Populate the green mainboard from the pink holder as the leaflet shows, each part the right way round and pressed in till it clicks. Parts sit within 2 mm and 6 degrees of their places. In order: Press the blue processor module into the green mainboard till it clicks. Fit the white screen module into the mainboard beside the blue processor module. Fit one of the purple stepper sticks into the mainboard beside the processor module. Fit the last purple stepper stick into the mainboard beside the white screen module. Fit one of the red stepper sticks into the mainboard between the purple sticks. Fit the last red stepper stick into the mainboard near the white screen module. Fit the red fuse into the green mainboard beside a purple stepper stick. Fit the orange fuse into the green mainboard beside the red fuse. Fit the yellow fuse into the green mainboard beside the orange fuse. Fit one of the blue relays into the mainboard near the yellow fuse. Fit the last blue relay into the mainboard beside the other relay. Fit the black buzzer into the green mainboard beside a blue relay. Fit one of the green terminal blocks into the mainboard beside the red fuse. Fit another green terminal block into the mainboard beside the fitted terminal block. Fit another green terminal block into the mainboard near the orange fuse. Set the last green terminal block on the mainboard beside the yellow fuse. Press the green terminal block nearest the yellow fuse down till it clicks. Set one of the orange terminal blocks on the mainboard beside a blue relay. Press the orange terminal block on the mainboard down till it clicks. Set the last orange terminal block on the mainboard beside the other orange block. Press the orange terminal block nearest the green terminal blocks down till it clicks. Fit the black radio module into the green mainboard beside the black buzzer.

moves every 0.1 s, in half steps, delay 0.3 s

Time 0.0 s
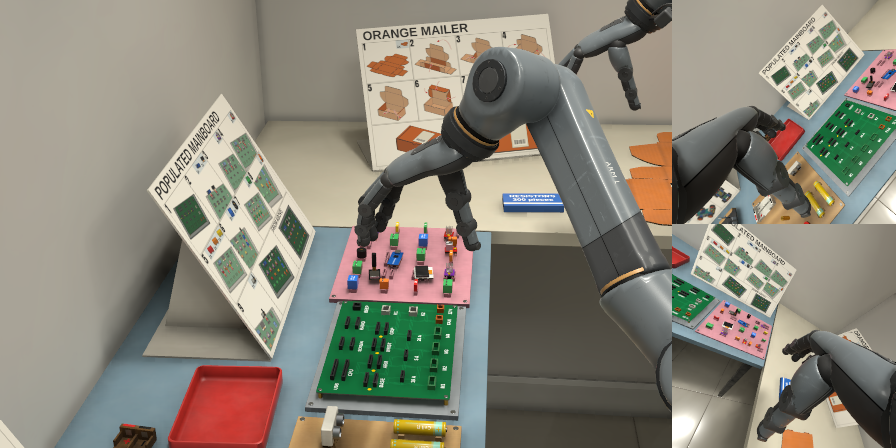C525 R598628623500600500409500541096t517487622i529606624m506607625r482607621e696532598 L520629508501600500591499459096t517513622i529394623m506393625r482393621e582636439

hold
R500494500 L500494500
R500482500e500482500 L500482500e500482500
R500466500e500468503 L500466500e501466499
R501452499e500454497 L501454499e500456500
R501448499e497448489 L501450499e496456502
R500454500e497454494 L500454500e497458503
R500460500e500460500 L499460499e500460500
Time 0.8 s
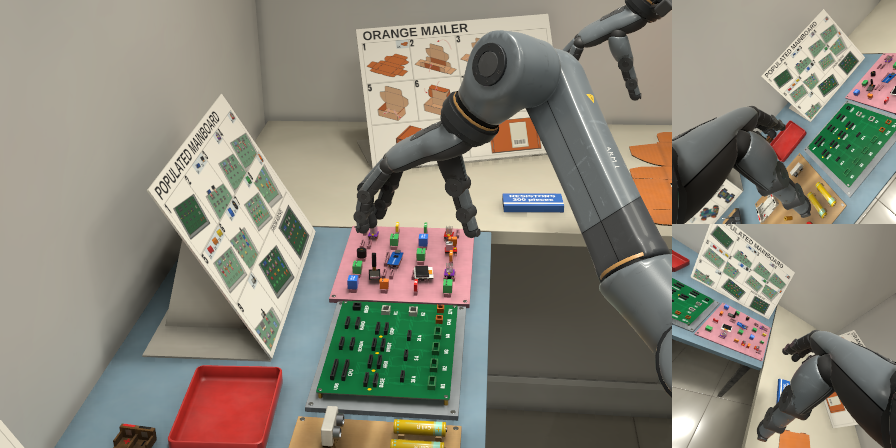C525 R598623623500600500409500541096t517487622i529606624m506607625r482607621e695528597 L520624508501600500591499459096t517513622i529394623m506393625r482393621e582632440

R500460500e500458500 L500460500e500460500
R500460500e500458500 L500460500e500458500
R500464500e502464507 L500464500e503460497
R500476500e505478515 L501476499e507468496
hold
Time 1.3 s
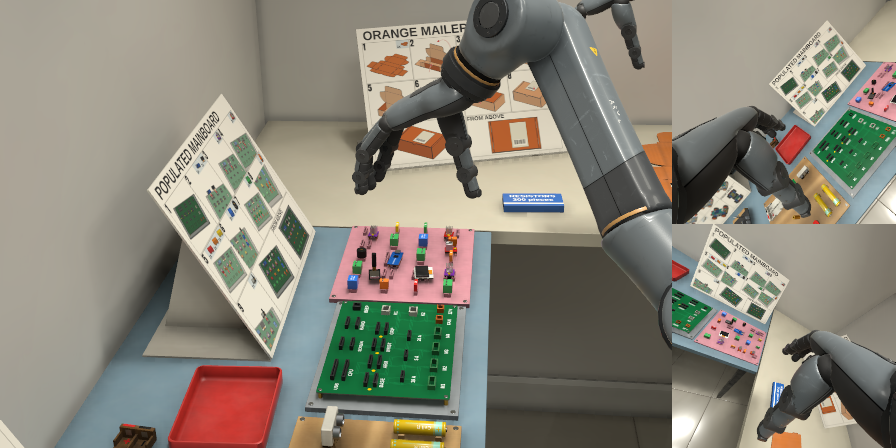C525 R598610623500600500409500541096t517487622i529606624m506607625r482607621e695515596 L520612508501600500591499459096t517513622i529394623m506393625r482393621e582620440

hold
L499500501
hold
hold
B501500502
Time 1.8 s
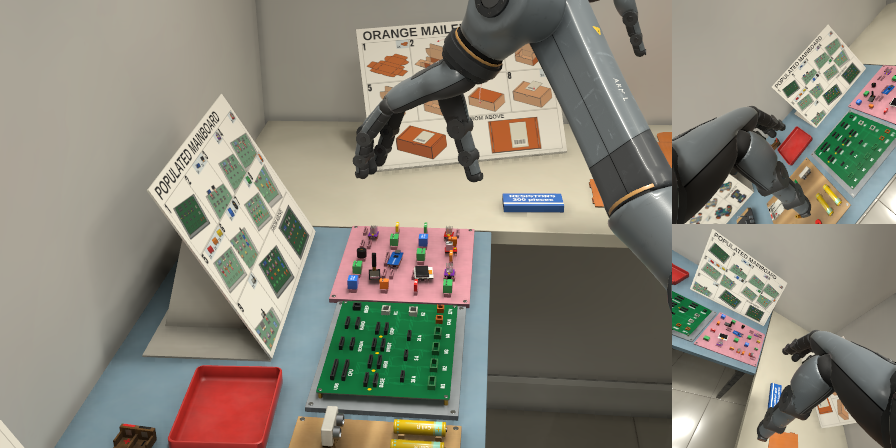C525 R598607623500600499409500541096t517487622i529606624m506607625r482607621e696510598 L520608508501600500591499459096t517513622i529394623m506393625r482393621e583614439

B506500510
B514500524
L494502500 B522501540
R487504499 B529501553
L490506496 B535502562
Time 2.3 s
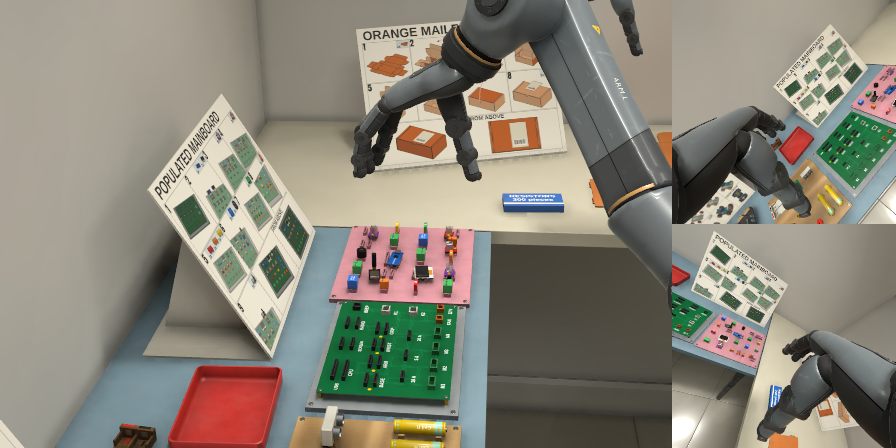C525 R595606622499600500408500539096t517487622i529606624m506607625r482607621e694510599 L519607506500600500592500461096t517513622i529394623m506393625r482393621e582614439

B539503568
R498498496 L498500496 B541503573
B542503572
B541503570
L501500499 B539503567
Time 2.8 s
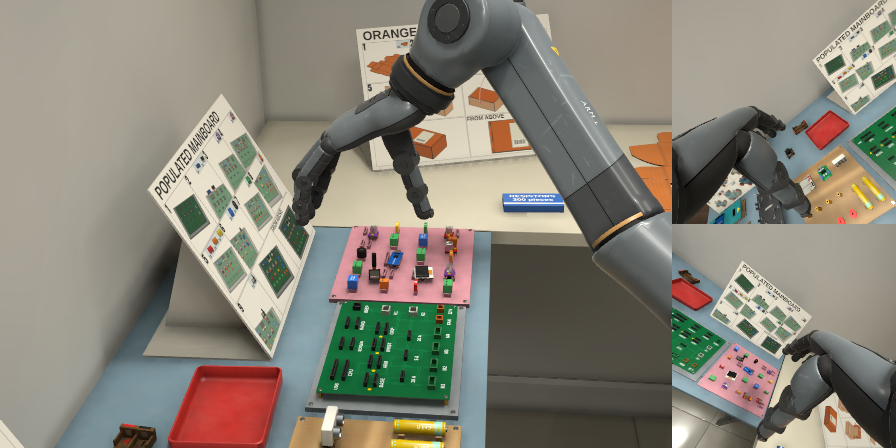C525 R550607608500600499402500518096t517487622i529606623m506607625r482607621e656511606 L502608477501600500598499482096t517513622i529394623m506393625r482393621e579614427

B535502560
B530502549
L504496501 B523501538
R507496504 B515501525
L506496505 B506501511
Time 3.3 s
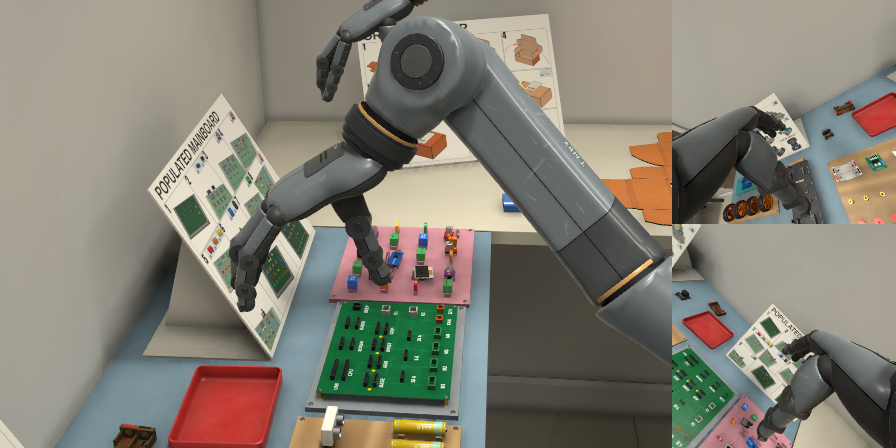C525 R504607579500600500400500493096t517487622i529606623m506607625r482607621e606510604 L490608440501600500600499507096t517513622i529394623m506393625r482393621e578614411

R507498507
L506496505
hold
hold
hold
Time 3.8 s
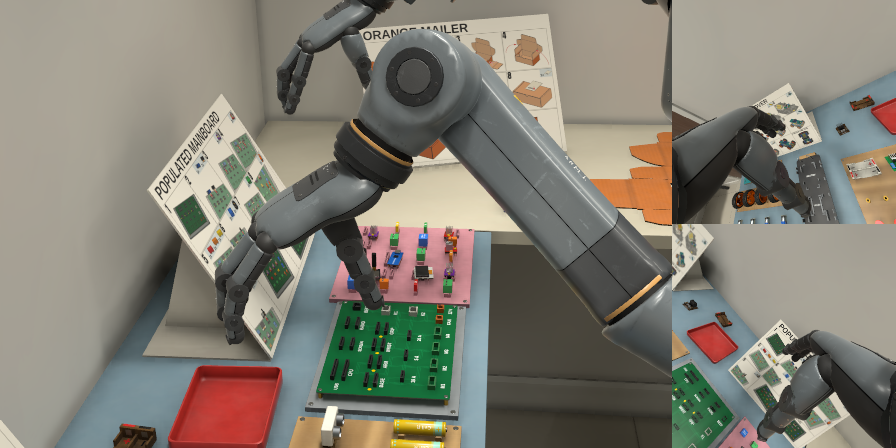C525 R495607571500600500401500487096t517487622i529606623m506607625r482607621e591510601 L489608432501600500599499514096t517513622i529394623m506393625r482393621e578614406

B500500500
R501504499
R501510499
R500520497499500499500
R496530496497498497500
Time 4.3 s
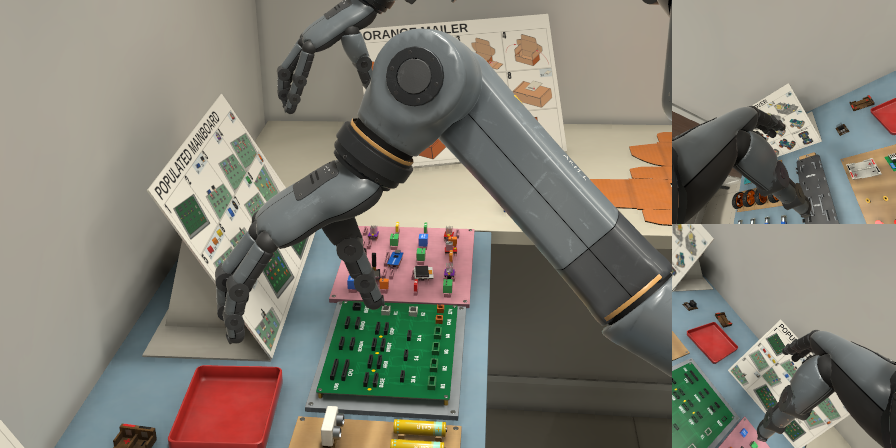C525 R494607570500600500401500487096t517487622i529606623m506607625r482607621e591510601 L489608431501600500599499514096t517513622i529394623m506393625r482393621e579614407

R494538495497500497500
R494542495496502499500
R497546497496504499500
R497552503494506500500
R496554510494510500500
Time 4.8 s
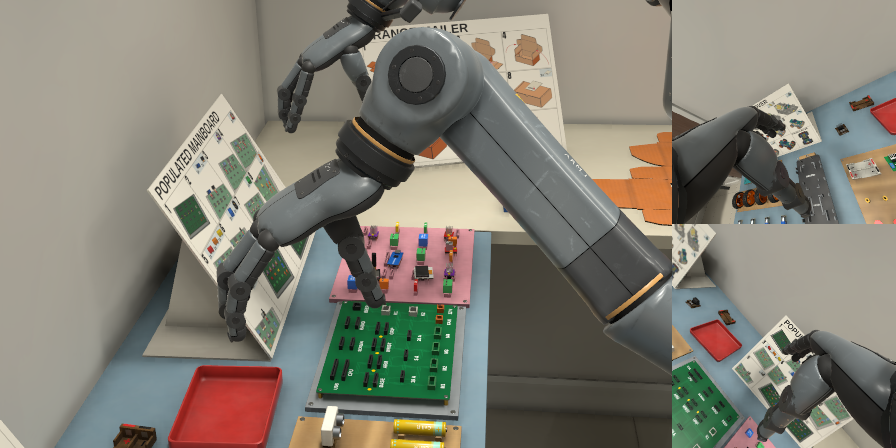C525 R494614569502600498401501487096t517487622i529606623m506607625r482607621e588517607 L489608432501600500599499514096t517513622i529394623m506393625r482393621e578614407

R498556517496514502500
R498558528494518503500e519604535
R503560538496522504500e531610529
R511562552497528503500e543606521
R519560562500532503500e554604513
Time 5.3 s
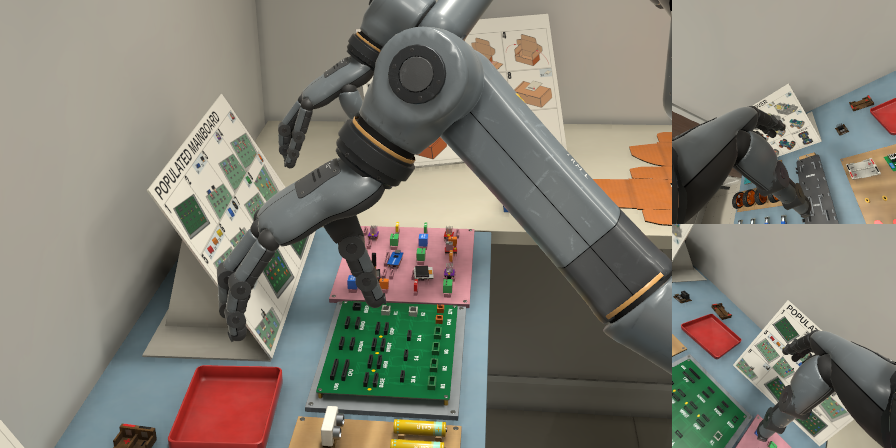C525 R493628572501600493400501496096t517487622i529606623m506607625r482607621e587540618 L489608432501600500599499514096t517513622i529394623m506393625r482393621e578614407

R528560570501536501500e562600504
R536560578503538500500e565588495
R543556579504536498500e566576488
R550554578506536497500e566568482
R555550573506534497500e563556480
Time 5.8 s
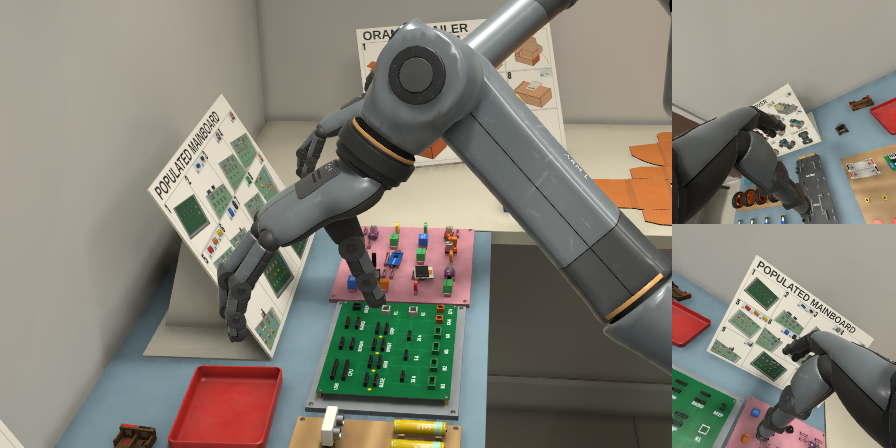C525 R498645589497600492403499526096t517487622i529606623m506607625r482607621e600568623 L489608432501600500599499514096t517513622i529394623m506393625r482393621e578614407

R554544565506530497500e556546479
R550536555507526496500e546536480
R544526544507522496500e536526482
R532518530504514496500e526516486
R517510516501508499500
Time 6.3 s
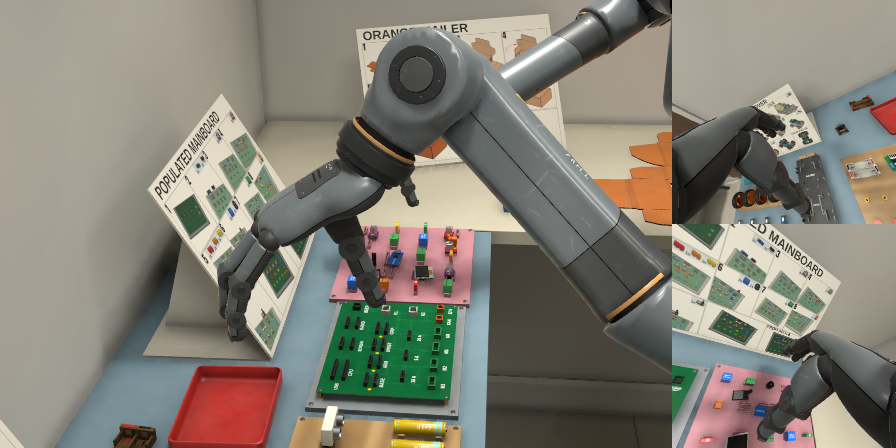C525 R512659609498600497416500555096t517487622i529606623m506607625r482607621e617585618 L490608432501600500599499514096t517513622i529394623m506393625r482393621e578614407

hold
hold
R500500500
hold
hold
Rm500493500r500499500
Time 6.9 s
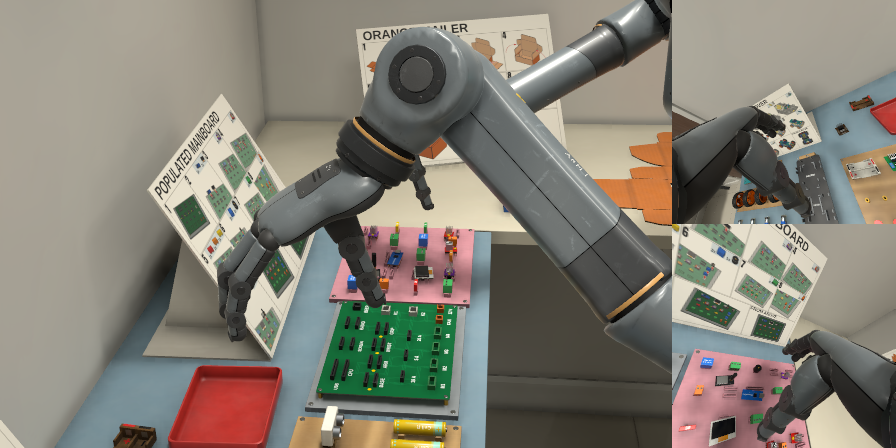C525 R518662615500600500422500562096t517487622i529606623m506607625r482607621e624589615 L489608432501600500599499514096t517513622i529394623m506393625r482393621e579614407

Rm500467495r502480501
Rm500444474r504448488
Ri500499500m500448458r505437459
Rm500471460r503457448
Rm500491477r501484459
Rm500497491
Rm500499495r500500494
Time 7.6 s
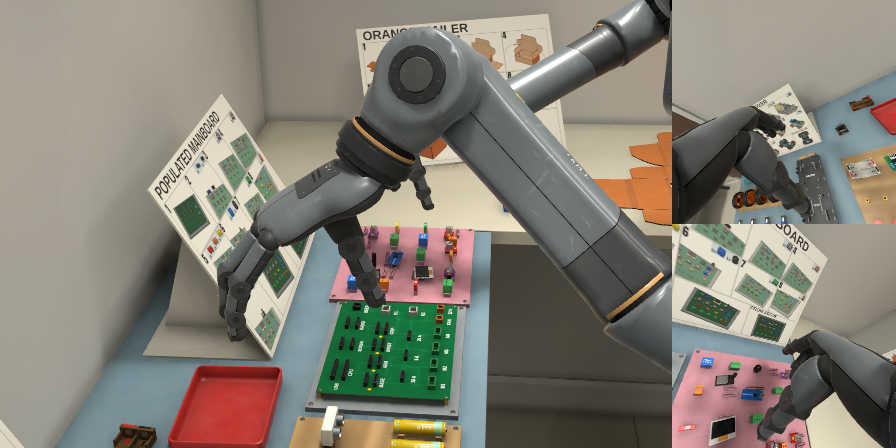C525 R518662615500600500422500562075t517487622i529606624m506553601r486556608e624589615 L489608432501600500599499514096t517513622i529394623m506393625r482393621e579614407

R500500500501502499500t500503501i499492502
R501504499501514499500t500508502i499487502
R501510499503530500500t500511502i499485501
R501518499503548500500t500510501i499489500
R501524499504562498500t500511500i499490500e464564471
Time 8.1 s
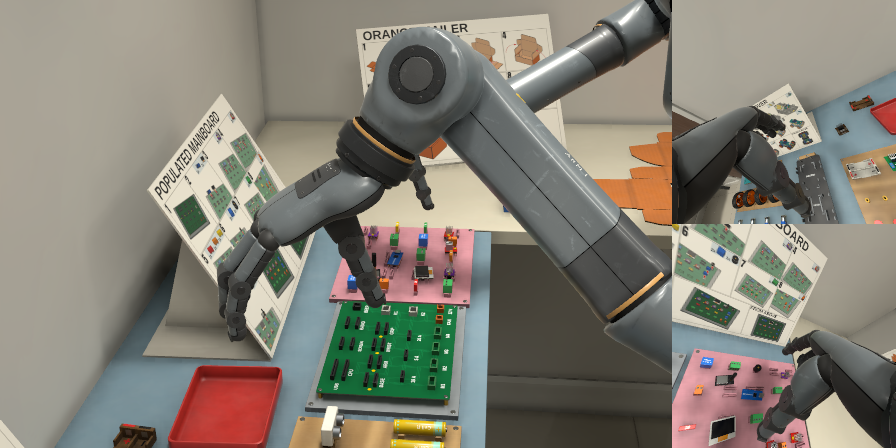C525 R518662615500600500422500563070t517487622i529603624m506544576r487540567e623589615 L489608432501600500599499514096t517513622i529394623m506393625r482393621e579614407

R503528497506574500500t500510500i499489500e451572465
R503530497507580501500t500510500i499489500e442578454
R503532497507584501500t500510500i499489500e435576444
R503532497507582501500t500509500i500495500e433566440
R503530497507572501500t500508500i500494500e437552444
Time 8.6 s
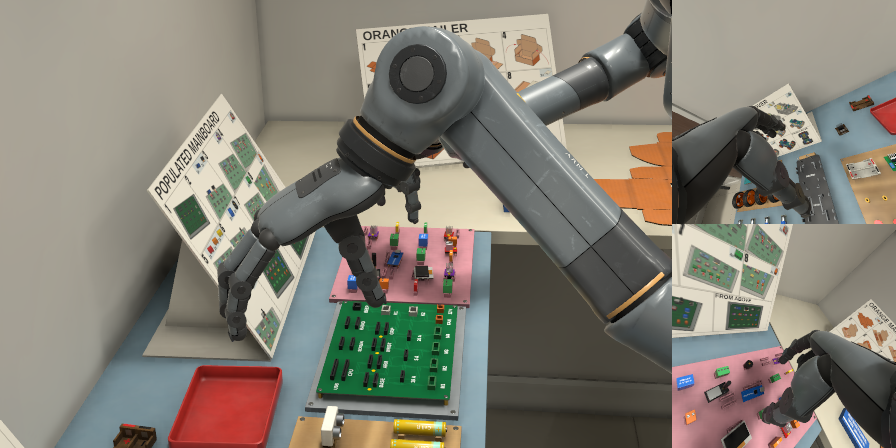C525 R519667615501600503460498592043t517504624i527583625m506544575r487540567e616604609 L490608432501600500599499514096t517513622i529394623m506393625r482393621e578614407

R501526499507562501500t500508500e446538452
R503520500504544501500t500498500
R503516500503526500500t500510498i499487497m500500498r500500499
R501510501503512500500t500502500i500500499m500500499r500501500
R500504500500504500500t500505499i500498499r500500499
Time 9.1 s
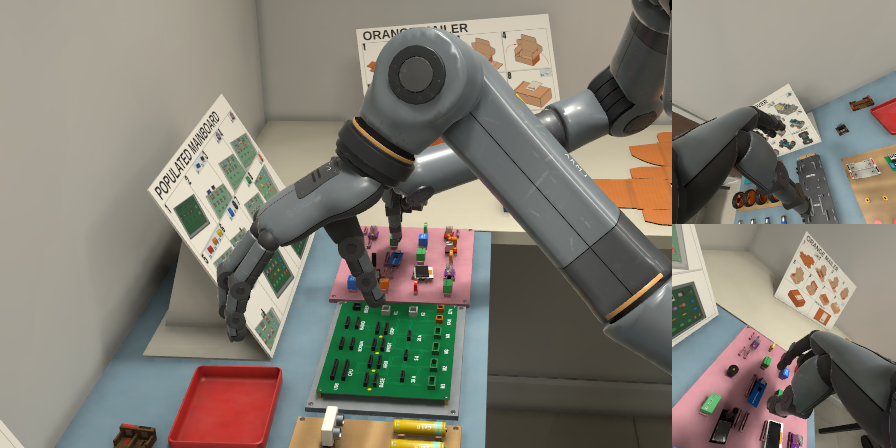C525 R520676614503600507530492595024t517517624i526571625m506544575r487540567e600620594 L489608432501600500599499514096t517513622i529394623m506393625r482393621e578614407

Ri501507501m500500501r500500501
Rt500501500
hold
hold
R497506500
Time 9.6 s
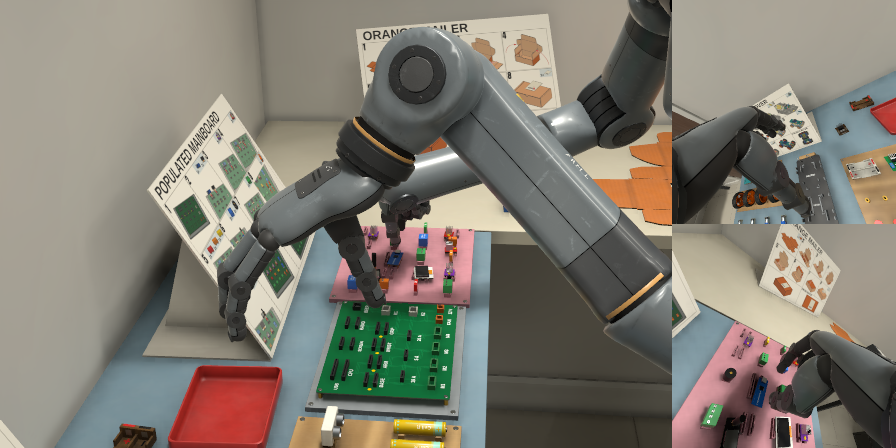C525 R520678614504600508541491591017t517522623i525567624m506544574r487540566e597622591 L489608432501600500599499514096t517513622i529394623m506393625r482393621e578614407

R497514500
R494522500
R494526500
R494528500
R497526500
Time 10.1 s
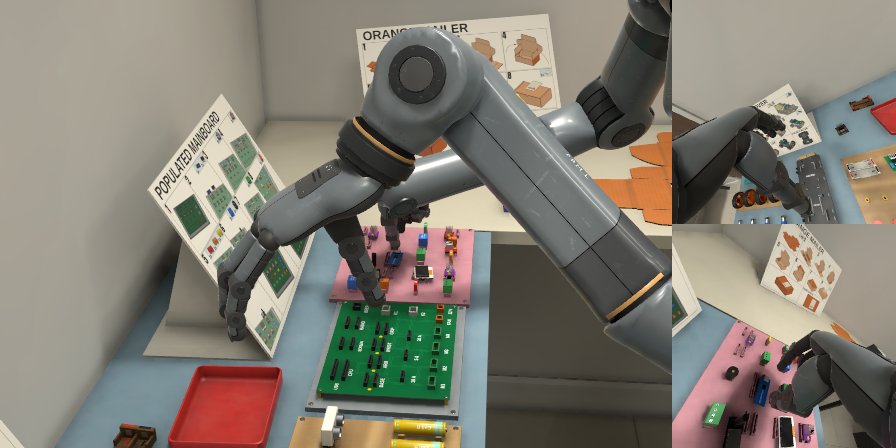C525 R520680614504600508541491591019t517522623i526571625m506544575r487540567e596622591 L489608432501600500599499514096t517513622i529394623m506393625r482393621e578614407

R500520500
R500514500
hold
R500502500
hold
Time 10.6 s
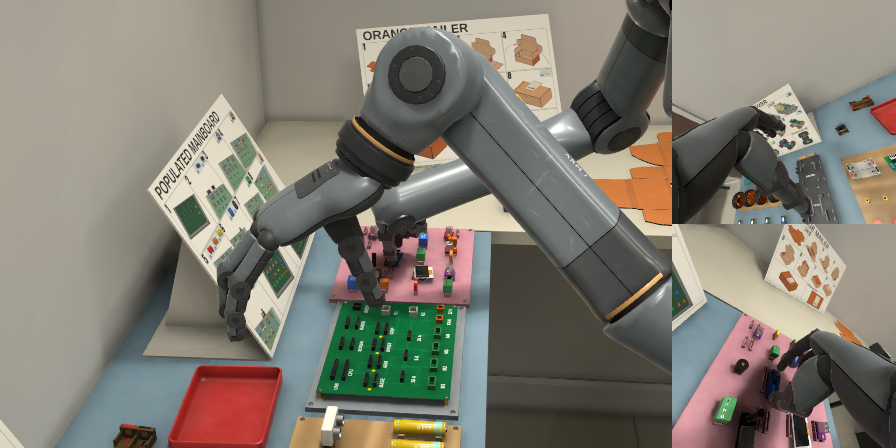C525 R519687614504600508541491591019t517522623i526571625m506544575r487540567e595623589 L489608432501600500599499514096t517513622i529394623m506393625r482393621e578614407

hold
Rt500502500i500498500
Rt500505500i500496500
hold
Rt500501500i500496500
Rt500501500i500499500
Rt501506499i500494499m500500498r500500498
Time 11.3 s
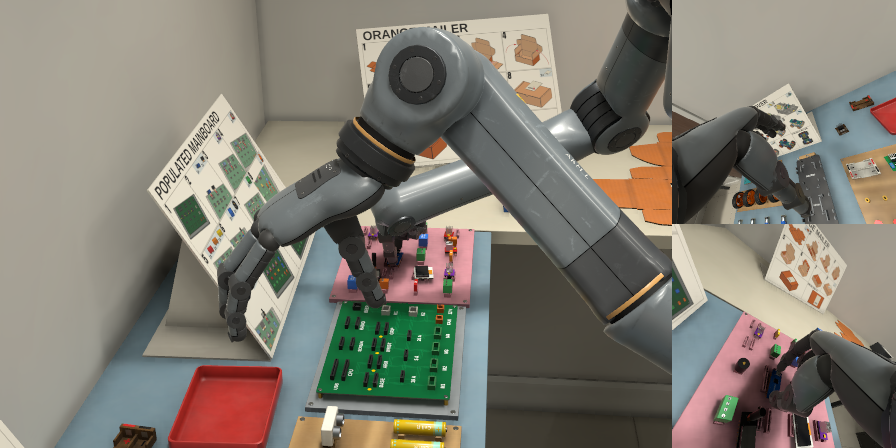C525 R518687614504600508541491591016t517524623i526569625m506544575r487540567e594623589 L490608432501600500599499514096t517513622i529394623m506393625r482393621e578614407

Rt501511497i499490497m500500497r500500497
Rt501513497i499488497
Rm500500497r500500497
Rm500500497r500500497
Rm500500497r500500497
Rm500500497r500500497
hold
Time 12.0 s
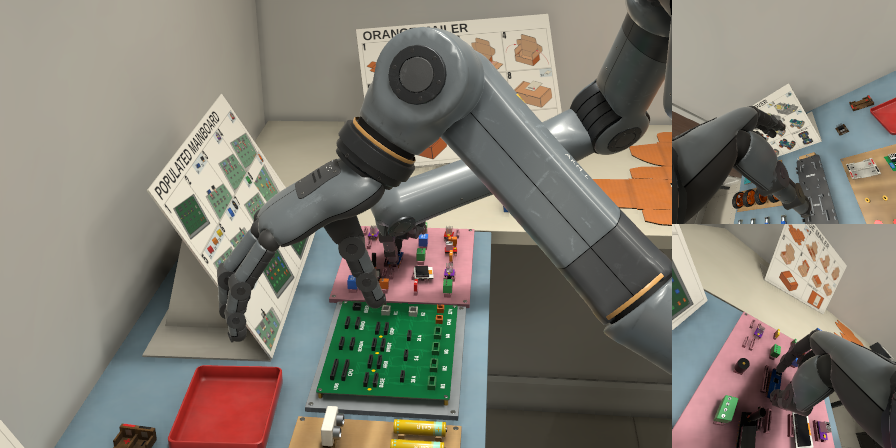C525 R518687614504600508541491591014t516525623i525568625m506544572r487540564e594623589 L490608432501600500599499514096t517513622i529394623m506393625r482393621e578614407

R500498500m500500497r500500497
R501482499
R500462497500498500500m500500497r500501498
R497444483499482499500e515488522
R490440464497462497500e524482530
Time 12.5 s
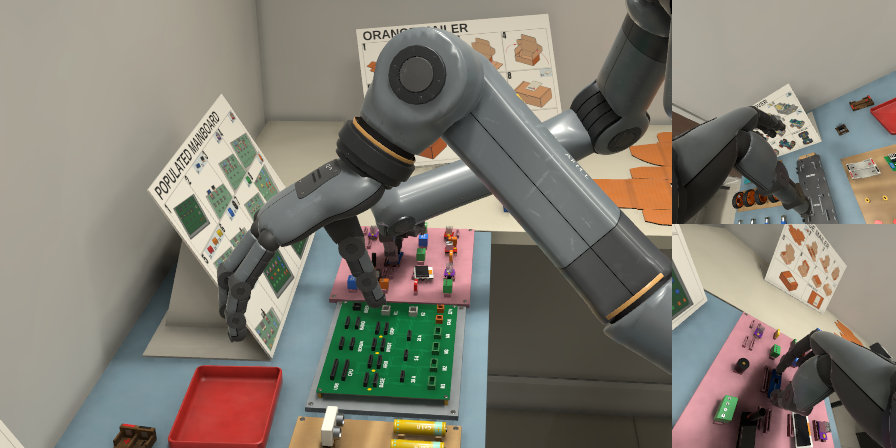C525 R519687614504600508541491591014t516525623i525568625m506544567r487540559e594623589 L489608432501600500599499514096t517513622i529394623m506393625r482393621e578614407

R484458444496440496500i499488496m500501498r500501499e528478532
R481480433494424495500e531474534
R481494427493418496500e528470537
R479500426491418497500e522468538
R478502424491416497500e517466538
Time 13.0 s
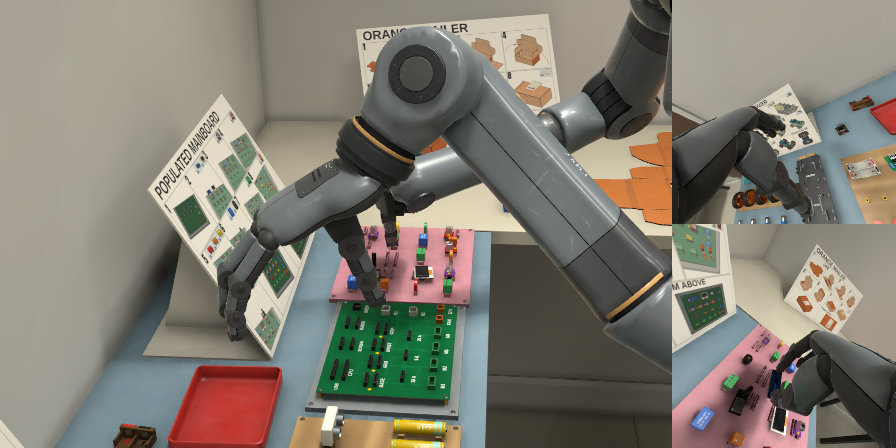C525 R516674605503600507508493599015t516525624i525568625m506544564r487542557e599620594 L489608432501600500599499514096t517513622i529394623m506393625r482393621e578614407

R478502424493416499500e511462538
R478502424494416500500e504460537
R479500426494416500500
R478500427492416500500
R477500426492416500500
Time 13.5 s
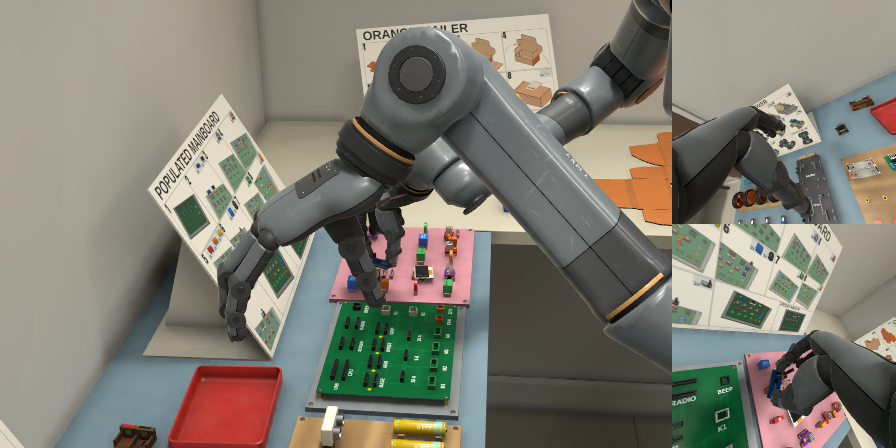C525 R510674584502600503435499576015t516525624i525568625m506545563r487542557e604611604 L489608432501600500599499514096t517513622i529394623m506393625r482393621e578614407

R475500427493416502500e465456528
R475500427493416504500e454454525
R475500427493416504500
R477500429494416503500
R475498427494416503500
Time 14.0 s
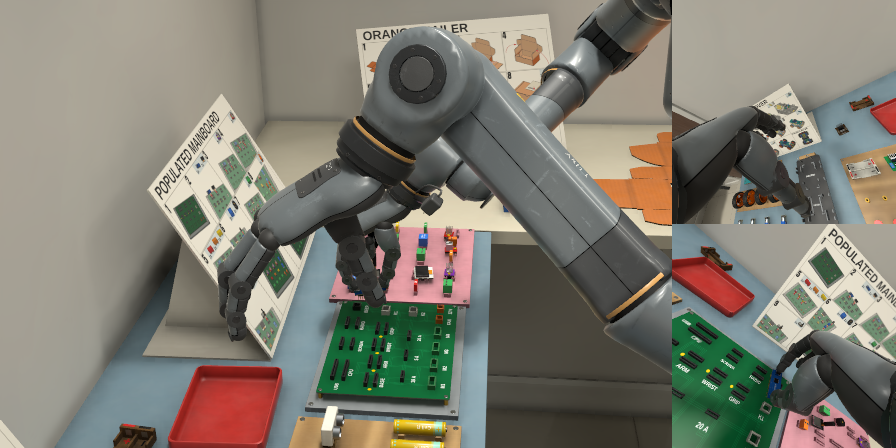C525 R504674564501600500400501507015t516525624i525568625m506545563r487542557e600600612 L490608432501600500599499514096t517513622i529394623m506393625r482393621e578614407

R475498430495418506500
R474498440495428506500
R477498451496440504500
R479500455496446504500
R482506458499450504500
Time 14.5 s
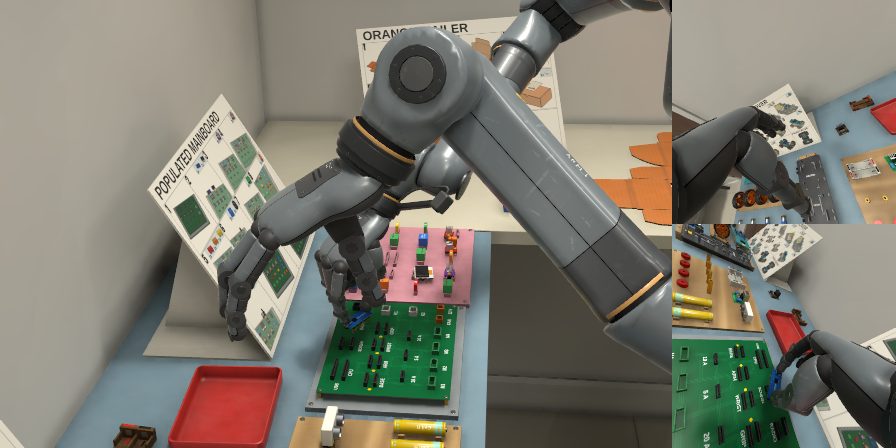C525 R498674543499600496424496435015t516525624i525568625m506545563r487542557e579588615 L489608432501600500599499514096t517513622i529394623m506393625r482393621e578614407

R482512461499452504500
R489520468497466503500
R497526480499482501500
R503524497
hold
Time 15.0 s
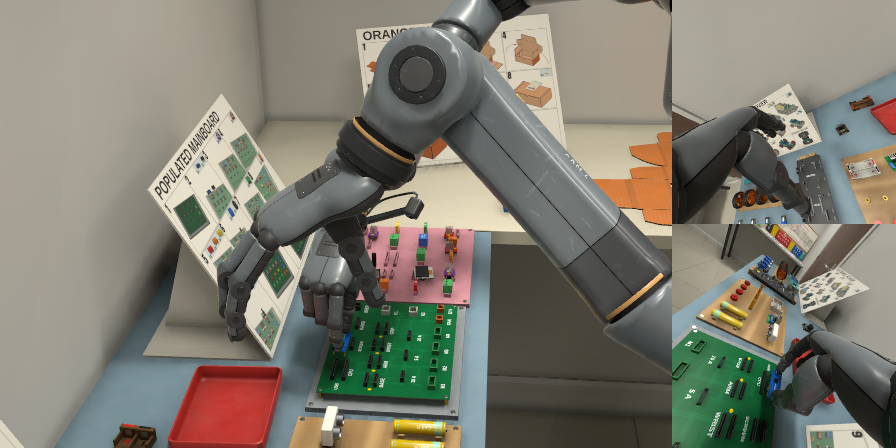C525 R493677531498600493463492407015t516525624i525568625m506545563r487542557e556577606 L489608432501600500599499514096t517513622i529394623m506393625r482393621e578614407

hold
hold
hold
R497502494500502500500
R494504492501504501500
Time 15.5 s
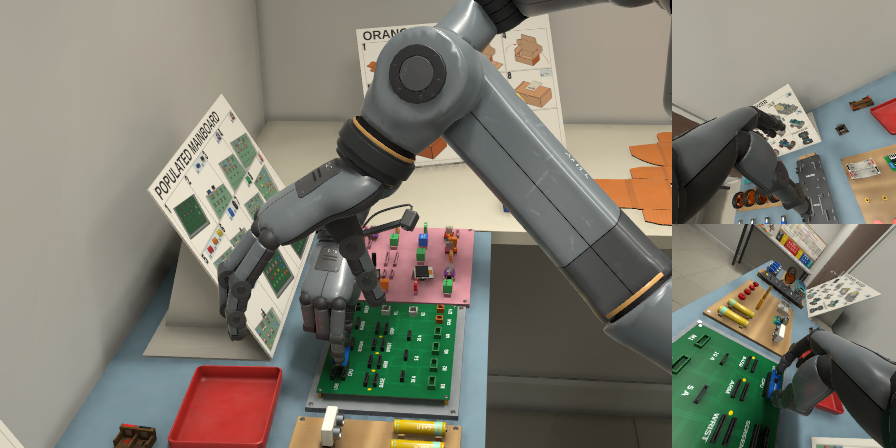C525 R494680530498600492468492406015t516525624i525568625m506545563r487542557e554580603 L490608432501600500599499514096t517513622i529394623m506393625r482393621e578614407

R496506493
R500506497
R501508501
R503508503
R501508501501500499500
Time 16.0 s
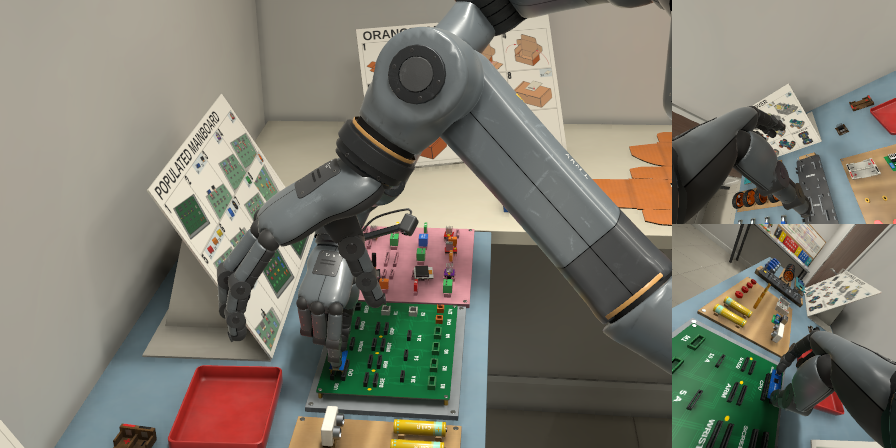C525 R493681529497600493466493406015t516525624i525568625m506545563r487542557e553581602 L489608432501600500599499514096t517513622i529394623m506393625r482393621e578614407

hold
hold
R501502501
R500500500500500500500
R500498500502498504500
R503498500503498508500
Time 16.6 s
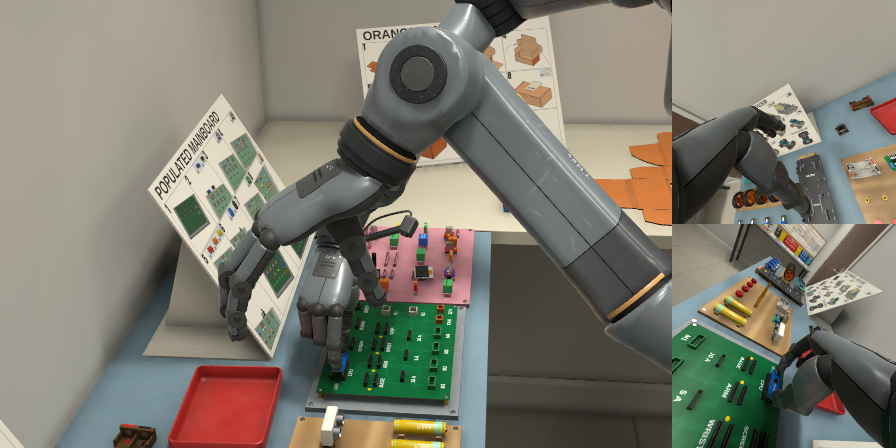C525 R493682529497600493466493406015t516525624i525568625m506545563r487542557e553581602 L490608432501600500599499514096t517513622i529394623m506393625r482393621e578614407

R503500500503498506500
R501502501
R500508503
R503512503
R504516504
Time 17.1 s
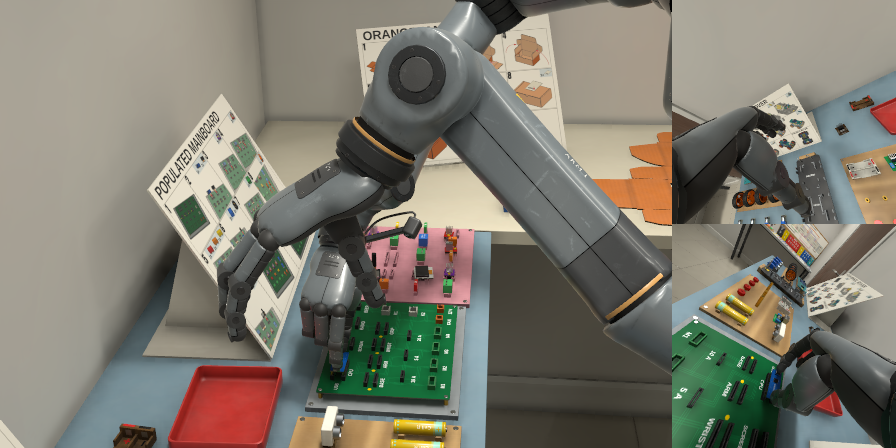C525 R493682529494600495467493406015t516525624i525568625m506545563r487542557e553580602 L490608432501600500599499514096t517513622i529394623m506393625r482393621e578614407

R504522504501500499500
R504524504
R506526505
R506526505e496506493
R507530507501500496500
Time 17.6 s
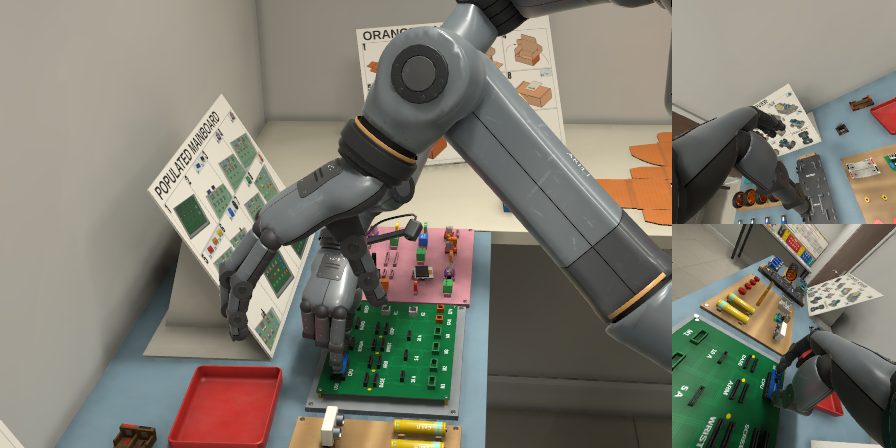C525 R493683529493600495468493406015t515525623i525568624m506545563r487542557e553581602 L490607432501600500599499514096t517513622i529394623m506393625r482393621e578614407

hold
R507530507
hold
hold
R503516503501500499500t502512497i499490498m500500501
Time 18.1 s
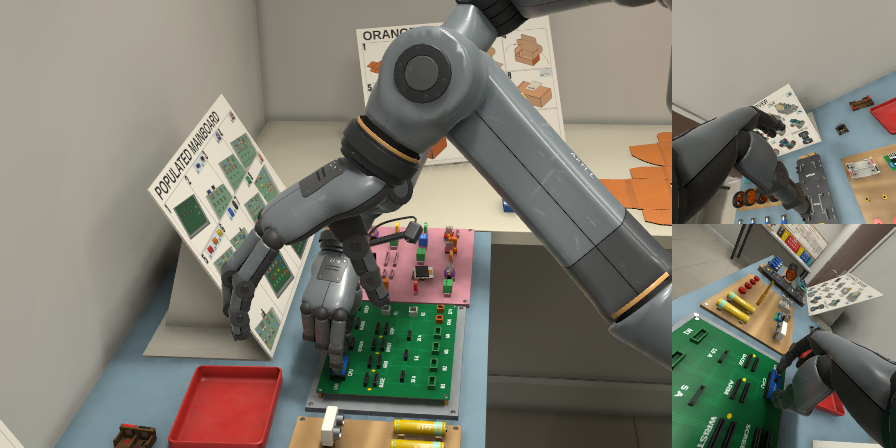C525 R493683529493600494467492406015t515525623i525568624m506545563r487542557e553581601 L490607432500600500599500514096t517513622i529394623m506393625r482393621e579614407

R500504500t502506499i499495500m500499505r500499504
R500500500500500500500t502500500i500501501m500500506r500497507
Rt502497500i500503500m500498508r500498507
Ri500504500m500499507r500500506
R500498500m500500506
R500484503i500503500r500500502
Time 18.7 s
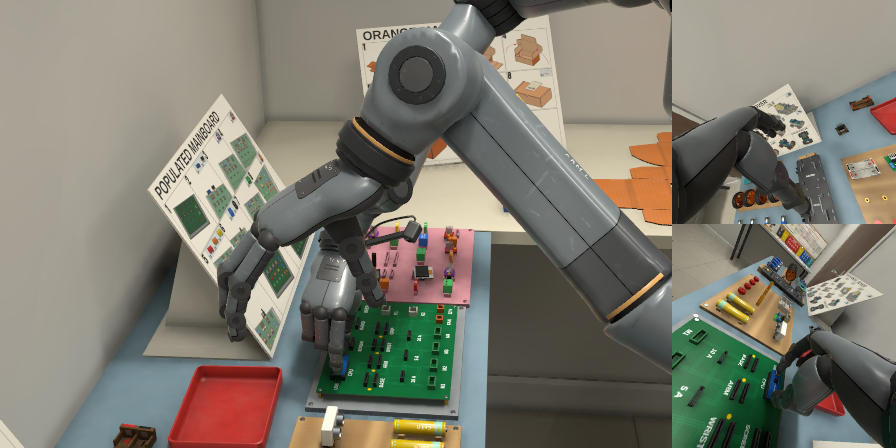C525 R493683529494600494467492406015t515524624i525567625m506544567r487541560e553581602 L489608432501600500599499514096t517513622i529394623m506393625r482393621e578614407

R503470511501500499500i500501500
R517470535501498499500i500499500
R530476561501496499500
R538488582501496499500
R541496594503496497500
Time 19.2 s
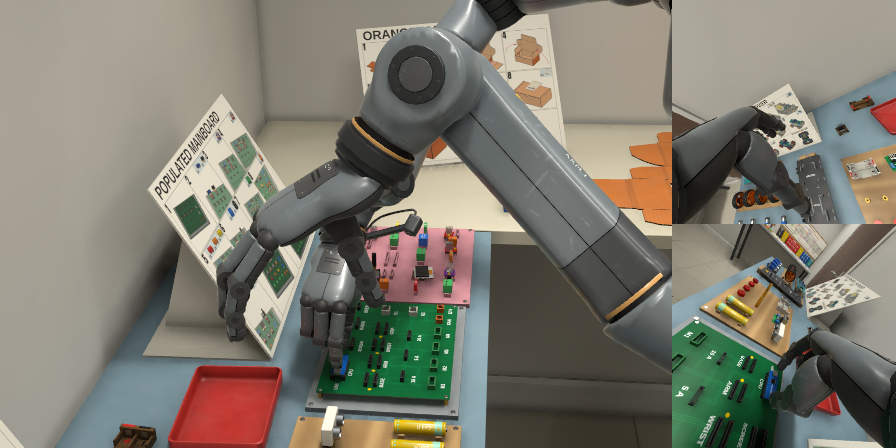C525 R493680530494600494467493406019t517522623i526572625m506544575r487540566e554579604 L489608432501600500599499514096t517513622i529394623m506393625r482393621e578614407

R544500596503494497500
R544500596501494496500
R542500595501494496500
R543500598503494497500e539472520
R543500598504494496500e530474515
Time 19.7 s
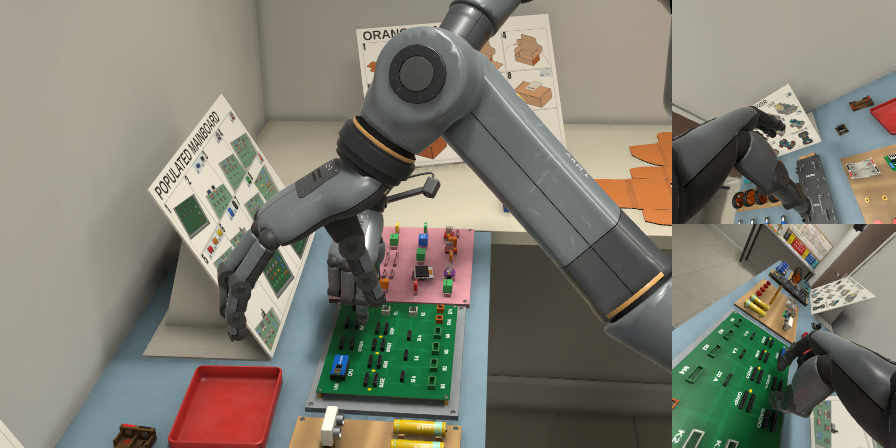C525 R503677552495600496471495404019t517522623i526570625m506544575r487540566e567571614 L489608432501600500599499514096t517513622i529394623m506393625r482393621e579614407

R543500598e532476513
R543500598503496497500e530476512
R541500594503494497500
R536504584503494497500
R529508568503496497500
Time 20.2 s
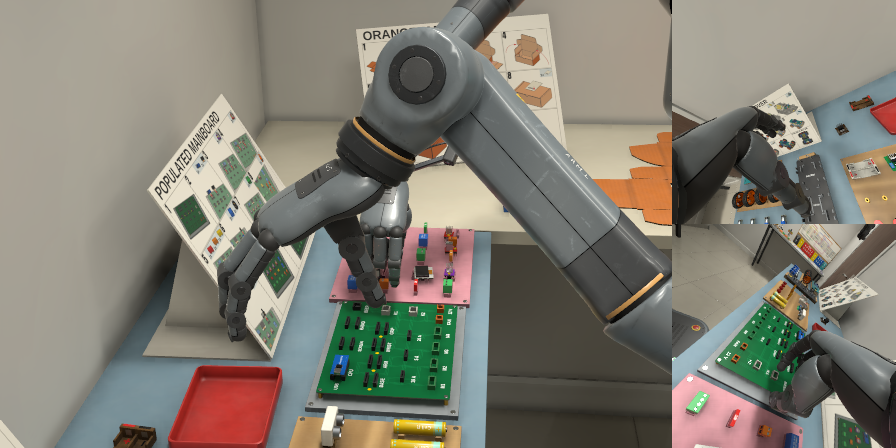C525 R515677578498600498475497403019t517522623i526570625m506544575r487540566e577565619 L489608432501600500599499514096t517513622i529394623m506393625r482393621e578614407

R518514545
R511518521
R504514507
hold
hold
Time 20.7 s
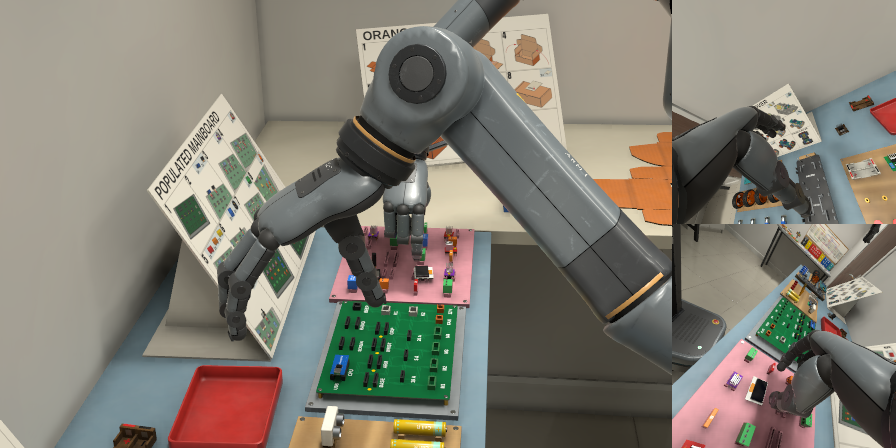C525 R524678598500600500479499402019t517522623i526570625m506544575r487540566e582563620 L490608432501600500599499514096t517513622i529394623m506393625r482393621e578614407

hold
hold
R503504500499498499500t500505500i500496500
R506510500
R507516498i500496500
R508518500t500504500i500496500
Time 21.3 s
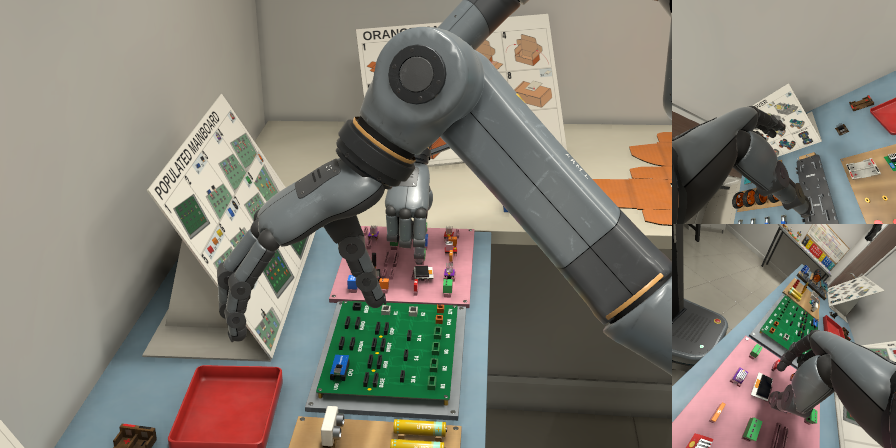C525 R525680599500600500479500402019t517522623i526570625m506544575r487540566e582564620 L489608432501600500599499514096t517513622i529394623m506393625r482393621e578614407

R507520498m500500499
R504520498t500501500i500499500m500500499
R500514500t500502500i500498500
R500510500t500507498i499493498m500500498r500500498
R499504499499498501500t500502500i500498500m500500501r500501500
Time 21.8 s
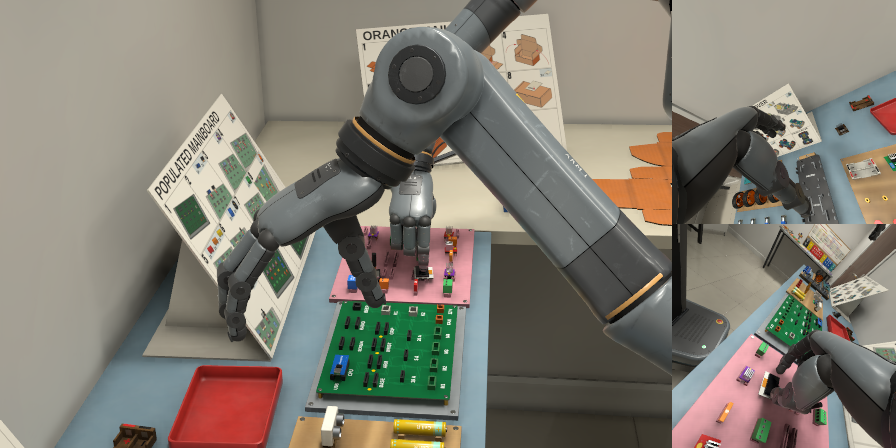C525 R526684599501600499480499402010t517528623i525564625m506544575r487540566e581567620 L489608432501600500599499514096t517513622i529394623m506393625r482393621e578614407

Rt500499500i500502500m500500501r500500501
R500500500500500500500t500498501i500503501
hold
Rt500498501
Rt500498500
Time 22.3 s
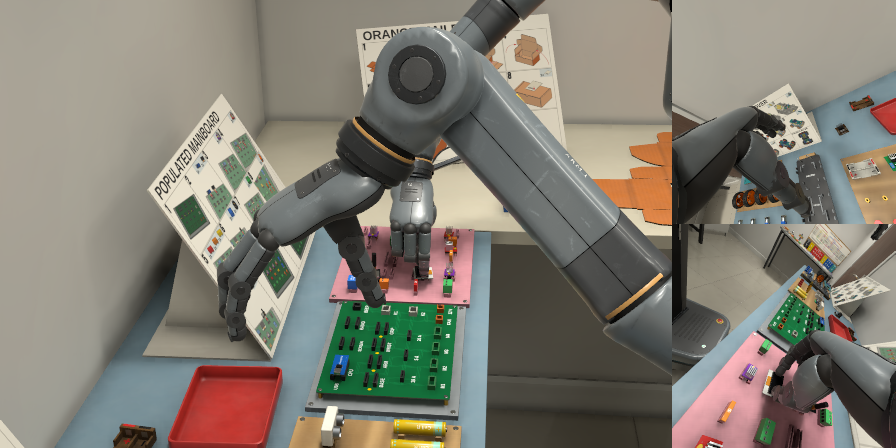C525 R526686599500600498481499402006t517531623i525562624m506544575r487540566e581569620 L489608432501600500599499514096t517513622i529394623m506393625r482393621e578614407

Rt500506500i499494500
hold
Ri500498500
Rt501504498i500496498r500500499
Rt501508497i499492497m500500498r500500498
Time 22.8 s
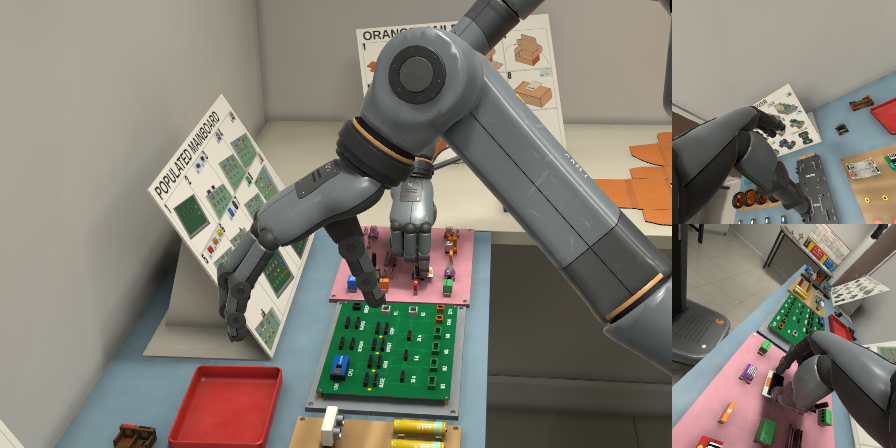C525 R526686599500600499480499402008t517529624i525564625m506544575r487540567e581569620 L489608432501600500599499514096t517513622i529394623m506393625r482393621e578614407

Rt502512496i499486495m500500497r500500497
Rt502513496r500500497
Rm500500497r500500497
Rm500500497r500500497
Rm500500497r500500497
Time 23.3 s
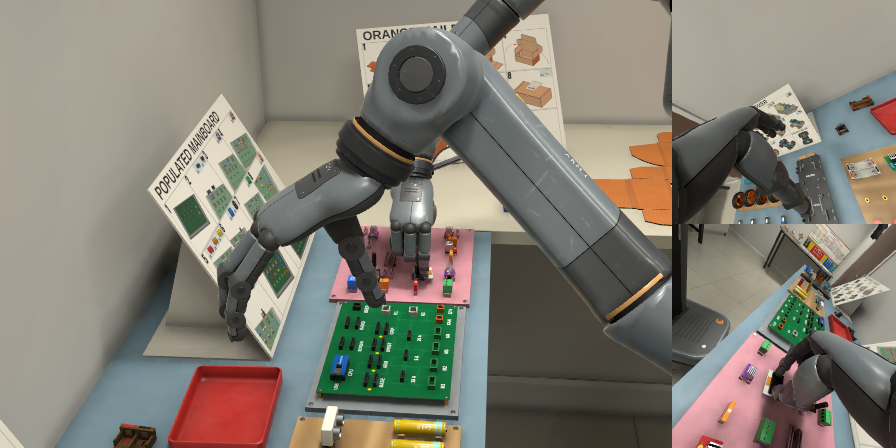C525 R526686599500600499480499402005t516531624i525561625m506544573r487540565e581569620 L489608432501600500599499514096t517513622i529394623m506393625r482393621e578614407

hold
R500492500m500500497r500500497
R500478500
R497460494
R494444486m500500497r500501498
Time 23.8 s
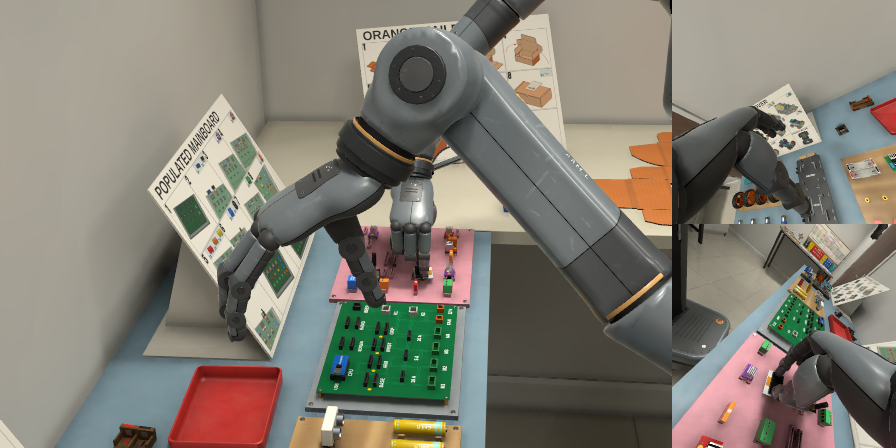C525 R526686599500600499480499402005t516531624i525561625m506544569r487540561e581569620 L490608432501600500599499514096t517513622i529394623m506393625r482393621e578614407

R481444465500502500500
R464462439500506500500
R454482421499506499500m500501498r500502499e476500494 Le500498500
R451494415500506500500
R448498412500506500500
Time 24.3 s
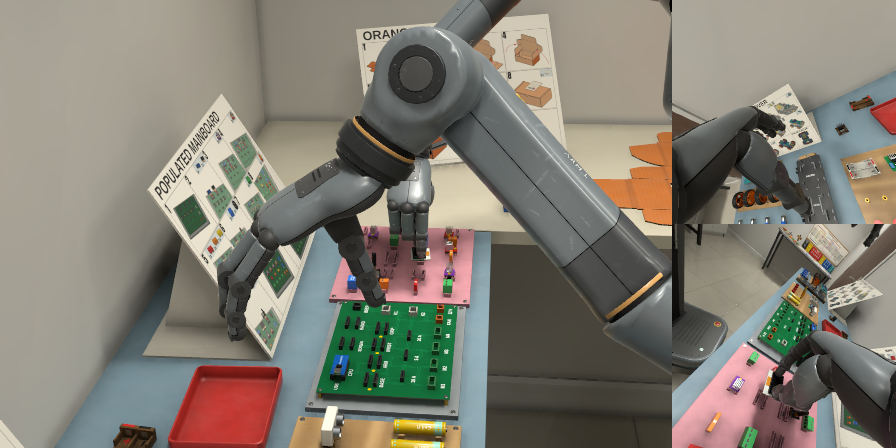C525 R524676596500600499480499402005t517531624i525561625m506544565r487541557e583561621 L490608432501600500599499514096t517513622i529394623m506393625r482393621e578614407

R451500412500506500500
R452498414500506500500
R451498412501506501500
R449500414501506501500
R452502417499506501500e455524474
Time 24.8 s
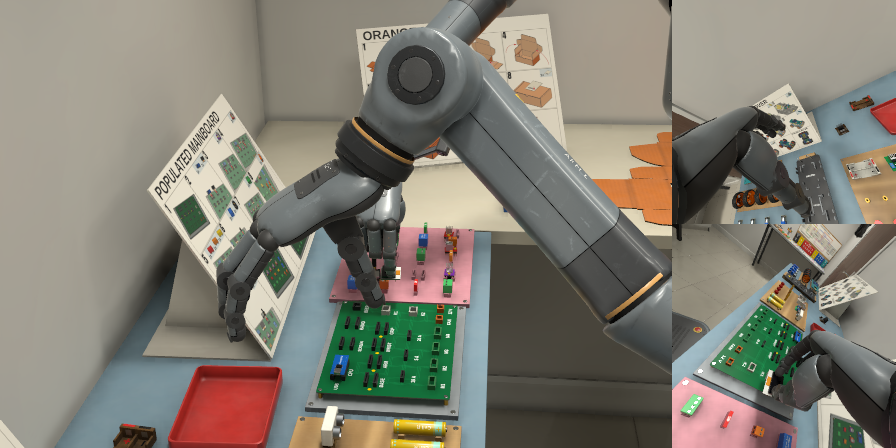C525 R511673573501600499474499403005t517531624i525561625m506545563r486543556e575565618 L489608432501600500599499514096t517513622i529394623m506393625r482393621e579614406

R457508426499506501500e455524472
R466518440
R479526461501504501500
R492528485
R499522499
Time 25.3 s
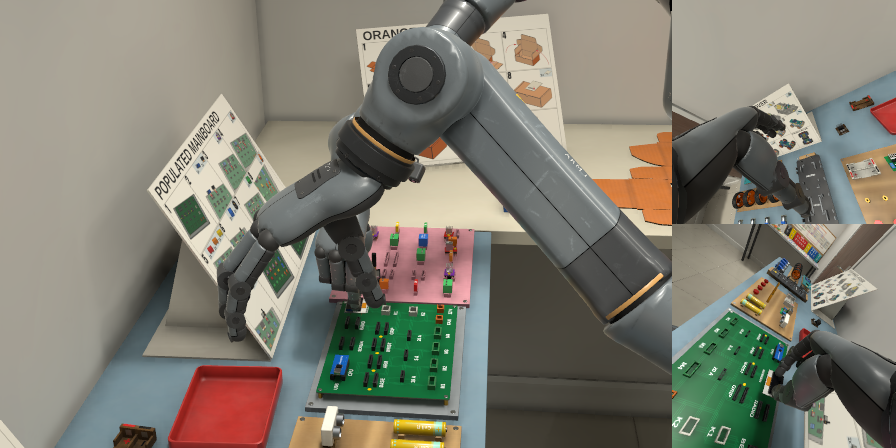C525 R498674550501600499469499405005t517531624i525561625m506545563r486543556e563572612 L489608432501600500599499514096t517513622i529394623m506393625r482393621e578614407

hold
hold
hold
hold
hold
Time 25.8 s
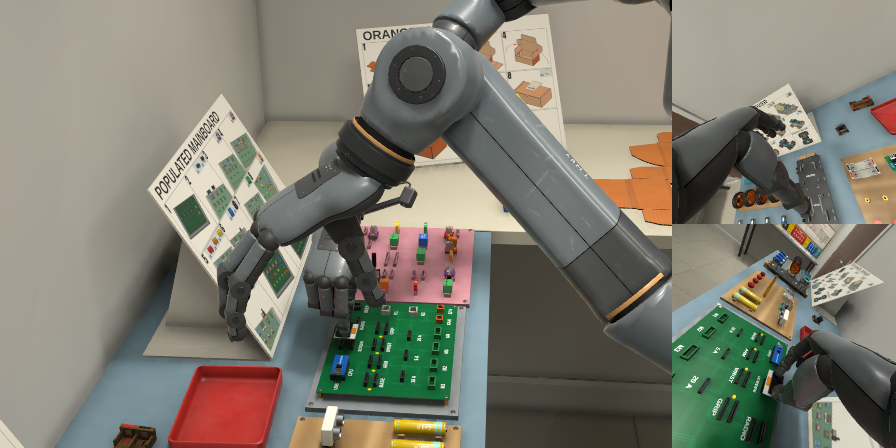C525 R495680545501600500468500405005t517531624i525561625m506545563r486543556e559577608 L489608432501600500599499514096t517513622i529394623m506393625r482393621e579614406

R503504500500500508500
R504508498500498514500
R504508498502498510500
R501506499502500504500
R500508500
R501508501
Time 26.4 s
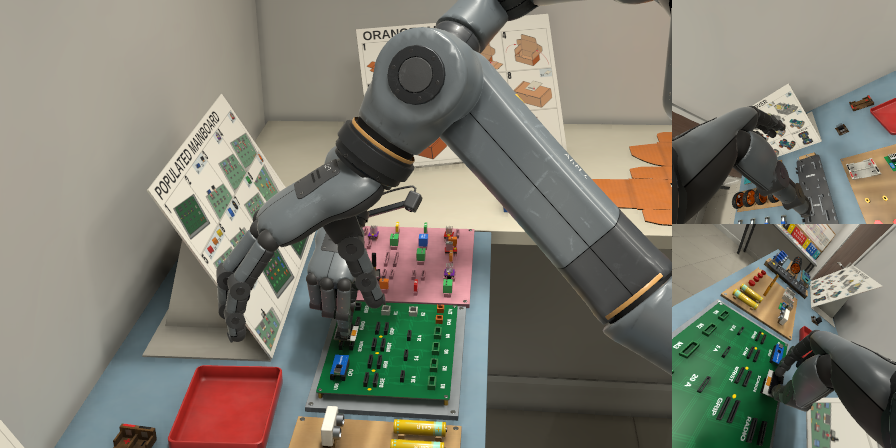C525 R495680545495600500468498405005t517531624i525561625m506545563r486543556e560577609 L489608432501600500599499514096t517513622i529394623m506393625r482393621e578614407

hold
hold
hold
R500502500
R500498500500500500500
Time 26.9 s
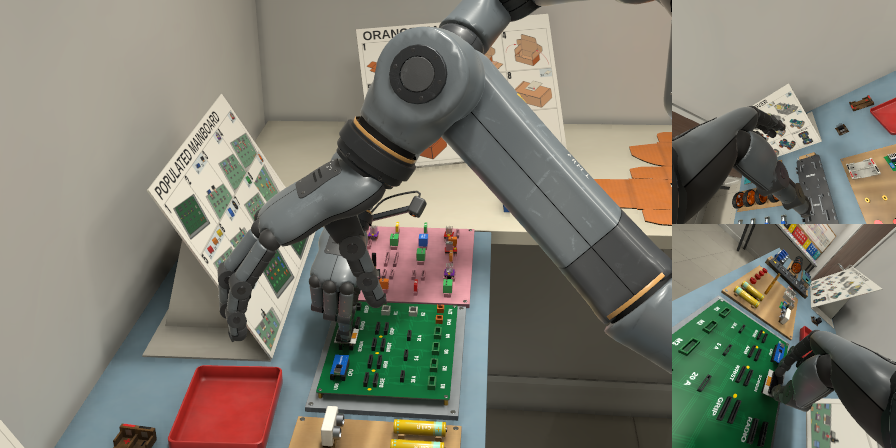C525 R495681545493600500468498405005t516531624i525561625m506545563r486543556e560577609 L490608432501600500599499514096t517513622i529394623m506393625r482393621e579614407

R501496501500500506500
R501498501502500510500
hold
R500502500500500503500
R500508500
R501512501
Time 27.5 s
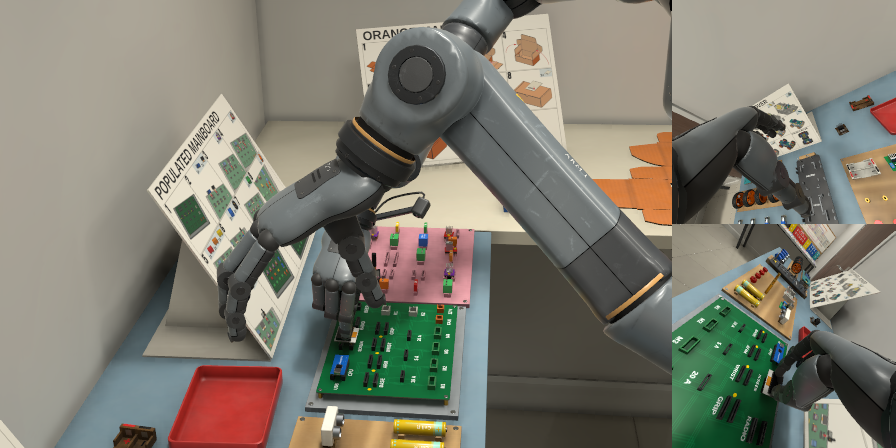C525 R496681545489599501468498405005t517531624i525561625m506545563r486543556e561577609 L490608432501600500599499514096t517513622i529394623m506393625r482393621e578614407

R503514503
R503518503
R504524504
R506528505
R506530505501500496500
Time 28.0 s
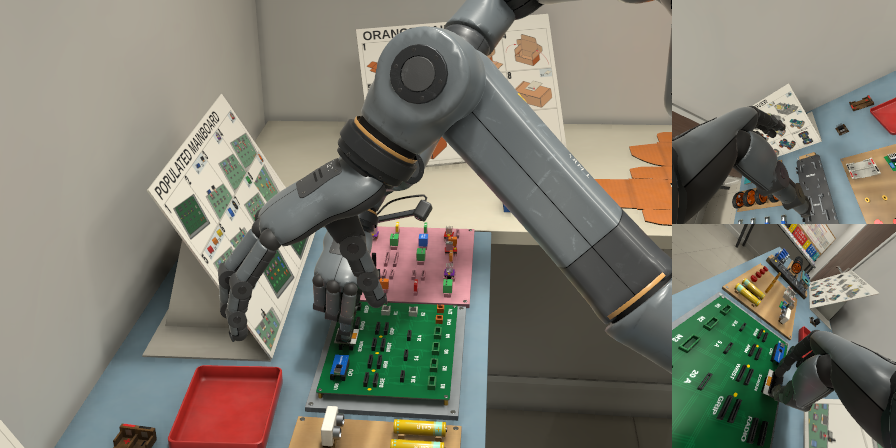C525 R496682545488599501468497405005t516531624i525560625m506545563r486543556e561577609 L490607432501600500599499514096t517513622i529394623m506393625r482393621e579614407

R506528505
hold
hold
hold
R503514503501500499500t502514496
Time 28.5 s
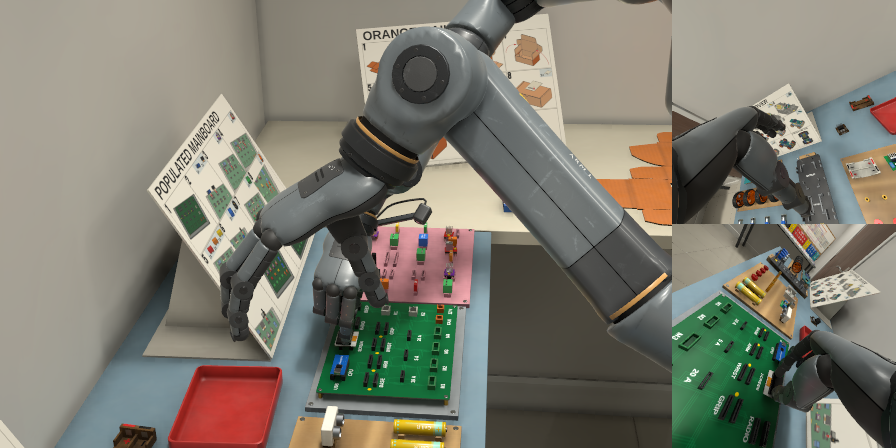C525 R496683545488599501468497405006t516530624i525560625m506545563r486543556e561578609 L490607431500600500599499514096t517513622i529394623m506393625r482393621e579614407

R500502500500500500500t502511497i500492497m500499503r500499502
R500500500t501504499i500499499m500500506r500499505e496494499
Rt501499500i500503500m500499510r500497508
Rt501498500i500504500m500499509r500498507
R500496497i500504501m500500506r500499505
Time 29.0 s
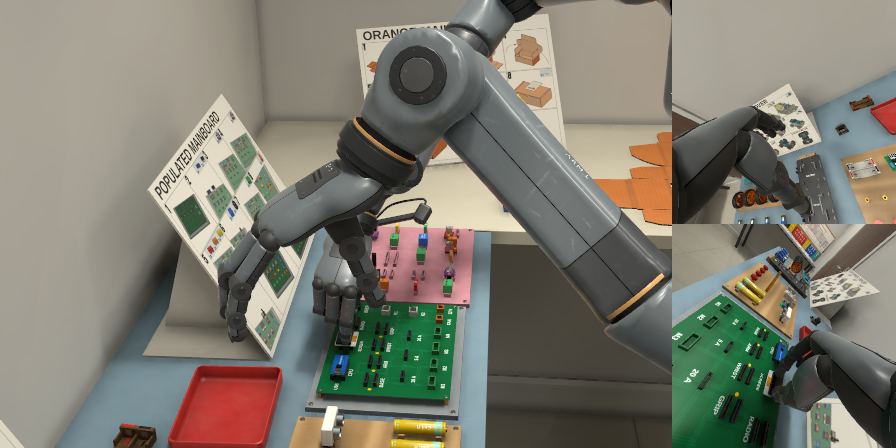C525 R496683545488599500468497405005t516530624i525560625m506545564r487542557e561578609 L489608432501600500599499514096t517513622i529394623m506393625r482393621e579614406

R500486500m500500503r500500503
R500476500
R500472500i500499500
R500474500
R500484500
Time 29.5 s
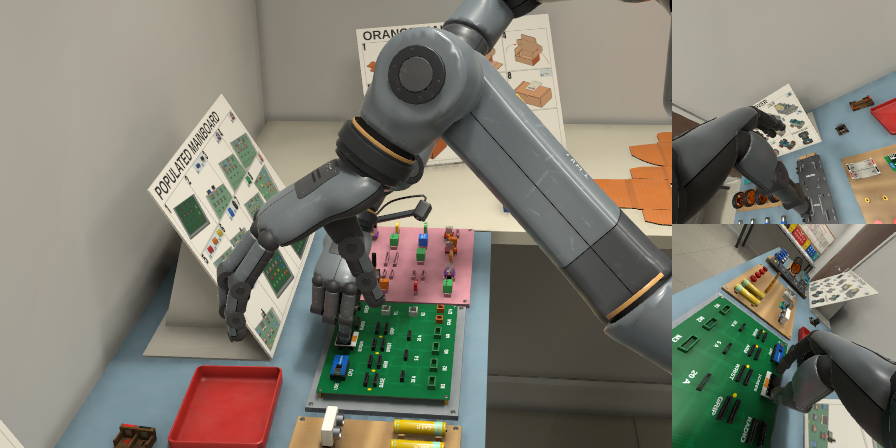C525 R495681545488599501468497405009t517529624i525565625m506544575r487540566e561576609 L489608432501600500599499514096t517513622i529394623m506393625r482393621e579614407

hold
hold
hold
Rt500499500i500502500
Rt499490502i501512502
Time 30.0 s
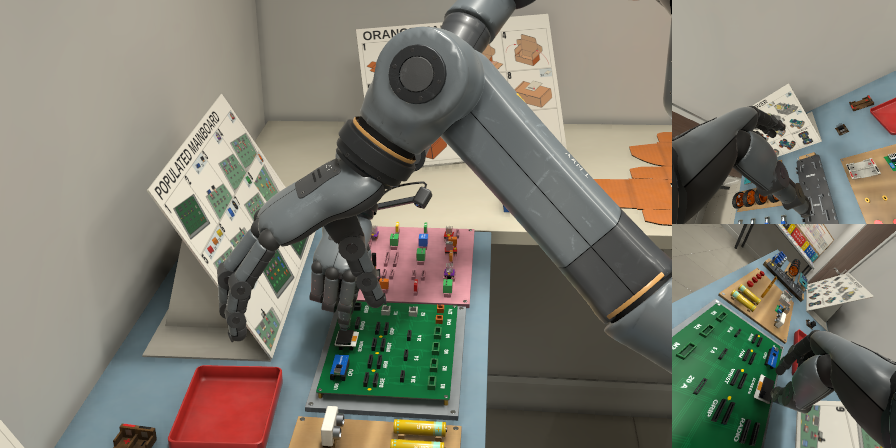C525 R495676545488599501468497405009t517529624i525564625m506544575r487540567e562573611 L489608432501600500599499514096t517513622i529394623m506393625r482393621e579614407

Rt500476502i503527502
Rt500465499i503535499
Rt501468496i503529496
hold
hold
hold
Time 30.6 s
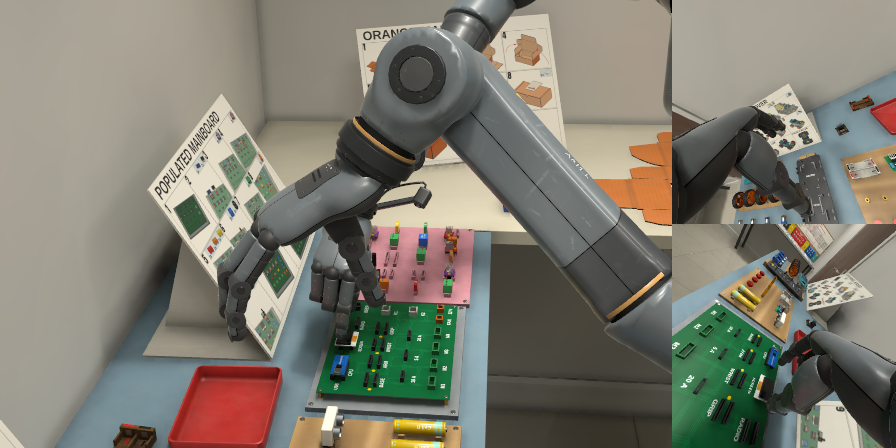C525 R495677545488599501468497405042t517507626i527589627m506544575r487540567e562573611 L489608432501600500599499514096t517513622i529394623m506393625r482393621e579614407

Rt500499500i500501500
R501500501t500507502i500496502
R509502514499510499500t500515502i499487502
R521502528497524497500t500517498i499484500
R531504537496532499500t500513494
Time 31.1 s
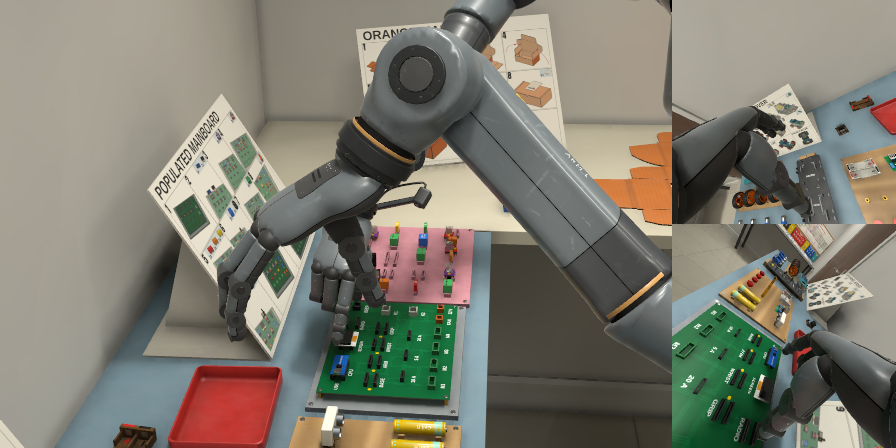C525 R495677545488599501468497405071t517487622i529606623m506544575r487540567e562573611 L489608432501600500599499514096t517513622i529394623m506393625r482393621e579614407

R537504540494536500500t500511488i499491492e580532532
R538504541496538499500t500512487i499489486
R538504547496540499500t500511490i499489486
R538504550496542499500t500511495i499490491
R540506554496546499500t500509498i499490497
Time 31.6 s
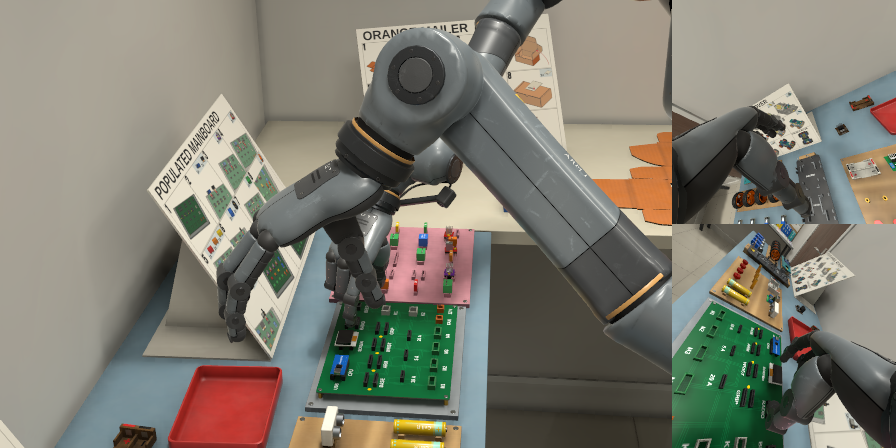C525 R502677553490599500445495417038t517510615i527585621m506544575r487540567e573575616 L489608432501600500599499514096t517513622i529394623m506393625r482393621e579614407

R546506559496554499500t500512499i499489499
R556506572496564499500i499489500
R562508586496572499500i500495500
R566508593496576499500t500503500i500496500
R566508593497576497500t500494500i500498499m500500499
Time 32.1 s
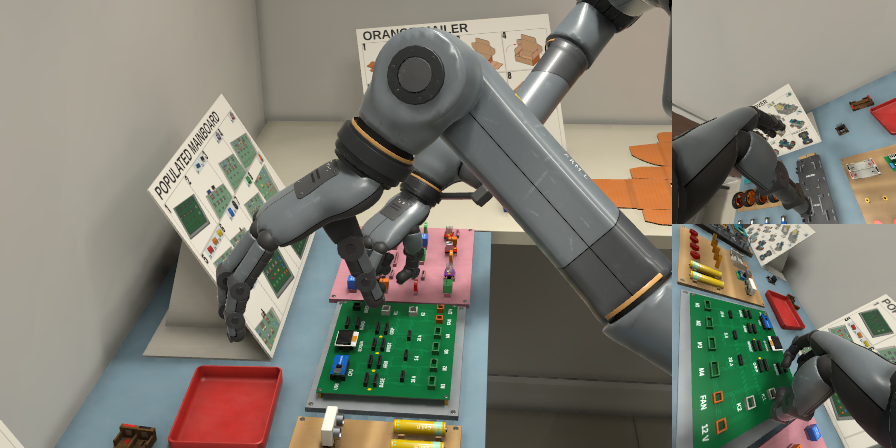C525 R513678568492600500414493449013t517526608i526567609m506544575r487540567e601586619 L489608432501600500599499514096t517513622i529394623m506393625r482393621e578614407

R565510589497576497500t500495500i500498500m500500499
R559512580499570499500t500501500m500500499
R553514569500560497500t500503500m500500501
R540518551500544497500t500504500m500500501
R522524529500526497500t500501499i500498499m500500501
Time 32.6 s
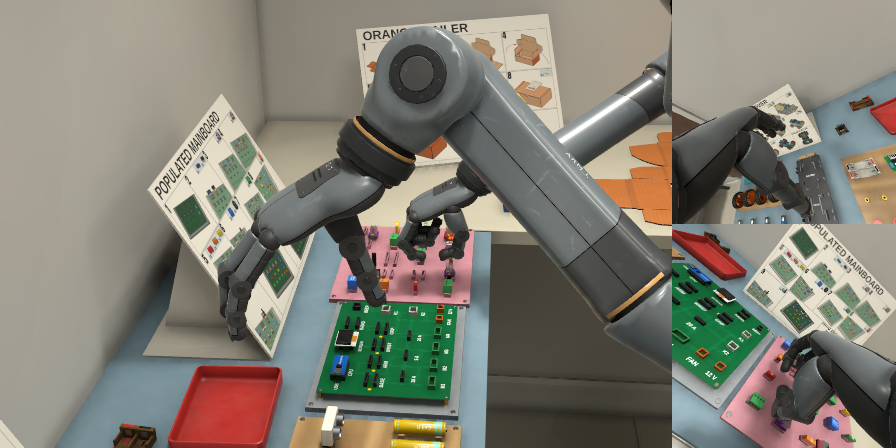C525 R531680593494600501401494516010t517526607i525562609m506544574r487540567e638599603 L490608432501600500599499514096t517513622i529394623m506393625r482393621e578614407

R509522511500512500500t500501500i500500499
R500512503500504500500i500499500m500500499
Rt500503499i500497499m500500497r500500498
Rt500501500i500501501m500500499r500501500
Rm500500501
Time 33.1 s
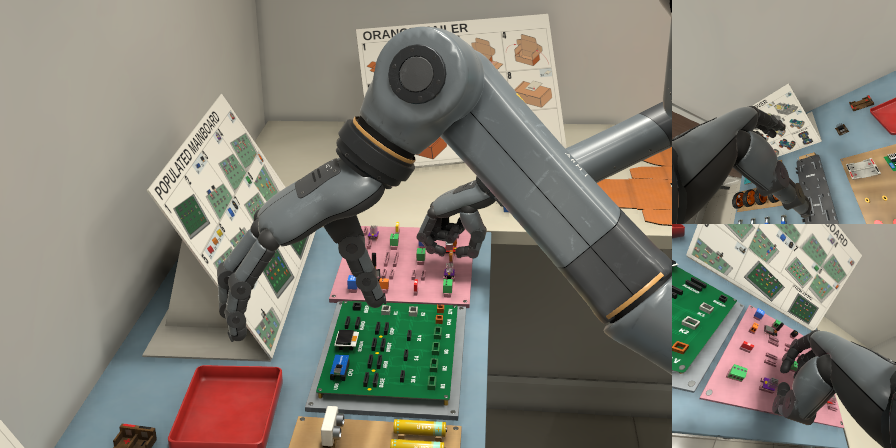C525 R539685602496600502410495543005t518530607i525561608m506544575r487540567e647607589 L489608432501600500599499514096t517513622i529394623m506393625r482393621e578614407

Rr500500501
hold
hold
R499506499
R497514497501498501500
R497520497
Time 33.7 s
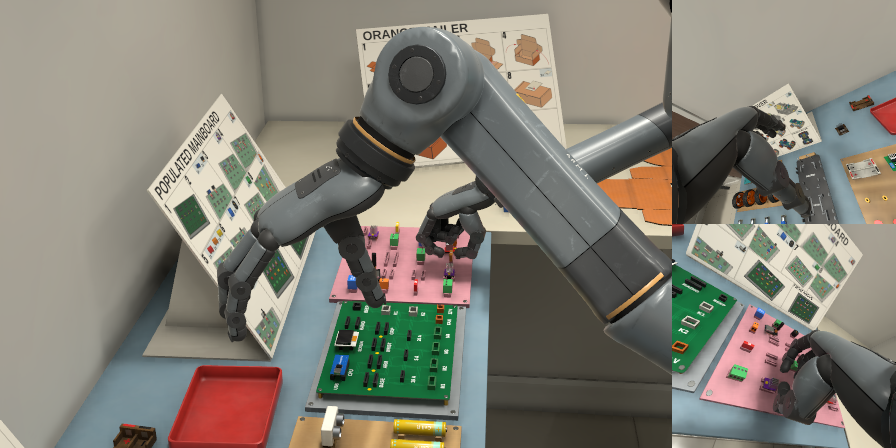C525 R539685602496600502410496543005t517531607i525562609m506544575r487540567e647607589 L489608432501600500599499514096t517513622i529394623m506393625r482393621e579614406

R500524497
R501520499
R500512500
R500506500
hold
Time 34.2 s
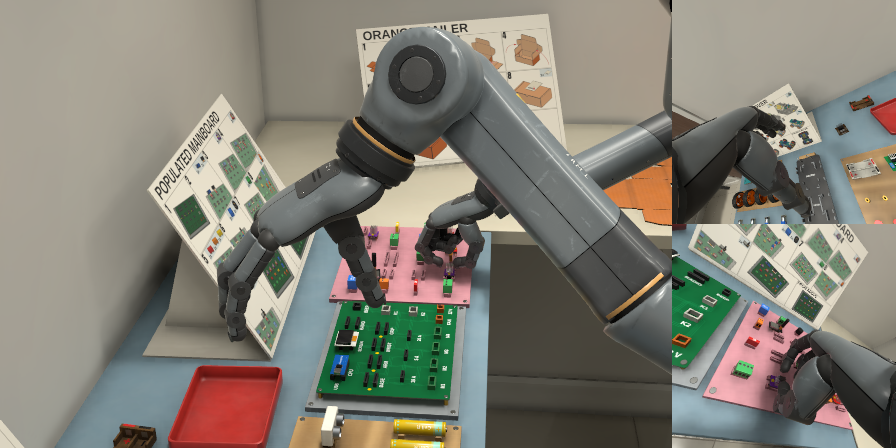C525 R538689602496600502410495543005t517531607i525562609m506544575r487540567e646609587 L489608432501600500599499514096t517513622i529394623m506393625r482393621e579614406

hold
R500500500t500503500i500497500
Rt500505500i500495500
Rt500505500i500495500
Rt500499500i500495500
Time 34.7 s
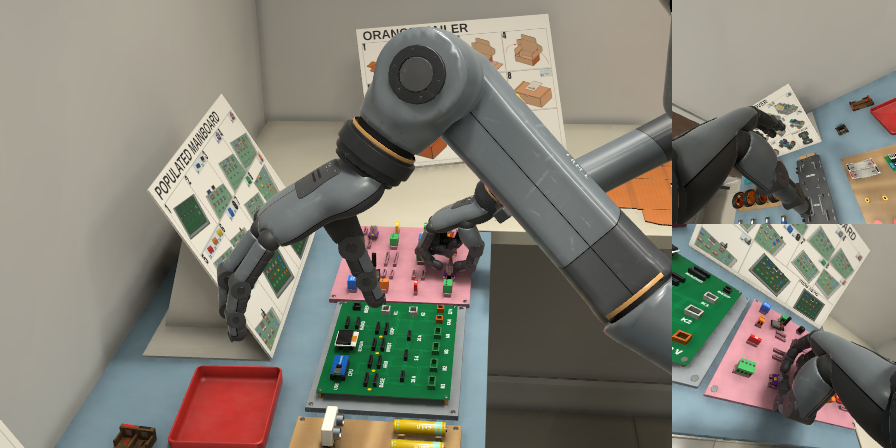C525 R538690602495600502410495543005t517531607i525562609m506544575r487540567e645610587 L489608432501600500599499514096t517513622i529394623m506393625r482393621e579614406

Rt500500499i500498499
Rt501505497i500494496m500500497r500500498
Rt502511495i500491494r500500497
Rt501509496i499494496m500500497
R500496500t501509496i499493496m500500497r500500497
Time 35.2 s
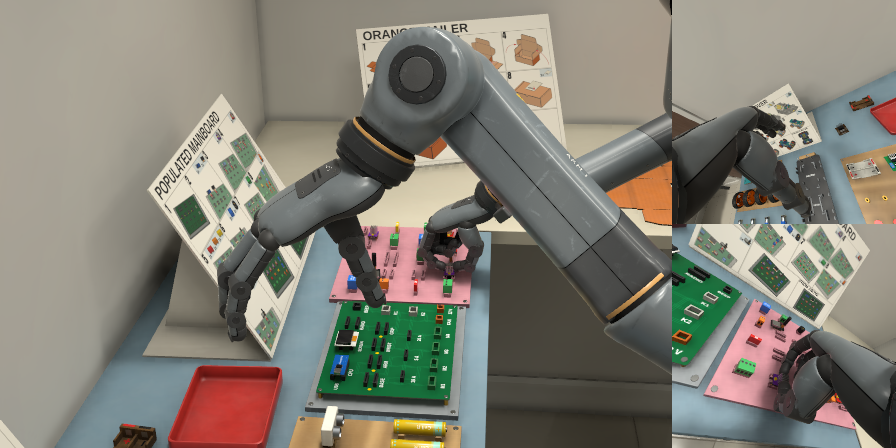C525 R538690602495600502410495543001t517533608i525556609m506544575r487540567e645610586 L489608432501600500599499514096t517513622i529394623m506393625r482393621e579614407

R500482500m500500497r500500497
R500464497m500500497
R494446483m500500497r500500497
R485440466e503486514
R473456436m500500497r500500497e489510500
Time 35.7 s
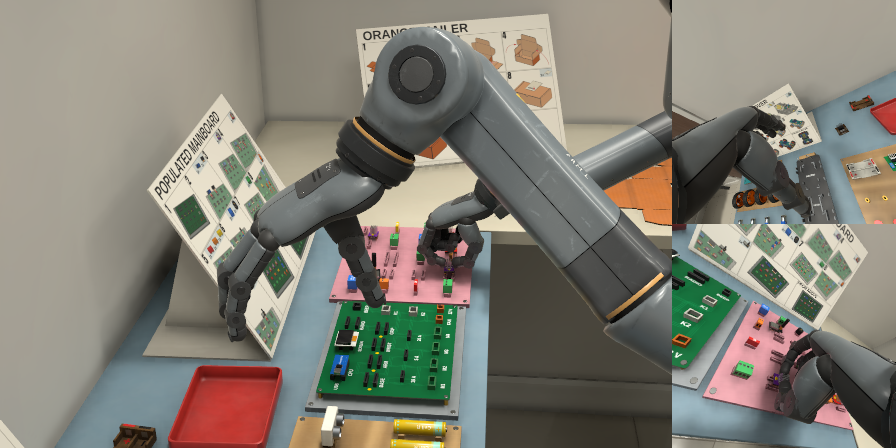C525 R538688602496600502410495543000t517534607i525556608m506544570r487540562e646610587 L489608432501600500599499514096t517513622i529394623m506393625r482393621e579614407

R461478411
R456492401m500500497r500501498
R455498399t502510496i499492496
R457500399t502511495i499491495m500501498r500501499
R459500401t503513494i499489494r500501499e449544463
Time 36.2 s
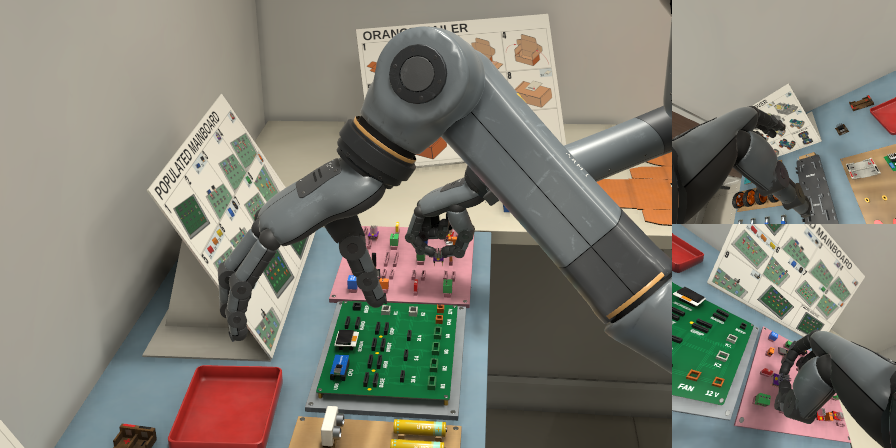C525 R531677586495600502410495543000t517534607i525556608m506544566r487540558e644611587 L490608432501600500599499514096t517513622i529394623m506393625r482393621e579614407

R456500401499498501500r500501499
R455500399r500501499
R456500398
R457498399
R457500402e434528457
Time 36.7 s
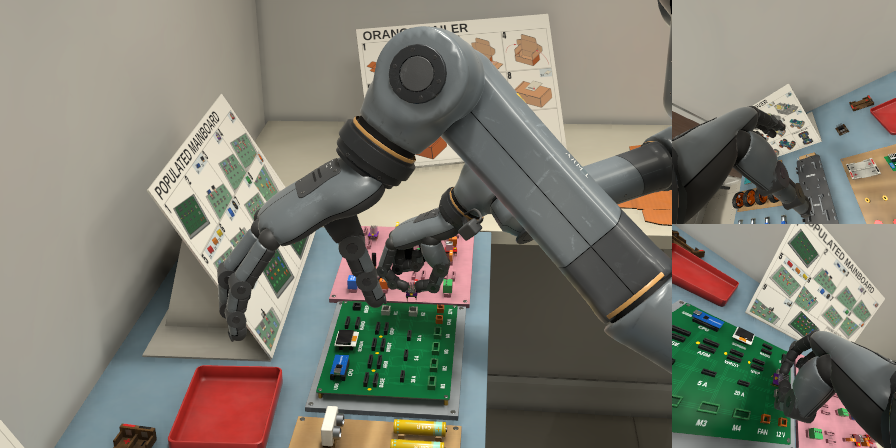C525 R519677559495600502410495542000t517534607i525556609m506545564r487542557e631624576 L490608432501600500599499514096t517513622i529394623m506393625r482393621e579614406

R459502404e424520478
R464512419e432512482
R471522437500498500500e443506488
R483528462e458502504
R495528487500500500500e478500512
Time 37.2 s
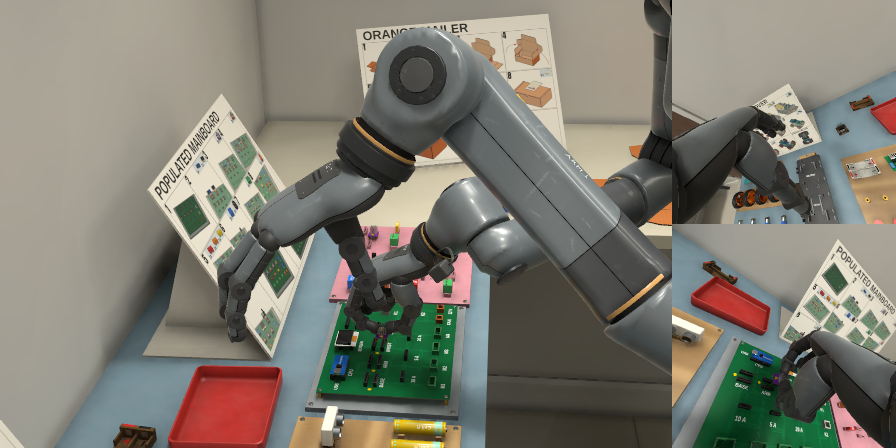C525 R507677532495600502409495542000t517534607i525556609m506545564r486543556e613632564 L490608432501600500599499514096t517513622i529394623m506393625r482393621e578614407

R501518499
hold
R501500501
hold
hold
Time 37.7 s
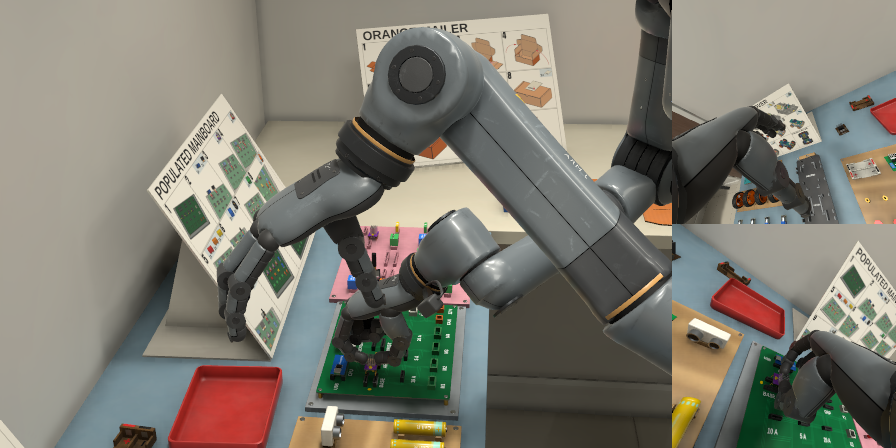C525 R504684525495600502409495542000t517534607i525556609m506545564r486543556e604633564 L489608432501600500599499514096t517513622i529394623m506393625r482393621e578614407

hold
R499506501499500499500
R497510500
R497510500
R500508500
R501508501501500499500
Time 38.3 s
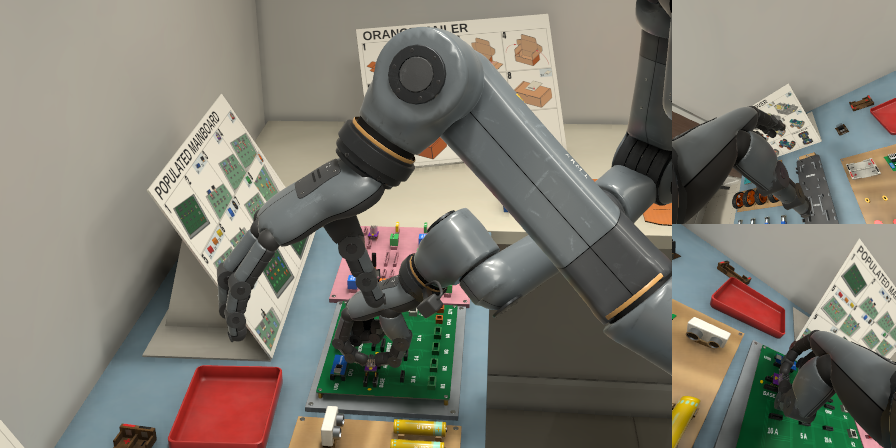C525 R504684525496600502409495542000t517534607i525556609m506545564r486543556e604633564 L489608432501600500599499514096t517513622i529394623m506393625r482393621e578614407

R501508501
hold
hold
hold
R500500500t503515493i499487492
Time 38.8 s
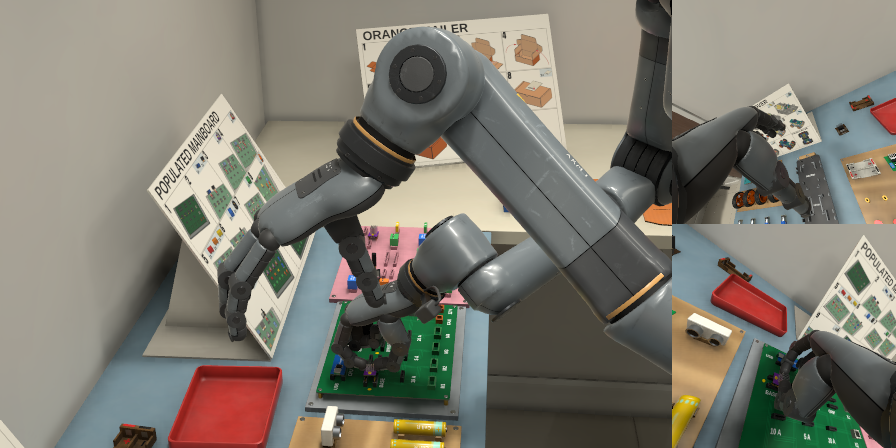C525 R504686525496600502409496542000t517535607i525556609m506545564r486543556e604633564 L490608432501600500599499514096t517513622i529394623m506393625r482393621e578614407

R500498500t503515492i499486491
R500498500
R500498500499500501500
R501500499
R501504501
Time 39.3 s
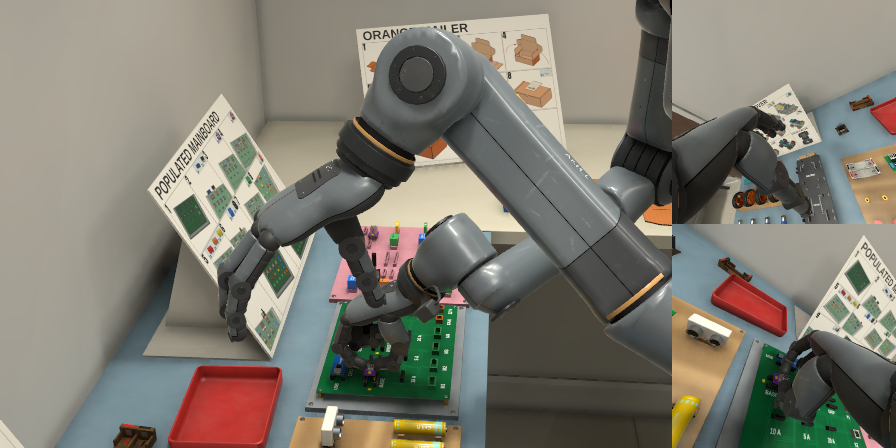C525 R504686525496600502409496542000t517535607i525556609m506545564r486543556e604633564 L490608432501600500599499514096t517513622i529394623m506393625r482393621e578614407

R501510501
R503514500500500497500
R504516501
R503520503
R504524504
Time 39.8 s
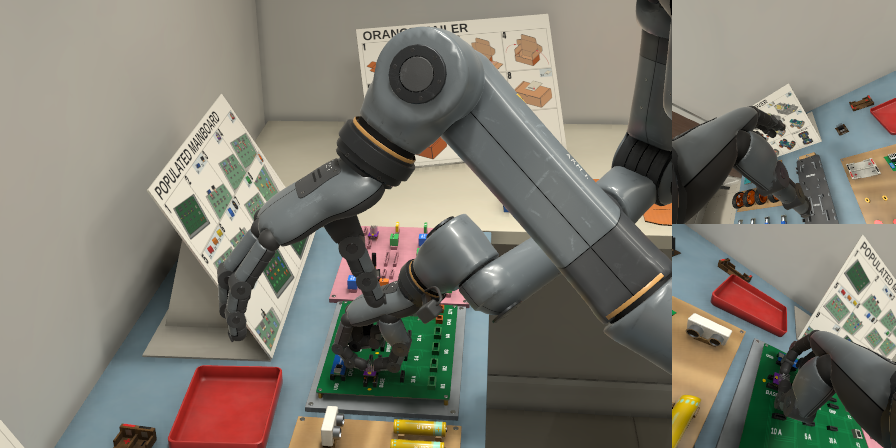C525 R504686525496600501409495542000t517535607i525556609m506545564r486543556e604633564 L490608432501600500599499514096t517513622i529394623m506393625r482393621e578614407

R506528505501500496500
R506532505
R507534507
R507534507
hold
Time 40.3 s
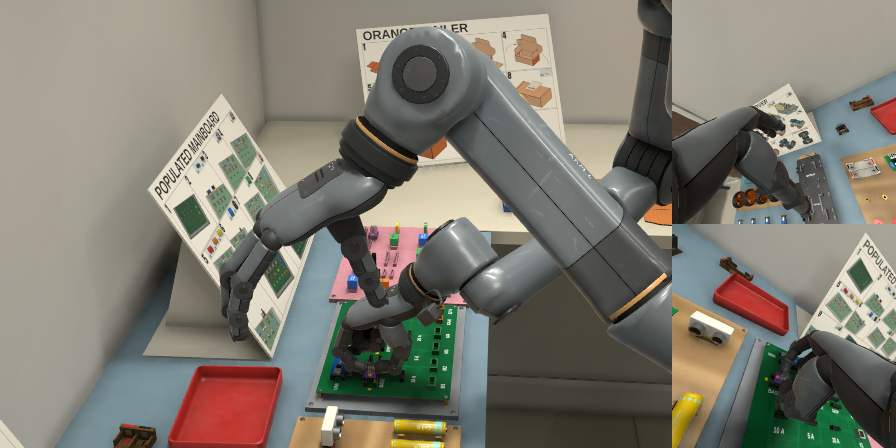C525 R504687525496600501409496541000t517535606i525557608m506545564r486543556e604633564 L490607431500600500599499514096t517513622i529394623m506393625r482393621e579614406

hold
R503514503t501507498i499492497
R500502500500500500500t500499500i500499500
R500500500i500501500
Rt500498500i500502500
Rt500499500
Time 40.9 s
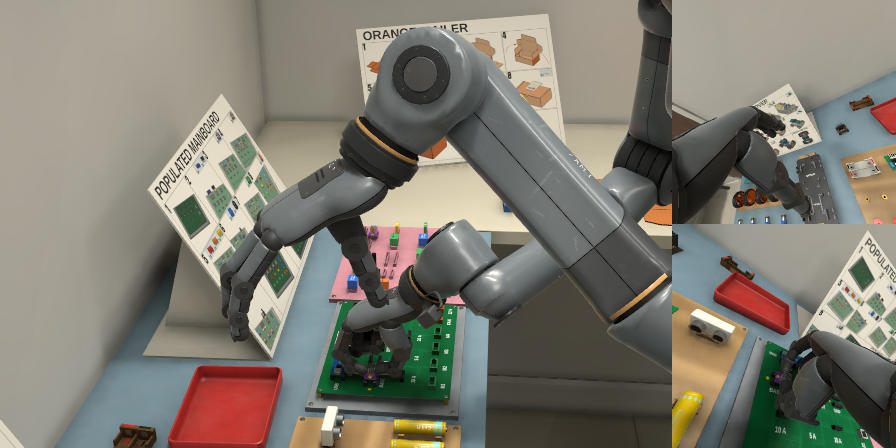C525 R504688525496600501409496541000t516535606i525557608m506545564r486543556e604633564 L490608431501600500599499514096t517513622i529394623m506393625r482393621e579614406

R500496500
R499482501
R499470507t500501500
R502466532i500501500m500500501r500500501
R503470561t500500501i500502500m500499505r500499505e515490539
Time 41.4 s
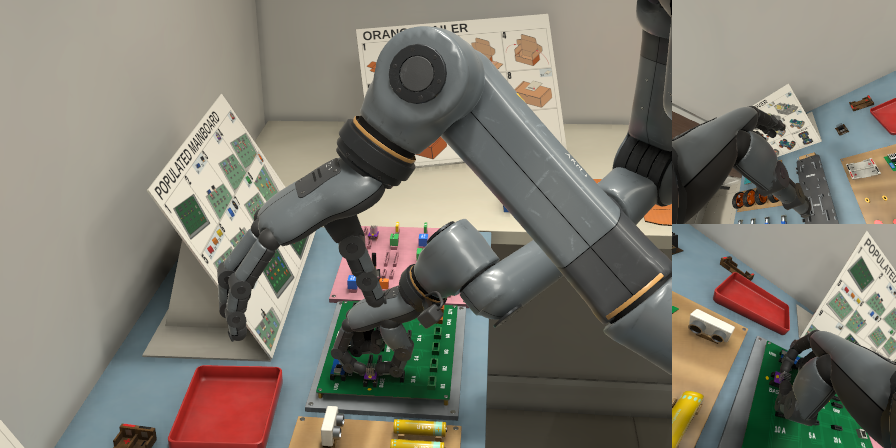C525 R504688525496600501409496541002t516533605i525559608m506545564r486543556e604633564 L490608432501600500599499514096t517513622i529394623m506393625r482393621e578614407

R504482583t500498501m500498507r500497506e520484552
R504494597t501498502i500502501m500499508r500498507e526482552
R504500603500502500500m500500506r500499505e528480552
R503500602m500501504r500500504e526478552
R503500602e523476549
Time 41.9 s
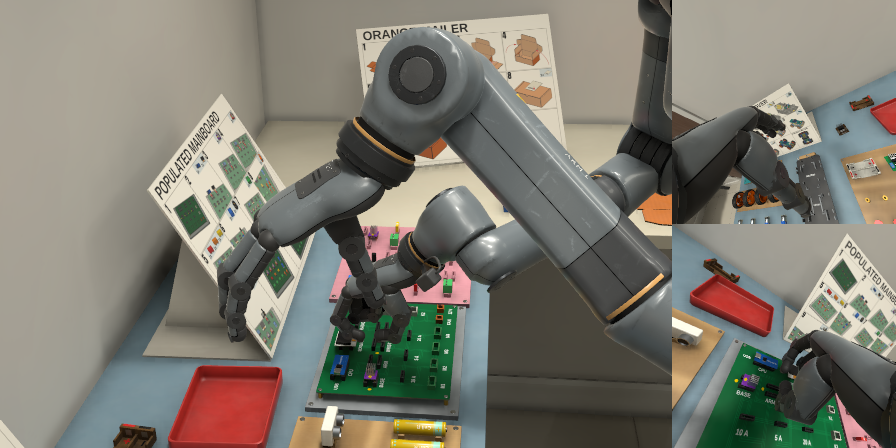C525 R505681537496600501409496541003t516533606i525560608m506544568r487541560e608631571 L490608432501600500599499514096t517513622i529394623m506393625r482393621e578614407

R504500603r500500502e523474546
R504500603501502501500m500500501e520472543
R504498603
R503500602500502500500
R504500603
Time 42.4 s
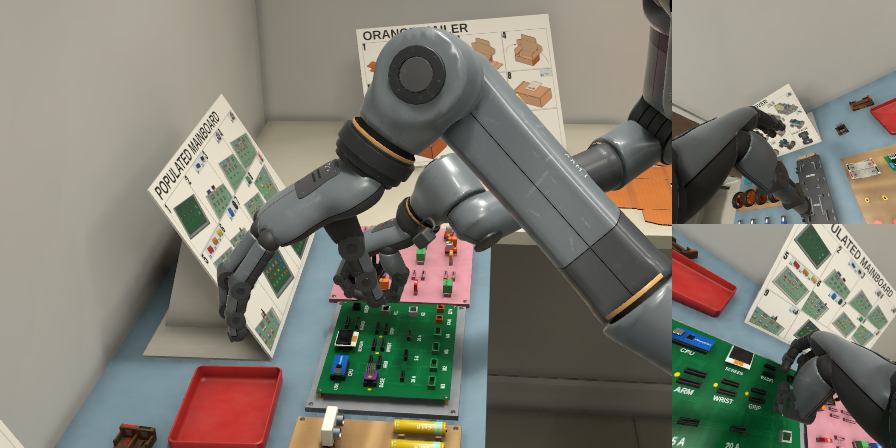C525 R506681565496600501409496542005t517531608i525561609m506544574r487540566e615625585 L489608432501600500599499514096t517513622i529394623m506393625r482393621e578614407

R504500603
R504500603e505466538
R503500602503502500500e501466537
R503500602e498468534
R504500603500502500500e497468533
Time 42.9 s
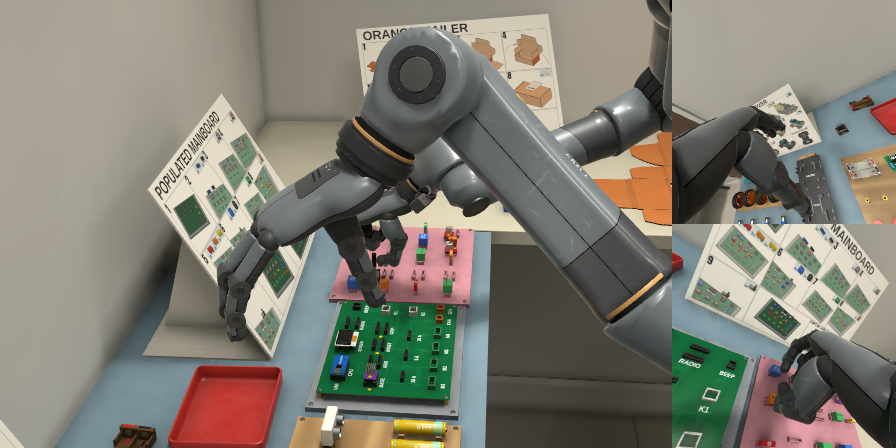C525 R507681593496600501410496543005t517531608i525561609m506544575r487540567e619617596 L489608432501600500599499514096t517513622i529394623m506393625r482393621e578614407

R504500603e494468533
R504500600e490468531
R504500597501502501500e485468527
R503502588e482474522
R503508569
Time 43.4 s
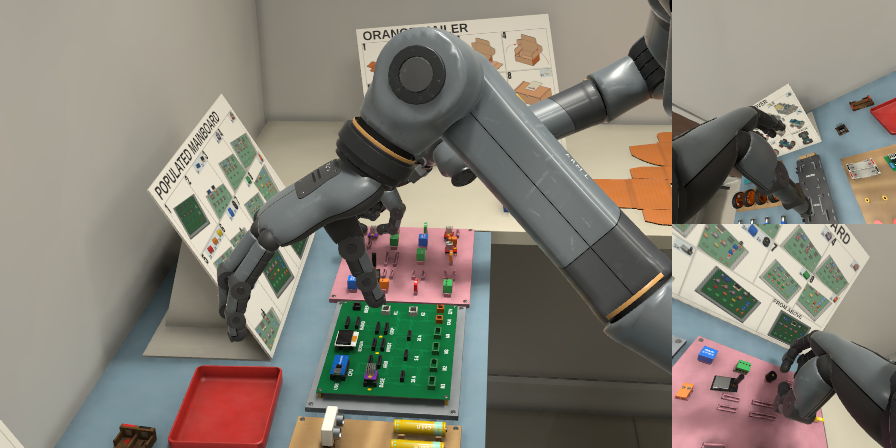C525 R508681621496600501410496544005t517531608i525561609m506544575r487540567e618608605 L489608432501600500599499514096t517513622i529394623m506393625r482393621e578614407

R503514544
R501518520
R500514506
hold
hold
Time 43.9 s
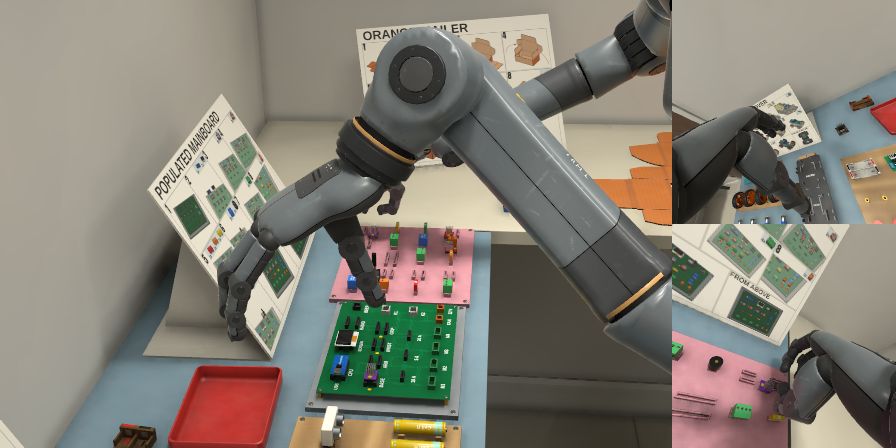C525 R509683642495600502411495544005t517531608i525561609m506544575r487540567e614601611 L489608432501600500599499514096t517513622i529394623m506393625r482393621e578614407

hold
hold
R500504497500502500500
R498508493
R497514492500504500500
R497518492
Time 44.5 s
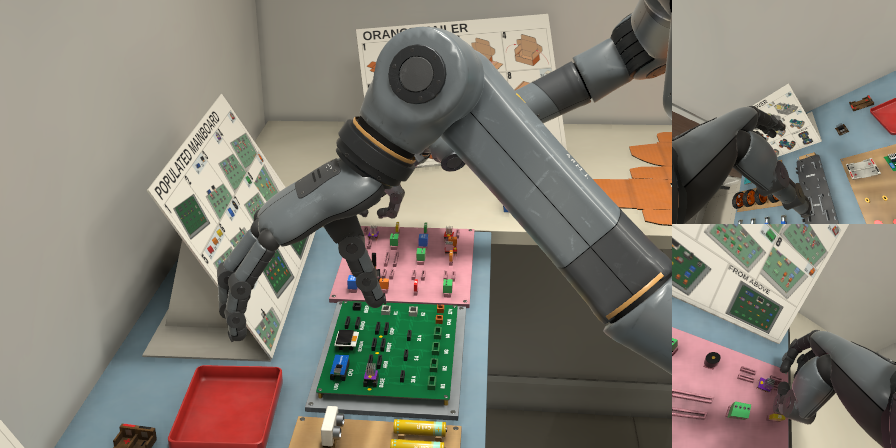C525 R509685643495600502411495544005t517531608i525561609m506544575r487540567e613602610 L489608432501600500599499514096t517513622i529394623m506393625r482393621e578614407

R498522493
R500520497
R501516499
R500510500
hold
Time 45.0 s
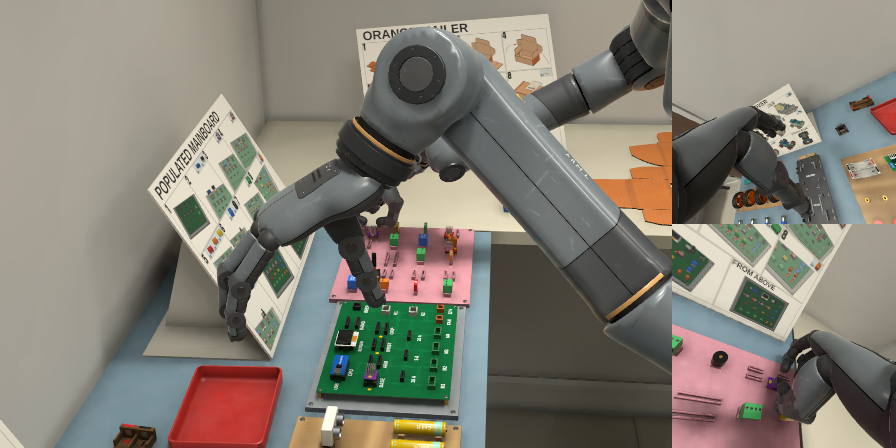C525 R509689641495600502412495546005t517531608i525561609m506544575r487540567e612606607 L489608432501600500599499514096t517513622i529394623m506393625r482393621e578614407

hold
hold
Rt500505500i500495500
hold
Ri500495500
Rt500500499i500498499
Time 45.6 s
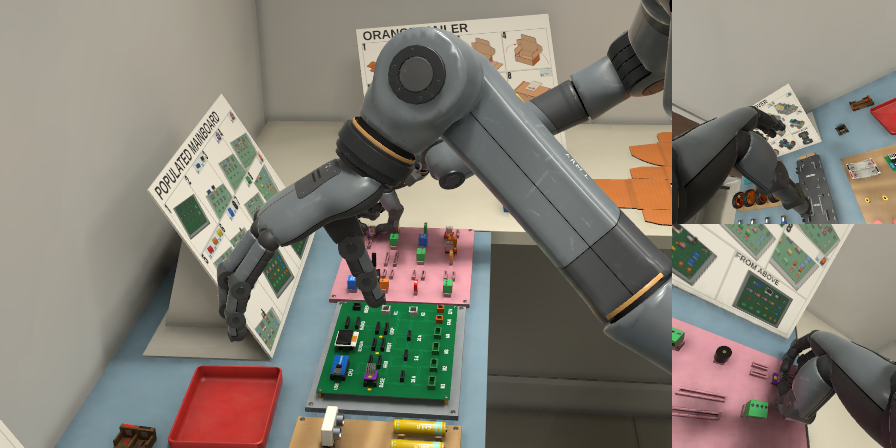C525 R509691640495600502412495546005t517531608i525561609m506544575r487540567e611608606 L489608432501600500599499514096t517513622i529394623m506393625r482393621e578614407

Rt501504497i500494496m500500498r500500498
Rt502509495i499490494m500500497r500500497
R500490500t502511495i499490494
R500474500t502512495i499489494m500500497r500500497
R498454490m500500497r500500497
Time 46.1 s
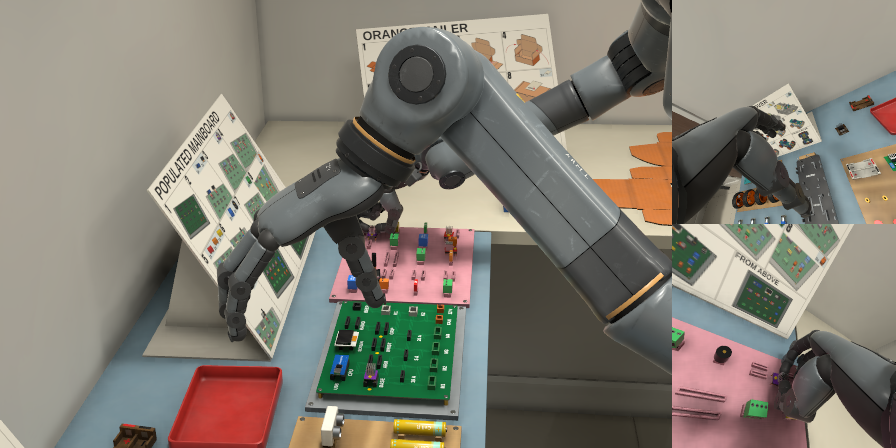C525 R509691640495600502412495546000t517534607i525557609m506544575r487540567e611608606 L489608432501600500599499514096t517513622i529394623m506393625r482393621e578614407

R499440475m500500497r500500497
R500446448t502512494m500500497r500500497
R500466418
R500486398499498499500m500500497r500501497e518518481
R498496391e512524476
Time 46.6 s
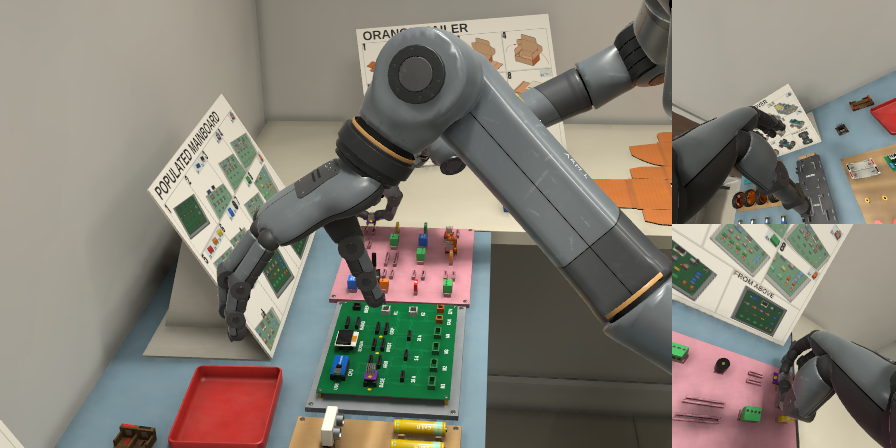C525 R509682638495600502412495547000t517535607i525557609m506544570r487540562e615604609 L489608432501600500599499514096t517513622i529394623m506393625r482393621e578614407

R498500391500498500500i499488493m500500497r500501498e508530471
R498500391500498500500
R500500392
R498500394500498500500m500501498r500501499
R498500391
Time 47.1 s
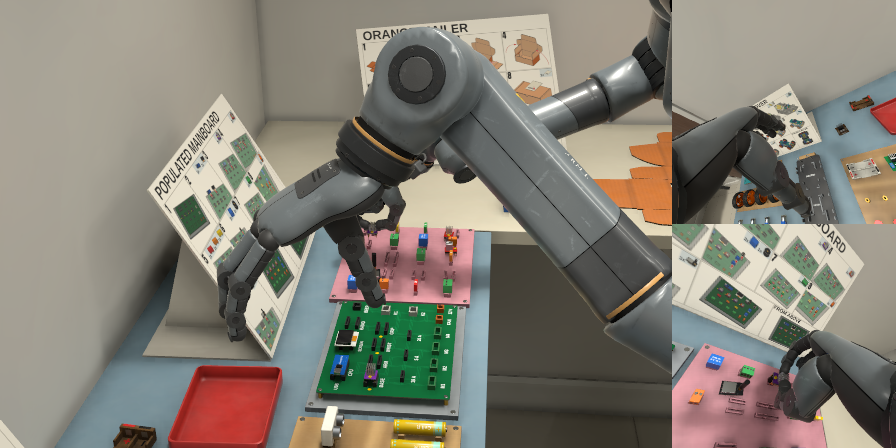C525 R508677612495600502411495546000t517535607i525557609m506544566r487541558e620609603 L489608432501600500599499514096t517513622i529394623m506393625r482393621e579614407

R498500391500498500500e488530466
R500500392499496499500
R498500394
R500500392
R498500394500498500500
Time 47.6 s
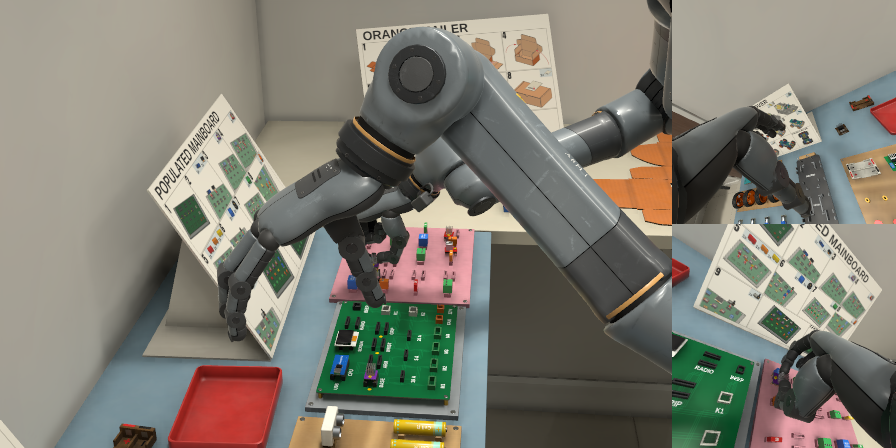C525 R508677583495600502411495544000t517535607i525557609m506545563r487542557e619619593 L489608432501600500599499514096t517513622i529394623m506393625r482393621e579614406

R499508402e476524461
R499518419
R500526448
R499530477
R501524496
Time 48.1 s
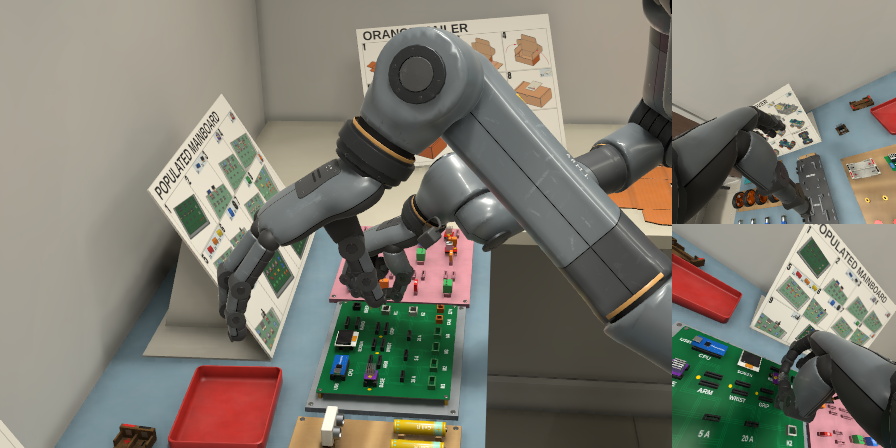C525 R507678554496600502410495543000t517535607i525557609m506545563r486542557e613627581 L490608432501600500599499514096t517513622i529394623m506393625r482393621e579614406

R503512500
hold
R500500500
hold
hold
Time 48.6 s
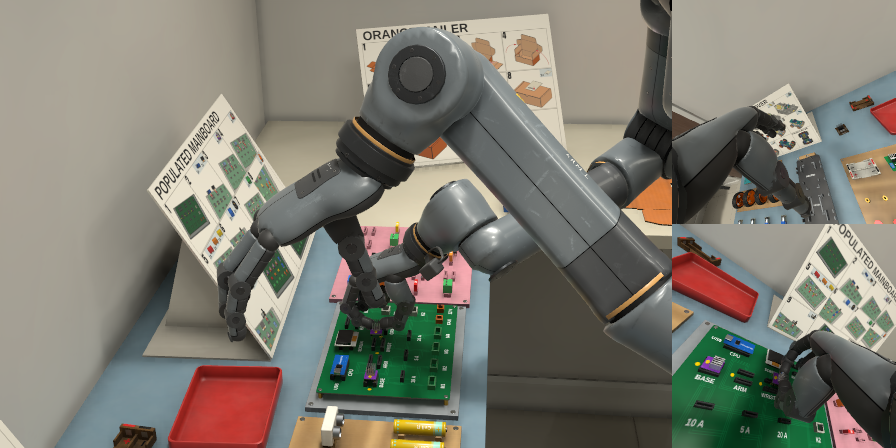C525 R507684547496600502410495543000t517535607i525557609m506545563r486542557e611629577 L489608432501600500599499514096t517513622i529394623m506393625r482393621e579614406

R501504501
R503510500501498501500
R503510500
R501508501
R501508501
R503508500
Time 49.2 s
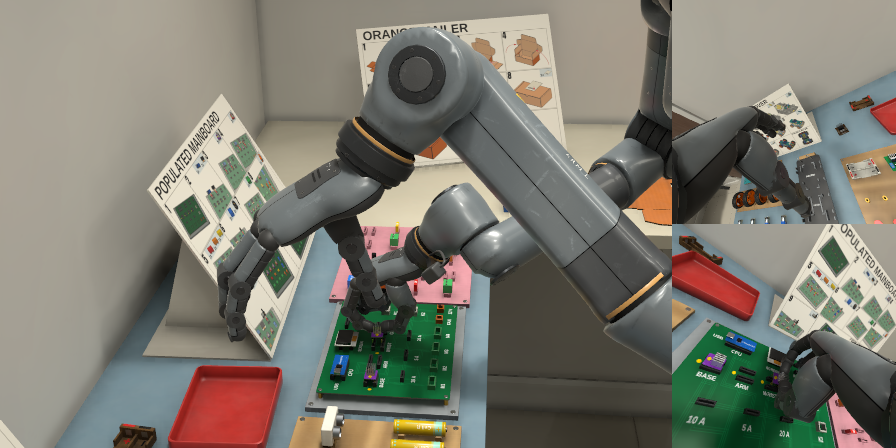C525 R507685547495600502409495542000t517535607i525557609m506545563r486542557e612629577 L489608432501600500599499514096t517513622i529394623m506393625r482393621e579614407

R500506500
hold
hold
R501508501499502499500t502513494i499487492r500501500
R501512501t502514493i499486491
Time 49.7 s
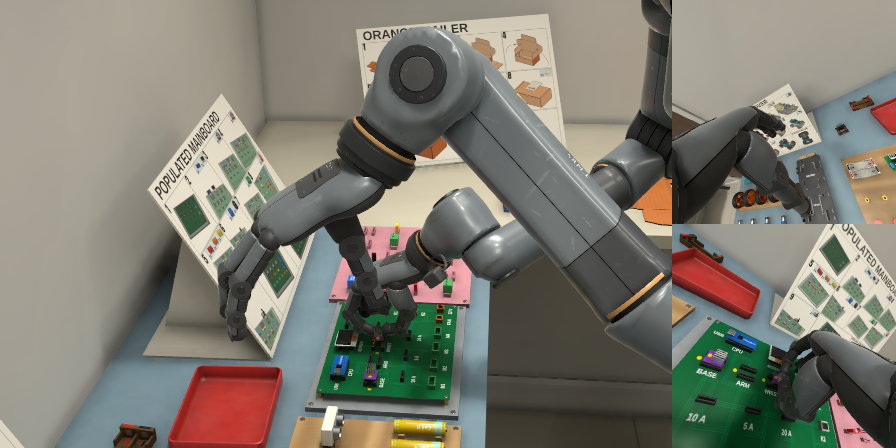C525 R508686547495600502409494542000t517535607i525557609m506545563r486542557e612629577 L490608432501600500599499514096t517513622i529394623m506393625r482393621e579614407

R501516501
R503522503500500497500
R504526501
R504528501501500496500
R506530503
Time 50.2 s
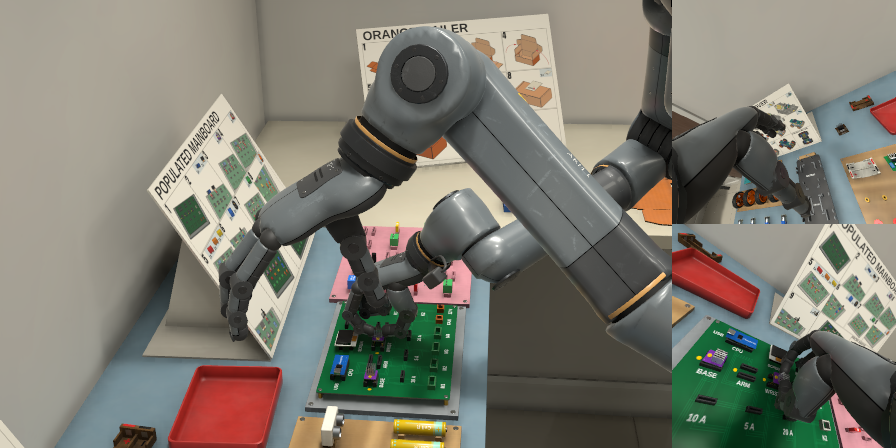C525 R508687547495600502410495543000t517535607i525557609m506545563r486543557e612629577 L490607432501600500599499514096t517513622i529394623m506393625r482393621e579614407

R507530504
R507530504
R506530505
R506530505
hold
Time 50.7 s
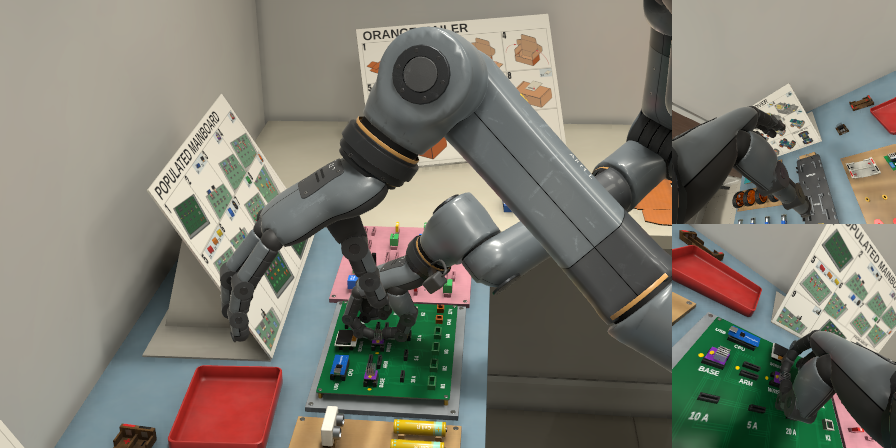C525 R508688547495600502410495542000t516535606i525557608m506545563r486543557e612629576 L490607431500600500599500514096t517513622i529394623m506393625r482393621e579614407

R506528505t502511497i499489495
R503516503500500497500t501504499i500496498
R499502501500500500500t500499500i500501500
R499500501t500498500
Ri500502500
R500500500i500501500
R500496500
R499482501e499496510
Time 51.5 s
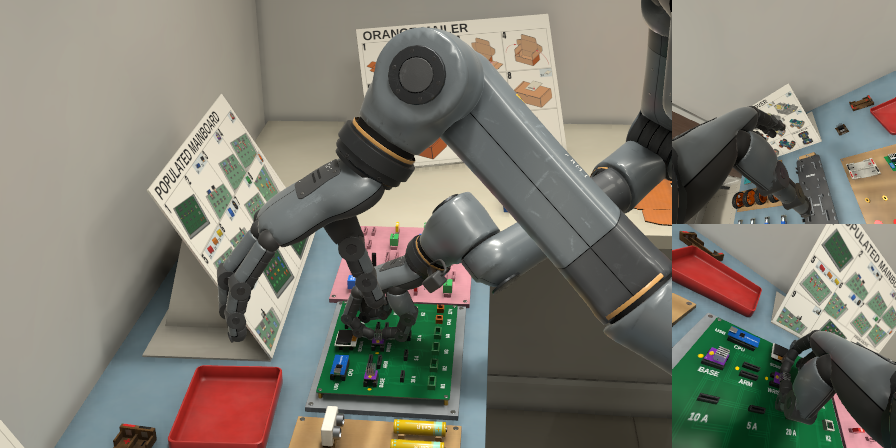C525 R507688547495600501409495542001t516534605i525558608m506545563r486543557e612629576 L489608432501600500599499514096t517513622i529394623m506393625r482393621e578614407

R502468507
R512466531
R523472560500502500500t500500501i500502501m500499505r500498504
R531484581t500499502m500498507r500497506
R535494594500502500500t501499502i500502501m500499508r500498507
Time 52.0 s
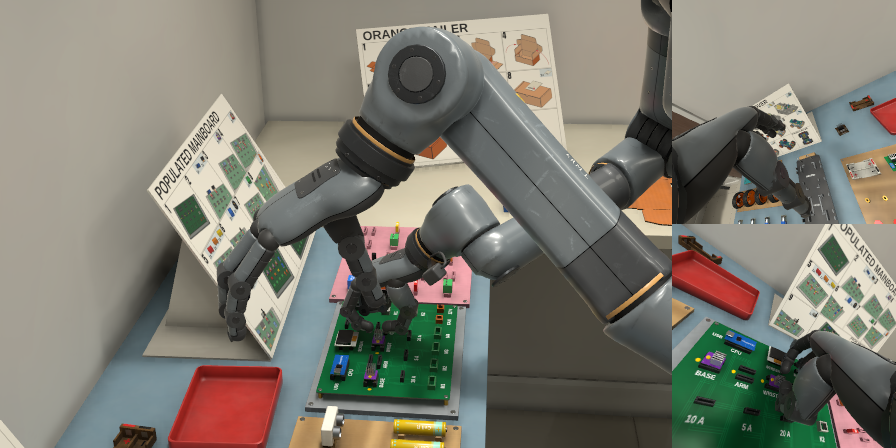C525 R508684548495600501409495542002t516533605i525559608m506545563r486543557e612628578 L489608432501600500599499514096t517513622i529394623m506393625r482393621e578614407

R537498598500504500500t501499501m500500506r500499506e548458548
R535500597t501499500m500501505r500500504
R537502598501502499500t500499500
R538500599501504499500m500500502r500500501
R537500598500504500500r500500501
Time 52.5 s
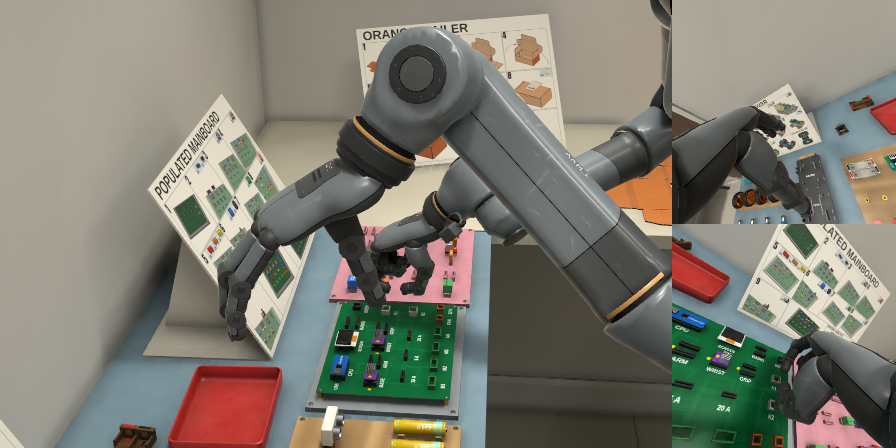C525 R516680569495600501410495544004t517532607i525561609m506543571r487540564e624620589 L490608432501600500599499514096t517513622i529394623m506393625r482393621e578614407

R537500598
R537500601500502500500e529452530
R536500599500504500500e523452528
R537502598e520456522
R537502598501504499500e516458521
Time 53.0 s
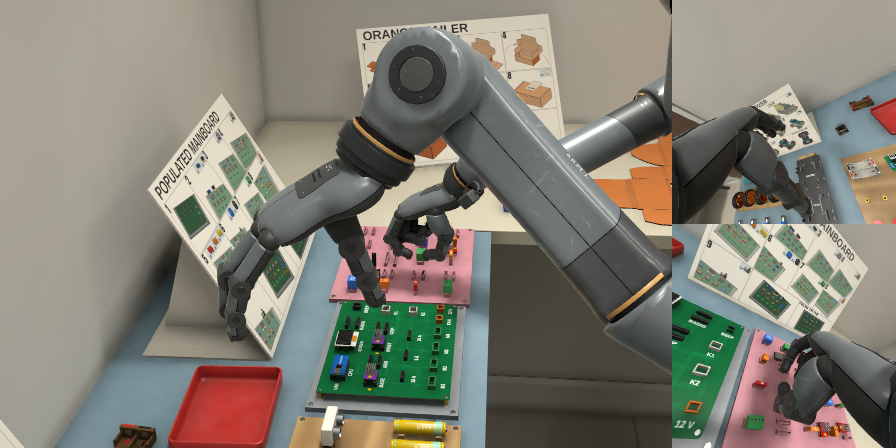C525 R526681596495600502411495546005t517531607i525561609m506544575r487540567e635608598 L490608432501600500599499514096t517513622i529394623m506393625r482393621e578614407

R538500596e513460521
R535500594501502501500e509462520
R531502584501502501500
R526506569500504500500
R517512546
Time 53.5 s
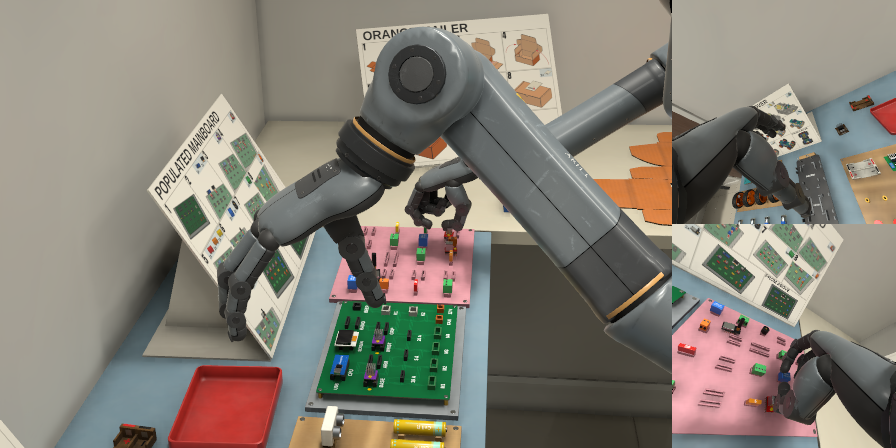C525 R536681623496600502413496549005t517531607i525561609m506544575r487540567e641595604 L490608432501600500599499514096t517513622i529394623m506393625r482393621e579614407

R509516525
R503512508
hold
hold
hold
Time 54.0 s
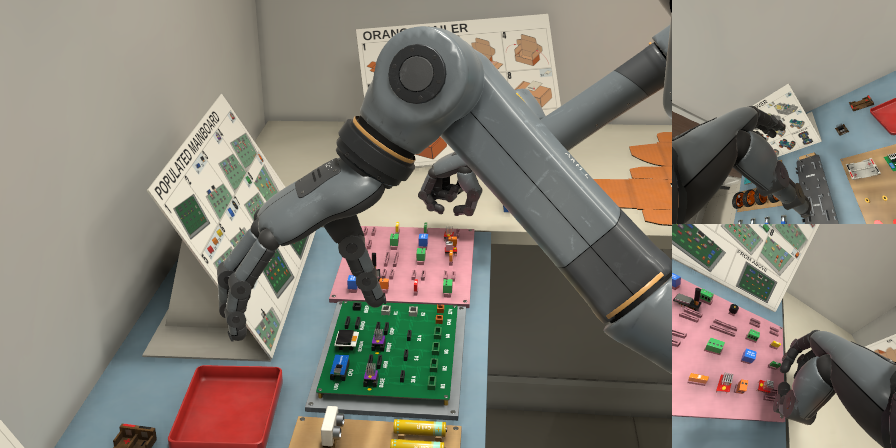C525 R542683639496600502414495550005t517531607i525561609m506544575r487540567e640591607 L489608432501600500599499514096t517513622i529394623m506393625r482393621e579614407

hold
R498504496501498501500
R498508493501496501500
R498514493503496500500
R497518492503496500500
R497520494500496500500
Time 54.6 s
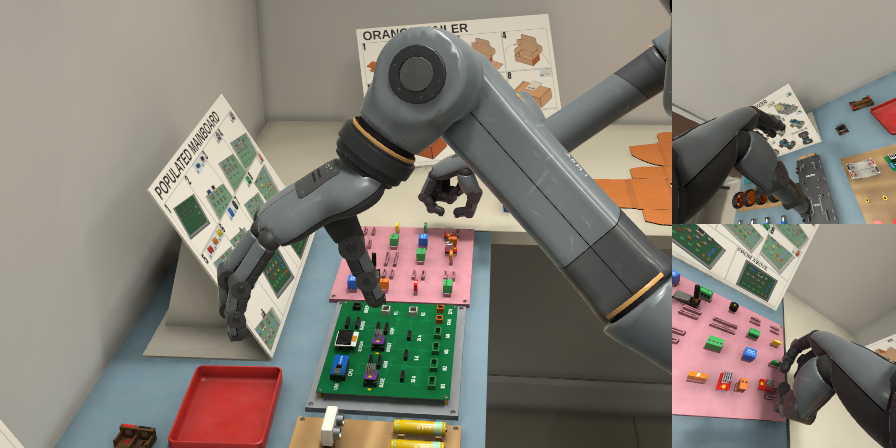C525 R542684639495600502413495550005t517531607i525561609m506544575r487540567e640592607 L489608432501600500599499514096t517513622i529394623m506393625r482393621e579614406

R499518499
R500514500
R500510500
hold
hold
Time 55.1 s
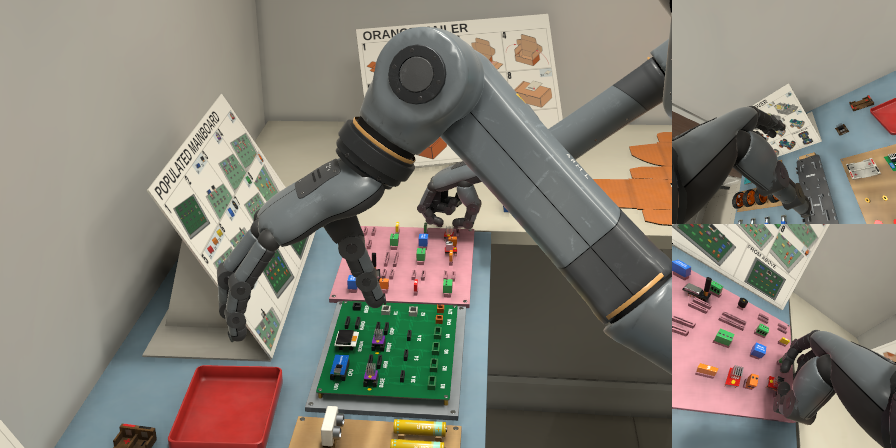C525 R542689637495600503412494547005t517531607i525561609m506544575r487540567e639596605 L489608432501600500599499514096t517513622i529394623m506393625r482393621e579614406

hold
Rt500505500i499495500
hold
Ri499495500
Rt501500499i500499499
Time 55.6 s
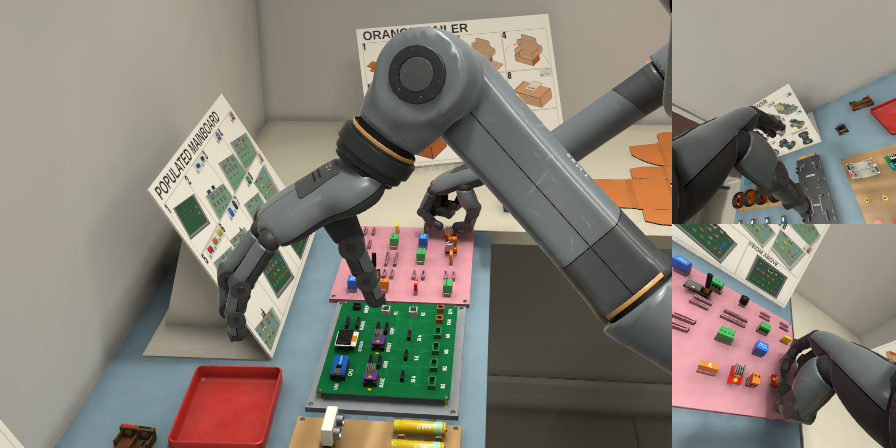C525 R542690637495600503412494547005t517531607i525561609m506544575r487540567e639597605 L489608432501600500599499514096t517513622i529394623m506393625r482393621e579614407

Rt501504498i500495497m500500498r500500498
Rt502508496i500492495m500500497r500500497
R500490500t501510496i499491495
R500472500t501511495i499490495m500500497r500500497
R498454490m500500497r500500497
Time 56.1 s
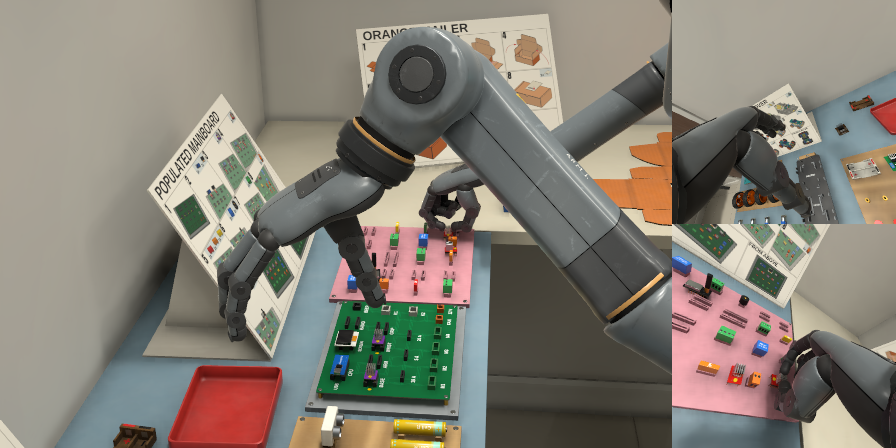C525 R542690637495600503412494547000t517534607i525557609m506544574r487540566e639597605 L489608432501600500599499514096t517513622i529394623m506393625r482393621e579614407

R492442473t502511495m500500497
R483446448m500500497r500500497
R472466419500498500500e504504496
R465486403m500500497r500500497e495526487
R463496399e488540483
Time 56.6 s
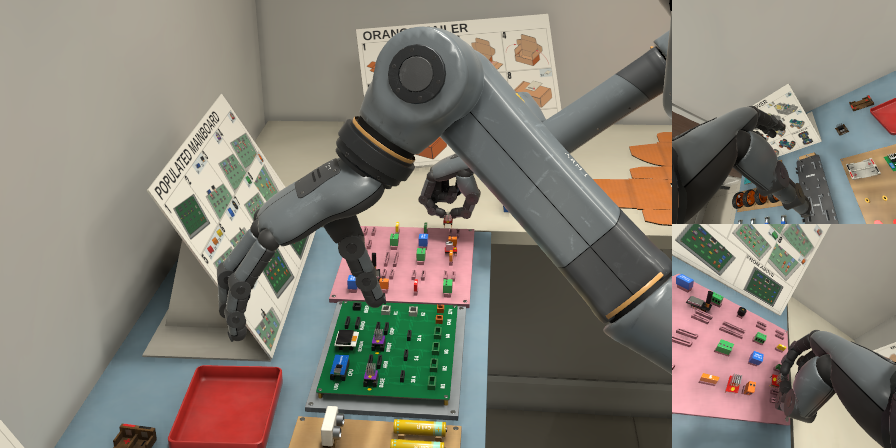C525 R541681635495600503412494547000t516535607i525556609m506544569r487540562e641591607 L489608432501600500599499514096t517513622i529394623m506393625r482393621e579614407

R464500398500498500500m500500497r500501498
R464500395
R463500396499498499500
R463500396m500501499r500501499
R464500398500498500500e461546477
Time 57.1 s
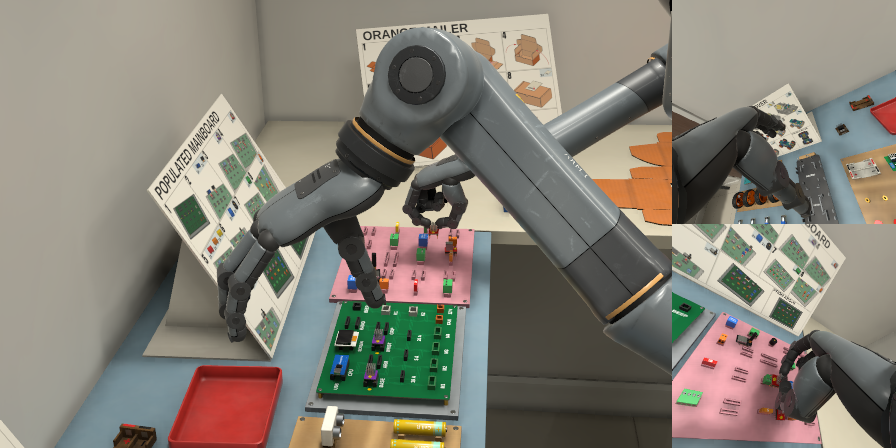C525 R532676610495600503411494546000t516535608i525556609m506544565r487541558e640598603 L489608432501600500599499514096t517513622i529394623m506393625r482393621e578614407

R464500398499496501500e457546476
R464500398e454550470
R464500398e449552463
R464498398e446548458
R464500398499498499500e443544455
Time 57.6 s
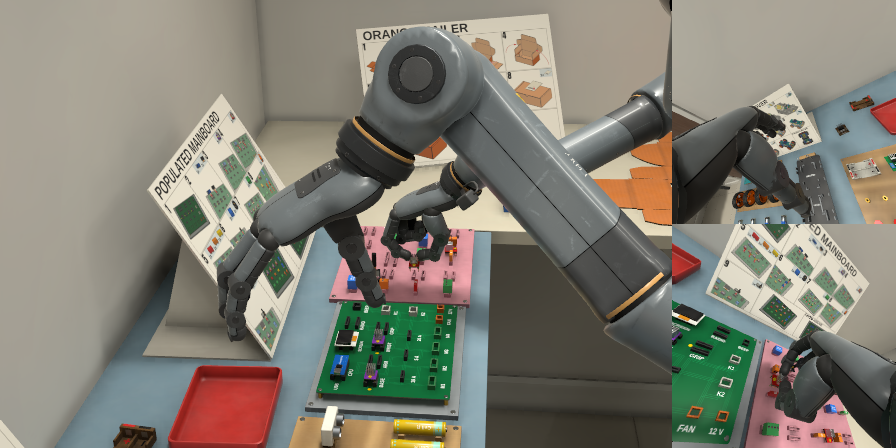C525 R522676582495600503411494544000t516535608i525556609m506545564r487542557e631612596 L489608432501600500599499514096t517513622i529394623m506393625r482393621e579614406

R464500398e442542451
R463500399500498500500e440538447
R466506408e445532448
R472518422500498500500
R481526447
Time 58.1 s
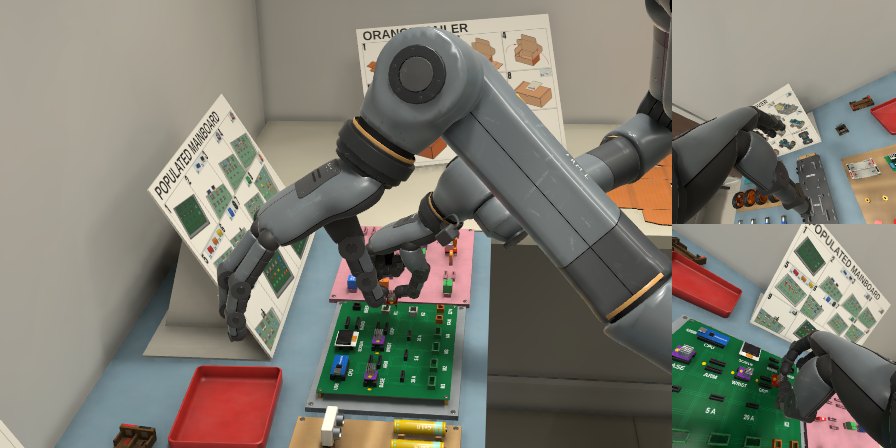C525 R512676554495600502410495543000t516535608i525556609m506545564r487542557e616625584 L489608432501600500599499514096t517513622i529394623m506393625r482393621e578614407

R492530476
R498524496
R501512501
R501502501
hold
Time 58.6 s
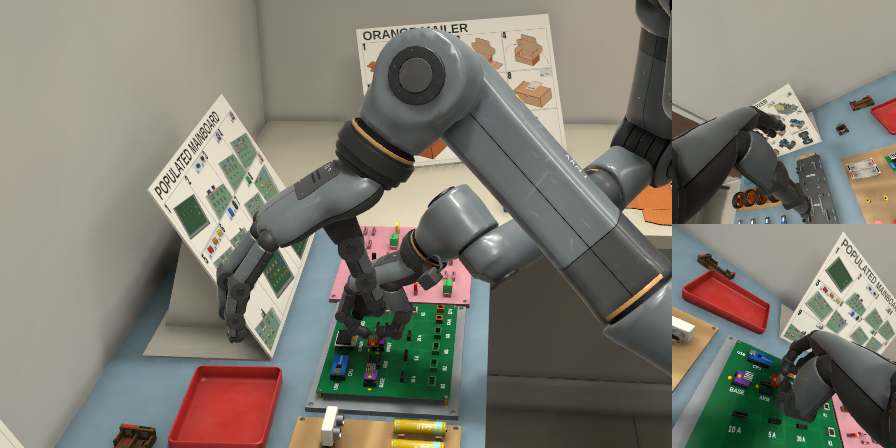C525 R505681536496600503409495542000t516535608i525556609m506545564r487542557e606630574 L489608431501600500599499514096t517513622i529394623m506393625r482393621e578614407

hold
hold
hold
R500506500500502500500
R500510500497504500500
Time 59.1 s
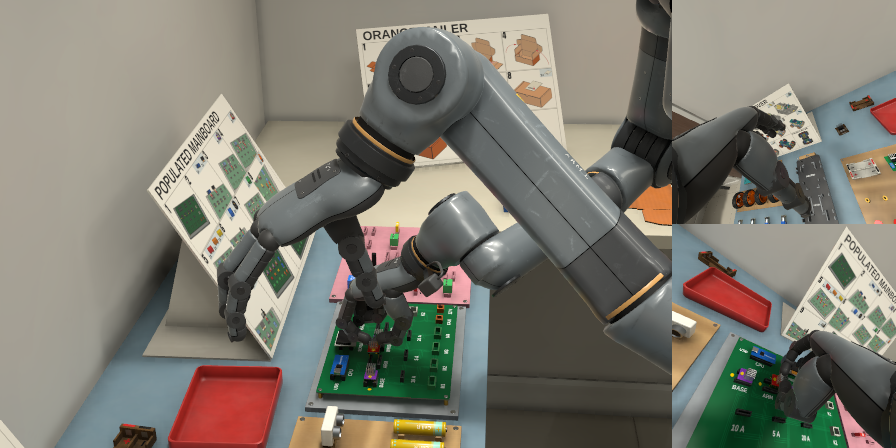C525 R505683536495600502409495542000t516535608i525556609m506545564r487542557e606631574 L489608432501600500599499514096t517513622i529394623m506393625r482393621e578614407

R500510500
R500508500
R500506500
R501508501
R501508501501500499500
hold
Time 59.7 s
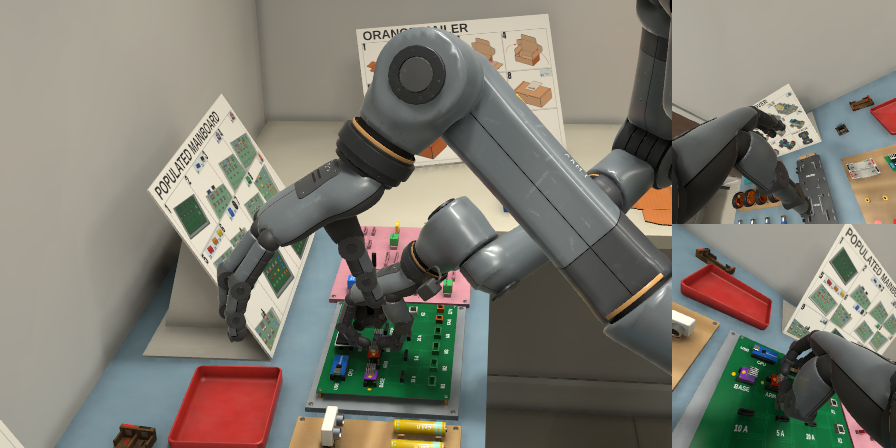C525 R506685536495600501410495544000t516535608i525556609m506545564r487542557e606631573 L489608432501600500599499514096t517513622i529394623m506393625r482393621e578614407

hold
hold
Rt504511495r500501500
hold
Rt505512494i499488493
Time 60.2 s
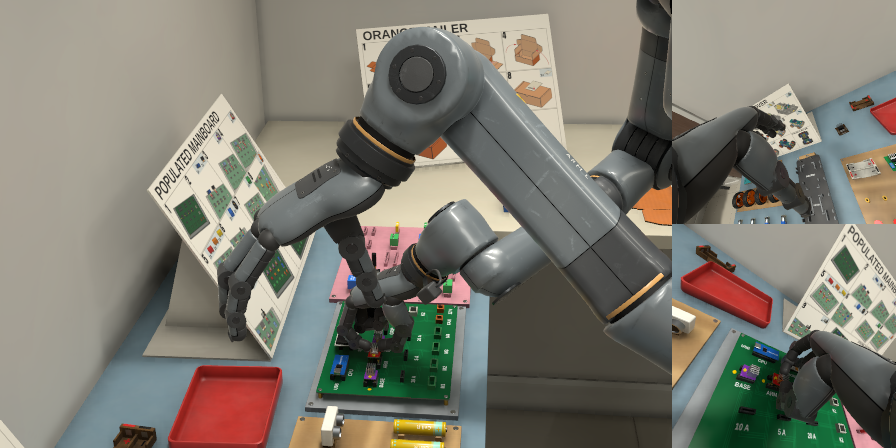C525 R506686536496600502410496544000t515535607i525556609m506545564r487542557e606631573 L489608432501600500599499514096t517513622i529394623m506393625r482393621e578614407

R500498500t505514492i499487491
Rt505515492i499486491
R497498500501500499500t504515492
R496500502504498498500
R497500503504498498500
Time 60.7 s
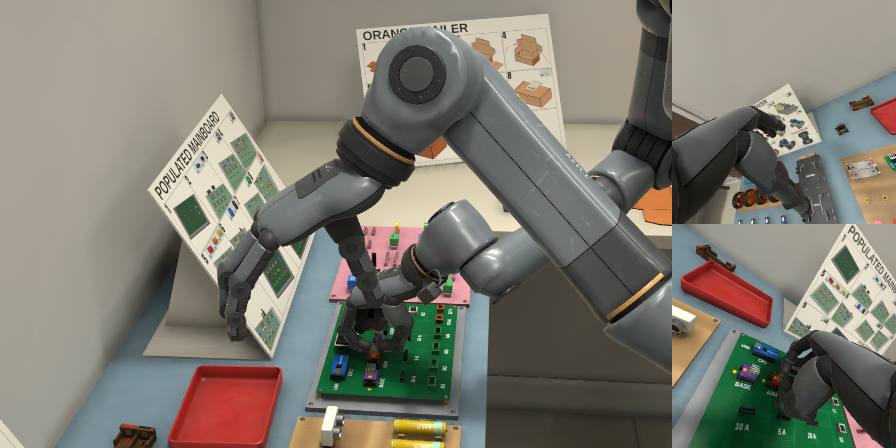C525 R506686536496600502410496544000t516535607i525556609m506545564r486543557e606631573 L489608432501600500599499514096t517513622i529394623m506393625r482393621e578614407

R497504503
R497510503
R500518503
R502524504500502497500
R501526501
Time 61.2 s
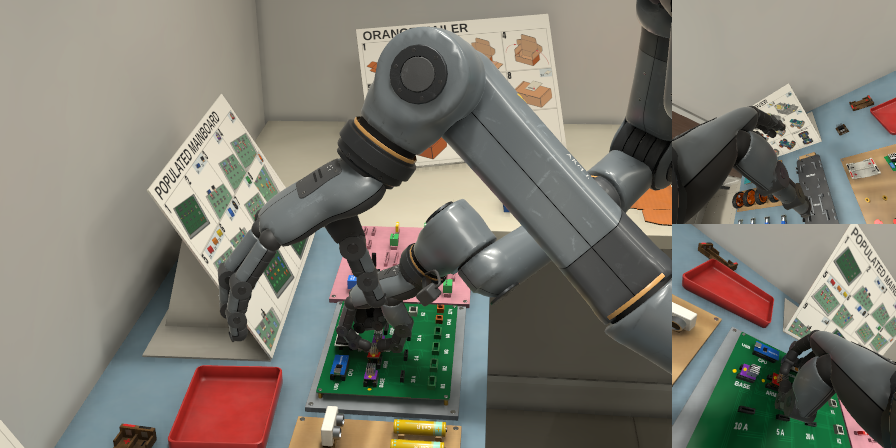C525 R506686536497600504410496543000t516535607i525556609m506545564r486543557e605631573 L490608432501600500599499514096t517513622i529394623m506393625r482393621e578614407

R503528500
R503532500t504515493
R504536501501500496500
R504540501
R504540501
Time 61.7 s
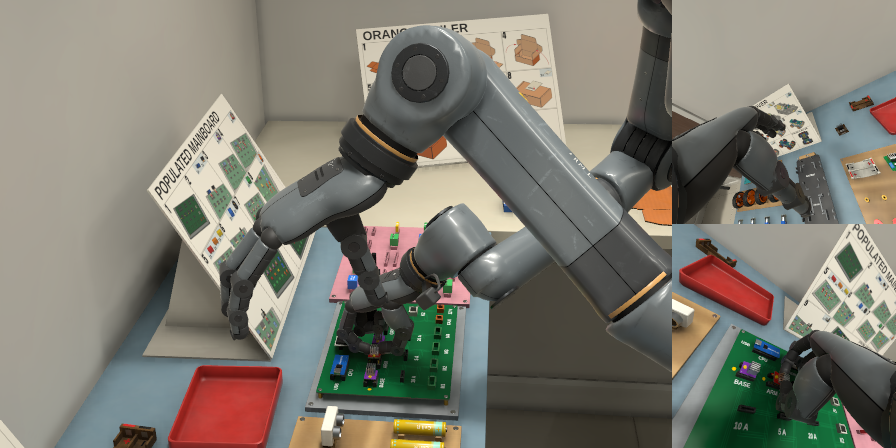C525 R506688537497600503410496543000t515534606i525556608m506545564r486543557e605631572 L490607432500600500599500514096t517513622i529394623m506393625r482393621e578614407

hold
hold
R501520501501500496500t504514496i499488495e499498504
R499504501503500500500e499498507
R499496501506500500500t504513497i499489496
R500490500510502498500t504513496i499490495
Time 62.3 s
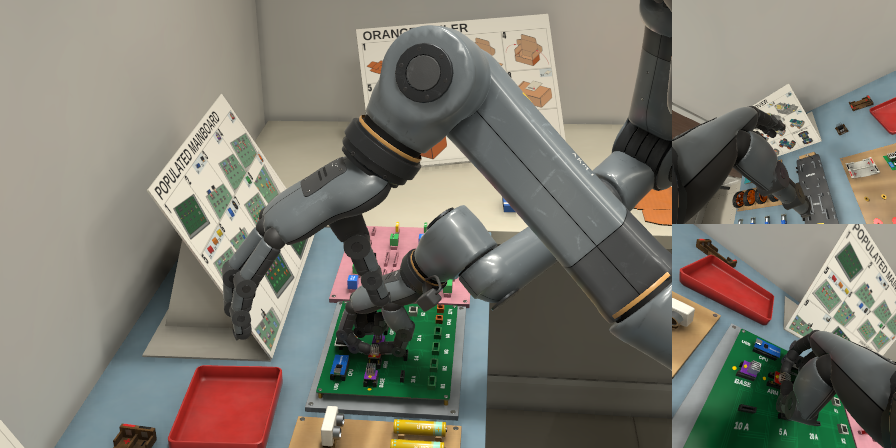C525 R506688537497600503410495543000t515534605i525556606m506545564r486543557e605631572 L491607432500600500599500514096t517513622i529394623m506393625r482393621e579614407

R499488499517502499500
R497488497523500499500t503511494
R497488497524500498500
R499492499521500495500 L500500503
R499498499518500495500 L499502501
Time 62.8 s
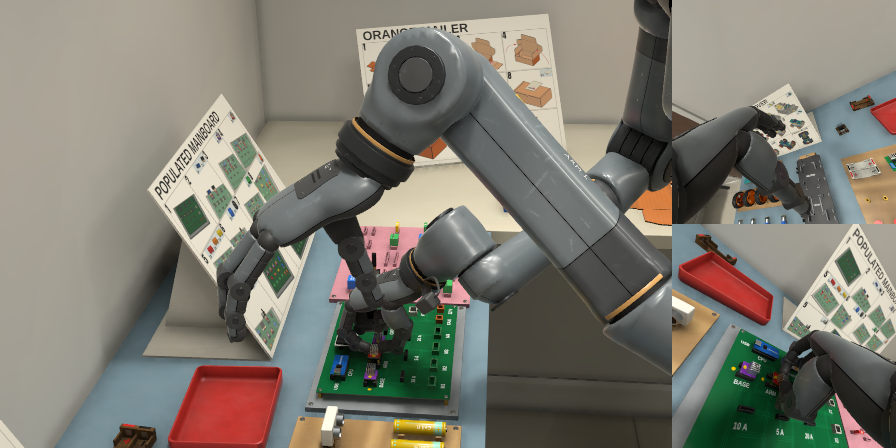C525 R506686537498599511410493543000t515535608i525556609m506545564r486543557e604631572 L489608432501600500599499514096t517513622i529394623m506393625r482393621e578614406

R498498496513500498500
hold
hold
R501500501
L500500500
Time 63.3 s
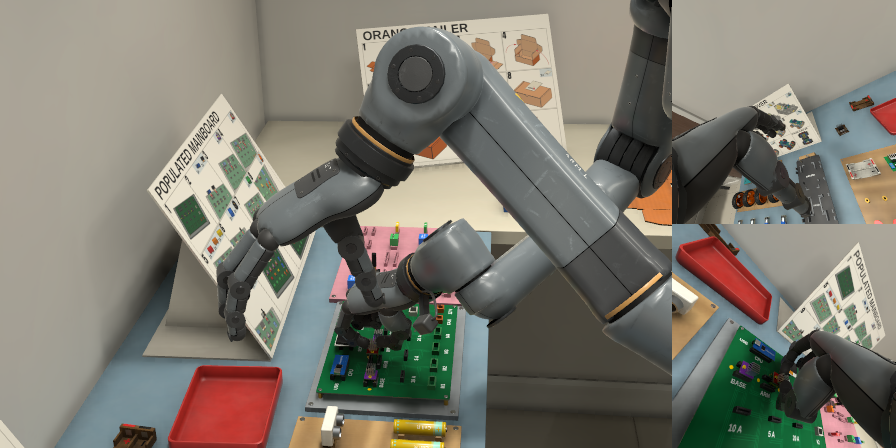C525 R505684537500596528410488541000t515535607i525556609m506545564r486543557e599632568 L489608432501600500599499514096t517513622i529394623m506393625r482393621e578614407

hold
hold
R500502500
R500504500499502499500
R501506499
R501508499
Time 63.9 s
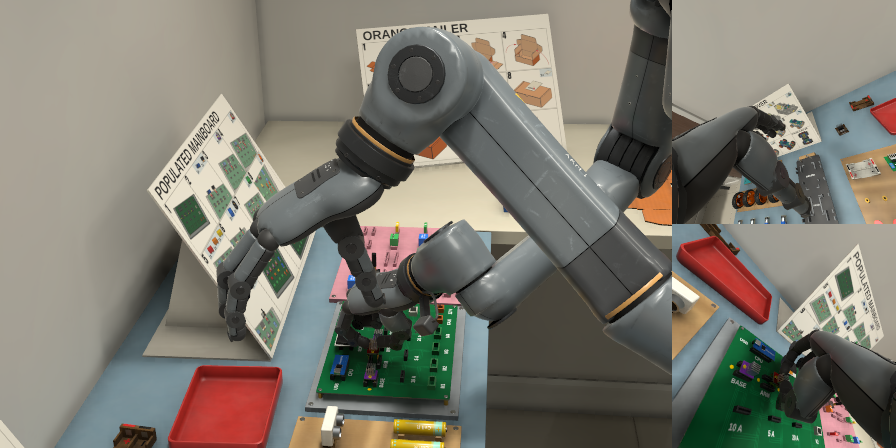C525 R505684537500596529410488541000t515535607i525556609m506545564r486543557e599632568 L489608432501600500599499514096t517513622i529394623m506393625r482393621e578614407

R501508501
R501508501
R501508501501500499500
hold
hold
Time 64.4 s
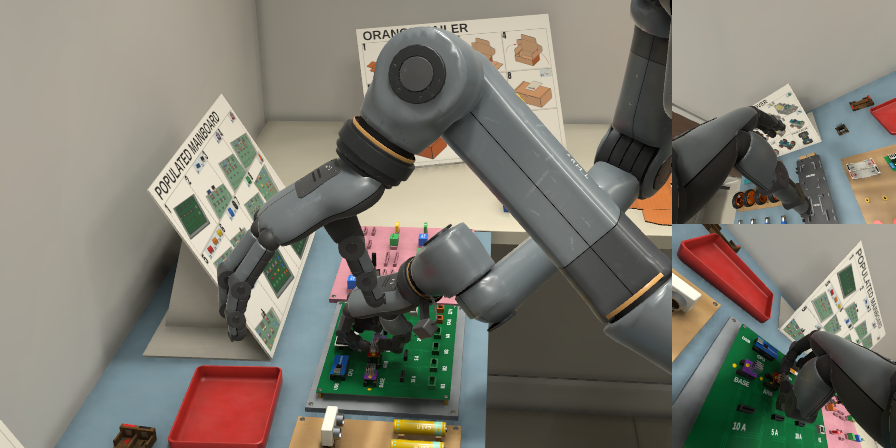C525 R506686537501596528410489542000t515535607i525556609m506545564r486543557e599632568 L490608432501600500599499514096t517513622i529394623m506393625r482393621e578614407

R500502500t504514494i499488492
R500498500t504515493i499487491
R500498500499500501500
R500498500
hold
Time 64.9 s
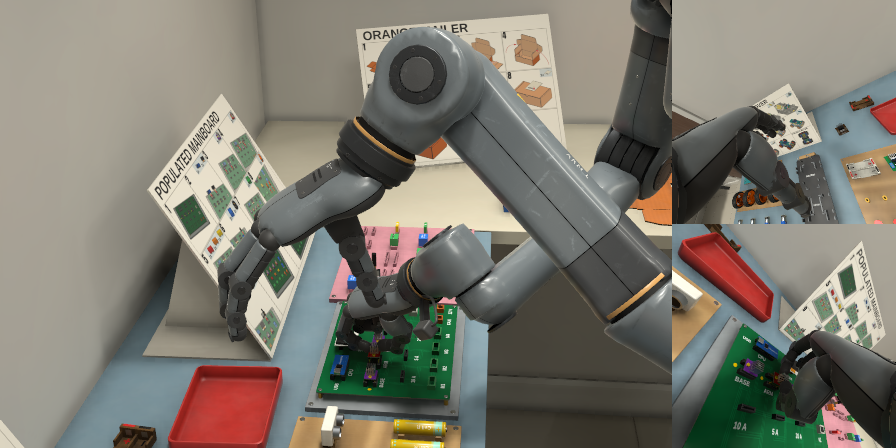C525 R506686537501596528410489542000t515534607i525556609m506545564r486543557e598632568 L490608432501600500599499514096t517513622i529394623m506393625r482393621e578614407

R500502500499500499500
R501508499
R503514500
R503516500
R504520501
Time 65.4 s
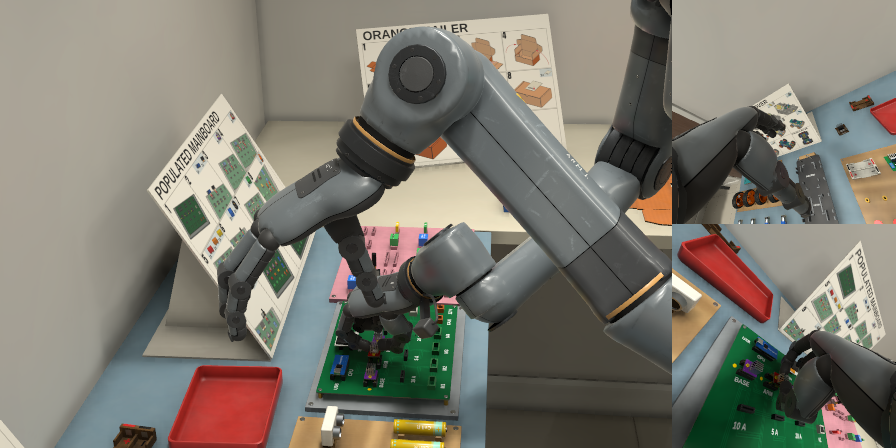C525 R506686537501596528410489542000t515535607i525556609m506545564r486543557e599632568 L490608432501600500599499514096t517513622i529394623m506393625r482393621e578614407

R504522501500500497500
R504526501501500496500
R506526503
R506530503
hold
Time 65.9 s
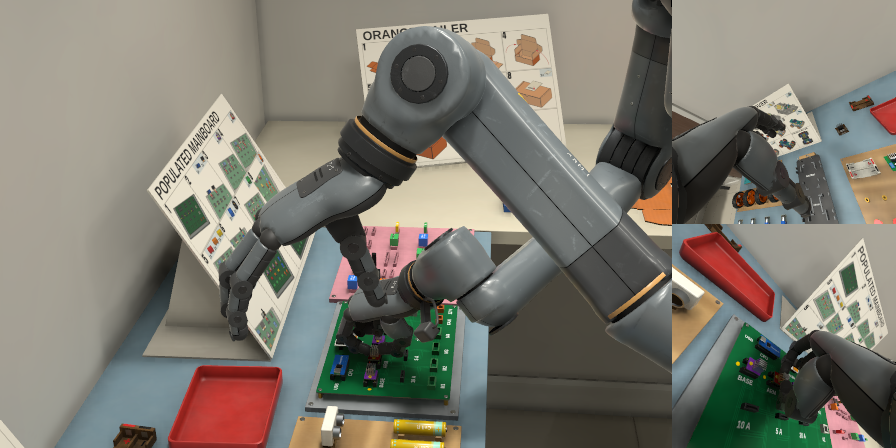C525 R506687537501596527410489542000t515535607i525556608m506545564r486543557e599632568 L490608432501600500599499514096t517513622i529394623m506393625r482393621e578614407

hold
hold
R503516503500500497500t502507497i499493497
R500504500501500499500t500501500i500499500e497498506
R500502500t500499500i500501500
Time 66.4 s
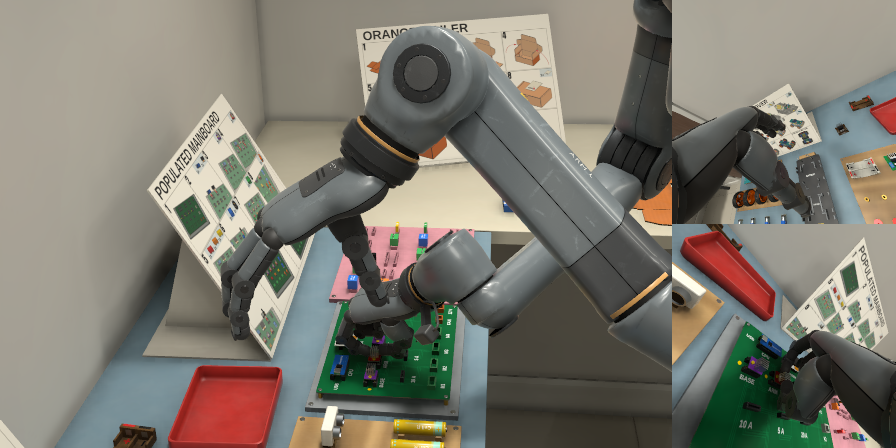C525 R506688536501596527410489542000t515535606i525557607m506545564r486543557e599632567 L490607432500600500599500514096t517513622i529394623m506393625r482393621e579614407

R500500500500500500500t500498500i500502500
hold
R500498500
R502482504501496499500
R505466510500490497500i500501500m500500502r500499501
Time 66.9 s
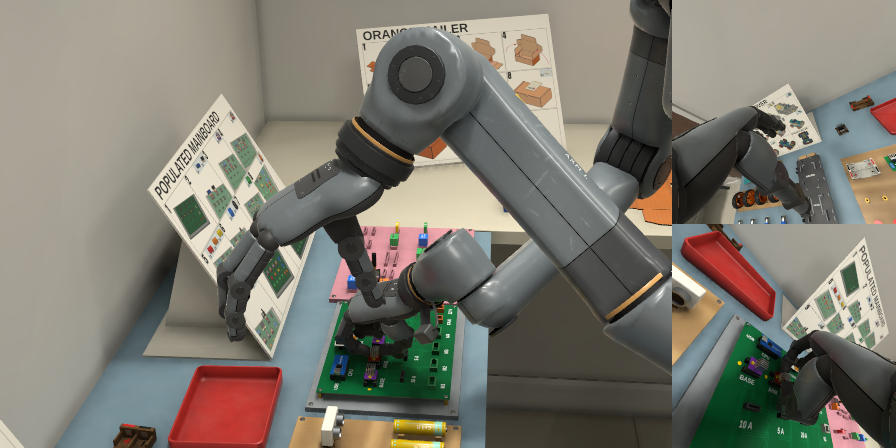C525 R506688536501596527410489542002t514533606i525558607m506545564r486543557e599632568 L489608432501600500599499514096t517513622i529394623m506393625r482393621e578614407

R512468528497470492500t501499501i500502501m500499505r500498504
R518478548495448485500t502499501m500498507r500497506
R526488560494434480500t502499501m500499507r500498507e533446616
R529494568491424480500i500501501m500500506r500499506e525424631
R530500570489420479500t501499501e514402631
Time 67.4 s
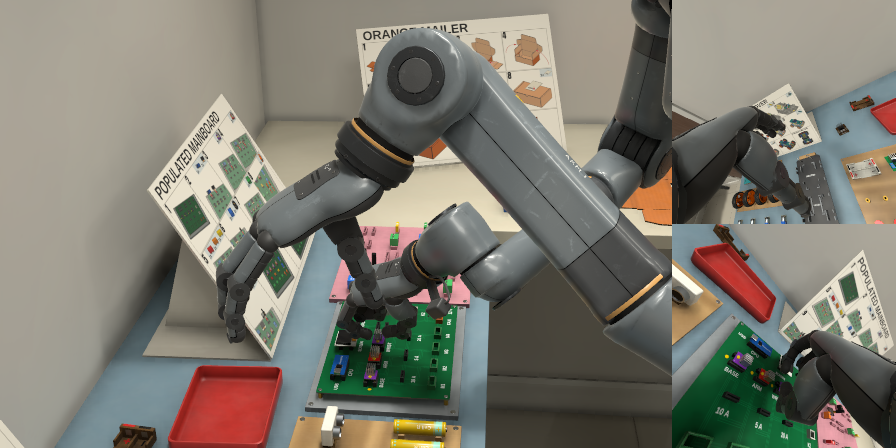C525 R508682540501596526404494527003t515532606i525560608m506544567r487541559e601630574 L489608431501600500599499514096t517513622i529394623m506393625r482393621e578614407

R529500568489420479500e491380623
R529498568490420482500m500500501e467358611
R527500567490422482500r500500501
R523498560491436486500
R516498550493450490500
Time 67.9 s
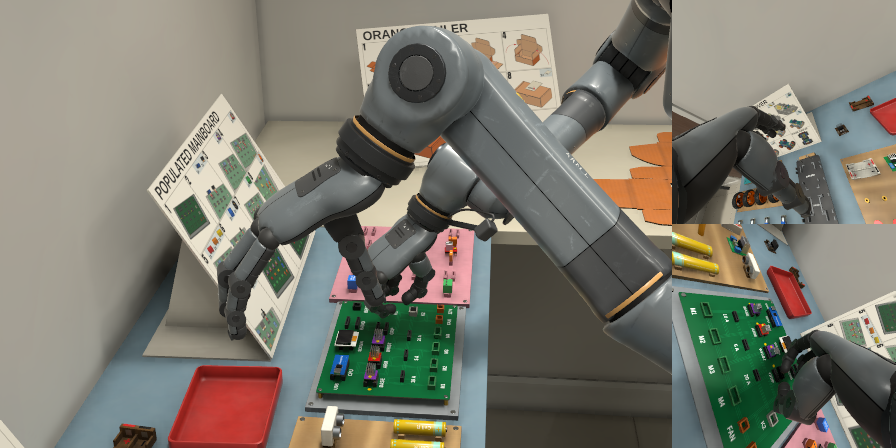C525 R515681558502598520411511456005t517531608i525561609m506544574r487540566e606608607 L489607432501600500599499514096t517513622i529394623m506393625r482393621e578614407

R515500545494456492500
R514500546495458490500
R514498546495458490500
R513498542494456492500
R515500539494452492500
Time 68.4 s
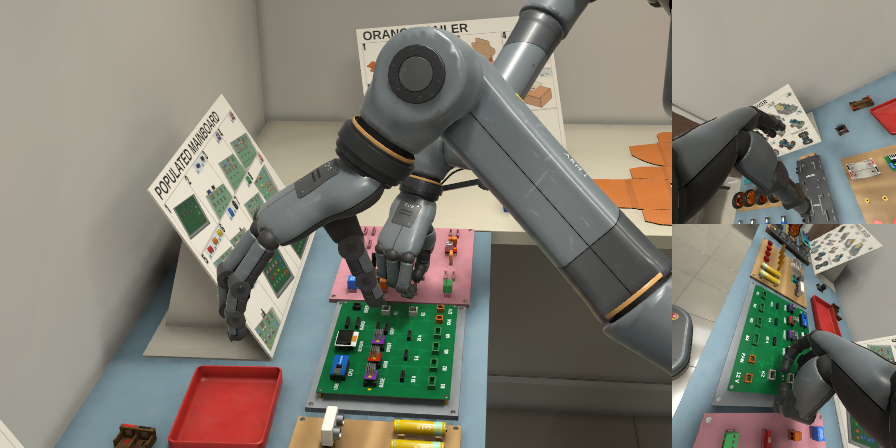C525 R521681571503599515448514416005t517531608i525561609m506543574r487540567e591575621 L489608432501600500599499514096t517513622i529394623m506393625r482393621e578614407

R518500548493442490500
R524500562491428489500
R527500567488420489500
R529500568488416489500
R528500570488416492500
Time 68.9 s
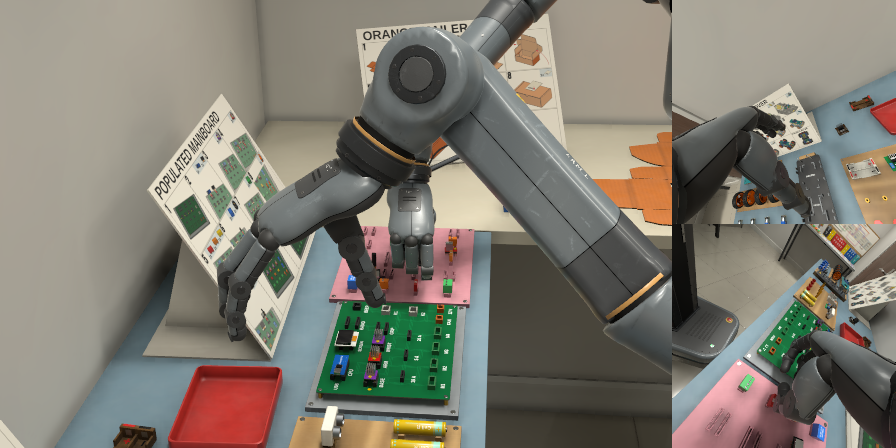C525 R526681584503599511494511401005t517531608i525561609m506543574r487540567e585569621 L490608432501600500599499514096t517513622i529394623m506393625r482393621e578614407

R529502571490418493500
R530502570491418495500
R530502570491420495500
R526504563493428496500
R523508552494438497500e490504496
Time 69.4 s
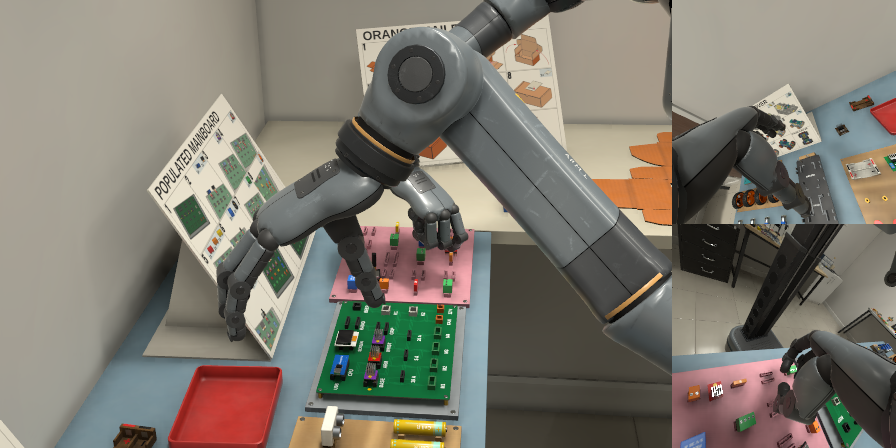C525 R534681602504600502566499425005t517531608i525561609m506543574r487540567e581577619 L489608432501600500599499514096t517513622i529394623m506393625r482393621e578614407

R515514536497458497500e489506495
R508520521499476499500
R503518508500488500500
hold
R500500500
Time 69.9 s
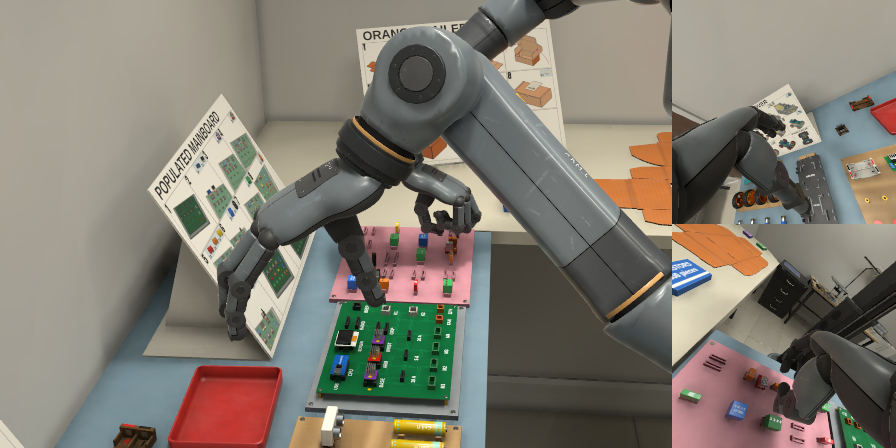C525 R540683615506600497595494469005t517531608i525561609m506543574r487540567e579579617 L489608432501600500599499514096t517513622i529394623m506393625r482393621e579614407

hold
hold
R502504504500502500500
R502508507500504500500
R503514508
R503518508500502500500
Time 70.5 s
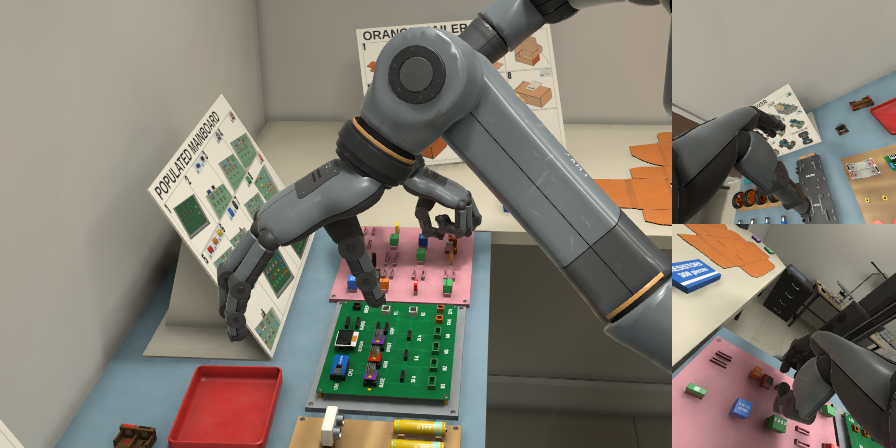C525 R540685616506600498596494473005t517531608i525561609m506543574r487540567e578581617 L489608432501600500599499514096t517513622i529394623m506393625r482393621e579614407

R502520504500502500500
R501518501
R500514500
R500510500
hold
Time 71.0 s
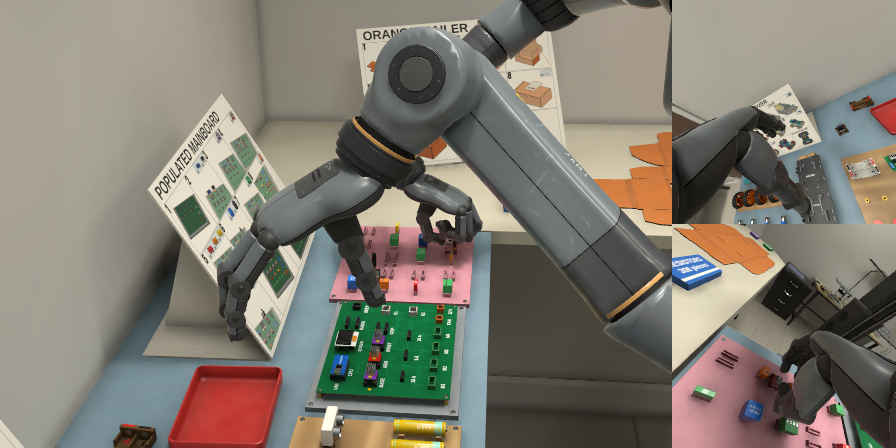C525 R540689618506600497595494470005t517531608i525561609m506543574r487540567e578584615 L489608432501600500599499514096t517513622i529394623m506393625r482393621e579614407

hold
hold
Rt500505500i499495500
hold
Ri499495500
Rt501501499i500498499
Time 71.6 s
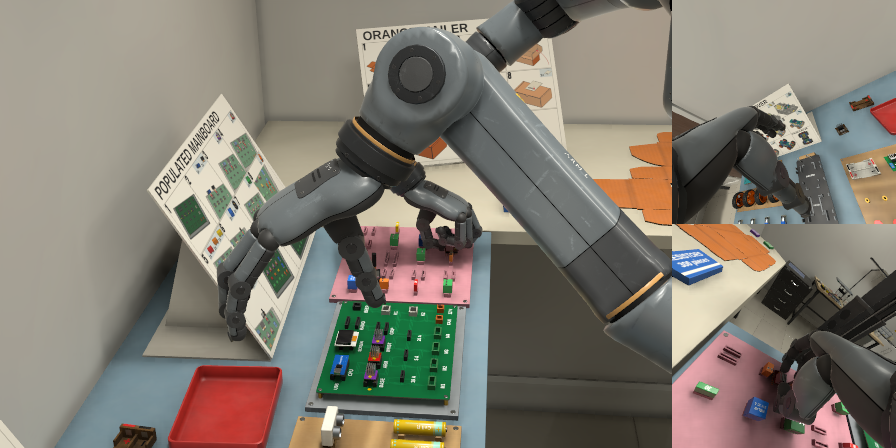C525 R540691618506600498595494470005t517531608i525561609m506543574r487540567e577586615 L489608432501600500599499514096t517513622i529394623m506393625r482393621e579614407

Rt502505497i500494496m500500498r500500498
Rt502510494i499491493m500500497r500500497
R500490500t502511494i499490493
R500468500t502512495i499489494m500500497r500500497
R495448487500510500500m500500497r500500497
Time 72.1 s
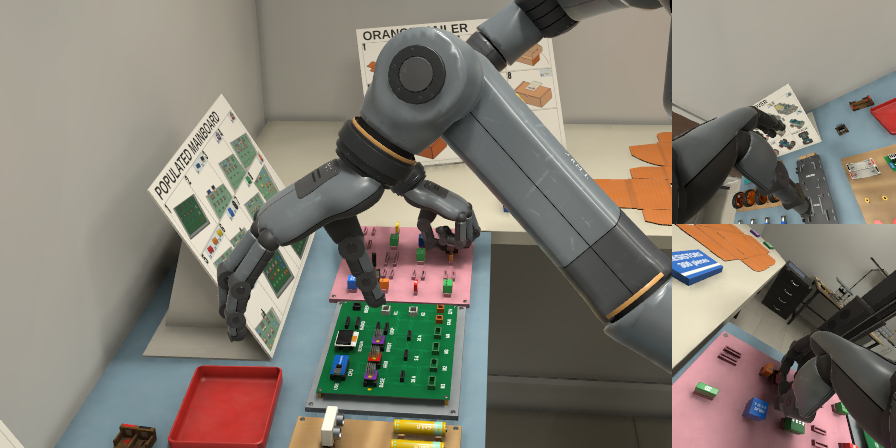C525 R540691618506600498595494470000t517534608i525557609m506543574r487540567e577586615 L489608432501600500599499514096t517513622i529394623m506393625r482393621e579614407

R483438465501528501500m500500497r500500497
R468448437501548501500t502512494m500500497r500500497
R452472411501570501500
R443492394500582500500m500500497r500501497
R442498390499586501500e496504499
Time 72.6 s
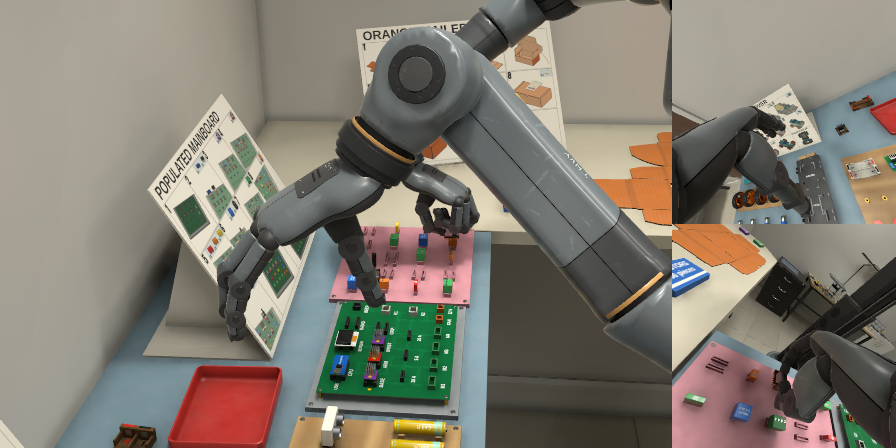C525 R539681615505600498592495461000t517534608i525557609m506544569r487540562e579579617 L489608432501600500599499514096t517513622i529394623m506393625r482393621e579614407

R443500389499588501500m500500497r500501498
R443500389499588501500
R443500389499588501500
R442500390499588501500m500501499r500501499
R447508398497580503500
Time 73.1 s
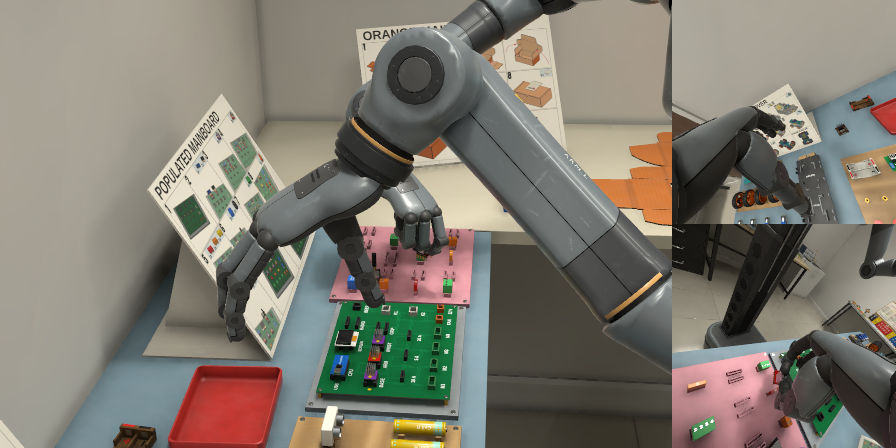C525 R524677587502600497542496409000t517535607i525557609m506544565r487541558e579578618 L489608432501600500599499514096t517513622i529394623m506393625r482393621e579614407

R454516412497568503500e489506495
R467524436497548503500e481512491
R482530467497526503500
R495528490
hold
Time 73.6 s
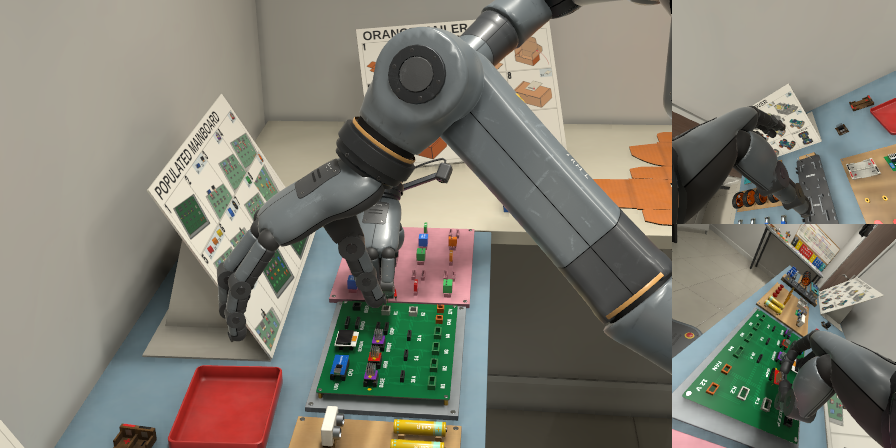C525 R510679560500600496469496405000t517535607i525557609m506545563r487542557e579579617 L489608432501600500599499514096t517513622i529394623m506393625r482393621e578614407

R501504501500500503500
hold
hold
hold
R500506500501502499500
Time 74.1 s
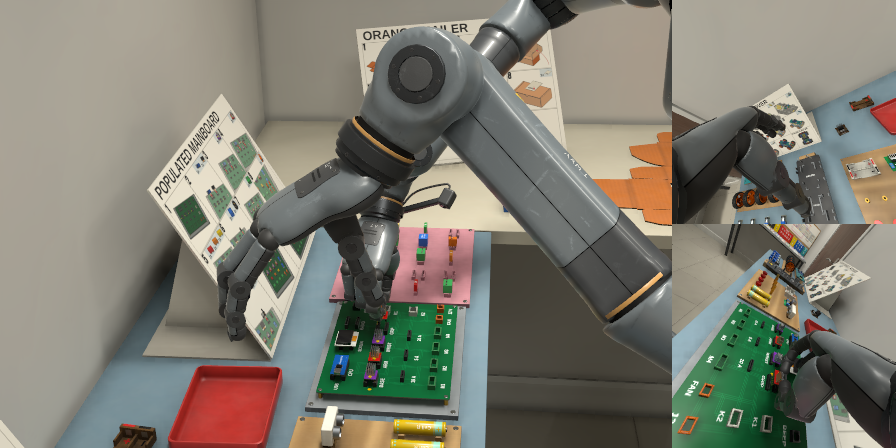C525 R507684556498600495459495409000t517535607i525557609m506545563r487542557e577583616 L489608432501600500599499514096t517513622i529394623m506393625r482393621e578614407

R499510501503504500500
R499510501
R500506500
R503506500
R503508500
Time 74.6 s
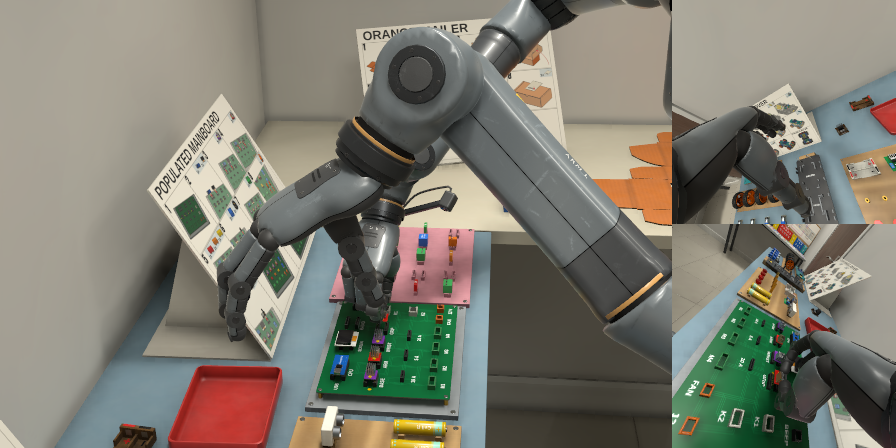C525 R507685556498600496457496410000t517535607i525557609m506545563r487542557e577583616 L489608432501600500599499514096t517513622i529394623m506393625r482393621e578614407

hold
hold
hold
R501508501501502499500t503514493i499487492r500501500
R501512501i499486491
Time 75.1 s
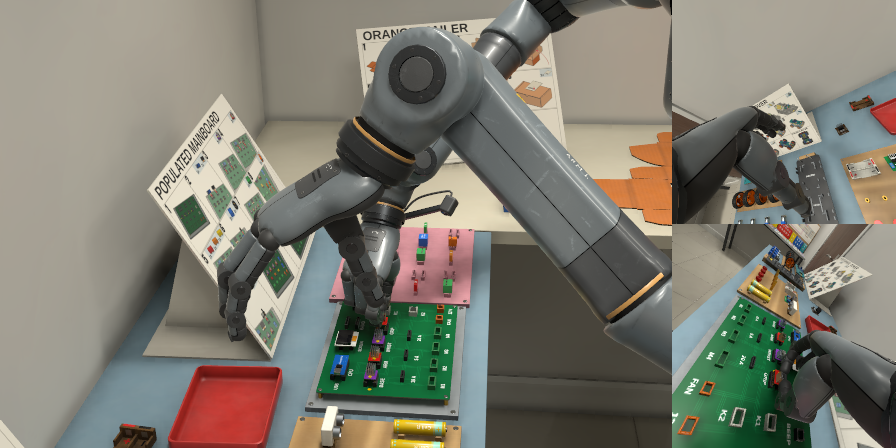C525 R507686556498600496457495410000t517535607i525557609m506545563r487542557e577584615 L490608432501600500599499514096t517513622i529394623m506393625r482393621e578614407

R503516503
R504518501
R506522503i499486492
R507524504501500499500
R507524504
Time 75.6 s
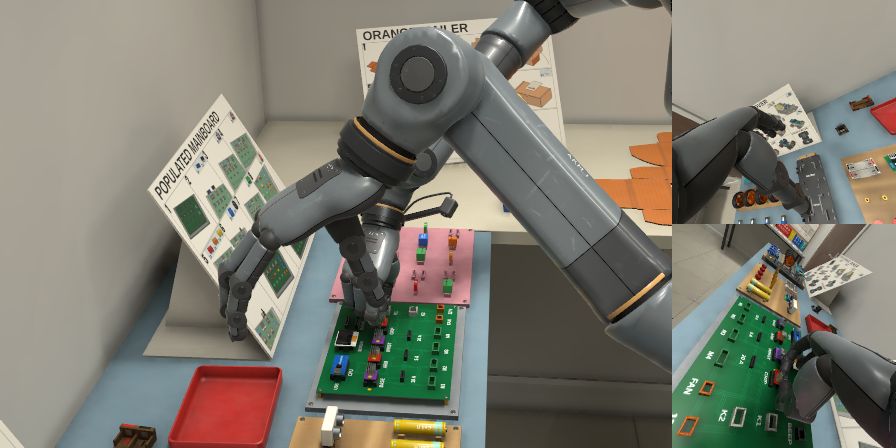C525 R507687556498600496456496410000t517534607i525557608m506545563r486543557e577585615 L490608432501600500599499514096t517513622i529394623m506393625r482393621e578614407

R509528505501500496500
R507530507
hold
hold
R503516503501500499500t502512495i499490495
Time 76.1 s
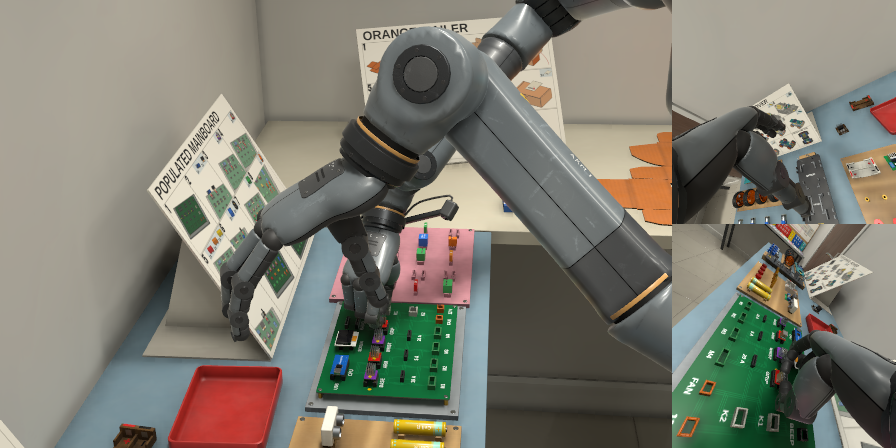C525 R507688556498600496456495410000t516534607i525557607m506545563r486543557e577586614 L490607431500600500599500514096t517513622i529394623m506393625r482393621e579614407

R500504500t501504499i500496499
R500502500500500500500t500499500i500501500
R500502500
hold
R500498500
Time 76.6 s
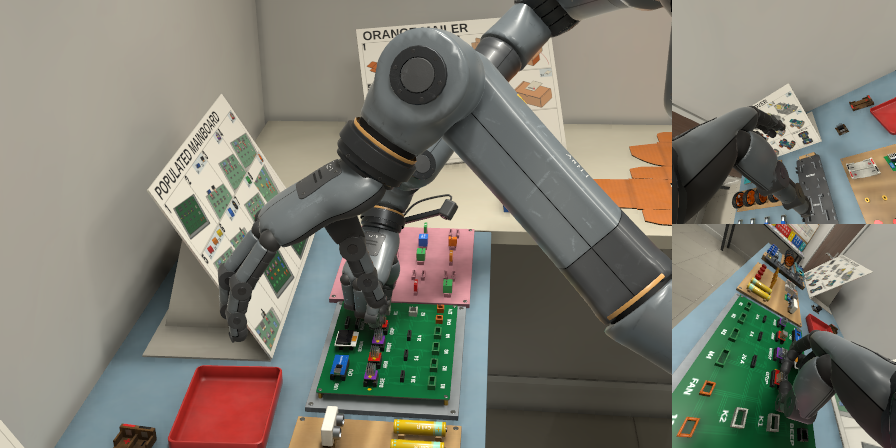C525 R507688556498600496456496410001t516533607i525557608m506545563r486543557e577585615 L489608432501600500599499514096t517513622i529394623m506393625r482393621e578614407

R499488499
R499474499
R500462500
R501458501i500501500m500500502r500499502
R501464499i500502501m500500506r500499505
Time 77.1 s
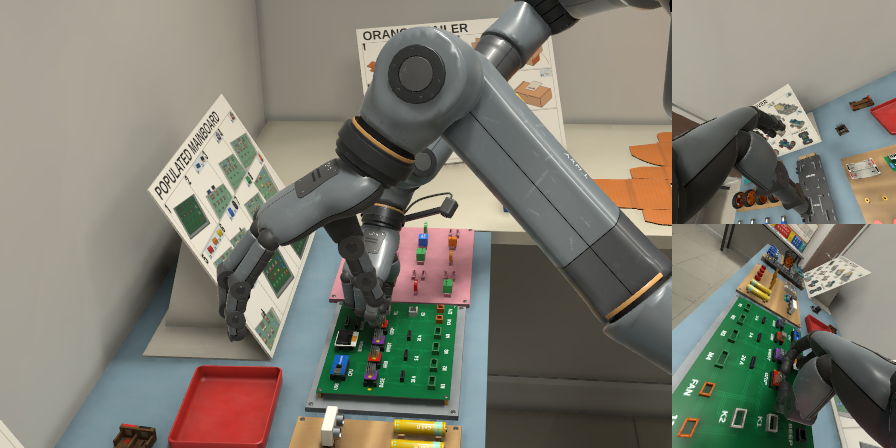C525 R507686556498600496456495410003t516532607i525558608m506545563r486543557e577585615 L489608432501600500599499514096t517513622i529394623m506393625r482393621e578614407

R501474499t501500501m500498507r500499505
R499486501m500499507r500499505
Rm500500506r500499505
Ri500501500r500499504
Rr500499503
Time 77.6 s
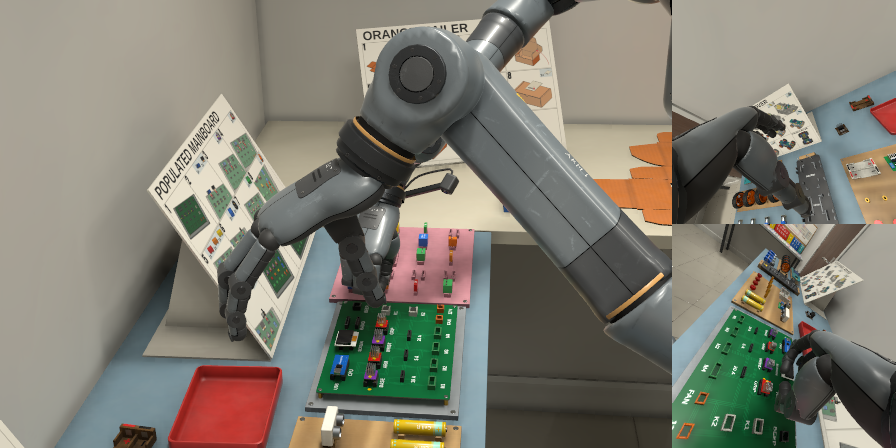C525 R507677556498600496456495410002t517532607i525559608m506543570r487542561e578578617 L490608432501600500599499514096t517513622i529394623m506393625r482393621e578614407

Ri500501501
Rt500497504i500505506m500500504
Rt499485513i501519515m500504522
Rt499468515i503535515m500527542
Rt500463510i503536508m500552544
Rt501470502i503527499m500554527
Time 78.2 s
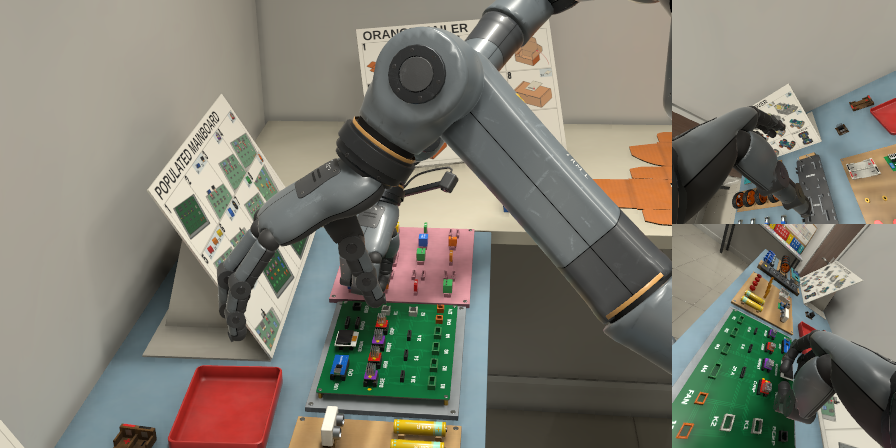C525 R507677556498600496456495410004t517532608i525562611m506544575r487540566e578578618 L489608432501600500599499514096t517513622i529394623m506393625r482393621e578614407

Rt501484499i501512498m500540508
Rt500492499m500519500
Ri500501500
hold
R503500506500506500500t500506502i500496501m500495500
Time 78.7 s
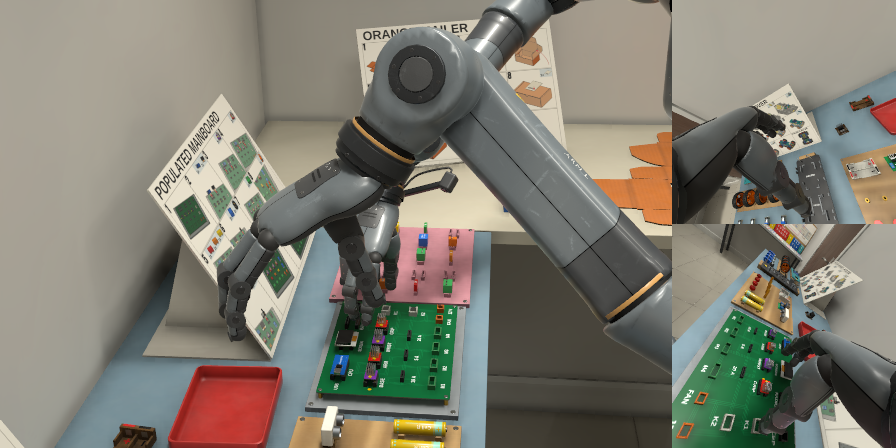C525 R507677556498600496456495410096t517490623i529605624m506599625r487540566e578578618 L489608432501600500599499514096t517513622i529394623m506393625r482393621e578614407

R508500518501518501500t500512502i499491501m500489500
R515500531501532501500t500515502i499489501m500488500
R521500536500542500500t500511500i499488500m500488500e554496515
R527500539499546501500t500509499i499488500m500488500e584526513
R527500542499552501500t500510500i499488500m500488500e611552505
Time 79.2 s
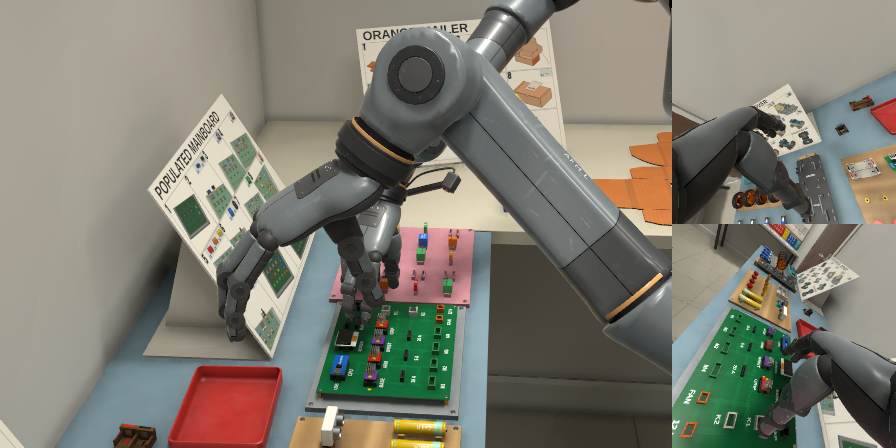C525 R508677558498600496450496413092t517493624i529601625m506602625r487540566e580576618 L489608432501600500599499514096t517513622i529394623m506393625r482393621e578614407

R527500547499556501500t500513500i499488500m500488500e627572491
R526500557500560503500t500513500i499488500m500488500e635578473
R529502566500570503500t500510500i499488500m500488500e643590448
R535502574499580504500t500509500i499488500m500488500e643596418
R535506574500576506500t500509500i499488500m500488500
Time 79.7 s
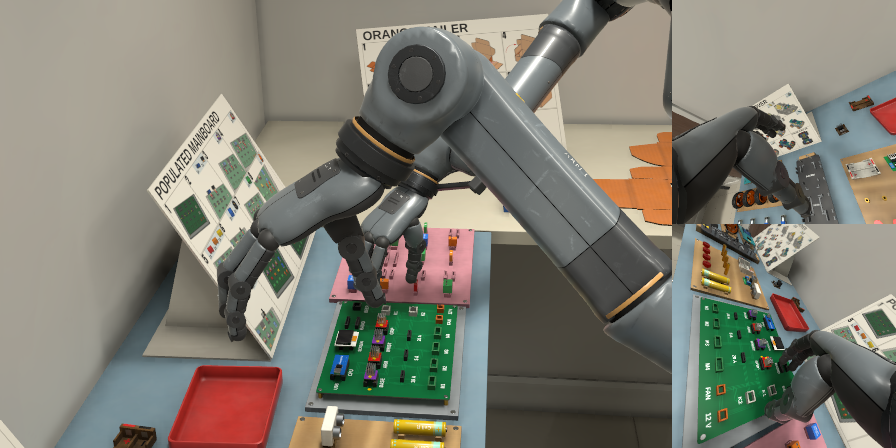C525 R514677569496600497418495443055t517511624i527582625m506583625r487540566e603584620 L489608432501600500599499514096t517513622i529394623m506393625r482393621e578614407

R530512564502566504500t500510500i499494500m500495500
R520522543501544501500t500509500i499494500m500495500
R509528522500524500500t500504500i500497500m500497500
R503522508m500499500
Rt501508498i500495499m500495499r500500499
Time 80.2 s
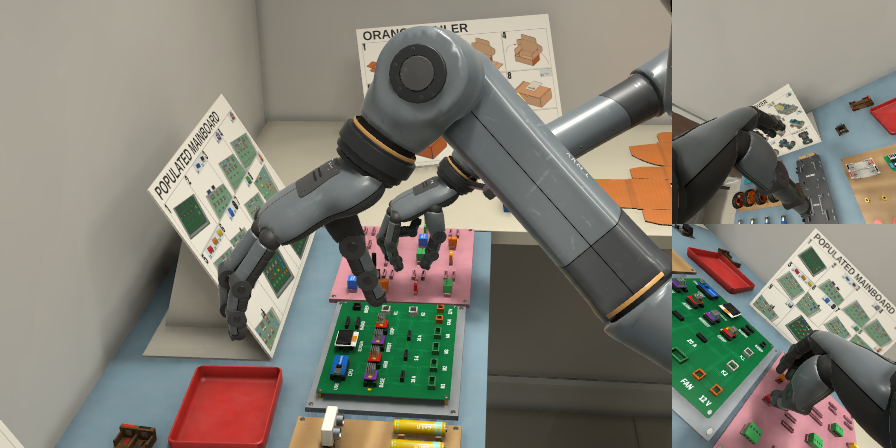C525 R522678587491600500401491505023t517526624i525565625m506565625r487540566e635605600 L490607432501600500599499514096t517513622i529394623m506393625r482393621e578614407

Rt500502500i500500499m500499500r500500501
Ri500501500
Rr500500501
hold
Rt500499500
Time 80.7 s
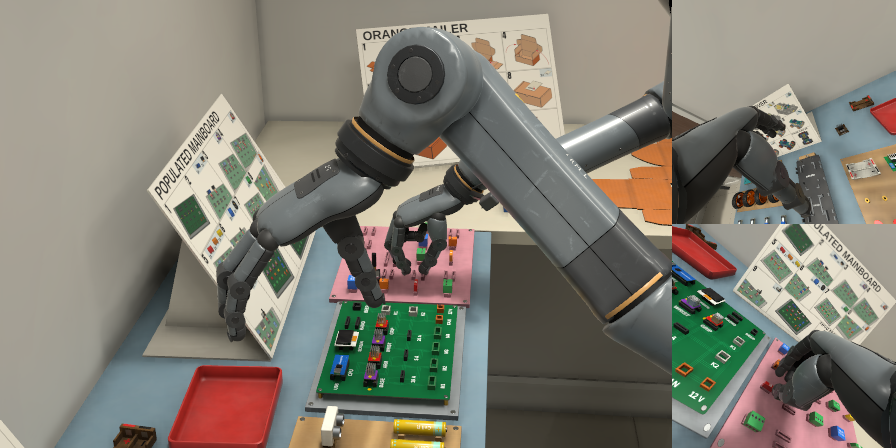C525 R524682590491600501402491516009t517534623i525560624m506561624r487540566e637610594 L489608432501600500599499514096t517513622i529394623m506393625r482393621e578614407

hold
R500500500
R500504497
R498512493500496500500
R497520492
R498524493499496499500
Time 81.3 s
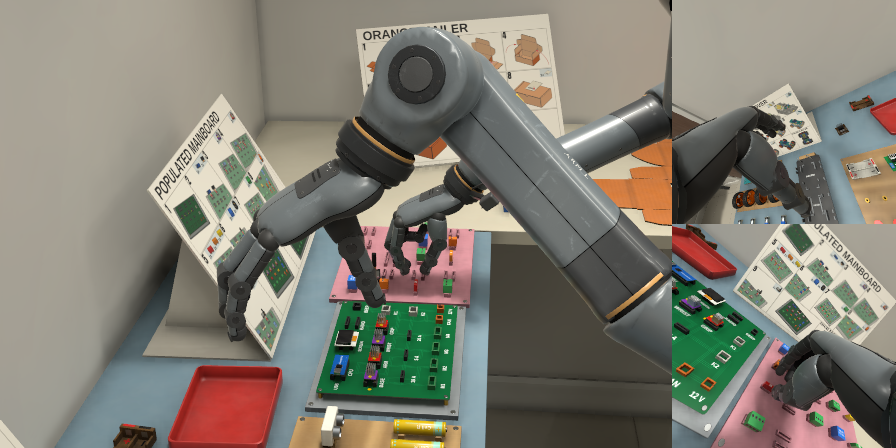C525 R524682590491600501402491516014t517532624i525562625m506562625r487540567e637610594 L489608432501600500599499514096t517513622i529394623m506393625r482393621e578614407

R500522494
R500516500
R500508500
hold
hold
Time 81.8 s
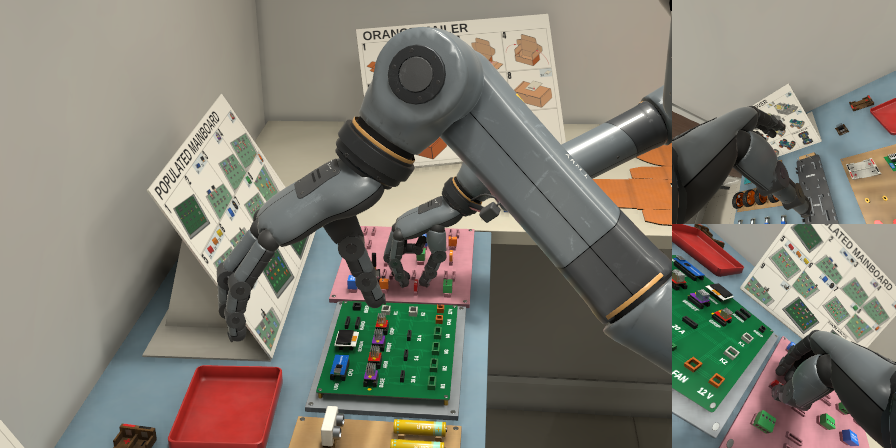C525 R523687589492600500401492513014t517532624i525562625m506562625r487540567e635612593 L489608432501600500599499514096t517513622i529394623m506393625r482393621e578614407

Rt500502500i500498500m500498500
R501500501t500506500i499495500m500495500
Ri499494500m500495500
R503500500t500506500i499494500m500495500
Rt500505500i499494500m500495500
R500500500t500501500m500494500
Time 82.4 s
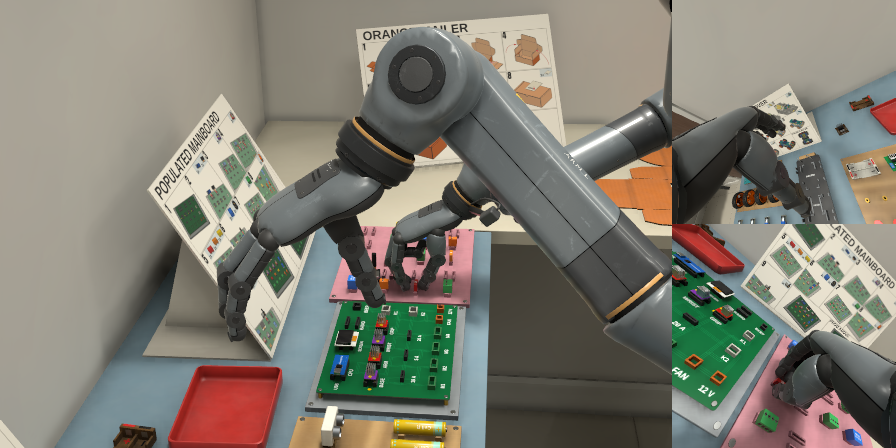C525 R523688589492600500401492513008t517535624i525559625m506559625r487540567e635612593 L489608432501600500599499514096t517513622i529394623m506393625r482393621e578614407

Rt501507497i500496498m500497498r500500499
Rt502515494i500494496m500495496r500500497
Rt503523491i499491496m500494495
Rt502521492m500493496r500500497
Ri499490496m500492496r500500497
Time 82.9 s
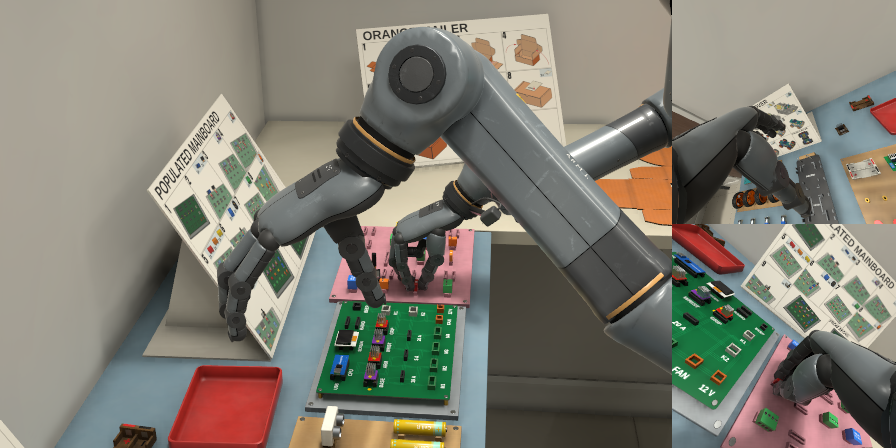C525 R524688589492600500401492513001t517537624i524555625m506554625r487540567e635612593 L489608432501600500599499514096t517513622i529394623m506393625r482393621e578614407

Rt502519493r500500497
Rr500500497
hold
Rr500500497
hold
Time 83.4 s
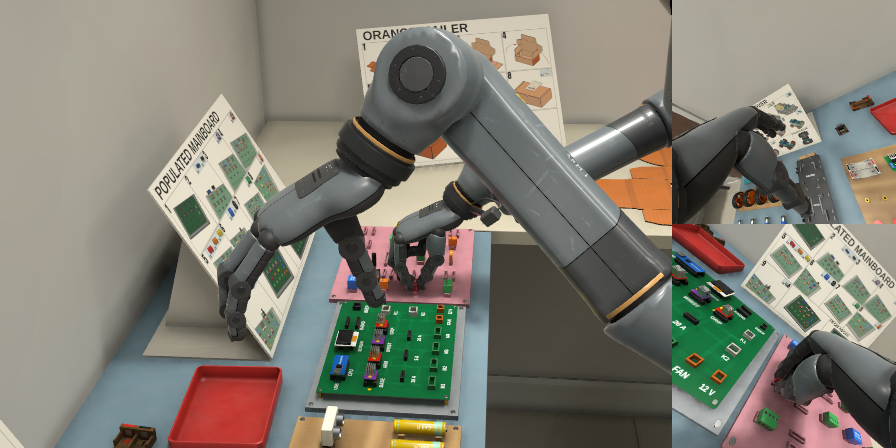C525 R524688589492600500401492513000t516539623i524555625m506555624r487540562e635612593 L489608432501600500599499514096t517513622i529394623m506393625r482393621e578614407

hold
R500498500r500501498
hold
R501496499
R501494499t503519492r500502499
R501494501
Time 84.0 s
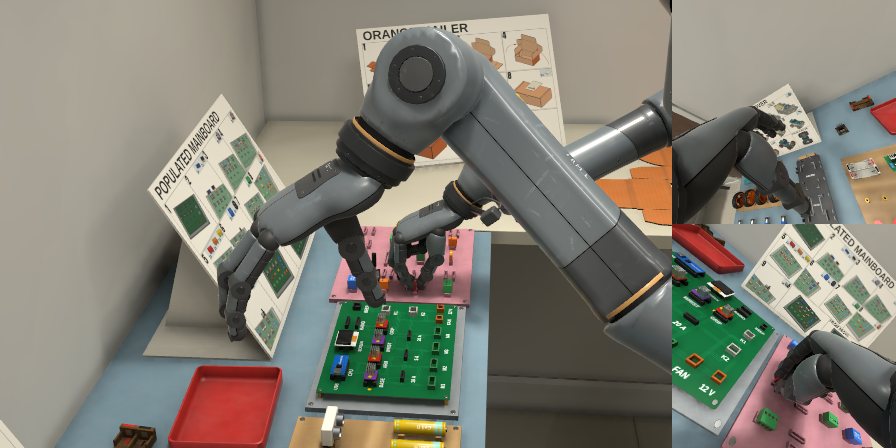C525 R524688589492600500401492513000t516539623i524555625m506555624r487541558e635612593 L489608432501600500599499514096t517513622i529394623m506393625r482393621e578614407

R501492501
R500488500
R500480500
R499470499
R498458484
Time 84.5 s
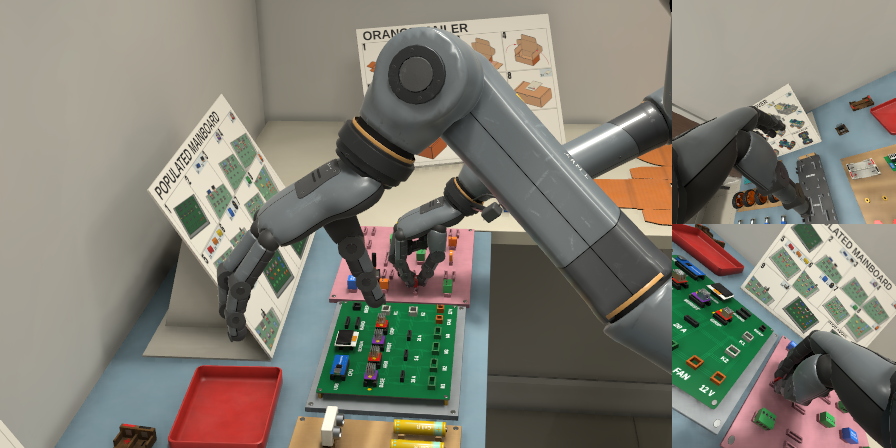C525 R524686589492600500401492513000t517539623i524555625m506555624r486543556e636611593 L489608432501600500599499514096t517513622i529394623m506393625r482393621e578614407

R496452466
R492464438
R488482414501502499500e489534468
R484492403e483544457
R486498401e480544451
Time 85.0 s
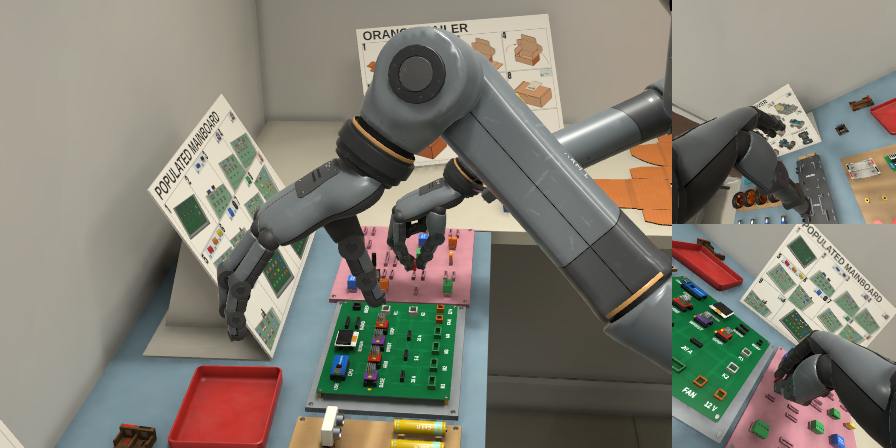C525 R523676584492600500401492513000t517539623i524555625m506555624r486543556e637609595 L489608432501600500599499514096t517513622i529394623m506393625r482393621e578614407

R486500399e479544450
R486500401499502501500e476540447
R486500401e474538446
R486500401e471534446
R487502403501502501500e469530446
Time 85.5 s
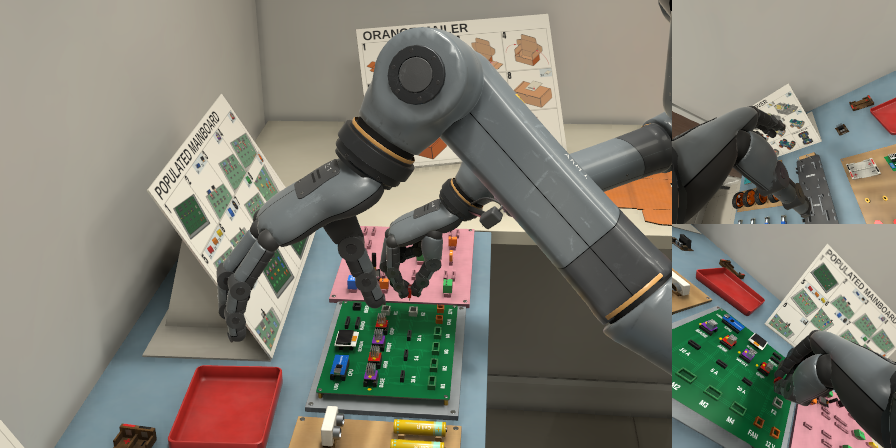C525 R519675557492600501401492514000t517539623i524555625m506555624r486543556e633620583 L489608432501600500599499514096t517513622i529394623m506393625r482393621e578614407

R487504406
R491512420
R492522438e472514474
R495528465499500499500e477506495
R497528489e487502502
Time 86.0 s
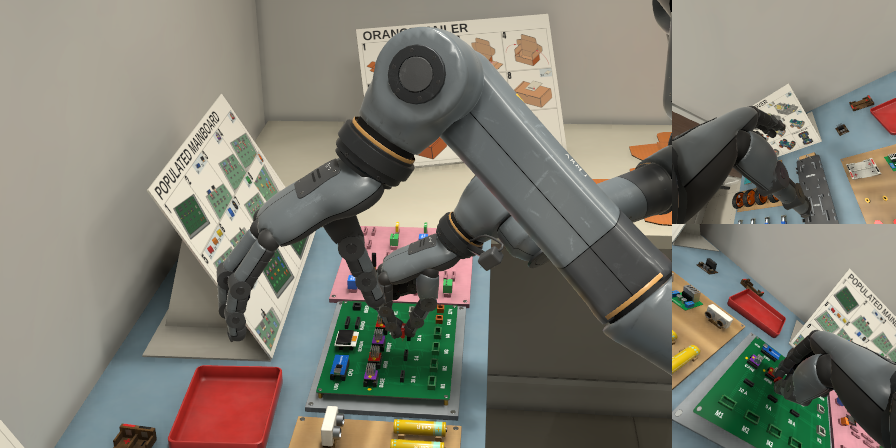C525 R515675531491600502402491516000t517539623i524555625m506555624r486543556e625629568 L489608432501600500599499514096t517513622i529394623m506393625r482393621e578614407

R500520500
R501508501500500500500
hold
hold
hold
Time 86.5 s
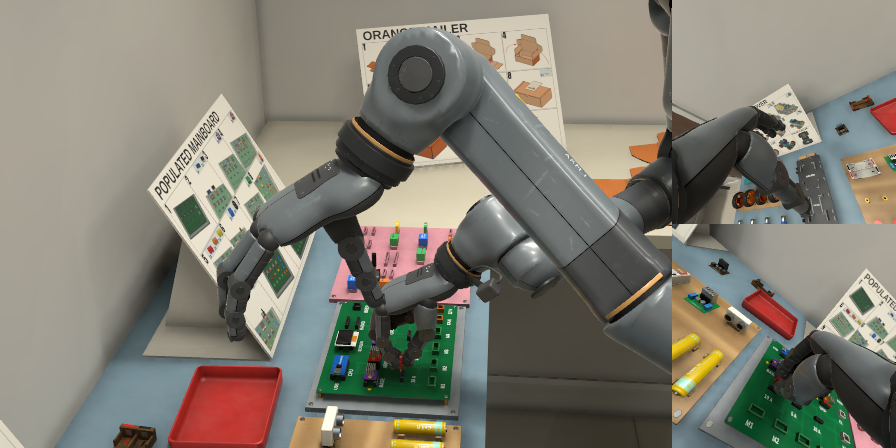C525 R514681525492600501402492516000t517539623i524555625m506555624r486543556e620631565 L489608432501600500599499514096t517513622i529394623m506393625r482393621e578614407

hold
R499504501498496496500
R497506503498492490500
R497506503498492493500
R500506500
R503508500
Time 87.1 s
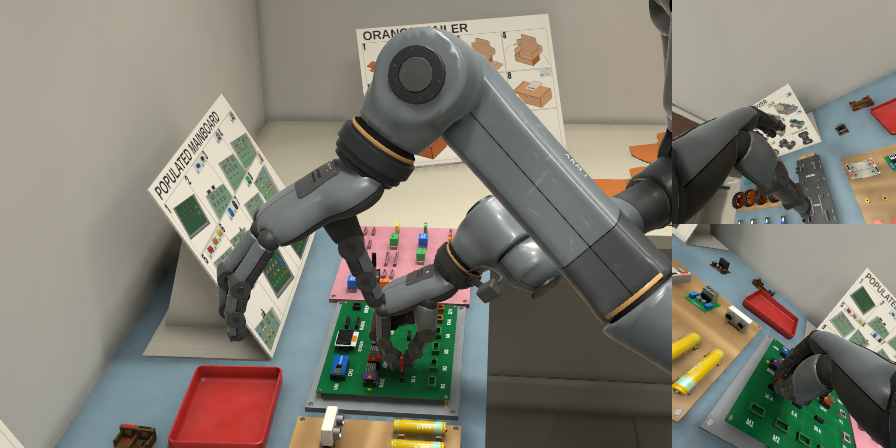C525 R514682525493600501401493515000t517539623i524555625m506555624r486543556e620631565 L489608432501600500599499514096t517513622i529394623m506393625r482393621e578614407

R503508500
hold
hold
R500504500500500497500
hold
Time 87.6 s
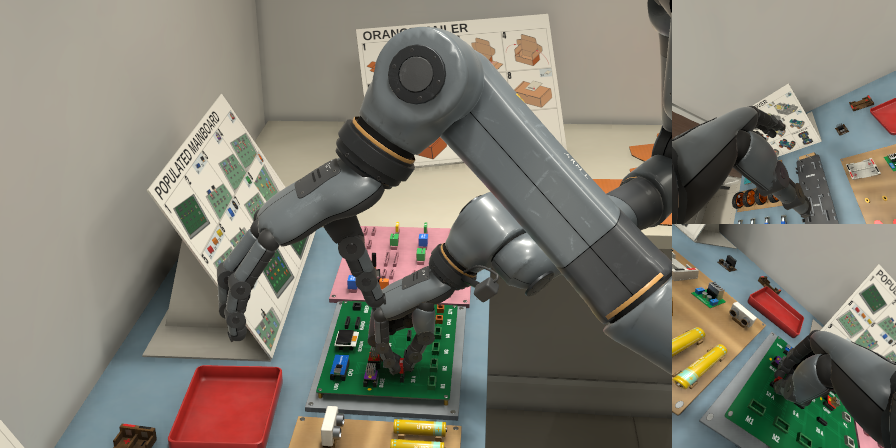C525 R514683525496600500401496512000t517539623i524555625m506555624r486543556e619631567 L490608432501600500599499514096t517513622i529394623m506393625r482393621e578614407

hold
R501508501t503522490i499486494m500490495
R501512501500500497500t506534482i498480491m500484492r500500501
R503516503t507538478i498478489m500482490
R503520503
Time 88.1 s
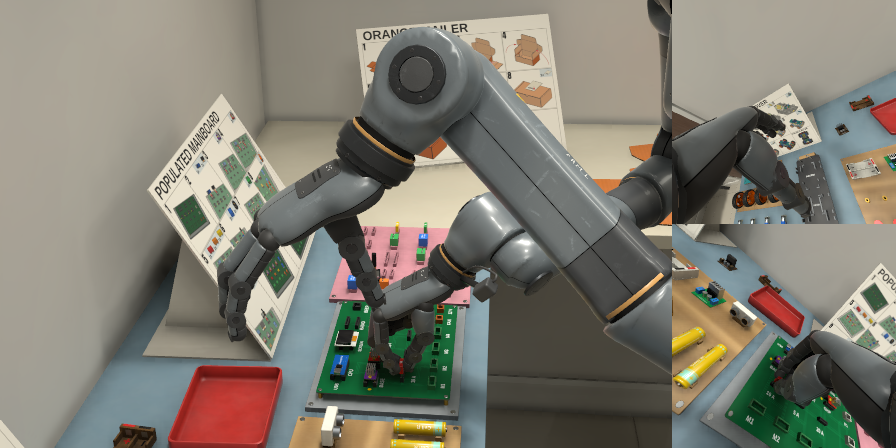C525 R514683525497600500401497512000t517539623i524555625m506555624r486543556e618631566 L490608432501600500599499514096t517513622i529394623m506393625r482393621e578614407

R503524503503500497500t507538478i498478489
R504526504i498477489r500500499
R504530504501500496500t506538477i498478489m500482489
R506532505
hold
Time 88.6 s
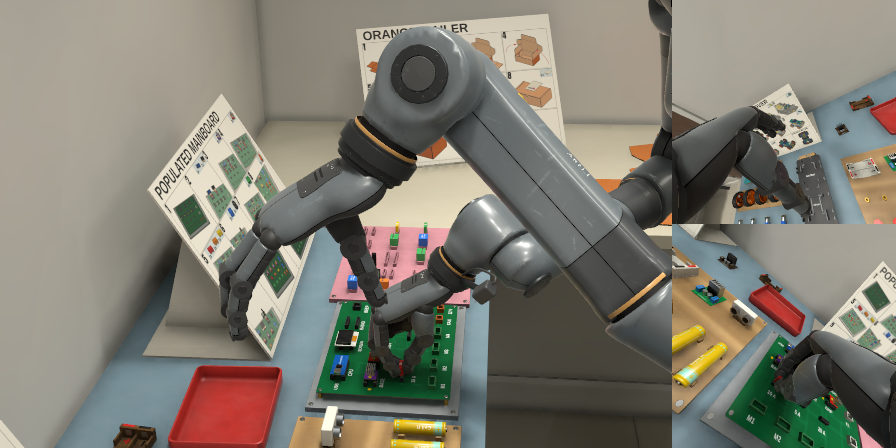C525 R514685525498600500401498512000t517540623i524555624m506555624r486543557e618631566 L490607432501600500599499514096t517513622i529394623m506393625r482393621e578614407

hold
R503514503500500497500t503521491i499489495m500490495
R500502500500500500500t500500501i500499500m500499500
R500502500t500499500i500501500m500501500
R500502500t500499500i500501500
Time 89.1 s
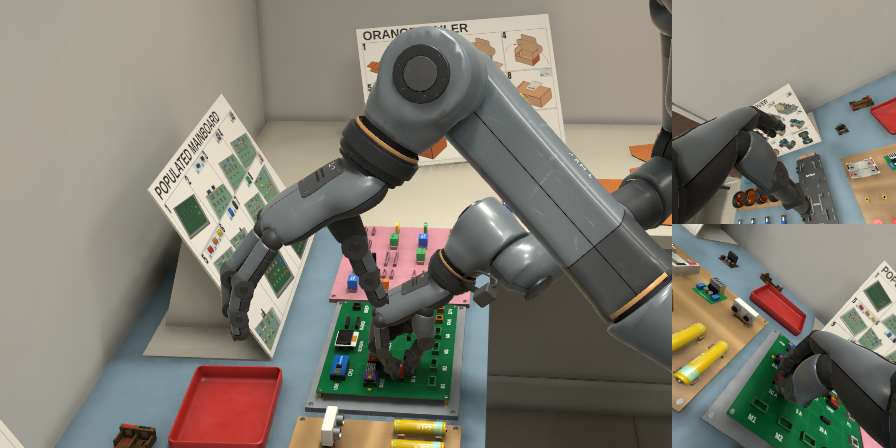C525 R515685525498600500401498511000t516540622i524555624m506555623r486543556e618631566 L490607432500600500599499514096t517513622i529394623m506393625r482393621e579614407

Rt500499499i500502500m500502500
R500498500t500499499i500503500m500503500
R500484500t500498499i500504500m500504500
R500468506i500502500m500502500
R508460527t500498500i500501500r500500501
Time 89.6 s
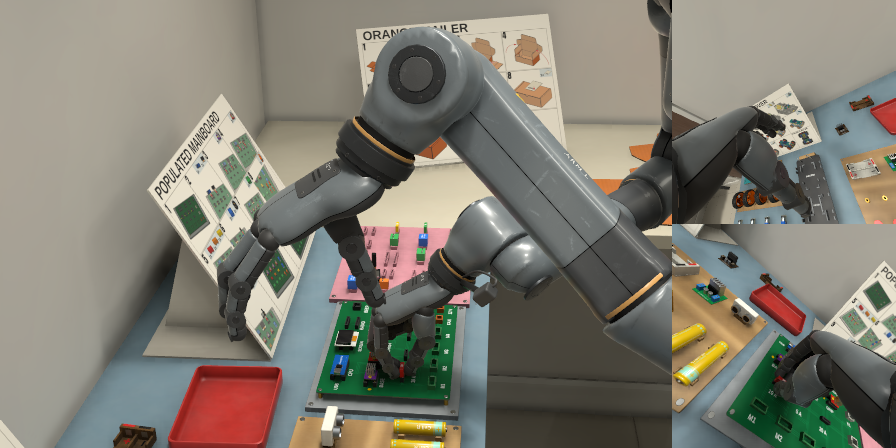C525 R515685525498600500401498511004t516537623i524557625m506557624r486543556e618631566 L490608432501600500599499514096t517513622i529394623m506393625r482393621e578614407

R516462553t500498501r500499505
R522476576500500503500m500501500r500497507
R527492591500502503500r500498507e544468555
R528498598r500499505
R527500600t501499501r500500503
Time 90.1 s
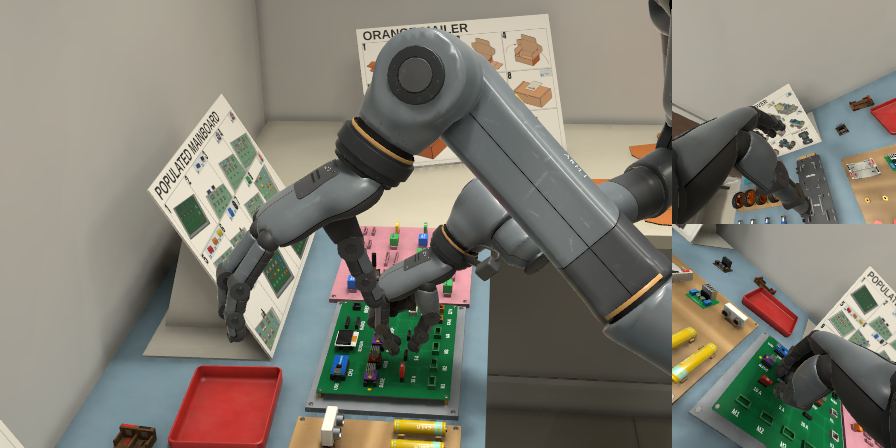C525 R516677531497600500401498511009t516534623i525560625m506560624r486543558e621629570 L489608432501600500599499514096t517513622i529394623m506393625r482393621e578614407

R527500600501502501500t501499500m500500501r500500502
R528500601
R530500600500502503500r500500501
R528502598500502503500
R528502598e531446540
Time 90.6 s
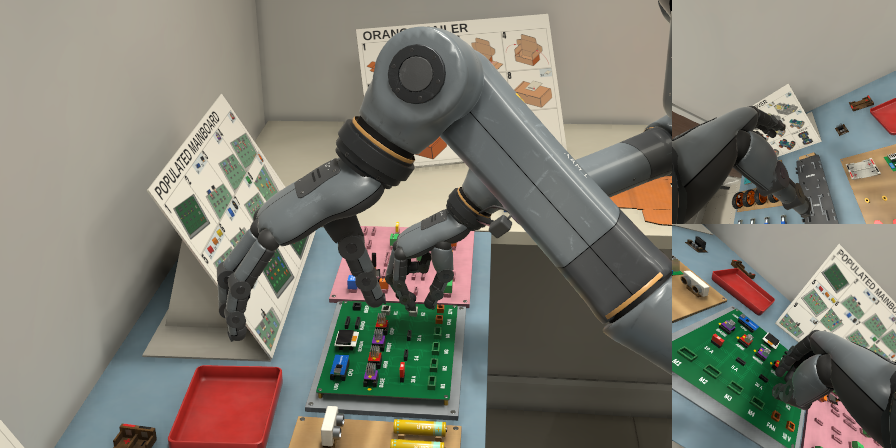C525 R524676557496600500401496513011t517533624i525560625m506561624r487540566e634619584 L489608432501600500599499514096t517513622i529394623m506393625r482393621e578614407

R527502600501502501500e525444540
R527502600500502503500
R528502598500502503500
R528500598501502501500
R527502597501502501500
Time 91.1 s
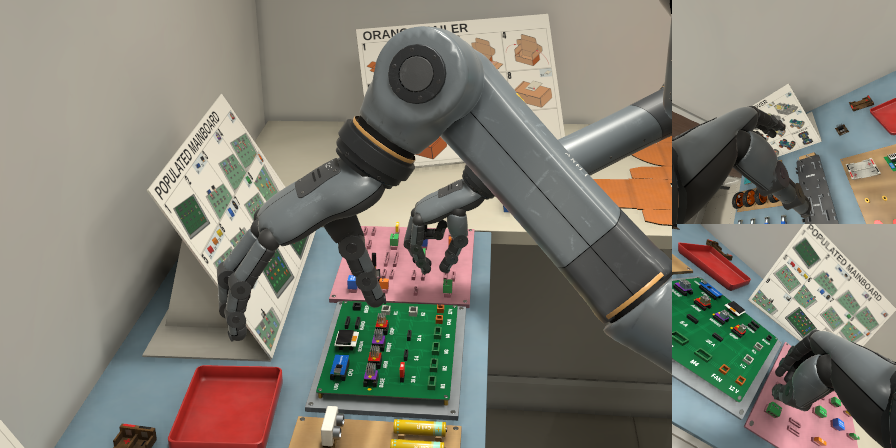C525 R531676584494600501401494514012t517533623i525560625m506561625r487540567e643605595 L489608432501600500599499514096t517513622i529394623m506393625r482393621e578614407

R524508583
R519514567501502501500
R511520538
R505524515
R500516503
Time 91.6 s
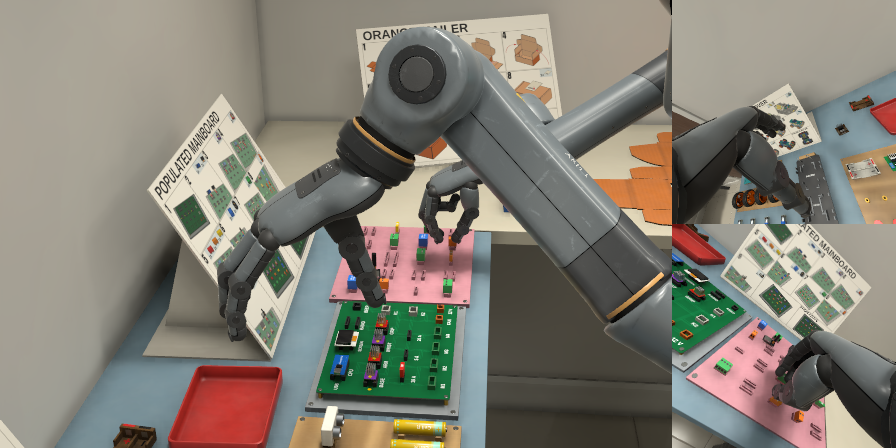C525 R539677610492600501402492515012t517533623i525560625m506561625r487540567e646591603 L490608432501600500599499514096t517513622i529394623m506393625r482393621e579614407

hold
hold
hold
hold
R500504497t500499500i500501500m500501500
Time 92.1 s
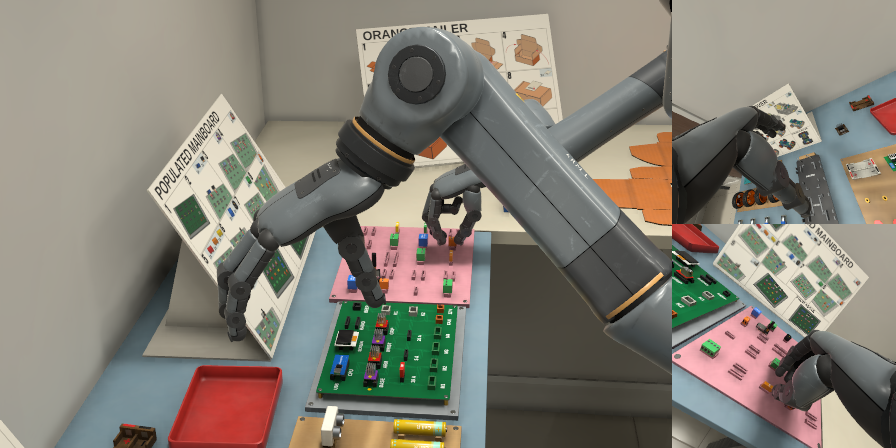C525 R540681615491600501402491516012t517533623i525560625m506561625r487540567e645592603 L489608432501600500599499514096t517513622i529394623m506393625r482393621e579614407

R498508493
R500514492499498501500
R500518492i500501500
R500520494
R500520497
R500516500
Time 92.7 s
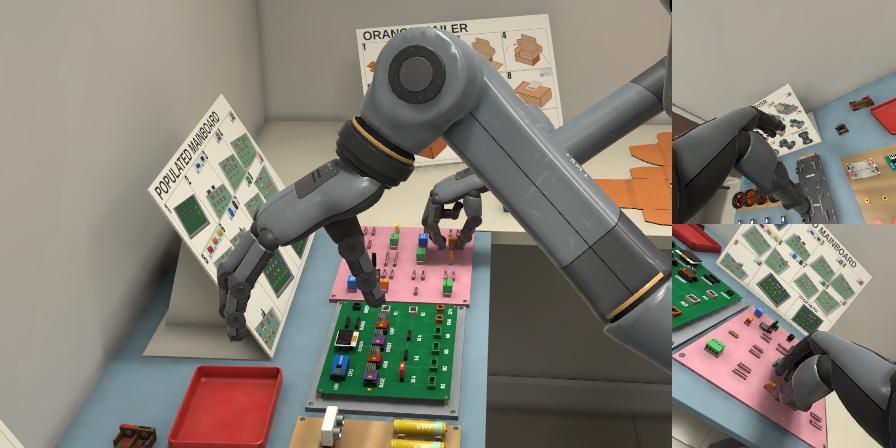C525 R540684614491600501402491515013t517532623i525561625m506561625r487540567e645594602 L489608432501600500599499514096t517513622i529394623m506393625r482393621e579614407

R500508500
R500504500
hold
hold
hold
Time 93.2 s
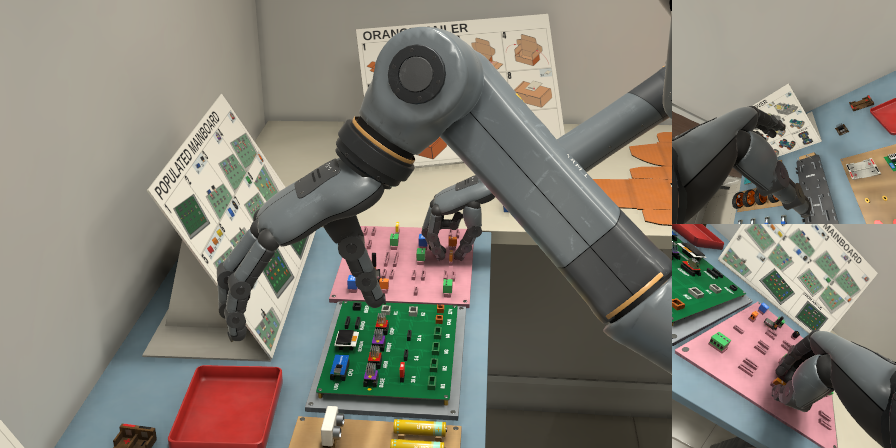C525 R540688613491600501402491515014t517532623i525562625m506562625r487540567e644597601 L489608432501600500599499514096t517513622i529394623m506393625r482393621e579614407

Rt500504501i500495500m500494500
hold
Rt500505500i499494500m500494500
Rt500507500i499494500m500494500
Ri499494500
Rt500505498i500498499m500498498
Rt501513495i500495497m500495496r500500498
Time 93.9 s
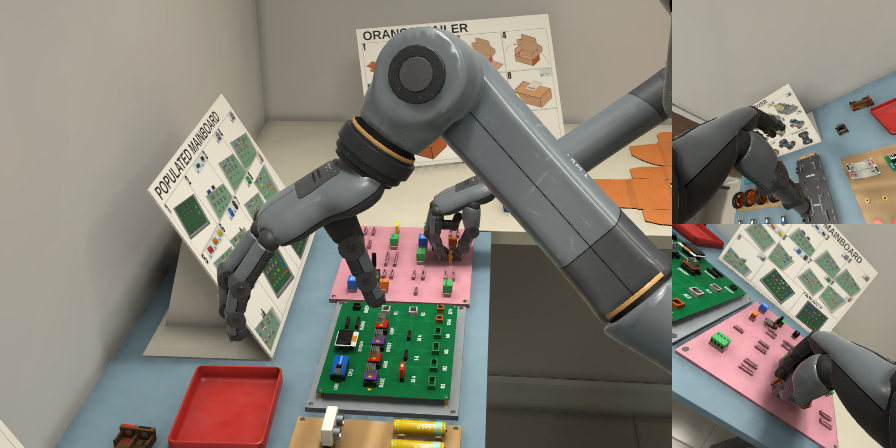C525 R540688613491600501402491515005t517535624i524557625m506556625r487540567e644597601 L489608432501600500599499514096t517513622i529394623m506393625r482393621e579614407

Rt502520492i499492496m500492495r500500497
R500500500t503520492i499491496m500491495
Rt503520492i499490496m500490495r500500497
Rr500500497
hold
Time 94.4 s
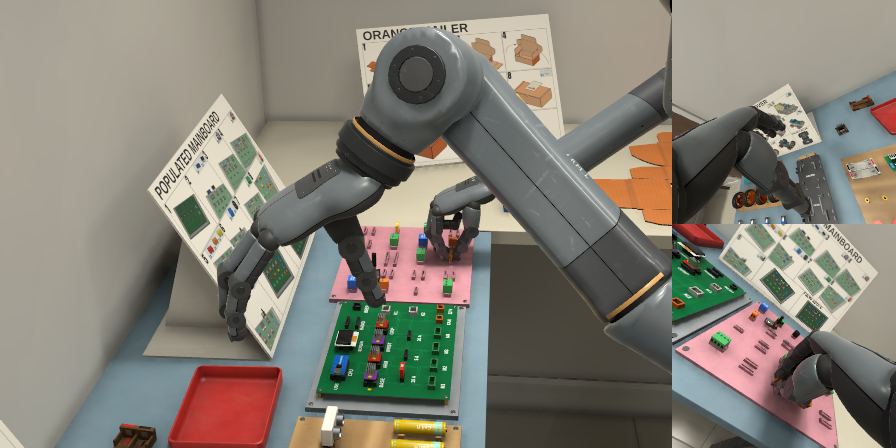C525 R540688613491600501402491515000t517538624i524555625m506554624r487540565e644597601 L489608432501600500599499514096t517513622i529394623m506393625r482393621e579614407

Rr500500497
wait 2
R500498500r500501498
R500496500
R500494500
R500494500r500501498
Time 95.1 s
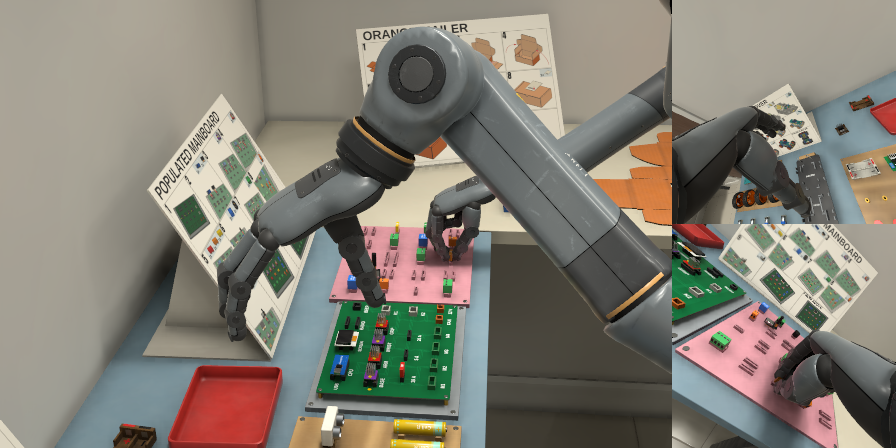C525 R540688613491600501402491515000t517538624i524555624m506554624r487540559e644597601 L489608432501600500599499514096t517513622i529394623m506393625r482393621e579614407

R500492500
R500490500
R500482500
R500472500
R498460487
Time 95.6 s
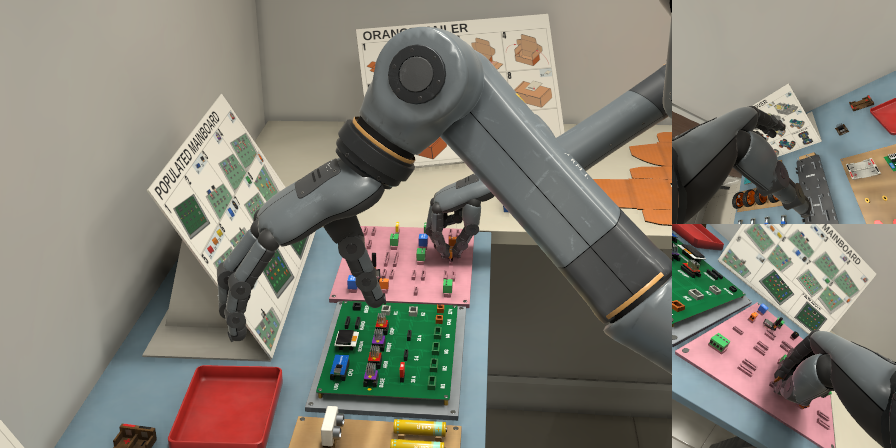C525 R540686613491600501402491515000t517538623i524555625m506554624r487542557e645596601 L489608432501600500599499514096t517513622i529394623m506393625r482393621e579614407

R492452468
R483460443
R475476419
R469490405500500497500e491546475
R469496402e484552474
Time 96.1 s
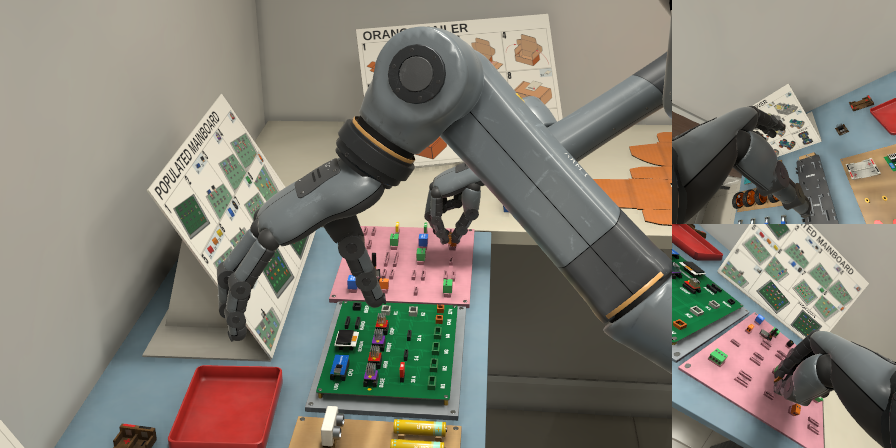C525 R539678610491600501402491515000t517538623i524555625m506554624r486542556e647592602 L489608432501600500599499514096t517513622i529394623m506393625r482393621e579614407

R470498403e482556467
R470500403e479556461
R469500402e472556460
R469498402e468554459
R470498400500502500500e466552457
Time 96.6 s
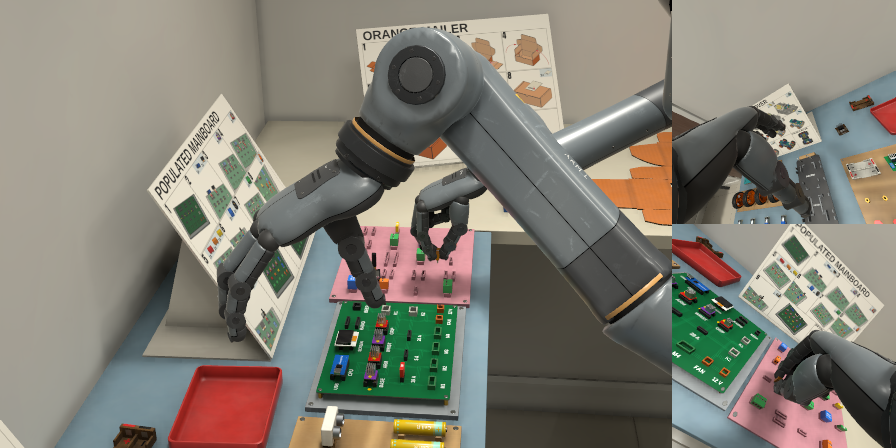C525 R532674586492600501402492516000t517538623i524555625m506554624r486542556e645604594 L489608432501600500599499514096t517513622i529394623m506393625r482393621e578614407

R470500403e462550453
R470500403e459546453
R470500403
R473508414
R478518430
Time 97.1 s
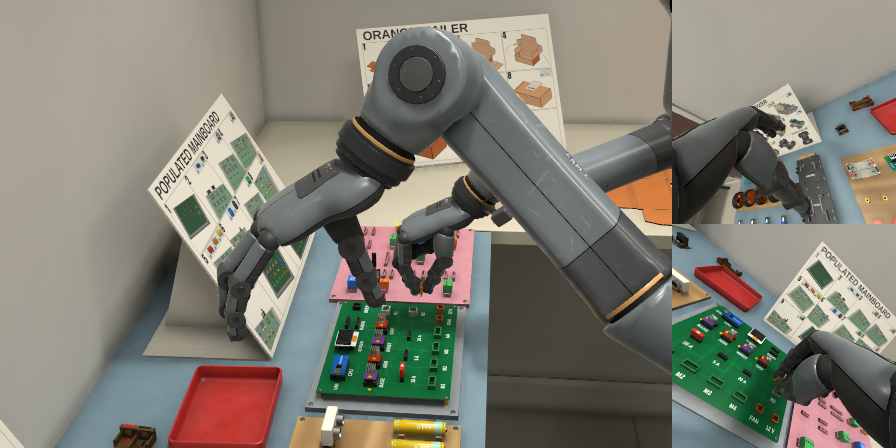C525 R523674559492600501402492517000t517538623i524555625m506554624r486542556e636619582 L489608432501600500599499514096t517513622i529394623m506393625r482393621e578614407

R486526454499500499500
R494530480
R500524497
hold
hold
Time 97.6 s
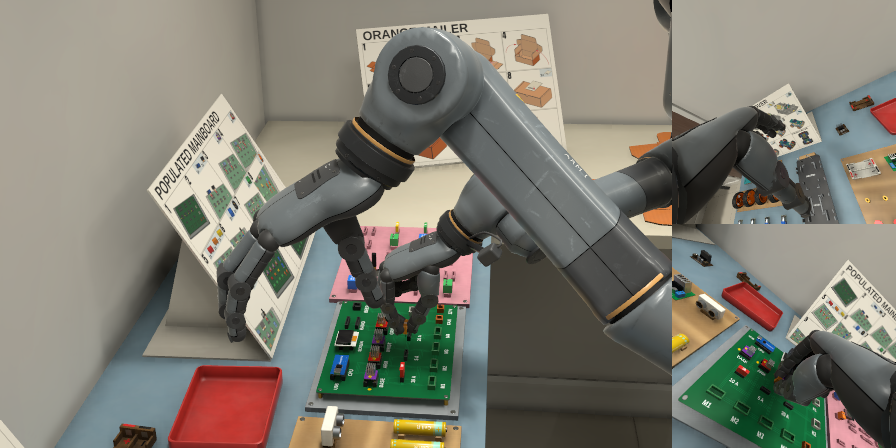C525 R516678538493600501402493517000t517538623i524555625m506554624r486542556e626628571 L489608432501600500599499514096t517513622i529394623m506393625r482393621e579614407

hold
hold
hold
R500500500
hold
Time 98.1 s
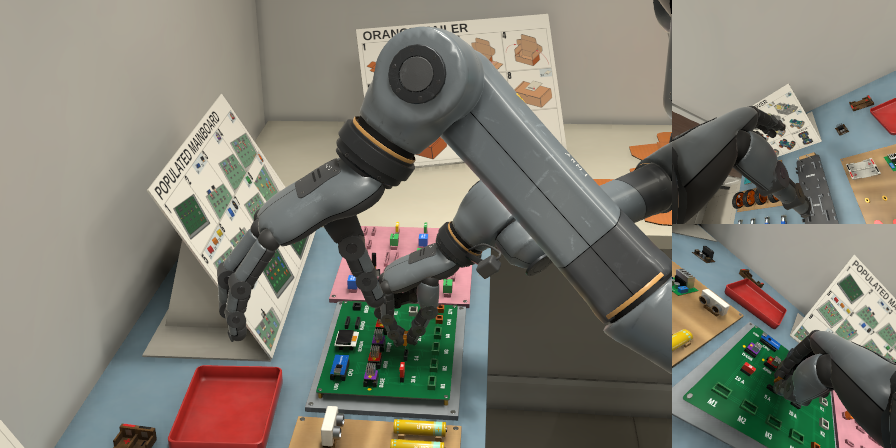C525 R516681538493600501402493517000t517538623i524555625m506554624r486542556e626628570 L489608432501600500599499514096t517513622i529394623m506393625r482393621e578614407

hold
R499506501500492500500
R499512504501486499500
R500512506501488499500
R500510503
R501510501
R501508499
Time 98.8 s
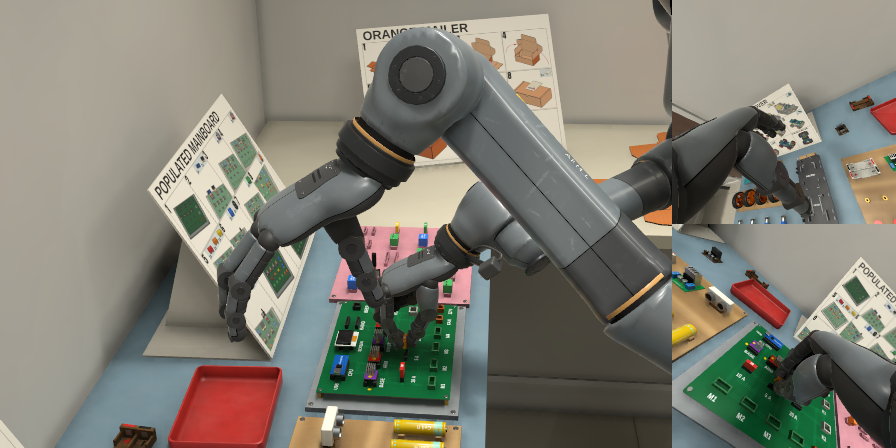C525 R516682538493600501401493510000t517538623i524555625m506554624r486542556e625628572 L489608432501600500599499514096t517513622i529394623m506393625r482393621e578614407

R501504499500500497500m500491496r500501500
hold
hold
hold
hold
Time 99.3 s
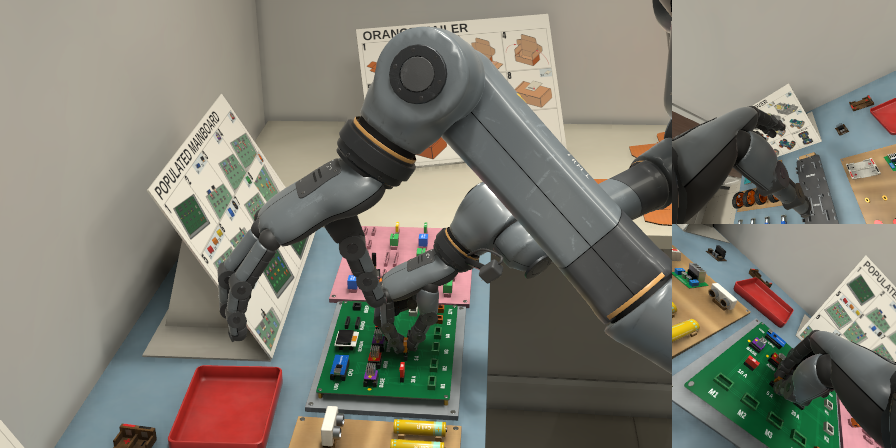C525 R516684538494600500401494509000t517538623i524555624m506554624r486543556e624627573 L490608432501600500599499514096t517513622i529394623m506393625r482393621e578614407

R501508501500504500500t505529486i499484493m500486493r500500501
R500512500499506499500t507539478i498479490m500481489
R501516501t507540477m500480489
R503520503500502497500i498479489
R504526501m500480488r500500499
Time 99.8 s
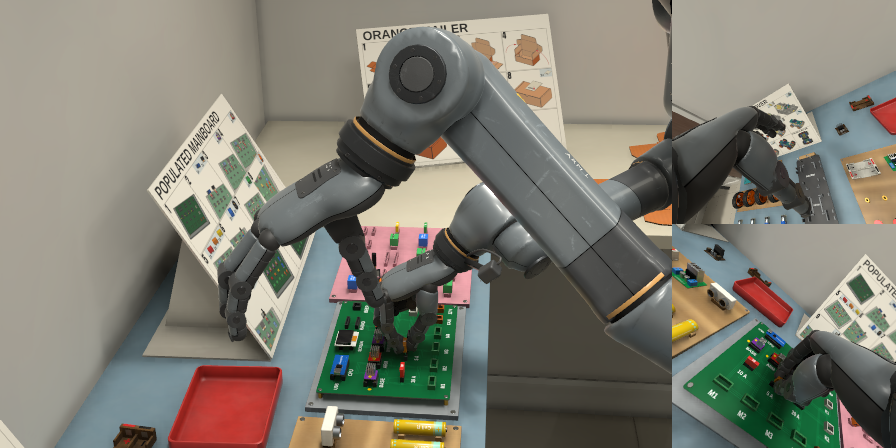C525 R516684538494600500401494510000t517539623i524555624m506554624r486543557e624628573 L490608432501600500599499514096t517513622i529394623m506393625r482393621e578614407

R504530501
R506534503500500494500
R506538505
R506538505500502494500
hold
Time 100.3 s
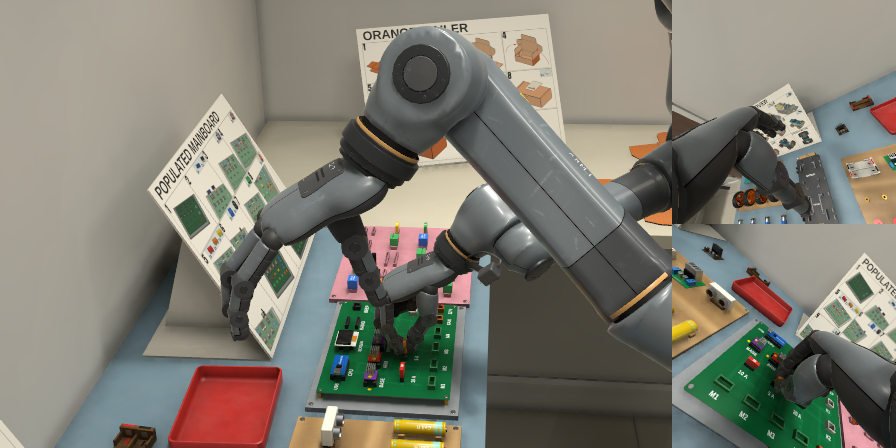C525 R516684538494600500401494511000t516539623i524554624m506554624r486543556e624628572 L490607432500600500599500514096t517513622i529394623m506393625r482393621e579614407

hold
R509544505t508544472i498477488m500477486
R511552505t509545470i498476487
R512552508
hold
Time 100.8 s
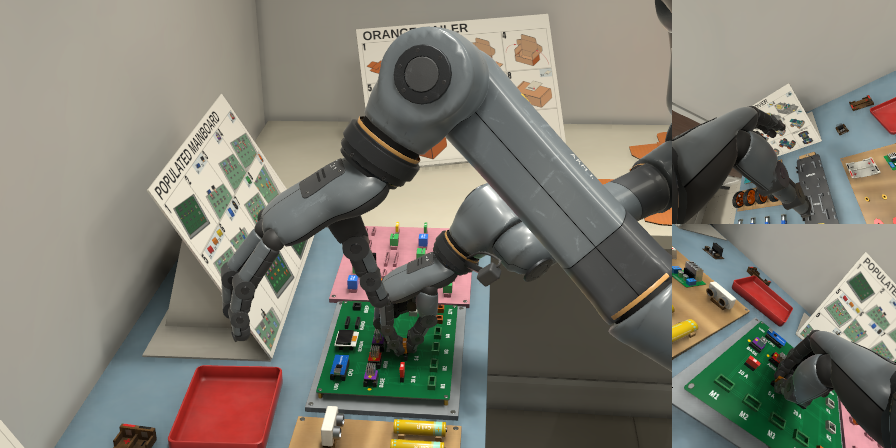C525 R516685538494600500401494511000t516539623i524554624m506554624r486543556e624628572 L490607431500600500599500514096t517513622i529394623m506393625r482393621e579614407

R509538505
hold
R509536505t509542473i498476488m500479488
R504520504500500497500t507537479i498480490m500482490
R501504501500500500500t506530485i499483493m500485493
R500498500t505527487i499485494m500487494e500498506
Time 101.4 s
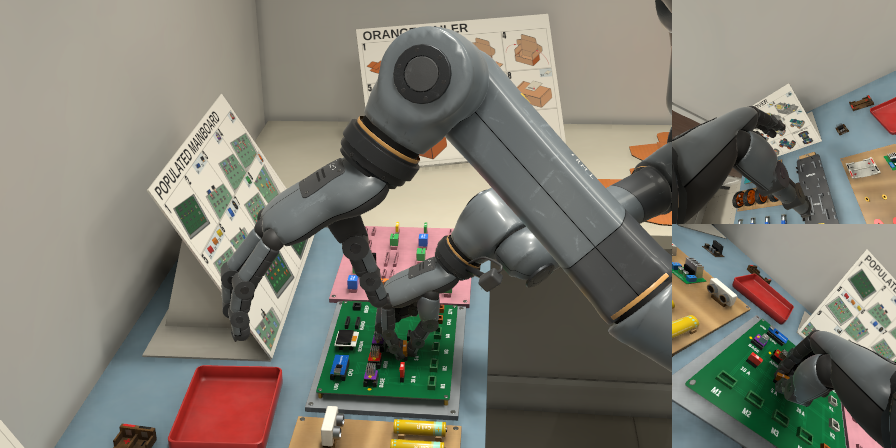C525 R517686538494600500401494512000t515540623i524555624m506553623r486543556e625628571 L490607431500600500599500514096t517513622i529394623m506393625r482393621e579614407

R500496500t504525489i499486494m500488494
R500492500t503523490i499487495m500489495
R500490500t502516494i499490496m500492497
R500490500m500492496
R500494500t503517493i499489496
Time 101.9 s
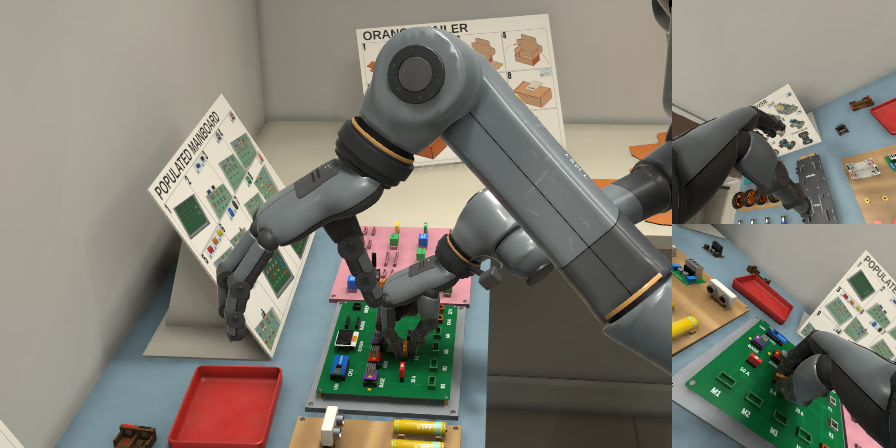C525 R517686538494600500401494512000t516540623i524556625m506553624r486543556e625628572 L489608432501600500599499514096t517513622i529394623m506393625r482393621e578614407

Rt503518492m500492495
R500500500t502512496i499492497m500496498
Rt502511496
hold
R500498500
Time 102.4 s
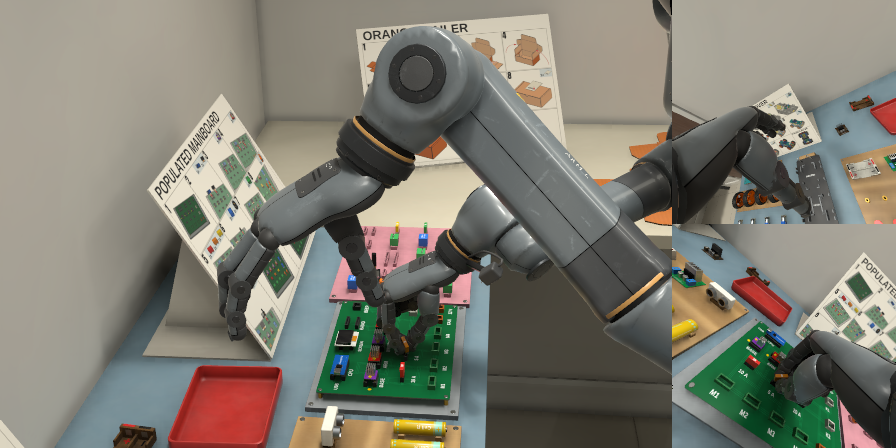C525 R517684538494600500401494512000t516542622i524555625m506550623r486543556e625628572 L490608432501600500599499514096t517513622i529394623m506393625r482393621e578614407

R501484501
R503470506
R509466528497506500500
R519470553493514502500
R528482578490518502500
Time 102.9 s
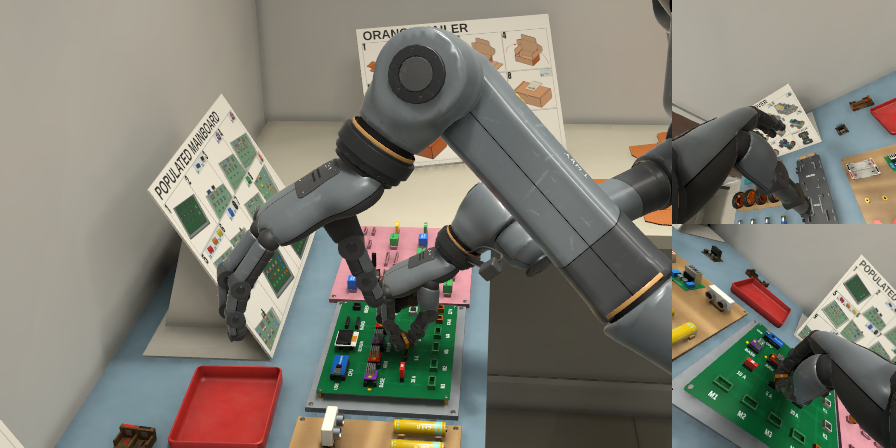C525 R517682538494600500401494512000t516541622i524555625m506550623r486543556e625627573 L489608432501600500599499514096t517513622i529394623m506393625r482393621e578614407

R532494591489522500500
R534498598489522500500
R533500597487522502500t502510496m500497498e547464523
R533502597487524502500t502511496e543464521
R534502598489524500500
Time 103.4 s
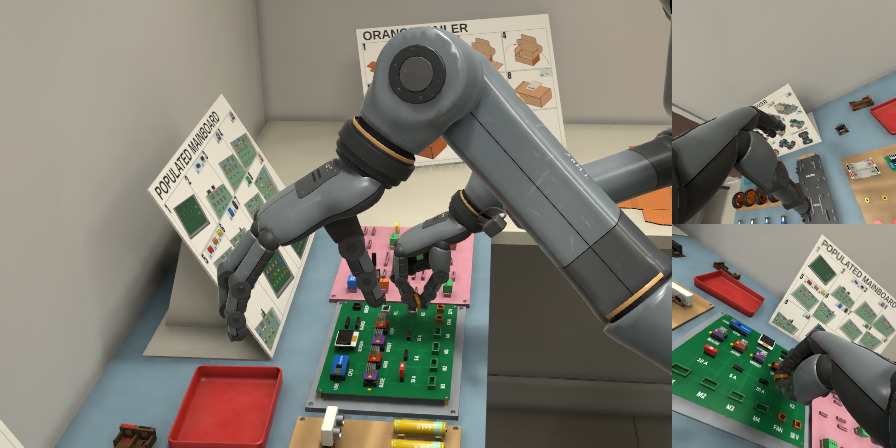C525 R523677556493599493404495527000t516541622i524555625m506550623r486543556e635622577 L490608432501600500599499514096t517513622i529394623m506393625r482393621e578614407

R534502598489524498500
R535502597489522498500
R534504595489522498500
R531510590490520499500
R525526570493516499500
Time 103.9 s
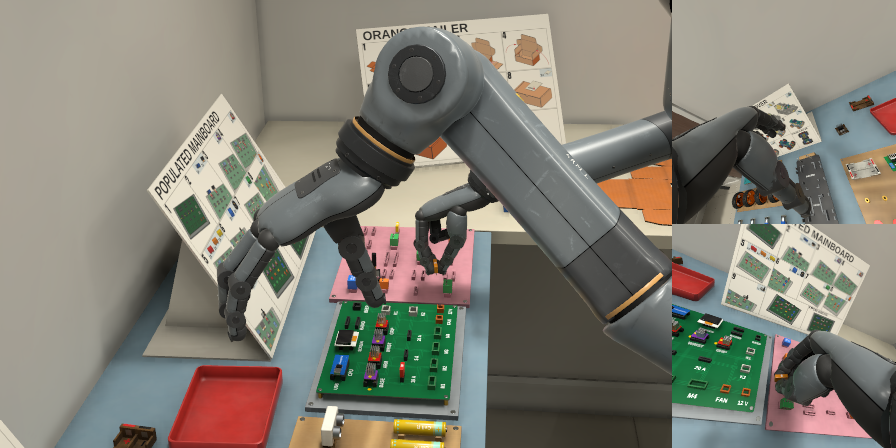C525 R533677583490598483412499547000t516541622i524555625m506550623r486543556e646612582 L489608432501600500599499514096t517513622i529394623m506393625r482393621e578614407

R516538548494512497500m500497499
R506538522t502512495i499491496m500496498
R500530506t502510497i499492497m500497499
R500518500501500501500
hold
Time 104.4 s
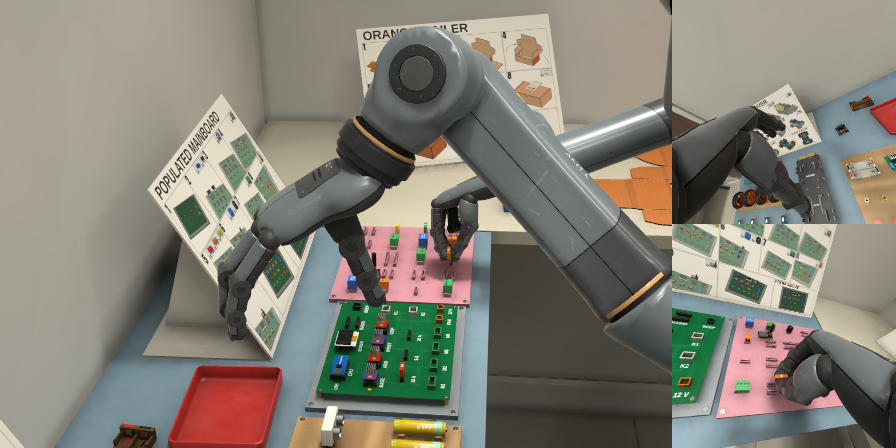C525 R539683601488597477420505560000t516541622i524555625m506551623r486543556e649607586 L490608432501600500599499514096t517513622i529394623m506393625r482393621e578614407

hold
hold
hold
hold
hold
R501502499499502499500
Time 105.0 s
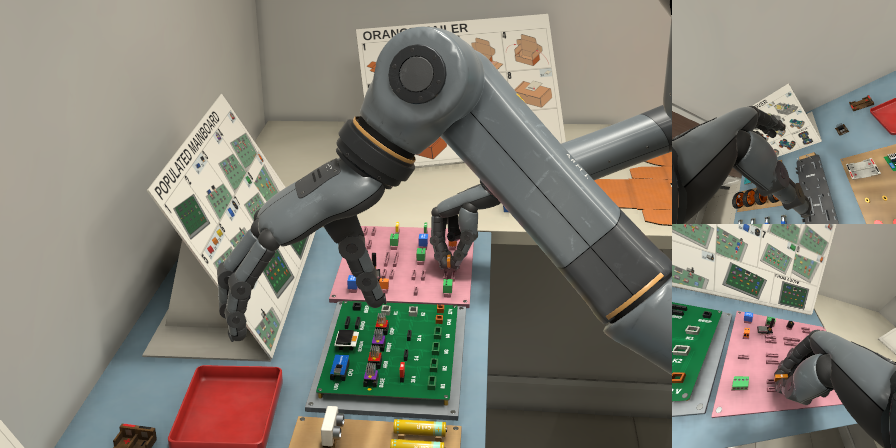C525 R539686601488597477420504560000t516541623i524556625m506551624r486543556e648609584 L489608432501600500599499514096t517513622i529394623m506393625r482393621e578614407

R501504499499504499500
R500504500500504500500
R500506500500504500500
R501506501
R501506501499502499500
R500506500
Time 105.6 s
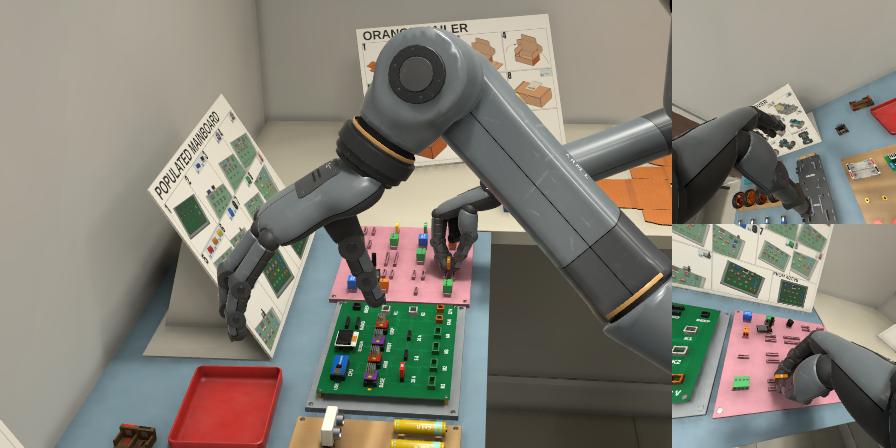C525 R539687601488597477422505562000t516541623i524556625m506551624r486543556e648610583 L489608432501600500599499514096t517513622i529394623m506393625r482393621e578614407

R500500500500500500500
Rt502512495i499490496m500497498
hold
Rt502513495m500495498
hold
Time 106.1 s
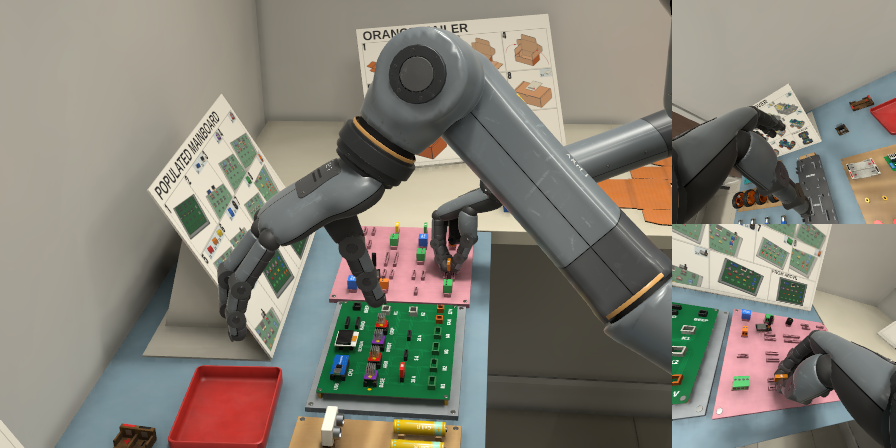C525 R539688601488596477422505563000t516541623i524555625m506550623r486543556e648611583 L490608432501600500599499514096t517513622i529394623m506393625r482393621e578614407

hold
hold
R500500500500502500500t502511496i499491497m500497498
R500498500
hold
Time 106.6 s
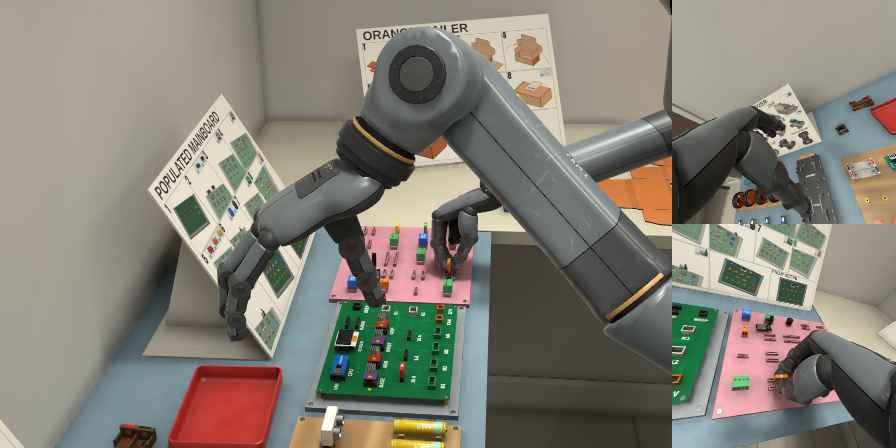C525 R539688601488596477422505563000t516541623i524555625m506550623r486543556e648611583 L490608432501600500599499514096t517513622i529394623m506393625r482393621e578614407

R501500501
R502500504
R502502504500502500500
R500504503
R500504503
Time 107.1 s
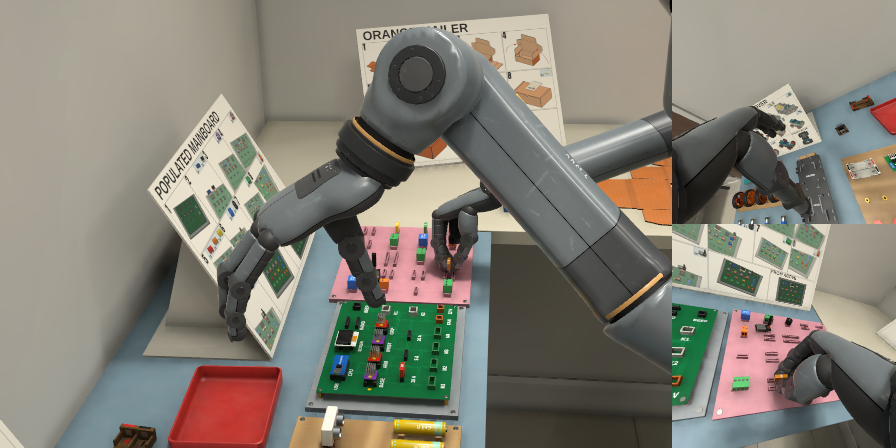C525 R539687601488596477423505563000t516541623i524555625m506550623r486543556e648611582 L489608432501600500599499514096t517513622i529394623m506393625r482393621e578614407

R501506501
R501508501
R500500500t502514495i499490496m500495498
hold
hold
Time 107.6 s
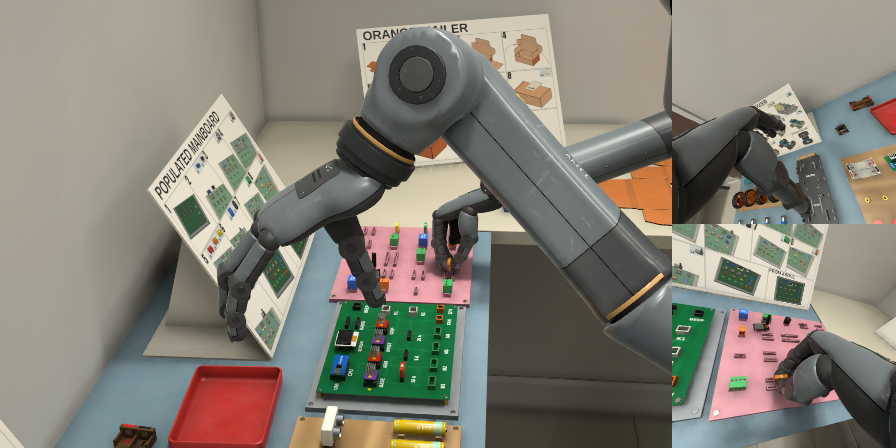C525 R540688602487596477423505564000t516541623i524555625m506550623r486543556e648611582 L490608432501600500599499514096t517513622i529394623m506393625r482393621e578614407

hold
hold
hold
Rt502508497i500494497m500497498
Rt500501500i500499500m500499500
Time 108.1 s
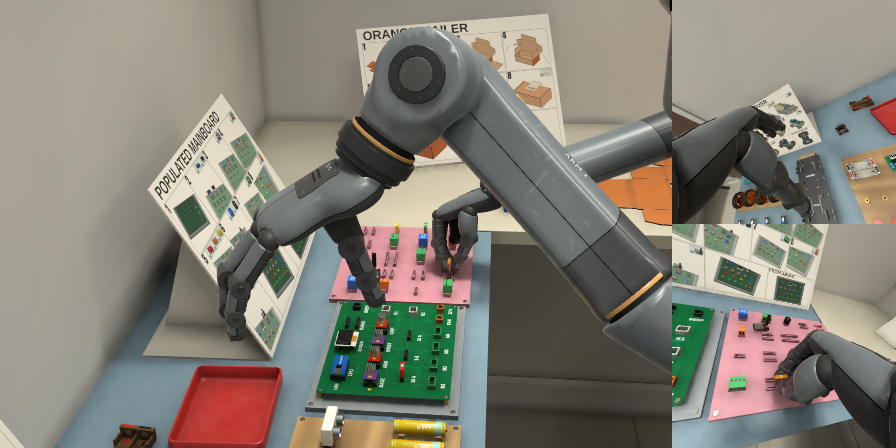C525 R540688602487596477423505564000t515541623i524555625m506550623r486543556e648611582 L489608432501600500599499514096t517513622i529394623m506393625r482393621e578614407

Rt500499500i500501500m500501500
Rt500499500i500501500m500502500
Rt500498500i500502500m500503500
R500500500t500497500i500502500m500503500
Rt500491500i501507500m500511501r500499503
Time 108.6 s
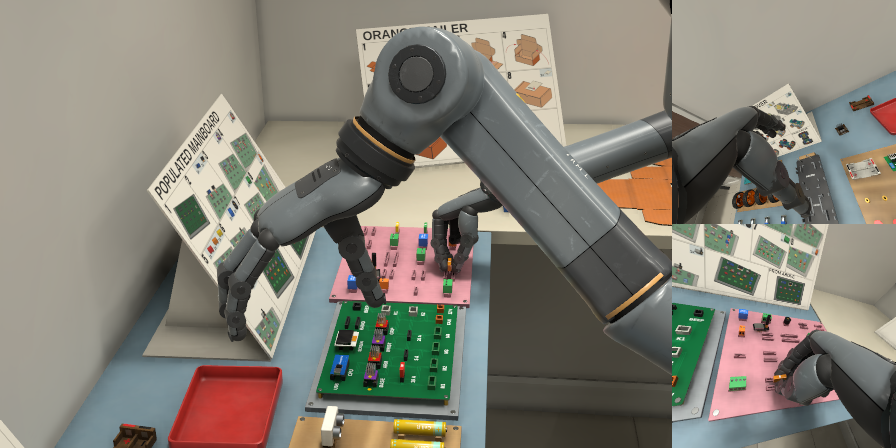C525 R540688602487596477423505564000t515539623i524556625m506551623r486543556e648611582 L489608432501600500599499514096t517513622i529394623m506393625r482393621e578614407

Rt501491500i501508499m500512501r500498506
Rr500497506
Ri500503500r500498506
Rr500499505
hold
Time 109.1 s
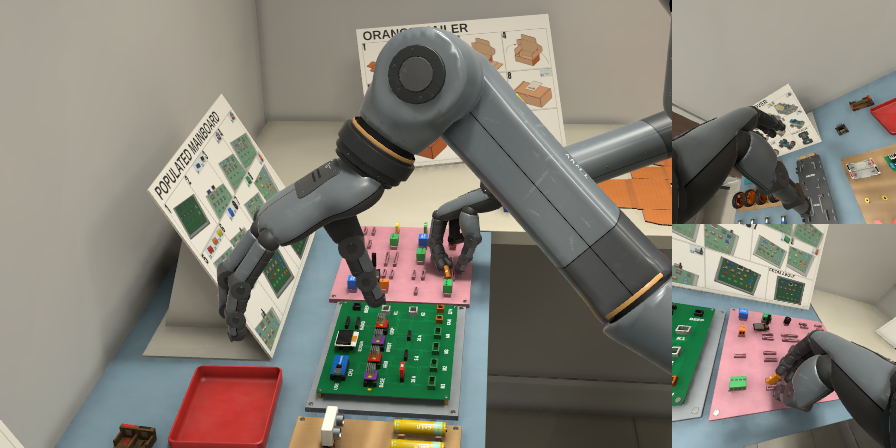C525 R540688602487596477423505564015t516531623i525564624m506562624r487541560e648611582 L489608432501600500599499514096t517513622i529394623m506393625r482393621e578614407

hold
hold
hold
hold
hold
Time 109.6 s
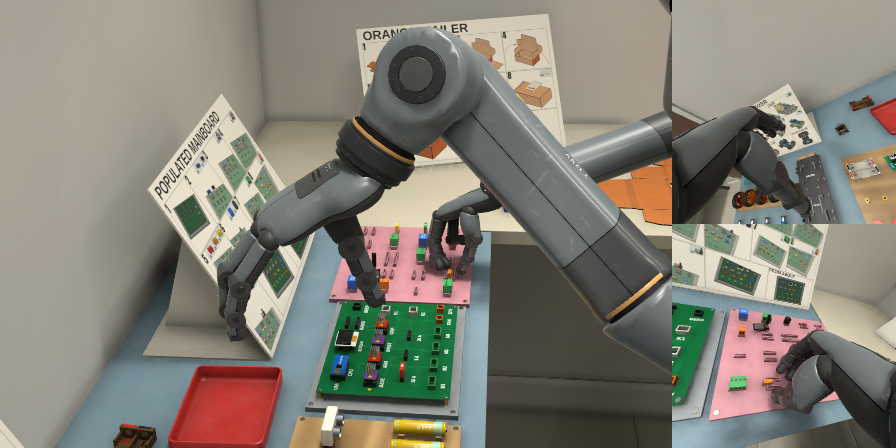C525 R540688602487596477423505564019t516529623i525565625m506565624r487540566e648611582 L489608432501600500599499514096t517513622i529394623m506393625r482393621e578614407

hold
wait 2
R500496500
R500486500503498500500
R500480500506492500500
R500482500507486501500
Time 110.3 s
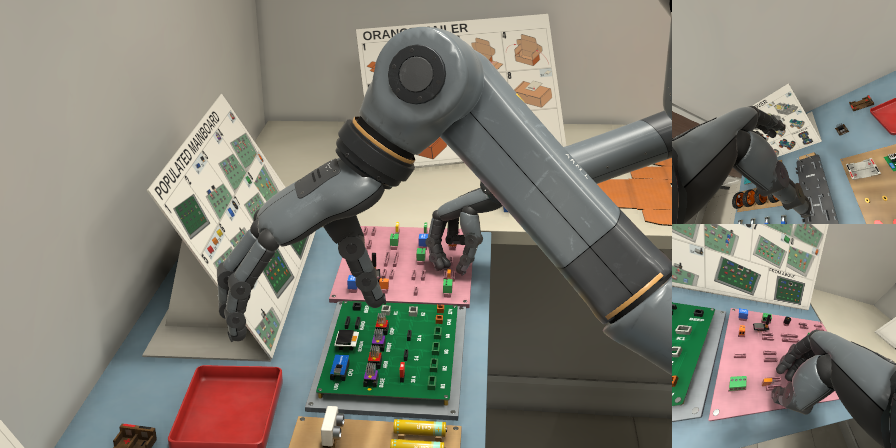C525 R540688602487596477423505564019t516529623i525565625m506565624r487540566e648611582 L489608432501600500599499514096t517513622i529394623m506393625r482393621e578614407

R499486499511480502500
R499490499514476502500
R499492499516472504500
R499492499517472502500
R499494499516472501500
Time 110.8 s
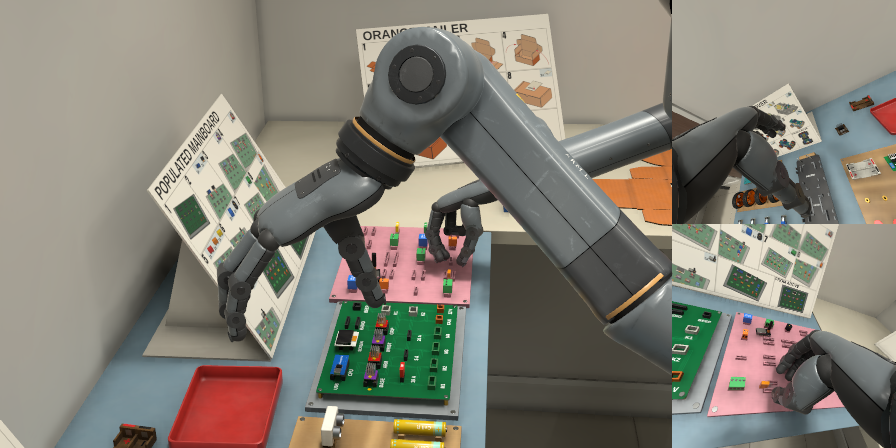C525 R539684602489598482417501556019t516529623i525565625m506565624r487540566e649608585 L489608432501600500599499514096t517513622i529394623m506393625r482393621e578614407

R497494500514472500500
R499496501514474500500
R500496500511478500500
R500498500510482498500
R499496499507486498500
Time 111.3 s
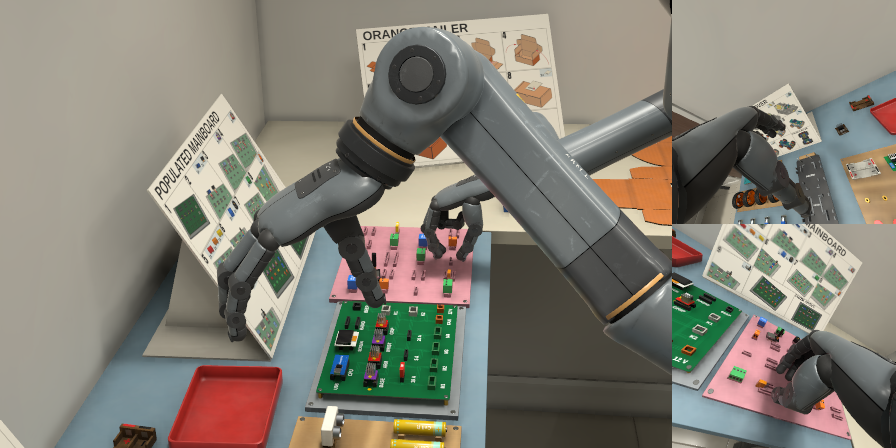C525 R539682603491599494406493532019t516529623i525565625m506565624r487540566e649602592 L489608432501600500599499514096t517513622i529394623m506393625r482393621e578614407

R500498500506492500500
hold
R500500500
hold
hold
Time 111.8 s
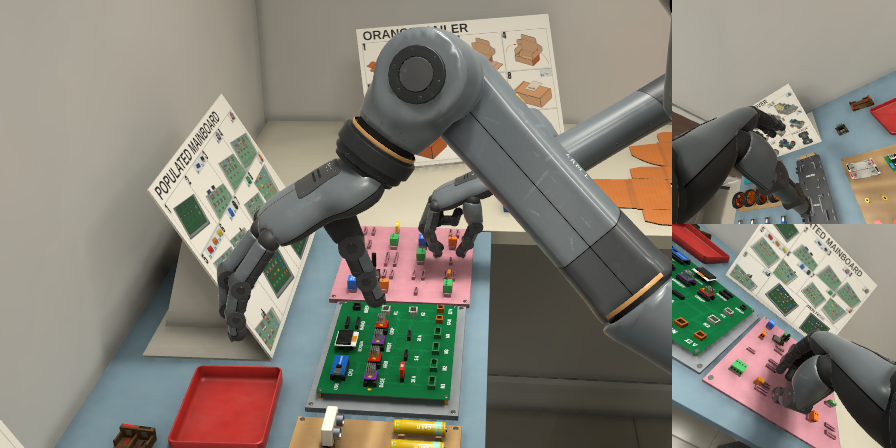C525 R539681603492600501402492517019t516529623i525565625m506565624r487540566e647598597 L489608432501600500599499514096t517513622i529394623m506393625r482393621e578614407

hold
R500490500
R501480499
R501478499
R500482500
R500490500
hold
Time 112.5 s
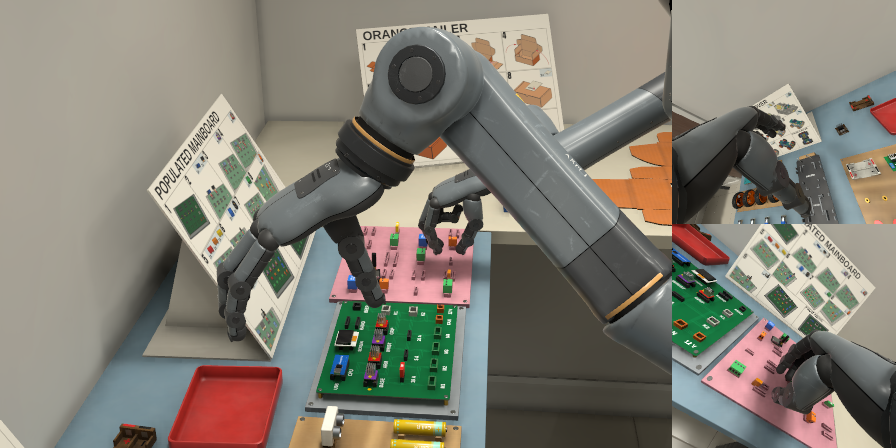C525 R539679603492600502402492517019t516529623i525565625m506565624r487540566e648597598 L489608432501600500599499514096t517513622i529394623m506393625r482393621e578614407

R500500500
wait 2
Rt500495502i500506502m500497498
Rt500483503i502519503m500486486
Rt500469501i503531501m500480469
Rt501465497i503532497m500483458
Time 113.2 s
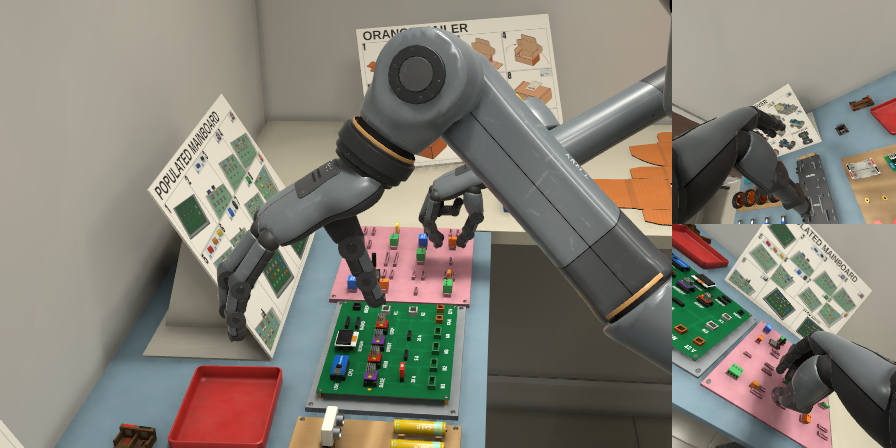C525 R539677603492600502402492517020t516529623i525566625m506565624r487540566e648596599 L489608432501600500599499514096t517513622i529394623m506393625r482393621e578614407

Rt501473496i502522496
Ri501510497m500500482
Rm500501493
hold
R500500500501502499500t500502501i499494501
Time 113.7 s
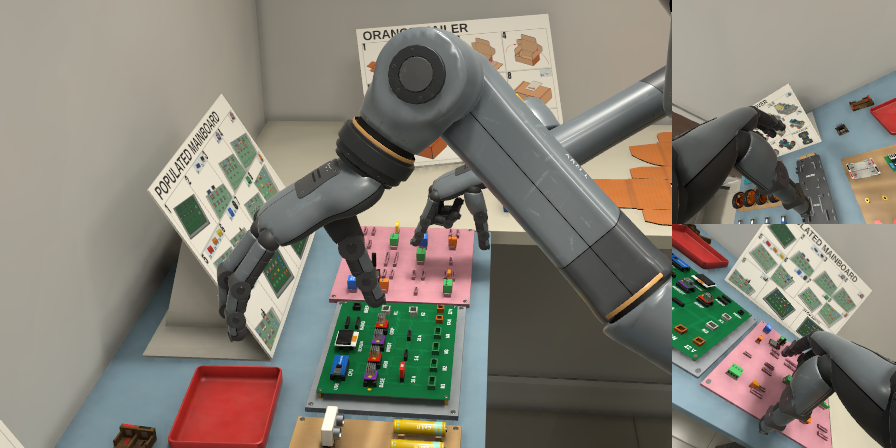C525 R539677603492600502402492517067t517490623i529603624m506543580r487540566e648596599 L489608432501600500599499514096t517513622i529394623m506393625r482393621e578614407

R500500494513506498500t500508502i499488502
R500500489525510499500t500511502i499485501
R498500482540518499500t500513501i499488500e510574411
R496502477552524500500i499490499e501584385
R496504475558528503500i499489500e489576383
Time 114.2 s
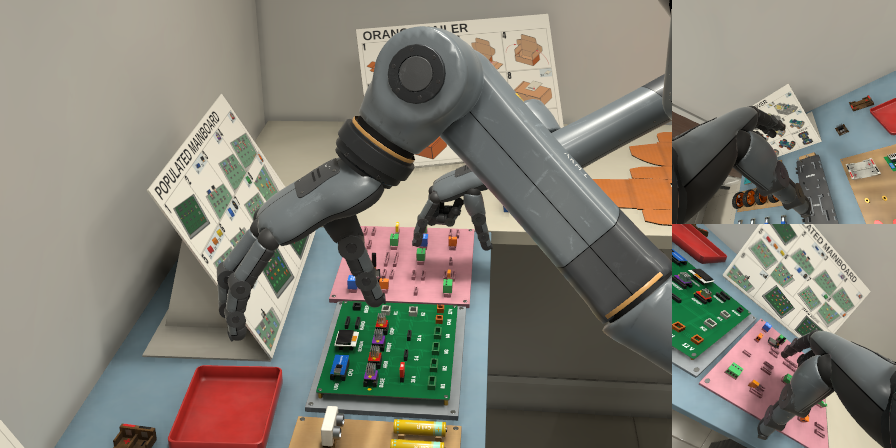C525 R539677602493599508402491519063t517491623i528596625m506544575r487540566e649598596 L489608432501600500599499514096t517513622i529394623m506393625r482393621e578614407

R498508473561528505500t500505499i499488500e476556420
R498510476560524507500t500510499i499488500e467542450
R497516480554518507500t500511500i499488500e462536473
R497522486540512507500t500510500i499488500e463526493
R498524493523506505500t500510500i499489500
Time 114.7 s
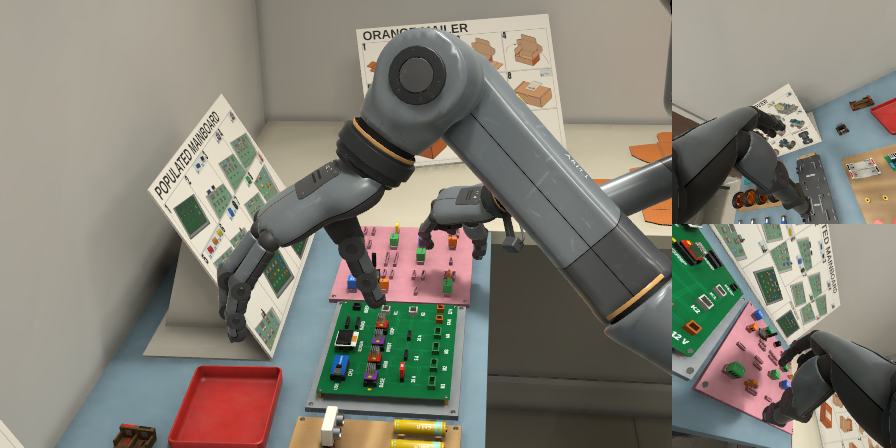C525 R539677598499583556409476534040t517504624i526578625m506544575r487540566e648617571 L489608431501600500599499514096t517513622i529394623m506393625r482393621e578614407

R500518497t500509500i500494500
Rt500510500i500496500
R500502500500500500500t500511500
Rt500502500i500498500
Rt500505499i499493498m500500499
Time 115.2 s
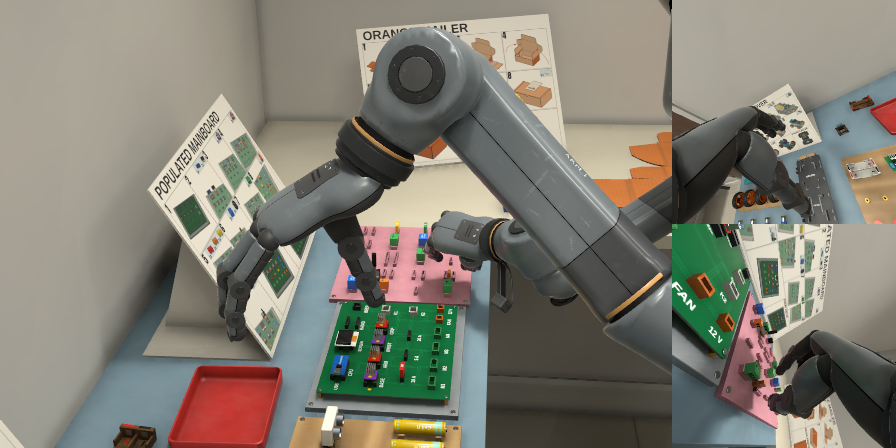C525 R538682596501566575413464534017t517520624i525563625m506544575r487540566e640623567 L489608432501600500599499514096t517513622i529394623m506393625r482393621e578614407

Rt500502500i500500499
Rt500504499i500498499
Rt500509498i499494498m500500498r500501498
Rt501516495i499486494m500500497r500500497
R501504501t499498501i500504501m500500499r500500499
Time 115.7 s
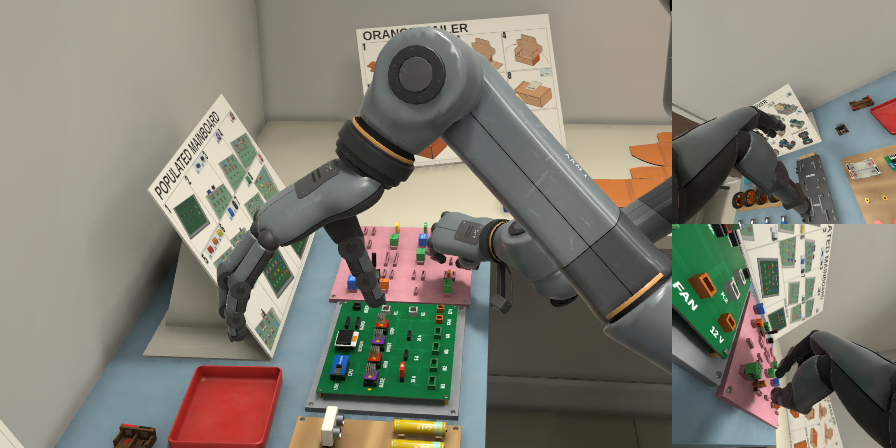C525 R538682596501566575413464534007t517528623i525558624m506544574r487540566e640623567 L489608432501600500599499514096t517513622i529394623m506393625r482393621e578614407

R503508500t500495502i501510503m500500502r500500502
R501514499
R500518500499502499500t500498501i500504501r500500502
R500518500
R500518500
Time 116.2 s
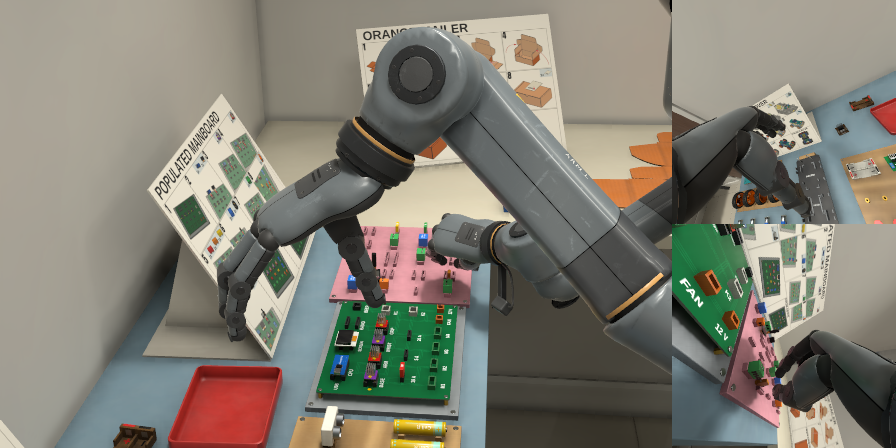C525 R539683596501566575413464534003t517532623i525560624m506544574r487540565e640623567 L489608432501600500599499514096t517513622i529394623m506393625r482393621e578614407

R500516500
R500510500
R500504500
hold
hold
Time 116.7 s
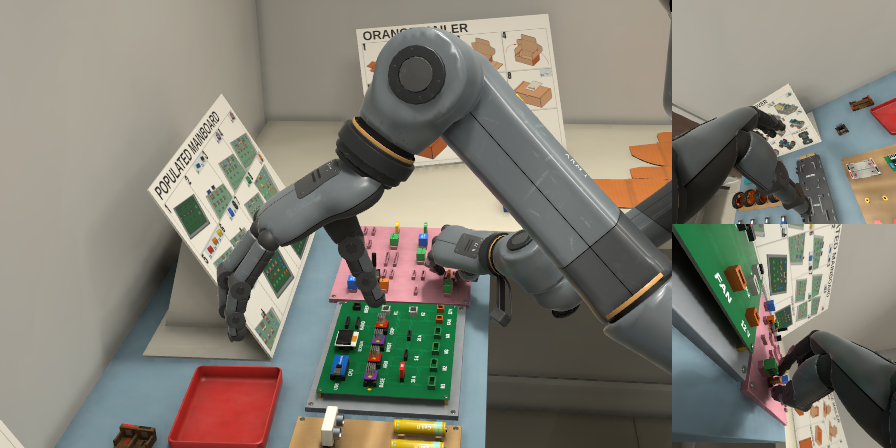C525 R539688596503567574413465535006t517531624i525561625m506544575r487540567e638624567 L489608432501600500599499514096t517513622i529394623m506393625r482393621e578614407

Rt500502500
Rt500506500i500496500
Rt500506500
Rt500506500i500496500
Rt500506500i500496500
Rt500506499i499496500
R500502500i499495500
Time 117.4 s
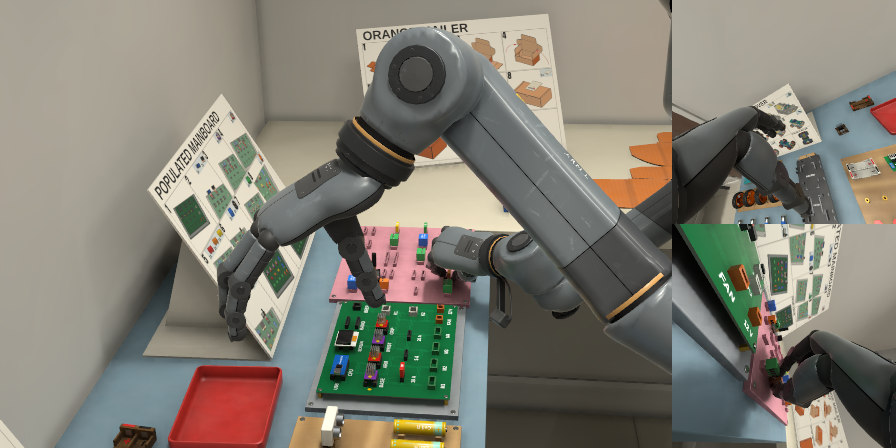C525 R539688596503567574413465535000t517535624i525558625m506544575r487540567e638624567 L489608432501600500599499514096t517513622i529394623m506393625r482393621e578614407

Ri500498499
Rt502507498i500493497m500500498r500500498
Rt502511496i499490495m500500497r500500497
Rt502512496i499489495
Rm500500497r500500497
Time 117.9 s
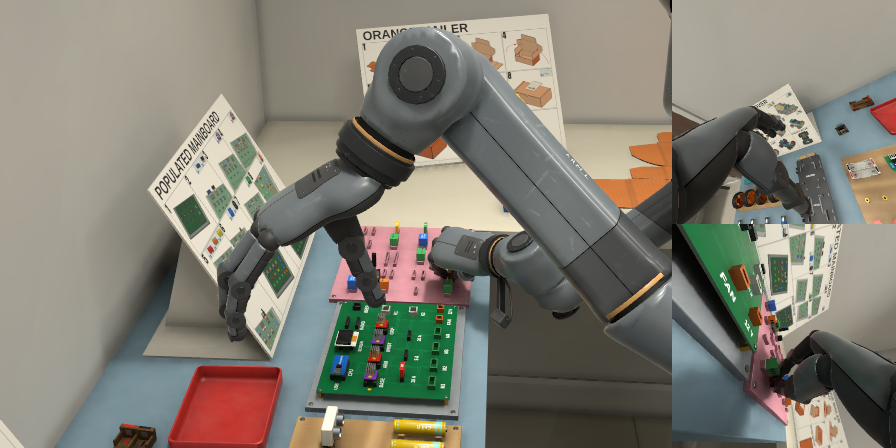C525 R539688596503567574413465535000t516539624i524556625m506544575r487540567e638624567 L489608432501600500599499514096t517513622i529394623m506393625r482393621e578614407

R500488500496500502500t502506499i499493498m500500497r500500497
R501472501490500502500t503505499i500495499m500500497
R503468506475502504500m500500497r500500497
R502474510455504507500m500500497
R502482516438506510500i499494497m500500497r500501498e536476509
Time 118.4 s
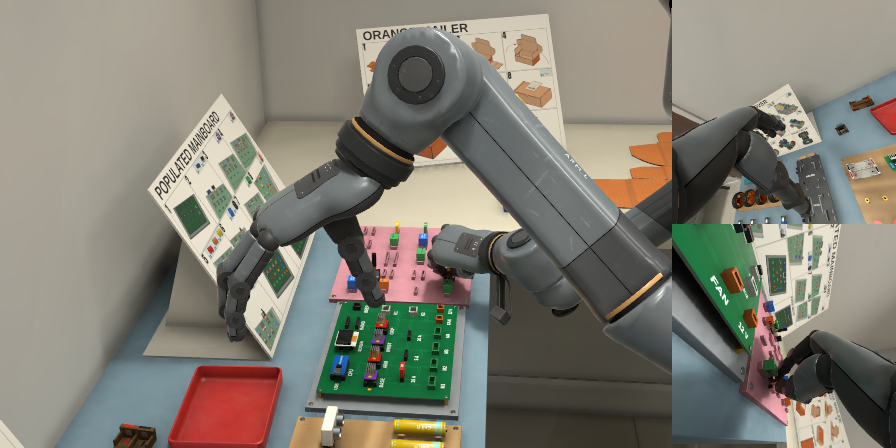C525 R538686596502569573413465535000t515540624i524555625m506544570r487540562e638624567 L489608432501600500599499514096t517513622i529394623m506393625r482393621e578614407

R502488518428506512500e530472523
R502492521423506512500t502506498i499493497r500501499e525470540
R502496521421506511500t502508497i499492497m500501499r500501499e517464563
R502500518422508509500t502509497i499491497m500501498r500501498e508454582
R503502520422508507500t503510496i499489496e500442593
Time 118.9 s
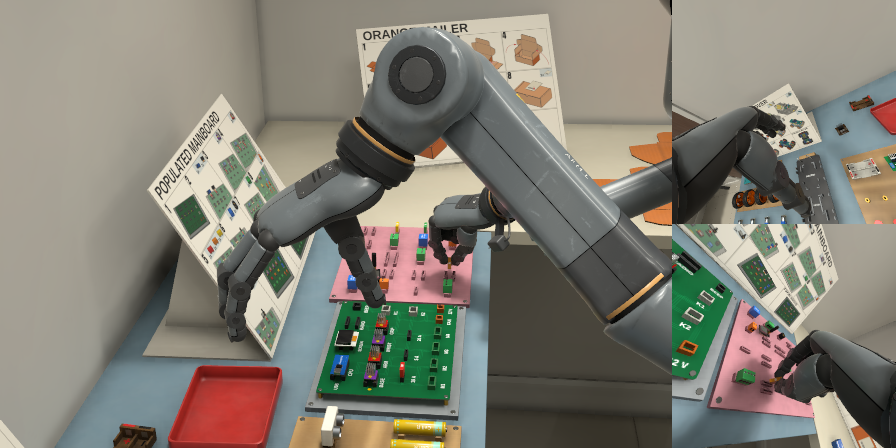C525 R539682598497596530417481553000t516540624i524555624m506544566r487541559e646618569 L489608432501600500599499514096t517513622i529394623m506393625r482393621e578614407

R503506517431506503500t503511496i499488495e491440591
R502506513442506503500t503512496i499487495r500501499e483440583
R502510510458506501500e479454563
R502512507472504501500t504512496i499488495e481472540
R503510503486502500500t504510497i499491496
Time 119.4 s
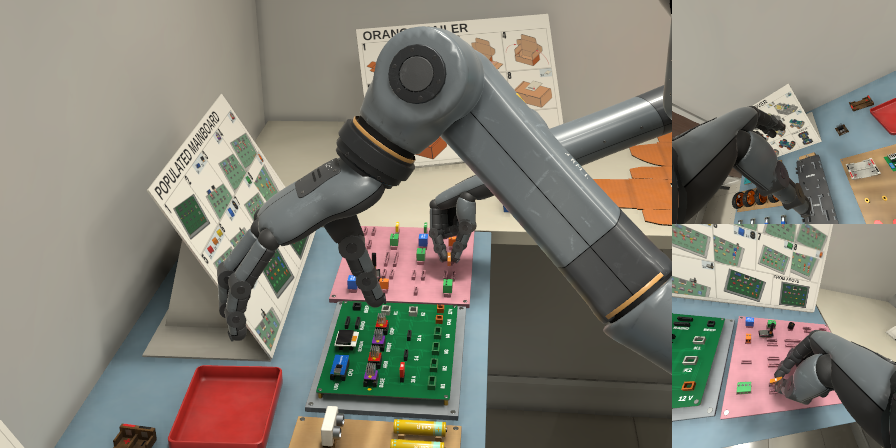C525 R539683601489592463421515560000t516541623i524555624m506545564r487542557e648605590 L489608432501600500599499514096t517513622i529394623m506393625r482393621e578614407

Rt504506499i500495498
Rt504505499r500499501
Rm500500501
R500500500r500499502
Rt502506498m500499502
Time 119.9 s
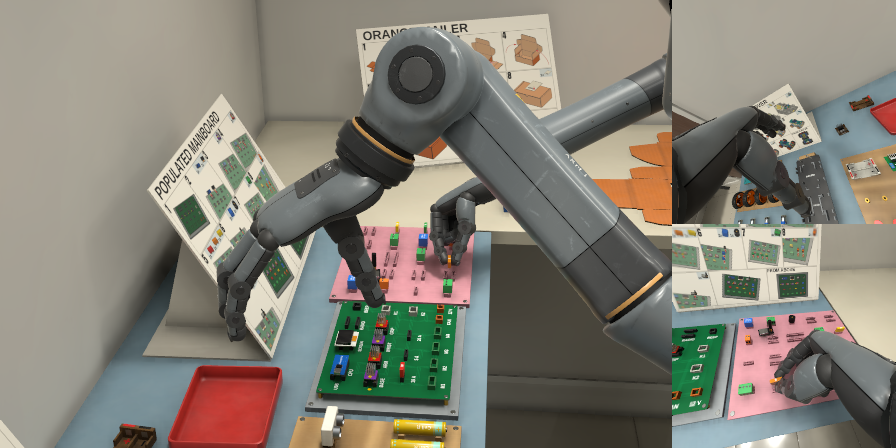C525 R539684601487584448422524558000t516540624i524555625m506545564r486543556e644598600 L489608432501600500599499514096t517513622i529394623m506393625r482393621e578614407

hold
hold
hold
R500502500
hold
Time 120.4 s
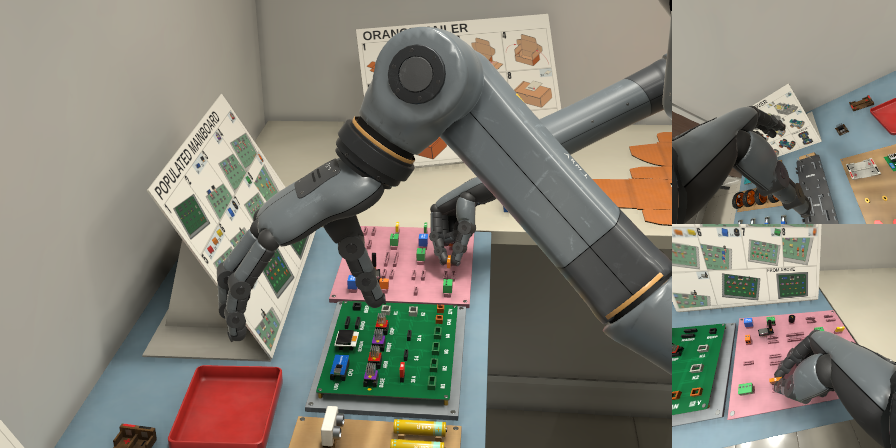C525 R539684601487584448422524558000t516540624i524555625m506544566r487542558e644598600 L489608432501600500599499514096t517513622i529394623m506393625r482393621e578614407

R499504501
R500506503
R501506501
R501508501
R500508500
R500508500
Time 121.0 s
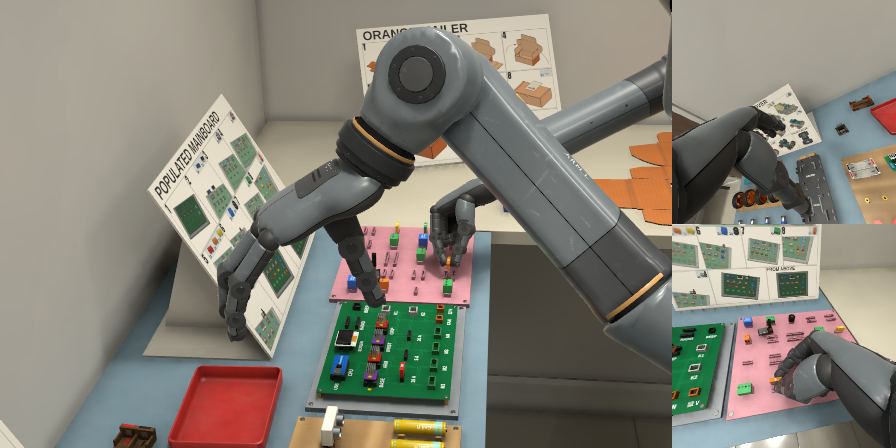C525 R539685602487584448422524558000t516540624i524555625m506544566r487542558e644599600 L489608432501600500599499514096t517513622i529394623m506393625r482393621e578614407

R500508500
R500508500
R501508501
R501508501
R500500500
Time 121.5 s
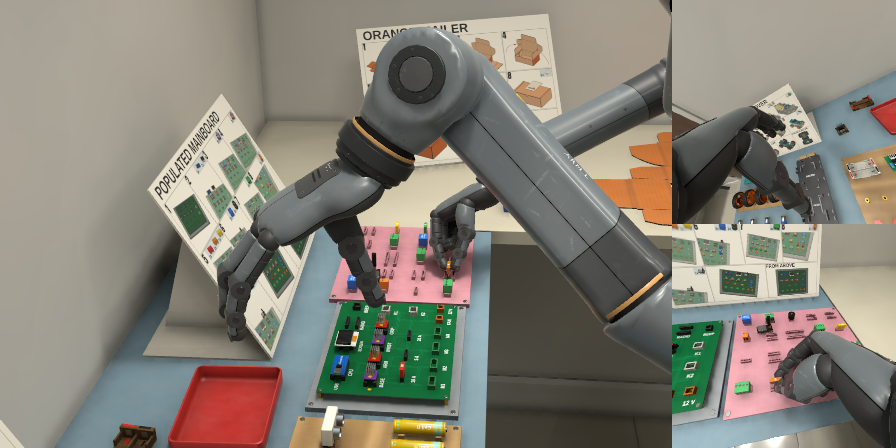C525 R539687602487584448422524558000t516540624i524555625m506544566r487542558e643600600 L489608432501600500599499514096t517513622i529394623m506393625r482393621e578614407

Rt503508498i500494498
Rm500501499r500500499
hold
hold
hold
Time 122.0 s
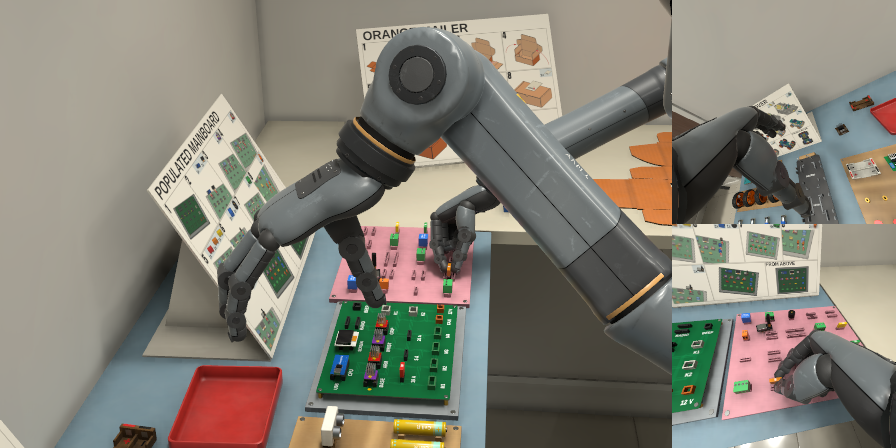C525 R539688602487584448422524558000t516540624i524555625m506544566r487542558e643600599 L490608432501600500599499514096t517513622i529394623m506393625r482393621e578614407

Rt502507498m500500499
R500500500t501503499i500497499
Rt500499500i500501500m500500501
Rm500500501
Rt500499500i500502500
Rt500498500i500503500
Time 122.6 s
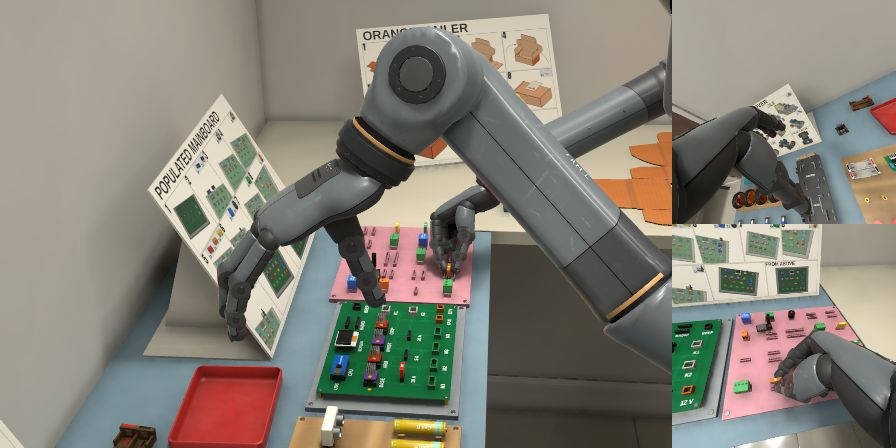C525 R539688602487584448422524558000t516540624i524555625m506545564r487542558e643600599 L489608432501600500599499514096t517513622i529394623m506393625r482393621e578614407

Rt501496500i501505500
Rt501490499i501509500m500499504r500499504
Ri501507500m500500506r500499505
Rt500494500i500504501m500500506r500499505
Rm500500505r500499505
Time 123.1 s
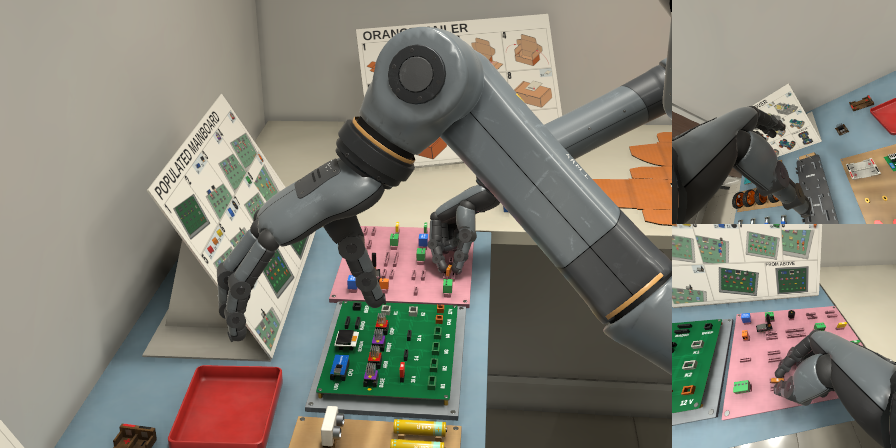C525 R539688602487584448422524558000t516536624i525558624m506545565r487542558e643600599 L489608432501600500599499514096t517513622i529394623m506393625r482393621e578614407

Rm500499504r500499504
Rr500500503
hold
hold
hold
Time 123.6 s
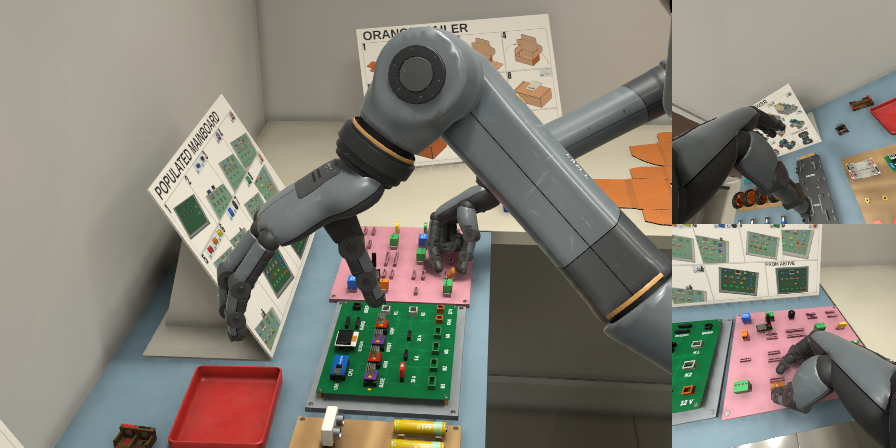C525 R539688602487584448422524558010t516528624i525565625m506544573r487540565e643600599 L489608432501600500599499514096t517513622i529394623m506393625r482393621e578614407

hold
R500490500501498501500
R500480500504496501500
R500476497510492504500
R500480497517488505500
R500484497521484506500
R498488496526482508500
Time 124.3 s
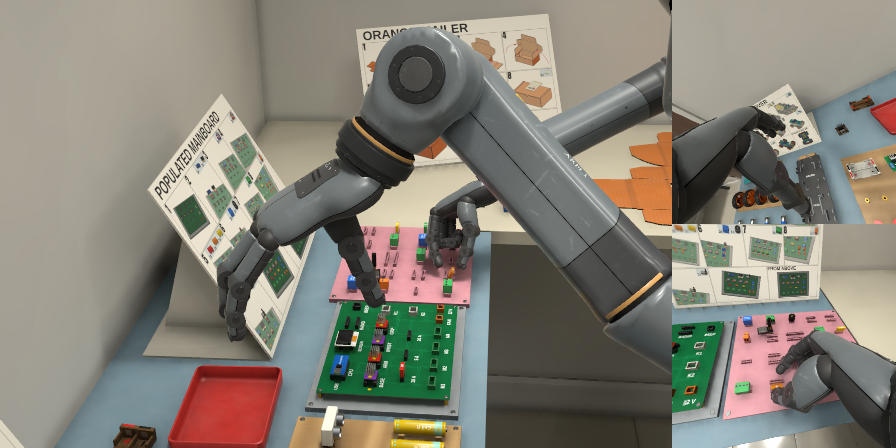C525 R539685602488586450421522557010t516528624i525565625m506544574r487540566e644599600 L489608432501600500599499514096t517513622i529394623m506393625r482393621e578614407

R498490496526480508500
R497490494527478506500
R498490496527478506500
R498492496527478503500
R498494496527478503500
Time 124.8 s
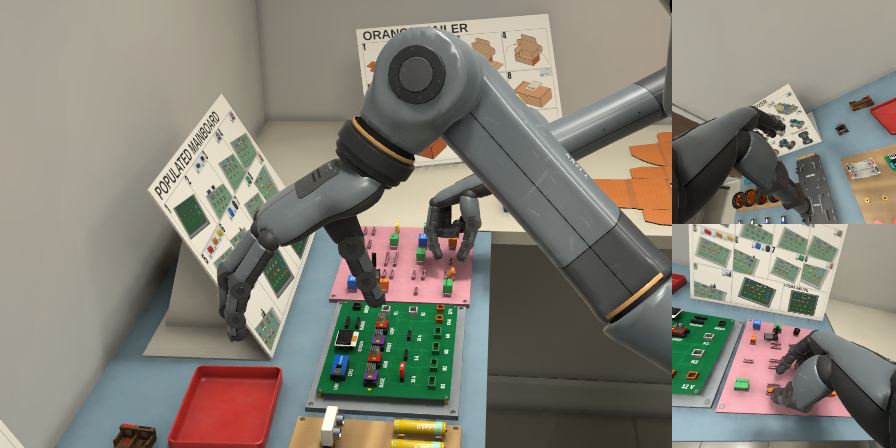C525 R539682602489594468411505546010t516528624i525565625m506544574r487540566e647599597 L489608432501600500599499514096t517513622i529394623m506393625r482393621e578614407

R498492496526478502500
R500494497524480501500
R500496497521482501500
R500496497514486500500
R500496497510490498500
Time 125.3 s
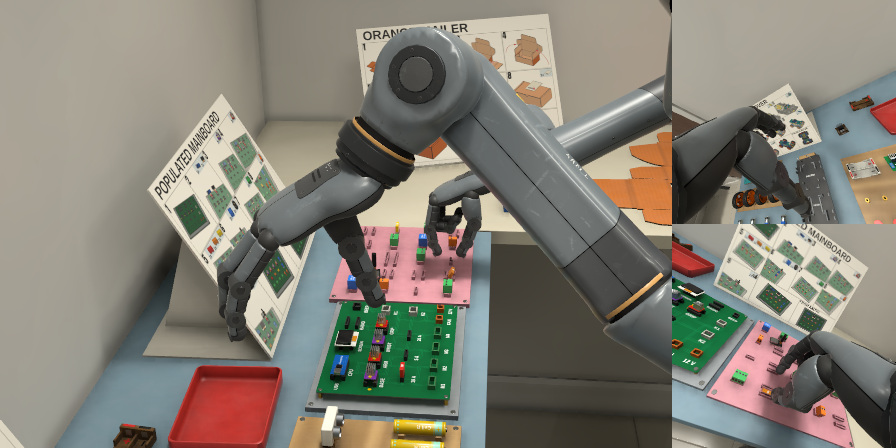C525 R538680602491599491404493526010t516528624i525565625m506544574r487540566e649600595 L489608432501600500599499514096t517513622i529394623m506393625r482393621e578614407

R500498500506496500500
R500500500
R500500500500500500500
hold
hold
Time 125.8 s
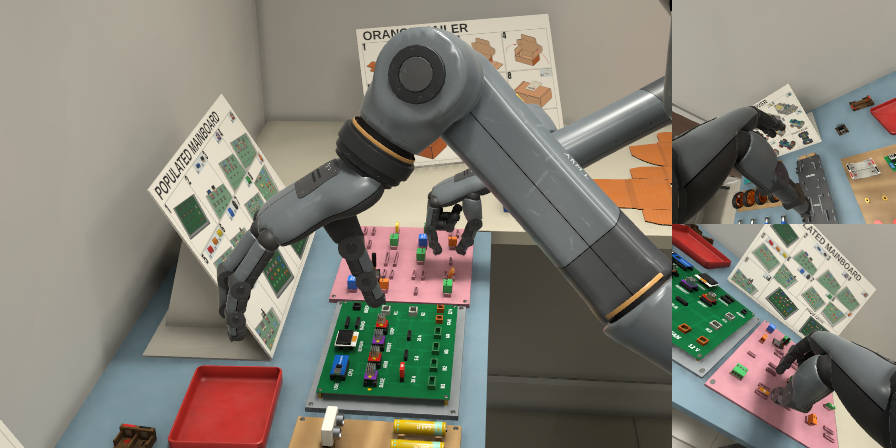C525 R538679602491600501402491516010t516528624i525565625m506544574r487540566e649599595 L489608432501600500599499514096t517513622i529394623m506393625r482393621e578614407

Rt500498500i500503500m500500502
Rt500488502i501515502m500502516
Rt500473501i503530501m500520538
Rt500465498i503534498m500544546
Rt501471496i503526496m500554532
Rm500545513
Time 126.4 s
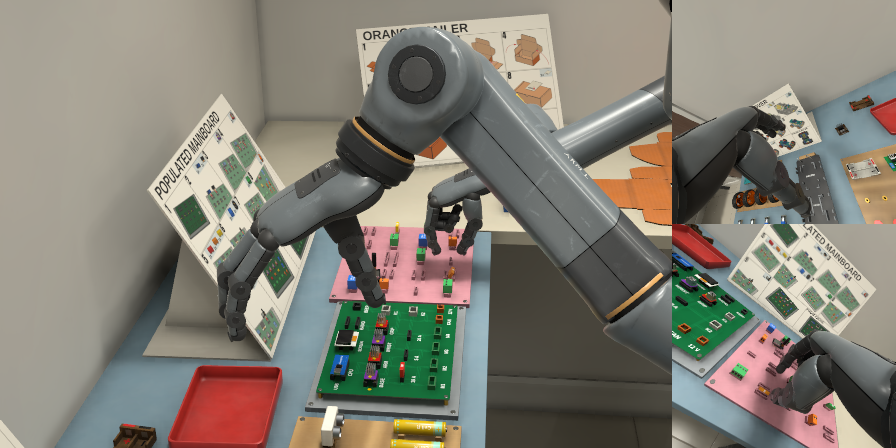C525 R538679602492600501402492516015t516525624i525569626m506543579r487540566e649599595 L489608432501600500599499514096t517513622i529394623m506393625r482393621e578614407

Rm500526501
hold
hold
R500508500t500510502i500497501m500496500
R500514500t500516502i499491501m500489500
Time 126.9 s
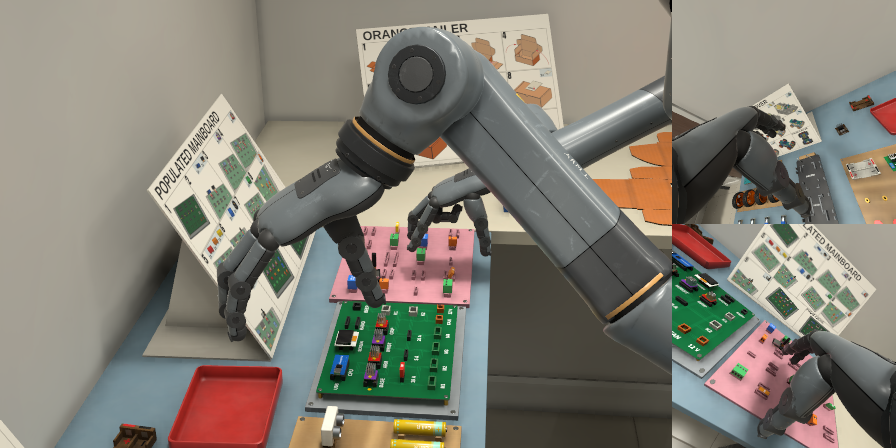C525 R538679602492600501402492516096t517488622i529606624m506603625r487540566e649599595 L489608432501600500599499514096t517513622i529394623m506393625r482393621e578614407

R501510499t500517501i499489501m500488500
Rt500512500i499488500m500488500
Rt500511500i499489500m500488500
Rt499513500i499489500m500488500
Rt500516500i499488500m500488500
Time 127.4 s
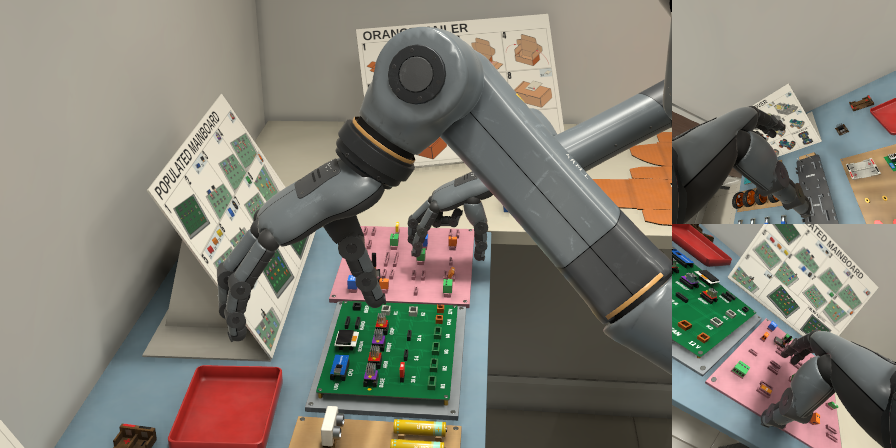C525 R538681602492600501402492516079t517502624i528597625m506597625r487540566e648600595 L489608432501600500599499514096t517513622i529394623m506393625r482393621e578614407

Rt500513500i499489500m500488500
Rt500509500i499489500m500488500
Rt500507500i499488500m500488500
Rt500502500i499489500m500490500
Rt500503500i499494500m500495500
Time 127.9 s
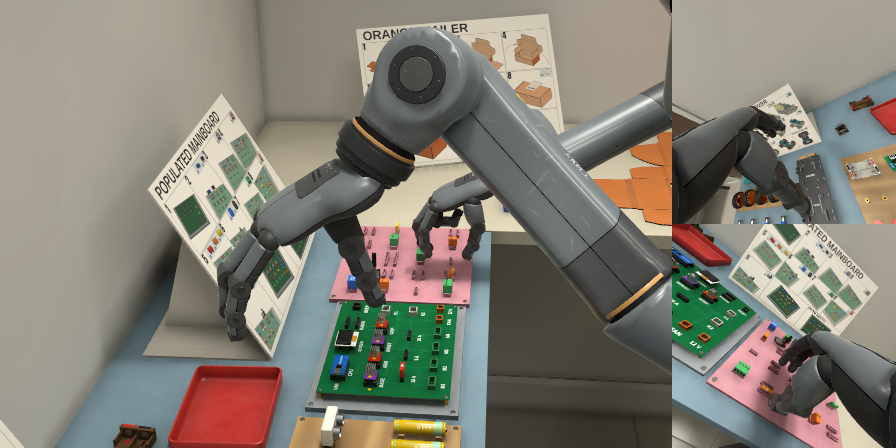C525 R538681601492600501402492516042t517521624i527579625m506579625r487540566e648600594 L489608432501600500599499514096t517513622i529394623m506393625r482393621e578614407

Rt500501500i500499500m500499500
Rt500506499i500498499m500498499r500500499
R499502499t500501500i500498500m500498500r500500501
R497506497t500502499i500497499r500500501
R498512496t500506498i500496499m500497499r500500498
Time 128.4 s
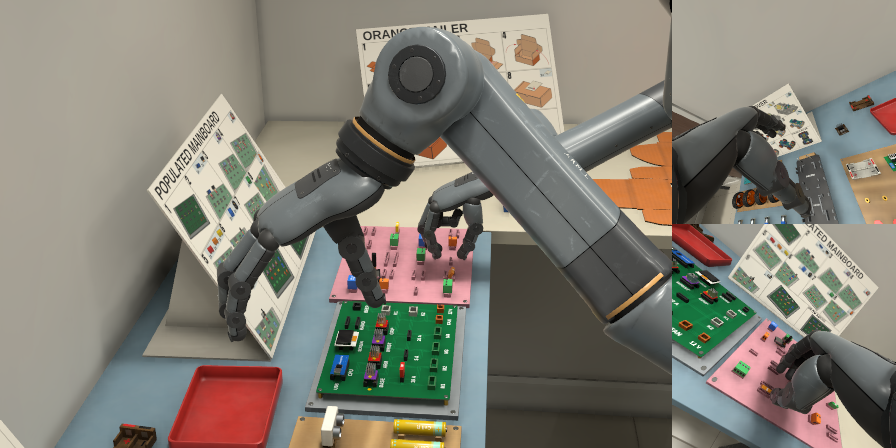C525 R538681601492600501402492516023t517527624i525567625m506567625r487540566e648600594 L489608432501600500599499514096t517513622i529394623m506393625r482393621e578614407

R498518493501500501500t500499500i500501500m500500501r500499500
R498520493i500501501m500501500r500500501
R498520496i500502501r500500501
R499518499
R500516500
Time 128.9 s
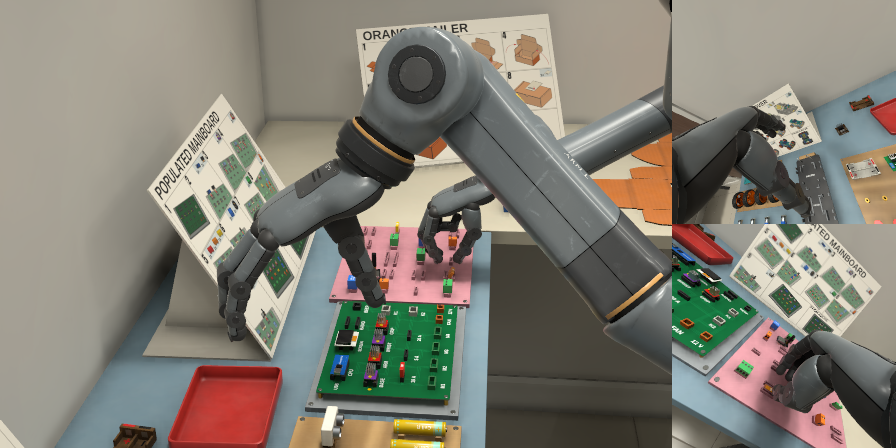C525 R538683600491600501402491516014t517533622i525563624m506564624r487540565e648603593 L489608432501600500599499514096t517513622i529394623m506393625r482393621e578614407

hold
R500504500
hold
hold
hold
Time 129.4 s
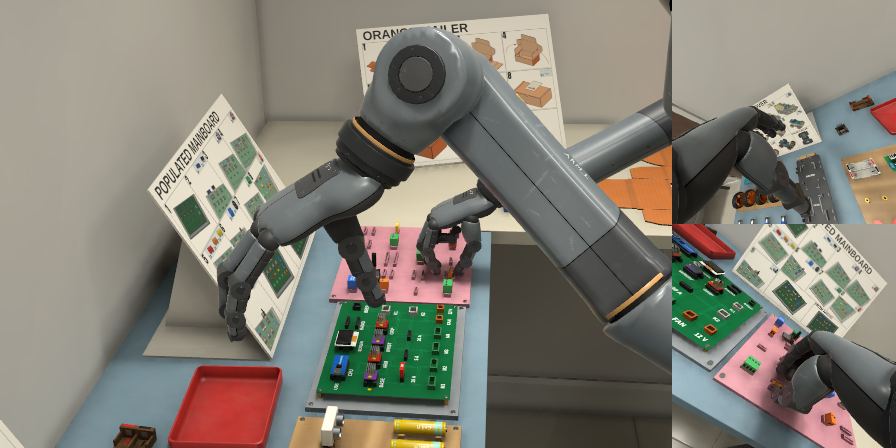C525 R538688600491600501402491516020t517529623i525565625m506565624r487540567e647606591 L489608432501600500599499514096t517513622i529394623m506393625r482393621e578614407

Rt500501500i500498500m500499500
Rt500505500i499494500m500495500
R503498500
Ri499494500m500495500
Rt500504500i499494500m500495500
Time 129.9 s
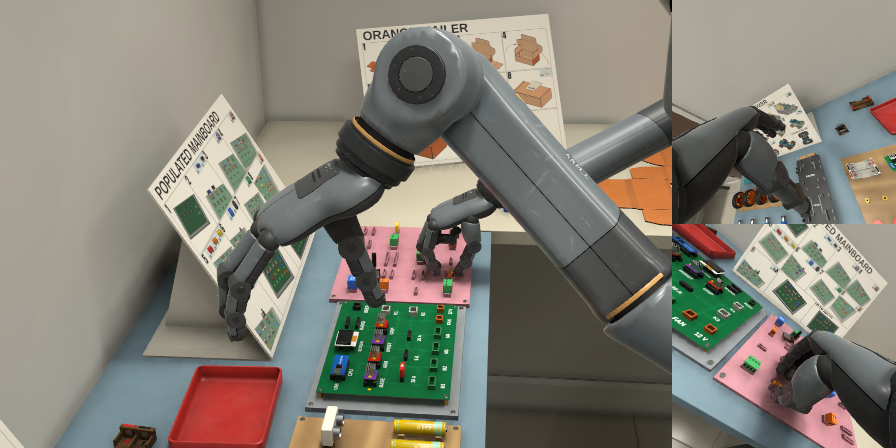C525 R538688600491600501402491516020t517529623i525565625m506565624r487540567e647606591 L489608432501600500599499514096t517513622i529394623m506393625r482393621e578614407

Ri499494499m500495500
Rt500504500i499494499m500495500
Rt500504500m500495500
Rt500500499i500499500m500497500
Rt501506498i500497499m500498499r500500499
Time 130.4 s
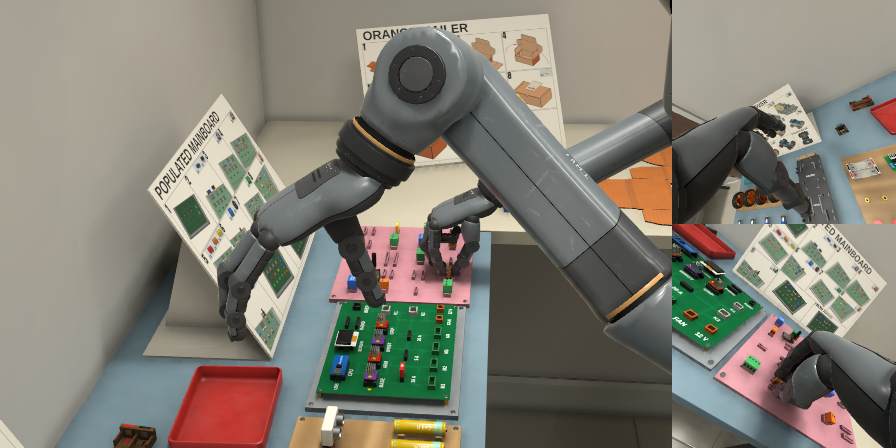C525 R538688600491600501402491516005t517535623i524555625m506557625r487540567e647605591 L489608432501600500599499514096t517513622i529394623m506393625r482393621e578614407

R500502500t502514495i499494497m500495497r500500497
Rt502520493i499491496m500493496
Ri499491496m500493496r500500497
Ri499490496r500500497
Rt502516494i499491496r500500497
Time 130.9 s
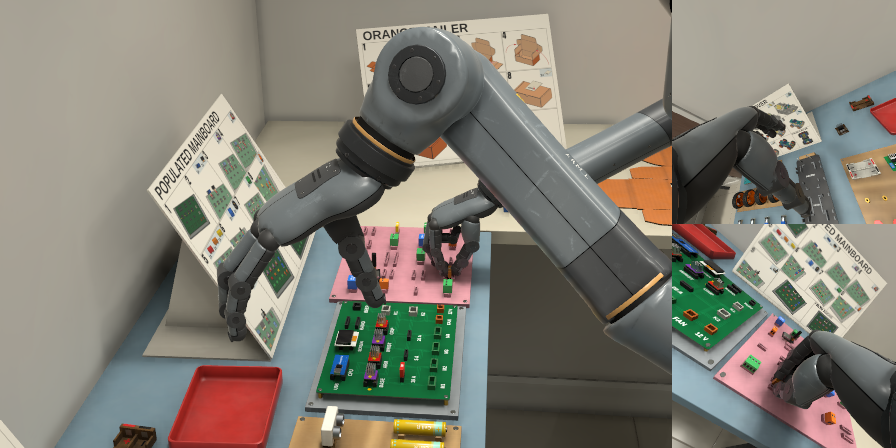C525 R538688600491600501402491516001t517536623i524553625m506554624r487540565e647606591 L489608432501600500599499514096t517513622i529394623m506393625r482393621e578614407

Rt502512496i499493497m500495497r500500497
Rr500500497
hold
Rr500501498
hold
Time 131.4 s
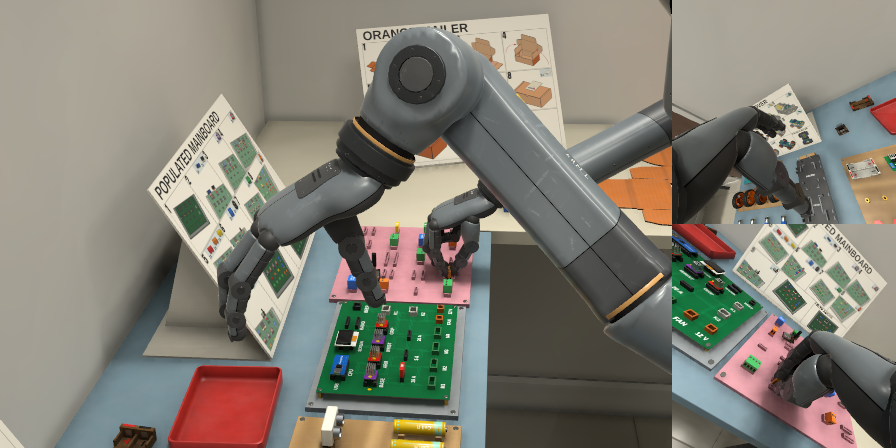C525 R538688600491600501402491516000t517537623i524553624m506554624r487540561e647606591 L489608432501600500599499514096t517513622i529394623m506393625r482393621e578614407

hold
R500498500m500495498r500501499
hold
R500496500
R500494500
R500494500
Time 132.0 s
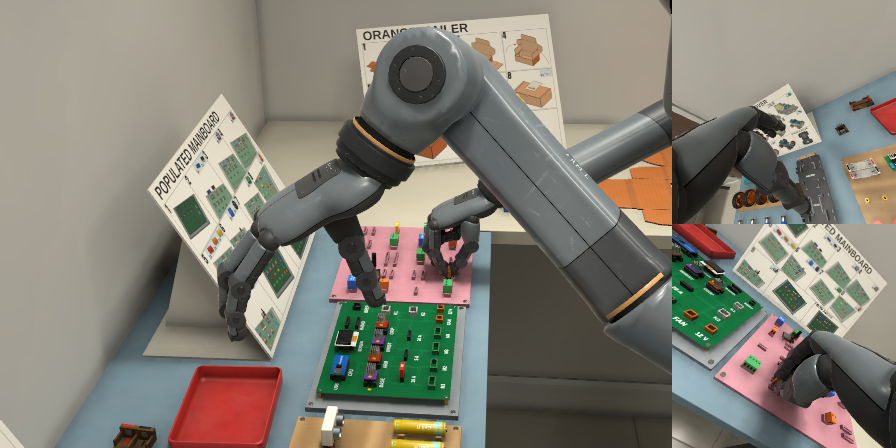C525 R538688600491600501402491516000t517537623i524554624m506554624r487541558e647606591 L489608432501600500599499514096t517513622i529394623m506393625r482393621e578614407

R500492500
R500488500
R501480499
R501468499
R495456485
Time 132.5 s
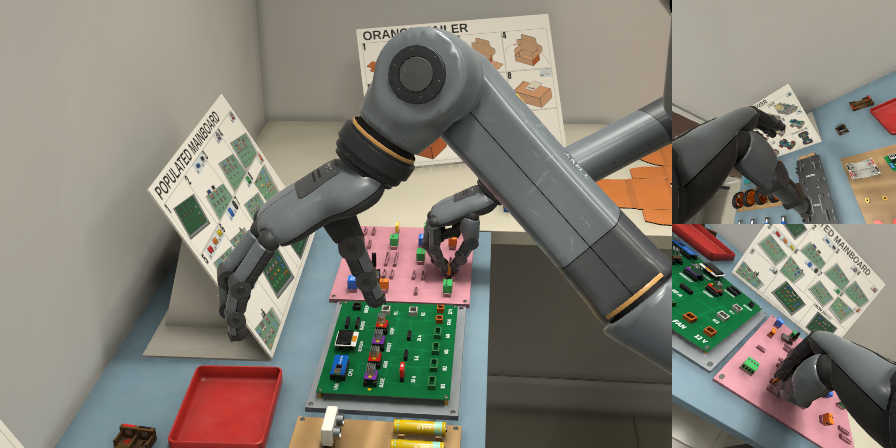C525 R538686600491600501402491516000t517537623i524554624m506554624r487542557e647605591 L489608432501600500599499514096t517513622i529394623m506393625r482393621e578614407

R489452468
R478462441
R472478419e487534476
R467490406t501514495i499492497m500494497r500501499
R467498403t502516494i499491496m500493496
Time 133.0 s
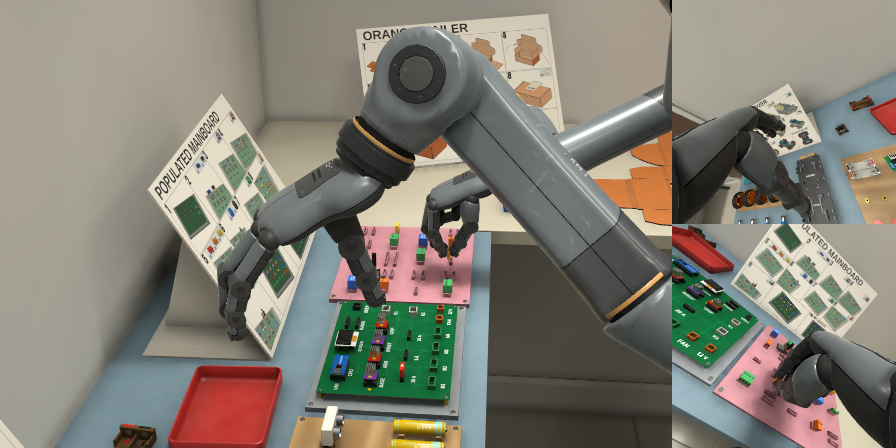C525 R537677596491600501402491516000t517537623i524554624m506554624r487542557e649602592 L490608432501600500599499514096t517513622i529394623m506393625r482393621e578614407

R467500403499500499500t502514495i499492497m500494497
R467498403t502516494i499491496m500493496
R469498405t502517493i499490496m500492496
R469500405
R467502406
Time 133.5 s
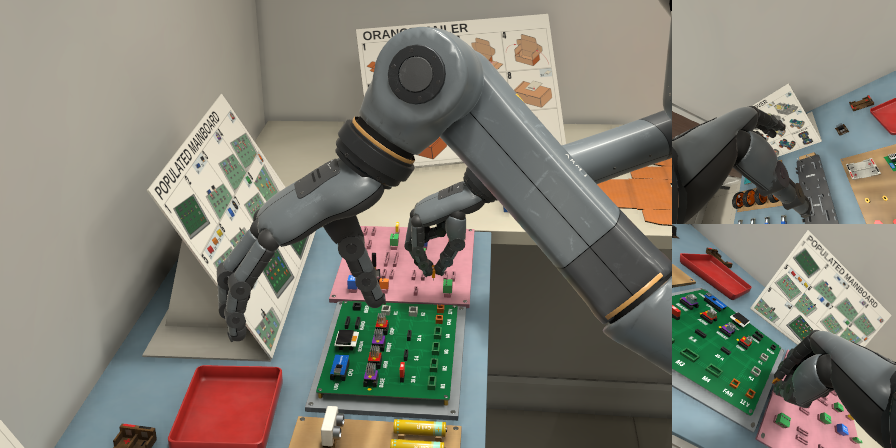C525 R528674572492600501402491517000t517537623i524553624m506554624r486543556e644614582 L489608432501600500599499514096t517513622i529394623m506393625r482393621e578614407

R469502408t502513496i499492497m500494497e455536457
R474512423t502511497m500495498e459528464
R480522440t502513496i499491497m500494497e468520467
R488528464i499492497
R495528487t501512496m500495497e489502503
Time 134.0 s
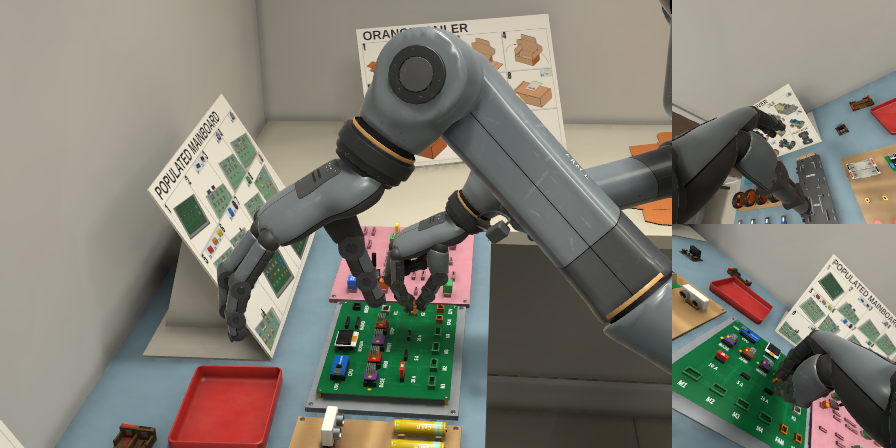C525 R520674546492600501402492517000t517538623i524554624m506554624r486543556e633626569 L489608432501600500599499514096t517513622i529394623m506393625r482393621e578614407

R501518499500500500500m500495498e492498514
hold
hold
R500500500t502512496
hold
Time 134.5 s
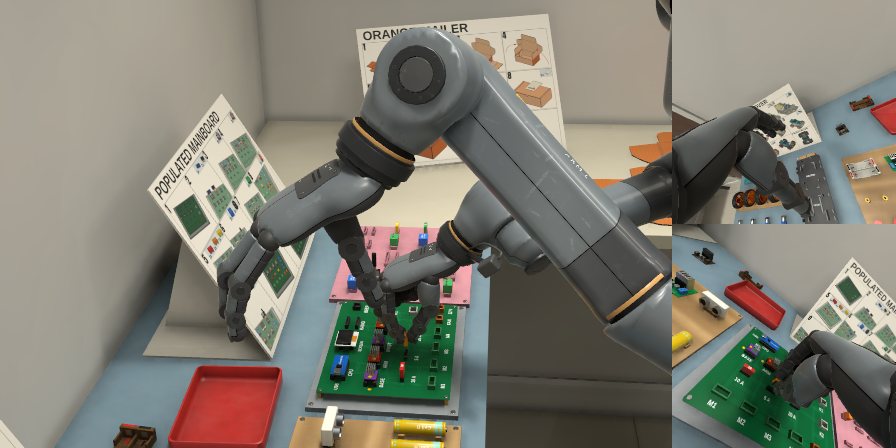C525 R516680537492600501402492517000t517537623i524553624m506554624r486543556e628628566 L489608432501600500599499514096t517513622i529394623m506393625r482393621e578614407

hold
hold
R497506503500500497500
R495512506498500493500
R496510504
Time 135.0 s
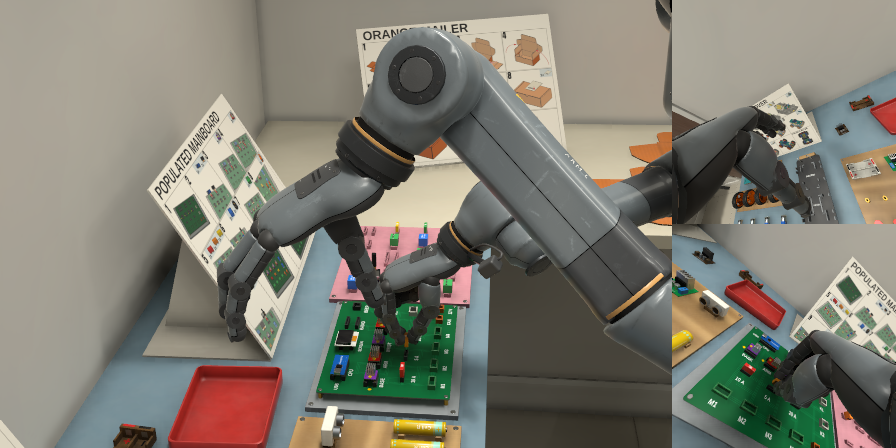C525 R517680537492600501402492517000t517537623i524553624m506554624r486543556e628628566 L489608432501600500599499514096t517513622i529394623m506393625r482393621e578614407

R499508501
R501508501
R503508500
Rt502514495i499491497m500494497
Rt502516494i499490496
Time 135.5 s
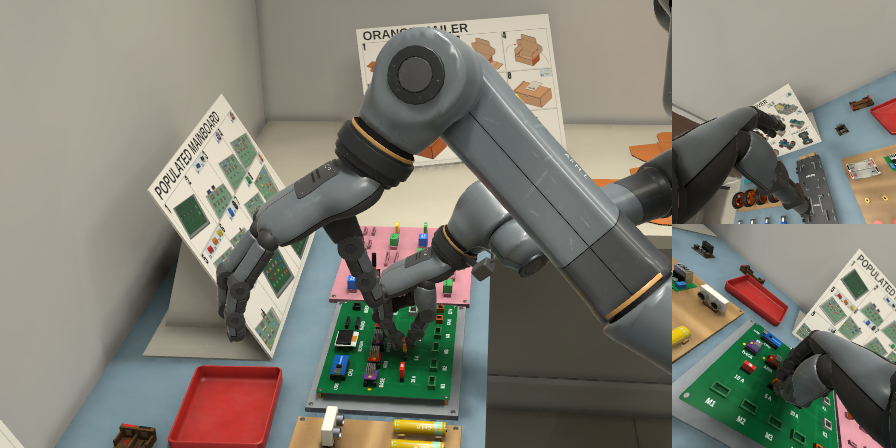C525 R516683538495600500401495516000t517537623i524553625m506554624r486543556e626629567 L489608432501600500599499514096t517513622i529394623m506393625r482393621e578614407

R500504500t502518493i499489495m500493496
hold
R501504501501500499500
hold
hold
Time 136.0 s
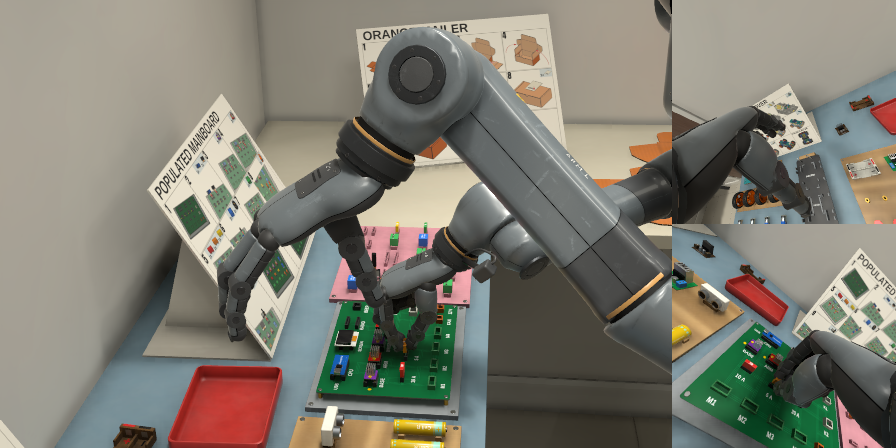C525 R516683538495600500402495517000t517538623i524554625m506553624r486543556e626629567 L489608432501600500599499514096t517513622i529394623m506393625r482393621e579614407

R500500500
R500492500
R500480500t501514495i499490496m500495497
R500468506t501511496i499492497m500496498
R505464527
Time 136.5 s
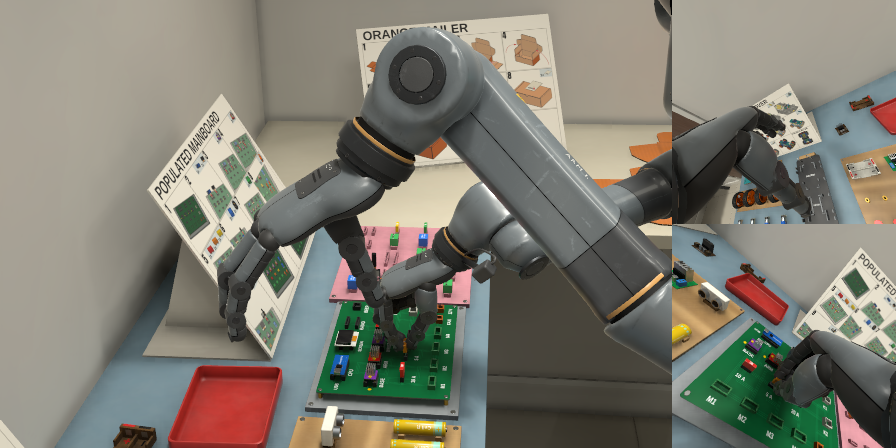C525 R516683538496600501401496517000t517538623i524554624m506554624r486543556e626629567 L489608432501600500599499514096t517513622i529394623m506393625r482393621e579614407

R507466551
R511478573
R513492589497502500500
R511498596
R511500599500502500500t501512496i499491497m500495498
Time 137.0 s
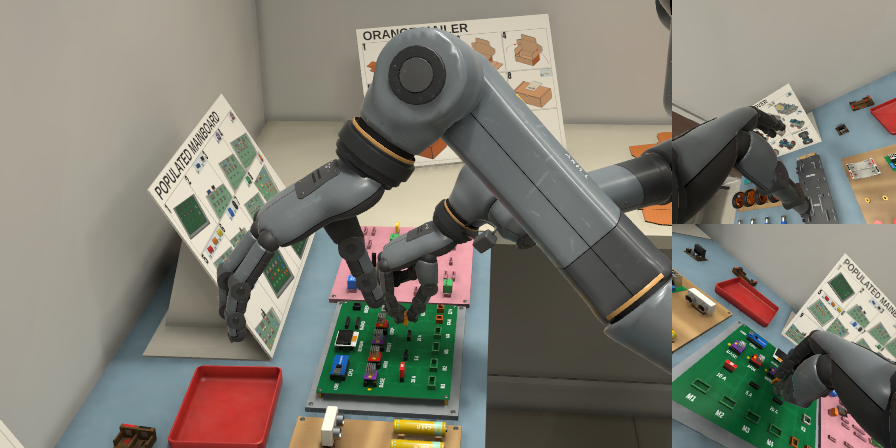C525 R517675546495600501401495516000t517537623i524554624m506554624r486543556e628627570 L489608432501600500599499514096t517513622i529394623m506393625r482393621e578614407

R513500597t501514495i499490496m500494497e519466553
R514502596500502500500t502516494i499489496m500493497
R513506594t502514495i499491496m500494497
R511514587499502499500t502516494i499490496m500493497
R508530562t502517494
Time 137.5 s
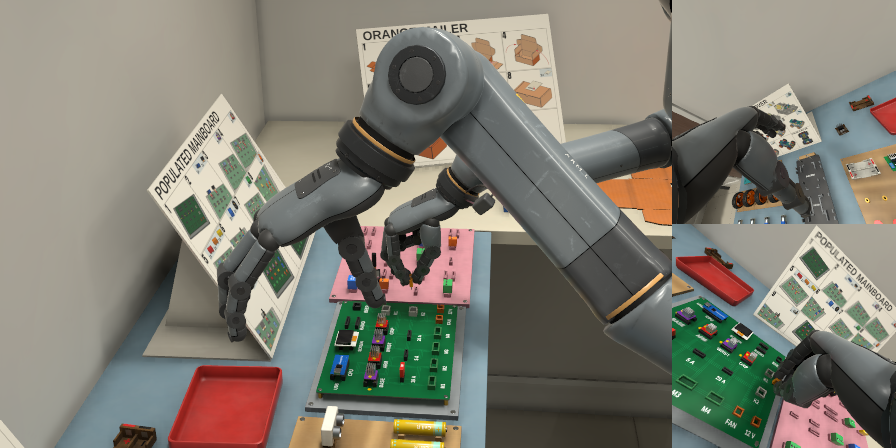C525 R521675572495600500402496518000t517537623i524553625m506554624r486543556e634620583 L489608432501600500599499514096t517513622i529394623m506393625r482393621e578614407

R505544535
R503540517i499489495
R502530504t502511497i499492497m500495498
R500516500501500501500
Rt502512496
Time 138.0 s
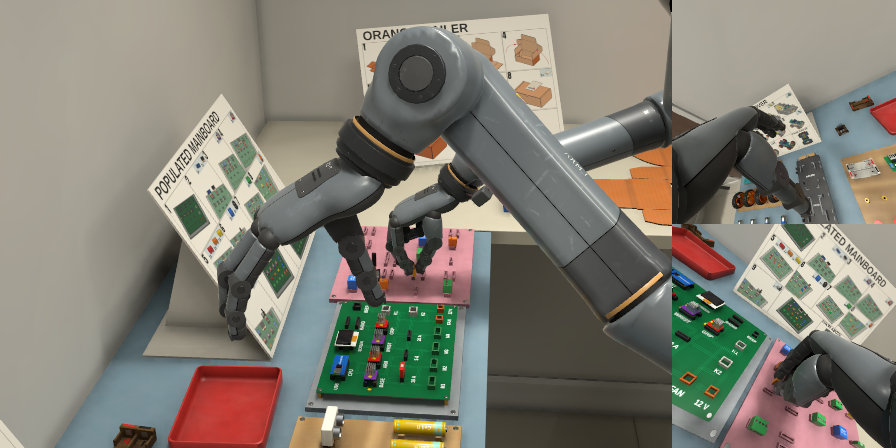C525 R523682589496600499402497519000t517538623i524553625m506554624r486543556e636614590 L489608432501600500599499514096t517513622i529394623m506393625r482393621e578614407

R500500497
hold
hold
hold
R500500500
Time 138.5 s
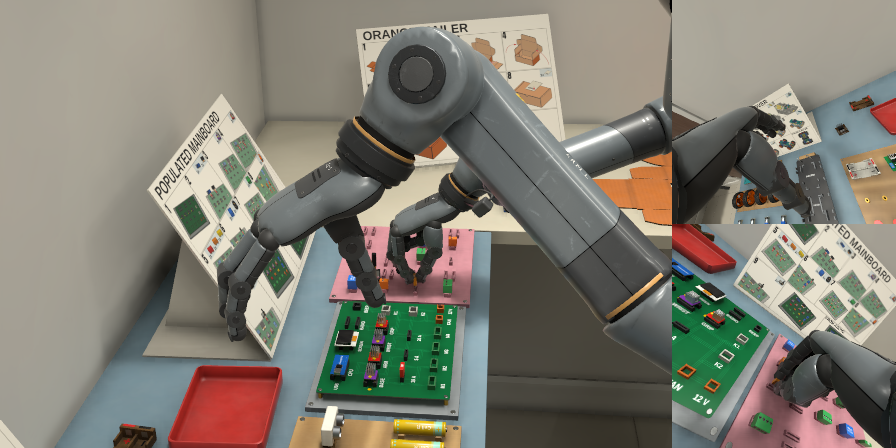C525 R523685589496600499402496519000t517537623i524553625m506554625r486543556e636615589 L489608432501600500599499514096t517513622i529394623m506393625r482393621e578614407

R500502500500504500500
R500502500500506500500
R500504500500506500500
R500506500499506499500
R500506500
R500506500500502500500
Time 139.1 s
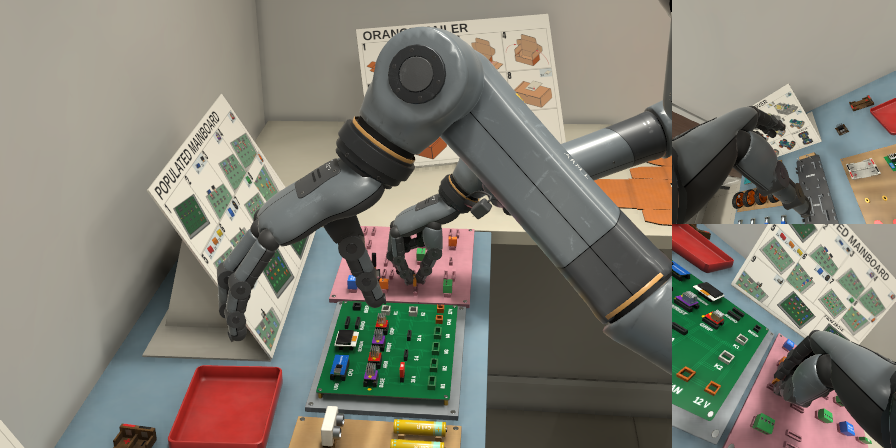C525 R523685589496600499402496522000t517537623i524553625m506554625r486543556e636616587 L489608432501600500599499514096t517513622i529394623m506393625r482393621e578614407

R500508500
R500508500
R500506500
hold
R500500500t502514495i499491496m500494497
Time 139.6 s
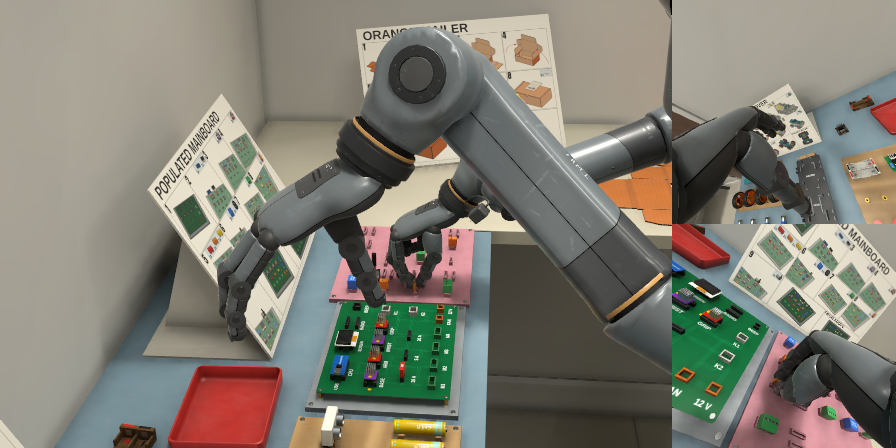C525 R523687589496600499403496524000t517537623i524553625m506554624r486543556e635618585 L490608432501600500599499514096t517513622i529394623m506393625r482393621e578614407

Rt502515495
hold
hold
hold
hold
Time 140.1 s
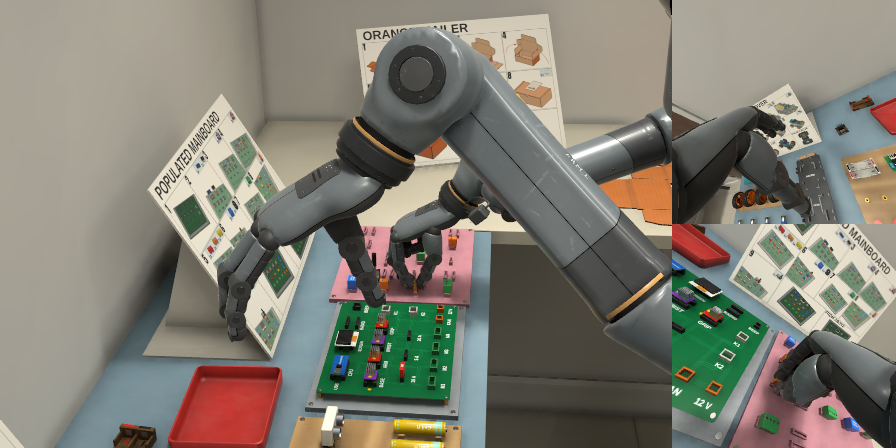C525 R523688589496600499403496524000t517537623i524553624m506554624r486543556e635618585 L489608432501600500599499514096t517513622i529394623m506393625r482393621e578614407

Rt502513496i499492497m500495498
Rt501505498i500497499m500498499
Rt500499500i500501500m500501500
Rt500499500i500501500m500501500
Rt500499500i500502500m500502500
Rt500498500i500502500m500502500
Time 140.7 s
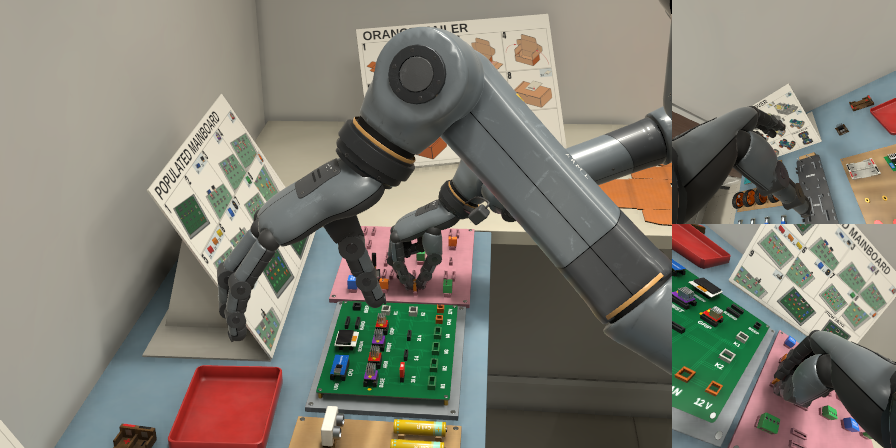C525 R523688589496600499403496524000t517537623i524553625m506554624r486543556e635618585 L489608432501600500599499514096t517513622i529394623m506393625r482393621e578614407

Rt500496500i500505500m500505500r500500501
Rt500495500i501506500m500505500r500499505
Rt500498500
R500500500500502500500m500502500r500499505
Rr500499505
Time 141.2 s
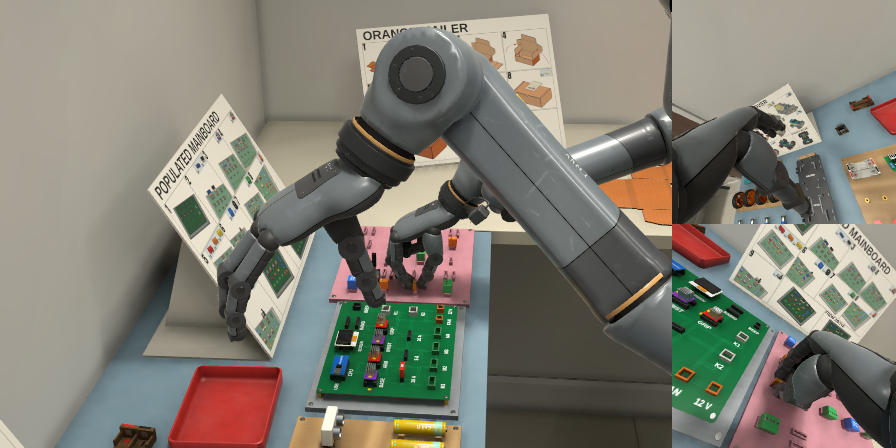C525 R523688589496600499403496524007t517534623i524557625m506557624r486543556e635618585 L489608432501600500599499514096t517513622i529394623m506393625r482393621e578614407

Rr500499505
Rr500499504
hold
hold
R503500497502492504500
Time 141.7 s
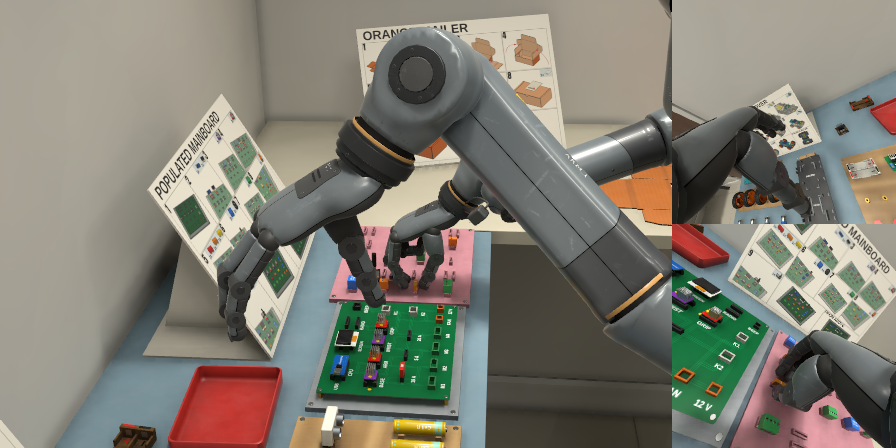C525 R523688589496600499403496525014t517531623i525561625m506561624r487541564e635618585 L489608432501600500599499514096t517513622i529394623m506393625r482393621e578614407

R505500494506484508500
R505500494504486507500
hold
hold
hold
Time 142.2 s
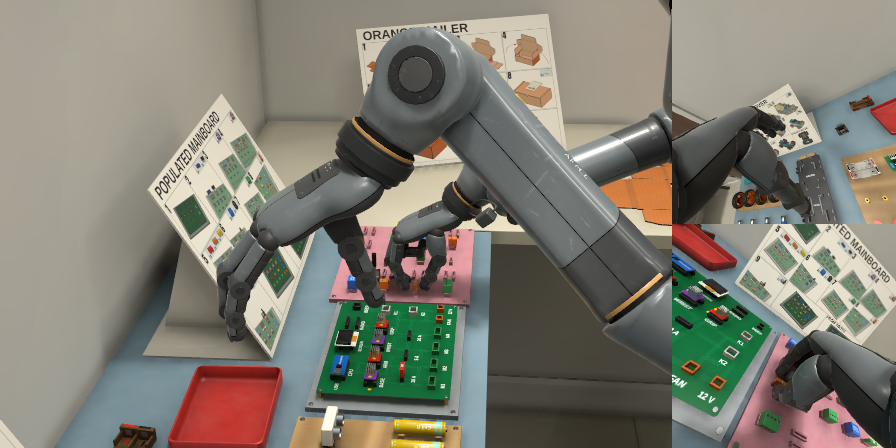C525 R524688588492600501402492518014t517531623i525561625m506561624r487541567e637617585 L489608432501600500599499514096t517513622i529394623m506393625r482393621e578614407

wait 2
Rt500501500i500498500m500498500
Rt500505500i500495500m500495500
hold
Rt500505500i499495500m500495500
Rt500504500i499495500m500495500
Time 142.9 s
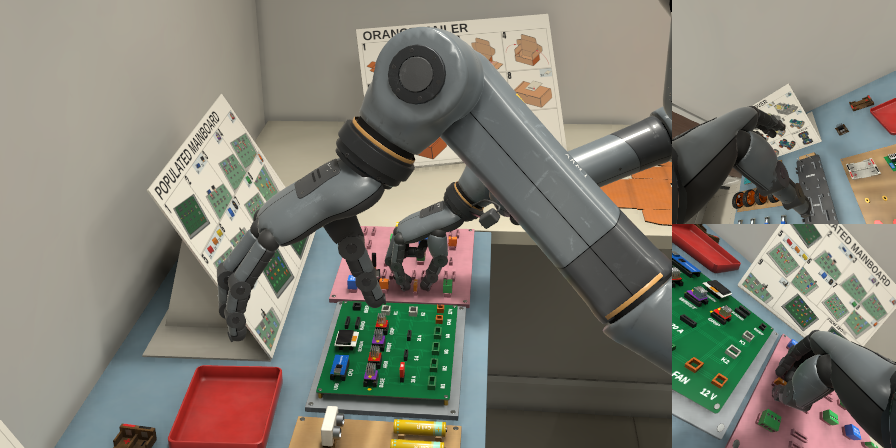C525 R524688588492600501402492517013t517532623i525561625m506561624r487541567e637616586 L489608432501600500599499514096t517513622i529394623m506393625r482393621e578614407

Rt500504500i499495500m500495500
Rt501505499i500497499m500498499
Rt502513495i500495497m500496497r500500497
Rt503520492i499492496m500493495
Ri499491496m500492495r500500497
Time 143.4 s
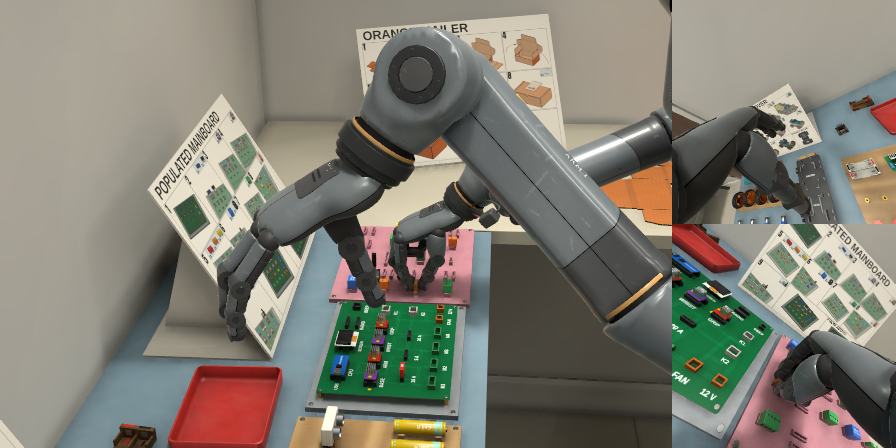C525 R524688588492600501402492517002t516536624i524555625m506555625r487541567e637616586 L489608432501600500599499514096t517513622i529394623m506393625r482393621e578614407

Rt502518493i499489496m500491496r500500497
Rr500500497
Rr500500497
Rr500500497
hold
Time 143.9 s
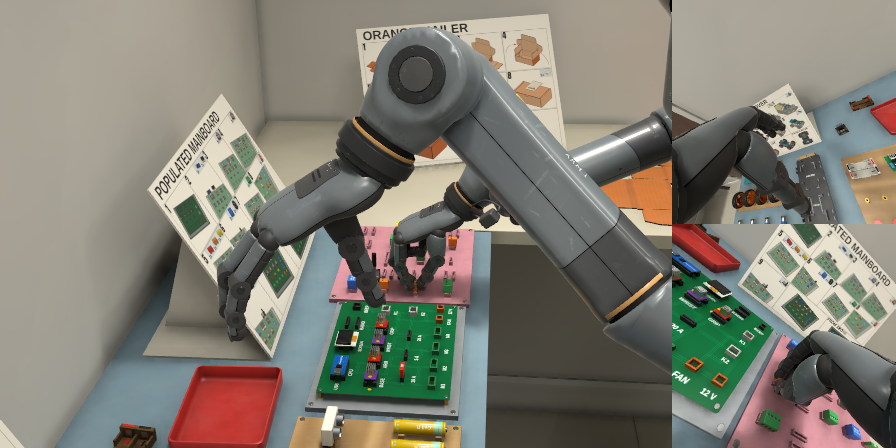C525 R524688588492600501402492517000t517539623i524555625m506554624r487541563e637616586 L489608432501600500599499514096t517513622i529394623m506393625r482393621e578614407

Rr500501497
R500498500
R500496500
R500494500r500501499
R500492500
R500492500
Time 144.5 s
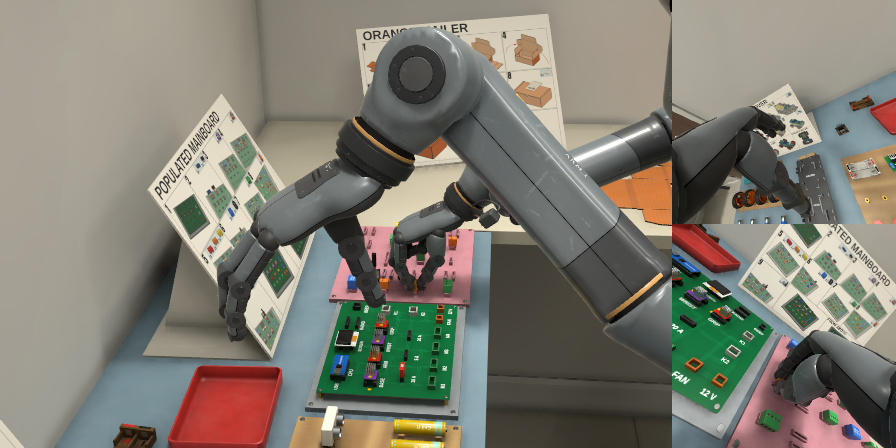C525 R524688588492600501402492517000t517538623i524555625m506554624r487541558e637616586 L489608432501600500599499514096t517513622i529394623m506393625r482393621e578614407

R500490500
R500480500
R500470500
R498460487
R496452469
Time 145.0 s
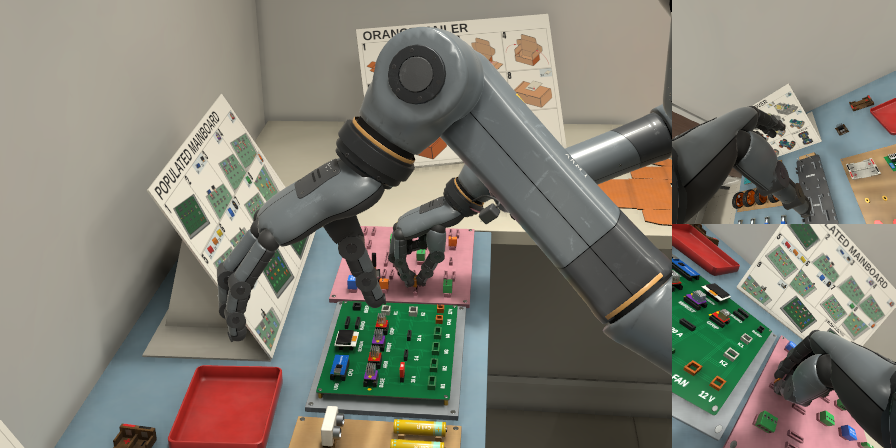C525 R524686588492600501402492517000t517538623i524555625m506554624r486542557e637615587 L489608432501600500599499514096t517513622i529394623m506393625r482393621e578614407

R491462442
R489480418
R486492407
R486496404
R486498404
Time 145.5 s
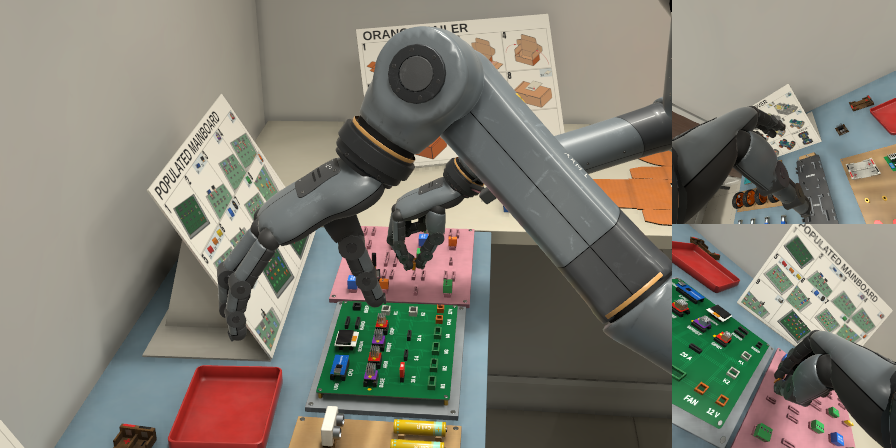C525 R523676582492600501402492517000t517538623i524555625m506554624r486542557e638615586 L490608432501600500599499514096t517513622i529394623m506393625r482393621e578614407

R486500404e477530454
R487502406e476526455
R487504408
R489512424e476518464
R493524444e474512495
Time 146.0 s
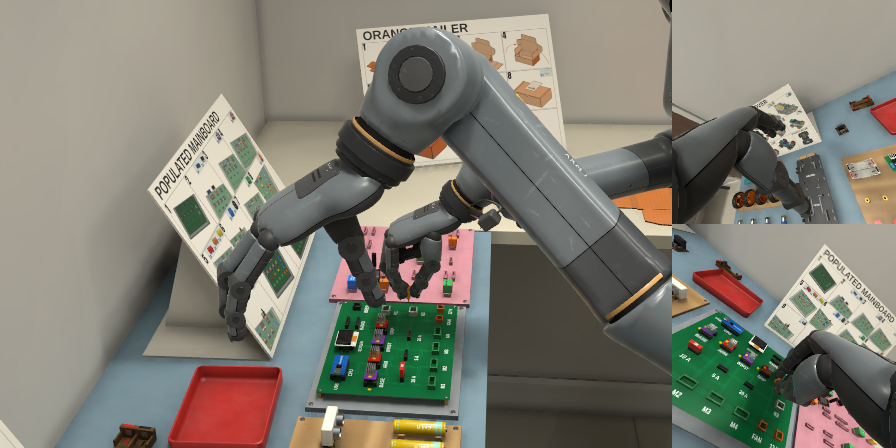C525 R519674556492600501402492517000t517538623i524555625m506554624r486542557e634624573 L489608432501600500599499514096t517513622i529394623m506393625r482393621e578614407

R495528468500500500500e479506511
R498528490
R501518499
R501506501
hold
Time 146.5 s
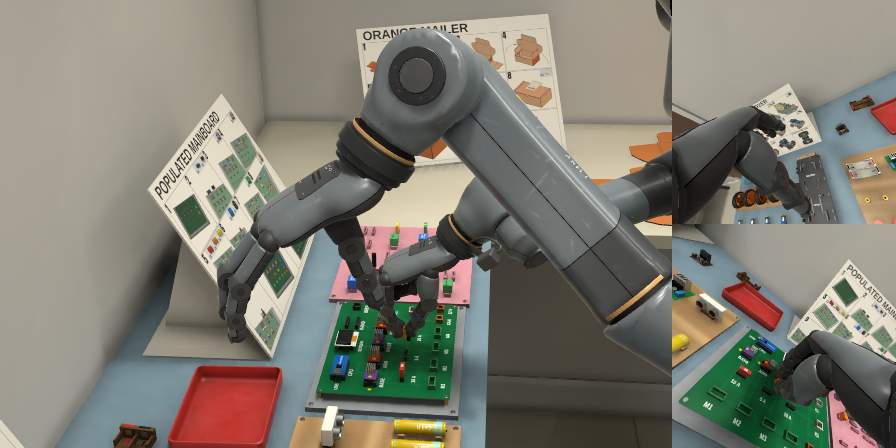C525 R516679538492600501402492517000t517538623i524555625m506554624r486542557e627629567 L489608432501600500599499514096t517513622i529394623m506393625r482393621e578614407

hold
hold
R499506501500494497500
R499510501500490494500
R499510501500494494500
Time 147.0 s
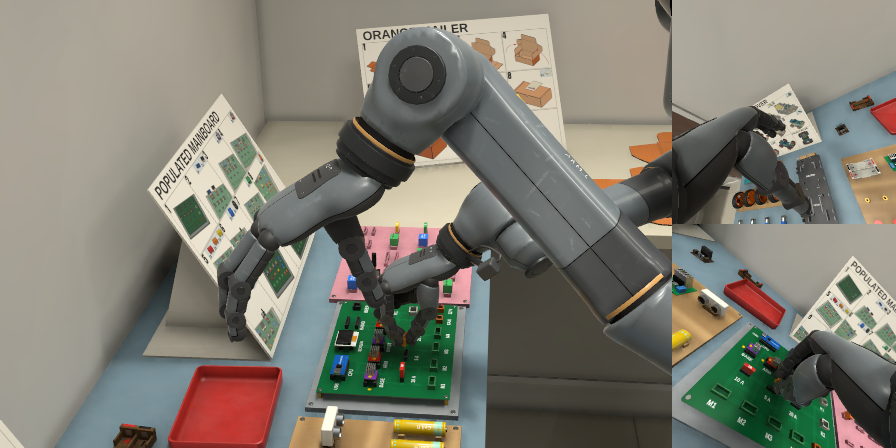C525 R516681538492600501402492517000t517538623i524555625m506554624r486542557e627629567 L489608432501600500599499514096t517513622i529394623m506393625r482393621e578614407

R499508501
R500508500
R503508500
R503506500
hold
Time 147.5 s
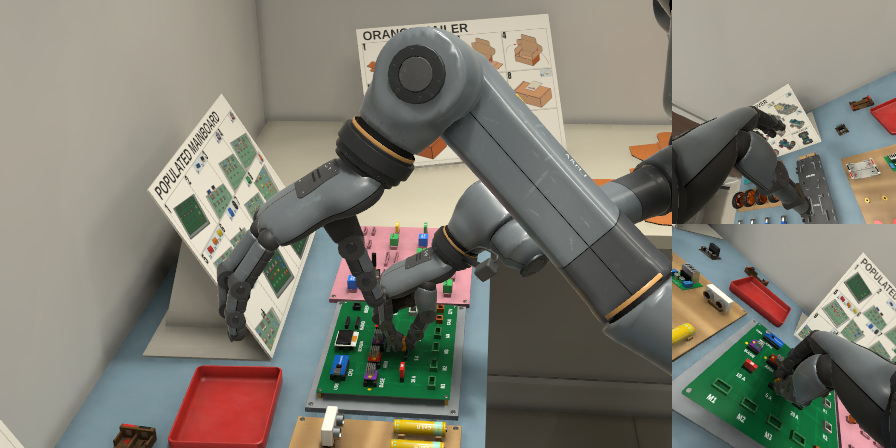C525 R516683538495600501401495513000t517538623i524555625m506554624r486542557e625629569 L489608432501600500599499514096t517513622i529394623m506393625r482393621e578614407

hold
hold
R503500500
hold
hold
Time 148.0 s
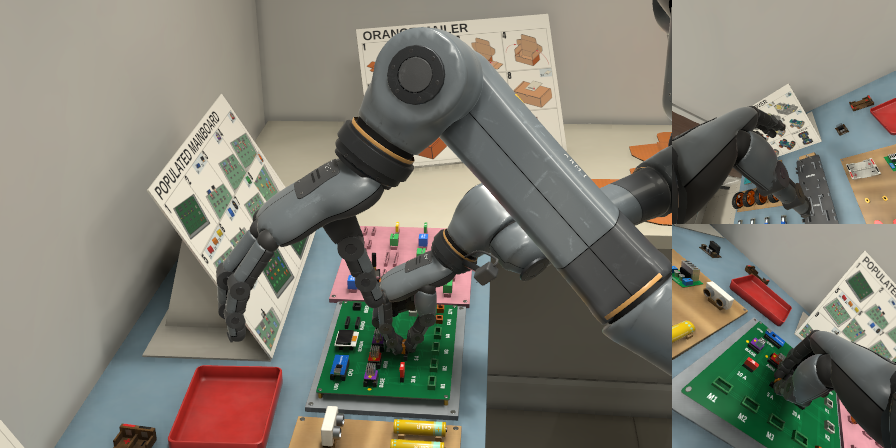C525 R516684538495600501401495513000t517538623i524555625m506554624r486542557e625629569 L489608432501600500599499514096t517513622i529394623m506393625r482393621e578614407

R503502500
hold
R503502500
hold
hold
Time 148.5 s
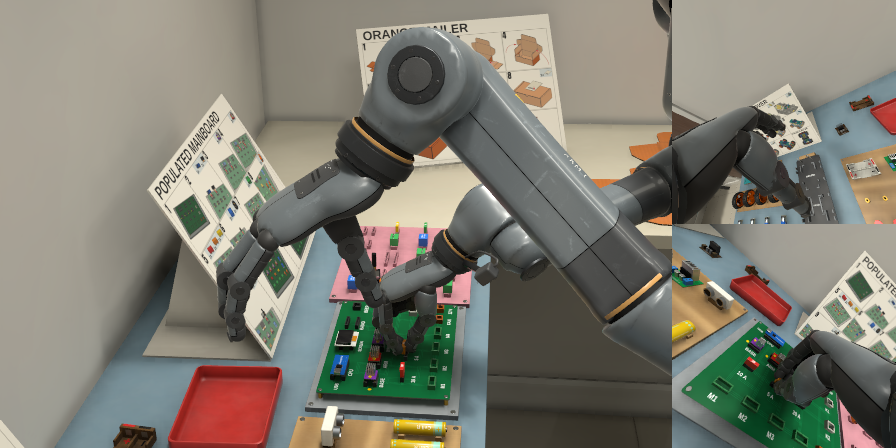C525 R516684538495600501401495513000t517538623i524555625m506554625r486542557e625629569 L489608432501600500599499514096t517513622i529394623m506393625r482393621e578614407

R503502500
R503504500
hold
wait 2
R500500500
R500496500
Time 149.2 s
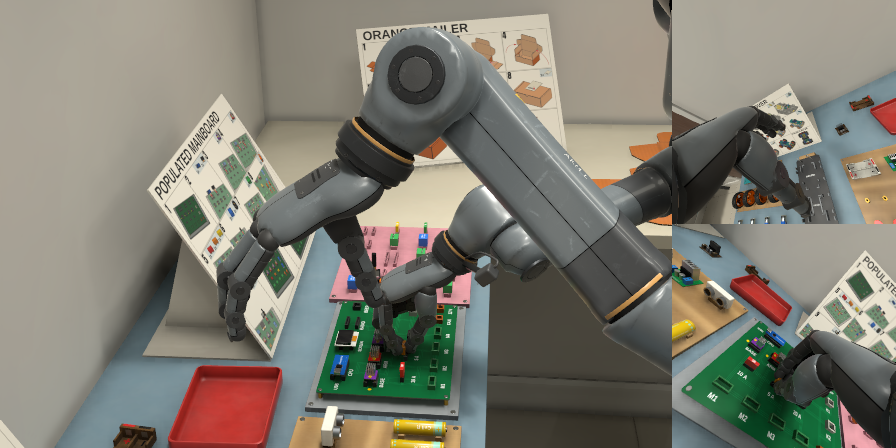C525 R516685538495600501401495513000t517539623i524555625m506554625r486542557e625629569 L489608432501600500599499514096t517513622i529394623m506393625r482393621e578614407

R500492500
R500490500
R500492500
hold
R501498499501500499500
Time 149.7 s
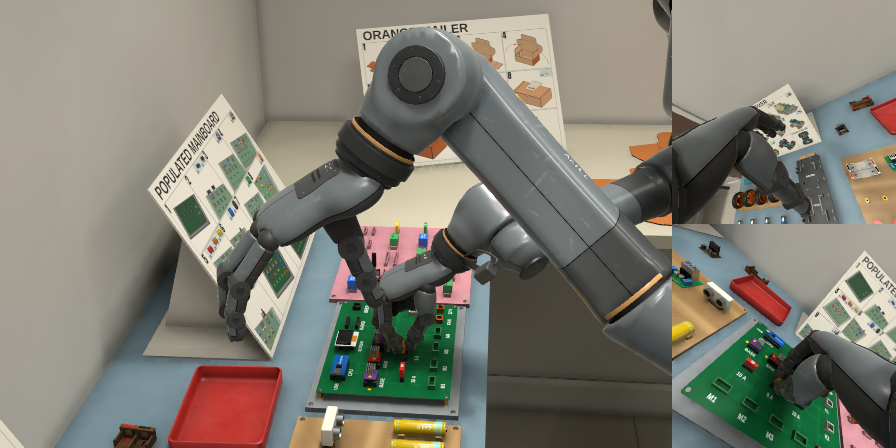C525 R516684538495600501401495513000t517538623i524555625m506554624r486542557e625629569 L489608432501600500599499514096t517513622i529394623m506393625r482393621e578614407

R503500497503500497500
hold
hold
hold
hold
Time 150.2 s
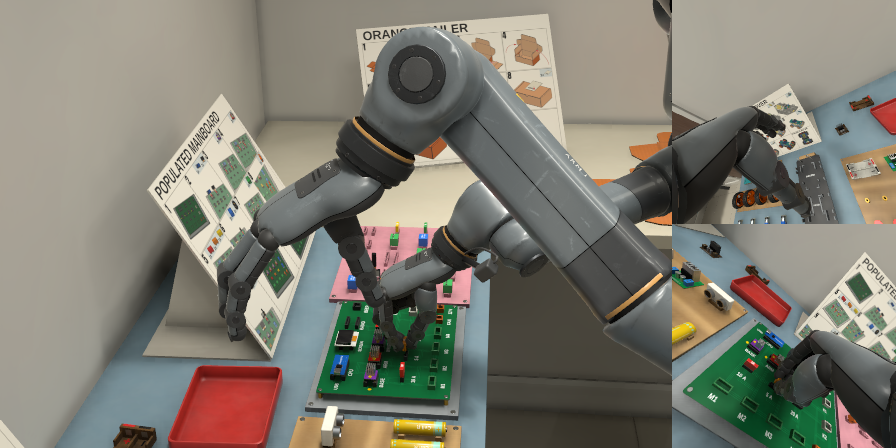C525 R516683538496600502401496513000t517538623i524555625m506554624r486542557e625629569 L489608432501600500599499514096t517513622i529394623m506393625r482393621e578614407

hold
R499500499501502496500
R499500499500504492500
R499500499
R499500499500502497500
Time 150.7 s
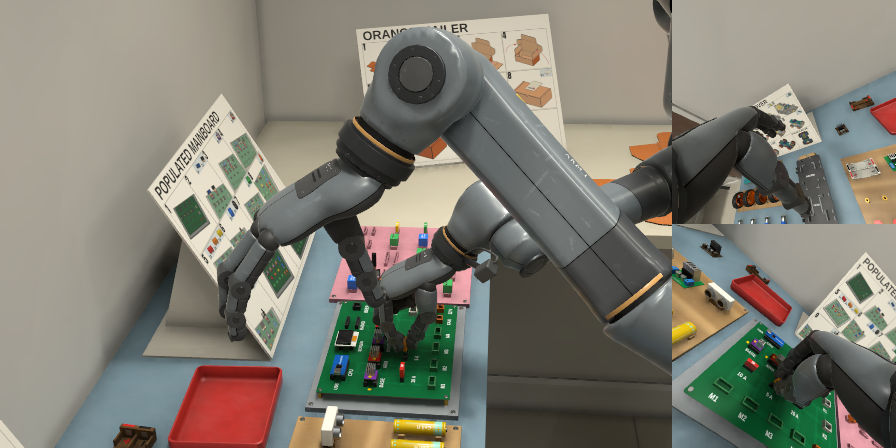C525 R516683538497600502401497513000t517538623i524555625m506554624r486542557e625629569 L489608432501600500599499514096t517513622i529394623m506393625r482393621e578614407

hold
hold
hold
hold
R501500499
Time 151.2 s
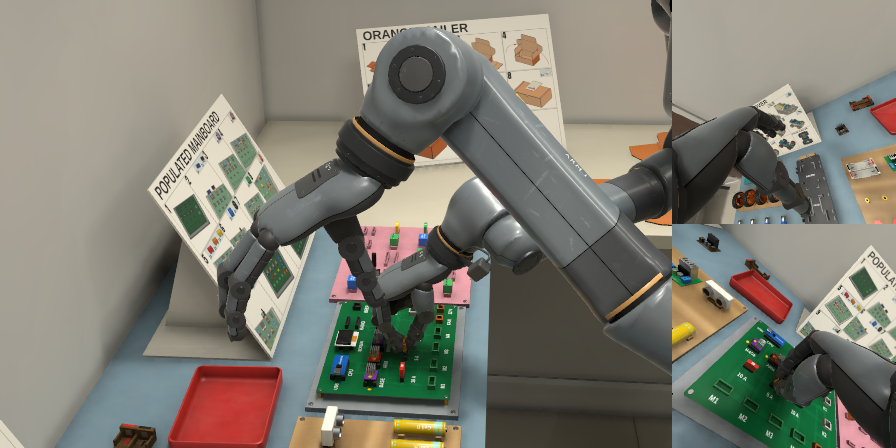C525 R516683538501600502401500515000t516538623i524555625m506554624r486542557e623630567 L489608432501600500599499514096t517513622i529394623m506393625r482393621e578614407

hold
hold
hold
R501504499
R501508499
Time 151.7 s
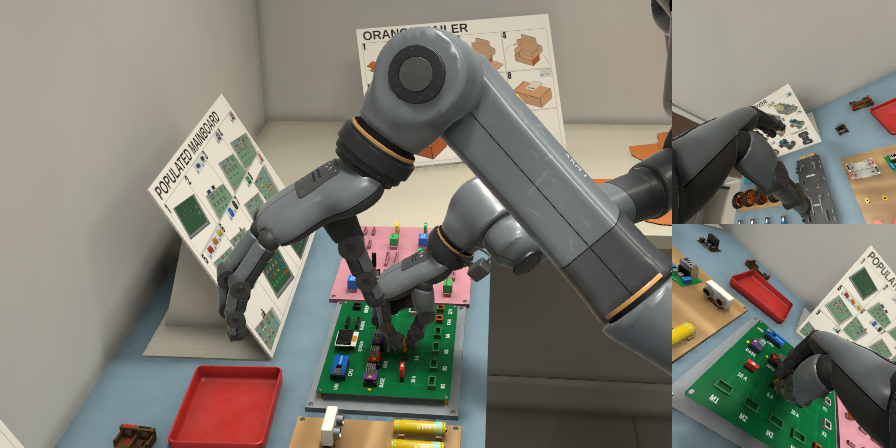C525 R516683537501600502401500515000t516538623i524555625m506554624r486542557e623630567 L489608432501600500599499514096t517513622i529394623m506393625r482393621e578614407

hold
R501504501
hold
hold
hold
R501508501500502497500t504528487i499484493m500486492
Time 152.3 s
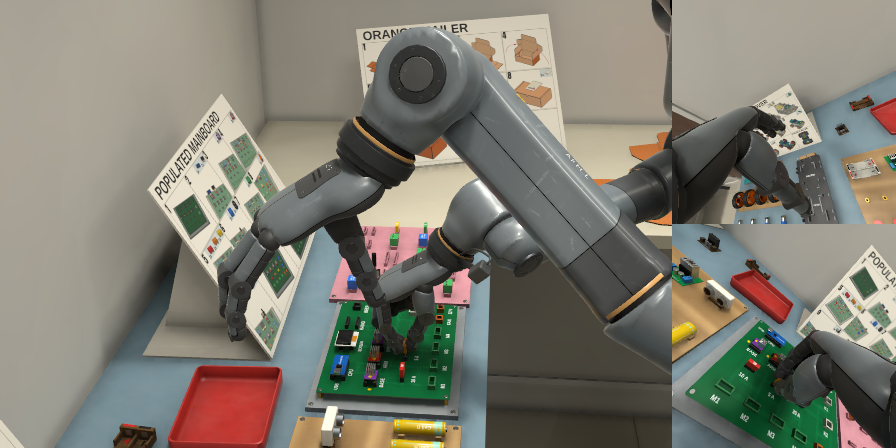C525 R516683537500600502401500515000t516538623i524555625m506554624r486542557e623630567 L490608432501600500599499514096t517513622i529394623m506393625r482393621e578614407

R501512501t506537479i498478489m500481488
R503514503t506538478
R503514503m500480488
Ri498478488
Ri498479489
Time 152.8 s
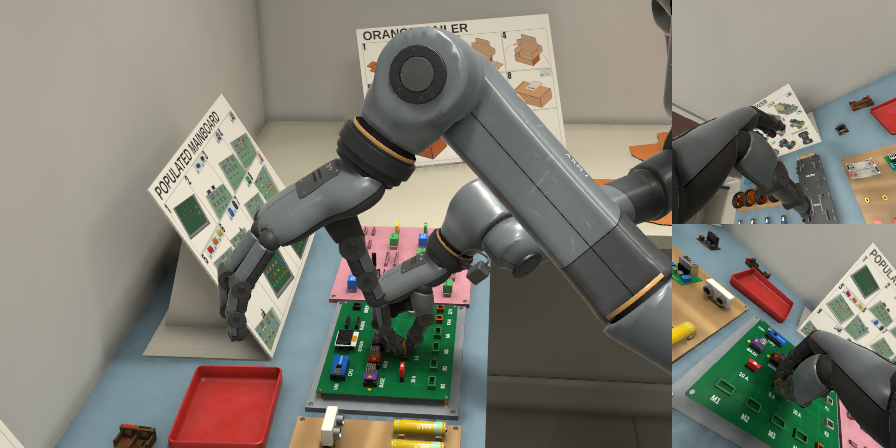C525 R516684537501600502401501515000t516539623i524554625m506554624r486542557e622630567 L490608432501600500599499514096t517513622i529394623m506393625r482393621e578614407

hold
hold
R504512501
R504514501
R506520503
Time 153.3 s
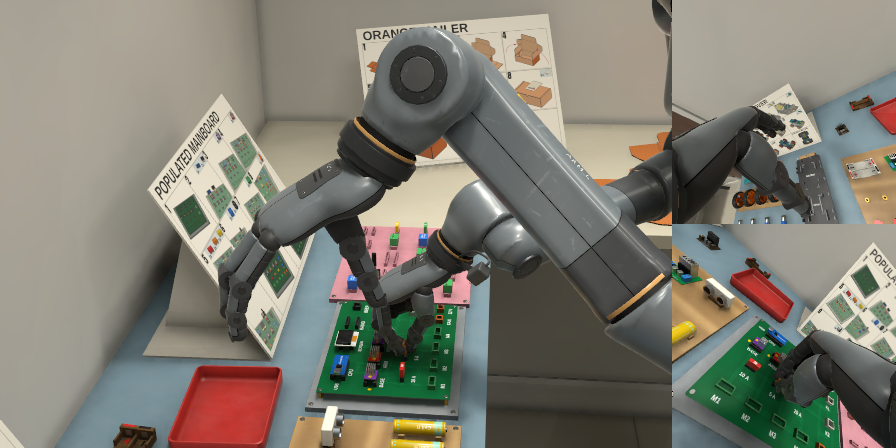C525 R516684537501600502401501515000t515540623i524554624m506554624r486542557e623630567 L490608432501600500599499514096t517513622i529394623m506393625r482393621e578614407

R506524503501500496500
R506524503
R507528504
Rt508538478
hold
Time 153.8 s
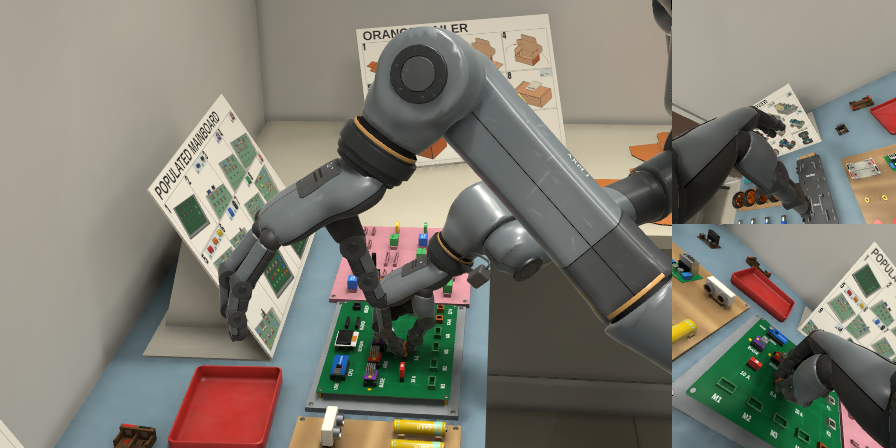C525 R516685537501600502401501515000t515540623i524554624m506554624r486542557e622630567 L490607432501600500599499514096t517513622i529394623m506393625r482393621e578614407

R507528504500502494500
hold
R506524503t506530485i499483493m500485492
R504514501501500499500t502511497i500494498m500494498
R500504500500498500500t500499500i500501500m500501500
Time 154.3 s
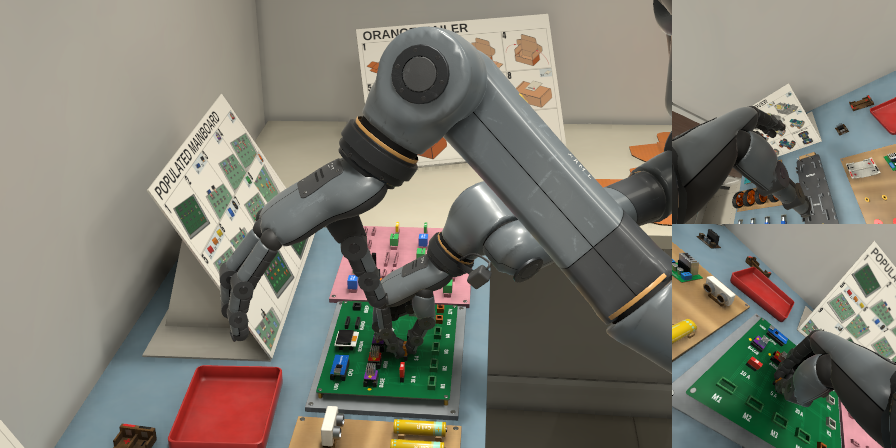C525 R516685537501600502401501516000t515540622i524554624m506554624r486542557e622630567 L490608432501600500599499514096t517513622i529394623m506393625r482393621e578614407

R500502500t500499500
R500502500500500500500t500499499i500502499m500502499
Rt500499500i500502500m500502500
R500498500t500497499i500504500m500504500
R500482500
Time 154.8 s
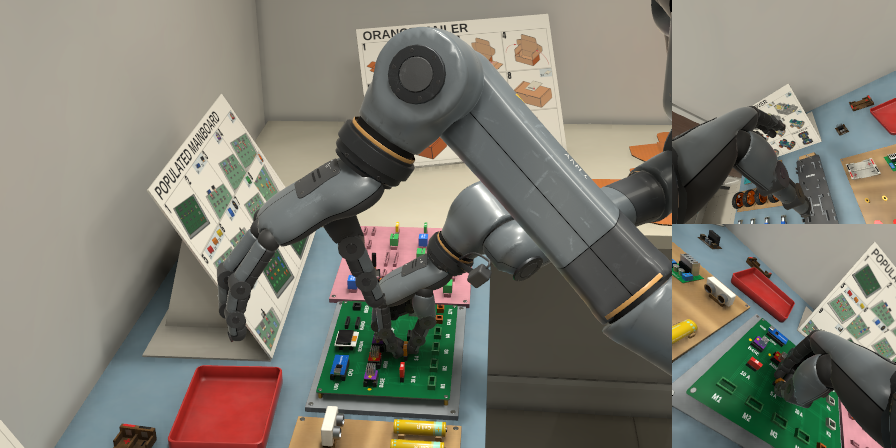C525 R516685537501600502401501515003t515537623i524556625m506556624r486542557e623630567 L489608432501600500599499514096t517513622i529394623m506393625r482393621e578614407

R499466507i500503500
R501462531t501499501r500499505
R503466558500500503500t501499501r500498506e512484539
R504480583t501499501r500498507
R503492599499500501500r500499505
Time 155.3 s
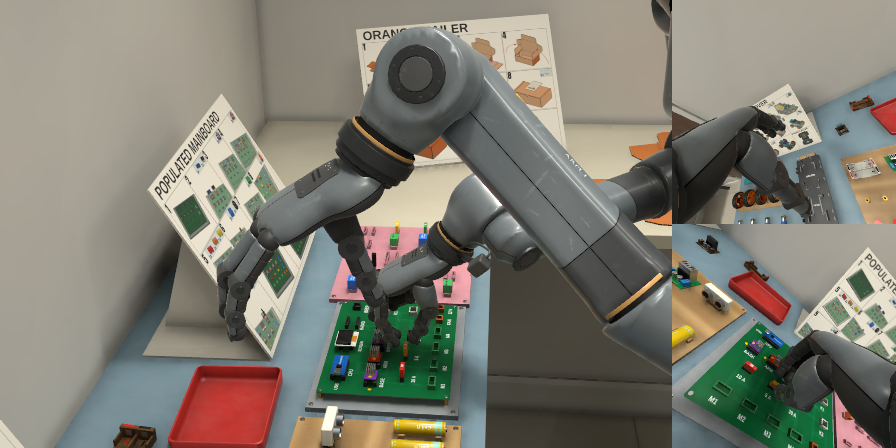C525 R516680538501600502401500515010t515534622i525560625m506560624r486542557e623630567 L489608432501600500599499514096t517513622i529394623m506393625r482393621e578614407

R502498606499500501500t501500500r500500504
R503500605500500503500
R503502605500500503500
R503500605500500503500
R503500605500500503500
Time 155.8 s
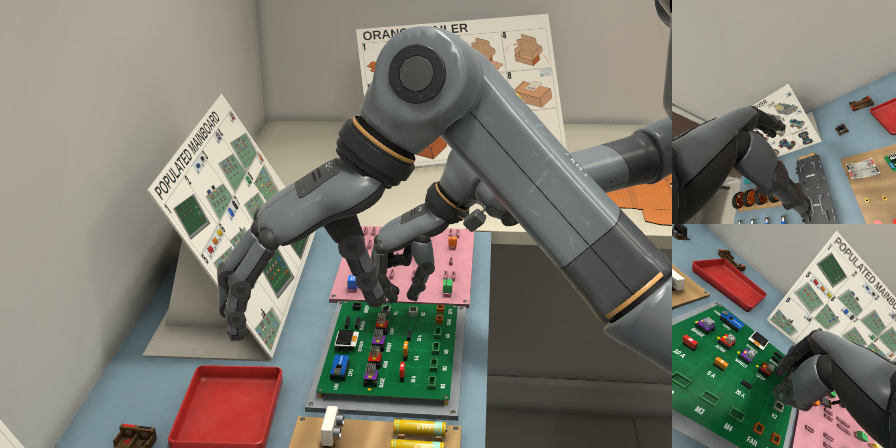C525 R517677563499600502401499515011t516533623i525561625m506560624r487540566e628624579 L489608432501600500599499514096t517513622i529394623m506393625r482393621e578614407

R503502605500502503500
R502502606500502503500e504460548
R505500606500500503500
R503500605500500503500
R503500605500500503500
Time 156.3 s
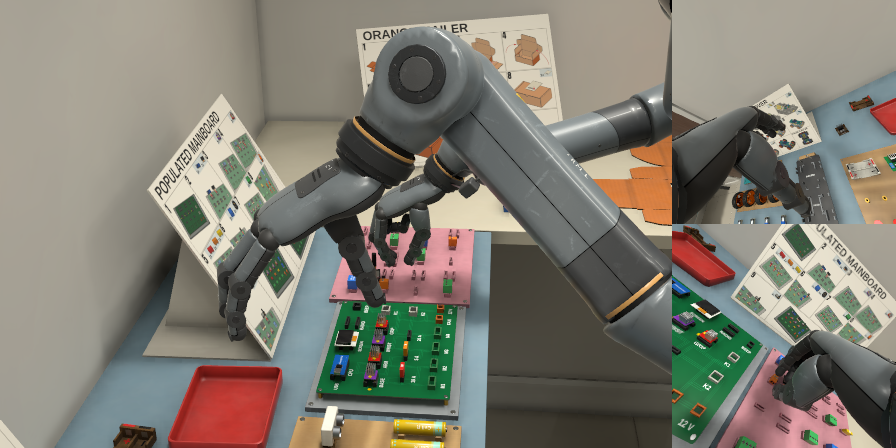C525 R518677591496600501401496516011t517533623i525561625m506560624r487540566e632615592 L489608432501600500599499514096t517513622i529394623m506393625r482393621e578614407

R502500606500500503500
R505500606500502503500
R504502603500502503500
R504502600500500503500
R503508588
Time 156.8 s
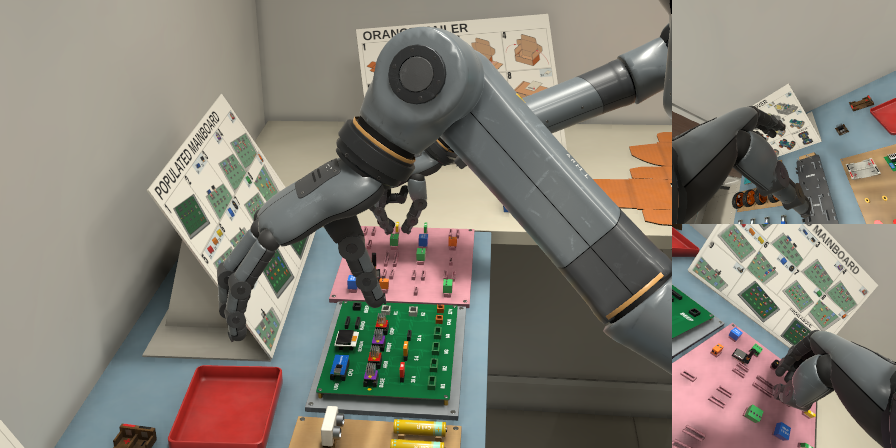C525 R519677620494600501401494515011t517533623i525561625m506560624r487540566e630603605 L489608432501600500599499514096t517513622i529394623m506393625r482393621e578614407

R502512571501500501500
R501518542
R502522518
R502516504
hold
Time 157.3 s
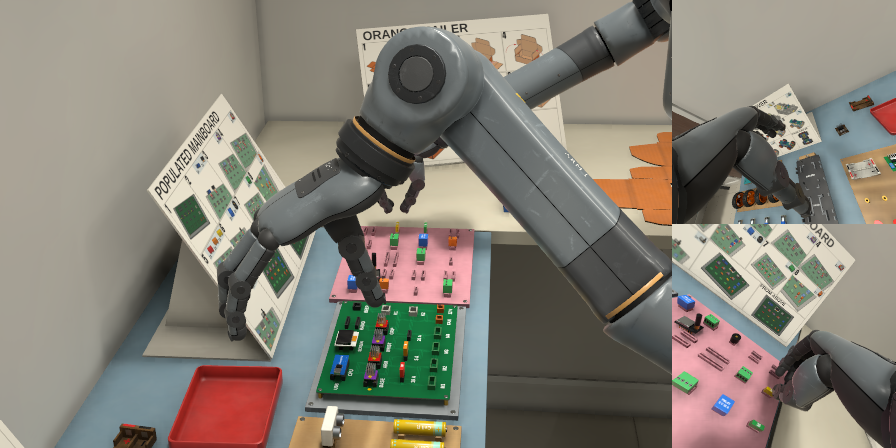C525 R520679643491600501402491515011t517533623i525561625m506560624r487540566e622590615 L489608432501600500599499514096t517513622i529394623m506393625r482393621e578614407

hold
hold
hold
R500506494t500499500i500501500m500502500
R498514490
R498522490501500501500
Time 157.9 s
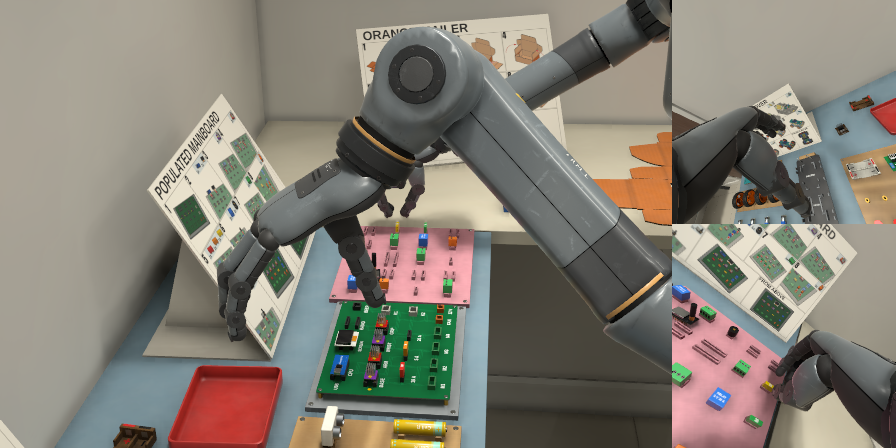C525 R520682644492600501402492515011t517533623i525561625m506560624r487540566e620590616 L489608432501600500599499514096t517513622i529394623m506393625r482393621e578614407

R498524493
R498522496
R501516499
hold
R500502500
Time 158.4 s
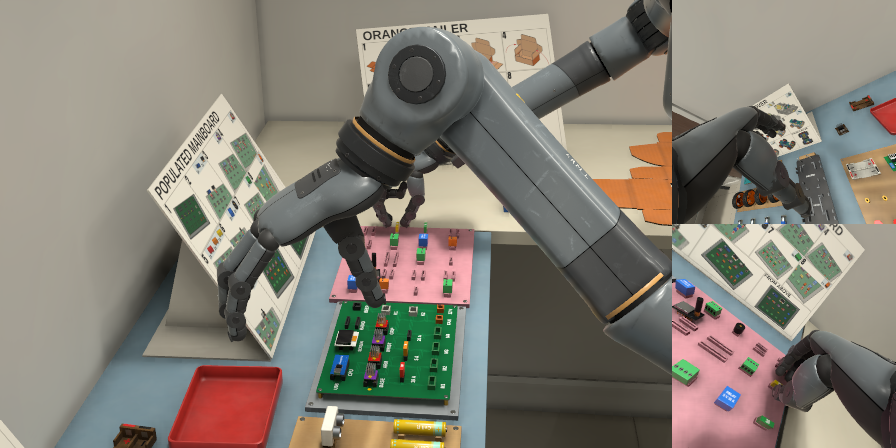C525 R519687642491600501402491515013t517532623i525562625m506562624r487540566e619594614 L489608432501600500599499514096t517513622i529394623m506393625r482393621e578614407

R500500500
hold
Rt500502500i500497500m500498500
Rt500504500i500495500m500496500
Rm500496500
Rt500504500i500495500m500495500
Rt500503500i500495500m500495500
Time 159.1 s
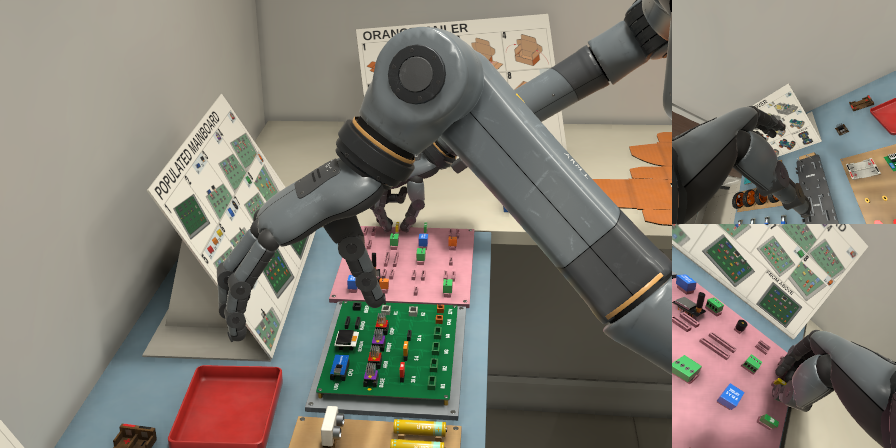C525 R519688642491600501402491515012t517533623i525560625m506561624r487540566e619596613 L489608432501600500599499514096t517513622i529394623m506393625r482393621e578614407

Rt500503500i499495500m500495500
Rt500499500i500499499m500498500
Rt501507498i500496499m500498499
Rt502515495i499493497m500495497r500500497
Rt503521492i499490496m500493495
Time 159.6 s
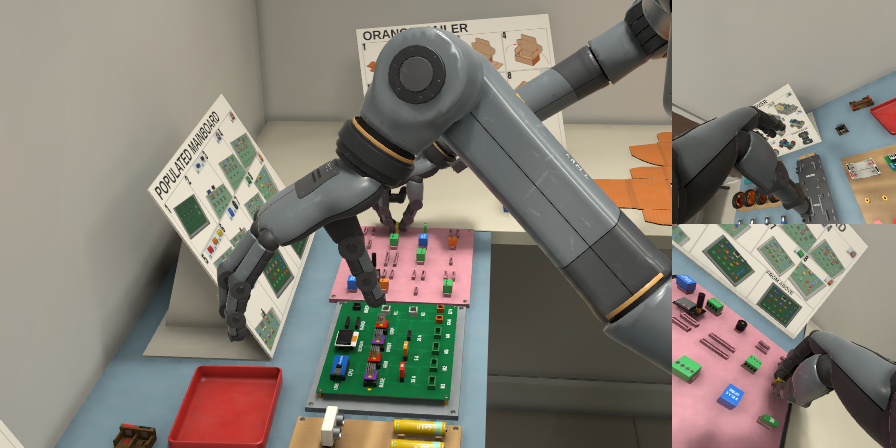C525 R519688642491600501402491515003t516536624i524554625m506555625r487540566e619596613 L489608432501600500599499514096t517513622i529394623m506393625r482393621e578614407

Rt502519493r500500497
Rt502519493i499489496m500492496r500500497
Rr500500497
hold
Rr500500497
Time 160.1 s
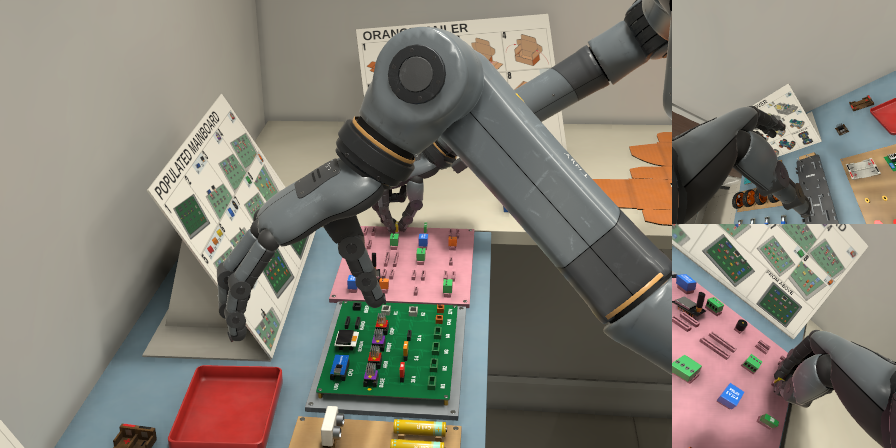C525 R519688642491600501402491515000t516538623i524554625m506554624r487540563e619596613 L489608432501600500599499514096t517513622i529394623m506393625r482393621e578614407

hold
hold
Rr500501498
R500498500
R500496500
R500494500t503519493r500501499
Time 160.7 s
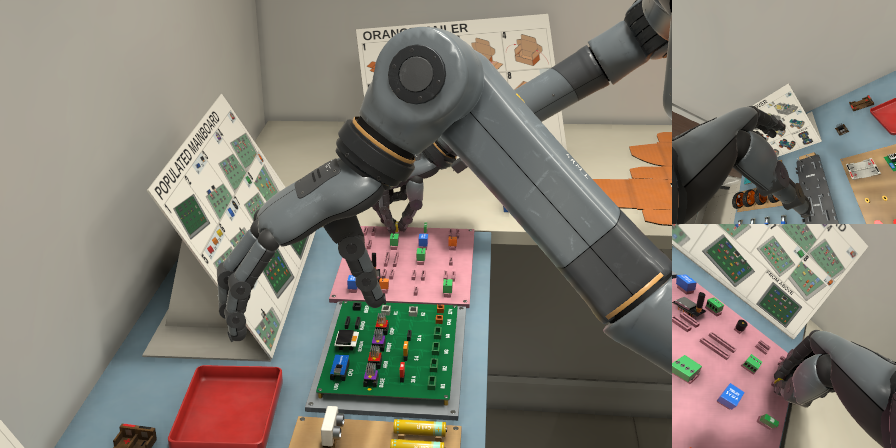C525 R519688642491600501402491515000t516538623i524554625m506554624r487541559e619596613 L489608432501600500599499514096t517513622i529394623m506393625r482393621e578614407

R500492500
R500490500
R500486500
R501476499
R500466494
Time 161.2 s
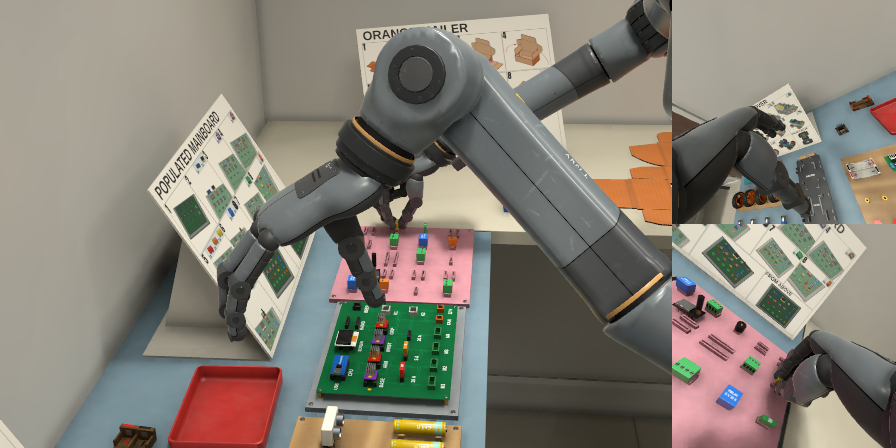C525 R519687642491600501402491515000t516538623i524554625m506554624r487542557e619595614 L489608432501600500599499514096t517513622i529394623m506393625r482393621e578614407

R499456475
R501454452
R501468426
R499484405
R498494397
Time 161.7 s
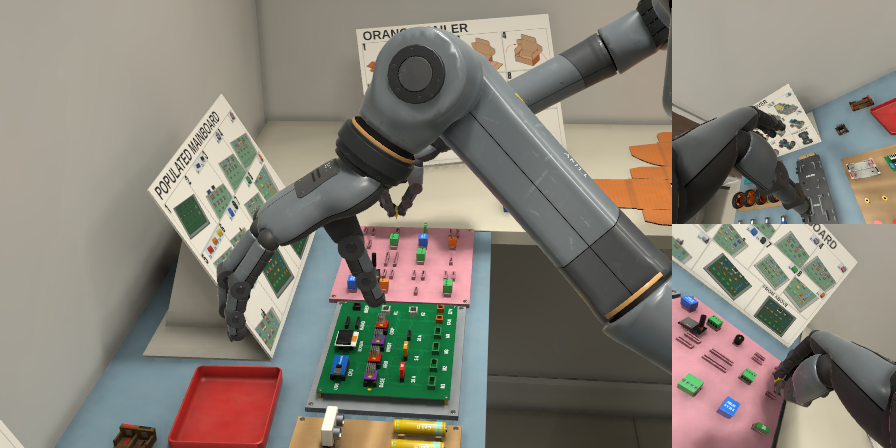C525 R519678639491600502402491515000t516538623i524554625m506554624r486542557e623593614 L489608432501600500599499514096t517513622i529394623m506393625r482393621e578614407

R497498395
R498500394499500499500
R500500395
R500500395
R498500394
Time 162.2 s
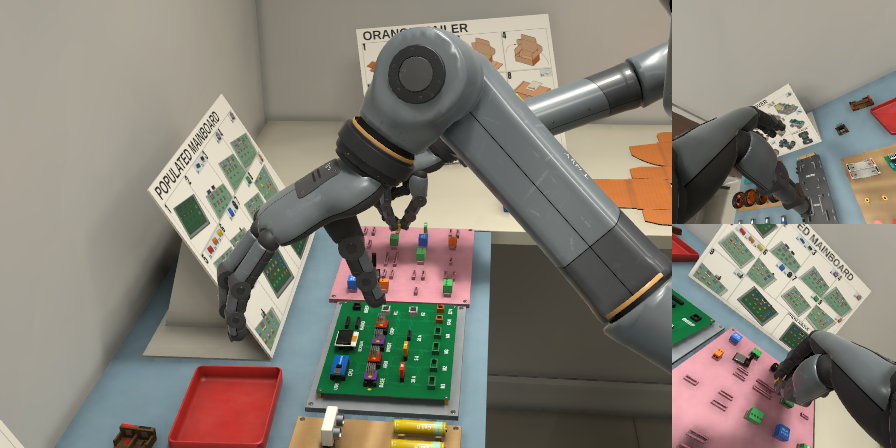C525 R519675613491600502402491516000t516538623i524554625m506554624r486542557e632604603 L489608432501600500599499514096t517513622i529394623m506393625r482393621e578614407

R500500395
R500500395
R498500394e498532449
R500500395e496530449
R498500397e493530446
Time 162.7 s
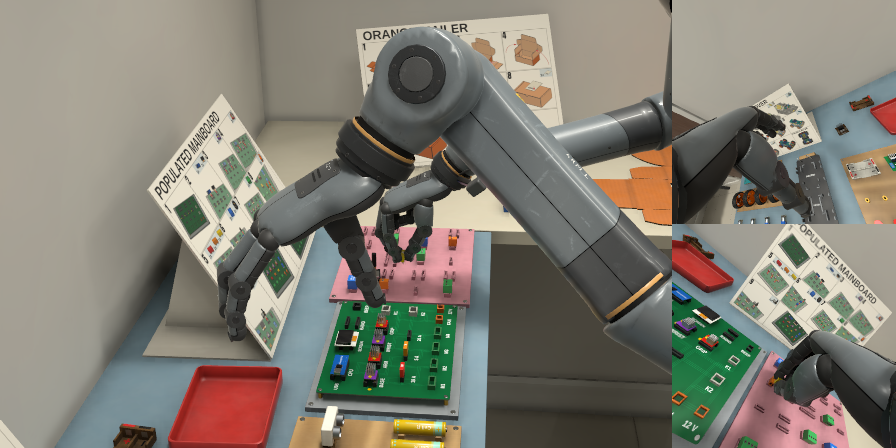C525 R519674585492600502402491516000t516538623i524554625m506554624r486542557e635616588 L489608432501600500599499514096t517513622i529394623m506393625r482393621e578614407

R499504402e493526446
R500514415499500499500e493520452
R501524435e493516461
R500528465e495510476
R500528489e498504490
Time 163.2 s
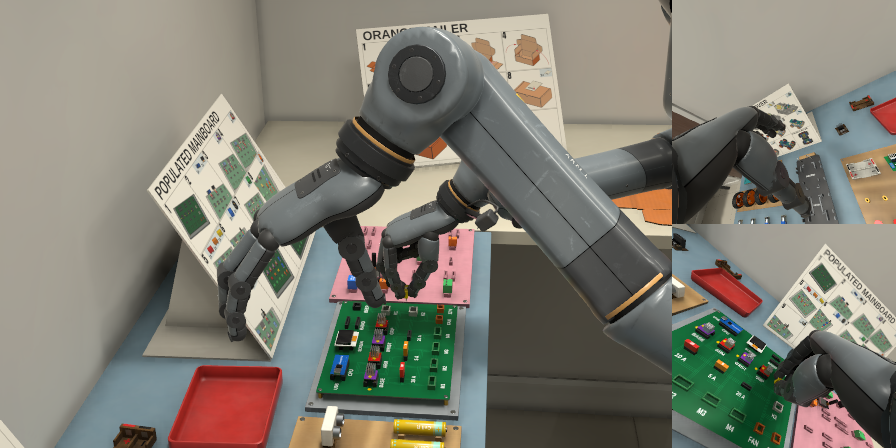C525 R518675557492600501402492516000t516538623i524554625m506554624r486542557e634624574 L489608432501600500599499514096t517513622i529394623m506393625r482393621e578614407

R500518500e500500497
hold
hold
hold
hold
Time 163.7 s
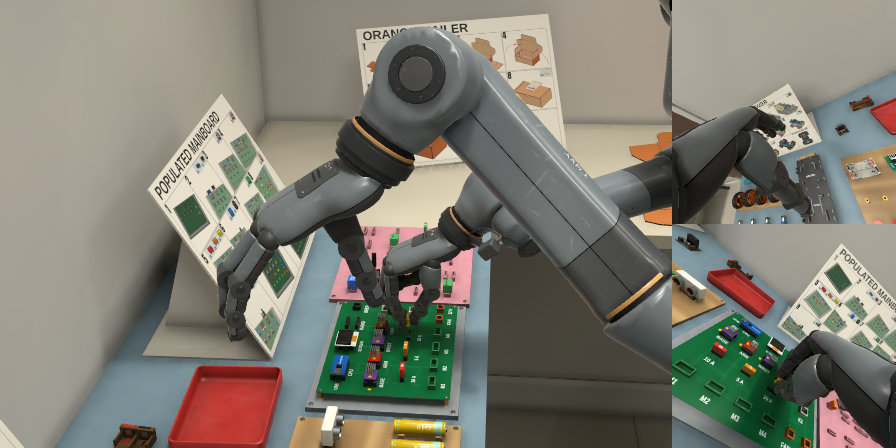C525 R518681550492600501402492516000t516538623i524554625m506554624r486542557e632626567 L489608432501600500599499514096t517513622i529394623m506393625r482393621e578614407

R500506500499496499500i499488495m500493497r500501500
R500512503500494497500
R500512503500496497500
R500510500
R500508500
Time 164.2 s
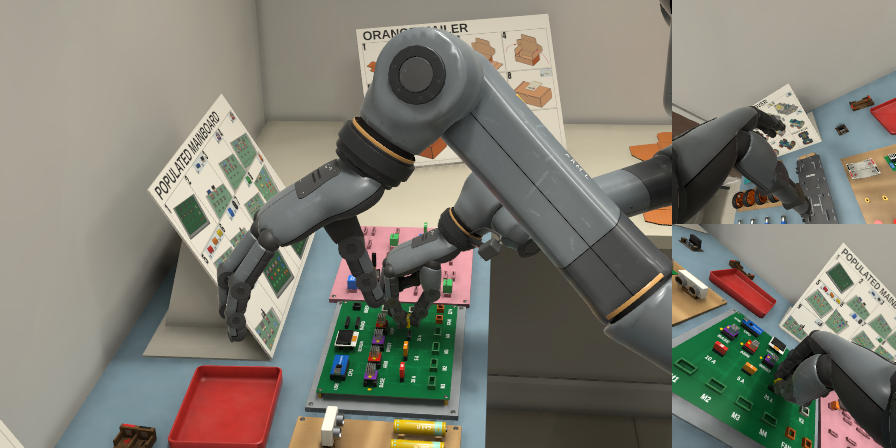C525 R518682550493600500401493514000t516538623i524554625m506555624r486543557e632626568 L489608432501600500599499514096t517513622i529394623m506393625r482393621e578614407

R503508500
hold
R500508500
hold
hold
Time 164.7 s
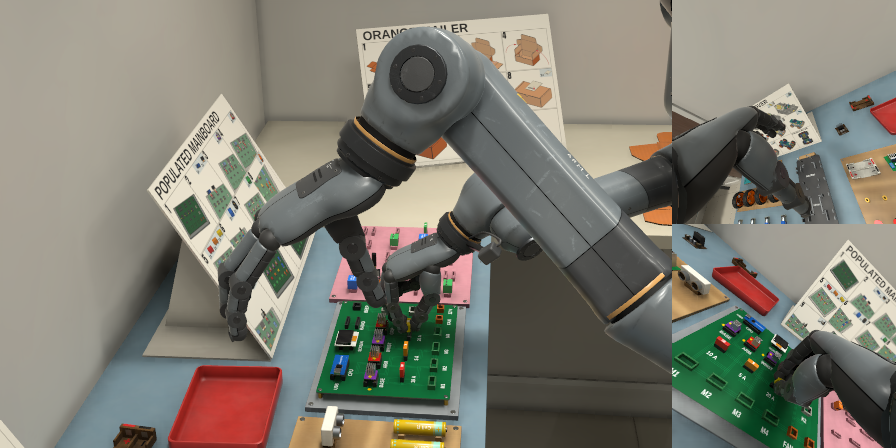C525 R518683551493600500401493513000t516538623i524554625m506554624r486543557e632626569 L490608432501600500599499514096t517513622i529394623m506393625r482393621e578614407

R503508500501496499500t504523491i499486494m500491496
R503512500501492499500t506535482i498480490m500485492
R503514500t507539478i498477488m500483490
R503516500500498497500t507539477i498476488m500482490
hold
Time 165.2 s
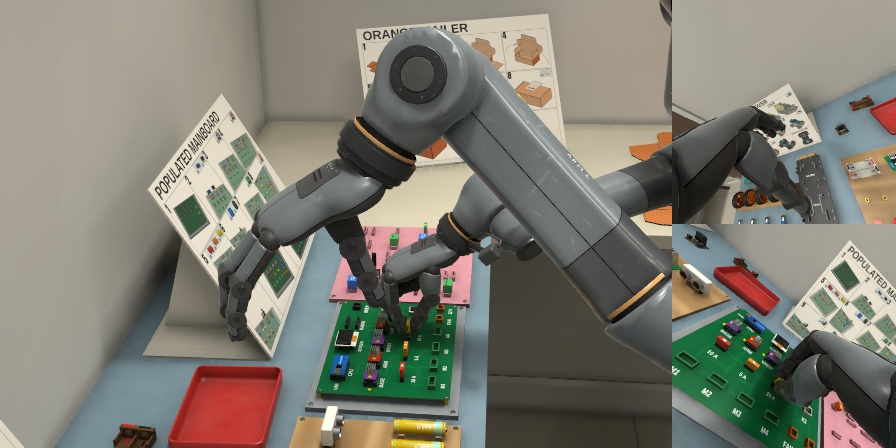C525 R518684551494600501401494511000t516538623i524554625m506554624r486543557e631626569 L490608432501600500599499514096t517513622i529394623m506393625r482393621e578614407

hold
hold
R501506501500500500500t506533483i498478490m500485492
R500498500t505529486i498481491m500487494
R500496500500502500500t504525488i499482492m500489494
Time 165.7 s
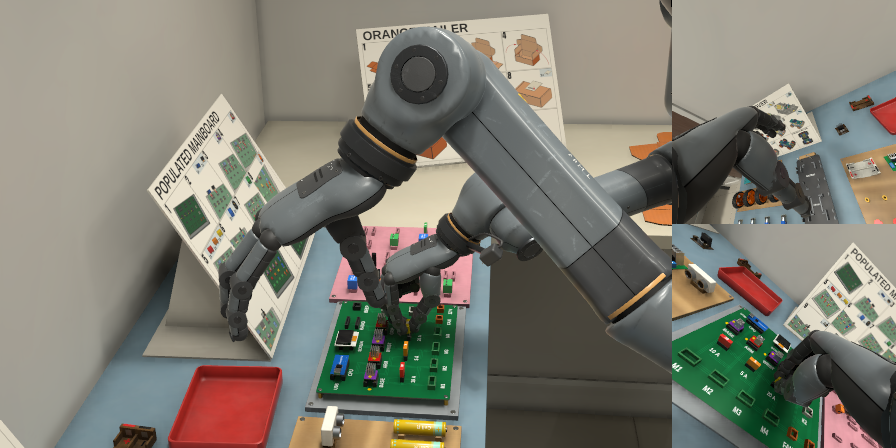C525 R518684550494600501401494510000t516539623i524555625m506554624r486543557e631626571 L490608432501600500599499514096t517513622i529394623m506393625r482393621e579614407

R500496497t504523490i499483493m500489495
R500498497499502499500t504522491i499484493m500490495
R500502500t504521491i499485493m500491495
R501506501t503521492m500492496
R503510500t503520492i499486494
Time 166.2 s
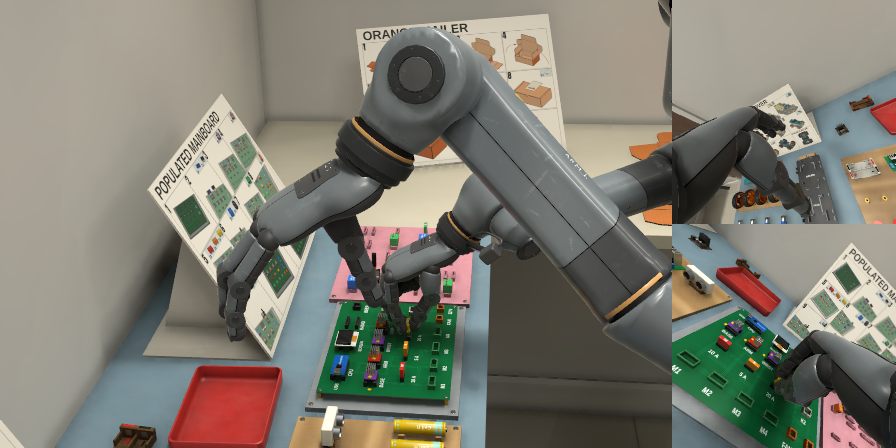C525 R518683550494600501401494511000t517539623i524554625m506554625r486543557e631626570 L489608432501600500599499514096t517513622i529394623m506393625r482393621e578614407

hold
R503508500
Rt503519493
hold
Rm500493497
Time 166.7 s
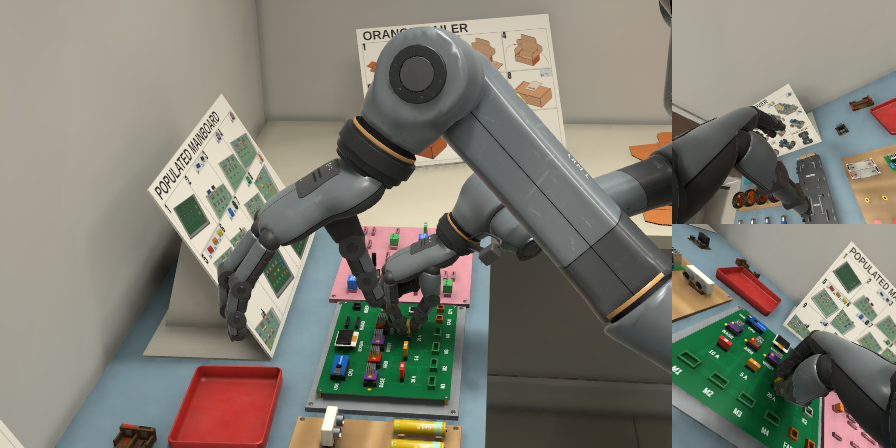C525 R518684550494600501401494511000t517538623i524554625m506554624r486543557e631626570 L490608432501600500599499514096t517513622i529394623m506393625r482393621e578614407

Ri499487495
hold
R501502501500500500500
R500498500
R500498500
R501498501
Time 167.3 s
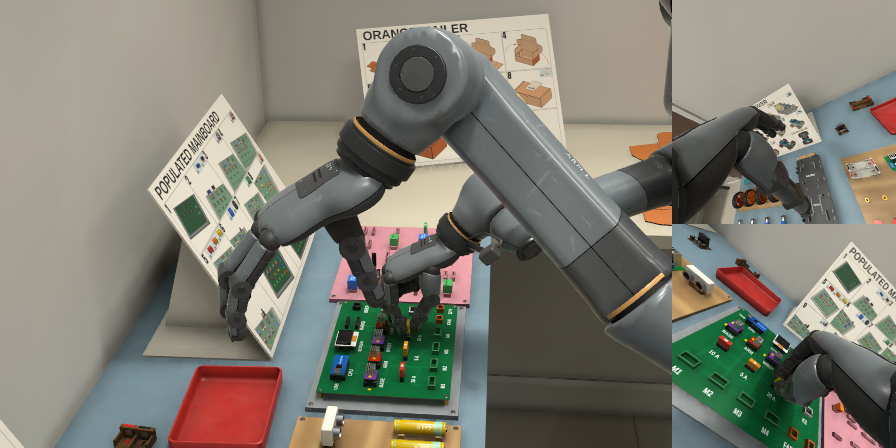C525 R518684550494600501401494511000t517538623i524554625m506554625r486543557e631626570 L490608432501600500599499514096t517513622i529394623m506393625r482393621e578614407

hold
R501502501
R501506501
R501510501501500499500
R501510501
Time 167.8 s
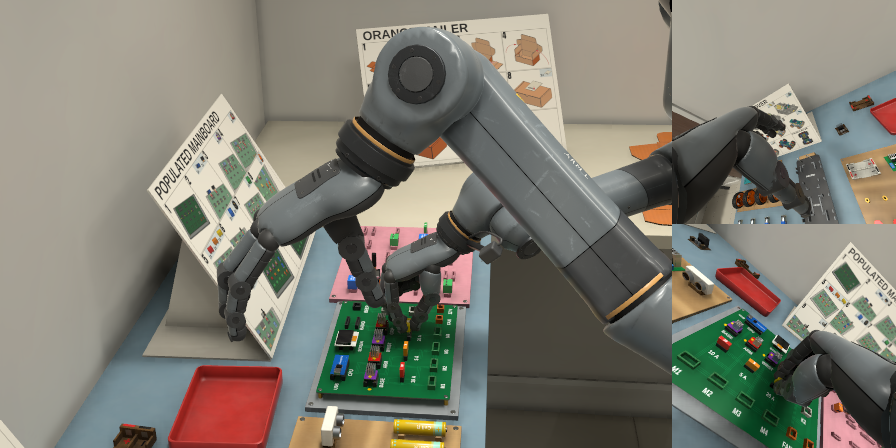C525 R518683550494600501401494511000t517538623i524554625m506554625r486543557e631626570 L489608432501600500599499514096t517513622i529394623m506393625r482393621e578614407

hold
hold
R503510500t504528487i498481491m500487493
R503512500500498500500t506538478i498476487m500482489
R504514501t506539478i498475487
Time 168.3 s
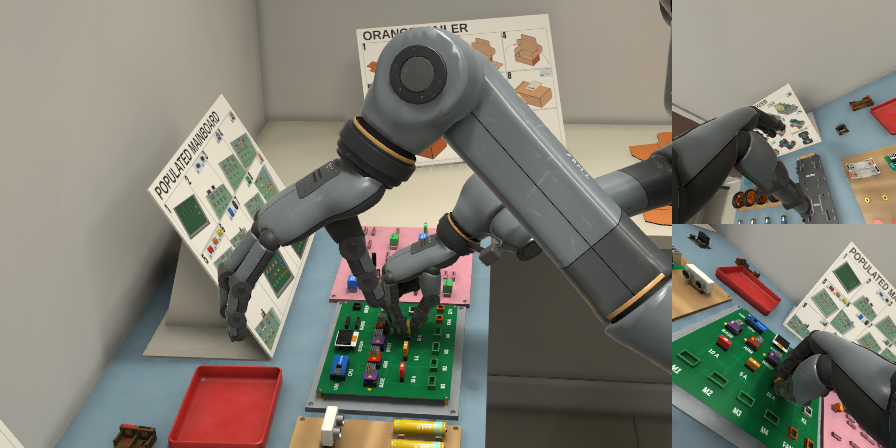C525 R518684550494600501401494511000t517538623i524554625m506554625r486543557e631626570 L490608432501600500599499514096t517513622i529394623m506393625r482393621e578614407

R504516501501500499500
Rm500482490
hold
R503514503
hold
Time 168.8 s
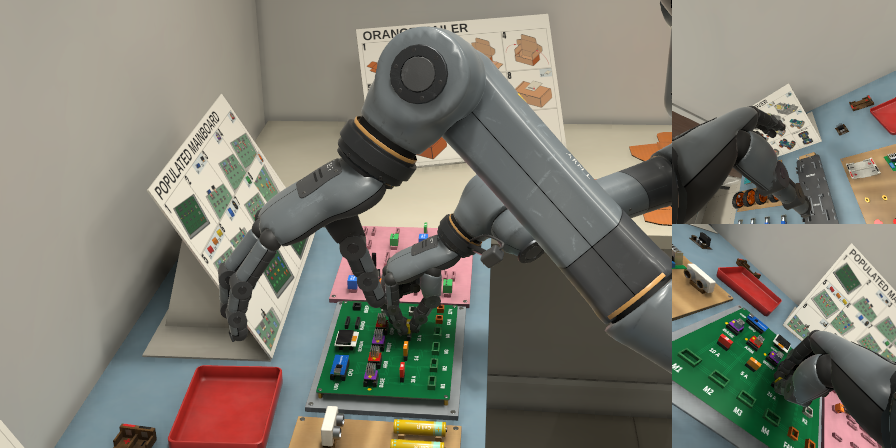C525 R518684550493600502401493510000t516539623i524554625m506554624r486543557e631626570 L490608432501600500599499514096t517513622i529394623m506393625r482393621e578614407

hold
R504518501
R506522503500500497500
R506524503
R506524503498500496500
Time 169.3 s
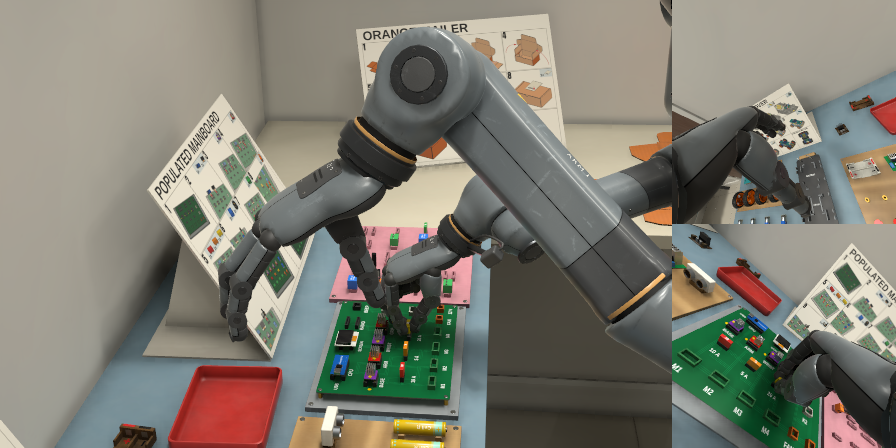C525 R518684550493600502401493511000t516539623i524554625m506554624r486543557e631626569 L490608432501600500599499514096t517513622i529394623m506393625r482393621e578614407

Rt507539477i498476488m500481488
hold
hold
R506526503t508542474i498474487m500479487
R507528504t508543472i498473486m500478486
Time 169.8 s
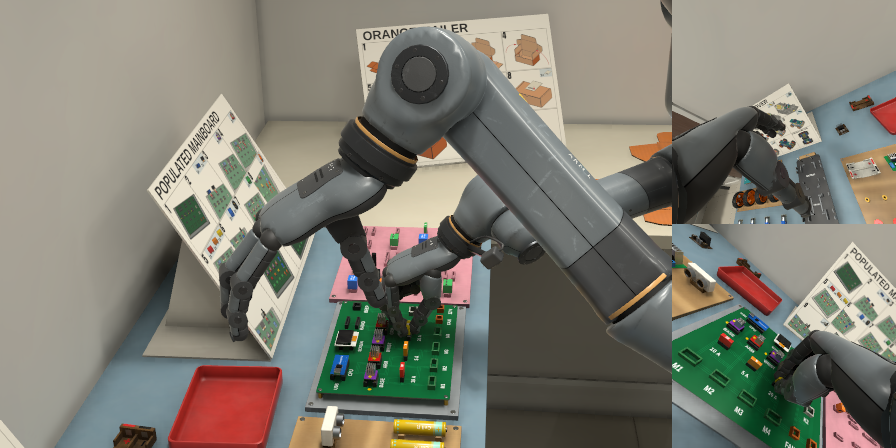C525 R518685550493600501401493510000t516539623i524554625m506554624r486543557e631626569 L490608432501600500599499514096t517513622i529394623m506393625r482393621e579614407

R507530504501500496500
R507534504
hold
hold
hold
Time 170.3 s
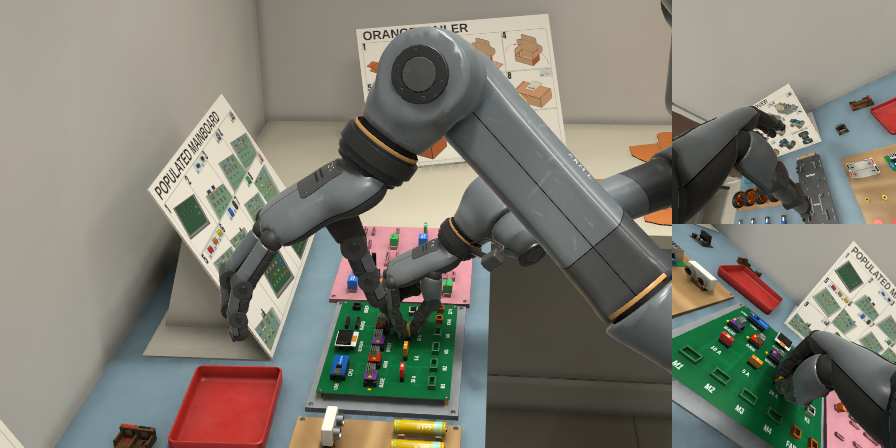C525 R519686550493600502401493510000t516540622i524555625m506554624r486543557e631626569 L490607431501600500599499514096t517513622i529394623m506393625r482393621e578614407

R504516501500500497500t506534482i498479490m500483490
R500504500500502500500t502512495i499493497m500494497
R500502500t500499500i500501500m500499500
R500502500500500500500t500499500m500501500
Rt500499500i500502500m500502500
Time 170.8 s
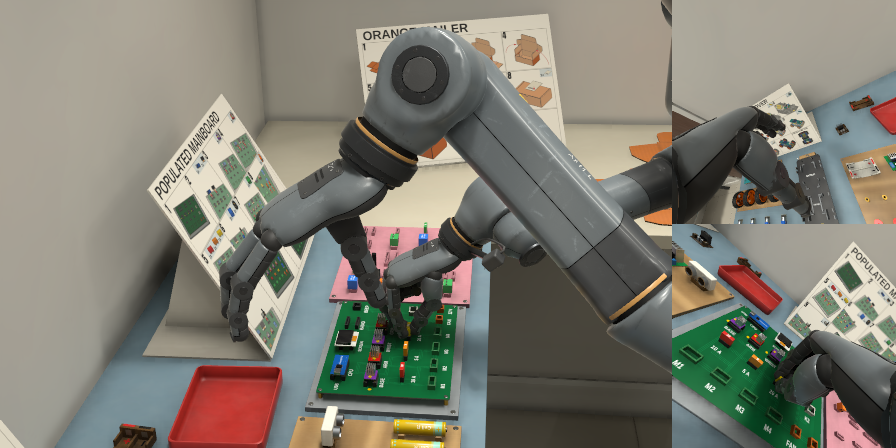C525 R519685550493600502401493510000t516540622i524555625m506554624r486543557e632626569 L490608432501600500599499514096t517513622i529394623m506393625r482393621e579614407

R500498500t500499500i500502500m500502500
R500484500t500495500i501507500m500505500r500499501e500498511
R497468503t500488500i501511499m500511500r500499505
R488462524t501490500i501508499m500509500
R479464549500502500500t501494500r500499505
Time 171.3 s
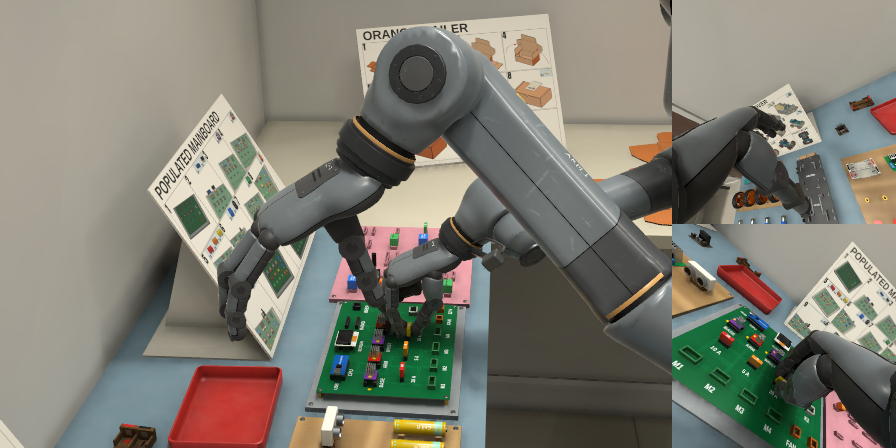C525 R519685550493600502401493511005t516537623i524558626m506557625r486543557e632626569 L489608432501600500599499514096t517513622i529394623m506393625r482393621e578614407

R470476570t500499501m500501500r500499505
R462490587499504501500t500500501
R458498595r500499503
R459500593499504501500r500499502
R459500590
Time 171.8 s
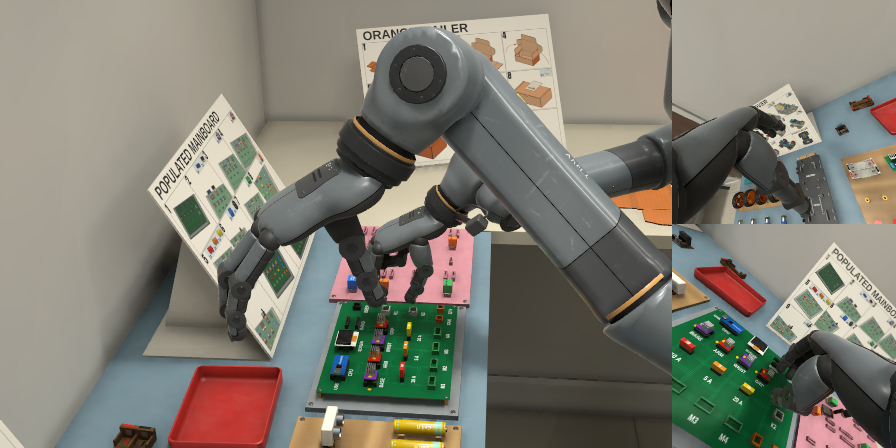C525 R514677562493600501401492512024t517527623i525567625m506567625r487541564e629625576 L490608432501600500599499514096t517513622i529394623m506393625r482393621e578614407

R462500587501504501500
R466504577501504501500
R474510563500504500500
R486518539
R493522516
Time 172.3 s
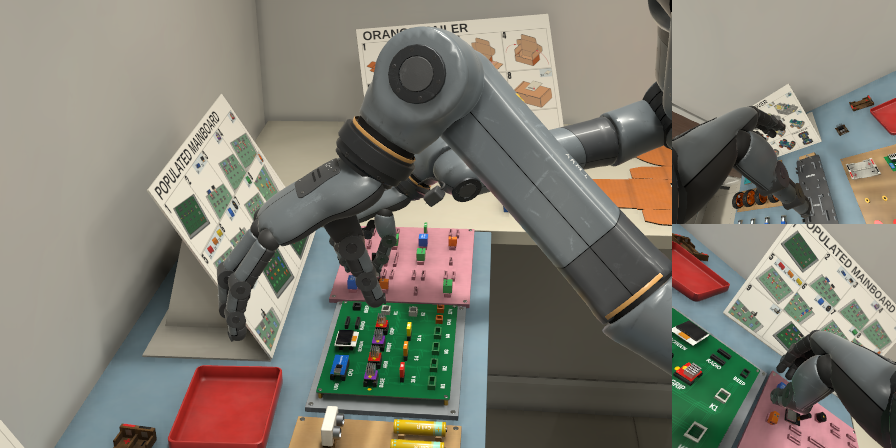C525 R503677587492600501402492515024t517527624i525567625m506567625r487540567e620622588 L489608432501600500599499514096t517513622i529394623m506393625r482393621e578614407

R500514503
R501504499
hold
hold
hold
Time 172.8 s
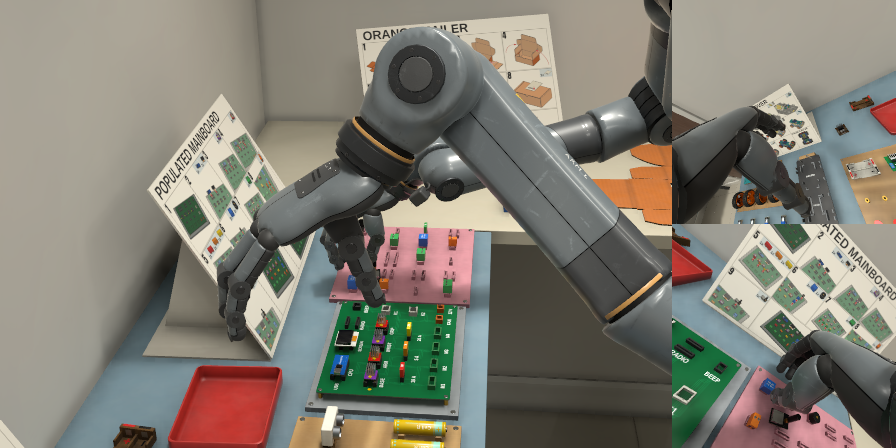C525 R500681594492600501402492517024t517527624i525567625m506567625r487540567e616621591 L489608432501600500599499514096t517513622i529394623m506393625r482393621e578614407

R498508496
R498514493500498500500
R500520492
R500526494501498501500
R500524497
R499516499
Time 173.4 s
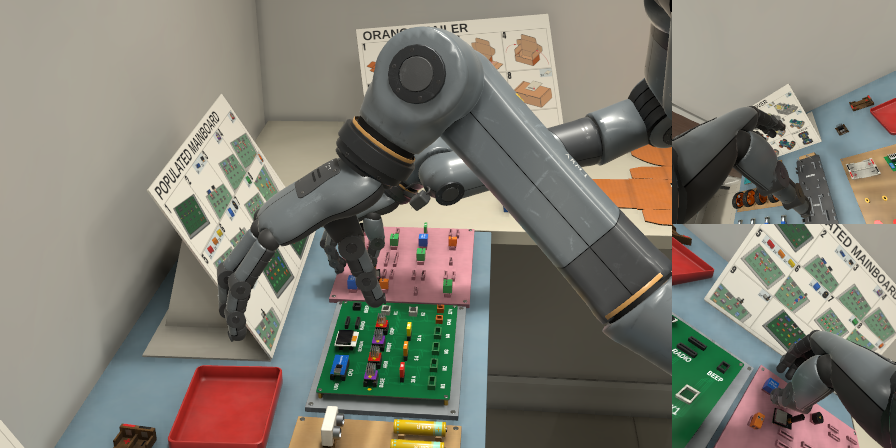C525 R499683593492600501402492516024t517527624i525567625m506567625r487540567e615622590 L489608432501600500599499514096t517513622i529394623m506393625r482393621e578614407

hold
hold
hold
Rt500506500i500495500m500495500
hold
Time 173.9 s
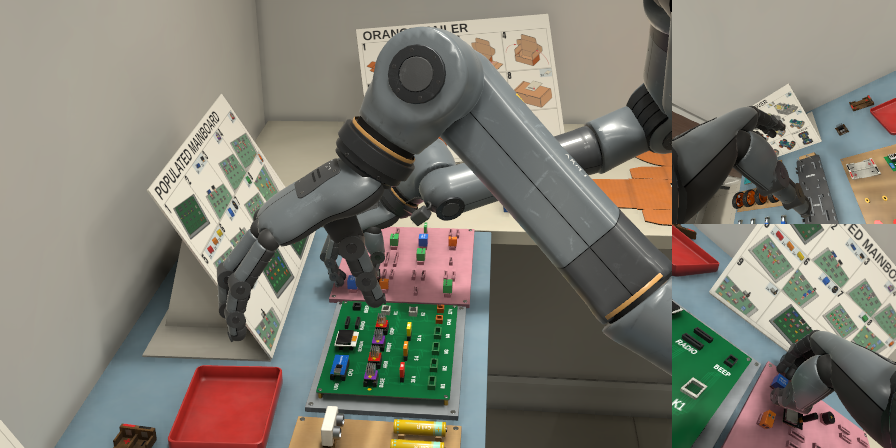C525 R499687592491600501402491515024t517527624i525567625m506567625r487540567e615623588 L489608432501600500599499514096t517513622i529394623m506393625r482393621e578614407

Rt500506500m500495500
Rt500505500i500495500m500495500
Rt500501500i500495500m500495500
Rt500502500i500499500m500499500
Rt501511496i500497498m500496497r500500499
Rt502521493i500494497m500493496r500500497
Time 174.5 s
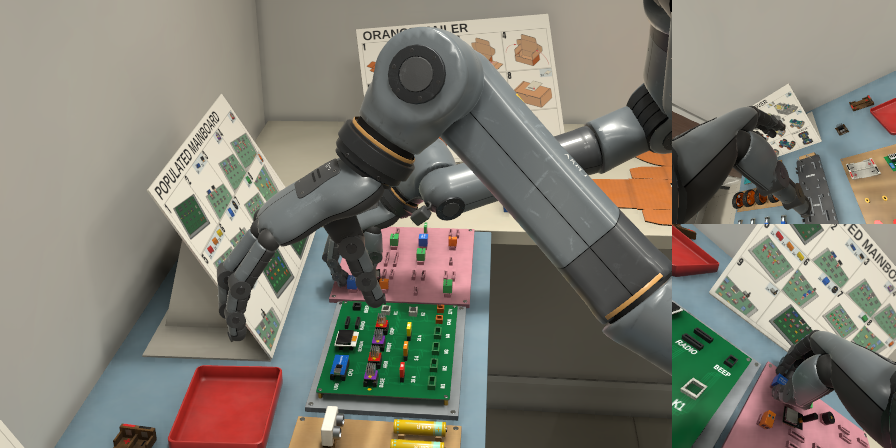C525 R499687592491600501402491515013t517532624i525562625m506562625r487540567e615623588 L489608432501600500599499514096t517513622i529394623m506393625r482393621e578614407

Rt503526490i499490496m500489495
Rt503523491i499489496m500489495r500500497
R500490500r500500497
R500474500r500500497e503488517
R505456494r500500497e510484518
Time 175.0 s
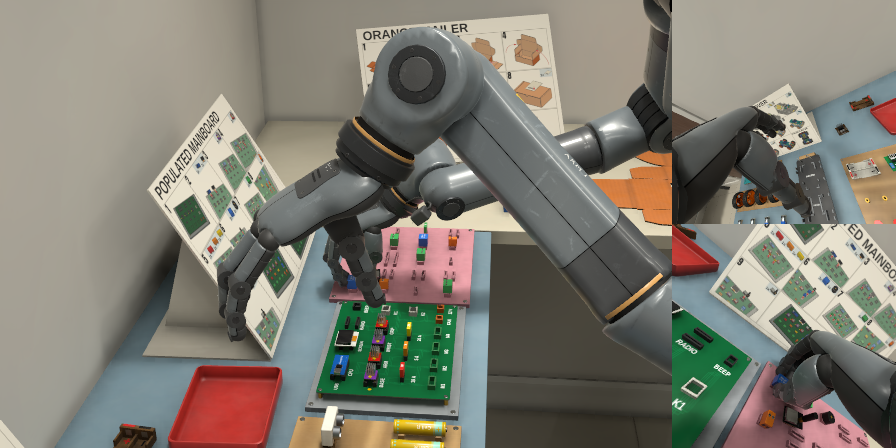C525 R499687592491600501402491515010t516534623i525561624m506561624r487540564e615623588 L489608432501600500599499514096t517513622i529394623m506393625r482393621e578614407

R515444484e522488512
R531448464r500501497
R553466440
R567486426
R568496422499502499500r500501499
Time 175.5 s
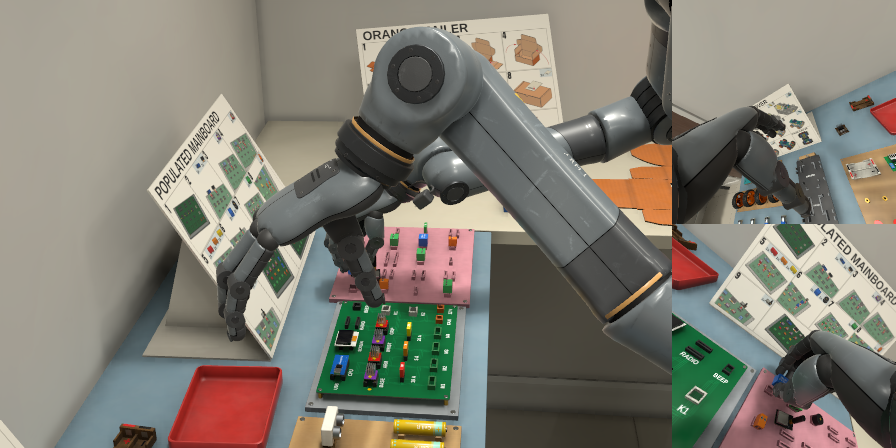C525 R501679591491600501402491515010t517535623i525561624m506561624r487540560e617621591 L489608432501600500599499514096t517513622i529394623m506393625r482393621e578614407

R562508429
R552520442
R534528461500500500500m500488495r500501499
R515530481
R503524497
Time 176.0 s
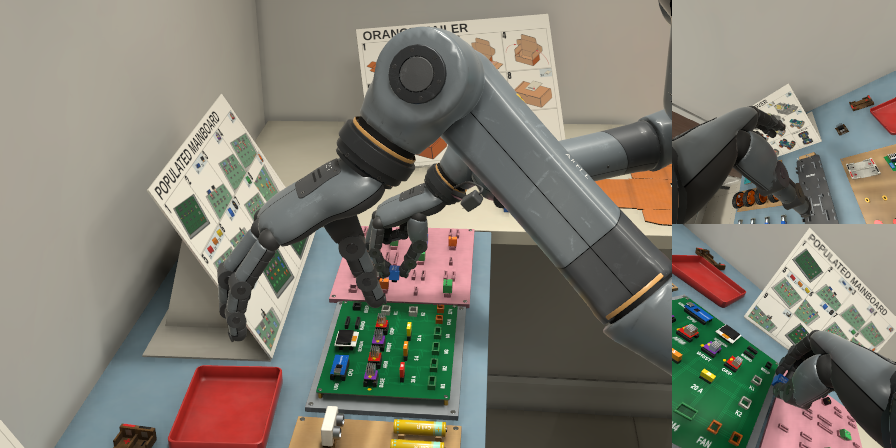C525 R517675573491600501402491516010t517535623i525561624m506561624r487542557e633621581 L490608432501600500599499514096t517513622i529394623m506393625r482393621e578614407

R500514500
hold
hold
hold
hold
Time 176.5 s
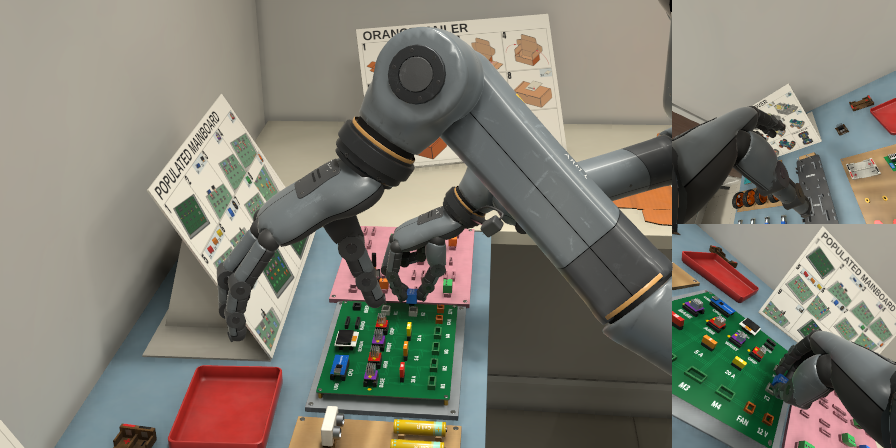C525 R521681567491600501402491516010t517535623i525561624m506561625r486543557e637622575 L489608432501600500599499514096t517513622i529394623m506393625r482393621e578614407

hold
R500504503499494499500
R502508504497490497500
R500510503498492496500
R500508500
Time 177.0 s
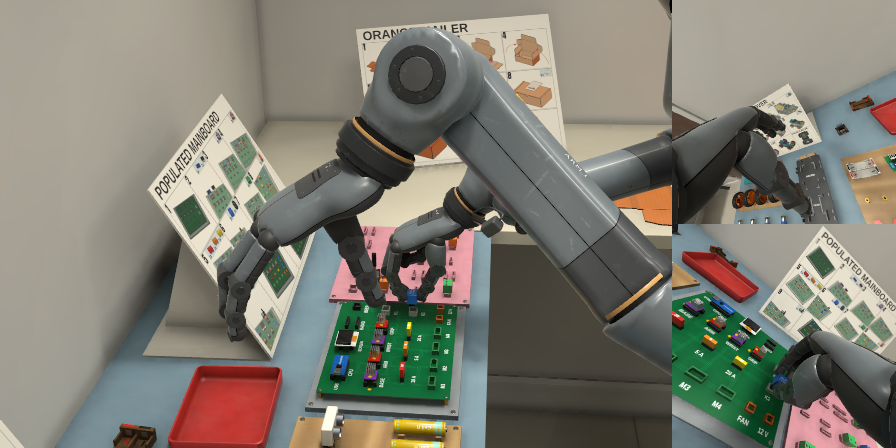C525 R521681567492600501402491516010t517535623i525561624m506561625r486543556e637622575 L489608432501600500599499514096t517513622i529394623m506393625r482393621e578614407

R501508499500500500500
R503510500
hold
hold
hold
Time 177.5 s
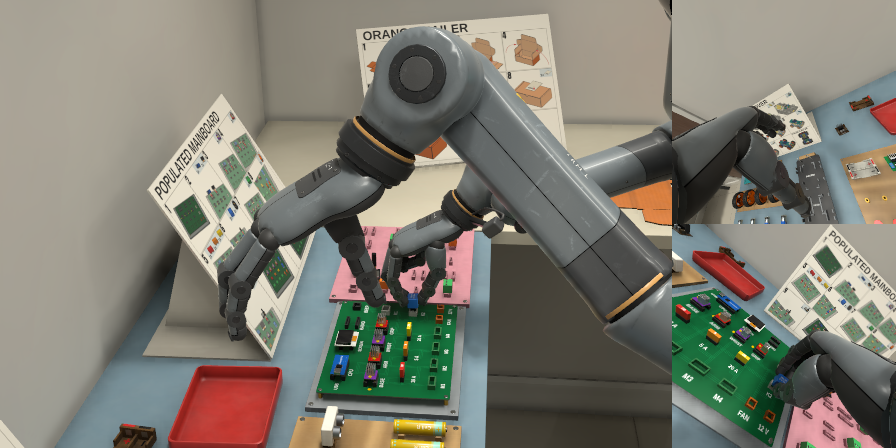C525 R522683568493600500401493511010t516535623i525561624m506560624r486543556e636621579 L490608432501600500599499514096t517513622i529394623m506393625r482393621e578614407

R503510500501502499500t505532485i499484494m500484492
R504512498503504500500t506537481i498481492m500481490
R506516500
R504522501501502499500i498480492m500480490
R506526503
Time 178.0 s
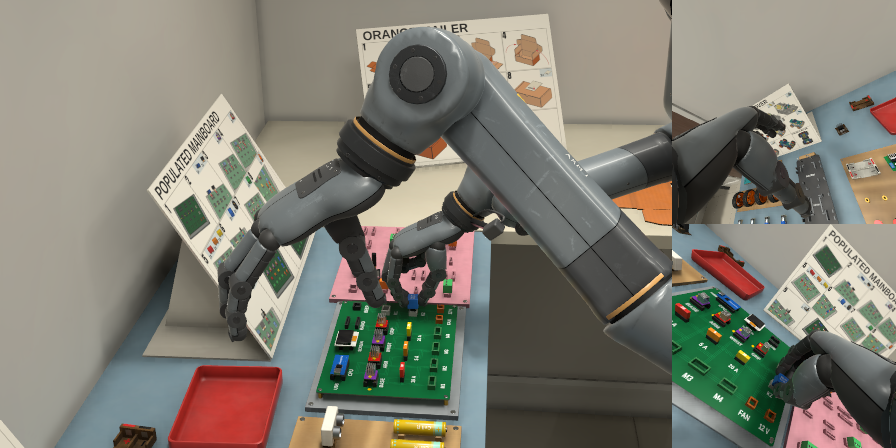C525 R522683568493600501401493512009t517535623i525561624m506560624r486543556e636621578 L490608432501600500599499514096t517513622i529394623m506393625r482393621e578614407

R507530501501500496500t506537480i498481492m500481490
R509534503500500494500
R509536503
R507532504
hold
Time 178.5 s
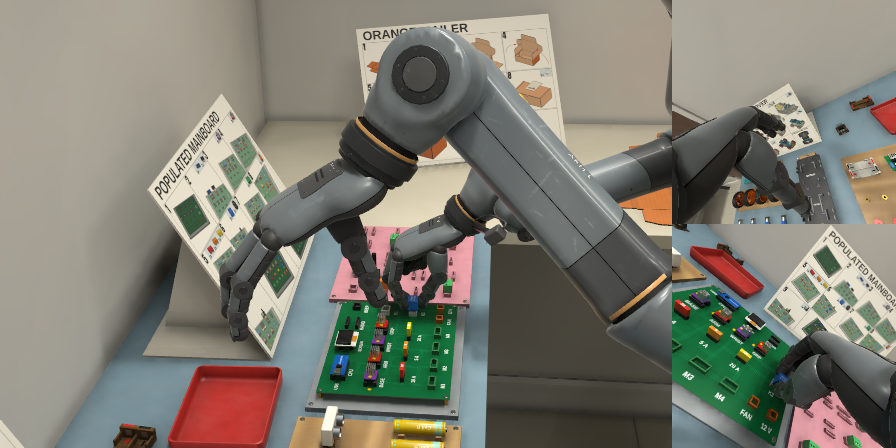C525 R522684567492600503401491513008t516536623i525561624m506561624r486543556e636622576 L490608431500600500599499514096t517513622i529394623m506393625r482393621e578614407

hold
hold
R504516501500500497500t503520493i499490497m500490496
R501504501500500500500t500501500i500499500m500499500
R500502500t500499500i500501500m500501500
R500502500t500499500i500502500m500501500
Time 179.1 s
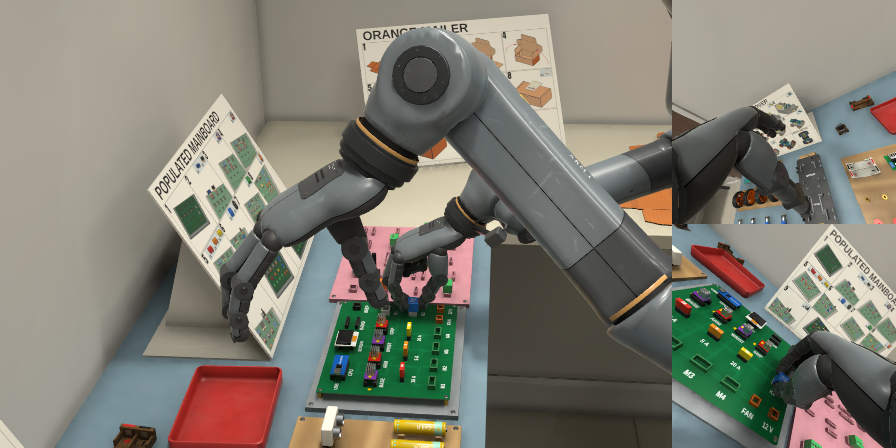C525 R522685568492600502401491512009t516536623i525562624m506561624r486543556e636622576 L490608431500600500599499514096t517513622i529394623m506393625r482393621e578614407

Rt500499500i500502500m500502500
R501498501t500498500i500502500m500502500
R501484501t500494500i500504500m500504500r500499504
R502468507t500494500i500504500m500504500r500499505
R505464532i500502500m500502500r500499505
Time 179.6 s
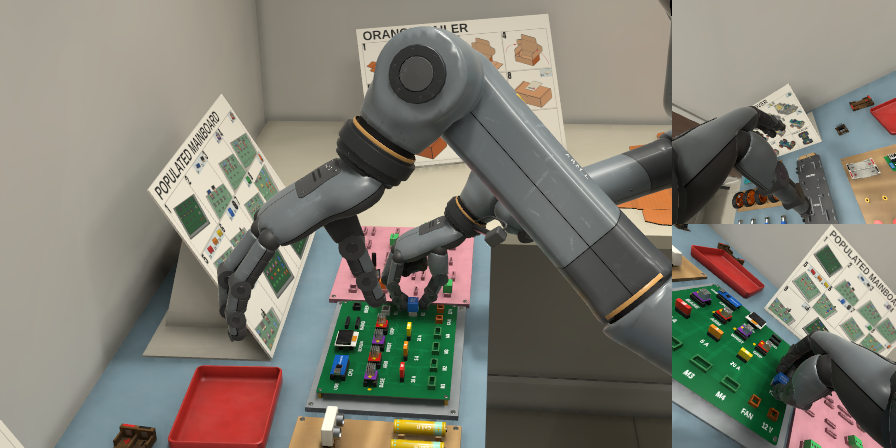C525 R522685568491600502401491512014t516533623i525565624m506564625r486543556e637622576 L490608432501600500599499514096t517513622i529394623m506393625r482393621e578614407

R509470561i500499500r500499505
R511482585499502501500m500499500r500499505
R511494599r500499504e509456558
R513500606500502500500
R513500606500502500500
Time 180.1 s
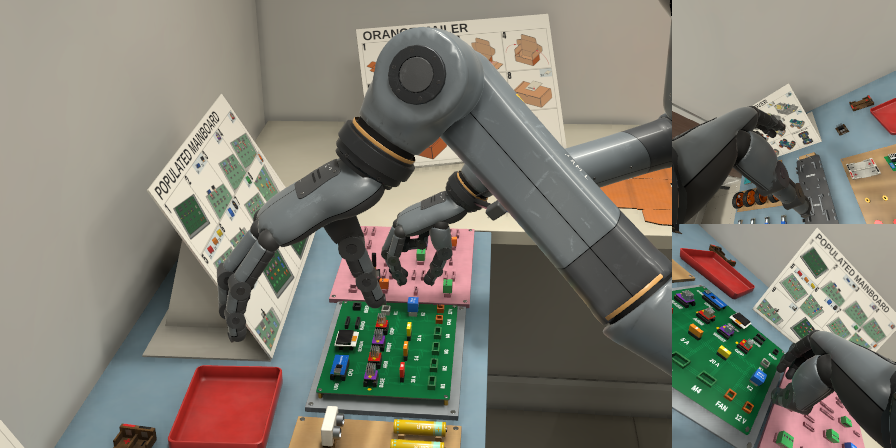C525 R523677577491600502401491513023t516527623i525567624m506567625r487541563e639618581 L489608432501600500599499514096t517513622i529394623m506393625r482393621e578614407

R513500606499502499500
R512500604
R514500604500502500500
R514502601
R511504590499502501500
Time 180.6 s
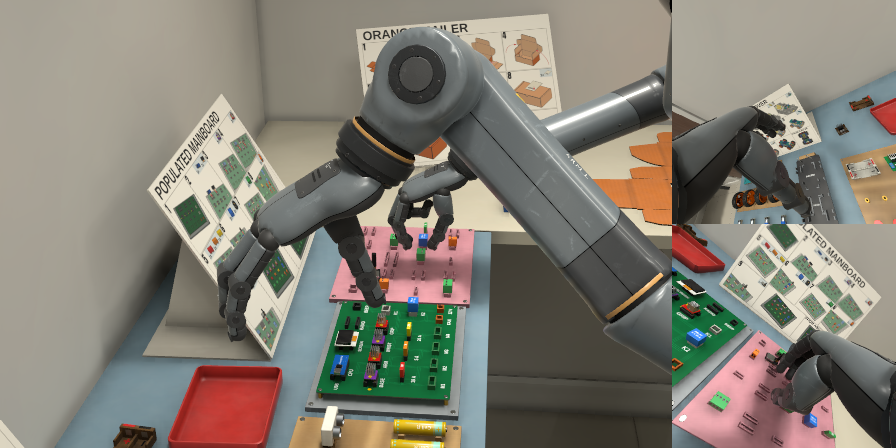C525 R527677605491600501401491514023t516527623i525566624m506567625r487540566e640605597 L489608432501600500599499514096t517513622i529394623m506393625r482393621e578614407

R509510572
R506518544500502500500
R503522520
R502514504
hold
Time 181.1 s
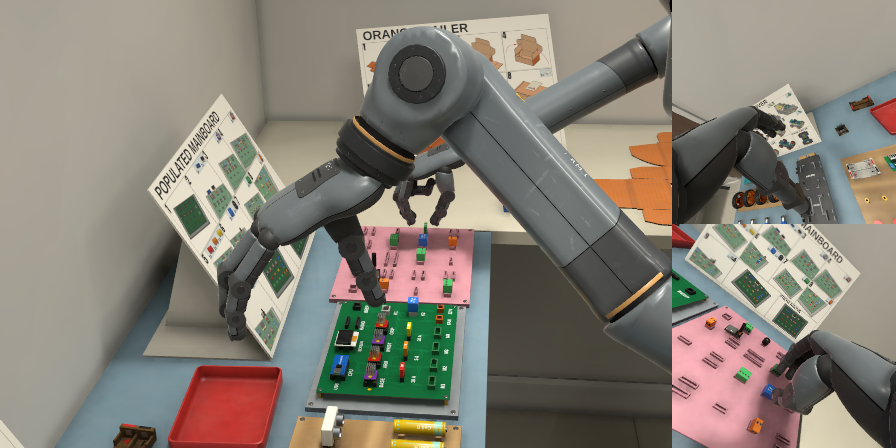C525 R530679629491600500402491516023t516527623i525566624m506567625r487540566e636592609 L489608432501600500599499514096t517513622i529394623m506393625r482393621e578614407

hold
hold
hold
R498508496501498501500
R498514490
R500520492500498500500
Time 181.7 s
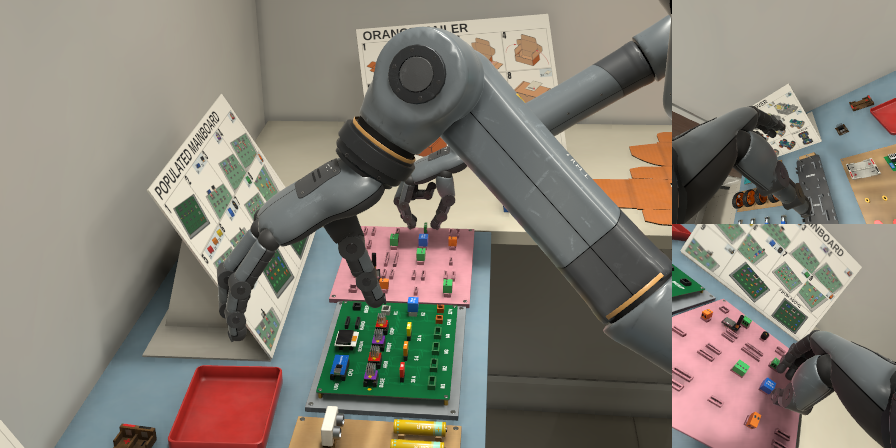C525 R530681630491600500402491516023t516527623i525566624m506567625r487540566e635593609 L489608432501600500599499514096t517513622i529394623m506393625r482393621e578614407

R500524494500498500500
R500522497
R500516497
R501510499
hold
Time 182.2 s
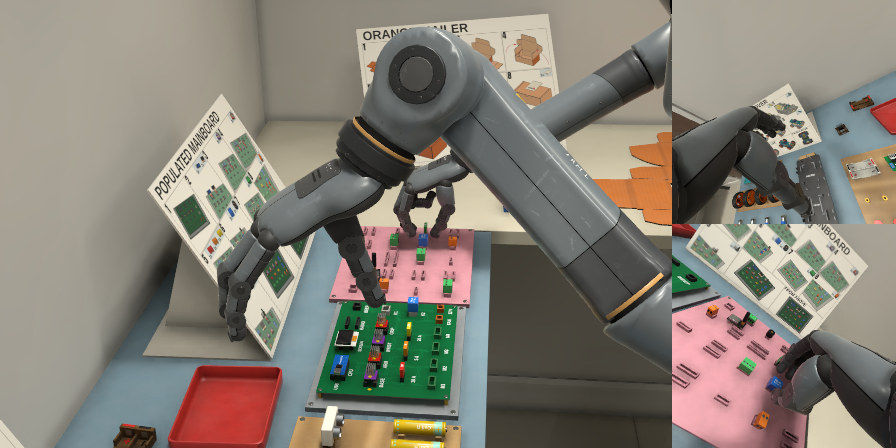C525 R530685628491600501402491514023t516527623i525566624m506567625r487540566e634596608 L489608432501600500599499514096t517513622i529394623m506393625r482393621e578614407

hold
hold
Rt500504500i500496500m500495500
hold
Ri500496500m500495500
Rt500504500i500496500m500495500
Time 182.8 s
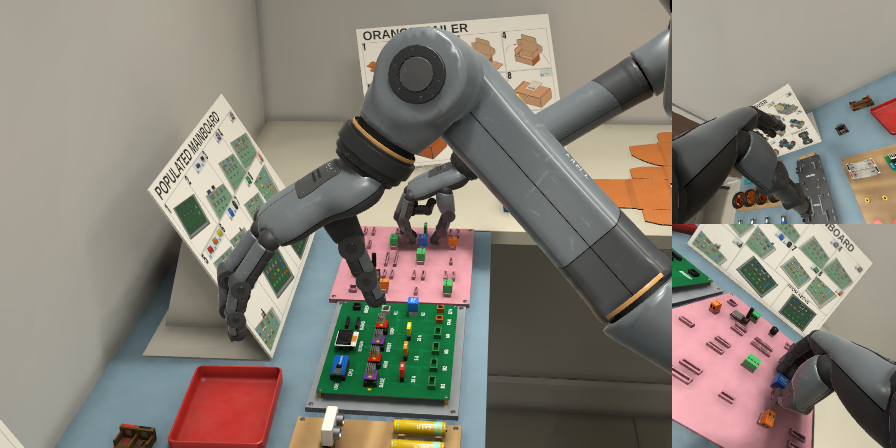C525 R530688628490600501402490514023t516527623i525566624m506567625r487540566e633597607 L489608432501600500599499514096t517513622i529394623m506393625r482393621e578614407

Ri500496500m500495500
Rt500499500i500496500m500499500
R500500500t501504499i500498500m500498499
Rt502514496i500495498m500494497r500500498
Rt503523492i499491496m500490495r500500497
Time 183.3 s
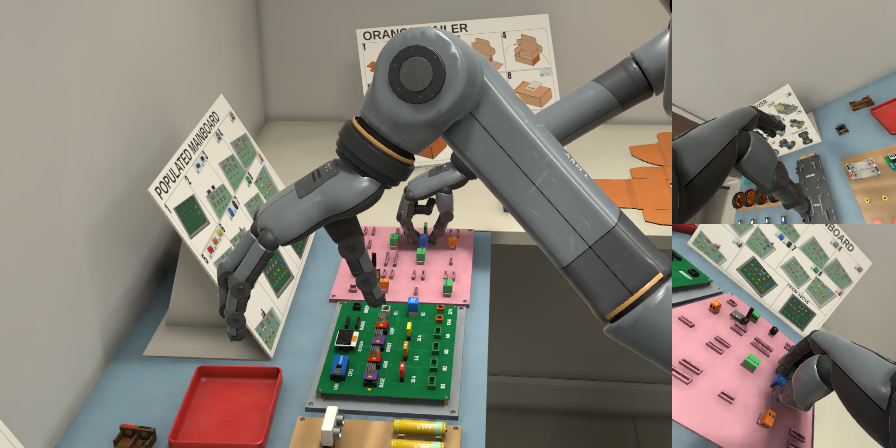C525 R530687628490600501402490514013t516531624i525561625m506560625r487540566e633597607 L489608432501600500599499514096t517513622i529394623m506393625r482393621e578614407

Rt503523492i499490496m500489495
R500490500i499489496m500488495r500500497
R500476500r500500497
R497458494
R495444485t502522492r500500497
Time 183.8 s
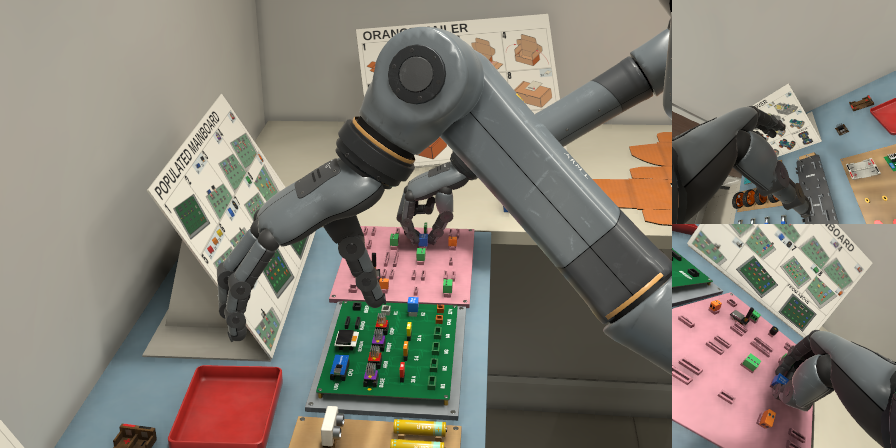C525 R530688628490600501402490514010t517533623i525560624m506559624r487540564e633597607 L489608432501600500599499514096t517513622i529394623m506393625r482393621e578614407

R489446462
R480464431
R472480413r500501498
R469492408
R469498405
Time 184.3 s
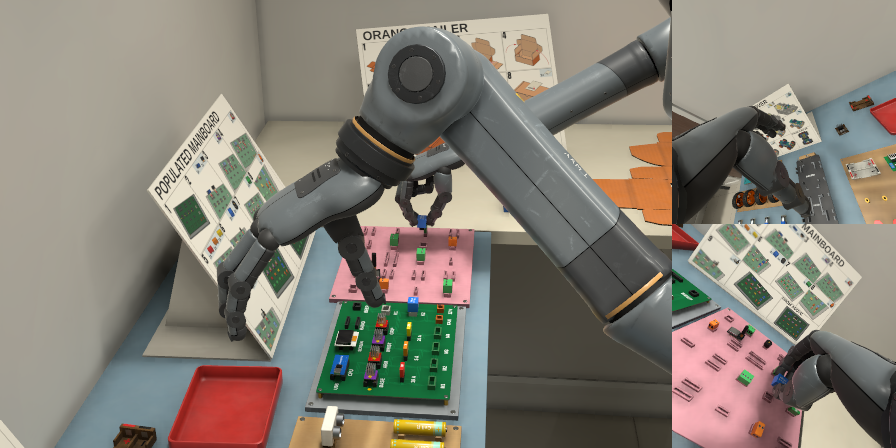C525 R529677624490600501402490514010t516533623i525560624m506559625r487540559e637593608 L489608432501600500599499514096t517513622i529394623m506393625r482393621e578614407

R470500403500500497500r500501499
R470500403
R470500406500502500500e476548461
R472502407
R472502407
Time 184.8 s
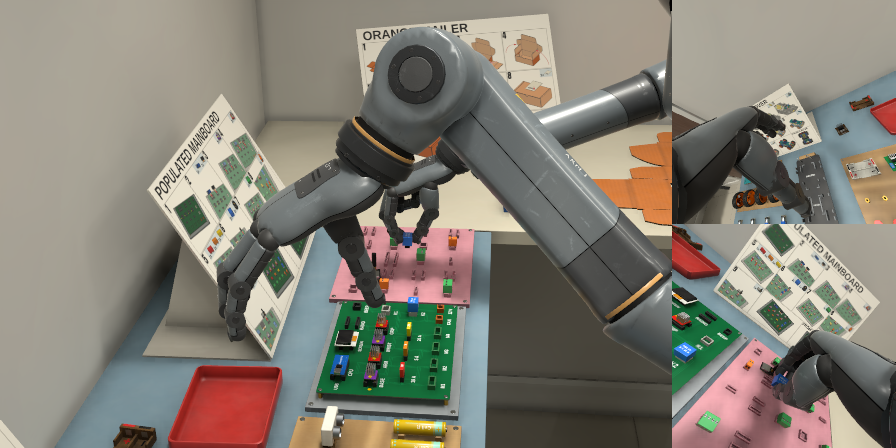C525 R521674599491600501401491515010t516533623i525560624m506559625r487541557e636608597 L489608432501600500599499514096t517513622i529394623m506393625r482393621e578614407

R473508417
R478520436
R487528458
R495528482
R501522496
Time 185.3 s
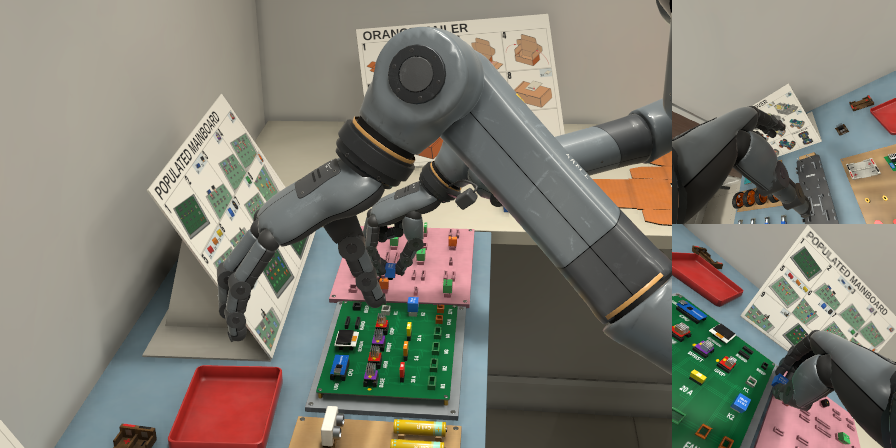C525 R513675575491600501402491516010t516533623i525560624m506559625r487542557e629620586 L489608432501600500599499514096t517513622i529394623m506393625r482393621e578614407

hold
hold
hold
hold
hold
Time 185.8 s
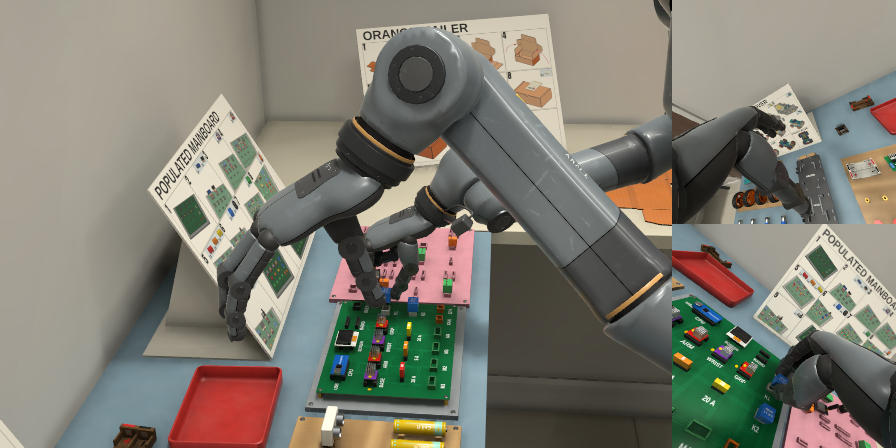C525 R511681569492600501402491516010t516533623i525560624m506559625r487542557e627624581 L489608432501600500599499514096t517513622i529394623m506393625r482393621e578614407

R497506503499500499500
R499512504497498497500
R497510503
R499508501
R501508499
R503508500
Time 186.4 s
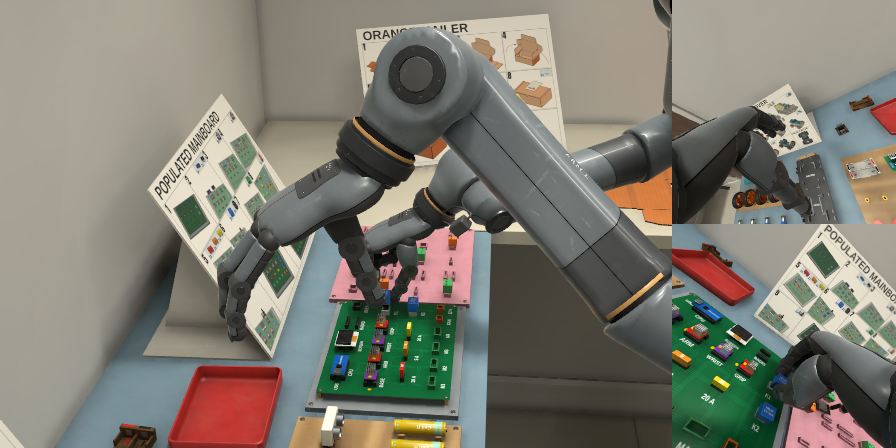C525 R511682569493600500401493515010t516533623i525560624m506559625r487542557e626624582 L489608432501600500599499514096t517513622i529394623m506393625r482393621e578614407

hold
R500506500
hold
hold
R500502500t504526489i499488495m500486493r500501500
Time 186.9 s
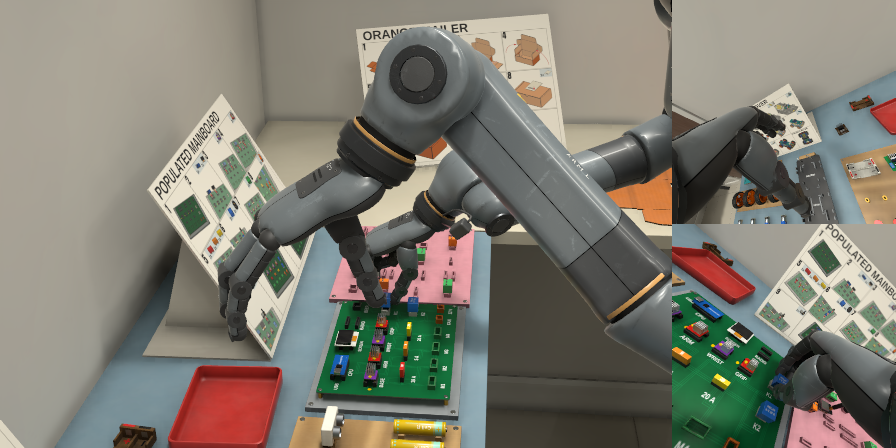C525 R511683569492600500401492515010t516533623i525560624m506559625r487542557e626624582 L490608432501600500599499514096t517513622i529394623m506393625r482393621e578614407

R499498501t505536482i499482493m500481490
R500496500501504501500t506537481i499482492m500481489
R499496499504506501500t506537481i498481492m500480489
R499500499
R499504499
R500508500
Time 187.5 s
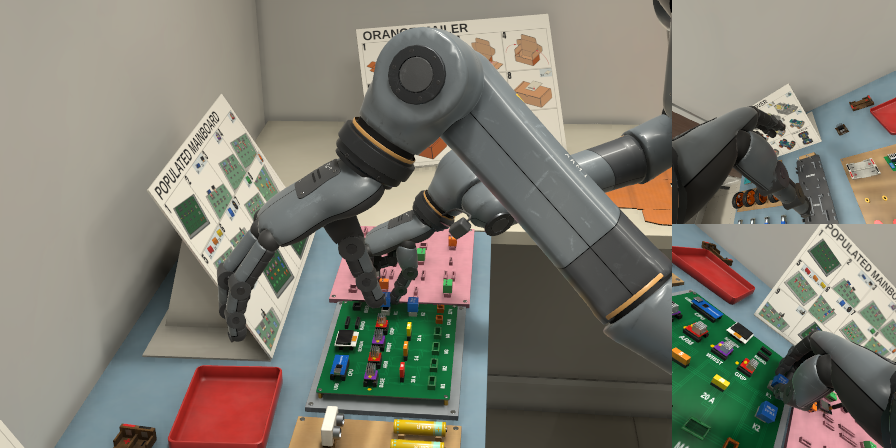C525 R511683569492600500402492516009t516534623i525559624m506559625r486543557e626624581 L489608432501600500599499514096t517513622i529394623m506393625r482393621e578614407

R501514501
R503518503
R504522501500500497500
R504526501
R506530503
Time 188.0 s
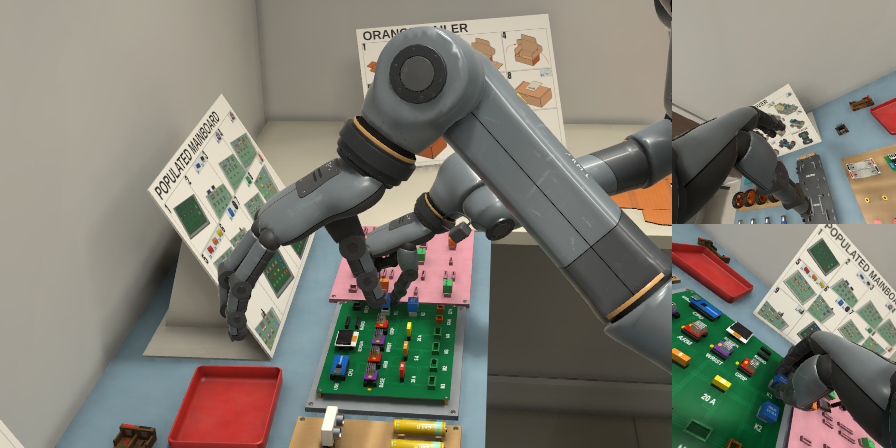C525 R511683569492600502402492517008t516534623i525559624m506559625r486543557e626625579 L490608432501600500599499514096t517513622i529394623m506393625r482393621e578614407

R507532504
R506534503500502494500
R507532504
hold
hold
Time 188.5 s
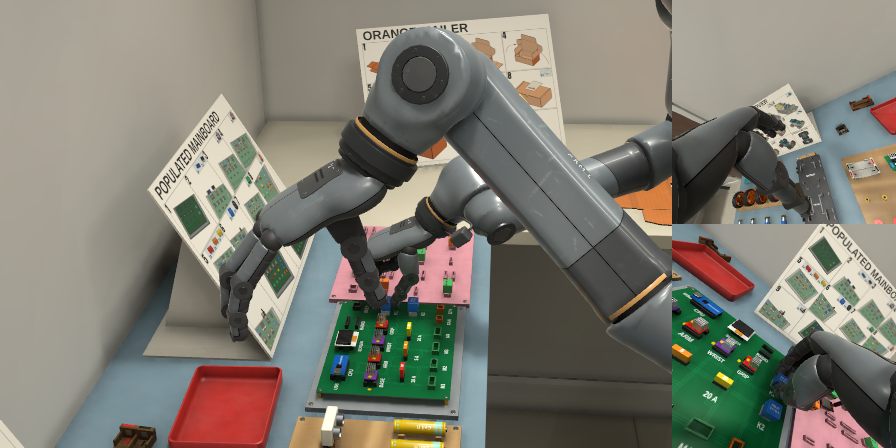C525 R511685569491600502402491517008t516535623i525560624m506559624r486543557e626625579 L490608431501600500599499514096t517513622i529394623m506393625r482393621e579614407

R503516503500500497500t503520493i499490497m500490496
R499504501500500500500t500501500i500499500m500499500
R499502501t500499500i500501500m500501500
R500502500t500499500i500502500m500501500
Rt500500499i500502500m500502500
R501498501t500499500i500503500m500503500
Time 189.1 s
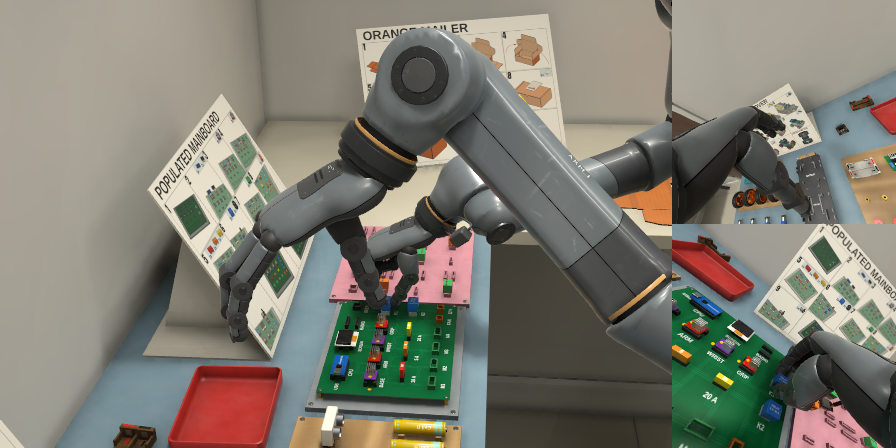C525 R511685569492600502402491518010t516533623i525560624m506560625r486543557e626625579 L490608432501600500599499514096t517513622i529394623m506393625r482393621e578614407

R500484503t500494500i501506500m500507500r500499503
R499468507t501494500m500506499r500499505e501492520
R495464531i500503500r500499505e498484534
R491468563t501499500m500501500r500499505
R487482587r500499504
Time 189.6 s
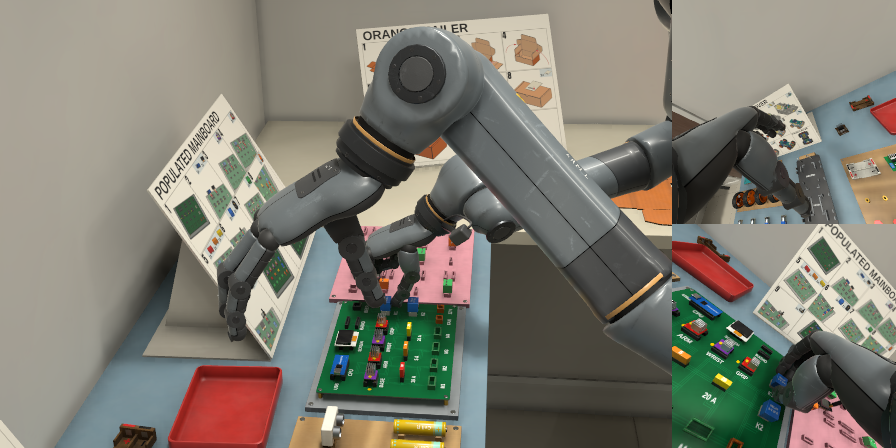C525 R511683570492600502402491518017t516530623i525564625m506564625r486543557e627625579 L489608432501600500599499514096t517513622i529394623m506393625r482393621e578614407

R485494601r500499504
R483500605
R483498605500498500500
R483498605
R483500602
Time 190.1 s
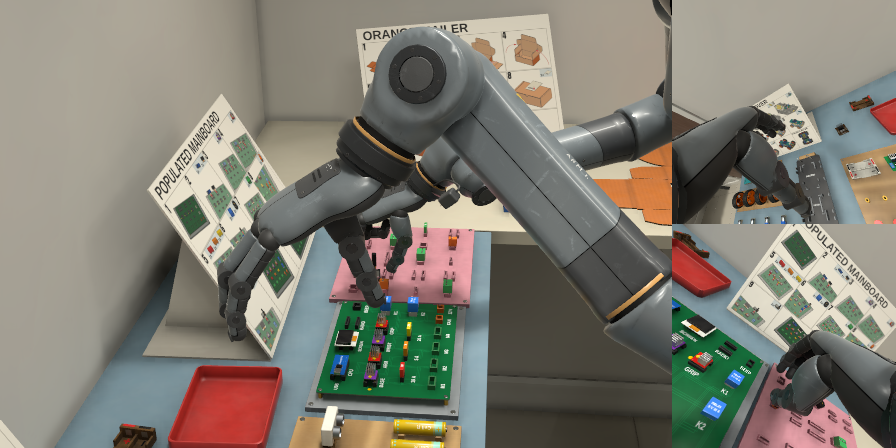C525 R509677587492600502402492518025t517526623i525567625m506568625r487541565e625619591 L489608432501600500599499514096t517513622i529394623m506393625r482393621e578614407

R487506590
R489512572500500500500
R494520544
R498524517500500500500
R500516503
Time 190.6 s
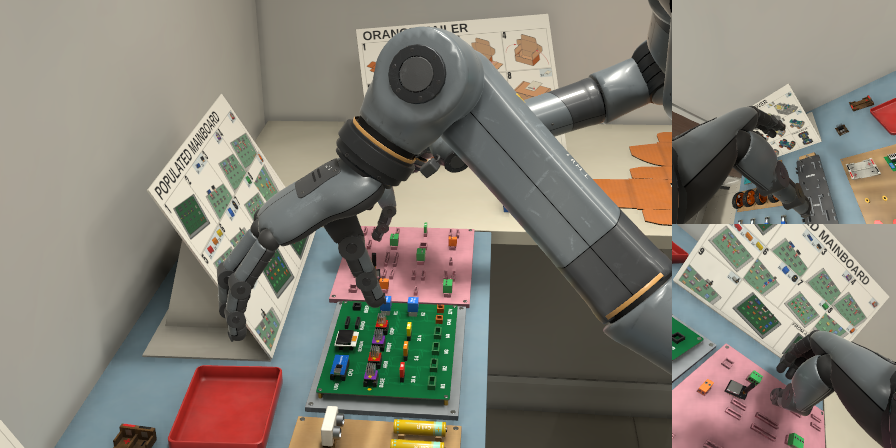C525 R505677614492600502402492516025t517526623i525567625m506568625r487541566e619609604 L489608432501600500599499514096t517513622i529394623m506393625r482393621e578614407

hold
hold
hold
hold
R500504497
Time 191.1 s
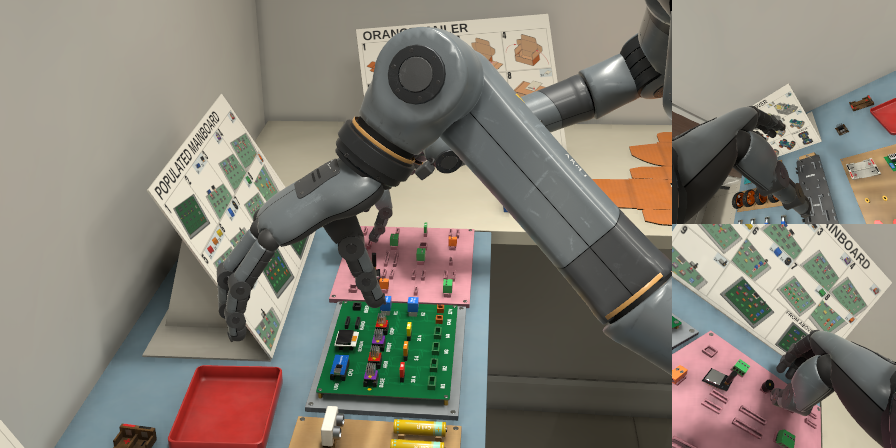C525 R504682620492600501402492516025t517526623i525567625m506568625r487541566e616608605 L489608432501600500599499514096t517513622i529394623m506393625r482393621e578614407

R500508492
R498514490500500503500
R500518492
R500520494
R500518497
R500514500
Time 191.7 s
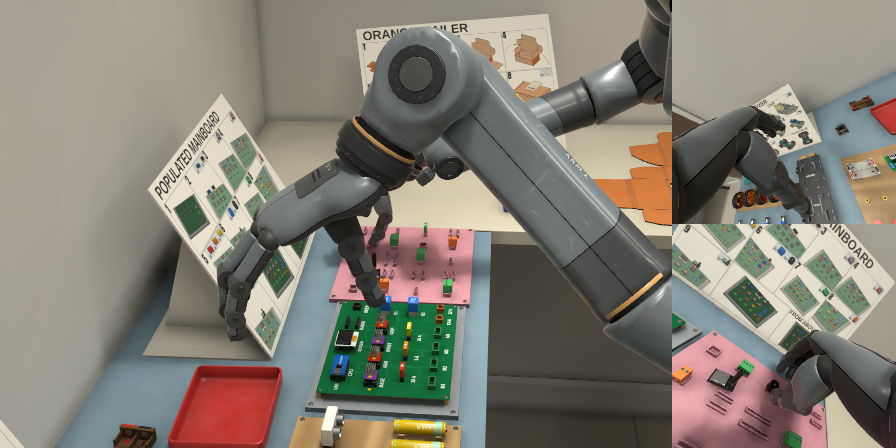C525 R503684619491600501402491516025t517526623i525567625m506568625r487541566e616610604 L489608432501600500599499514096t517513622i529394623m506393625r482393621e578614407

R500510500
R500506500
hold
hold
hold
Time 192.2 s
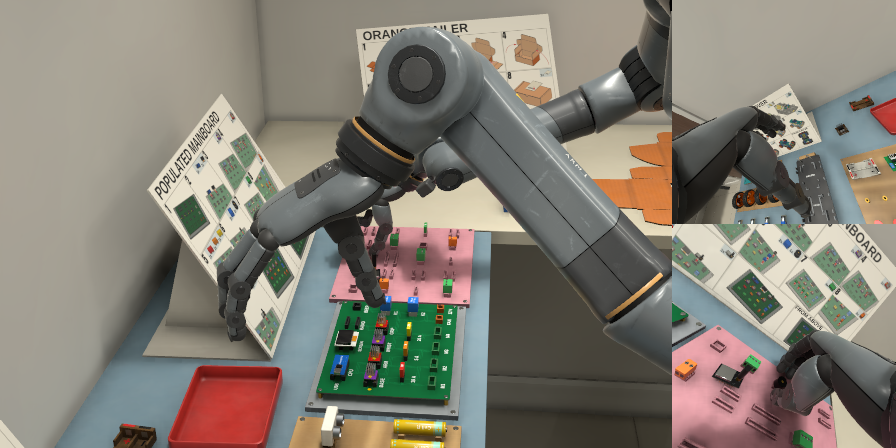C525 R503688618491600501402491516025t517526623i525567625m506568625r487541566e615612602 L489608432501600500599499514096t517513622i529394623m506393625r482393621e578614407

Rt500504500i500496500m500495500
hold
Ri500495500m500495500
Rt500503501i500495500m500495500
Ri500495500m500495500
Rt500503500i500495500m500495500
Rt500506500m500494500
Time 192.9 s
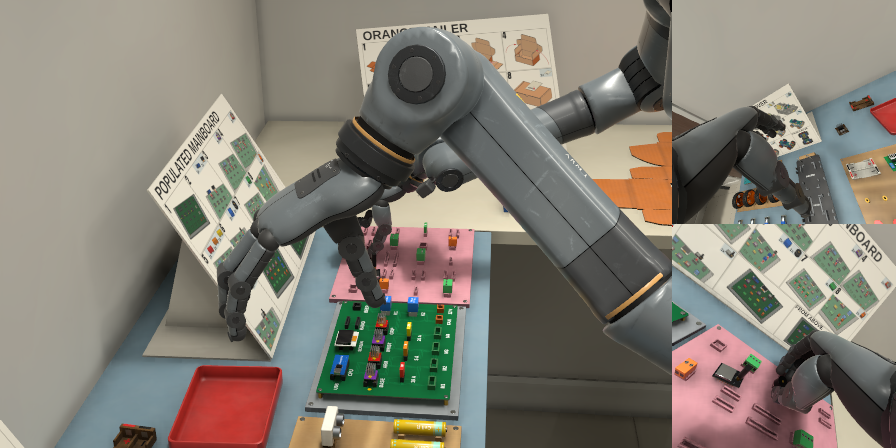C525 R503688618491600501402491516017t517530623i525563625m506563625r487541566e615612602 L489608432501600500599499514096t517513622i529394623m506393625r482393621e578614407

Rt500501500i500501500m500497500
Rt500508498i500496499m500497498r500500499
Rt501515495i499493497m500494496r500500497
Rt501516495i499492497
Ri499491497m500492497r500500497
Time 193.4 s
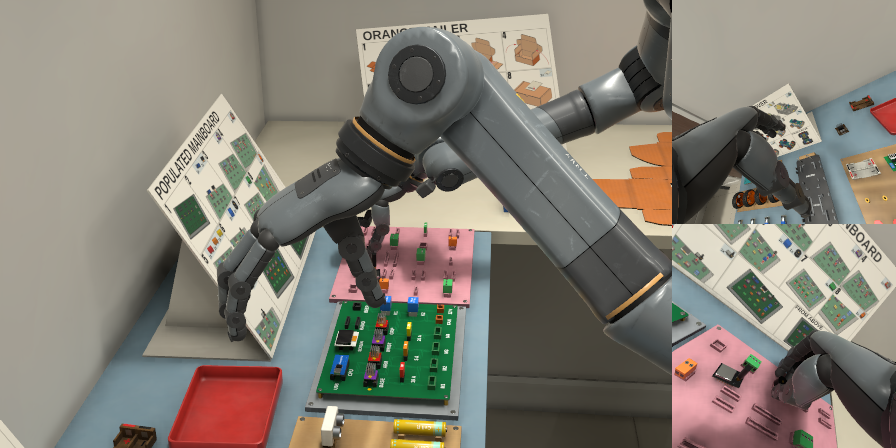C525 R503688618491600501402491516011t517531625i525559625m506557626r487541566e615612602 L489608432501600500599499514096t517513622i529394623m506393625r482393621e578614407

R500490500r500500497
R500472500
R500454492t502515495r500500497
R499442475
R497448448r500501497
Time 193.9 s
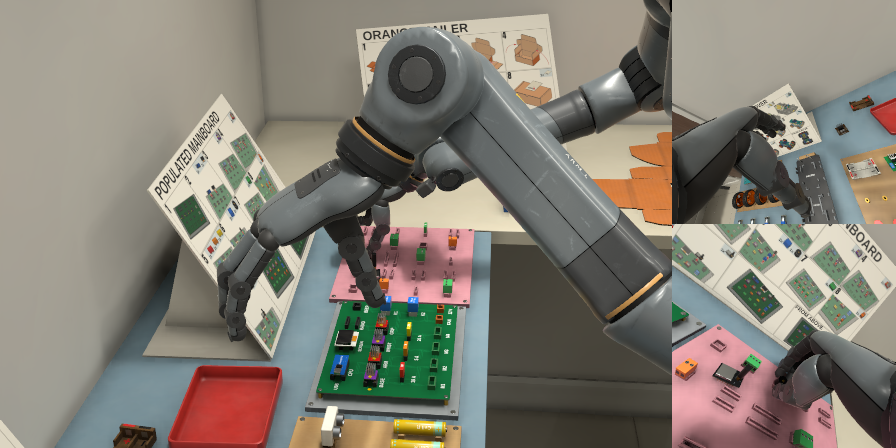C525 R503687618491600501402491516008t517533624i525558625m506557625r487541562e615612602 L489608432501600500599499514096t517513622i529394623m506393625r482393621e578614407

R495466418
R493486400r500501498e503530470
R493496391r500501498e497534462
R493500394t502517495m500492496
R494500395499500499500t502519494i499490497m500491496r500501499
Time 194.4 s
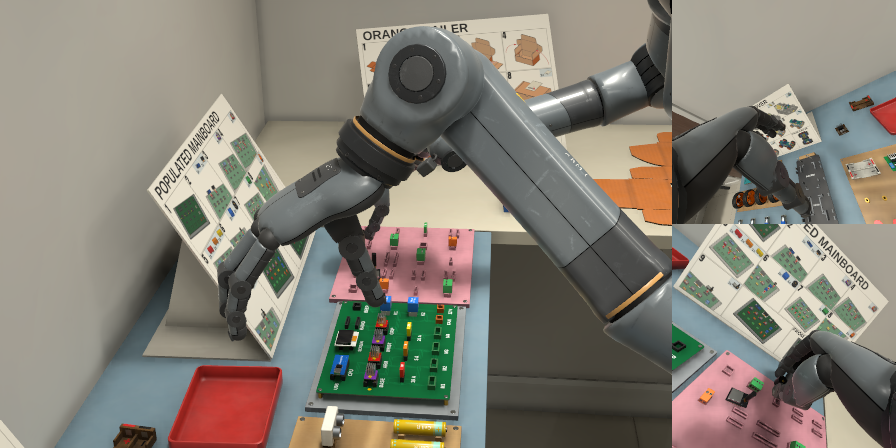C525 R503675608491600501402491517008t517533624i525558625m506557625r487541558e619612601 L490608432501600500599499514096t517513622i529394623m506393625r482393621e578614407

R496508405t503521493i499489496m500490495
R496518419
R496526446
R498530476t502515495i499492497m500493496
R500524494
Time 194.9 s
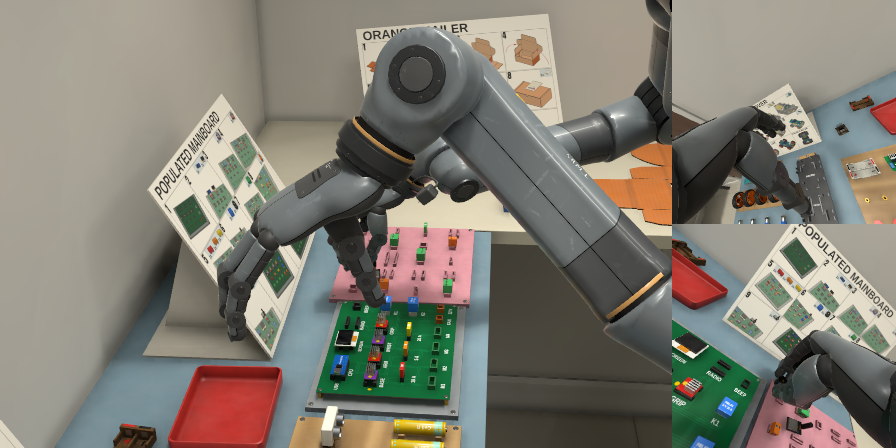C525 R501675580491600501402491517008t517533624i524558625m506557625r486543556e617622589 L489608432501600500599499514096t517513622i529394623m506393625r482393621e578614407

R501512501m500493497
hold
hold
hold
hold
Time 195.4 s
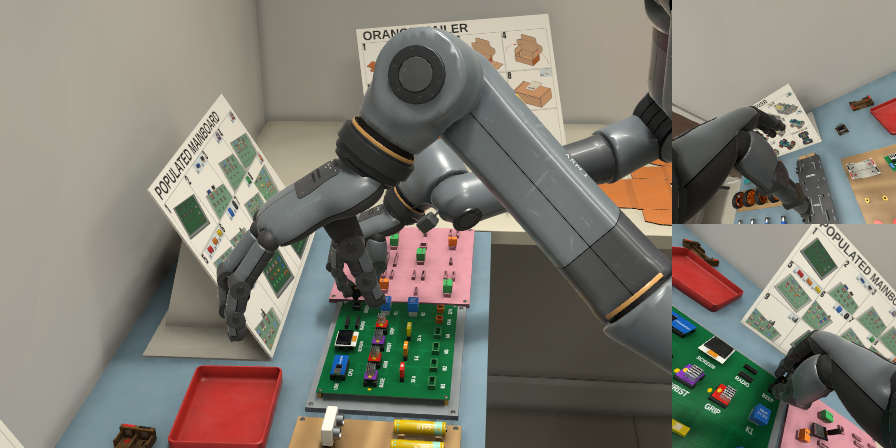C525 R500681572491600501402491517008t517533624i524558625m506557624r486543556e616625584 L489608432501600500599499514096t517513622i529394623m506393625r482393621e578614407

hold
R499506501501490496500
R497510503500480492500
R497510503500484494500
R499508501t502516495
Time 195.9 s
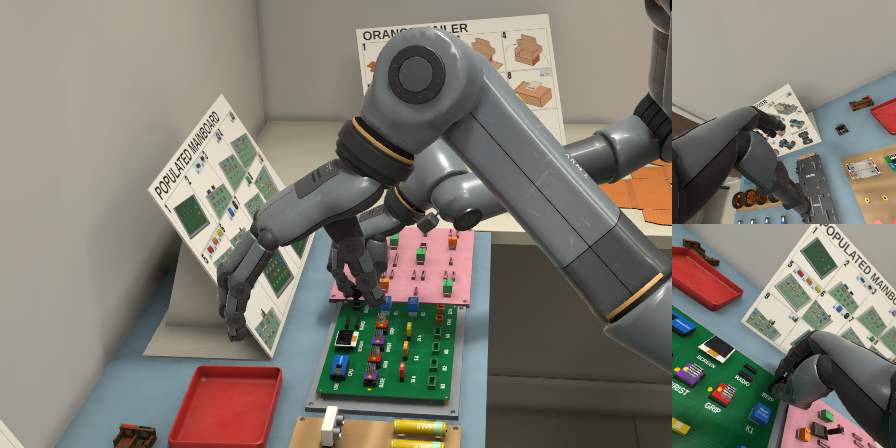C525 R501681572492600501402492516008t517533624i524558625m506557625r486543556e616625584 L489608432501600500599499514096t517513622i529394623m506393625r482393621e578614407

R501506499
R501506499
R503510500500500497500t502515495
R501510501t502516495
R500510503t502518494i499491497m500492496
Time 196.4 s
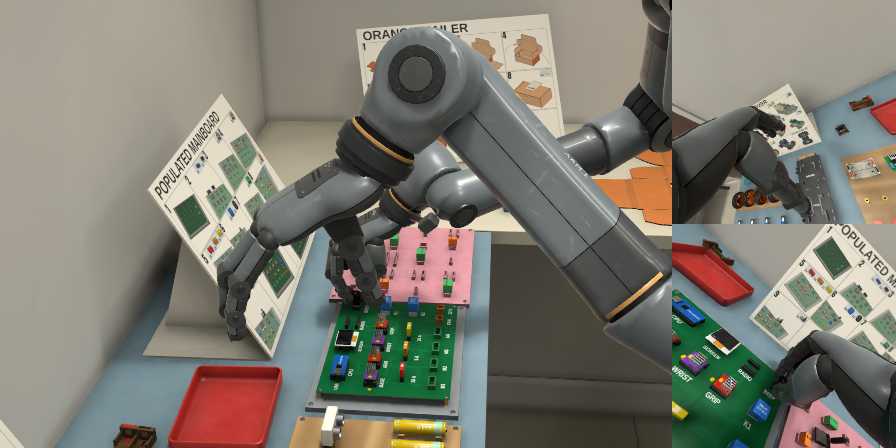C525 R500684573495600500400495507008t517533624i524558625m506557625r486543556e614623588 L490608432501600500599499514096t517513622i529394623m506393625r482393621e578614407

Rt502520493i499490496m500491496
Rt502521493i499489496m500491496
hold
hold
R501504501
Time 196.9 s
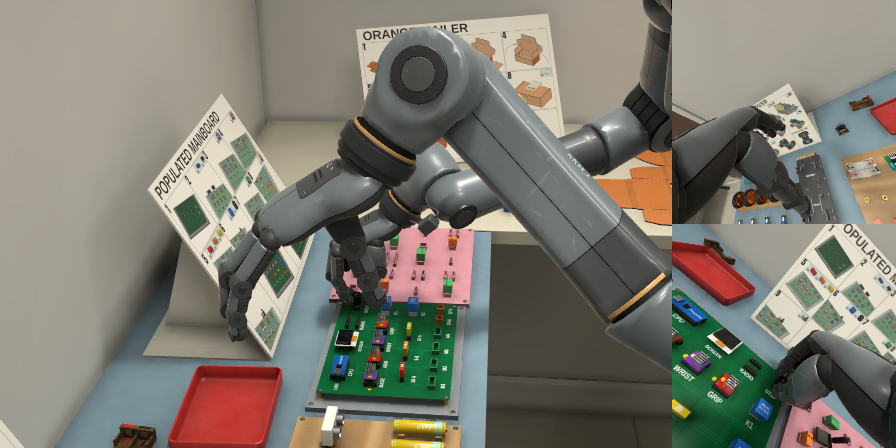C525 R500684572496600500400496507008t517533624i524558625m506556624r486543556e613623588 L490608432501600500599499514096t517513622i529394623m506393625r482393621e579614407

R499500501500500500500
R499500501499500501500
R500500503
R500506503
R500512503
R500512503
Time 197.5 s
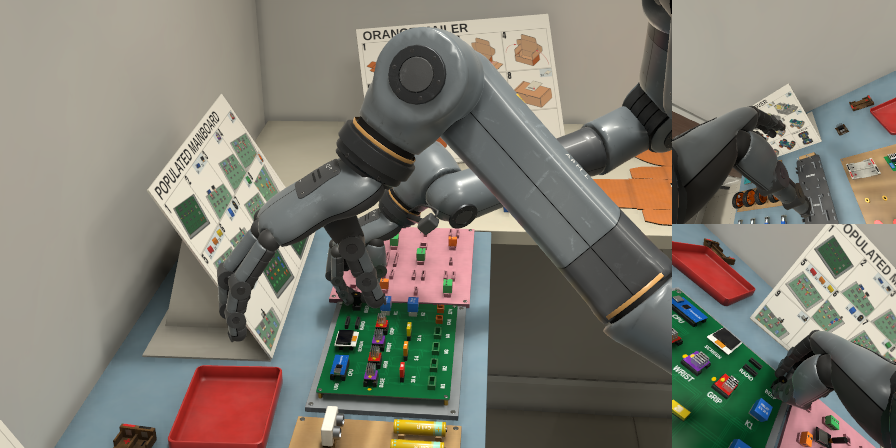C525 R500684572496600500400496507008t517533624i524558625m506556624r486543556e613623589 L489608432501600500599499514096t517513622i529394623m506393625r482393621e578614407

hold
R500506503
hold
Rt503525490i499487495m500489495
Rt505537481i498480491m500483490r500500501
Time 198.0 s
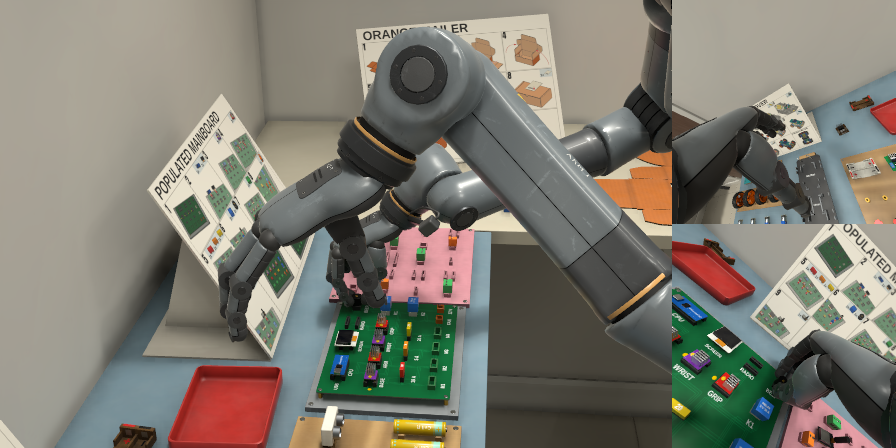C525 R500685573495600500400495507007t517533624i524558625m506556624r486543556e614623588 L490608432501600500599499514096t517513622i529394623m506393625r482393621e578614407

Rt506542477i498478490m500481489
R500510503t506542476i498477489m500480488
R502516504500502497500
R502522504t506541477r500500499
R504526504500500497500
R504530504
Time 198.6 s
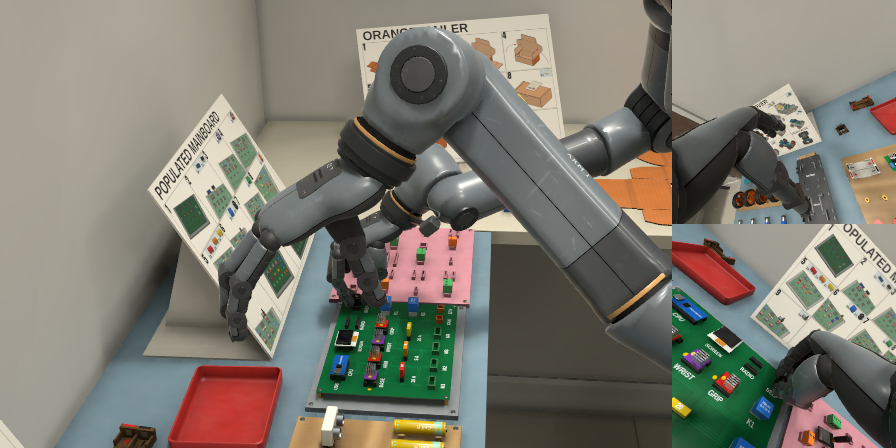C525 R501685573495600500400495507006t518535623i524558625m506556624r486543557e614623588 L490608432501600500599499514096t517513622i529394623m506393625r482393621e578614407

R506534505500500494500
R506534505
hold
hold
R503518503500500497500t502523491i499488496m500490495
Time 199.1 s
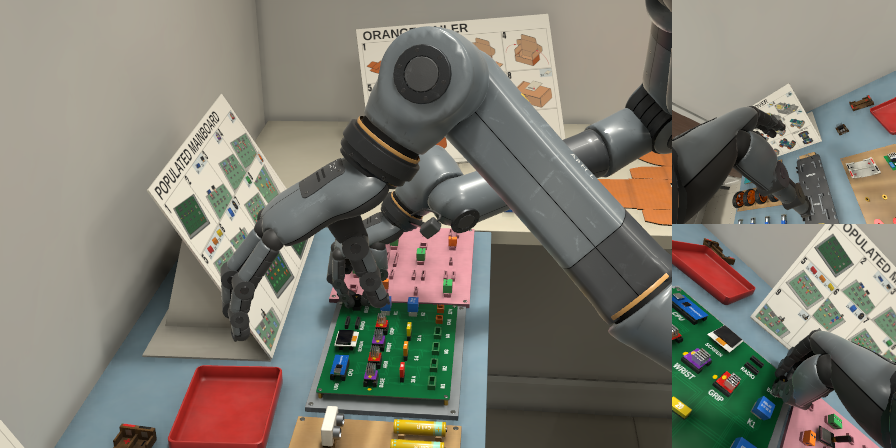C525 R501685572494600500400494507006t518534623i524558624m506556624r486543556e613623588 L490607431500600500599500514096t517513622i529394623m506393625r482393621e579614407

R501504501500500500500t500501500i500499500m500499500
R499500501t500499500i500501500m500501500
Rt500499500i500501500m500501500
Rt500499499i500502499m500502499
R500498500t500499500i500502500m500503500
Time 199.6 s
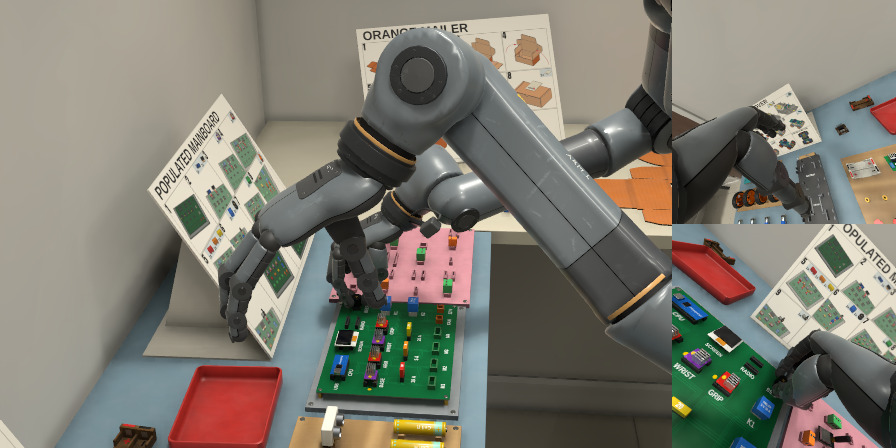C525 R500685573494600500400494507009t518533624i525559625m506557624r486543556e614623588 L489608432501600500599499514096t517513622i529394623m506393625r482393621e579614407

R500484500t499493500i501509500m500510500r500499504
R506466503t499494500i501509500m500511500r500499505
R532462513500502500500t499496500i501505500m500507501r500499505
R557466524499504501500m500502501r500499505
R579480533500506503500r500499505e581468513
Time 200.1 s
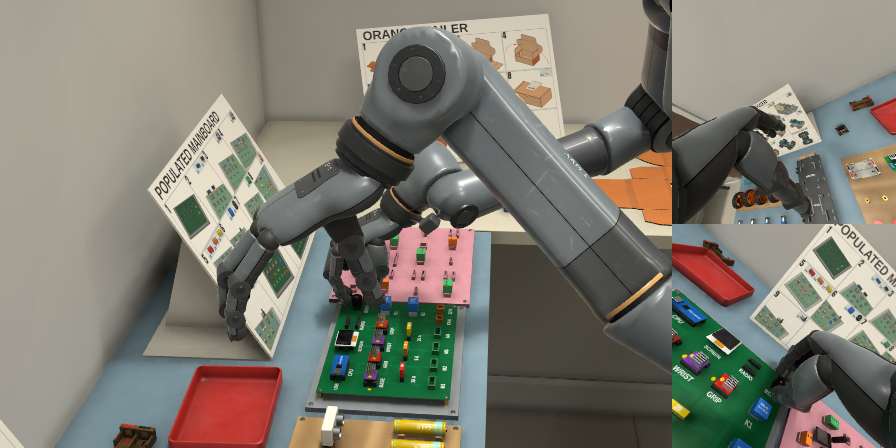C525 R500683573495600500400495507020t517528624i525565625m506564624r487542558e614623588 L489608432501600500599499514096t517513622i529394623m506393625r482393621e578614407

R592494540500508503500i500499500m500499500r500499504
R595500542500508503500r500499503
R590502541499506501500
R582506536500506500500
R566512529501506501500
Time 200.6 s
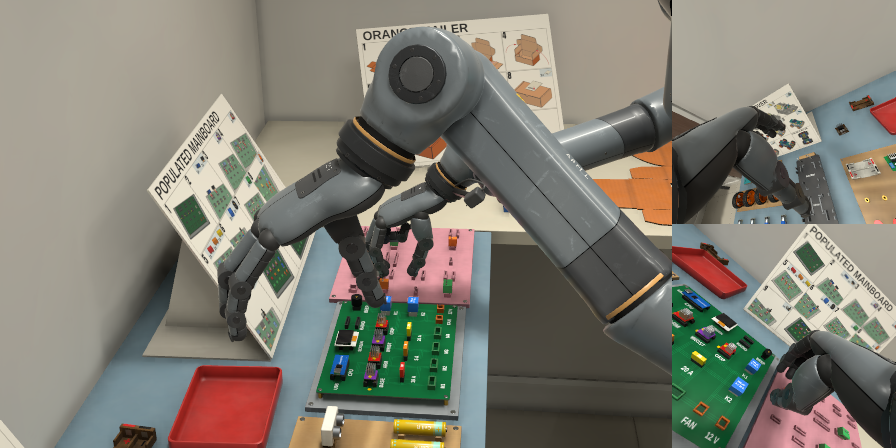C525 R519677581493600500401493512026t517526624i525568625m506568625r487541566e631616591 L490608432501600500599499514096t517513622i529394623m506393625r482393621e578614407

R540522519
R517526508
R504518501
hold
hold
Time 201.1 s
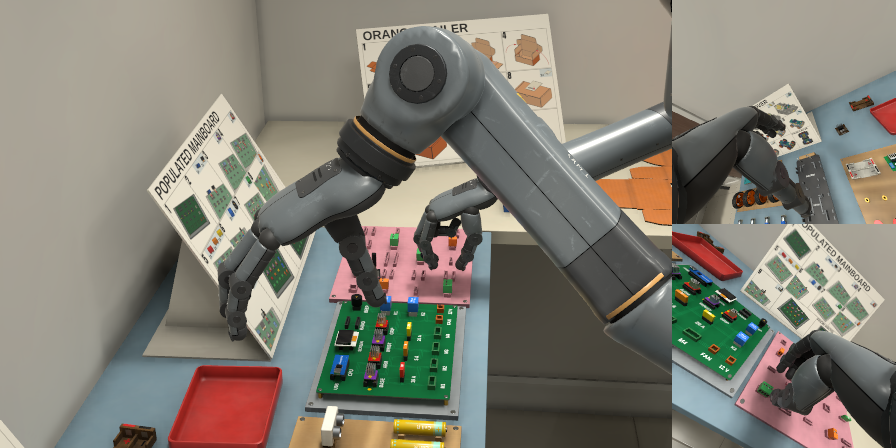C525 R536680589491600501402491516026t517525624i525567625m506568625r487540567e649607587 L490607432501600500599499514096t517513622i529394623m506393625r482393621e578614407

hold
hold
hold
hold
R498506496t500503500i500499500m500498500
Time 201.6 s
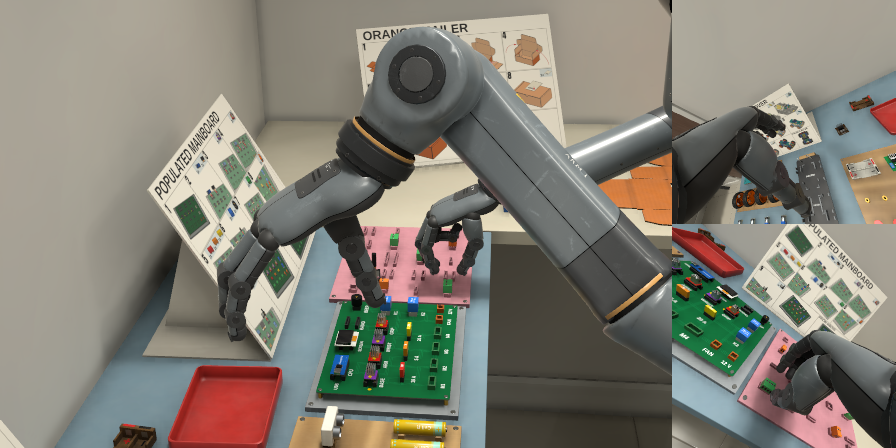C525 R537681589491600501402491516026t517526624i525567625m506568625r487540567e649607586 L490608432501600500599499514096t517513622i529394623m506393625r482393621e578614407

R498512490t501508498i500496499m500496498r500500498
R501520490t500503499i500498499m500498499r500501500
R501524493501498499500t500499500i500500501m500501500
R498522496i500501501m500501501r500500501
R499516499m500501501
hold
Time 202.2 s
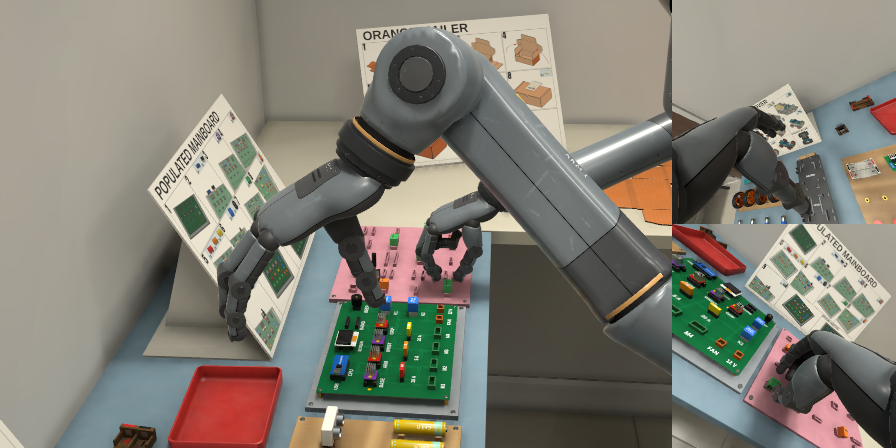C525 R537685587492600501402492516018t517530623i525565624m506565624r487540566e649609584 L489608432501600500599499514096t517513622i529394623m506393625r482393621e578614407

hold
R501500501
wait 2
R500500500
Rt500504500i499494500m500495500
hold
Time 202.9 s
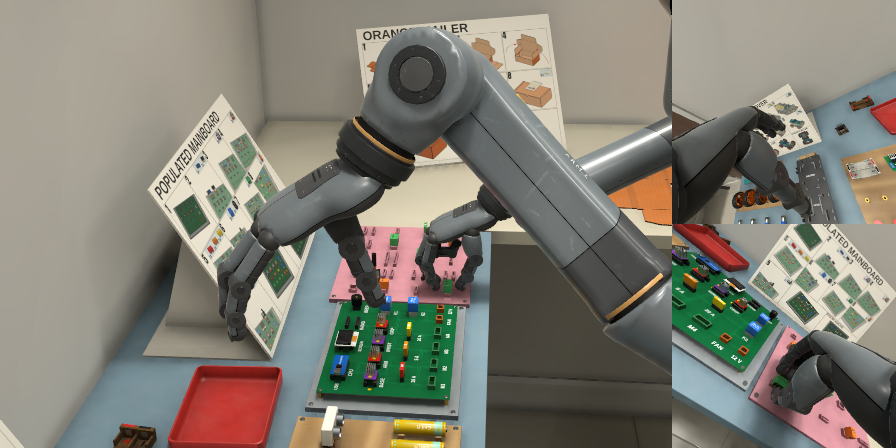C525 R536687587492600501402492515022t517528623i525566625m506566625r487540567e648611583 L489608432501600500599499514096t517513622i529394623m506393625r482393621e578614407

Rt500504501i499494500m500495500
Rt500504500i499493499m500494499
Rt500504500i499493500m500495500
Rt500501500i500499500m500497500
Rt501511497i500495498m500497498r500500499
Rt502521493i499490496m500493496r500500497
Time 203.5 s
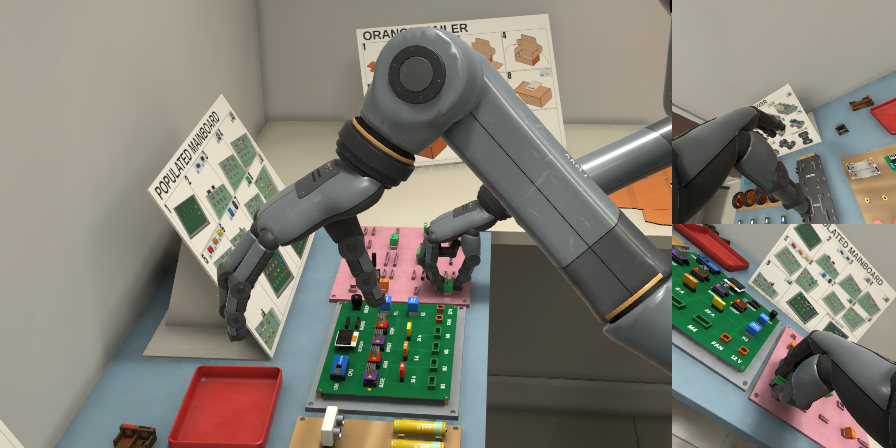C525 R536687587492600501402492515011t517531624i525559625m506559625r487540567e648611583 L489608432501600500599499514096t517513622i529394623m506393625r482393621e578614407

Rt503528489i499486494m500489494
Rr500500497
R500490500i499484494m500488495r500500497
R500474500m500488494r500500497
R498456493r500500497
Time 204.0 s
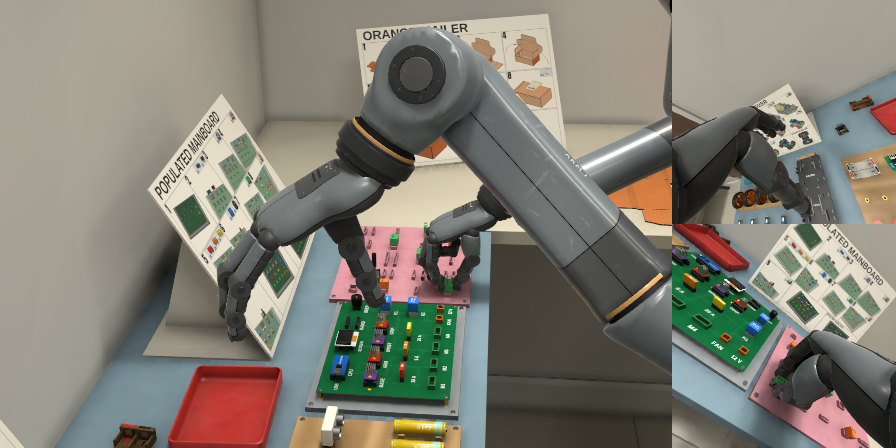C525 R536687587492600501402492515008t516534623i524558625m506559624r487540564e648611583 L489608432501600500599499514096t517513622i529394623m506393625r482393621e578614407

R496442477
R491446451r500500497
R486466421e495520473
R482484403e487536458
R481494397r500501499
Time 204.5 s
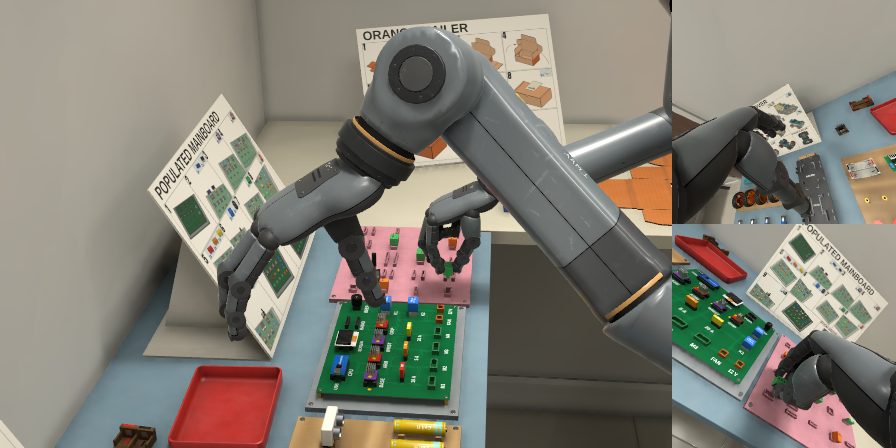C525 R536677584492600502402492515008t516534623i524558625m506558624r487540560e649608585 L489608432501600500599499514096t517513622i529394623m506393625r482393621e578614407

R480498396
R481500397497500500500
R481500397t504526490r500501499e472534448
R481500397e462532473
R481500397500500500500e450530494
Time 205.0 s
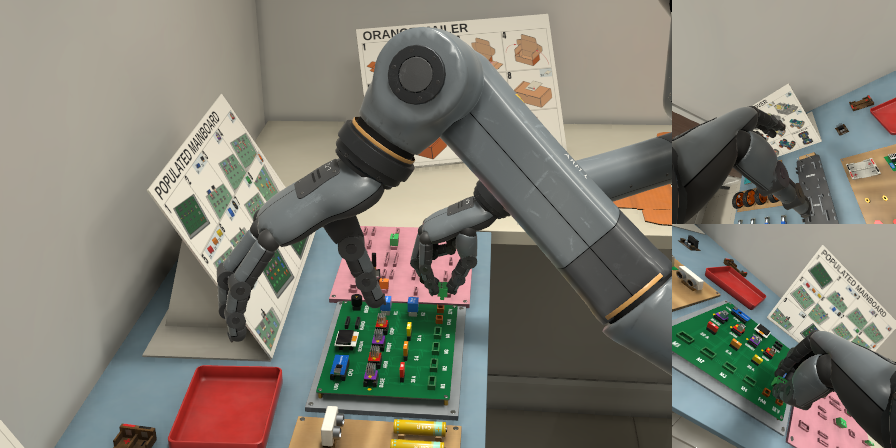C525 R531674557492600502402492516008t516534623i524558625m506558624r487541558e646617573 L489608432501600500599499514096t517513622i529394623m506393625r482393621e578614407

R481502400e447528492
R483508410e449526487
R488520425e450522494
R493526449e466514495
R496530477e484506496
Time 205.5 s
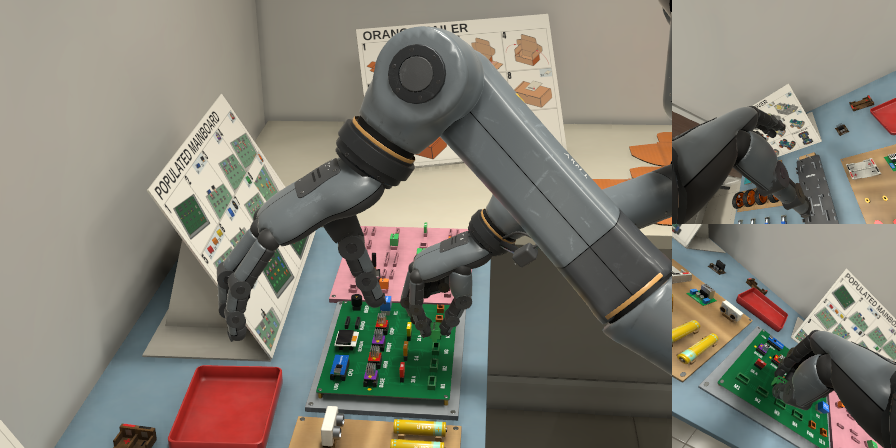C525 R525674529492600501402492516008t516533624i524558625m506558624r487542557e635626565 L489608432501600500599499514096t517513622i529394623m506393625r482393621e578614407

R500524494e494502497
R501510501500502500500
hold
R500500500
hold
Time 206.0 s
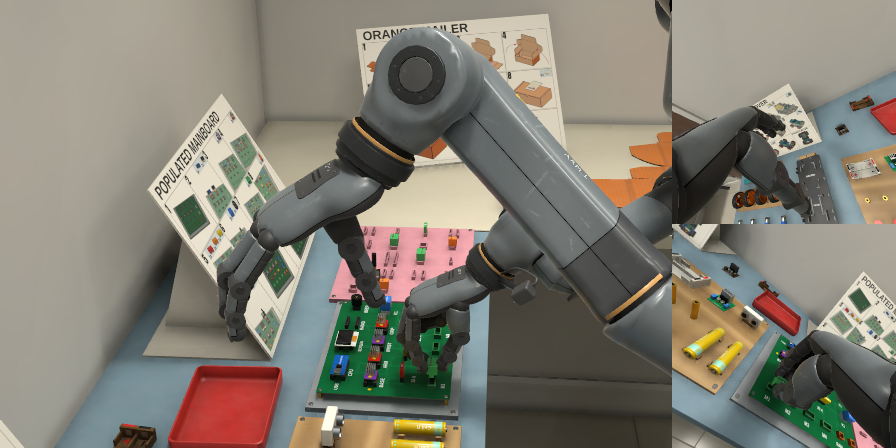C525 R524680520492600501402492516008t516533624i524558625m506558624r487542557e628629564 L489608432501600500599499514096t517513622i529394623m506393625r482393621e578614407

hold
hold
R497504503499498499500
R496510502498498496500
R496510499
R497506500
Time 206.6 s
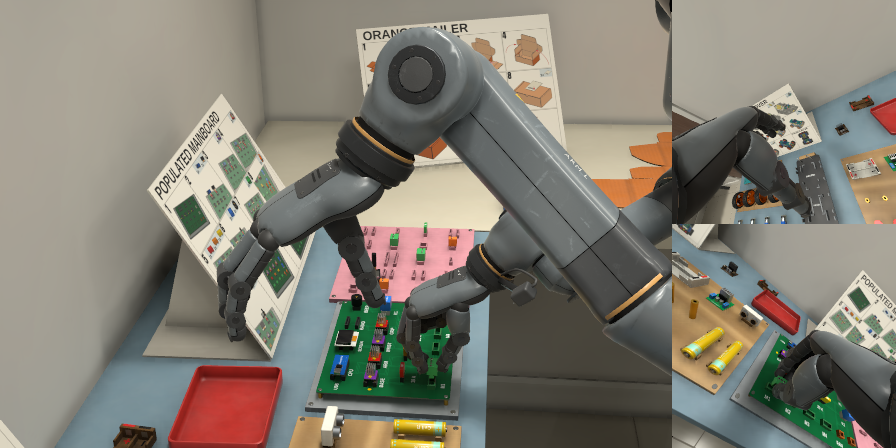C525 R524680520492600501402492517008t516533624i524558625m506558624r487542557e628629563 L489608432501600500599499514096t517513622i529394623m506393625r482393621e578614407

R500506500
R503508500
R503508500
R503512500
R501512501500500497500
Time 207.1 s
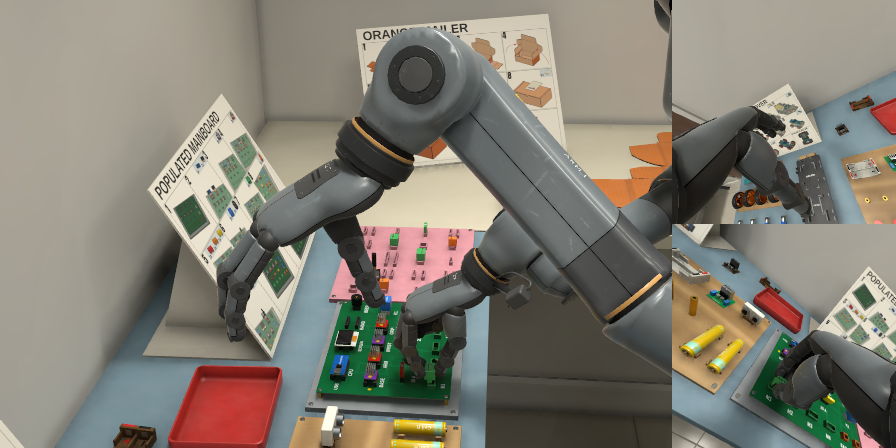C525 R523683520494600500402494516008t516534624i524558625m506558624r487542557e627630563 L489608432501600500599499514096t517513622i529394623m506393625r482393621e578614407

Rt505526489i499484493m500489495r500501500
hold
hold
R501504501500500500500
R500500500
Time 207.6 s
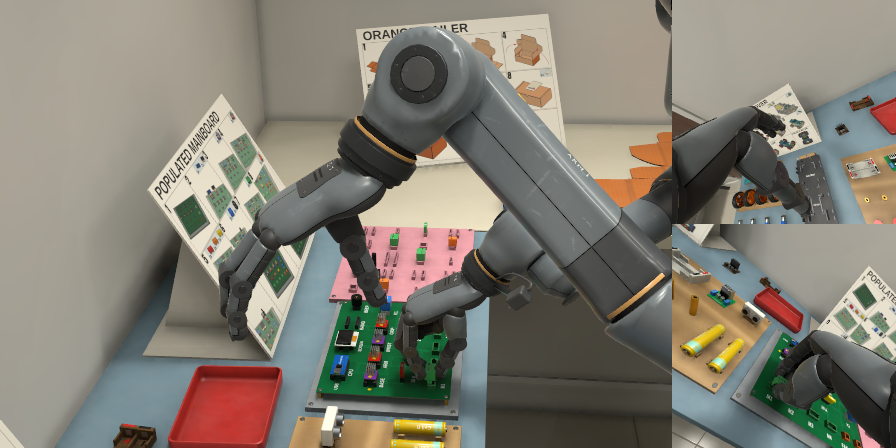C525 R523683520494600500401494516008t516533624i524558625m506558624r487542557e627630563 L490608432501600500599499514096t517513622i529394623m506393625r482393621e578614407

R500498500499500499500
R501500499
R503506500500498497500
R503510500
R503512503
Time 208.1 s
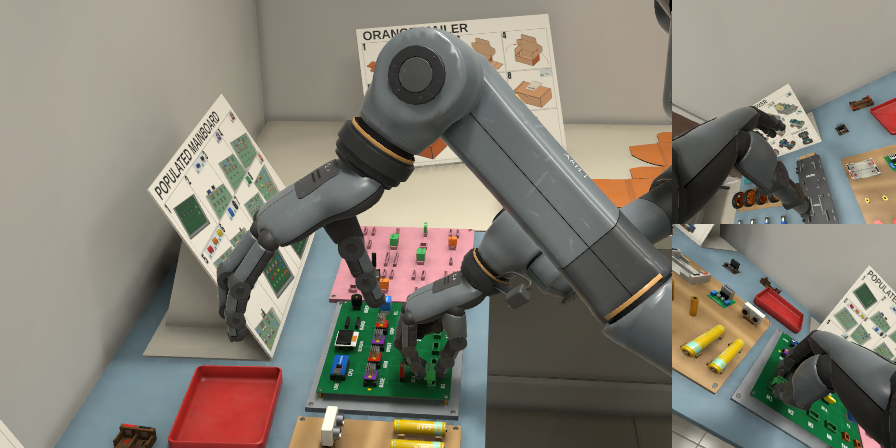C525 R523683520494600499401495516008t517533623i524558625m506558624r486543557e627630563 L489608432501600500599499514096t517513622i529394623m506393625r482393621e578614407

hold
hold
R501504501
R500500500500502500500e496500504
R497498500500516500500e487502505
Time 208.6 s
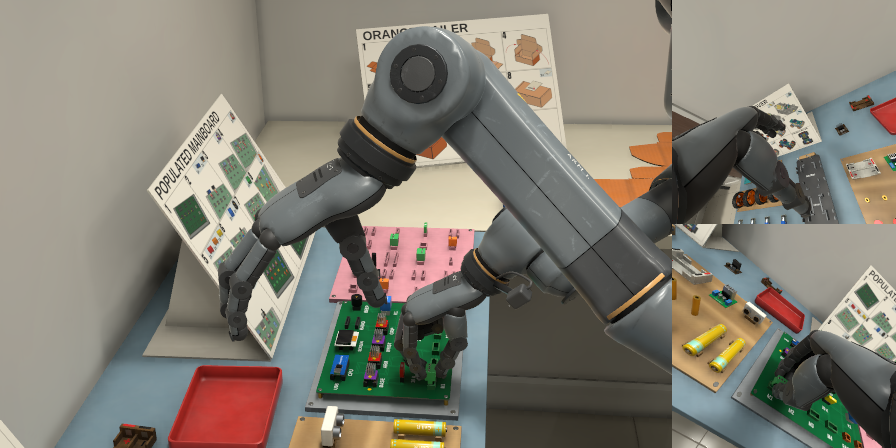C525 R523683520495600499401495515008t517534623i524558625m506558624r486543557e627630564 L490608432501600500599499514096t517513622i529394623m506393625r482393621e578614407

R499498501500528500500e480504503
R501504501500522500500
R501510501
hold
hold
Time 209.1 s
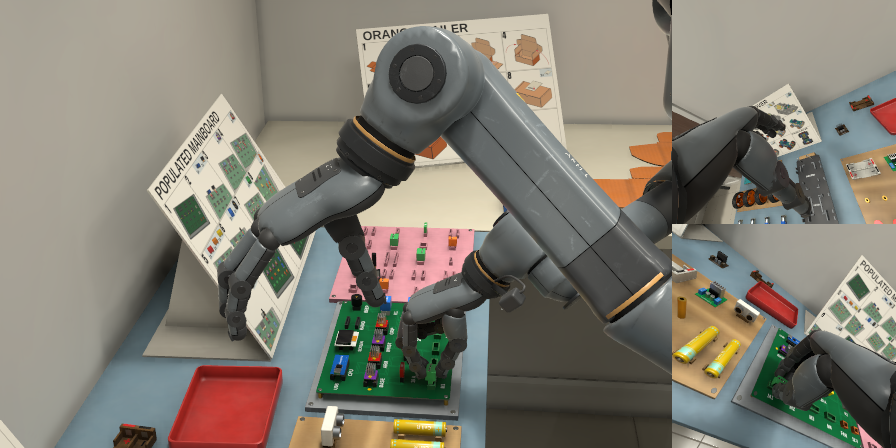C525 R524683521495600500404495528008t517533623i524558625m506558624r486543557e624630564 L490608432501600500599499514096t517513622i529394623m506393625r482393621e578614407

hold
R500504500
R500498500500498500500
R500498500500484500500e495496526
R500498500500470500500
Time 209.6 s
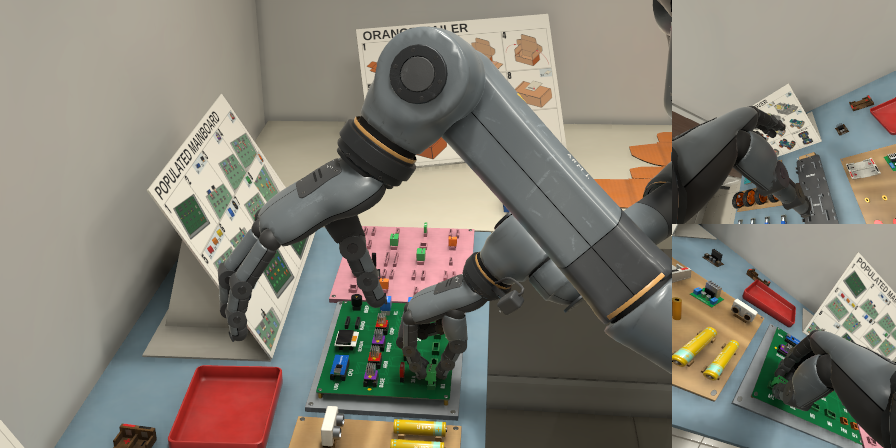C525 R524683521495600500405495529008t517533623i524557625m506558624r486543557e624630564 L490608432501600500599499514096t517513622i529394623m506393625r482393621e578614407

R499498501500464500500
R500500500499466499500
R501506501499478499500
R501510501
R501510501
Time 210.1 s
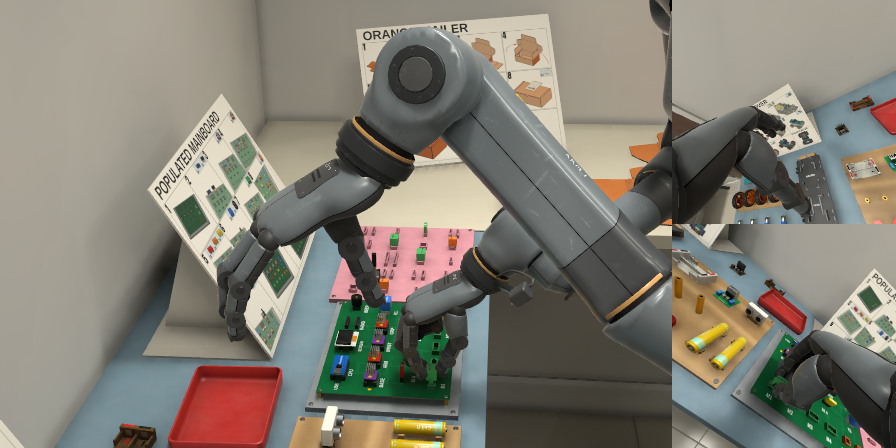C525 R523683521495600499400495508008t517533623i524558625m506558624r486543557e623629571 L489608432501600500599499514096t517513622i529394623m506393625r482393621e578614407

hold
hold
R500504500
R500500500
R500494500500504500500
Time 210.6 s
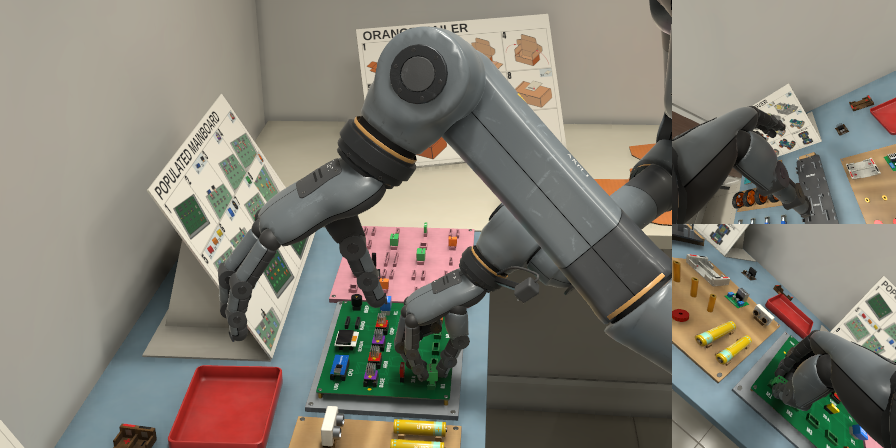C525 R524683520495600498400495501008t517533623i524558625m506558624r486543557e622628575 L490608432501600500599499514096t517513622i529394623m506393625r482393621e578614407

R500488500500508500500
R499488499500514500500
R500494500500518500500
R500500500500516500500
R500500500500510500500
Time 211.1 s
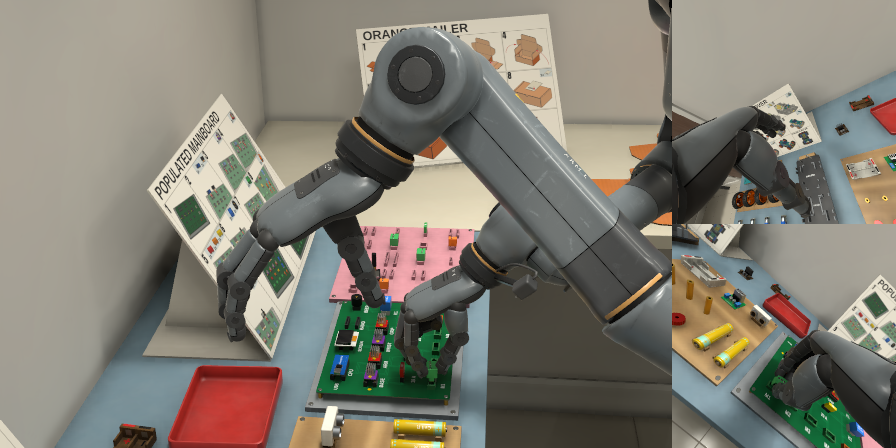C525 R523681520495600498400495506008t517533623i524558625m506558624r486543557e622628574 L489608432501600500599499514096t517513622i529394623m506393625r482393621e578614407

hold
R500500500500502500500
hold
hold
hold
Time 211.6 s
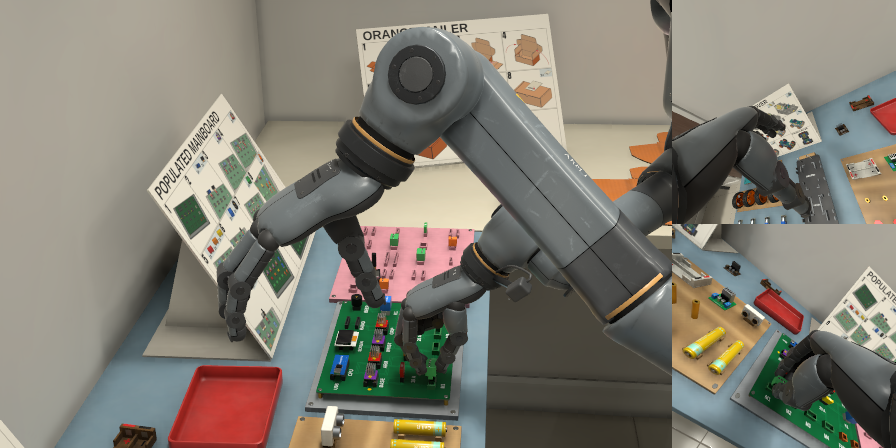C525 R523681520495600499401495515008t517533623i524558625m506558624r486543557e623629570 L489608432501600500599499514096t517513622i529394623m506393625r482393621e578614407

R500502500501498499500
R501504501501496499500
R501506501500496497500
R500506500
R499506501t503526490
R500508500
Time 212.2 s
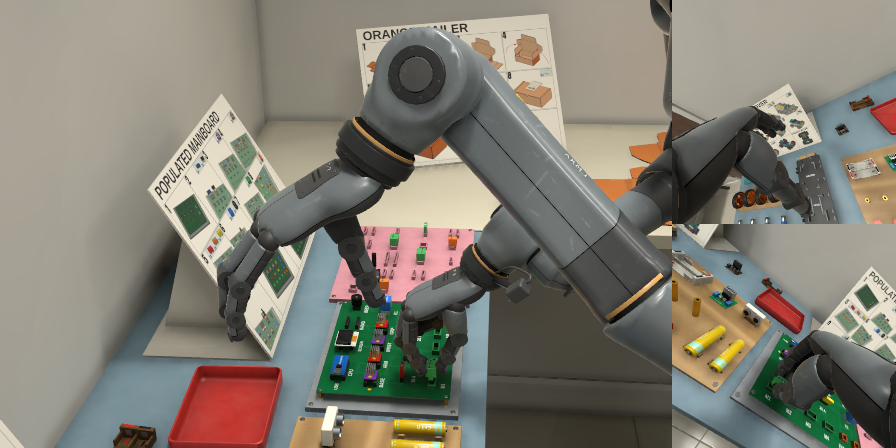C525 R524682520496600499401496514008t517533623i524558625m506558624r486543557e623629570 L489608432501600500599499514096t517513622i529394623m506393625r482393621e578614407

R503508500
R503508500
hold
hold
hold
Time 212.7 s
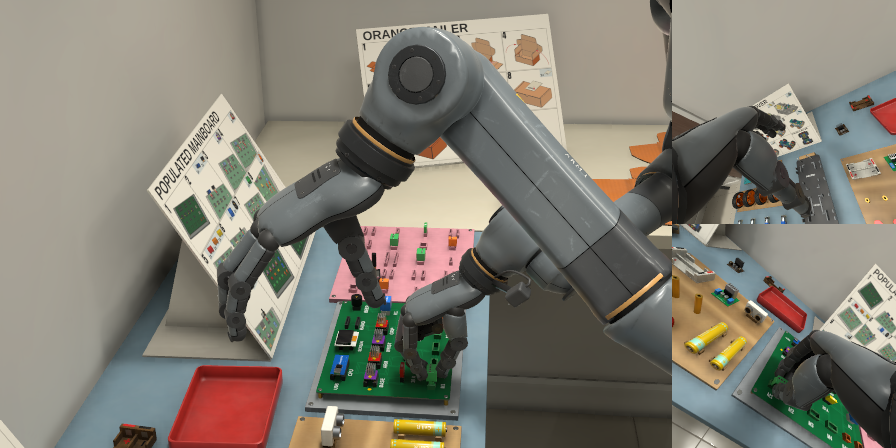C525 R524683520497600499401497514008t517533623i524558625m506558624r486543557e623629570 L489608432501600500599499514096t517513622i529394623m506393625r482393621e578614407

R501500501501500499500t505530487i498481492m500487494
R501502501t507541478i498475488m500482490
R503508503t507542477m500481489
R503512503501500499500t507542477i498474487m500480489
R504518504e496500504
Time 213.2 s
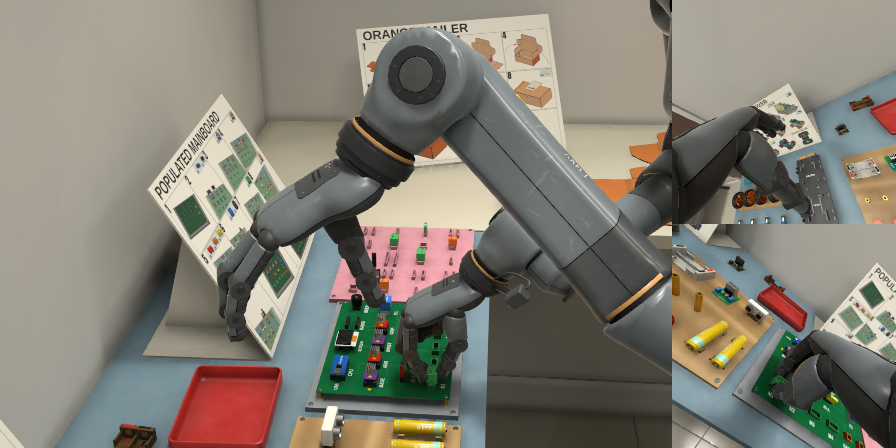C525 R524684520497600499401497514008t517534623i524558625m506558624r486543557e623629570 L489608432501600500599499514096t517513622i529394623m506393625r482393621e578614407

R504524504e497500506
R506528505501500496500e500500503
R507532507t507543476i498475488m500480489
hold
R507532507
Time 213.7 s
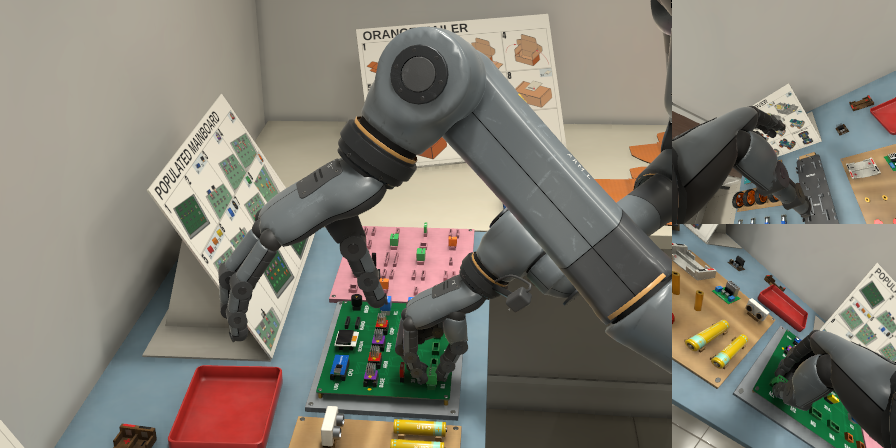C525 R524684520497600499401497514007t517534623i524558625m506558624r486543557e622629570 L490608432501600500599499514096t517513622i529394623m506393625r482393621e578614407

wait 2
R504518504500500497500t503523491i499487495m500489495
R501504501501500499500t500499500i500499500m500499500
R501502501i500501500m500501500
R501504501500500500500t500499500i500501500m500501500
Rt500499500i500502500m500502500
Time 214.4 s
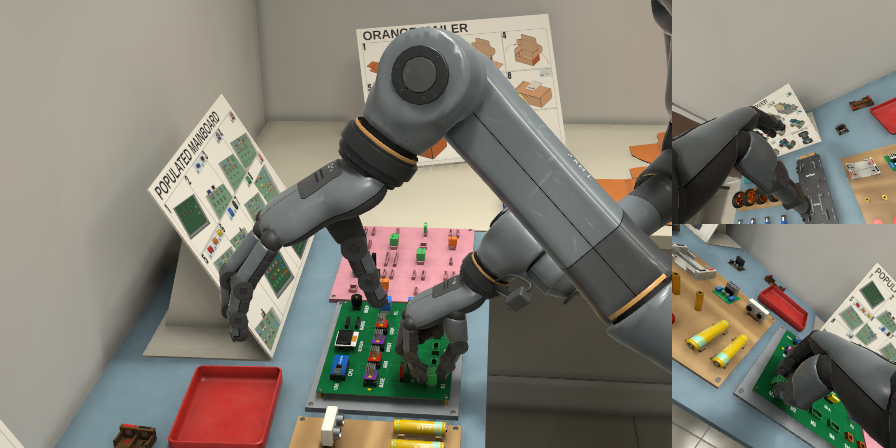C525 R524684520497600499401497514008t517534623i525559625m506558624r486543557e622629570 L490608432501600500599499514096t517513622i529394623m506393625r482393621e578614407

R501498501t500498500i500502500m500502500
R500482500t500496499i500503499m500503499
R497466506t500497499i500503499m500503499
R498460531t500499500m500501500r500500501
R498466561r500499505
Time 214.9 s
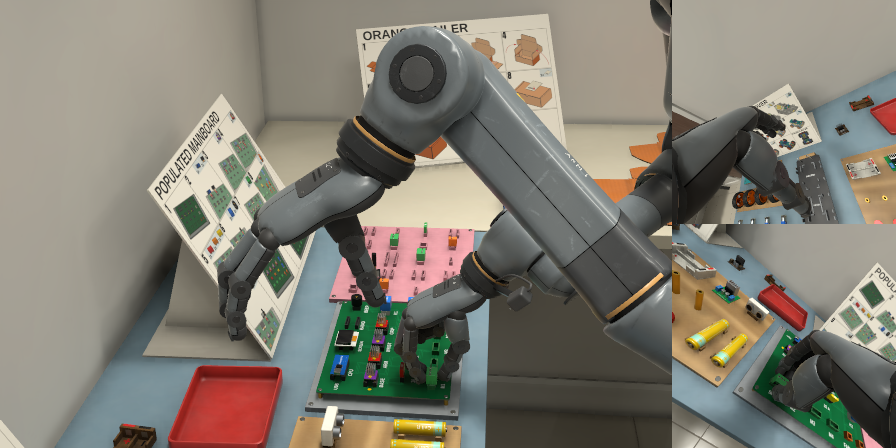C525 R524684521497600500401497514015t517531623i525562625m506562624r486543557e623629570 L490608432501600500599499514096t517513622i529394623m506393625r482393621e578614407

R497480588501500501500m500500501e517474555
R493492603500502503500r500499505e519468562
R493500609i500499500r500499505
R493502606
R493500606501500501500r500499503
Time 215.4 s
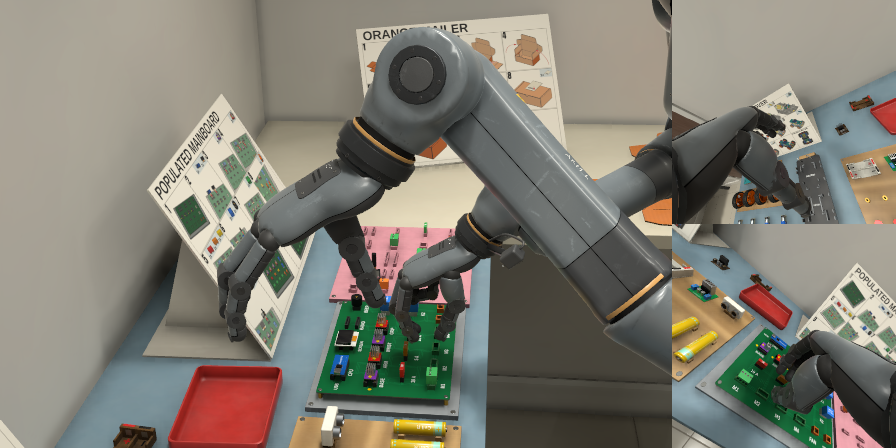C525 R523676535496600500401496514019t517529623i525565625m506564624r487542561e626626577 L490608432501600500599499514096t517513622i529394623m506393625r482393621e578614407

R493500606r500499502
R495500608501502501500e511456549
R495500608501502501500e508454546
R495502608500502503500e506456544
R495502608
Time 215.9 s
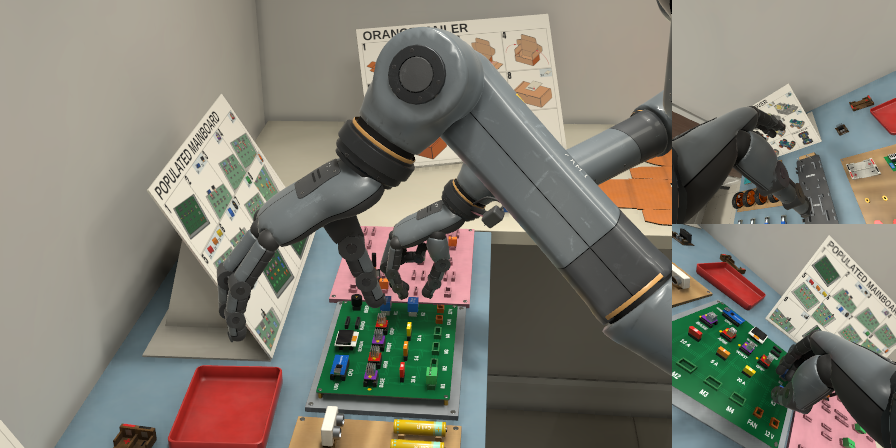C525 R521676565495600500401495514018t517529623i525564625m506564625r487540566e631615592 L489608432501600500599499514096t517513622i529394623m506393625r482393621e578614407

R495500608501502501500
R495500608
R495500608501500501500
R495500608501500501500
R493500606501502501500
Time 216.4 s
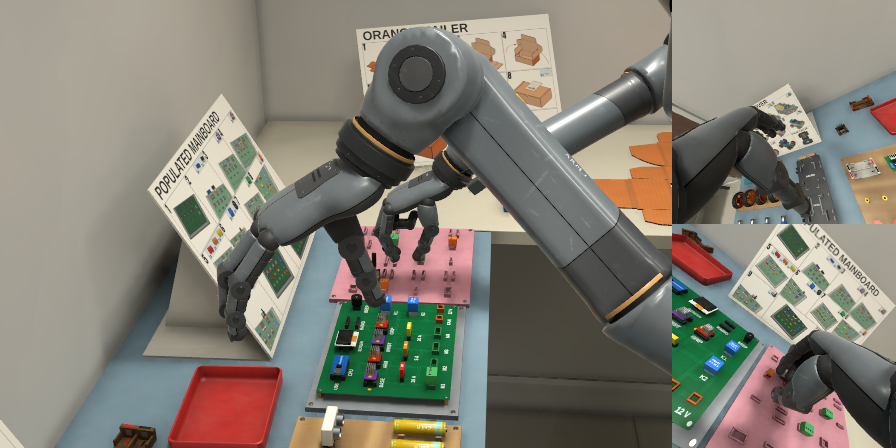C525 R520676594494600500401494516018t517529623i525564625m506564625r487540567e631603604 L489608432501600500599499514096t517513622i529394623m506393625r482393621e578614407

R495502605501502501500
R496506592
R497512574501500501500
R499518545
R499522518
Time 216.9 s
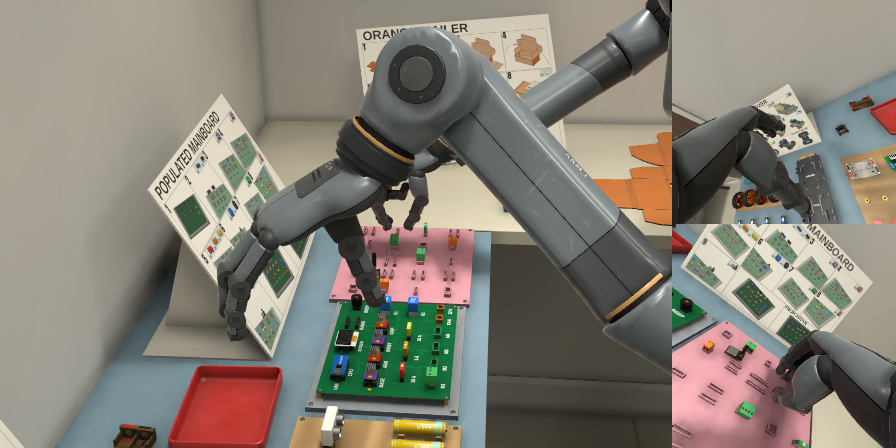C525 R519677623492600501402492516018t517529623i525564625m506564625r487540567e626591614 L489608432501600500599499514096t517513622i529394623m506393625r482393621e578614407

R500516506
hold
hold
hold
R501500499
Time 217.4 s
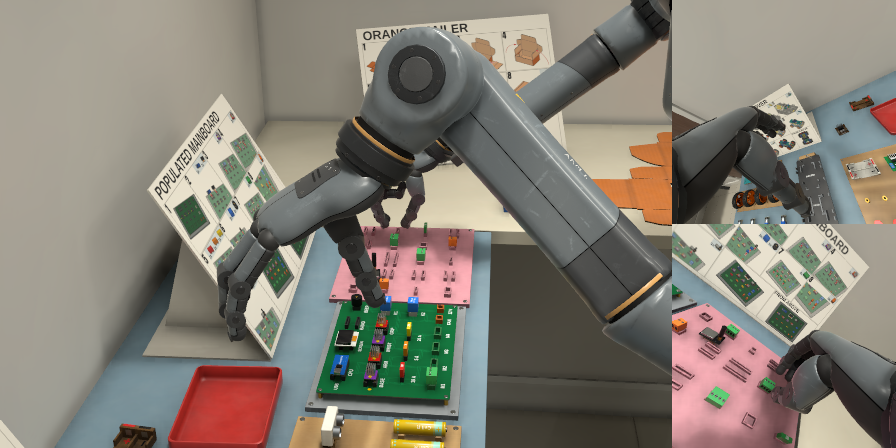C525 R518681632492600501402492516018t517529623i525564625m506564625r487540567e621589616 L489608432501600500599499514096t517513622i529394623m506393625r482393621e578614407

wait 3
R498504496t500498500i500502500m500502500
R498510493500500503500
R498514493i500502500
R498518493
R497520494
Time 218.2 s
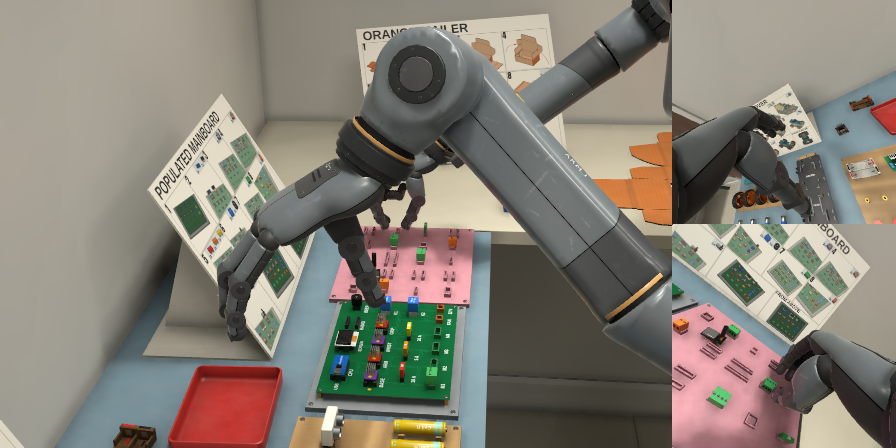C525 R518682631492600501402492516020t517528623i525564625m506565625r487540567e622590616 L489608432501600500599499514096t517513622i529394623m506393625r482393621e578614407

R498518496
R500514497
R500510500
hold
hold
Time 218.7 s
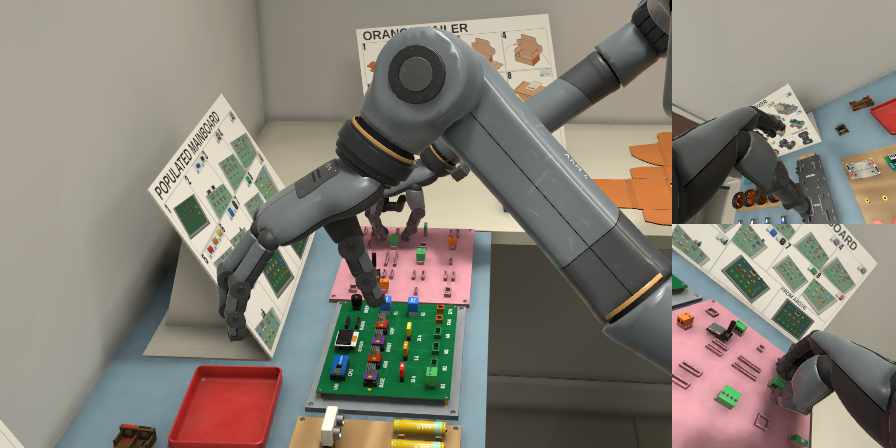C525 R518687630491600501402491516022t517527623i525566625m506566625r487540567e621595613 L489608432501600500599499514096t517513622i529394623m506393625r482393621e578614407

hold
Rt500504500i500495500m500495500
hold
Rt500504500m500495500
Rt500503500i500495500m500495500
Rt500503500i500495500m500495500
Rt500499500i500495500m500499500
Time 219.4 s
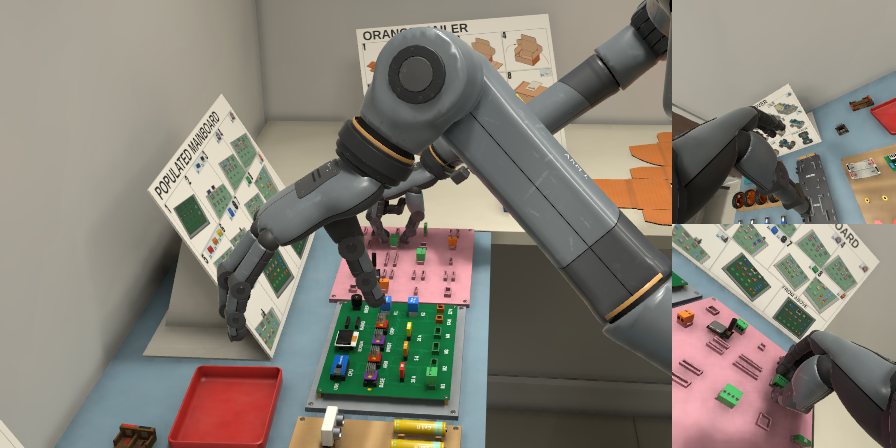C525 R518688630491600501402491516016t517530623i525563625m506562625r487540567e621596613 L489608432501600500599499514096t517513622i529394623m506393625r482393621e578614407

Rt501508498i500497499m500496498r500500499
Rt502518494i499493497m500492496r500500497
Rt503526490i499489495m500488494
Rt503524491r500500497
R500492500t503524491i499487495m500487494r500500497
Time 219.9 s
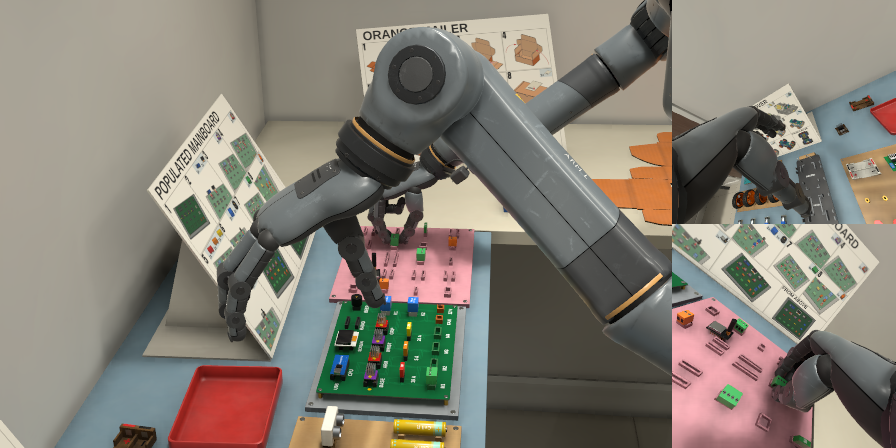C525 R518687630491600501402491516011t517531623i524558625m506559625r487540567e621596613 L489608432501600500599499514096t517513622i529394623m506393625r482393621e578614407

R500476500r500500497
R501456493r500500497
R504442479e519464512
R504448452r500501497e526478502
R506466423
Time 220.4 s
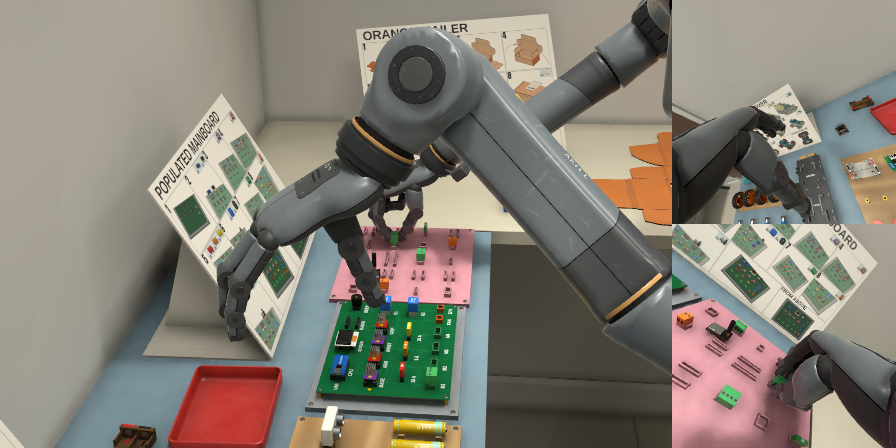C525 R518685630491600501402491516008t517534623i525558624m506558625r487540562e622594613 L489608432501600500599499514096t517513622i529394623m506393625r482393621e578614407

R507484405
R508496398r500501498
R508498395
R508500398499500499500
R508500398
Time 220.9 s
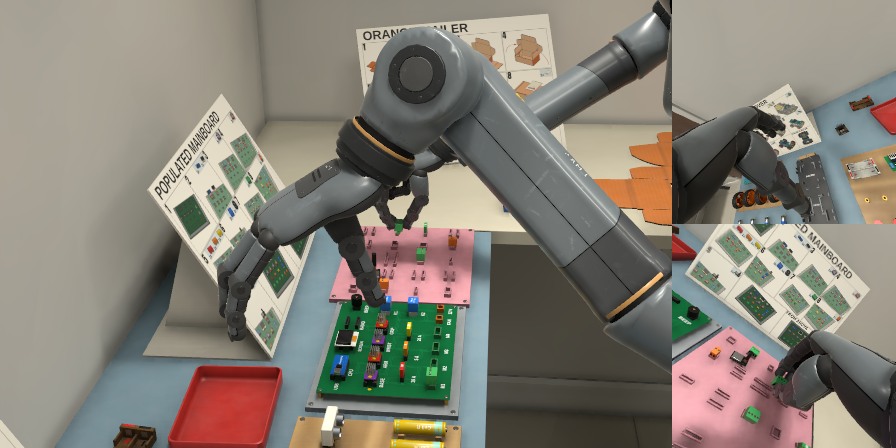C525 R519675615491600502402491516008t517534623i525558624m506558625r487541558e629593611 L489608432501600500599499514096t517513622i529394623m506393625r482393621e578614407

R510500396e507540463
R510500396
R508500398
R508500398
R508500398
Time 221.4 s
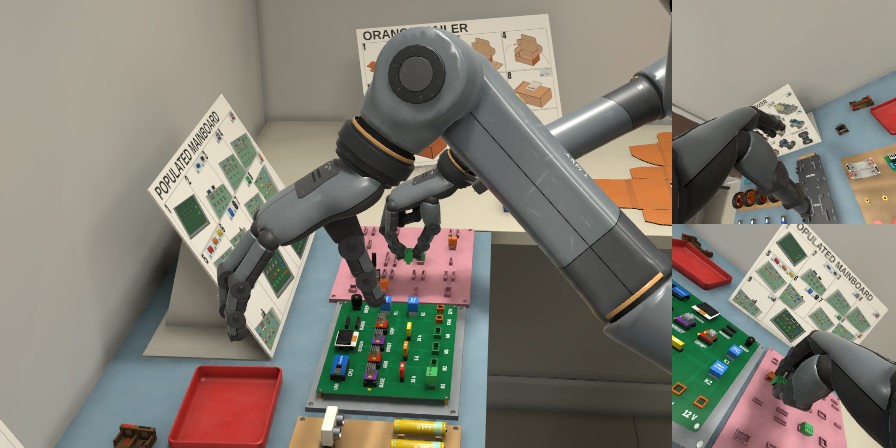C525 R521674587491600501402491517008t517534623i525558624m506558625r487542556e634606600 L489608432501600500599499514096t517513622i529394623m506393625r482393621e578614407

R510500396499500499500e492534456
R508500398
R508500401
R508502401
R509508409
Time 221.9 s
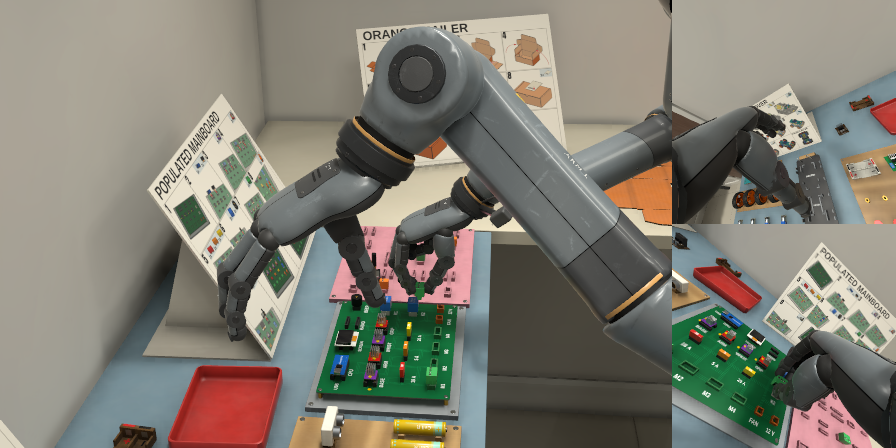C525 R523674558492600501402491517008t517534623i525558624m506558625r487542556e634617587 L489608432501600500599499514096t517513622i529394623m506393625r482393621e578614407

R508518428e488522464
R506526453e488514478
R502530480
R500524497
hold
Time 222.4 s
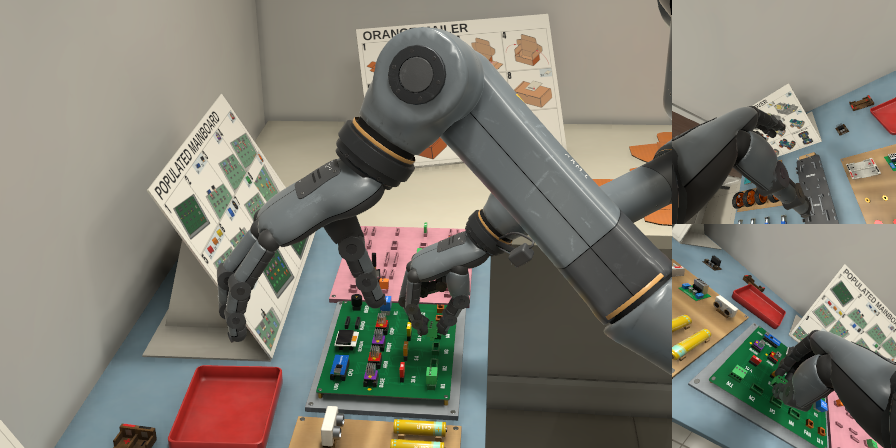C525 R525676533492600501402492517008t517534623i525558624m506558625r487542556e631625574 L489608432501600500599499514096t517513622i529394623m506393625r482393621e578614407

hold
R500500500
hold
hold
R497506500501494499500
R497510500503490497500
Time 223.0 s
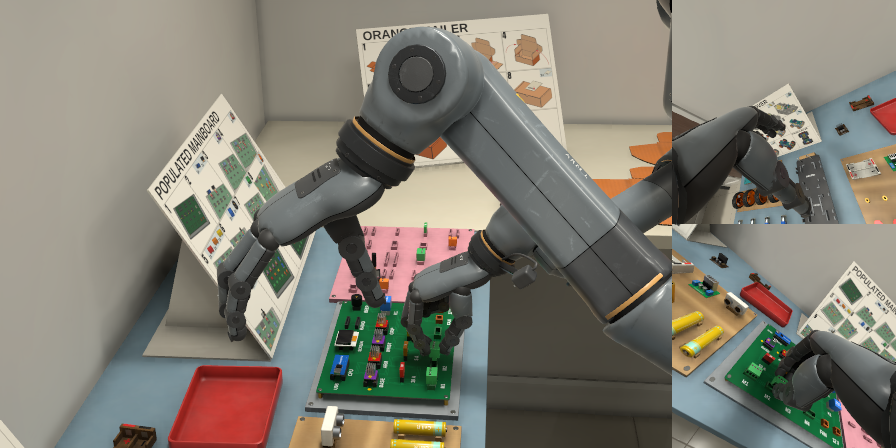C525 R526681531492600501402492517008t517534623i525558624m506558625r487542556e631626572 L489608432501600500599499514096t517513622i529394623m506393625r482393621e578614407

R497510500501492499500
R500508500
R500508500
R501508501
R501508501
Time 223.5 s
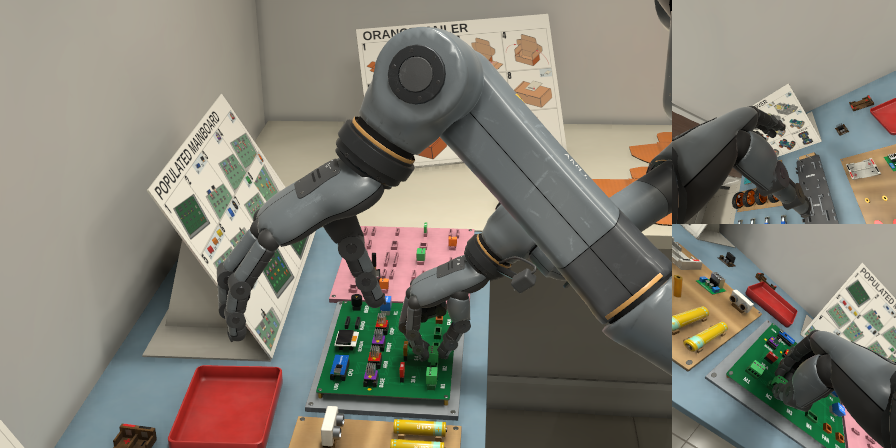C525 R525683531493600501401493511008t517534623i525558624m506558625r487542556e629626574 L489608432501600500599499514096t517513622i529394623m506393625r482393621e578614407

R501510501
R501508501
hold
hold
Rt505534483i499482492m500482490r500501500
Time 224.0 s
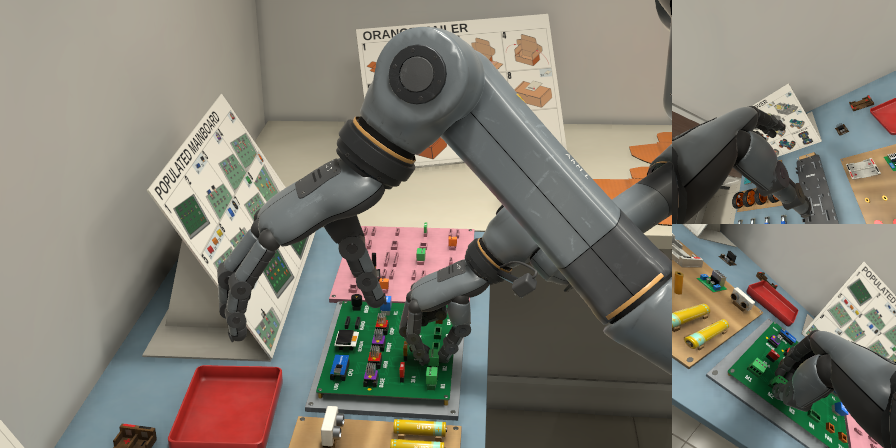C525 R525684531493600501401493511008t517533623i525558624m506558625r487542556e629626574 L489608432501600500599499514096t517513622i529394623m506393625r482393621e578614407

Rt506540478i498479490m500480488
R501510501500500497500t506541478i498477490m500478488
R503516503
R503522503
R506528503503500497500
R507534504
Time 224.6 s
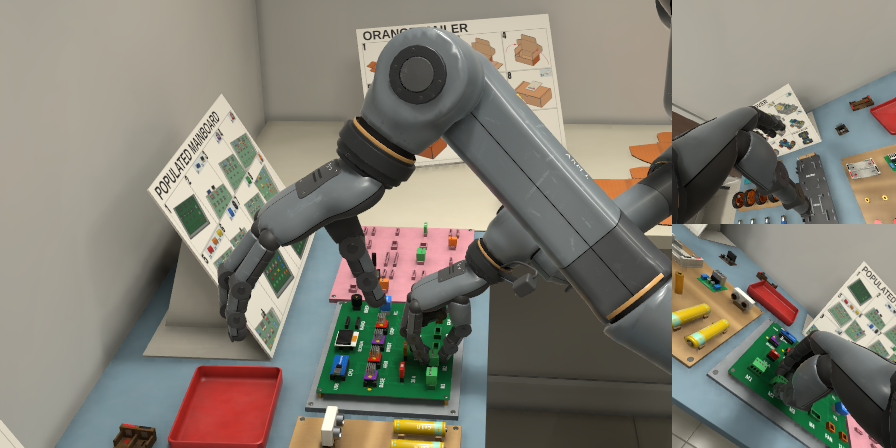C525 R525684531493600501401493511007t516534623i525558624m506558624r486543556e629626574 L490608432501600500599499514096t517513622i529394623m506393625r482393621e578614407

R507538504
R507536504500502494500
hold
R506536505
hold
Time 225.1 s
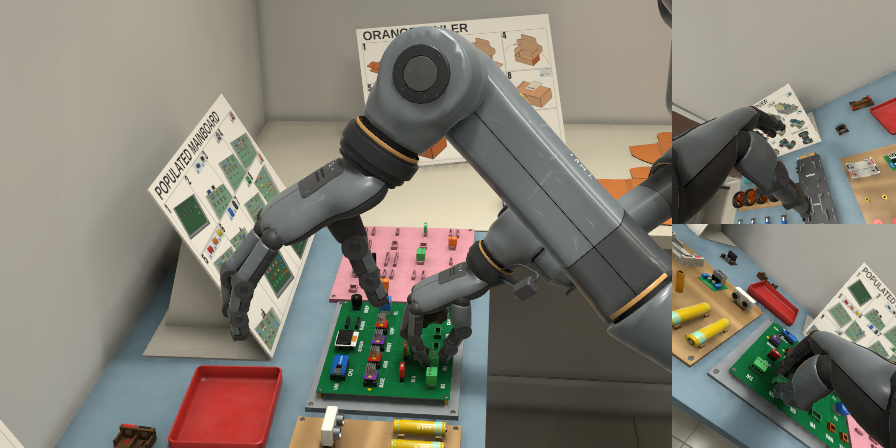C525 R525685531492600502401492511007t516535623i524558625m506558624r486543556e629626573 L490607432500600500599500514096t517513622i529394623m506393625r482393621e578614407

R506534505t505532485i499483492m500483491
R503520503500500497500t501511497i499494498m500494498
R501504501500500500500t500499500i500501500m500501500
R500502500t500499500i500501500
Rt500499500i500501500m500501500
Rt500499500i500502500m500502500
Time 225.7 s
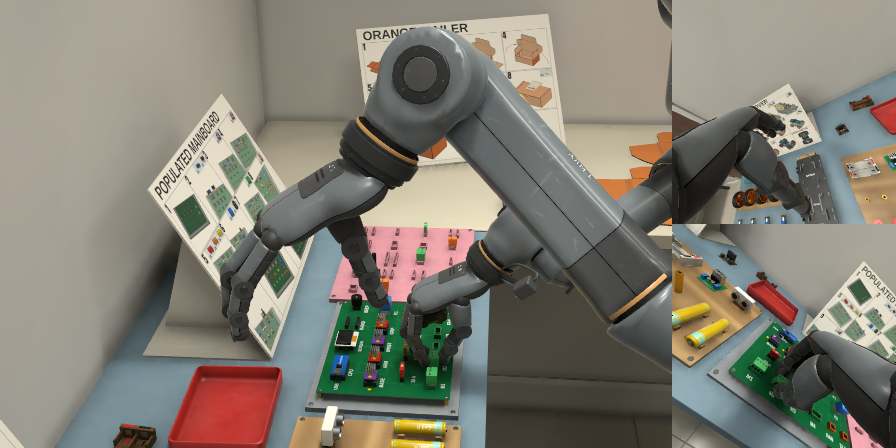C525 R525685531492600502401492511009t516534623i525559625m506559625r486543556e629626573 L490608432501600500599499514096t517513622i529394623m506393625r482393621e578614407

R500496500t500495500i501506500m500506500r500499502
R500482500t500494500i501507499m500507499r500499505
R500468506t501496501i500504500m500505500r500497506
R502464532t501499500m500502500r500498506e506486528
R502468562r500499505e513476545
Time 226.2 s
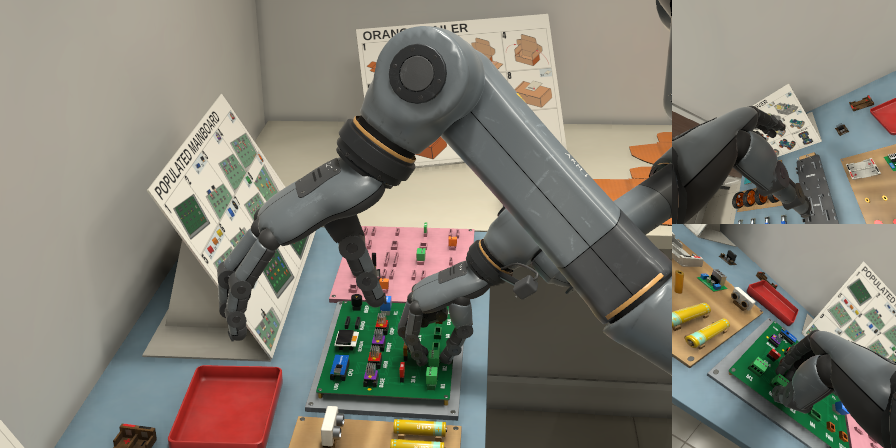C525 R525684531492600502401492512018t516529623i525564625m506563625r487542557e630626573 L490607432501600500599499514096t517513622i529394623m506393625r482393621e578614407

R501482586500502500500t500501500m500499500r500500504e518468550
R503494602
R503498607500502500500
R503500605
R503500605500502500500
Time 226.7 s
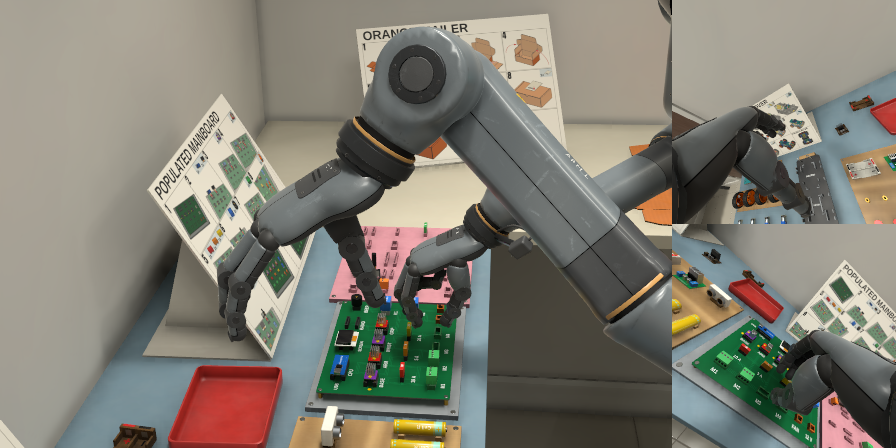C525 R526677546492600502401492512023t517527623i525566625m506566625r487540566e633621581 L490608432501600500599499514096t517513622i529394623m506393625r482393621e578614407

R502500606e513452548
R503500605500502500500e508452546
R503502607e506452544
R503502607501502501500e503452541
R503500605
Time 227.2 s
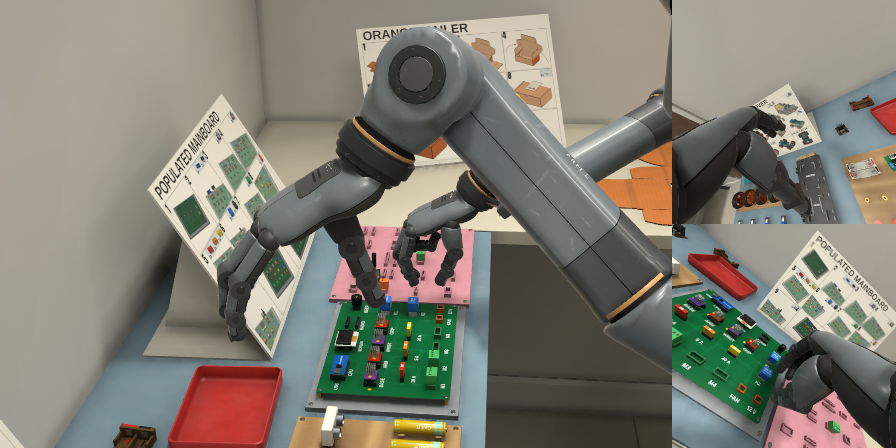C525 R527677575492600501401492513022t517528623i525566625m506566625r487540566e637609595 L489608432501600500599499514096t517513622i529394623m506393625r482393621e578614407

R503500605500504500500
R503502602
R503506588
R501512572
R501520545
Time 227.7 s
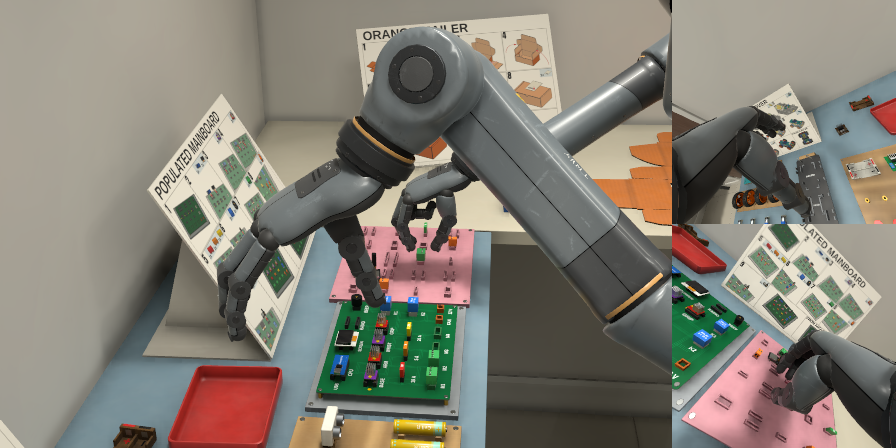C525 R528677603492600501402492516022t517528623i525566625m506566625r487540566e637596606 L489608432501600500599499514096t517513622i529394623m506393625r482393621e578614407

R502524518
R502516504
hold
hold
R500500497499502501500
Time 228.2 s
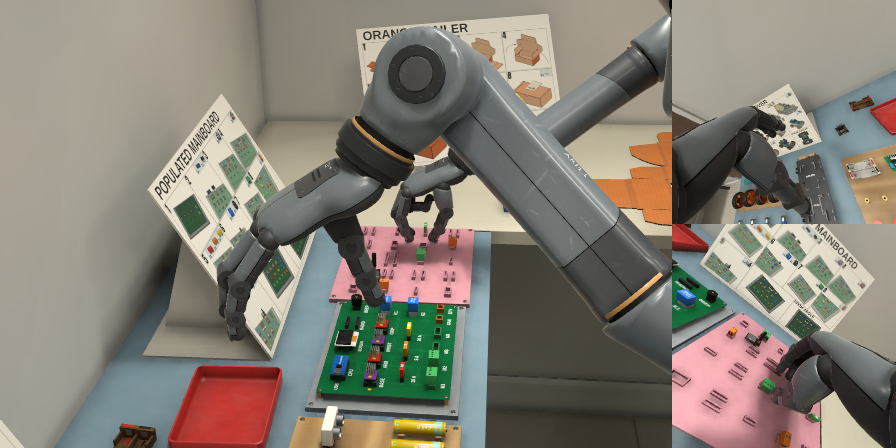C525 R528681617492600501402492516022t517528623i525566625m506566625r487540566e634592610 L489608432501600500599499514096t517513622i529394623m506393625r482393621e578614407

hold
R500498500500500500500
hold
R500500500
hold
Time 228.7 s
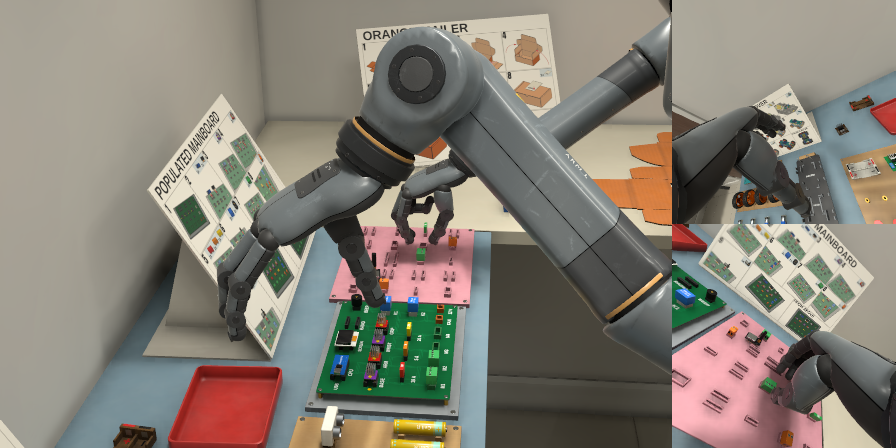C525 R528681617491600501402491517022t517528623i525566625m506566625r487540566e634593610 L489608432501600500599499514096t517513622i529394623m506393625r482393621e578614407

R498506496
R497512492
R497520492501498501500
R500524494
R500522497
R499514499
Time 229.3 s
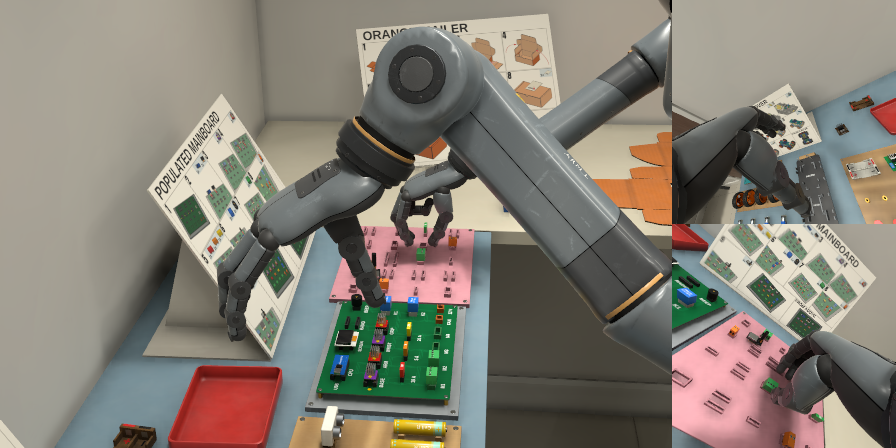C525 R528683616492600501402492516022t517528623i525566625m506566625r487540566e634594609 L489608432501600500599499514096t517513622i529394623m506393625r482393621e578614407

R500508500
hold
hold
Rt500502500i500497500m500497500
Rt500504500i499494500m500495500
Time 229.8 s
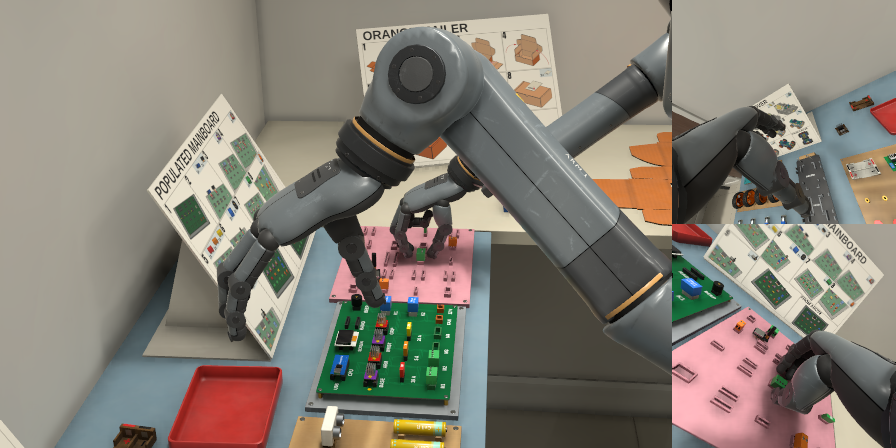C525 R528687615491600502402491515022t517528623i525566625m506566625r487540566e633598607 L489608432501600500599499514096t517513622i529394623m506393625r482393621e578614407

Rt500504500m500495500
Rt500504500i499494500m500495500
Rt500504500i499494500m500495500
Rt500499500i499494500m500495500
Rt500505499i500497499m500498499
Rt502516495i499493497m500495497r500500498
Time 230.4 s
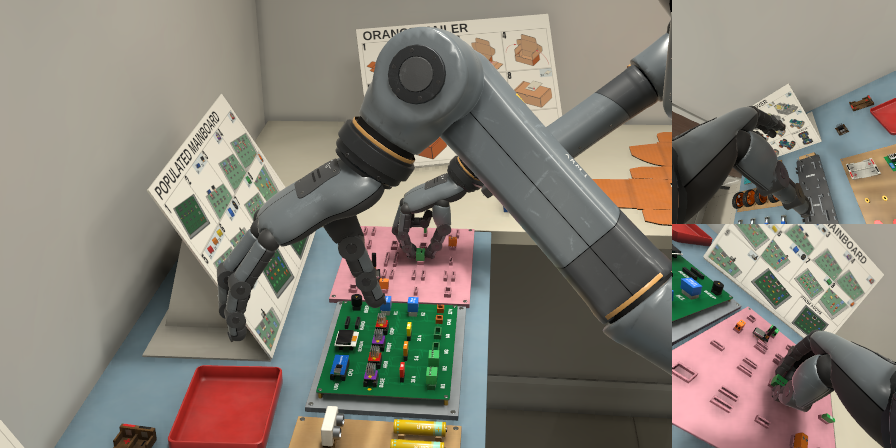C525 R528687615491600502402491515013t517531624i525561625m506561625r487540566e633598607 L489608432501600500599499514096t517513622i529394623m506393625r482393621e578614407

Rt503526491i499490495m500491495r500500497
Rt503526489i499488494m500489494
R500496500t503526489i499486494m500488494r500500497
R501480499t503525490r500500497
R500462497500498500500
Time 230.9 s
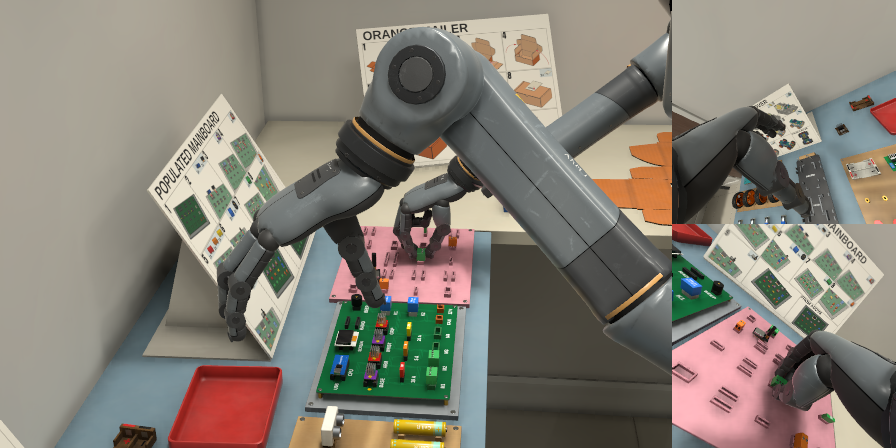C525 R528687615491600502402491515009t517533623i524558625m506558624r487540565e633598607 L489608432501600500599499514096t517513622i529394623m506393625r482393621e578614407

R500448486501482499500i499486495r500500497
R499444469503462497500
R500460450504440496500
R501480438503426494500t504525490r500501498
R499492434503420494500
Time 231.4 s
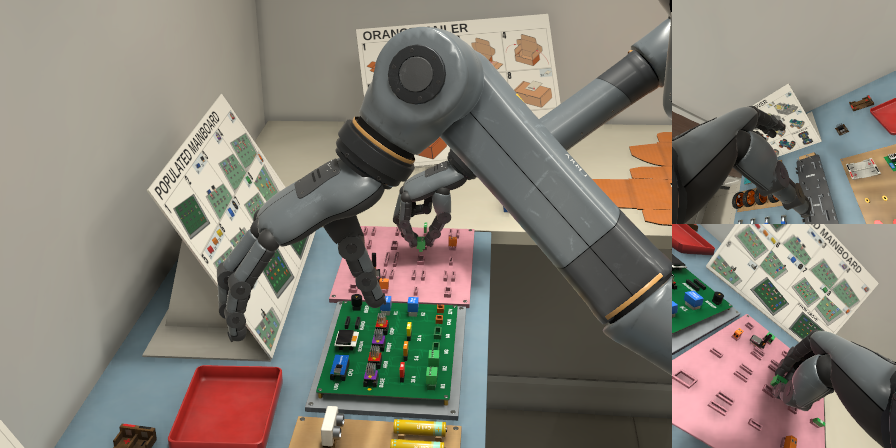C525 R528680614491600502401491510008t516534623i524558624m506558624r487540561e634591611 L489608432501600500599499514096t517513622i529394623m506393625r482393621e578614407

R498498435503420494500
R498500443503426494500r500501499e380436508
R499496452501434496500e408460499
R501496452501434496500e433494495
R501498443500426494500r500501499e445516495 Le501498499
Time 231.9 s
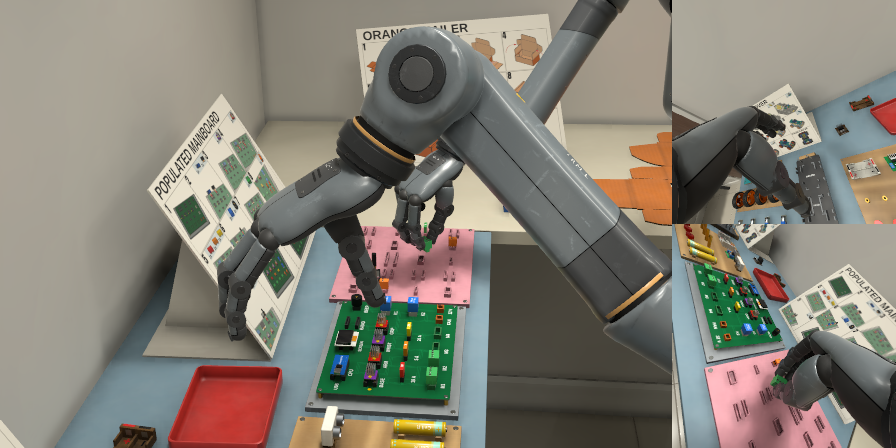C525 R528675597495600501416496446008t516534623i524558625m506558624r487541558e609563623 L489608432501600500599499514096t517513622i529394623m506393625r482393621e578614407

R504502438498420493500
R500502436498418493500
R499502434501418493500
R498502432500418494500
R497502431497418494500
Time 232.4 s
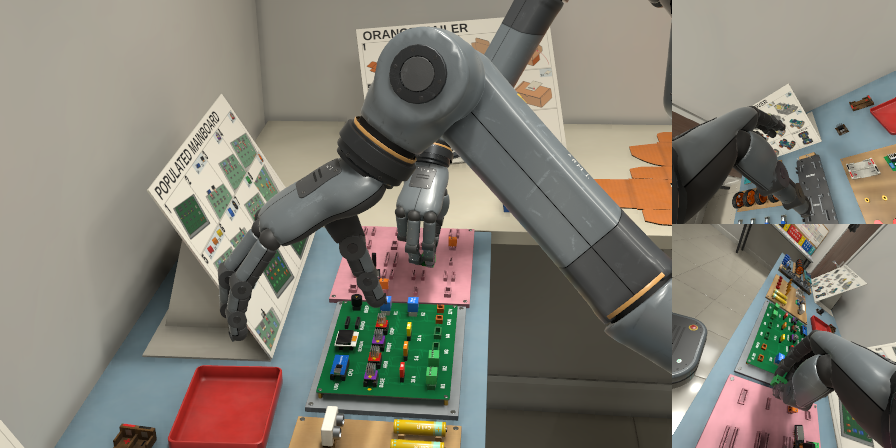C525 R528674582498600500468499405008t516534623i524558625m506558624r486543557e590562622 L490608432501600500599499514096t517513622i529394623m506393625r482393621e578614406

R497502431497418494500
R497500431497416494500
R498500429496416496500
R497502431496418496500
R497504431496420496500
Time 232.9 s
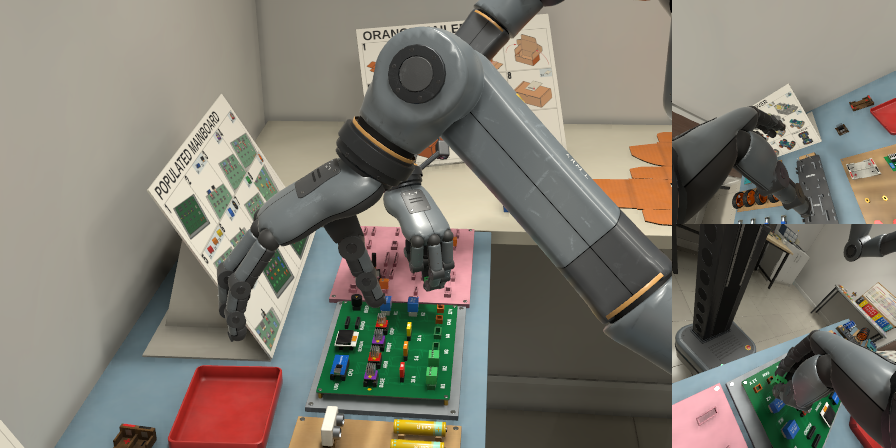C525 R528675564503600499542498409008t516534623i524558625m506558624r486543556e574576616 L489608432501600500599499514096t517513622i529394623m506393625r482393621e578614406

R497506436496426496500
R497514445496436496500
R499522460496454499500
R501528479497476500500
R500526494500492500500
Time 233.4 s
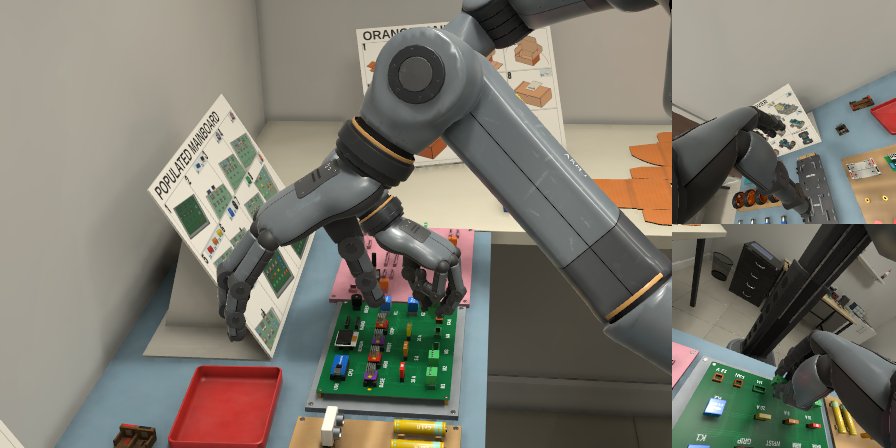C525 R528676546508600498593492463008t516534623i524558625m506558624r486543556e555586601 L489608432501600500599499514096t517513622i529394623m506393625r482393621e578614406

hold
hold
R501500499
hold
hold
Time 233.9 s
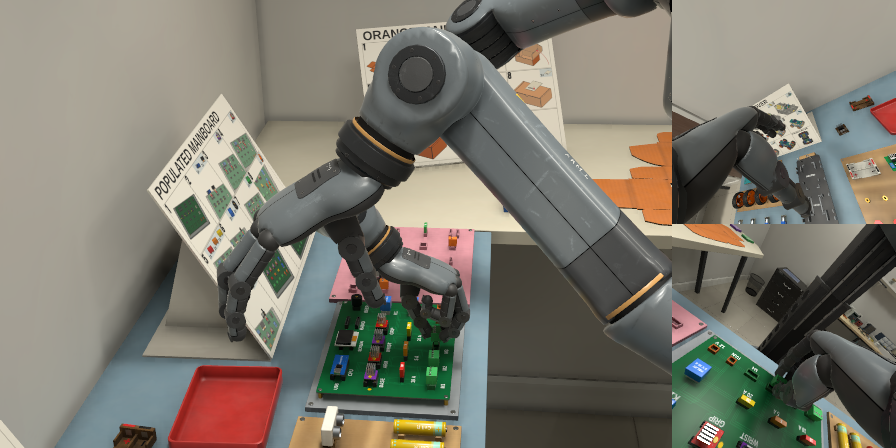C525 R527681540509600498598491485008t516534623i524558625m506558624r486543556e549591592 L489608432501600500599499514096t517513622i529394623m506393625r482393621e578614406

hold
R500504497500496500500
R501508496500492500500
R500508497
R500506500
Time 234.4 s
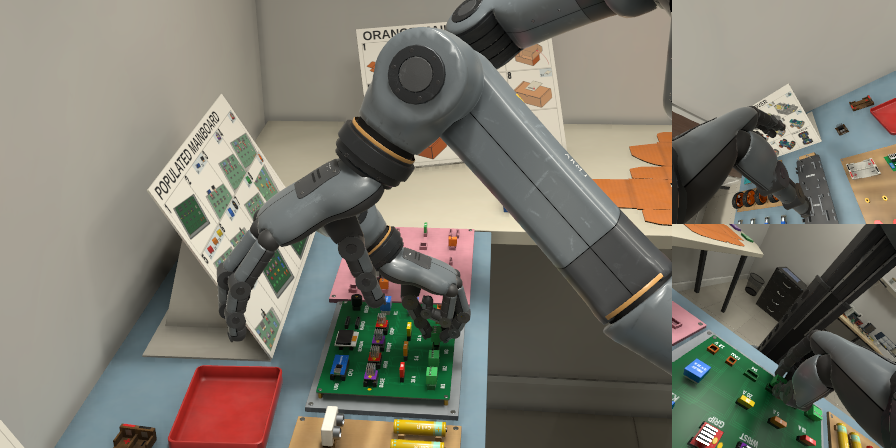C525 R528682540509600498598491485008t516534623i524558625m506558624r486543556e549591593 L489608432501600500599499514096t517513622i529394623m506393625r482393621e578614406

R500506500
R501508501
R501508501
R503508500
R503508500
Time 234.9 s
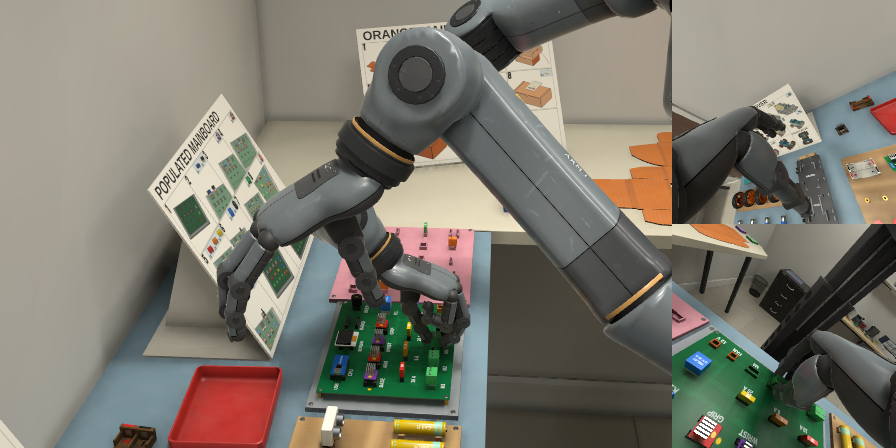C525 R527683540509600499599491488008t517534623i524558625m506558624r486543556e549592591 L489608432501600500599499514096t517513622i529394623m506393625r482393621e578614406

hold
hold
R501500499
R500496500
R501496499500498500500
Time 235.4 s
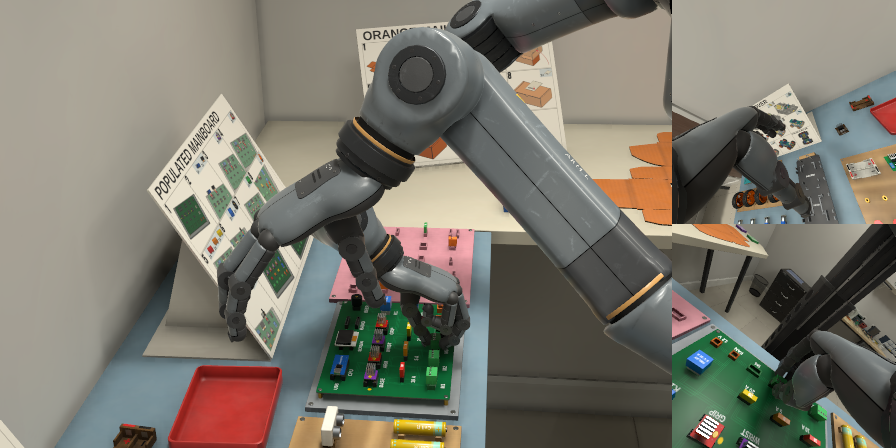C525 R527684540509600499599491488008t517534623i524558625m506558624r486543556e549593591 L489608432501600500599499514096t517513622i529394623m506393625r482393621e578614406

hold
R504502498501498501500
R503506500
R503506500
hold
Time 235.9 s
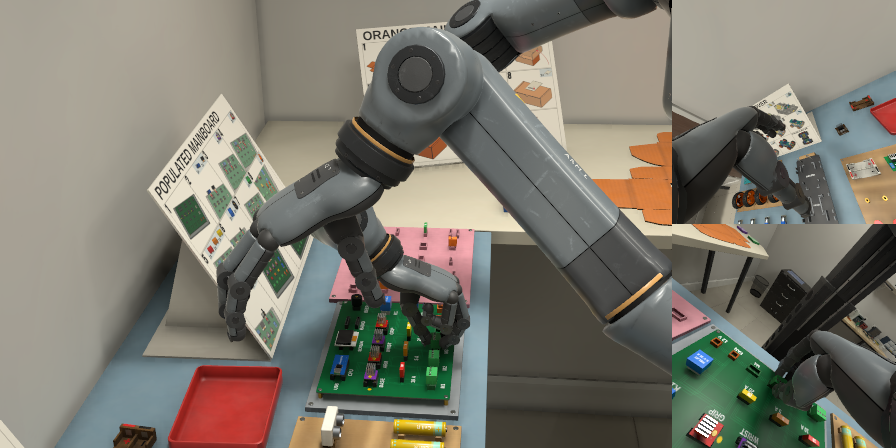C525 R527684540509600499599491489008t517534623i524558625m506558624r486543556e549593591 L489608432501600500599499514096t517513622i529394623m506393625r482393621e578614406

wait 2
R501502501t506536482i498480491m500484492
R501502501500500503500t507541477i498477489m500481489
R501506501t507542476i498476488m500480489
R502510504
R502516504t507541477
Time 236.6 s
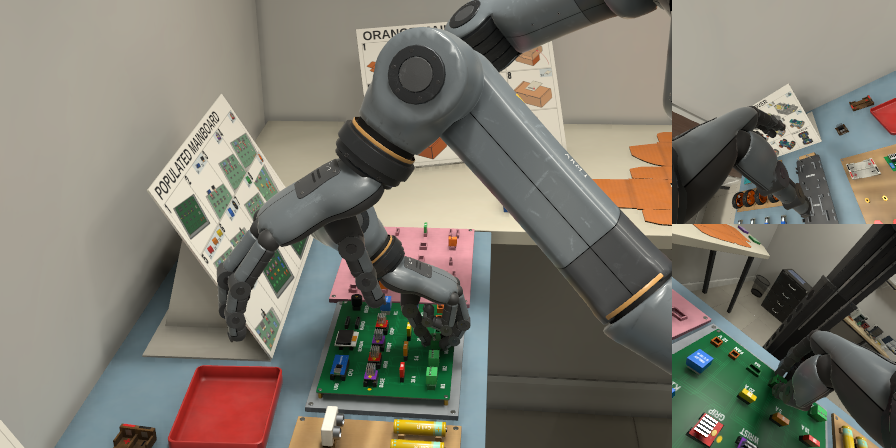C525 R527684540508600499599492489008t517534623i524558625m506558624r486543556e548593591 L489608432501600500599499514096t517513622i529394623m506393625r482393621e578614406

R502520504
R502524504
R503526506
R503526506
hold
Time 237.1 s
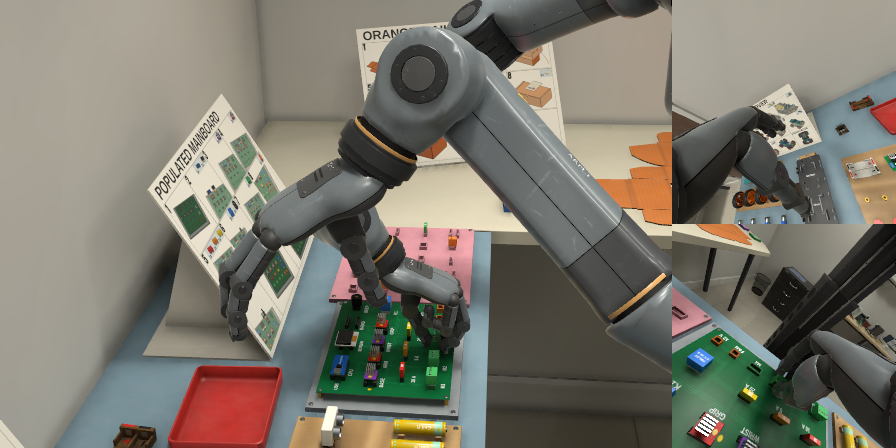C525 R527685540507600499599493489007t517535623i524558625m506558624r486543556e549593591 L490607432501600500599499514096t517513622i529394623m506393625r482393621e578614406

hold
R500514503t502523491i499487495m500489495
R500504500500500500500t500499500i500499500m500499500
R500502500i500501500m500501500
R500502500t500499500i500501500m500501500
Rt500499500i500502500m500502500
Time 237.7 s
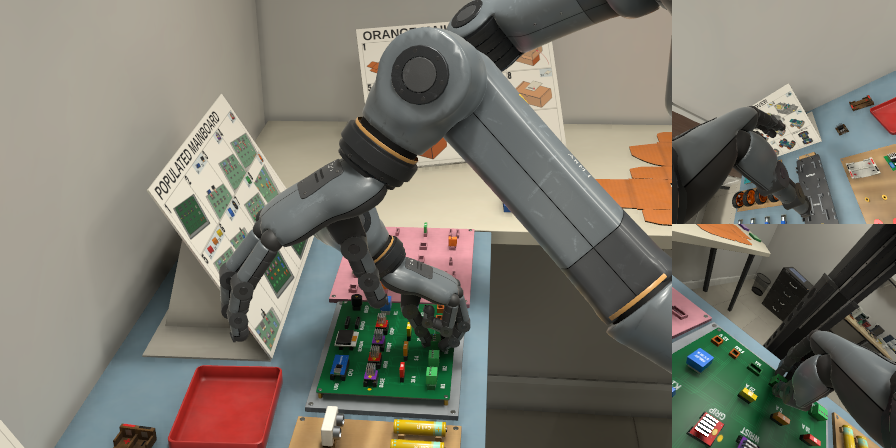C525 R527685540507600499599493489008t517534623i525558625m506558624r486543556e549593591 L490608432501600500599499514096t517513622i529394623m506393625r482393621e579614406

R500498500t500498500i500502500m500502500
R500484500t500495500i501507500m500506500r500499504
R500468500t500495500i501505500r500499505
R499462501t500497500r500499505
R500468500r500499505
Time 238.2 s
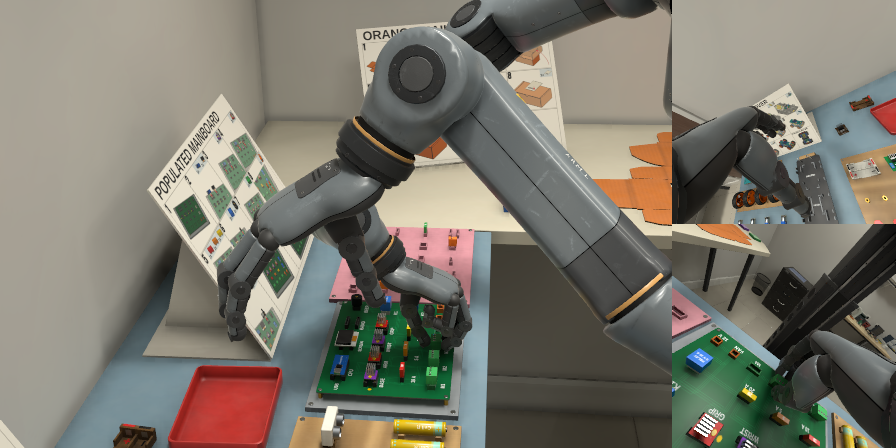C525 R527684540507600499599493489014t517530623i525561625m506561624r486543556e549593591 L489608432501600500599499514096t517513622i529394623m506393625r482393621e578614406

R500480500t500501500r500499505
Rr500499504
hold
Rr500500501
hold
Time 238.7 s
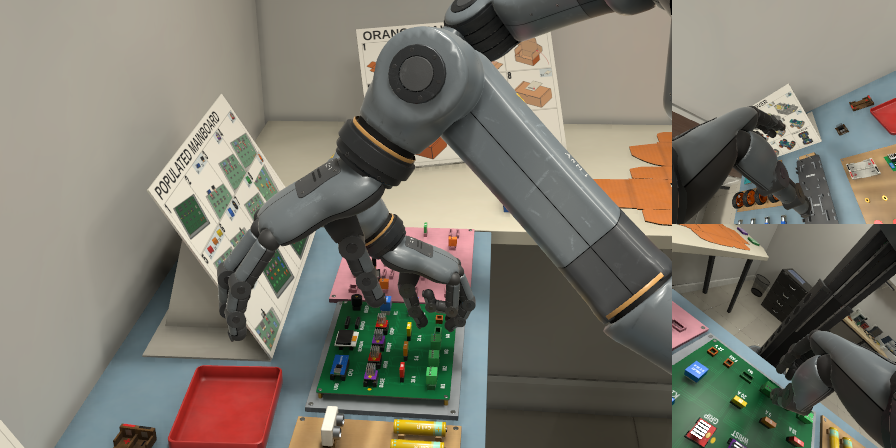C525 R527677540506600499599494489022t517527623i525566625m506566624r487541565e549588594 L490608432501600500599499514096t517513622i529394623m506393625r482393621e578614406

Rt499496501i500506501m500497498
Rt499484503i502519503m500485487
Rt500470501i503531501m500478468
Rt500466498i503532498m500482458
Rt501474496i502521496
hold
Rm500500495
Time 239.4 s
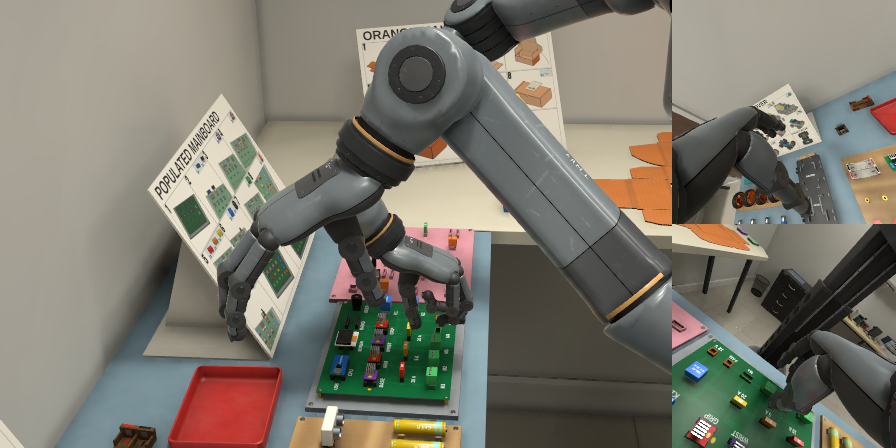C525 R527677540507600499599493489038t516513626i527585628m506551610r487540566e549588594 L489608432501600500599499514096t517513622i529394623m506393625r482393621e578614406

Rm500501496
R499500501500502500500t500502501i500498501
R492500517499514501500t499508501i499492501m500501498
R484500537500530503500t500511501i499489501
R476500560501546501500t500511501i499489500
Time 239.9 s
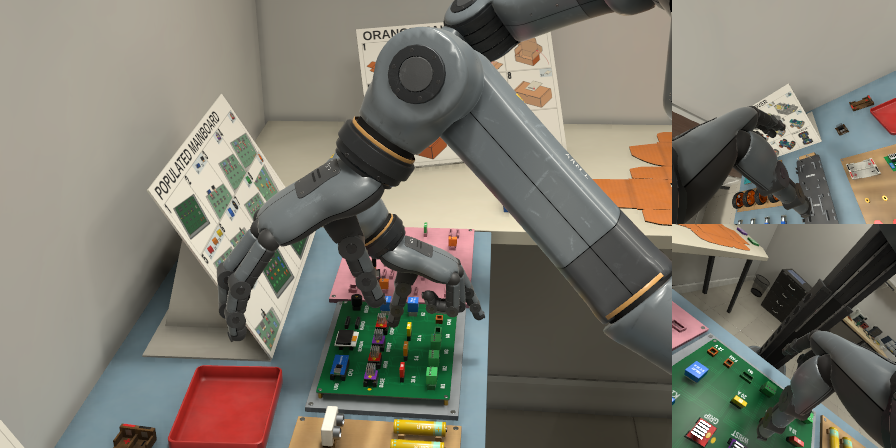C525 R527677540507600499599493489070t517487622i529605624m506543577r487540566e549588594 L489608432501600500599499514096t517513622i529394623m506393625r482393621e578614406

R470500576499558501500t500512500i499493499
R462500590500570503500t500513500i500492499
R458500597500578503500t500513500i499489500
R456500599499580501500t500512500i499489500
R455500600499582501500t500511500i499488500
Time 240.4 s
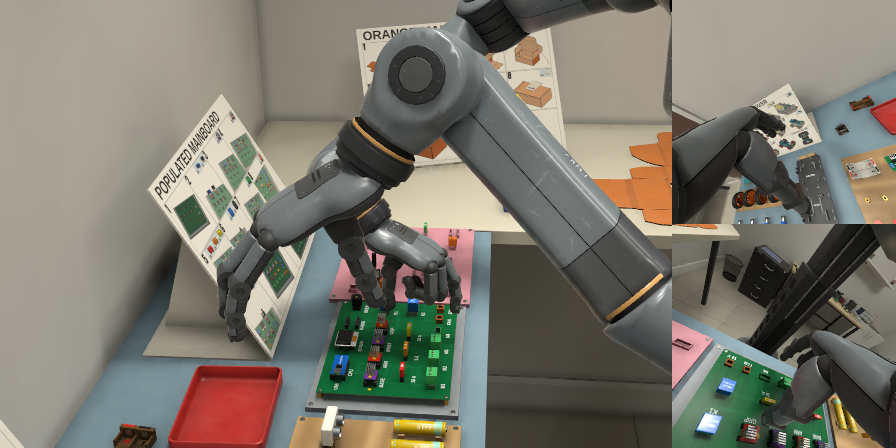C525 R522677551505600497590494458050t517501624i528591625m506544575r487540566e555586602 L489608432501600500599499514096t517513622i529394623m506393625r482393621e578614406

R456502602499582501500t500509500i499488500
R456502602496580502500t500507500i499489500
R456500599496580502500t500506500i500494500
R458502595497578500500t500502500i499494499m500500499
R464506585496568499500t501516496i498481494m500500497r500500498
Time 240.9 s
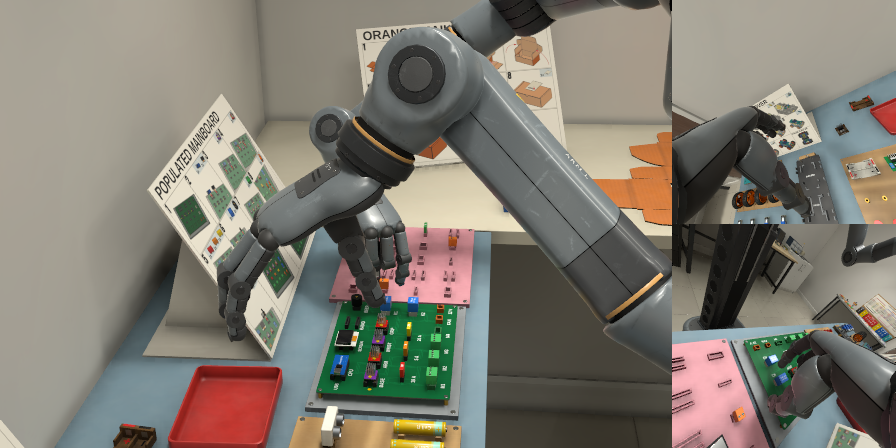C525 R510677579501600494536494407024t517519624i526574625m506544575r487540566e568584611 L489608432501600500599499514096t517513622i529394623m506393625r482393621e578614406

R469512567496556499500t500502500i500499500m500499500r500500501
R479520540497536500500t500509498i499494498m500500499r500500499
R491524516500516500500t499494502i501511503m500500502r500500501
R497516503
R499506499501500501500m500500501
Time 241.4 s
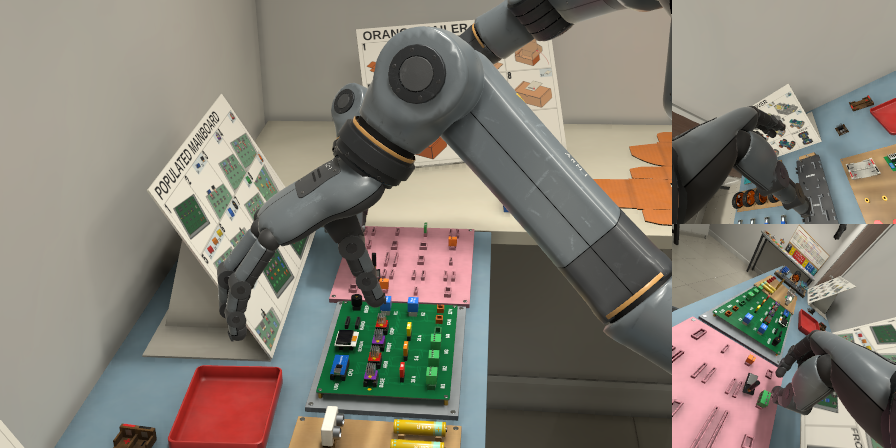C525 R499678603498600490470490405003t518531622i524557622m506544573r487540565e575587613 L489608432501600500599499514096t517513622i529394623m506393625r482393621e578614406

Ri500502500
hold
hold
hold
R504504498500502500500
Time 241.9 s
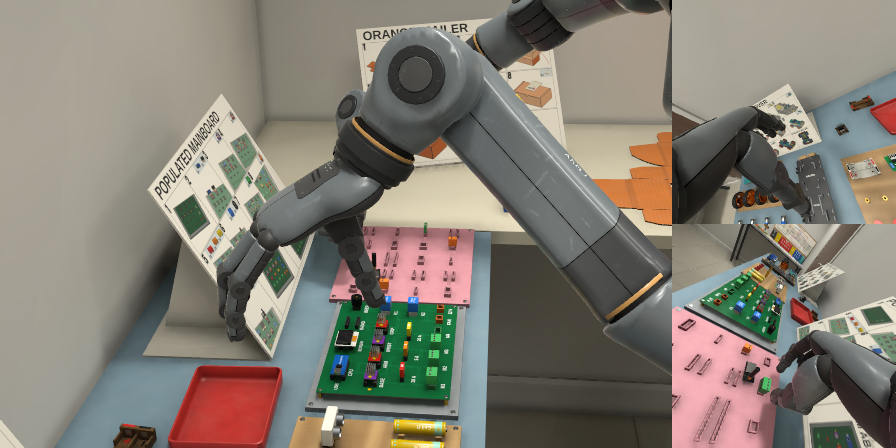C525 R498681606497600491463490408014t516525624i525568625m506544575r487540566e574590612 L489608432501600500599499514096t517513622i529394623m506393625r482393621e578614406

R507510498500504500500
R508516500499504501500
R507520498499504501500
R504520498
R503518497
R501514499
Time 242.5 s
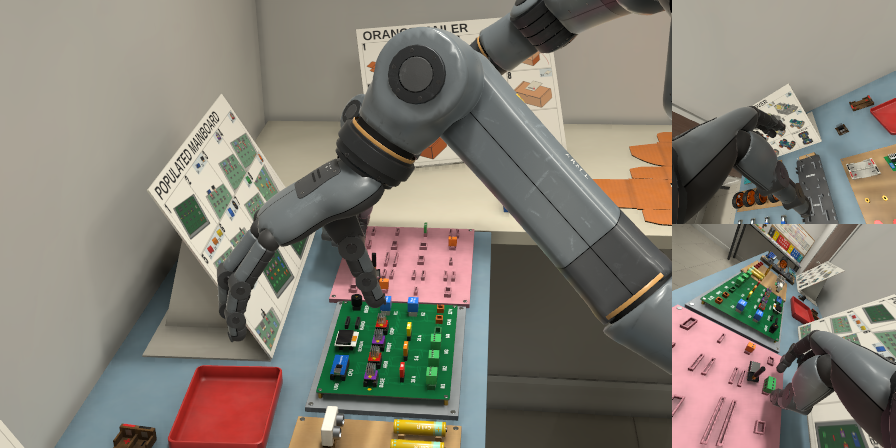C525 R499684605496599490461490408014t516525624i525567625m506544575r487540566e576591612 L489608432501600500599499514096t517513622i529394623m506393625r482393621e578614406

R500510500
hold
hold
hold
Rt501507500i500496500
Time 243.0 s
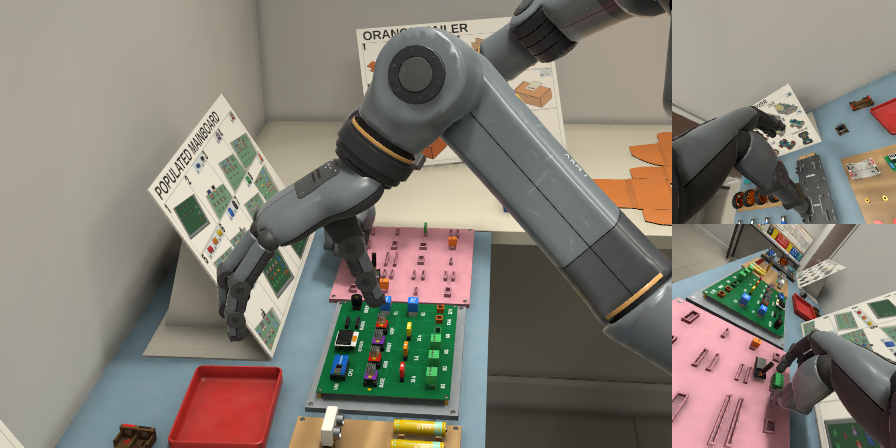C525 R500688605496599490460489409014t516525624i525567625m506544575r487540566e575594610 L489608432501600500599499514096t517513622i529394623m506393625r482393621e578614406

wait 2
Rt500503500i500496500
Rt500505498i500497499
Rt501512496i499490497m500500497r500500498
Rt502519494i499484494r500500497
Rt502519493i498482493m500500497
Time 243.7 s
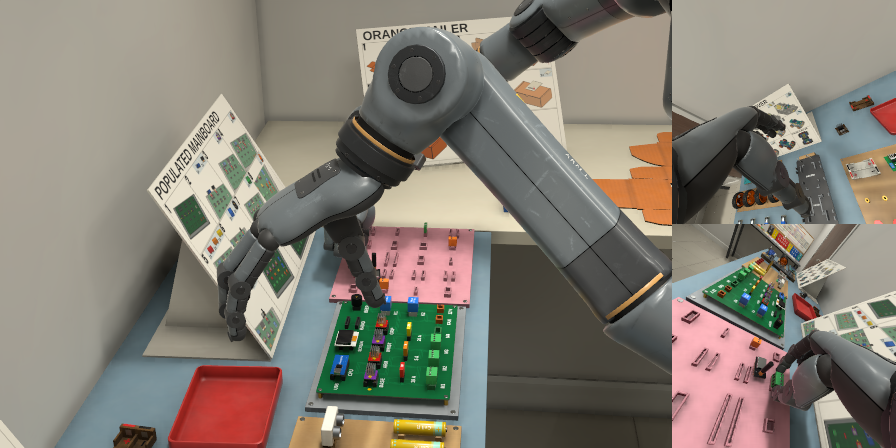C525 R500688605496599490460489409007t517530624i525564625m506544575r487540566e575594610 L489608432501600500599499514096t517513622i529394623m506393625r482393621e578614406

R500492500m500500497r500500497
R500476500t504518494m500500497r500500497
R503458494i498482493m500500497
R509446484m500500497r500500497
R519448465
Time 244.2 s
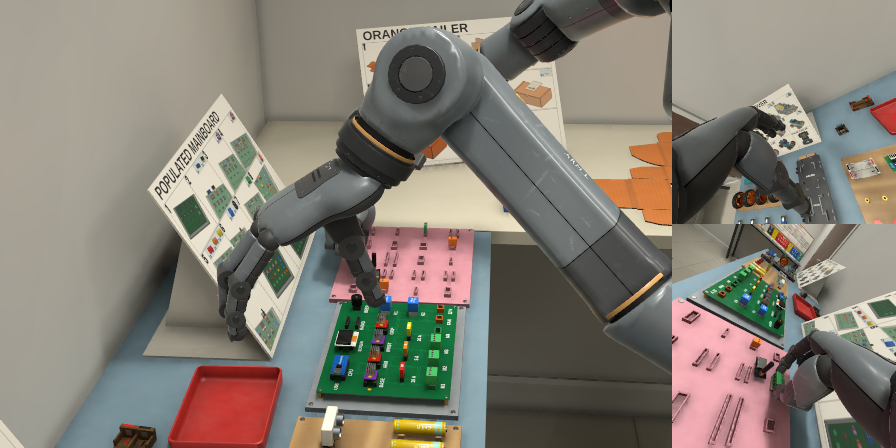C525 R500687605496599490460489409004t515533623i525563624m506544571r487541563e575593610 L489608432501600500599499514096t517513622i529394623m506393625r482393621e578614406

R532462440m500500497r500501497
R543480419
R546494414500498500500t505518494m500500497r500501498
R545498411
R547500412499498499500
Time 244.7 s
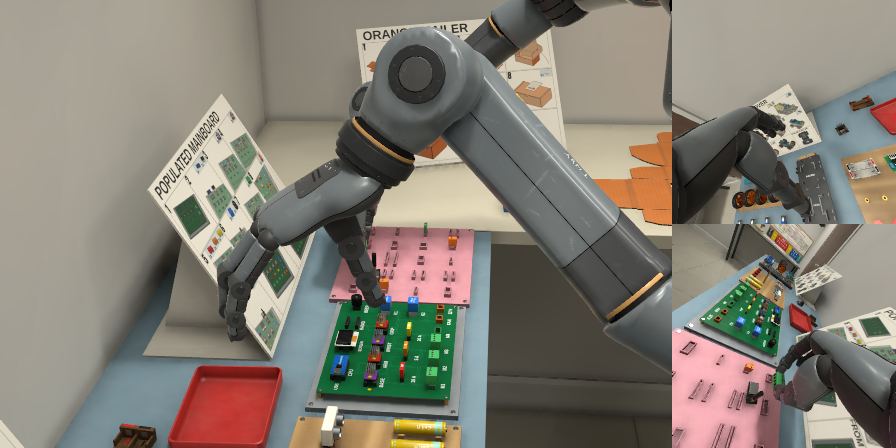C525 R504675598496599491460490409004t515533623i525563624m506544567r487541559e583581618 L489608432501600500599499514096t517513622i529394623m506393625r482393621e578614406

R546500414499498499500t506518494m500501499r500501499
R546500414
R547500412500498500500
R544502415
R537508425500498500500
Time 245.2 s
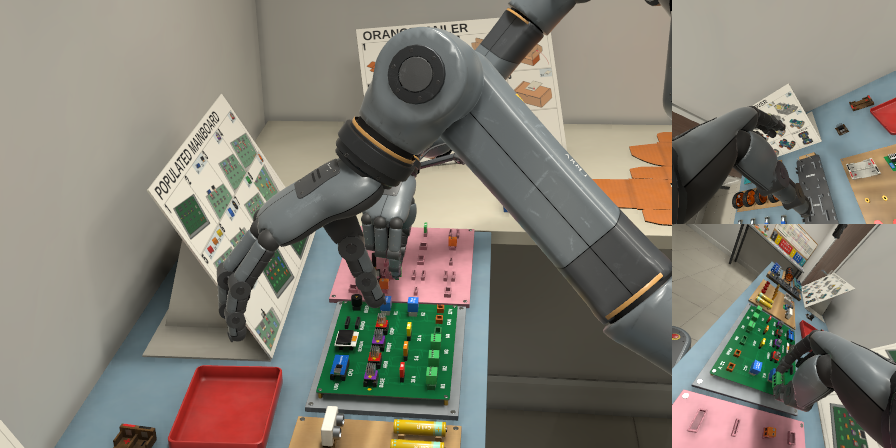C525 R516674574496600491462490408004t515533623i525563624m506544564r487542557e589574621 L489608432501600500599499514096t517513622i529394623m506393625r482393621e578614406

R531518441
R522526463
R508528483
R500522497
hold
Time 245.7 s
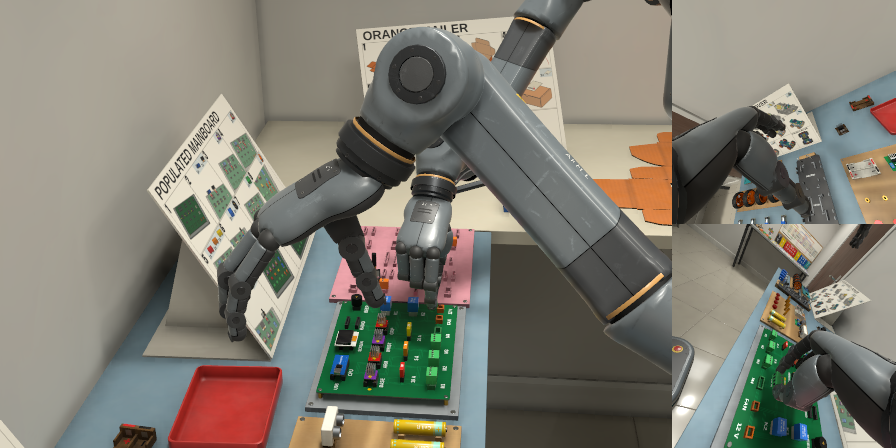C525 R527676553496600492463491408004t516533623i525563624m506545563r486543556e588575621 L489608432501600500599499514096t517513622i529394623m506393625r482393621e578614406

R501502501
hold
hold
hold
R499506501501508496500
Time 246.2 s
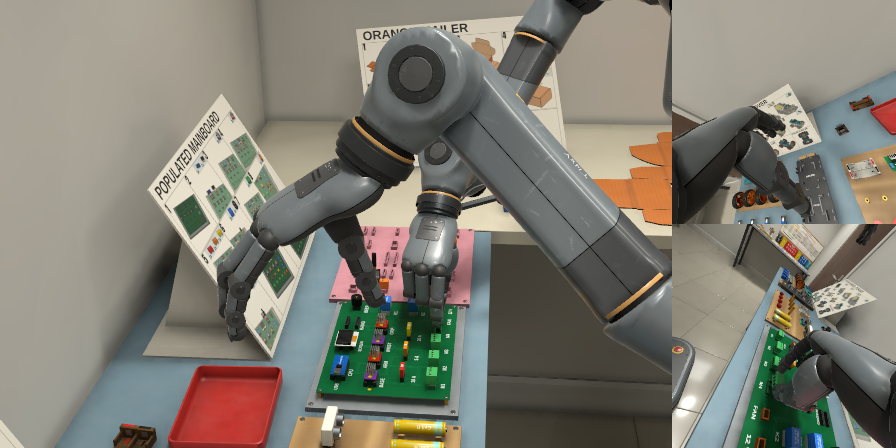C525 R528681551496600491463490408004t516533623i525563624m506545563r486543556e588579620 L489608432501600500599499514096t517513622i529394623m506393625r482393621e578614406

R499510504500516494500
R499510501500512497500
R500508500
R500506500
R501506501
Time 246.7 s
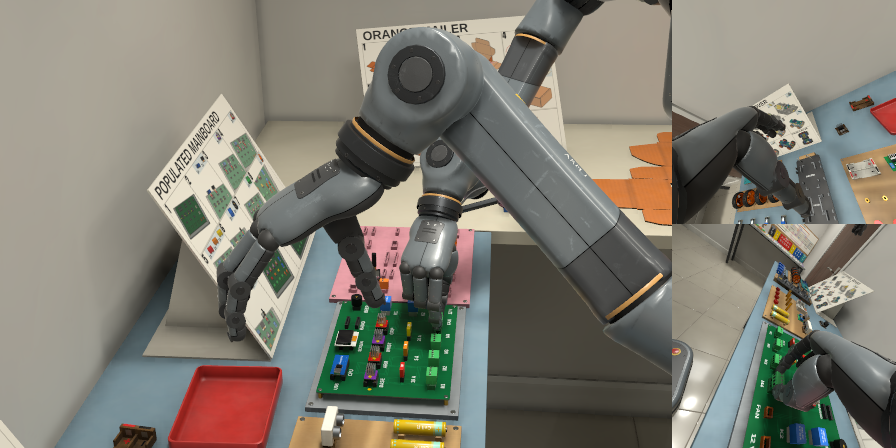C525 R528682552498600491456491411004t516533623i525563624m506545563r486543556e588579620 L489608432501600500599499514096t517513622i529394623m506393625r482393621e578614406

R501506501
R501508501501500499500
hold
R501502501
hold
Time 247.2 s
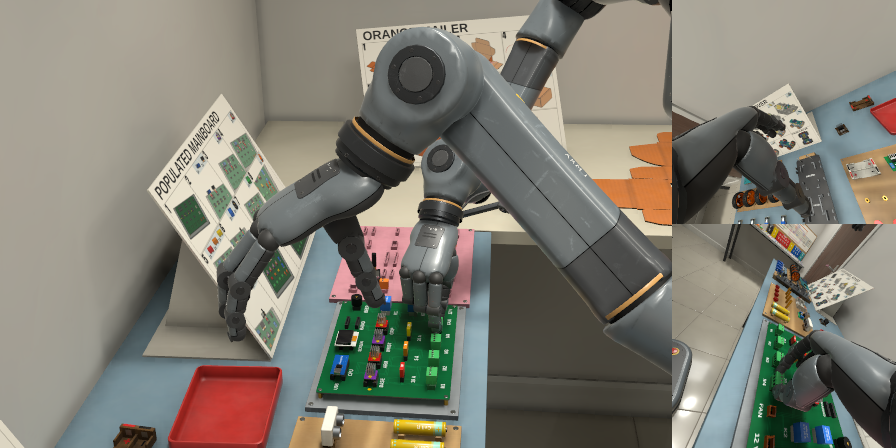C525 R528684552498600492456492411004t516533623i525563624m506545563r486543556e588581619 L489608432501600500599499514096t517513622i529394623m506393625r482393621e578614406

hold
Rt503509498i499490497
R500500500t500501500i500499500
Rt500499500i500501500
R500500500t500499500i500502500
R500494500t500498500i500502500
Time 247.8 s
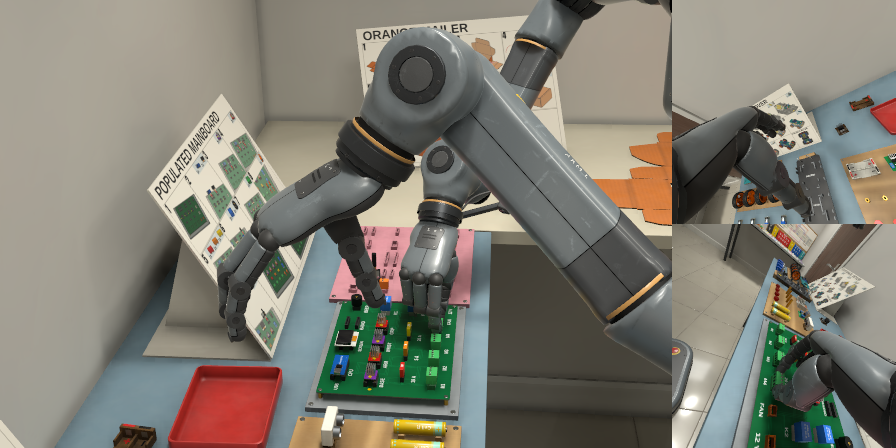C525 R528684552499600492455492411005t516532623i525563624m506545563r486543556e588581619 L489608432501600500599499514096t517513622i529394623m506393625r482393621e578614406

R500486500t500498500i500502500
R500480500t500497500i500502500
R500480500t501496500m500499503r500499503
R502486507504500498500m500500506r500499505
R503492517508500497500t501497500m500501507r500500506
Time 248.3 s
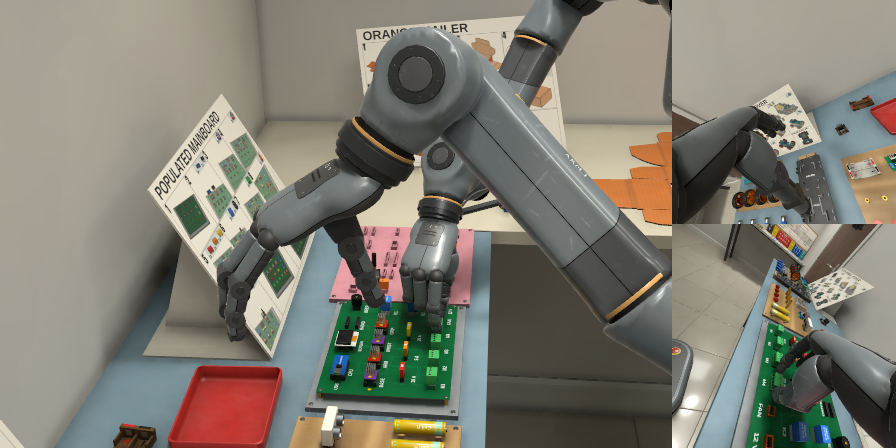C525 R528682552499600492456492411009t516530623i525566625m506545563r486543556e587579620 L489608432501600500599499514096t517513622i529394623m506393625r482393621e578614406

R505498521510500498500m500500506r500499506
R503502520510500498500m500500505r500499505
R505504513m500499504
R502504504501500499500r500499502
R501506501
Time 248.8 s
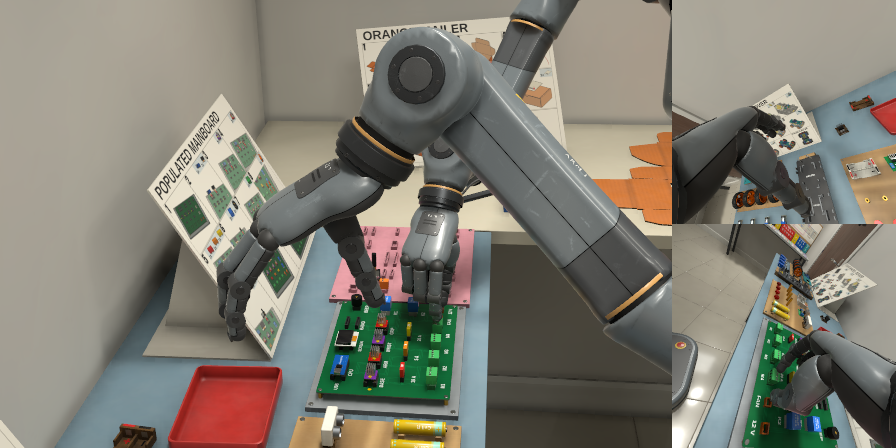C525 R529680555500600498455498410014t517525623i525567625m506545571r487541564e586573620 L489608432501600500599499514096t517513622i529394623m506393625r482393621e578614406

R500508500
R501512501
R502514504501500499500i500502501
R503518506
R504522507
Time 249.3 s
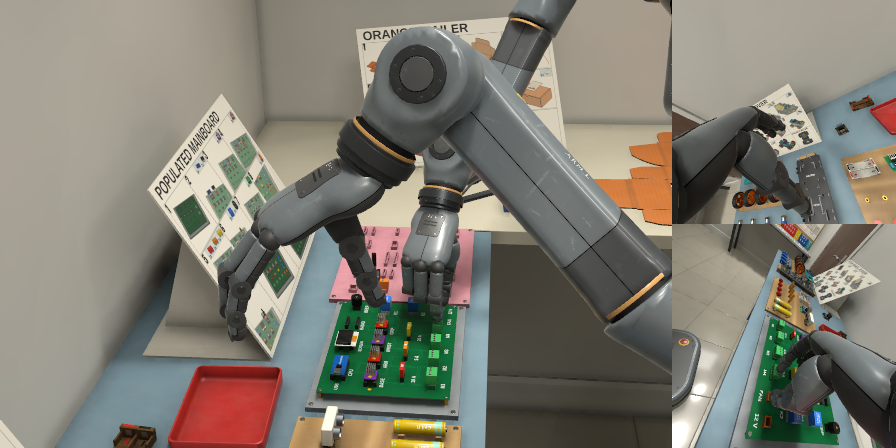C525 R529681556501600499456499410013t517525623i525566624m506544574r487540566e585573620 L490608432501600500599499514096t517513622i529394623m506393625r482393621e578614406

R505524510504500498500i500505502
R506526511
Ri501506502
hold
Ri501507502
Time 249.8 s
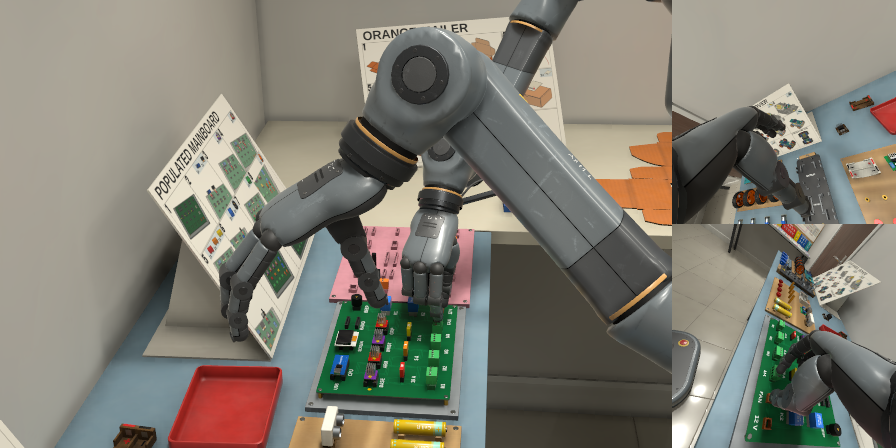C525 R529681556501600499456499410013t517525623i525565624m506544574r487540566e585574620 L490608431500600500599499514096t517513622i529394623m506393625r482393621e579614406

hold
R505524510t500502500i500503502
R503514506503500500500t500505499i500499500
R500502500500498500500t501511497i500492498m500500498r500501498
R496488504500490500500t502518495i499485495m500500497r500500497
R492474512500480500500m500500497r500500497
R484476526500462500500t499492503i501508503m500500502r500500502
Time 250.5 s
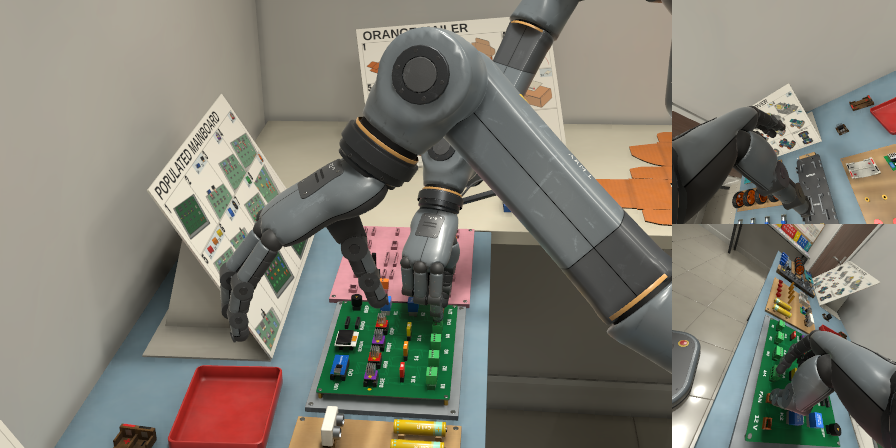C525 R529681556501600498456499410011t517527623i525565624m506544574r487540566e585574620 L490608431501600500599499514096t517513622i529394623m506393625r482393621e578614406

R476486540500442500500r500500503
R466494551499426499500
R462498558497418497500
R464500559497414497500t500498500
R464500559497414497500
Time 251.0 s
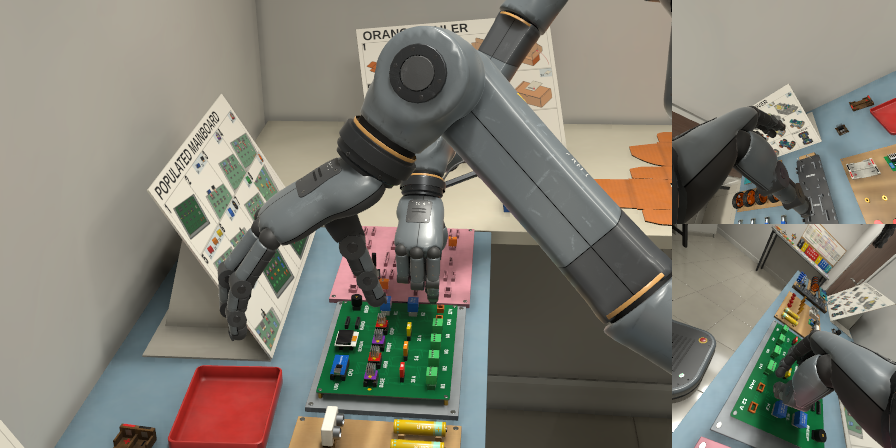C525 R526677561501600498483498402004t517532623i525562624m506544574r487540566e583573620 L490607432501600500599499514096t517513622i529394623m506393625r482393621e578614406

R463502556496416499500
R463502553496416499500
R468506549496426499500
R473512540499438499500
R484520526500458500500
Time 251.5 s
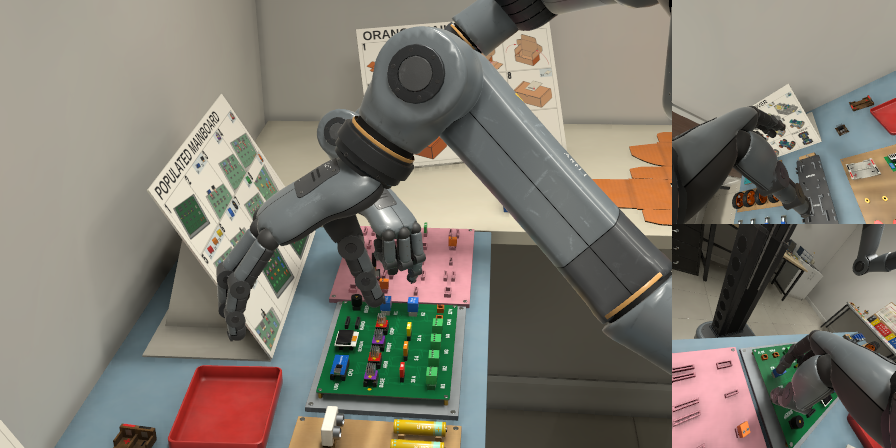C525 R516677577504600496557494418011t517527624i525566625m506544575r487540567e566583611 L489608432501600500599499514096t517513622i529394623m506393625r482393621e578614406

R492524514500478500500
R499518507
hold
hold
hold
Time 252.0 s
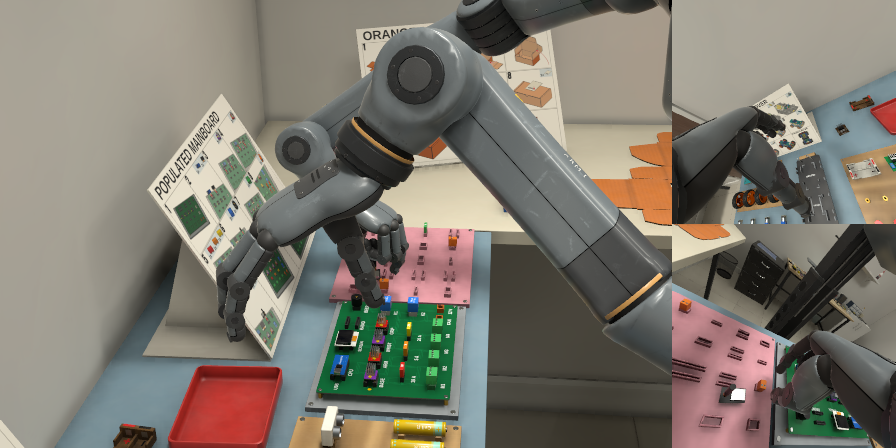C525 R510681586507600496589492454011t517527624i525566625m506544575r487540567e554588599 L489608432501600500599499514096t517513622i529394623m506393625r482393621e578614406

hold
R501504501
R503508506
R503516508500502500500
R503520508
R503522506
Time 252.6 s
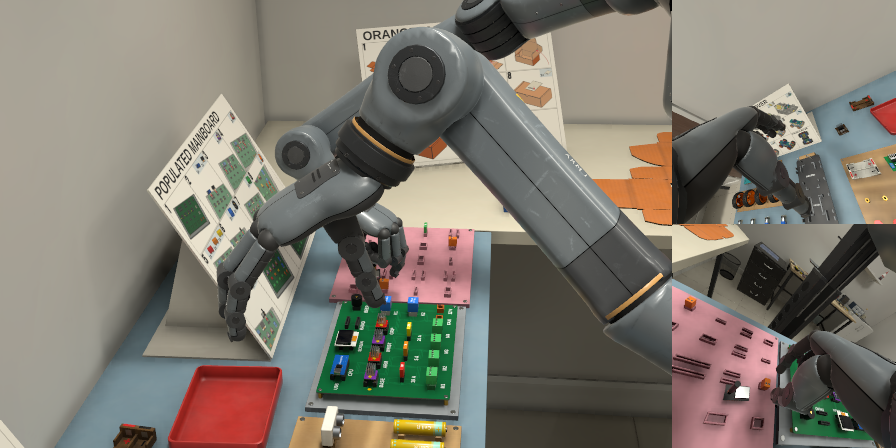C525 R510682587507600496589492455011t517527624i525566625m506544575r487540567e554589599 L489608432501600500599499514096t517513622i529394623m506393625r482393621e578614406

R502520504
R501516501
R500510500
hold
hold
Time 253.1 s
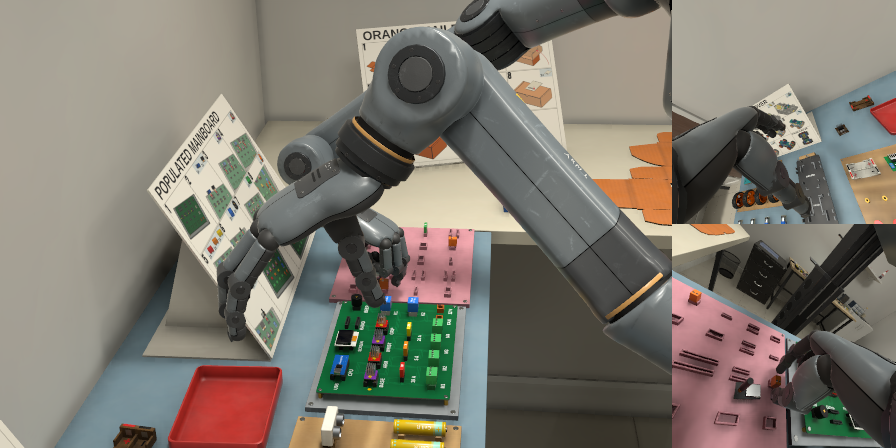C525 R511687588507600496589492454011t517527624i525566625m506544575r487540567e553592596 L489608432501600500599499514096t517513622i529394623m506393625r482393621e578614406

hold
Rt500506500i499494500
R501500501
R500500503i499494500
Rt500505500i499494500
Rt500505500i500497500
Rt500501500i500497499
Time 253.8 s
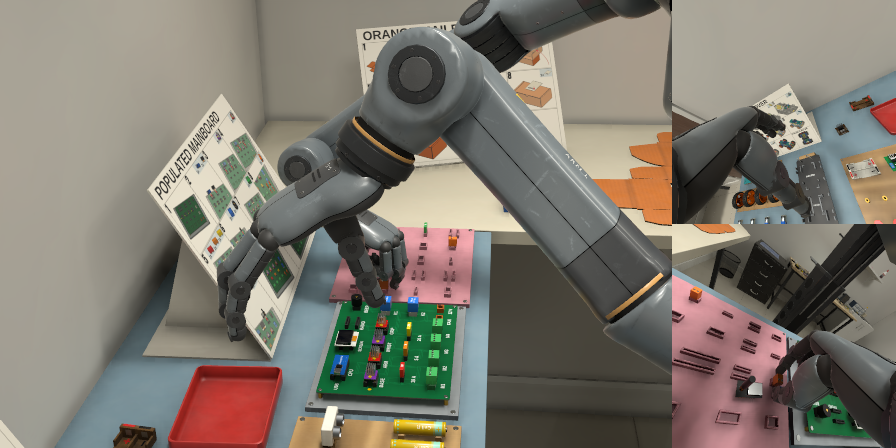C525 R511688588506600496589492454005t517531624i525562625m506544575r487540567e553593595 L489608432501600500599499514096t517513622i529394623m506393625r482393621e578614406

Rt501508497i499490496m500500499r500500499
Rt502515495i499483493m500500497r500500497
Rt502520492i498480491
Rt503519493m500500497r500500497
Ri498480491m500500497r500500497
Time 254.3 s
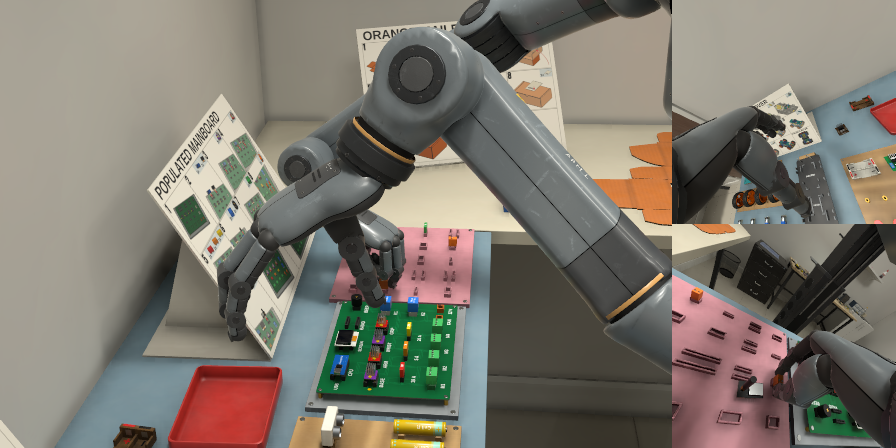C525 R511688589507600496589492454002t516533624i525559625m506544575r487540567e553593595 L489608432501600500599499514096t517513622i529394623m506393625r482393621e578614406

Rm500500497r500500497
R499490499t505518494m500500497r500500497
R499476499
R504458496t506518493i498479491m500500497r500501497
R514444488501500499500
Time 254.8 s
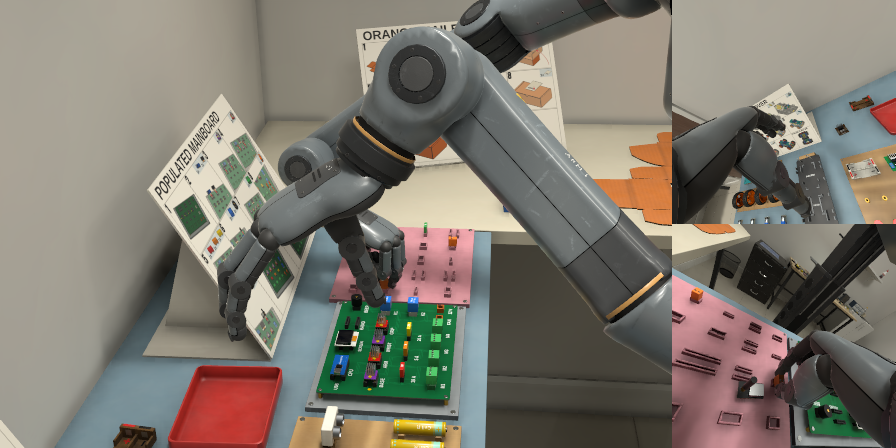C525 R511688589507600496589492454000t514536623i524558625m506544570r487540562e553593595 L489608432501600500599499514096t517513622i529394623m506393625r482393621e578614406

R530446471
R549464448i498480491m500500497r500501498
R563482433
R566494430
R558506436499498499500
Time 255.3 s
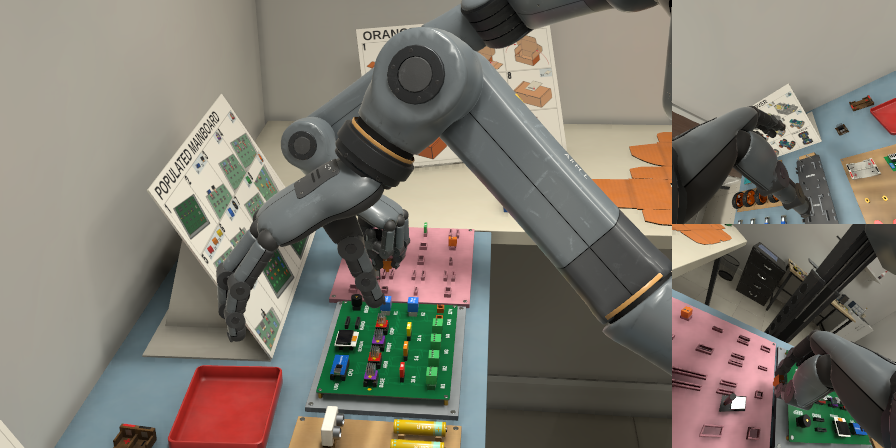C525 R513677585507600497589493454000t514535623i524557625m506544566r487541558e557584604 L489608432501600500599499514096t517513622i529394623m506393625r482393621e578614406

R548520449
R532528467
R515530484
R503522497t507519493m500501500r500501500
R500510500
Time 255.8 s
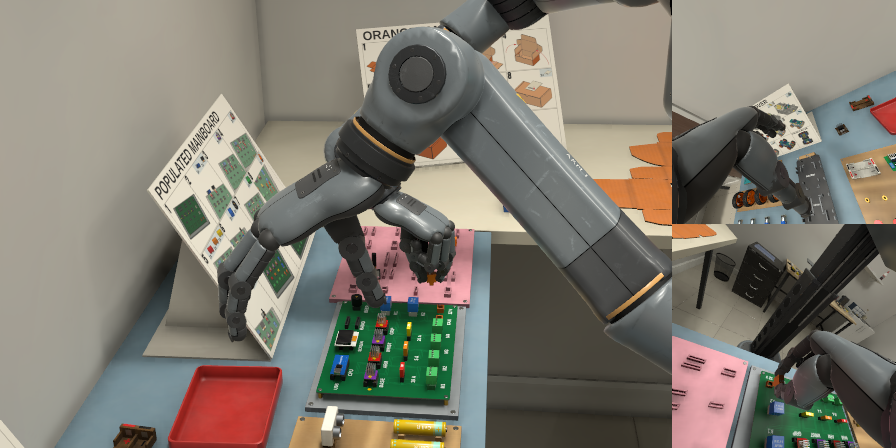C525 R529677569507600497589493455000t514535623i524557625m506544563r487542556e564581610 L490608432501600500599499514096t517513622i529394623m506393625r482393621e578614406

R500502500
hold
hold
hold
R500506503501512496500
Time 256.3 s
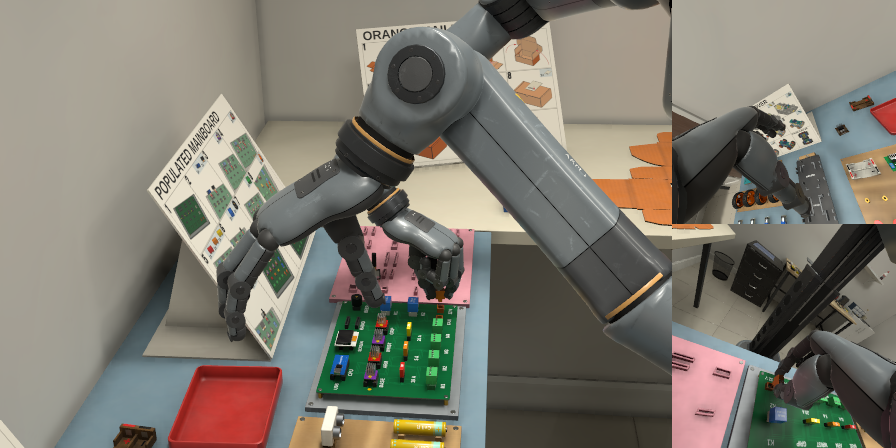C525 R531681566507600496589492455000t515535623i524557625m506545563r486543556e563584608 L489608432501600500599499514096t517513622i529394623m506393625r482393621e578614406

R499510504500522492500
R500510503498518493500
R500508500
R500506500
R500506500
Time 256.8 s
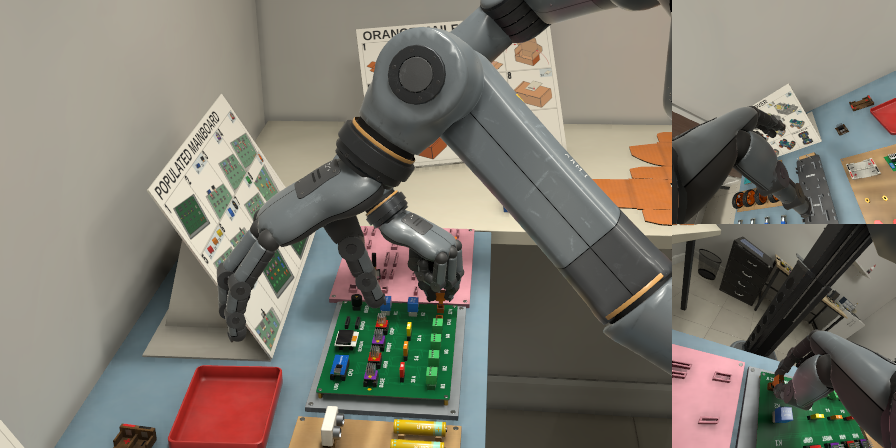C525 R531683567511599496584489446000t515535623i524557625m506545563r486543556e564585608 L489608432501600500599499514096t517513622i529394623m506393625r482393621e578614406

R500506500t507519493
R503506500
hold
R501504501
hold
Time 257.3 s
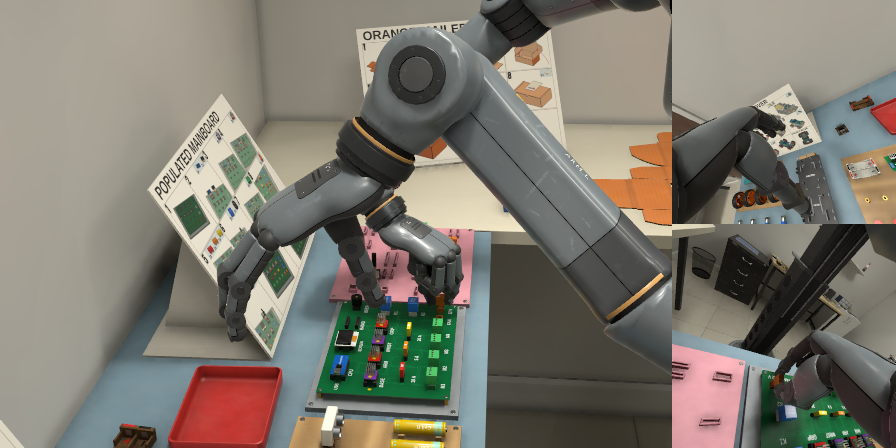C525 R531684567511599495583488445000t515535623i524557625m506545563r486543556e564587608 L489608432501600500599499514096t517513622i529394623m506393625r482393621e578614406

Rt507516495i498483493
Rt505510497i499489496
Rt502504499i500496499
Rt499500500i500501500
Rt499499500
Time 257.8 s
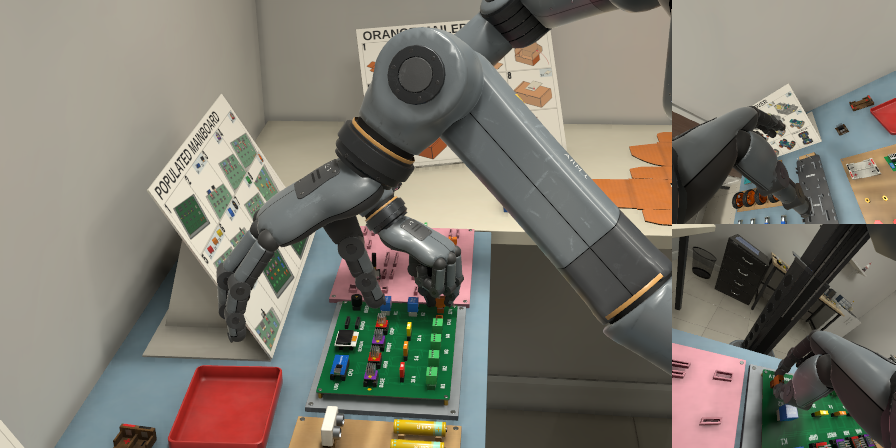C525 R531685567511599495583488445000t516534623i524557625m506545563r486543556e564587607 L489608432501600500599499514096t517513622i529394623m506393625r482393621e578614406

Rt500498500i500501500
Rt501498500i500502500
Rt501495500i500506500m500500502r500499502
Rt501494500m500499505r500499505
Rt501496500m500498507r500499505
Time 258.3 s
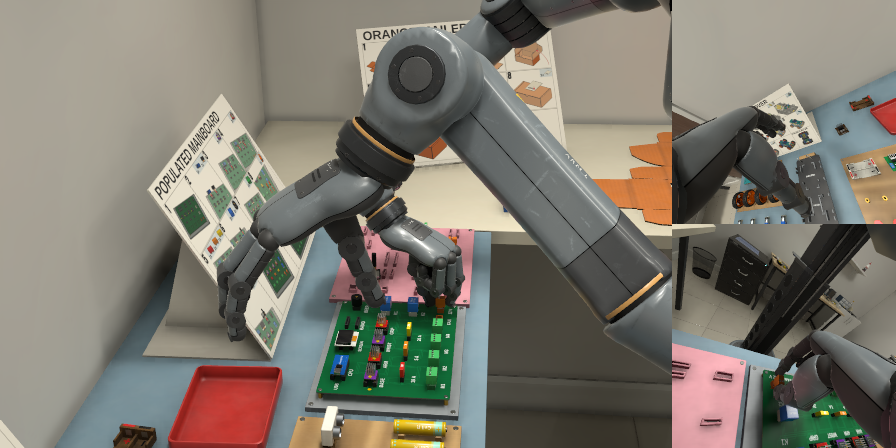C525 R531685567511599495583488445004t515532623i525560625m506545563r486543556e564587607 L489608432501600500599499514096t517513622i529394623m506393625r482393621e578614406

Rt501499500m500499507r500499505
R500498500m500500506r500499505
R500492500r500499504
R500486500m500500503r500499503
R500480500
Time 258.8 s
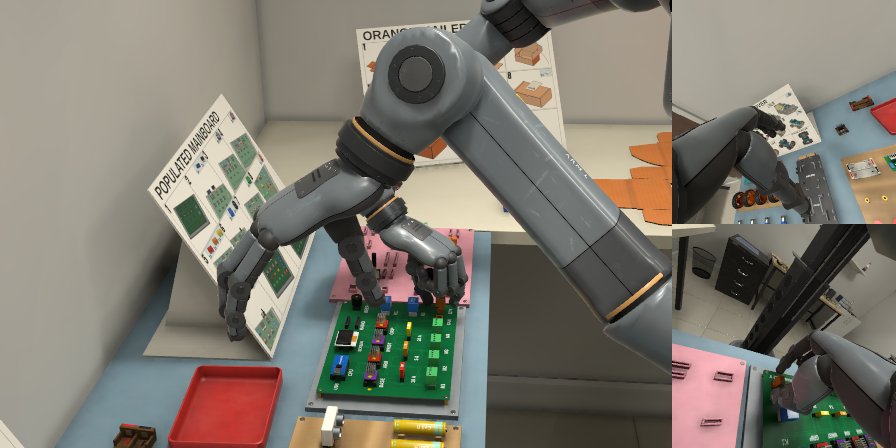C525 R531685567511599495583488445011t516527623i525565625m506543571r487541562e564587607 L489608432501600500599499514096t517513622i529394623m506393625r482393621e578614406

R499478499501500501500m500500501
R490484502503500506500r500500501
R485492505503500511500e497482506
R482498505503500514500
R483502506505500513500
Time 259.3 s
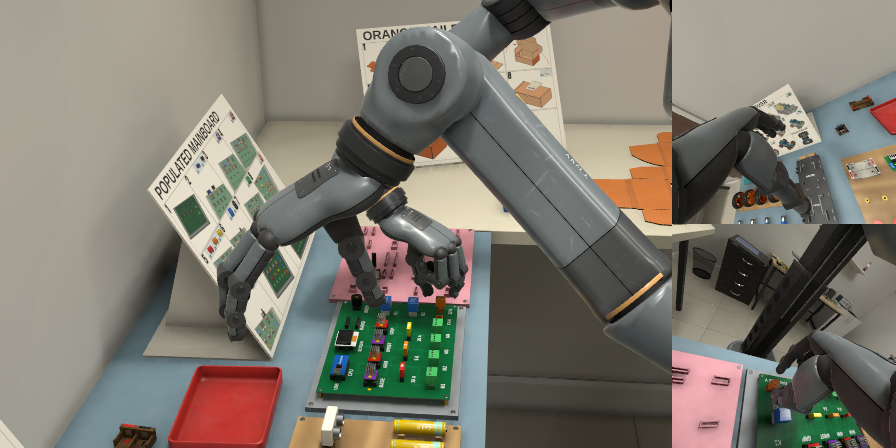C525 R531680567510599496583490445011t517527623i525565625m506543575r487540566e564584609 L489608432501600500599499514096t517513622i529394623m506393625r482393621e578614406

R490504505
R496506502500500503500
R500508500
R501508501
R501512501
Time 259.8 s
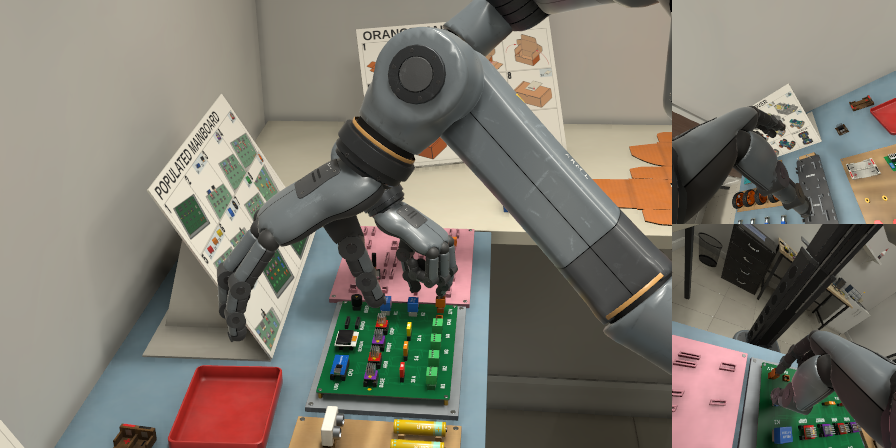C525 R526681569501600499584499445011t517527623i525565625m506543575r487540567e564581610 L489608432501600500599499514096t517513622i529394623m506393625r482393621e578614406

R501514501
R501518501i500502500
R502520504
R500522506i500503500
R500524506
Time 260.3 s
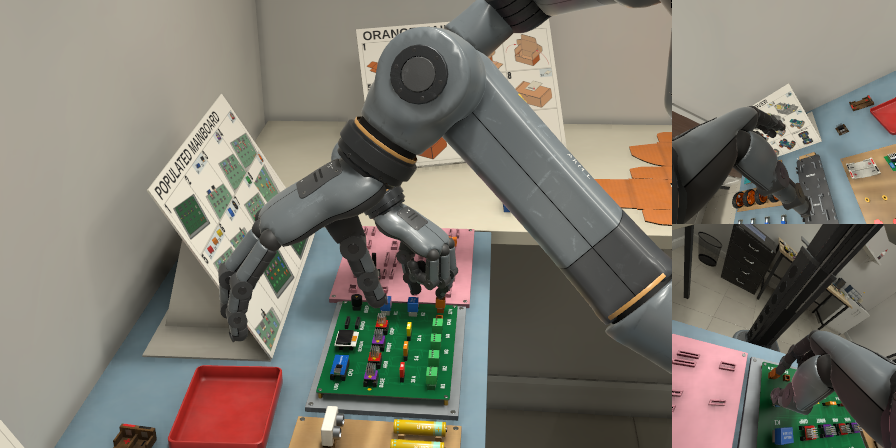C525 R527681568501600499583498445010t517527623i525564625m506543575r487540567e564582610 L490608432501600500599499514096t517513622i529394623m506393625r482393621e578614406

Ri500504501
Ri500505502
Ri500505503
Ri500505503
Ri500506503
R500514503501500501500
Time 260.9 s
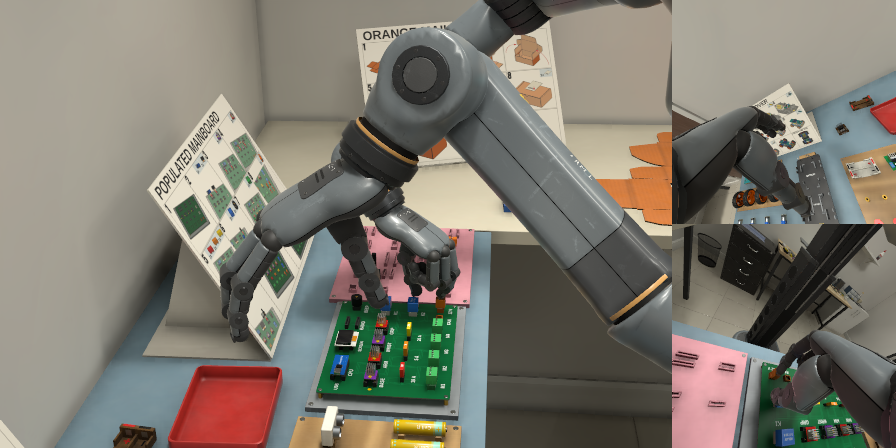C525 R527682568502600499583498445010t517527623i525563623m506543575r487540567e564583609 L490608431501600500599499514096t517513622i529394623m506393625r482393621e579614406

R501502501i500507503
R504488507500500500500i500507502
R508476518500498500500i500507502
R514476543i500500499
R521484572499496499500i499496499
R524492591497494497500
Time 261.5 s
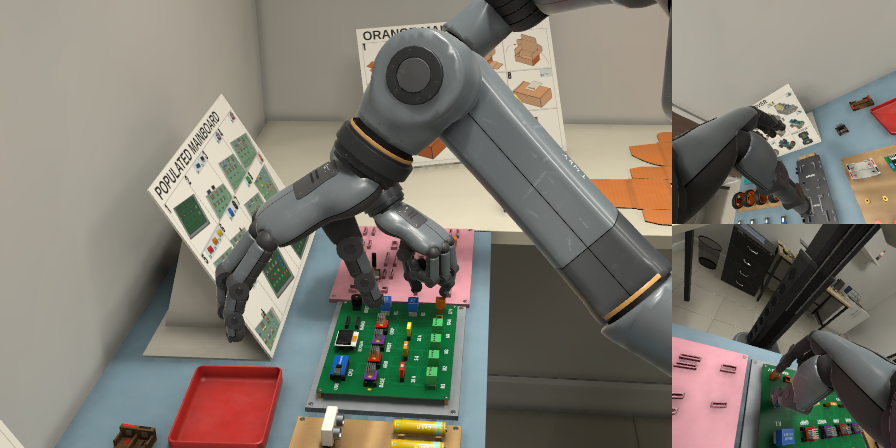C525 R527680569502600499584497445013t517527623i526569626m506543575r487540567e564581610 L489608432501600500599499514096t517513622i529394623m506393625r482393621e578614406

R524498603497494497500i500497499
R526500607497494497500
R524500605500494497500
R526500604500492497500
R527502600500492497500
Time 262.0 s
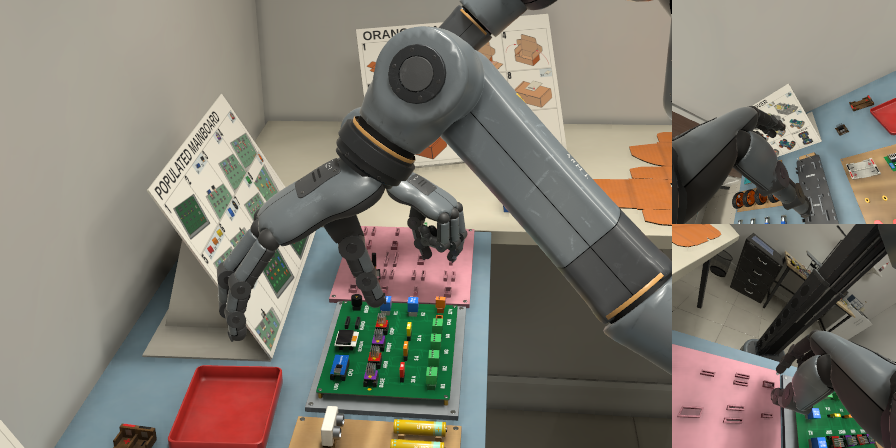C525 R533677591504600497586495449011t517527623i525566625m506543575r487540567e571575615 L489608432501600500599499514096t517513622i529394623m506393625r482393621e578614406

R524506588499494499500
R519512573499496499500
R510520545
R503524520501498499500
R502516504
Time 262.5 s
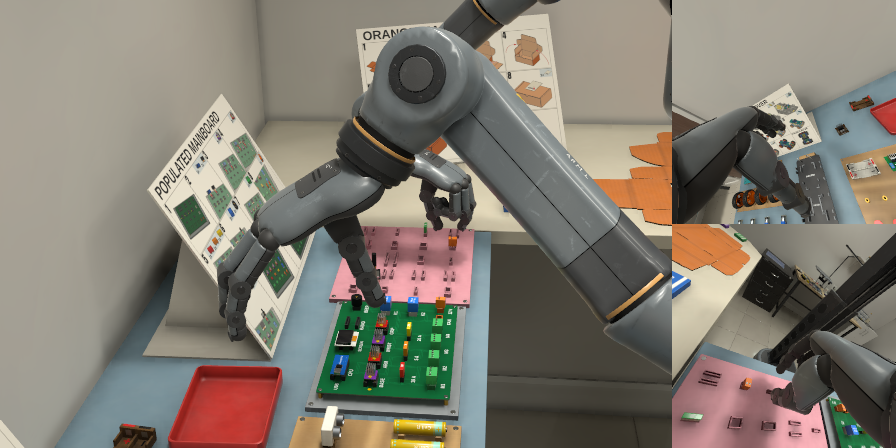C525 R540678618506600496589493454011t517527623i525565625m506543575r487540567e575573617 L489608432501600500599499514096t517513622i529394623m506393625r482393621e578614406

hold
hold
hold
hold
hold
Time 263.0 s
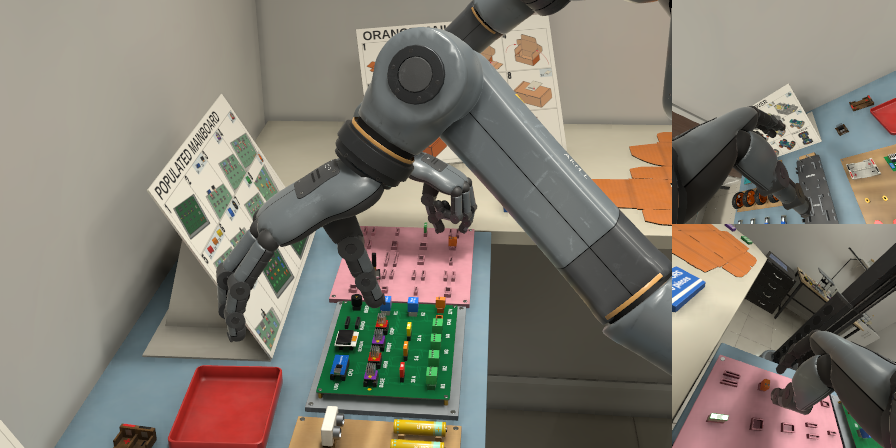C525 R541682622507600496589492455011t517527623i525565625m506543575r487540567e574577616 L489608432501600500599499514096t517513622i529394623m506393625r482393621e578614406

R500504503500502500500
R502510507
R503516508499502499500
R503518508
R500520506
R501520501
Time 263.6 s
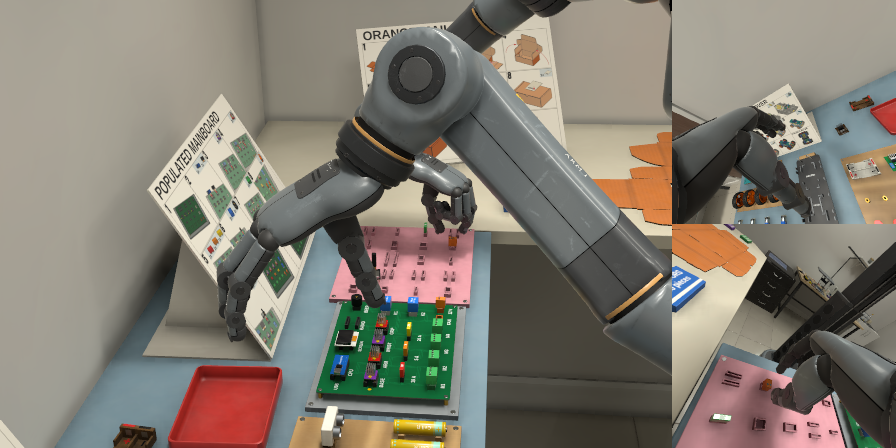C525 R541682623507600496589492455011t517527623i525565625m506543575r487540567e574578616 L489608432501600500599499514096t517513622i529394623m506393625r482393621e578614406

R500514500
R500510500
hold
hold
hold
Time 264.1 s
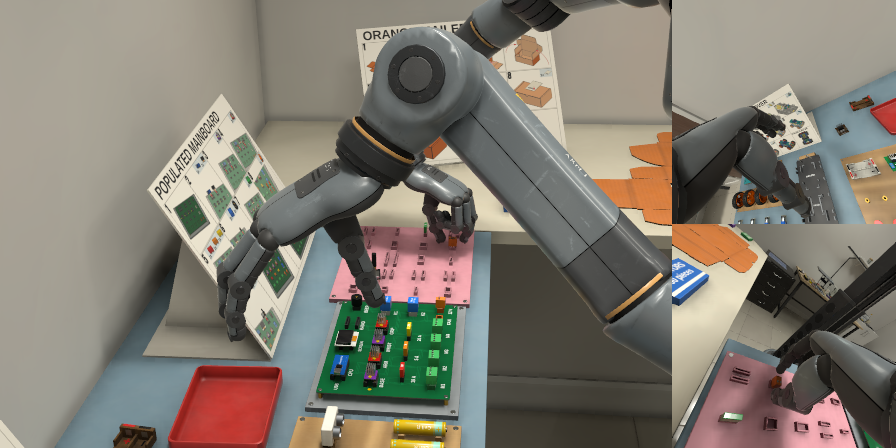C525 R541687624507600495588491454011t517527623i525565625m506543575r487540567e572583614 L489608432501600500599499514096t517513622i529394623m506393625r482393621e578614406

Rt500504500i499496500
hold
Rt500504500i499495500
Rt500504500i499495500
Rt500504500i499495500
Rt500504500i499495500
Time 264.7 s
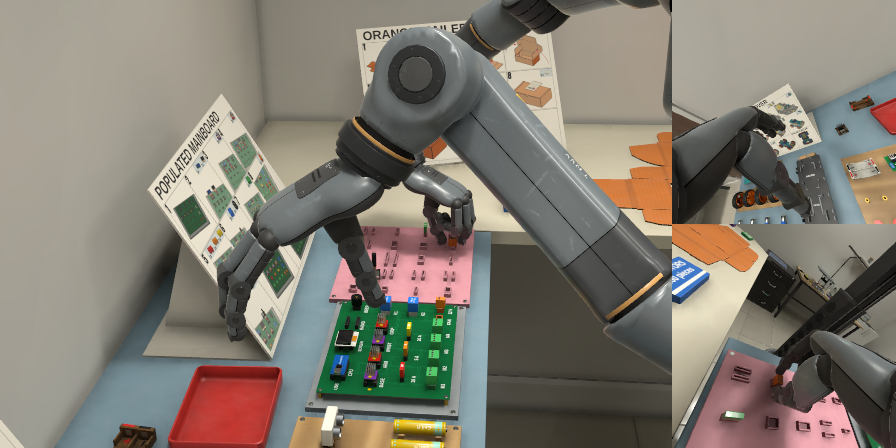C525 R541688624507600496588492454006t517530623i525562625m506543575r487540567e572584613 L489608432501600500599499514096t517513622i529394623m506393625r482393621e578614406

Rt501503499i500496498
Rt501510497i499489495m500500497r500500498
R500502500t502517494i498483492r500500497
Rt503519493i499482492m500500497
R500490500m500500497r500500497
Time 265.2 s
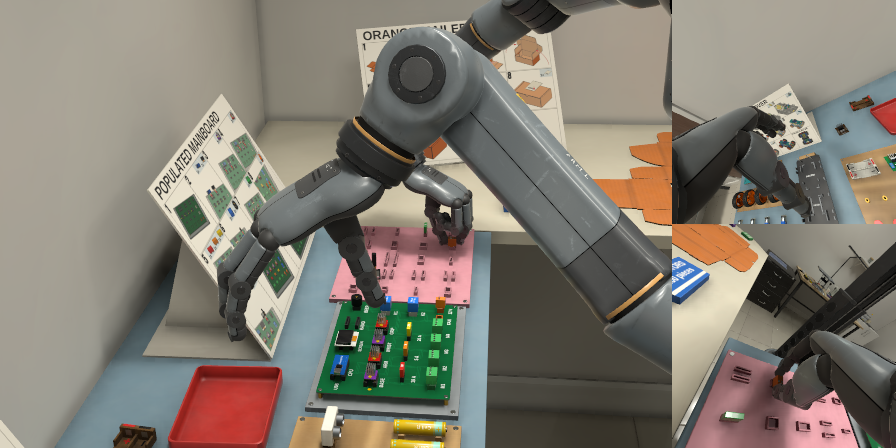C525 R541688624507600496588492454002t516533624i525558625m506544575r487540567e572584613 L489608432501600500599499514096t517513622i529394623m506393625r482393621e578614406

R500474500m500500497r500500497
R500456492i499482492m500500497r500500497
R496444477m500500497r500500497
R493448455
R488466425m500500497r500501497
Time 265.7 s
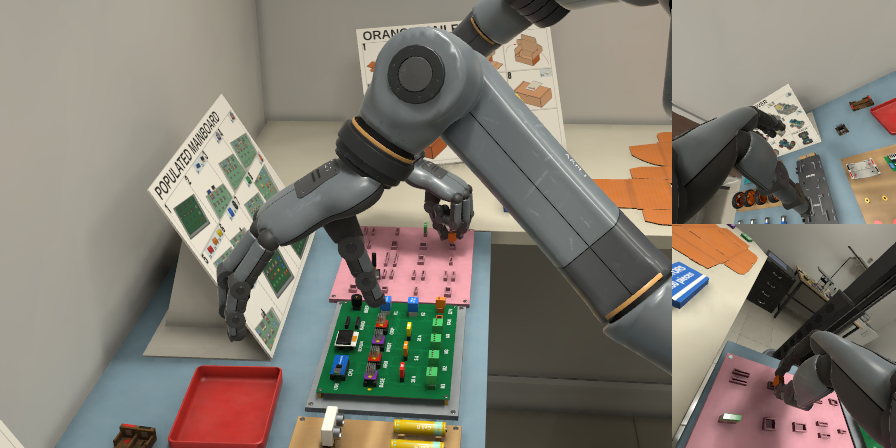C525 R541684624507600496588492454000t515535623i524558624m506544570r487540562e573581614 L489608432501600500599499514096t517513622i529394623m506393625r482393621e578614406

R483482404
R480494399t506517494m500500497r500501498
R480500399
R483500399m500501498r500501499
R483498399
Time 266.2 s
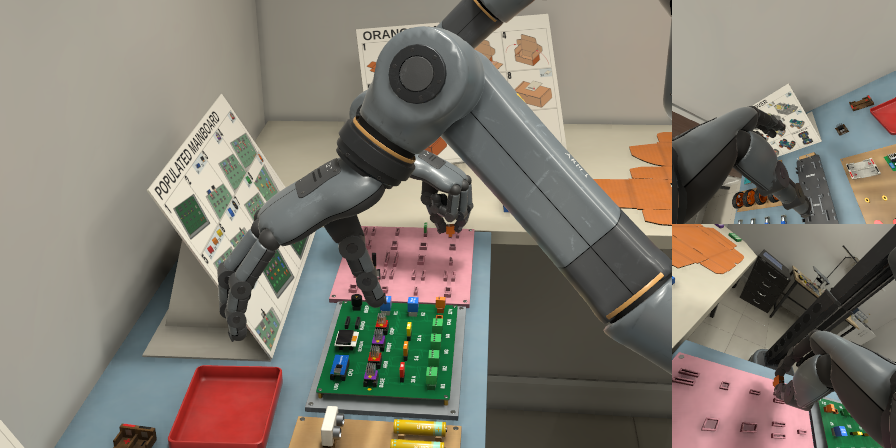C525 R538675606507600496589492454000t515535623i524558624m506544566r487541558e575572617 L490608432501600500599499514096t517513622i529394623m506393625r482393621e578614406

R483500399
R483500399500498500500e465520478
R483502399
R483508410
R486518427
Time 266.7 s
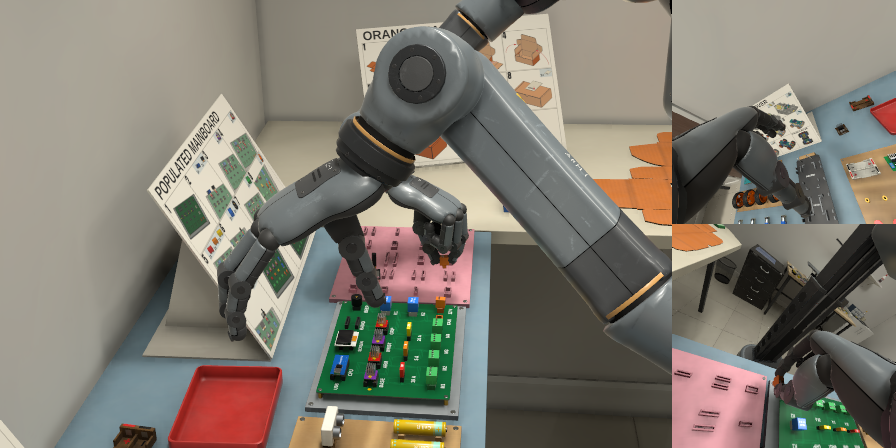C525 R533675578507600496589492454000t515535623i524558624m506545563r487542557e569576614 L490608432501600500599499514096t517513622i529394623m506393625r482393621e578614406

R493526452
R498530479
R498522496
hold
hold
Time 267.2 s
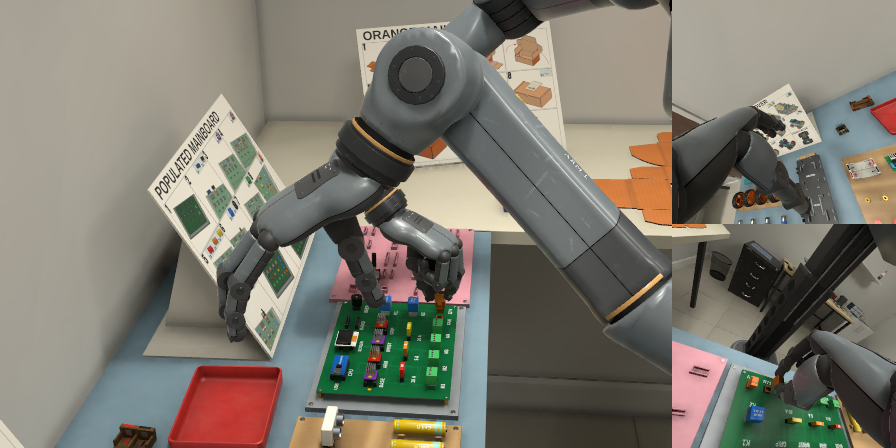C525 R530679559508600496589492455000t515535623i524558624m506545563r487542557e561584607 L489608432501600500599499514096t517513622i529394623m506393625r482393621e578614406

R501500501
hold
R500500500
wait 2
R501502501502508504500
R501504501502516507500
R503504503502520507500
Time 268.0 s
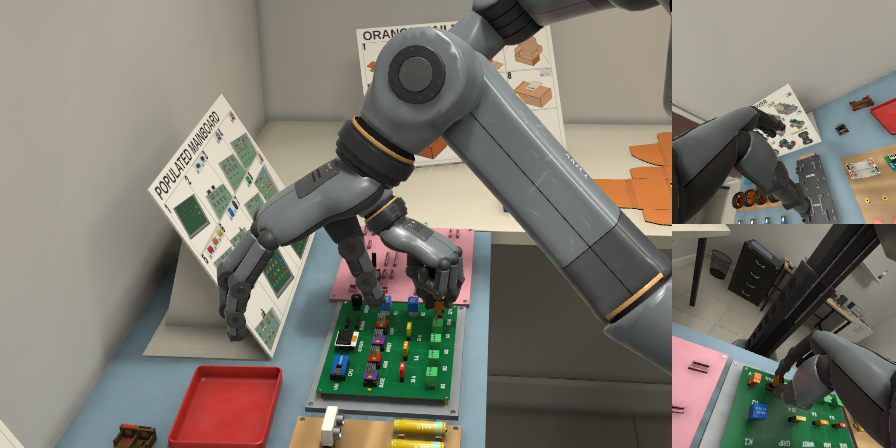C525 R530681559507600496589492455000t515535623i524558624m506545563r487542557e561585606 L489608432501600500599499514096t517513622i529394623m506393625r482393621e578614406

R503504503502520504500
R501506501500512503500
R500506500t507517494r500501499
R499506499
R500506500
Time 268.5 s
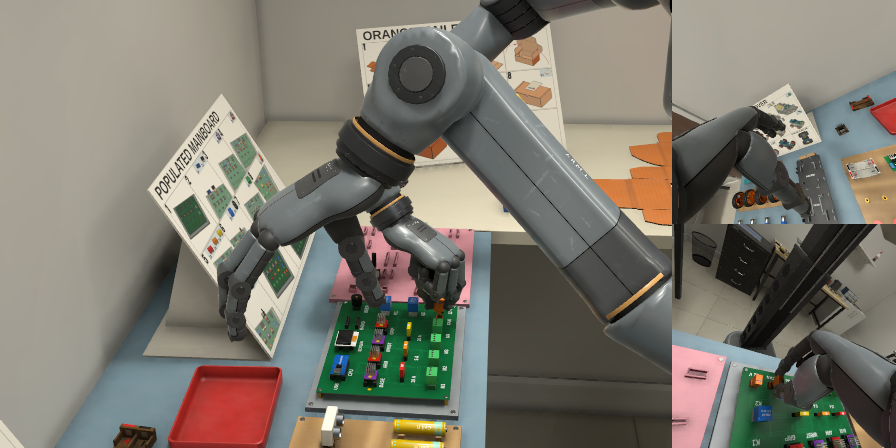C525 R530682559502600497582496443000t515535623i524558624m506545563r487542557e564584609 L490608432501600500599499514096t517513622i529394623m506393625r482393621e578614406

R501506501
R501508501
hold
hold
hold
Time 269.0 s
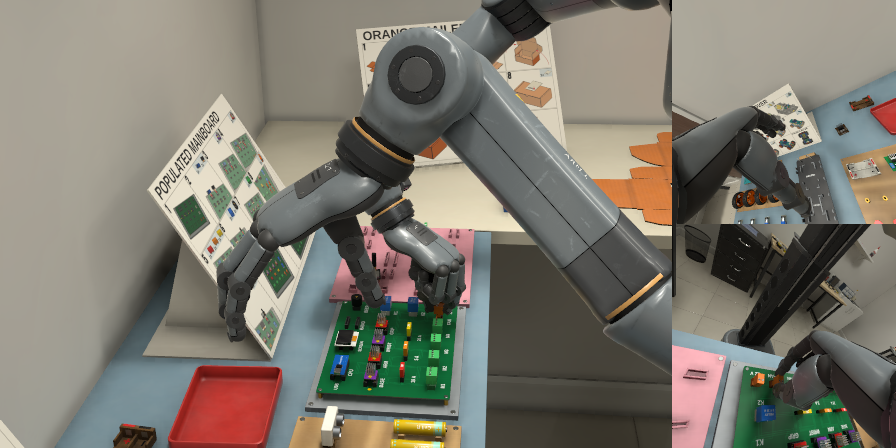C525 R530683559502600497581497442000t517534623i524558624m506545563r486543556e564585609 L489608432501600500599499514096t517513622i529394623m506393625r482393621e578614406

R501502501
R501500501
R500500500
R500502500501498501500
R503506500
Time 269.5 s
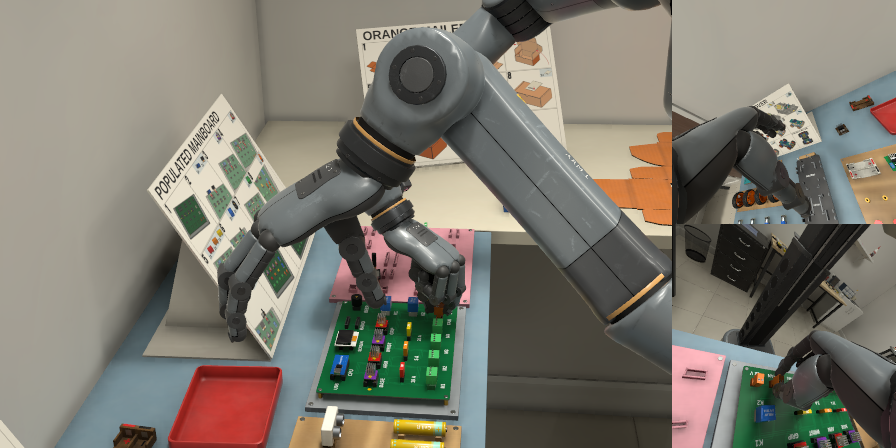C525 R530683559502600497581497442000t517534623i524558624m506545563r486543556e564585609 L490608432501600500599499514096t517513622i529394623m506393625r482393621e578614406

R501510501
hold
hold
hold
R501504501
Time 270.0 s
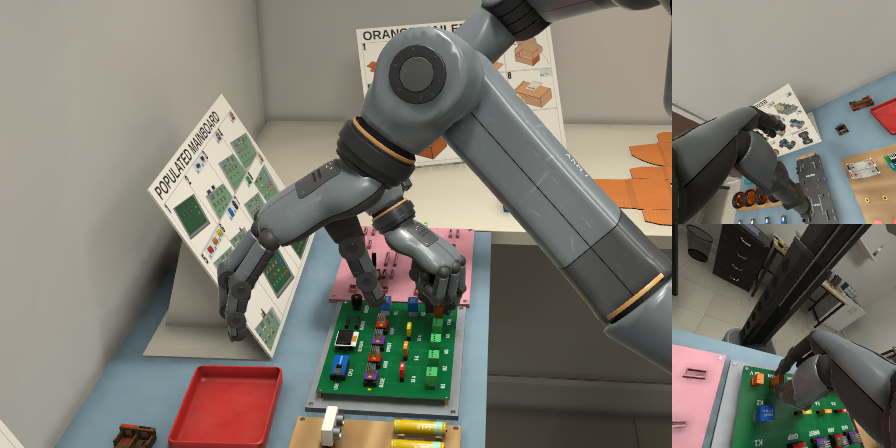C525 R530684559501600497582498442000t517534623i524558624m506545563r486543556e564585609 L490608432501600500599499514096t517513622i529394623m506393625r482393621e578614406

R500500500500502500500
R499500501500516500500
R500500503499528499500t504518494
R500504503500520500500
R501508501
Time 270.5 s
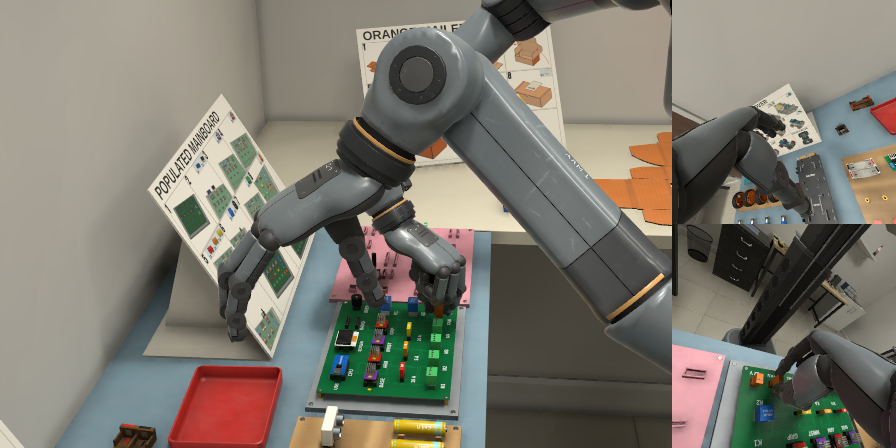C525 R530684559501600498581498442000t517534623i524558624m506545563r486543556e564585609 L490608432501600500599499514096t517513622i529394623m506393625r482393621e578614406

R501508501
hold
hold
hold
R501504501
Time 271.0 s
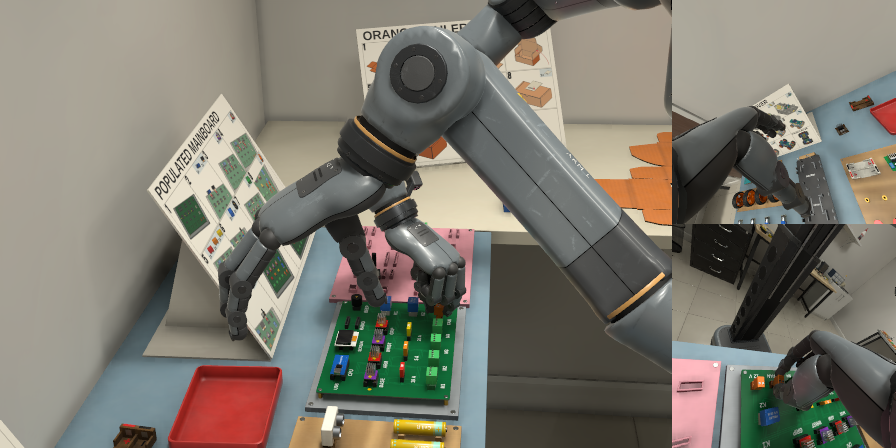C525 R530684559501600497573498432000t516534623i524557624m506545563r486543556e567584610 L490607432501600500599499514096t517513622i529394623m506393625r482393621e578614406

R500500500500498500500
R500500500500486500500
R500500500500470500500
R500500500500462500500
R500500500499464499500
R500504500500478500500
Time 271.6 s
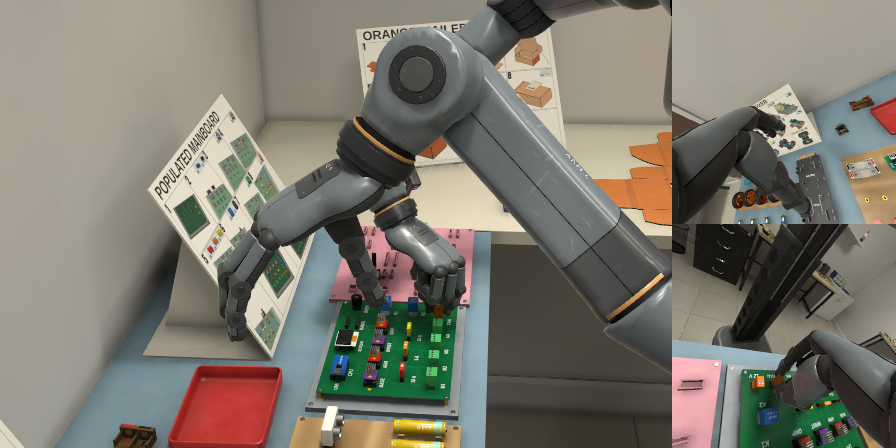C525 R530684559501600497576498435000t516534623i524558624m506545563r486543556e566584610 L490608432501600500599499514096t517513622i529394623m506393625r482393621e578614406

R503508500
R501508501
hold
hold
hold
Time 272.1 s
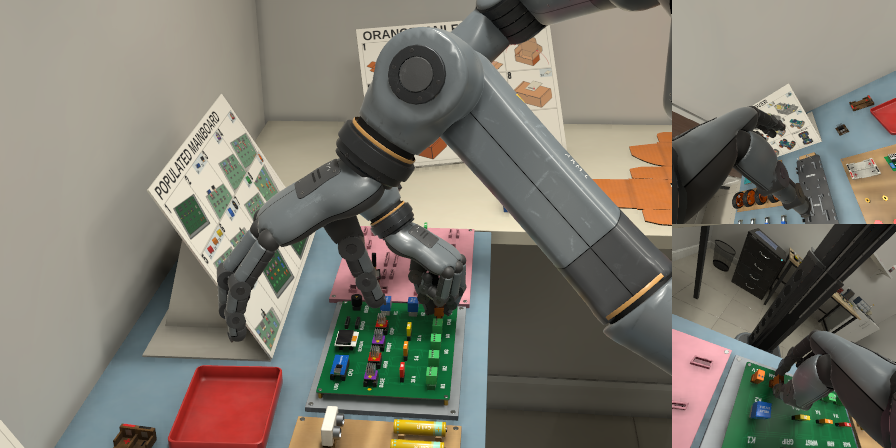C525 R530684559501600497589498455000t516534623i524558624m506545563r486543556e562585607 L489608432501600500599499514096t517513622i529394623m506393625r482393621e578614406

R500500500
hold
hold
hold
Rt505516495i499485494
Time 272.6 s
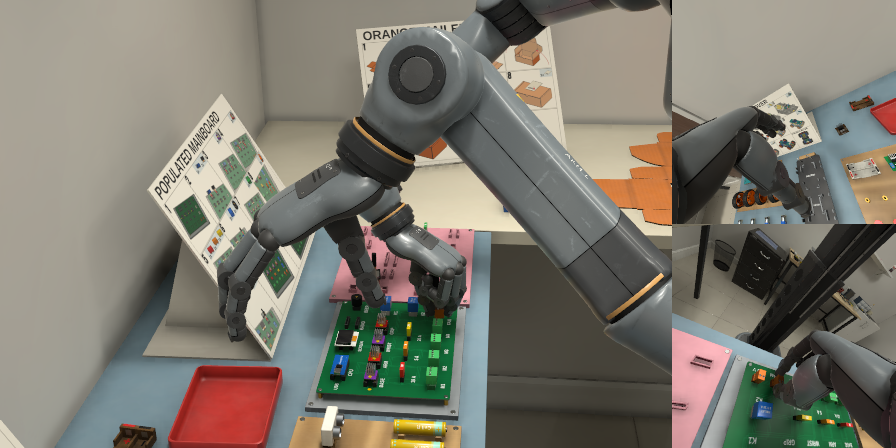C525 R530684559501600497589498455000t516534623i524557624m506545563r486543556e562586607 L490608432501600500599499514096t517513622i529394623m506393625r482393621e578614406

Rt502507498i500494498
Rt500499500i500501500
Rt500499500i500501500
R501494501t500498500i500501500
R500486500t500498500i500502500
R500480500t500496500i500504500m500500501r500500501
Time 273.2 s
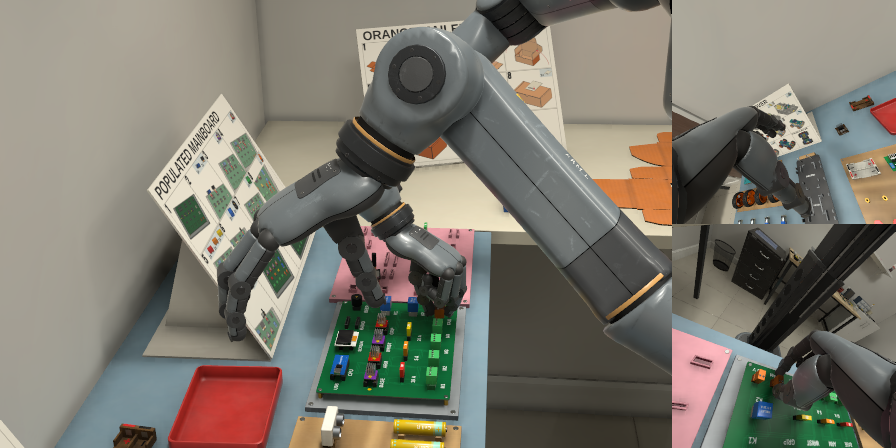C525 R530684559501600497589498455002t516533623i525559625m506545563r486543556e562586607 L489608432501600500599499514096t517513622i529394623m506393625r482393621e578614406

R499480499t500496500i500505500m500499505r500499504
R490486502t501497500m500500506r500497506
R482492502501500501500t501498500m500500506r500497507
R477498504m500500506r500498506
R479502505504500501500m500500505r500500504
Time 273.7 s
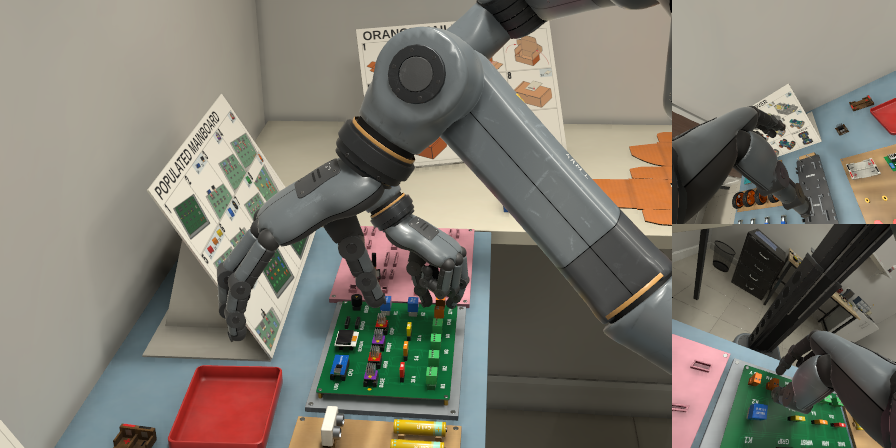C525 R530680559501600497589498455009t516529623i525564625m506544566r487543558e562584608 L489608432501600500599499514096t517513622i529394623m506393625r482393621e578614406

R487504502m500500504r500500503
R497506500m500500502
R503508500
R501508501
R501510501i500501500
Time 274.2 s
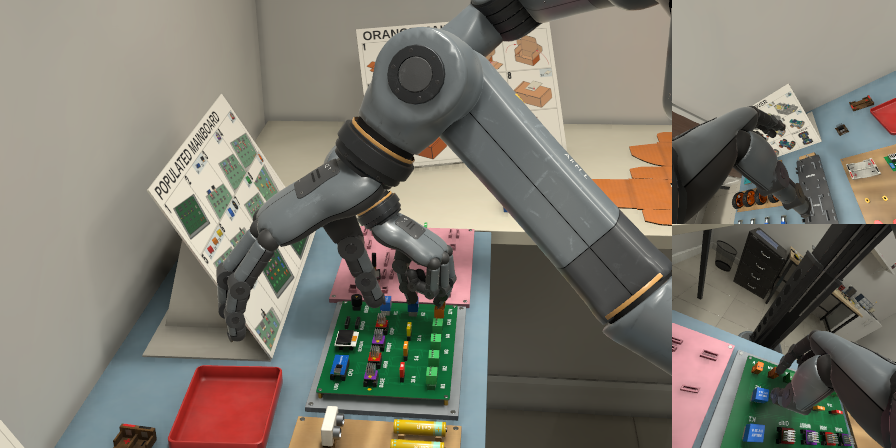C525 R525681560500600500589500455011t517527623i525565625m506544574r487540566e560584606 L489608432501600500599499514096t517513622i529394623m506393625r482393621e578614406

R500514503i500502501
R500516503
R500518503i500504502
R502522504
R500524506i501505502
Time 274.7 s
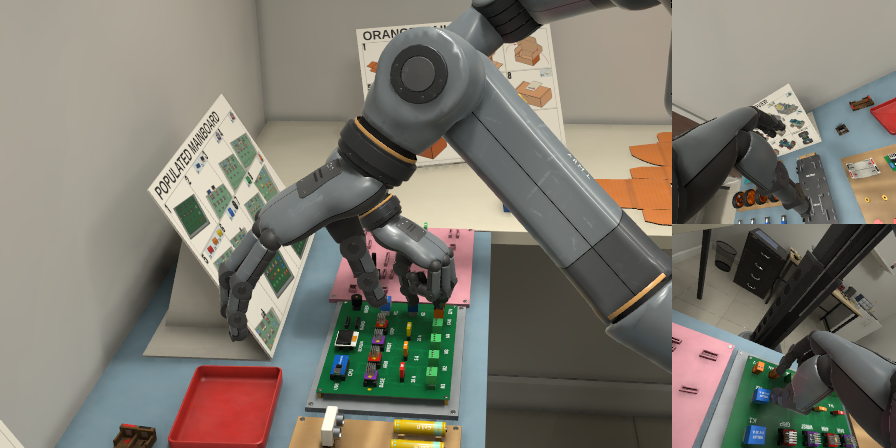C525 R525681560501600500589499455010t517527623i525563624m506544575r487540567e560585606 L490608432501600500599499514096t517513622i529394623m506393625r482393621e578614406

Ri501506502
Ri501507502
Ri501508502
Ri501509502
R500522506
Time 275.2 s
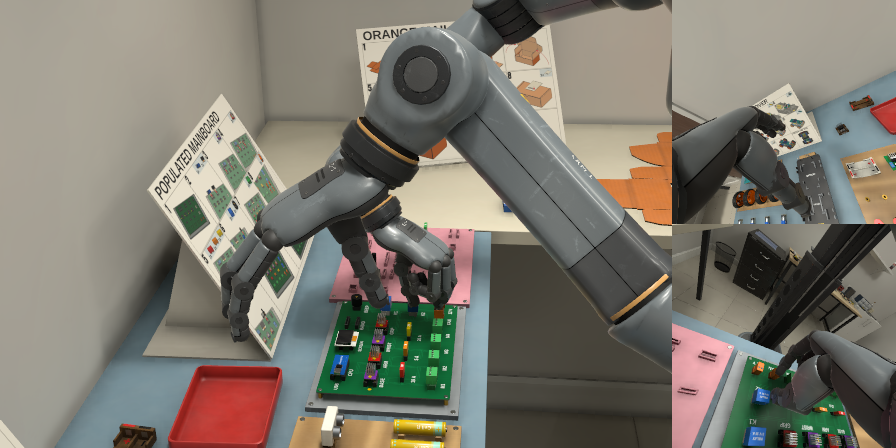C525 R525681560501600499589499454009t517527623i525562624m506544575r487540567e560585605 L490608431500600500599500514096t517513622i529394623m506393625r482393621e579614406

R500512503i501509503
R501500501500500500500i501509503
R503490500i501509503
R503482500
R501478499i500498499
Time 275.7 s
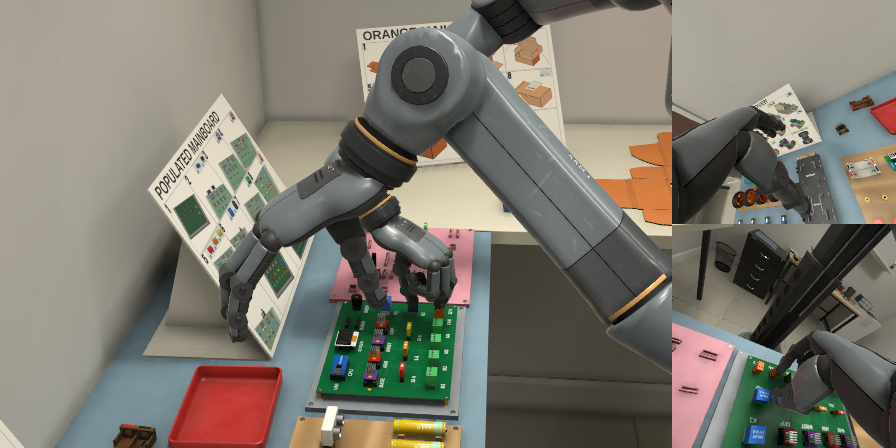C525 R525681560501600500589499454011t517527623i525565625m506544575r487540567e560585606 L490608431501600500599499514096t517513622i529394623m506393625r482393621e578614406

R501480499i500494498
R500488500i500494498
hold
Ri500498500
Ri500499500
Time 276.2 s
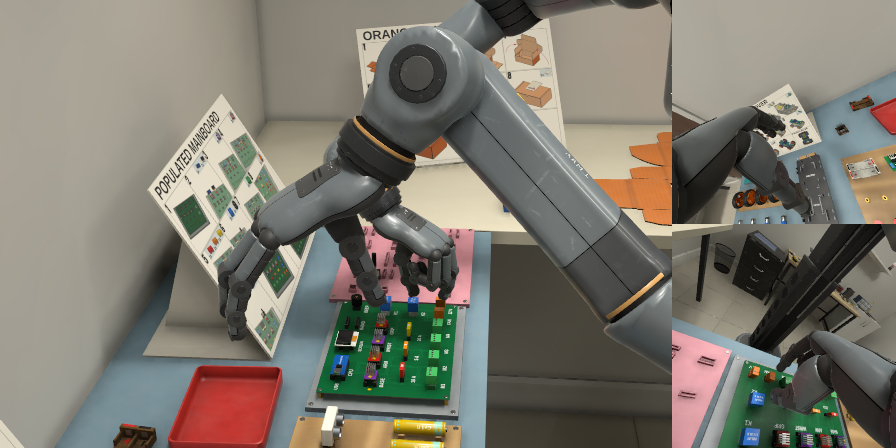C525 R525677560501600500589499454013t517527623i525568625m506544575r487540567e560582607 L490607432501600500599499514096t517513622i529394623m506393625r482393621e578614406

hold
Rt500496501i501506501
Rt500484502i502519502
Rt500470501i503531501
Rt500466498i503532498
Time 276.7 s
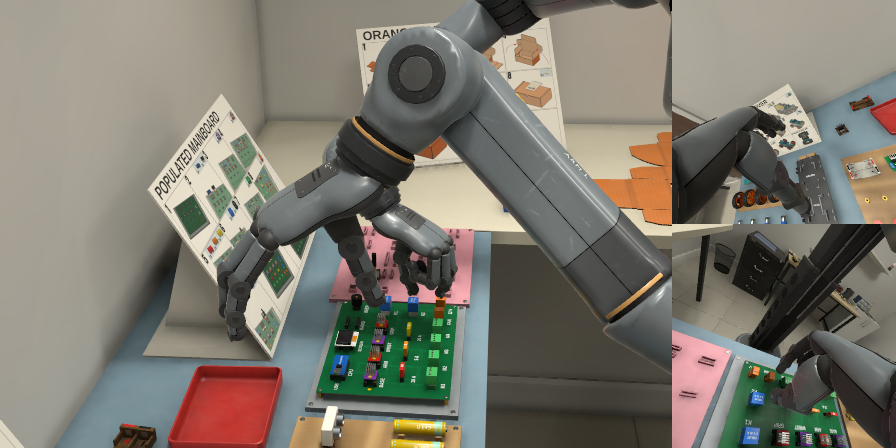C525 R525677560501600499589499454011t517527623i525566625m506544575r487540567e561582607 L489608432501600500599499514096t517513622i529394623m506393625r482393621e578614406

Rt500474496i502521496
hold
hold
hold
hold
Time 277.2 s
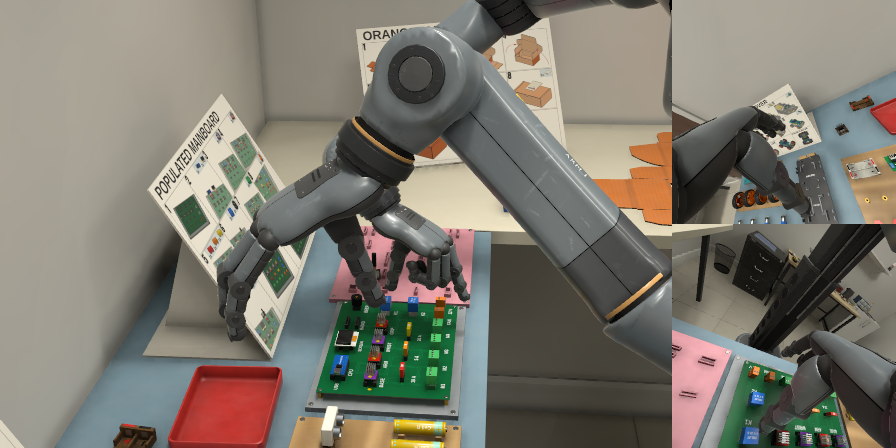C525 R525677560501600499589498454066t517490623i529601625m506544575r487540567e561582607 L489608432501600500599499514096t517513622i529394623m506393625r482393621e578614406

R495502514500498500500t500513502i500497500
R487504532500494500500t500517501i499491500
R476506549500490500500t500517496i499491499
R469506562500486497500t500514490
R464508576500482497500t501513485i500494493
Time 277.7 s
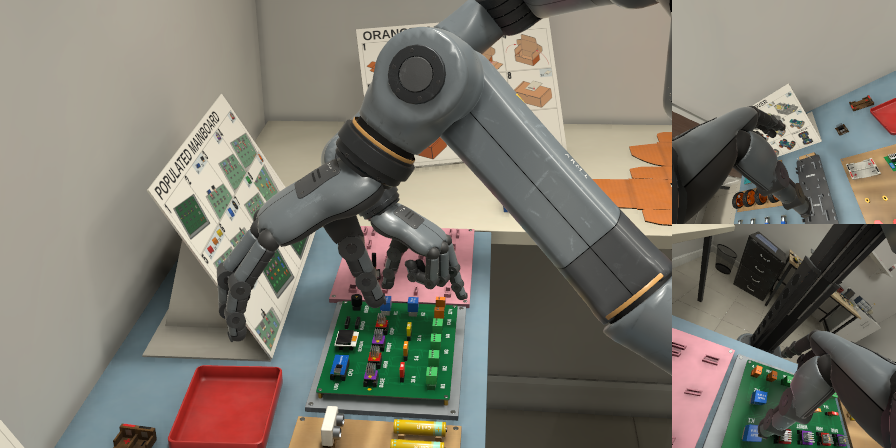C525 R524677562501600499590498455061t517493623i528598626m506544575r487540567e561582607 L489608432501600500599499514096t517513622i529394623m506393625r482393621e578614406

R460510583499482499500t500511489i499490487
R459510585499482499500t500510493i499488485
R460510583500482497500t500510498i499490490
R465514572501484499500t500506500i499490496
R472518556500486500500t500504500i499490499
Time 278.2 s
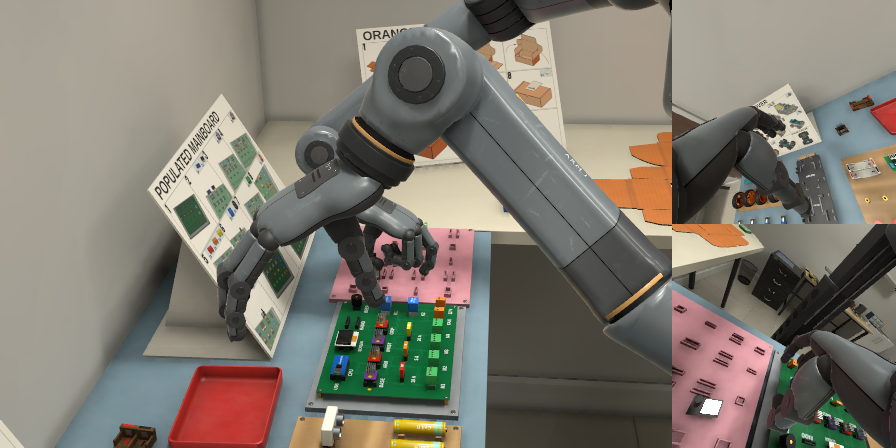C525 R515679582504600498595496469030t517516609i527581616m506544575r487540567e557583604 L489608432501600500599499514096t517513622i529394623m506393625r482393621e578614406

R484522534i500495500
R492522514503496500500t500500499i499495500
R499514504
Rt500501500
Rt500503501
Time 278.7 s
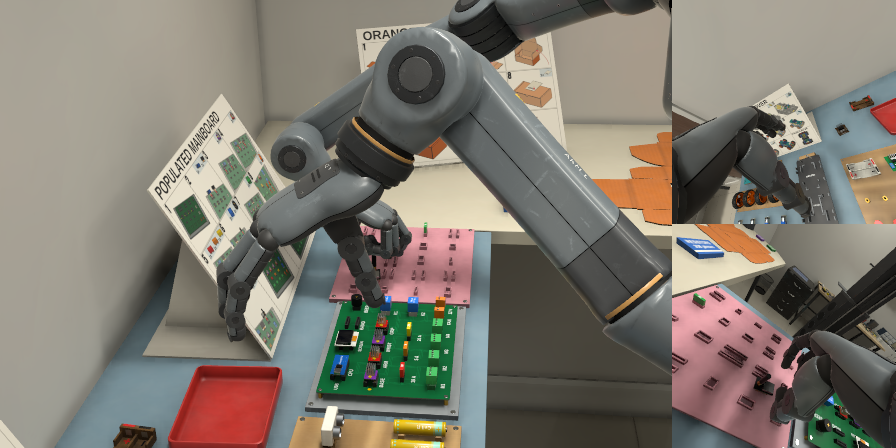C525 R508684597505600498598494480015t517524608i526568609m506544575r487540567e551589596 L489608432501600500599499514096t517513622i529394623m506393625r482393621e578614406

Rt500501500i500498499
Rt500504499i499495498m500500498r500500498
Rt500500499i500499500m500500501r500501500
Rt500504499i500497499m500500499r500500499
Rt500500501i500503501m500500501r500500501
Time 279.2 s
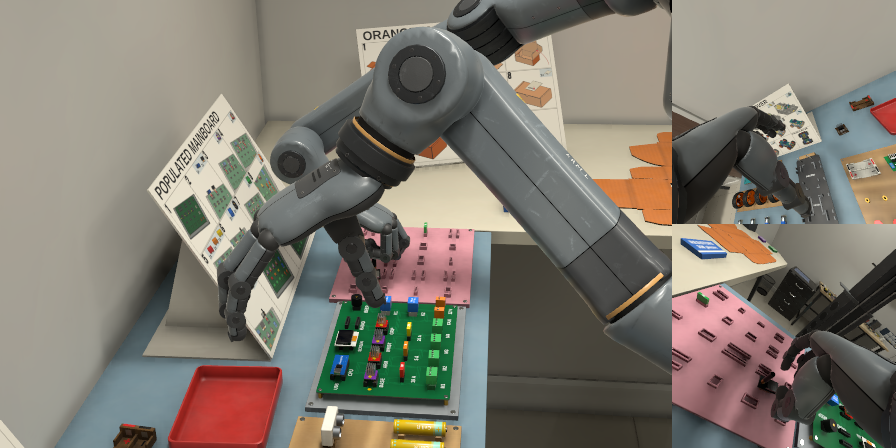C525 R508685597505600499598495481012t517526608i526565609m506544575r487540567e550590594 L489608432501600500599499514096t517513622i529394623m506393625r482393621e578614406

R500502500
R500506503499498501500
R502514507
R500522508
R500524506500498500500
R499520501
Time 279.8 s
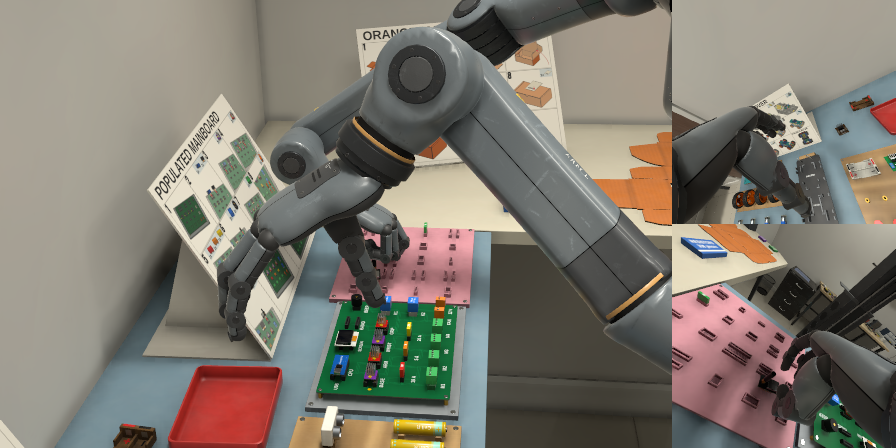C525 R508686597505600499598495481010t517528608i526565609m506544575r487540567e550590594 L489608432501600500599499514096t517513622i529394623m506393625r482393621e578614406

R499516501
hold
hold
hold
Rt500503500i500497500
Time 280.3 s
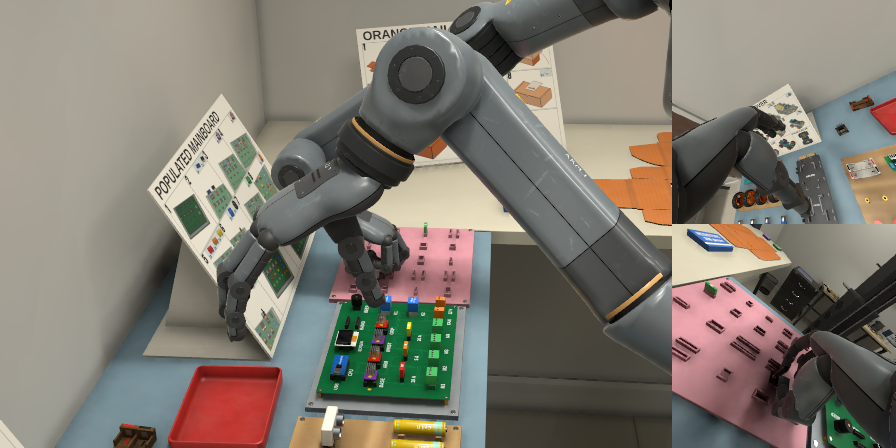C525 R508691598505600498598495482011t517527608i526565609m506544575r487540567e549595589 L489608432501600500599499514096t517513622i529394623m506393625r482393621e578614406

Rt500505500i500495500
hold
Ri500495500
Ri500495500
Rt500496500i500497500
Rt501500498i500498498m500500499r500500499
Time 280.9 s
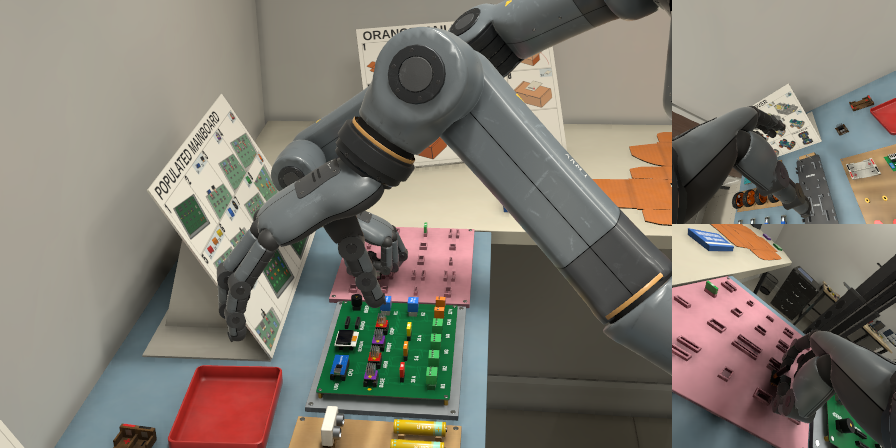C525 R508692598505600499598495482005t517531608i525561609m506544575r487540567e549595589 L489608432501600500599499514096t517513622i529394623m506393625r482393621e578614406

Rt501505497i500496497m500500497r500500497
Rt501511495i499491495
Rt501510496i499491496m500500497r500500497
Rm500500497r500500497
Rm500500497r500500497
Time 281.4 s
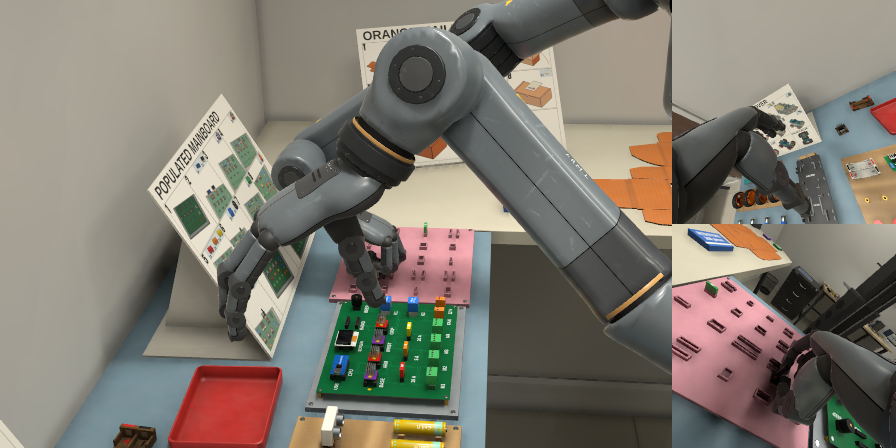C525 R508692598505600499598495482004t518530607i525558608m506544574r487540566e549595589 L489608432501600500599499514096t517513622i529394623m506393625r482393621e578614406

Rm500500497r500500497
Rm500500497r500500497
hold
Rm500500497r500501498
hold
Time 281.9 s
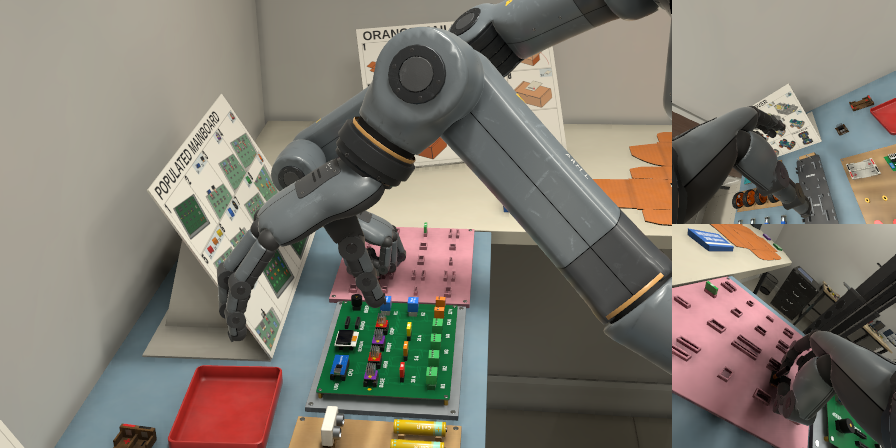C525 R508692598505600499598495482004t517530608i525557609m506544569r487540561e549595589 L489608432501600500599499514096t517513622i529394623m506393625r482393621e578614406

hold
Rm500501498r500501499
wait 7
R501484499
R501466499
R498450490500502500500
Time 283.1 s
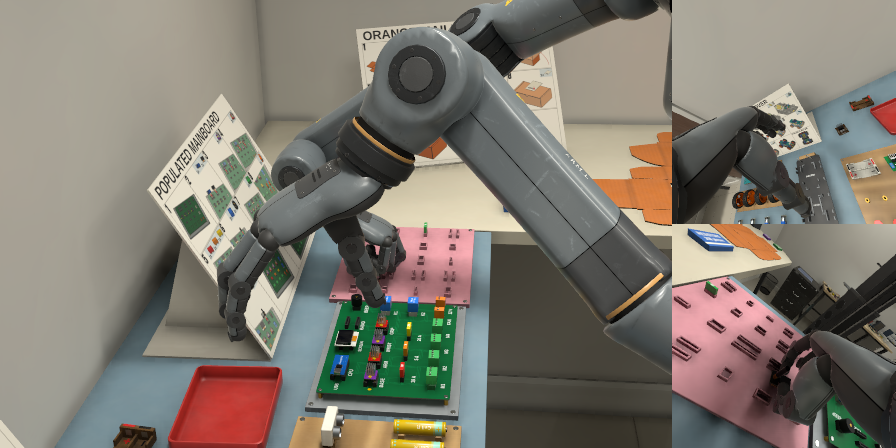C525 R508692598505600499598495482005t517530608i525557609m506545564r487542557e549595589 L489608432501600500599499514096t517513622i529394623m506393625r482393621e578614406

R494442475500504500500
R487452447500506500500
R482472417499508499500
R479490403499510499500
R476498403500512500500
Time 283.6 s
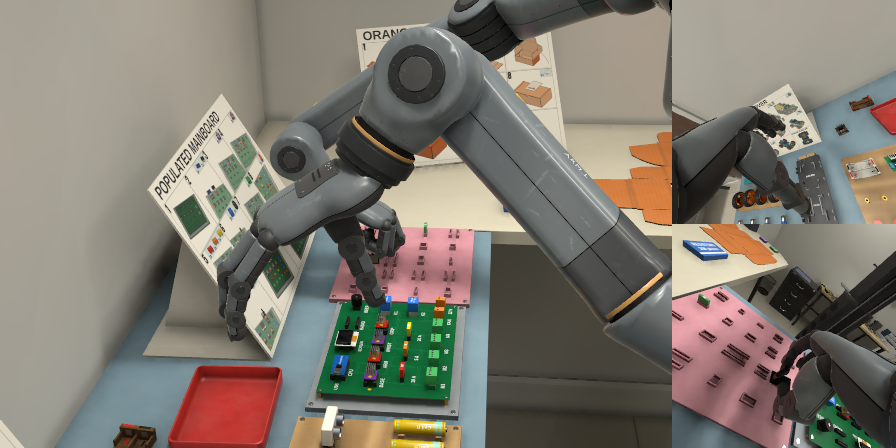C525 R507682596504600499598496481005t517530608i525557609m506545564r487542557e551587597 L489608432501600500599499514096t517513622i529394623m506393625r482393621e578614406

R476502403500512500500
R477504407500510500500
R482514423500508500500
R486522442499506501500
R492528468
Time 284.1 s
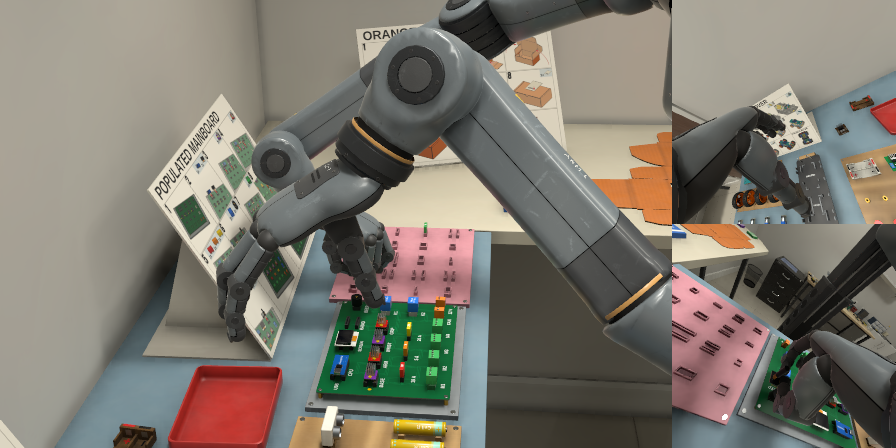C525 R502678571505600498596495472005t517530608i525557609m506545564r487542557e546588591 L489608432501600500599499514096t517513622i529394623m506393625r482393621e578614406

R498526490
R501516501
hold
hold
hold
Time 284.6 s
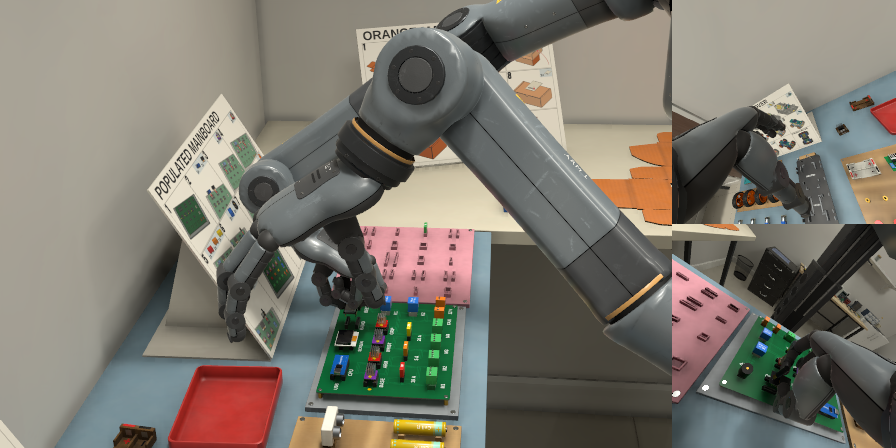C525 R498684558504600498595495468005t517530608i525557609m506545564r487542557e543593581 L489608432501600500599499514096t517513622i529394623m506393625r482393621e578614406

hold
R501506501500500503500
R504510501499498504500
R503510500500498503500
R500506500
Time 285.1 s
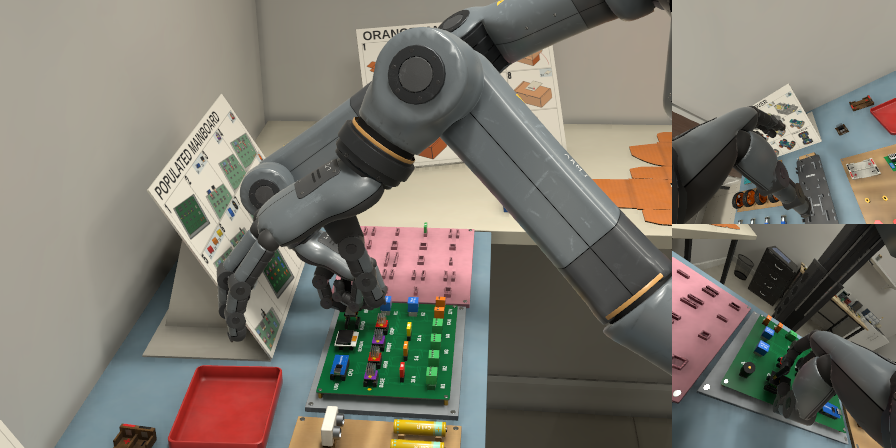C525 R499685558504600498595496468005t517530608i525557609m506545564r487542557e543594581 L489608432501600500599499514096t517513622i529394623m506393625r482393621e578614406

R501508499
R503508500
hold
R501506501
hold
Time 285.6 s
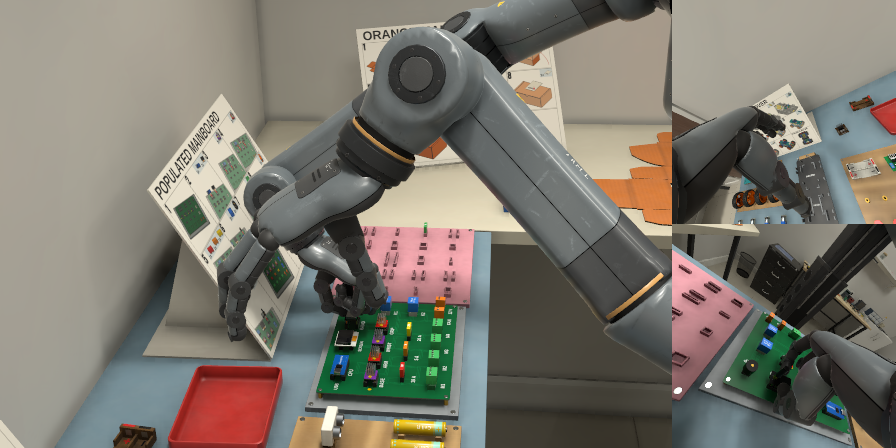C525 R499687558502600498595497469005t517530608i525557608m506545564r487542557e543594581 L489608432501600500599499514096t517513622i529394623m506393625r482393621e578614406

hold
R500502500
R500498500
R500498500501500499500
R500498500503502500500
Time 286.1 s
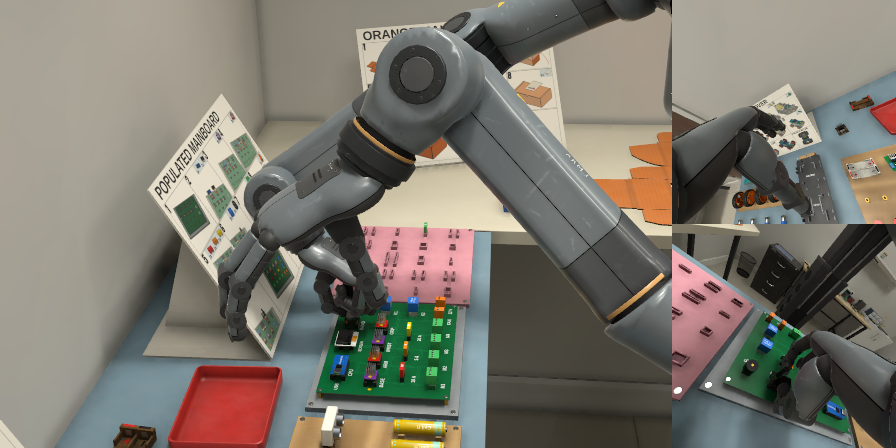C525 R499687558502600498595497469005t517530608i525557608m506545564r487542557e543595581 L490608432501600500599499514096t517513622i529394623m506393625r482393621e578614406

R500500500503500500500
R500502500
R501506501
R501512501
R501516501
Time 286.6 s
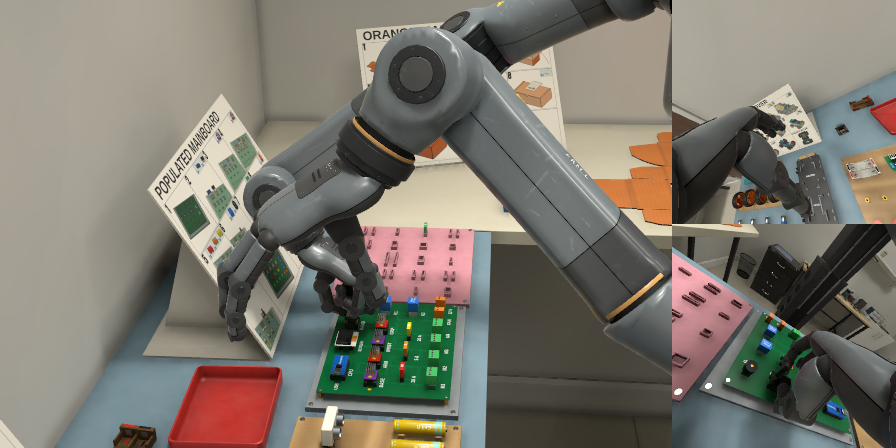C525 R499686558503600499595497469005t517530608i525557608m506545564r487542557e543594581 L490608432501600500599499514096t517513622i529394623m506393625r482393621e578614406

R501518501
R501520501
R501522501
R503526503
R501526501
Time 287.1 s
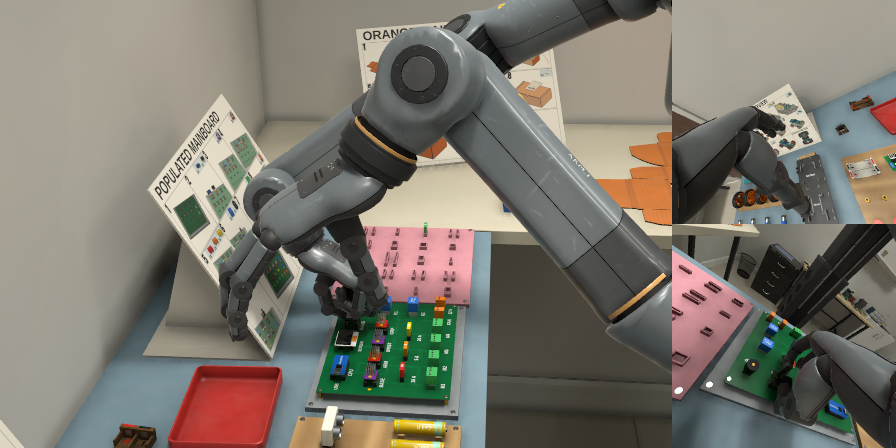C525 R499688558502600499595498468005t516530607i525557608m506545564r487542557e543595579 L490607432501600500599499514096t517513622i529394623m506393625r482393621e578614406

R503526503
hold
hold
Rt502508498i500494498r500501500
R503520500501500501500t501505499i499496499
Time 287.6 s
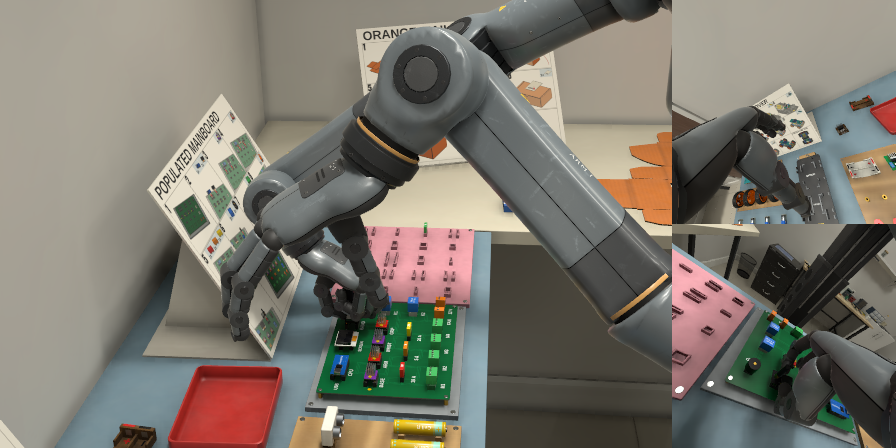C525 R499689559503600499595497469005t516530607i525557607m506545564r487542557e542596578 L490607431500600500599500514096t517513622i529394623m506393625r482393621e578614406

R500510500t500502500i500499500r500500501
R500502500499500501500t500499500i500501500r500499500
R499500499t500498500
Ri500502500
hold
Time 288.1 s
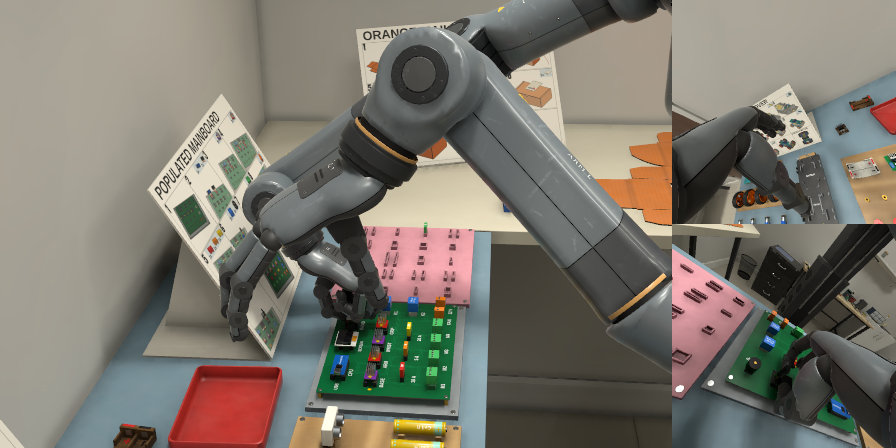C525 R499689559503600500595497469005t516530607i525558607m506545564r486543558e542596577 L490608432501600500599499514096t517513622i529394623m506393625r482393621e578614406

R501496499t500501500
R501480499t500501500
R500462500
R501438501i500502501m500499504r500499503
R504424504500506500500i500503501m500499507r500499505
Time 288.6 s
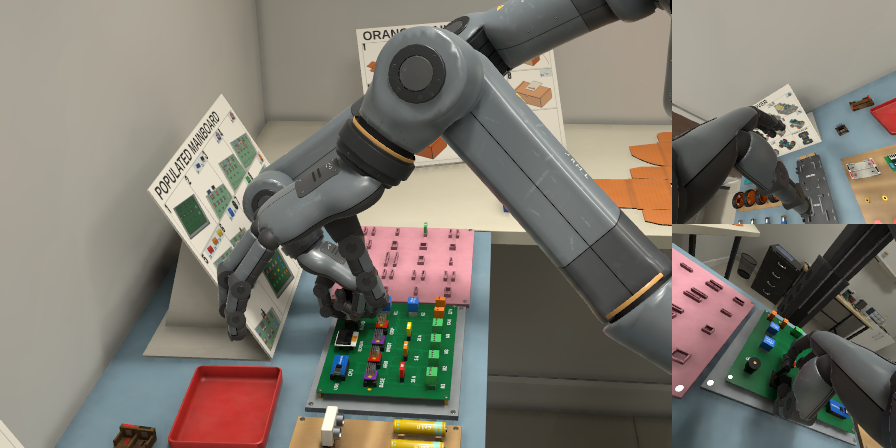C525 R499688558503600499595497469007t516529607i525559607m506545564r487542557e543595579 L489608432501600500599499514096t517513622i529394623m506393625r482393621e578614406

R517422516501530499500t501500500i500503501m500498507r500498506
R532432530501556499500i500502501m500500506r500499506
R539452540500572500500m500500505
R544470544500578500500r500500503
R544480544500580500500
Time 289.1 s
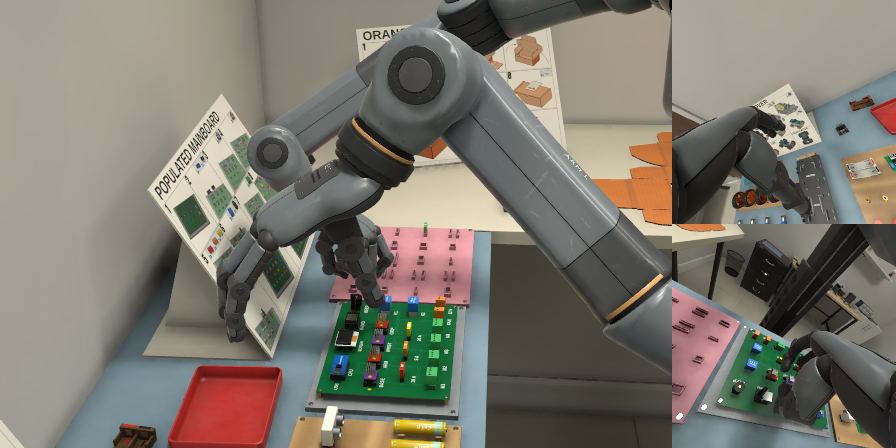C525 R501670561502600500589498455007t517530607i525562608m506543571r487540563e546586592 L489608431501600500599499514096t517513622i529394623m506393625r482393621e578614406

R544484541500580500500
R544486541500580500500
R542486543499580501500
R542486543499580501500
R542486543499578501500
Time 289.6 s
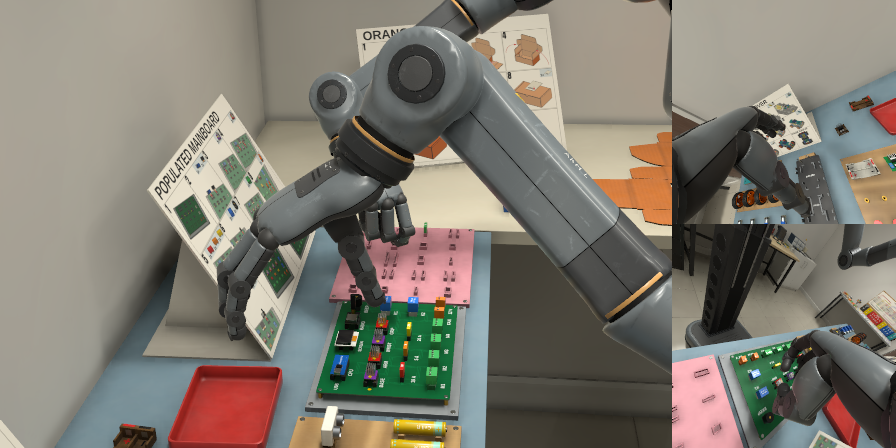C525 R512662572502600500537499407007t517530607i525563609m506544575r487540566e569575614 L489608432501600500599499514096t517513622i529394623m506393625r482393621e578614406

R535488539499568501500
R528492532500556500500
R522494523500544500500
R516496518501532501500
R509500511501516501500
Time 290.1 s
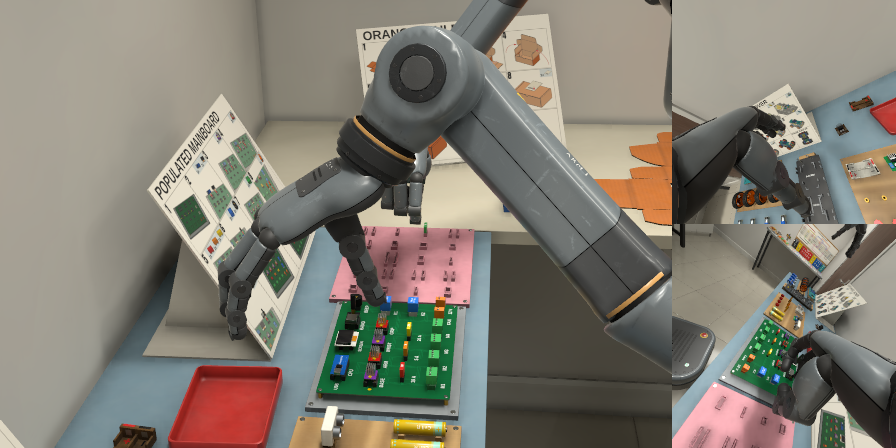C525 R523658583500600498469498405007t517530607i525563609m506544575r487540566e588553621 L490607432501600500599499514096t517513622i529394623m506393625r482393621e578614406

hold
R500500500
hold
hold
hold
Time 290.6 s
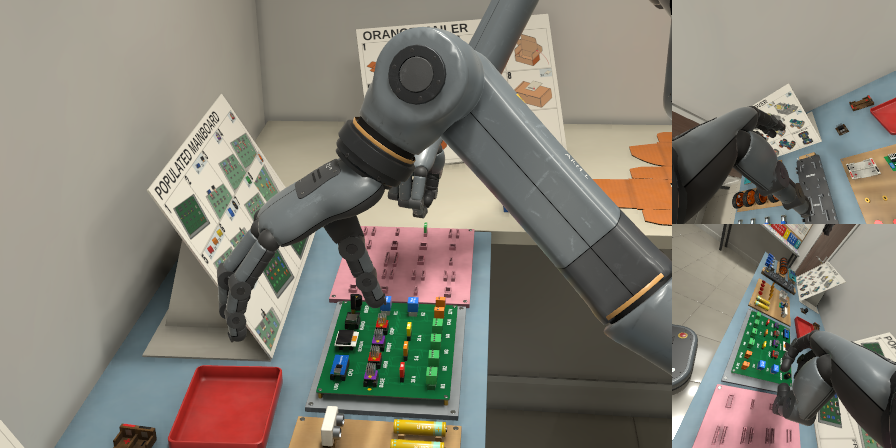C525 R526657586500600499451499413007t517530607i525563609m506544575r487540566e590542619 L489608432501600500599499514096t517513622i529394623m506393625r482393621e578614406

hold
hold
hold
hold
hold
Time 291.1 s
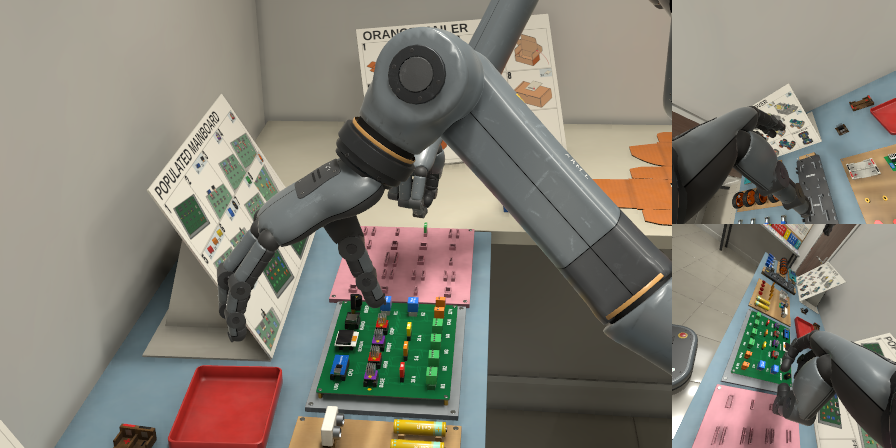C525 R526657586500600499452499413007t517530607i525563609m506544575r487540566e590542619 L489608432501600500599499514096t517513622i529394623m506393625r482393621e578614406

hold
hold
hold
hold
hold
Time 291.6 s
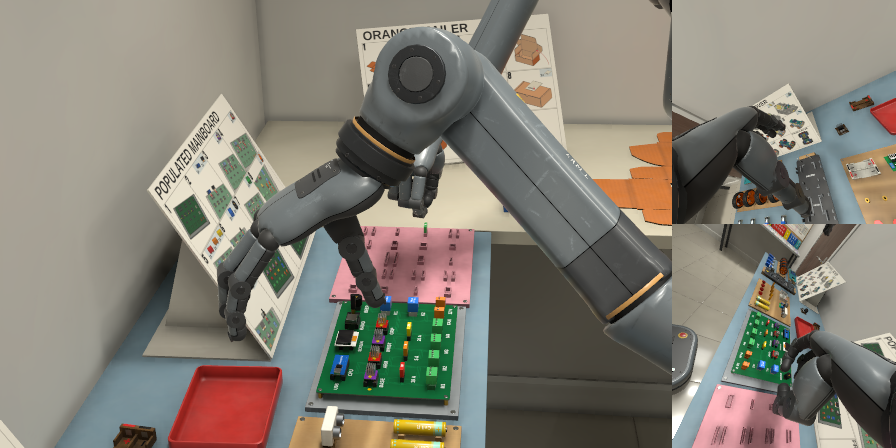C525 R526657586500600499452499413007t517530607i525563609m506544575r487540566e590542619 L489608432501600500599499514096t517513622i529394623m506393625r482393621e578614406

done
